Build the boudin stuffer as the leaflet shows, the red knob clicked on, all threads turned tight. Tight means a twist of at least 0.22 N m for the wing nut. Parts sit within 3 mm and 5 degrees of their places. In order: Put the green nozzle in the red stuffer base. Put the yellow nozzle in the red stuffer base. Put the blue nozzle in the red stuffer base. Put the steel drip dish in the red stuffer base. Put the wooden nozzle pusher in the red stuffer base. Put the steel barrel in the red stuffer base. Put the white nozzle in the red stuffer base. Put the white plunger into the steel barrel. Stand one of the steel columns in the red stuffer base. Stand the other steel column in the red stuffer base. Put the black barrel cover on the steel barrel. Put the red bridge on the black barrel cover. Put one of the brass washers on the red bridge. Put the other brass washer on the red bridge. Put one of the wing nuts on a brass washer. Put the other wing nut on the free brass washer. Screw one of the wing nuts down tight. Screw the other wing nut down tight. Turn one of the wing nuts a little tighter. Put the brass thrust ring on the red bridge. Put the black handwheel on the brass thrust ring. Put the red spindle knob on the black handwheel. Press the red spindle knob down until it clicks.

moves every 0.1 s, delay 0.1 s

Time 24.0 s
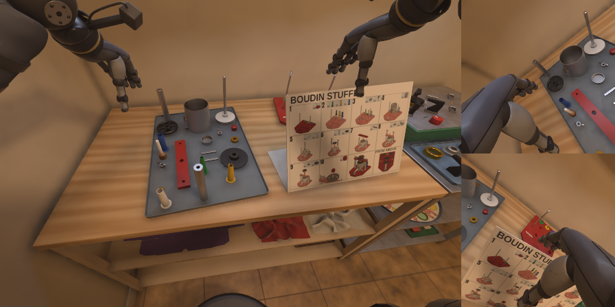C546 R567546355500600500488500599096t515488623i521606624m504606625r487607622l472604602e622543289 L439556355500600500512500401096t515512623i521394624m504394625r487393622l472396602e387545286 E493546

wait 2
Li501500500r500511501l500502501
Li502500500m501500500r500542494l502524507
Li502500500m502500500r502563467l506554496
Lr503549448l507560468
Ll505537455
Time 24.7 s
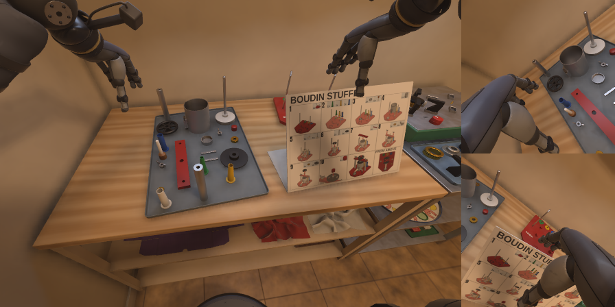C546 R567546355500600500488500599096t515488623i521606624m504606625r487607622l472604602e622543289 L439556355500600500512500401096t515512623i523395624m505394625r489451601l476439605e387545286 E493546

Ll501510466
hold
Lt500499500i501502501m500501500r500499495l500499494
L504504499t500491501i500512501m500509500
L509511499t500488501i500514501m500512500
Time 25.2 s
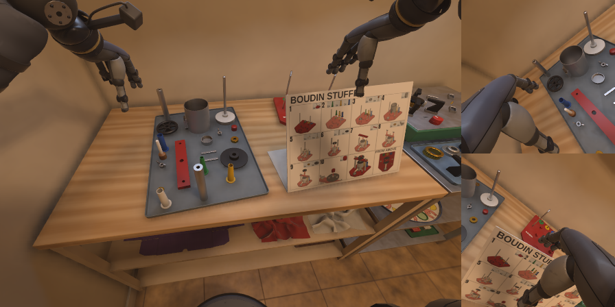C546 R567546355500600500488500599096t515488623i521606624m504606625r487607622l472604602e622543289 L439556355500600500512500401096t515511623i524396625m506395625r490460568l478462561e387545286 E493546

L517521498t500485501i500511500m500512500r500500499
L523529497t500487500i500510499m500512500
L528533497t500487500i500511500m500512500
L530535497t500487500i500512500m500512500
L530537496t500495500i500505500m500510500
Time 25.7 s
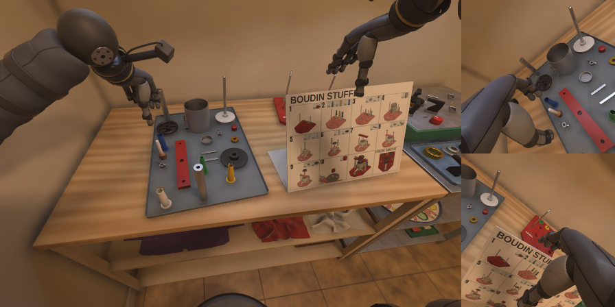C546 R567546355500600500488500599096t515488623i521606624m504606625r487607622l472604602e622543289 L451570354500600500512500401058t515489624i523418625m506415625r490460566l479461560e389551289 E493546

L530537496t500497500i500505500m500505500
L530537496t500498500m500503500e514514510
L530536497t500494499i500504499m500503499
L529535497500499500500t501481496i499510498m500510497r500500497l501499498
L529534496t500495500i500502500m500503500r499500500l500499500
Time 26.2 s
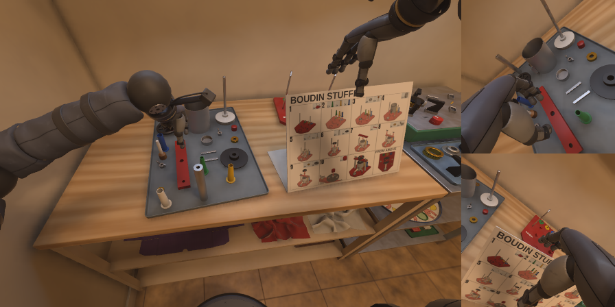C546 R567546355500600500488500599096t515488623i521606624m504606625r487607622l472604602e622543289 L467590352500600500512500401041t515481624i523426625m506425625r490460566l479461560e397560295 E493546

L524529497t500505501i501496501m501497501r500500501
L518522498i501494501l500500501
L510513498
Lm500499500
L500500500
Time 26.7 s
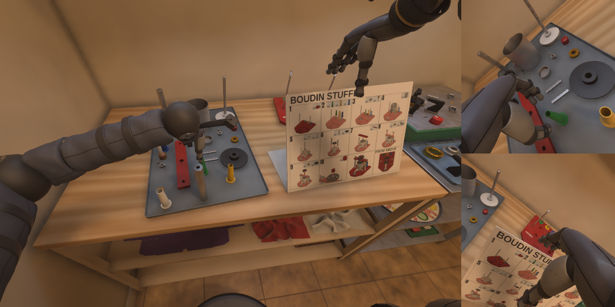C546 R567546355500600500488500599096t515488623i521606624m504606625r487607622l472604602e622543289 L477602351500600500513500401043t515482624i524424625m507424625r490460566l479461560e405567298 E493546

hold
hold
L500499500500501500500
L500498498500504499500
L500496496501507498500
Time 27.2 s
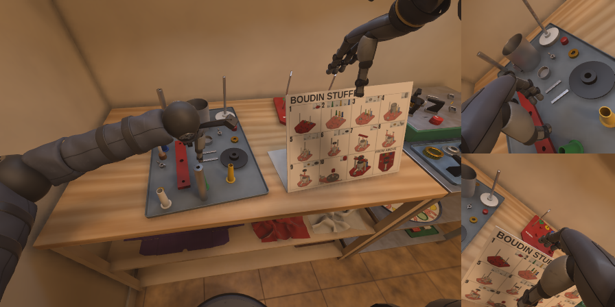C546 R567546355500600500488500599096t515488623i521606624m504606625r487607622l472604602e622543289 L477602351500600500511500401043t515482624i524424625m507424625r490460566l479461560e405567298 E493546

L500494494501511497500
L500492492500515497500
L500491491499517496500e482497489
L500490491499518495500e483495489
L500489491499518495500
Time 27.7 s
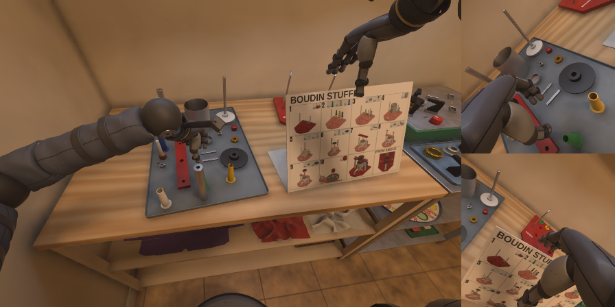C546 R567546355500600500488500599096t515488623i521606624m504606625r487607622l472604602e622543289 L478598347506600499486500401043t515482624i524424625m507424625r490460566l479461560e398567294 E493546

L501490491499518495500
L501490491499518496500
L501490491498518496500
L500490491497518496500
L500491491497518496500
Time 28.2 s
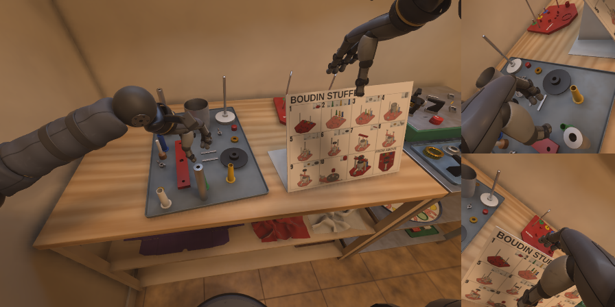C546 R567546355500600500488500599096t515488623i521606624m504606625r487607622l472604602e622543289 L478592342513599493453500412043t515482624i524424625m507424625r490460566l479461560e391566289 E493546

L501491492497518496500
L501490492497518496500
L501491492497518496500
L501496492497517497500
L501516494498512498500
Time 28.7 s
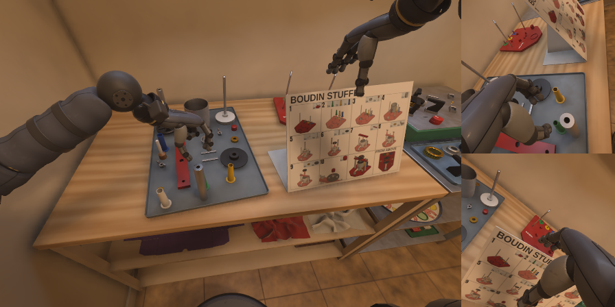C546 R567546355500600500488500599096t515488623i521606624m504606625r487607622l472604602e622543289 L479587337516597483426500432043t515482624i524424625m507424625r490460566l479461560e389566288 E493546

L501535497499506499500
L500537499
L499527500
L500514500500500500500
Le498497499
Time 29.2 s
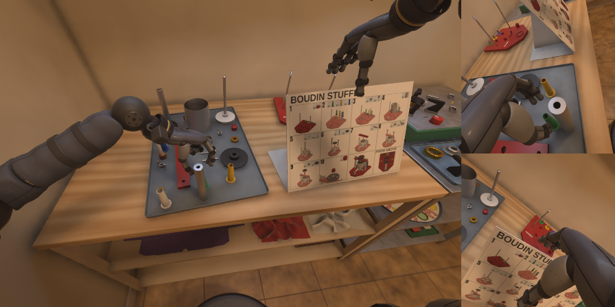C546 R567546355500600500488500599096t515488623i521606624m504606625r487607622l472604602e622543289 L479602335516597480421500439043t515482624i524424625m507424625r490460566l479461560e390574285 E493546

hold
hold
L499509500t500496500i500504500m500504500
L499517500t500495500i500505500m500505500
L499521500500501500500i500505500
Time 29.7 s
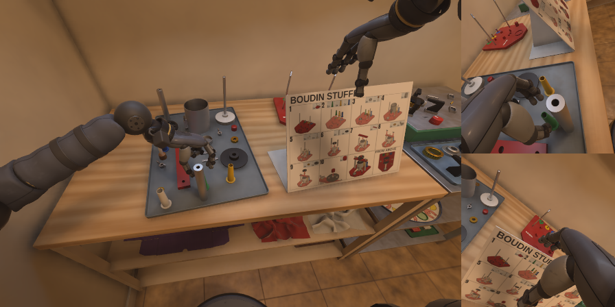C546 R567546355500600500488500599096t515488623i521606624m504606625r487607622l472604602e622543289 L479605336516597479421500439039t515480624i524426625m507426625r490460566l479461560e389574285 E493546

L500519500t500496500i500505500m500505500
L500515500t500496500i500505500m500505500
L500510500i500505500m500505500
L500505500t500496500i500505500m500505500
Lt499496500i500505500m500505500
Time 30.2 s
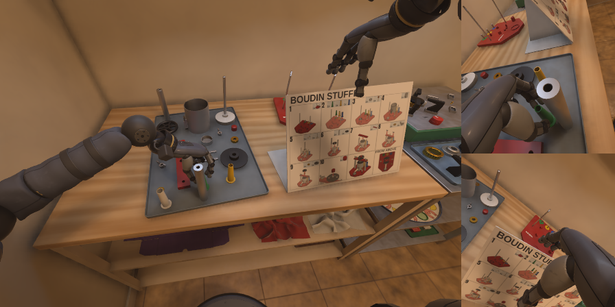C546 R567546355500600500488500599096t515488623i521606624m504606625r487607622l472604602e622543289 L479613336516597479420500440025t516474624i524434625m507434625r490460566l479461560e390579283 E493546

Lt499496500i500505500m500505500
Lt500496500i500505500m500505500
Lt500496500i500505500m500505500
Lt500496500i500505500m500505500
Lt500496500i500505500m500505500
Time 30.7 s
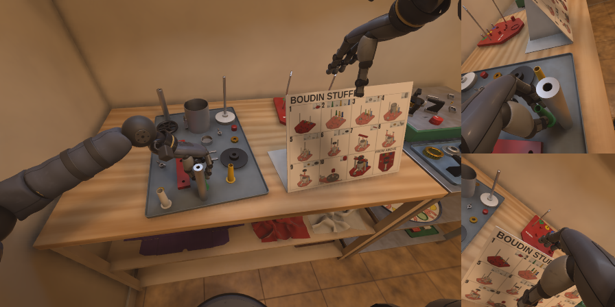C546 R567546355500600500488500599096t515488623i521606624m504606625r487607622l472604602e622543289 L479613336516597479420500440012t515468624i524442626m507441625r490460566l479461560e390579283 E493546

Lt500498500i499501500m500501500
Lt501493498i499503499m499502499r500500499l500500499
Lt501487495i499505497m499504497r500500497l500500497
Lt502485495i499507497m499506497l501500497
Lr500500497
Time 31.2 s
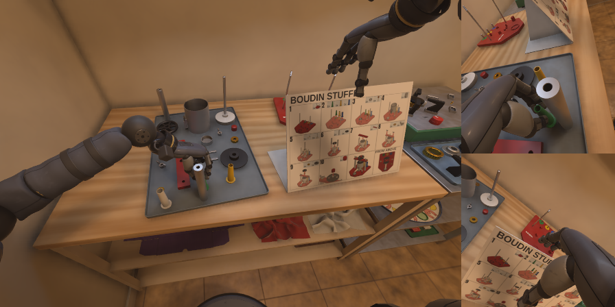C546 R567546355500600500488500599096t515488623i521606624m504606625r487607622l472604602e622543289 L479613336516597479420500440009t515467624i524443625m506443625r490460564l478461558e390579283 E493546

Li498508498m500508497r500500497l501499498
Ll500500498
L500499500t501486496i498508497r500500497l500500498
L500490500l500500498
L500478500r500500497l500499498
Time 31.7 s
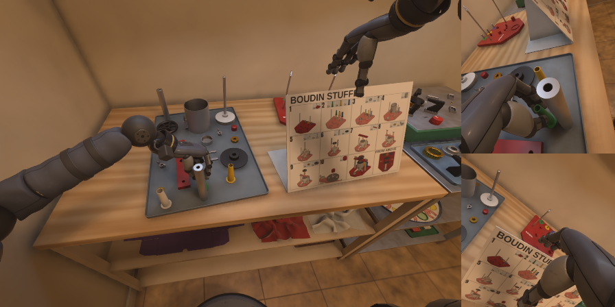C546 R567546355500600500488500599096t515488623i521606624m504606625r487607622l472604602e622543289 L479613336516597479420500440008t515467624i524444626m506443626r490460560l479460554e390579283 E493546

L500465500
L500455499r499499498l500499498
L500449499
L500447500
L500448500r500499499l500499499
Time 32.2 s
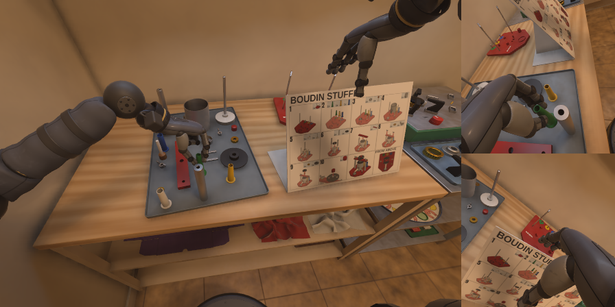C546 R567546355500600500488500599096t515488623i521606624m504606625r487607622l472604602e622543289 L479590336516597480420500440008t515467624i524444625m506443626r490459557l478459552e390570287 E493546

L500457500e504475508
L500494500
L500534500r500498499
L500552500
L499550500
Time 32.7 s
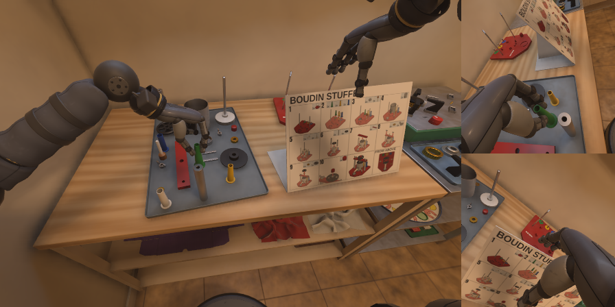C546 R567546355500600500488500599096t515488623i521606624m504606625r487607622l472604602e622543289 L479587336515597479420500440008t515467624i524444625m506443626r490457556l478458551e391565289 E493546

L499539500
L500527499
L501514499
L500505500
hold
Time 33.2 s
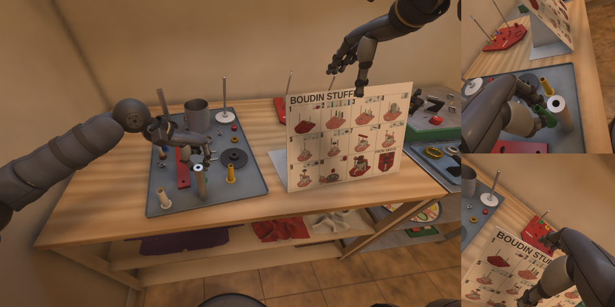C546 R567546355500600500488500599096t515488623i521606624m504606625r487607622l472604602e622543289 L479603335516597479420500440008t515467624i524444625m506443626r490457556l478458551e390575285 E493546

hold
hold
R500496500 L500496500e499492501
R500490500e500491500 L500490500e499487501
R500483499e500484500 L500483500e500484501
R500477499e499480502 L500478499e501481501
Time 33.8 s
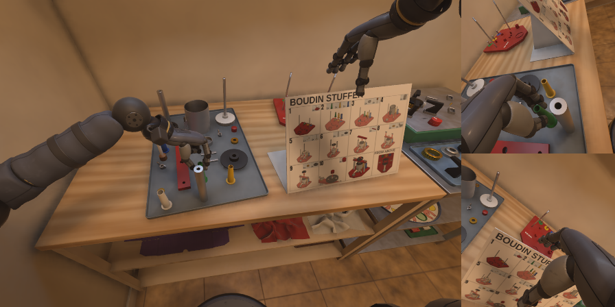C546 R567546355500600500488500599096t515488623i521606624m504606625r487607622l472604602e622543289 L479602336516597479420500440008t515467624i524444625m506443626r490457556l478458551e389574285 E493546

R500475500e499478502 L500475499e501478501
R500477500e500478501 L500477500e500478500
R500478500e500478500 L500478500e500478500
R500478500e500478500 L500478500e500478501
R500480500e500480500 L500480500e500480501
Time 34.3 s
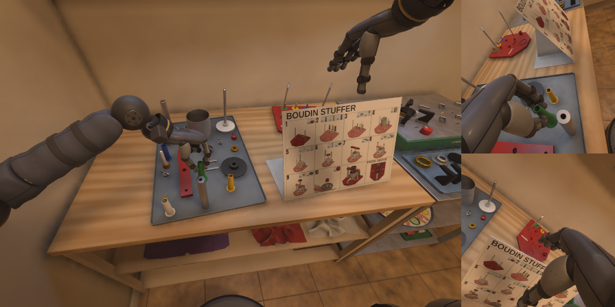C546 R567544355500600500488500599096t515488623i521606624m504606625r487607622l472604602e622543289 L479601336516597479420500440008t515467624i524444625m506443626r490457556l478458551e389574285 E493546

R499483500e500482500 L500483500e500483500
R499483500e500483500 L500482500e500483500
R500483499e500483500 L500483500e500483500
R500482499e500483500 L500482500e500482500
R500483500e500482500 L500483499e500482500
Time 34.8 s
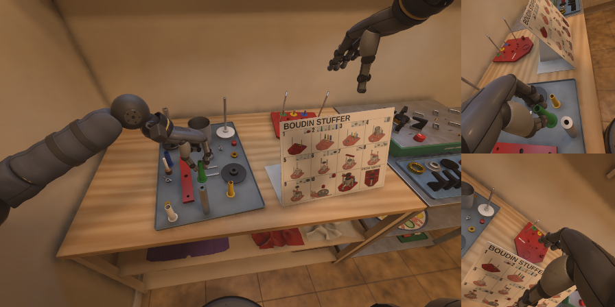C546 R567544355500600500488500599096t515488623i521606624m504606625r487607622l472604602e622543289 L479600336516597479420500440008t515467624i524444625m506443626r490457556l478458551e389574286 E493546

R500483500e501483500 L500483499e500483500
R500484500e501483499 L500485500t503486496m500508496e500484499
R500489500e502485498 L500489500e500485499
L500495500
hold
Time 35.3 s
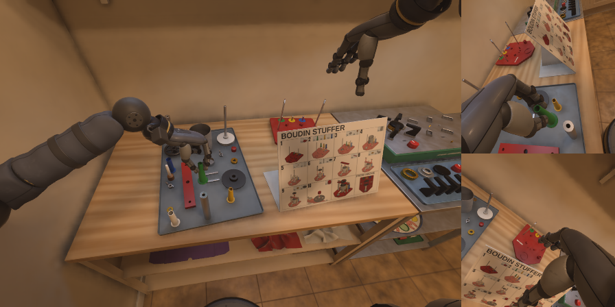C546 R567546355500600500488500599096t515488623i521606624m504606625r487607622l472604602e622543289 L479602336516597480420500440008t515467624i524444625m507443626r490457556l478458551e389574285 E493546

R500500500
hold
hold
hold
B500500497
B500500491
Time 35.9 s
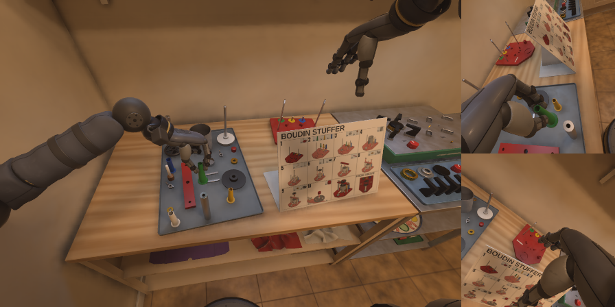C546 R567546355500600500488500599096t515488623i521606624m504606625r487607622l472604602e622542289 L479602336516597479420500440008t515467624i524444625m507443626r490457556l478458551e389574285 E493546

B500500483
B500500477
R502499499 B500500471
B500500465
L501500500 B500500459
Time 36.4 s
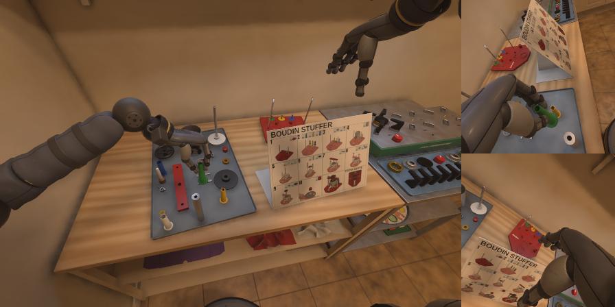C546 R567546355500600500488500599096t515488623i521606624m504606625r487607622l472604602e622542289 L479602336516597479420500440008t515467624i524444625m507443626r490457556l478458551e389574285 E493546

R501500500 B500500454
B500500448
R501500499 B500500443
B500500438
Lt501486496i498507498 B500500434
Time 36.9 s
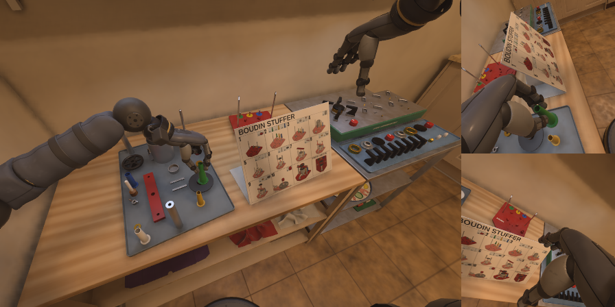C546 R567546355500600500488500599096t515488623i521606624m504606625r487607622l472604602e622542288 L479602336516597479420500440008t515467624i524444625m507443626r490457556l478458551e390574285 E493546

B500500431
B500500427
L501499500 B500500424
R501500499 B500500421
B500500419
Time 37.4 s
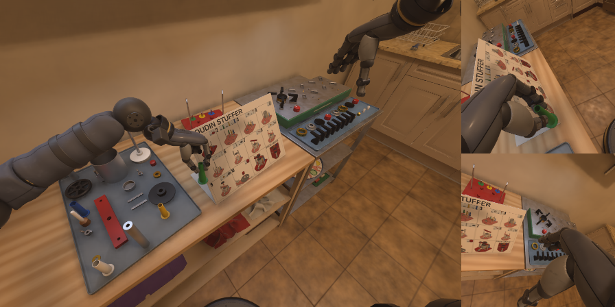C546 R567546354500600500488500599096t515488623i521606624m504606625r487607622l472604602e623542288 L479602336516597479420500440009t515467624i524443626m507443626r490457556l478458551e390574285 E493546

L500500499 B500500417
B500500417
B500500416
B500500416
B500500416
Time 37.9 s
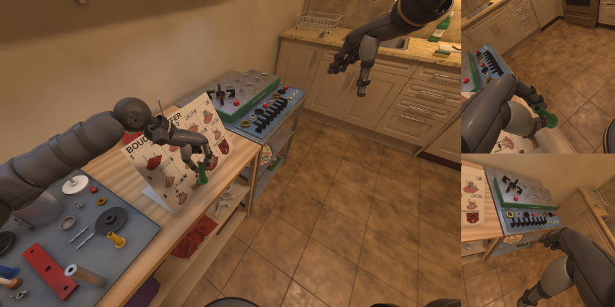C546 R567546354500600500488500599096t515488623i521606624m504606625r487607622l472604602e623543288 L479602336516597479420500440009t515467624i524443626m507443626r490457556l478458551e390574285 E493546

B500500417
B500500418
B500500420
B500500423
B500500427
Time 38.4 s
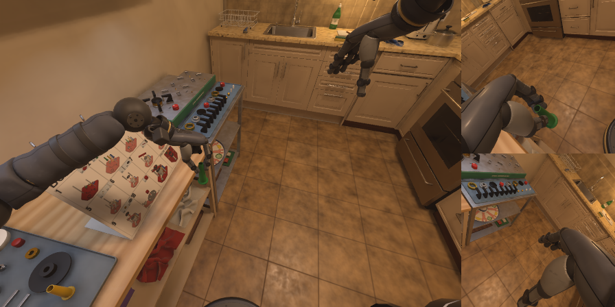C546 R567546354500600500488500599096t515488623i521606624m504606625r487607622l472604602e622543288 L479602336516597479420500440009t515467624i524443626m507443626r490457556l478458551e390574285 E493546

B500500430
R499499500 B500500433
B500500438
B500500443
B500500448
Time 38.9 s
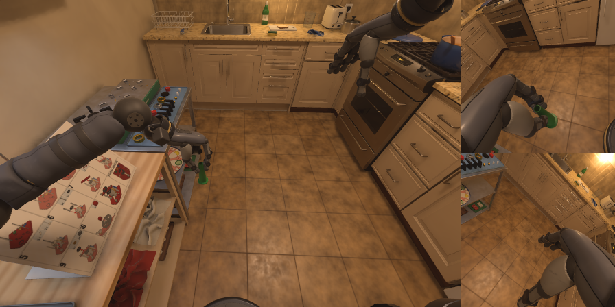C546 R567546354500600500488500599096t515488623i521606624m504606625r487607622l472604602e622542288 L479602336516597479420500440009t515467624i524443626m507443626r490457556l478458551e390574286 E493546

Lm499509495 B500500453
B500500458
R499500500 L499500500 B500500464
B500500470
B500500477
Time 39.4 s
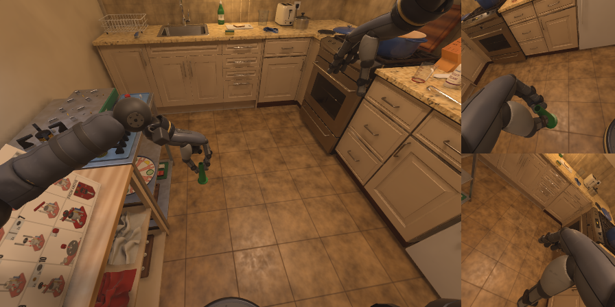C546 R567546355500600500488500599096t515488623i521606624m504606625r487607622l472604602e622543288 L479602336515597479420500440008t515467624i524443626m506444625r490457556l478458551e390574286 E493546

L498500499 B500500483
R498500500 B500500490
hold
B506500505
B517500515
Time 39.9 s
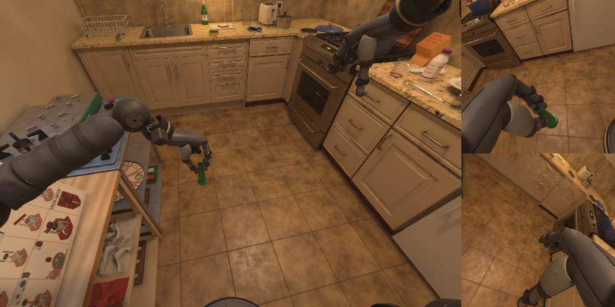C546 R567546355500600500488500599096t515488623i521606624m504606625r487607622l472604602e622543289 L479602335516597479420500440008t515467624i524443626m506444625r490457556l478458551e389574285 E493546

B529501526
R497502507 L498502505 B539501536
L497502505 B548502543
B555502549
L498500500 B561503554
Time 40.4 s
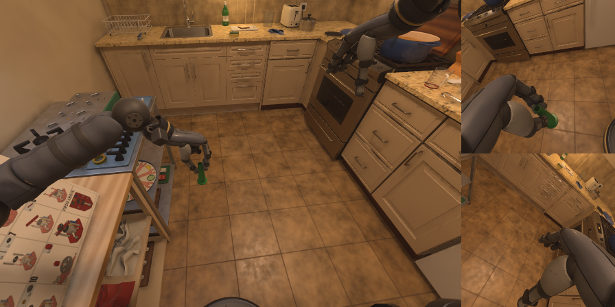C546 R567546355500600500488500599096t515488623i521606624m504606625r487607622l472604602e622542289 L479602336515597480420500440008t515467624i524443626m506444625r490457556l478458551e389574285 E493546

B564503557
R498500501 B565504558
B563503556
Lt500486495m499508496 B559503552
B553503547
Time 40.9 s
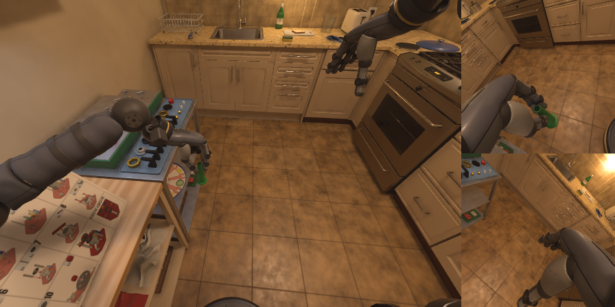C546 R566546355500600500488500599096t515488623i521606624m504606625r487607622l472604602e622542288 L479602335516597479420500440008t515467624i524443626m506444625r490457556l478458551e389574284 E493546

B546502541
B537502531
L501499498 B526501522
R502499497 B514501512
R503498495 L502498496
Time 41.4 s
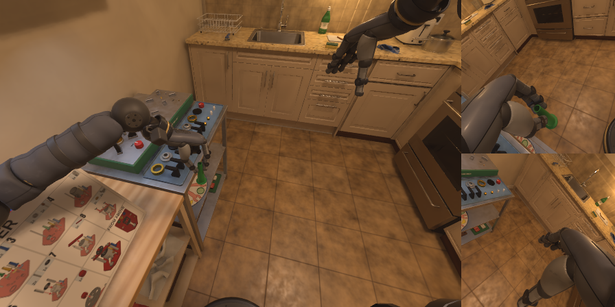C546 R567546355500600499488501599096t515488623i521606624m504606625r487607622l472604602e622542288 L479602335516596479420500440008t514467624i524443626m506444625r490457556l478458551e390574284 E493546

hold
hold
L500500501
hold
hold
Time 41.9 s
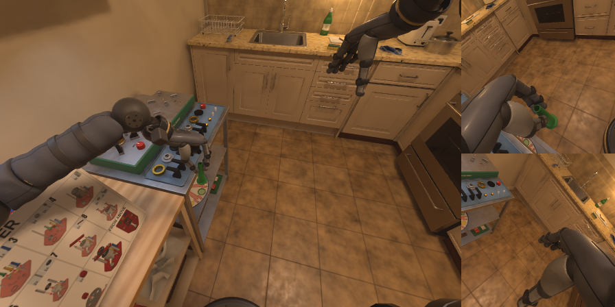C546 R567546355500600500488500599096t515488623i521606624m504606625r487607622l472604602e622542289 L479602336516597480420500440008t514467624i524443626m506444625r490457556l478458551e389574286 E493546

hold
hold
B500500500 E505500
E523499
E550497
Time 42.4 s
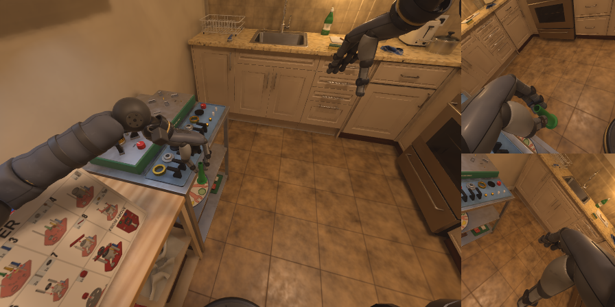C546 R567546354500600500488500599096t515488623i521606624m504606625r487607622l472604602e622542289 L479602336515597479420500440008t514467624i524443626m506444625r490457556l478458551e390574286 E493546

E582495
E611494
E635493
E650492
E656491
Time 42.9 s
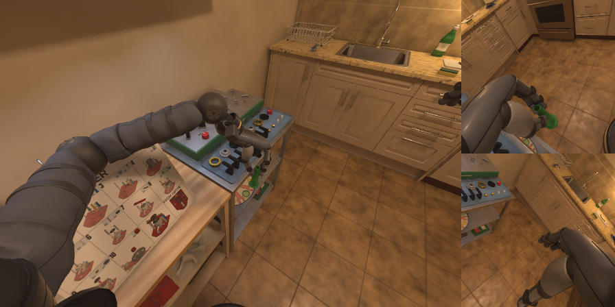C544 R615546313500600500533500594096t515488623i521606624m504606625r487607622l472604602e636543229 L528603334505597475402500481008t514467624i524443626m506444625r490457556l478458551e425574328 E519544

E653492
Lt502487496 E641492
E620494
E591495
E558497
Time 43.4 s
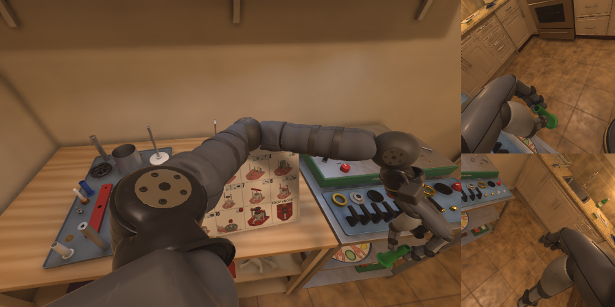C542 R641547205500600500591500542096t515488623i521606624m504606625r487607622l472604602e596544132 L595604282485597479418500557008t514467624i524443626m506444625r490457556l478458551e520575351 E565542

hold
hold
hold
hold
hold
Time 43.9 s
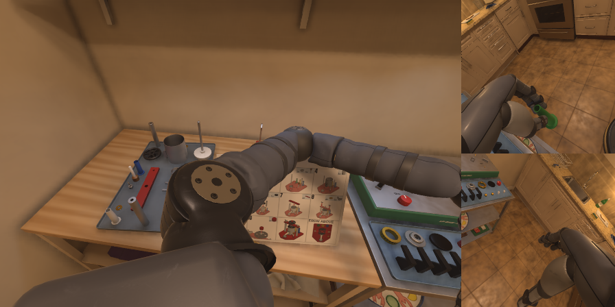C541 R633547177500600500597500523096t515488623i521606624m504606625r487607622l472604602e574544114 L604604262481597482431500572008t514467624i524443626m506444625r490457556l478458551e544575345 E576541

hold
L497497508500496500500
L495494517500492500500
L492490527500488500500
L489487535500485500500
L488486540500482500500
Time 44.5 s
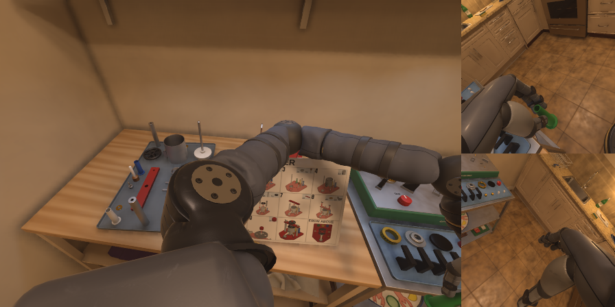C541 R633548177500600500597500523096t515488623i521606624m504606625r487607622l472604602e574544114 L602601269483597480423500564008t514467624i524443626m506444625r490457556l478458551e538574350 E576541

L487486540500481500500
L487485540500481500500
L488485541500481500500
L488485541500482500500i499508496m500507496
L487485541500482500500
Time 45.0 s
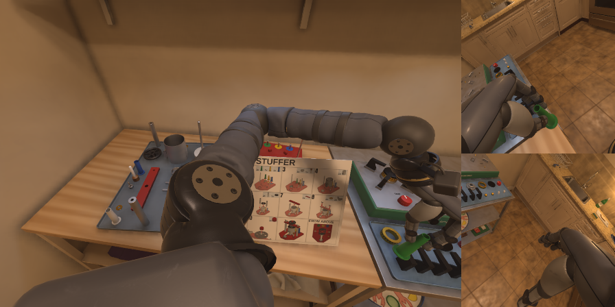C541 R633547177500600500597500523096t515488623i521606624m504606625r487607622l472604602e574544114 L595593293493597475405501530008t514467624i524444626m506444625r490457556l478458551e518568361 E576541

L487485541501481500500
L487485540501481500500
L488485540500481500500
L488486540500481500500
L488485541501481500500
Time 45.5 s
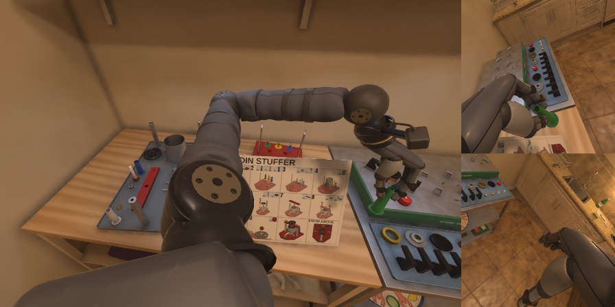C541 R633547177500600500597500523096t515488623i521606624m504606625r487607622l472604602e574544114 L589585315503597475400501494008t514467624i524444625m506444625r490457556l478458551e498561366 E576541

L487485541501482500500
L487486540500482500500
L488487540500481500500
L488490540500481500500
L488494540501481500500
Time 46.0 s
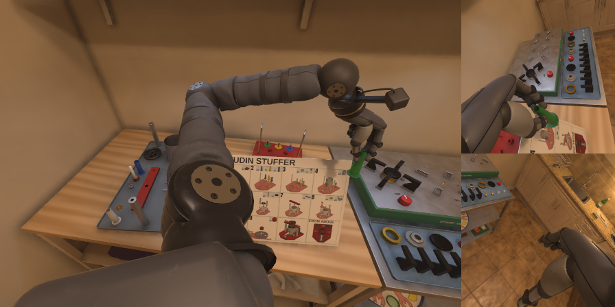C541 R633547177500600500597500523096t515488623i521606624m504606625r487607622l472604602e574544114 L582577338512597477409502460008t514467624i524444625m506444625r490457556l478458551e483555366 E576541

L487498540501481500500
L487500540500481500500
L488502540500481500500
L488505540501481500500
L488511540501481501500e489499498
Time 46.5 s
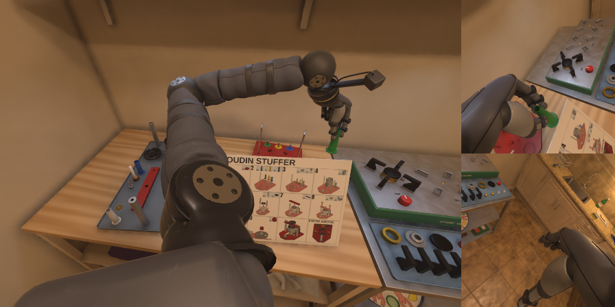C541 R633547177500600500597500523096t515488623i521606624m504606625r487607622l472604602e574544114 L576577360519597483429502430008t514467624i524444625m506444625r490457556l478458551e472551364 E576541

L488516539501481501500
L488519540501481500500
L488521540500481500500
L488520539500481500500
L488520540501481500500
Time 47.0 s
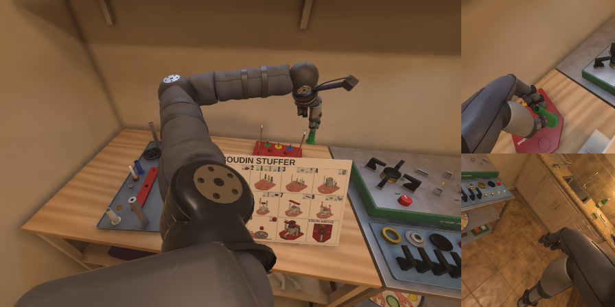C541 R633547177500600500597500523096t515488623i521606624m504606625r487607622l472604602e574544114 L569586383523597491459502409008t514467624i524444625m506444625r490457556l478458551e467549362 E576541

L489520540501481500500
L489520539501481500500
L488520539501481500500t503486496i498507498
L488520540501481500500
L489520540500481501500
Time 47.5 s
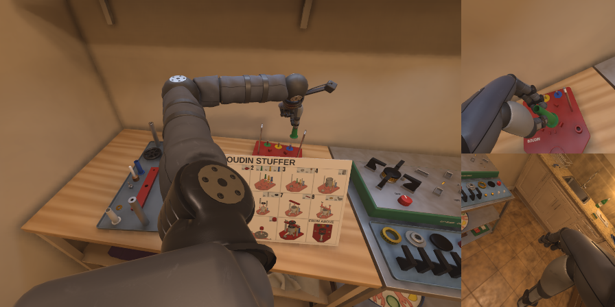C541 R633547177500600500597500523096t515488623i521606624m504606625r487607622l472604602e574544114 L563597405525597501494503400008t515467624i524444625m506444625r490457556l478458551e469550363 E576541

L489520539500481501500
L489520539501481500500
L489520540501481500500
L488520540501481500500
L489520539501481500500
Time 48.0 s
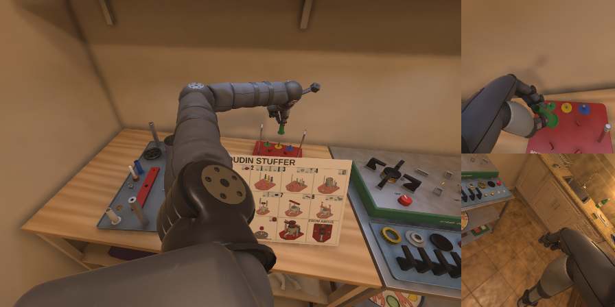C541 R633547177500600500597500523096t515488623i521606624m504606625r487607622l472604602e574544114 L557607425522597509526503403008t515466624i524443626m506444625r490457556l478458551e478555365 E576541

L489524539501481501500
L490529537500482501500i498509497m500507497e536515501
L493536530500486500500e535515499
L495539521501490500500e529518496
L497537510
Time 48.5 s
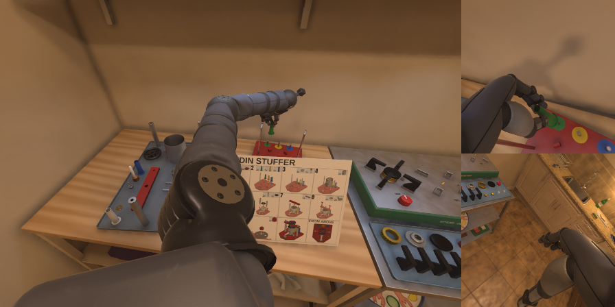C541 R633547177500600500597500523096t515488623i521606624m504606625r487607622l472604602e574544114 L551625447517597516557503418008t515467624i525444626m507444625r490457556l478458551e495564366 E576541

L499527503501498500500
L500514500
hold
hold
hold
hold
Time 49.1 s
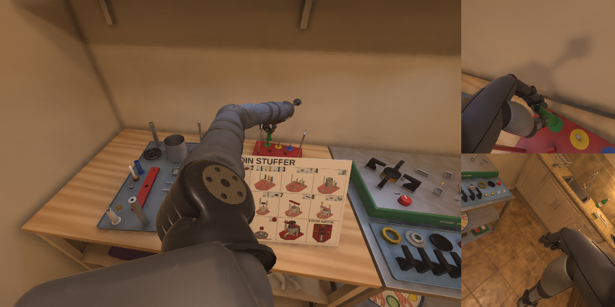C541 R633547177500600500597500523096t515488623i521606624m504606625r487607622l472604602e574544114 L551635448517597517560504420008t515467624i525444626m507444625r490457556l478458551e501570365 E576541

L501501501499501502500
L502502502498501504500
L503504501498500503500
L501506500
L500509500
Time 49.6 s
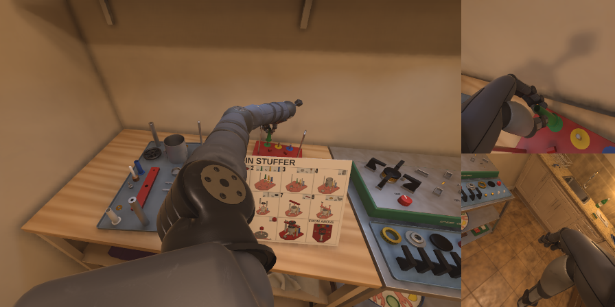C541 R633547177500600500597500523096t515488623i521606624m504606625r487607622l472604602e574544114 L551636449513598515559504420008t515467624i525444626m507444625r490457556l478458551e505571364 E576541

L499512500
L500516500
L501514500
L500511500
L500507499
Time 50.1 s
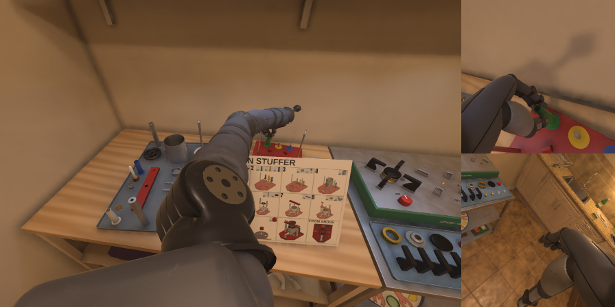C541 R633547177500600500597500523096t515488623i521606624m504606625r487607622l472604602e574544114 L551643449513598515559504420008t515467624i525444626m507444625r490457556l478458551e508574362 E576541

L500503499
hold
hold
Lt501490497i498507498m499505498
L500499500t500496499i499502499m500502499
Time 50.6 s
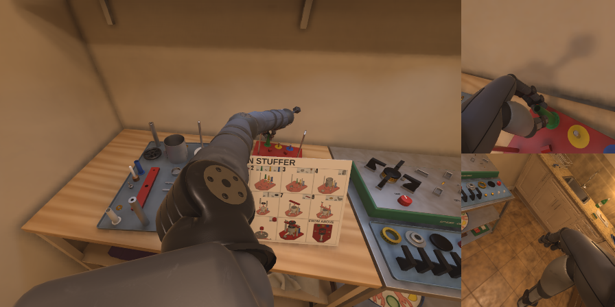C541 R633547177500600500597500523096t515488623i521606624m504606625r487607622l472604602e574544114 L551644449513598515559504420008t515467624i525444626m507444625r490457556l478458551e509575362 E576541

Lt500501500i500499500m500499500
L500498500t500502500i500498500m500498500
L500491500t500503500i500497500m500496500
L500486500t500504500i500496500m500495500
L500490500t500511500i500487500m500487500r500502504l500502504
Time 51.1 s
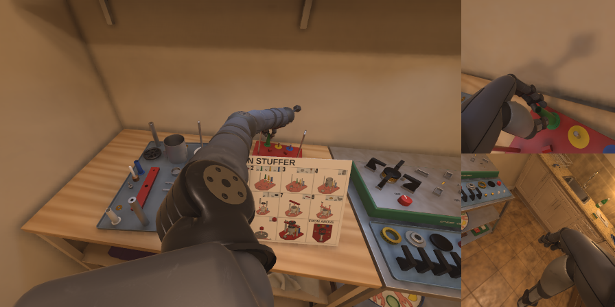C541 R633547177500600500597500523096t515488623i521606624m504606625r487607622l472604602e574544114 L551641449513598515559504420014t515470624i525441626m506440625r490457556l478458551e508574362 E576541

L499498500t500514500i500483500m500484500l500501503
L500508500t500510500m500487500r500502507l501502505
L500515500i499493499r500501504l500500503
L500511500r500500504l500500503
L500504500r500500502l500500502
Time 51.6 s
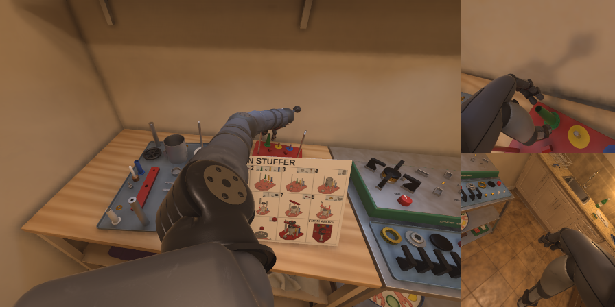C541 R633547177500600500597500523096t515488623i521606624m504606625r487607622l472604602e574544114 L551644449513598515559504420045t515483624i524423625m506423625r490459563l478460556e508575362 E576541

Lr500500502
Lr500500502
L500499500l501500501
R500495500e500495500 L500495500e501494500
R500488500e500488500 L500487500r500501500e501486500
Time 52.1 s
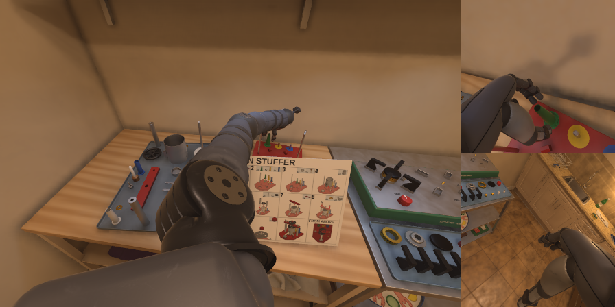C541 R633547177500600500597500523096t515488623i521606624m504606625r487607622l472604602e574544114 L551644449513598515559504420046t515484624i524423625m506423625r490459566l479460558e509575362 E576541

R500480500e500480500 L500480500l500501501e501479500
R499475500e500477501 L499475500e499477501
R499473500e501477502 L500473500e497476501
R500477500e501479501 L500477500e498479501
R501481500e500481500 L500481500e500481500
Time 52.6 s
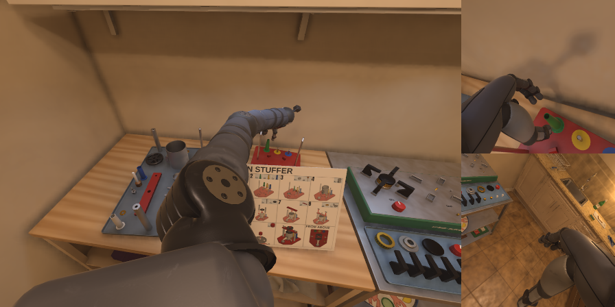C541 R633545177500600500597500523096t515488623i521606624m504606625r487607622l472604602e575544115 L551642449513598515559504420046t515484624i524423625m506423625r490460566l479461560e509575363 E576541

R500482500e500481499 L500482499e501481500
R500483499e498481498 L500483499e502481499
R500489499e498485498 L500489500e504486498
L500496500
hold
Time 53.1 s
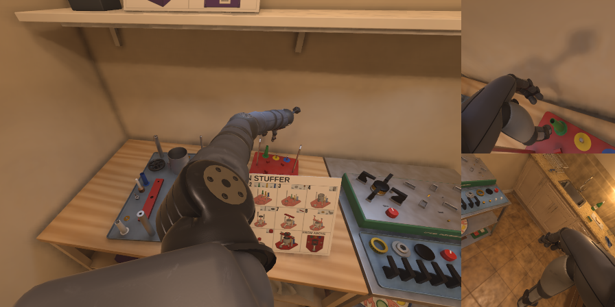C541 R633548177500600500597500523096t515488623i521606624m504606625r487607622l472604602e575545114 L551645449513598515559504420046t515484624i524423625m506423625r490460566l479461560e509575362 E576541

hold
hold
hold
hold
Le499505499
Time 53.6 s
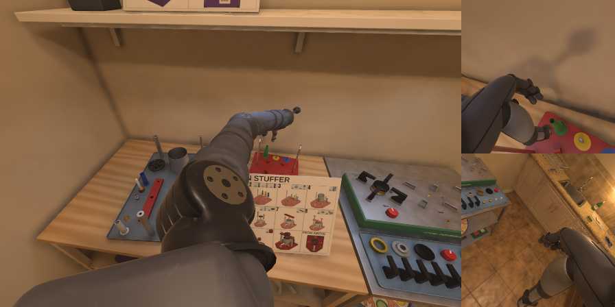C541 R633548177500600500597500523096t515488623i521606624m504606625r487607622l472604602e574544114 L551644449513598515559504420046t515484624i524423625m506423625r490460566l479461560e509575362 E576541

Le498509498
Le499510498
Le500510498
Le500510497
Le500510497
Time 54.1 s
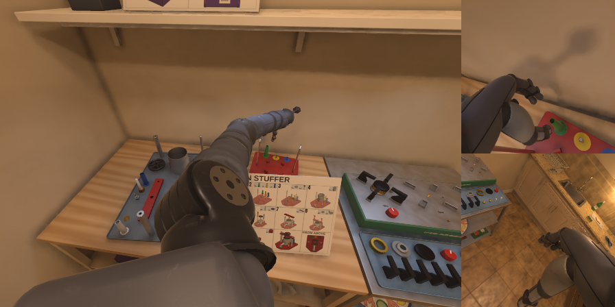C541 R633548177500600500597500523096t515488623i521606624m504606625r487607622l472604602e574544114 L551644449513598515559504420046t515484624i524423625m506423625r490460566l479461560e509579361 E576541

Le501509497
Le502510496
Le502510496
Le503510496
Le504510495
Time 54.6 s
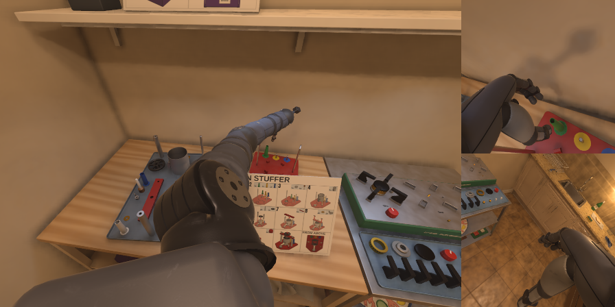C541 R633548177500600500597500523096t515488623i521606624m504606625r487607622l472604602e574544114 L551644449513598515559504420046t515484624i524423625m506423625r490460566l479461560e509584359 E576541

Le504509495
Le505509495
Le506509495
Le506509495
hold
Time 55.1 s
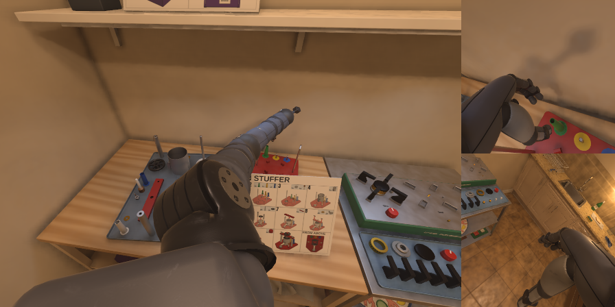C541 R633548177500600500597500523096t515488623i521606624m504606625r487607622l472604602e574544114 L551644449513598515559504420046t515484624i524423625m506423625r490460566l479461560e512589356 E576541

hold
hold
L498489498500501500500
L496477496500502500500
L493465495500503500500
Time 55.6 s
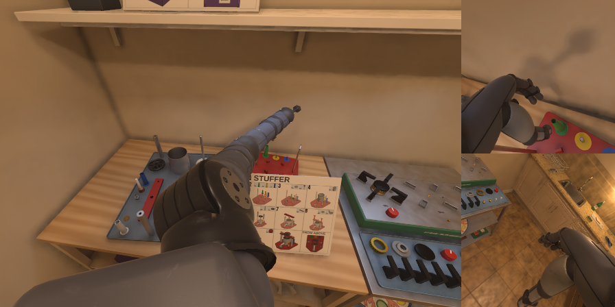C541 R633547177500600500597500523096t515488623i521606624m504606625r487607622l472604602e574544114 L551641448513598515559504419046t515484624i524423625m506423625r490460566l479461560e511591356 E576541

L490458492499504501500e475498505
L483463484499507501500e466507500
L476472476499510501500e456516494
L469479470498513501500e451520489
L464484466498516501500e449520484
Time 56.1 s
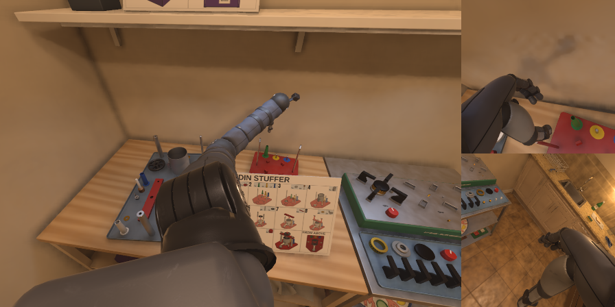C541 R633548177500600500597500523096t515488623i521606624m504606625r487607622l472604602e574544114 L542623440513598512547504412046t515484624i524423625m506423625r490460566l479461560e493594356 E576541

R499499500 L461487463498517502500
L460489463498516502500
L460492463498516502500
L460494462499517503500
L460495462499517503500
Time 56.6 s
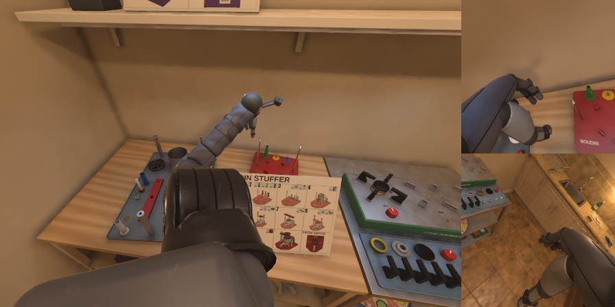C541 R633548177500600500597500523096t515488623i521606624m504606625r487607622l472604602e574544114 L521616419513599506518503402046t515484624i524423625m506423625r490460566l479461560e468605345 E576541

L460496463499517502500
L460498462498517502500e466510464
L460500462498517502500e467507462
L460501462499517502500
L460502462499517502500
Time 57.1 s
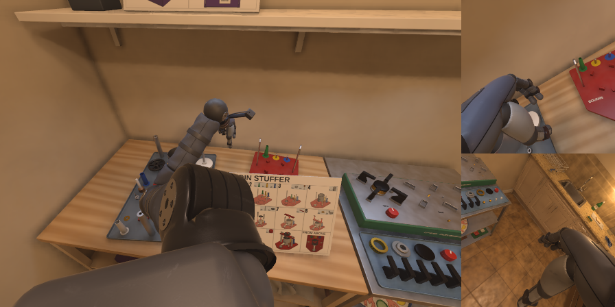C541 R633547177500600500597500523096t515488623i521606624m504606625r487607622l472604602e574544114 L499614398510599501486503401046t515484624i524423625m506423625r490460566l479461560e449612325 E576541

L461503462499517503500
L461505462500517502500
L461506462500517502500
L461507463500517502500
L461508463500517502500
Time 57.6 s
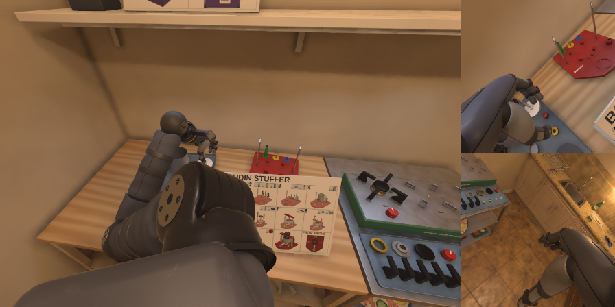C541 R633548177500600500597500523096t515488623i521606624m504606625r487607622l472604602e574544114 L477616377505600499455502411046t515484624i524423625m506423625r490460566l479461560e436613300 E576541

L461510463500516502500
L462512463500516502500
L463514463500517502500e498495459
L465520466500516502500e510506468
L468527470501514502500e523519478
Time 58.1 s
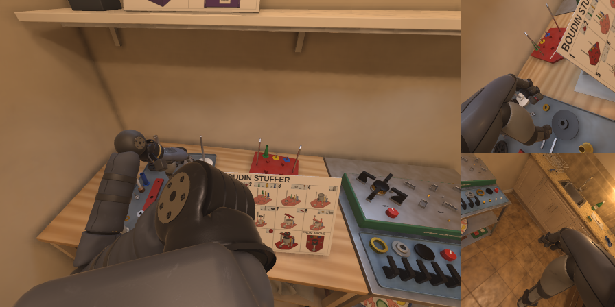C541 R633547177500600500597500523096t515488623i521606624m504606625r487607622l472604602e574544114 L456622357502600499430501429046t515484624i524423625m506423625r490460566l479461560e432610275 E576541

L477538478500510501500e535529489
L488549489499505501500e543533499
L495553495499503501500e545532505
L496551497500503501500e544528508
L497542497e536520508
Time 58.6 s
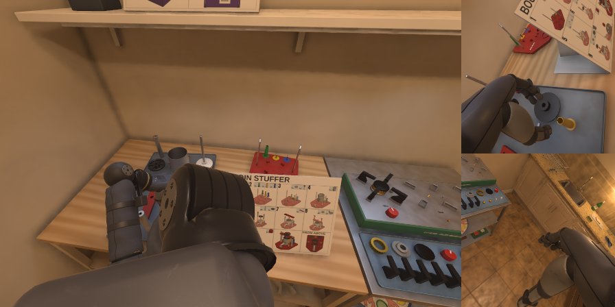C541 R633547177500600500597500523096t515488623i521606624m504606625r487607622l472604602e574544114 L447646348501600500421501439046t515484624i524423625m506423625r490460566l479461560e451624269 E576541

L498530497500501501500e526513507
L498517498e514507505
L499506500
L500501500
hold
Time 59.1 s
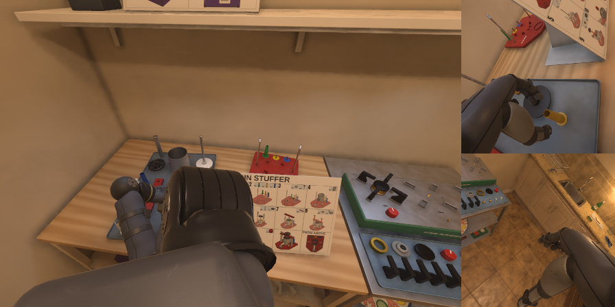C541 R633547177500600500597500523096t515488623i521606624m504606625r487607622l472604602e574544114 L446658347500600500420500440046t515484624i524423625m506423625r490460566l479461560e463631272 E576541

Lt500498500i500501500m500501500
L500505501t500495500i500504500m500505500e505503504
L501514502t500495500e513506508
L502519502t500495500i500504500m500505500e518507510
L501520501t500496500i500504500m500505500e518506510
L500516501t500496500i500504500m500505500e514505509
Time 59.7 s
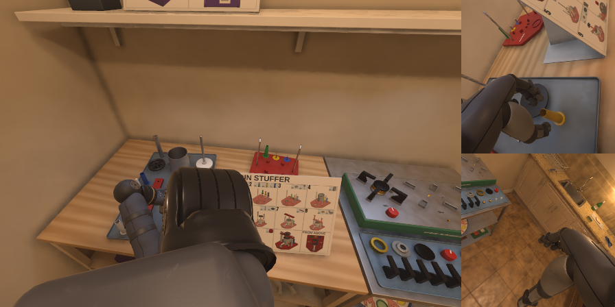C541 R633547177500600500597500523096t515488623i521606624m504606625r487607622l472604602e574544114 L447663348500600500420500440036t515479625i524427625m506428625r490460566l479461560e468633274 E576541

L500511500t500496500i500504500m500505500e510504507
L500506499t500495500i500503500m500505500e506502504
L500502500t500495500i500504500m500505500
Lt500495499m500505500
L500500500t500495500i500504500m500505500
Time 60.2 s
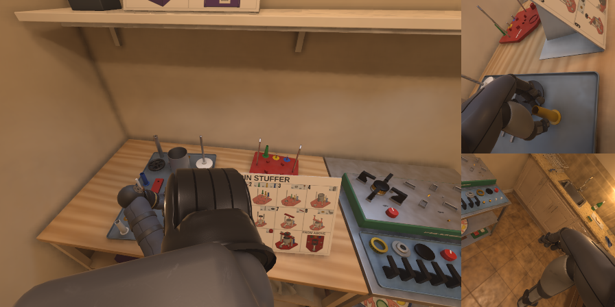C541 R633547177500600500597500523096t515488623i521606624m504606625r487607622l472604602e574544114 L447668348500600500420500440023t515472625i524433625m506436625r490460566l479461560e473635277 E576541

Lt500496500i500504500m500505500
Lt500497500i500504500m500505500
Lt500501500i500504500m500500499
Li500504501m500499500
Li500504501
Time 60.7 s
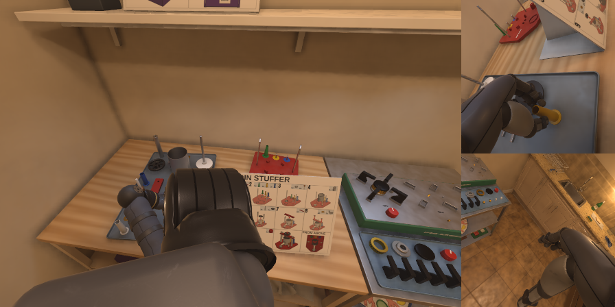C541 R633547177500600500597500523096t515488623i521606624m504606625r487607622l472604602e574544114 L447668348500600500420500440014t515469625i524439625m506441626r490460566l479461560e473635277 E576541

Li500505500
Lt500497499i500502499m500501499
Lt501491498i499503498m500503498r500499499l500500499
Lm500503499r500500497l501500497
Lt501492498i499504499m500503499
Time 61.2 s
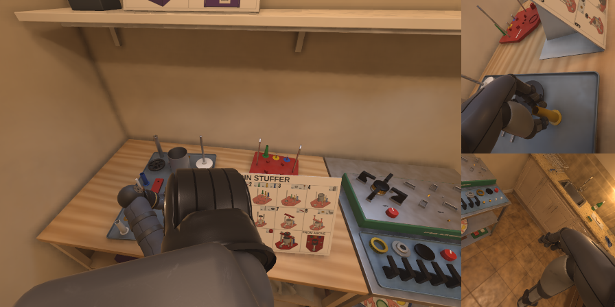C541 R633547177500600500597500523096t515488623i521606624m504606625r487607622l472604602e574544114 L447668348500600500420500440012t515468624i524442626m506441625r490460565l478461559e473635277 E576541

Lt501491498i499506499m500504499r500500497l501499497
L501494501i499507498r500500497e503501506
L502485503t501490497r500500497l500500498e508503513
L509480510499498500500i499506498r500500497l500500498e509503516
L519479519499495500500m499504498l500500498e504501510
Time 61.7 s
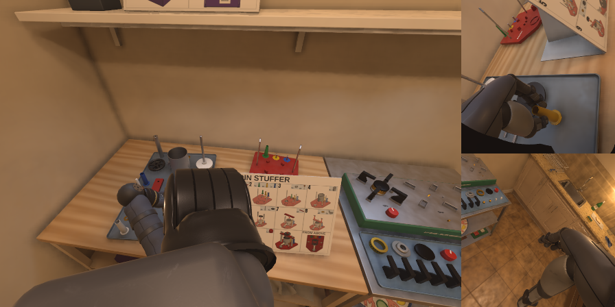C541 R633547177500600500597500523096t515488623i521606624m504606625r487607622l472604602e575544114 L447665348500600501420500440011t515467624i524442626m507442625r490460561l479460555e474635280 E576541

L526478526500494500500r500499497l500499498e503501510
L529478529500494500500e508502517
L530478530500493500500e514502522
L530478530500493500500r499499499l500499499e515501524
L530479530501493500500e515500525
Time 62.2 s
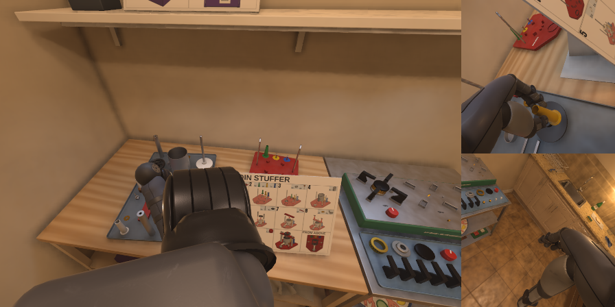C541 R633547177500600500597500523096t515488623i521606624m504606625r487607622l472604602e575544114 L461653362500600500427499432010t515467624i524442626m506442625r490459557l479459552e479636288 E576541

L530479530501493500500e515499526
L529479529500494500500r500498499l500499499e514497526
L528479528500494499500e513495525
L523483523501495499500e512496521
L517488517501496500500
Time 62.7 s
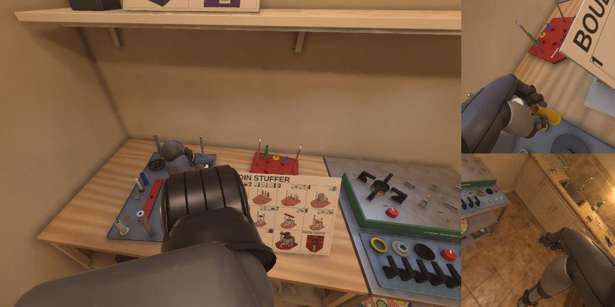C541 R633547177500600500597500523096t515488623i521606624m504606625r487607622l472604602e574544114 L477641378500600500436500423010t515467624i524442626m506442625r490457556l478458551e486635302 E576541

L509493509
L503497503500499500500
hold
hold
L500500500
B500500494
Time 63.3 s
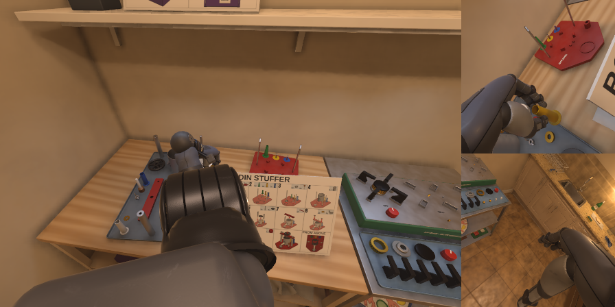C541 R633547177500600500597500523096t515488623i521606624m504606625r487607622l472604602e575544114 L482638383500600500439500421010t515467624i524442626m506442625r490457556l478458551e489634307 E576541

B500500481
B500500463
R499500497 L501499499 B500500449
B500500439
R500500497 L501499499 B500500433
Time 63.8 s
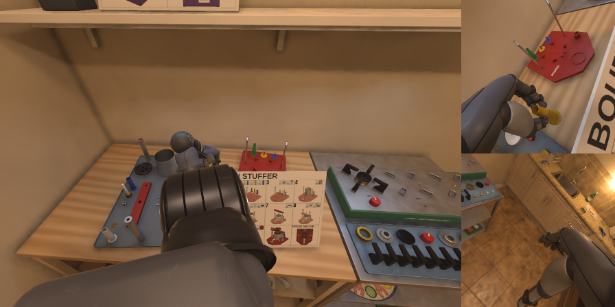C541 R633547177500600500597500523096t515488623i521606624m504606625r487607622l472604602e574544114 L482638383500600500439500421010t515467624i524442626m506442625r490457556l478458551e489634306 E576541

B500500433
B500500438
B500500447
B500500459
R500500502 L499501500 B500500475
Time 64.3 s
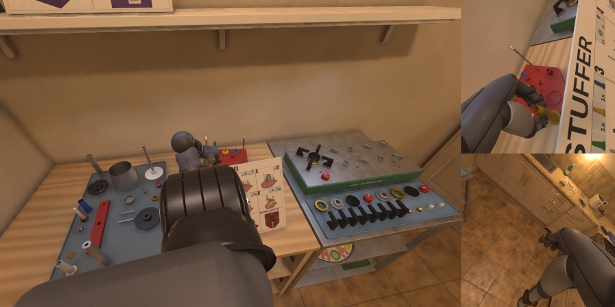C541 R633547176500600500597500523096t515488623i521606624m504606625r487607622l472604602e574544114 L482638383500600500439500421010t515467624i524442626m506442625r490457556l478458551e489634307 E576541

B502500491
R500500503 L498501501 B513500500
B528500502
B539500502
L507500501 B541500501
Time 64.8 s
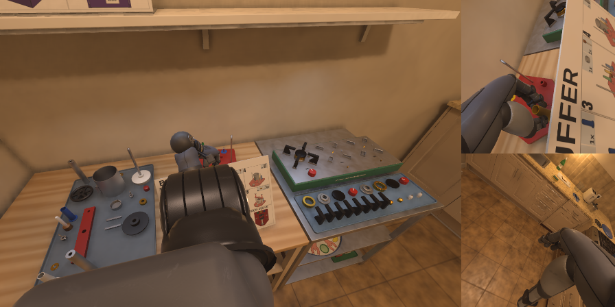C541 R634546177501600500597499523096t515488623i521606624m504606625r487607622l472604602e577544115 L483638383501600500439501421010t515467624i524442626m506442625r490457556l478458551e491634307 E577541

B533500501
Lt502491498i498507498 B517500500
B504500507
B499500520
B498500538
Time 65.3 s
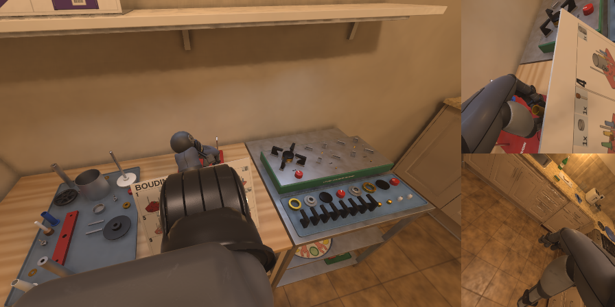C541 R633548177499600500597501523096t515488623i521606624m504606625r487607622l472604602e573544114 L481638383499600500439499421010t515467624i524442626m506442624r490457556l478458551e487634306 E576541

R503501503 L501501501 B499500552
L503501502 B500500561
R504502503 B501500566
B500500566
B500500561
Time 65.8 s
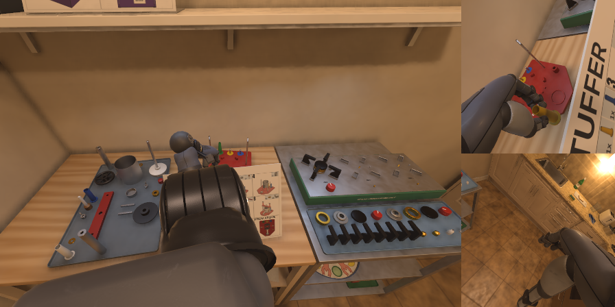C541 R633548177500600500597500523096t515488623i521606624m504606625r487607622l472604602e574544114 L481638383499600500439500421010t515467625i523442626m506442624r490457556l478458551e487634307 E576541

B500500551
B500500539
R502501498 L503499499t500491497i499507497m500502499 B500500523
hold
R498499497 L501500499
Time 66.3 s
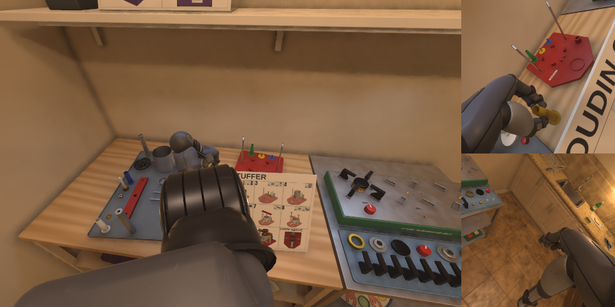C541 R633547177500600500597500523096t515488623i521606624m504606625r487607622l472604602e575544115 L481638383500600500439500421010t515467625i523442626m506442624r490457556l478458551e488634306 E576541

hold
hold
hold
hold
hold
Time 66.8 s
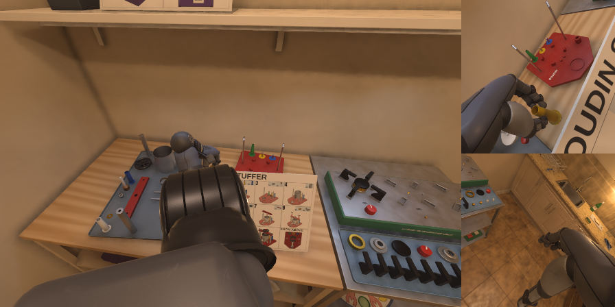C541 R633547177500600500597500523096t515488623i521606624m504606625r487607622l472604602e574544114 L482638383500600500439500421010t514467624i524442625m506442624r490457556l478458551e489634307 E576541

R500500500 Lt503490498m500503499
hold
hold
Le494500498
Le478500492
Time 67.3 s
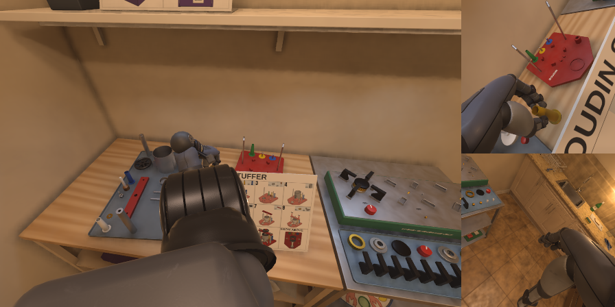C541 R633547177500600500597500523096t515488623i521606624m504606625r487607622l472604602e574544114 L482638383500600500439500421010t515467625i524442625m506442625r490457556l478458551e489634307 E576541

Le464499487
Le459497486
Lt501490497e458494487
Le458491488
Le458487490
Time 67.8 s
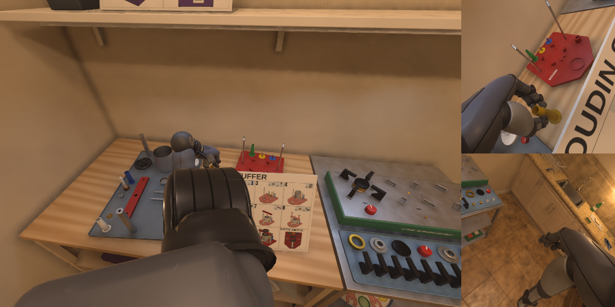C541 R633547177500600500597500523096t515488623i521606624m504606625r487607622l472604602e575544114 L482638383500600500439500421010t515467625i524442625m506442625r490457556l478458551e471633301 E576541

Lt502491497e459484491
Le459481493
Le460478494
Le461475496
L500499501e463473498
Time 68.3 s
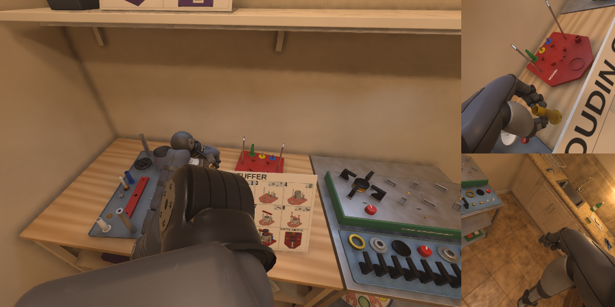C541 R633547177500600500597500523096t515488623i521606624m504606625r487607622l472604602e575544114 L482638383499600500439500421010t515467624i524442625m506442625r490457556l478458551e448623296 E576541

Le465470500
L500500500e467468501
Le477476501
hold
hold
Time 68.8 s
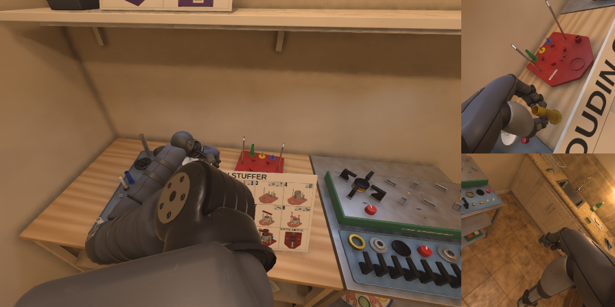C541 R633547177500600500597500523096t515488623i521606624m504606625r487607622l472604602e575544114 L482638383500600500439500421010t515467624i524442625m506442625r490457556l478458551e431608296 E576541

hold
hold
L507499507500498500500
L515497515500497500500
L524495524500495500500
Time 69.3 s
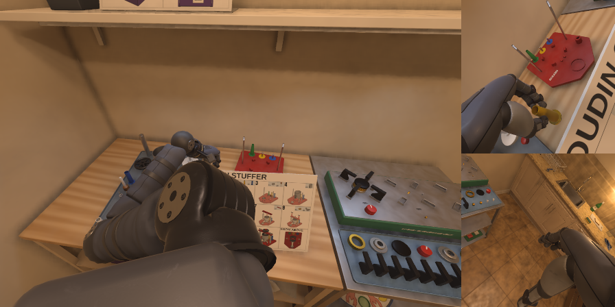C541 R633547177500600500597500523096t515488623i521606624m504606625r487607622l472604602e575544115 L483638384500600500440500420010t515467624i524442625m506442625r490457556l478458551e431608298 E576541

L531494532500493500500
L535494535500492500500
L536493536501492500500
L537492537501491500500t502488496i498508497m500504498
L537492537500491500500t502487496m500505498
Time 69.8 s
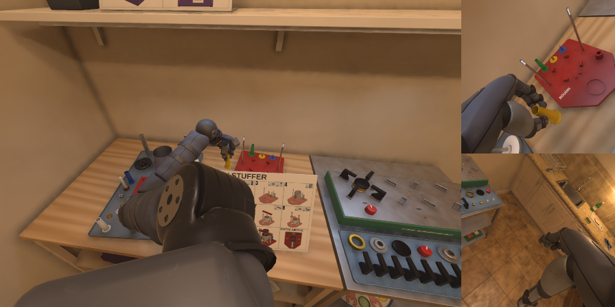C541 R633547177500600500597500523096t515488623i521606624m504606625r487607622l472604602e574544114 L499635400500600500450500413010t515467624i524442625m506442625r490457556l478458551e441609319 E576541

L537492537500492500500t502486496i498509497
L536493537501492500500
L537496537501492500500
L537500536501492500500
L535511534501492500500
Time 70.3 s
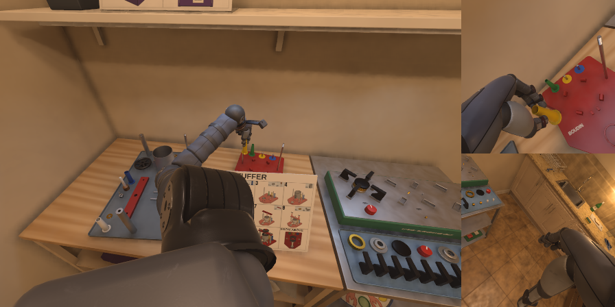C541 R633547177500600500597500523096t515488623i521606624m504606625r487607622l472604602e574544114 L520631421500600500465500406010t515467624i523442626m506442625r490457556l478458551e459604341 E576541

L532522532501492500500
L530530530500493499500
L530532529500494499500
L529532528501494500500
L527531525501494500500
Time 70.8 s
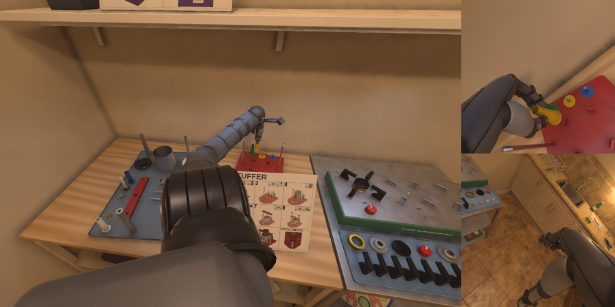C541 R633547177500600500597500523096t515488623i521606624m504606625r487607622l472604602e575544114 L537643439499600499479499402010t515467624i523442626m506442625r490457556l478458551e481598353 E576541

L521527518501496499500
L514521510501498499500
L507512503
L503505500
Lt501491498i499507498m500503499
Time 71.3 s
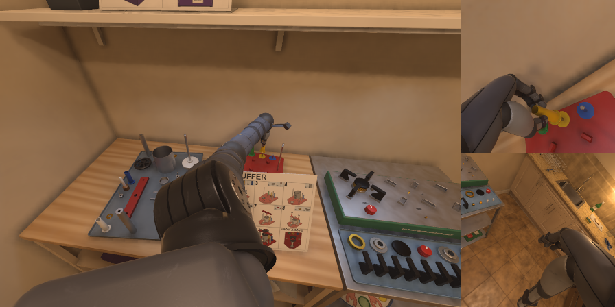C541 R633547177500600500597500523096t515488623i521606624m504606625r487607622l472604602e574544114 L546654448500600500486500401010t515467624i523442626m506442625r490457556l478458551e501595355 E576541

hold
Lm500503498
Lt501491497
L501500499
hold
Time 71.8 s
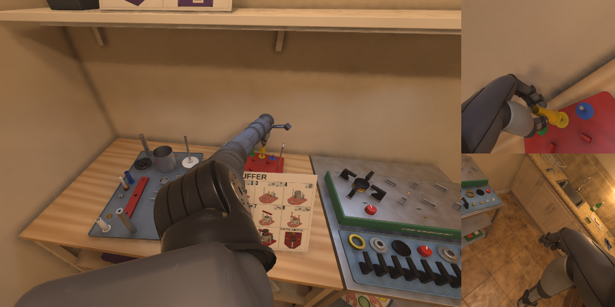C541 R633547177500600500597500523096t515488623i521606624m504606625r487607622l472604602e574544114 L546655448500600500485500401010t515467625i524442626m506442624r490457556l478458551e502595355 E576541

hold
hold
L499501500
L499502500501500499500
L499504500
L500506500
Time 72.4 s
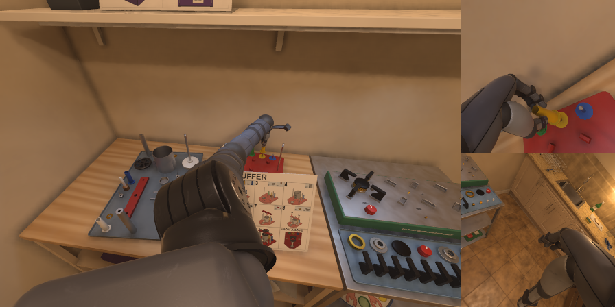C541 R633547177500600500597500523096t515488623i521606624m504606625r487607622l472604602e574544114 L546656448501600501485501401010t515467624i524442626m506442624r490457556l478458551e501596355 E576541

L500509500
L500511500
L500513500
L500513500
L500511500
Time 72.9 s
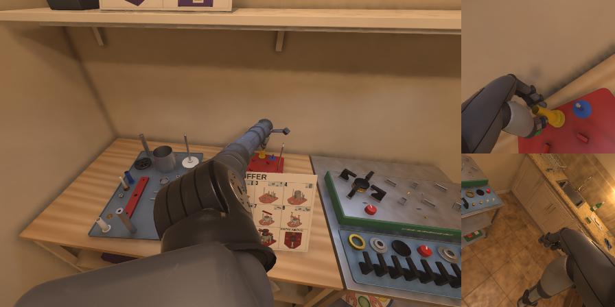C541 R633547177500600500597500523096t515488623i521606624m504606625r487607622l472604602e574544114 L546661448501600501485501401010t515467624i524442626m506442624r490457556l478458551e504596354 E576541

L500507500
L500504500
L500501500
hold
hold
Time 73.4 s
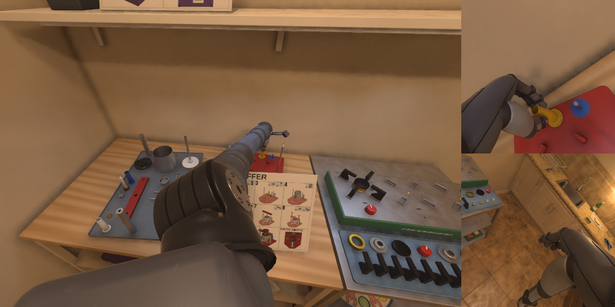C541 R633547177500600500597500523096t515488623i521606624m504606625r487607622l472604602e574544114 L546664448501600501485501401010t515467624i524442626m506442624r490457556l478458551e507596354 E576541

L500500500t501493498i499505498m500502499
Lt500498500i500502500m500501500
L499499500t500501500i500499500m500499500
L499497500t500502500i500498500m500498500
L500490500t500503500i500497500m500497500
L499480500t500504500i500496500m500496500
L493469499500498499500t500511500i500486500m500488501r500502504l501502503
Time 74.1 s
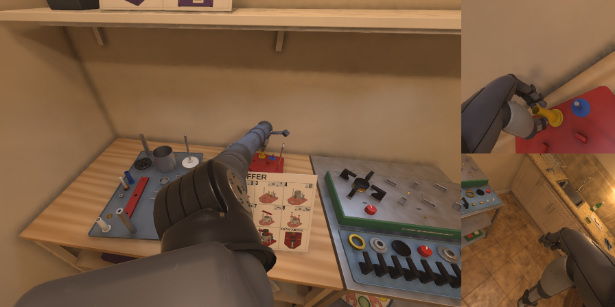C541 R633547177500600500597500523096t515488623i521606624m504606625r487607622l472604602e574544114 L546663448501600501485501401014t514470624i524440626m506441624r490457556l478458551e505596354 E576541

L486461496499497499500t501514500i500482500m500483501r500501503l501503504
L477458494499496499500r500502507l500501503
L470458492500495499500i500494499r500500504l500501502
L468458491500495499500r500500504l500500502
L467459491499495498500m500499500r500500502
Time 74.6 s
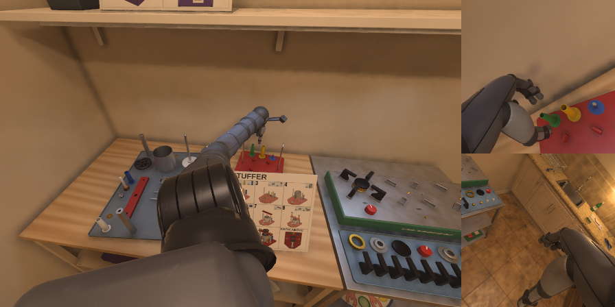C541 R633547177500600500597500523096t515488623i521606624m504606625r487607622l472604602e574544114 L537642446502600501492502400048t515485624i524421626m506422625r490459562l478460555e486596355 E576541

L463466490499494498500r500500502l500500502
L457475489499492498500r500500502
L452488488499491498500l500500502
L448497487499491498500r500501501
L447502487500491499500
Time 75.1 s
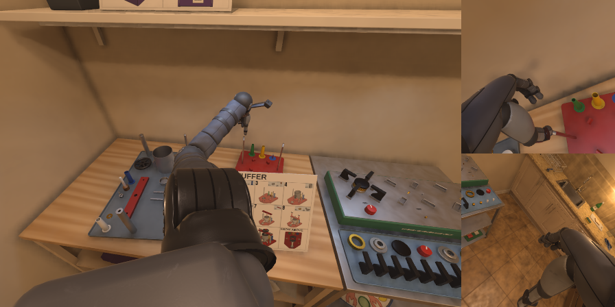C541 R633547177500600500597500523096t515488623i521606624m504606625r487607622l472604602e574544114 L516626440506600502504501400049t515485624i524421625m506421625r490459565l478460558e468598350 E576541

L447502487500491499500l501500501e475513478
L447502486499491498500e476511477
L448502486500491498500e479511477
L448503486500491498500l500501501e481510477
L448502486500491498500e482508478
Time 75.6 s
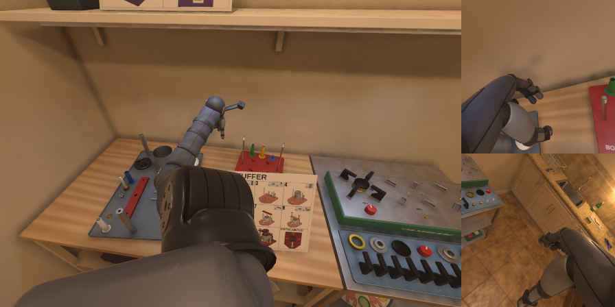C541 R633547177500600500597500523096t515488623i521606624m504606625r487607622l472604602e575544114 L487627432510599503521501402049t515485624i524421625m506421625r490460566l479460559e456605338 E576541

L449501486500491498500e483507479
L449502486500491499500e485506479
L449502486500491499500e486504480
L449502486501491498500e486503481
L449503486501491498500
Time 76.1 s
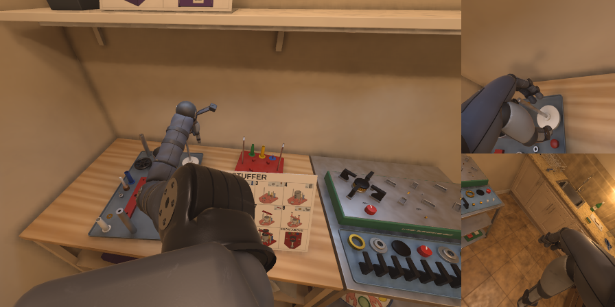C541 R633547177500600500597500523096t515488623i521606624m504606625r487607622l472604602e574544114 L462627426512599505536500407049t515485624i524421625m506421625r490460566l478461560e446609326 E576541

L449506487501491499500
L451513487501491499500
L452518487501491498500
L453520487501492498500
L453520487501492499500
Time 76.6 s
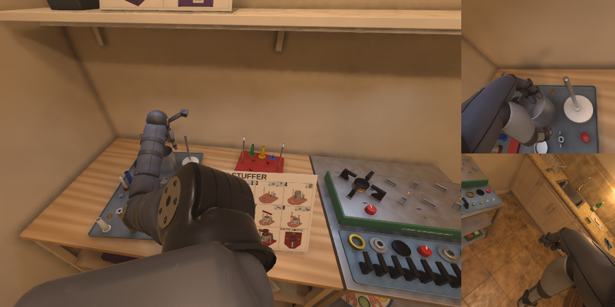C541 R633547177500600500597500523096t515488623i521606624m504606625r487607622l472604602e575544114 L431632418515598510553500415049t515485624i524421625m506421625r490460566l478461560e441611316 E576541

L453521487501491499500
L453520488501491499500
L453520487501492499500
L454520487502492499500
L453521487502492499500
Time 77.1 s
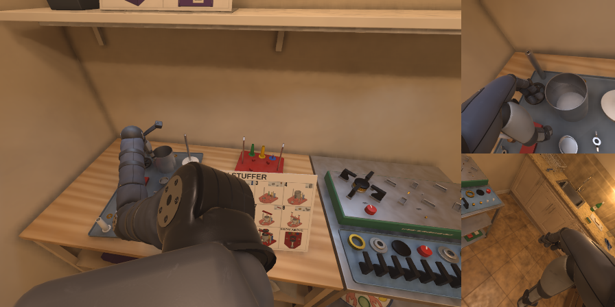C541 R633547177500600500597500523096t515488623i521606624m504606625r487607622l472604602e575544114 L406644411516598514565500424049t515485624i524421625m506421625r490460566l478461560e438611310 E576541

L453520487501491499500
L455519488501492499500
L459518489501493499500
L468515491501494500500
L477511494501495500500
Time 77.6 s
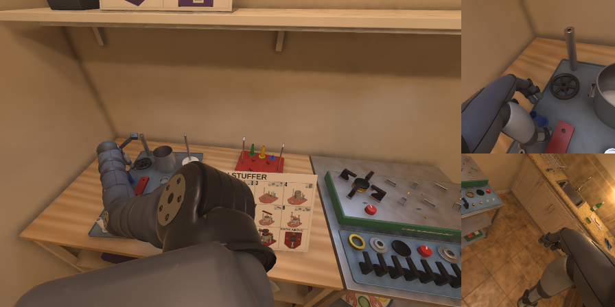C541 R633547177500600500597500523096t515488623i521606624m504606625r487607622l472604602e575544114 L381654404517597519576499435049t515485624i524421625m506421625r490460566l478461560e434606311 E576541

L489506497
hold
L500500500
hold
L500501500t500496500i500504500m500504500
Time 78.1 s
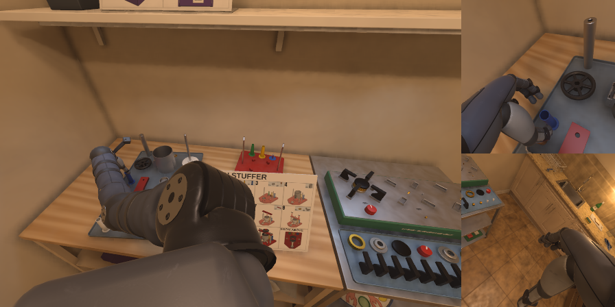C541 R633547177500600500597500523096t515488623i521606624m504606625r487607622l472604602e574544114 L374658402516597520578500438049t515485624i524421625m506421625r490460566l478461560e433604313 E576541

L500508500t500495500i500505500m500505500
L499515501t500495500m500505500
L500519501t500496500i500504500m500505500
L500519501t500496500i500504500m500505500
L500515499t500496500i500504500m500505500
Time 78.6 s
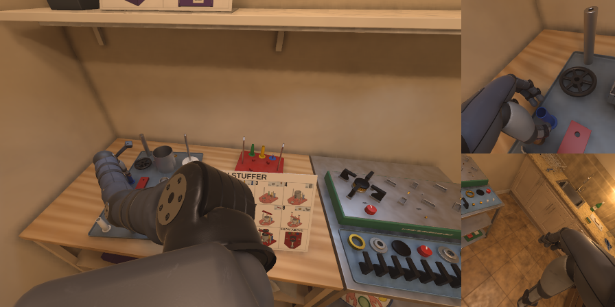C541 R633547177500600500597500523096t515488623i521606624m504606625r487607622l472604602e575544114 L374663403516597520578500438038t515480624i524427625m506428625r490460566l478461560e434604315 E576541

L500509500500500501500t500496500i500504500m500505500
L500505500t500495500i500504500m500505500
Lt500495500i500504500m500505500
Lt500495500i500504500m500505500
Lt499495500i500504500m500505500
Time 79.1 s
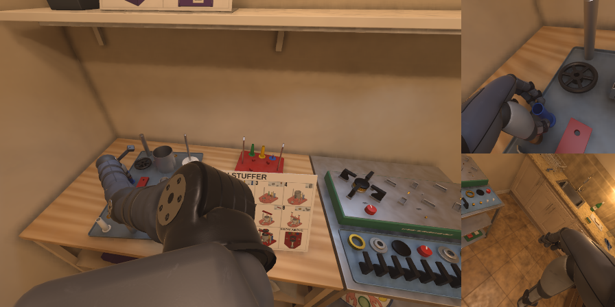C541 R633547177500600500597500523096t515488623i521606624m504606625r487607622l472604602e575544114 L374668403515597520578500438023t516473625i524434625m506436625r490460566l478461560e435604317 E576541

Lt499495500i500504500m500505500
Lt499500500i500504500m500501500
Li500504500
Lt500500499i500505500
Li499505500
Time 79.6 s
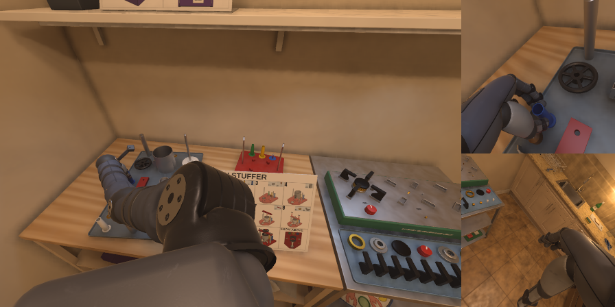C541 R633547177500600500597500523096t515488623i521606624m504606625r487607622l472604602e574544114 L374668403515597520578500438017t515471625i524440625m506439626r490460566l478461560e435604317 E576541

Lt500496499i499501500m500502499
Lt501489498i499502499m500505498r500500499l501499498
Lt502484496i499504498m500506497r500500497
Lt501486497i499506498l501500497
Lt500490498i499505498m500505498r500500497l501500497
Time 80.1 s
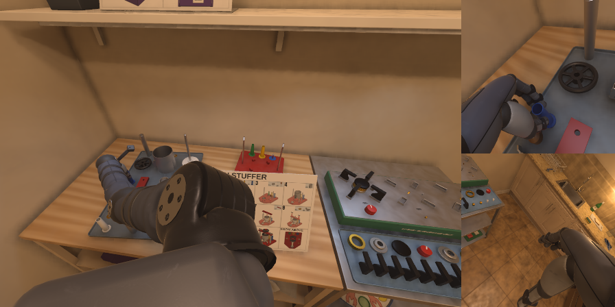C541 R633547177500600500597500523096t515488623i521606624m504606625r487607622l472604602e575544114 L374668403515597520578500438014t515469624i524441626m506440625r490460564l479460558e435604317 E576541

Lr500500497
Lr500500497l500500498
Lr500500497l500500498
L499500501
Lr500499497l500499498
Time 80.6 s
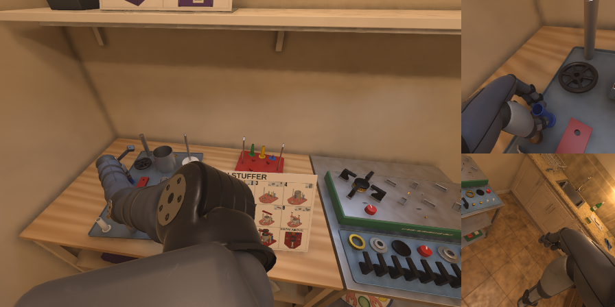C541 R633547177500600500597500523096t515488623i521606624m504606625r487607622l472604602e575544114 L374668403516597520578500438014t515469625i524441625m506440625r490460560l479461554e435604317 E576541

hold
hold
L501489500t500490497r499499499l500499498
L504478501
L516471503500503500500
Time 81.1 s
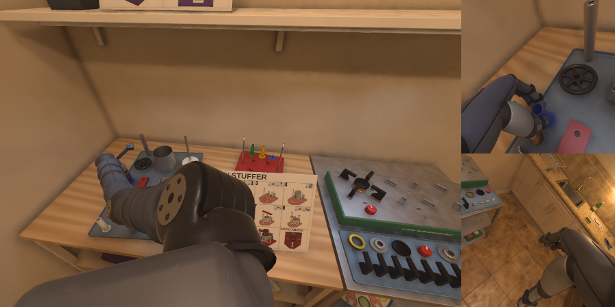C541 R633547177500600500597500523096t515488623i521606624m504606625r487607622l472604602e575544114 L374665403515597520578500438014t515469625i524441625m506440625r490459557l478459552e435604317 E576541

L529468506500505500500r500499499
L538467508500506500500
L542467510500507499500t501488496i499506498m500506497r500498499
L543467510500507499500t501486496m500507497
L544468510500507499500i499507498
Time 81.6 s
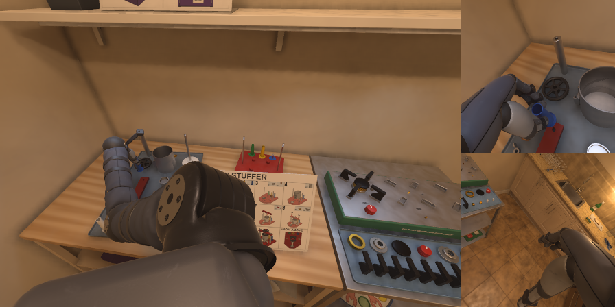C541 R633547177500600500597500523096t515488623i521606624m504606625r487607622l472604602e574544114 L392647407517597519572501431014t515469624i524441625m507440625r490457556l478459551e435609309 E576541

L545472511500508499500
L548476512500508500500
L551482512500509500500
L552487512500509499500
L552489513500509499500
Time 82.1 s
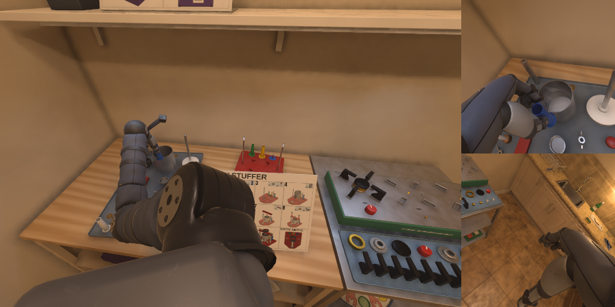C541 R633547177500600500597500523096t515488623i521606624m504606625r487607622l472604602e575544114 L419634413519597516561501421013t515469624i524441625m507440625r490457556l478459551e438611309 E576541

L552488513500509499500
L552488512500509500500
L552488512500508500500
L552488512500508500500
L552488512499509499500t501488497i499505498l500499500
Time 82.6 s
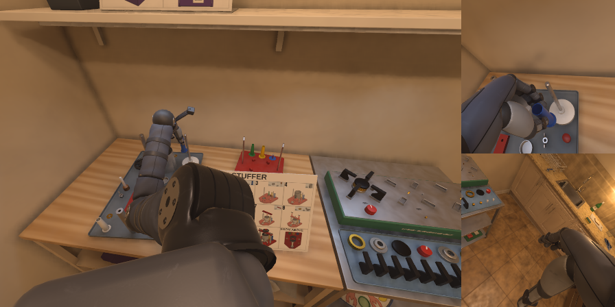C541 R633547177500600500597500523096t515488623i521606624m504606625r487607622l472604602e575544114 L447628419522597513547501412013t515469624i524441625m507440625r490457556l478459551e443613316 E576541

L552488512500509499500t501490497i499504498m499506498
L552488512500509500500
L552488512500508500500i499504499m499505498
L552488512500508500500i499505499
L552489512500509499500
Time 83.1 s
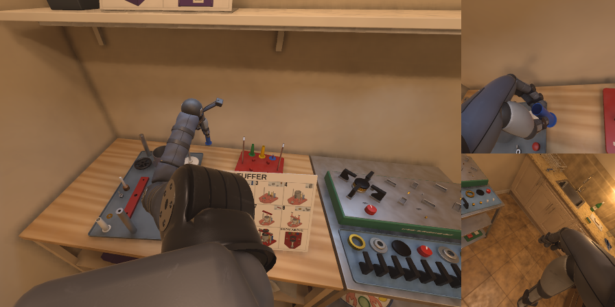C541 R633547177500600500597500523096t515488623i521606624m504606625r487607622l472604602e575544114 L476622426524597509532501405014t515469624i524440625m506440625r490457556l478458551e450611327 E576541

L552489512500509499500
L552488512500508500500
L552488512500508500500e517484525
L552490512500509500500e517483524
L552494511500509499500e519484523
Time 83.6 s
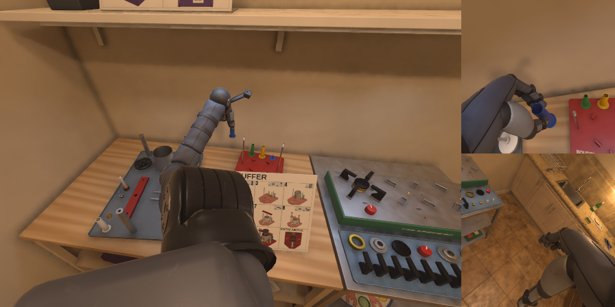C541 R633547177500600500597500523096t515488623i521606624m504606625r487607622l472604602e574544114 L505616432524597504517500401014t515469624i524441625m506440625r490457556l478458551e460605341 E576541

L552500511500508499500t500488497i499506498m500506498
L551507512500508500500t500487496m500507497
L547520511501508500500t500486496i499507498
L543531510501507499500
L540537509500507499500
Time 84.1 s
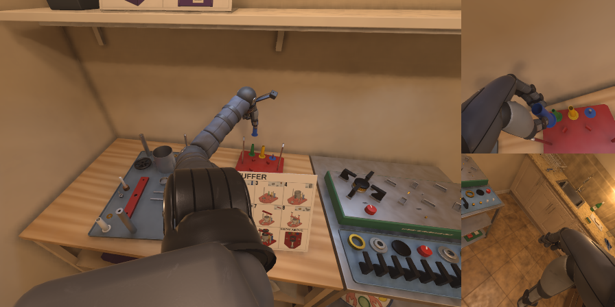C541 R633547177500600500597500523096t515488623i521606624m504606625r487607622l472604602e574544114 L532621438524597500501500400013t515469624i524441625m506440625r490457556l478458551e472597352 E576541

L540537509500507499500
L540538509500506499500
L540538508500506499500
L534540506501505499500
L527541505501504500500
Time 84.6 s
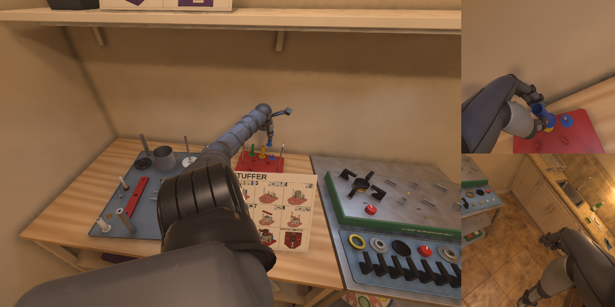C541 R633547177500600500597500523096t515488623i521606624m504606625r487607622l472604602e574544114 L554641443525597497489499401013t515469624i524441625m506440625r490457556l478458551e489596355 E576541

L518536502500503500500
L510527501
L504516500
Lt500491498i499504498m500505498
hold
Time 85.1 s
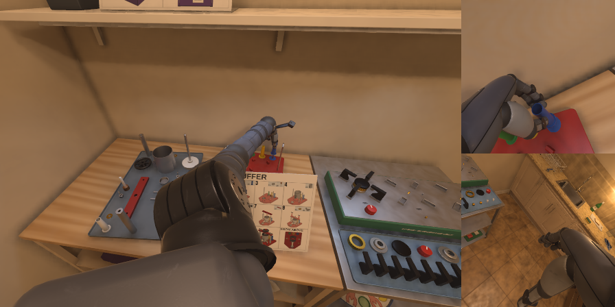C541 R633547177500600500597500523096t515488623i521606624m504606625r487607622l472604602e574544114 L560655444525597496486499401013t515469624i524441625m506440625r490457556l478458551e503597354 E576541

hold
L500501499501501500500
L500502498502501501500
L500504498
L500506499
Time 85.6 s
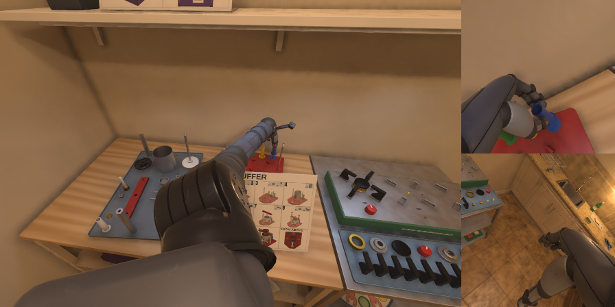C541 R633547177500600500597500523096t515488623i521606624m504606625r487607622l472604602e574544114 L560656444524597498485501401014t515470625i524441625m506440625r490457556l478458551e502598353 E576541

L500509500
L500512500
L500514500
L500514500
L500511500
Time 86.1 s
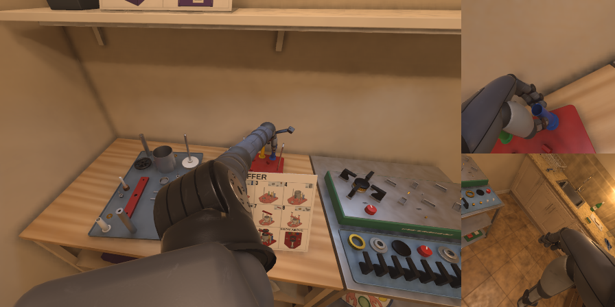C541 R633547177500600500597500523096t515488623i521606624m504606625r487607622l472604602e574544114 L560662444524597498485501401014t515470625i524441625m506440625r490457556l478458551e505598353 E576541

L500507500
L500503500
hold
hold
hold
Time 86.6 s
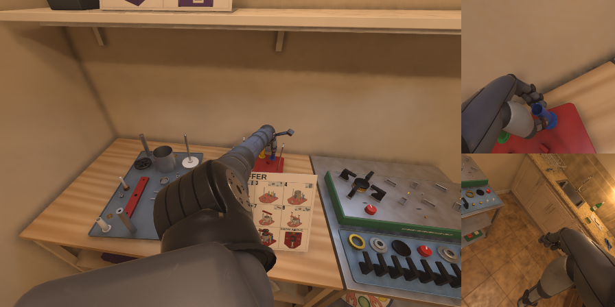C541 R633547177500600500597500523096t515488623i521606624m504606625r487607622l472604602e575544115 L560664444524597498485501401014t515469625i524441625m506440625r490457556l478458551e508598353 E576541

Lt501495499i499502500m500503499
L500500500t500501500i500501500m500501500
Lt500502500i500499500m500498500
L500498500t500503500i500497500m500497500
L500490500t500503500i500496500m500496500
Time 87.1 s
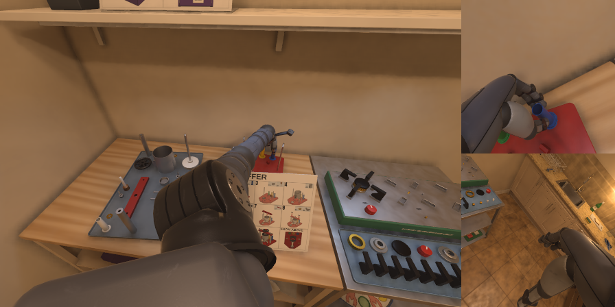C541 R633547177500600500597500523096t515488623i521606624m504606625r487607622l472604602e575544114 L560664444524597498485501401017t515472625i525440625m506439625r490457556l478458551e508598353 E576541

L499481500t500507500i500492500m500491500r500501502l500501501
L497469498500502500500t500514500i500484500m500484500r500502505l501503503
L494462495500505501500t500520500i500478500m500478500r500501504l501502506
L487467492500511501500t500518500i499479500m500480500r500503504l501502505
L482476488500516502500r500502504l500500502
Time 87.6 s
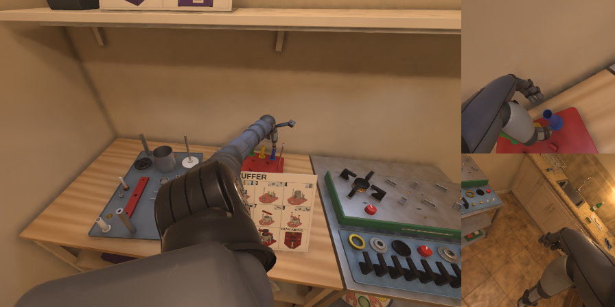C541 R633547177500600500597500523096t515488623i521606624m504606625r487607622l472604602e574544114 L559650442523597497480502402057t515489625i524418626m506417626r490458560l479460555e499598354 E576541

L481479486500517502500l500500502
L481480486501517502500r500500502
L481480486501518502500r500500502
L481480486500518502500l501500502
L481481486500518502500r500500502
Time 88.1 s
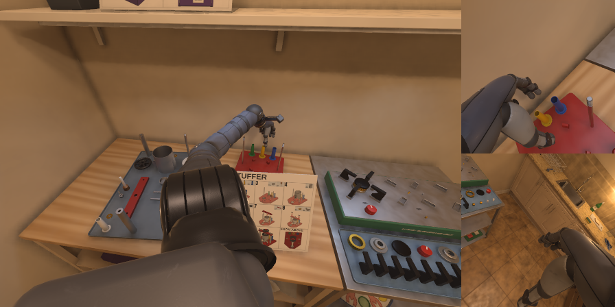C541 R633547177500600500597500523096t515488623i521606624m504606625r487607622l472604602e575544114 L548638435517598492449502414073t515497625i524410625m506409626r490460565l478461558e480596354 E576541

L481481486501517502500
L480480486501517502500
L480481485501517502500
L481481486501517501500
L481481486501518501500
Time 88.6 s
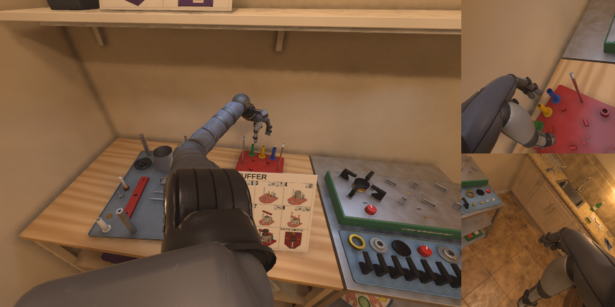C541 R633547177500600500597500523096t515488623i521606624m504606625r487607622l472604602e575544114 L537628427510599490424501435073t515497625i524410625m506409626r490460566l479461559e469594353 E576541

L481481486501518502500
L481481485501517502500
L480480485502517501500
L480481486502517501500
L481482486501517501500
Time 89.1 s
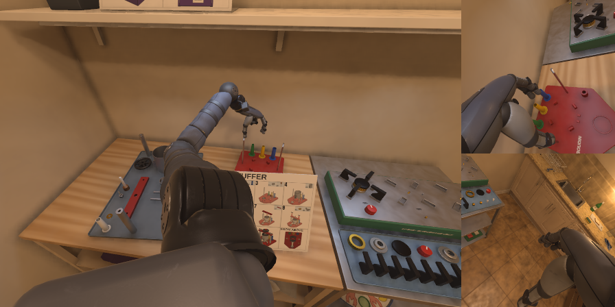C541 R633547177500600500597500523096t515488623i521606624m504606625r487607622l472604602e574544114 L526617419505600491407502463073t515497625i524410625m506409626r490460566l479461559e463592351 E576541

L483483487501516501500
L487486490501512501500
L491490493501508501500
L495495496500505501500
Le497496500
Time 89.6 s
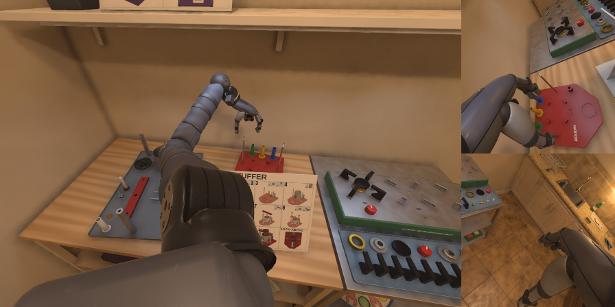C541 R633547177500600500597500523096t515488623i521606624m504606625r487607622l472604602e575544114 L518610413502600493401501486073t515497625i524410625m506409626r490460566l479461559e460590351 E576541

hold
L500500501500499500500
B500500499
B498500494
B494500484
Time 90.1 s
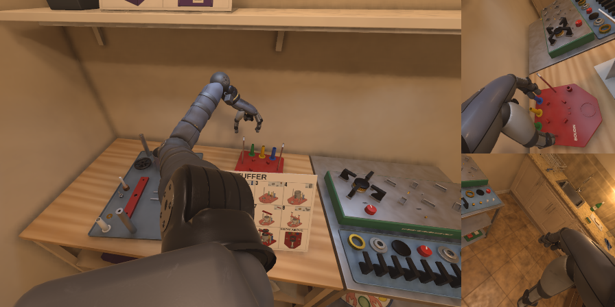C541 R633547177500600500597500523096t515488623i521606624m504606625r487607622l472604602e575544114 L518610413501600493401500486073t515497625i524410625m506409626r490460566l479461559e460589351 E576541

B490500471
R498499497 L499499498 B486501459
L500499498 B482501449
R498499497 B479501442
L500499499 B477501436
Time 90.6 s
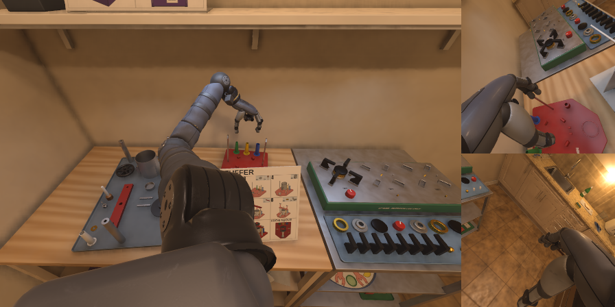C541 R633547176500600500597500523096t515488623i521606624m504606625r487607622l472604602e578544116 L519610413501600493401500486073t515497625i524410625m506409626r490460566l479461559e458589351 E576541

L500500500 B475502429
R499500500 L500500500500501500500 B474502425
B473502424
B473502425
B473502426
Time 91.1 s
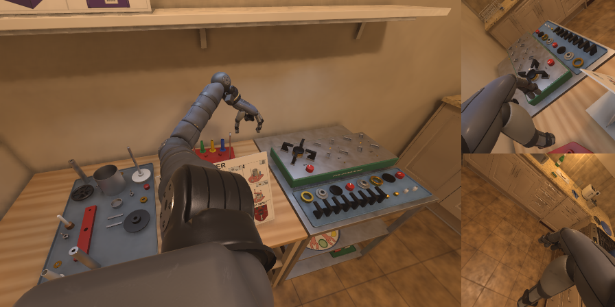C541 R633547176500600500597500523096t515488623i521606624m504606625r487607622l472604602e574544114 L519610413501600493401500487073t515497625i524410625m506409626r490460566l479461559e460589352 E576541

B475502430
B477502435
B479501442
L500501501 B482501451
R501500502 B486501461
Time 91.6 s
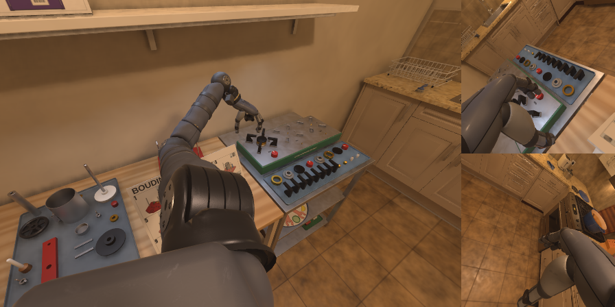C541 R633547176500600500597500523096t515488623i521606624m504606625r487607622l472604602e577544116 L519609413501600493401500487073t515497625i524410625m506409626r490460566l479461560e459589352 E576541

B490501470
L500501501 B494501482
R501500502
R501500502 L499500501500499500500 B500500505
B500500514
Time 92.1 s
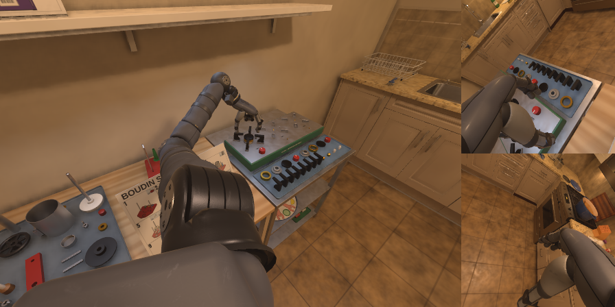C541 R633547177500600500597500523096t515488623i521606624m504606625r487607622l472604602e575544114 L519610413501600493401500487073t515497625i524410625m506409626r490460566l479461559e460589352 E576541

B500500524
R499499501 L498500500 B500500533
B500500542
R500500501 L499501501 B500500549
B500500557
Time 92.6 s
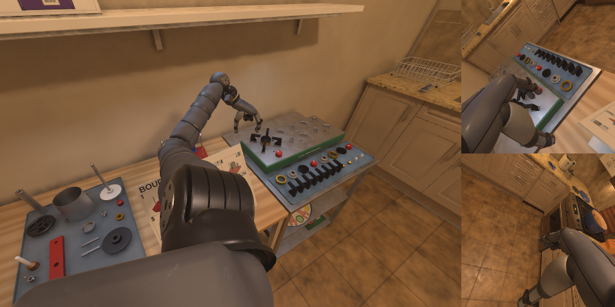C541 R633547177500600500597500523096t515488623i521606624m504606625r487607622l472604602e573544113 L518610413501600493401500486073t515497625i524410625m506409626r490460566l479461559e462589352 E576541

R500500501 L499500500 B500500563
R500500501 B500500568
B500500573
B500500577
B500501579
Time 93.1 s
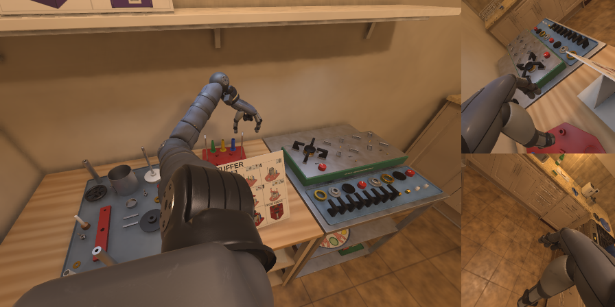C541 R633547177500600500597500523096t515488623i521606624m504606625r487607622l472604602e571544112 L518610413501600493401500486073t515497625i524410625m506409626r490460566l479461560e463589352 E576541

B500501580
L499500500 B499501580
B499501579
R499499500 B500501577
B500501575
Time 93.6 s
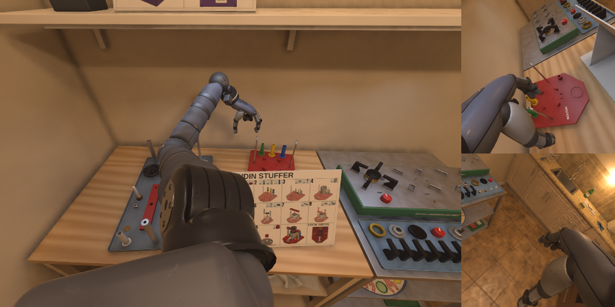C541 R633547177500600500597500523096t515488623i521606624m504606625r487607622l472604602e571544112 L517610413501600493401500486073t515497625i524410625m506409626r490460566l479461559e463589352 E576541

B500501570
L501499500 B500501564
B499501558
B499501551
R499500498 L500500499 B500501544
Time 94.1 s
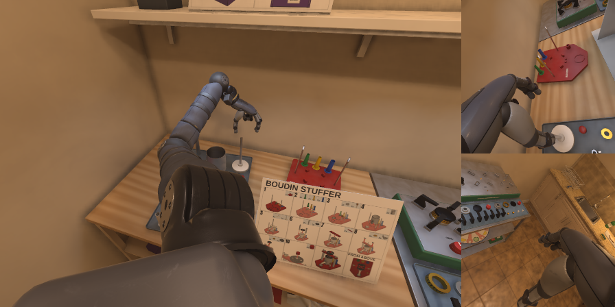C541 R633547177500600500597500523096t515488623i521606624m504606625r487607622l472604602e573544113 L517610413501600493401500486073t515497625i524410625m506409626r490460566l479461559e462589352 E576541

L501500499 B500501535
B499501526
B499501517
R499500497 L501499499
hold
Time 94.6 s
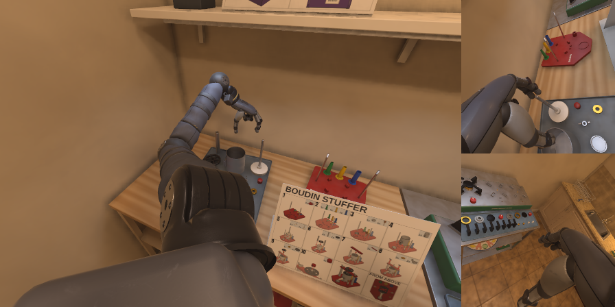C541 R633547177500600500597500523096t515488623i521606624m504606625r487607622l472604602e574544114 L518610413501600493401500486073t515497625i524410625m506409626r490460566l479461559e460589351 E576541

R500500499
hold
hold
hold
hold
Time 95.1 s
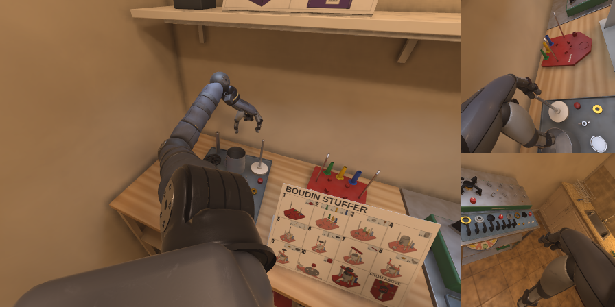C541 R633547177500600500597500523096t515488623i521606624m504606625r487607622l472604602e574544114 L518610413501600493401500486073t515497625i524410625m506409626r490460566l479461559e460589351 E576541

hold
hold
R500501500 L500501500 B500500500
R500507500e500507500 L500507500e500507500
R500515500e500515500 L500515500e500515500
R500522500e500521499 L500521500e500521500
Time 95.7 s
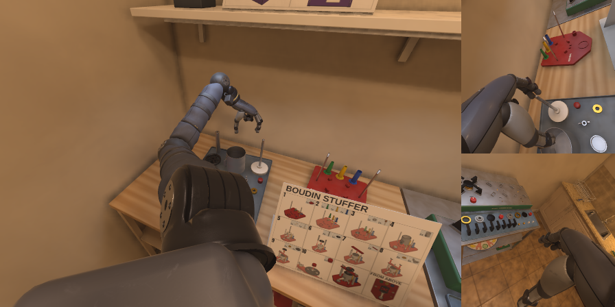C541 R633548177500600500597500523096t515488623i521606624m504606625r487607622l472604602e575543114 L518610413501600493401500486073t515497625i524410625m506409626r490460566l479461559e460588351 E576541

R500525500e499523499 L500525500e500523499
R500525499e499523499 L500525500e500523499
R500521499e500521500 L500521500e500521500
R500519500e500520500 L500519500e500520500
R500518500e501519501 L500518500e500519500
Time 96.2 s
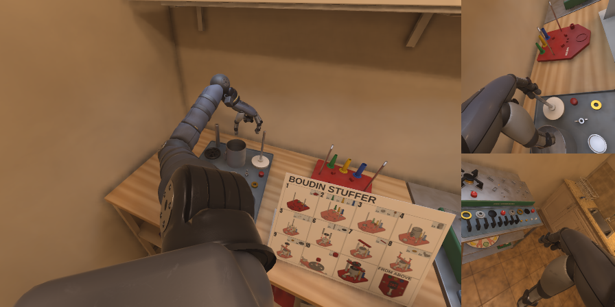C541 R633549177500600500597500523096t515488623i521606624m504606625r487607622l472604602e574544114 L518611413501600493401500486073t515497625i524410625m506409626r490460566l479461559e460589351 E576541

R500513500e502517502 L500513500e500517501
R500506500
hold
hold
L499502499
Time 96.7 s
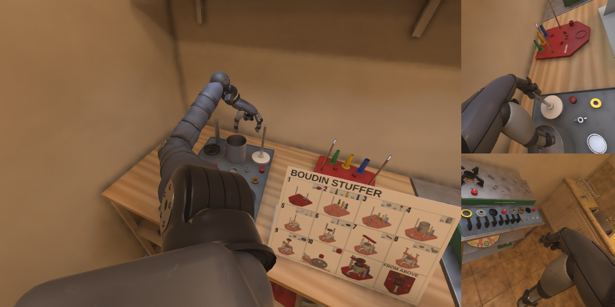C541 R633547177500600500597500523096t515488623i521606624m504606625r487607622l472604602e575544114 L518609413501600493401500486073t515497625i524410625m506409626r490460566l479461559e460589351 E576541

hold
R500500500 L500502499500501500500
L497508497500504500500
L493516494501507500500
L490525491502511500500
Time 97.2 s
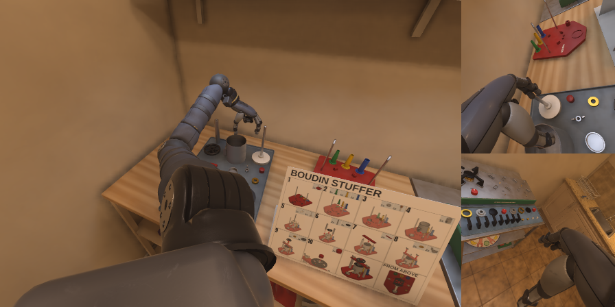C541 R633547177500600500597500523096t515488623i521606624m504606625r487607622l472604602e574544114 L517612412501600493400500490073t515497625i524410625m506409626r490460566l479461559e459590351 E576541

L488531488502514500500
L486535487502516500500
L484537486502517500500
L484538486502517500500
L485537486502516500500
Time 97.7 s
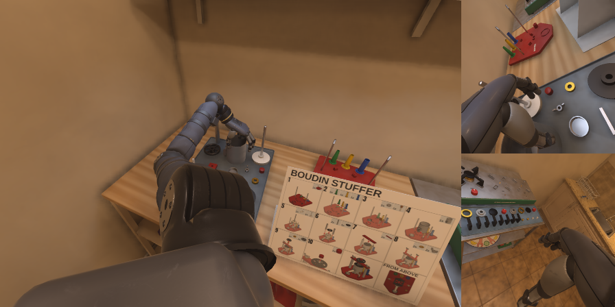C541 R633547177500600500597500523096t515488623i521606624m504606625r487607622l472604602e575544114 L510630406500600497402500518073t515497625i524410625m506409626r490460566l479461559e457597345 E576541

L486537487501516500500
L487535488501514500500
L492529493501509499500
L496522496501504500500
L499511499
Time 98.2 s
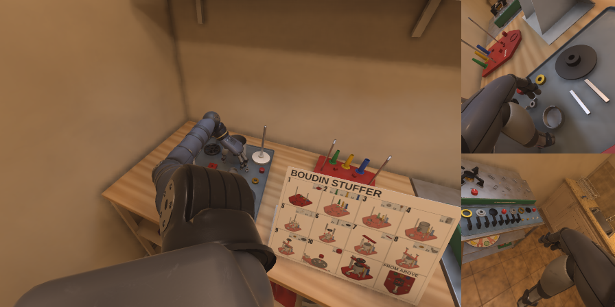C541 R633547177500600500597500523096t515488623i521606624m504606625r487607622l472604602e575544114 L504649400500600500409500541073t515497625i524410625m506409626r490460566l479461560e455601341 E576541

L500503500500500500500
hold
hold
L500506501500501500500t500497500i500505500m500505500
L500513501
L500516501t500497500i500505500m500505500
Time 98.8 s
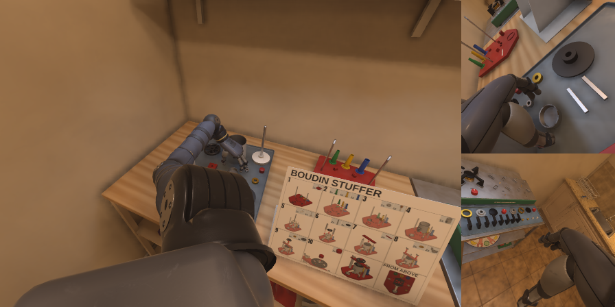C541 R633547177500600500597500523096t515488623i521606624m504606625r487607622l472604602e575544114 L503651400500600500409500542071t515497625i523411625m506410626r490460566l479461560e456602341 E576541

L500515500t500497500i500505500m500505500
L500512500t500497500i500505500m500505500
L500508500t500497500i500505500m500505500
L500504500t500497500i500505500m500505500
Lt500497500i500505500m500505500
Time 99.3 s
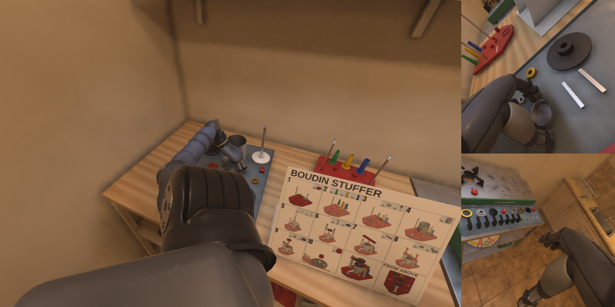C541 R633547177500600500597500523096t515488623i521606624m504606625r487607622l472604602e575544114 L503659400500600500409500542058t515492625i523419625m506419626r490460566l479461559e458604341 E576541

Lt500496500i500505500m500506500
Lt500496500i500505500m500506500
Lt500496500i500505500m500506500
Lt500495500i500505500m500506500
Lt500495500i500505500m500506500
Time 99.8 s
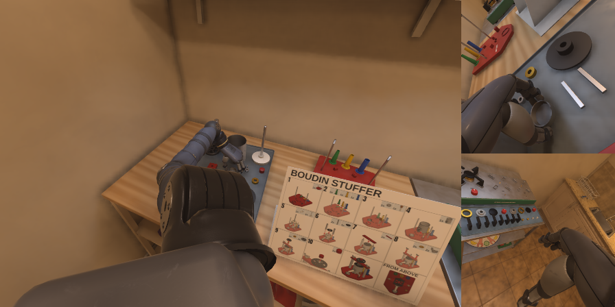C541 R633547177500600500597500523096t515488623i521606624m504606625r487607622l472604602e575544114 L504659400500600500409500542044t515487625i523427625m506428626r490460566l479461559e458604341 E576541

Lt500500499i500505500m500501500
Lt500495499i500502499m500502498
Lt501487499i500504499m500505498r500499498l500500498
Lt502480497i499506498m500508497r500500497
Li499508498r500500497l501500497
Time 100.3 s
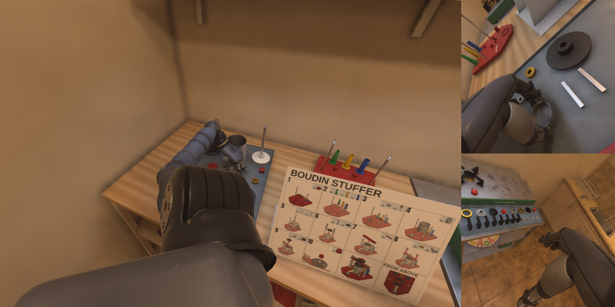C541 R633547177500600500597500523096t515488623i521606624m504606625r487607622l472604602e575544114 L503659400500600500409500542039t515485624i524430625m506431625r490460566l479461559e458604341 E576541

Lt501481497i499510498m500510497r500500497
Lr500500497l501500498
L500498500r500500497l500500498
L501490500r500500497l500500498
L504480498
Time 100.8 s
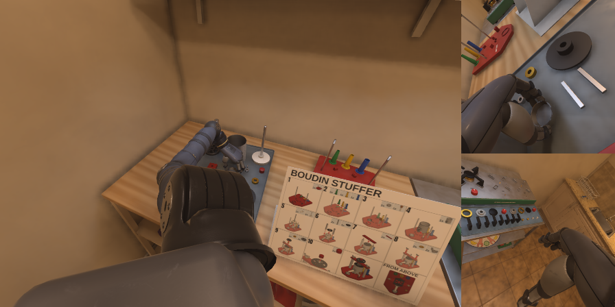C541 R633547177500600500597500523096t515488623i521606624m504606625r487607622l472604602e575544114 L503659400500600500409500542038t515484625i524431625m506431625r490460561l479461555e458604341 E576541

L517475494r500499497l500499498
L530474489e499498502
L539474485
L543475484t502481496r499499499l500499498
L544475485
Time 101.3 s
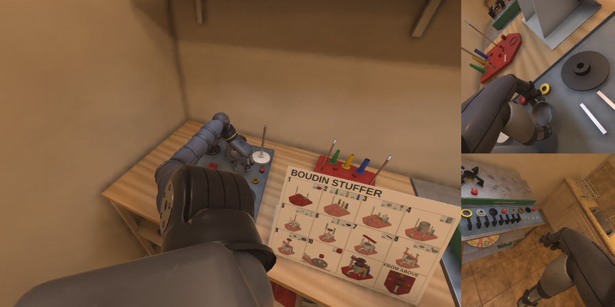C541 R633547177500600500597500523096t515488623i521606624m504606625r487607622l472604602e575544114 L513647397500600500409500542038t515484625i524431625m506431625r490459558l479460553e458603341 E576541

L544475485
L544476484r500498499
L543475484
L543475484
L544475484
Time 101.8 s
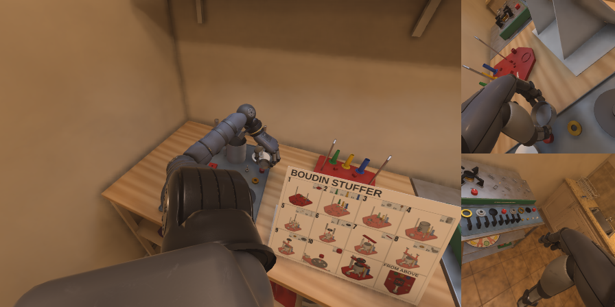C541 R633547177500600500597500523096t515488623i521606624m504606625r487607622l472604602e575544114 L539632387499600500409499542038t515484624i524431625m506431625r490457556l478459551e466601347 E576541

L544475484
L543475484
L543475484
L543476484
L544475485
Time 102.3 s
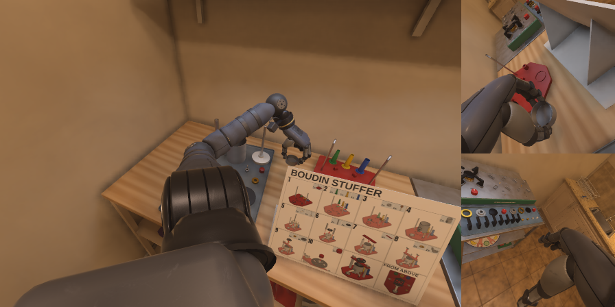C541 R633547177500600500597500523096t515488623i521606624m504606625r487607622l472604602e575544114 L563619378499600500409499542038t515484624i524431625m506431625r490457556l478459551e478594355 E576541

L544475485
L544475484500499499500
L544475484
L544475484
L544476484
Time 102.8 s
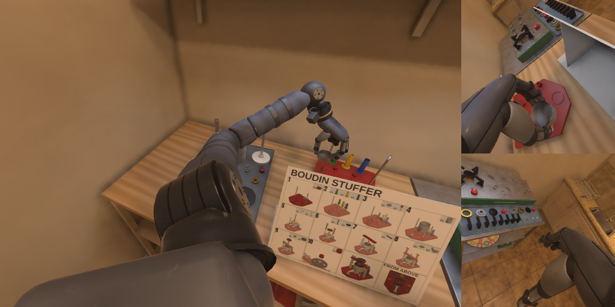C541 R633547177500600500597500523096t515488623i521606624m504606625r487607622l472604602e575544114 L587605370499600500409499541038t515484624i524431625m506431625r490457556l478459551e499587359 E576541

L542476484
L539477485
L531482489
L521487492t503481497l500499500
L511493496
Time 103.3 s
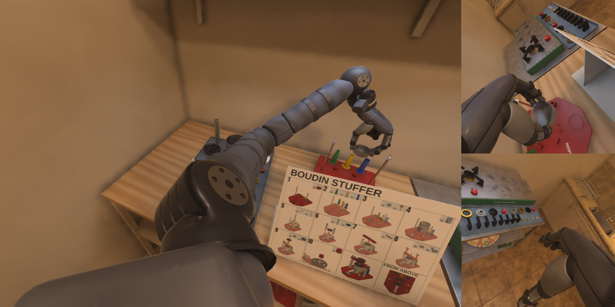C541 R633547177500600500597500523096t515488623i521606624m504606625r487607622l472604602e574544115 L609593362499600500409499542038t515484624i524431625m506431625r490457556l478459551e522583355 E576541

hold
hold
hold
hold
Le494493505
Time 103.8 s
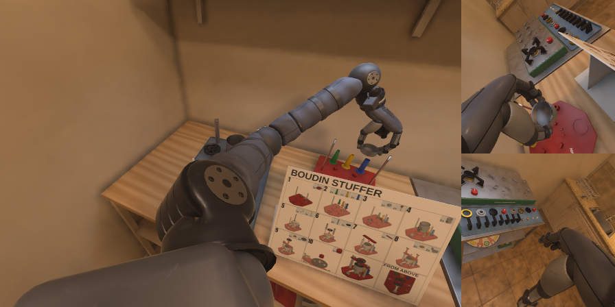C541 R633547177500600500597500523096t515488623i521606624m504606625r487607622l472604602e575544114 L612592361500600500409500541038t516484624i524431625m506431625r490457556l478458551e526582354 E576541

Le487486510
L499499500e487481512
Le488480511
Le490481509
Lt500481497m500509498e490481508
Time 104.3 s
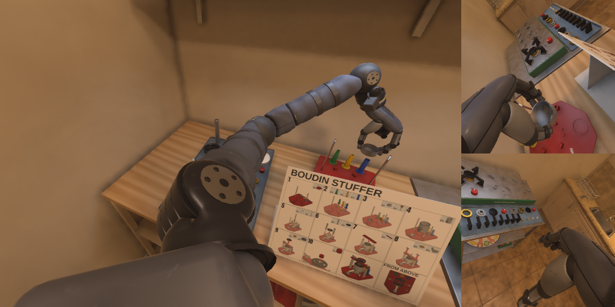C541 R633547177500600500597500523096t515488623i521606624m504606625r487607622l472604602e575544114 L612592361500600500409500542038t516484624i524431625m506431625r490457556l478458551e521574359 E576541

Le491480507
Le492480506
Le493481505
Le494483504
Le495484503
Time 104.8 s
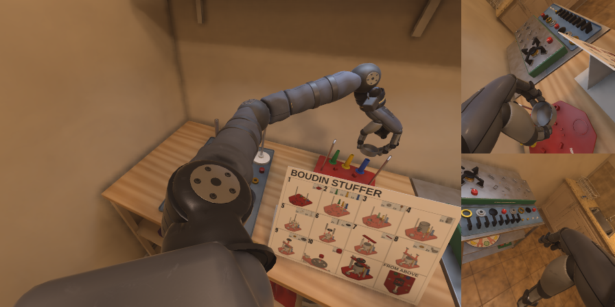C541 R633547177500600500597500523096t515488623i521606624m504606625r487607622l472604602e575544114 L612592361500600500409500541038t515484624i524431625m507431626r490457556l478458551e516564363 E576541

Le495485502
Le496484502
Re500501500 Le497483501
Re501502501 Le497484501
Le499485500
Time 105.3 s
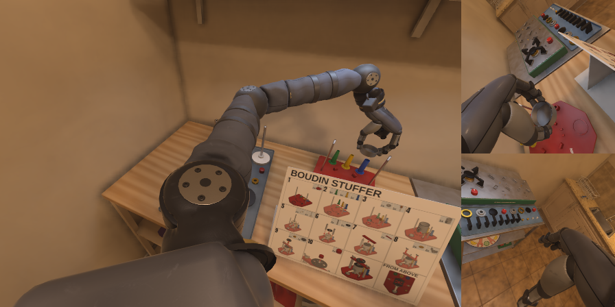C541 R633547177500600500597500523096t515488623i521606624m504606625r487607622l472604602e575544114 L612592361500600500409500541038t515484624i524431625m507431626r490457556l478458551e514555364 E576541

Le500485500
Le498483499
Lt502481497e500484499
Le499484498
L500500499i498510497e500483498
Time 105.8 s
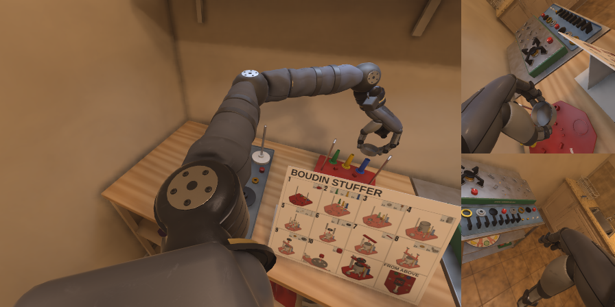C541 R633547177500600500597500523096t515488623i521606624m504606625r487607622l472604602e575544115 L612591361500600500409500541038t515484624i524431625m507431626r490457556l478458551e513546364 E576541

Le501486498
hold
hold
hold
L500509501
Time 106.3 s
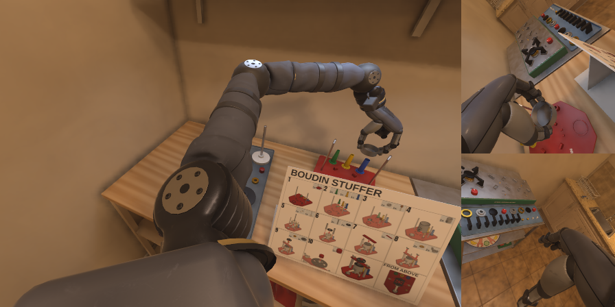C541 R633547177500600500597500523096t515488623i521606624m504606625r487607622l472604602e575544115 L612592361500600500409500541038t516484625i524431625m507431626r490457556l478458551e513541363 E576541

L500520500
L500531500
L499539500e503510501
L499545500e504511500
L500546500
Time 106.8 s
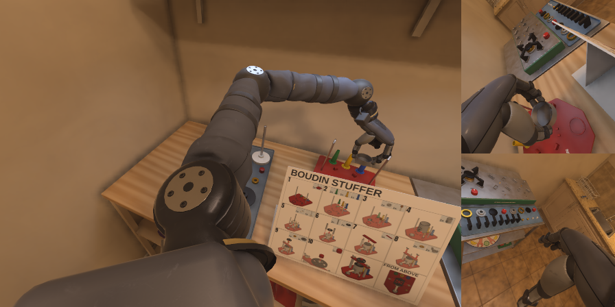C541 R633547177500600500597500523096t515488623i521606624m504606625r487607622l472604602e575544115 L612605361500600500409500541038t516484625i524431625m507431626r490457556l478458551e514545363 E576541

L500547500
L500547500
L500548500
L500547500e511518496
L500545500e511518495
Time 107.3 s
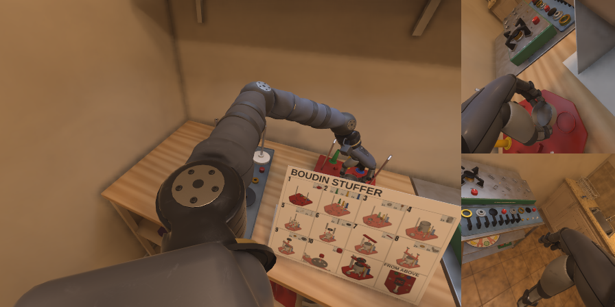C541 R633546177500600500597500523096t515488623i521606624m504606625r487607622l472604602e575544115 L612630361500600500409500541038t516484625i524431625m507432626r490457556l478458551e518554362 E576541

L500542499e512522495
L499534500e508520496
L500523500e505512496
L500511500
hold
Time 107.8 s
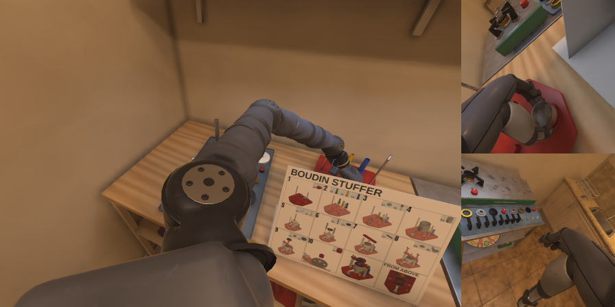C541 R633547177500600500597500523096t515488623i521606624m504606625r487607622l472604602e575544115 L612651361500600500409500541038t516484625i524431625m507432626r490457556l478458551e523564360 E576541

hold
hold
L501501500502500499500
L502502501504500498500
L501503500504500498500
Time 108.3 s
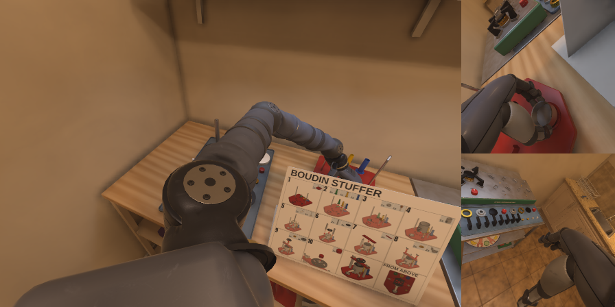C541 R633547177500600500597500523096t515488623i521606624m504606625r487607622l472604602e575545114 L612652361501600501409500541038t516484625i524431625m507432626r490457556l478458551e523565360 E576541

L500504500
L500506500
L500506500
hold
hold
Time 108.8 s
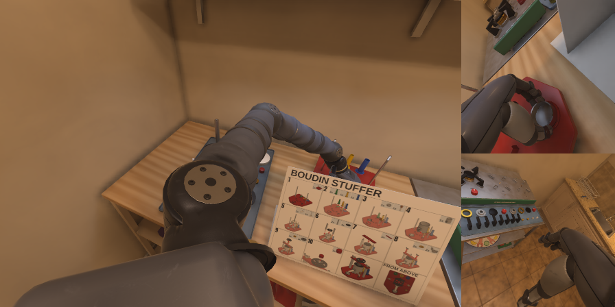C541 R633547177500600500597500523096t515488623i521606624m504606625r487607622l472604602e575545115 L612654361503600505409500541038t516485625i524431625m507432626r490457556l478458551e524566360 E576541

hold
L499505500t500480496i498509498m499508497
L499506499
L499506499
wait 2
L499507499
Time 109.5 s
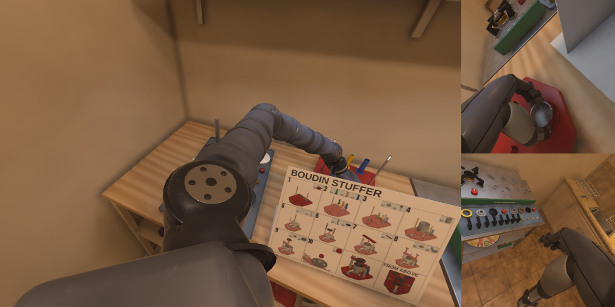C541 R633547177500600500597500523096t515488623i521606624m504606625r487607622l472604602e575545115 L613655361503600505409501541038t515485624i523432625m506432625r490457556l478458551e524566360 E576541

L498508499
L498508499
hold
hold
L498501499
L498494499
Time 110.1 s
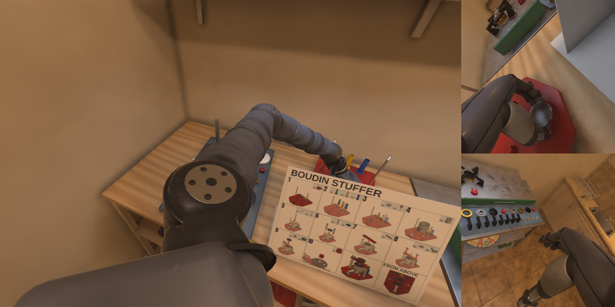C541 R633547177500600500597500523096t515488623i521606624m504606625r487607622l472604602e575545115 L613655361503600505409501541038t514485624i523432625m506432625r490457556l478458551e524567360 E576541

L500493500
hold
hold
hold
L501500501497500502500
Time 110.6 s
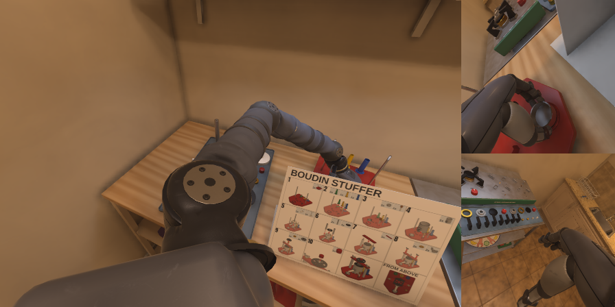C541 R633547177500600500597500523096t515488623i521606624m504606625r487607622l472604602e575545115 L612653361502600505409500541038t515485624i523431625m506432625r490457556l478458551e523565360 E576541

L502500502494501504500
L502500502492501504500
L502499502493500503500
L501499501496500502500
hold
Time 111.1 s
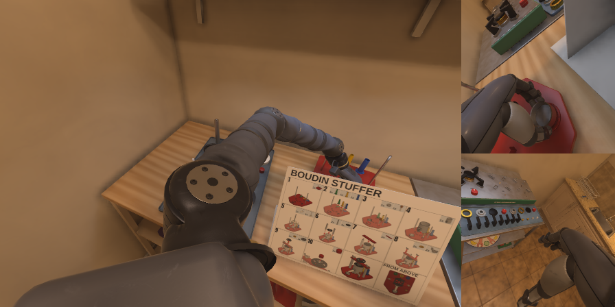C541 R633547177500600500597500523096t515488623i521606624m504606625r487607622l472604602e575545114 L612653361497600494409499542038t515485624i523431625m506432625r490457556l478458551e526568358 E576541

hold
hold
L499501500500499500500
L499502499
L499503499
L500504500501500500500
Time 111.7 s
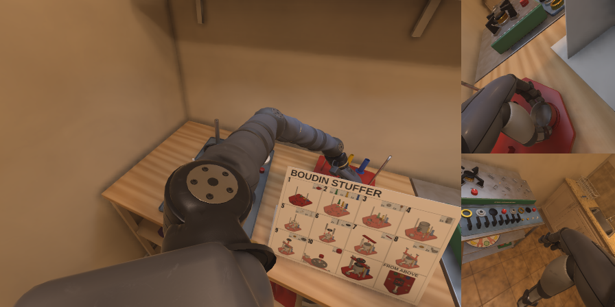C541 R633547177500600500597500523096t515488623i521606624m504606625r487607622l472604602e575545114 L612654361496600494409499541038t515485624i523431625m506432625r490457556l478458551e526569358 E576541

L500505500
L500505500
hold
hold
hold
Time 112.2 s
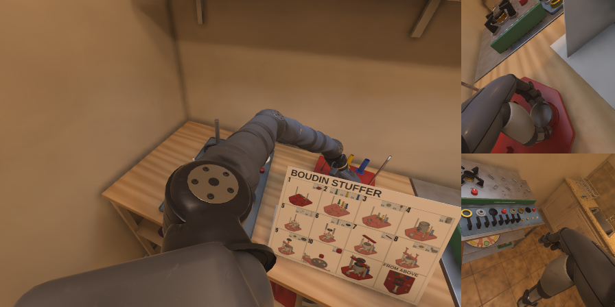C541 R633547177500600500597500523096t515488623i521606624m504606625r487607622l472604602e575545115 L613655361497600495409499541038t515485624i523432625m506432625r490457556l478458551e527570358 E576541

Lt500490499i500504499m500504499
Lt500499500i500499500m500500501
L499502500t500501500i500498500m500498500
L499500500t500502500i500497500m500497500
L499493500t500503500i500496500m500495500
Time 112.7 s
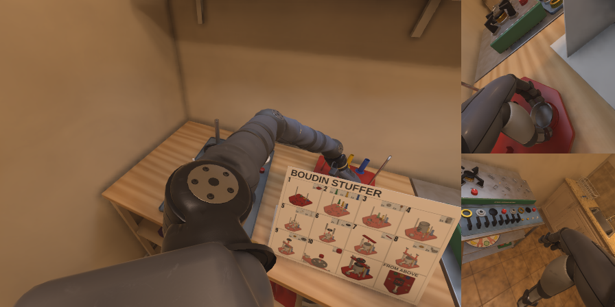C541 R633547177500600500597500523096t515488623i521606624m504606625r487607622l472604602e575545115 L612655361497600495409499541041t515487624i523430625m505432624r490457556l478458551e526570358 E576541

L500486500t500506500i500489500m500487501r500501502l500501501
L500488500i500488500m500486501r500500504l501503503
Lt500501500r500501503l501502506
Lm501496500r500502506l500501503
Ll500500502
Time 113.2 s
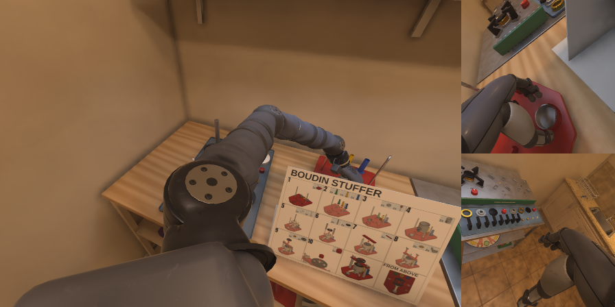C541 R633547177500600500597500523096t515488623i521606624m504606625r487607622l472604602e575545115 L612651361496600495409499542061t515492624i523417625m506416625r490458560l478460555e525567359 E576541

Li500499500r500500502l500500502
Lt500502501i499496501m500505499r500501501
Lt500508501i497489501m499521489
Lt500515500i494483500m499534472r500501501l501500502
Lt500517498i493484498m500531458r500500502
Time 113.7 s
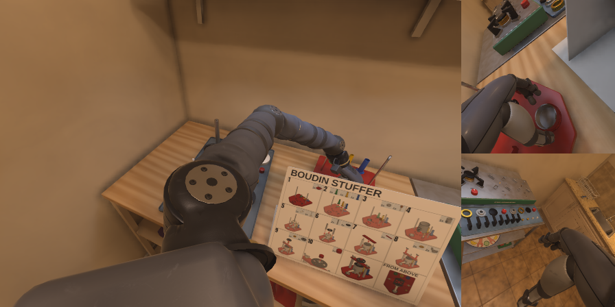C541 R633547177500600500597500523096t515488623i521606624m504606625r487607622l472604602e575545115 L612651361496600495409499541062t514497625i521408626m505432618r490460564l478460557e525567359 E576541

Lt501512498m502518467
Lm501506483
Lm500502493
Li500498499m500500495
hold
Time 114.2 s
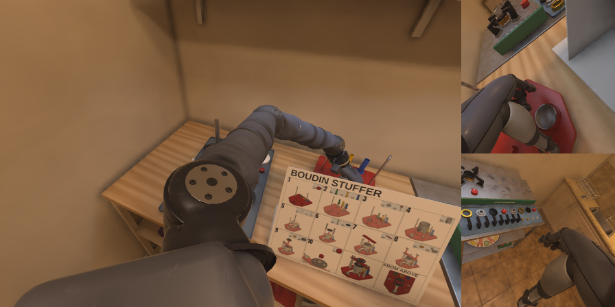C541 R633547177500600500597500523096t515488623i521606624m504606625r487607622l472604602e575545115 L612651361496600494409499541070t516512623i515396624m506457577r490460566l479460559e525567359 E576541

L500497500t500490501i500506501e501494500
L500491500t500484501i500512500m500500499
L500483500t500486501
L499474500t500488500i500506499
L500470500t499488500i499509500
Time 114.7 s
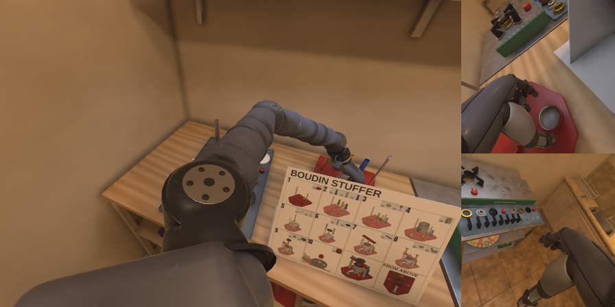C541 R633548177500600500597500523096t515488623i521606624m504606625r487607622l472604602e575545114 L612646361496600495409499541048t516496625i515410625m506456574r490460566l479460559e524564359 E576541

L500475500t499487500i499512500
L500484500i500510500
L500493500t500498500i500504500
Lt500499500i500504500
Lt500501500
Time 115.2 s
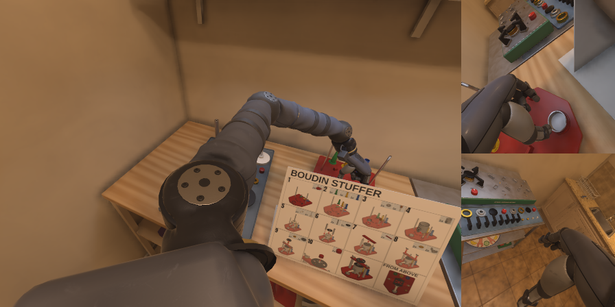C541 R633548177500600500597500523096t515488623i521606624m504606625r487607622l472604602e575545114 L612636361496600495409499541029t515483625i515422626m506457574r490460566l479460559e522559361 E576541

Lt501494499i501509499m500500499r500499499
Lt500498500i500503500m500499500r500499500 B497500503
Lt500499500i500499500m500500501r500500501 B486500514
Lm500500501r500500501 B471499531
R494497501 L494497502l500501501 B458498546
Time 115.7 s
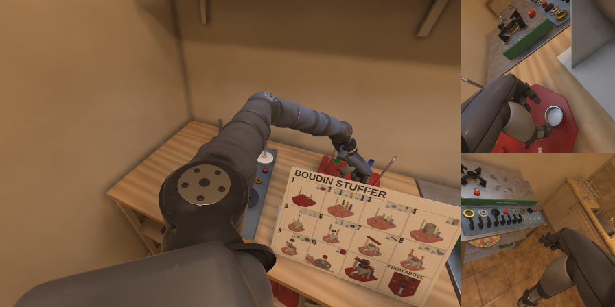C541 R633548177499600500597501523096t515488623i521606624m504606625r487607622l472604602e573545114 L611637361495600495409498542024t515481624i515426626m506456574r490460566l479460559e523559361 E576541

R491496502 B452498550
B455498545
B466499535
B482500518
R509505498 L508504497 B496500509
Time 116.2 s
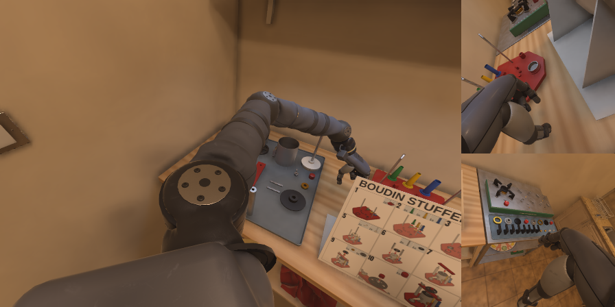C541 R634547177501600500597499523096t515488623i521606624m504606625r487607622l472604602e577545114 L613636361497600494409500541025t515481624i515425625m506456575r490460566l479461560e525559361 E577541

R507503499 B502500515
L502502501 B502500525
R497498503 L497499503 B500500522
R495497502 L497498501
R498499498
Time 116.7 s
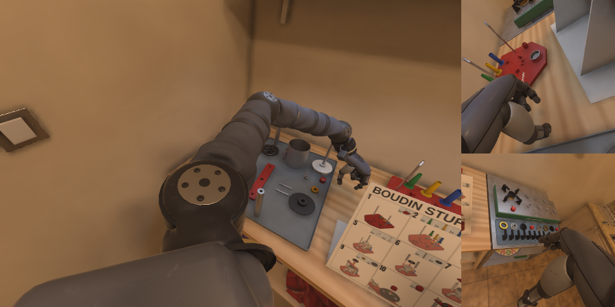C541 R633547177500600500597500523096t515488623i521606624m504606625r487607622l472604602e575545114 L612637361496600494409499541025t515481624i515425625m506456575r490460566l479461560e522559360 E576541

hold
hold
hold
hold
hold
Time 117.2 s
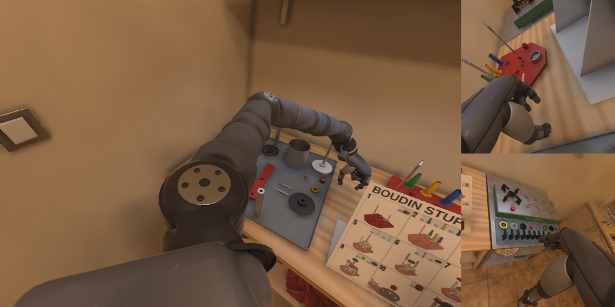C541 R633548177500600500597500523096t515488623i521606624m504606625r487607622l472604602e574545114 L612637361496600494409499542025t515481624i515425625m506456575r490460566l479461560e521559361 E576541

hold
hold
L500500500
E493500
E471499
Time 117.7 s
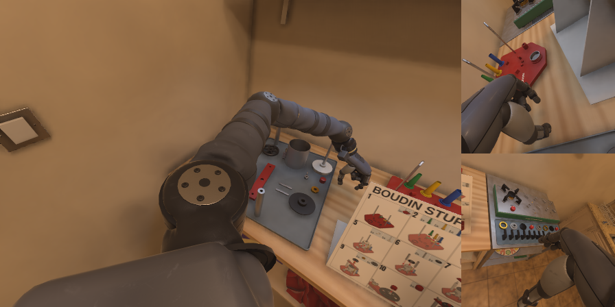C541 R633548177500600500597500523096t515488623i521606624m504606625r487607622l472604602e575545115 L612636361496600495409499541025t515481624i515425625m506456575r490460566l479461560e521559361 E576541

E438497
E406495
E386494
E384494
E400495
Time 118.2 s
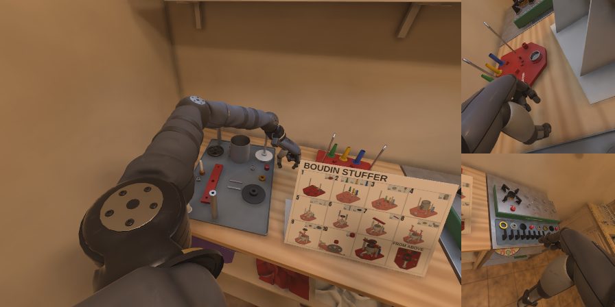C540 R643548234500600500580500560096t515488623i521606624m504606625r487607622l472604602e614545153 L550637394499600493400499502025t515481624i515425625m506456575r490460566l479461560e467560358 E553540

E432497
hold
hold
hold
hold
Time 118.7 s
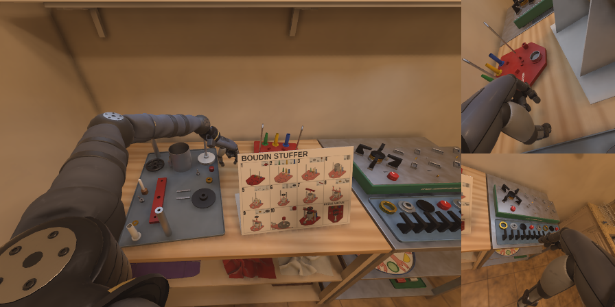C539 R635548275500600500559500581096t515488623i521606624m504606625r487607622l472604602e631545190 L499637401501600493404499472025t515481624i515425625m506456575r490460566l479461560e430560342 E536539

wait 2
L496498491499497500500
L490496480497494499500
L483493469495490498500
L479490461493487497500
L476490456493485496500
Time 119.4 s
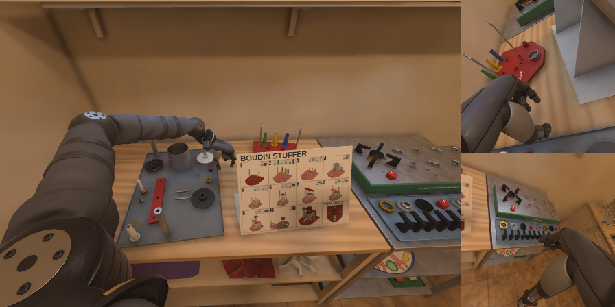C539 R635548276500600500558500581096t515488623i521606624m504606625r487607622l472604602e631545190 L494636393503599489407499463025t515481624i515425625m506456575r490460566l479461560e420557338 E536539

L474491455492484496500
L473492456492484495500
L473493458492484494500
L471494461492483494500
L470495466493483494500e467511451
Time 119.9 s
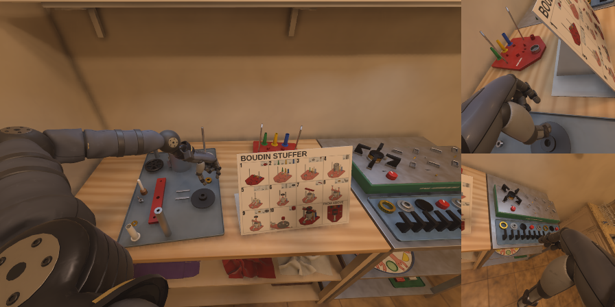C539 R635548276500600500558500581096t515488623i521606624m504606625r487607622l472604602e631545190 L481631369516596479422500438025t515481624i515425625m506456575r490460566l479461560e395557318 E536539

L469497471494484494500e471513450
L469498475494484493500e476511450
L467499480494484493500e481509451
L465500486494484493500e485509452
L464501491495484492500
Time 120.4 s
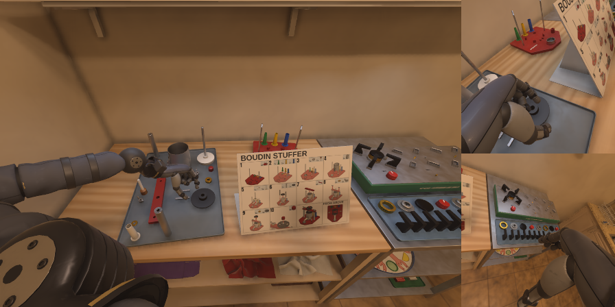C539 R635548276500600500558500581096t515488623i521606624m504606625r487607622l472604602e631545190 L464629354536591477445500416025t515481624i515425625m506456575r490460566l479461560e380562290 E536539

L463502496496484492500
L462502502497484492500
L461503507497484492500
L460505512498483492500e501516474
L459506517498483491500e503520481
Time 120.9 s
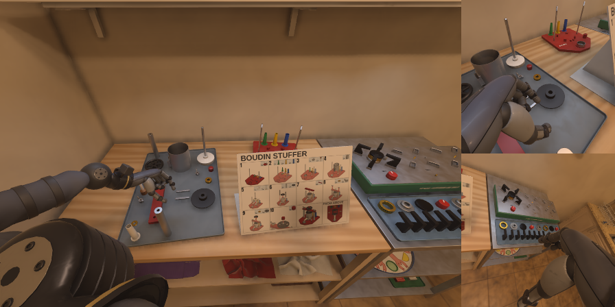C539 R635548276500600500558500581096t515488623i521606624m504606625r487607622l472604602e631545190 L444629353555582485474500404025t515481624i515425625m506456575r490460566l479461560e376568269 E536539

L458507521499484491500e505522490
L458507524500484492500e505520495
L457509527500484492500e506521500
L457509530500484492500
L459509530501484492500
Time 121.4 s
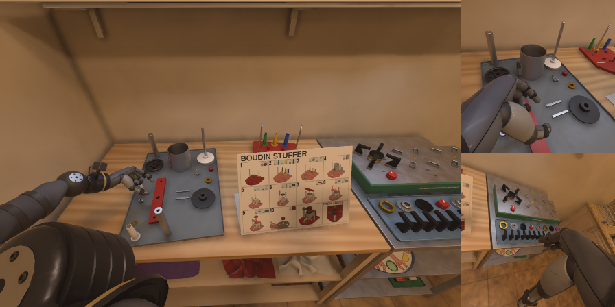C539 R635548276500600500558500581096t515488623i521606624m504606625r487607622l472604602e631545190 L422633366570571503505500400025t515481624i515425625m506456575r490460566l479461560e379580264 E536539

L463508528502485493500
L471506522501488495500
L479504516501492496500
L489502509501496498500
hold
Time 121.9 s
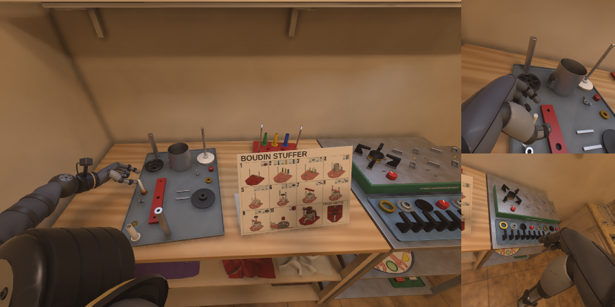C539 R635548276500600500558500581096t515488623i521606624m504606625r487607622l472604602e631546190 L404636380576562522528500404025t515481624i515425625m506456575r490460566l479461560e383589269 E536539

hold
hold
hold
L501507500t500495500i500504500
L502516500500500501500i500505500
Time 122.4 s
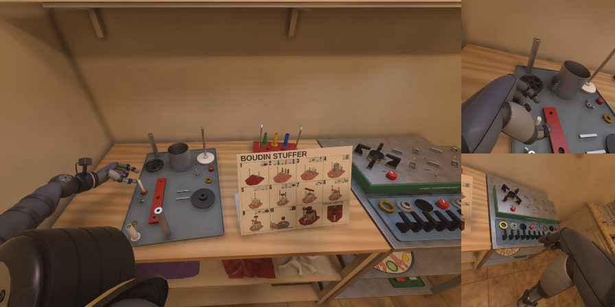C539 R635548276500600500558500581096t515488623i521606624m504606625r487607622l472604602e631546190 L403637381576561523529500404025t515481624i515425625m506456575r490460566l479461560e383589270 E536539

L502525500t500495500i500505500
L501531500t500497499i500504499m500500499l500500499
L500528500t501491498i501509498m500500497r500500498l500499498
L500521500t500498500i500503500m500500499r500500499l500499500
L500514499t500494499i500506499m500500499r500500498l501500499
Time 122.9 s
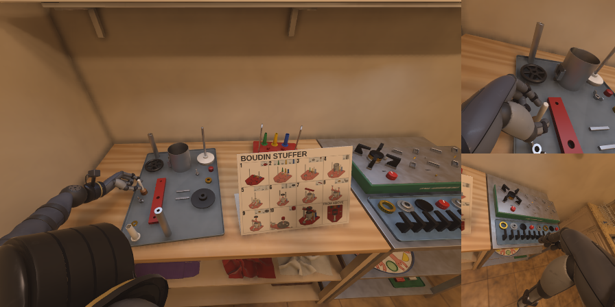C539 R635548276500600500558500581096t515488623i521606624m504606625r487607622l472604602e631546190 L404650381575562523529500404011t516471623i516435624m506457572r490460565l478461559e387597272 E536539

L500509499t499504501i499496501m500500502r500500501l500500501
Ll500500501
L500501500l500500501
Li500499500
hold
Lt500495500i500504500
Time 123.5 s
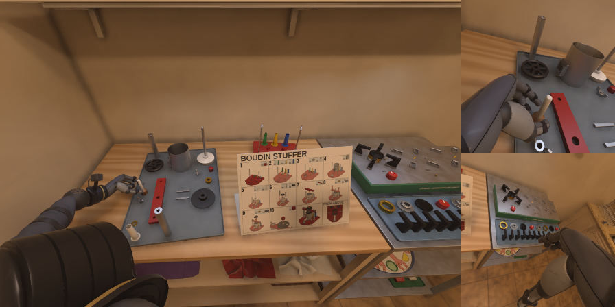C539 R635548276500600500558500581096t515488623i521606624m504606625r487607622l472604602e631545190 L404654381575562523529500404015t515475624i515432625m506457574r490460566l478461560e389600273 E536539

Li500504500
Lt500495500i500505500
Lt500496500i500505500
Lt500496500i500505500
Lt500496500i500505500
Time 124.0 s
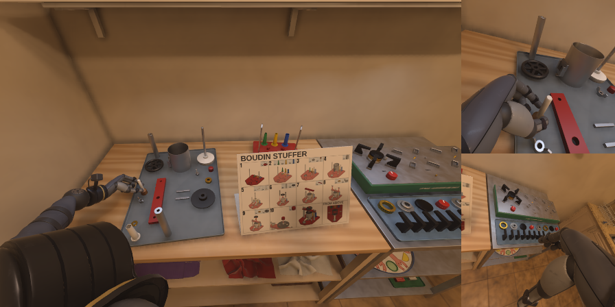C539 R635548276500600500558500581096t515488623i521606624m504606625r487607622l472604602e631545190 L404654381575562523529500404006t515468624i515438625m506457574r490460566l478461560e389600273 E536539

Lt500496500i500505500
Lt500496500i501505500
Lt500499499i500502499
Lt501495498i501506498m500500499r500500499l500500499
Lt501490497i502509497m500500497r500500497l501500497
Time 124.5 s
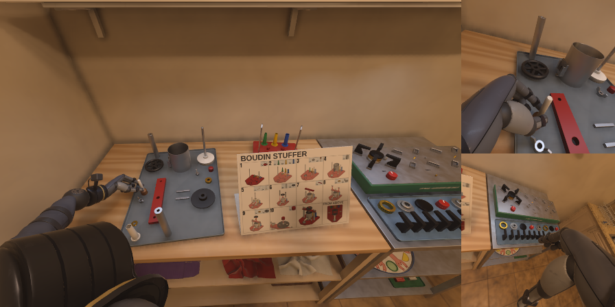C539 R635548276500600500558500581096t515488623i521606624m504606625r487607622l472604602e631545190 L404654381575562523529500404001t515466624i516442626m506457574r490460566l478461560e389600273 E536539

Lt501488496i502511496
Lm500500497r500500497l501499497
Li501511496m500500497r500500497
Lm500500497r500500497l500500498
Lm500500497r500500497l500500498
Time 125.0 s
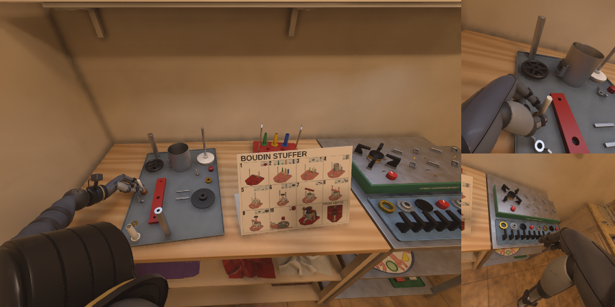C539 R635548276500600500558500581096t515488623i521606624m504606625r487607622l472604602e631545190 L404654381575562523529500404000t515464624i516443625m506456569r490460561l479460555e389600273 E536539

hold
L500498500t502489497m500500497r500499497l500499498
L498491502500499501500
L496484504499499504500m500500497l500499498
L491484508497499509500m500500497r499499499
L487488513496498513500
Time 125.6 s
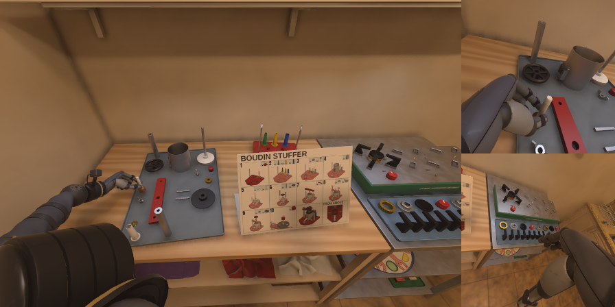C539 R635548276500600500558500581096t515488623i521606624m504606625r487607622l472604602e631545190 L402650382572566523530500405000t515464624i516443625m507456565r490459557l478459552e387597273 E536539

L485492516495497515500
L484494516494497516500m500499499r500499499
L484495515494497517500
L485497513494497517500
L486500512494497517500
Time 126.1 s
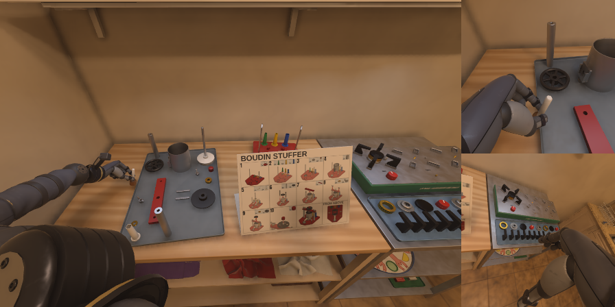C539 R635548276500600500558500581096t515488623i521606624m504606625r487607622l472604602e631546190 L393646390548586518535500406000t515464624i516443625m507455563r490458556l478459551e380576284 E536539

L487502510493497517500
L489505508493497516500
L490507506493498516500
L489506503493497516500
L489505500493496517500
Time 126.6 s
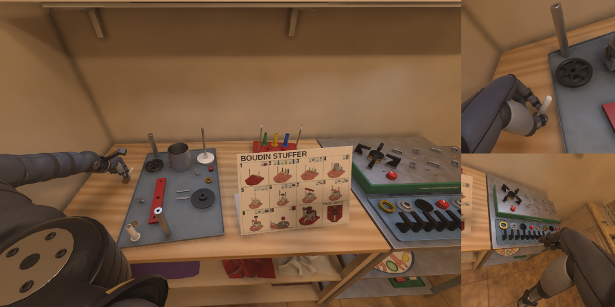C539 R635548276500600500558500581096t515488623i521606624m504606625r487607622l472604602e631545190 L385649394519598508539500408000t515464624i516443625m507455563r490458556l478459551e383558300 E536539

L490504498493497517500
L492504496493497517500
L493506493492497516500
L494506491492497516500
L495506488492497516500
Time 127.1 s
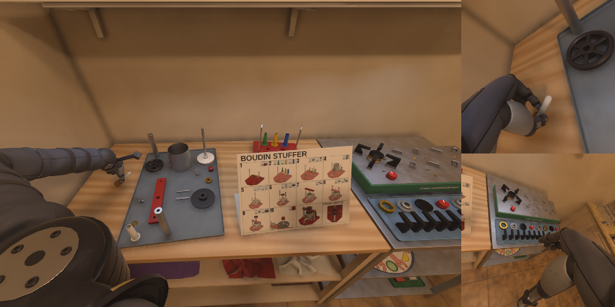C539 R635548276500600500558500581096t515488623i521606624m504606625r487607622l472604602e631545190 L380652391488599494544500410000t515464624i516443625m507455563r490458556l478459551e387557306 E536539

L496506485492497516500
L497506483491497516500
L498506482491498516500
L498507480491498516500
L499507479491497515500
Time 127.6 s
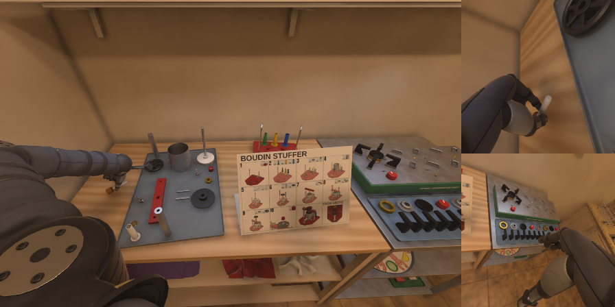C539 R635548276500600500558500581096t515488623i521606624m504606625r487607622l472604602e631545190 L376655382460589478549500413000t515464624i516443625m507455563r490458556l478459551e390558312 E536539

L499507478491497514500
L500506480492498514500
L500507483493498511500
L500508488495498507500
L499505493497499504500
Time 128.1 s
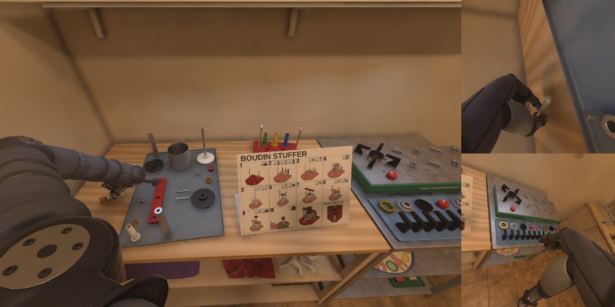C539 R635548276500600500558500581096t515488623i521606624m504606625r487607622l472604602e631545190 L375658371442573464553500415000t515464624i516443625m507455563r490458556l478459551e395560318 E536539

hold
hold
hold
L501501501
L501502501499501501500
L501504501
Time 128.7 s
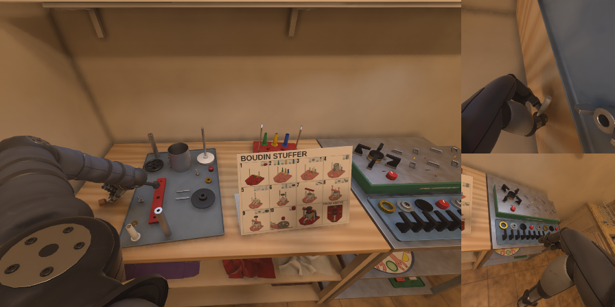C539 R635548276500600500558500581096t515488623i521606624m504606625r487607622l472604602e631546190 L375659370440571463553500415000t515464624i516443625m507455563r490458556l478459551e397561320 E536539

L500505500
L500505500
L500505500
hold
hold
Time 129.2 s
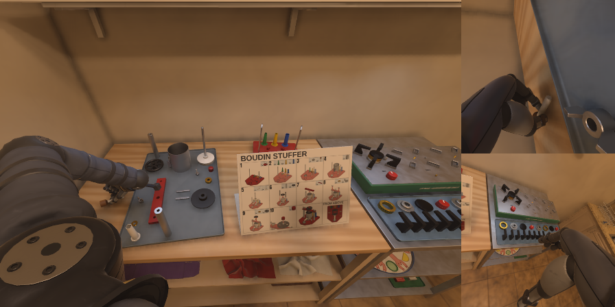C539 R635548276500600500558500581096t515488623i521606624m504606625r487607622l472604602e631545190 L375662370439570462552500415000t515464624i516443625m507455563r490458556l478459551e399562322 E536539

hold
Lt501494498i501506498
L500499500t499500500i500501500
L500498500t500502500i500498500
L500496500t500503500i500497500
L500489500t500503500i499496500
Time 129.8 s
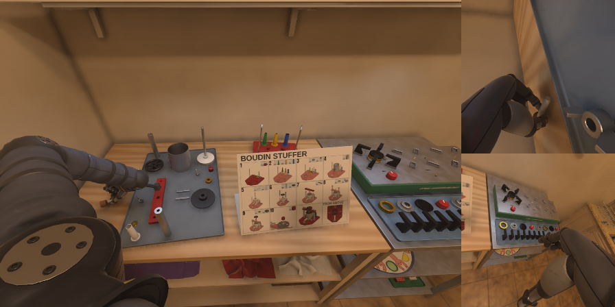C539 R635548276500600500558500581096t515488623i521606624m504606625r487607622l472604602e631545190 L375662370439570462552500415003t515466624i516442626m507455563r490458556l478459551e399562322 E536539

L499482501501500499500t500507500i499492500m500500502r500501502l500501502
L493480506504500495500t500515500i499485500m500503504r500503503l500501504
L486483512507500490500t501519500i500480500m500500505r500501506l500501503
L482488516508500486500t500515500m500500504r500501504l501501505
L481493518509500484500t500508500m500500506
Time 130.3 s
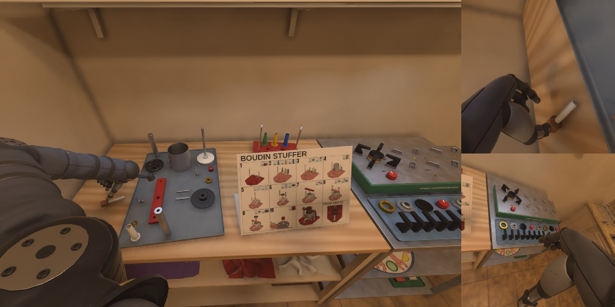C539 R635548276500600500558500581096t515488623i521606624m504606625r487607622l472604602e631546190 L372653374447578468552500415030t515484624i515422626m507456567r490460561l478460555e392559315 E536539

L482497517510500484500m500500506r500500502l501501503
L483498515510500484500r500500502l500500502
L484498512510500484500r500500502
L486498509511500484500r500500502
L488498505511500484500r500500502
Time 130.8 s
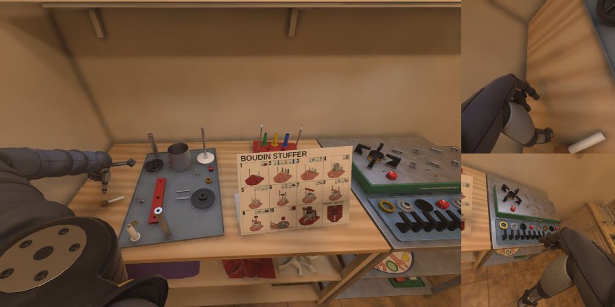C539 R635548276500600500558500581096t515488623i521606624m504606625r487607622l472604602e631546190 L364652383474595483552499415037t515489624i515418626m507456573r490460564l478461559e387556307 E536539

L489499502510500484500
L492499498510500484500m499501501
L495499495510500484500
L497499491510499484500
Re500500501 L499499488510499484500e491504478
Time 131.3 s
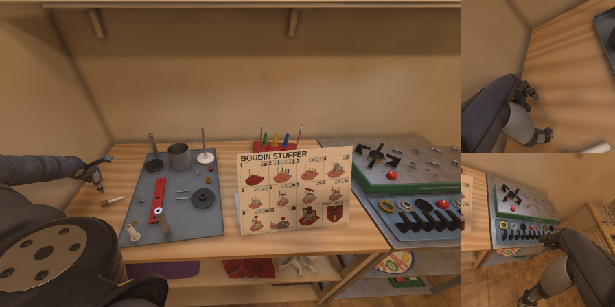C539 R635548276500600500558500581096t515488623i521606624m504606625r487607622l472604602e631546190 L360652383504600502552500415037t515489624i515418626m506457574r490460566l478461559e383555300 E536539

L500498485510500484500e487518463
L502499482510500484500e486533453
L506502478510500483500e491542446
L508503476510501483500
L509501476510501485500
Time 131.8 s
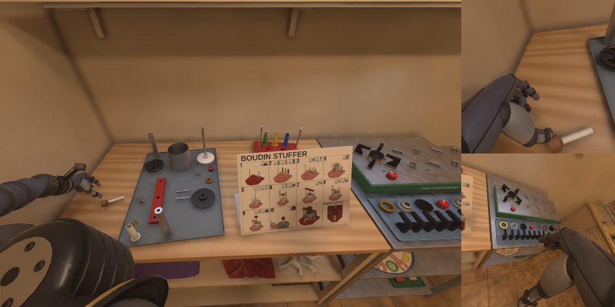C539 R635548276500600500558500581096t515488623i521606624m504606625r487607622l472604602e631545190 L363652374534592521554500416037t515489624i515418626m506457575r490460566l478461559e378566279 E536539

L509501478509500486500
L507501482507500488500
L505501486505501492500
L502500493503500496500
L501500498
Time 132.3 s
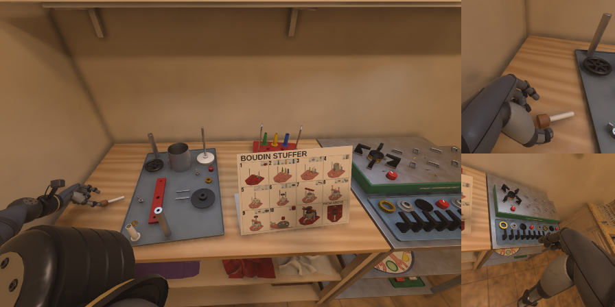C539 R635548276500600500558500581096t515488623i521606624m504606625r487607622l472604602e631545190 L367652365552579533553500415037t515489624i515418626m506457575r490460566l478461559e381586260 E536539

hold
hold
L501507501499502500500t500496500i500504500
L502515502499503500500t500495500i500505500
L502518502500502500500i500505500
L500518500t500496500i500505500
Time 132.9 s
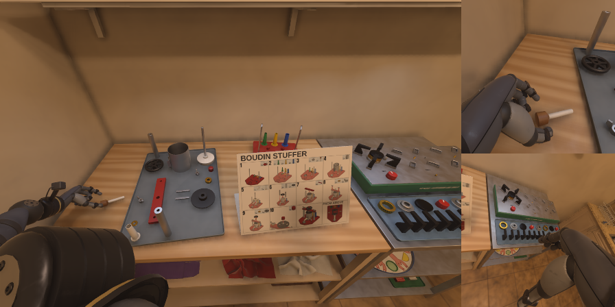C539 R635548276500600500558500581096t515488623i521606624m504606625r487607622l472604602e631545190 L368655365553579531551500414032t515486624i515421626m506457575r490460566l478461559e383589261 E536539

L500514499t500496500i500505500
L500509499t500496500i500505500
L500504500t500496500i500505500
Lt500496500i500505500
Lt500496500i500506500
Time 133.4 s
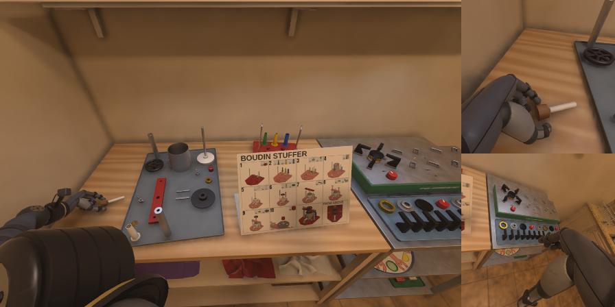C539 R635548276500600500558500581096t515488623i521606624m504606625r487607622l472604602e631545190 L368661365553579531551500414023t515480625i516428626m506457574r490460566l478461559e385594262 E536539

Lt500495500i500506500
Lt500495500i500506500
L500500500t500495500i500506500
Lt500498500
Lt500495499i500506498m500499499
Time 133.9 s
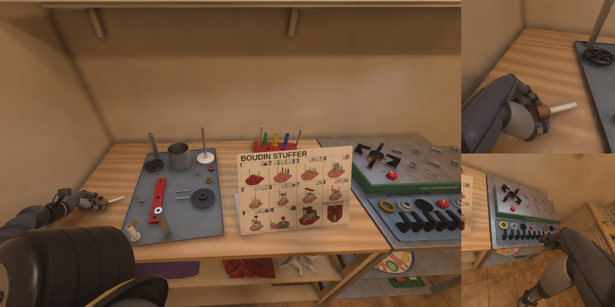C539 R635548276500600500558500581096t515488623i521606624m504606625r487607622l472604602e631545190 L368661365553579531551500414013t515474625i516435626m506457574r490460566l478461559e385594263 E536539

Lt500489497i501511496m501500497r500500497l501500498
Lt501485496i502514495
Lt501485496m500500497r500500497l501500497
Lt501484496i502514496m500500497r500500497
Lt501485496m500500497r500500497l500500498
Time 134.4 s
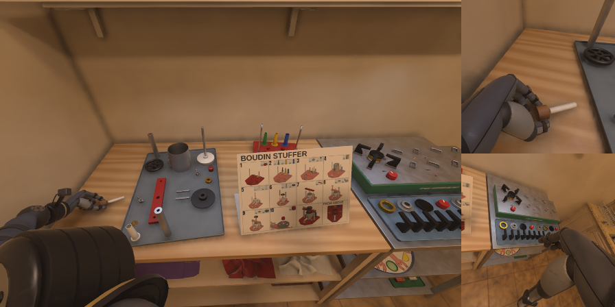C539 R635548276500600500558500581096t515488623i521606624m504606625r487607622l472604602e631545190 L368661365553579531551500414012t515473624i515437625m506456571r490460563l479461557e385594263 E536539

Lm500500497r500500497l500500498
L500498500
L501490501500501500500m500500497r500499497l500499498
L505481502499502501500
L518478508498507503500m500500497l500499498
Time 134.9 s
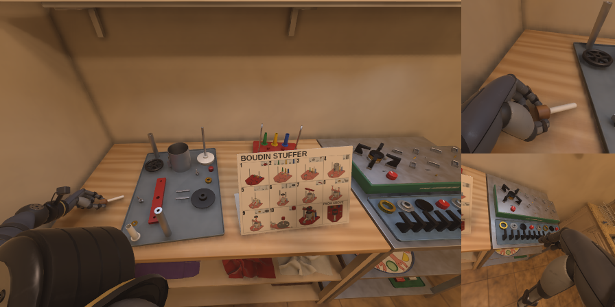C539 R635548276500600500558500581096t515488623i521606624m504606625r487607622l472604602e631545190 L368658366553579531550500413011t515473624i515437626m507456566r490460558l479460554e385593262 E536539

L531479514498512505500
L538482518497515507500i503515495m500499498r499499499l500499498
L541485518497517508500e491474522
L542486518498517508500
L542487518498517507500m500499499r500498499
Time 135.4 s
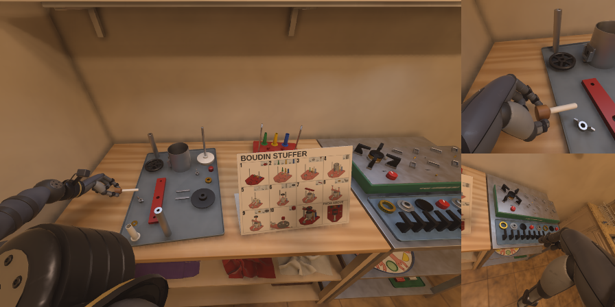C539 R635548276500600500558500581096t515488623i521606624m504606625r487607622l472604602e631545190 L386648373549586514527500404012t515473624i516437626m507455563r490459557l478458551e379580268 E536539

L542486519498517507500
L541487518499516508500
L542487518500516508500
L542486518500517508500
L542486518501517508500
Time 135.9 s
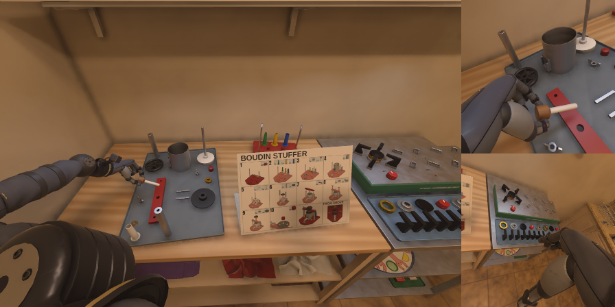C539 R635548276500600500558500581096t515488623i521606624m504606625r487607622l472604602e631545190 L409642382537593498496500400012t515473624i516437626m507455563r490457556l478458551e379570284 E536539

L542487517502516508500
L541487517502516508500
L542486517502517508500
L542486517503517507500
L542487517503516507500
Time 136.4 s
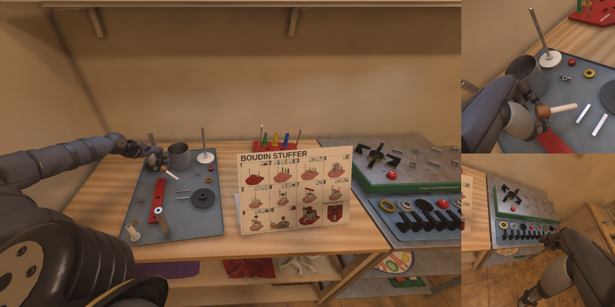C539 R635548276500600500558500581096t515488623i521606624m504606625r487607622l472604602e631545190 L431634392520598492464500407012t515473624i516437626m507455563r490457556l478458551e384562301 E536539

L542487517504516507500t502485496
L542487516504516507500
L541487516505516507500
L542487516505516506500
L542487516505517506500
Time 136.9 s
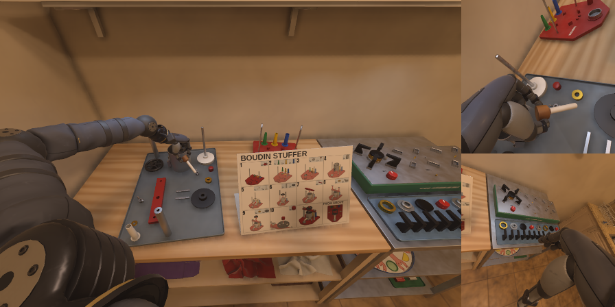C539 R635548276500600500558500581096t515488623i521606624m504606625r487607622l472604602e631545190 L454628401505600496438500422012t515473624i516437626m507455563r490457556l478458551e395556318 E536539

L542487516506517506500
L541487516507516505500
L541487515507516505500
L541487515507516504500e532492522
L541488515507516504500t503485496i501514495e533493520
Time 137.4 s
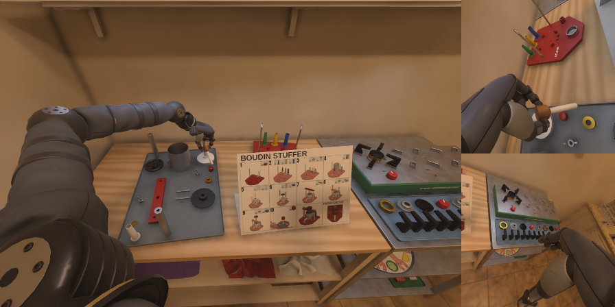C539 R635548276500600500558500581096t515488623i521606624m504606625r487607622l472604602e631546190 L477621410495600507416500445012t515473624i516437626m507455563r490457556l478458551e411552332 E536539

L540488516507516504500e534496518
L540487515508517503500e534499517
L541487515508517502500
L540488515508516502500
L538489514508516502500
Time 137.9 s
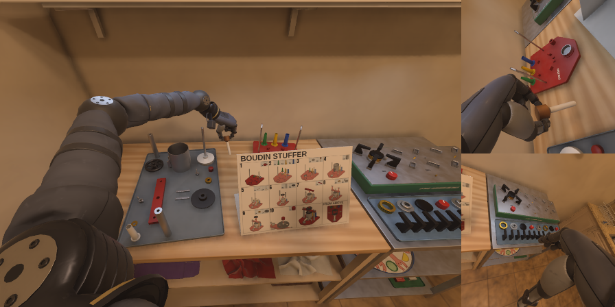C539 R635549276500600500558500581096t515488623i521606624m504606625r487607622l472604602e631546190 L499614419494597523403500474012t516473624i515437625m507455563r490457556l478458551e430550342 E536539

L535489514508515501500
L528491511506511500500
L520494507504508500500
L510496504
L502498502501501500500
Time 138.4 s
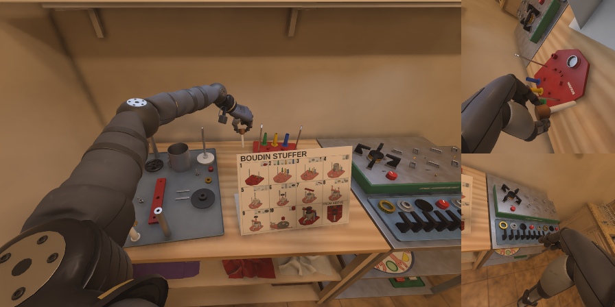C539 R635549276500600500558500581096t515488623i521606624m504606625r487607622l472604602e631546190 L514610425498594534400500496012t517473624i515437625m507455563r490457556l478458551e446553346 E536539

L499499500501500500500t500485496
hold
hold
B501500499
B508500489
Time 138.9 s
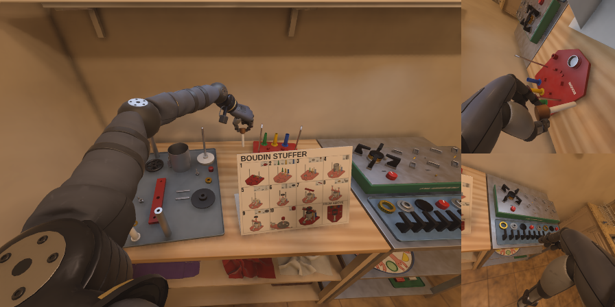C539 R635549276500600500558500581096t515488623i521606624m504606625r487607622l472604602e631546190 L515609426498594535400500496012t516473624i515437625m507455563r490457556l478458551e447553346 E536539

B521499472
R503501501 L504502501 B534499455
R507504502 B542498445
L506503503 B544498441
B540498446
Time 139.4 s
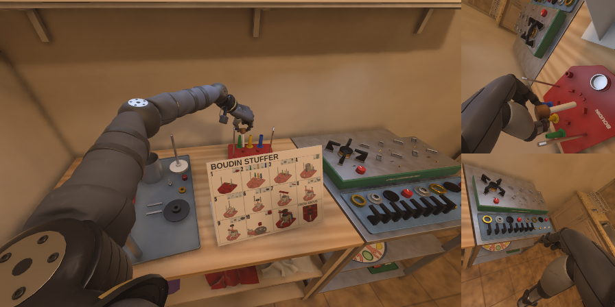C539 R635549275500600500558500581096t515488623i521606624m504606625r487607622l472604602e630546190 L515610425499594535400500496012t516473624i515437625m507455562r490457556l478458551e443553343 E536539

L498497497500500500500 B531499460
L495496497 B517499477
R495497498
R495497499 L494498498
hold
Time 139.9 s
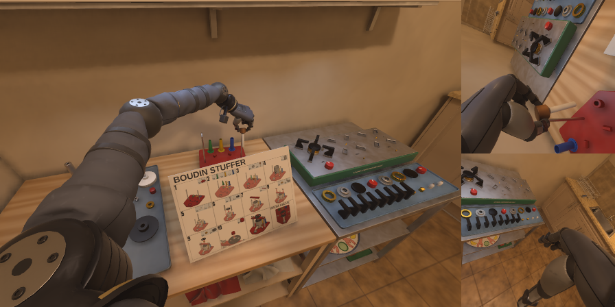C539 R635549275500600500558500581096t515488623i521606624m504606625r487607622l472604602e630546189 L515610426498594534400499496012t516473624i515437625m507455562r490457556l478458551e448553346 E536539

hold
hold
hold
hold
hold
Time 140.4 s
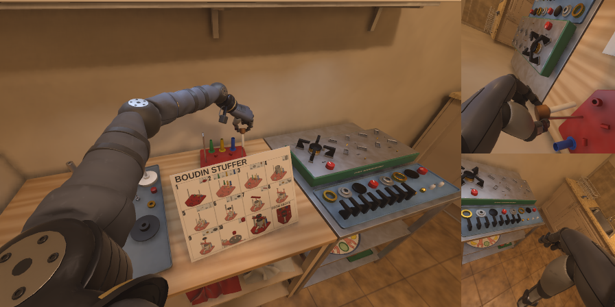C539 R635549275500600500558500581096t515488623i521606624m504606625r487607622l472604602e630546190 L514610426498594535400500496012t516473624i515437625m507455562r490457556l478458551e447553346 E536539

hold
hold
L502492500
L502482499
L503471498500501500500
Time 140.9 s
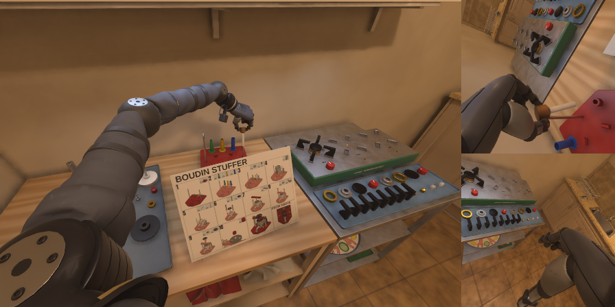C539 R635549275500600500558500581096t515488623i521606624m504606625r487607622l472604602e631546190 L515607426498594535400500496012t516473624i515437625m507455562r490457556l478458551e447553346 E536539

L504464498
L506459499
L506458499t500485496e508479499
L505459498500501500500
L504462498
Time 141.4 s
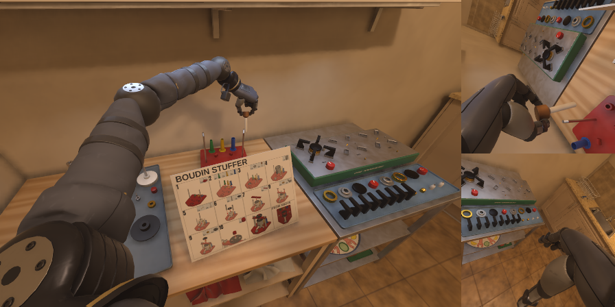C539 R635549275500600500558500581096t515488623i521606624m504606625r487607622l472604602e631546190 L518587425499594535400500497012t515473624i515437625m507455562r490457556l478458551e449544346 E536539

L503470499
L503478499
L502489500
hold
L500500500500501500500
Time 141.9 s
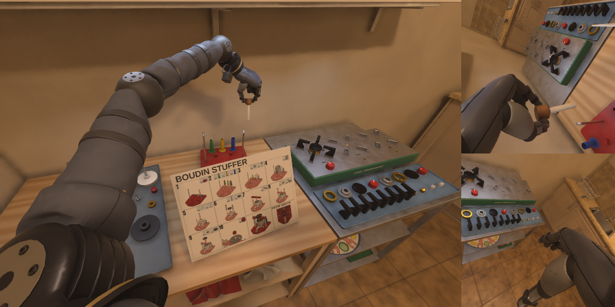C539 R635549275500600500558500581096t515488623i521606624m504606625r487607622l472604602e631546190 L519574425499594535400500498012t515473624i515437625m507455562r490457556l478458551e453539345 E536539

hold
hold
hold
hold
Le500505501
Le500509502
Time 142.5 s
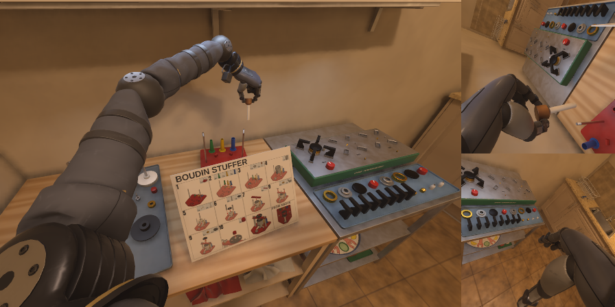C539 R635549275500600500558500581096t515488623i521606624m504606625r487607622l472604602e631546190 L519574425499594535400500499012t515473624i515437625m507455562r490457556l478458551e453539345 E536539

Le500510502
hold
Le501505501
hold
hold
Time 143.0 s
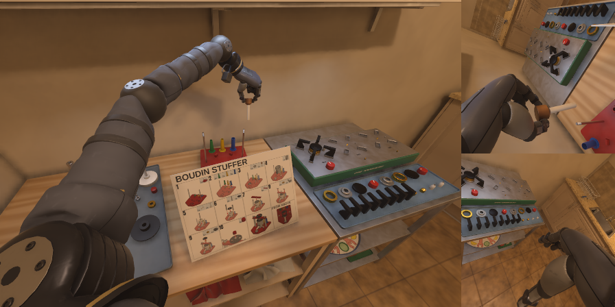C539 R635548275500600500558500581096t515488623i521606624m504606625r487607622l472604602e631546190 L519574425500594535400500499012t515473624i515437625m507455562r490457556l478458551e453542346 E536539

hold
L500509500
L500519500
L499531500
L499539500500501500500
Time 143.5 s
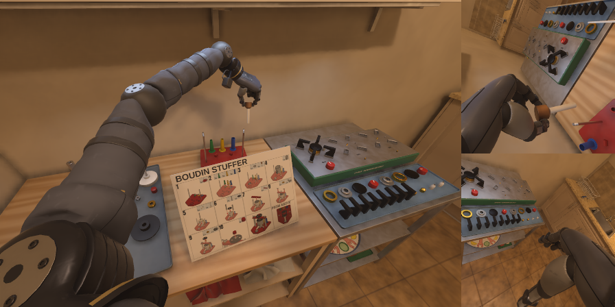C539 R635548276500600500558500581096t515488623i521606624m504606625r487607622l472604602e631546190 L519580425499594535400500499012t515473624i515437625m507455562r490457556l478458551e452545346 E536539

L500545500
L500547500
L500547500500501500500e498518500
L500547500
L500547500500501500500
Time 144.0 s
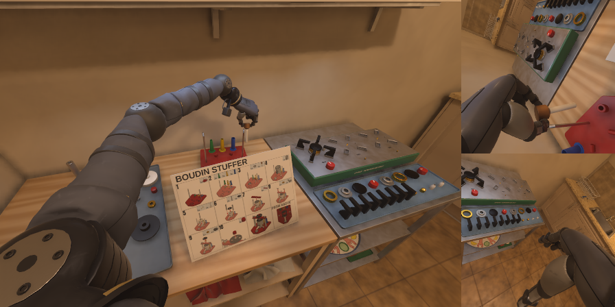C539 R635548275500600500558500581096t515488623i521606624m504606625r487607622l472604602e631546190 L519605425500594535400500500012t515473624i515437625m507455562r490457556l478458551e450556347 E536539

L500548500
L500546500
L501542500500501500500
L500533499
L500523499
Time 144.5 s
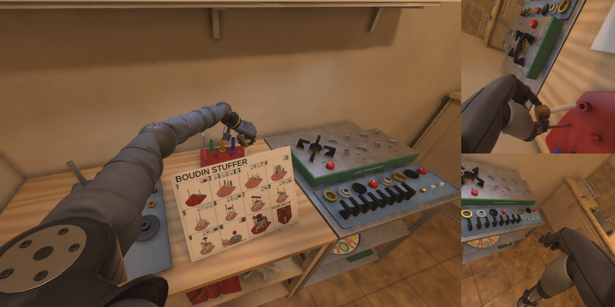C539 R635548275500600500558500581096t515488623i521606624m504606625r487607622l472604602e631546190 L519630425500594534400500502012t515473624i515437625m507455562r490457556l478458551e454569346 E536539

L500512500
hold
hold
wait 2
L499500500
L498501501501500500500
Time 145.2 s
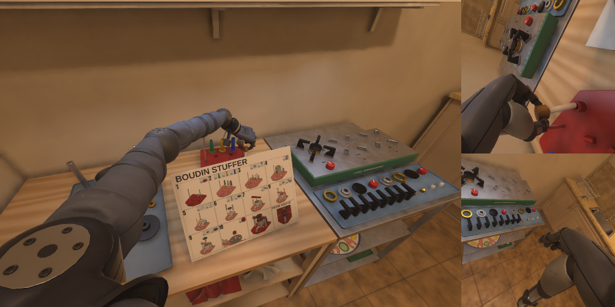C539 R635548275500600500558500581096t515488623i521606624m504606625r487607622l472604602e631546190 L519634425500594534400500502012t515473624i515437625m507455562r490457556l478458551e456572345 E536539

L499502501
L500503500
L500504499
L500503500
L500502501
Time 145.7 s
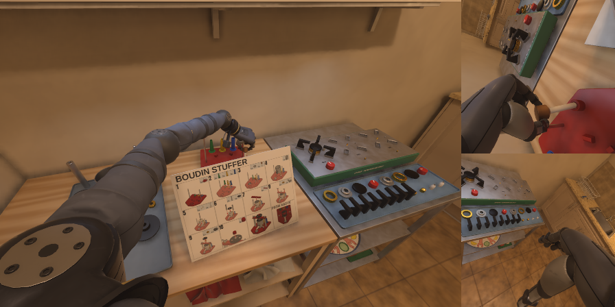C539 R635548275500600500558500581096t515488623i521606624m504606625r487607622l472604602e631546190 L519636425500594535400500502012t515473624i515437625m507455562r490457556l478458551e456573345 E536539

L500502502
L500502502
L500502502
L500501498506500500500
L499500492511500500500e465493500
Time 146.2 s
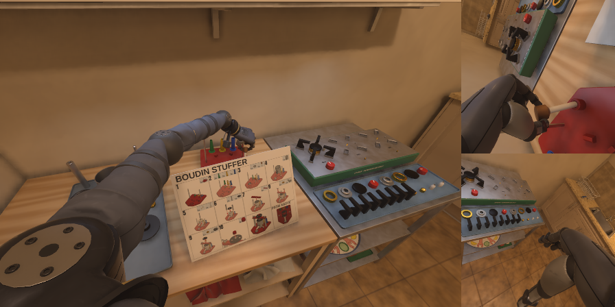C539 R635548275500600500558500581096t515488623i521606624m504606625r487607622l472604602e631546190 L519637426500593536400500502012t514473624i515437625m507455562r490457556l478458551e458574345 E536539

L498499489513500499500
L499500490512500499500
L500501492510500500500
L501501493509500500500
L500501493508500500500
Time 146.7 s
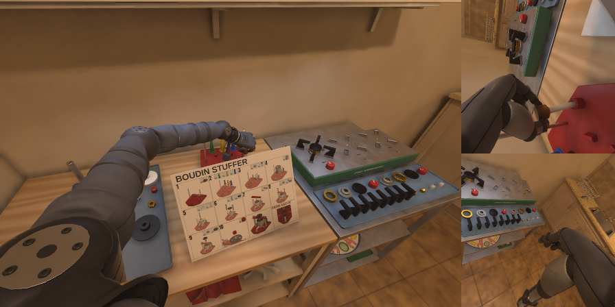C539 R635548275500600500558500581096t515488623i521606624m504606625r487607622l472604602e631546190 L519637422500583555400500501012t515473624i515437625m507455562r490457556l478458551e443570344 E536539

L499501493507500500500
L499501494508500500500
L499502494508500500500
L500503492507500500500
L500503493507500500500e491507496
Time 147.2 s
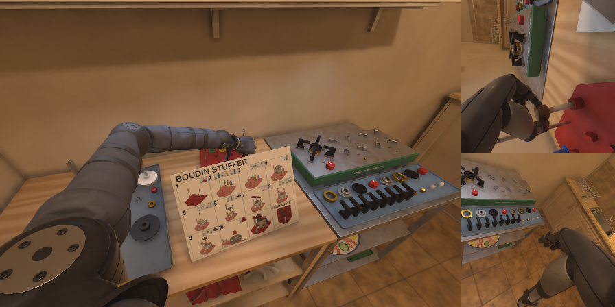C539 R635548275500600500558500581096t515488623i521606624m504606625r487607622l472604602e631546190 L519637418501574567400500502012t515473624i515437625m507455562r490457556l478458551e438567344 E536539

L500501496505500500500e494505497
hold
L500500500
hold
hold
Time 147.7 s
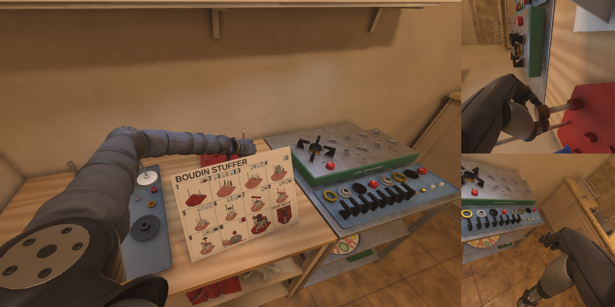C539 R635549276500600500558500581096t515488623i521606624m504606625r487607622l472604602e631546190 L519638417501570571400500502012t515473624i515437625m507455562r490457556l478458551e435569343 E536539

L500503500
L500507500
L500508500
L500506500t502485496i502514496
L499503500
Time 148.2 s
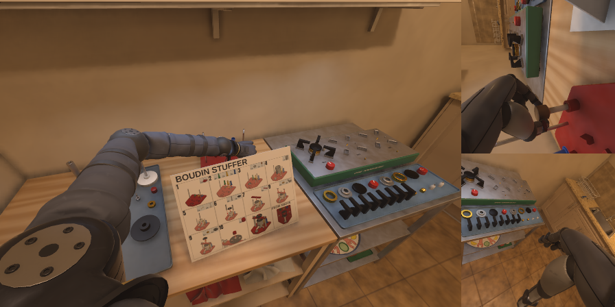C539 R635549275500600500558500581096t515488623i521606624m504606625r487607622l472604602e631546190 L519640417501570571400500502012t515473624i515437625m507455562r490457556l478458551e436571343 E536539

L499501500
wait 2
L500499500t501489497i502511497
Lt500496499i500504499
L500498500t500501500i500499500
Lt500502500i500498500
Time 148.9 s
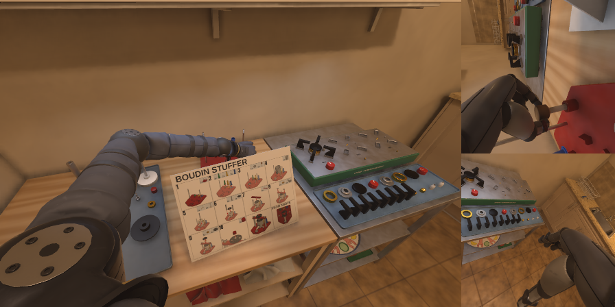C539 R635549275500600500558500581096t515488623i521606624m504606625r487607622l472604602e631546190 L519641417501570571400500502013t515473624i515436626m507455562r490457556l478458551e436571343 E536539

L500498500t500503500i500497500
L500498500t500504500i500496500
Lt500508500i500490500m500501505r500502503l500501504
Lt500506500i500492500m500502507r500502506l500501503
Lm500502507r500500505l501502506
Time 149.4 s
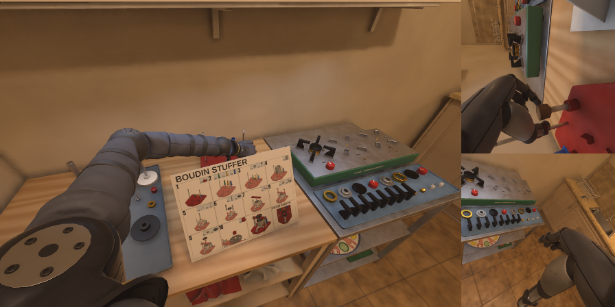C539 R635549275500600500558500581096t515488623i521606624m504606625r487607622l472604602e631546190 L519640417501570571400500502022t515479624i515429626m507455564r490458557l478459552e436571343 E536539

Lm500500506r500500502l500501503
Lm500500505r500500502l500500503
Lt500501500i500497499r500501503l501501501
Lt500512501i500484498m499498511r500501507l501501501
Lt499531498i502465493m497477533r499494528l502504512
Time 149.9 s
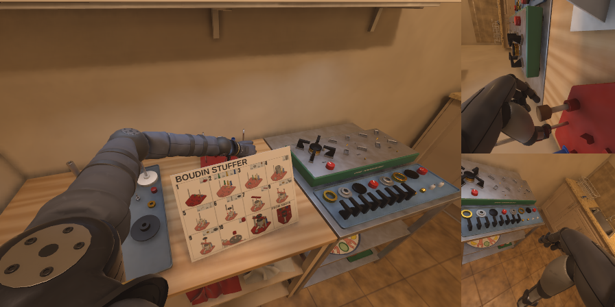C539 R635549275500600500558500581096t515488623i521606624m504606625r487607622l472604602e631546190 L519640417501570571400500502027t515482624i515424625m507457574r490459563l478461558e436571343 E536539

Lt499543489i505458487m497439539r496461548l498485540
Lt500539483i506465484m499426523r495423537l492443543
Lt499524485i504480488m500438499r497426513l488414511
Lt501510491m501470492r502455494l493435489
Lt501503496m500488495r503482492l499472483
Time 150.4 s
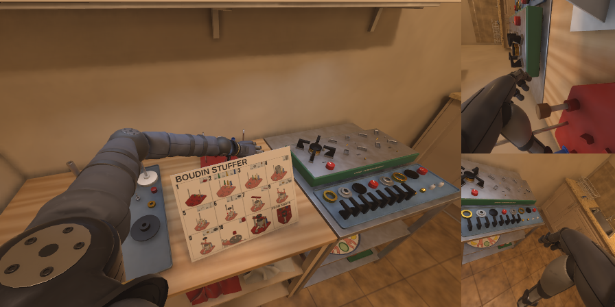C539 R635549275500600500558500581096t515488623i521606624m504606625r487607622l472604602e631546190 L519640417501570571400500502096t514533610i521373609m504382613r485391614l471407605e436571343 E536539

Lr502489494l501491491
Ll500495494
L498498499t500496504i500505504m500505504r500503504l502505505
L491492497499499500500t500488509i500512510m500512510r500511509l502511511
L482485496497497500500t500488509m500512509r500512509l502511510
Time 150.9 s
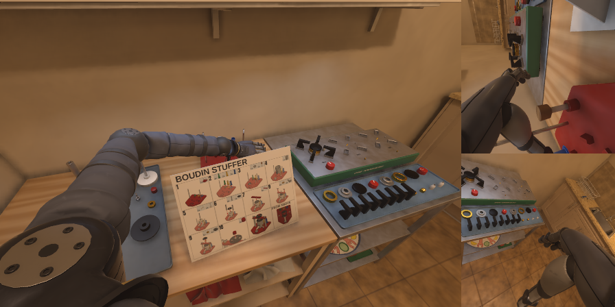C539 R635549275500600500558500581096t515488623i521606624m504606625r487607622l472604602e631546190 L519640417501570571400500502096t515535608i521372608m504371610r488371606l470378587e436571343 E536539

L471481493495494499500t500491507i500511509m500511508r500511508
L462479491494492499500t500495504i500505504m500505504r500504503
L454482489493491500500t500497502i500505503m500504503r500503503
L450486488491491499500m500501500
L448488488491491499500t500503498i500504502m500503501
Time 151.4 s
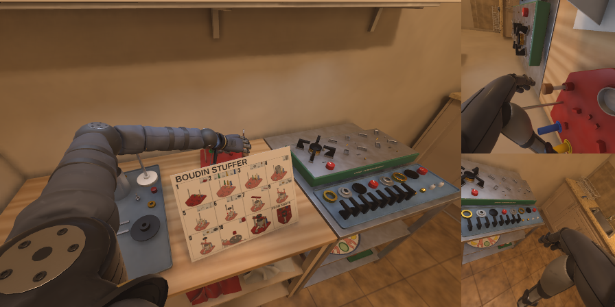C539 R635549275500600500558500581096t515488623i521606624m504606625r487607622l472604602e631546190 L501631413493577564401500490096t515521619i521386620m504386621r488385617l472389597e420563338 E536539

L448488488492491499500t500505497i501500500m500501500r500501500
L448488488492490498500t500500499i501500500
L448488488491490498500t500493503i500502501m500501500
L448487488491490498500t500488505i499506502m500502501
L448487489492490497500t500487505i499506502m500503501
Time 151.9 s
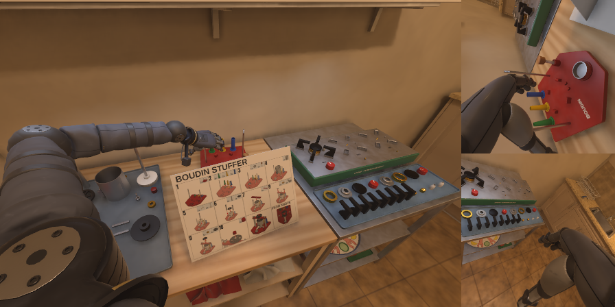C539 R635549275500600500558500581096t515488623i521606624m504606625r487607622l472604602e631546190 L475625406487585551403500474096t515522617i522388621m504387621r488386618l472389597e401558324 E536539

L448488489492490497500t500502499i500497498m500498499
L448488488492491497500m500497499
L448488488492491497500
Re500499500 L448488489492490497500e483501472
L447488489492490496500i500499500
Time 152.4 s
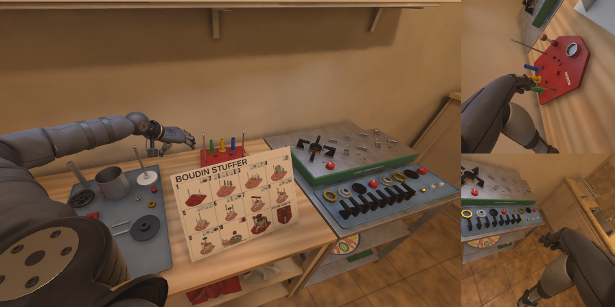C539 R635549275500600500558500581096t515488623i521606624m504606625r487607622l472604602e631546190 L443618398484593533411500455096t515518619i521388620m504387621r488386618l472389597e388555308 E536539

L447488488493490495500
L447489488493490496500
L447488488493490496500
L447488489493490495500
L447489489493490495500
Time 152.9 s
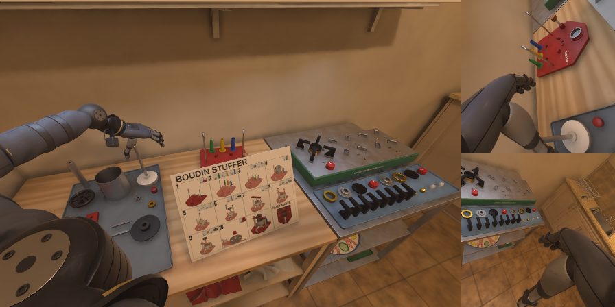C539 R635548276500600500558500581096t515488623i521606624m504606625r487607622l472604602e631545190 L414611391487598517421500439096t515519619i521387620m504387621r488386618l472389597e381556294 E536539

L447492488493490495500e497506489
L447498488494491494500e497505492
L450510489495491494500e499504496
L457523490495492496500
L472536494497495497500
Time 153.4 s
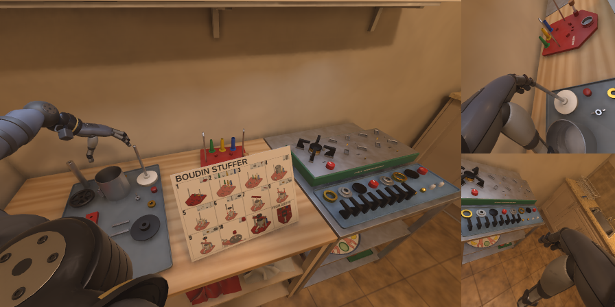C539 R635548275500600500558500581096t515488623i521606624m504606625r487607622l472604602e631545190 L386609384497600504433501426096t515519619i521387620m504387621r488386618l472389597e379558289 E536539

L484543497498497499500
L491536499499498500500
L495526499
L498513499
hold
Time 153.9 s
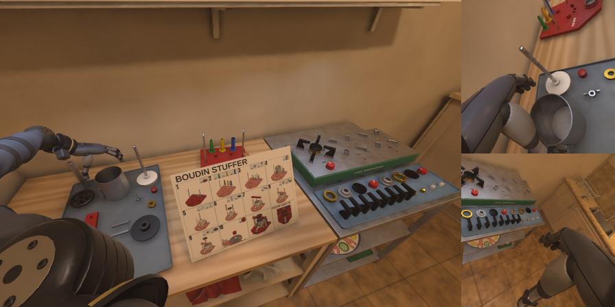C539 R635548275500600500558500581096t515488623i521606624m504606625r487607622l472604602e631545190 L376628382500600500437500422096t515519619i521387620m504387621r488386618l472389597e380562292 E536539

L500499499500500500500
hold
L500502500
L501510499
L502516499
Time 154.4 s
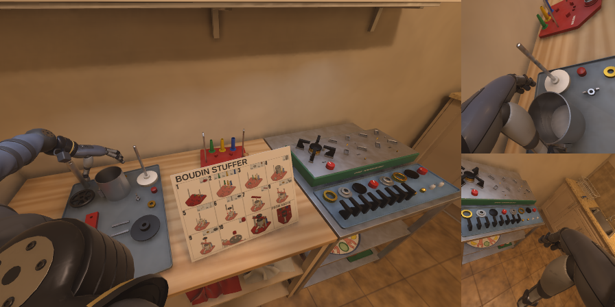C539 R635548275500600500558500581096t515488623i521606624m504606625r487607622l472604602e631545190 L376629382500600500438500422096t515519619i521387620m504387621r488386618l472389597e380562292 E536539

L501519499
L500518500
L500514500
L500509500
L500505500
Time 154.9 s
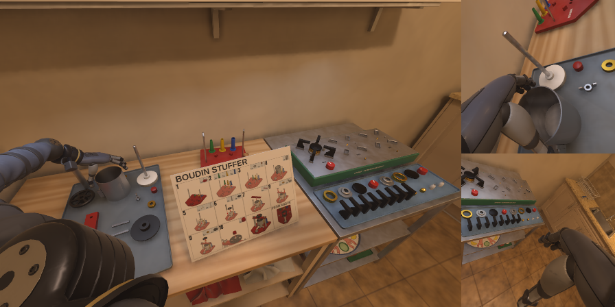C539 R635548275500600500558500581096t515488623i521606624m504606625r487607622l472604602e631545190 L377638381500600500438500422096t515519619i521387620m504387621r488386618l472389597e381564294 E536539

hold
hold
L500499500t500501500i500501501m500501501r500501501l500502502
Lt500497502i500505503m500505503r500505503l500505504
Lt500496503i500506504
Lt500495503i500507504m500505503r500506503l500506504
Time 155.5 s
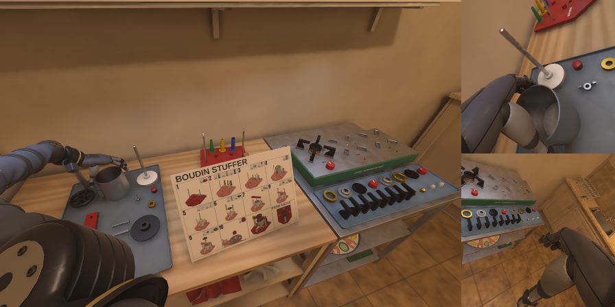C539 R635548275500600500558500581096t515488623i521606624m504606625r487607622l472604602e631545190 L377640382500600500438500422096t515519619i521388621m504388623r488388619l472391599e381565294 E536539

Lt500495503i500502501m500505502r500506501l500505503
Lt500497501m500505501r500505501
Lt501498501m500505500r500505500l500502501
Lm500504500r500505500
Lm500505500r500505500
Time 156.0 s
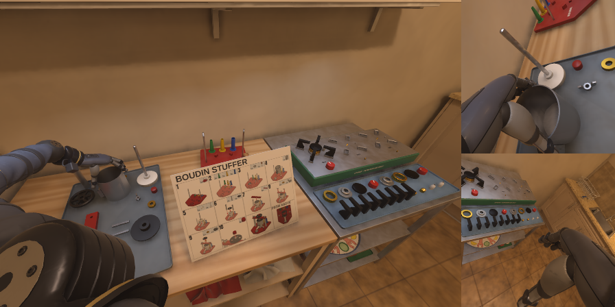C539 R635548276500600500558500581096t515488623i521606624m504606625r487607622l472604602e631545190 L377639382500600500438500422096t514517621i521390622m504397625r488397622l472398604e381565295 E536539

Lt501495502i500504502m499500500r500502500l500496497
Lt501472507i500515505m500505501l500496498
Lt502450505i500525506m500512501
Lt503436500i499534506m501518500
Lm501519499r500501500l500503502
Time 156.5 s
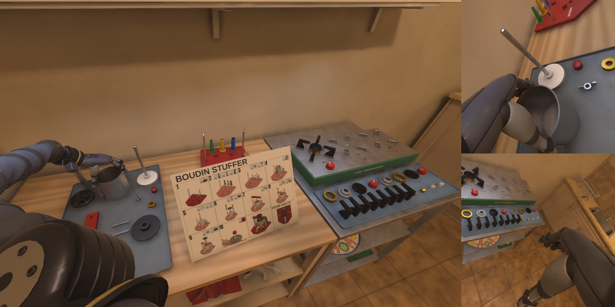C539 R635548276500600500558500581096t515488623i521606624m504606625r487607622l472604602e631545190 L376639382500600500438500422096t514512623i521392623m504398626r488401621l472394601e381565295 E536539

Lt503444497i499534505m501521499r500511501
Lt503445497
Lr500507501l500503501
Lr500504501l500503501
L500497500l500499499
L500487500r501507501l500496498
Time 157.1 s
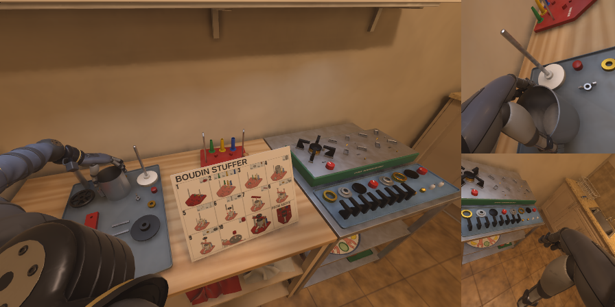C539 R635548276500600500558500581096t515488623i521606624m504606625r487607622l472604602e631545190 L377639382499600499438499422096t514507624i522395624m504398626r487402622l472400604e381564295 E536539

L503471503501499499500r501510501l500496498
L507456506501498499500
L509446507501497500500
L510444509500497500500t501445498r501508501
L509445510500496500500
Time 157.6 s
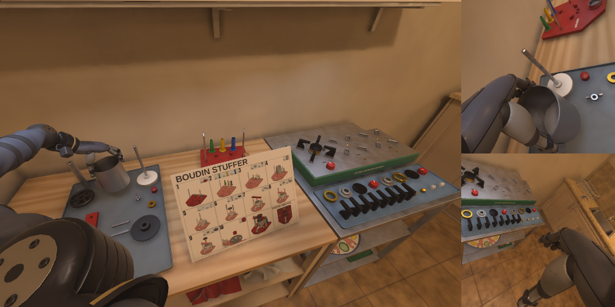C539 R635548275500600500558500581096t515488623i521606624m504606625r487607622l472604602e631545190 L378626383501600500439500421096t515507624i522395624m504398626r488402622l472396602e380560291 E536539

L509447511500496500500
L509447510500496500500
L510446509500497500500
L514450513501495500500t500445498i498530505r501509501
L520459521501492501500
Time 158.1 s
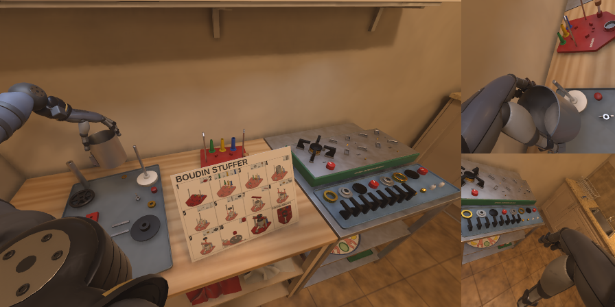C539 R635548275500600500558500581096t515488623i521606624m504606625r487607622l472604602e631545190 L384595389501600499445500416096t515508624i522395624m504398626r488402622l472396602e381555294 E536539

L528473529500489501500
L534487534500487500500
L538495536501486500500
L539497535501485500500
L540497533500484500500
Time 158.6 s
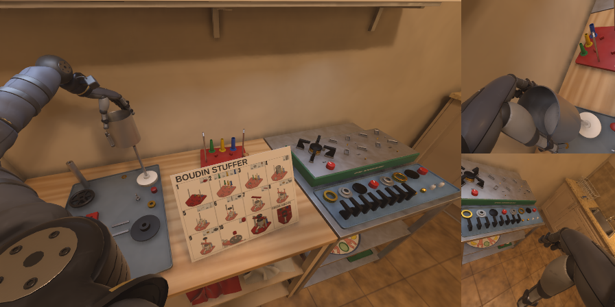C539 R635548275500600500558500581096t515488623i521606624m504606625r487607622l472604602e631545189 L399584405500600499464499407096t515508624i521393624m504399626r488403622l472396602e387553306 E536539

L542497531500484500500
L545497528501484501500
L546497526501484501500t499446498i498533505m501520500r501508501
Re500501500 L547497522501484500500e528499527
L549497519500484500500e531497526
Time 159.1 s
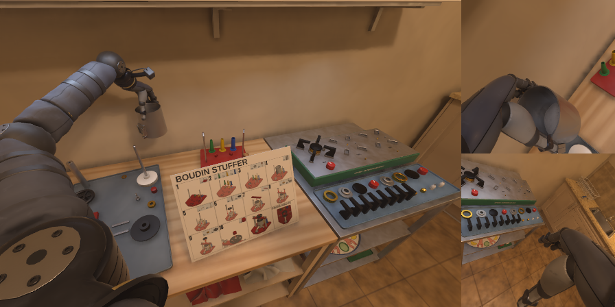C539 R635548275500600500558500581096t515488623i521606624m504606625r487607622l472604602e631545189 L422584422500600499494499400096t515508624i521394624m504399626r488403622l472396602e400555323 E536539

L550497516500484500500e534498526
L551498512500483500500e537499526
L552498509500484501500e538499522
L553498507500484501500e542497521
L552498504500484500500e544496520
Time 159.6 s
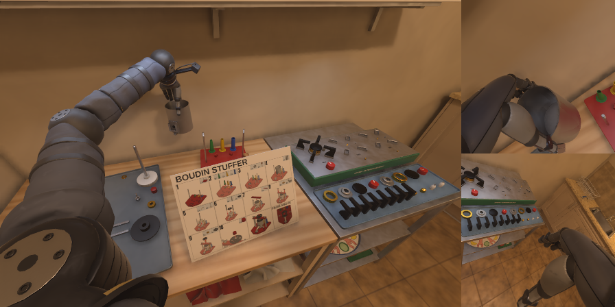C539 R635549275500600500558500581096t515488623i521606624m504606625r487607622l472604602e631546190 L449585431500600499524499403096t514508624i521395624m504398626r488402622l472396602e419554337 E536539

L553497502500485500500e546495516
L553498500500486500500
L553498498500485500500
L548504497500486500500
L542514497500489501500
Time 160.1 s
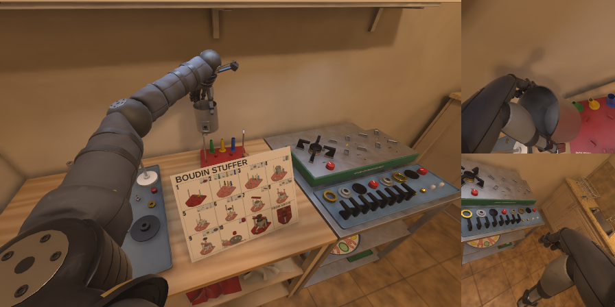C539 R635549275500600500558500581096t515488623i521606624m504606625r487607622l472604602e631546189 L478586433501600499552499414096t514508624i521395624m504398626r488402622l472396602e445553346 E536539

L529528498500492501500
L515541498500496500500t501447499i498531505m500521500
L505548499500498500500
L503550499500499500500e506522499
L505547499500499500500e509518498
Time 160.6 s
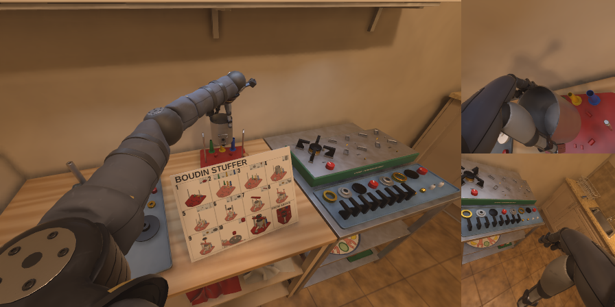C539 R635549275500600500558500581096t515488623i521606624m504606625r487607622l472604602e631546190 L492605432500600499562499422096t514509624i521394624m504399626r487403622l472396602e460560347 E536539

L506544498500499500500e511518497
L505536498500499500500e512517497
L502527499e510513496
L500515499e506507498
Le501502499
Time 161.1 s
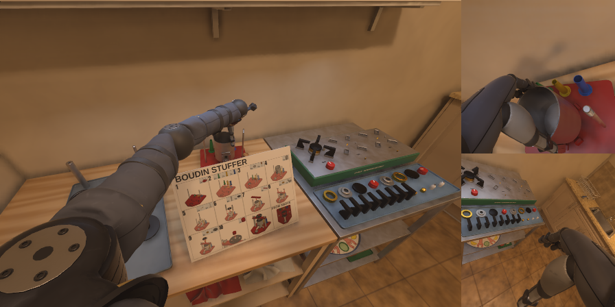C539 R635549275500600500558500581096t515488623i521606624m504606625r487607622l472604602e631546190 L494628432500600499564499423096t514509624i521394624m504399626r487403623l472396602e466570345 E536539

hold
hold
hold
L500497499
hold
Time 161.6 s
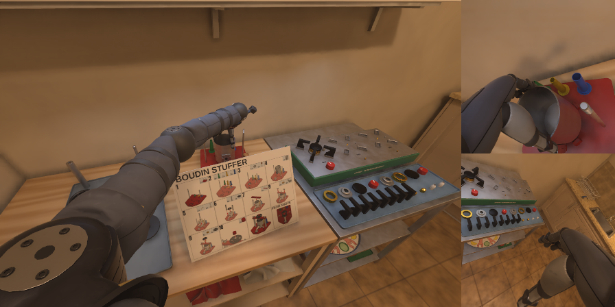C539 R635549275500600500558500581096t515488623i521606624m504606625r487607622l472604602e631546190 L494630432500600499564499423096t514509624i521394624m504399626r487403623l472396602e466571345 E536539

L499497499499499501500
L499497499
L500497499499500501500t501448499m501520499
L500498499
L500501499
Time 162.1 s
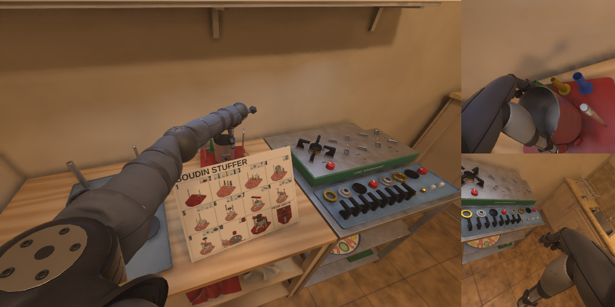C539 R635549275500600500558500581096t515488623i521606624m504606625r487607622l472604602e631546190 L494630432499600498564499423096t514509624i521395624m504399626r487403623l472396602e468571345 E536539

L500503499
L500501499
hold
hold
hold
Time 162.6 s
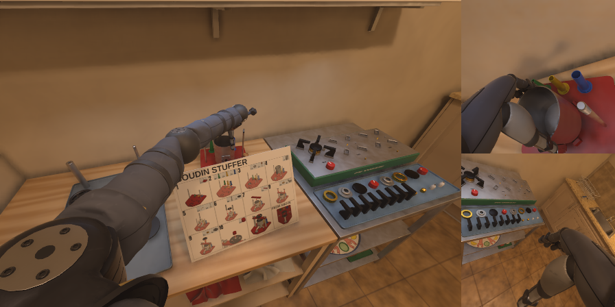C539 R635549275500600500558500581096t515488623i521606624m504606625r487607622l472604602e631546190 L494632432499600498564499423096t514509624i521395624m504399626r487403623l472396602e469571344 E536539

hold
hold
L499496498
hold
hold
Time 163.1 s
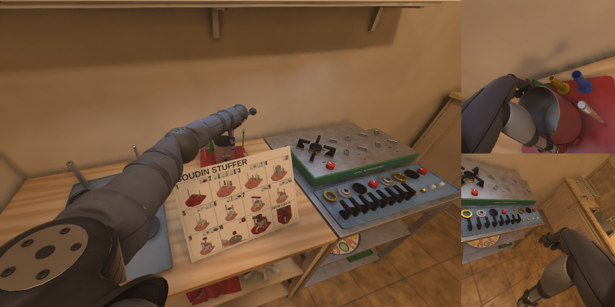C539 R635549275500600500558500581096t515488623i521606624m504606625r487607622l472604602e631546190 L494632432499600498564499423096t514509624i521395624m504399626r487403623l472396602e469571344 E536539

hold
L501496499
hold
hold
hold
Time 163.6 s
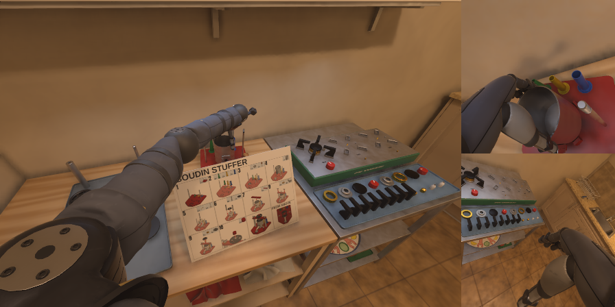C539 R635549275500600500558500581096t515488623i521606624m504606625r487607622l472604602e631546190 L494632432499600498564499423096t514509624i521395624m504399626r487403623l472396602e469571344 E536539

hold
Li498530504m501521499r502508501
hold
L499497499500501501500
L499497500
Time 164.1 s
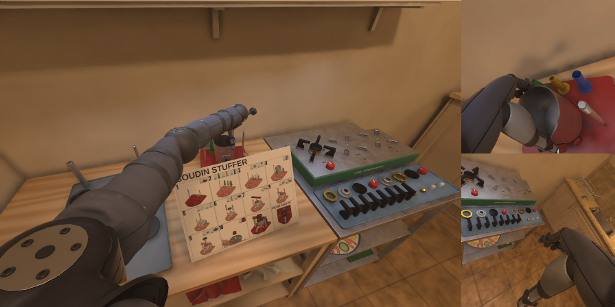C539 R635549275500600500558500581096t515488623i521606624m504606625r487607622l472604602e631546190 L494631432499600498564499423096t514509624i520397625m504399626r488403623l472396602e469571344 E536539

hold
hold
hold
hold
hold
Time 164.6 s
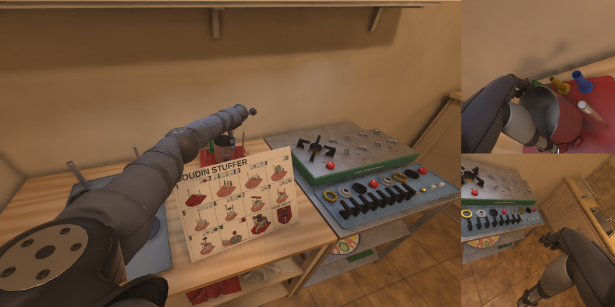C539 R635549275500600500558500581096t515488623i521606624m504606625r487607622l472604602e631546190 L494632432498600498564500423096t514509624i520397625m504399626r488403623l472396602e469571344 E536539

L500497499499500501500
L501497498499500502500
hold
L500496499
hold
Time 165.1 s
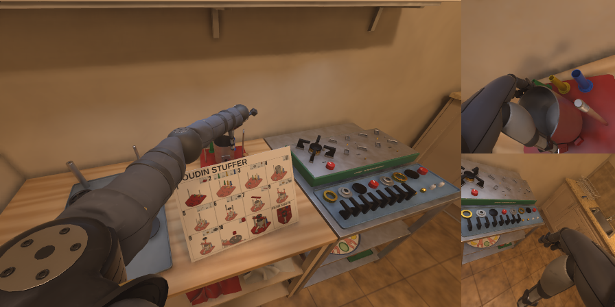C539 R635549275500600500558500581096t515488623i521606624m504606625r487607622l472604602e631546190 L494632432496600497564500423096t514509624i520397625m504399626r488403623l472396602e471571344 E536539

hold
hold
L500497499499500501500
L500499499498500501500
L501501499
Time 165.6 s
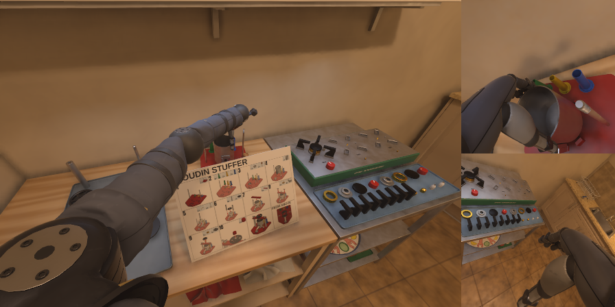C539 R635548275500600500558500581096t515488623i521606624m504606625r487607622l472604602e631546190 L494632432495600496564500423096t514509624i520397625m504399626r488403623l472396602e472571344 E536539

L500502499
L500504499
L499503499
L500501499t500448499i499526504
hold
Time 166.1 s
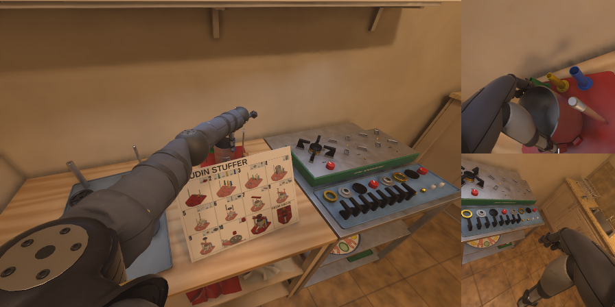C539 R635549275500600500558500581096t515488623i521606624m504606625r487607622l472604602e631546190 L494635432496600496564499423096t514509624i520397625m504399626r488403623l472396602e475572343 E536539

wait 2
L500500499t499461502i499520504m500517500r501506501
Lt500487503i500507502m500506501r500502500
L500500499500500500500t500501500i500499500m500499500r500499500l500499499
Lt500501500i500499500m500498500r500498500l500498498
Lt500501500i500499500m500497499r500497500l500496498
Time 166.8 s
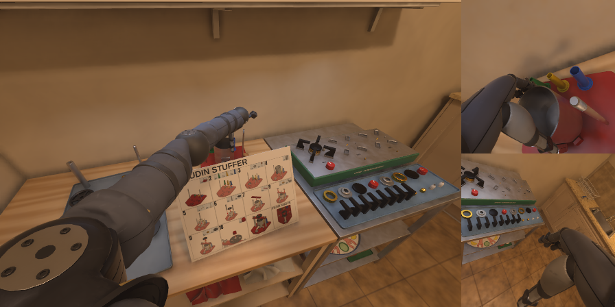C539 R635549275500600500558500581096t515488623i521606624m504606625r487607622l472604602e631546190 L494635432496600496564499423096t514512623i521394624m504398627r488402623l472395602e475572343 E536539

Lt501501500i500499500m500496499r500496500l500495497
Lt501508496i500492496m500490495r500488496l500491493
Lt501509495i500493495m500492496r500488495l500495496
Lt501505496i500497497l500497497
Lt500500499i500501500r500496498l500501501
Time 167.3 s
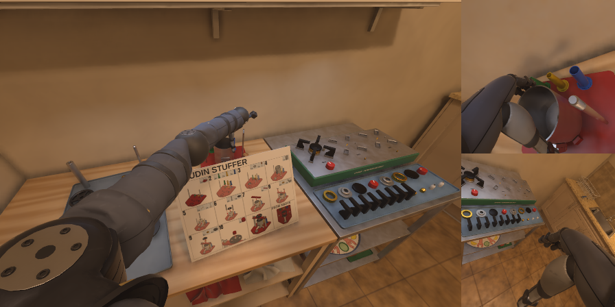C539 R635549275500600500558500581096t515488623i521606624m504606625r487607622l472604602e631546190 L494635432496600496564499423096t515519620i521386620m504388622r488390620l472388596e475572343 E536539

L500499500
L500493500t500499501
L500487500
L499483500i500501500
L500483500
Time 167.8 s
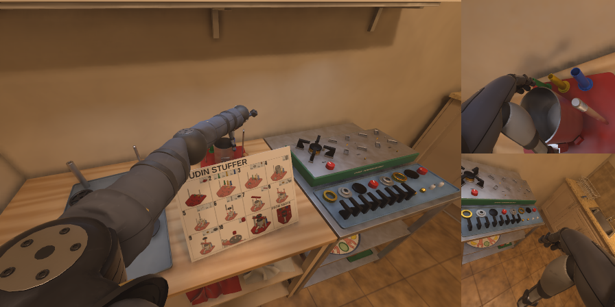C539 R635549275500600500558500581096t515488623i521606624m504606625r487607622l472604602e631546190 L494632432496600496564500423096t515519619i521387620m504387622r487386618l472389597e474571344 E536539

L500489500
L500496500
hold
hold
hold
hold
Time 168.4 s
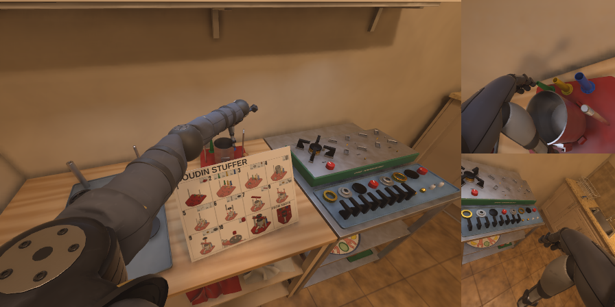C539 R635548275500600500558500581096t515488623i521606624m504606625r487607622l472604602e631546190 L494627432496600496564499423096t515519619i521388620m504387622r487386618l472389597e472569345 E536539

L500501500
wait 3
L500500500
Lt500499501i501502502m500501500r500508502l500502501
Lt500496502i502504503m501503501r500541499l501522509
Lt500494504i502506504m502505503r501568474l504555503
Lt500494503m502505503r502557454l507566474
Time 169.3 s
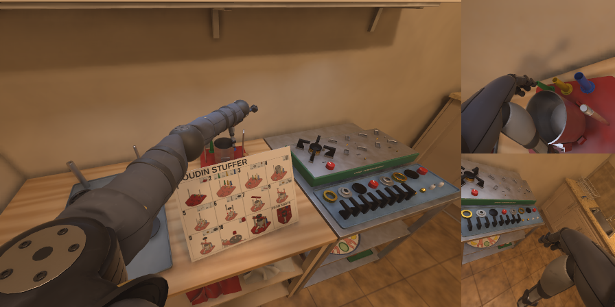C539 R635549275500600500558500581096t515488623i521606624m504606625r487607622l472604602e631546190 L494628432496600496564499423096t515518620i522389622m504388622r487402620l473396602e472569345 E536539

Lm501504502r501528453l505544455
Lr500506475
Lr501501491l500501486
Ll501500498
L499494500t500492501i500512501m500509500r501500498l501500497
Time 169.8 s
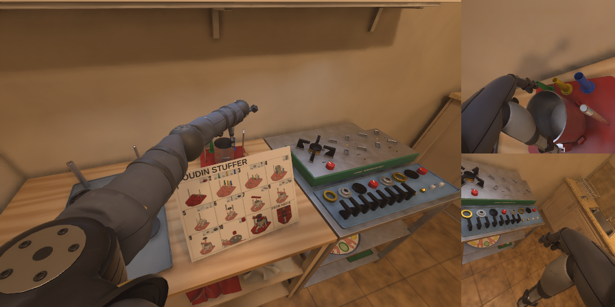C539 R635549275500600500558500581096t515488623i521606624m504606625r487607622l472604602e631546190 L494628432496600496564499423096t515512623i523394624m506394625r489460568l478461563e472569345 E536539

L498484499t500488501i500515501m500513500
L495471498501501499500t500487501i501513500m500512500
L490460497501502499500t500488500i501512500m500512500e467480505
L480458494501504498500t500488500i500513500m500512500e455481504
L469464490502506496500t500488500i500506500m500512500e440488500
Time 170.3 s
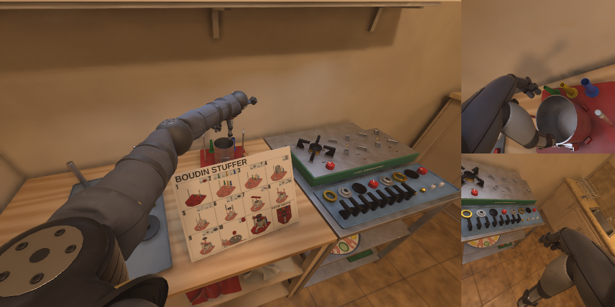C539 R635549275500600500558500581096t515488623i521606624m504606625r487607622l472604602e631546190 L492616432496600497562500422072t515497625i524412625m506409625r490460566l479461560e463564346 E536539

L458474487503508495500t500495500i500505500m500505500
L451484484503509495500t500497500m500505500
L447490481503510494500t500501500i500501500m501500500
L447492480503511493500t500489499i499505500m500506499r500499499l500499498
L448493480503511493500t500497500i500501500m500501500r500499500l500500499
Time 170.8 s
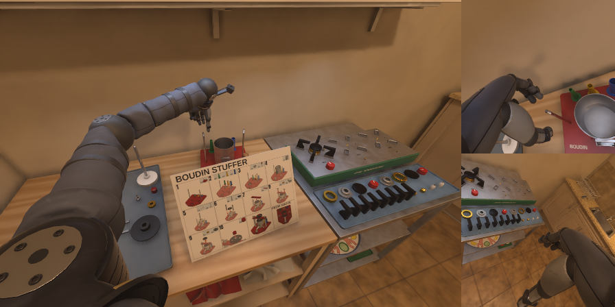C539 R635549275500600500558500581096t515488623i521606624m504606625r487607622l472604602e631546190 L470603424505600503550500413051t515487624i524421625m506421625r490460566l479461560e426561340 E536539

L448494479502510494500t500489498i500506499m500506499r500500499l500500499
L449494478502510493500t500503500i500498500m500499500r500500501l500500501
L449495477502511493500
L449495475502511493500m500497501
L450496473502511492500
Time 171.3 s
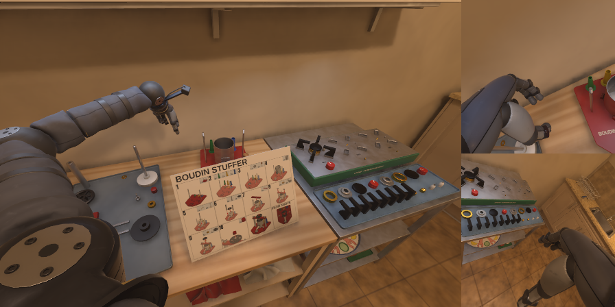C539 R635549275500600500558500581096t515488623i521606624m504606625r487607622l472604602e631546190 L442600413518598505531500405044t515482624i523423625m506423625r490460566l479461560e396556319 E536539

L452497471502512492500e471488453
L453498469501512492500e477492455
L455499467501512492500e481496456
L457499465501512492500e485501460
L460499462500512491500e488508462
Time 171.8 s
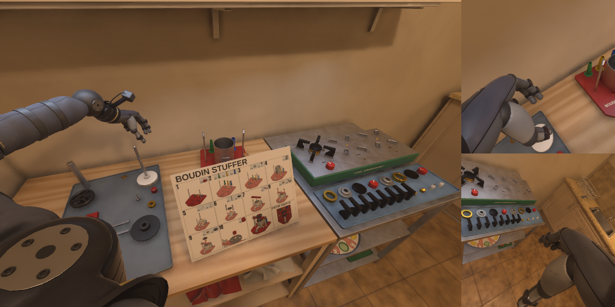C539 R635549275500600500558500581096t515488623i521606624m504606625r487607622l472604602e631546190 L416599396533594503510500400047t515484624i523422625m506422625r490460566l479461560e381550293 E536539

L463500460499513491500e491514465
L466500457499513492500
L469501455499513492500
L471502454499513492500
L474503452498513492500
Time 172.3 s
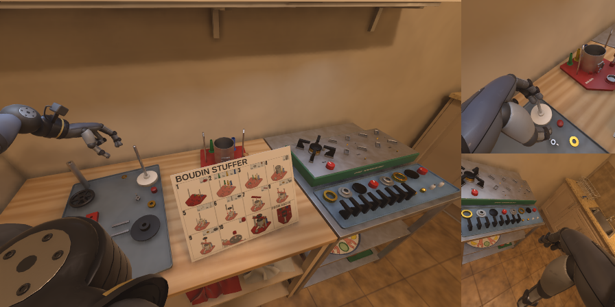C539 R635548275500600500558500581096t515488623i521606624m504606625r487607622l472604602e631546190 L396598373547588494487500401048t515484624i523422625m506422625r490460566l479461560e376556274 E536539

L478503451497512492500
L480503450497512493500
L483504449497512493500
L485504448497512493500
L487505448496512493500
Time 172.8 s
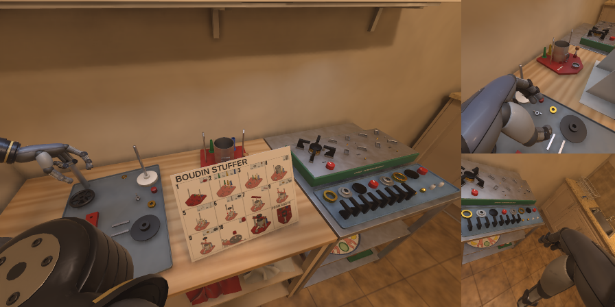C539 R635548275500600500558500581096t515488623i521606624m504606625r487607622l472604602e631546190 L385600346557580480466501406048t515484624i523422625m506422625r490460566l479461560e376562261 E536539

L489506447496512494500
L490506447495512494500
L491507447495512494500
L492508447495511495500
L494509447495511495500e502492484
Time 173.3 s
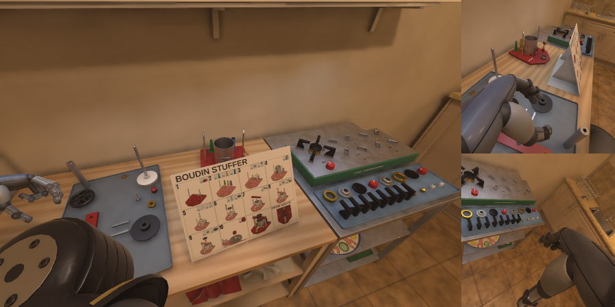C539 R635548275500600500558500581096t515488623i521606624m504606625r487607622l472604602e631546190 L379603316560570463447501415048t515484624i523422625m506422625r490460566l479461560e377565250 E536539

L495513450495511495500e501481488
L495520454495509496500e500479493
L496531465496507497500e498483504
L498544480498505498500e497500513
L498551491e498520514
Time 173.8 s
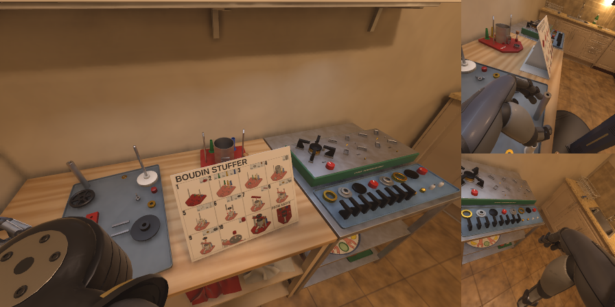C539 R635549276500600500558500581096t515488623i521606624m504606625r487607622l472604602e631546190 L376613290559562448433500425048t515484624i523422625m506422625r490460566l479461560e378558245 E536539

L499551494499502500500e500530513
L499544494e501528512
L500533495500501500500e502523509
L500520497e501513507
L500508499e501504502
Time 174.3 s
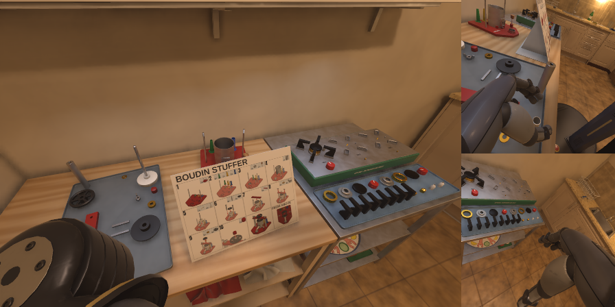C539 R635548275500600500558500581096t515488623i521606624m504606625r487607622l472604602e631546190 L376637286558560445431501428048t515484624i523422625m506422625r490460566l479461560e378571251 E536539

hold
hold
hold
L502507501t500494500i500505500m500505500
L503516502499500501500
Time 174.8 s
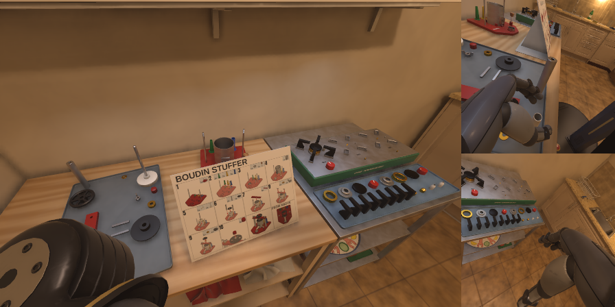C539 R635548275500600500558500581096t515488623i521606624m504606625r487607622l472604602e631546190 L375639286558560445431500428048t515484624i523422625m506422625r490460566l479461560e378573252 E536539

L502525501i500505500m500505500
L500531500t500496500r500500499
L500527500t501484497i499508499m500508498r500500497l500500498
L500520500t500496499i500503499m500503499r500500499l500500499
L500513500t500504500i501499500m500499500r500500501l501500500
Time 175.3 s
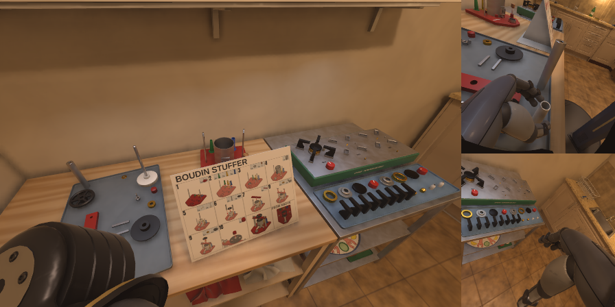C539 R635548275500600500558500581096t515488623i521606624m504606625r487607622l472604602e631546190 L376652286558560444431499428029t515474624i523429625m506430625r490460565l478461559e380582257 E536539

L500508500t499509502
L500504500l500500501
L500502500
hold
hold
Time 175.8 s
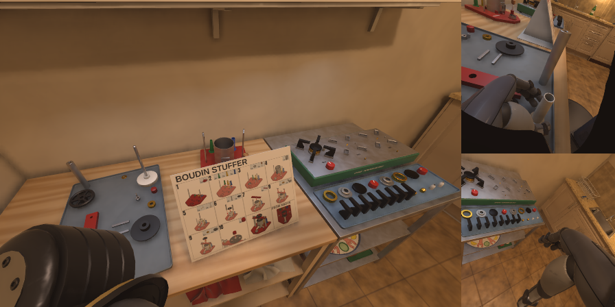C539 R635548275500600500558500581096t515488623i521606624m504606625r487607622l472604602e631546190 L376656286557560444431499428035t515478625i524429625m506429625r490460566l479461560e381586259 E536539

Lt500494499i500503500m500503500
Lt500493499i500504500m500504500
Lt500494500i500504500m500504500
Li500504500m500504500
Lt500497500i500504500m500504500
Lt500496500i500504500m500504500
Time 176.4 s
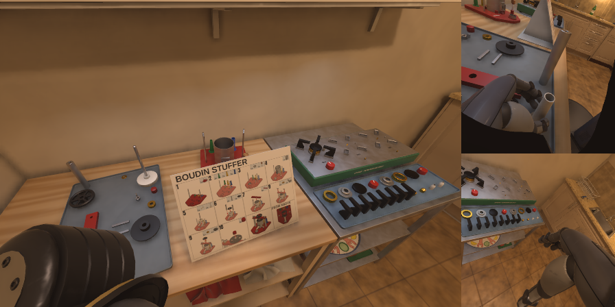C539 R635548275500600500558500581096t515488623i521606624m504606625r487607622l472604602e631546190 L376656286557560444431499428023t515472624i524433625m506433625r490460566l478461560e381586259 E536539

Lt500496500i500504500m500504500
Lt500497500i500504500m500504500
Lt500501500i500505500m500499500
Lt501492498i499503499m500503499r500500499l500500499
Lt502483494i498506497m500507497r500500497l501500497
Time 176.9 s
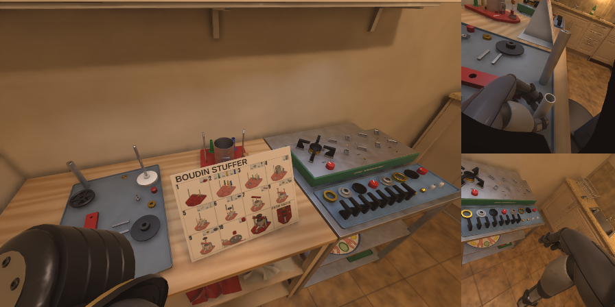C539 R635548275500600500558500581096t515488623i521606624m504606625r487607622l472604602e631546190 L376656286557560444431499428016t515469625i524438626m506438625r490460566l478461560e381586259 E536539

Lt502476491i498509496m500510496
Lr500500497l501499497
Lt502480493i498511497m499510496r500500497
Ll500500498
Lr500500497l500500498
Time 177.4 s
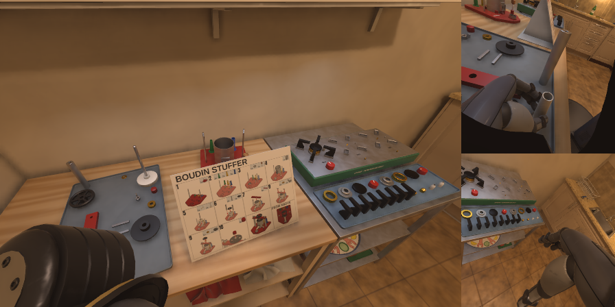C539 R635548275500600500558500581096t515488623i521606624m504606625r487607622l472604602e631546190 L376656286557560444431499428013t516466624i524438625m507438625r490460562l479460556e381586259 E536539

hold
L500498500r500500497l500499498
L500490501
L502480505501501501500r499499498l500499498
L509476518504503503500
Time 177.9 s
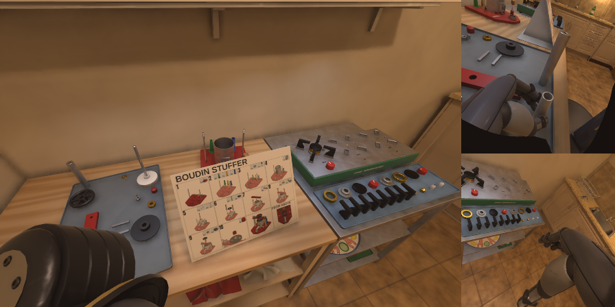C539 R635548275500600500558500581096t515488623i521606624m504606625r487607622l472604602e631546190 L376655286557560444431499428013t516466624i523438625m506439625r491460558l479459553e381584258 E536539

L516477532507504506500
L520481542508504508500t501480493r500499499l500499499
L522485546509505508500
L524487548510506508500
L525488548511505509500r500498499e497491512
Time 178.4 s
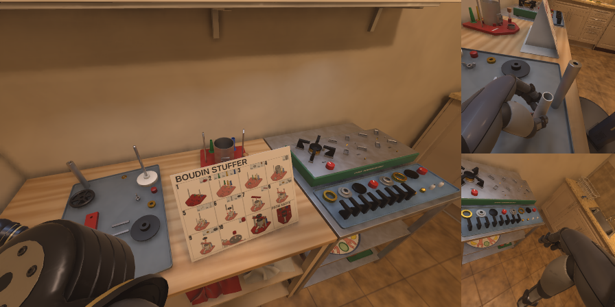C539 R635548276500600500558500581096t515488623i521606624m504606625r487607622l472604602e631546190 L384644304545573448425499434013t515466624i523439625m506438625r490458556l478458551e378575256 E536539

L525487546511505509500e497490515
L526487545511506508500
L527488545512506508500
L529487545512505508500
L530487544512505507500
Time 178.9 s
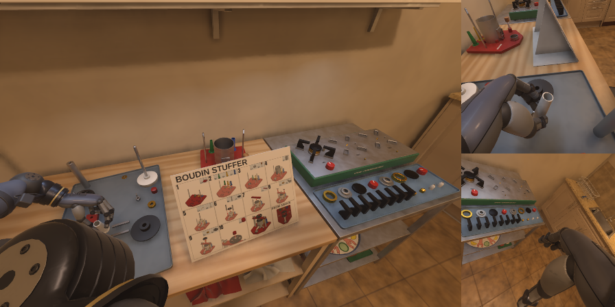C539 R635549276500600500558500581096t515488623i521606624m504606625r487607622l472604602e631546190 L398638330527588461418499442013t515466624i523439625m506438625r490457555l478458551e377571265 E536539

L531488542512506507500
L532487541512506507500
L534487540513506507500
L536488539513506507500
L537488537513506506500
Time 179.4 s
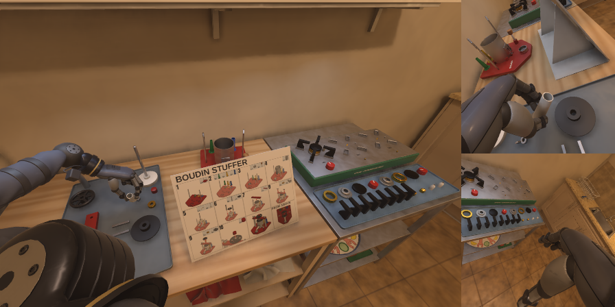C539 R635549275500600500558500581096t515488623i521606624m504606625r487607622l472604602e631546190 L415632354510598480412499452013t515466624i523439625m506438625r490457555l478458551e378568279 E536539

L538488535513505506500e506495526
L539488534514505506500e508496528
L541487533514506505500e510494530
L542488531513506505500
L543489530513506505500
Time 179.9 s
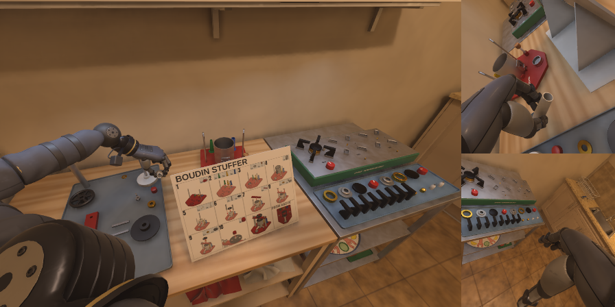C539 R635548275500600500558500581096t515488623i521606624m504606625r487607622l472604602e631546190 L436625375498600505407500462013t515466624i523439625m506438625r490457555l478458551e382564295 E536539

L544489528514506504500
L545489527514506504500
L545489526514506504500
L546489524514506503500
L546489523514505503500
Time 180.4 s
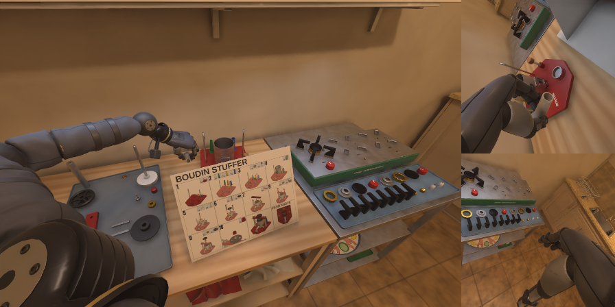C539 R635548275500600500558500581096t515488623i521606624m504606625r487607622l472604602e631546190 L460619391491595530404500473013t515466624i523439625m506438625r490457555l478458551e391557313 E536539

L546489523513505503500
L547489523513506503500e530488528
L547491523514506502500e532488528
L545495521514505502500
L532516515510504501500
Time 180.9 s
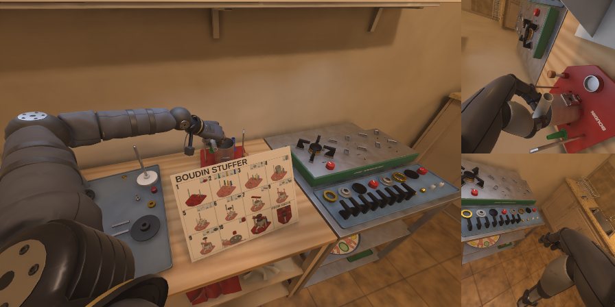C539 R635548275500600500558500581096t515488623i521606624m504606625r487607622l472604602e631546190 L486613405491584554401500483013t515466624i523439625m506438625r490457555l478458551e406552329 E536539

L518537509505502500500
L506549504502501500500
L500549501
L498539499
L499527499
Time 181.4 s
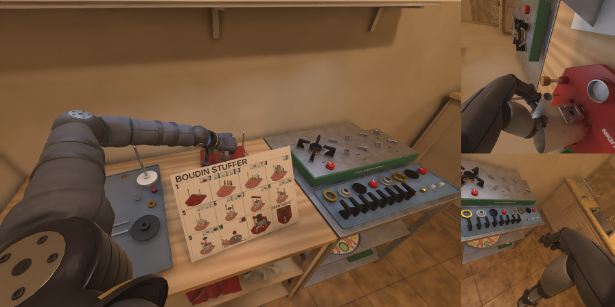C539 R635548275500600500558500581096t515488623i521606624m504606625r487607622l472604602e631546190 L496630410492578562401500488013t515466624i523439625m506438625r490457555l478458551e418557337 E536539

L500514499
Lt500481493i499510496m500510495
hold
hold
hold
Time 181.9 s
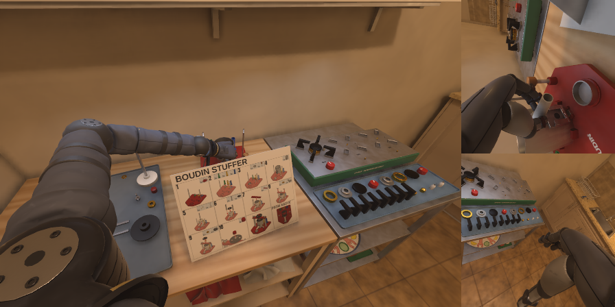C539 R635548275500600500558500581096t515488623i521606624m504606625r487607622l472604602e631546190 L496638410492578562401500488013t514466624i524439625m507438625r490457555l478458551e419561337 E536539

hold
L501503499502497501500
L501505498504494501500t503480493m499511495
L501507499
L500506501
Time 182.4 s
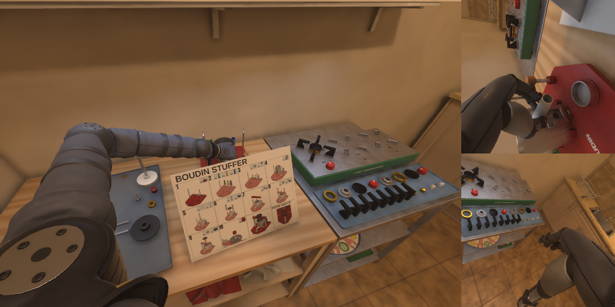C539 R635548275500600500558500581096t515488623i521606624m504606625r487607622l472604602e631546190 L496639409489576564401499483013t514466624i524440625m507438625r490457555l478458551e419564337 E536539

L500507501
L500508501
hold
hold
L499500500
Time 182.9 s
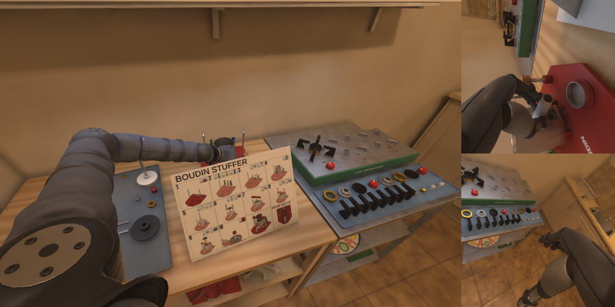C539 R635548275500600500558500581096t515488623i521606624m504606625r487607622l472604602e631546190 L496643410488576564402500482013t514467624i524439625m507438625r490457555l478458551e420567337 E536539

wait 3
L500500501
L500501502500499500500
hold
L500502501
L500503501
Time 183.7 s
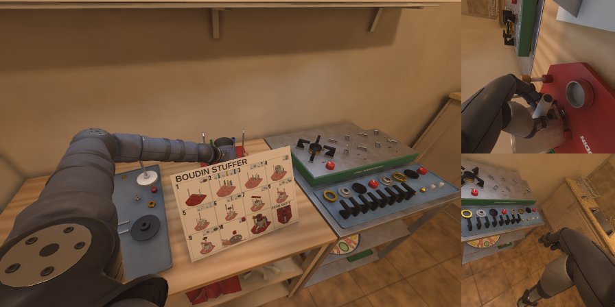C539 R635548276500600500558500581096t515488623i521606624m504606625r487607622l472604602e631546190 L496643410488576564402500482013t514467624i524440625m507438624r490457555l478458551e420567337 E536539

L500504500
L500504500t504480493
L500504500
L500504500
L500504500
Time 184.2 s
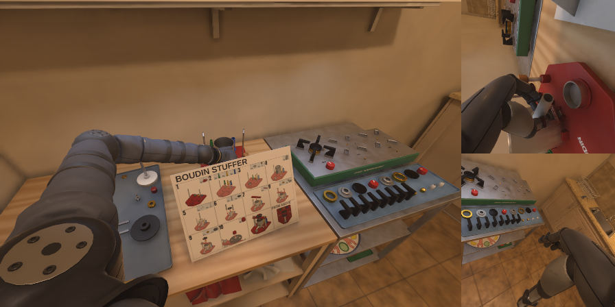C539 R635548275500600500558500581096t515488623i521606624m504606625r487607622l472604602e631546190 L496645410488576564402500482013t515467624i524439625m507439624r490457555l478458551e420568337 E536539

hold
hold
hold
hold
L501501500
L501503500
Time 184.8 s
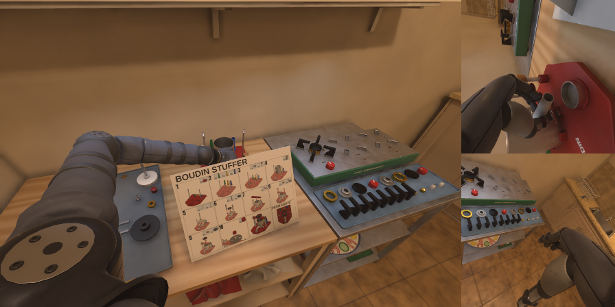C539 R635548275500600500558500581096t515488623i521606624m504606625r487607622l472604602e631546190 L496646410488576564402500482013t516467624i524439625m507439624r490457555l478458551e421569337 E536539

L500504499
L500505499
L500506500
L500505500
L499505500
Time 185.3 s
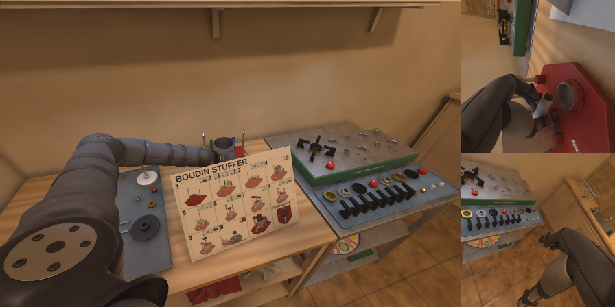C539 R635548275500600500558500581096t515488623i521606624m504606625r487607622l472604602e631546190 L496649410488576564402500482013t516467624i524439625m507439624r490457555l478458551e421571337 E536539

L500505500
L500504500t501480493i498509497m499510496
L500502500
L500501500
hold
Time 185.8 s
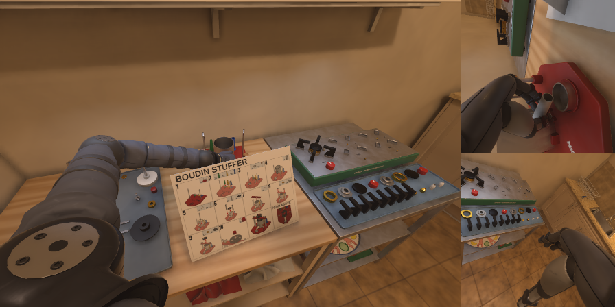C539 R635548275500600500558500581096t515488623i521606624m504606625r487607622l472604602e631546190 L496651410488576564402500482013t515467624i524439625m506439624r490457555l478458551e422572337 E536539

hold
Lt501485495i499507498m500508497
L500499500t500495498i500502499m500503499
L500498500t500501500i500499500m500499500
L500497500t500502500i500498500m500498500
L500490500t500503500i500497500m500497500
L500481500t500504500i500496500m500496500
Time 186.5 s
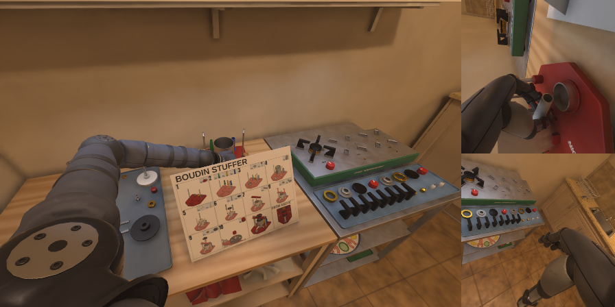C539 R635548275500600500558500581096t515488623i521606624m504606625r487607622l472604602e631546190 L496650410488576564402500482017t515469624i524437625m506437625r490457555l478458551e422572337 E536539

L500468500t500510500i500490500m500491500r500502504l501502503
L499458499m500492500l500501503
L500452499r500502507l500501504e490470498
L500450500r500501504l500501502e492473498
L499448500499500500500m500499500l501502504
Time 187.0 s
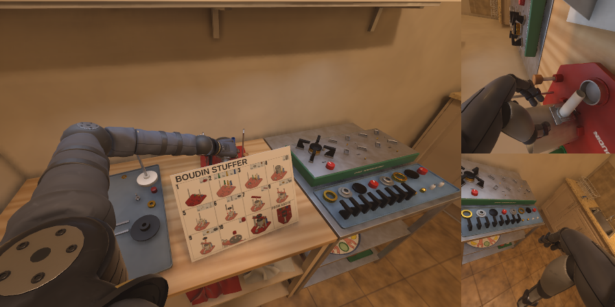C539 R635548275500600500558500581096t515488623i521606624m504606625r487607622l472604602e631546190 L496632410488576564402500482037t515479624i524427625m506427625r490459560l478459554e417561336 E536539

L496452499498499500500r500500502l501501504
L479466499495496499500l501501503
L461482498492493498500r500500502l500500502
L451492497490491497500r500500502
L449495496489490497500
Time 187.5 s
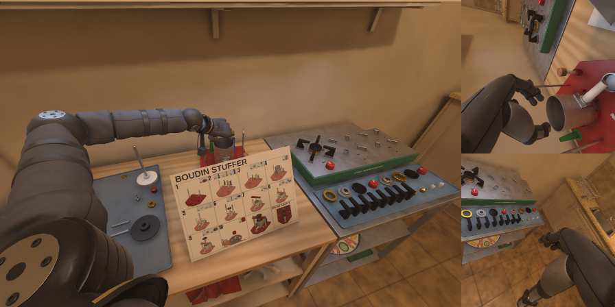C539 R635549276500600500558500581096t515488623i521606624m504606625r487607622l472604602e631546190 L487611409486580558403500476038t515480624i524427625m506426625r490459564l479461559e408554331 E536539

L449496496489490497500
L450497496489490496500
L450497497490490496500
L449496497490490496500
L448497497490490495500
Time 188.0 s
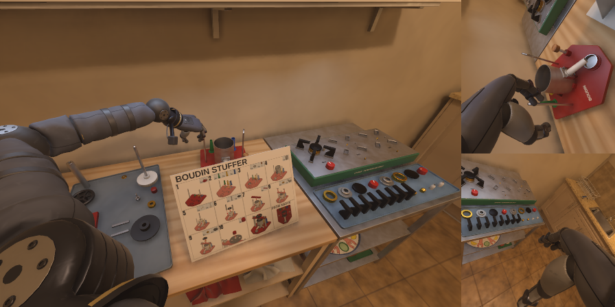C539 R635549275500600500558500581096t515488623i521606624m504606625r487607622l472604602e631546190 L459609407483591538409500459038t515480624i524427625m506426625r490459566l479461560e395555319 E536539

L448497497490490494500
L448497496490490494500
L449496496491490494500
L449497496491490494500
L449497497491491494500e496504492
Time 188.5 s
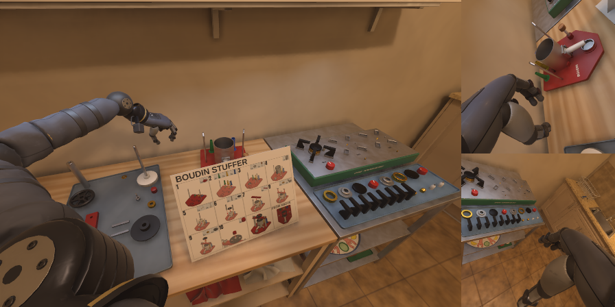C539 R635548275500600500558500581096t515488623i521606624m504606625r487607622l472604602e631546190 L431608404488598518418501442038t515480624i524427625m506426625r490459566l479461560e389557309 E536539

L450498497491491494500e498504495
L454498497492491494500e500504498
L463498497494493495500e500501499
L474498498496495496500
L487499499
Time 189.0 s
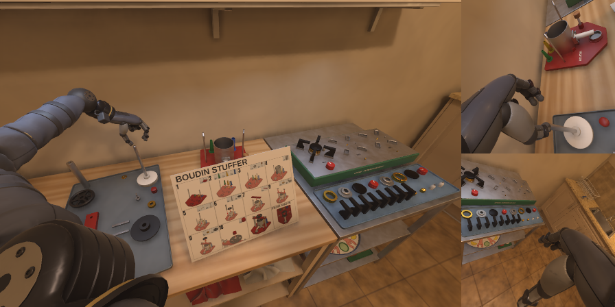C539 R635549275500600500558500581096t515488623i521606624m504606625r487607622l472604602e631546190 L406607401499600502429500430038t515480624i524427625m506426625r490459566l479461560e387559307 E536539

L496500500
L500500500
hold
L500501499t500497500i500503500m500503500
L499509499t500496500i500504500m500504500
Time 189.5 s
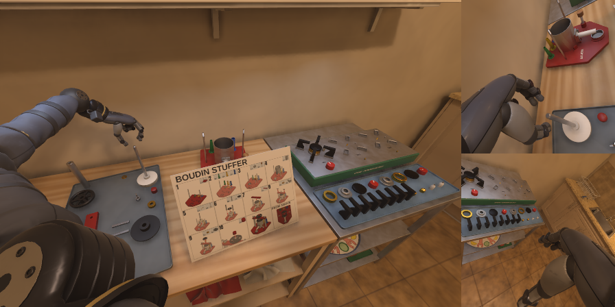C539 R635549275500600500558500581096t515488623i521606624m504606625r487607622l472604602e631546190 L403606401500600500430500428038t515480624i524427625m506426625r490459566l479461560e387559307 E536539

L499518499500499501500t500496500
L499528500t500497500i500504500m500504500
L499535500t500497500m500504500
L500531500t500497500i500504500m500504500
L500523500t500497500i500504500m500504500
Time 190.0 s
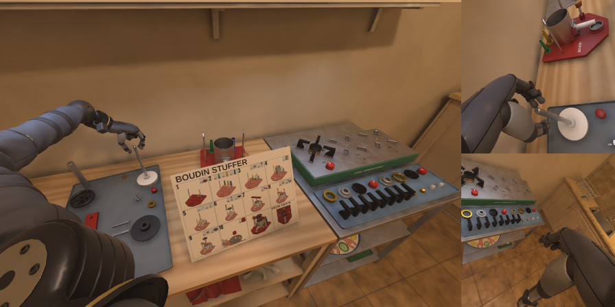C539 R635549275500600500558500581096t515488623i521606624m504606625r487607622l472604602e631546190 L402618401499600500431499428027t515475624i524432625m506432625r490459566l479461560e388559308 E536539

L500515500t500497500m500504500
L500509499t500497500i500504500m500504500
L500505499t500497500i500504500m500504500
Lt500496500i500504500m500504500
Li500504500m500504500
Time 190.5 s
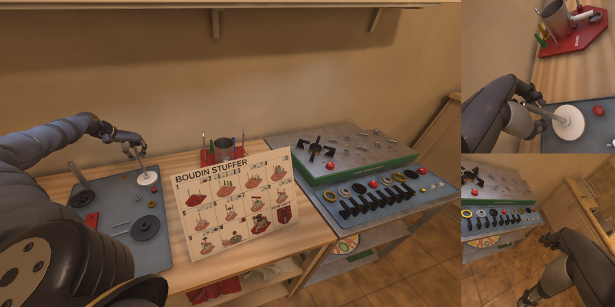C539 R635549275500600500558500581096t515488623i521606624m504606625r487607622l472604602e631546190 L402626401499600500431500428017t515470624i524438625m506439625r490459566l479461560e388559309 E536539

Lt500496500i500504500m500504500
Lt500496500i500504500m500504500
Lt500496500i500504500m500504500
Lt500496500i500504500m500505500
Lt500501500m500499500
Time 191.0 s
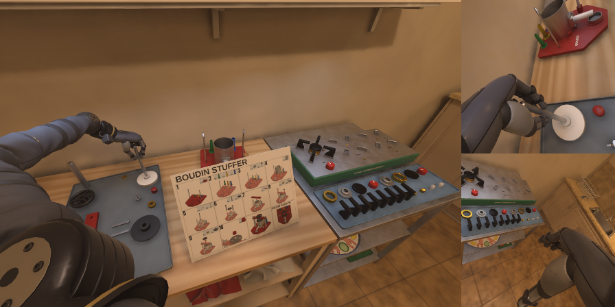C539 R635549275500600500558500581096t515488623i521606624m504606625r487607622l472604602e631546190 L402626401499600500431500428006t515465624i524444625m506444625r490459566l479461560e388559309 E536539

Lt500495498i499502499m500502498l500500499
Lt501489496i498503498m499505497r500500497l500500497
Lt501487496i498504498m499506497l501500497
Lt501491497m500504498r500500497
L500498500r500500497l501499498
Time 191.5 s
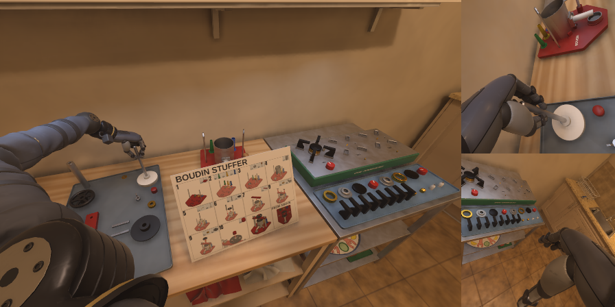C539 R635549275500600500558500581096t515488623i521606624m504606625r487607622l472604602e631546190 L402626401499600500431500428003t515463624i524445625m506445625r490459563l479461557e388559309 E536539

L501494500l501499498
L502489501r500500497l500500498
L508480502500499500500t500490497i499505498m499505498r500500497l500500498
L515472504500497500500t500489497i499506498l500500498
L523467507500494500500t501488496i499507497m500506497r500499497l500499498
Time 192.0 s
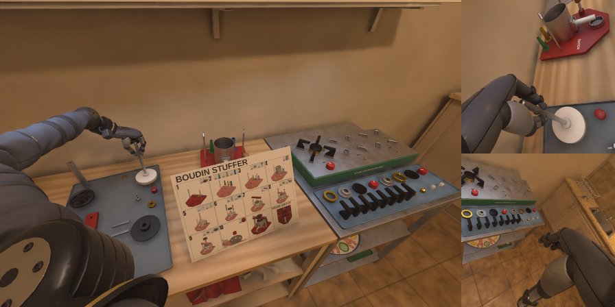C539 R635549275500600500558500581096t515488623i521606624m504606625r487607622l472604602e631546190 L404620401499600500432499427003t515463624i524445625m506445625r490459559l479460554e388559308 E536539

L530465510500492500500m500506497l500499498
L535465512500492500500t501488496m500507497
L537466512500491500500i498506498r499499499l500499499
L537466512500491500500
L538465512500491500500
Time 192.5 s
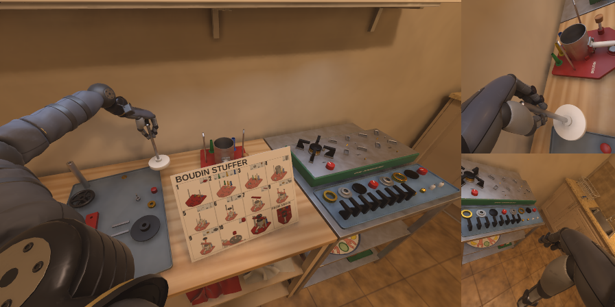C539 R635549275500600500558500581096t515488623i521606624m504606625r487607622l472604602e631546190 L422602407499600500444499417003t515463624i524445625m506446625r490458556l478459551e390557311 E536539

L537466512500491499500
L537466512500491499500
L537465512500490500500
L538466512500490500500
L538468512500491500500e523486520
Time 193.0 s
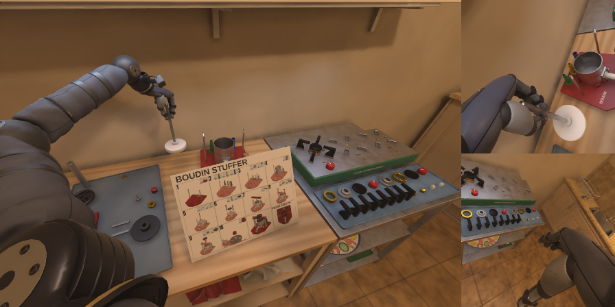C539 R635549275500600500558500581096t515488623i521606624m504606625r487607622l472604602e631546190 L442584414500600499459499409003t515463624i524445625m506446625r490458556l478458551e398553321 E536539

L539470512500491500500e526482521
L542477513500490500500
L545485514500489500500
L547493515501488500500
L547498516501488500500
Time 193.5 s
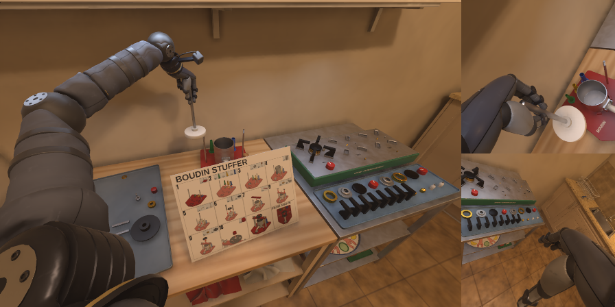C539 R635549275500600500558500581096t515488623i521606624m504606625r487607622l472604602e631546190 L465572422500600499478499403003t515463624i524445625m506446625r490458556l478458551e413544333 E536539

L546504515500489500500
L543510513500490500500e540492515
L536519511500491500500
L528526509501492500500
L520531507501495500500
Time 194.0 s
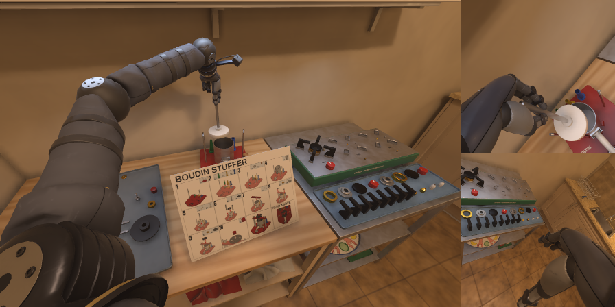C539 R635549275500600500558500581096t515488623i521606624m504606625r487607622l472604602e631546190 L487579429500600499497499400003t516463624i524445625m506446625r490458556l478458551e434540342 E536539

L513529505500497500500
L507521502500498500500
L504512500
L502504499
hold
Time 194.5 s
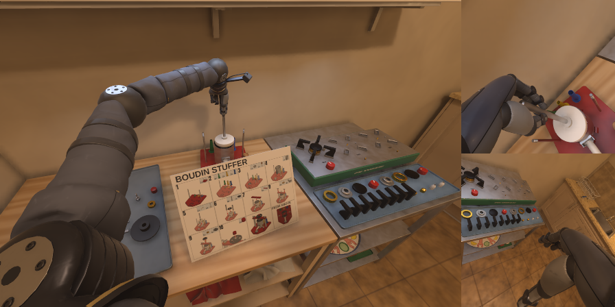C539 R635548275500600500558500581096t515488623i521606624m504606625r487607622l472604602e631546190 L493591431500600499502499400003t516463624i524445625m506446625r490458556l478458551e441545344 E536539

hold
hold
hold
Lt499488496r500499499
hold
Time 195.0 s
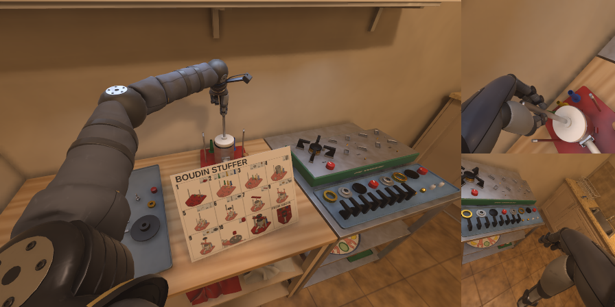C539 R635549275500600500558500581096t515488623i521606624m504606625r487607622l472604602e631546190 L493592431500600500502500400003t515463624i524445625m506446625r490458556l478458551e441545345 E536539

hold
L499498499
L498498500
L498499501
hold
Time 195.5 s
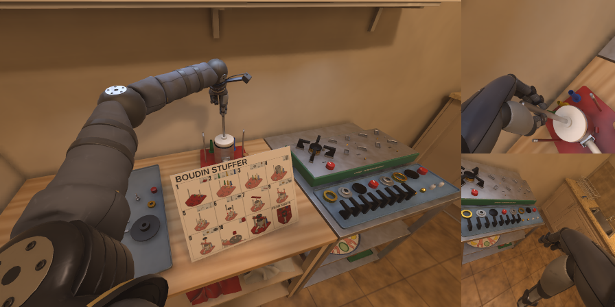C539 R635549275500600500558500581096t515488623i521606624m504606625r487607622l472604602e631546190 L493591432500600500502500400003t515463624i524445625m506446625r490457556l478458551e441545345 E536539

L500500500
hold
L500500499
hold
hold
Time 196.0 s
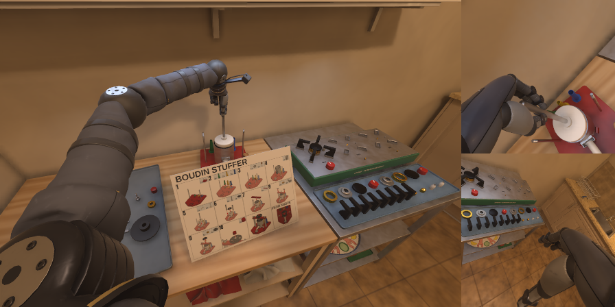C539 R635549275500600500558500581096t515488623i521606624m504606625r487607622l472604602e631546190 L493592432500600500501500400003t515463624i524445625m506446625r490457556l478458551e441546345 E536539

hold
L499499500
hold
L499500500
L500500500
L500501500
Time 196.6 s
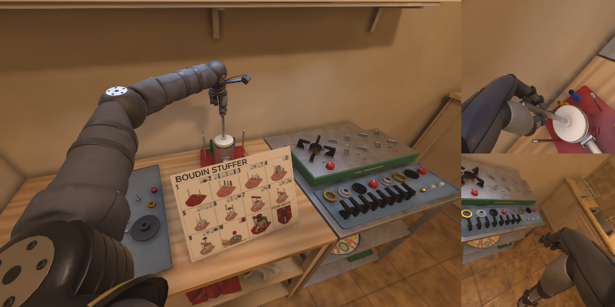C539 R635549275500600500558500581096t515488623i521606624m504606625r487607622l472604602e631546190 L492593432500600500501500400003t515463624i524445625m506446625r490457556l478458551e441546345 E536539

L500502500
L500503500
L500504499
L500503499
hold
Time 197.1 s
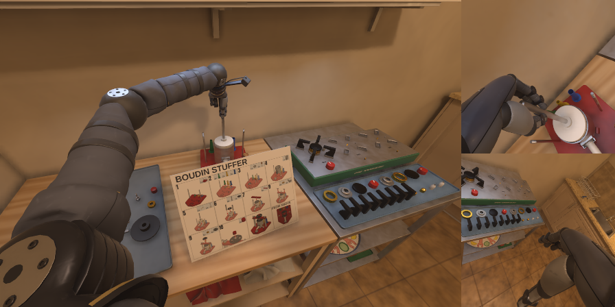C539 R635549275500600500558500581096t515488623i521606624m504606625r487607622l472604602e631546190 L492595432500600500501500400003t515463624i524445625m506446625r490457556l478458551e441547345 E536539

hold
hold
L501503497501499500500
L501508496502499501500
L500514497502500501500e497502500
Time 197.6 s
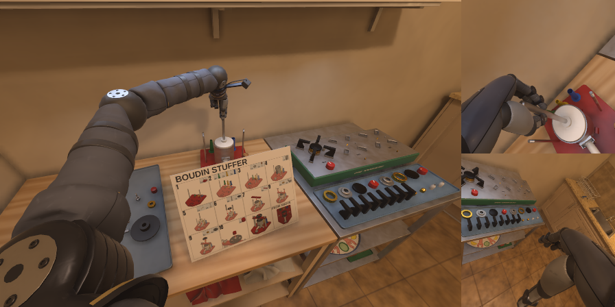C539 R635549275500600500558500581096t515488623i521606624m504606625r487607622l472604602e631546190 L492597432500600501502501400003t515463624i524445625m506446625r490457556l478458551e441547345 E536539

L500519499e499503500
L500525499
L500531499
L500532500
L500529500
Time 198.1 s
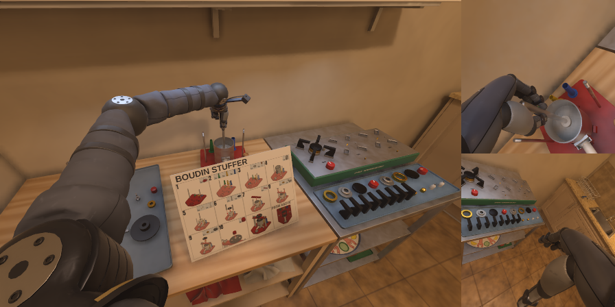C539 R635548275500600500558500581096t515488623i521606624m504606625r487607622l472604602e631546190 L492611431499600502502502400003t515463624i524445625m506446625r490457556l478458551e440551345 E536539

L500521499
L500514499
L500509499
L500505499
L500502500
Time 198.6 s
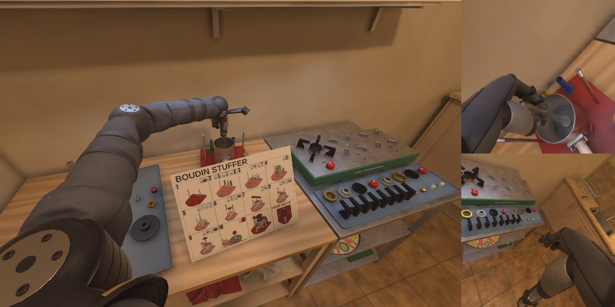C539 R635548275500600500558500581096t515488623i521606624m504606625r487607622l472604602e631546190 L493621431499600502502502400003t515463624i524445625m506446625r490457556l478458551e441556345 E536539

hold
hold
hold
hold
hold
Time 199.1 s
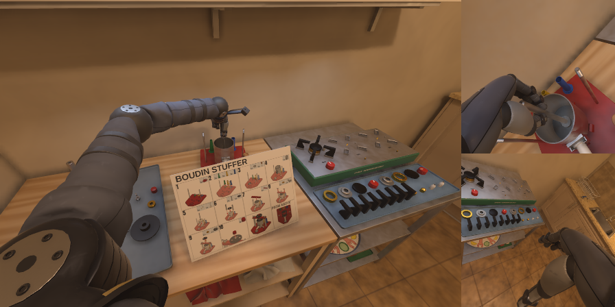C539 R635548276500600500558500581096t515488623i521606624m504606625r487607622l472604602e631546190 L493621432499600502502502400003t515463624i524445625m506446625r490457556l478458551e442557346 E536539

hold
Lt500494498i499503499m500503498
Lt499500500i500501500m500501500
L500499500t500502500i500498500m500498500
L500497500t500502500i500497500m500497500
L500490500t500503500i500496500m500496500
L500480499t500507500i500492500m500490500r500501502l500501501
L500467499t500515500i500484500m500483500r500503503l501503503e497483499
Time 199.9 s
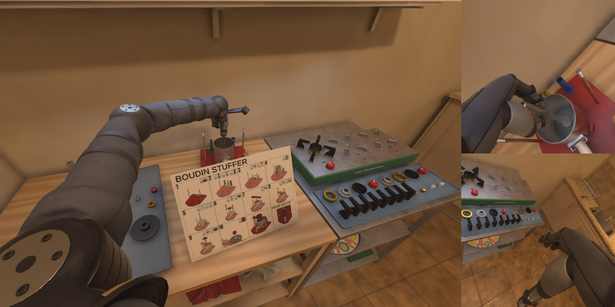C539 R635548275500600500558500581096t515488623i521606624m504606625r487607622l472604602e631546190 L493619431499600502502502400009t515466624i524442625m506443625r490457556l478458551e441556345 E536539

L497459499t500521500i500479500m500479500r500502506l501502505
L483466495500498500500t500515500r500501504l500501503
L466479491500495500500m500492500l500500502
L455493489499493500500r500500502l500499503
L450502488499493500500
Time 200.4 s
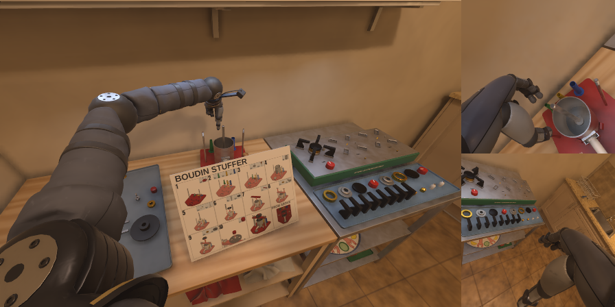C539 R635548276500600500558500581096t515488623i521606624m504606625r487607622l472604602e630546190 L485602429499600502506502400053t515487624i524419625m506419625r490460561l478461555e433549343 E536539

L449506487500493500500r500500502
L450506487500493500500r500500502l500500501
L450506486499493500500r500500502
L449506486499493500500r500500502
L449506487500493500500l501501501e470502477
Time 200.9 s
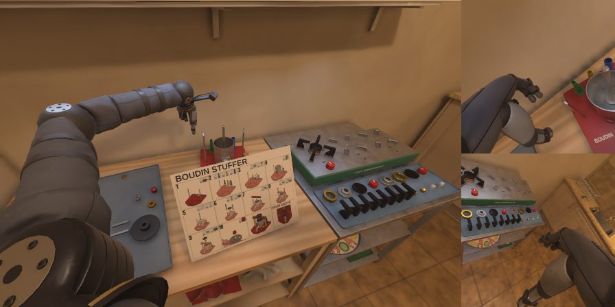C539 R635548275500600500558500581096t515488623i521606624m504606625r487607622l472604602e631546190 L458605422499600501519502402055t515488624i524419625m506418625r490460565l478460558e413551333 E536539

L450506487500493500500
L450506487500492500500
L450507487499492500500
L450506487499493500500
L449506487500493500500
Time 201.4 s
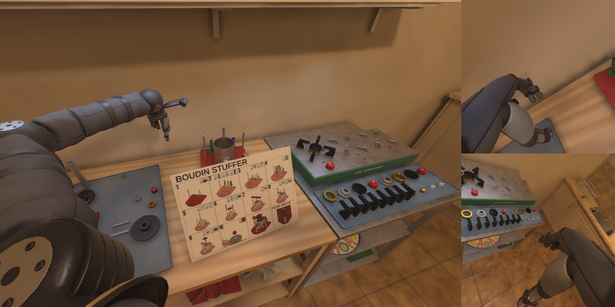C539 R635549276500600500558500581096t515488623i521606624m504606625r487607622l472604602e631546190 L430609415499600501533501406055t515488624i524419625m506418625r490460566l479461559e398555321 E536539

L449506487500493500500
L449506487500493500500
L450506487500493500500
L450506486500493500500
L450506486500493500500e490507482
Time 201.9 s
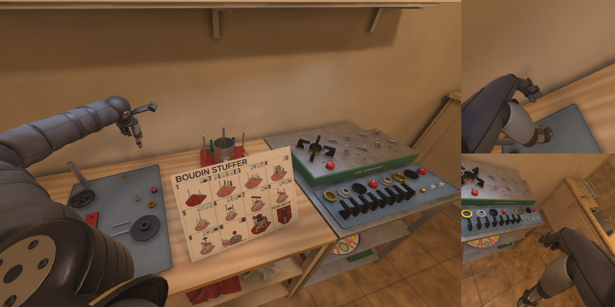C539 R635549275500600500558500581096t515488623i521606624m504606625r487607622l472604602e631546190 L405612409500600501544501410055t515488624i524419625m506418625r490460566l479461559e388557309 E536539

L450506487500492500500
L449506487500492500500
L449506487499493500500
L450506487500493500500
L450506487500493500500
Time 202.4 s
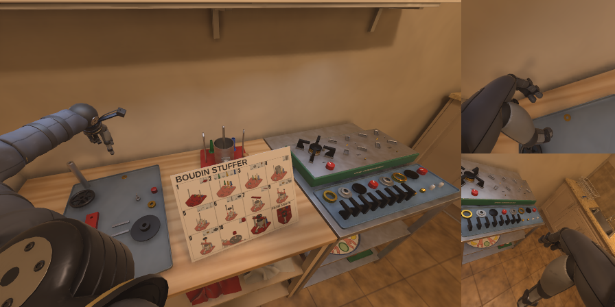C539 R635549276500600500558500581096t515488623i521606624m504606625r487607622l472604602e631546190 L374616401500600500557500418055t515488624i524419625m506418625r490460566l479461559e383560300 E536539

L450506487500493500500
L450506487500493500500e499503498
L451506487500493501500e500505501
L455505488500493501500
L465504491500494500500
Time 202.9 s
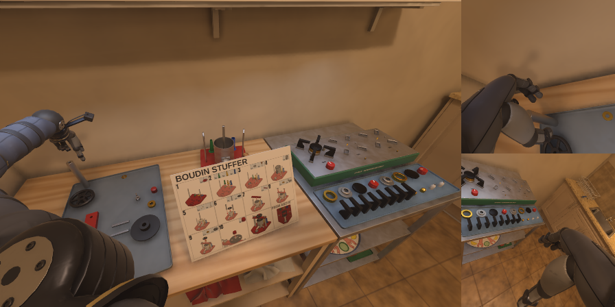C539 R635548275500600500558500581096t515488623i521606624m504606625r487607622l472604602e631546190 L346618393500600500568500426055t515488624i524419625m506418625r490460566l479461559e382560298 E536539

L476502494500496500500
L487501497
L496500499
hold
hold
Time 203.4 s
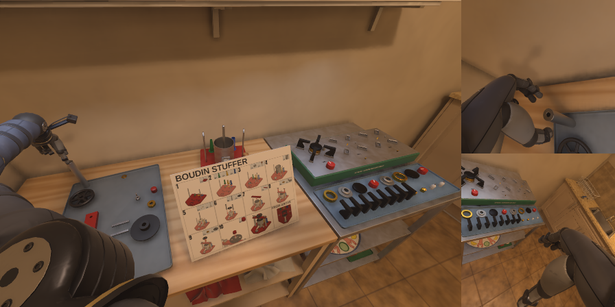C539 R635548275500600500558500581096t515488623i521606624m504606625r487607622l472604602e631545190 L335619390500600500572500431055t515488624i524419625m506418625r490460566l479461559e383560300 E536539

hold
hold
hold
L501501501
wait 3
L500509499t500495500i500505500m500505500
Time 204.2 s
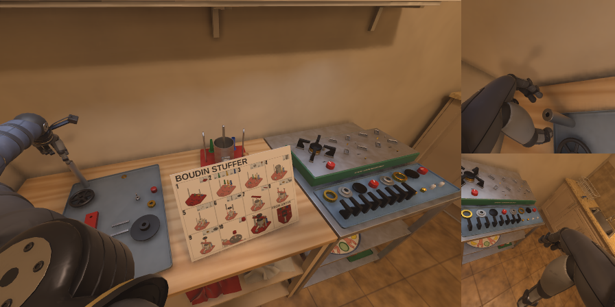C539 R635548275500600500558500581096t515488623i521606624m504606625r487607622l472604602e631545190 L335620391500600500572500431055t515488624i524419625m506418625r490460566l479461559e384560300 E536539

L501519499501500500500
L501522500t500495500i500505500m500505500
L501521500t500496500i500505500m500505500
L500517500t500496500i500505500m500505500
L500511500t500496500i500505500m500505500
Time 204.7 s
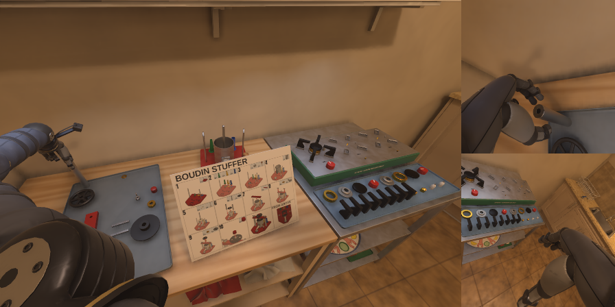C539 R635548275500600500558500581096t515488623i521606624m504606625r487607622l472604602e631545190 L335629390500600500572500431043t515482624i524425625m506425625r490460566l479461559e384561301 E536539

L500505500t500496500i500505500m500505500
Lt500496500i500505500m500505500
Lt500496500i500505500m500505500
Lt500496500i500505500m500505500
Lt500496500i500505500m500505500
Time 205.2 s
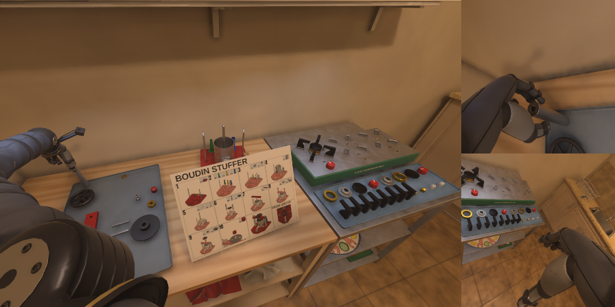C539 R635548275500600500558500581096t515488623i521606624m504606625r487607622l472604602e631545190 L335632391500600501572500431028t515476624i524433625m506433625r490460566l479461559e385561303 E536539

Lt500495500i500505500m500505500
Lt500495500i500505500m500505500
Lt500500499i500506500m500501500
Lt500494499i499502499m500502499
Lt501487497i499504498m500505498r500500497l500500498
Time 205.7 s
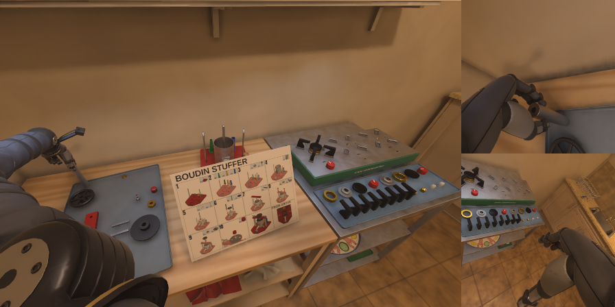C539 R635548275500600500558500581096t515488623i521606624m504606625r487607622l472604602e631545190 L335631391500600501572500431019t515473625i524440626m506438626r490460566l479461559e385561303 E536539

Ll501500497
Li499505498m500505498r500500497
Lt501490497r500500497l501499497
Lr500500497
L501499500r500500497l500500498
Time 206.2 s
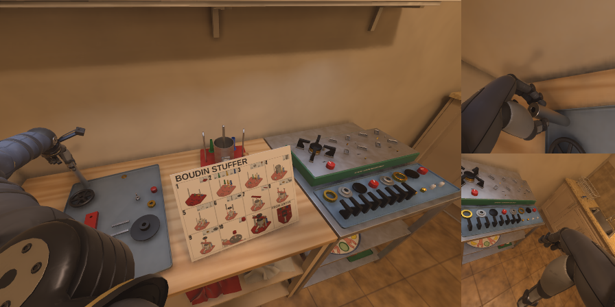C539 R635548275500600500558500581096t515488623i521606624m504606625r487607622l472604602e631545190 L335632390500600501572500431017t515471624i524439625m507439626r490460562l479461556e385561303 E536539

L503495501r500500497l500500498
L505490501500501500500
L514485503500503500500r500499498l500499498
L525481506500504500500
L536479509500506500500t502488497m499506497
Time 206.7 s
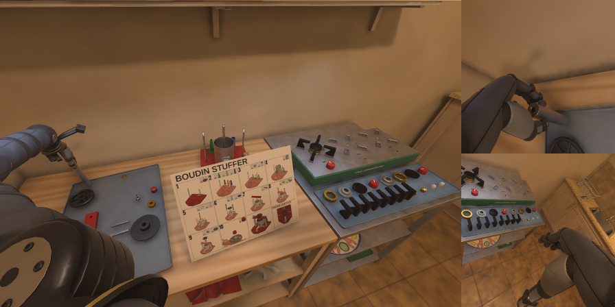C539 R635548275500600500558500581096t515488623i521606624m504606625r487607622l472604602e631545190 L338628391500600500571500429017t515471624i524439625m507439625r490460558l479460553e384561300 E536539

L544480510500507500500t502486496i499506498m499507497r499499499l500499499
L549480512500508500500t502485496i499507498e498500497
L550480512500508500500r500499499l500499499e500502500
L550480513500508500500t501485496m500507497r500499499
L550480512500509499500r500498499
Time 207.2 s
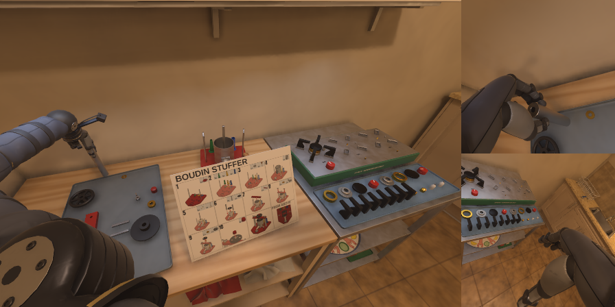C539 R635548275500600500558500581096t515488623i521606624m504606625r487607622l472604602e631546190 L362618397499600501561501421017t515471624i524439625m506439625r490459557l478458551e382561297 E536539

L550480512500509499500
L550480512500508500500
L551480513499508500500
L550480513499508500500
L550480512500509499500
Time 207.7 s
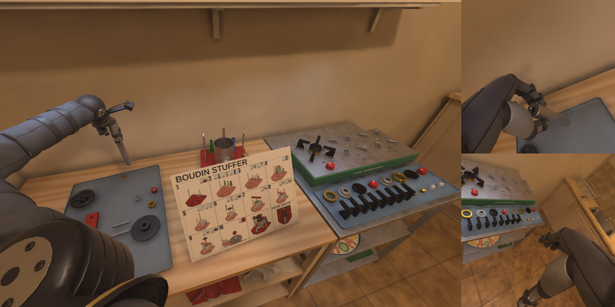C539 R635549275500600500558500581096t515488623i521606624m504606625r487607622l472604602e631546190 L389608404500600500548500412017t515471624i524439625m506439625r490457556l478458551e385559303 E536539

L550480512500509499500
L550480512500508500500
L550480512500508500500
L550481512500509500500
L550480512500509500500
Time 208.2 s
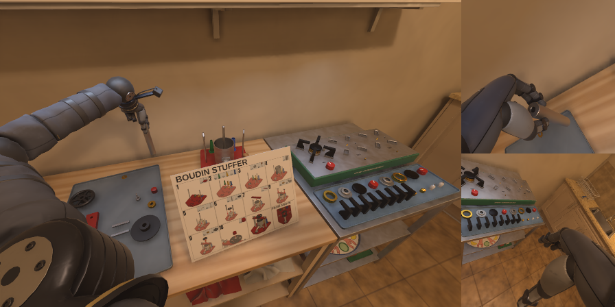C539 R635549275500600500558500581096t515488623i521606624m504606625r487607622l472604602e631546190 L417597411500600500533500406017t515471624i524439625m506439625r490457556l478458551e392556314 E536539

L550480512500508499500
L550480512500508499500
L550480512500508500500e526489523
L550479513501508500500e528486523
L550479513501508500500e530486522
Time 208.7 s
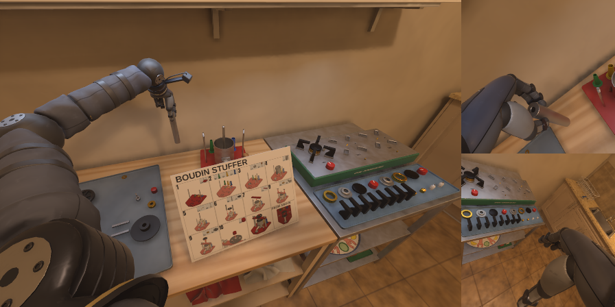C539 R635549275500600500558500581096t515488623i521606624m504606625r487607622l472604602e631546190 L445587417500600500517500402017t515471624i524439625m506439625r490457556l478458551e404551327 E536539

L550481512500509500500e533487522
L550482512500509500500e534488519
L550483512501508500500e536488518
L551484512501508500500
L552487512500509499500
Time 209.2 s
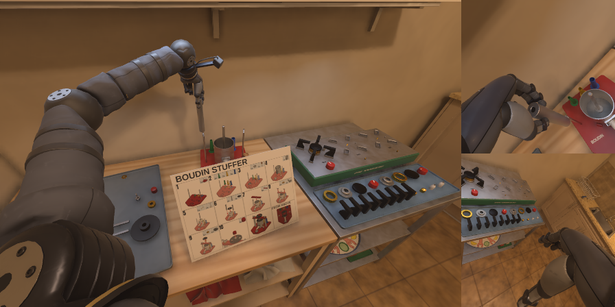C539 R635549275500600500558500581096t515488623i521606624m504606625r487607622l472604602e631546190 L472576425500600500501500400017t515471624i524439625m506439625r490457556l478458551e422544338 E536539

L552492512500509500500
L552496512500508500500
L551502512501508500500
L548509512501508500500
L540513510501507500500
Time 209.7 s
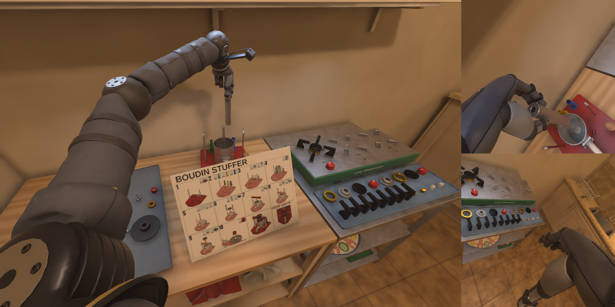C539 R635549275500600500558500581096t515488623i521606624m504606625r487607622l472604602e631546190 L501574431500600500485500401017t515471624i524439625m506439625r490457556l478458551e448541345 E536539

L531515508500505499500
L520512505500503499500
L511508503501502500500
L504504501
hold
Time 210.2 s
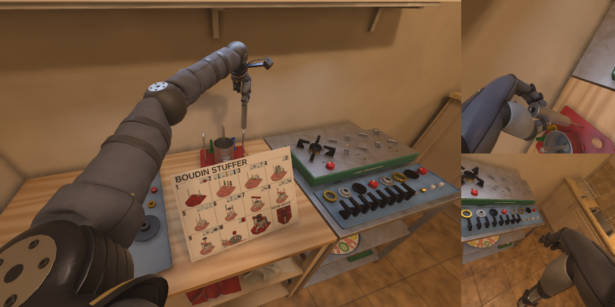C539 R635549275500600500558500581096t515488623i521606624m504606625r487607622l472604602e631546190 L516581435500600500476500403017t515471624i524439625m506439625r490457556l478458551e465544346 E536539

hold
hold
hold
hold
L500498499
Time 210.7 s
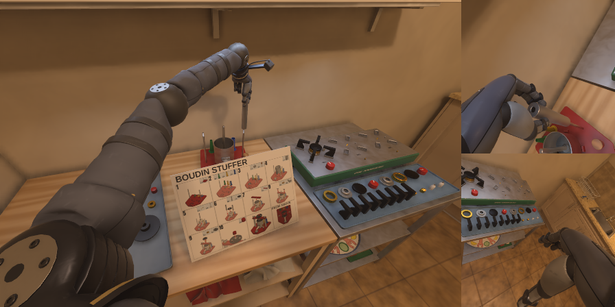C539 R635549275500600500558500581096t515488623i521606624m504606625r487607622l472604602e631546190 L516581436501600500476501403017t515471624i524439625m506439625r490457556l478458551e465544346 E536539

L500497499
hold
hold
hold
L500500500
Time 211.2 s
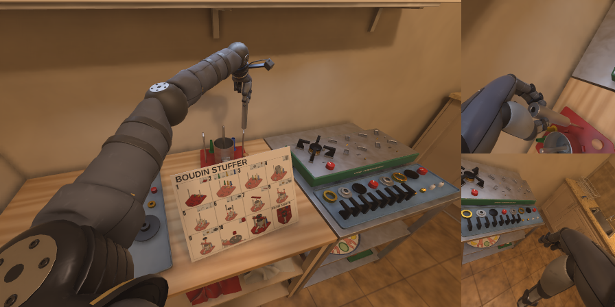C539 R635549275500600500558500581096t515488623i521606624m504606625r487607622l472604602e631546190 L516580435501600500476501403017t515471624i524439625m506439625r490457556l478458551e465544346 E536539

L500502500
L500503499
L499503499
L499503499
L500504499
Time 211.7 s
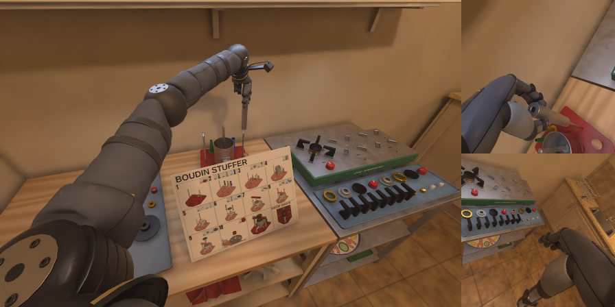C539 R635549275500600500558500581096t515488623i521606624m504606625r487607622l472604602e631546190 L516582435501600500476501403017t515471624i524439625m506439625r490457556l478458551e464545346 E536539

L500505500t500486496
L500505500
L500503500
hold
hold
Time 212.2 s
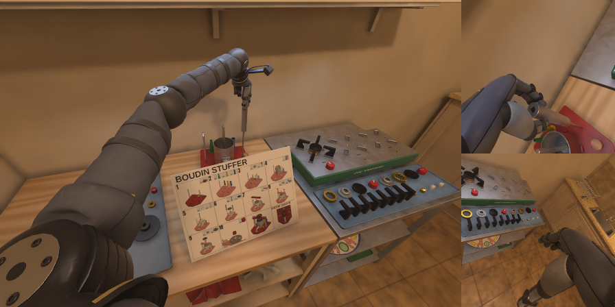C539 R635549275500600500558500581096t515488623i521606624m504606625r487607622l472604602e631546190 L516585436500600500476501403017t515471624i524440625m506439625r490457556l478458551e464546346 E536539

L500499499
hold
hold
L499504499e497498500
L499510499
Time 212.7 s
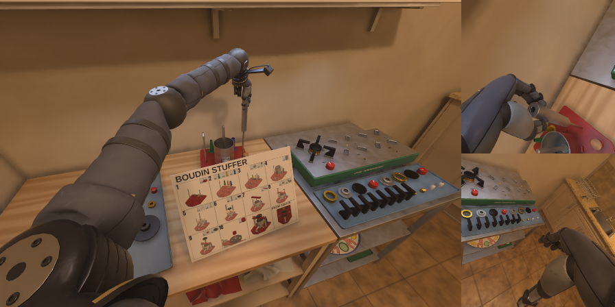C539 R635549275500600500558500581096t515488623i521606624m504606625r487607622l472604602e631546190 L516585435501600500476501403017t515471624i524440625m506439625r490457556l478458551e464546346 E536539

L499515499
L500521500
L500528500
L500535499
L500537500
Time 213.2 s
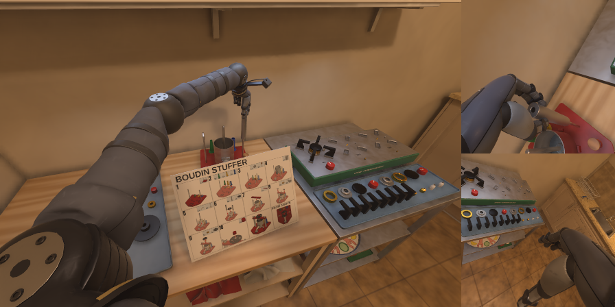C539 R635549275500600500558500581096t515488623i521606624m504606625r487607622l472604602e631546190 L516597435501600500476501403017t515471624i524440625m506439625r490457556l478458551e462550347 E536539

L500537500
L500537500
L500537499
L500534499e504514499
L500531500e505512498
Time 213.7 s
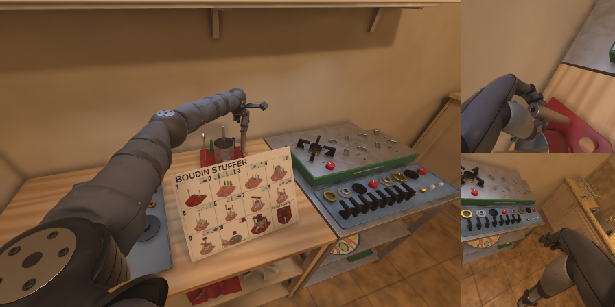C539 R635549275500600500558500581096t515488623i521606624m504606625r487607622l472604602e631546190 L516618435500600500476500403017t515471624i524440625m506439625r490457556l478458551e462561347 E536539

L500524500e505510498
L500516500
L500509500
L499507499
hold
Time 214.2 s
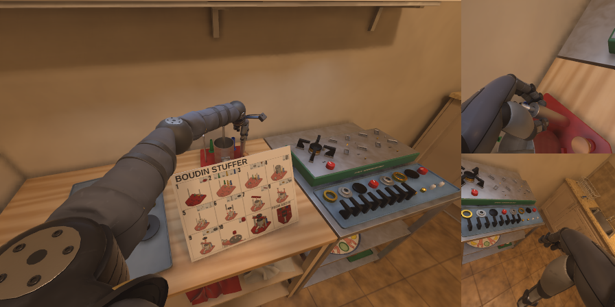C539 R635548275500600500558500581096t515488623i521606624m504606625r487607622l472604602e631546190 L516628435501600500476500403017t515471624i524440625m506439625r490457556l478458551e465565346 E536539

Lt502486496
L500501500
hold
Lt501489497i499505498m500506497
Lt500496499i500502499m500502499
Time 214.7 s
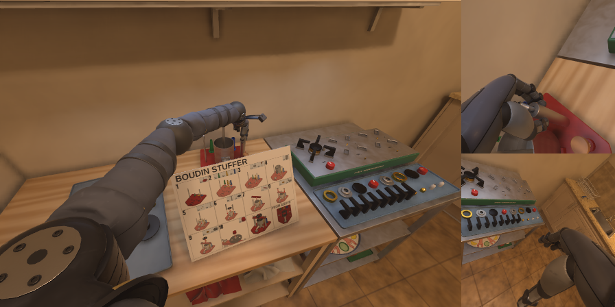C539 R635548276500600500558500581096t515488623i521606624m504606625r487607622l472604602e631546190 L516628435501600501476501403017t515471624i524440625m506439625r490457556l478458551e465565346 E536539

L500500500t500501500i500499500m500499500
L500499500t500502500i500498500m500498500
L500498500t500503500i500497500m500497500
L499492500t500504500i500496500m500496500
L500485500t500511500i500487500m500487500r500502504l500502504
L500484500t500514500i499482500m500483500r500501503l500501503
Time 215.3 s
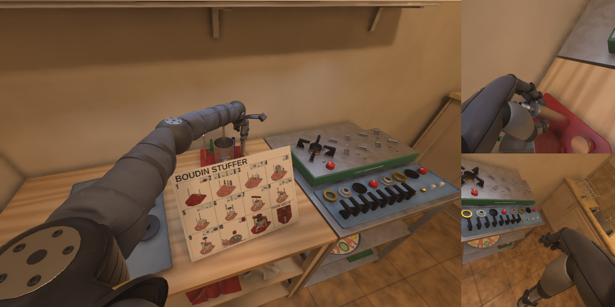C539 R635548275500600500558500581096t515488623i521606624m504606625r487607622l472604602e631546190 L516627435500600500476501403024t515475624i525436625m507435625r490457556l478458551e464565346 E536539

L500490500t500510500r500502506l501502505
L500502500r500500504l500500503
L500513500r500500504l500500503
L500512500r500500502l500500502
Lr500500502
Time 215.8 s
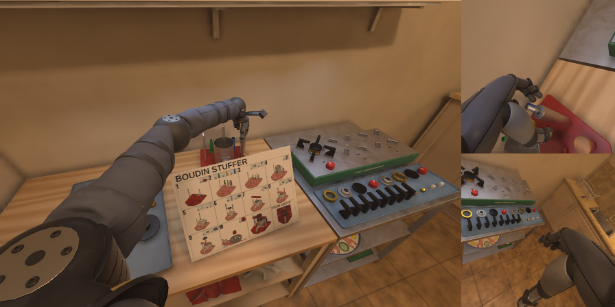C539 R635548276500600500558500581096t515488623i521606624m504606625r487607622l472604602e631546190 L516625435501600500476501403055t514488624i524418625m507418625r490459563l478460557e464564346 E536539

Lr500500502l501500501
Ll501500501
Lr500501501
R500495500e500494499 L500495500r500501501l500501501e499494500
R500487500e500487499 L500487500e499487500
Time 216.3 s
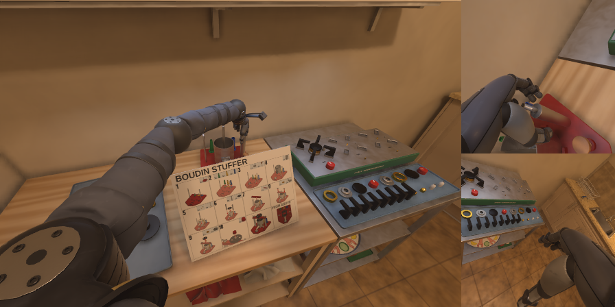C539 R635548276500600500558500581096t515488623i521606624m504606625r487607622l472604602e631546190 L516626435501600500476501403055t514488624i524418625m507418625r490459565l479460559e464565346 E536539

R500480500e500482501 L499479500e498481500
R499479499e500482502 L499479499e498481500
R499483499e501483500 L500483500e499484499
R500483500e500483500 L500483500e500483499
R501482500e500481500 L500482500e500480499
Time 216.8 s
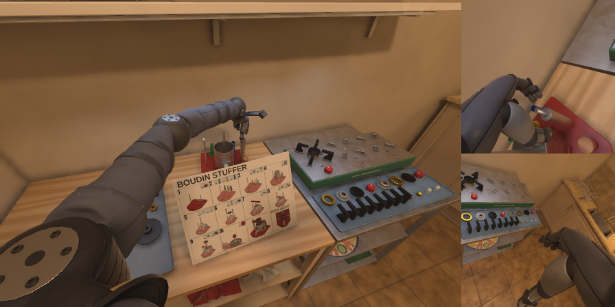C539 R635546275500600500558500581096t515488623i521606624m504606625r487607622l472604602e631544191 L516624435501600501476501403055t514488624i524418625m507418625r490460566l478461559e464564347 E536539

R500480500e501479500 L500480500e499480500
R500480499e500480499 L500480500e499482500
R500484500e501484500 L500484500e499485499
R500492500e501489498 L500492500e501488499
hold
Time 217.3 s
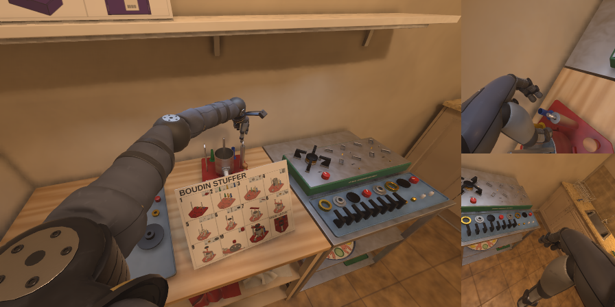C539 R635546275500600500558500581096t515488623i521606624m504606625r487607622l472604602e631544191 L516624435501600501476501403055t514488624i524418625m507418625r490460566l478461559e464564347 E536539

hold
hold
hold
hold
hold
Le499508498
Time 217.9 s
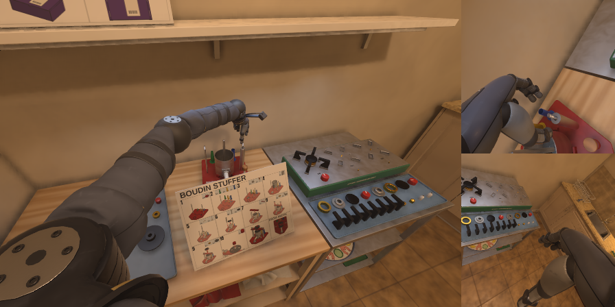C539 R635548275500600500558500581096t515488623i521606624m504606625r487607622l472604602e631545190 L516626435501600501476501403055t514488624i524418625m507418625r490460566l478461559e464564346 E536539

R500500500 Le499514497
Le500513497
Le500511497
Le501511497
Le502512497
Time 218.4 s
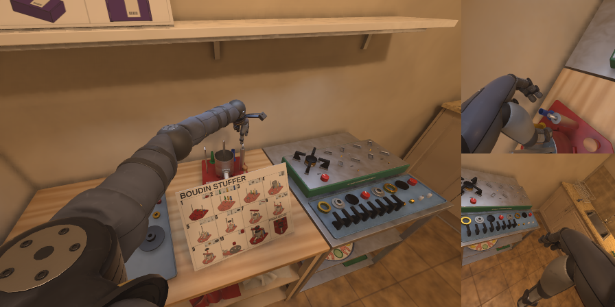C539 R635549275500600500558500581096t515488623i521606624m504606625r487607622l472604602e631545190 L516627435501600500476501403055t514488624i524418625m507418625r490460566l478461559e464570345 E536539

Le502512496
Le503511496
Le504510496
Le504510496
L500500500501500500500e504511496
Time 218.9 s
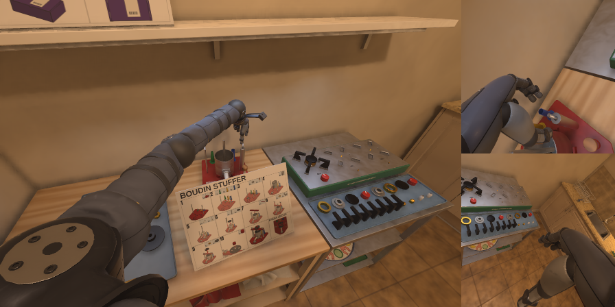C539 R635548275500600500558500581096t515488623i521606624m504606625r487607622l472604602e631545190 L516626435501600500476501403055t514488624i524418625m507418625r490460566l478461559e466576344 E536539

Le506510496
Le508509496
L499500500e507508497
Le504505498
hold
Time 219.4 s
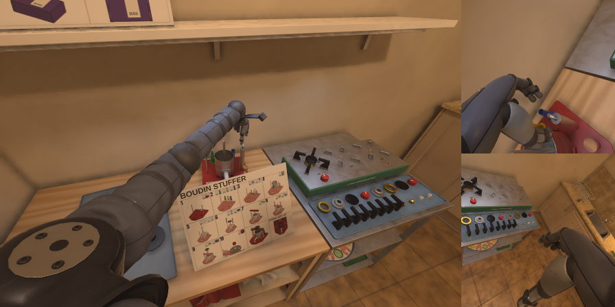C539 R635549275500600500558500581096t515488623i521606624m504606625r487607622l472604602e631546190 L516627435501600501476501403055t514488624i524418625m507418625r490460566l478461559e469582342 E536539

hold
L497490496
L494481492500501500500
L486475483
L479473475499501500500
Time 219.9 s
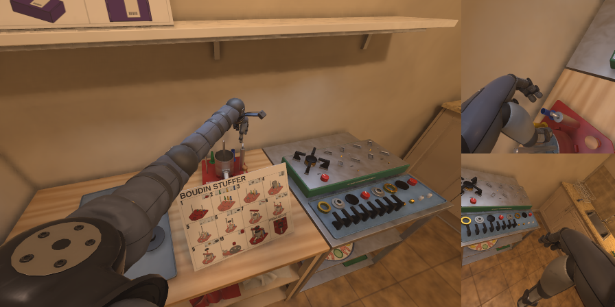C539 R635549275500600500558500581096t515488623i521606624m504606625r487607622l472604602e631546190 L515623434500600501475501403055t514488624i524418625m507418625r490460566l478461559e466583342 E536539

L473477467499502500500
L469482462500502500500
L467487460499502500500
L467489459499503500500
L468491459499503500500e449501483
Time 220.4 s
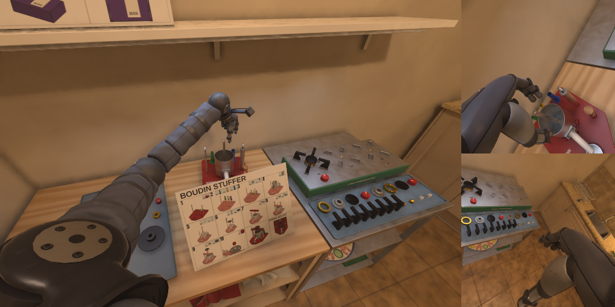C539 R635549275500600500558500581096t515488623i521606624m504606625r487607622l472604602e631546190 L501612416501600502473502404055t515488624i524418625m507418625r490460566l478461559e441591337 E536539

L468492459499502500500e449495482
L466493459499502500500
L467494459499502500500
L471495463498502500500
L474497468498502500500e457471477
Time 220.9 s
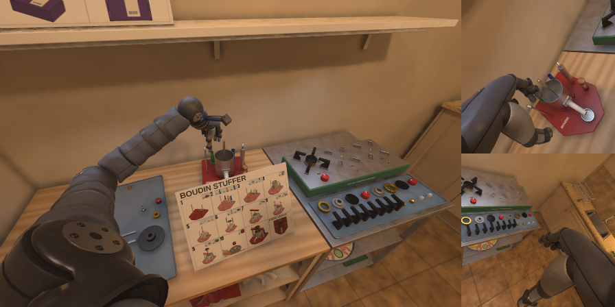C539 R635548275500600500558500581096t515488623i521606624m504606625r487607622l472604602e631545190 L483607394501600502469502405055t515488624i524418625m507418625r490460566l478461559e413588326 E536539

L477498471499502500500e461467477
L480498473499502500500e472484477
L482498475499502500500e486513477
L480499476e493529475
L475500471499501500500e494536468
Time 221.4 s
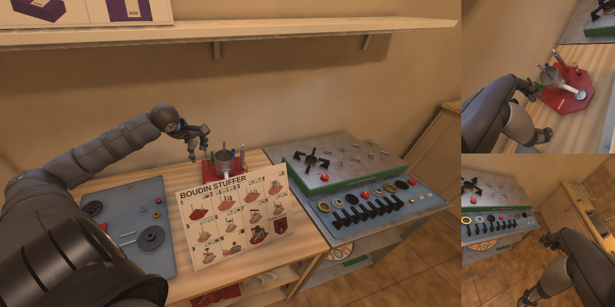C539 R635549275500600500558500581096t515488623i521606624m504606625r487607622l472604602e631545190 L471606378501600501465501406055t515488624i524418625m507418625r490460566l478461559e396581313 E536539

L469500463499502501500
L466500459500502501500e493533454
L466501458500502501500e494528451
L466502458499502501500e498526450
L466503458499502501500e502525449
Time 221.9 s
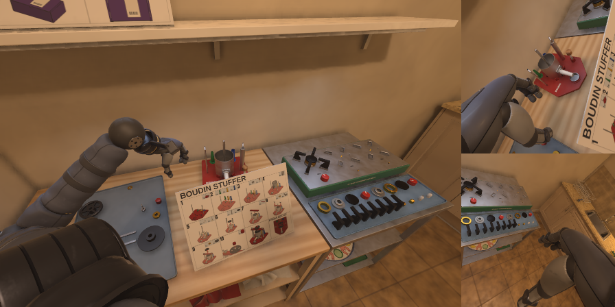C539 R635549275500600500558500581096t515488623i521606624m504606625r487607622l472604602e631545190 L455605358501600502462502407055t515488624i524418625m507418625r490460566l478461559e393599291 E536539

L467505459499503500500e505522447
L467505459499503500500e509519446
L467506459499502500500
L468507458499502500500
L468508458499503500500
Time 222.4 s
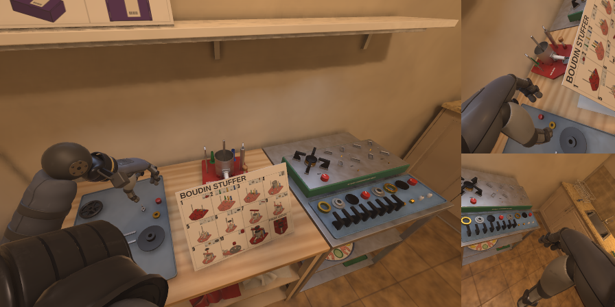C539 R635548275500600500558500581096t515488623i521606624m504606625r487607622l472604602e631545190 L436607336501600502458502409055t515488624i524418625m507418625r490460566l478461559e396610261 E536539

L467509459
L467510460499502500500
L468511460499502500500
L468513460499503500500
L469516461e528499465
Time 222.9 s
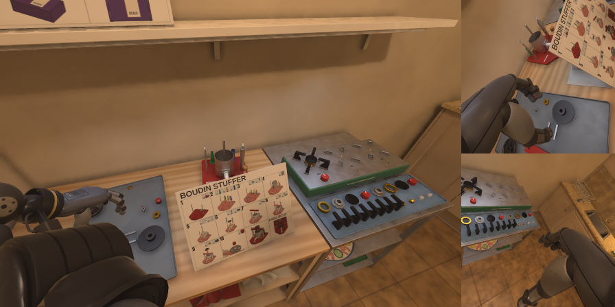C539 R635549275500600500558500581096t515488623i521606624m504606625r487607622l472604602e631545190 L420611316500600501455501411055t515488624i524418625m507418625r490460566l478461559e408613232 E536539

L473524466499502500500e530502472
L479533473e533509483
L485540482e538523502
L491544490499501501500e542533518
L496539495e536528522
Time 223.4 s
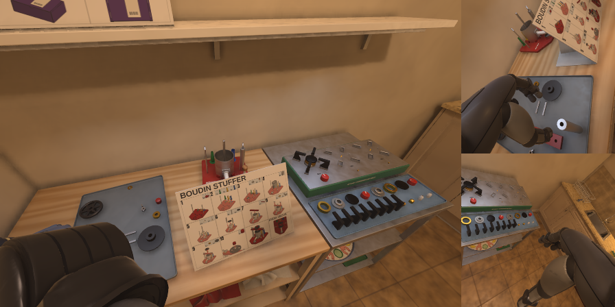C539 R635549276500600500558500581096t515488623i521606624m504606625r487607622l472604602e631545190 L405627297501600501452501412055t515488624i524418625m507418625r490460566l478461559e427618221 E536539

L498528497e526519517
L498515498e513510510
L499505499500500500500
hold
hold
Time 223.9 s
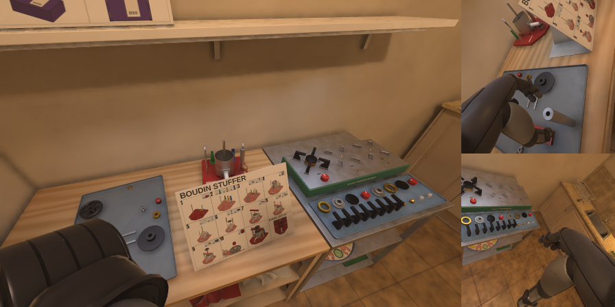C539 R635548275500600500558500581096t515488623i521606624m504606625r487607622l472604602e631545190 L404639295500600500451500413055t515488624i524418625m507418625r490460566l478461559e439627228 E536539

hold
hold
hold
L500501501
hold
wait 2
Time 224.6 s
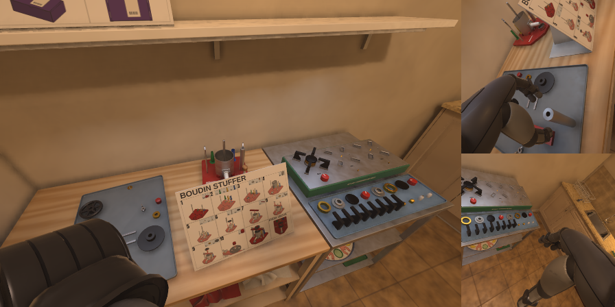C539 R635548275500600500558500581096t515488623i521606624m504606625r487607622l472604602e631545190 L404640295500600500451500413055t515488624i524418625m507418625r490460566l478461559e439627228 E536539

L501505499t500495500i500505500m500505500e506502503
L501511499e512506506
L501518500t500495500i500505500m500505500e516509511
L501522500i500501500m500501500e518510513
L500519500t501493499i500503500m500503499r500500498l501499499e516508512
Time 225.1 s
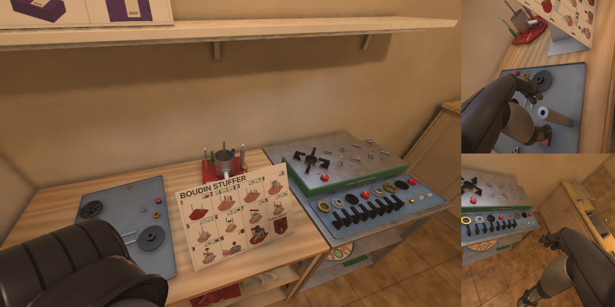C539 R635549275500600500558500581096t515488623i521606624m504606625r487607622l472604602e631545190 L404646295500600500451501413045t515483624i524423625m507423625r490460566l478461559e443629231 E536539

L500514500t500499500i500501500m500501500r499500500l501500500e512505510
L500510500t501494500i500504500m500504500r500500499l500500499e508504508
L500507500t500502501i500500501m500500501r500500501l500500501e506504507
Li500499500e503503505
L500500500
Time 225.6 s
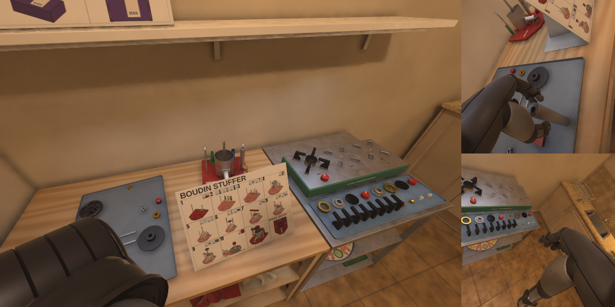C539 R635549275500600500558500581096t515488623i521606624m504606625r487607622l472604602e631545190 L404652295500600500451501413038t515479625i524426626m507426625r490460566l479461559e449632236 E536539

Lt500502500
hold
Lt500494500i500504501m500505500
Lm500506500
Lt500494500i500505500m500506500
Lt500495500i500507500m500506500
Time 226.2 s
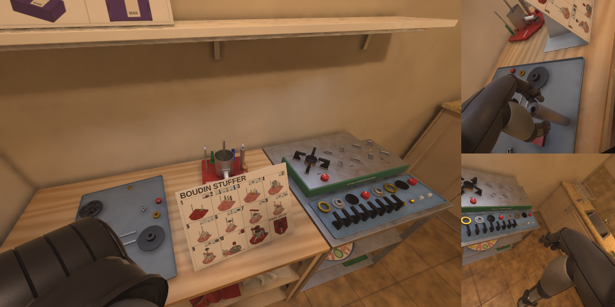C539 R635548275500600500558500581096t515488623i521606624m504606625r487607622l472604602e631545190 L404652295500600500451500413032t515476625i524428626m507430626r490460566l479461560e449633236 E536539

Lt500495500i500507500m500506500
Lt500495500i500507500m500506500
Lt500495500i500507500m500506500
Lt500500499i500507499m500501499
Lt500497499i500502499m500502499
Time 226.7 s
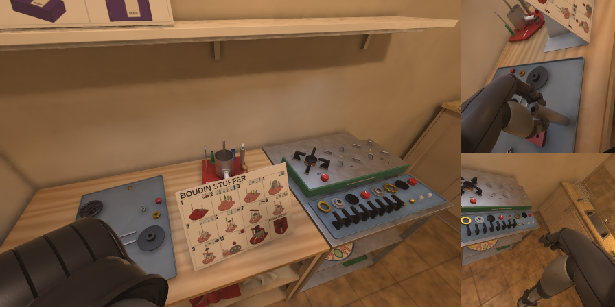C539 R635548275500600500558500581096t515488623i521606624m504606625r487607622l472604602e631545190 L404652295500600500451500413019t515471625i524438626m507437626r490460566l479461560e449633236 E536539

Lt500490497i499503498m499504498r500500499l500500499
Lt501484496i499505498m499507498r500500497l500500497
Lt501486497l501500497
Lt501488497r500500497
Lr500500497l501499498
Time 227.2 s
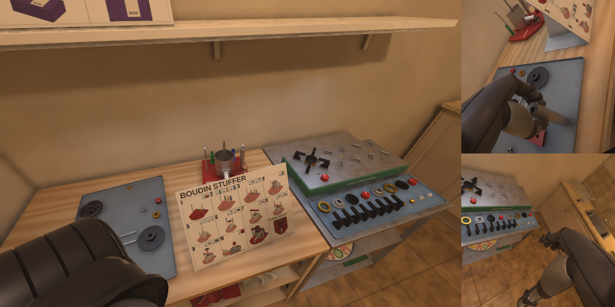C539 R635548275500600500558500581096t515488623i521606624m504606625r487607622l472604602e631545190 L404652295500600500451500413017t515470624i524439625m506437626r490460563l479461557e449633236 E536539

Lt501487496m500507497l501500498
Li499506498r500500497l500500498
Ll500500498
Lt501486496m500508497r500499497l500500498
Ll500499498e496496491
Li499507498r500499498l500499498e492491482
Lt501485496r500499498e491490481
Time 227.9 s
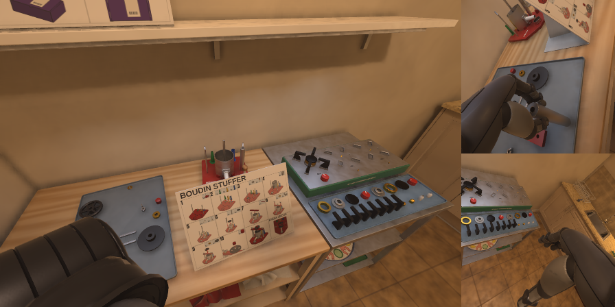C539 R635549275500600500558500581096t515488623i521606624m504606625r487607622l472604602e631545190 L404652295500600500451500413016t515470624i524439625m506438626r490459558l479460553e449632235 E536539

Ll500499499
L500500500r499499499l500499499
Lt502484495m500509496r499499499
Lr500498499
Li498507498
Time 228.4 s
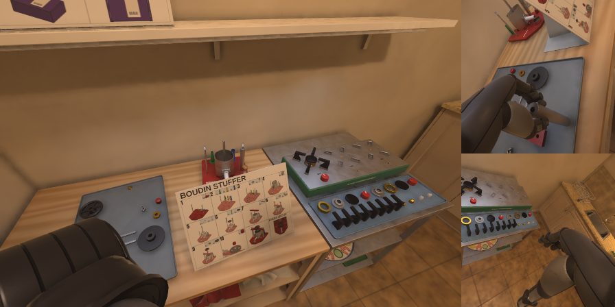C539 R635549275500600500558500581096t515488623i521606624m504606625r487607622l472604602e631545190 L404652295500600500451500413016t515470624i524439625m507438626r490458556l478458551e446629230 E536539

Lt501483495r500499500
hold
hold
hold
hold
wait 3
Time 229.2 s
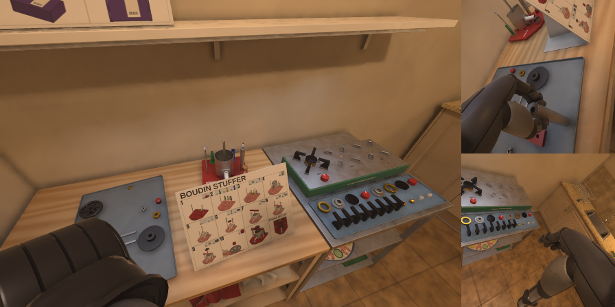C539 R635549275500600500558500581096t515488623i521606624m504606625r487607622l472604602e631545190 L404652295500600500451500413016t515470624i524439625m507438625r490457556l478458551e446630230 E536539

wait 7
L500496502
L500491506e497504509
L499486515e491506516
L499483525e484505521
L499483536e477504525
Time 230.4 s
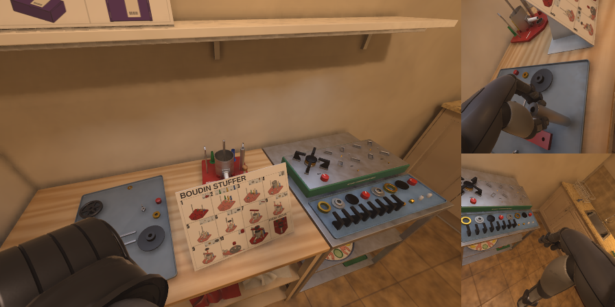C539 R635549275500600500558500581096t515488623i521606624m504606625r487607622l472604602e631545190 L404648300500600500451500413016t516470624i524439625m507438625r490457556l478458551e444631234 E536539

L499483544e467498519
L500483549e456490512
L500483549e451485511
L502484549e456486520
L504484550
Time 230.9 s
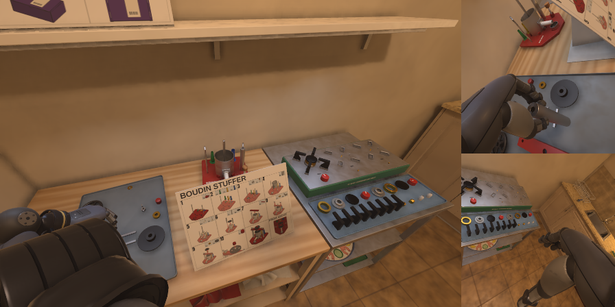C539 R635549275500600500558500581096t515488623i521606624m504606625r487607622l472604602e631545190 L404639324500600499451500413016t515470624i524439625m507438625r490457556l478458551e425628243 E536539

L505483550
L506482550
L508482549
L510482548
L513481547
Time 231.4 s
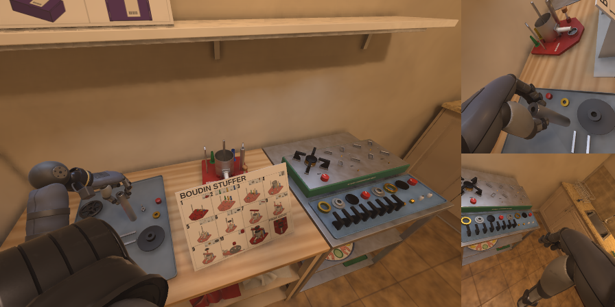C539 R635548275500600500558500581096t515488623i521606624m504606625r487607622l472604602e631545190 L407630352500600500451500413016t515470624i524439625m507438625r490457556l478458551e411623265 E536539

L516481546
L518482545
L521482545
L524481543e502485540
L526481541
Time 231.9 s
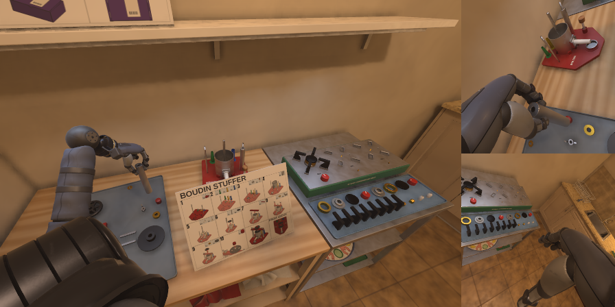C539 R635548275500600500558500581096t515488623i521606624m504606625r487607622l472604602e631545190 L417620377500600499451499413016t515470624i524439625m507438625r490457556l478458551e406615289 E536539

L528482540
L530482539
L533482537
L535482535
L536482534
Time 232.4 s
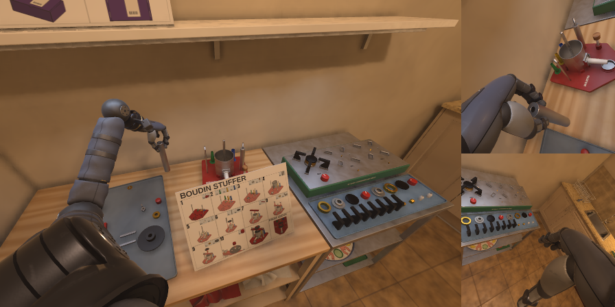C539 R635548275500600500558500581096t515488623i521606624m504606625r487607622l472604602e631545190 L433611398500600499451499413016t515470624i524439625m507438625r490457556l478458551e409604310 E536539

L538483533e521482532
L539483532502500499500e527484532
L540483532
L541485530
L541487528
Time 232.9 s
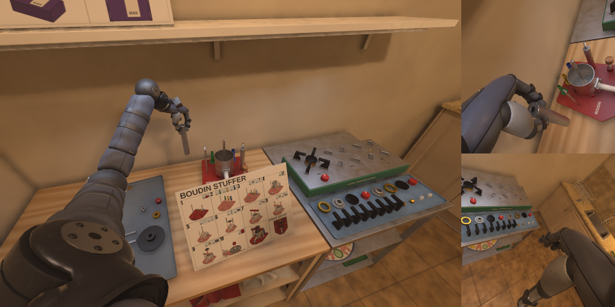C539 R635549275500600500558500581096t515488623i521606624m504606625r487607622l472604602e631545190 L453602417500600500452500412016t515470624i524439625m507438625r490457556l478458551e421593328 E536539

L537492525
L530497520
L521501513
L513502507
L505501503
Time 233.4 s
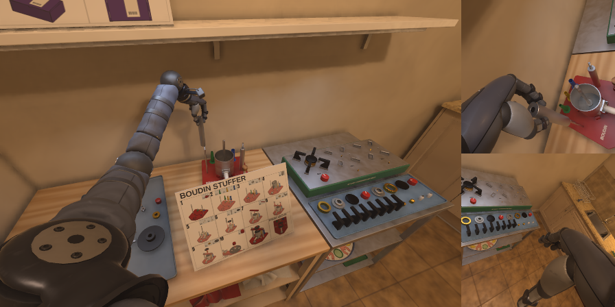C539 R635549275500600500558500581096t515488623i521606624m504606625r487607622l472604602e631545190 L469600428500600500452500413016t515470624i523439625m507438625r490457556l478458551e436586338 E536539

hold
hold
L501500499
hold
L501500499
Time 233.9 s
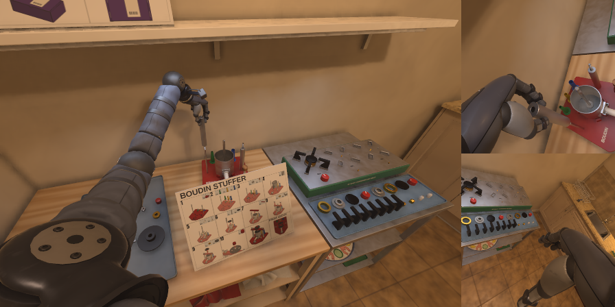C539 R635549275500600500558500581096t515488623i521606624m504606625r487607622l472604602e631545190 L470600428500600501451501413016t515470624i523439625m507438625r490457556l478458551e438586339 E536539

L500501499
L500501499
L501501499
hold
L500500499
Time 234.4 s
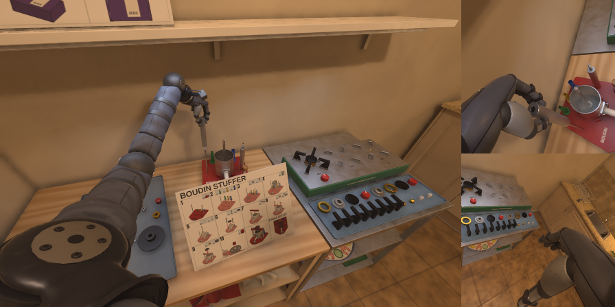C539 R635549275500600500558500581096t515488623i521606624m504606625r487607622l472604602e631545190 L470601428500600501451501413016t515470624i523439625m507438625r490457556l478458551e438586338 E536539

hold
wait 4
L500499499
hold
hold
hold
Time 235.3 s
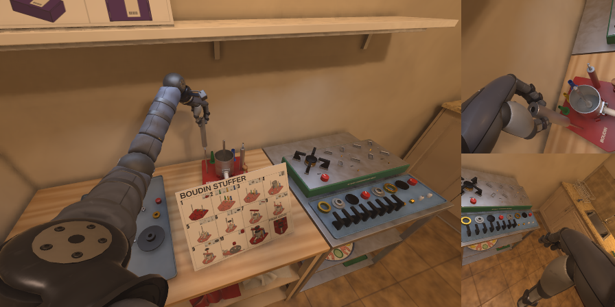C539 R635549275500600500558500581096t515488623i521606624m504606625r487607622l472604602e631545190 L470601428500600501451501413016t515470624i523439625m507438625r490457556l478458551e437587338 E536539

L500498500
L500497500
L499498500
hold
L499500500
hold
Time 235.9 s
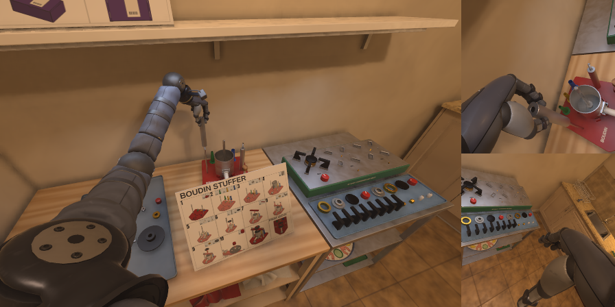C539 R635549275500600500558500581096t515488623i521606624m504606625r487607622l472604602e631545190 L470601428500600501451501413016t515470624i523439625m507438625r490457556l478458551e437586338 E536539

L500500500
hold
hold
hold
hold
hold
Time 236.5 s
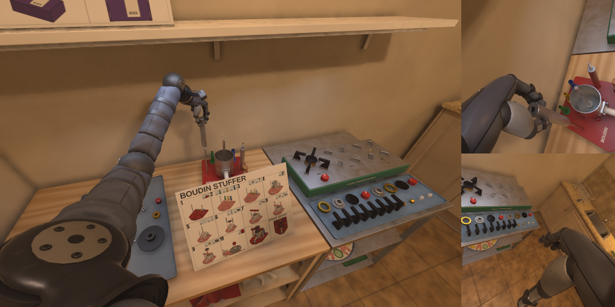C539 R635549275500600500558500581096t515488623i521606624m504606625r487607622l472604602e631545190 L470601428500600501451501413016t515470624i523439625m507438625r490457556l478458551e437586338 E536539

L500500500
L500501500
L500502499
L500504499
L500504500
L500504500
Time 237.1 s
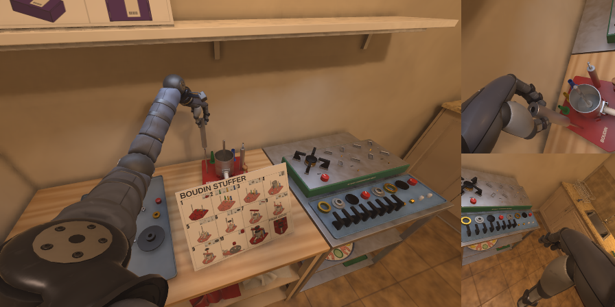C539 R635549275500600500558500581096t515488623i521606624m504606625r487607622l472604602e631545190 L470603428500600501451501413016t515470624i523439625m507438625r490457556l478458551e437587338 E536539

L500503500
hold
hold
hold
L499504499
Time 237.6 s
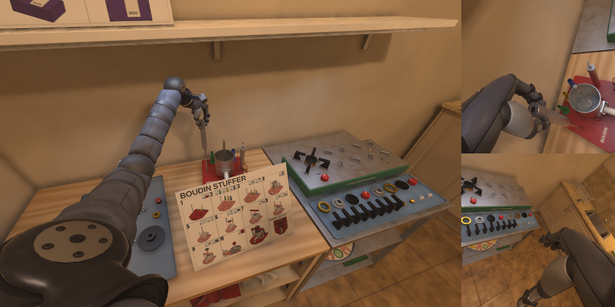C539 R635549275500600500558500581096t515488623i521606624m504606625r487607622l472604602e631545190 L470604428500600501451501413016t515470624i523439625m507438625r490457556l478458551e437588338 E536539

L499510498
L499516499
L500521500
L500528500
L500534499
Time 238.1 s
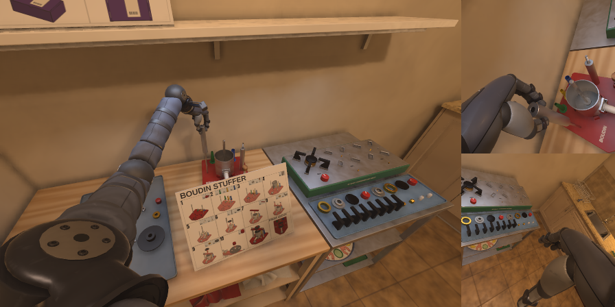C539 R635549275500600500558500581096t515488623i521606624m504606625r487607622l472604602e631545190 L469613428500600501451501413016t515470624i523439625m507438625r490457556l478458551e437591336 E536539

L500537499
L500537500
L500537500
L500537499
L500535499
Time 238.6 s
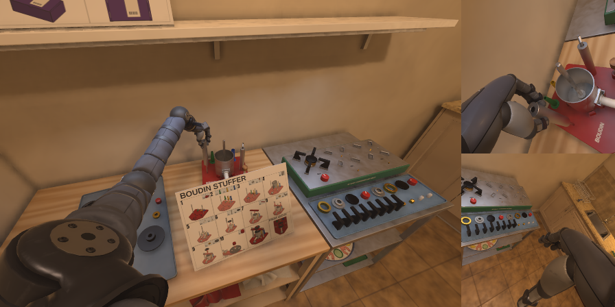C539 R635549275500600500558500581096t515488623i521606624m504606625r487607622l472604602e631545190 L469633428501600501451501413016t516470624i524439625m507438625r490457556l478458551e437598332 E536539

L500531500
L500523500
L500516499
L500510500
L500506500
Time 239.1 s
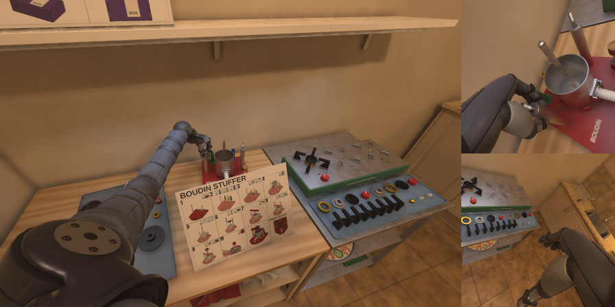C539 R635549275500600500558500581096t515488623i521606624m504606625r487607622l472604602e631545190 L469647428500600501451501413016t516469624i524439625m507438626r490457556l478458551e439602330 E536539

L500502499
L500500499
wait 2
Lt500492498i500504499m499505498
Lt500499500i500499500m500501500
L500499500t500501500i500498500m500499500
L500497500t500502500i499497500m500497500
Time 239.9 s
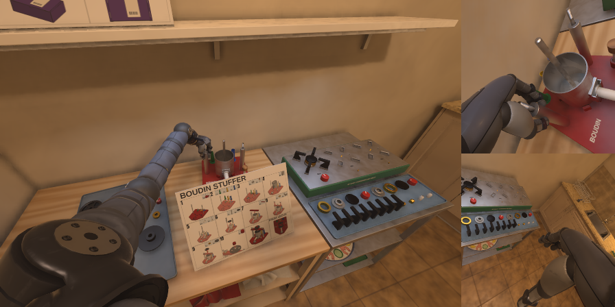C539 R635549275500600500558500581096t515488623i521606624m504606625r487607622l472604602e631545190 L469648428500600501451501413018t515470625i524438626m507437626r490457556l478458551e439602330 E536539

L500490500t500503500i500497500m500496500
L499479500t500508500i500492500m500493500r500501502l500501501
L499466500t500514500i500485500m500486500r500502505l501503503
L498457497500501500500t500520500i500479500m500481500r500501504l501502505
L492463484499505499500t500515499m500485499r500503504
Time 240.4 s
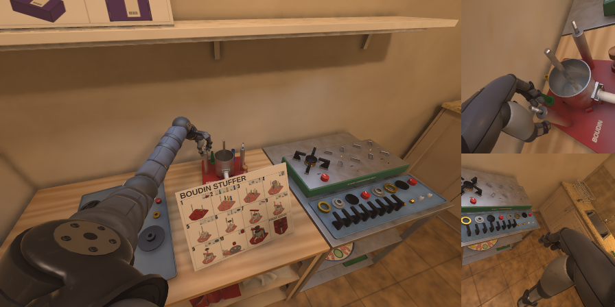C539 R635549275500600500558500581096t515488623i521606624m504606625r487607622l472604602e631545190 L469639428500600501452501413036t515479625i524428626m507427626r490458558l478460552e438600331 E536539

L483476470498510498500r500502504l500500502
L476494460497514497500l500500502
L474507455497516496500r500500502
L474517455496516496500r500500502l500500502
L475523456496515497500
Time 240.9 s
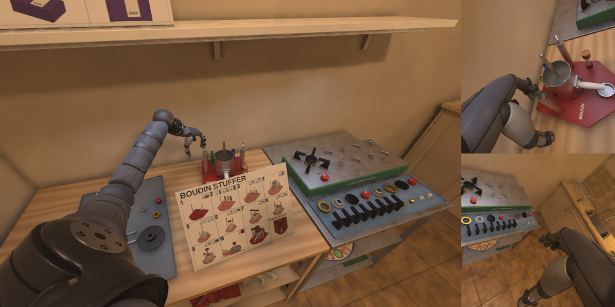C539 R635549275500600500558500581096t515488623i521606624m504606625r487607622l472604602e631545190 L460630412504600498436501423066t515494624i524413626m507413625r490460564l478461557e422602322 E536539

L476525457496515497500l500500502
L476526457496515497500r500499501
L475526457496515497500l501500501e486511472
L475526456495515498500
L476525457495515498500
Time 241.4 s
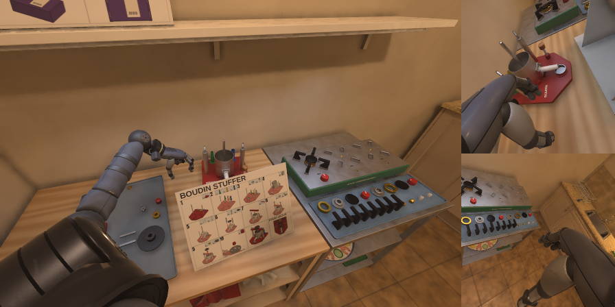C539 R635549275500600500558500581096t515488623i521606624m504606625r487607622l472604602e631545190 L447642388508599490417501444067t515494624i524413626m507412625r490460566l478461559e409608305 E536539

L476525457495515498500
L476525457495515498500
L476525457495515499500
L477525457496515499500
L477525458496515499500
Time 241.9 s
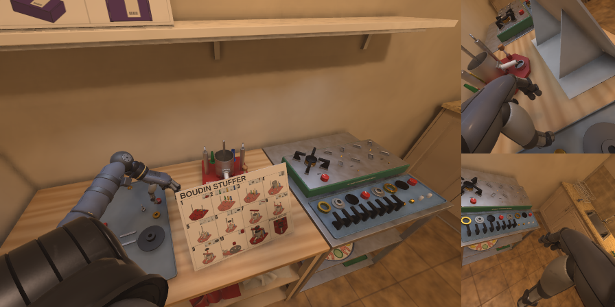C539 R635549275500600500558500581096t515488623i521606624m504606625r487607622l472604602e631545190 L434656364507598480405501470067t515494624i524413626m507412625r490460566l479461560e403611291 E536539

L478523460495515500500
L480521462495513500500
L484517470496510500500
L488512479498508500500
L494506489
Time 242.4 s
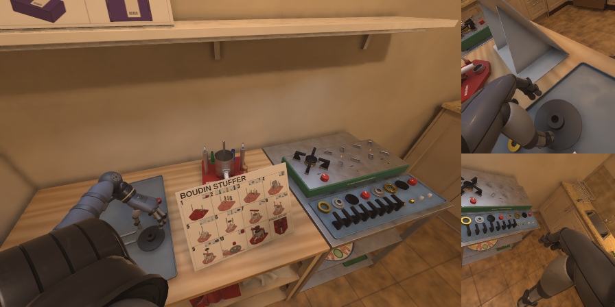C539 R635549275500600500558500581096t515488623i521606624m504606625r487607622l472604602e631546190 L423668343502596472400500494067t515494624i524413626m507412625r490460566l479461560e399611282 E536539

L498502496499501500500
hold
hold
hold
hold
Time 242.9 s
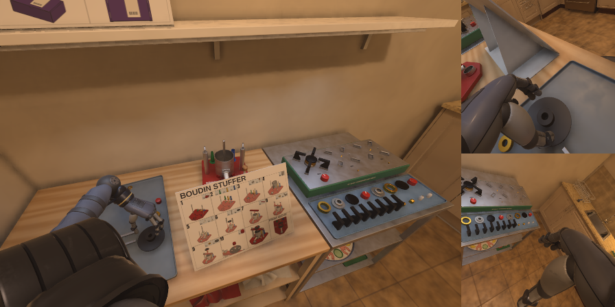C539 R635549275500600500558500581096t515488623i521606624m504606625r487607622l472604602e631545190 L421669340501596471400501498067t515494624i524413626m507412625r490460566l479461560e398610281 E536539

L500500501
hold
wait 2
L502508500t500493501i500504500m499505501
L503515499500500501500
L502517499t500494500i500504500m500505500
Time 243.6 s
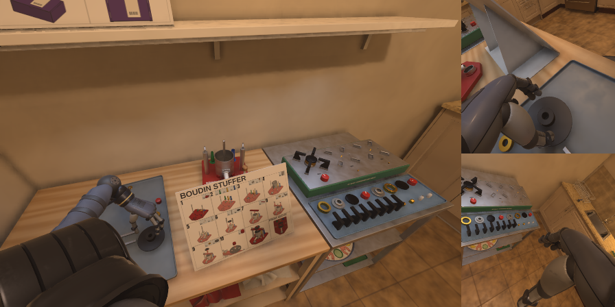C539 R635549275500600500558500581096t515488623i521606624m504606625r487607622l472604602e631545190 L421671340501596471400501498064t515493624i524413626m507414625r490460566l479461560e399611281 E536539

L500516500t500496500i500504500m500506500
L500513500t500497500i500505500m500506500
L500508499t500496500i500505500m500505500
L500504499i500505500m500506500
Lt500496500i500505500m500505500
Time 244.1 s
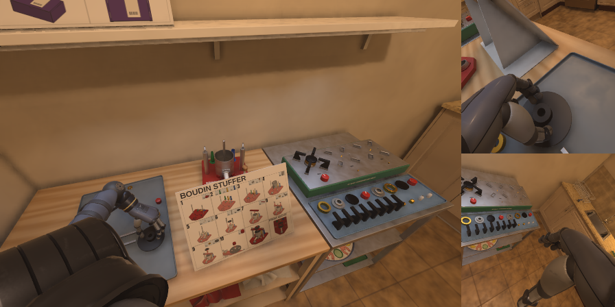C539 R635549275500600500558500581096t515488623i521606624m504606625r487607622l472604602e631545190 L422678340501596471400500498048t515485625i524421626m506423625r490460566l479461560e401613282 E536539

Lt500496500i500506500m500505500
Lt500496500i500506500m500505500
Lt500496500i500506500
Lt500499500i500506500m499505501
Lt500501500i500506500
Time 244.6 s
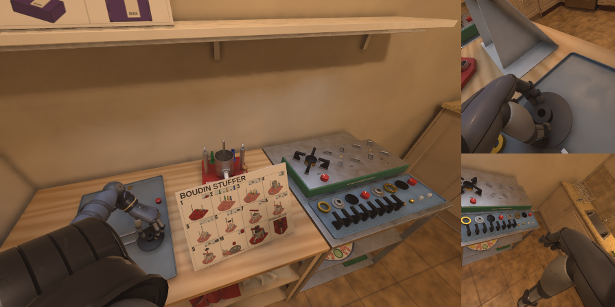C539 R635549275500600500558500581096t515488623i521606624m504606625r487607622l472604602e631546190 L422678340501596471400500498036t515480625i524430626m507428625r490460566l479461560e401613282 E536539

Li500506500m499505501
Li500506500m500505500
Li500501500m500506500
Li500500499m500505500
Lm500505500
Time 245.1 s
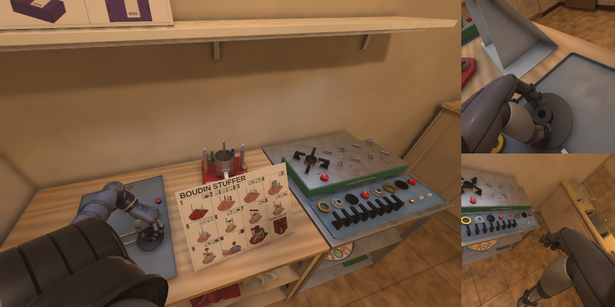C539 R635549275500600500558500581096t515488623i521606624m504606625r487607622l472604602e631546190 L422678340501596471400500498032t515482625i524437626m507433625r490460566l479461560e401613283 E536539

Lm500505500
Lt500495500i500502500m499500500
Lt500488498i499505499m499502499r500500498l500500499
Lt501481496i499508498m499505498r500500497l500500497
Lt502480495i499508497m500507497
Lt502481496i499510497m500508498r500500497l501500497
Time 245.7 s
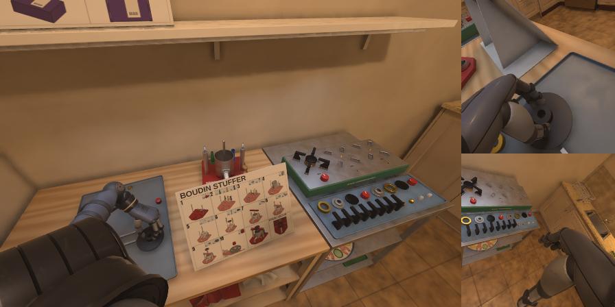C539 R635549276500600500558500581096t515488623i521606624m504606625r487607622l472604602e631545190 L422678340501596471400500498028t515479624i524437625m506436624r490460564l479461558e401613283 E536539

Li498510497r500500497
Lr500500497l501499498
Lr500500497l500500498
hold
Lr500499497l500500498
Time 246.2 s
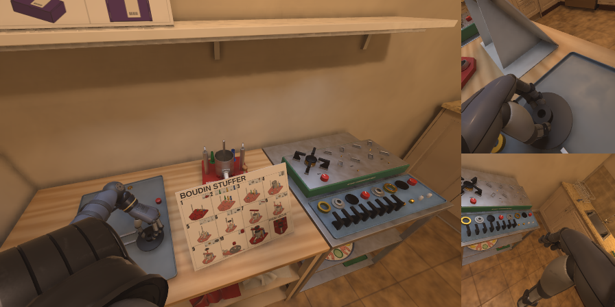C539 R635549276500600500558500581096t515488623i521606624m504606625r487607622l472604602e631545190 L422678340501596471400500498027t515479624i524437625m506437624r491460560l479460554e401613283 E536539

hold
hold
L500492500r499499499l500499499
L502482503500499500500
L509474514500495500500t501484497i499509498m499506498r499499499l500499499
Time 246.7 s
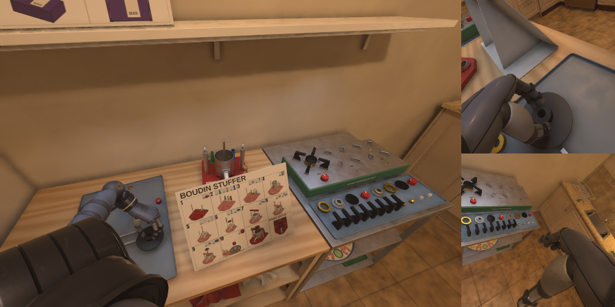C539 R635549275500600500558500581096t515488623i521606624m504606625r487607622l472604602e631545190 L422676340500596471400500498027t515479624i524437625m506437625r490459557l479460552e401612282 E536539

L518471524500490500500t501487497i499507498m500505498r500499499l500499499
L525471532500487500500t501485497i499508498m500506498
L527473536500485500500t502483496i498509497m500507497r500499499
L527474537500485500500t502481496i498510497m499508497
L528474537500485500500
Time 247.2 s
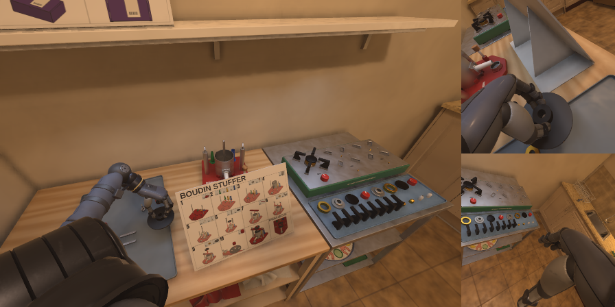C539 R635549275500600500558500581096t515488623i521606624m504606625r487607622l472604602e631545190 L433661355507596472403500477027t515479624i524437626m506437625r490457556l478458551e402612288 E536539

L528474537500485500500
L528473537501485500500
L528474536501485499500
L527474536500485499500
L527474537500485500500
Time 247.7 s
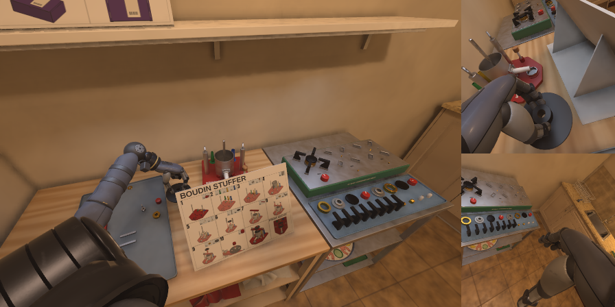C539 R635549275500600500558500581096t515488623i521606624m504606625r487607622l472604602e631545190 L449647376515596474413500450027t515479624i523437626m506437625r490457556l478458551e408611300 E536539

L528474537501484500500
L528474536501484500500
L528473536500485500500
L527473536500485500500
L527474536501485500500
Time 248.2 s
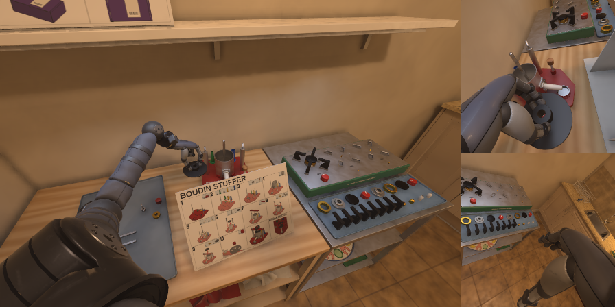C539 R635549275500600500558500581096t515488623i521606624m504606625r487607622l472604602e631545190 L463634394520596479429499430027t515479624i523437626m506437625r490457556l478458551e418607315 E536539

L528474536501485500500
L528474536501485499500
L529477537501484499500
L530482537501484500500
L530490537501485500500
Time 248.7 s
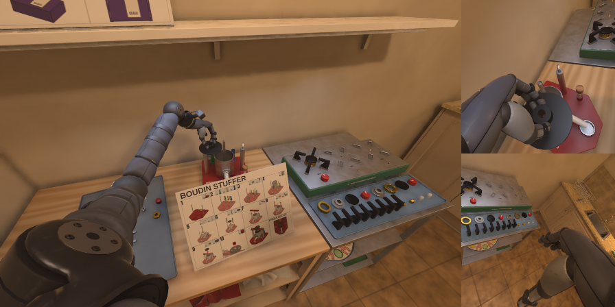C539 R635549275500600500558500581096t515488623i521606624m504606625r487607622l472604602e631545190 L480619417527596487455500411027t515479624i523437626m506437625r490457556l478458551e432600329 E536539

L528499535500485500500
L523504528500488500500
L516505520501492501500
L508504510501495501500
hold
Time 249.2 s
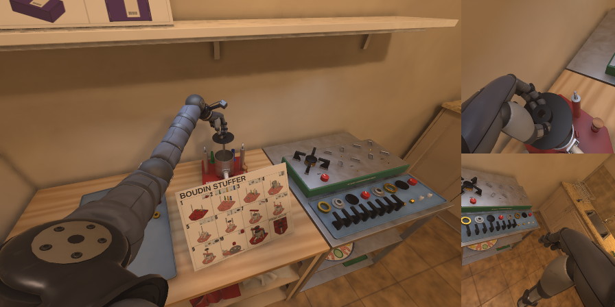C539 R635549275500600500558500581096t515488623i521606624m504606625r487607622l472604602e631545189 L492619433528596493475500403027t515479624i523437626m506437625r490457556l478458551e449591338 E536539

hold
hold
Lt501482496i499511496
hold
L500501500
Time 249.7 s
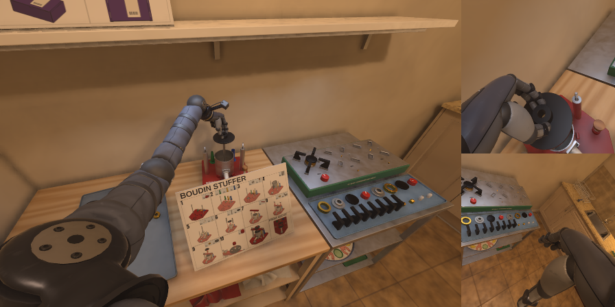C539 R635549275500600500558500581096t515488623i521606624m504606625r487607622l472604602e631545190 L493619433528596494476501403027t515479624i524437625m506437625r490457556l478458551e450592338 E536539

L500502500
L500503500
L499505499
L500509499499500499500
L500513500
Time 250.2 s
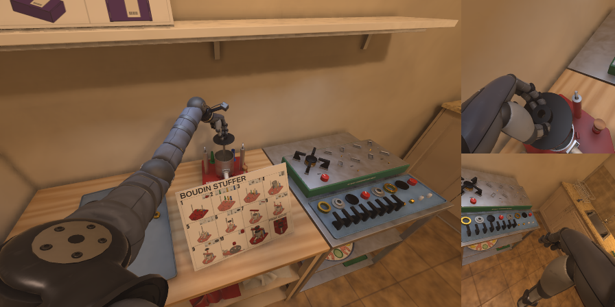C539 R635549275500600500558500581096t515488623i521606624m504606625r487607622l472604602e631545190 L493621433528596493476500403027t514479624i524437625m506437625r490457556l478458551e450592338 E536539

L500519500500500500500
L500526500
L500532500
L500537499
L500534500
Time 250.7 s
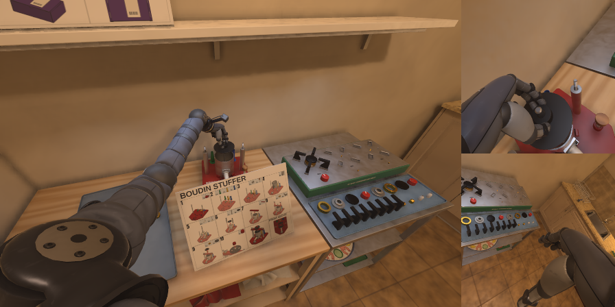C539 R635549275500600500558500581096t515488623i521606624m504606625r487607622l472604602e631545190 L493635433528596493476500403027t514479624i524437625m506437625r490457556l478458551e451595337 E536539

L500525500
L500516500
L500511499
L500506499
hold
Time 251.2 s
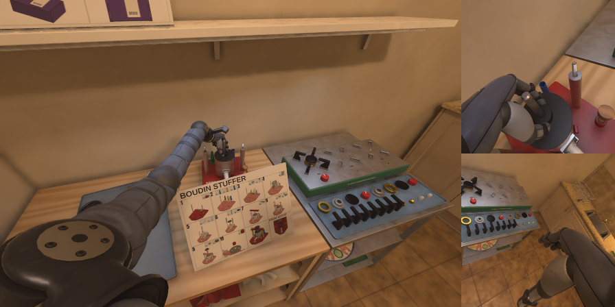C539 R635549275500600500558500581096t515488623i521606624m504606625r487607622l472604602e631545190 L493646433529596493476500403027t514479624i524437625m506437625r490457556l478458551e454597336 E536539

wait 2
Lt502486497i498508498m500505498
Lt501495499i499503499m500502499
L499500500t500501500i500499500m500499500
L499498500t500502500i500498500m500498500
L500490500t500503500i500497500m500496501
L500479500t500504500i500496500m500496500
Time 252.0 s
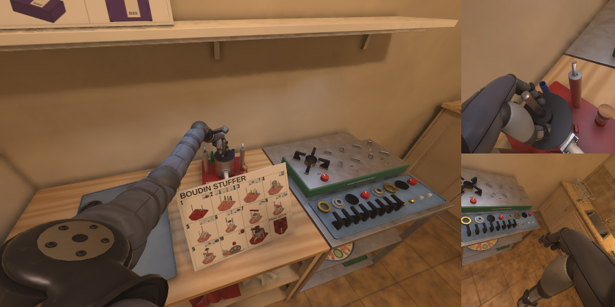C539 R635549275500600500558500581096t515488623i521606624m504606625r487607622l472604602e631545190 L493646433528596493476500403032t514482624i524435626m506435625r490457556l478458551e454597335 E536539

L500465500t500510500i500485500m500486500r500502504l500501504
L498456499500501500500t501515500i500479500m500479500r500501503l500501503
L492455493500502500500t501509500r500502506l501502506
L483462484500504501500t501503500r500501504l500501503
L472480474500507502500l500500503
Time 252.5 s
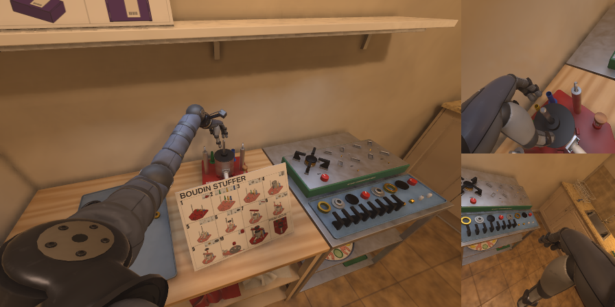C539 R635549275500600500558500581096t515488623i521606624m504606625r487607622l472604602e631545190 L490626431528596493474500403067t515495625i524413626m506413625r490459561l478460556e449595336 E536539

L463497468501509502500r500500502l500500502
L460510465501509502500m501500500r500500502
L460516465500509503500r500500502
L461518465500509503500r500500502l501500501
L462518465501509502500r500500502
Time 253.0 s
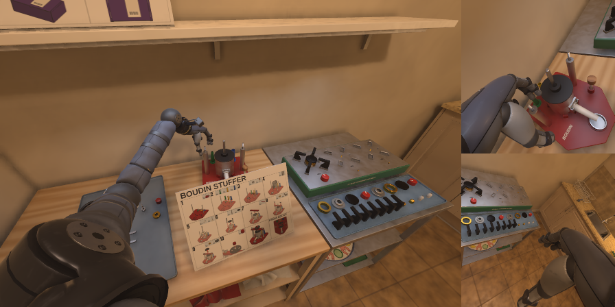C539 R635549275500600500558500581096t515488623i521606624m504606625r487607622l472604602e631545190 L470627413522597491459500409067t515495625i524413625m507412625r490460564l478461558e428603325 E536539

L462519465501509502500
L462519466500509502500
L461518466501509503500
L461518466501509503500
L462519465501509502500
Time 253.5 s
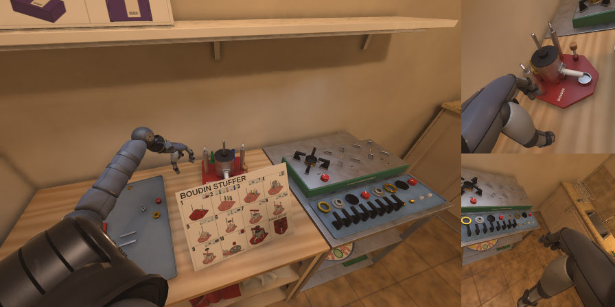C539 R635549275500600500558500581096t515488623i521606624m504606625r487607622l472604602e631545190 L449637394515598491445501417067t515494625i524412625m507412625r490460566l479461559e409607307 E536539

L462519465501509502500
L462518466501509502500
L462518466501509502500
L462518466501509503500
L462518465501509503500
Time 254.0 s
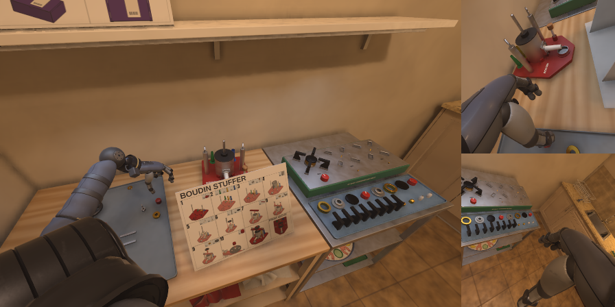C539 R635549275500600500558500581096t515488623i521606624m504606625r487607622l472604602e631545190 L428647375510599491431501427067t515494625i524412625m507412625r490460566l479461559e400610288 E536539

L463518465501509502500
L463518466502509502500
L462518466502509502500
L461519465502508502500
L462518465502509502500
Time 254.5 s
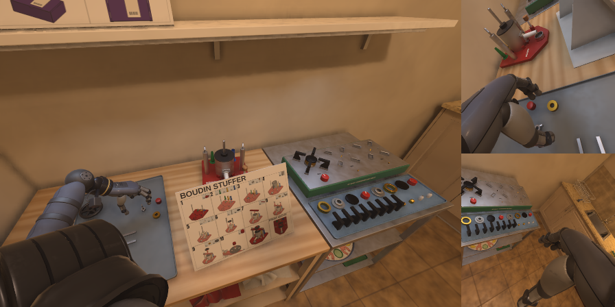C539 R635549275500600500558500581096t515488623i521606624m504606625r487607622l472604602e631545190 L409656358506600494421501438067t515494625i524412625m507412625r490460566l479461559e396610271 E536539

L462518466502509502500
L462518466502509502500
L462518466502509502500
L464517467502508501500
L467516469501508501500
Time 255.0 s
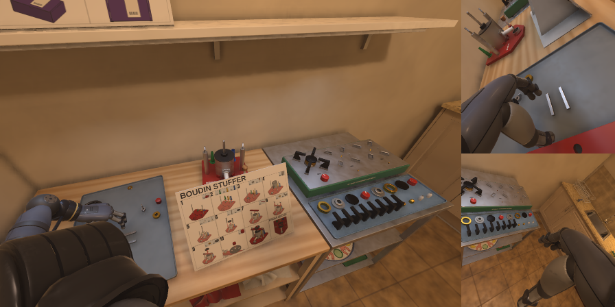C539 R635549275500600500558500581096t515488623i521606624m504606625r487607622l472604602e631545190 L385667337502600498411501454067t515494625i524412625m507412625r490460566l479461559e394608261 E536539

L473513476501506501500
L481509483501505501500
L490504491
hold
L500500500
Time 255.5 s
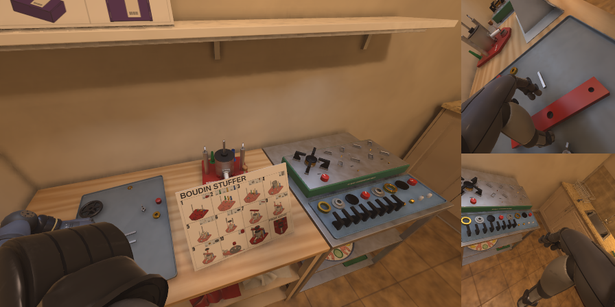C539 R635549275500600500558500581096t515488623i521606624m504606625r487607622l472604602e631545190 L375672327501600500408501462067t515494625i524412625m507412625r490460566l479461559e393606259 E536539

hold
L500501500t500497500i500504500m500504500
L501507500500499501500t500496500i500505500m500505500
L501514500t500496500i500505500m500505500
L501517500t500496500i500505500m500505500
L501516500t500496500i500505500m500505500
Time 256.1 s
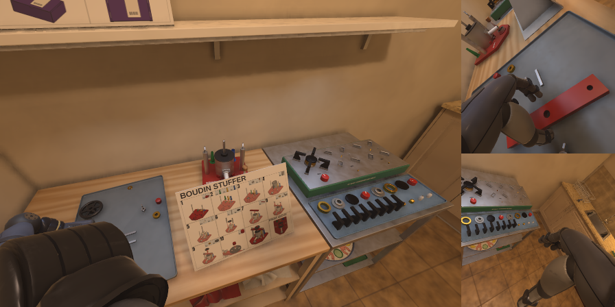C539 R635549275500600500558500581096t515488623i521606624m504606625r487607622l472604602e631545190 L375676327500600500408500461058t515491625i524418625m507417625r490460566l479461559e393607260 E536539

L500512500t500496500i500505500m500505500
L500508500t500496500i500505500m500505500
L500504500t500496500i500505500m500505500
Lt499496500i500505500m500505500
L500500500t499496500i500505500m500505500
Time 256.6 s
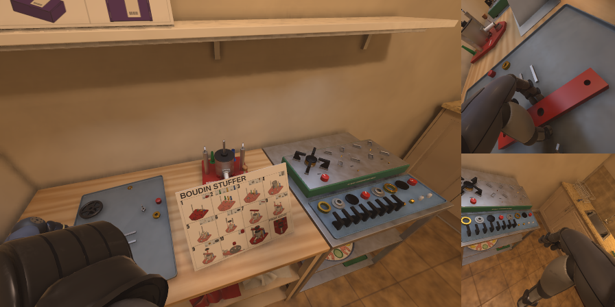C539 R635549275500600500558500581096t515488623i521606624m504606625r487607622l472604602e631545190 L375681327500600500408500461044t515485625i524426625m507426625r490460566l479461559e395609262 E536539

Lt500495500i500505500m500505500
Lt500495500i500501500m500499500
Lt500496499i500502499m500501499
Lt501486497i499507498m499506498r500500498l500500499
Lt502477494i498513497m499511497r500500497l500500497
Lt502475493i498514496m499512496r500500497
Lt502475493i499514496m500513496r500500497l501499498
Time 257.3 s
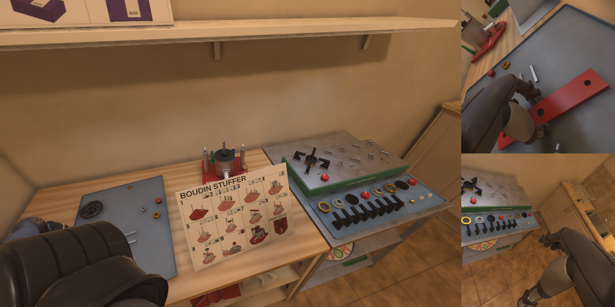C539 R635549275500600500558500581096t515488623i521606624m504606625r487607622l472604602e631545190 L375681327500600500408500461035t515480624i524430625m506429625r490460564l479460558e395609262 E536539

Lr500500497l501499498
Li499514497r500500497l501499498
Lm499512496r500500497l500500498
hold
L500498500r500499497l500500498
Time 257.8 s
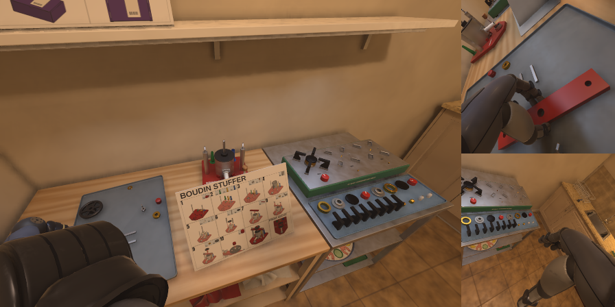C539 R635549275500600500558500581096t515488623i521606624m504606625r487607622l472604602e631545190 L375681327500600500408500461034t515480624i524430625m506430625r490460559l479459554e395609262 E536539

L502491503500499500500
L505482509500498500500
L511479523500495501500r499499499l500499499
L518478536500491501500
L523478543500489500500
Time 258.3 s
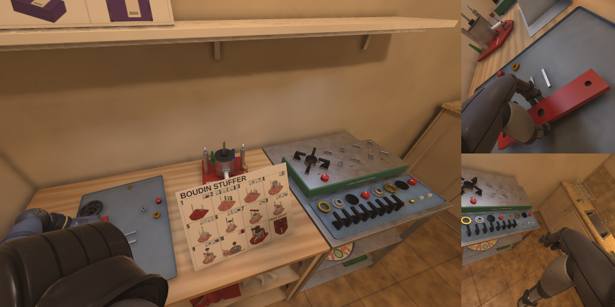C539 R635549275500600500558500581096t515488623i521606624m504606625r487607622l472604602e631545190 L379674335499600500411499455034t515480624i524430625m506430625r490459557l478459552e395608262 E536539

L524478545501489499500i498514496r500498499l500500499
L524478545501489500500
L525478544500488500500
L526478543500488500500
L527478543501488500500
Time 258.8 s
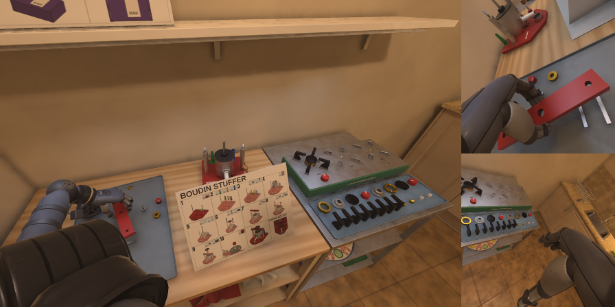C539 R635549275500600500558500581096t515488623i521606624m504606625r487607622l472604602e631545190 L392663359500600499422499437034t515480624i524430625m506430625r490457556l478458551e396609271 E536539

L529478542501488500500
L530478541500488500500
L531477540500488500500
L532477539501488499500
L534477537501487499500
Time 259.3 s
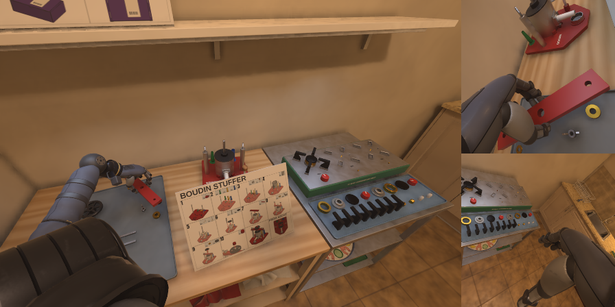C539 R635549275500600500558500581096t515488623i521606624m504606625r487607622l472604602e631545189 L408651382499600499438499421034t515480624i524430625m506430625r490457556l478459551e398609285 E536539

L536477535501487500500
L537477534500488500500
L538477533500488500500
L540477531501487500500
L542477529501488499500
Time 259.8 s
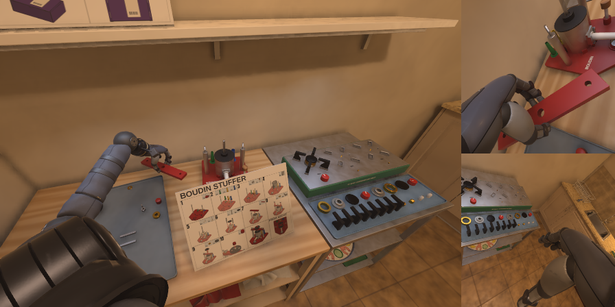C539 R635549275500600500558500581096t515488623i521606624m504606625r487607622l472604602e631545189 L428640401499600499459499409034t515480624i524430625m506430625r490457556l478459551e404606302 E536539

L543477527501488499500
L543477525500488500500
L544478524500488500500
L545478523501488499500
L547478521501488499500
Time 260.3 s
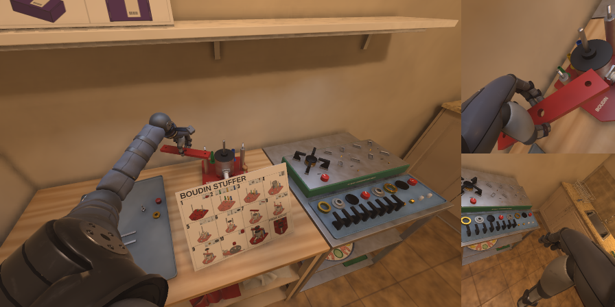C539 R635549275500600500558500581096t515488623i521606624m504606625r487607622l472604602e631545190 L452629416500600499480499402034t515480624i524430625m506430625r490457556l478459551e417602319 E536539

L548478520501488500500
L549483520501488500500
L550490520500488500500
L549495518500489500500
L546498516501489500500
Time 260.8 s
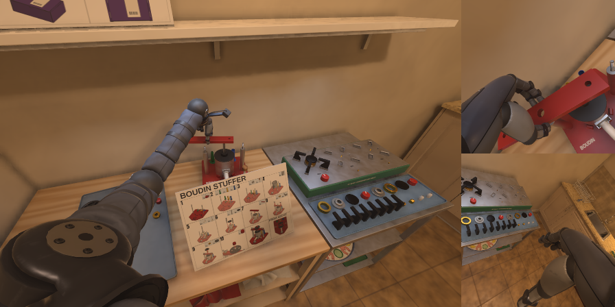C539 R635549275500600500558500581096t515488623i521606624m504606625r487607622l472604602e631545190 L478621427500600499503499400034t515480624i524430625m506430625r490457556l478459551e442598333 E536539

L536502512501491500500
L525504508501494500500
L512502504
L503500501
hold
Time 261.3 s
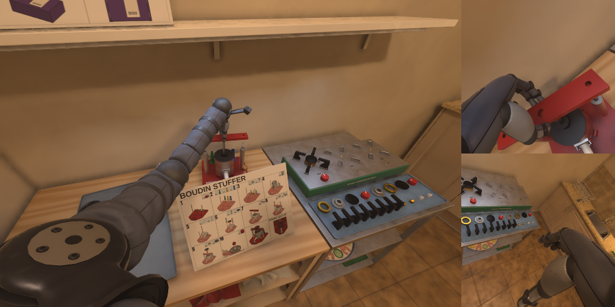C539 R635549275500600500558500581096t515488623i521606624m504606625r487607622l472604602e631545189 L493622432500600500515500401034t515480624i524430625m506430625r490457556l478459551e460593338 E536539

hold
hold
hold
L500498499
hold
hold
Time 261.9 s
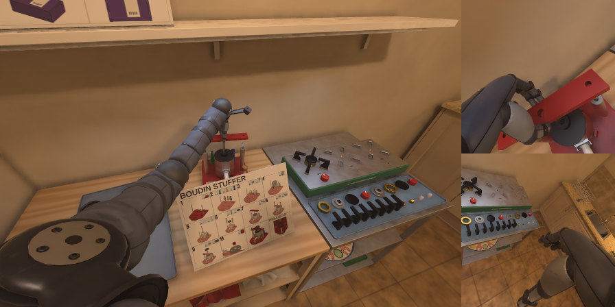C539 R635549275500600500558500581096t515488623i521606624m504606625r487607622l472604602e631545189 L493623432500600501515501401034t515480624i524430625m506430625r490457556l478459551e460593338 E536539

L500499498500500499500
L500500498
L500502499
L500503499
L500504499
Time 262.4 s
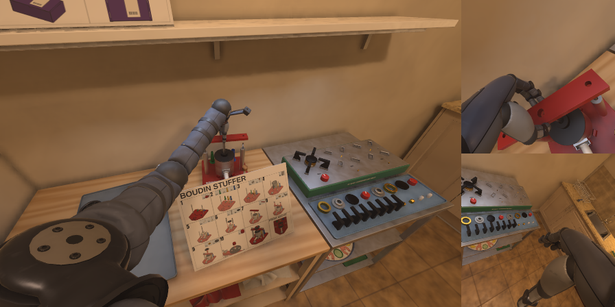C539 R635549275500600500558500581096t515488623i521606624m504606625r487607622l472604602e631545189 L493624432501600500515500401034t515480624i524430625m506430625r490457556l478459551e459594337 E536539

L500504499
L500505499
L500505499
L500505500
L500505500
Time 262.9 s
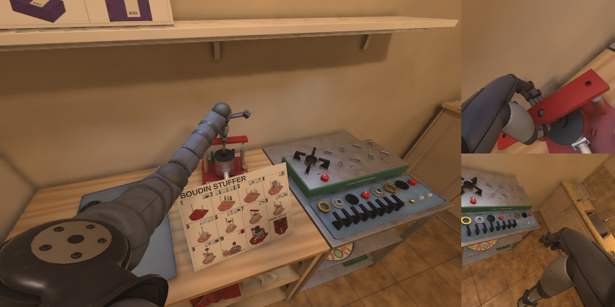C539 R635549275500600500558500581096t515488623i521606624m504606625r487607622l472604602e631545189 L493627432501600500515500401034t515480624i524430625m506430625r490457556l478459551e459595337 E536539

L500504499
L500503499
hold
hold
hold
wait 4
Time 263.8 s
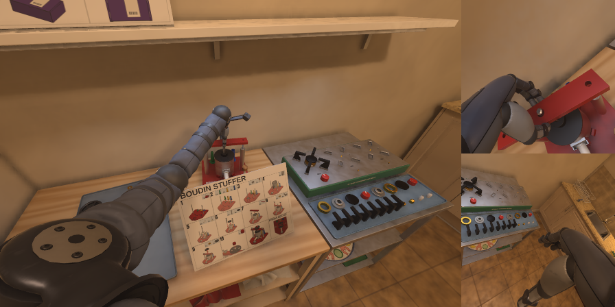C539 R635549275500600500558500581096t515488623i521606624m504606625r487607622l472604602e631545189 L493629432501600500515500401034t515480624i524430625m506430625r490457556l478459551e459596336 E536539

hold
L500499500499499500500
L500501501
L501503500500500500500
L500504499
L500504499
L500504500
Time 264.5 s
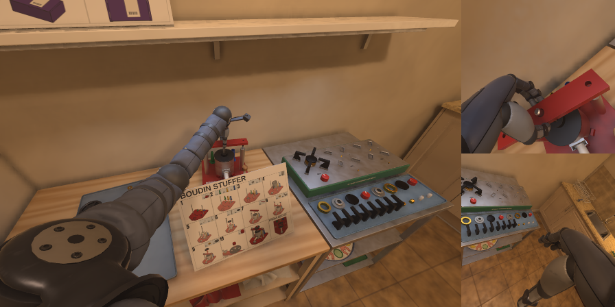C539 R635549275500600500558500581096t515488623i521606624m504606625r487607622l472604602e631545189 L493631432501600500516500401034t515480624i524430625m506430625r490457556l478459551e460596336 E536539

L500503499
hold
hold
hold
L499502500
L499507500
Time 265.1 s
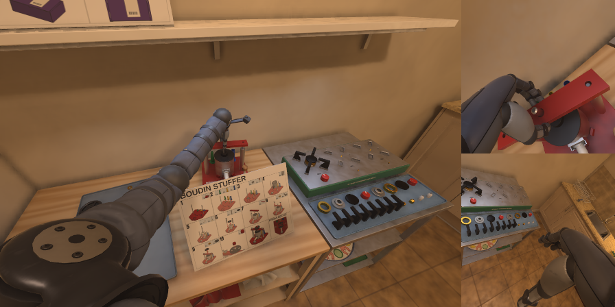C539 R635549275500600500558500581096t515488623i521606624m504606625r487607622l472604602e631545189 L493633432501600500516500401034t515480624i524430625m506430625r490457556l478459551e460596336 E536539

L500511499
L500511499
L500509499
L501506499
hold
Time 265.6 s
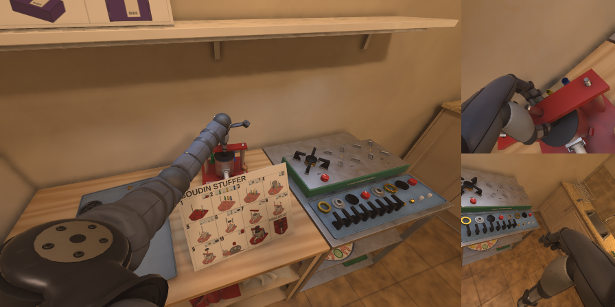C539 R635549275500600500558500581096t515488623i521606624m504606625r487607622l472604602e631545189 L493638432501600500516500401034t515480624i524430625m506430625r490457556l478459551e460598335 E536539

L500499500
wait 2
L500500499t502481495i498511497m500509497
Lt501493499i499504499m500503499
Lt500501500i500499500m500499500
Lt500502500i501498500m500498500
Lt500503500i500497500m500497500
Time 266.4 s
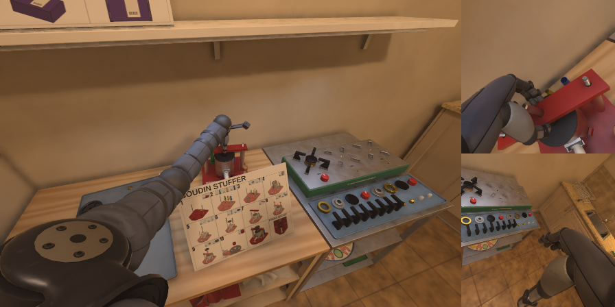C539 R635549275500600500558500581096t515488623i521606624m504606625r487607622l472604602e631545190 L493639432501600500516500401038t514481624i524429625m506429625r490457556l478459551e461598335 E536539

Lt500504500i500496500m500496500
Lt500507500i500491500m500492500r500502503l500501504
Lt501505500m500493500r500501503l500501503
Lt501502500r500502506l501502506
Lm500498500r500501504l501500503
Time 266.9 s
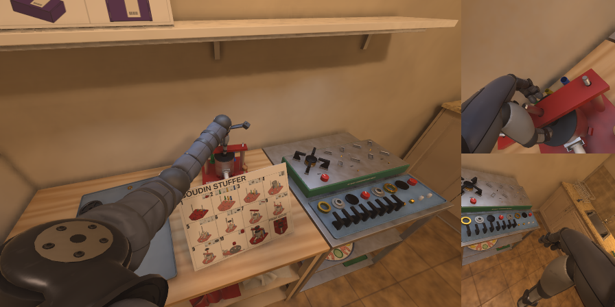C539 R635549275500600500558500581096t515488623i521606624m504606625r487607622l472604602e631545190 L493639432501600500516500401053t515488624i524420625m506420625r490458559l478460554e461598335 E536539

L500498500l500500503
L500492500r500500502l500500502
L500487500r500500502
L500491500r500500502
Lr500500502l501500501
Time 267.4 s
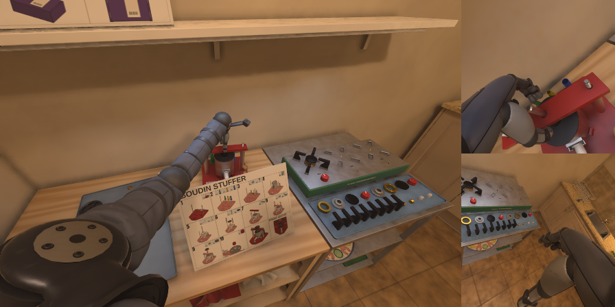C539 R635549275500600500558500581096t515488623i521606624m504606625r487607622l472604602e631545190 L493636432501600500516500401054t515488624i524419625m506419625r490459564l478460558e460597336 E536539

hold
L500500500
Lr500501501
hold
hold
hold
L500501500
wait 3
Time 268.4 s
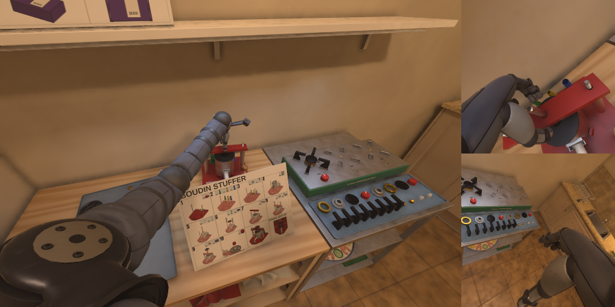C539 R635549275500600500558500581096t515488623i521606624m504606625r487607622l472604602e631545190 L493636432501600500516500401054t515488624i524419625m506419625r490460566l479460559e461597336 E536539

Lt500501500i499499500m500501500
Lt500506501i498492501m499510497
Lt500514501i495484501m499529480
Lt500520499i494480498m500534462
Lt500517498i494485497m500523458
Lm501508472
Lt500504499i498497499m501502486
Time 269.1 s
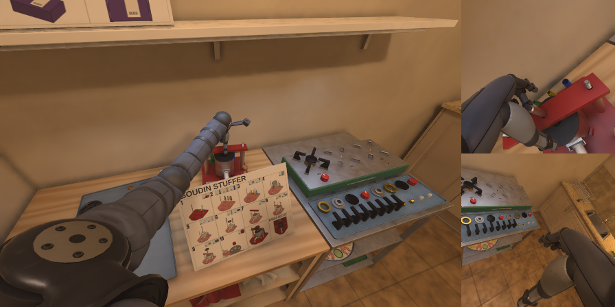C539 R635549275500600500558500581096t515488623i521606624m504606625r487607622l472604602e631545190 L493636432501600500516500401064t515505625i518400625m505453595r490460566l479460559e461597336 E536539

L500499500m501500494
Lm500500496
Lm500500498
L500499500t500497501i500508502m500501500
L500490500t500489501i500517499m500500502
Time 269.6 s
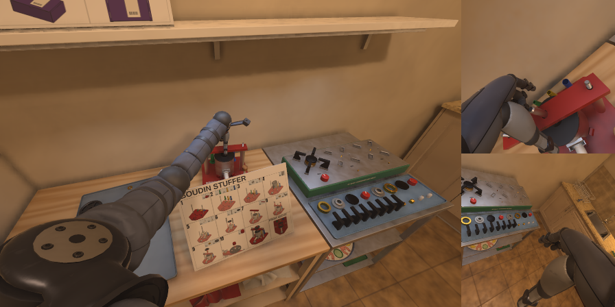C539 R635549275500600500558500581096t515488623i521606624m504606625r487607622l472604602e631545190 L493636432501600500516500401072t515512623i515395624m506456572r490460566l479460559e461597336 E536539

L498481499t500489501i500516496
L485478496500501500500t500489499i500513489m500500501
L468481493500502500500t500491496i501512485
L456487490500502500500t500489489i501511488
L449492488500503500500t501488484i501509494
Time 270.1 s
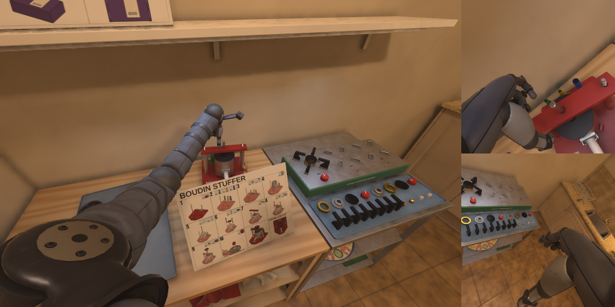C539 R635549275500600500558500581096t515488623i521606624m504606625r487607622l472604602e630545190 L483627430501600500514500401040t515494622i516422611m506456574r490460566l479460559e454597336 E536539

L448495487499503500500t501490487i500502499
L449495486499503500500t500491494i500501500
L450494485500503500500t499498501i501505499m500500499r500500499
L449494485500503500500t500499499i500502500m499500500r500499500
L449495484500503500500t500498498i500502499m500500499
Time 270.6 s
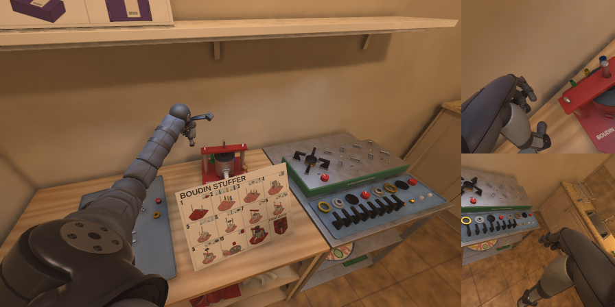C539 R635549275500600500558500581096t515488623i521606624m504606625r487607622l472604602e631545190 L456624422501600500508500400023t516481609i517429607m506456574r490460566l479460559e431601328 E536539

L450496482t501492496i501506498m500500498r500500498l500500498
L451496480499502500500t500499499i500501500m500500501r500501500l500501500
L451496479499503500500t501500500i500497501r500500501
L452496477500504500500i499496501r500500501
L454497475500504500500l500500501
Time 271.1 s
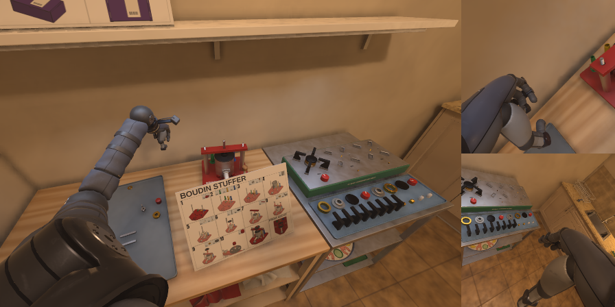C539 R635549275500600500558500581096t515488623i521606624m504606625r487607622l472604602e631545190 L428621412501600500503500400020t517478606i517430607m506457574r490460566l479461559e411599316 E536539

L455498472500503501500
L456499469499503501500
L458499467499503500500
L461499464500503500500
L464500461500503500500
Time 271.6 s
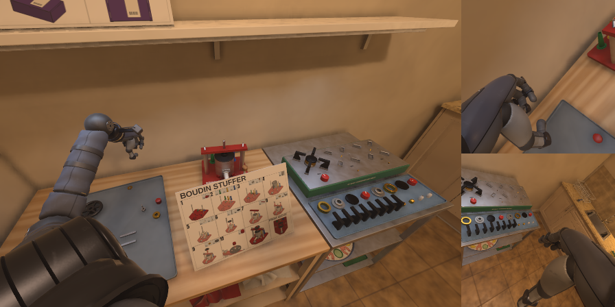C539 R635549275500600500558500581096t515488623i521606624m504606625r487607622l472604602e631545190 L404620395501600500496500400020t517478606i517429607m506456575r490460566l478461560e400603300 E536539

L466501459499503500500
L468501458499503500500
L471502456499503501500
L475503454499503500500
L477503452500503500500
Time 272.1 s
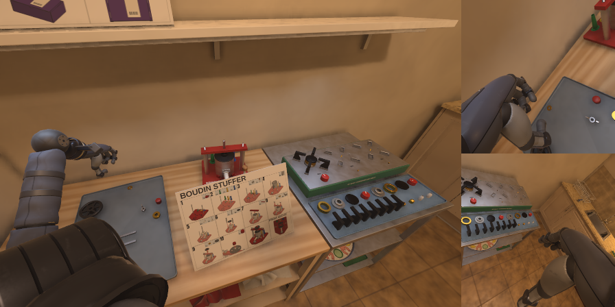C539 R635549275500600500558500581096t515488623i521606624m504606625r487607622l472604602e631545190 L387621372500600500491500400020t517478606i517429607m506456575r490460566l478461560e398609282 E536539

L479503451500503500500
L481504450499503500500
L484505450499503500500
L486505449499503500500
L487505449499503500500
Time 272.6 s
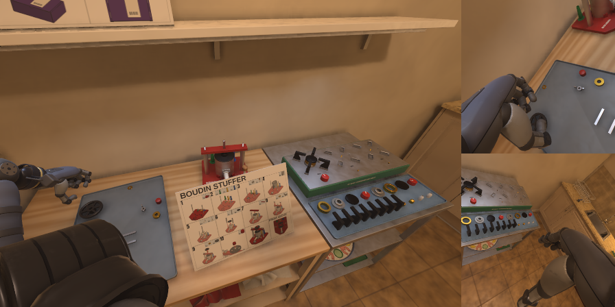C539 R635549275500600500558500581096t515488623i521606624m504606625r487607622l472604602e631545190 L376623345500600501485501401020t517478606i517429607m506456575r490460566l478461560e400614262 E536539

L488506449499503500500
L489507449500503500500
L490508448500503500500
L491509448499503500500
L491511450499503500500
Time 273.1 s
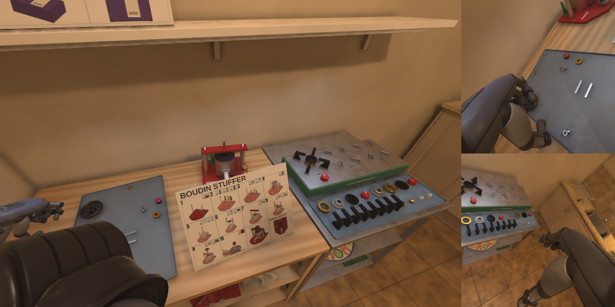C539 R635549275500600500558500581096t515488623i521606624m504606625r487607622l472604602e631545190 L370626316500600501479501402020t517478606i517429607m506456575r490460566l478461560e406615242 E536539

L493523461
L496537473500501499500
L498547485
L498551492499501500500e519513501
L499553495
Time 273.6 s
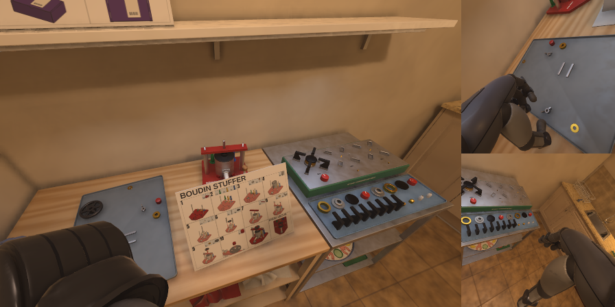C539 R635549275500600500558500581096t515488623i521606624m504606625r487607622l472604602e631545190 L367644300501600501477501403020t517478606i517429607m506456575r490460566l478461560e416618231 E536539

L499553496
L499551495
L500547495
L500538496
L500527497
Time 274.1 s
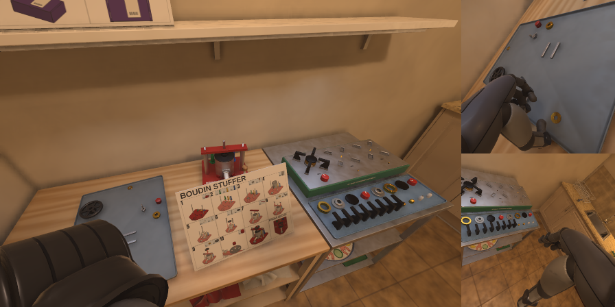C539 R635549275500600500558500581096t515488623i521606624m504606625r487607622l472604602e631546190 L367672297501600500476500403020t517478606i517429607m506456575r490460566l478461560e423623233 E536539

L499514499
L500505500
hold
hold
L501505500
L502512500500501500500e504504505
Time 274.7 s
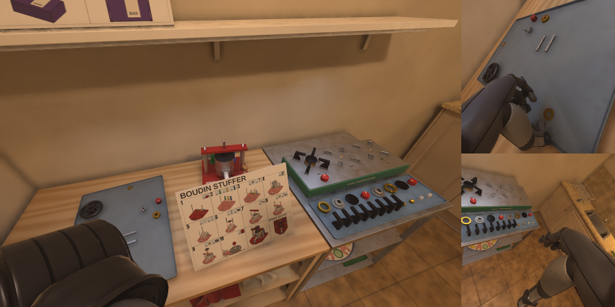C539 R635549275500600500558500581096t515488623i521606624m504606625r487607622l472604602e631546190 L367677297500600500476500403020t517478606i517429607m506456575r490460566l478461560e424624234 E536539

L501516500
L500515500
L500512500
L500509500
L500506500
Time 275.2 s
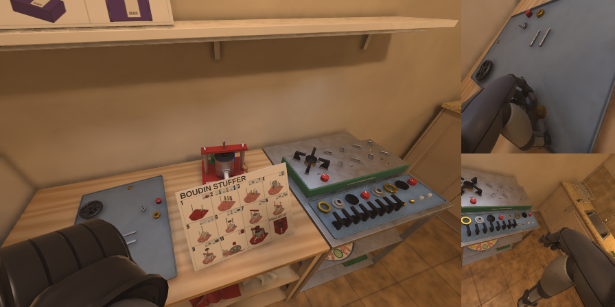C539 R635549275500600500558500581096t515488623i521606624m504606625r487607622l472604602e631545190 L367684296500600500475500403020t517478606i517429607m506456575r490460566l478461560e425626236 E536539

L500504500
Lt499500500
Li500499501
hold
Lt499499500
Lt500496500i500503501
L500502500500500500500t500495500i500504501
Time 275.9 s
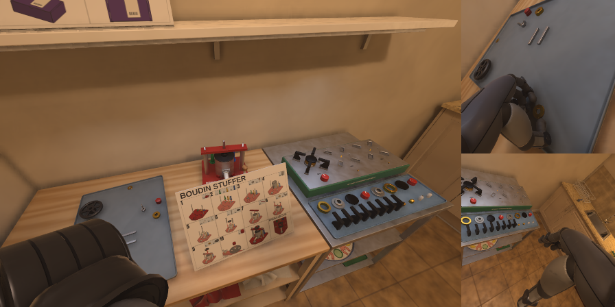C539 R635549275500600500558500581096t515488623i521606624m504606625r487607622l472604602e631546190 L367686297500600500475500403020t517478606i517429607m506456575r490460566l478461560e425626237 E536539

Li500504501
L500501499t500497500i500504500
Li500504500
Lt500498500i500504500
Lt500498500i500504500
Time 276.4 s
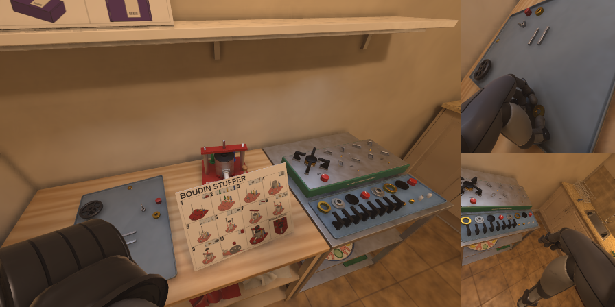C539 R635549275500600500558500581096t515488623i521606624m504606625r487607622l472604602e631546190 L367686297500600500475500403011t517472606i518435607m506457575r490460566l478461560e425626237 E536539

L500502499t500497500i500504501
Lt500497500i500504501
L500501499t501500500i500501500
Lt501498498i501503498m500500498r500500498l501499498
Lt501496497i501504497m500500497r500500497
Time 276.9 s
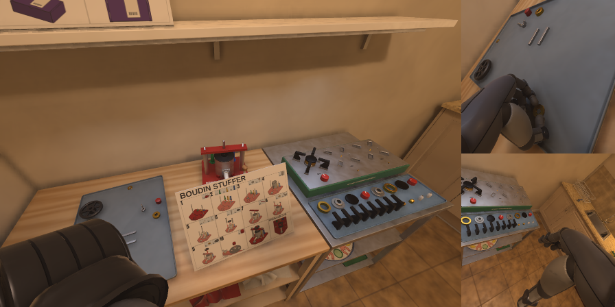C539 R635549275500600500558500581096t515488623i521606624m504606625r487607622l472604602e631545190 L367686297500600500475500403009t517471607i518437608m506457574r490460566l478461560e425626237 E536539

Lt500496498i501504498m500500497r500500497l501500497
Lt500495498i501506498m500500497r500500497l500500497
Lm500500497r500500497
Lm500500497r500500497l500500498
Lm500500497r500500497l501499498
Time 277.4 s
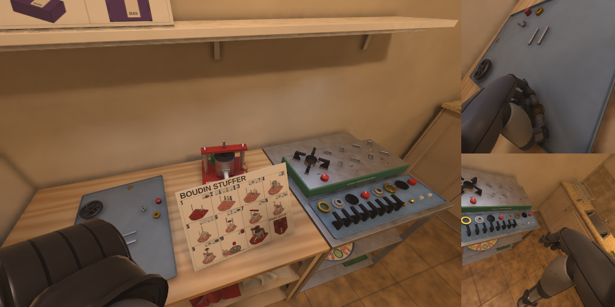C539 R635549275500600500558500581096t515488623i521606624m504606625r487607622l472604602e631546190 L367686297500600500475500403008t518470606i518437607m506457569r490460561l479460555e425626237 E536539

hold
L500499500m501500497r500499497l500499498
L500497500
L500495500m500500497l500499498
L500492500
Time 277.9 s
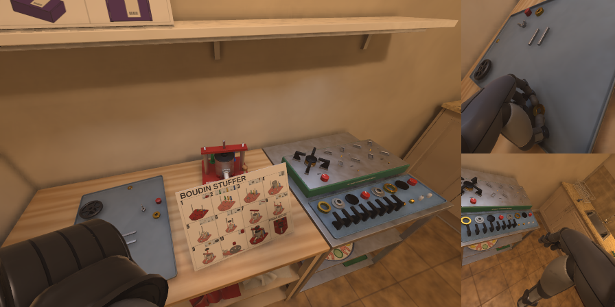C539 R635549275500600500558500581096t515488623i521606624m504606625r487607622l472604602e631545190 L367685296500600500475500403008t518470606i518437608m507456565r490459557l479459552e425626237 E536539

L500489501m500499498r499499499l500499499
L500486501
L500473503500499500500
L500458504m500499500r500498499
L500449505
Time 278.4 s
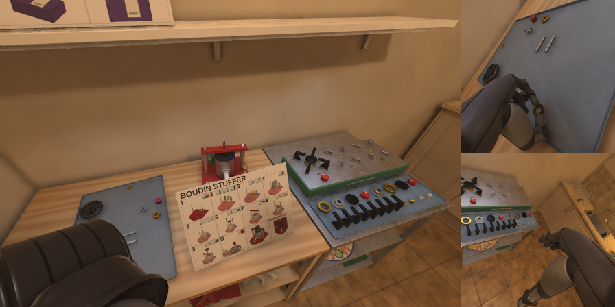C539 R635549275500600500558500581096t515488623i521606624m504606625r487607622l472604602e631545190 L367675297500600500476500403009t518470606i518437608m507455563r490458556l478458551e425625234 E536539

L500447505500499500500e489493496
L499446506e487493498
L500446506500499499500e484490499
L500447508500499499500
L500450513500498500500
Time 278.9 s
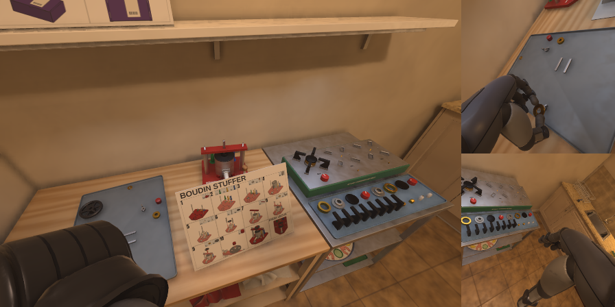C539 R635549275500600500558500581096t515488623i521606624m504606625r487607622l472604602e631546190 L367645300500600500478500403009t518470606i518437608m507455563r490457556l478458551e419620231 E536539

L500464528500495500500
L501479544500492499500
L501488553500490499500
L502491554500490500500e487503536
L503492554500490501500
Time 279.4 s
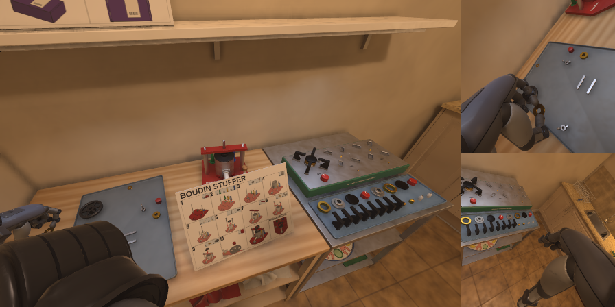C539 R635549275500600500558500581096t515488623i521606624m504606625r487607622l472604602e631545190 L368630321500600500490500400009t518470606i518437608m507455563r490457556l478458551e408617241 E536539

L505493554501489501500
L507494553501489500500
L508494553501489500500
L509495553500489500500
L512496553500489500500
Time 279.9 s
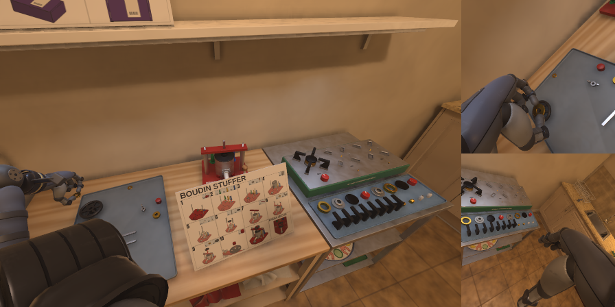C539 R635549275500600500558500581096t515488623i521606624m504606625r487607622l472604602e631545190 L371627350500600500511500401009t518470606i518437608m507455563r490457556l478458551e402616262 E536539

L516497552501489501500
L519497550501488501500
L522497548500488500500
L526498547500488500500
L530499545501488500500
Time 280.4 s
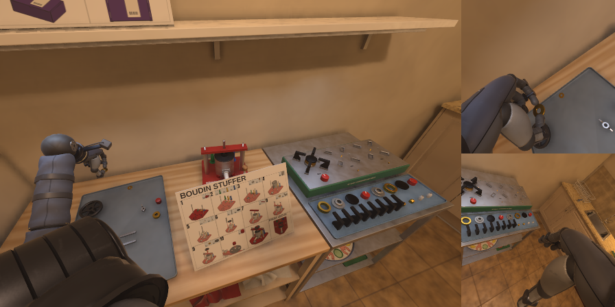C539 R635549275500600500558500581096t515488623i521606624m504606625r487607622l472604602e631545190 L381625378500600499532499405009t518470606i518437608m507455563r490457556l478458551e402613284 E536539

L533500543501488500500
L537500540501488500500
L540500537501487500500
L542502533500488500500
L545503530500489500500
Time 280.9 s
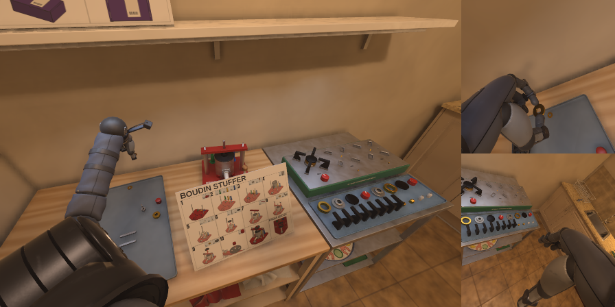C539 R635549275500600500558500581096t515488623i521606624m504606625r487607622l472604602e631545190 L399625399500600500552500414009t518470606i518437608m507455563r490457556l478458551e409609304 E536539

L547503528501489500500
L548504525500488500500
L549505522500489500500
L551506521501490500500
L551506519501490499500
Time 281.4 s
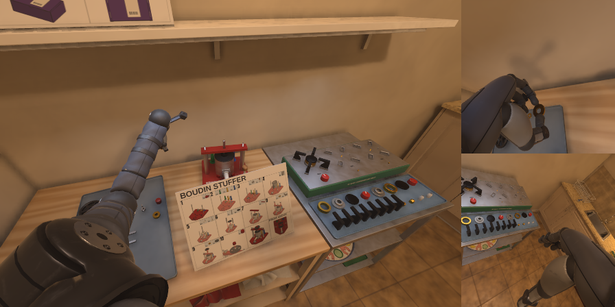C539 R635549275500600500558500581096t515488623i521606624m504606625r487607622l472604602e631545190 L427628415499600500571500429009t518470606i518437608m507455563r490457556l478458551e426606321 E536539

L551505517500490499500
L552506516500490500500
L552506516500490500500
L550505514500491500500
L546505512501492500500
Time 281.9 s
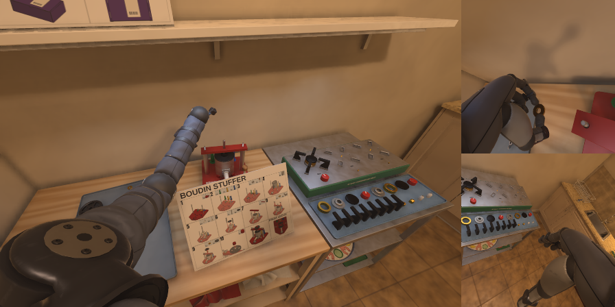C539 R635549275500600500558500581096t515488623i521606624m504606625r487607622l472604602e631545190 L455631424500600500583500444009t518470606i518437608m507455563r490457556l478458551e451601333 E536539

L536507509501493500500
L524508506500496500500
L511506503500498500500
hold
hold
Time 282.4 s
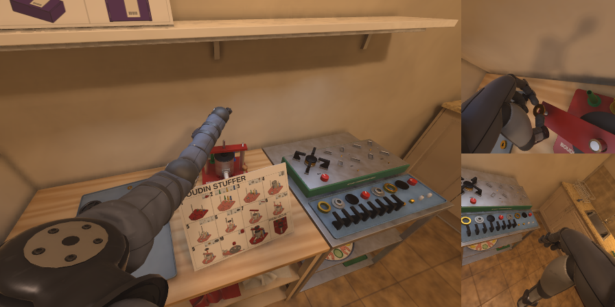C539 R635549275500600500558500581096t515488623i521606624m504606625r487607622l472604602e631545190 L469634428499600500588501452009t518470606i518437608m507455563r490457556l478458551e467592338 E536539

hold
L499500500501500499500
L499501500
L499503500
L499505500
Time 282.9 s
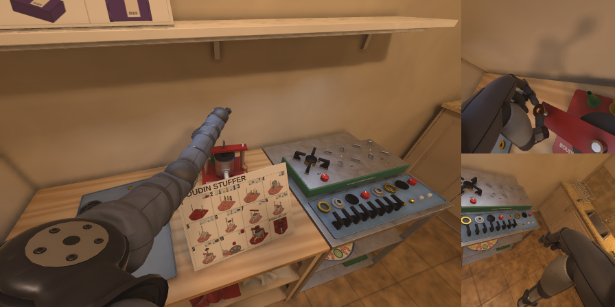C539 R635549275500600500558500581096t515488623i521606624m504606625r487607622l472604602e631545190 L469634428500600501588500452009t518470606i518437608m507455563r490457556l478458551e466593338 E536539

L500506500
L500506500
L500506500
L500506500
L500506500
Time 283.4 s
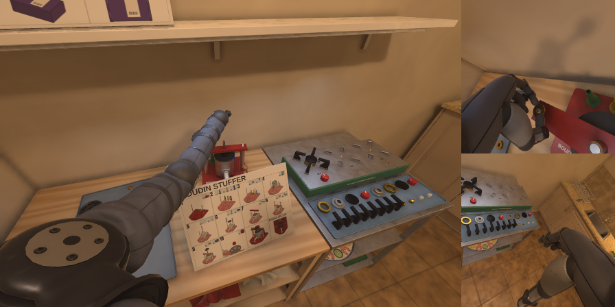C539 R635549275500600500558500581096t515488623i521606624m504606625r487607622l472604602e631545190 L469638428500600501588500452009t518470606i518437608m507455563r490457556l478458551e467593338 E536539

L500506500
L500506500
L500504500
L500502500
hold
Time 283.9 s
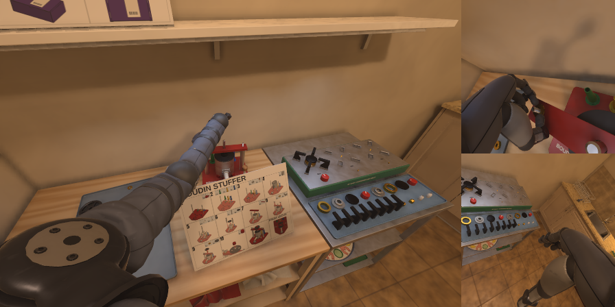C539 R635549275500600500558500581096t515488623i521606624m504606625r487607622l472604602e631545190 L469641428500600501588500452009t518470606i518437608m507455563r490457556l478458551e467593337 E536539

hold
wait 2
L500501500
hold
hold
Lt499498499i500503499
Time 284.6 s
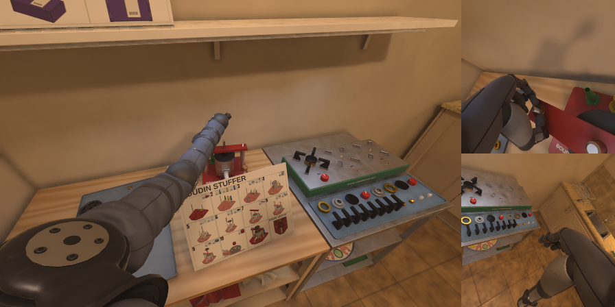C539 R635549275500600500558500581096t515488623i521606624m504606625r487607622l472604602e631545190 L469641428500600501588500452009t518470606i518437607m507455563r490457556l478458551e467593337 E536539

L500500500t500501500i500501500
L500499500t500502500i500498500
L500497500t500503500i500497500
L500490500t500505500i500494500m500500501r500501501l500500501
L496482499t499506500i499493500m500501505r500502504l500502503
L482479496500496499500m500502507l501503504
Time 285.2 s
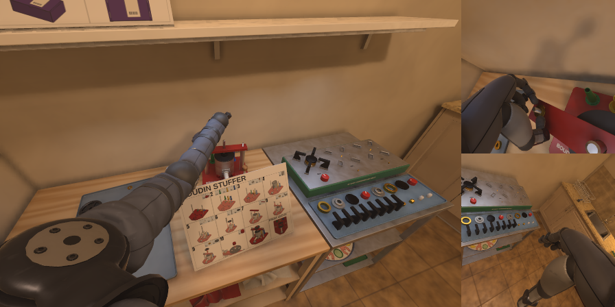C539 R635549275500600500558500581096t515488623i521606624m504606625r487607622l472604602e631545190 L469639428500600501588500452014t518473606i518434608m507455563r490457556l478458551e467593337 E536539

L467481492500492500500m500502508r500501506l500501504
L456484490500490500500m500500506r500501505l500500503
L450487489499489500500r500501504l500500503
L449488488499488500500r500500502
L450489488500488500500m500500501r500500502
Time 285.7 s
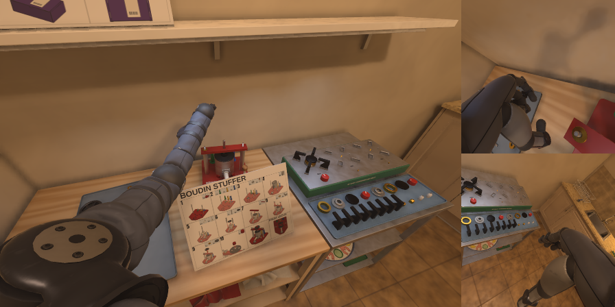C539 R635549275500600500558500581096t515488623i521606624m504606625r487607622l472604602e631545190 L451629424501600501594500465020t517478606i517428608m507456573r490460564l478460557e456596337 E536539

L450488488500488500500r500500502l501500501
L449488488499488500500
L449488488499488500500l500500501
L450489488500489501500
L452489489500489501500
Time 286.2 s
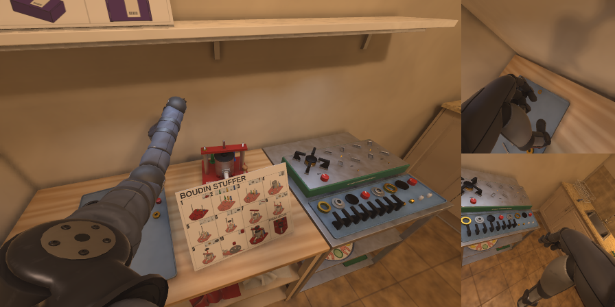C539 R635549275500600500558500581096t515488623i521606624m504606625r487607622l472604602e631545190 L423623417501600501599499487020t517478606i517428608m507456574r490460566l479460559e442595335 E536539

L455490490500490500500
L464491491499492500500
L475494493499494501500
L487497497
L497499499500499500500
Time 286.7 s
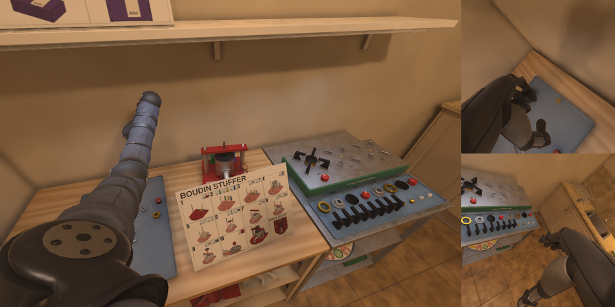C539 R635549275500600500558500581096t515488623i521606624m504606625r487607622l472604602e631545190 L402618412500600500600500504020t517478606i517428608m507456574r490460566l478460559e433591335 E536539

hold
hold
L500501500
R500502500 L500503500
R500507500e500508501 L500507500e497505499
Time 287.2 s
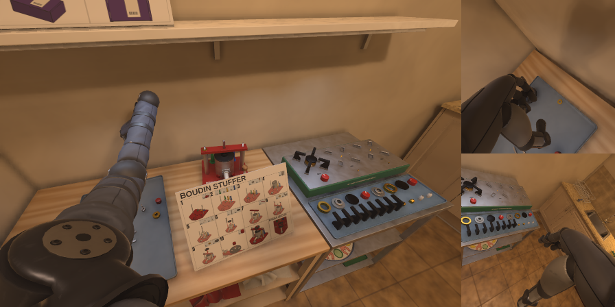C539 R635549275500600500558500581096t515488623i521606624m504606625r487607622l472604602e631545190 L401618412500600500600500504020t517478606i517428608m507456574r490460566l478460559e432590335 E536539

R500512500e500514501 L500511500e496511500
R500516500e500517501 L500515500e498517500
R500519500e500520500 L500519500e500520500
R500523500e500522499 L500524500e501522499
R500526500e500522497 L500526500e501522499
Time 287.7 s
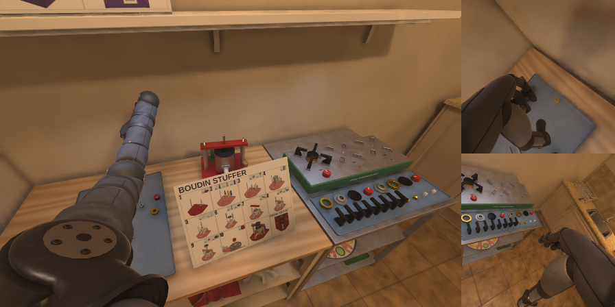C539 R635549275500600500558500581096t515488623i521606624m504606625r487607622l472604602e631545190 L400618412500600500600500504020t517478606i517428608m507456574r490460566l478460559e431589335 E536539

R500522500e500520499 L500522500e500520500
R500520499e500520500 L500520500e500520500
R500519499e500520500 L500518500e500520500
R500520500e500520500 L500519500e500520500
R500520500e500520500 L500520500e500520500
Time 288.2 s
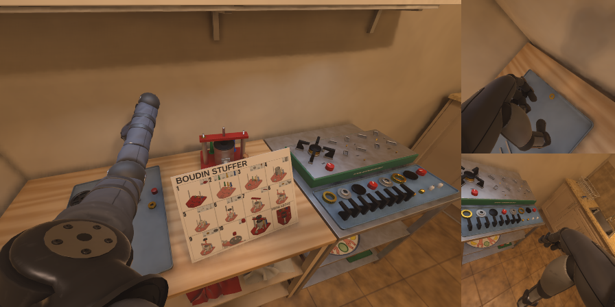C539 R635550275500600500558500581096t515488623i521606624m504606625r487607622l472604602e631545189 L401619412500600500600500504020t517478606i517428608m507456574r490460566l478460559e432589334 E536539

R500520500e500520500 L500520500e500520500
R500520500e500520500 L500520500e500520500
R500519500e500520500 L500519500e500520500
R500520500e500521500 L500520500e500521500
R500521500e500522500 L500521500e500522500
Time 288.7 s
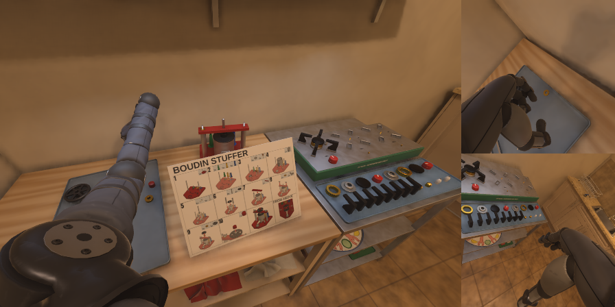C539 R635550276500600500558500581096t515488623i521606624m504606625r487607622l472604602e631545189 L401619412500600500600500504020t517478606i517428608m507456574r490460566l478460559e432589334 E536539

R500522500e500522500 L500521500e500522500
R500523500e500522500 L500522500e500522500
R500522499e500522500 L500522500e500522500
R500521499e500522500 L500522499e500522500
R500520500e500521501 L500520499e500521500
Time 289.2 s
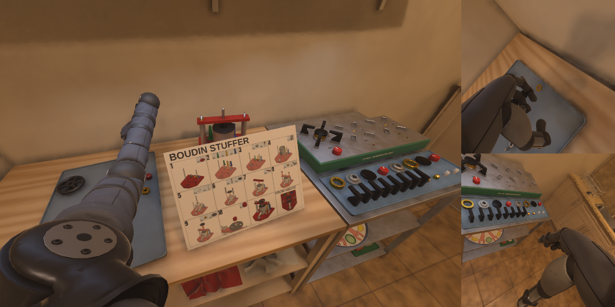C539 R635550275500600500558500581096t515488623i521606624m504606625r487607622l472604602e631545189 L401619412500600500600500504020t517478606i517428608m507456574r490460566l478460559e432589334 E536539

R500520500e500520501 L500519500e500520500
R500520500e500520500 L500520500e500520500
R500519500e500520500 L500520500e500520500
R500519500e500520500 L500519500e500520500
R500517500e500519501 L500517500e500519501
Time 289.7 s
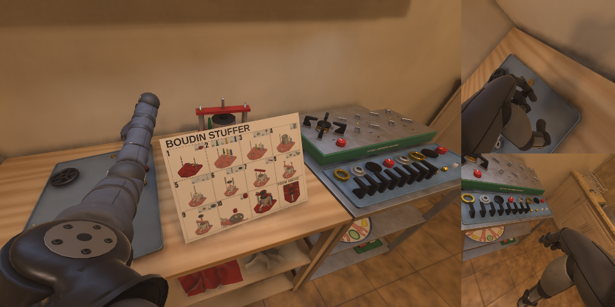C539 R635550276500600500558500581096t515488623i521606624m504606625r487607622l472604602e631545189 L401619412500600500600500504020t517478606i517428608m507456574r490460566l478460559e432589334 E536539

R500513500e500517502 L500513500e499517501
R499508499e500511502 L500508500e499510501
hold
R500501500
hold
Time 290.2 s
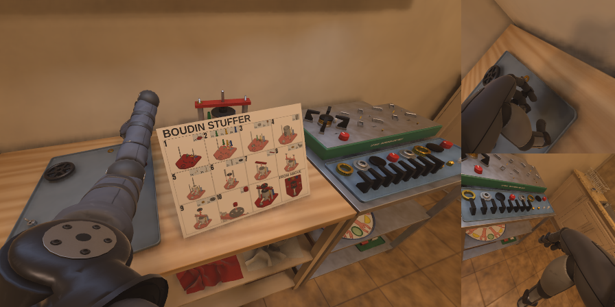C539 R635548275500600500558500581096t515488623i521606624m504606625r487607622l472604602e631546190 L401617412500600500600500504020t517478606i517428608m507456574r490460566l478460559e431590335 E536539

hold
hold
L500501500
Le493498499
Le486494497
Le483491497
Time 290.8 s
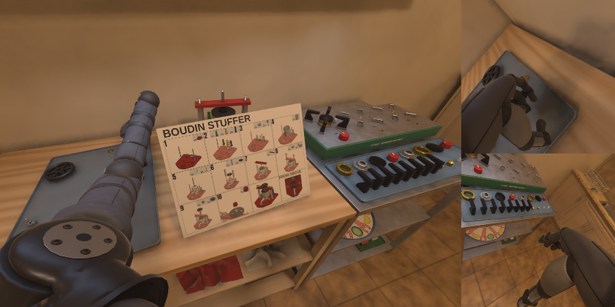C539 R635548275500600500558500581096t515488623i521606624m504606625r487607622l472604602e631546190 L401618412500600500600500504020t517478606i517428608m507456574r490460566l478460559e430589335 E536539

Le483489497
Le484488497
Le485486498
Le487486498
Le488486499
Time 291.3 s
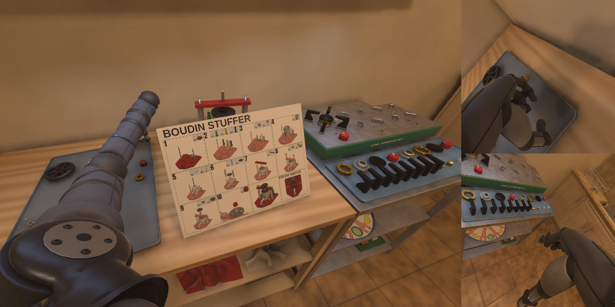C539 R635549276500600500558500581096t515488623i521606624m504606625r487607622l472604602e631546190 L401618412500600500600500505020t517478606i517428608m507456574r490460566l478460559e421583333 E536539

Le489486499
L500499500e490485499
Le492485500
Le493486500
hold
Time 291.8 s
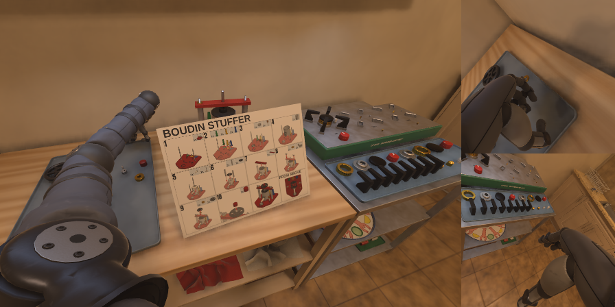C539 R635548276500600500558500581096t515488623i521606624m504606625r487607622l472604602e631546190 L401618412500600500600500505020t517478606i517428608m507456574r490460566l478460559e416575333 E536539

L500500500
hold
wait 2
L490500497500498500500
L479499495500495500500
L467498492500492500500
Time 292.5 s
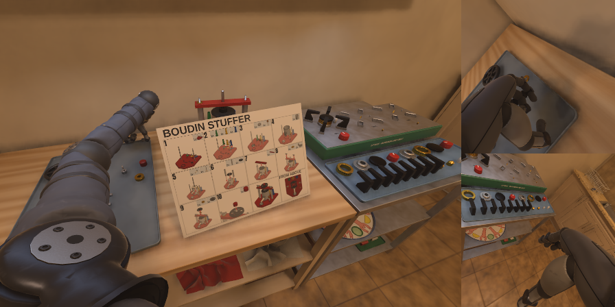C539 R635548276500600500558500581096t515488623i521606624m504606625r487607622l472604602e631546190 L399618412500600500600500506020t517478606i517428608m507456574r490460566l478460559e414573332 E536539

L459498490500491500500
L456499489500490500500
L457499490500490501500
L465499492500492501500
L476499494500494500500
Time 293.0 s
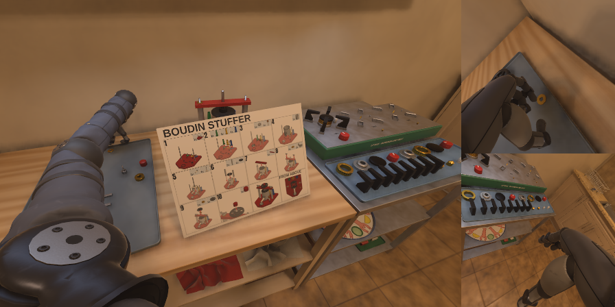C539 R635548276500600500558500581096t515488623i521606624m504606625r487607622l472604602e631546190 L378617407500600500597500523020t517478606i517428608m507456574r490460566l478460559e412570332 E536539

L488499496
L496499499500499501500
hold
hold
L501506501
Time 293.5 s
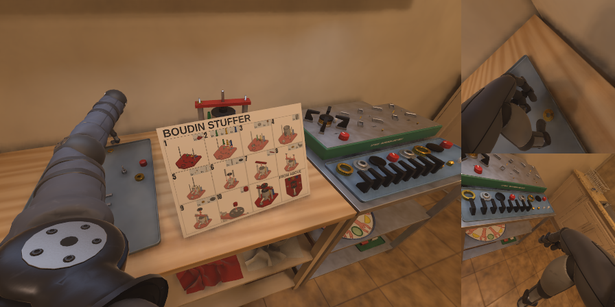C539 R635548276500600500558500581096t515488623i521606624m504606625r487607622l472604602e631546190 L371616405500600500596500528020t517478606i517428608m507456574r490460566l478460559e413569333 E536539

L501513501
L501516501
L500516501
L500513500
L500509500
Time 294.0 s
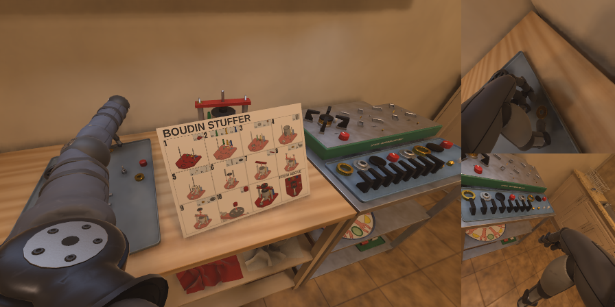C539 R635548275500600500558500581096t515488623i521606624m504606625r487607622l472604602e631546190 L371623405500600500596500528020t517478606i517428608m507456574r490460566l478460559e415571334 E536539

L500506500
L500503500
L501503500i499500501
hold
hold
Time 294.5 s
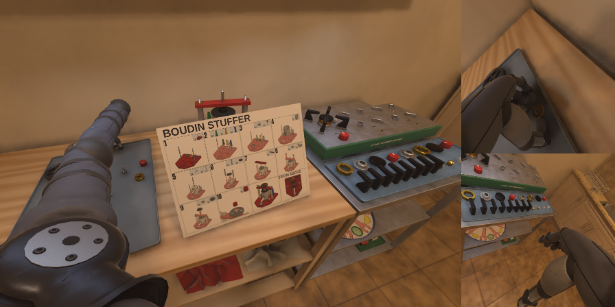C539 R635548276500600500558500581096t515488623i521606624m504606625r487607622l472604602e631546190 L371625406499600500596500528020t517478606i517429607m507456574r490460566l478460559e416572334 E536539

Lt500495500i500504501
L500502501
Lt501496500i501504501
L501502501t501498500i501504500
Li501504501
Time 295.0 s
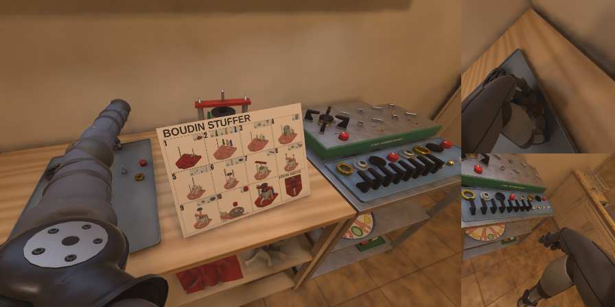C539 R635548276500600500558500581096t515488623i521606624m504606625r487607622l472604602e631546190 L371625406499600500596500528013t517473606i518433607m507456574r490460566l478460559e416572334 E536539

L500501500t500498501i500504501
Lt500497501i500504501
Lt500496500i500504500
Lt500500499i500501500
Lt500498498i500503498m500500499r500500499l501500500
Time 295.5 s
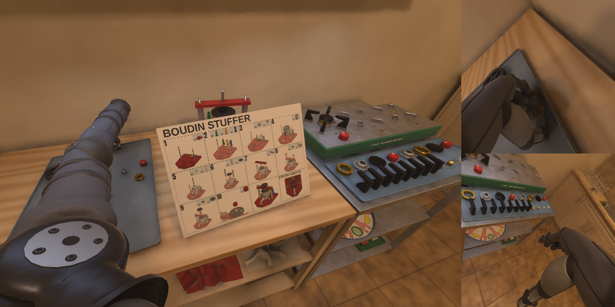C539 R635548276500600500558500581096t515488623i521606624m504606625r487607622l472604602e631546190 L371625406500600500596500528009t517471607i518438608m507456574r490460566l478460559e416572334 E536539

Lt500497498m500500497r500500497l501500498
hold
Lt501497498i501505498m500500497r500500497l500500497
Lt501497498m500500497r500500497
Lm500500497r500500497l501500498
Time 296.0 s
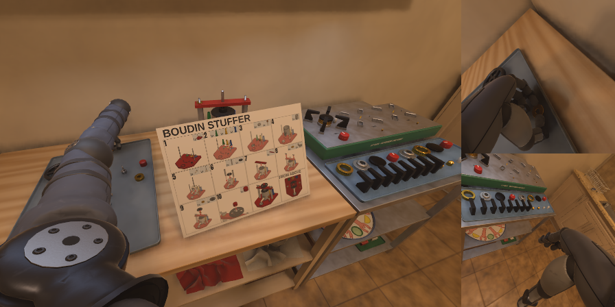C539 R635548276500600500558500581096t515488623i521606624m504606625r487607622l472604602e631546190 L371625406500600500596500528009t518470606i518437607m507456570r490460563l479460556e416572334 E536539

Lm500500497r500500497l501499498
hold
L500501500m500500497r500499497l500500498
L500499500
L500496500m500500497l500500498
L500493500
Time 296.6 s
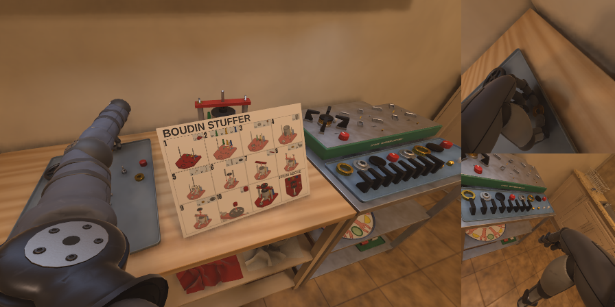C539 R635548276500600500558500581096t515488623i521606624m504606625r487607622l472604602e631546190 L371625406500600500596500528009t518470606i518437607m507456565r491459558l479460553e416572334 E536539

L501491500500501500500t499497498i501506498m500499498r499499499l500499499
L503490500
L513490503500505500500
L530491506500511500500r500499499l500499499
L544492507500515500500
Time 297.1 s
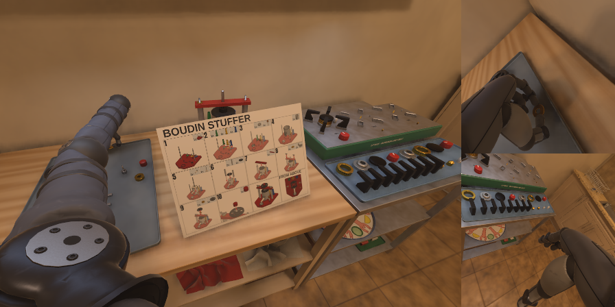C539 R635548276500600500558500581096t515488623i521606624m504606625r487607622l472604602e631546190 L374620406500600500597500524009t518470606i518437608m507455563r490458557l478459551e413571332 E536539

L550493508500517500500
L551494509499517500500
L549495509499517499500
L543496508500515499500
L532497506500511499500
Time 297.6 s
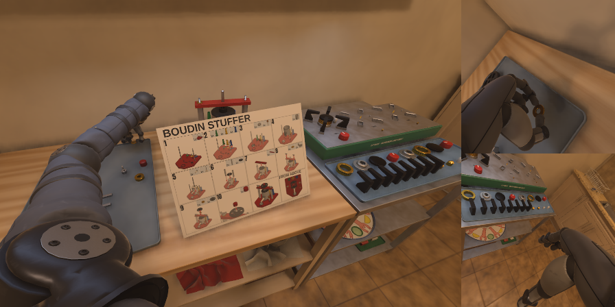C539 R635548276500600500558500581096t515488623i521606624m504606625r487607622l472604602e631546190 L400617411499600500600501494009t518470607i518437608m507455563r490458556l478458551e410573330 E536539

L519498503500507500500
L508499501
hold
L500500500500500499500
hold
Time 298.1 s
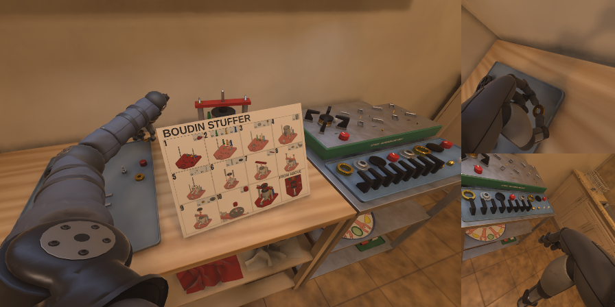C539 R635548276500600500558500581096t515488623i521606624m504606625r487607622l472604602e631546190 L409616412499600500598501482009t518470607i518437608m507455563r490458556l478458551e412574330 E536539

hold
R500499500 L499499500e499496500
R500495500e500494499 L499495500e499492500
R500491500e500490499 L499490500e500489500
R500486499e500486499 L500486500e500486500
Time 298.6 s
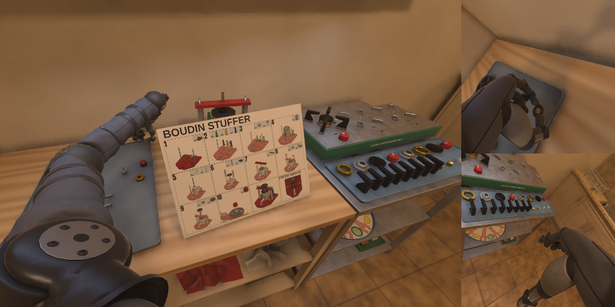C539 R635548276500600500558500581096t515488623i521606624m504606625r487607622l472604602e631546190 L409616412500600500598500482009t518470607i518437608m507455563r490458556l478458551e411574330 E536539

R500482499e500482500 L500482500e500482500
R500478500e500479501 L500478500e500479500
R500474500e500477502 L500474500e500477500
R500473500e500477502 L500474500e500478500
R500477500e500478501 L500477500e500479500
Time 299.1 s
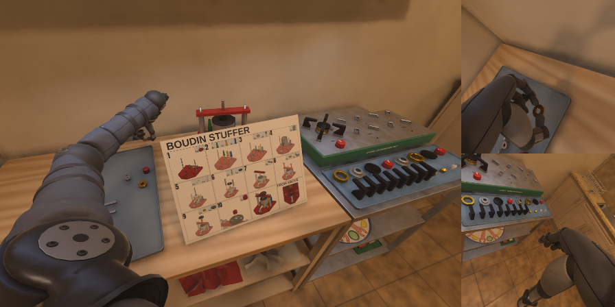C539 R635547275500600500558500581096t515488623i521606624m504606625r487607622l472604602e631545190 L409615412500600500598500482009t518470607i518437608m507455563r490458556l478458551e411574330 E536539

R500480500e500480500 L500479500e500480500
R500482499e500481499 L500481500e500481500
R500482499e500482499 L500482499e500481500
R500481500e500480500 L500481499e500480500
R500479500e500479500 L500479500e500479500
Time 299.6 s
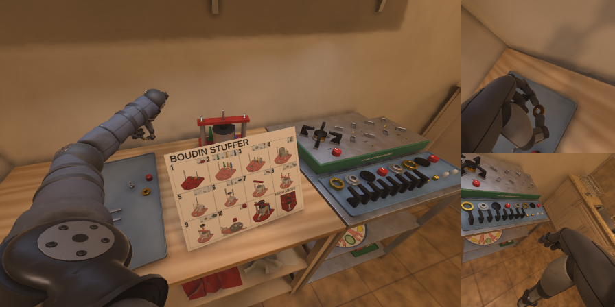C539 R635547275500600500558500581096t515488623i521606624m504606625r487607622l472604602e631545191 L409615412500600500598500482009t518470607i518437608m507455563r490458556l478458551e411573330 E536539

R500480500e500479500 L500480500e500479500
R500479500e500479500 L500479500e500479500
R500478500e500479500 L500478500e500479500
R500478500e500479500 L500478500e500479500
R500481500e500480499 L500480500e500480500
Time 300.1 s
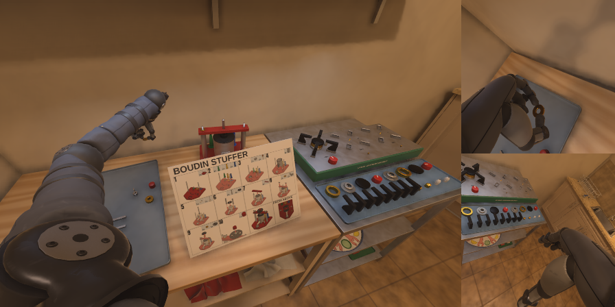C539 R635547276500600500558500581096t515488623i521606624m504606625r487607622l472604602e631545191 L409615412500600500598500482009t518470607i518437608m507455563r490458556l478458551e411573330 E536539

R500481499e500481500 L500480500e500480500
R500480499e500481500 L500480500e500480500
R500480500e500480500 L500480499e500480500
R500480500e500479500 L500480499e500480500
R500479500e500479500 L500479500e500479500
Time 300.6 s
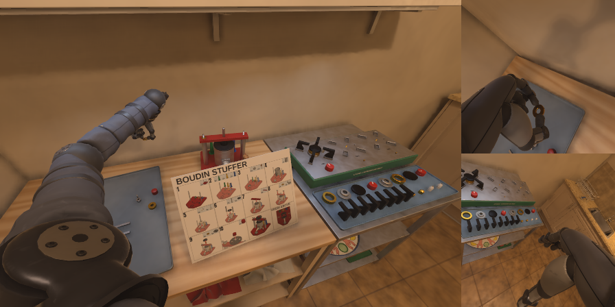C539 R635547275500600500558500581096t515488623i521606624m504606625r487607622l472604602e631545191 L409614412500600500598500482009t518470607i518437608m507455563r490458556l478458551e411573330 E536539

R500479500e500479500 L500479500e500479500
R500479500e500479500 L500479500e500479500
R500481500e500480499 L500481500e500479500
R500485499e500481497 L500485500e500481500
R500490499e500486497 L499489500e500486499
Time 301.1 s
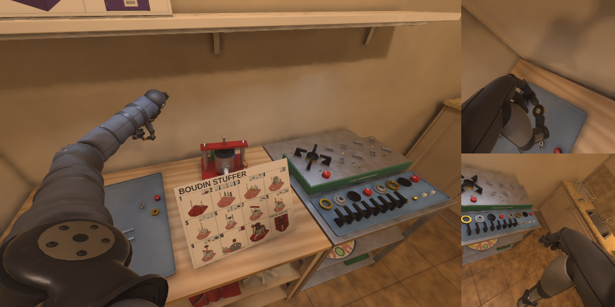C539 R635547276500600500558500581096t515488623i521606624m504606625r487607622l472604602e631545191 L410615412500600500598500482009t518470607i518437608m507455563r490458556l478458551e411573330 E536539

R500494500e500493499 L500494500t498497498i501507496r500499500e500493499
hold
hold
L500499500
hold
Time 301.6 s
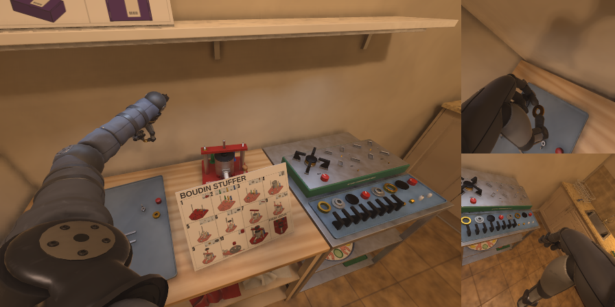C539 R635549275500600500558500581096t515488623i521606624m504606625r487607622l472604602e631546190 L409616412500600500598500482009t516470607i518437607m507455563r490457556l478458551e411574330 E536539

hold
B500500497
B500500489
B500500476
R501500499 L502499500 B500500463
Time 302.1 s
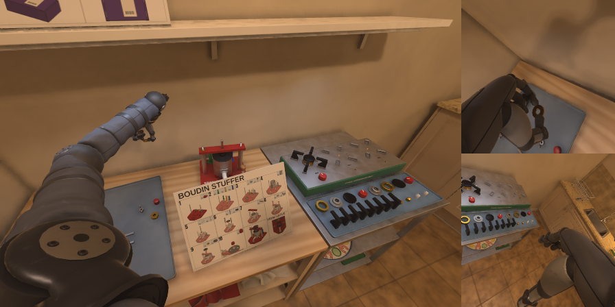C539 R635549275500600500558500581096t515488623i521606624m504606625r487607622l472604602e631546191 L409616412500600500598500482009t516470607i518437607m507455563r490457556l478458551e411574329 E536539

R502500497 B500500452
L503499500 B499500443
L502499500 B499500435
B499500429
R500500499 B500500426
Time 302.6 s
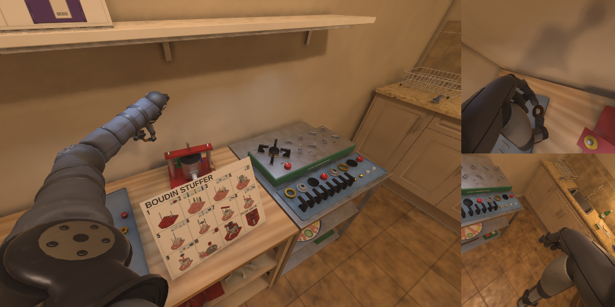C539 R635549275500600500558500581096t515488623i521606624m504606625r487607622l472604602e632546193 L410616413500600500598500482009t516470607i518437607m507455563r490457556l478458551e409574328 E536539

L501499500 B499500425
B499500425
B499500428
B499500432
L499500499 B499500440
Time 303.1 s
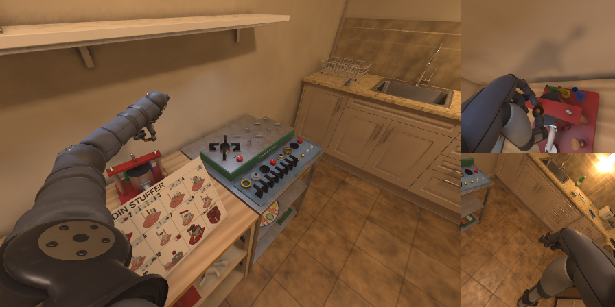C539 R635549275500600500558500581096t515488623i521606624m504606625r487607622l472604602e631546193 L410616413500600500598500482009t516470607i518437607m507455563r490457556l478458551e409574329 E536539

R499499500 B499500448
B499500459
R499499501 L498500500 B499500470
Lt501497498i501506498 B499500482
R498499501 L498500500 B501499494
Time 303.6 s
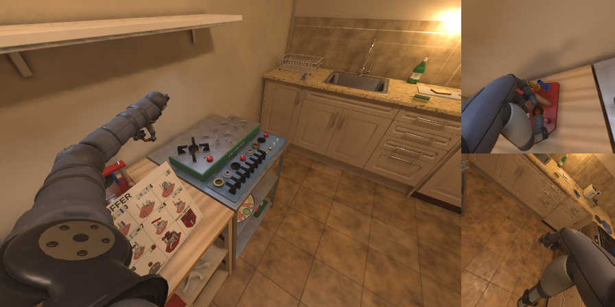C539 R635549275500600500558500581096t515488623i521606624m504606625r487607622l472604602e631546191 L410616413500600500598500482009t516470607i518437607m507455563r490457556l478458551e411574330 E536539

R498500502 L497500499 B511499500
B526500502
R504502504 B540500507
B550501510
L504503505 B555501508
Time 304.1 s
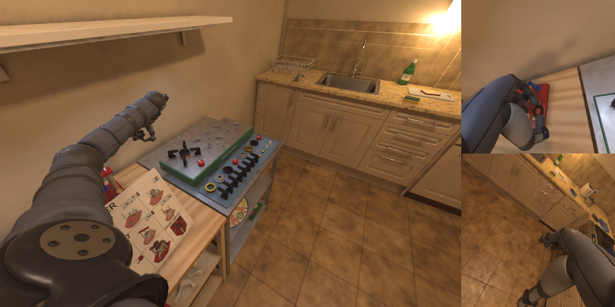C539 R635548276500600501558499581096t515488623i521606624m504606625r487607622l472604602e630546189 L410616413500600500598500482009t518470607i518438608m507455563r490457556l478458551e410574329 E536539

B553501507
B546501506
B534501506
B518501505
B505501507
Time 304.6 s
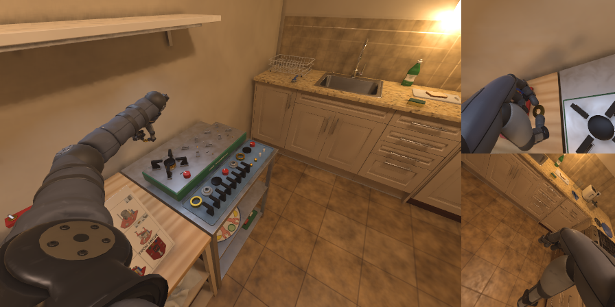C539 R635549275500600500558501581096t515488623i521606624m504606625r487607622l472604602e629545188 L409617412500600499598500482009t518470607i518438608m507455563r490457556l478458551e410574328 E536539

B499501512
B499501522
L498500500 B500501534
R501501504 B500501546
L500502502 B500501556
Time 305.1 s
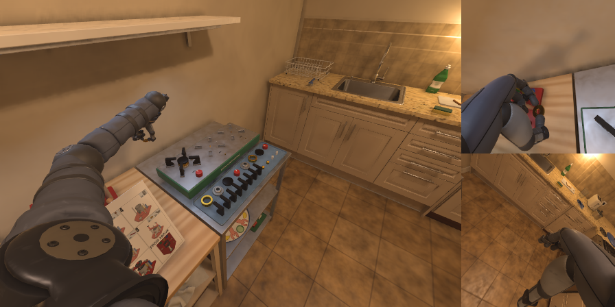C539 R635548276500600500558500581096t515488623i521606624m504606625r487607622l472604602e630546188 L409616413500600500598500482009t518470607i518438608m507455563r490457556l478458551e413574332 E536539

R498500501 L498501499 B501501564
L496499498 B501501570
R498499500 B500501575
B500501576
B500501575
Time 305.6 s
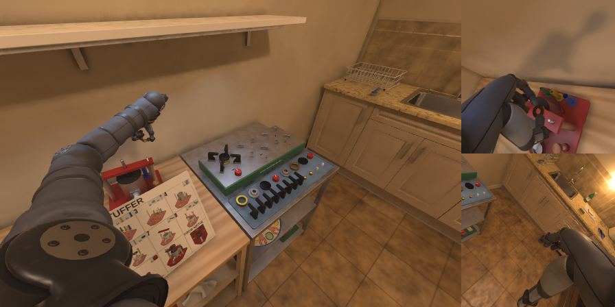C539 R634549276500600500558500581096t515488623i521606624m504606625r487607622l472604602e630546186 L409616412500600500598500482009t518470607i518438608m507455563r490457556l478458551e414574332 E536539

B500501572
B500501568
B500501560
B500501551
R501500498 B500501540
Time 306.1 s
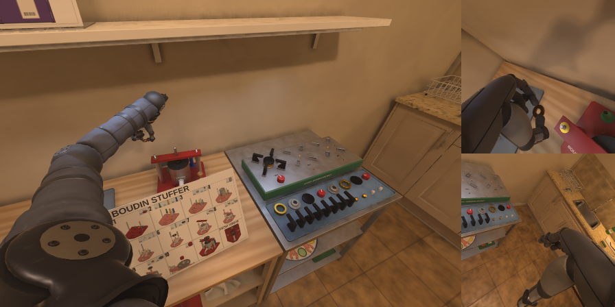C539 R634549276500600500558500581096t515488623i521606624m504606625r487607622l472604602e631546188 L409616412500600500598500482009t518470607i518438608m507455563r490457556l478458551e413574331 E536539

L502499500 B500501529
R502500498 L503499500 B500501516
R502500498 L503499500t498496498i501506497
hold
hold
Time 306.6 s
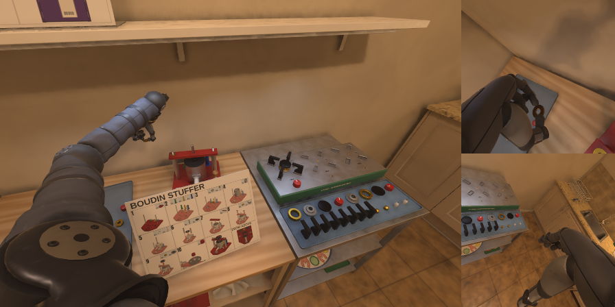C539 R635548276500600500558500581096t515488623i521606624m504606625r487607622l472604602e631546190 L410616412500600500598500482009t517470607i518438608m507455563r490457556l478458551e411574330 E536539

hold
R499500500
hold
hold
Lt501496498
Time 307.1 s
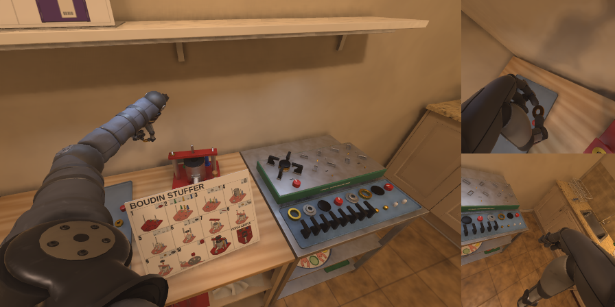C539 R635549276500600500558500581096t515488623i521606624m504606625r487607622l472604602e631546190 L409616412500600500598500482009t516470607i518438608m507455563r490457556l478458551e412574330 E536539

hold
hold
B500500500 E506501
E527505
E557510
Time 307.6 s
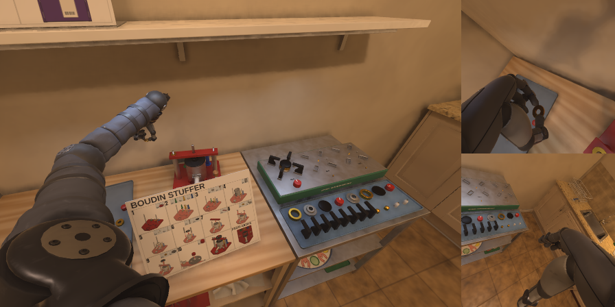C539 R635549274500600500560500580096t515488623i521606624m504606625r487607622l472604602e630546188 L412616414500600500598500481009t517470607i518438608m507455563r490457556l478458551e413574331 E536539

E585514
E598516
E589515
E561510
hold
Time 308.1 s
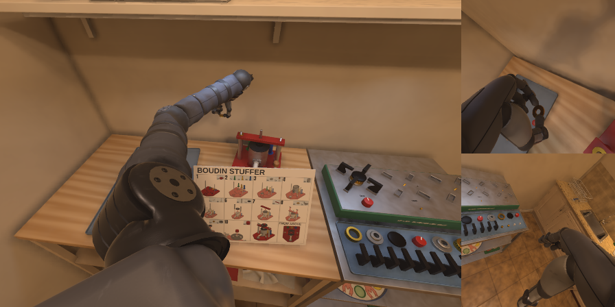C544 R642547213500600500588500548096t515488623i521606624m504606625r487607622l472604602e602544138 L499615435500600500581500441009t517470607i518438608m507455563r490457556l478458551e465572360 E561544

hold
hold
hold
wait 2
L509501497500503500500
L519503493500507500500
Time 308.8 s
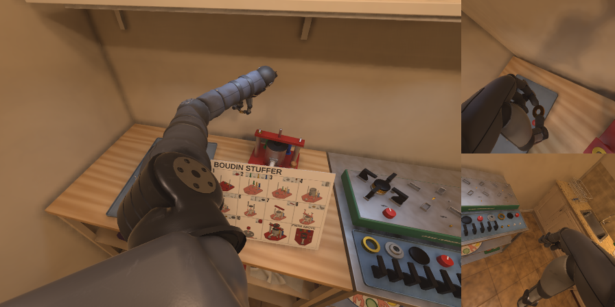C544 R641547203500600500591500541096t515488623i521606624m504606625r487607622l472604602e595544131 L513614434500600500576500436009t517470607i518438608m507455563r490457556l478458551e474572362 E565544

L531505489500511500500
L539507486500514500500
L544507484500516500500
L546507483500517500500
L547508483500517499500
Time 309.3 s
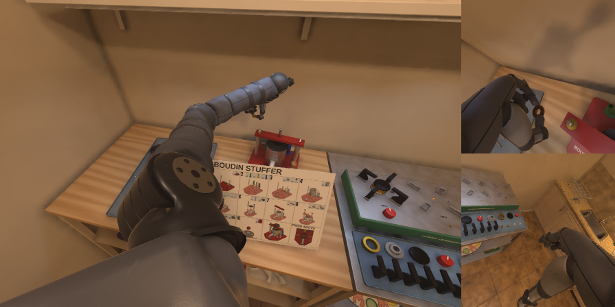C544 R641547203500600500591500541096t515488623i521606624m504606625r487607622l472604602e595544131 L531617428500600500561500421009t517470607i518438608m507455563r490457556l478458551e480576361 E565544

L547508483500517499500
L547508483501517500500
L547508483500517500500
L546509484500517499500
L545511484500517499500
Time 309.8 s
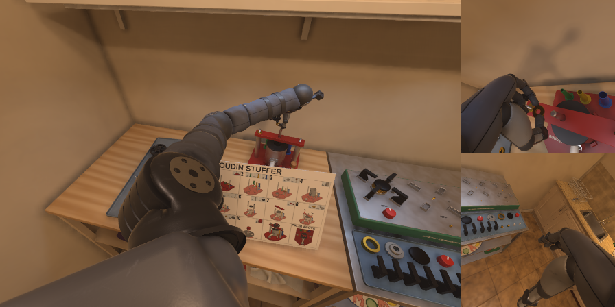C544 R641547203500600500591500541096t515488623i521606624m504606625r487607622l472604602e595544131 L557622419500600500532500405009t517470607i518438608m507455563r490457556l478458551e492581359 E565544

L542514485500516500500e522504494
L538516486500514500500
L529516490500510499500
L518514493501506499500
L508508497501503499500
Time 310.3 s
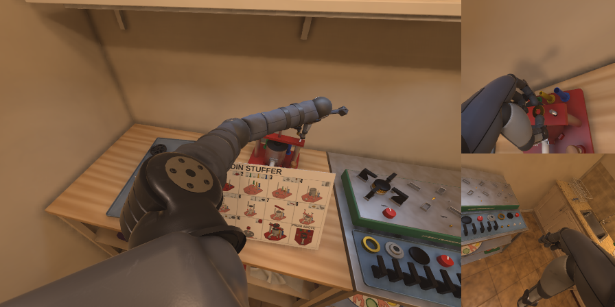C544 R641547203500600500591500541096t515488623i521606624m504606625r487607622l472604602e595544131 L578629411500600500505500400009t517470607i518438608m507455563r490457556l478458551e504584355 E565544

hold
hold
hold
hold
hold
L500501501
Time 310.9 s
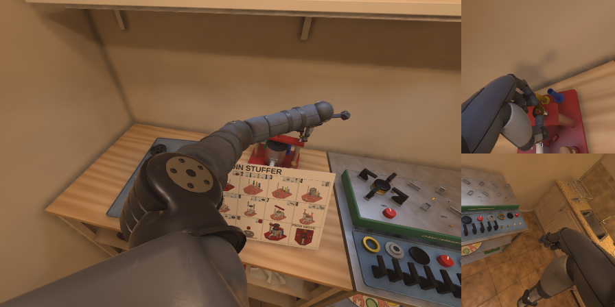C544 R641547203500600500591500541096t515488623i521606624m504606625r487607622l472604602e595544131 L580631410501600500503500400009t517470607i518438608m507455563r490457556l478458551e505585355 E565544

L500501502499500500500
L500501501
L500501500
L500503500
L500504500t501496497i501505498
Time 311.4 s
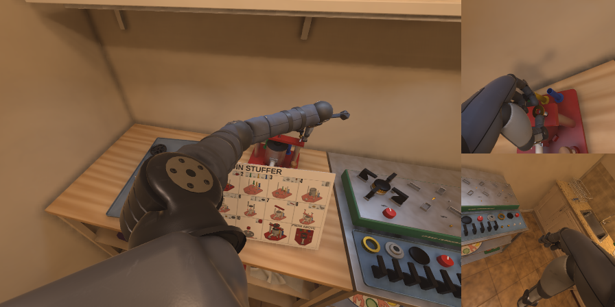C544 R641547203500600500591500541096t515488623i521606624m504606625r487607622l472604602e595544131 L580632411501600500503499400009t517470607i518438608m507455563r490457556l478458551e505585355 E565544

L500506500
L500507500
L500507500
L500507500
L499507499
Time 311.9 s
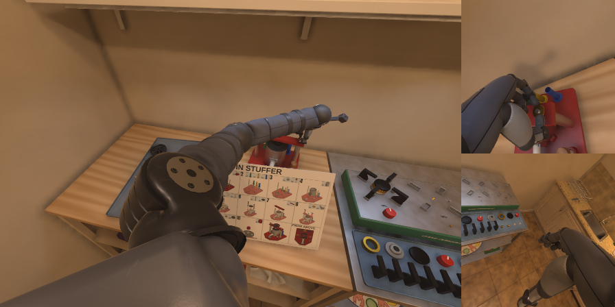C544 R641547203500600500591500541096t515488623i521606624m504606625r487607622l472604602e595544131 L580636411501600500503500400009t518470607i518437608m507455563r490457556l478458551e506586354 E565544

L499506499
L500505500
L500505500
hold
hold
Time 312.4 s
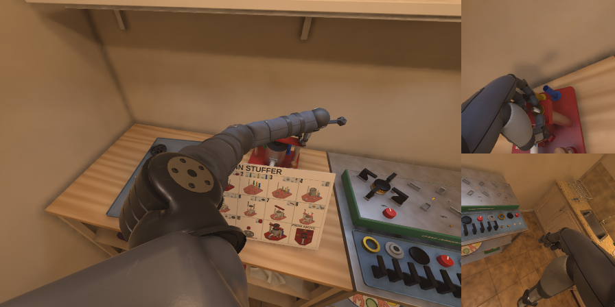C544 R641547203500600500591500541096t515488623i521606624m504606625r487607622l472604602e595544131 L580638411501600500503500400009t518470607i518437608m507455563r490457556l478458551e506587353 E565544

hold
Lt500497498i501504498
L500500500t500499499i500502499
Lt500501500i500499500
L500497500t500503500i500498500
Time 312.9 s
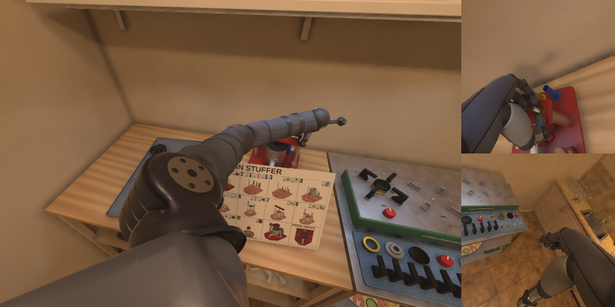C544 R641547203500600500591500541096t515488623i521606624m504606625r487607622l472604602e595544131 L580638411501600500503500400009t518470607i518437608m507455563r490457556l478458551e506587353 E565544

L500489500t500504500i500496500
L500482501t499508501i499492500m500501503r500501502l500501501
L500487500t499505500m500501507r500500504l501503503
Lm500502507r500501504l500501504
L500500500m500500506r500503504l500501503
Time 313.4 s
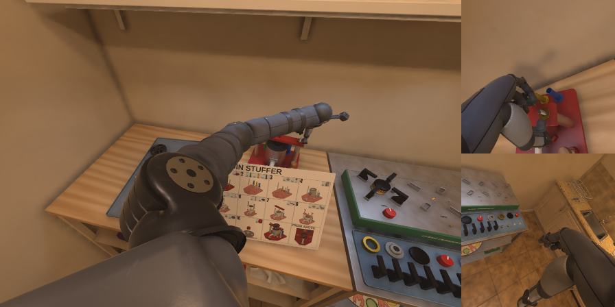C544 R641547203500600500591500541096t515488623i521606624m504606625r487607622l472604602e595544131 L580633411501600500502500400020t517478607i517429608m507456568r490458559l478460553e506586354 E565544

Lm500500505r500502504l501501505
Lr500500501l500500502
Lt500502504i499497506r500498500l500500501
Lt501510513i498486515r500499501
Lt502523517i498474516r500500502l501500501
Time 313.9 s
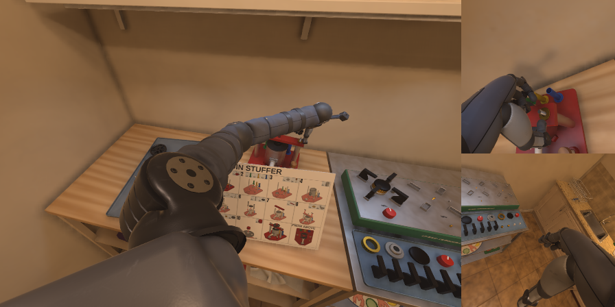C544 R641547203500600500591500541096t515488623i521606624m504606625r487607622l472604602e595544131 L580633411501600500503500400023t517479609i516426612m507457574r490459562l478461557e505586354 E565544

Lt498530511i499472508l501500502
Lt498523503r500500502
Lt498511499l500500502
Lt499504499r500501501
Lr500501501
hold
Lt499499500i500502501
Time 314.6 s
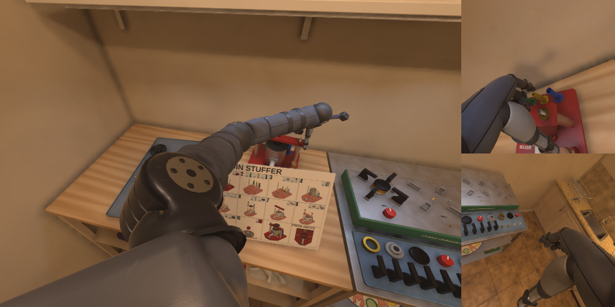C544 R641547203500600500591500541096t515488623i521606624m504606625r487607622l472604602e595544131 L580633411501600500503500400071t515512623i515395624m507457574r490460566l479461560e506586354 E565544

L497494500t499491502i500514502
L493485500500498500500t500488501i501516501
L483477500500494500500t500486501i500513500
L471471501500490500500t500489500i500510500
L460474501500486500500t500489500i500513500e471490510
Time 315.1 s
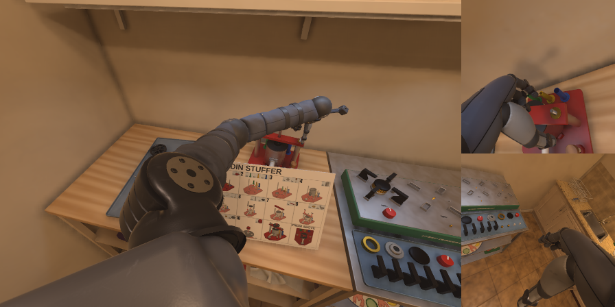C544 R641547203500600500591500541096t515488623i521606624m504606625r487607622l472604602e595544131 L575626411501600500509500400048t515498625i515412625m507457574r490460566l479461560e502584356 E565544

L453482501500484500500t500489500e469490510
L450494501500483501500t500490500i500505500e466495506
L450506501499482501500t500499500i500503500e467496504
L450515501499482500500t501496499i501508499m500500498r500500498l500500498
L451520501500482500500t500497500i500501500m499500501r499500500l501500500
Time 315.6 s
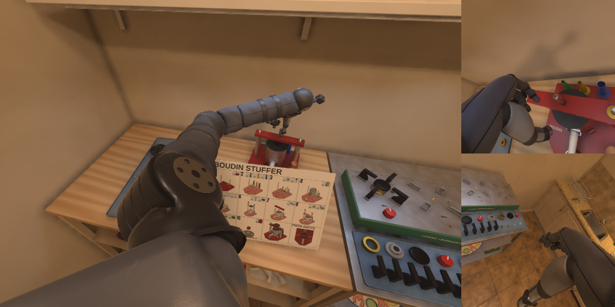C544 R641547203500600500591500541096t515488623i521606624m504606625r487607622l472604602e595544131 L550622412501600500539500408030t515486625i515425625m507457574r490460566l479461560e485580360 E565544

L452522501500482501500t500500499r500500501
L452523501499483501500t499498500i499496500l500500501
L452523501499483500500t500499500
L452523501500483500500i500499500
L452523501500483501500
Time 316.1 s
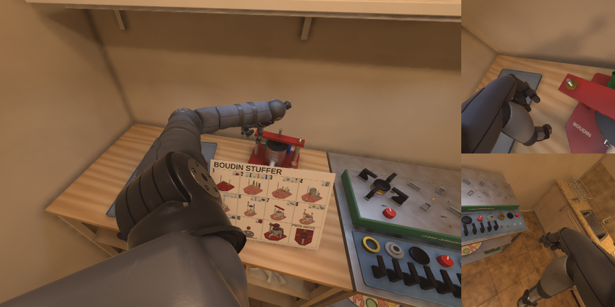C544 R641547203500600500591500541096t515488623i521606624m504606625r487607622l472604602e595544131 L523634412501600500567500426027t515483624i515424625m506457575r490460566l479461560e468578359 E565544

L452523501499483501500
L452523501499483500500
L452522501500483500500
L452523500500483500500
L452523500500483500500
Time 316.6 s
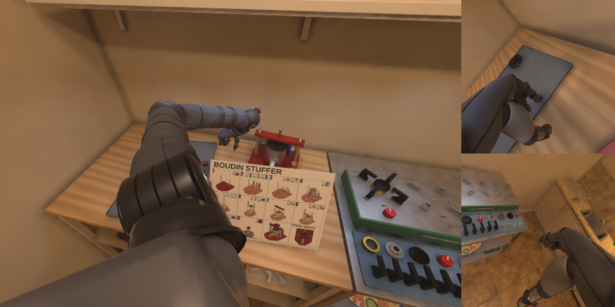C544 R641547203500600500591500541096t515488623i521606624m504606625r487607622l472604602e595544131 L496647413501600500587500451027t515483624i515424625m506457575r490460566l479461560e456571358 E565544

L453523501500483501500
L453523501500483501500
L452523501499483500500
L452522501499483500500
L453522501500484500500
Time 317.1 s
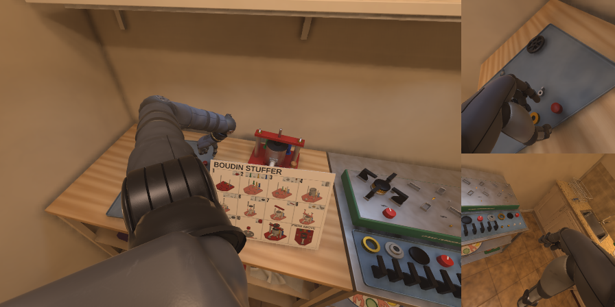C544 R641547203500600500591500541096t515488623i521606624m504606625r487607622l472604602e595544131 L470660413500600500598500482027t515483624i515424625m506457575r490460566l479461560e452567357 E565544

L455522500500484500500e499509498
L463518500500487501500
L473513500500490501500
L483508500500494500500
hold
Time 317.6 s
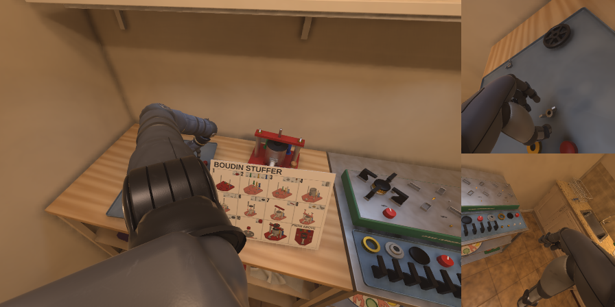C544 R641547203500600500591500541096t515488623i521606624m504606625r487607622l472604602e595544131 L450670413500600500600500507027t515483624i515424625m506457575r490460566l479461560e451572356 E565544

hold
L500499499
hold
L500501500t500495500i500505500
L500508500500500501500
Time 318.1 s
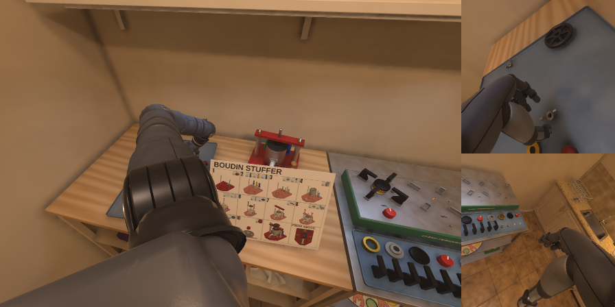C544 R641547203500600500591500541096t515488623i521606624m504606625r487607622l472604602e595544131 L449670413500600500600500507027t515482624i515424625m506457575r490460566l479461560e451573356 E565544

L500514499i500505500
L501517499t500496500i500505500
L500516500t500496500
L500512500t500496500i500505500
L500508500t500496500i500505500
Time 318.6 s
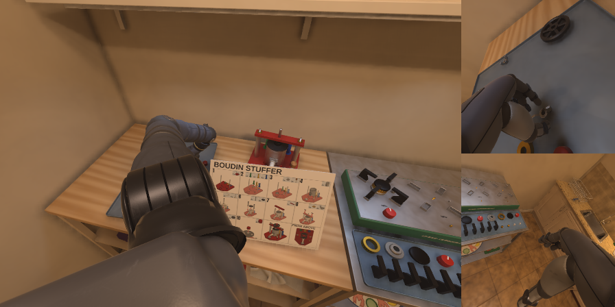C544 R641547203500600500591500541096t515488623i521606624m504606625r487607622l472604602e595544131 L449678413499600500600501507016t515475624i516431625m506457575r490460566l479461560e453580354 E565544

Lt500496500i500505500
L500501499t500496500i500505500
Lt500496500i500505500
Lt500496500i500506500
Lt499496500i500506500
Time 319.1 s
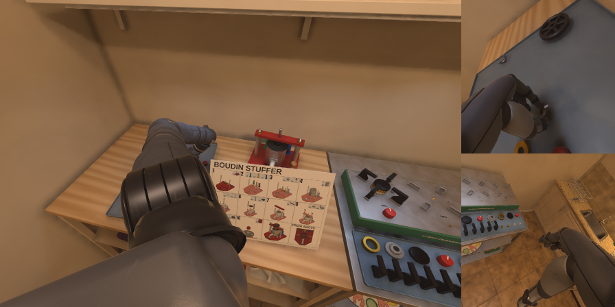C544 R641547203500600500591500541096t515488623i521606624m504606625r487607622l472604602e595544131 L449679413499600500600501507007t515470624i516438626m506457575r490460566l479461560e454583354 E565544

Lt500499499i500503499
Lt500494498i501507497m500500498r500500499l500500499
Lt501489497i502510496m501500497r500500497l501500497
Lt502487496i502511496
Lm500500497r500500497l501500497
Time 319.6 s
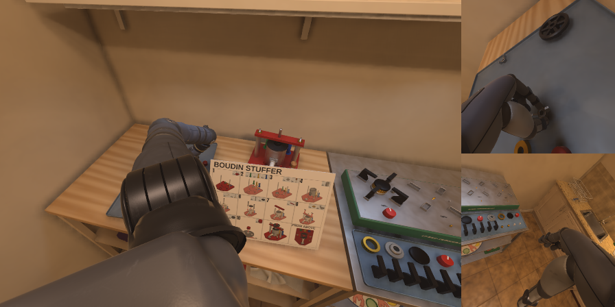C544 R641547203500600500591500541096t515488623i521606624m504606625r487607622l472604602e595544131 L449679413499600500600501507006t515469624i516441625m506457573r490460565l479461559e454583354 E565544

Lt501490497i501508497m500500497r500500497
Lt501495499i501505499m500500497r500500497l500500498
Li501504499m500500497r500500497l500500498
Li500504499m500500497r500499498l500499498
L500498500t501493498i500506498
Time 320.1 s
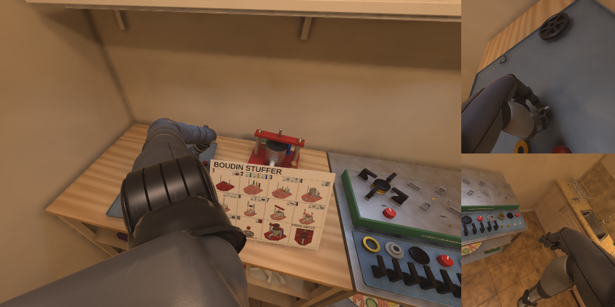C544 R641547203500600500591500541096t515488623i521606624m504606625r487607622l472604602e595544131 L449679413499600500600501507006t515469624i516441625m507456568r491460560l479461554e454583354 E565544

L503490501500502500500t501494499i500504499
L508481501500504500500r499499500
L521476499500509500500
L532476499500514500500t501495499
L539477499500517500500
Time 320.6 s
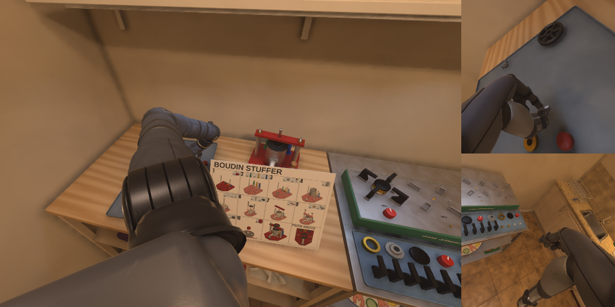C544 R641547203500600500591500541096t515488623i521606624m504606625r487607622l472604602e595544131 L456671413499600500600501497006t515469624i516440626m507456567r490459559l479460553e452575356 E565544

L541478499500518500500
L542478500500518500500
L542479500500518499500
L541479499500518500500
L541478499500519500500
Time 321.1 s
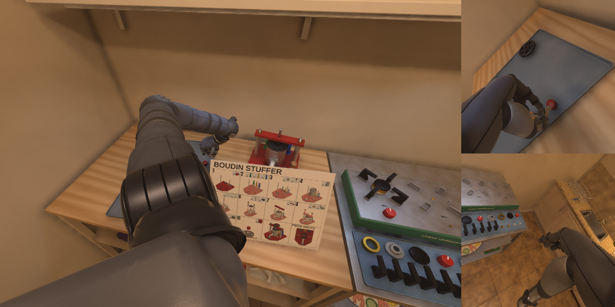C544 R641547203500600500591500541096t515488623i521606624m504606625r487607622l472604602e595544131 L478659413499600501593501463006t515469624i516440626m507456567r490459559l479460553e452567358 E565544

L541479499499519500500
L541479500500518500500
L542479500500518499500
L541479500500518499500
L541479499500518500500
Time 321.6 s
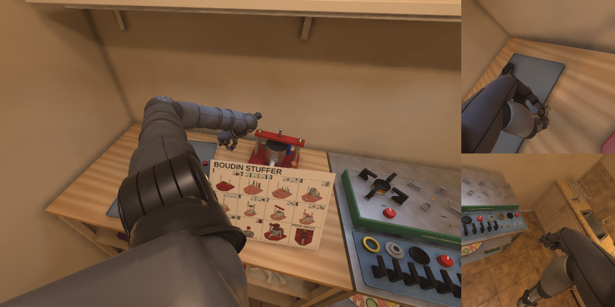C544 R641547203500600500591500541096t515488623i521606624m504606625r487607622l472604602e595544131 L501647412500600500575501433006t515469624i516440626m507456567r490459559l479460553e455568358 E565544

L541478499500518500500
L541479499500518500500
L541479499500518499500
L541479499500518499500
L541479499500519500500
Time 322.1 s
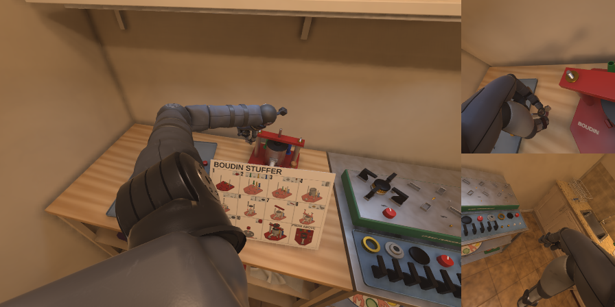C544 R641547203500600500591500541096t515488623i521606624m504606625r487607622l472604602e595544131 L524635412500600500548500412006t515469624i516440626m507456567r490459559l479460553e461574359 E565544

L541479499500519500500e519507502
L541479500500518499500e522504503
L541479500500518499500
L541480499501518500500
L541485499501518500500
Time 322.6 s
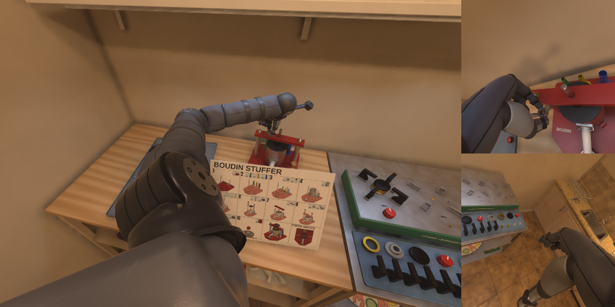C544 R641547203500600500591500541096t515488623i521606624m504606625r487607622l472604602e595544131 L547623412500600500514500401006t515469624i516440626m507456567r490459559l479460553e472578360 E565544

L541492499500518499500
L541500499500518499500t500494498i501506498
L541506499500518500500
L539509499500518500500t500493498i501507498m500499499
L536510499500516499500t501492498i501507498m500499498r500499498l500499499
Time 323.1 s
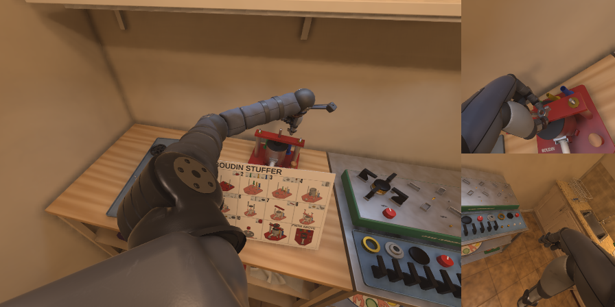C544 R641547203500600500591500541096t515488623i521606624m504606625r487607622l472604602e595544131 L569622411500600500480500402005t515469624i516440625m507456567r490459559l479460553e487582359 E565544

L527511500501512499500t501491498i501509498m500499498
L517511500501508499500t502490497i502510497m500500498r500499498l500499498
L507507500t502489497i502511496m500500498r500499498
Lt501492498i501507497
L499500500t500495499i500504499m500500501r499500500
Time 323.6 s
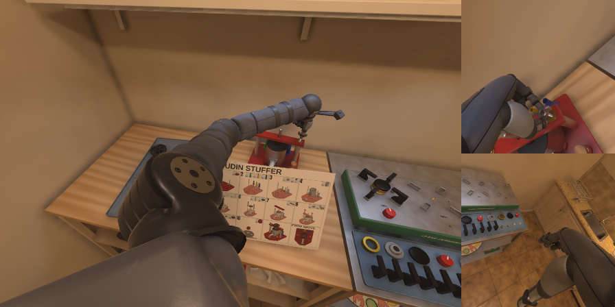C544 R641547203500600500591500541096t515488623i521606624m504606625r487607622l472604602e595544131 L580627411500600501464501407005t515468624i516441625m507455564r490457557l478458551e496585357 E565544

Lr500501502l501501501
Lt501495499m500501502l501501502
Lm500500502
L500500500
L500501501
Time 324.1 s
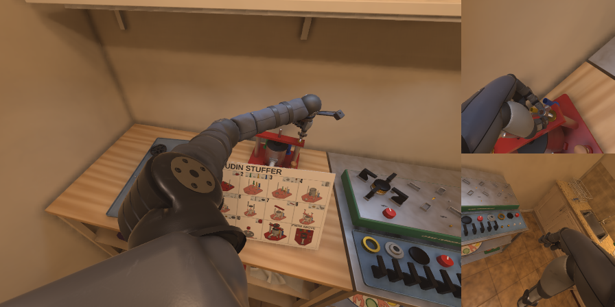C544 R641547203500600500591500541096t515488623i521606624m504606625r487607622l472604602e595544131 L580627411501600501464501407006t515468624i515440626m507456566r490458558l479459553e496585357 E565544

L500502501
L500503500
L500504499
L500504500
L500504500
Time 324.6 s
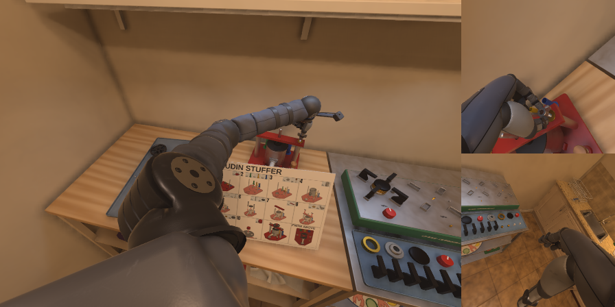C544 R641547203500600500591500541096t515488623i521606624m504606625r487607622l472604602e595544131 L580629411501600501464501407006t515468624i515440626m507455566r490458559l479459553e496585357 E565544

L500504500
L500504500
L500504500
L500504499
L500505499
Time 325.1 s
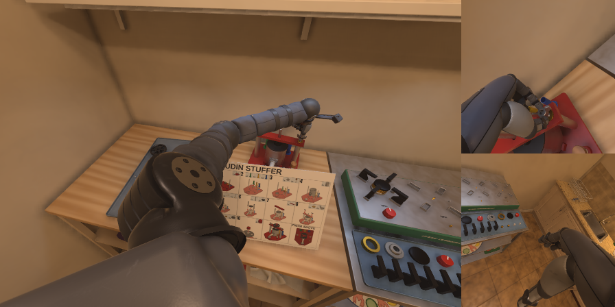C544 R641547203500600500591500541096t515488623i521606624m504606625r487607622l472604602e595544131 L580631411501600501464501407006t515469624i515440626m507455566r490458559l479459553e496586356 E565544

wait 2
Lr500500501l500500501
L500501500t500498499i500502499
Lt500501500i500499500r500500499l500500499
Lt500502500i500498500r500500499l500500499
Lt500503500i500497500
Lt500504500i499496500
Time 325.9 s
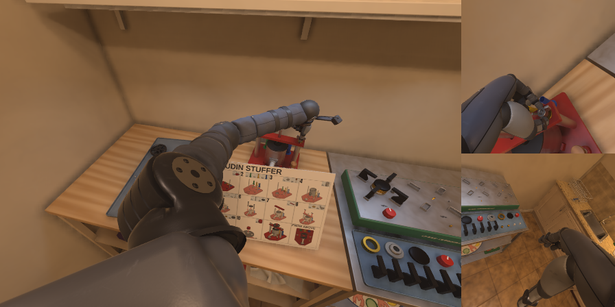C544 R641547203500600500591500541096t515488623i521606624m504606625r487607622l472604602e595544131 L580632411501600501464501407009t515470624i515438626m507455566r490458558l478459553e496587356 E565544

Lt500506500i499492500m500500502r500500502l500500502
Lt500504500r500501505l501502503
Lt500502500i500496500m500500502l501502503
Lm500500502r500501504l501501503
hold
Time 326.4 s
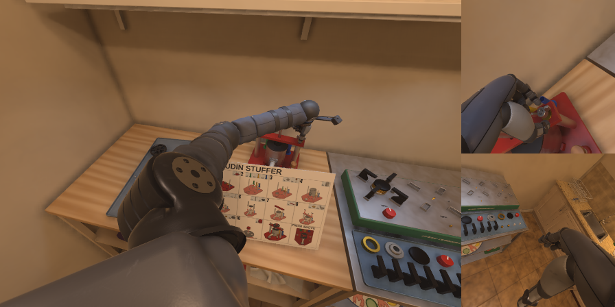C544 R641547203500600500591500541096t515488623i521606624m504606625r487607622l472604602e595544131 L580632411501600501464501407018t515476624i515430626m507455569r490459563l479461556e496587356 E565544

Lm499500502r500500502l500500502
Lm499500502r500500502l500500502
Lm500500502
Lm500500502
Lm500500502
Lm500500502
L500499500e503507496
Le505513493
Lm500501501e506516491
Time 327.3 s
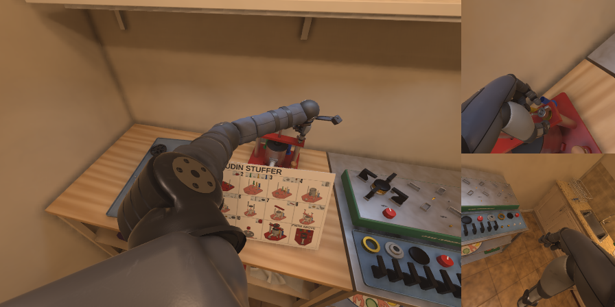C544 R641547203500600500591500541096t515488623i521606624m504606625r487607622l472604602e595544131 L580632411501600501464501407018t515476624i515430626m506456573r490460566l479461559e497588355 E565544

Le507515491
Le507513491
hold
L499501500
L499500501500500500500
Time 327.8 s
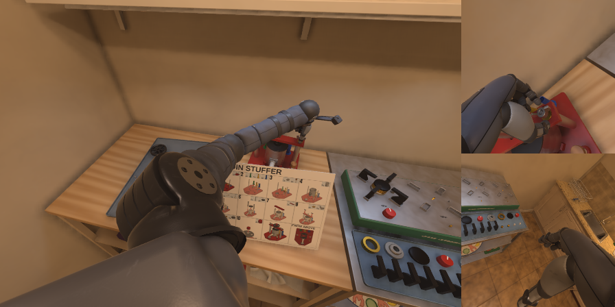C544 R641547203500600500591500541096t515488623i521606624m504606625r487607622l472604602e595544131 L580632411501600500464501407018t515476624i515430626m506457574r490460566l479461559e499595351 E565544

hold
hold
L500489500t500507500i500493499
L497478499t500516500i500485499
L485473499500498500500t500516500i500485500
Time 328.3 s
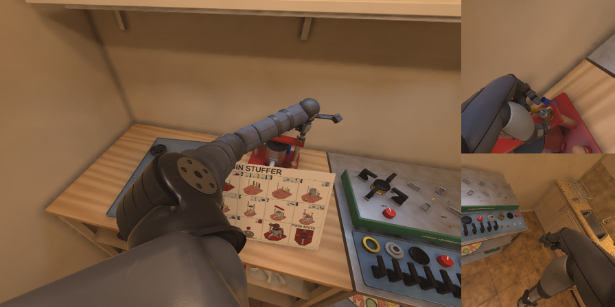C544 R641547203500600500591500541096t515488623i521606624m504606625r487607622l472604602e595544131 L580629411501600500464501407023t515480624i515426625m506457574r490460566l479461559e499594351 E565544

L470475499500495500500
L457480498500493500500
L449487498499492501500
L446492498499492500500
L446494498499492500500
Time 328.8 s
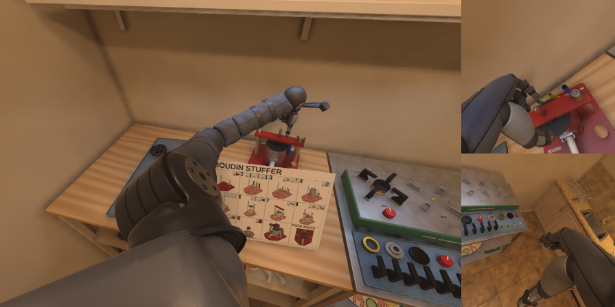C544 R641547203500600500591500541096t515488623i521606624m504606625r487607622l472604602e595544131 L563619411501600501473501404043t515493624i515414626m506457574r490460566l479461559e484592355 E565544

L446495498499491501500
L445495497499491501500
L446496496500492500500e454491491
L447496496500492500500e461504485
L446498497499491500500
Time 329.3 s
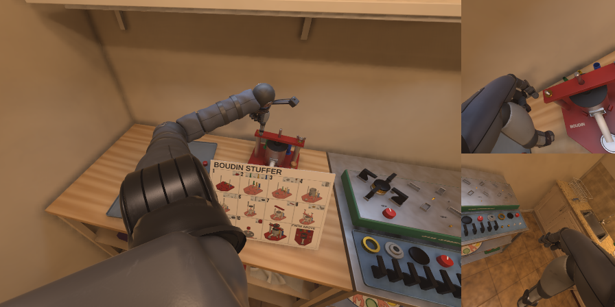C544 R641547203500600500591500541096t515488623i521606624m504606625r487607622l472604602e595544131 L530616409501600501490501401043t515494624i515414626m506457574r490460566l479461559e457585354 E565544

L446498497499491501500
L445499496500491501500
L444499496500491501500
L444500495499491501500
L444500495499491501500e479513473
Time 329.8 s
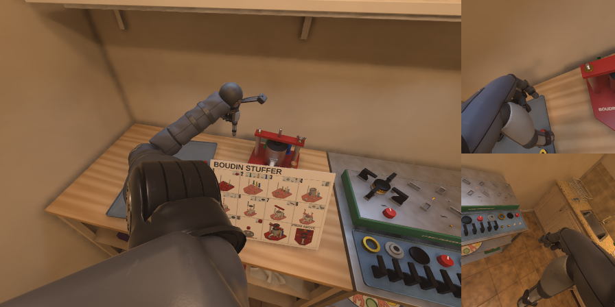C544 R641546203500600500591500541096t515488623i521606624m504606625r487607622l472604602e595544131 L501614407501600501506501400043t515494624i515414626m506457574r490460566l479461559e441595341 E565544

L445501494500491501500e480511472
L445501494500491501500e482511472
L445501494500491500500e484510473
L446502493500491500500e485508474
L447502492499491501500e486506474
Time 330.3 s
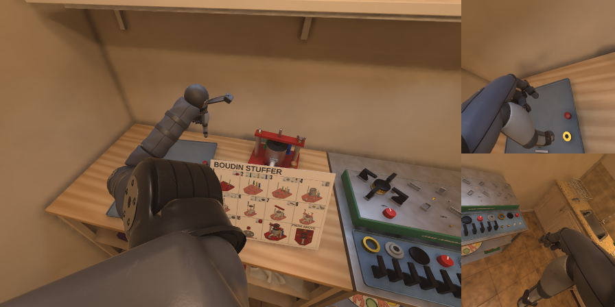C544 R641547203500600500591500541096t515488623i521606624m504606625r487607622l472604602e595544131 L471614404501600501523500403043t515494624i515414626m506457574r490460566l479461559e431602325 E565544

L447502492499491501500e487504475
L447502492500491500500
L447503492500491500500
L447503491500491501500
L447503491500492501500
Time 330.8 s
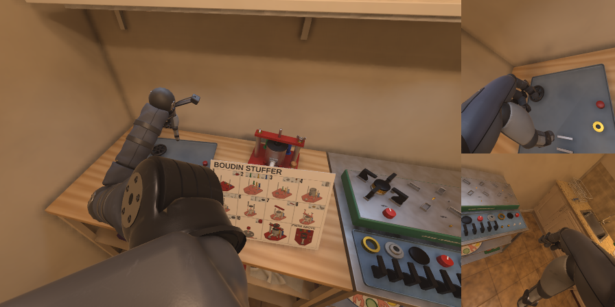C544 R641547203500600500591500541096t515488623i521606624m504606625r487607622l472604602e595544131 L445615400501600500538500407043t515494624i515414626m506457574r490460566l479461559e424605312 E565544

L447504491500492501500
L447505490500491500500
L447505490500491500500
L448506490500491501500
L448507490500492501500
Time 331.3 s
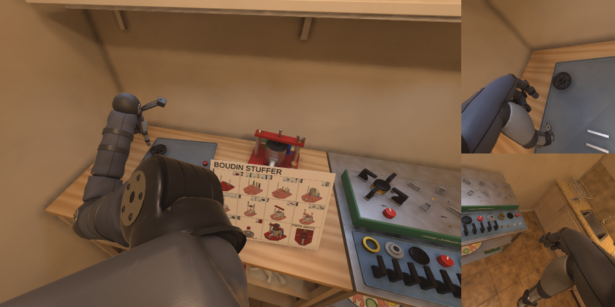C544 R641547203500600500591500541096t515488623i521606624m504606625r487607622l472604602e595544131 L412618394501600500553500415043t515494624i515414626m506457574r490460566l479461559e421605302 E565544

L450510490500492500500
L458520492500493500500
L468532494500495501500
L481543496500497501500
L492551498500498501500
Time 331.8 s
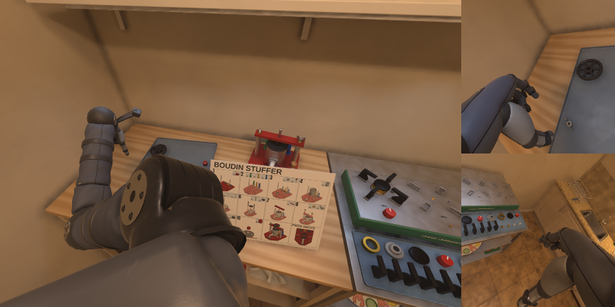C544 R641547203500600500591500541096t515488623i521606624m504606625r487607622l472604602e595544131 L390629389500600500563499423043t515493624i515413626m506457574r490460566l479461559e420606296 E565544

L497554500
L497553500501499500500e509511494
L496551499e507508496
L495547498
L497538499
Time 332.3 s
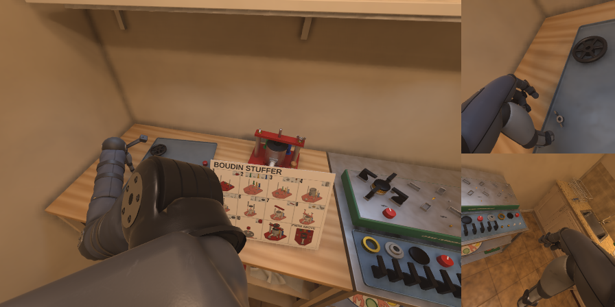C544 R641547203500600500591500541096t515488623i521606624m504606625r487607622l472604602e595544131 L387658389500600500565500424043t515493624i515413626m506457574r490460566l479461559e425612293 E565544

L499527500500499500500
L499514500
hold
hold
hold
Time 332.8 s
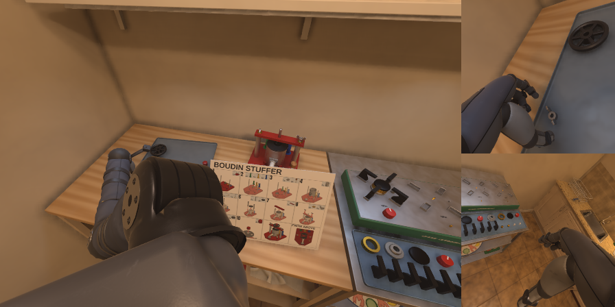C544 R641547203500600500591500541096t515488623i521606624m504606625r487607622l472604602e595544131 L386668389500600500565500424043t515493624i515413626m506457574r490460566l479461559e428615294 E565544

hold
hold
L500499500
hold
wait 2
L500507500500500501500t500494500i500504500
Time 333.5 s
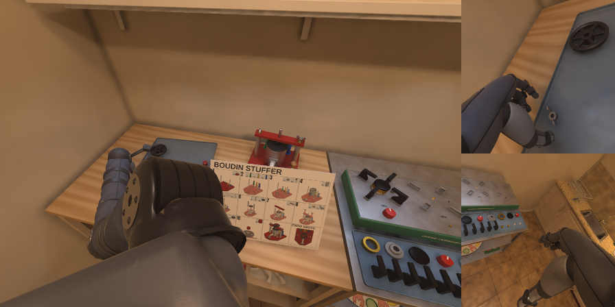C544 R641547203500600500591500541096t515488623i521606624m504606625r487607622l472604602e595544131 L386668389500600500565500424043t515493624i515413626m506457574r490460566l479461559e428615294 E565544

L500514501
L500517501t500495500i500504500
L500517500t500496500i500505500
L501513500t500497500
L500508500t500497500i500505500
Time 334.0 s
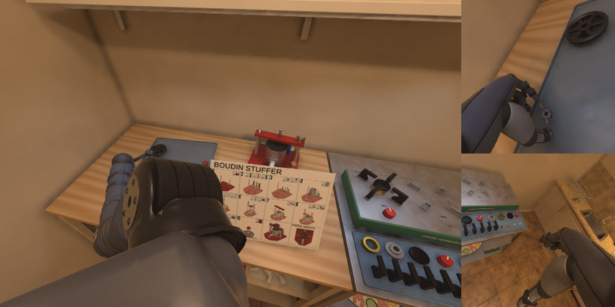C544 R641547203500600500591500541096t515488623i521606624m504606625r487607622l472604602e595544131 L386675389500600500565500424033t515487624i515420626m506457574r490460566l479461559e430616295 E565544

L500504500t500497500i500505500
Lt500496500i500505500
L500500500t500496500i500506500
Lt500496500i500506500
Lt500496500i500506500
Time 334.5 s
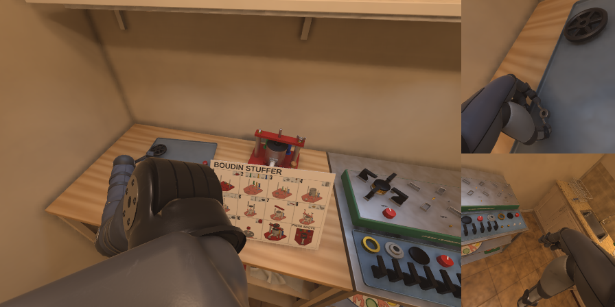C544 R641547203500600500591500541096t515488623i521606624m504606625r487607622l472604602e595544131 L386677389500600500565500424025t515482624i515427626m506457574r490460566l479461559e431617296 E565544

Lt500498500i500503499
Lt501494499i501507498m500500498r500500498l500500499
Lt501490499i501509498m500500497r500500497l501500497
Lt501490498m500500497
Lt501490498i501509498m500500497r500500497l501499497
Lt500490498i501510498m500500497r500500497
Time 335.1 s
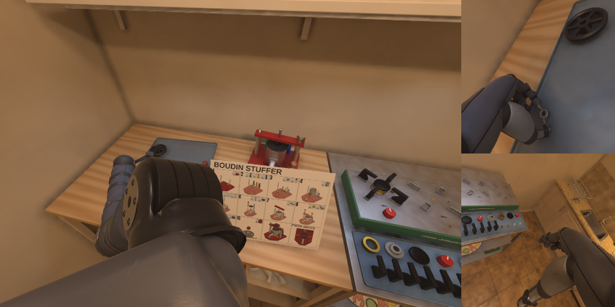C544 R641547203500600500591500541096t515488623i521606624m504606625r487607622l472604602e595544131 L386677389500600500565500424023t515481624i515429625m506457571r490460564l479461557e431617296 E565544

Lt500491499m500500497r500500497l500500498
Lm500500497r500500497l500500498
hold
Lm500500497r500499497l500499498
hold
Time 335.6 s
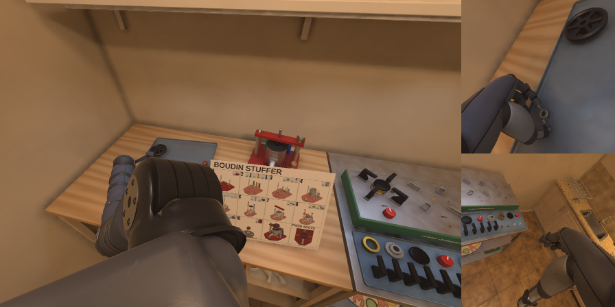C544 R641547203500600500591500541096t515488623i521606624m504606625r487607622l472604602e595544131 L386677389500600500565500424023t515481624i515430625m506457567r491460559l479460553e431617296 E565544

L501498500500501500500
L504491501500502500500m500499498r499499498l500499499
L511483503500503500500
L525481506500507500500
L539483510500512500500
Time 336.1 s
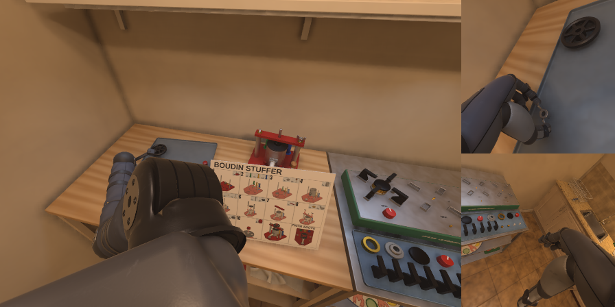C544 R641547203500600500591500541096t515488623i521606624m504606625r487607622l472604602e595544131 L390672390499600500562501422023t515481624i515430625m507456563r490458556l478459551e430616295 E565544

L547483512500515500500
L550482513500516500500
L551482513500516499500
L551482514500515499500
L551482514500515500500
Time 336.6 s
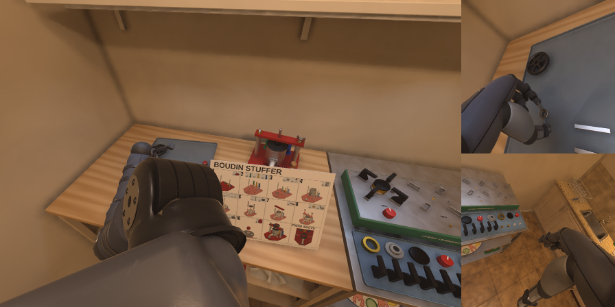C544 R641547203500600500591500541096t515488623i521606624m504606625r487607622l472604602e595544131 L416662397499600501538501407023t515481624i515430625m507456563r490458556l478459551e431617293 E565544

L550483514499516500500
L550483513499516499500
L550482513500516499500
L550482513500516499500
L551482513500515500500
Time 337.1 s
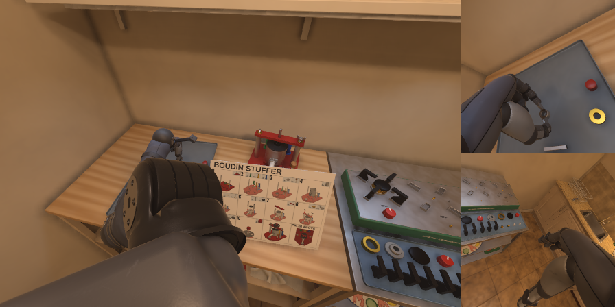C544 R641547203500600500591500541096t515488623i521606624m504606625r487607622l472604602e595544131 L444653404499600500509500400023t515481624i515430625m507456563r490458556l478459551e432616301 E565544

L551482514500515500500
L551482514500516499500
L550482513500516499500
L550482513500515499500
L550482513500515500500
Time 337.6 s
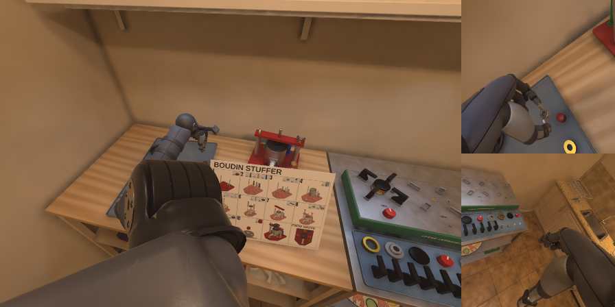C544 R641547203500600500591500541096t515488623i521606624m504606625r487607622l472604602e595544131 L472643411499600500479500402023t515481624i515430625m507456563r490458556l478459551e435613315 E565544

L550482513500516500500
L551482513500516499500
L551482513500515499500
L550482513500515500500
L551482514500516499500e520478533
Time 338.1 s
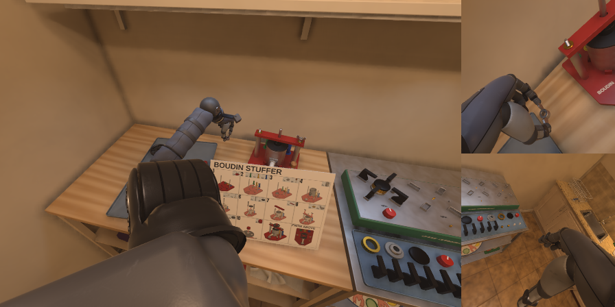C544 R641547203500600500591500541096t515488623i521606624m504606625r487607622l472604602e595544131 L500633418500600500452500412023t515481624i515430625m507456563r490458556l478459551e444607332 E565544

L551482514500516499500
L550482513501515499500
L549484512501515499500
L546488511500514499500
L536496510500511499500
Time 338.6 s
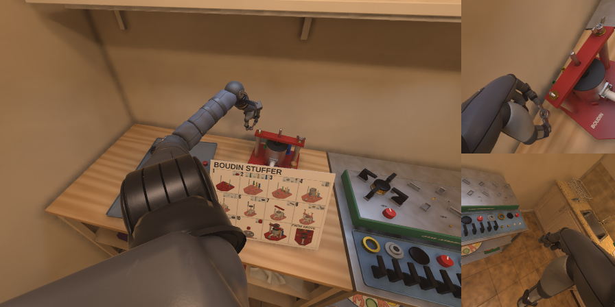C544 R641547203500600500591500541096t515488623i521606624m504606625r487607622l472604602e595544131 L527624426499600500428500430023t515481624i515430625m507456563r490458556l478459551e458594349 E565544

L525503507500507499500
L513505503501504499500
hold
L499500499500500500500
hold
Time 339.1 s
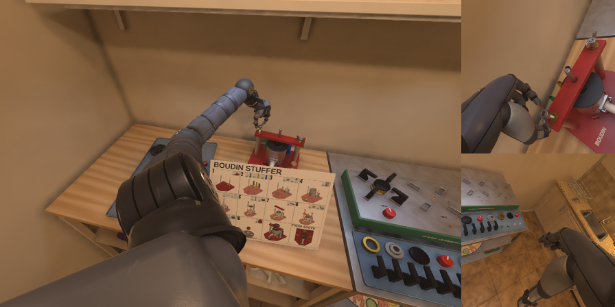C544 R641547203500600500591500541096t515488623i521606624m504606625r487607622l472604602e595544131 L536625428500600501422500437023t515481624i515430625m507456563r490458556l478459551e468591354 E565544

hold
hold
hold
L500501500
hold
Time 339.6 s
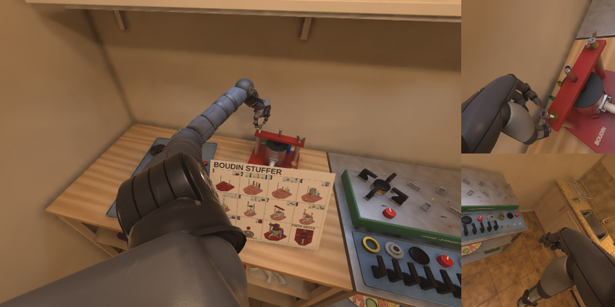C544 R641547203500600500591500541096t515488623i521606624m504606625r487607622l472604602e595544131 L536625428500600500422500437023t515481624i515430625m507456563r490458556l478459551e468591354 E565544

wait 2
L501500500
L501501500
L500502501
L500503501
L500504500
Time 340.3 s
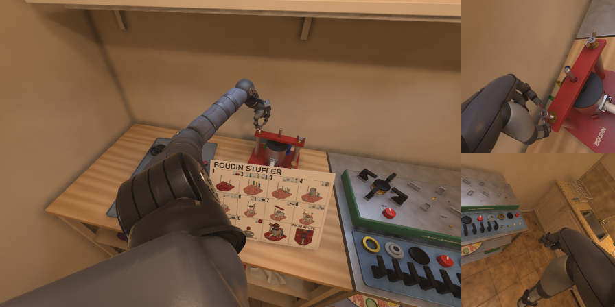C544 R641547203500600500591500541096t515488623i521606624m504606625r487607622l472604602e595544131 L536626428500600500422500437023t515481624i515430625m507456563r490458556l478459551e468592354 E565544

L500504500
L500504500
L500504500
L500504500
L500504500
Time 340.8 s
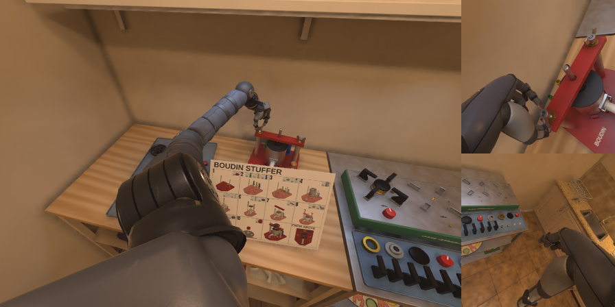C544 R641547203500600500591500541096t515488623i521606624m504606625r487607622l472604602e595544131 L537628429500600500422500437023t515481624i515430625m507456563r490458556l478459551e468593353 E565544

L500504500
L500504499
L500504499
hold
L500500500
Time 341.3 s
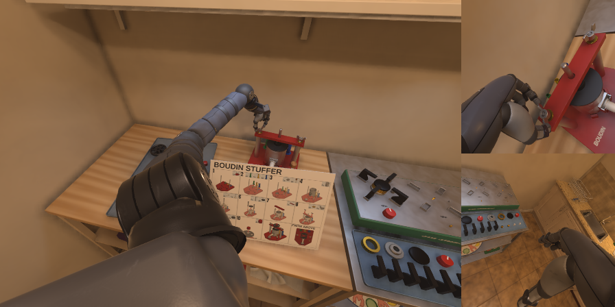C544 R641547203500600500591500541096t515488623i521606624m504606625r487607622l472604602e595544131 L537630428500600500422500437023t515481624i515430625m507456563r490458556l478459551e468593353 E565544

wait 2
Lt500495499i500504499r500499500
L500499500t500499500i500500501r500500499
Lt500502500i500499500r500501500
L500497500t500503500i500498500r500501500
L500490500t500504500i500496499
L500484500t500506500i500492500m500501503r500500502l500501501
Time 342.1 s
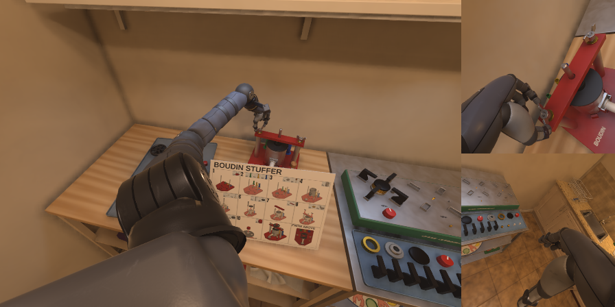C544 R641547203500600500591500541096t515488623i521606624m504606625r487607622l472604602e595544131 L537629428500600500422500437027t514484624i515427625m507456563r490459556l478459551e468593353 E565544

L500488500t500503500m500500506r500500504l501503503
L500495500m500500506r500501503l500501505
Lt501499500m500500506r500501506l500501504
Lm500500505
Li500499500r500500501l501500502
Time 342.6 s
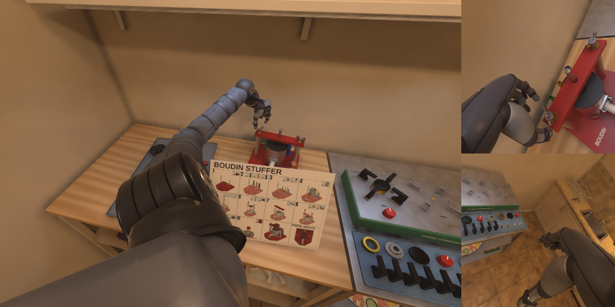C544 R641547203500600500591500541096t515488623i521606624m504606625r487607622l472604602e595544131 L537625428500600500422500437034t515487624i515420626m507456571r490460562l478461556e468591354 E565544

Lt516494501i501490499m499500508r500501500
Lt542471493i503470495m498489533r500501516l501502505
Lt552449477i506454485m497445551r497477550l497495529
Lt535434460i508452475m498401526r492425551l488460546
Lt502437456i509473482m500406491r493396512l477424525
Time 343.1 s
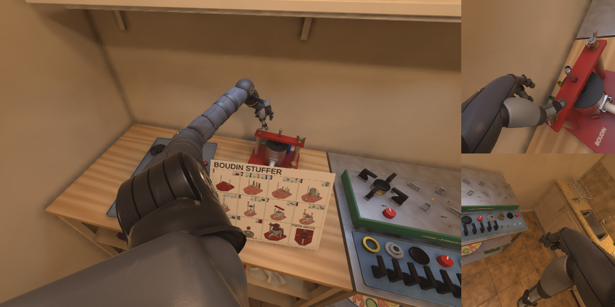C544 R641547203500600500591500541096t515488623i521606624m504606625r487607622l472604602e595544131 L537625428500600500422500437033t566449611i519380616m504424623r489452602l482459579e468591354 E565544

Lt485458470i506488490l484425496
Lt486482489i503495495m501489492r500476487l495462486
Lt491497501i501500500m500510508r500499499l500491493
Lt495507511i502510509m500554522r501524515l501508505
Lt490514516i502524518m501596496r505576509l508545513
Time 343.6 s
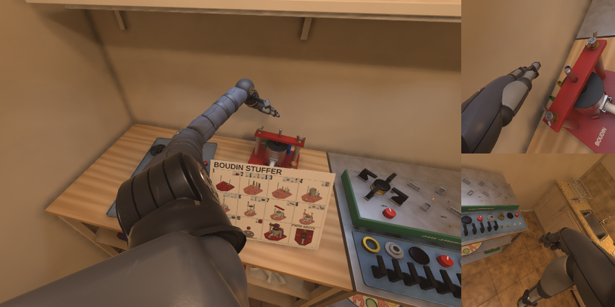C544 R641547203500600500591500541096t515488623i521606624m504606625r487607622l472604602e595544131 L537625428500600500422500437023t557398576i527361601m504360613r483364606l459383591e468591354 E565544

Lt482519515i502521515m501590454r507596469l517576489
Lt478515509i501519511m500550443r505567443l516565459
Lt486510504i500510505r502522452l514529453
Lt495502499l505503474
Lt499502500m500500494r500500494l500499492
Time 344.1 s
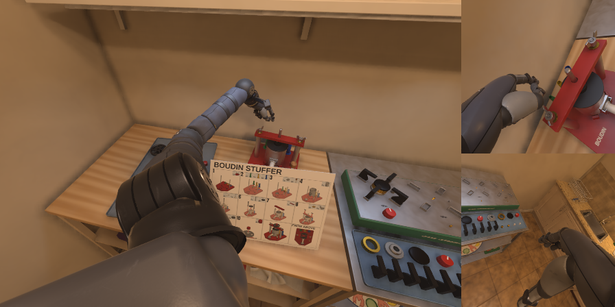C544 R641547203500600500591500541096t515488623i521606624m504606625r487607622l472604602e595544131 L537625428500600500422500437000t534419594i529388621m505461571r490463567l478464563e468591354 E565544

L499499499t500503500i500501500m500499495r500499495l500499497
L493497498499498501500r500500498
L486495495497496503500t500502501r500500498
L477494492495494505500r500499499
L472494491494493506500r500499499
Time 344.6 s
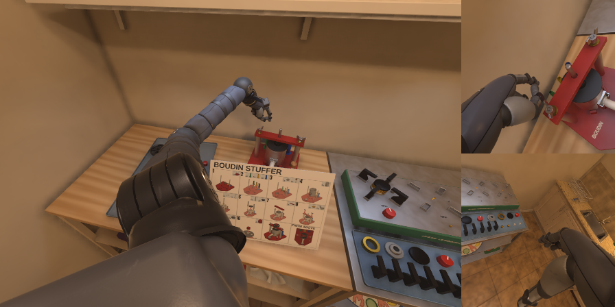C544 R641547203500600500591500541096t515488623i521606624m504606625r487607622l472604602e595544131 L532624427497600497425496434000t533422594i529390621m505460564r490463559l478462554e466591354 E565544

L476496492495493505500
L483498494496495504500
L491499496
hold
hold
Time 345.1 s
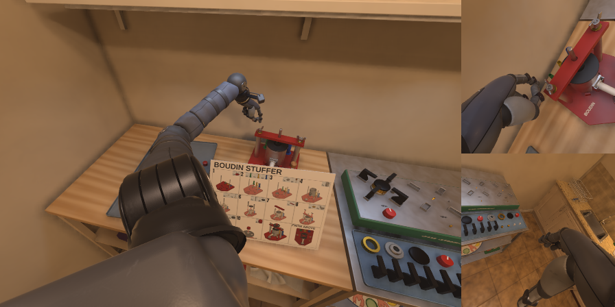C544 R641547203500600500591500541096t515488623i521606624m504606625r487607622l472604602e595544131 L522622423491599490431487428000t533422594i529390621m505460564r490462559l478462554e459588353 E565544

hold
L499507500
L499513500
L500517500
L500517501
L500514500
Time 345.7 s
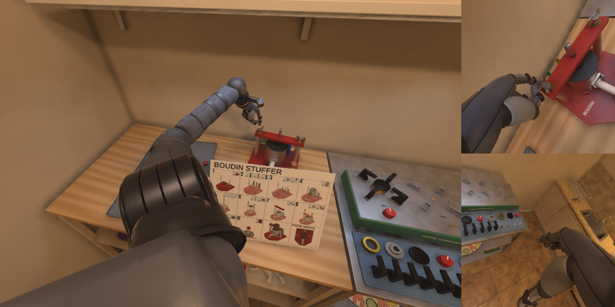C544 R641547203500600500591500541096t515488623i521606624m504606625r487607622l472604602e595544131 L522627423491599490431486429000t533422594i529390621m505460564r490462559l478462554e459590352 E565544

L501509500
L506505499
L511501498
L512500495
L510499491
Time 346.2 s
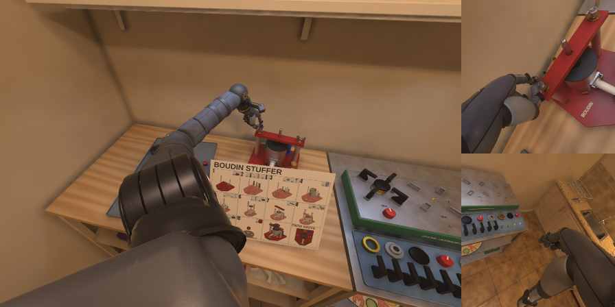C544 R641547203500600500591500541096t515488623i521606624m504606625r487607622l472604602e595544131 L525632423490599490431486429000t533422594i528391621m505460564r490462559l478462554e461592352 E565544

L507500487500500500500
L503500485i503499500
L498500484
L493500486
L489500490
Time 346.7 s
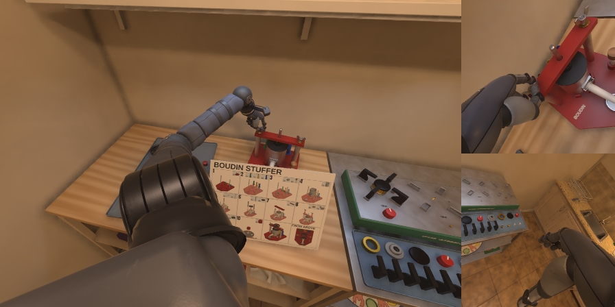C544 R641547203500600500591500541096t515488623i521606624m504606625r487607622l472604602e595544131 L527632417491599490432487428000t533422594i529387620m505460564r490462559l478462554e459594350 E565544

L487500494i501504501
L486500499i500504502
L486501504i499505502
L488501508i498505502
L491500512
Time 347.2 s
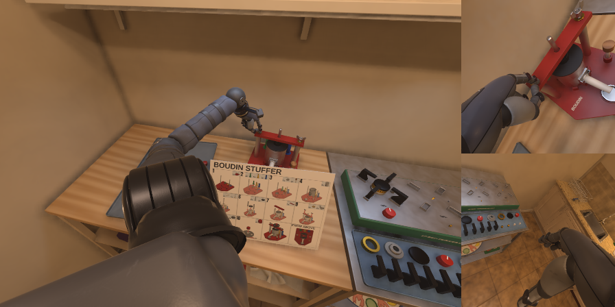C544 R641547203500600500591500541096t515488623i521606624m504606625r487607622l472604602e595544131 L521632415491599490431487429000t533422594i532388621m505460564r490462559l478462554e453595347 E565544

L496500514i497503501
L500500515
L505501514i497500500
L509500511i497497499
L512500507
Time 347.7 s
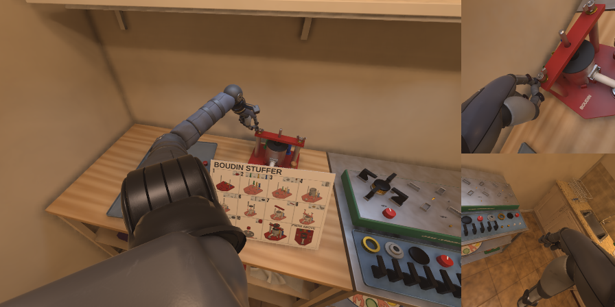C544 R641547203500600500591500541096t515488623i521606624m504606625r487607622l472604602e595544131 L519632422490599490431486429000t533422594i529395623m505460564r490462559l478462554e457593350 E565544

L514500503i498496499
L515500498i500495498
L514500494i501495498
L510499489i502494498
L507499486i502495498
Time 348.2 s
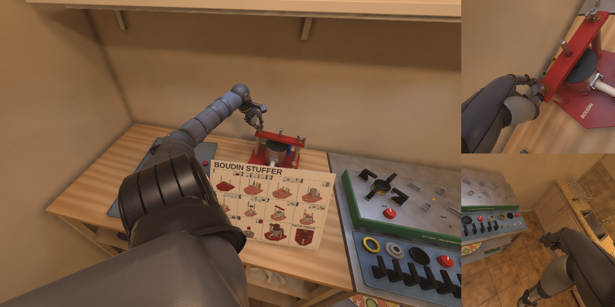C544 R641547203500600500591500541096t515488623i521606624m504606625r487607622l472604602e595544131 L526632422490599490432486428000t533422594i525392622m505460564r490462559l478462554e462592352 E565544

L502500485
L498501485i503500500
L493501487
L489501490i503502501
L486501494i503504502
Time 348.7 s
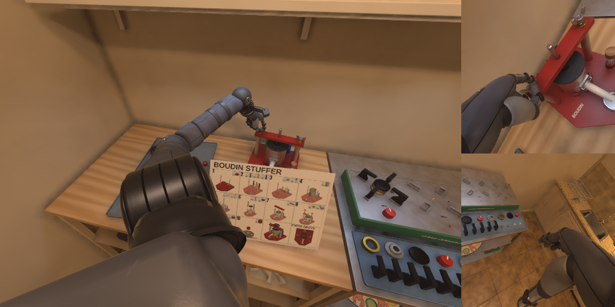C544 R641547203500600500591500541096t515488623i521606624m504606625r487607622l472604602e595544131 L526632416491599490432487428000t533422594i527384619m505460564r490462559l478462554e457594349 E565544

L486500499
L487500504i501505502
L488501508i499507503
L491501512
L495501515i497507503
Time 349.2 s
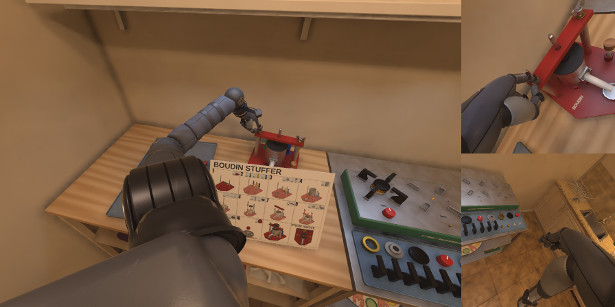C544 R641547203500600500591500541096t515488623i521606624m504606625r487607622l472604602e595544131 L520632416491599490431487429000t533422594i533387620m505460564r490462559l478462554e453595348 E565544

L500500515
L505500514
L510500510i497500500
L512500506i497500500e509494507
Li497498499
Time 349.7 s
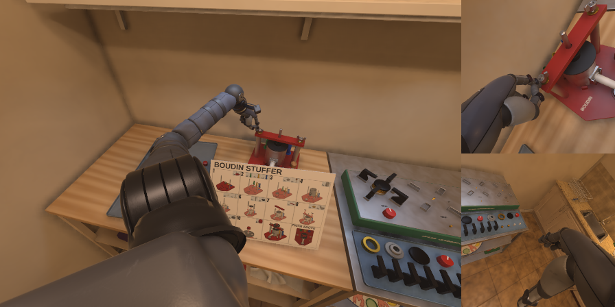C544 R641547203500600500591500541096t515488623i521606624m504606625r487607622l472604602e595544131 L521632422490599490431486429000t533422594i530398624m505460564r490462559l478462554e458592351 E565544

L504500501i498495498
Li499493498
Li501491497
Li502491497
L503499500i502491497
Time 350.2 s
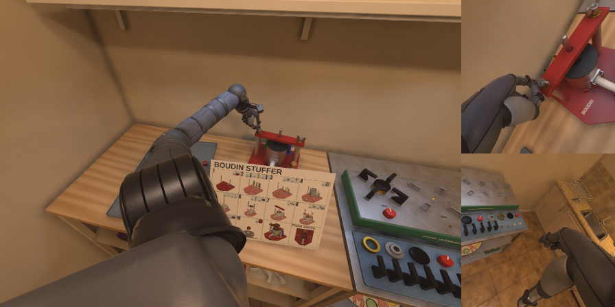C544 R641547203500600500591500541096t515488623i521606624m504606625r487607622l472604602e595544131 L522632423490599490432486428000t533422594i526397624m505460564r490462559l478462554e459591352 E565544

L508499499i503489496
L512499499i503491496
L513499494i503493497
L511500489i503496498
L506501486i504497499
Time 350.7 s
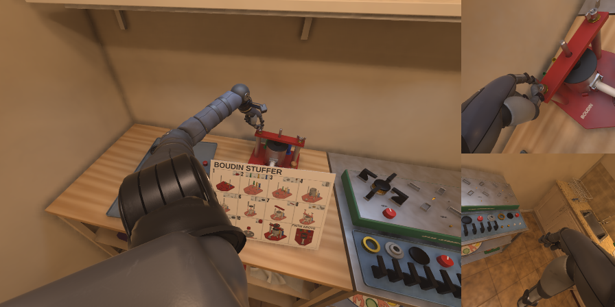C544 R641547203500600500591500541096t515488623i521606624m504606625r487607622l472604602e595544131 L526632422490599490432486428000t533422594i527386619m505460564r490462559l478462554e461591352 E565544

L501500486
L496500486i503503501
L492500488i501506502
L489500492i501507503
L487500496i500506503
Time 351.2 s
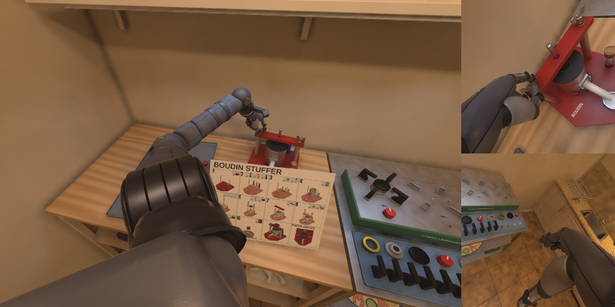C544 R641547203500600500591500541096t515488623i521606624m504606625r487607622l472604602e595544131 L526632415491599490432487428000t533422594i531384618m505460564r490462559l478462554e456593349 E565544

L486500500i499506503
L486500504i498505502
L488501509i497506502
L492501512i497506502
L497500514
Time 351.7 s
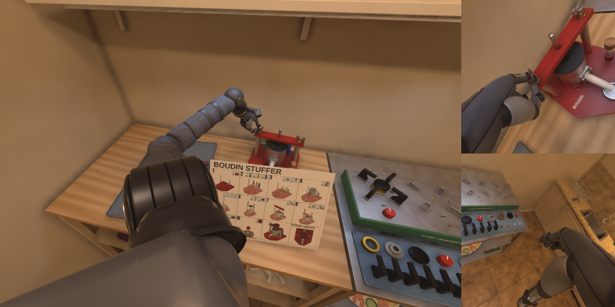C544 R641547203500600500591500541096t515488623i521606624m504606625r487607622l472604602e595544131 L519632416491599490431486429000t533422594i532389620m505460564r490462559l478462554e452593348 E565544

L501500515i497503501
L506501514i497500501
L510501512i497498500
L512500507i497496499
L514499502i498497499
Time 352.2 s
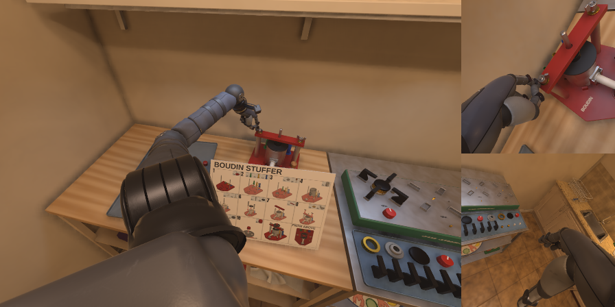C544 R641547203500600500591500541096t515488623i521606624m504606625r487607622l472604602e595544131 L521632423490599490431486429000t533422594i528396624m505460564r490462559l478462554e458591351 E565544

L514500497i500496499
L513500493i501495499
L510500488i502495498
L507500485i502494497
L502500484i504497498
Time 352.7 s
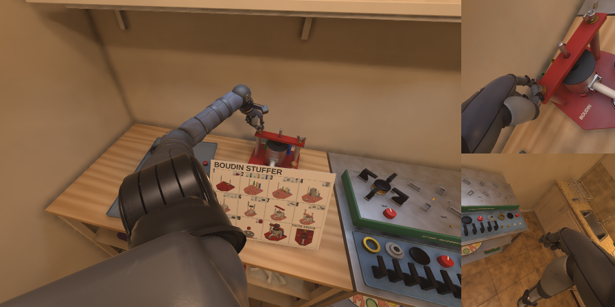C544 R641547203500600500591500541096t515488623i521606624m504606625r487607622l472604602e595544131 L527632421490599490432486428000t533422594i524391622m505460564r490462559l478462554e460591352 E565544

L497500484i503499499
L492500487i503501501
L488500491i504502501
L486500496i504503501
L486500500i502505502e490497497
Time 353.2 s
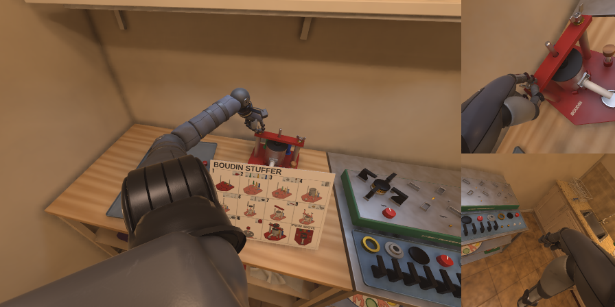C544 R641547203500600500591500541096t515488623i521606624m504606625r487607622l472604602e595544131 L524632415491599490432487428000t533422594i529384619m505460564r490462559l478462554e454593349 E565544

L487500505i500505502
L489500509i498505502
L492501513i498506503
L496501515i497505502
L502501515i497505502
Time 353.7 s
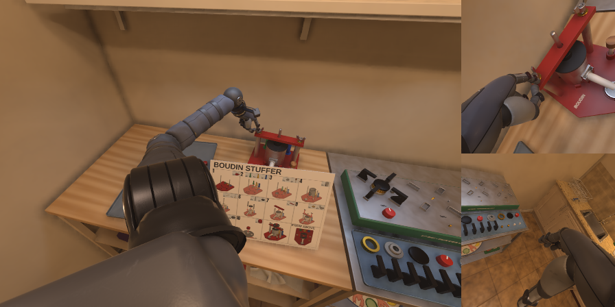C544 R641547204500600500591500541096t515488623i521606624m504606625r487607622l472604602e595544131 L519632418491599490431486429000t533422594i533389620m505460564r490462559l478462554e452592349 E565544

L506500515i497502501
L510500512i497499500
L513500508i497498500
L515500502i497494498
L515501498i498491497
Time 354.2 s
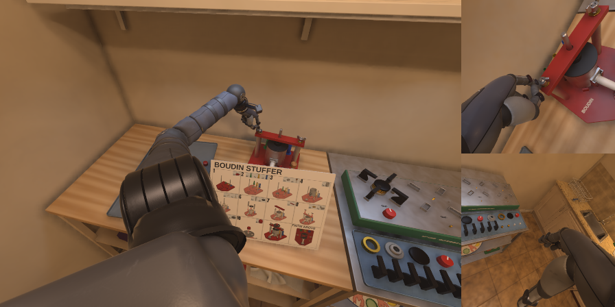C544 R641547203500600500591500541096t515488623i521606624m504606625r487607622l472604602e595544131 L522632423490599490431486429000t533422594i528401625m505460564r490462559l478462554e458590352 E565544

L514501492i501488497
R502501500 L511501489i501488497
L509500490i504490497
L505499494i505495498
Li507495498
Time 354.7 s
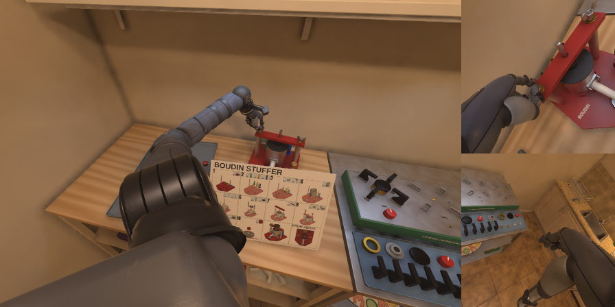C544 R641547203500600500591500541096t515488623i521606624m504606625r487607622l472604602e595544130 L527633420490599490433486428000t533422594i521389621m505460564r490462559l478462554e459591351 E565544

L501500498i508497498
L502500498i508500500
Li507502501
Li507502501
Li507504501
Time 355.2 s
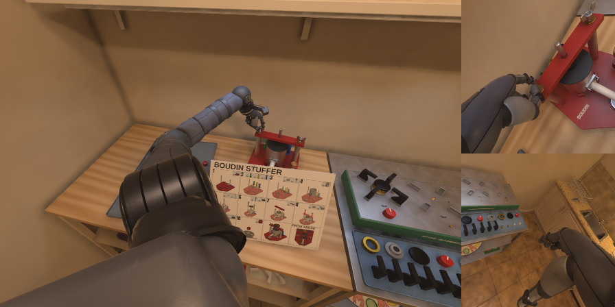C544 R641547203500600500591500541096t515488623i521606624m504606625r487607622l472604602e595544131 L527632420491599490433486427000t533422594i525385619m505460564r490462559l478462554e459591351 E565544

Li508505501
Li508504501
Li508505501
hold
Li507505502
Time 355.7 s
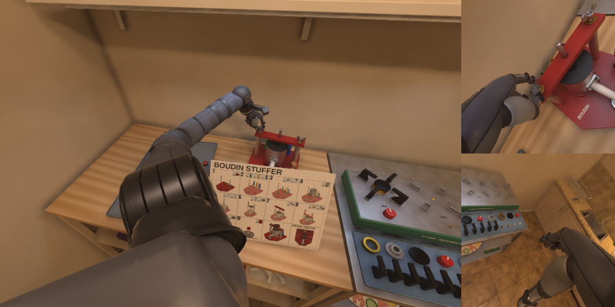C544 R641547203500600500591500541096t515488623i521606624m504606625r487607622l472604602e595544130 L527632420491599490433486427000t533422594i529387620m505460564r490462559l478462554e459591351 E565544

hold
L502499499i506506502
L501497502i505507502
L502489501i504507502
L502480497
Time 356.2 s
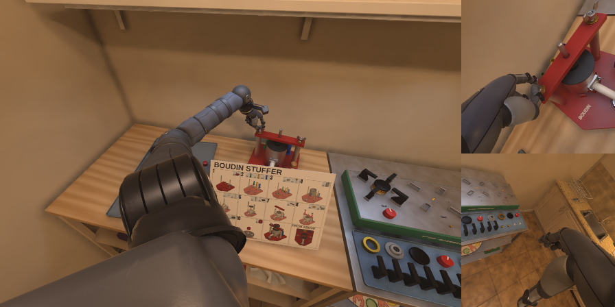C544 R641547203500600500591500541096t515488623i521606624m504606625r487607622l472604602e595544131 L526632421491599490433486427000t533422594i532389621m505460564r490462559l478462554e460590352 E565544

L503476483
L504479466i502505501
L505488454i497499500
L509496449i495496499
L519500453
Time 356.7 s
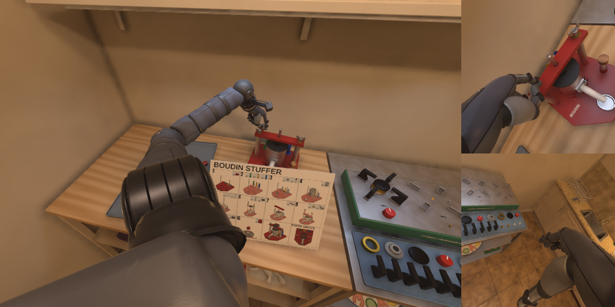C544 R641547203500600500591500541096t515488623i521606624m504606625r487607622l472604602e595544131 L528623410491599491432487428000t533422594i533394622m505460564r490462559l478462554e454590351 E565544

L531500461
L543499478i499499500
L549499495
L550499509
R500500501 L547500516
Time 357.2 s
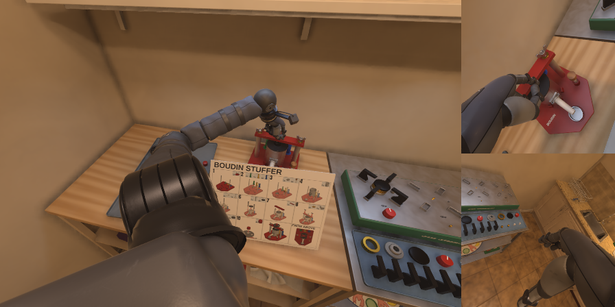C544 R641547203500600500591500541096t515488623i521606624m504606625r487607622l472604602e595544131 L546623393490599490432486428000t533422594i529390621m505460564r490462559l478462554e462592352 E565544

L537499515
L527499511
L514499506
L504499502
hold
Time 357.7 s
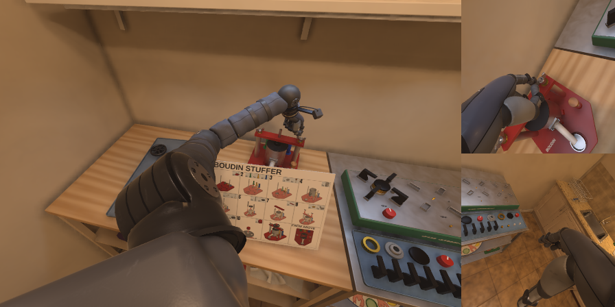C544 R641547203500600500591500541096t515488623i521606624m504606625r487607622l472604602e595544131 L563622399490599490432486428000t533422594i529390621m505460564r490462559l478462554e481593354 E565544

hold
L500507500
L500513499
L500517499
L500516500
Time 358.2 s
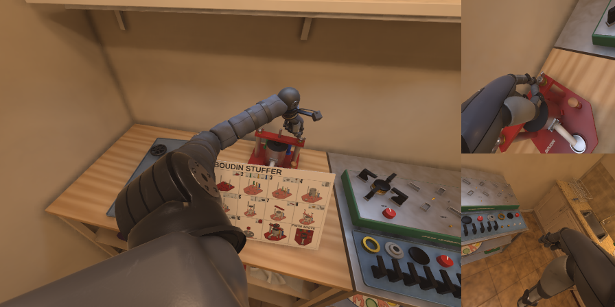C544 R641547203500600500591500541096t515488623i521606624m504606625r487607622l472604602e595544131 L564625399490599490432486428000t533422594i529390621m505460564r490462559l478462554e481594354 E565544

L499514500
L499510501
L498505506
L497501510
L499499513
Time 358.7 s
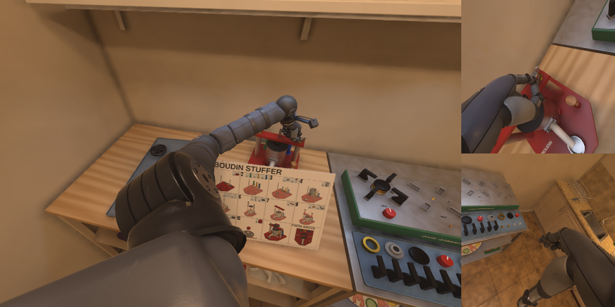C544 R641547203500600500591500541096t515488623i521606624m504606625r487607622l472604602e595544131 L563632400490599490432486428000t533422594i529390622m505460564r490462559l478462554e481596353 E565544

L503500513
L508500511
L512500508i499497499
L514500504
L515500500
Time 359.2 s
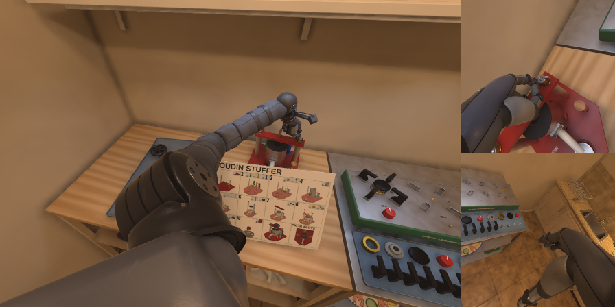C544 R641547204500600500591500541096t515488623i521606624m504606625r487607622l472604602e595544131 L566632406490599490431486429000t533422594i528394623m505460564r490462559l478462554e486595353 E565544

L514500494i501496498
L512500490i502496498
L508500486i503496498
L504500484
L498500484
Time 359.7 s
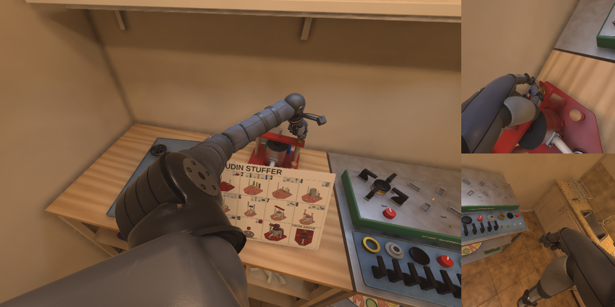C544 R641547203500600500591500541096t515488623i521606624m504606625r487607622l472604602e595544131 L571632403491599490432486428000t533422594i527388620m505460564r490462559l478462554e491596352 E565544

L494500486i503501500
L489500490
L487500494i501502501
L486500499i500505502
L486500504i499506503
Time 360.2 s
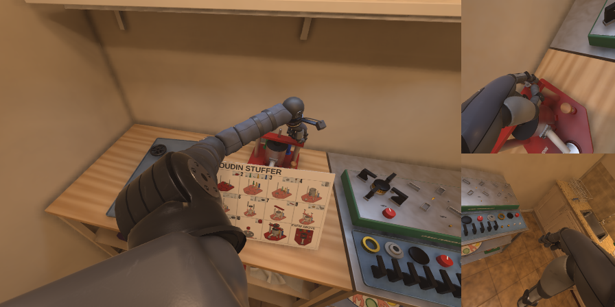C544 R641547203500600500591500541096t515488623i521606624m504606625r487607622l472604602e595544131 L568632397491599490432487428000t533422594i531385618m505460564r490462559l478462554e484597352 E565544

L488500508i498507503
L490500511i497506503
L494501514
L498501515i497503502
L504501515i496501501
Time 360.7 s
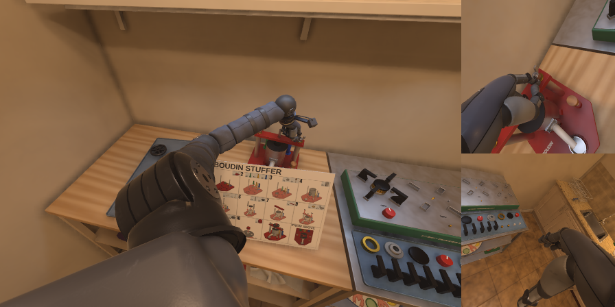C544 R641547204500600500591500541096t515488623i521606624m504606625r487607622l472604602e595544131 L563632401491599490431486429000t533422594i531392622m505460564r490462559l478462554e481596353 E565544

L509501513i496499500
L512500508i497497499
L514500504i498496498
L515500499i500495498
L514499494i501494497
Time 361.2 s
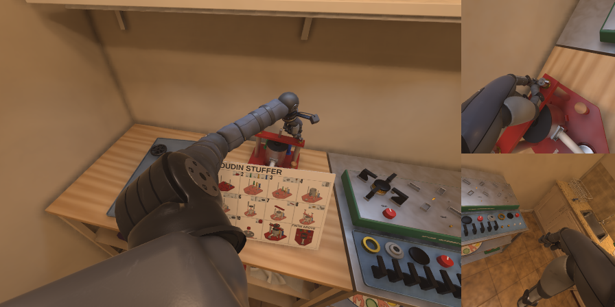C544 R641547203500600500591500541096t515488623i521606624m504606625r487607622l472604602e595544131 L567632406490599490432486428000t533422594i526396624m505460564r490462559l478462554e488595353 E565544

L511499489
L508500486i502495498
L503500484i502498499
L498500484i503500500
L493500487i503501500
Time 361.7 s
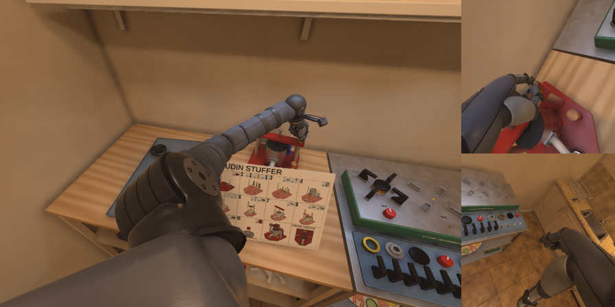C544 R641547203500600500591500541096t515488623i521606624m504606625r487607622l472604602e595544131 L572632401491599490432486428000t533422594i525387620m505460564r490462559l478462554e490596352 E565544

L489500490i503501501
L486501494i503504502
L486501499i502506503
L487500504i501508503
L490500508i499506503
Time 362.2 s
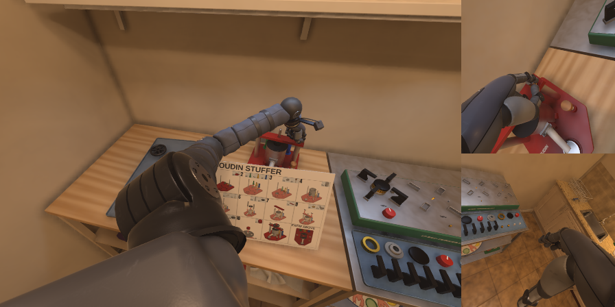C544 R641547203500600500591500541096t515488623i521606624m504606625r487607622l472604602e595544131 L566632398491599490432487428000t533422594i531385619m505460564r490462559l478462554e483597352 E565544

L494500507i498506503
L497501504
hold
Li497501500
Li497501500
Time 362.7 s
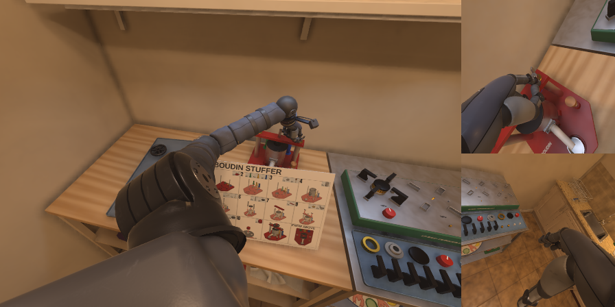C544 R641547204500600500591500541096t515488623i521606624m504606625r487607622l472604602e595544131 L564632400491599490431486429000t533422594i532392622m505460564r490462559l478462554e481597352 E565544

L499500503i496501500
L497500507i496499500
L496500511
L499500514i497498499
L505500513
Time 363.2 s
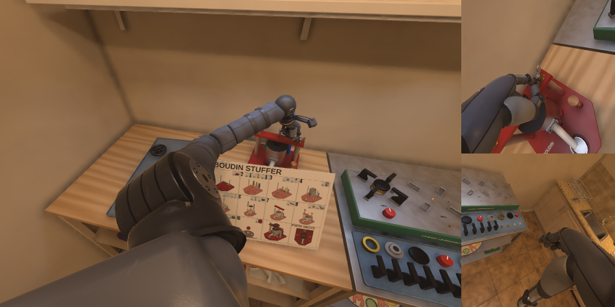C544 R641547204500600500591500541096t515488623i521606624m504606625r487607622l472604602e595544131 L563632402490599490431486429000t533422594i529393623m505460564r490462559l478462554e481596353 E565544

L510500510i498496499
L513500506i499496499
L515500501i500495498
L515500497i501496498
L513500493i502495498
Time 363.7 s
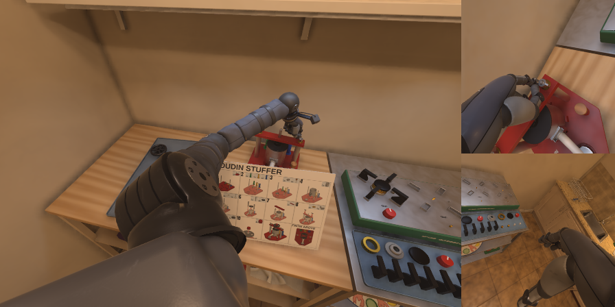C544 R641547203500600500591500541096t515488623i521606624m504606625r487607622l472604602e595544131 L567632406490599490432486428000t533422594i526393623m505460564r490462559l478462554e489595353 E565544

L510500488
L506500485
L501500484i503499500
L496500485i503501500
L491501488i503503501
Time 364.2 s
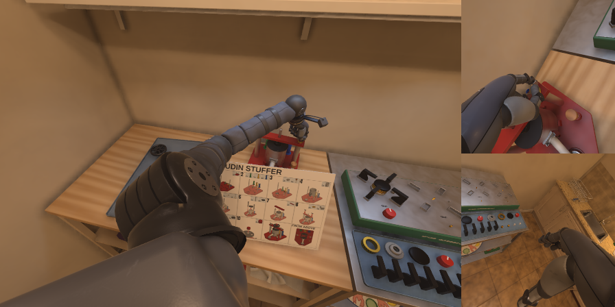C544 R641547203500600500591500541096t515488623i521606624m504606625r487607622l472604602e595544131 L572632402491599490432487428000t533422594i526386620m505460564r490462559l478462554e490597352 E565544

L488501492i503504501
L486500496
L486500500i501505502
L487500505i499507503
L489500510i498507503
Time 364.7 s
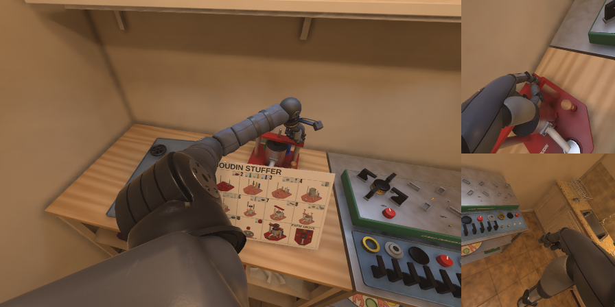C544 R641547203500600500591500541096t515488623i521606624m504606625r487607622l472604602e595544131 L566632398491599490431486428000t533422594i532386619m505460564r490462559l478462554e482598352 E565544

L492500513i498505502
L496501515i497504502
L501501515
L506501513
L510501511i497498500
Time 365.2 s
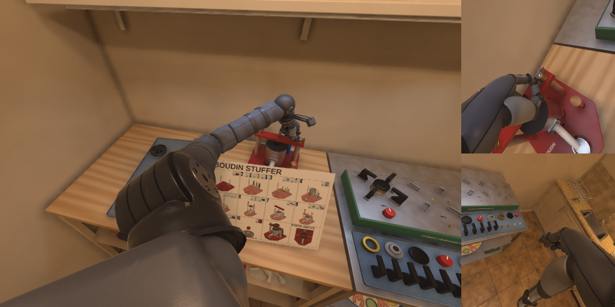C544 R641547204500600500591500541096t515488623i521606624m504606625r487607622l472604602e595544131 L563632404490599490431486429000t533422594i531395623m505460564r490462559l478462554e482596353 E565544

L513500507i497498499
L515500501
L515499496i499497499
L513499492i501495498
L511500487i502494498
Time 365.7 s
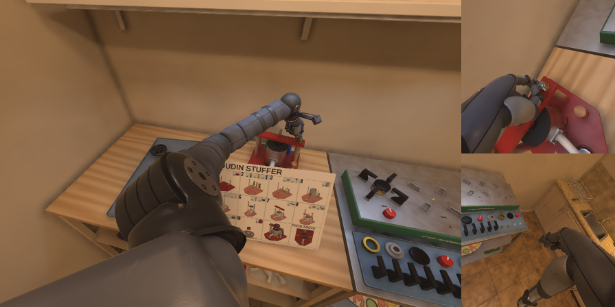C544 R641547203500600500591500541096t515488623i521606624m504606625r487607622l472604602e595544131 L569632406490599490432486428000t533422594i525396623m505460564r490462559l478462554e490596352 E565544

L507500484i502494498
L501500483i503495498
L496500484i503498499
L491500488i503501501
L488500492i504502501
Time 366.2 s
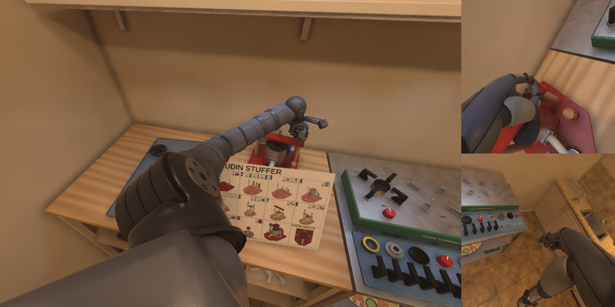C544 R641547203500600500591500541096t515488623i521606624m504606625r487607622l472604602e595544131 L571632400491599490432487428000t533422594i526385619m505460564r490462559l478462554e488598351 E565544

L486500496i504503501
L485501501i503504502
L487500506i500508503
L489500510i498508504
L492500513i498507503
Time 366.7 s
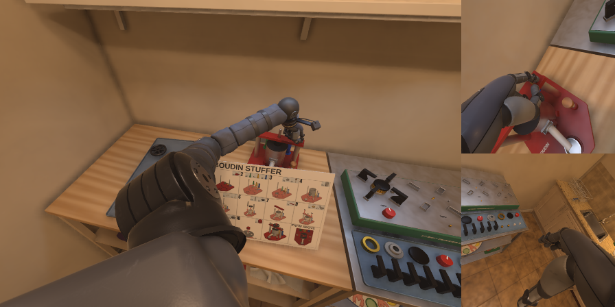C544 R641547204500600500591500541096t515488623i521606624m504606625r487607622l472604602e595544131 L565632398491599490431487429000t533422594i534385619m505460564r490462559l478462554e481598352 E565544

L497501515i497506502
L503501514i495504501
L506501511
L505500507i497498500
Li497495499
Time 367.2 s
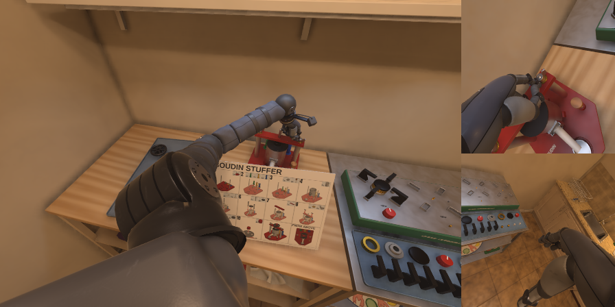C544 R641547204500600500591500541096t515488623i521606624m504606625r487607622l472604602e595544131 L564632404491599490431486429000t533422594i531398623m505460564r490462559l478462554e484596353 E565544

Li497494499
Li496495499
Li496494498
Li496493498
L497500500i498492497
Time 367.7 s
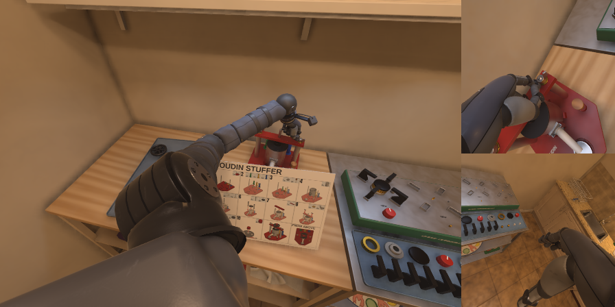C544 R641547204500600500591500541096t515488623i521606624m504606625r487607622l472604602e595544131 L565632405490599490431486429000t533422594i528398624m505460564r490462559l478462554e484596353 E565544

L495497499i498491497
L497491500i500492497
L499486500i501493497
L501483500
L501484500i502494497
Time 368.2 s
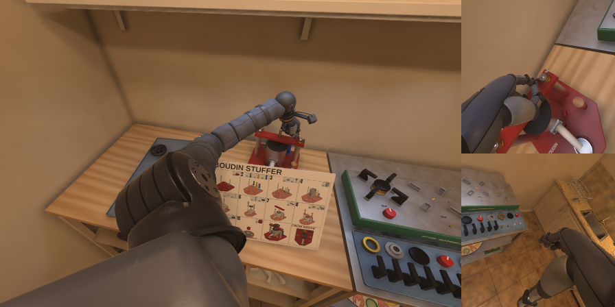C544 R641547203500600500591500541096t515488623i521606624m504606625r487607622l472604602e595544131 L563629404490599490431486429000t533422594i526390622m505460564r490462559l478462554e483595353 E565544

L501491500i502497498
Li502503501
Li501505502
hold
Li500502501
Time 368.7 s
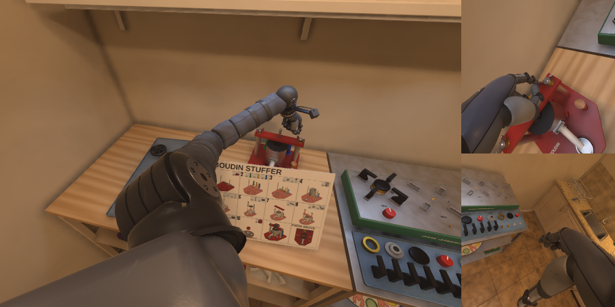C544 R641547203500600500591500541096t515488623i521606624m504606625r487607622l472604602e595544131 L563625404490599490432486428000t533422594i528388620m505460564r490462559l478462554e483594354 E565544

Lt499509511i497501501m500500501
Lt496533526i493502502m501499504r500500502l500500501
Lt489568530i490504502m501499505r500499503l501500502
Lt486572518i491504502m501498508r500498506l501499504
Lt486556502i494503501m500497507
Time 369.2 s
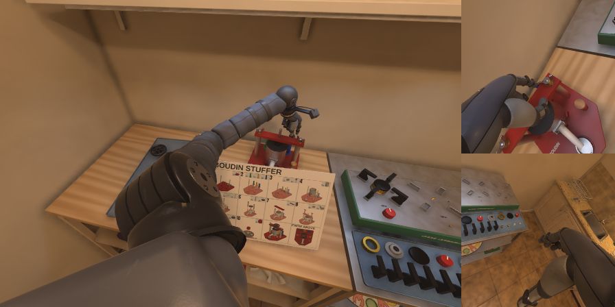C544 R641547203500600500591500541096t515488623i521606624m504606625r487607622l472604602e595544131 L563625404490599490432486428015t529455621i521391623m506459567r490462561l478462555e483594354 E565544

Lt491529495l500500502
Ll500500501
Lr500499501l500500501
hold
Le495492505
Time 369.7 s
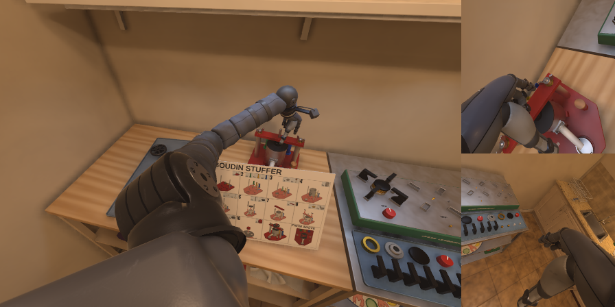C544 R641547203500600500591500541096t515488623i521606624m504606625r487607622l472604602e595544131 L563625404490599490432486428071t515512623i515395624m506456574r490460565l478462559e483594354 E565544

Le490482510
Le488477511
Le490477510
Le491477509
Le493478508
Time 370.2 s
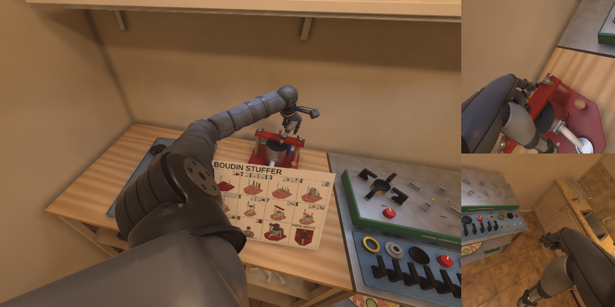C544 R641547204500600500591500541096t515488623i521606624m504606625r487607622l472604602e595544131 L563625404490599490432486428072t515512623i515395624m506456574r490460566l478462559e479585358 E565544

Le495479507
Le496480506
Le497481505
Le498483504
Le500484504
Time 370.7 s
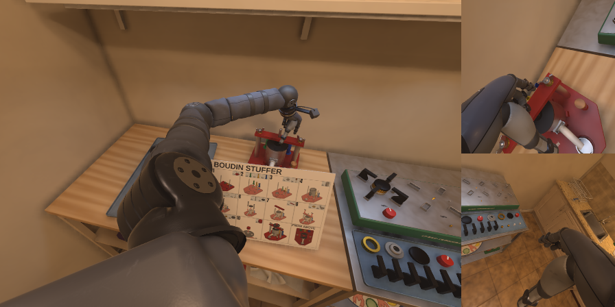C544 R641547203500600500591500541096t515488623i521606624m504606625r487607622l472604602e595544131 L563625404490599490432486428072t515512623i515395624m506456574r490460566l478462559e476574362 E565544

Le499485503
Le500485503
Le500487502
Le501487502
Le501486502
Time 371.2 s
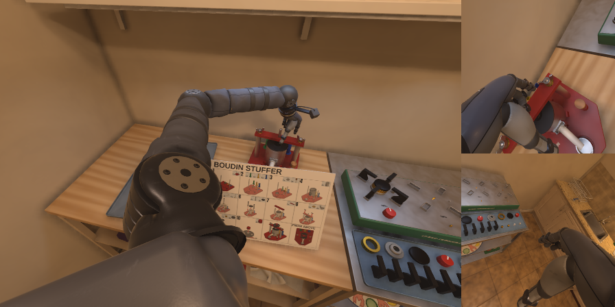C544 R641547203500600500591500541096t515488623i521606624m504606625r487607622l472604602e595544131 L563625404490599490432486428072t515512623i515395624m506456574r490460566l478462559e476565363 E565544

Le502486502
Le501489501
Le502491501
hold
hold
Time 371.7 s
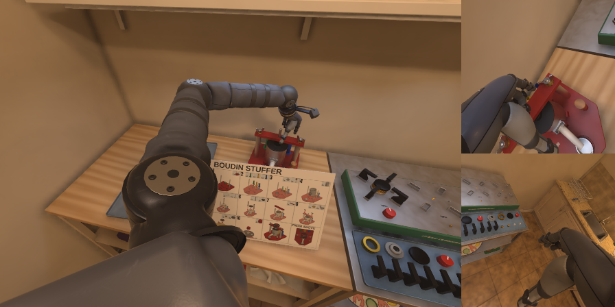C544 R641547204500600500591500541096t515488623i521606624m504606625r487607622l472604602e595544131 L563625404490599490432486428072t515512623i515395624m506456574r490460566l478462559e476559364 E565544

hold
hold
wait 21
L502498500500497500500t501486502i500514502
L504496501501493499500t501482502i500518502
L507496502501488499500t500484501i499515501
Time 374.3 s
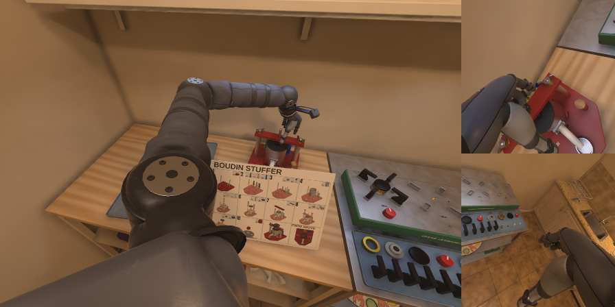C544 R641547203500600500591500541096t515488623i521606624m504606625r487607622l472604602e595544131 L563625404491599490433486427066t515509623i515399625m506456574r490460566l478462559e477559364 E565544

L508497503501485499500t500488500i500511500
L509497504502484499500t500487500i500511500
L510497504503483499500t500486500i500511500
L510497504503482499500t500489500i500511500
L510497503502482499500t500491500i500513500
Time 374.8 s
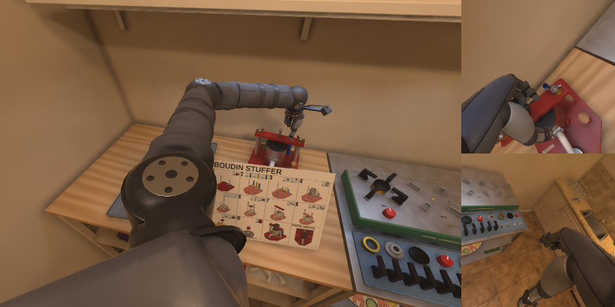C544 R641547203500600500591500541096t515488623i521606624m504606625r487607622l472604602e595544131 L568623406495600491455490411030t515484625i515422626m506456574r490460566l478462559e483559364 E565544

L510497504502482499500t500491500i500512500e520499499
L510497504503483499500t500492500i500507500e522497499
L510497503503483500500t500496500i500503500
L510497503502483500500t500498499i500504499
L510498503502482500500t500498500i500501500
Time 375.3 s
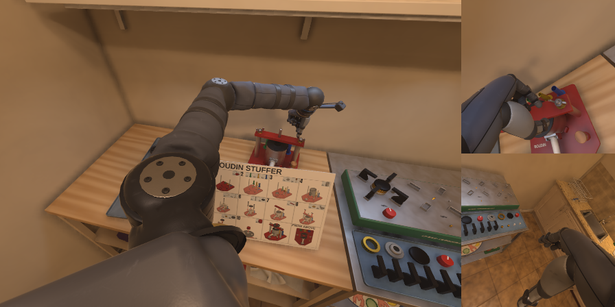C544 R641547203500600500591500541096t515488623i521606624m504606625r487607622l472604602e595544131 L574621408499600495487495401010t515471625i515436626m506456574r490460566l478462559e493559363 E565544

L510498503502482500500
L510497503502483500500i500499500
L509497503502485501500
L507498502502488501500
L505499502502491500500
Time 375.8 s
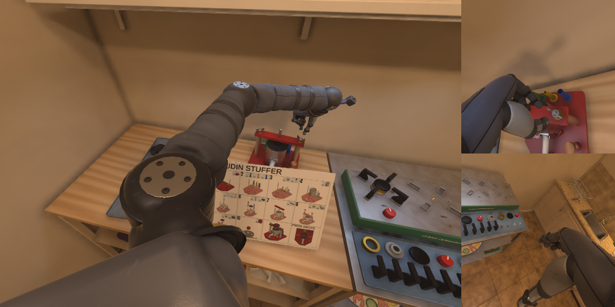C544 R641547203500600500591500541096t515488623i521606624m504606625r487607622l472604602e595544131 L579620410500600498519498402008t515470625i515437626m506456574r490460566l478462559e507560360 E565544

L502499501
hold
hold
hold
hold
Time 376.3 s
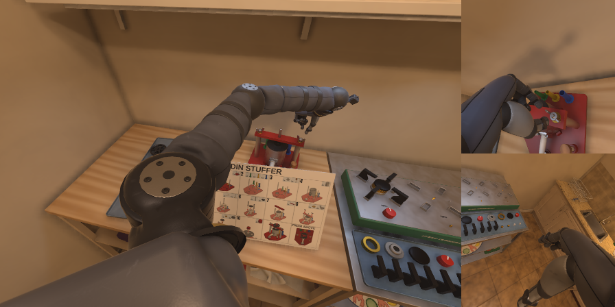C544 R641547203500600500591500541096t515488623i521606624m504606625r487607622l472604602e595544131 L581619411500600500527500404008t515470625i515437625m506456575r490460566l478462559e511560359 E565544

L498500501500499500500 B500500499
R500500498 L497500502 B500500497
R499500496500501500500 L497500502 B500500494
R499500495 L496500502 B500500492
R499499494500501500500 L494500502500499500500 B500500490
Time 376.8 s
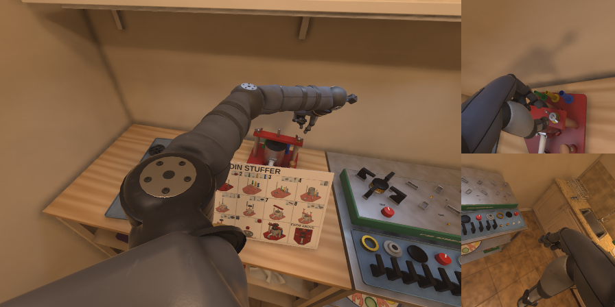C544 R641547202500600500591500541096t515488623i521606624m504606625r487607622l472604602e595544131 L579620411500600500528500404008t515470625i515437625m506456575r490460566l478462559e510560359 E565544

R499500494 L491500503 B500500488
R499500495500501500500 L488500505500498500500 B500500486
R499500496 L485500507500498500500 B500500485
R499499496500501500500 L483500507500498500500 B500500484
R499499496 L480500508500497500500 B500500482
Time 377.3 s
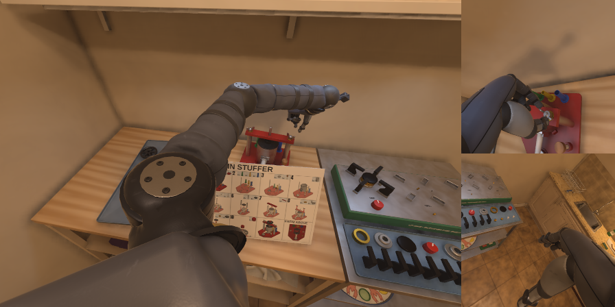C544 R640547200500600500592500539096t515488623i521606624m504606625r487607622l472604602e593544129 L574620414500600500530500405008t515470625i515437625m506456575r490460566l478462559e506560361 E565544

R499500496 L479499509500496500500 B500500480
R500500496500501500500 L478499509500496500500 B500500479
R500500496 L476500509500497500500e482494504 B500500478
R500500497 L473500510500496500500e481495504 B500500478
R499500498 L471499510500496500500 B500500477
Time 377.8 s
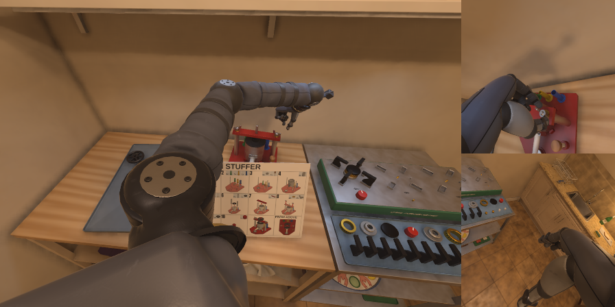C544 R640547198500600500592500538096t515488623i521606624m504606625r487607622l472604602e593545129 L561620419501600500537500407008t515470625i515437625m506456575r490460566l478462559e496559363 E565544

R499500499 L469500510500496501500 B500500477
R499499499 L469500510500496501500 B500500476
R500500499 L469500509500495500500 B500500476
R500500499 L469500508500495500500 B500500476
R500500500 L468500508500495500500 B500500477
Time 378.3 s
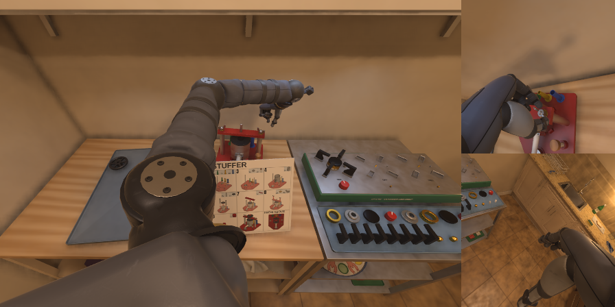C544 R640547197500600500592500538096t515488623i521606624m504606625r487607622l472604602e593545128 L544620424500600500545500411008t515470625i515437625m506456575r490460566l478462559e484559364 E565544

L468500508500496500500 B500500478
R500500502 L468500508500496500500 B500500479
R500500502 L468500507500496500500 B500500480
R500500502 L470500505500496500500 B500500481
R500500502 L472499504500496500500 B500500482
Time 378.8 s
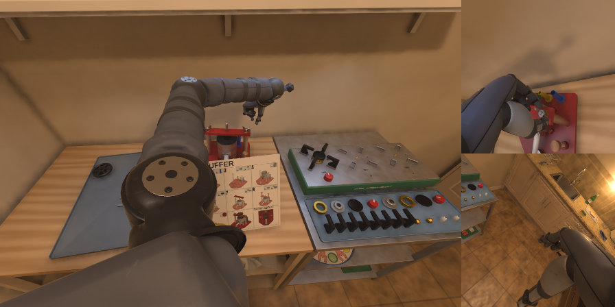C544 R640547198500600500592500538096t515488623i521606624m504606625r487607622l472604602e593545128 L526620428500600501552500415008t515470625i515437625m506456575r490460566l478462559e472558364 E565544

R501500502 L474499504499496500500 B500500483
R501500503500499500500 L475500504499496500500 B500500485
R501500504 L477501503500496500500 B500500487
R500500505500499500500 L479501502500497500500 B500500489
R500500505 L481500502500498500500 B500500491
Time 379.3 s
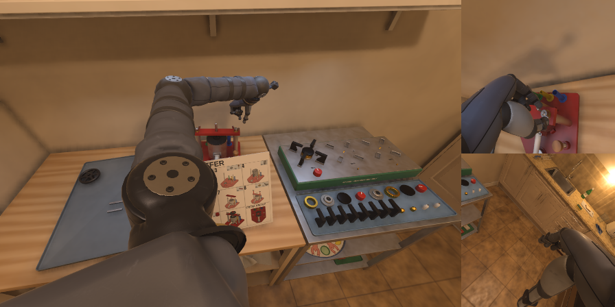C544 R640547200500600500592500539096t515488623i521606624m504606625r487607622l472604602e593544129 L513620430500600500558500419008t515470625i515437625m506456575r490460566l478462559e463557362 E565544

R500500505500499500500 L484499502500498500500 B500500493
R501500505 L487499501500498500500 B500500495
R501500505500499500500 L490500501
R501500505 L492500501500499500500
R500499504500499500500 L493500500
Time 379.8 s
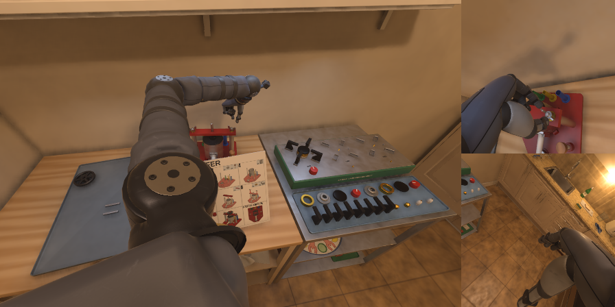C544 R641547202500600500591500541096t515488623i521606624m504606625r487607622l472604602e594544130 L505620431500600500561500420008t515470625i515437625m506456575r490460566l478462559e458556361 E565544

R500499503 L495500500500499500500
hold
hold
hold
L500500500500496499500
L499501500501492499500
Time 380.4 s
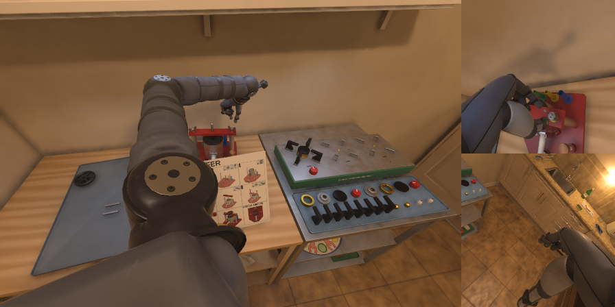C544 R641547203500600500591500541096t515488623i521606624m504606625r487607622l472604602e595544131 L504620431500600500561500421008t515470625i515437625m506456575r490460566l478462559e457556361 E565544

L499502500501488498500
L499502500501484497500
L499502499501483497500
L499502499501483498500
L499502500502482498500
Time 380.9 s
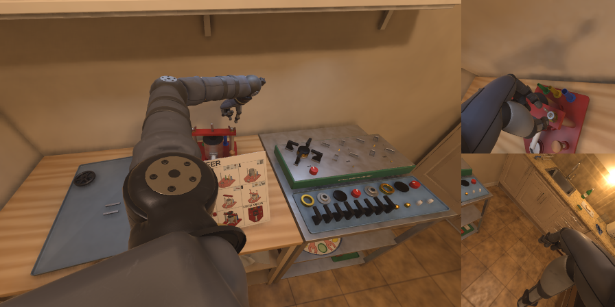C544 R641547203500600500591500541096t515488623i521606624m504606625r487607622l472604602e595544131 L503621431504600502579498438008t515470625i515437625m506456575r490460566l478462559e461557362 E565544

L499502499502482498500
L499502499502483498500
L499502500502483498500
L499502499502483498500
L499502499502483498500
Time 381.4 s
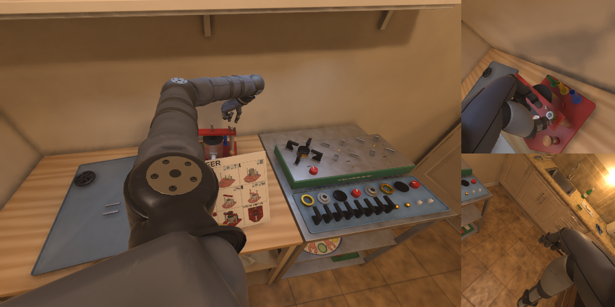C544 R641547203500600500591500541096t515488623i521606624m504606625r487607622l472604602e595544131 L503622431507599508594496467008t515470625i515437625m506456575r490460566l478462559e467558363 E565544

L499502500502482498500
L500502499502482499500
L500502499503483499500
L500503499503483499500
L499502499503483499500
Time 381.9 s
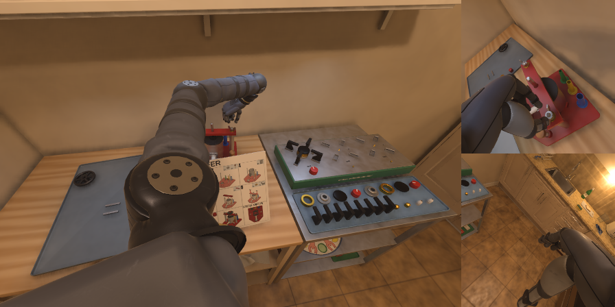C544 R641547203500600500591500541096t515488623i521606624m504606625r487607622l472604602e595544131 L503623431506599515600494500008t515470625i515437625m506456575r490460566l478462559e474560364 E565544

L499502500503482499500
L500502500503482499500
L500502499503483500500e515500500
L500502499502486500500
L500501500502489500500
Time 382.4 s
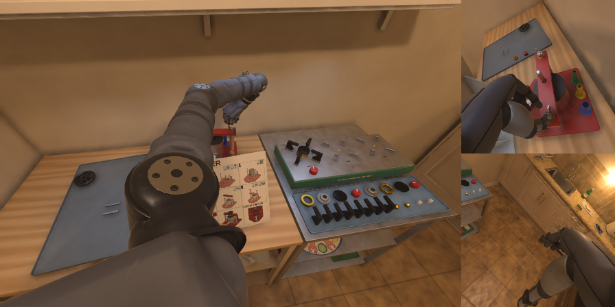C544 R641547203500600500591500541096t515488623i521606624m504606625r487607622l472604602e595544131 L502624431501598522594492532008t515470625i515437625m506456575r490460566l478462559e482562364 E565544

L499501500501494500500
hold
hold
hold
L500505500
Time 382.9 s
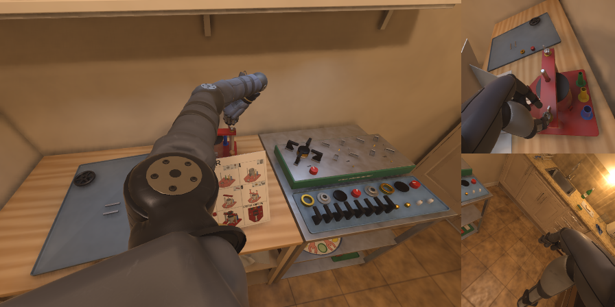C544 R641547203500600500591500541096t515488623i521606624m504606625r487607622l472604602e595544131 L502625431499597523590491542008t515470625i515437625m506456575r490460566l478462559e485562364 E565544

L501510500500500501500
L501513500
L501513500
L500511500
L500507500
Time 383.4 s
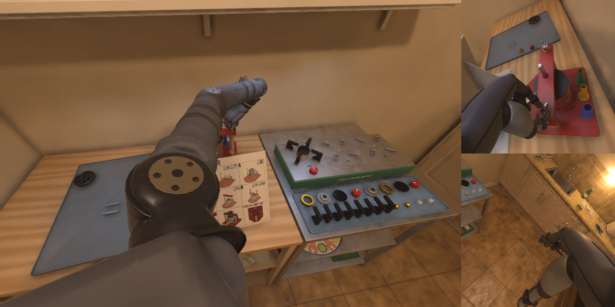C544 R641547203500600500591500541096t515488623i521606624m504606625r487607622l472604602e595544131 L502631431498597523591492542008t515470625i515437625m506456575r490460566l478462559e487565363 E565544

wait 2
L500500500
hold
L500500500500501500500
L500500500498507500500
L499500500495514500500
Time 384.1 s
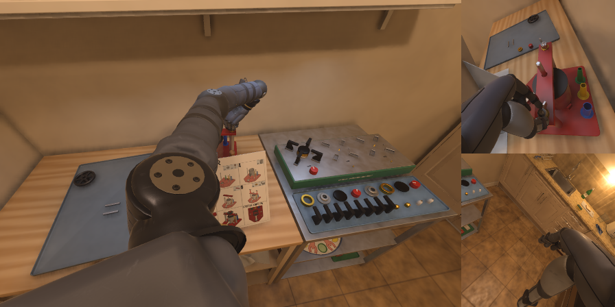C544 R641547203500600500591500541096t515488623i521606624m504606625r487607622l472604602e595544131 L502632431499597523591492540008t515470625i515437625m506456575r490460566l478462559e488566363 E565544

L499500501495516500500
L499500501495516501500
L499499501495516501500
L500499501495517501500
L500500501495517502500
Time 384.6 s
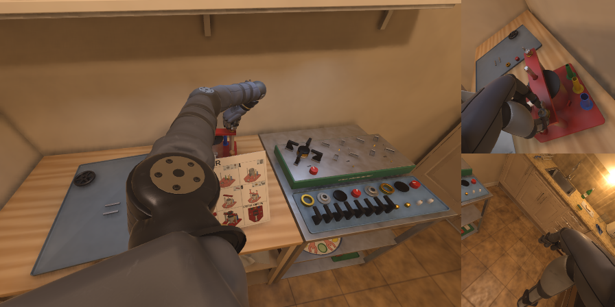C544 R641547203500600500591500541096t515488623i521606624m504606625r487607622l472604602e595544131 L502632431503599513599495511008t516470625i515437625m506456575r490460566l478462559e483565364 E565544

L500500501495517502500
L501500501495517502500
L500500501496516502500t497500499
L500500501496516503500
L501500501496517503500
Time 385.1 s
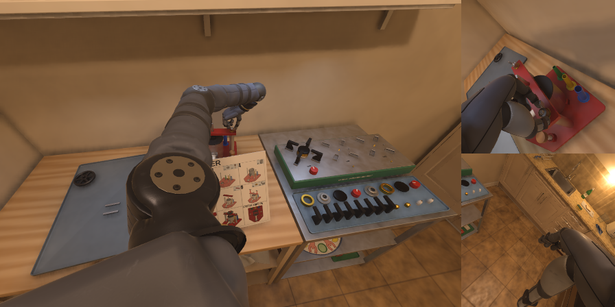C544 R641547203500600500591500541096t515488623i521606624m504606625r487607622l472604602e595544131 L502632431502600503598499480009t517470625i515436626m506456575r490460566l478462559e478563364 E565544

L501500501498517501500t496499499
L500500500500517500500t495499500
L500500500500518500500i500502499
L500500501500518500500t494499500
L500500500500518500500i500503499
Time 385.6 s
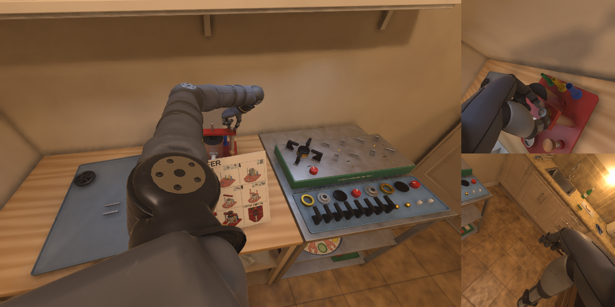C544 R641547203500600500591500541096t515488623i521606624m504606625r487607622l472604602e595544131 L502632431499600500586501450009t518470625i515435625m506456575r490460566l478462559e471562363 E565544

L500500500500518500500t493499499
L500500501500518500500
L501500501500517500500t491499499
L501500500500511499500t494498499
Lt496492498i501508498m500500498r500500499l501499499
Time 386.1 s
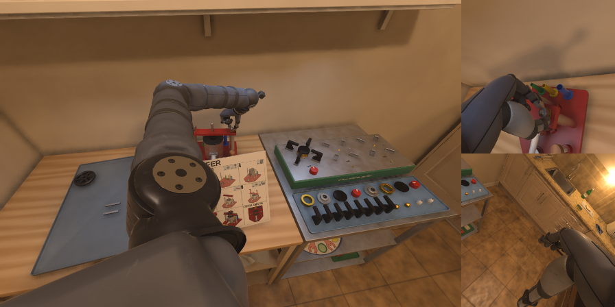C544 R641547203500600500591500541096t515488623i521606624m504606625r487607622l472604602e595544131 L502632431499600500567501426010t519470624i515435625m506456575r490460566l478462559e462559362 E565544

L501500501500501500500t497487496i502514496m500500497r500500497l501499498
Lt497483495i503518494m500500497l501499497
L501500501500502500500t497485495i503516495m500500497r500500497
L502500501500507500500t496488496i502514495m500500497r500500497l500500498
L502500501500512500500t495494498i501509497m500500497r500500497l500500498
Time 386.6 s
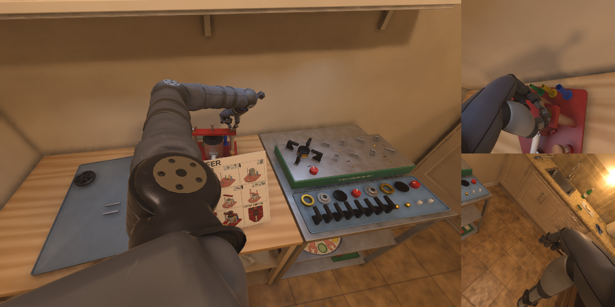C544 R641547203500600500591500541096t515488623i521606624m504606625r487607622l472604602e595544131 L502632431499600500565500424005t521466623i515437625m506456571r490460562l479460556e461559362 E565544

L502500501500515499500t494496499i501506498m500500497r500500497l500500498
L502500501500514499500m500500497r500499498l500499498
L503500501500509499500i501508498
L504500501500505500500t492494499i501510498
L503500501t493492498i502511497m500500499r500499499
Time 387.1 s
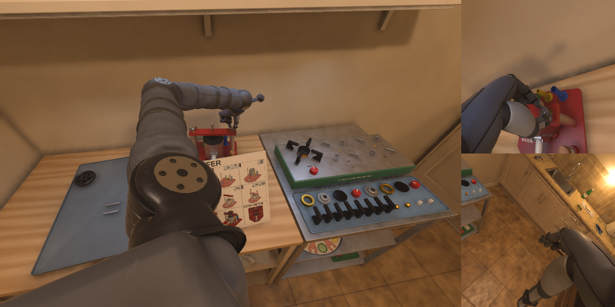C544 R641547203500600500591500541096t515488623i521606624m504606625r487607622l472604602e595544131 L502632431499600500550500413006t524467624i515436625m506456567r490459559l479459553e456557360 E565544

Lt493491497i502512496m500500498
L501500500500500500500t492493498i502510497r500499498l500499499
Lm500499498l500499498
Lm500499498r499499498
hold
L500500500500500500500
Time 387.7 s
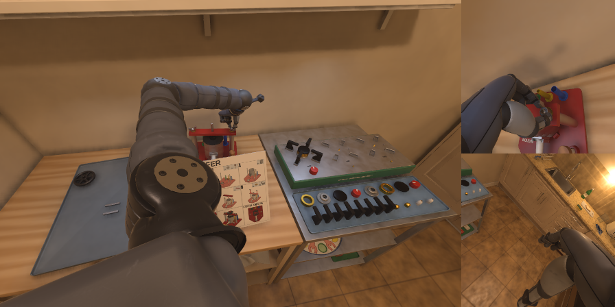C544 R641547203500600500591500541096t515488623i521606624m504606625r487607622l472604602e595544131 L502632431499600500550500413006t524466624i515437625m507455563r490457557l478458551e456557360 E565544

hold
hold
hold
L501500500500499500500t493493498
L502500501501489499500t492494499i501509498m500500501l500500501
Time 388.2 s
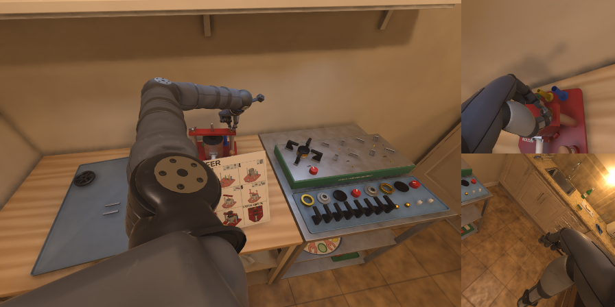C544 R641547203500600500591500541096t515488623i521606624m504606625r487607622l472604602e595544131 L501632431499600500551500414006t524466624i515437625m507455563r490457556l478458551e456557360 E565544

L504500501501477499500t492499500i501504499m500502504r500500502
L503500501500470500500t493504500i500499500m500501506r500501505l501502504
L502499501500470500500t495505500i500498500m500501509r500502508l501502507
L501490500500481500500t496505500l501502506
L498480500m500500505r500501504
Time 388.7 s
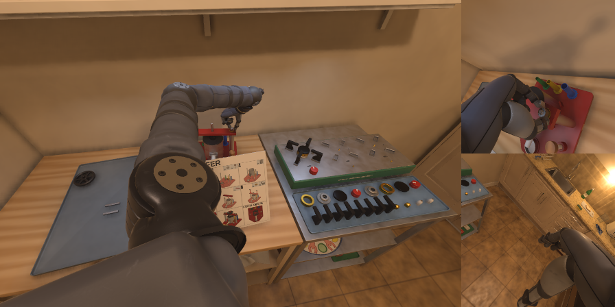C544 R641547203500600500591500541096t515488623i521606624m504606625r487607622l472604602e595544131 L503631431500600500583500444010t516470624i515435625m507457571r490459563l479461557e466561362 E565544

L487478499500505500500t500501500l500500502
L477482499500513500500r500501501
L472487499500517500500
L470491499500519500500
L469493499500519500500t500499500
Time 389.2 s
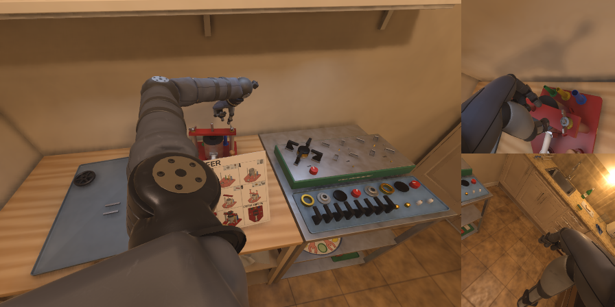C544 R641547203500600500591500541096t515488623i521606624m504606625r487607622l472604602e595544131 L493622431500600500572500430012t515472624i515434625m507457574r490460566l478461560e456556360 E565544

L470493499500519500500
L470495499500518500500
L470498499500518500500e469490481
L470501499500519500500e472491481
L470504500500519499500
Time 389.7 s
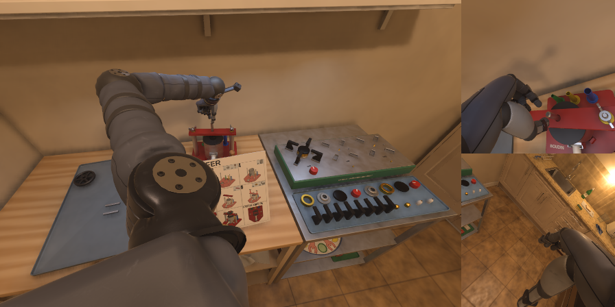C544 R641547203500600500591500541096t515488623i521606624m504606625r487607622l472604602e595544131 L478620431499600500546501411011t515471624i515434625m507457574r490460566l478461560e437548351 E565544

L469506500500518499500
L469507499500518500500
L471507499500518500500
L474506499500517500500
L479505499500513500500
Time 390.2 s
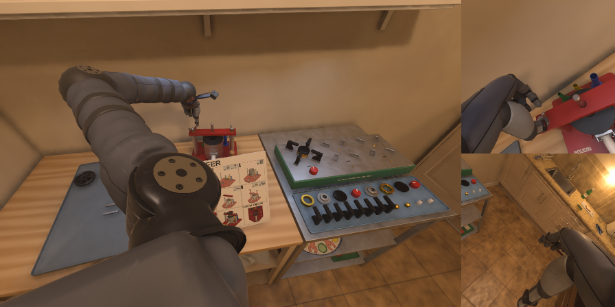C544 R641547203500600500591500541096t515488623i521606624m504606625r487607622l472604602e595544131 L460624431500600500509500400011t515471624i515434625m507457574r490460566l478461560e426544342 E565544

L485504500500510500500
L492502501
L498501500
hold
hold
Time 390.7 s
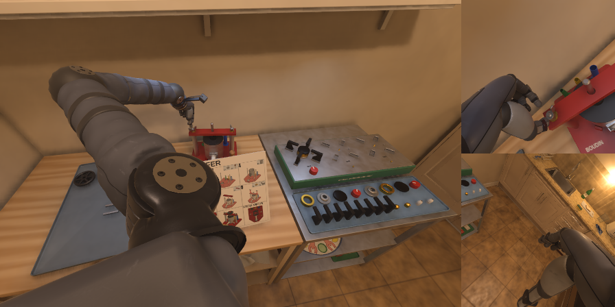C544 R641547203500600500591500541096t515488623i521606624m504606625r487607622l472604602e595544131 L455625430500600500497500400011t515471624i515434625m507457574r490460566l478461560e424543339 E565544

L500504500500505500500t500498500i500502500
L501509500500509500500t500493498i501508498m500500499l501500499
L501512500500507500500t500499500i500502500m499500500l501500500
L500514500t500492498i501509498m500500499r500500499l501500499
L500512500t499503501i499497501m500500501r500499500l500500501
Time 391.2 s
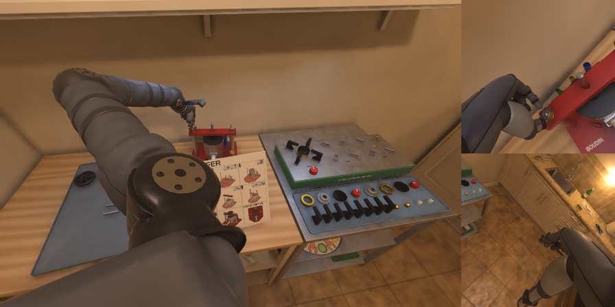C544 R641547203500600500591500541096t515488623i521606624m504606625r487607622l472604602e595544131 L455629430500600500488500401005t515468623i516439625m506457574r490460566l479461559e424544340 E565544

L501508500
L500504500r500500501
Lt500502501
Ll500500499
hold
hold
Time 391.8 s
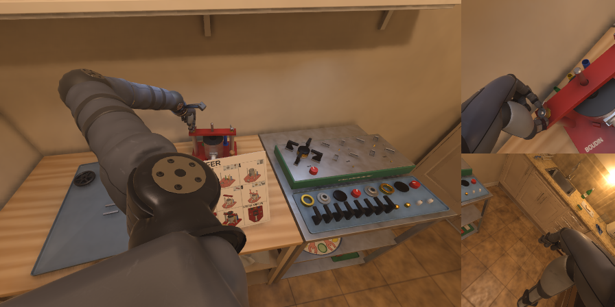C544 R641547203500600500591500541096t515488623i521606624m504606625r487607622l472604602e595544131 L455632431500600500488500401009t515470625i515437625m507457575r490460566l478461559e426545342 E565544

hold
hold
L500499500
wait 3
L500500499500506500500
L500500500500512500500
L500499500500515500500
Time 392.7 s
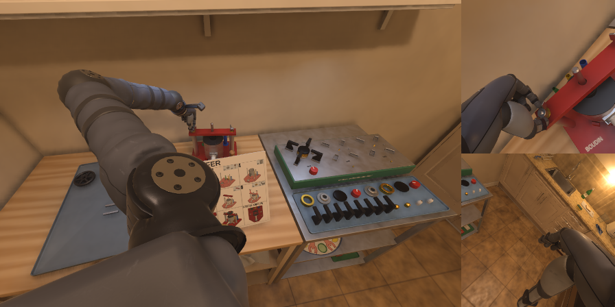C544 R641547203500600500591500541096t515488623i521606624m504606625r487607622l472604602e595544131 L455632430500600500482500402009t515470625i515437625m507457575r490460566l478461559e425545341 E565544

L500500499500515501500
L500500500500515502500
L501500500500515503500
L501500499501515503500
L500500499501515503500
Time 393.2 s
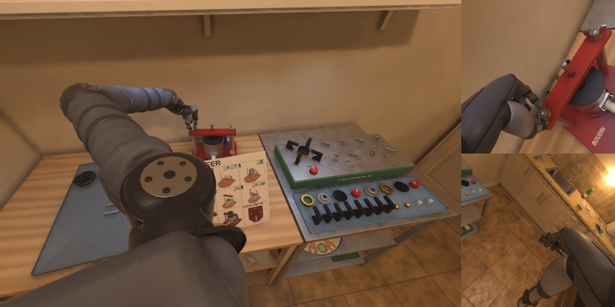C544 R641547203500600500591500541096t515488623i521606624m504606625r487607622l472604602e595544131 L455632430497600500455499410009t515470625i515436625m507457575r490460566l478461559e423552340 E565544

L500500499501515503500
L501500499501514503500i500501500
L501500499501514502500
L501500499501515502500
L501500499501515503500t498499499i501503499
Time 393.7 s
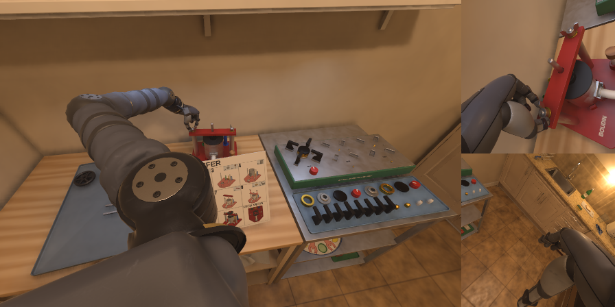C544 R641547203500600500591500541096t515488623i521606624m504606625r487607622l472604602e595544131 L455632430493600504433498426010t517471625i515435626m507457575r490460566l478461559e423557339 E565544

L501500499501515503500t497499499
L501500498501515503500t496498499
L501500498501514502500i500504499
L501500498502514502500t497496499i501506499m500500499r500500499
L501500498502515502500t498490497i502512497m500500497r500500497l501500498
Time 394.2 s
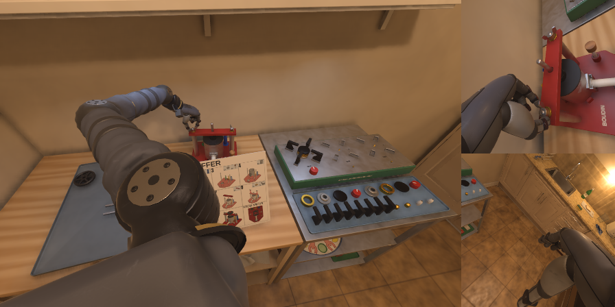C544 R641547203500600500591500541096t515488623i521606624m504606625r487607622l472604602e595544131 L455632430490599509416497446010t518471624i515435626m507457575r490460566l478461559e425562340 E565544

L501500498502516503500t498484495i503517494
L501500497502516503500i503517495m500500497r500500497l501499497
L501499497502516502500t497487496i503514495m500500497r500500497
L501499496502516502500i502514496m500500497r500500497l501500498
L501500496502516502500m500500497r500500497l500500498
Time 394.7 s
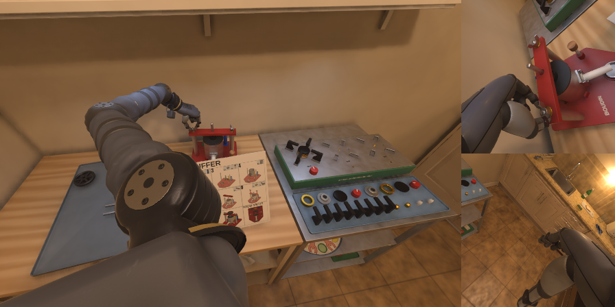C544 R641547203500600500591500541096t515488623i521606624m504606625r487607622l472604602e595544131 L455632430490598517405495471006t521468624i515437625m507456570r490460562l479460556e427564342 E565544

L500500496502515502500t495488497i502513496m500500497l500500498
L500500496501510501500t494489497m500500497r500499497l500500498
Lt494490498i502511497m500500497l500499498
L500500496t493492498i501509498m500500497r500499498l500499498
Lt493494498i501508498r500499498
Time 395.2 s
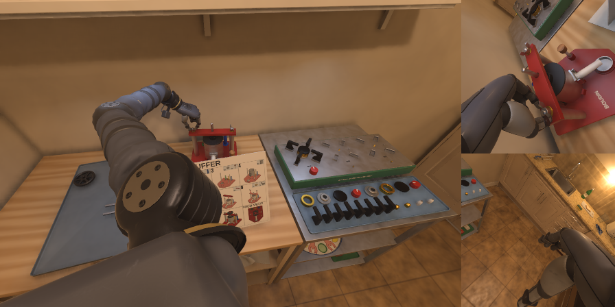C544 R641547203500600500591500541096t515488623i521606624m504606625r487607622l472604602e595544131 L455632431491598520401494486006t523468624i515437625m507456565r490459558l478459553e430565344 E565544

L500499499500500500500t493496499i501507499m500499499r500498499
Li501507498m500499500r500499500
Lm500500501r500499501l500500501
hold
L500500500500500500500
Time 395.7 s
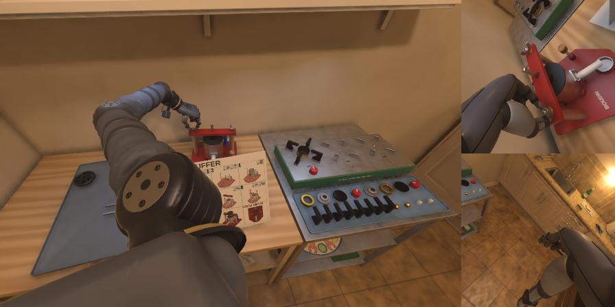C544 R641547203500600500591500541096t515488623i521606624m504606625r487607622l472604602e595544131 L455632431492598520401495485007t523468624i515437625m507456564r490458557l478459552e430565345 E565544

hold
L500499499
hold
L500500500500500500500
hold
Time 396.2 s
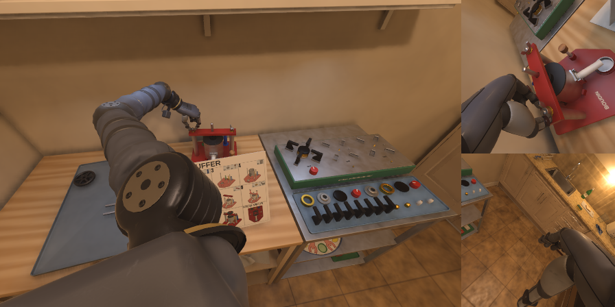C544 R641547203500600500591500541096t515488623i521606624m504606625r487607622l472604602e595544131 L455632431491598520401494484007t523468624i515437625m507456565r490458558l478459553e430565345 E565544

hold
hold
hold
L500500498499496500500i501506499m499500502r500501501l501500501
L501500497498488499500t492499499i500503499m500501503r500501502
L501500497497484499500t493502500i500499500m500501507r500502506l501503504
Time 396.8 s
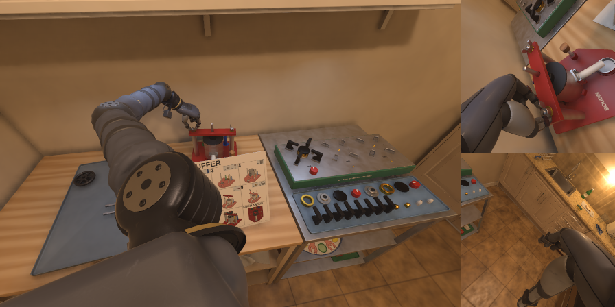C544 R641547203500600500591500541096t515488623i521606624m504606625r487607622l472604602e595544131 L455632431490598518403494478007t521468624i515437625m506456566r490458558l478459553e430565345 E565544

L500500498497483498500t495503500i500498500m500499505l500501503
L500500499497482498500t496503500m499499504r499500504l500501502
L500500500498482498500t496503500i500499500r500500502l500500502
L500500501498484497500t499501500m500500502r500500502l501501502
L500498501498486497500m500500502l500500502
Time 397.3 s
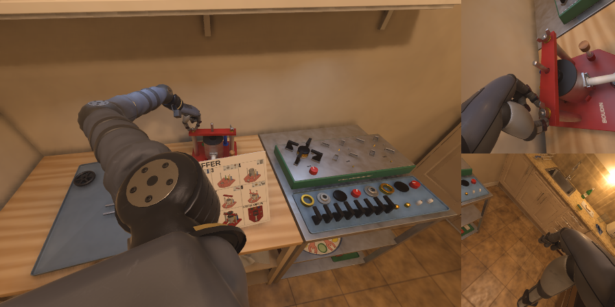C544 R641547203500600500591500541096t515488623i521606624m504606625r487607622l472604602e595544131 L455632430489599509415496448011t514472624i515434625m506456572r490460565l479461557e425562341 E565544

L500488500499492499500l500500502
L500479500i500501500
L500484499
hold
hold
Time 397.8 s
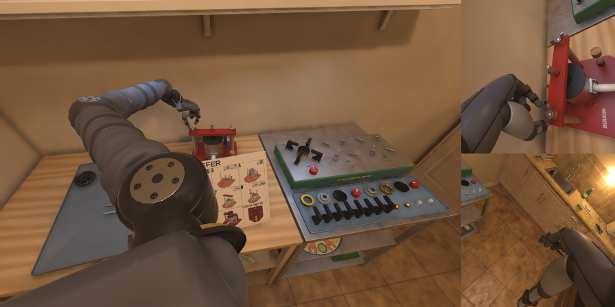C544 R641547203500600500591500541096t515488623i521606624m504606625r487607622l472604602e595544131 L455626430490599507421496439011t515472624i515435625m506456574r490460566l479461560e423559340 E565544

L500501501
hold
Lt500504501i500494501m500500504
Lt500516503i500481503m499497521
Lt500530501i502470501m498477542
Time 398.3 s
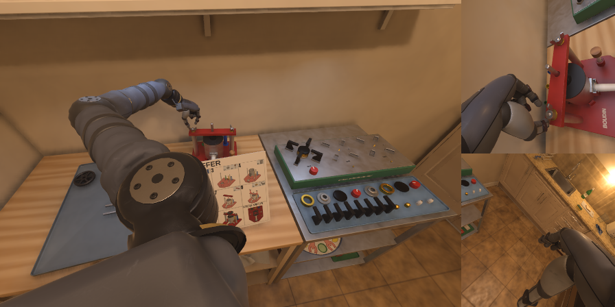C544 R641547203500600500591500541096t515488623i521606624m504606625r487607622l472604602e595544131 L455626430490599507420496440013t515473624i515433626m506456575r490460566l479461560e423559340 E565544

Lt500534498i505470497m500445544
Lt501524496i506479496m500447527
Li506490497m502462507
Lm501484500
Lt500502500
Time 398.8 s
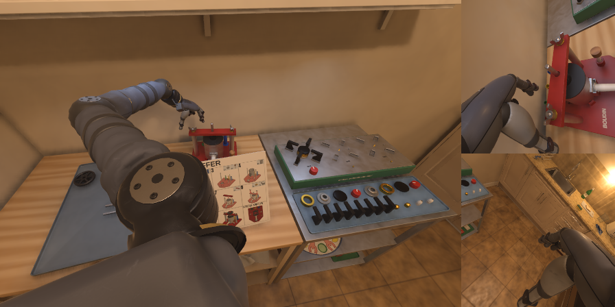C544 R641547203500600500591500541096t515488623i521606624m504606625r487607622l472604602e595544131 L455626430490599507420496440096t515511623i522398625m506397626r490460566l479461560e423559340 E565544

hold
L500495500t500487502i501505500m500508500
L500486500t500483502i501509500m500512500
L500483499t500486501m500511500
L500490499t500490500i500504498m500511500
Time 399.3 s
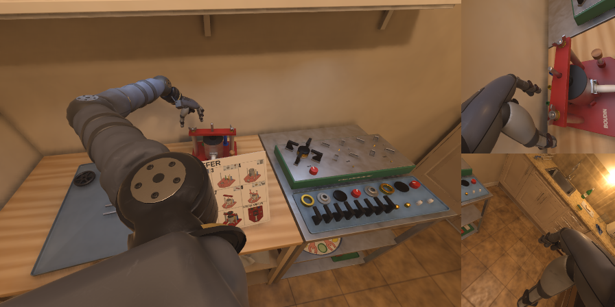C544 R641547203500600500591500541096t515488623i521606624m504606625r487607622l472604602e595544131 L455622430490599507420496440078t515498625i524407627m506403626r490460566l479461560e423558339 E565544

Lt500497500i500506499m500511500
Lt500496500i500509500m500506500
Lt500497500i500504500m500505500
Li500503500
Lt500502500i500499500m500501500
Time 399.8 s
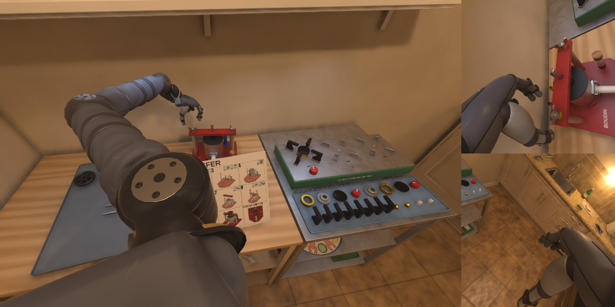C544 R641547203500600500591500541096t515488623i521606624m504606625r487607622l472604602e595544131 L455621430490599507420496440061t515491625i524415626m506415626r490460566l479461560e422557339 E565544

Lt500490499i499506499m500506498r500500499l500500499 B500500502
Lt500501500i500500499m500501500r500500501l501500500 B500500512
Lt500486499i500507500m500507499r500500499l501500499 B500500527
R500500502 L498501501t499503500i500498501m500498501r500500501l500500501 B500500543
L497501501 B500500555
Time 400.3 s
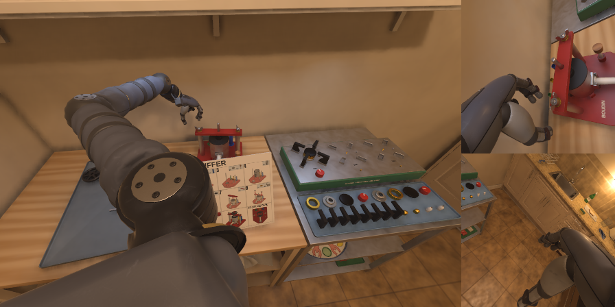C544 R641547203500600500591500541096t515488623i521606624m504606625r487607622l472604602e593544130 L455621430490599507420496440047t515483625i524420625m506421625r490460565l479461559e424557340 E565544

R499499502 L497501500i500497500 B500500564
R499499501 Lt500503500 B500500569
L499499499 B500500570
B500500568
B500500562
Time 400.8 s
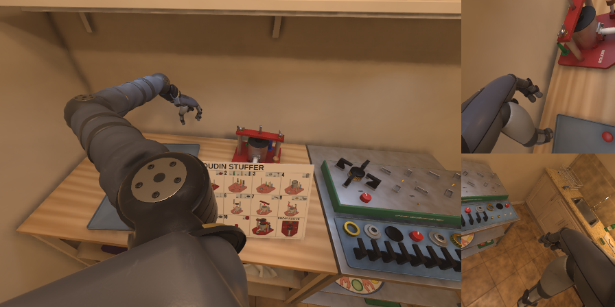C544 R641547204500600500591500541096t515488623i521606624m504606625r487607622l472604602e593544129 L455621430490599507420496440057t515489625i523417626m506417626r490460566l478461560e425557340 E565544

B500500553
L501500500 B500500540
L502500500 B500500525
R500501498 B500500510
R501501497 L503499500
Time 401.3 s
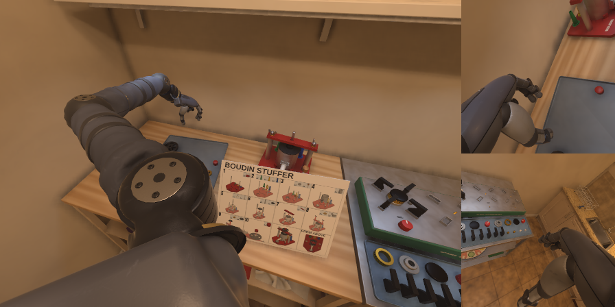C544 R641547204500600500591500541096t515488623i521606624m504606625r487607622l472604602e595544131 L455621430490599507420497440057t515489625i523417626m506417626r490460566l478461560e423558339 E566544

hold
R500500499
L499500500
hold
hold
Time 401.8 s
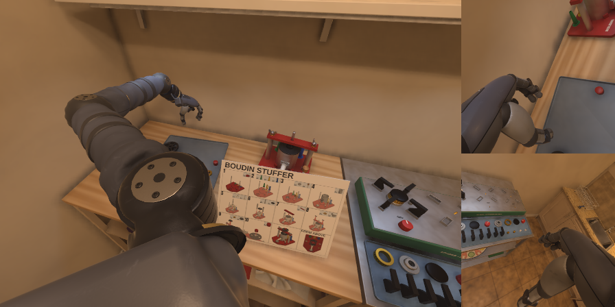C544 R641547203500600500591500541096t515488623i521606624m504606625r487607622l472604602e595544131 L455621430490599507420496440057t515489625i523417626m506417626r490460566l478461560e423557339 E565544

hold
hold
R500501500 L500501500
R500505500e500505500 L500505500e500505500
R500511500e500512500 L500511500e500512500
R500517500e500518500 L500517500e500518500
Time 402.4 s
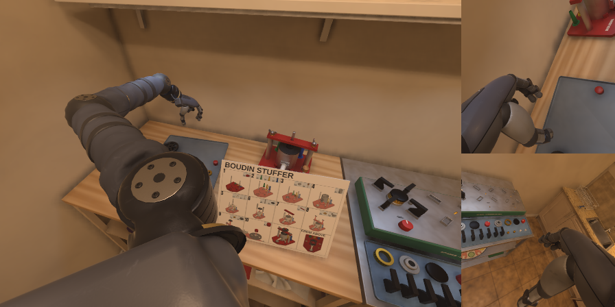C544 R641547203500600500591500541096t515488623i521606624m504606625r487607622l472604602e595544131 L455621430490599507420496440057t515489625i523417626m506417626r490460566l478461560e423558339 E565544

R500522500e500521500 L500521500e500521500
R500526500e499523498 L500525500e501522501
R500522500e499520499 L500522500e501519501
R500520499e500520500 L500521500e500519500
R500520499e500521500 L500520500e500521500
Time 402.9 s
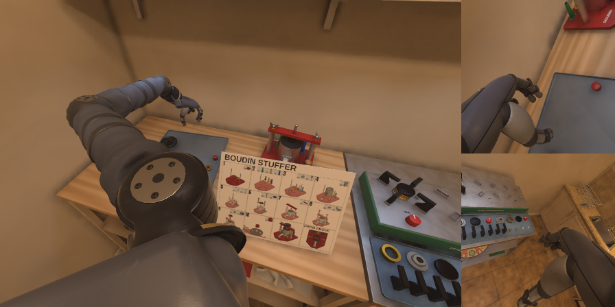C544 R641549203500600500591500541096t515488623i521606624m504606625r487607622l472604602e595545131 L455623430490599507420496440057t515489625i523417626m506417626r490460566l478461560e423558339 E565544

R500521500e500520500 L500520500e500521500
R500520500e500519500 L500520500e500520500
R500519500e500519500 L500520500e500519500
R500519500e500520500 L500520500e500520500
R500520500e500521500 L500520499e500521500
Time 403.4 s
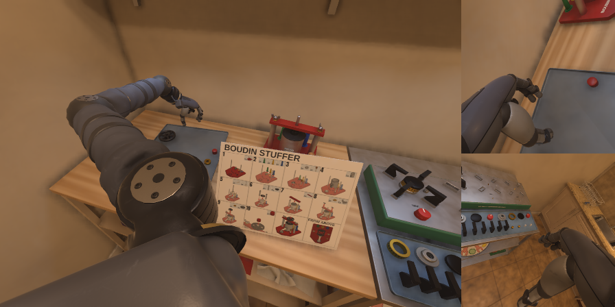C544 R641549203500600500591500541096t515488623i521606624m504606625r487607622l472604602e595545130 L455623430490599507420496440057t515489625i523417626m506417626r490460566l478461560e423558339 E565544

R500519500e500519500 L500518499e499519499
R500520499e500519500 L500519500e500519500
R500518499e500519500 L500518500e500519500
R500517500e500517500 L500516500e500517500
R500515500e500516501 L500515500e500516500
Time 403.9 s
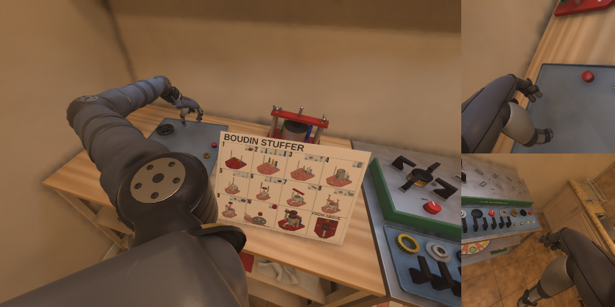C544 R641549203500600500591500541096t515488623i521606624m504606625r487607622l472604602e595545130 L455623430490599507420496440057t515489625i523417626m506417626r490460566l478461560e423558339 E565544

R500518500e500519500 L500519500e500519500
R500519500e500520501 L500519500e500520500
R500516500e501519502 L500515500e499519499
R500509500e501513502 L500509500e500514500
hold
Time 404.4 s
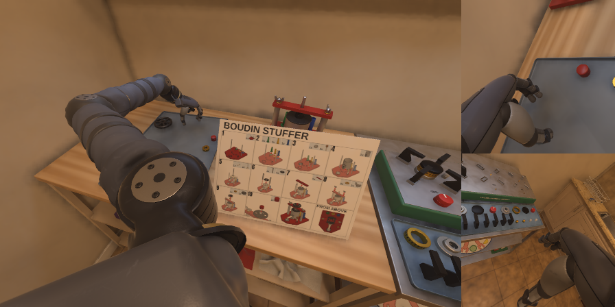C544 R641547203500600500591500541096t515488623i521606624m504606625r487607622l472604602e595544131 L455621430490599507420496440057t515489625i523417626m506417626r490460566l478461560e423557339 E565544

hold
hold
hold
R500501500 L501501499
L504502493500499499500
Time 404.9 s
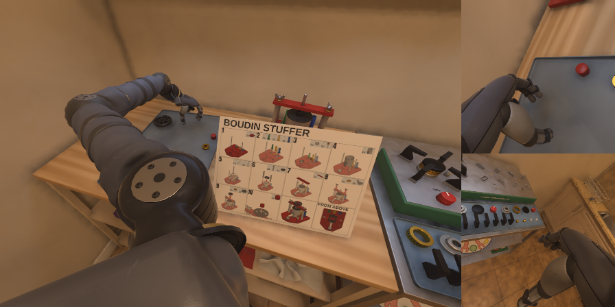C544 R641547203500600500591500541096t515488623i521606624m504606625r487607622l472604602e595544131 L455621430490599507420496440057t515489625i523417626m506417626r490460566l478461560e423557339 E565544

L508503485499499499500
L513503476498498498500
L517504469498497497500
L520505465498497496500
L521505464498497496500
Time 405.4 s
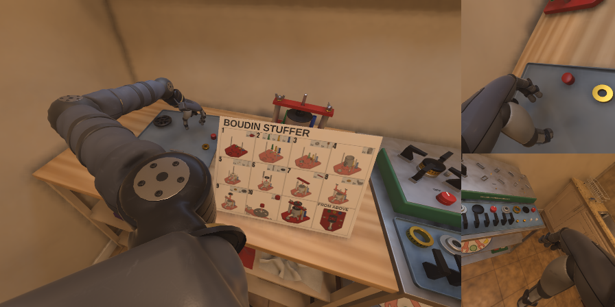C544 R641547203500600500591500541096t515488623i521606624m504606625r487607622l472604602e595544131 L461622421493600505422497437057t515489625i523417626m506417626r490460566l478461560e417555333 E565544

L521505465497497496500
L519505467497497497500
L515504473498498497500
L511503481499498498500
L506502491
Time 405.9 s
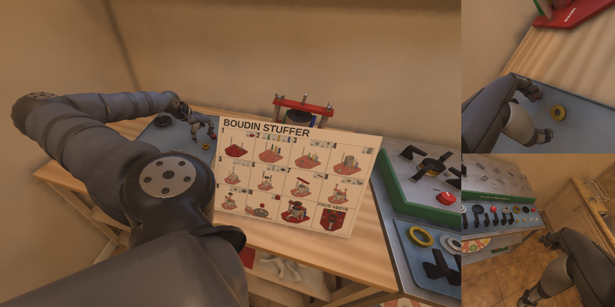C544 R641547203500600500591500541096t515488623i521606624m504606625r487607622l472604602e595544131 L472625403499600501426500433057t515489625i523417626m506417626r490460566l478461560e412550325 E565544

L502501497
hold
hold
L500507501t500496500i500504500m500505500
L500514502499501499500t500495500i500505500
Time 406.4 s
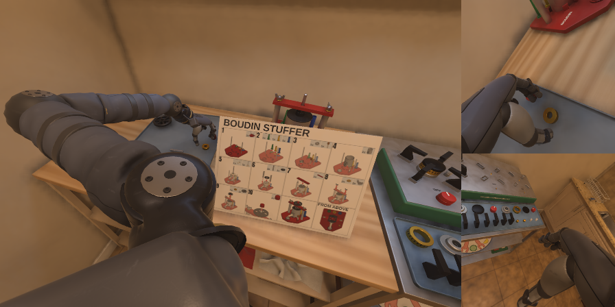C544 R641547203500600500591500541096t515488623i521606624m504606625r487607622l472604602e595544131 L473626400500600500426500432057t515489625i523417626m506418626r490460566l478461560e411548325 E565544

L500516502i500505500m500505500
L499516500t500496500i500505500m500506500
L500513500t500496500i500505500m500506500
L500508500t500496500i500506500m500506500
Lt500496500i500506500m501506500
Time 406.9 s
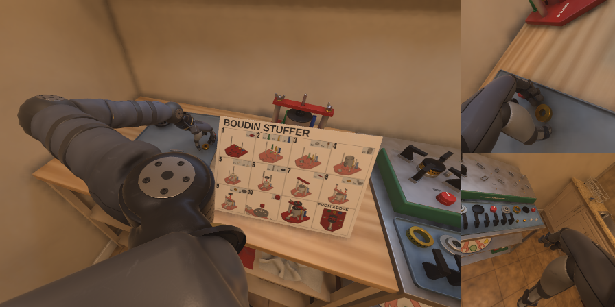C544 R641547203500600500591500541096t515488623i521606624m504606625r487607622l472604602e595544131 L473633400501600499426500433042t515483625i523425626m506426626r490460566l478461560e413552327 E565544

L500501500t500495500i500506500m501506500
Lt500495500i500506500m500506500
Lt500495500i500506500m500506500
Lt500495500i500506500m500506500
Lt500499499i500506499m500501499
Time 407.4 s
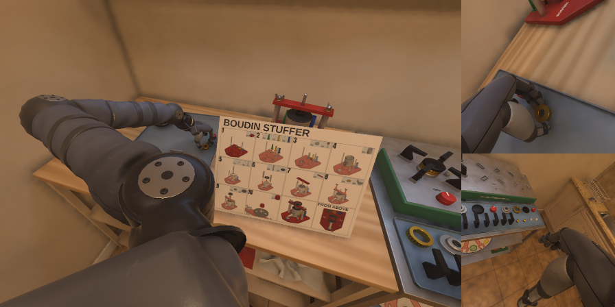C544 R641547203500600500591500541096t515488623i521606624m504606625r487607622l472604602e595544131 L473634401500600500426500433027t515477625i524435626m507436626r490460566l478461560e413552327 E565544

Lt500493498i500503499m500503498r500500499l501500499
Lt501487497i499504498m499505497r500500497l501500497
Lt501486497
Lt501488498r500500497l501500497
Lr500500497l501500497
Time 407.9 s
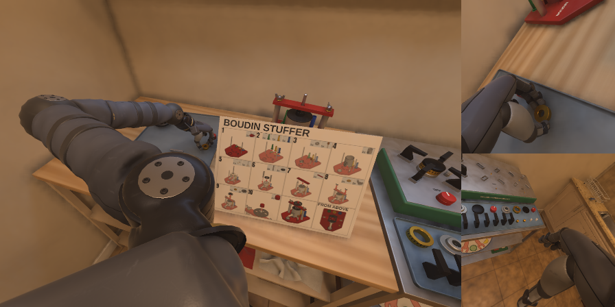C544 R641547203500600500591500541096t515488623i521606624m504606625r487607622l472604602e595544131 L473634400500600499426500433024t515476624i524436625m506436625r490460564l479461557e413552327 E565544

Lr500500497
hold
Lr500500497l500500498
Le499504499
Le496511494
Lr499499498l500499499e495521491
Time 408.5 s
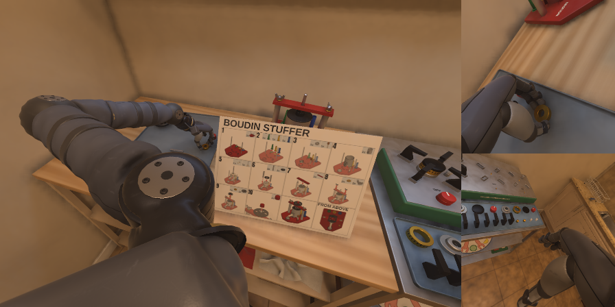C544 R641547203500600500591500541096t515488623i521606624m504606625r487607622l472604602e595544131 L473634400500600499426500433024t515475624i524436625m506436625r491460559l479461553e413553327 E565544

Le495526490
Le497527491
Li499505499r500499499l500499499e498528490
Le500529491
Le501528491
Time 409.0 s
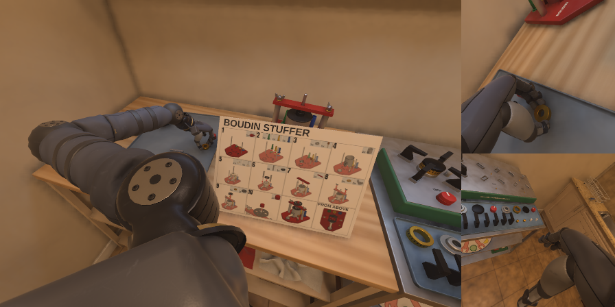C544 R641547203500600500591500541096t515488623i521606624m504606625r487607622l472604602e595544131 L473634400500600499426500433024t515475624i523436625m506436625r490459557l479460552e411566322 E565544

Lr500499499l500499499e503529491
Le503522493
hold
hold
hold
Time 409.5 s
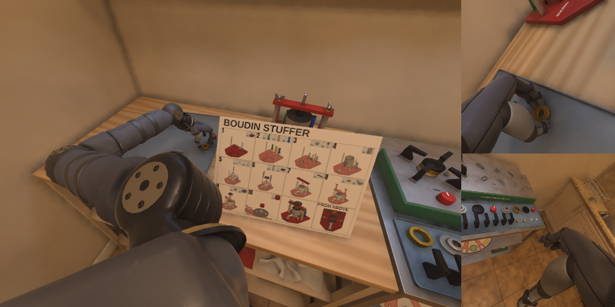C544 R641547203500600500591500541096t515488623i521606624m504606625r487607622l472604602e595544131 L473634400501600499426500433024t515475624i523436626m506436625r490458556l478458551e412578319 E565544

L501490500
L503479500500499500500
L512468501500497500500e500490506
L520461503500495500500e503490511
L526458504500494500500t501487497i499507498m500506498r500499500e506488516
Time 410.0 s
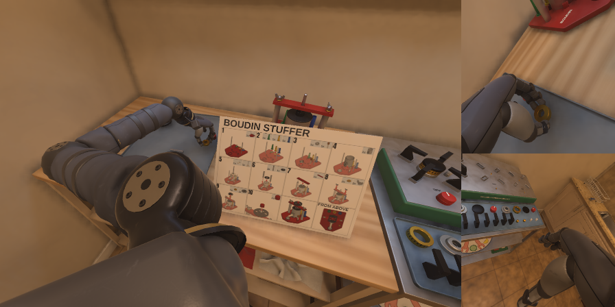C544 R641547203500600500591500541096t515488623i521606624m504606625r487607622l472604602e595544131 L476626401501600499427500431024t515475624i523436626m506436625r490458556l478458551e412575320 E565544

L530458504500493500500t501486497m500507498e509487520
L537465505500492500500t501485497e514487526
L544473506500490500500i499507498e520488531
L547477507500489500500t501485496
L548478507500489500500m500508497
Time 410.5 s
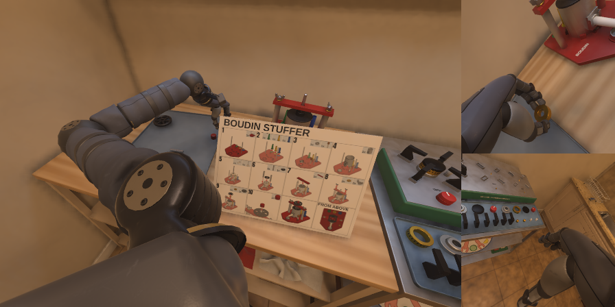C544 R641547203500600500591500541096t515488623i521606624m504606625r487607622l472604602e595544131 L494606403501600500438500421024t515475625i523436625m506436626r490457556l478458551e419568333 E565544

L548478507500489500500
L548477507500489500500
L547477506500489500500
L547478506501489500500
L547478507501489500500
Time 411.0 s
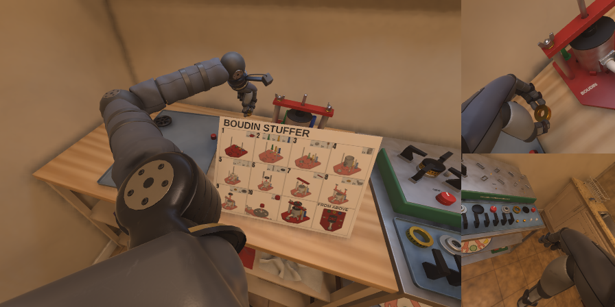C544 R641547203500600500591500541096t515488623i521606624m504606625r487607622l472604602e595544131 L520594407500600499456500410024t515475624i523436625m506436626r490457556l478458551e437558351 E565544

L547477507500490500500
L548477506500490500500
L548478506500489499500
L547478506500489500500e554479510
L546479507500489500500e554476505
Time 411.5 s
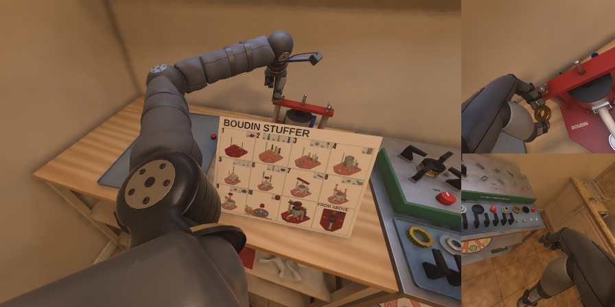C544 R641547203500600500591500541096t515488623i521606624m504606625r487607622l472604602e595544131 L547582411501600500475500403024t515475624i523436625m506436626r490457556l478458551e464549362 E565544

L546481507501489500500e555480501
L544488506501490500500e555487498
L535498504501493500500e542492496
L523505503501495500500
L510505502
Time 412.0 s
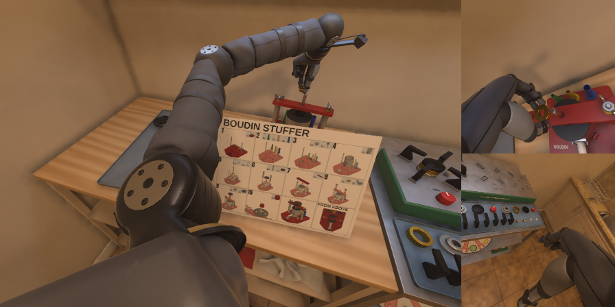C544 R641547203500600500591500541096t515488623i521606624m504606625r487607622l472604602e595544131 L570575414500600500493500400024t515475624i523436625m506436626r490457556l478458551e492540363 E565544

hold
L499499500500500499500t500488497m500507497
Lt500490498i500505499m500506498
hold
L498500499m500505498
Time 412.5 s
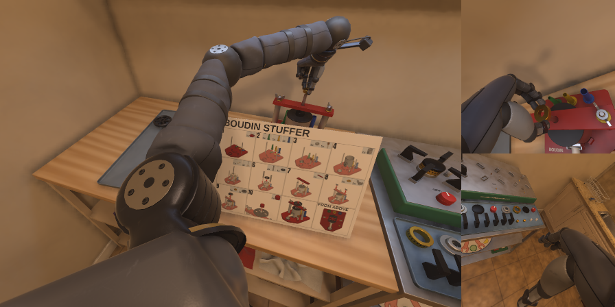C544 R641547203500600500591500541096t515488623i521606624m504606625r487607622l472604602e595544131 L573576415501600500496500400024t515475624i523436625m506436626r490457556l478458551e496540362 E565544

L497500499i499505498
L497500499499500500500
L499501499
L500503500
L500505500
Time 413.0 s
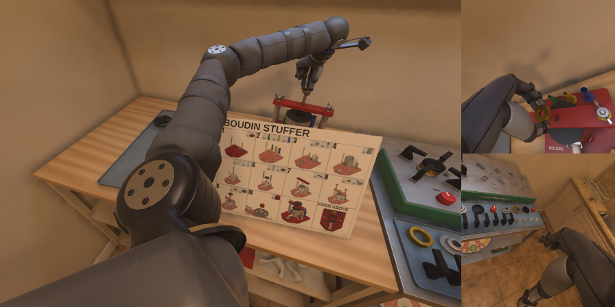C544 R641547203500600500591500541096t515488623i521606624m504606625r487607622l472604602e595544131 L572576414501600499496499400024t514476624i524437625m506436625r490457556l478458551e495540362 E565544

L499508500
L499511500
L500516500
L500520500
L500518500
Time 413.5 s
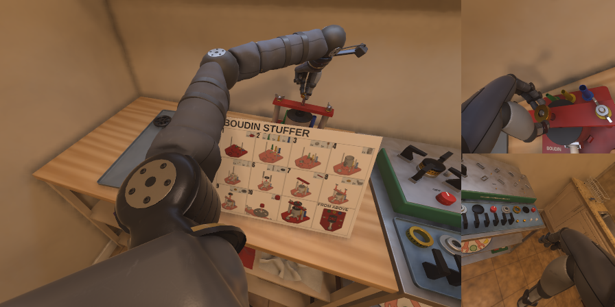C544 R641547203500600500591500541096t515488623i521606624m504606625r487607622l472604602e595544131 L572582414501600499495499400024t514476624i524436625m506436625r490457556l478458551e494542363 E565544

L500514500
L500509500
L500506499
hold
hold
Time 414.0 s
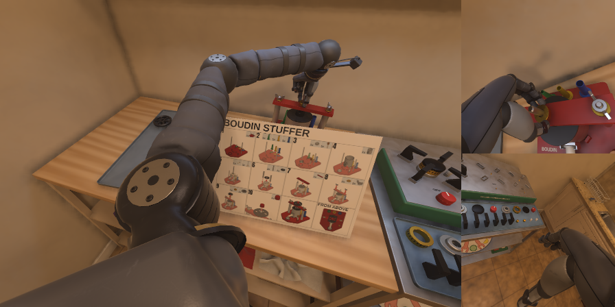C544 R641547203500600500591500541096t515488623i521606624m504606625r487607622l472604602e595544131 L572589414501600499495499400024t514476624i524436625m506436625r490457556l478458551e493545363 E565544

hold
Lt501494499i500502499m500503499
Lt500499500i500501500m500501500
L500498500t500502500i500499500m500499500
L500496500t500503500i500497500m500497500
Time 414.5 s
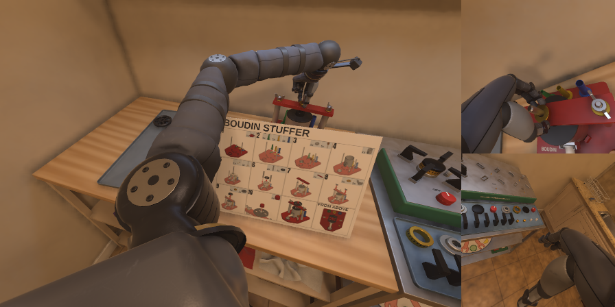C544 R641547203500600500591500541096t515488623i521606624m504606625r487607622l472604602e595544131 L572589414501600499495499400025t514476625i524436625m506436626r490457556l478458551e493545363 E565544

L500489500t500503500i500496500m500496500
L497482500t500506500i500491500m500490500r500501502l500501501
L485479502500499500500t500513500i500484501m500483500r500502504l501503503
L472480506t501520499i500478500m500478499r500501503l501502505e475494501
L458488509500498500500t501524500i500475500m500476500r500501506e465498502
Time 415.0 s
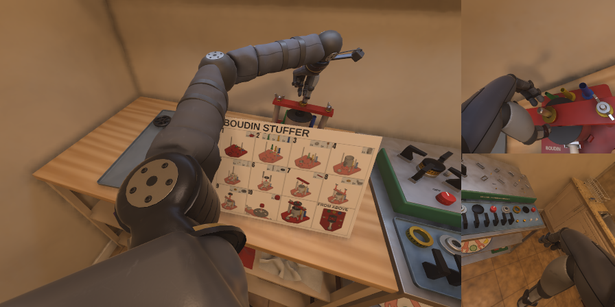C544 R641547203500600500591500541096t515488623i521606624m504606625r487607622l472604602e595544131 L569582415501600499496499400045t514484625i524425626m507424626r490458558l478460552e491543363 E565544

L449498510500497500500t501521498i499479499m500477499l500500502
L446503511500497500500t500512498r500501505l500500502
L446503512500498500500i500494499r500500502
L448507511500498500500r500500502l500500502
L449513510500497501500
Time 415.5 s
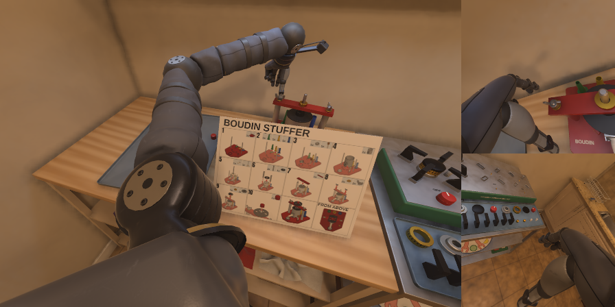C544 R641547203500600500591500541096t515488623i521606624m504606625r487607622l472604602e595544131 L543580420501600500500500400096t515512623i523396625m507394625r490460565l478461557e469546363 E565544

L449517510500497501500l500500502
L449518511
L449518511500498500500
L449518510500497500500
L449517510500497500500e471514484
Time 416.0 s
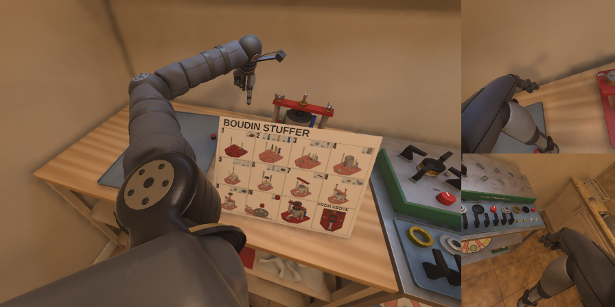C544 R641547203500600500591500541096t515488623i521606624m504606625r487607622l472604602e595544131 L515589426501600500505500400096t515512623i524396625m507393625r490460566l478461559e448554357 E565544

L450517510500498500500e473515484
L450518510500498500500
L449519510500497501500
L449518510500497501500
L450517511500498500500
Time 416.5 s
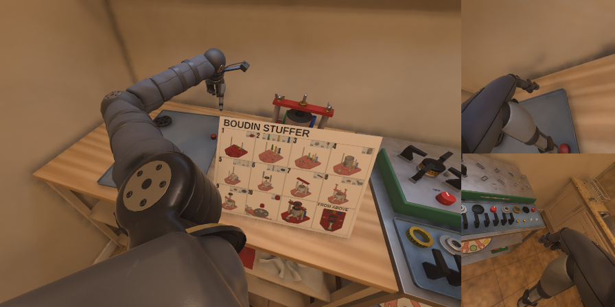C544 R641547203500600500591500541096t515488623i521606624m504606625r487607622l472604602e595544131 L487599432500600500510500400096t515512623i524396625m507393625r490460566l478461559e434561348 E565544

L449517511500498500500e485510486
L449518510500497500500
L450518510500497500500
L450518510500497500500
L449518510
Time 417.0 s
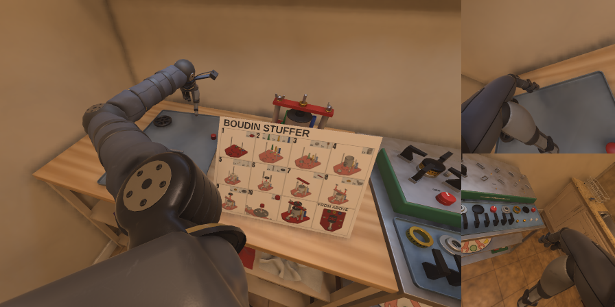C544 R641547203500600500591500541096t515488623i521606624m504606625r487607622l472604602e595544131 L459609438501600499514499401096t515512623i524396625m507393625r490460566l478461559e426565341 E565544

L449518510501498501500
L450517510501497501500e499507497
L450517510500497500500e504508502
L452517510500498500500
L456516510501498501500
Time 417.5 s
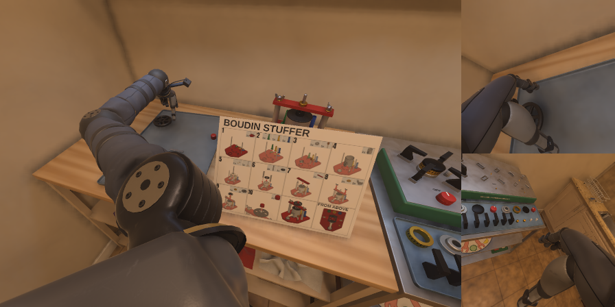C544 R641547203500600500591500541096t515488623i521606624m504606625r487607622l472604602e595544131 L431618443501600499519499402096t515512623i524396625m507393625r490460566l478461559e425568340 E565544

L464512508501498501500
L474509505
L487504503500499500500
hold
hold
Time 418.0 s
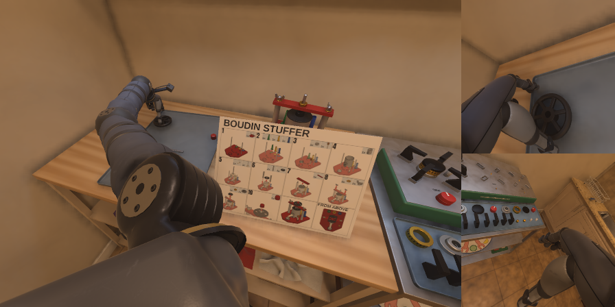C544 R641547203500600500591500541096t515488623i521606624m504606625r487607622l472604602e595544131 L414625447500600500521500402096t515512623i524396625m507393625r490460566l478461559e430569344 E565544

L500500499
hold
L500501500
L500507501
L500513501
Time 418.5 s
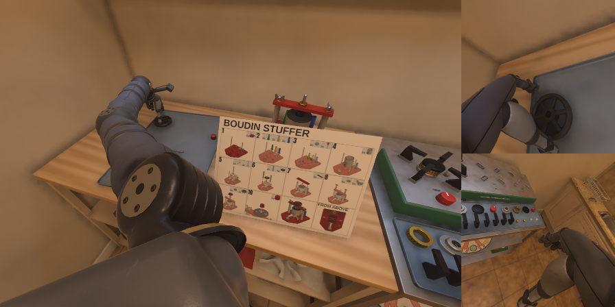C544 R641547203500600500591500541096t515488623i521606624m504606625r487607622l472604602e595544131 L414625447500600500522500402096t515512623i524396625m507393625r490460566l478461559e430569345 E565544

L500516500
L500515500
L499512500
L500508500
L500504500
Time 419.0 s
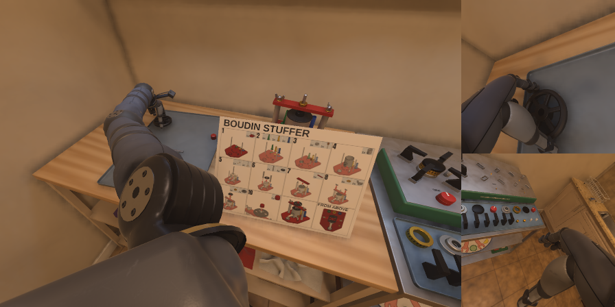C544 R641547203500600500591500541096t515488623i521606624m504606625r487607622l472604602e595544131 L414632447500600500522500402096t515512623i524396625m507393625r490460566l478461559e433572346 E565544

hold
hold
Lt500496501i500504500m500505500
Li500505500m500506500
Lt500496501i500502500m500506501
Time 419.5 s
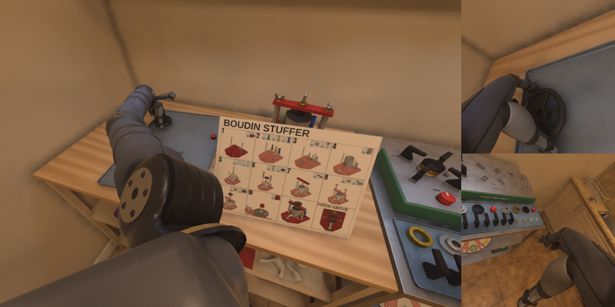C544 R641547203500600500591500541096t515488623i521606624m504606625r487607622l472604602e595544131 L414633447500600500522500402096t515511623i524398626m507395625r490460566l478461559e434572346 E565544

Li500495499m500506501
Lm500506500
hold
Lm500505500
Lt500495501i500499500m500502500
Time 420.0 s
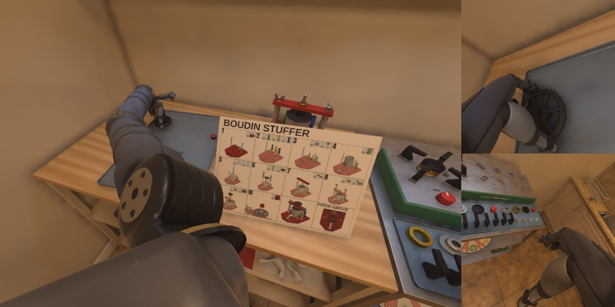C544 R641547203500600500591500541096t515488623i521606624m504606625r487607622l472604602e595544131 L414633447500600500522500402092t515508624i523399626m506404625r490460566l478461559e434572346 E565544

Lt500487502i500503500m500504500r500500498l501500498
Lt500481503i500506502m500507500r500500497
Lt500483502i500506501m500510500l501499497
Lt500484502i500506502m500514500r500500497
Lr500500497l500500498
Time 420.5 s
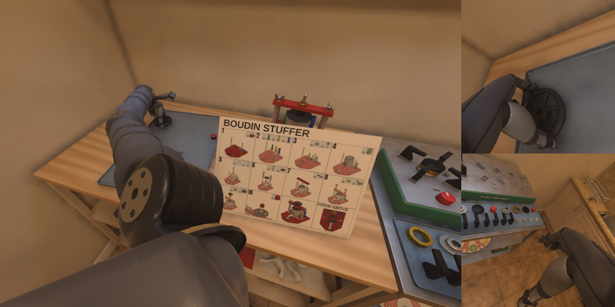C544 R641547203500600500591500541096t515488623i521606624m504606625r487607622l472604602e595544131 L414633447500600500522500402086t515503625i524401626m506403625r490460563l479460557e434572346 E565544

Lt499485501r500500497l500500498
Lm500513499r500500497l500500498
hold
Lt500483502m500512499r500499497l500499498
L500501500
hold
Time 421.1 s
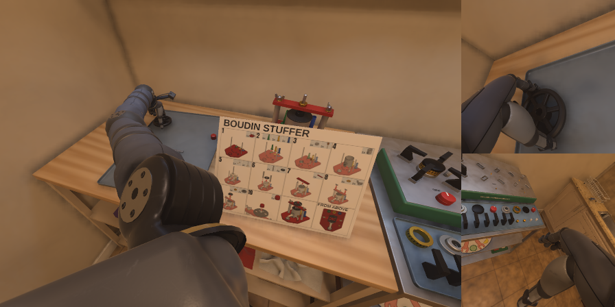C544 R641547203500600500591500541096t515488623i521606624m504606625r487607622l472604602e595544131 L414633447500600500522500402086t515504625i524402627m506404625r491459558l479459553e434572346 E565544

Lr499499498l500499498
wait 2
L501491499
L506481498500501501500
L521476496500502501500
L536476492500503500500
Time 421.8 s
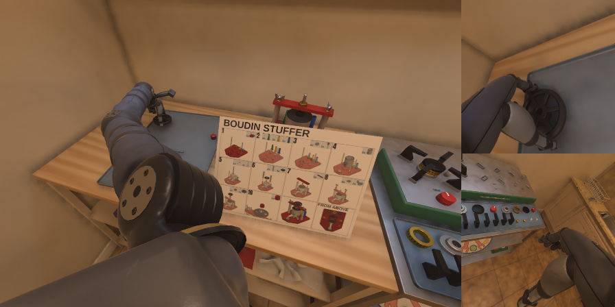C544 R641547203500600500591500541096t515488623i521606624m504606625r487607622l472604602e595544131 L415630447500600500521500402086t515504625i524402627m506404625r490458556l478458551e431570344 E565544

L546477490500505500500
L549478490500505500500
L550479490500505499500
L550479490500505499500e498497499
L550479489500505500500e501498502
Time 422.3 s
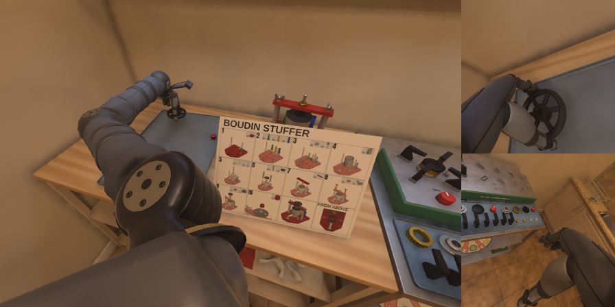C544 R641547203500600500591500541096t515488623i521606624m504606625r487607622l472604602e595544131 L439617442499600501514501401086t515504625i524402627m506404625r490458556l478458551e424566339 E565544

L550478489500505500500e504497505
L550478490499505500500e507495507
L550479490499505499500
L549479490500505499500
L549479489500505500500
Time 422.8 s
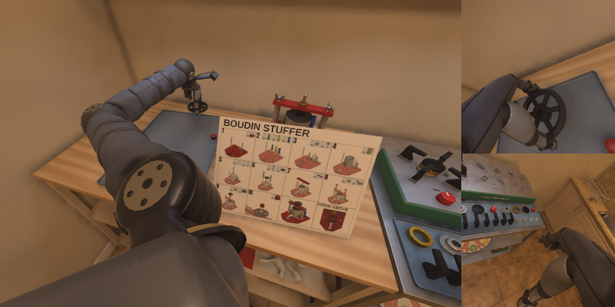C544 R641547203500600500591500541096t515488623i521606624m504606625r487607622l472604602e595544131 L466606436500600500504500400086t515504625i524402627m506404625r490458556l478458551e426564342 E565544

L550478489499505500500
L550478490499505500500
L549479490500505500500
L549479490500504500500
L550479489500504499500
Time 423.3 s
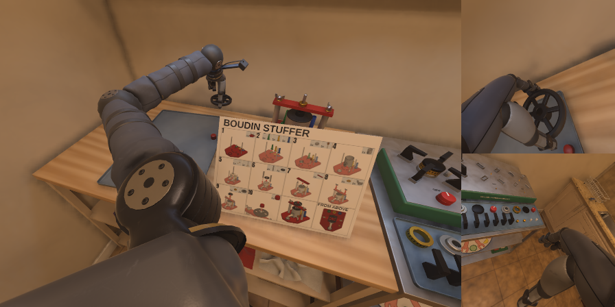C544 R641547203500600500591500541096t515488623i521606624m504606625r487607622l472604602e595544131 L493594430499600500495500400086t515504625i524402627m506404625r490458556l478458551e435559349 E565544

L550478489500505499500
L549478489500505500500
L549479490500505500500
L550480490500505500500
L551482489500505500500
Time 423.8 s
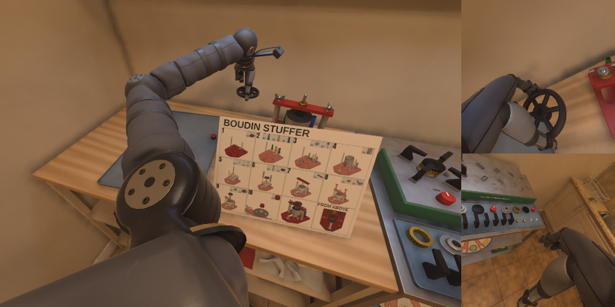C544 R641547203500600500591500541096t515488623i521606624m504606625r487607622l472604602e595544131 L521583425500600500486500401086t515504625i524402627m506404625r490458556l478458551e450553358 E565544

L551485489500505500500
L552487489500505500500e537483507
L552489489500505500500t501484502i498505501m500512500r500499500e539484506
L552488489500505499500e541485504
L550495489500505499500
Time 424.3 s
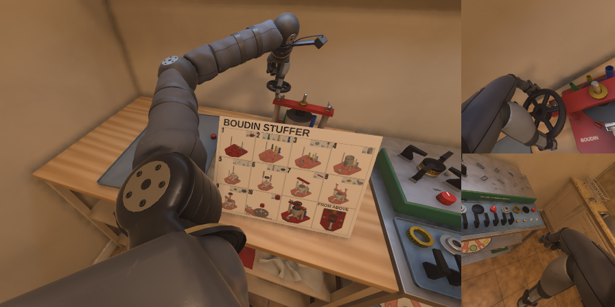C544 R641547203500600500591500541096t515488623i521606624m504606625r487607622l472604602e595544131 L549574419500600500477500403086t515504625i523402627m506404625r490458556l478458551e471545363 E565544

L547497490501504499500
L536503492500503500500
L524506495500502500500
L511505498t499484502i500504501
hold
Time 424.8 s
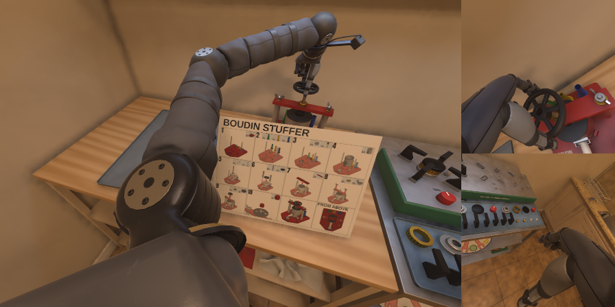C544 R641547203500600500591500541096t515488623i521606624m504606625r487607622l472604602e595544131 L571574414500600500470500404086t516504625i522402627m506404626r490457556l478458551e488541363 E565544

hold
L499499499
hold
L500499500500501500500
L500500500
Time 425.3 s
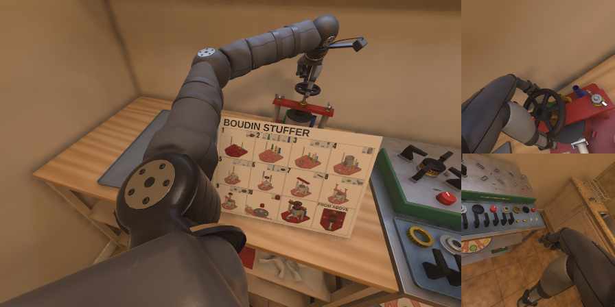C544 R641547203500600500591500541096t515488623i521606624m504606625r487607622l472604602e595544131 L572575414500600500470500404086t515504625i523401627m506404626r490457556l478458551e489541363 E565544

L500501500t498484501i500505501
L500503500
L500506500
L500510500
L500513500
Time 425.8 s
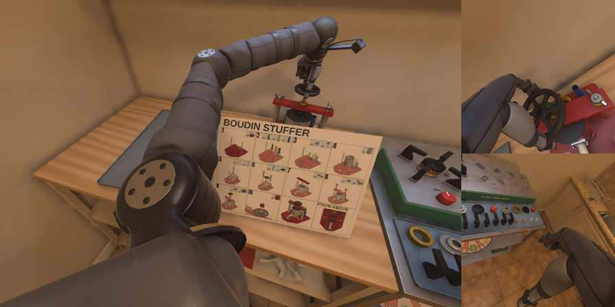C544 R641547203500600500591500541096t515488623i521606624m504606625r487607622l472604602e595544131 L572577414500600500470500405085t514504624i523402627m506404626r490457556l478458551e489542363 E565544

L500515500
L500515500
L500512499
L499508499
Lt501484502
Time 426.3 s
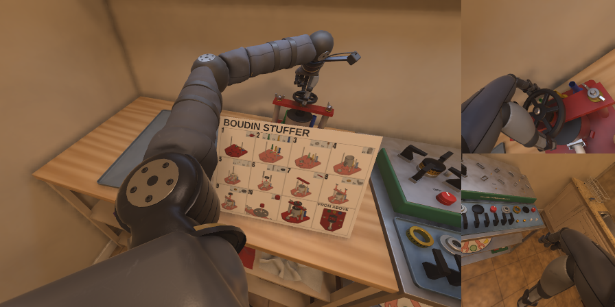C544 R641547203500600500591500541096t515488623i521606624m504606625r487607622l472604602e595544131 L572584414500600500470500405085t514504624i523402627m506404626r490457556l478458551e488545364 E565544

L500501500
hold
hold
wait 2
L500499499t500492501i500502500m500506500
L500498499t499500500i500501500m500501500
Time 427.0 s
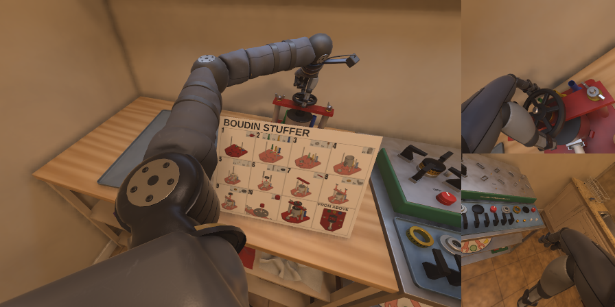C544 R641547203500600500591500541096t515488623i521606624m504606625r487607622l472604602e595544131 L572585414500600500470500405086t515504625i523402627m506404626r490457556l478458551e488545364 E565544

Lt500502500i500498500m500499500
L500496500t500503500i500497499m500498500
L500490500t500503500m500496500
L500484500t500505499i500497499m500492500r500501502l500501501
L499488500t501504499i500496499r500503503l501502505
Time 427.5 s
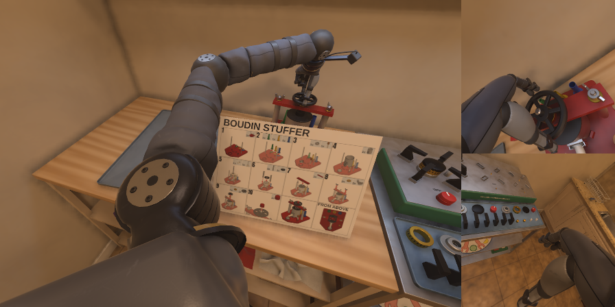C544 R641547203500600500591500541096t515488623i521606624m504606625r487607622l472604602e595544131 L572582414500600500470500405093t514508624i523400626m506400626r490457556l478458551e488545364 E565544

Li500496499r500502506l500501504
Lr500501504l501502504
L500501500t500501500l500501504
L499500500t500496501i500506501m500504500r500500505l501501504
L492496500t500488501i500515501m500511500
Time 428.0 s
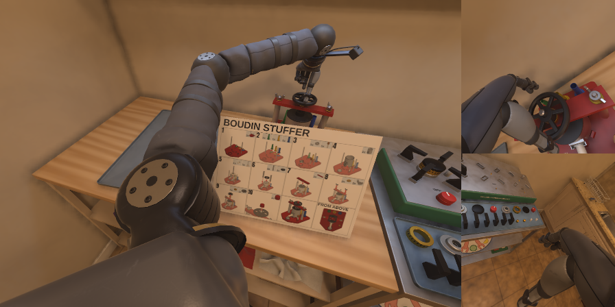C544 R641547203500600500591500541096t515488623i521606624m504606625r487607622l472604602e595544131 L572580414500600500470500405096t515512623i523395625m506394626r490460562l478461557e488544364 E565544

L482493500t500487501m500511499e481497500
L469495501t500489501i500510500m500511500
L458498501t500494500i500511500m500512500
L452501502m500512500
L450503502t500498498i500504500m500505500
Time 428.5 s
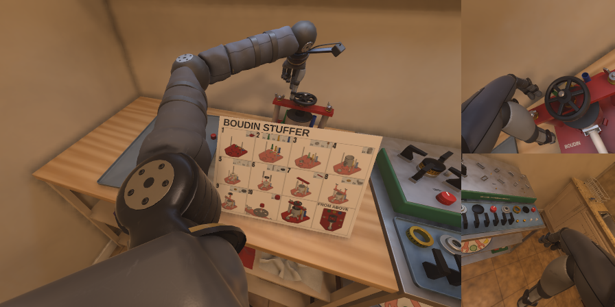C544 R641547203500600500591500541096t515488623i521606624m504606625r487607622l472604602e595544131 L557578414500600500470500405066t515496626i523417626m506413625r490460566l479461559e476545364 E565544

L449505501t500491500i500502500m500505500
L450507501t500496500i500503499m500502499r500500499
L453515502i500501500m500503500r500499500
L457523502t500501500m500500501
L460529501t500493500i500502500m500503500r500500499
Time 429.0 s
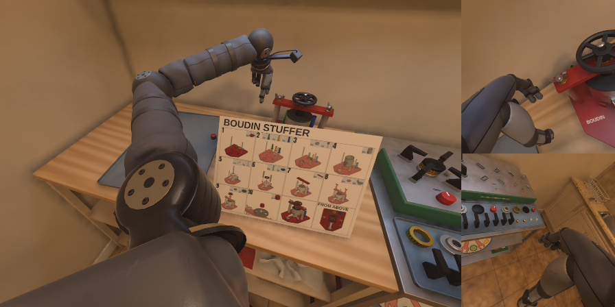C544 R641547203500600500591500541096t515488623i521606624m504606625r487607622l472604602e595544131 L530584415500600500470500405056t515491625i523420625m506419625r490460566l479461559e453552359 E565544

L461532501t500497500i501500500m500501500r500501500
L461533501t500496500i500501500m500502500e469513481
L461533501t500499500i500498500m500499500r500500501e472514481
L462533501
L461533502
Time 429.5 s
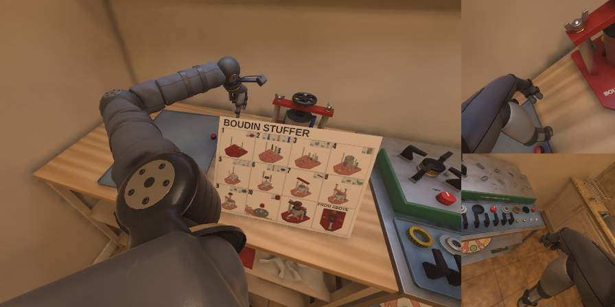C544 R641547203500600500591500541096t515488623i521606624m504606625r487607622l472604602e595544131 L508602416500600500470500405051t515486625i523420625m506421625r490460566l479461559e435559349 E565544

L461532502
L462532501
L463531501
L465529501e486508484
L473523501
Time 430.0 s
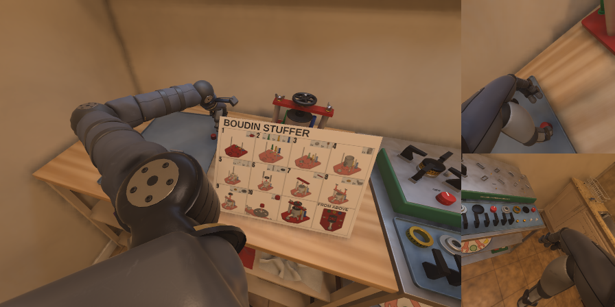C544 R641547203500600500591500541096t515488623i521606624m504606625r487607622l472604602e595544131 L488619417500600500470500405052t515486625i523420625m506420625r490460566l479461559e423562339 E565544

L481516500
L489508500
hold
hold
L501500500
L501501500t500496500i500504500m500504500
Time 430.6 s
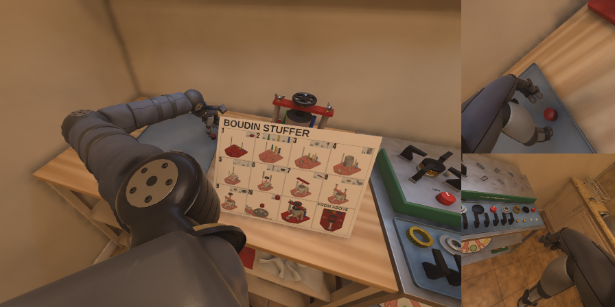C544 R641547203500600500591500541096t515488623i521606624m504606625r487607622l472604602e595544131 L480625417500600500470500405052t515486625i523420625m506420625r490460566l479461559e419564335 E565544

L501507501t500495500i500505500m500505500
L502513501t500495500i500505500m500505500
L502515501t500495500i500505500m500505500
L500515501t500496500i500505500m500505500
L499512500500499501500t500496500i500505500m500505500
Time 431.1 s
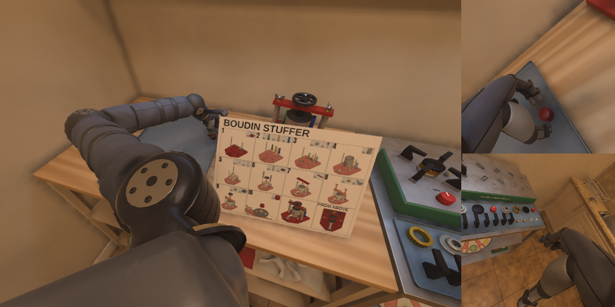C544 R641547203500600500591500541096t515488623i521606624m504606625r487607622l472604602e595544131 L481630417500600500470500405040t515481625i523426625m506426625r490460566l479461559e420564336 E565544

L500508500t499495500i500505500m500505500
L500504500500500500500t499495500i500505500m500505500
L500501500t500495500i500505500m500505500
Lt500494500i500505500m500505500
Lt500494500i500505500m500505500
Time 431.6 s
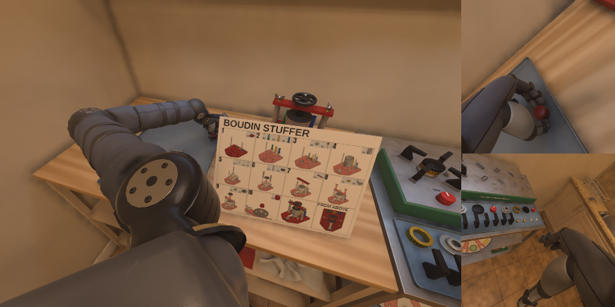C544 R641547203500600500591500541096t515488623i521606624m504606625r487607622l472604602e595544131 L481634417500600500470500405025t515474625i523434626m506434625r490460566l479461559e421564337 E565544

Lt500499500i500506500m500505500
Lt501493498i500503499m500502499r500500499
Lt501486496i499505498m500504498r500500497l500499498
Lt502480493i499506497m500506496l501500497
Lt502482494i499508497m500507496r500500497l501500497
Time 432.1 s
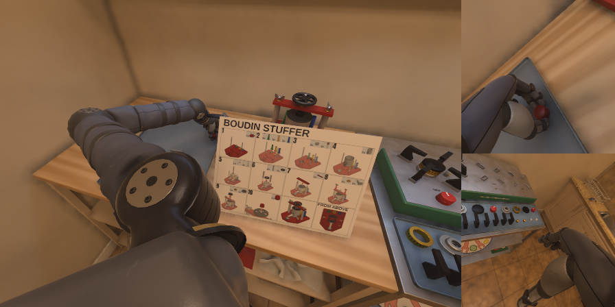C544 R641547203500600500591500541096t515488623i521606624m504606625r487607622l472604602e595544131 L481634417500600500470500405019t515471625i524437626m506437626r490460565l479461559e421564337 E565544

Li498510497m499509496r500500497l501500497
Li498511497r500500497
Lr500500497l500500498
Lm500509497r500500497l500500498
hold
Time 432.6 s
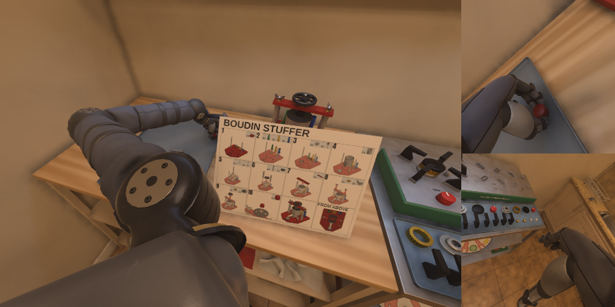C544 R641547203500600500591500541096t515488623i521606624m504606625r487607622l472604602e595544131 L481634417500600500470500405017t515469624i524437625m506437625r490460560l479461554e421564337 E565544

L500498500
L501490500r500499498l500499499
L505480499e498500498
L517473499e503501503
L530470499r499499499l500499499
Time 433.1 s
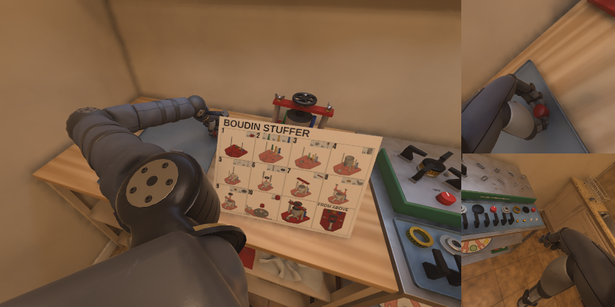C544 R641547203500600500591500541096t515488623i521606624m504606625r487607622l472604602e595544131 L482630417500600500470500405017t515469624i524437625m506438625r491460557l479460552e421564336 E565544

L539468498
L542468498
L543468498r500498499l500499499
L542468498
L542468498
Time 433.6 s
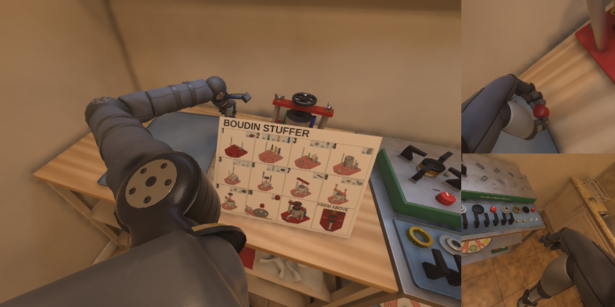C544 R641547203500600500591500541096t515488623i521606624m504606625r487607622l472604602e595544131 L502613416500600500470500405017t515469624i524437625m506438625r490458556l478459551e429561345 E565544

L542468498
L543468498500500499500
L543468498
L542468499
L542468499
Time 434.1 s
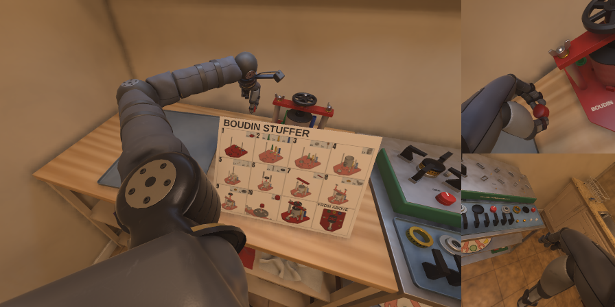C544 R641547203500600500591500541096t515488623i521606624m504606625r487607622l472604602e595544131 L525595415500600500470500405017t515469624i524437625m506438625r490457556l478458550e445555356 E565544

L544471498
L546473497
L548476498e542482508
L548480498e545481506
L548484498e543483502
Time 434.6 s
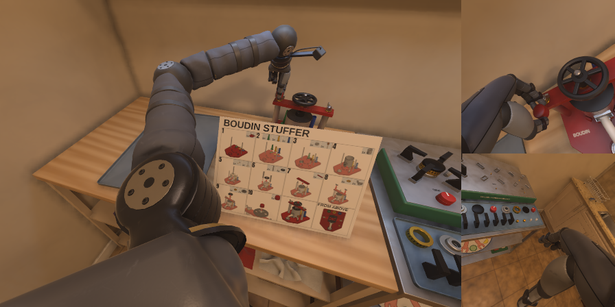C544 R641547203500600500591500541096t515488623i521606624m504606625r487607622l472604602e595544131 L550580414500600500470500405017t515469624i524437625m506438625r490457556l478458550e468547363 E565544

L545490498
L535498499501500499500
L523505499
L510505500
hold
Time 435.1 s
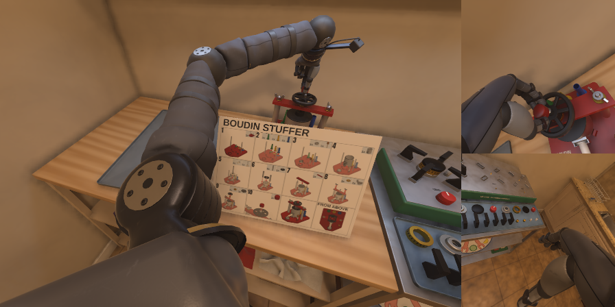C544 R641547203500600500591500541096t515488623i521606624m504606625r487607622l472604602e595544131 L571576414501600500470500405017t515469624i524437625m506438625r490457556l478458550e487541363 E565544

L500500500
L500500499
hold
L500501500
L500501501t501484496
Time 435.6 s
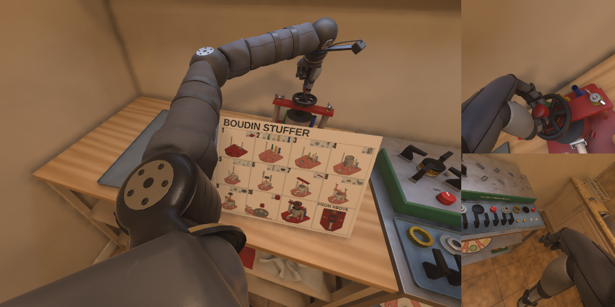C544 R641547203500600500591500541096t515488623i521606624m504606625r487607622l472604602e595544131 L572576413501600501470501405017t515469624i524437625m506438625r490457556l478458550e488541363 E565544

L500502501
L500504500
L499505500
L499504500
L500504500
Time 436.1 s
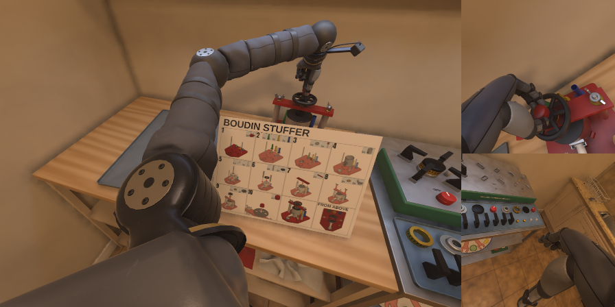C544 R641547203500600500591500541096t515488623i521606624m504606625r487607622l472604602e595544131 L572578414501600501470501405017t515470625i524438625m506438625r490457556l478458550e488542363 E565544

L500506500
L500507500
L500505500
hold
hold
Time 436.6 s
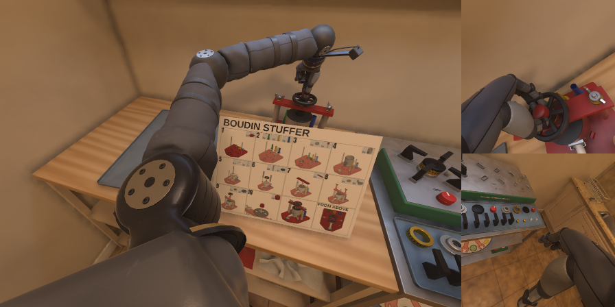C544 R641547203500600500591500541096t515488623i521606624m504606625r487607622l472604602e595544131 L572580414501600501470501405017t515470625i524438625m506438625r490457556l478458550e488542363 E565544

hold
hold
Lt503470488i497516494m500514494r500500501l500501501
Lt506456476i496524489m499521489
Lt507452471i495527487m499524486
L500503500m497525486l501499500
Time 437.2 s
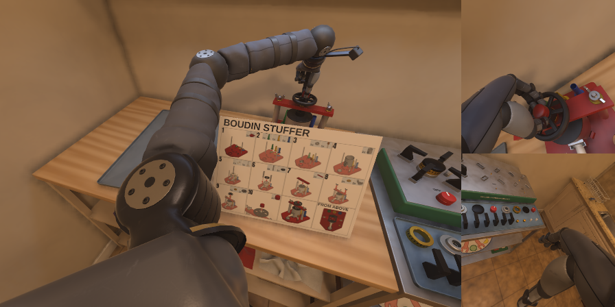C544 R641547203500600500591500541096t515488623i521606624m504606625r487607622l472604602e595544131 L572580414501600501470501405016t515468624i525438625m507438625r490457557l478459551e488542364 E565544

L500504500m497526485r500500499
L500506500t509455473m498527485
L500509501t510455473i493526487
L499511501
L499513501
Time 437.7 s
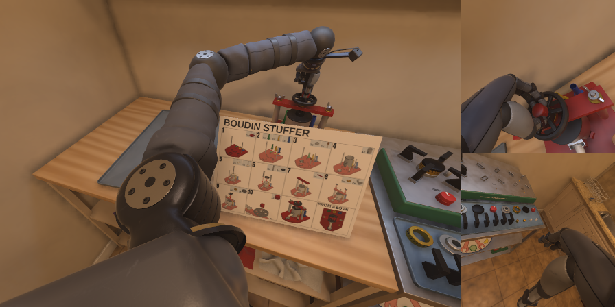C544 R641547203500600500591500541096t515488623i521606624m504606625r487607622l472604602e595544132 L572581414502600501470502405014t513467624i526439625m507437625r490457556l479458551e488543364 E565544

L499515501
L499515501498500501500t509454471i496525488m498525486
hold
hold
hold
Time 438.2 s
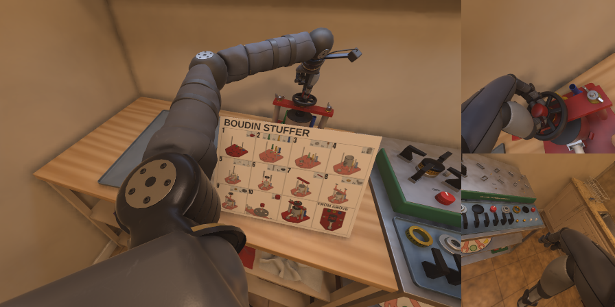C544 R641547204500600500591500541096t515488623i521606624m504606625r487607622l472604602e595544132 L573581414503600501470502405015t513467623i523438625m506437625r490457556l479458551e488543365 E565544

L499511502
L499507502
L499504502
L499502501
L499502501
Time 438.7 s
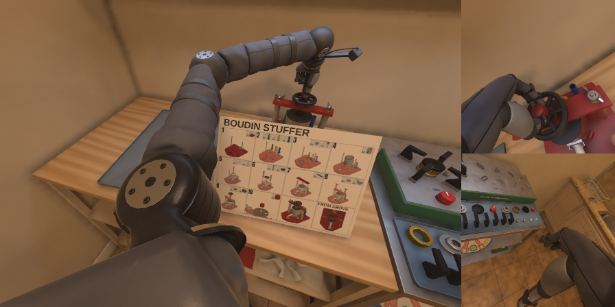C544 R641547203500600500591500541096t515488623i521606624m504606625r487607622l472604602e595544132 L572581414502600501470501405015t513467623i523437625m506437625r490457556l479458551e487543364 E565544

hold
hold
Lt504474489i499514495m499514494
Lt499500500i500501500m500501500
L499501501t500501500i499498500m500499500
Lt500502500i499497500m501497500
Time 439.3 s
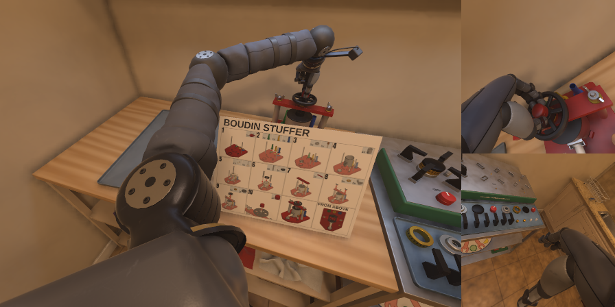C544 R641547203500600500591500541096t515488623i521606624m504606625r487607622l472604602e595544131 L572580414502600500470501405018t513469624i524436625m506436625r490457556l479458551e488543364 E565544

Lt500502500i499497500m501496500
Lt501509500i500493500m500492500r500501502l500501501
Lt501513500i500489500m500491500r500502504l500500503
L500500500t501509500i501493500m500495500r500501503l500501503
Li501498500m500498500r500501506l501502506
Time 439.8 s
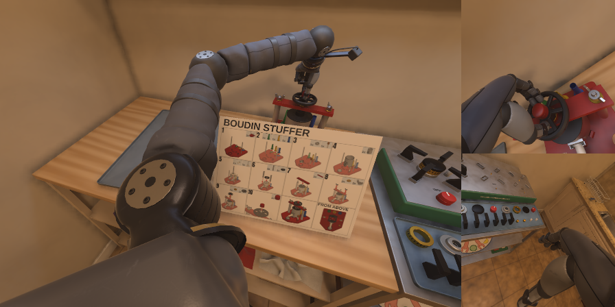C544 R641547203500600500591500541096t515488623i521606624m504606625r487607622l472604602e595544131 L572581414501600500470500405039t514480624i523425625m506426625r490459559l478458553e487543364 E565544

Lt501500501r500501505
Li500501500r500501504l500500503
L500498499r500500502l500500502
L500495499r500500502
L500489500
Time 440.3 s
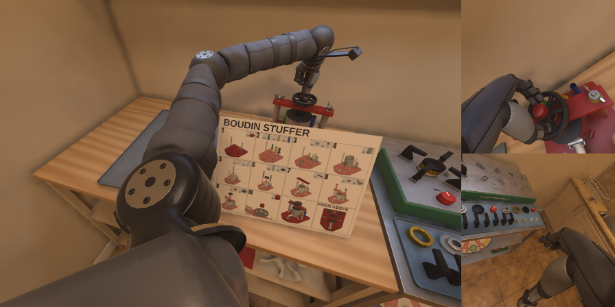C544 R641547203500600500591500541096t515488623i521606624m504606625r487607622l472604602e595544131 L572580413501600500470500405041t515481625i523425625m506426625r490460565l479460559e487543364 E565544

L500484500
L500481500
L500484500e503493499
Le501494499
hold
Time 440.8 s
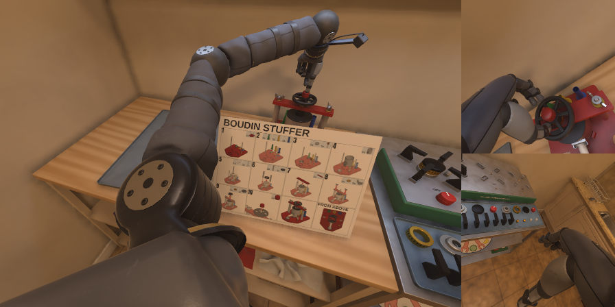C544 R641547203500600500591500541096t515488623i521606624m504606625r487607622l472604602e595544131 L572573414501600500470500405040t515481625i523425625m506426625r490460566l479460559e489540363 E565544

hold
hold
Lt515493500i501489500m500495501r500500501
Lt540474493i502468496m500479503r499500517l500501506
Lt550453477i503446483m499446495r496473548l496493529
Lt535440461i502450477m498433479r493421545l487459544
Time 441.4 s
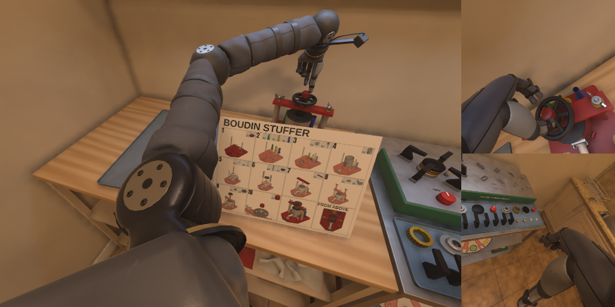C544 R641547203500600500591500541096t515488623i521606624m504606625r487607622l472604602e595544131 L572573414501600500470500405043t534473625i525411625m506417627r490461571l479461561e489540363 E565544

Lt501439455m498450475r493403513l480423521
Lt485459469i500489490r496427482l484430496
Lt489483487i500494494m500496496r500478488l496461483
Lt498501502i496507507m500508507r501497498l500491493
Lt498515511i491537524m499547522r501521512l501504503
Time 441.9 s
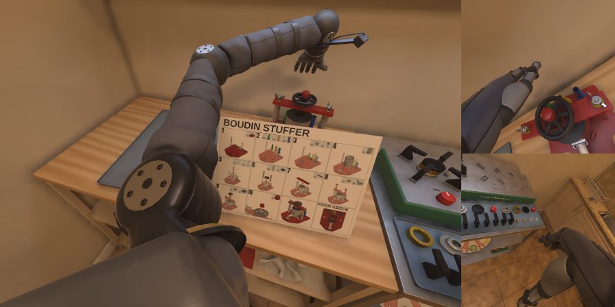C544 R641547203500600500591500541096t515488623i521606624m504606625r487607622l472604602e595544131 L572573414501600500470500405027t559397574i527360601m504349605r483361603l459383591e489540363 E565544

Lt489529514i491570527m500590503r504570509l506540515
Lt476540507i495572514m502590463r506592474l515572495
Lt468543495i499553500m503553451r506567450l516566469
Lt478528494i501522497m502515467r502524456l504537461
Lt488513494i500507498r501503481l505508476
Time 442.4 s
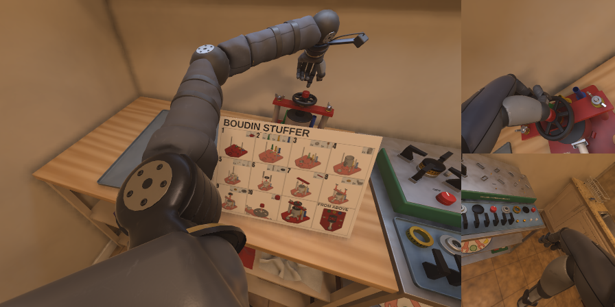C544 R641547203500600500591500541096t515488623i521606624m504606625r487607622l472604602e595544131 L572573414501600500470500405000t535439586i516441627m506455586r489457586l472453587e489540363 E565544

Lt496503498i500503499m500500496r500500494l503501492
Lt499502499i500504499l502500495
L498503497t498502499l501499496
L496507495i500502499
L496508497
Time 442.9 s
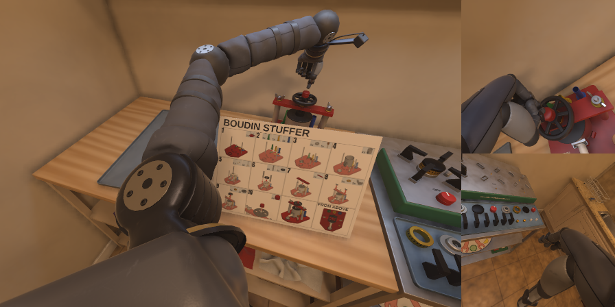C544 R641547203500600500591500541096t515488623i521606624m504606625r487607622l472604602e595544131 L572573413501600500470500405000t523455581i517451625m506456574r490460566l478462560e488540363 E565544

L498507499t499501500
L500508500i500501500
L500511500i500499501
L500514500i500499500
L499517501i499496501
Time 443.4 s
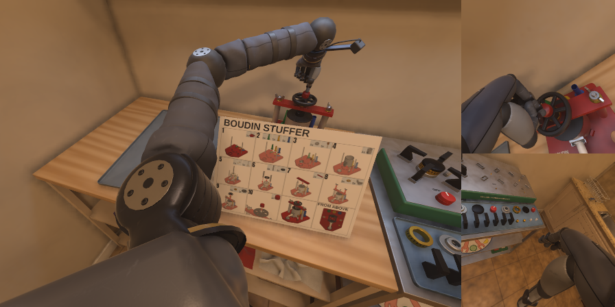C544 R641547203500600500591500541096t515488623i521606624m504606625r487607622l472604602e595544132 L571576413502600501470501405000t521456580i518456623m506456574r490460566l478461559e486541364 E565544

L499520501i499497501
L500521501
L500522502
Li499495502
Li499492503
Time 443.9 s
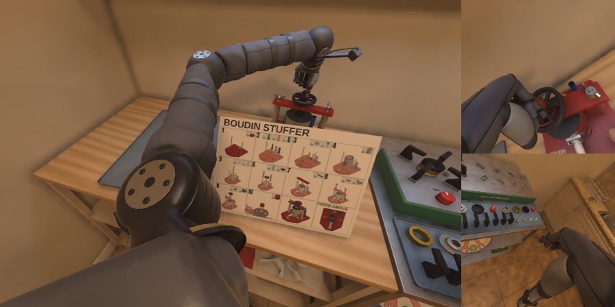C544 R641547203500600500591500541096t515488623i521606624m504606625r487607622l472604602e595544132 L571581412502600500469501405000t521457581i518459622m506456574r490460566l478461559e486543364 E565544

hold
Li498491503
L498502504i498489504
L498498504
L498493505i498489504
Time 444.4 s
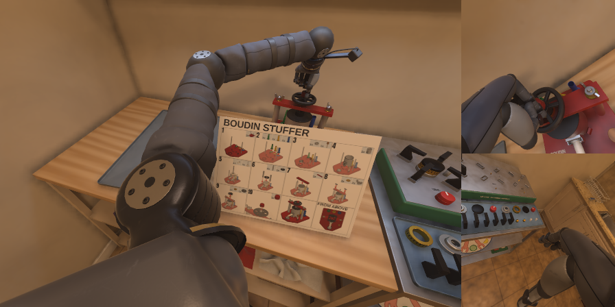C544 R641547203500600500591500541096t515488623i521606624m504606625r487607622l472604602e595544132 L571580412502600500469501405000t521457581i518458623m506456574r490460566l478461559e486543364 E565544

L499490504i498487504
L499487503i497486504
L500483503i497485504
L500485502
L500492502i498487503
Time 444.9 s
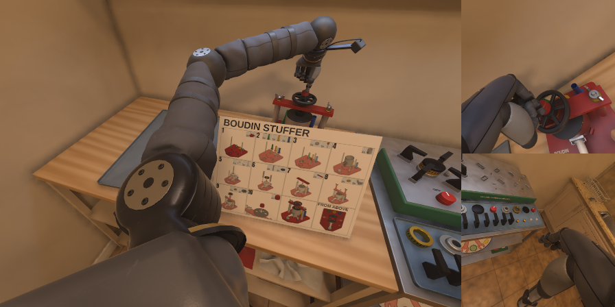C544 R641547203500600500591500541096t515488623i521606624m504606625r487607622l472604602e595544131 L571575412501600500470500405000t521456580i517450625m506456574r490460566l478461559e487541364 E565544

Li500502500
Li501507499
L500499499i501509498
Li501508498
hold
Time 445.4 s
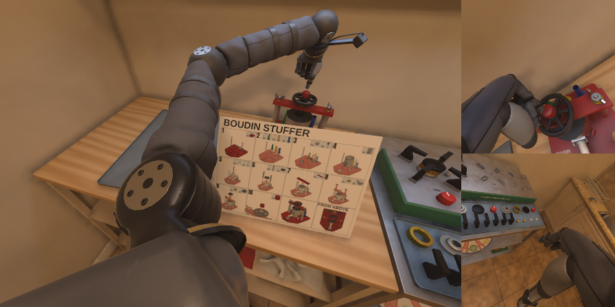C544 R641547203500600500591500541096t515488623i521606624m504606625r487607622l472604602e595544131 L571573412501600500470500405000t521456580i516447626m506456574r490460566l478461559e487540363 E565544

hold
L500499500
hold
hold
hold
L500502500507500496500
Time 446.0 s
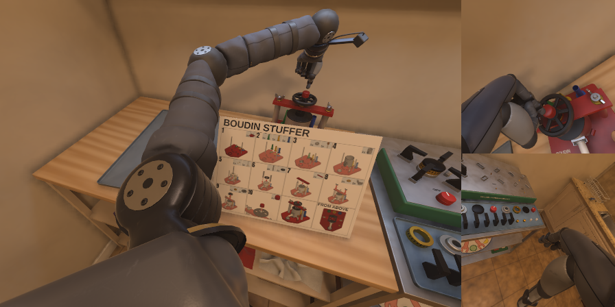C544 R641547203500600500591500541096t515488623i521606624m504606625r487607622l472604602e595544131 L571572412501600500470500405000t521456580i517451625m506456574r490460566l478461559e487540363 E565544

L500503501514500492500
L498504501516500491500
L499503500515500492500
L500502500509500495500
L501501500503500498500
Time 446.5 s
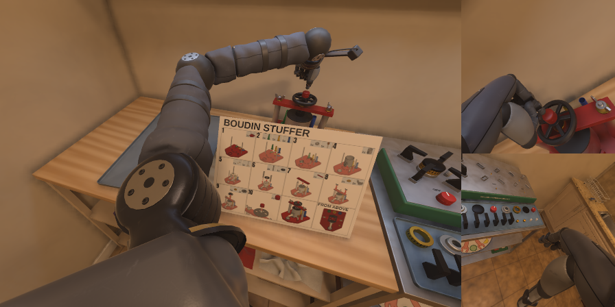C544 R641547203500600500591500541096t515488623i521606624m504606625r487607622l472604602e595544131 L571574413513597522471525407000t521456580i517452625m506456574r490460566l478461559e479544364 E565544

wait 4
L499500500
hold
hold
hold
L500501500
L500502500
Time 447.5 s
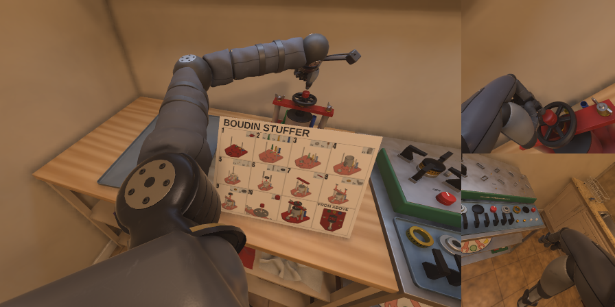C544 R641547203500600500591500541096t515488623i521606624m504606625r487607622l472604602e595544131 L571574413515596524472528408000t521456580i517452625m506456574r490460566l478461559e477545364 E565544

L500504500
L500505500e500499500
L500506500e500499500
L500505500e500499500
L499507500i500501500
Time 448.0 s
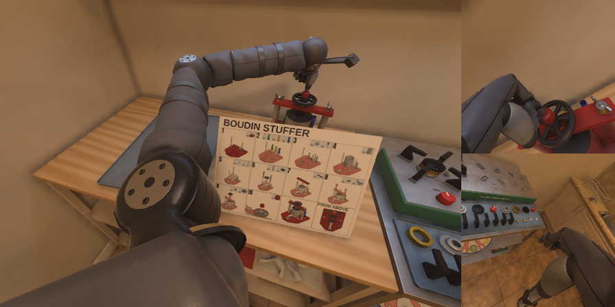C544 R641547203500600500591500541096t515488623i521606624m504606625r487607622l472604602e595544131 L571576414515596524472528408000t521456580i517451625m506456574r490460566l478461559e477545364 E565544

L500509500
L500511501
L500514501
L500516501i501503499
L500518502
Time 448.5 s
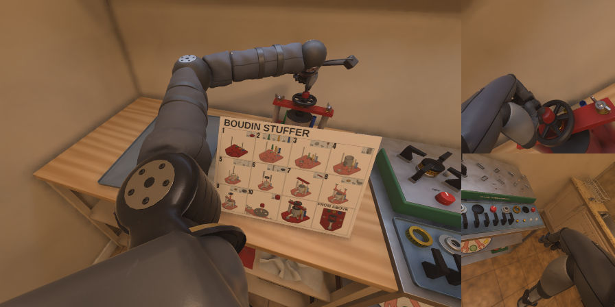C544 R641547204500600500591500541096t515488623i521606624m504606625r487607622l472604602e595544132 L571576414516595526472529409000t521456580i517449626m506456574r490460566l478461559e477545365 E565544

L500519502
L500522502i500505499
L500524503
L500526503i501508498
L500528504i501508497
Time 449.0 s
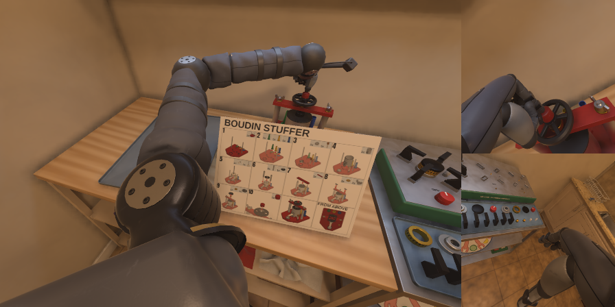C544 R641547204500600500591500541096t515488623i521606624m504606625r487607622l472604602e596544132 L572577414517595527472531409000t521456580i516447626m506456574r490460566l478461559e477546365 E565544

L502504505499500500500i502510497
Li502512496
L502507504499500501500i502510496
Li500501499
Li500501500
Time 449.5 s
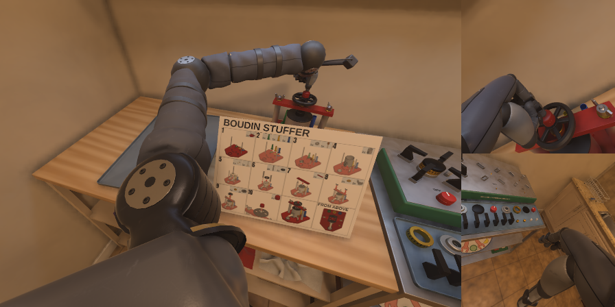C544 R641547203500600500591500541096t515488623i521606624m504606625r487607622l472604602e595544131 L572576414518595527473531409000t521456580i518456623m506456574r490460566l478461559e476546364 E565544

Li500503499
hold
L500509501i500501500
L500513501497500503500
L500518501496500504500i500499500
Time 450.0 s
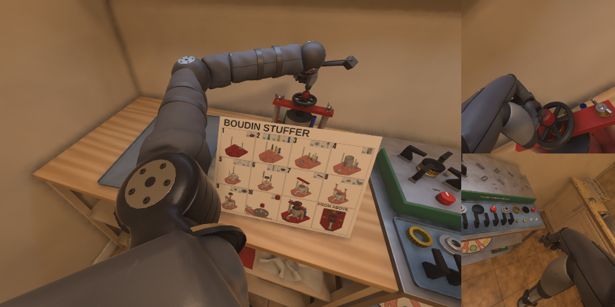C544 R641547203500600500591500541096t515488623i521606624m504606625r487607622l472604602e595544131 L572576414518595527473531409000t521456580i518455624m506456574r490460566l478461559e476546364 E565544

L500522502
L500526503i500499500
L500530503497500503500
L500534503
L500537504i500499500
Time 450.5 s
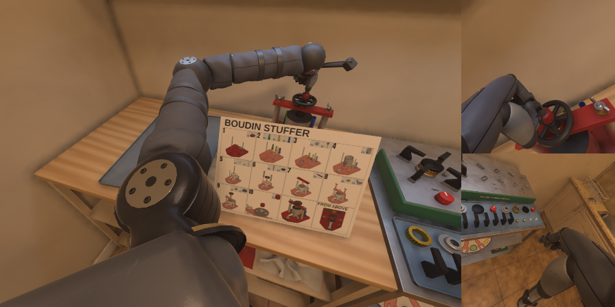C544 R641547204500600501591500541096t515488623i521606624m504606625r487607622l472604602e596544133 L572577415517595526472530409000t521456580i517452624m506456574r490460566l478461559e478546366 E565544

L500539505
hold
hold
hold
L501532507i500502500
L501525507
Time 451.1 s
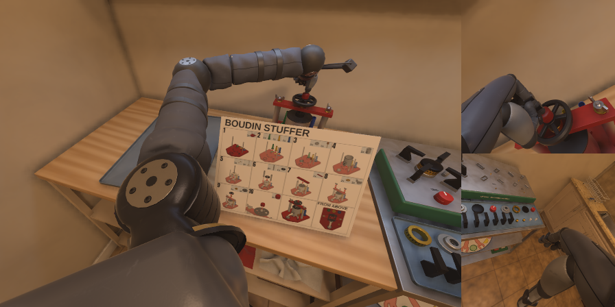C544 R641547204500600501591500541096t515488623i521606624m504606625r487607622l472604602e596544133 L573577415518594527472532409000t521456580i517450625m506456574r490460566l478461559e478547366 E565544

L501518507i500503499
L500513506i501505498
L500509504
L500505503i501505498
L500497501i500503499e503495500
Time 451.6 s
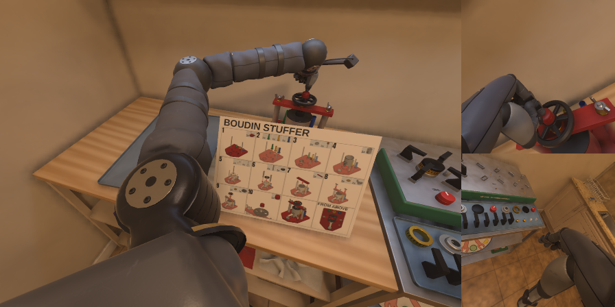C544 R641547203500600500591500541096t515488623i521606624m504606625r487607622l472604602e595544132 L572576414516596525472528408000t521456580i517453624m506456574r490460566l478461559e478546364 E565544

L500489501i500503499e501491499
L500488500i500500501e500493499
Li499497501e501499500
Li499497501
L500500501
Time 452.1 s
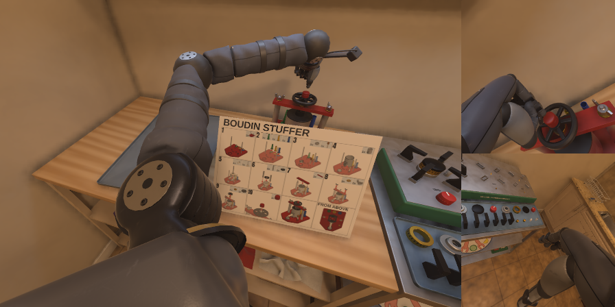C544 R641547203500600500591500541096t515488623i521606624m504606625r487607622l472604602e595544131 L571573414514596523471526408000t521456580i518455624m506456574r490460566l478461559e478544364 E565544

L500498501
R500501500 L500490499498500502500
L499480497495500503500
L498472493493500504500
L495469489493500504500
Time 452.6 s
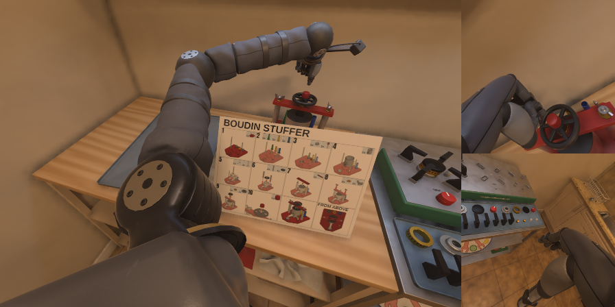C544 R641547203500600500591500541096t515488623i521606624m504606625r487607622l472604602e595544131 L571568413512597520471523407000t521456580i517454624m506456574r490460566l478461559e480542364 E565544

L493469482494500504500
L490472477494499504500
L489477473494500504500
L488484472493500504500
L489491475493500504500e498491498
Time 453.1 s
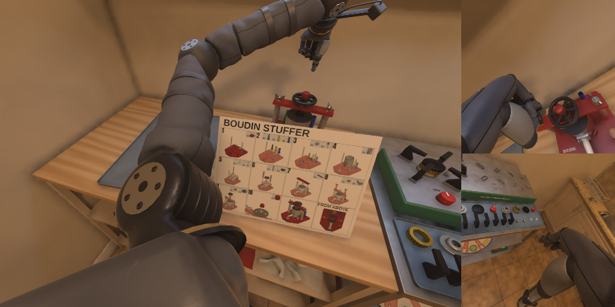C544 R641547203500600500591500541096t515488623i521606624m504606625r487607622l472604602e595544131 L567553403505600508470509405000t521456580i517454624m506456574r490460566l478461559e482536363 E565544

L491496480494500504500
L495498488496500503500
hold
hold
hold
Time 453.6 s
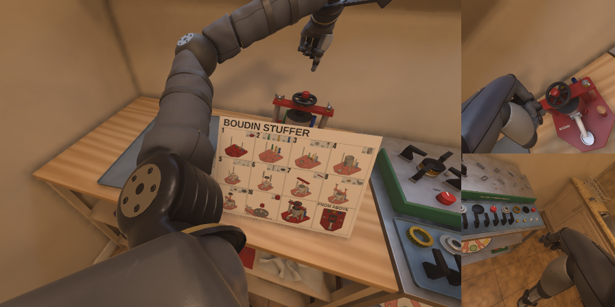C544 R641547203500600500591500541096t515488623i521606624m504606625r487607622l472604602e595544131 L563550393499600499470499405000t521456580i517454624m506456574r490460566l478461559e481534362 E565544

hold
Li500498501
Lt500499507i499490503m500500504r500500501
Lt498507528i499471505m499498521r500502513l501502506
Lt496531542i501456503m498477542r499493537l500500527
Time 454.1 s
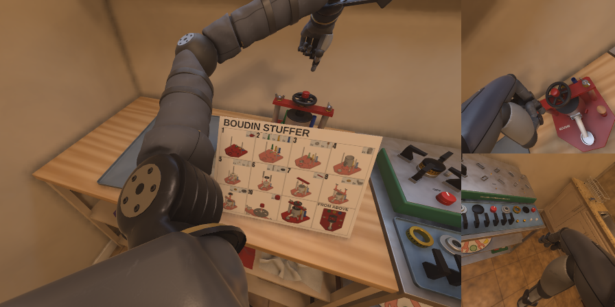C544 R641547203500600500591500541096t515488623i521606624m504606625r487607622l472604602e595544131 L563550393499600499470499405000t521456585i517447626m506457577r490460567l478461560e482534362 E565544

Lt495549533i503459498m498445543r498456553l496475546
Lt496547514i505469495m499448526r498439540l493445538
Lm500465508r499449515l494438513
Lt499512498m500484500l498463497
Li500497499r500487498l501486495
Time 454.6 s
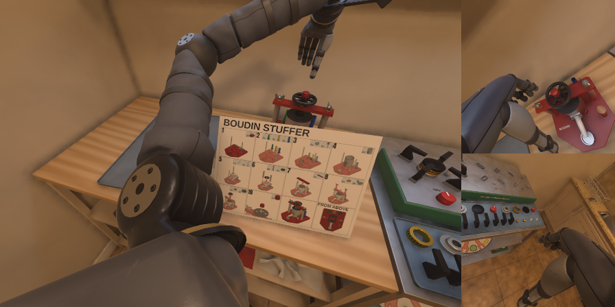C544 R641547203500600500591500541096t515488623i521606624m504606625r487607622l472604602e595544131 L563550393499600499470499405096t515510624i521396625m504399626r488402623l471405607e482534362 E565544

Ll501494497
hold
hold
hold
hold
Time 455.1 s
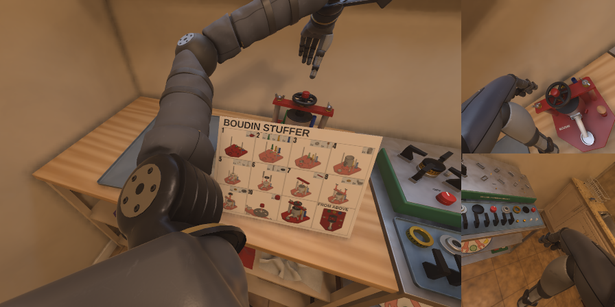C544 R641547203500600500591500541096t515488623i521606624m504606625r487607622l472604602e595544131 L563550393499600499470499405096t515513623i521394624m504394625r488393622l472395602e482534362 E565544

hold
hold
hold
hold
hold
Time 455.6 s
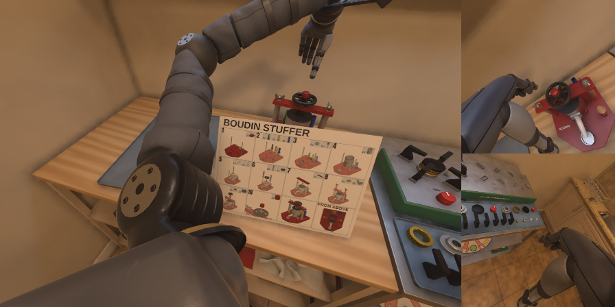C544 R641547203500600500591500541096t515488623i521606624m504606625r487607622l472604602e595544131 L563550393499600499470499405096t515513623i521394624m504394625r488393622l472395602e482534362 E565544

done
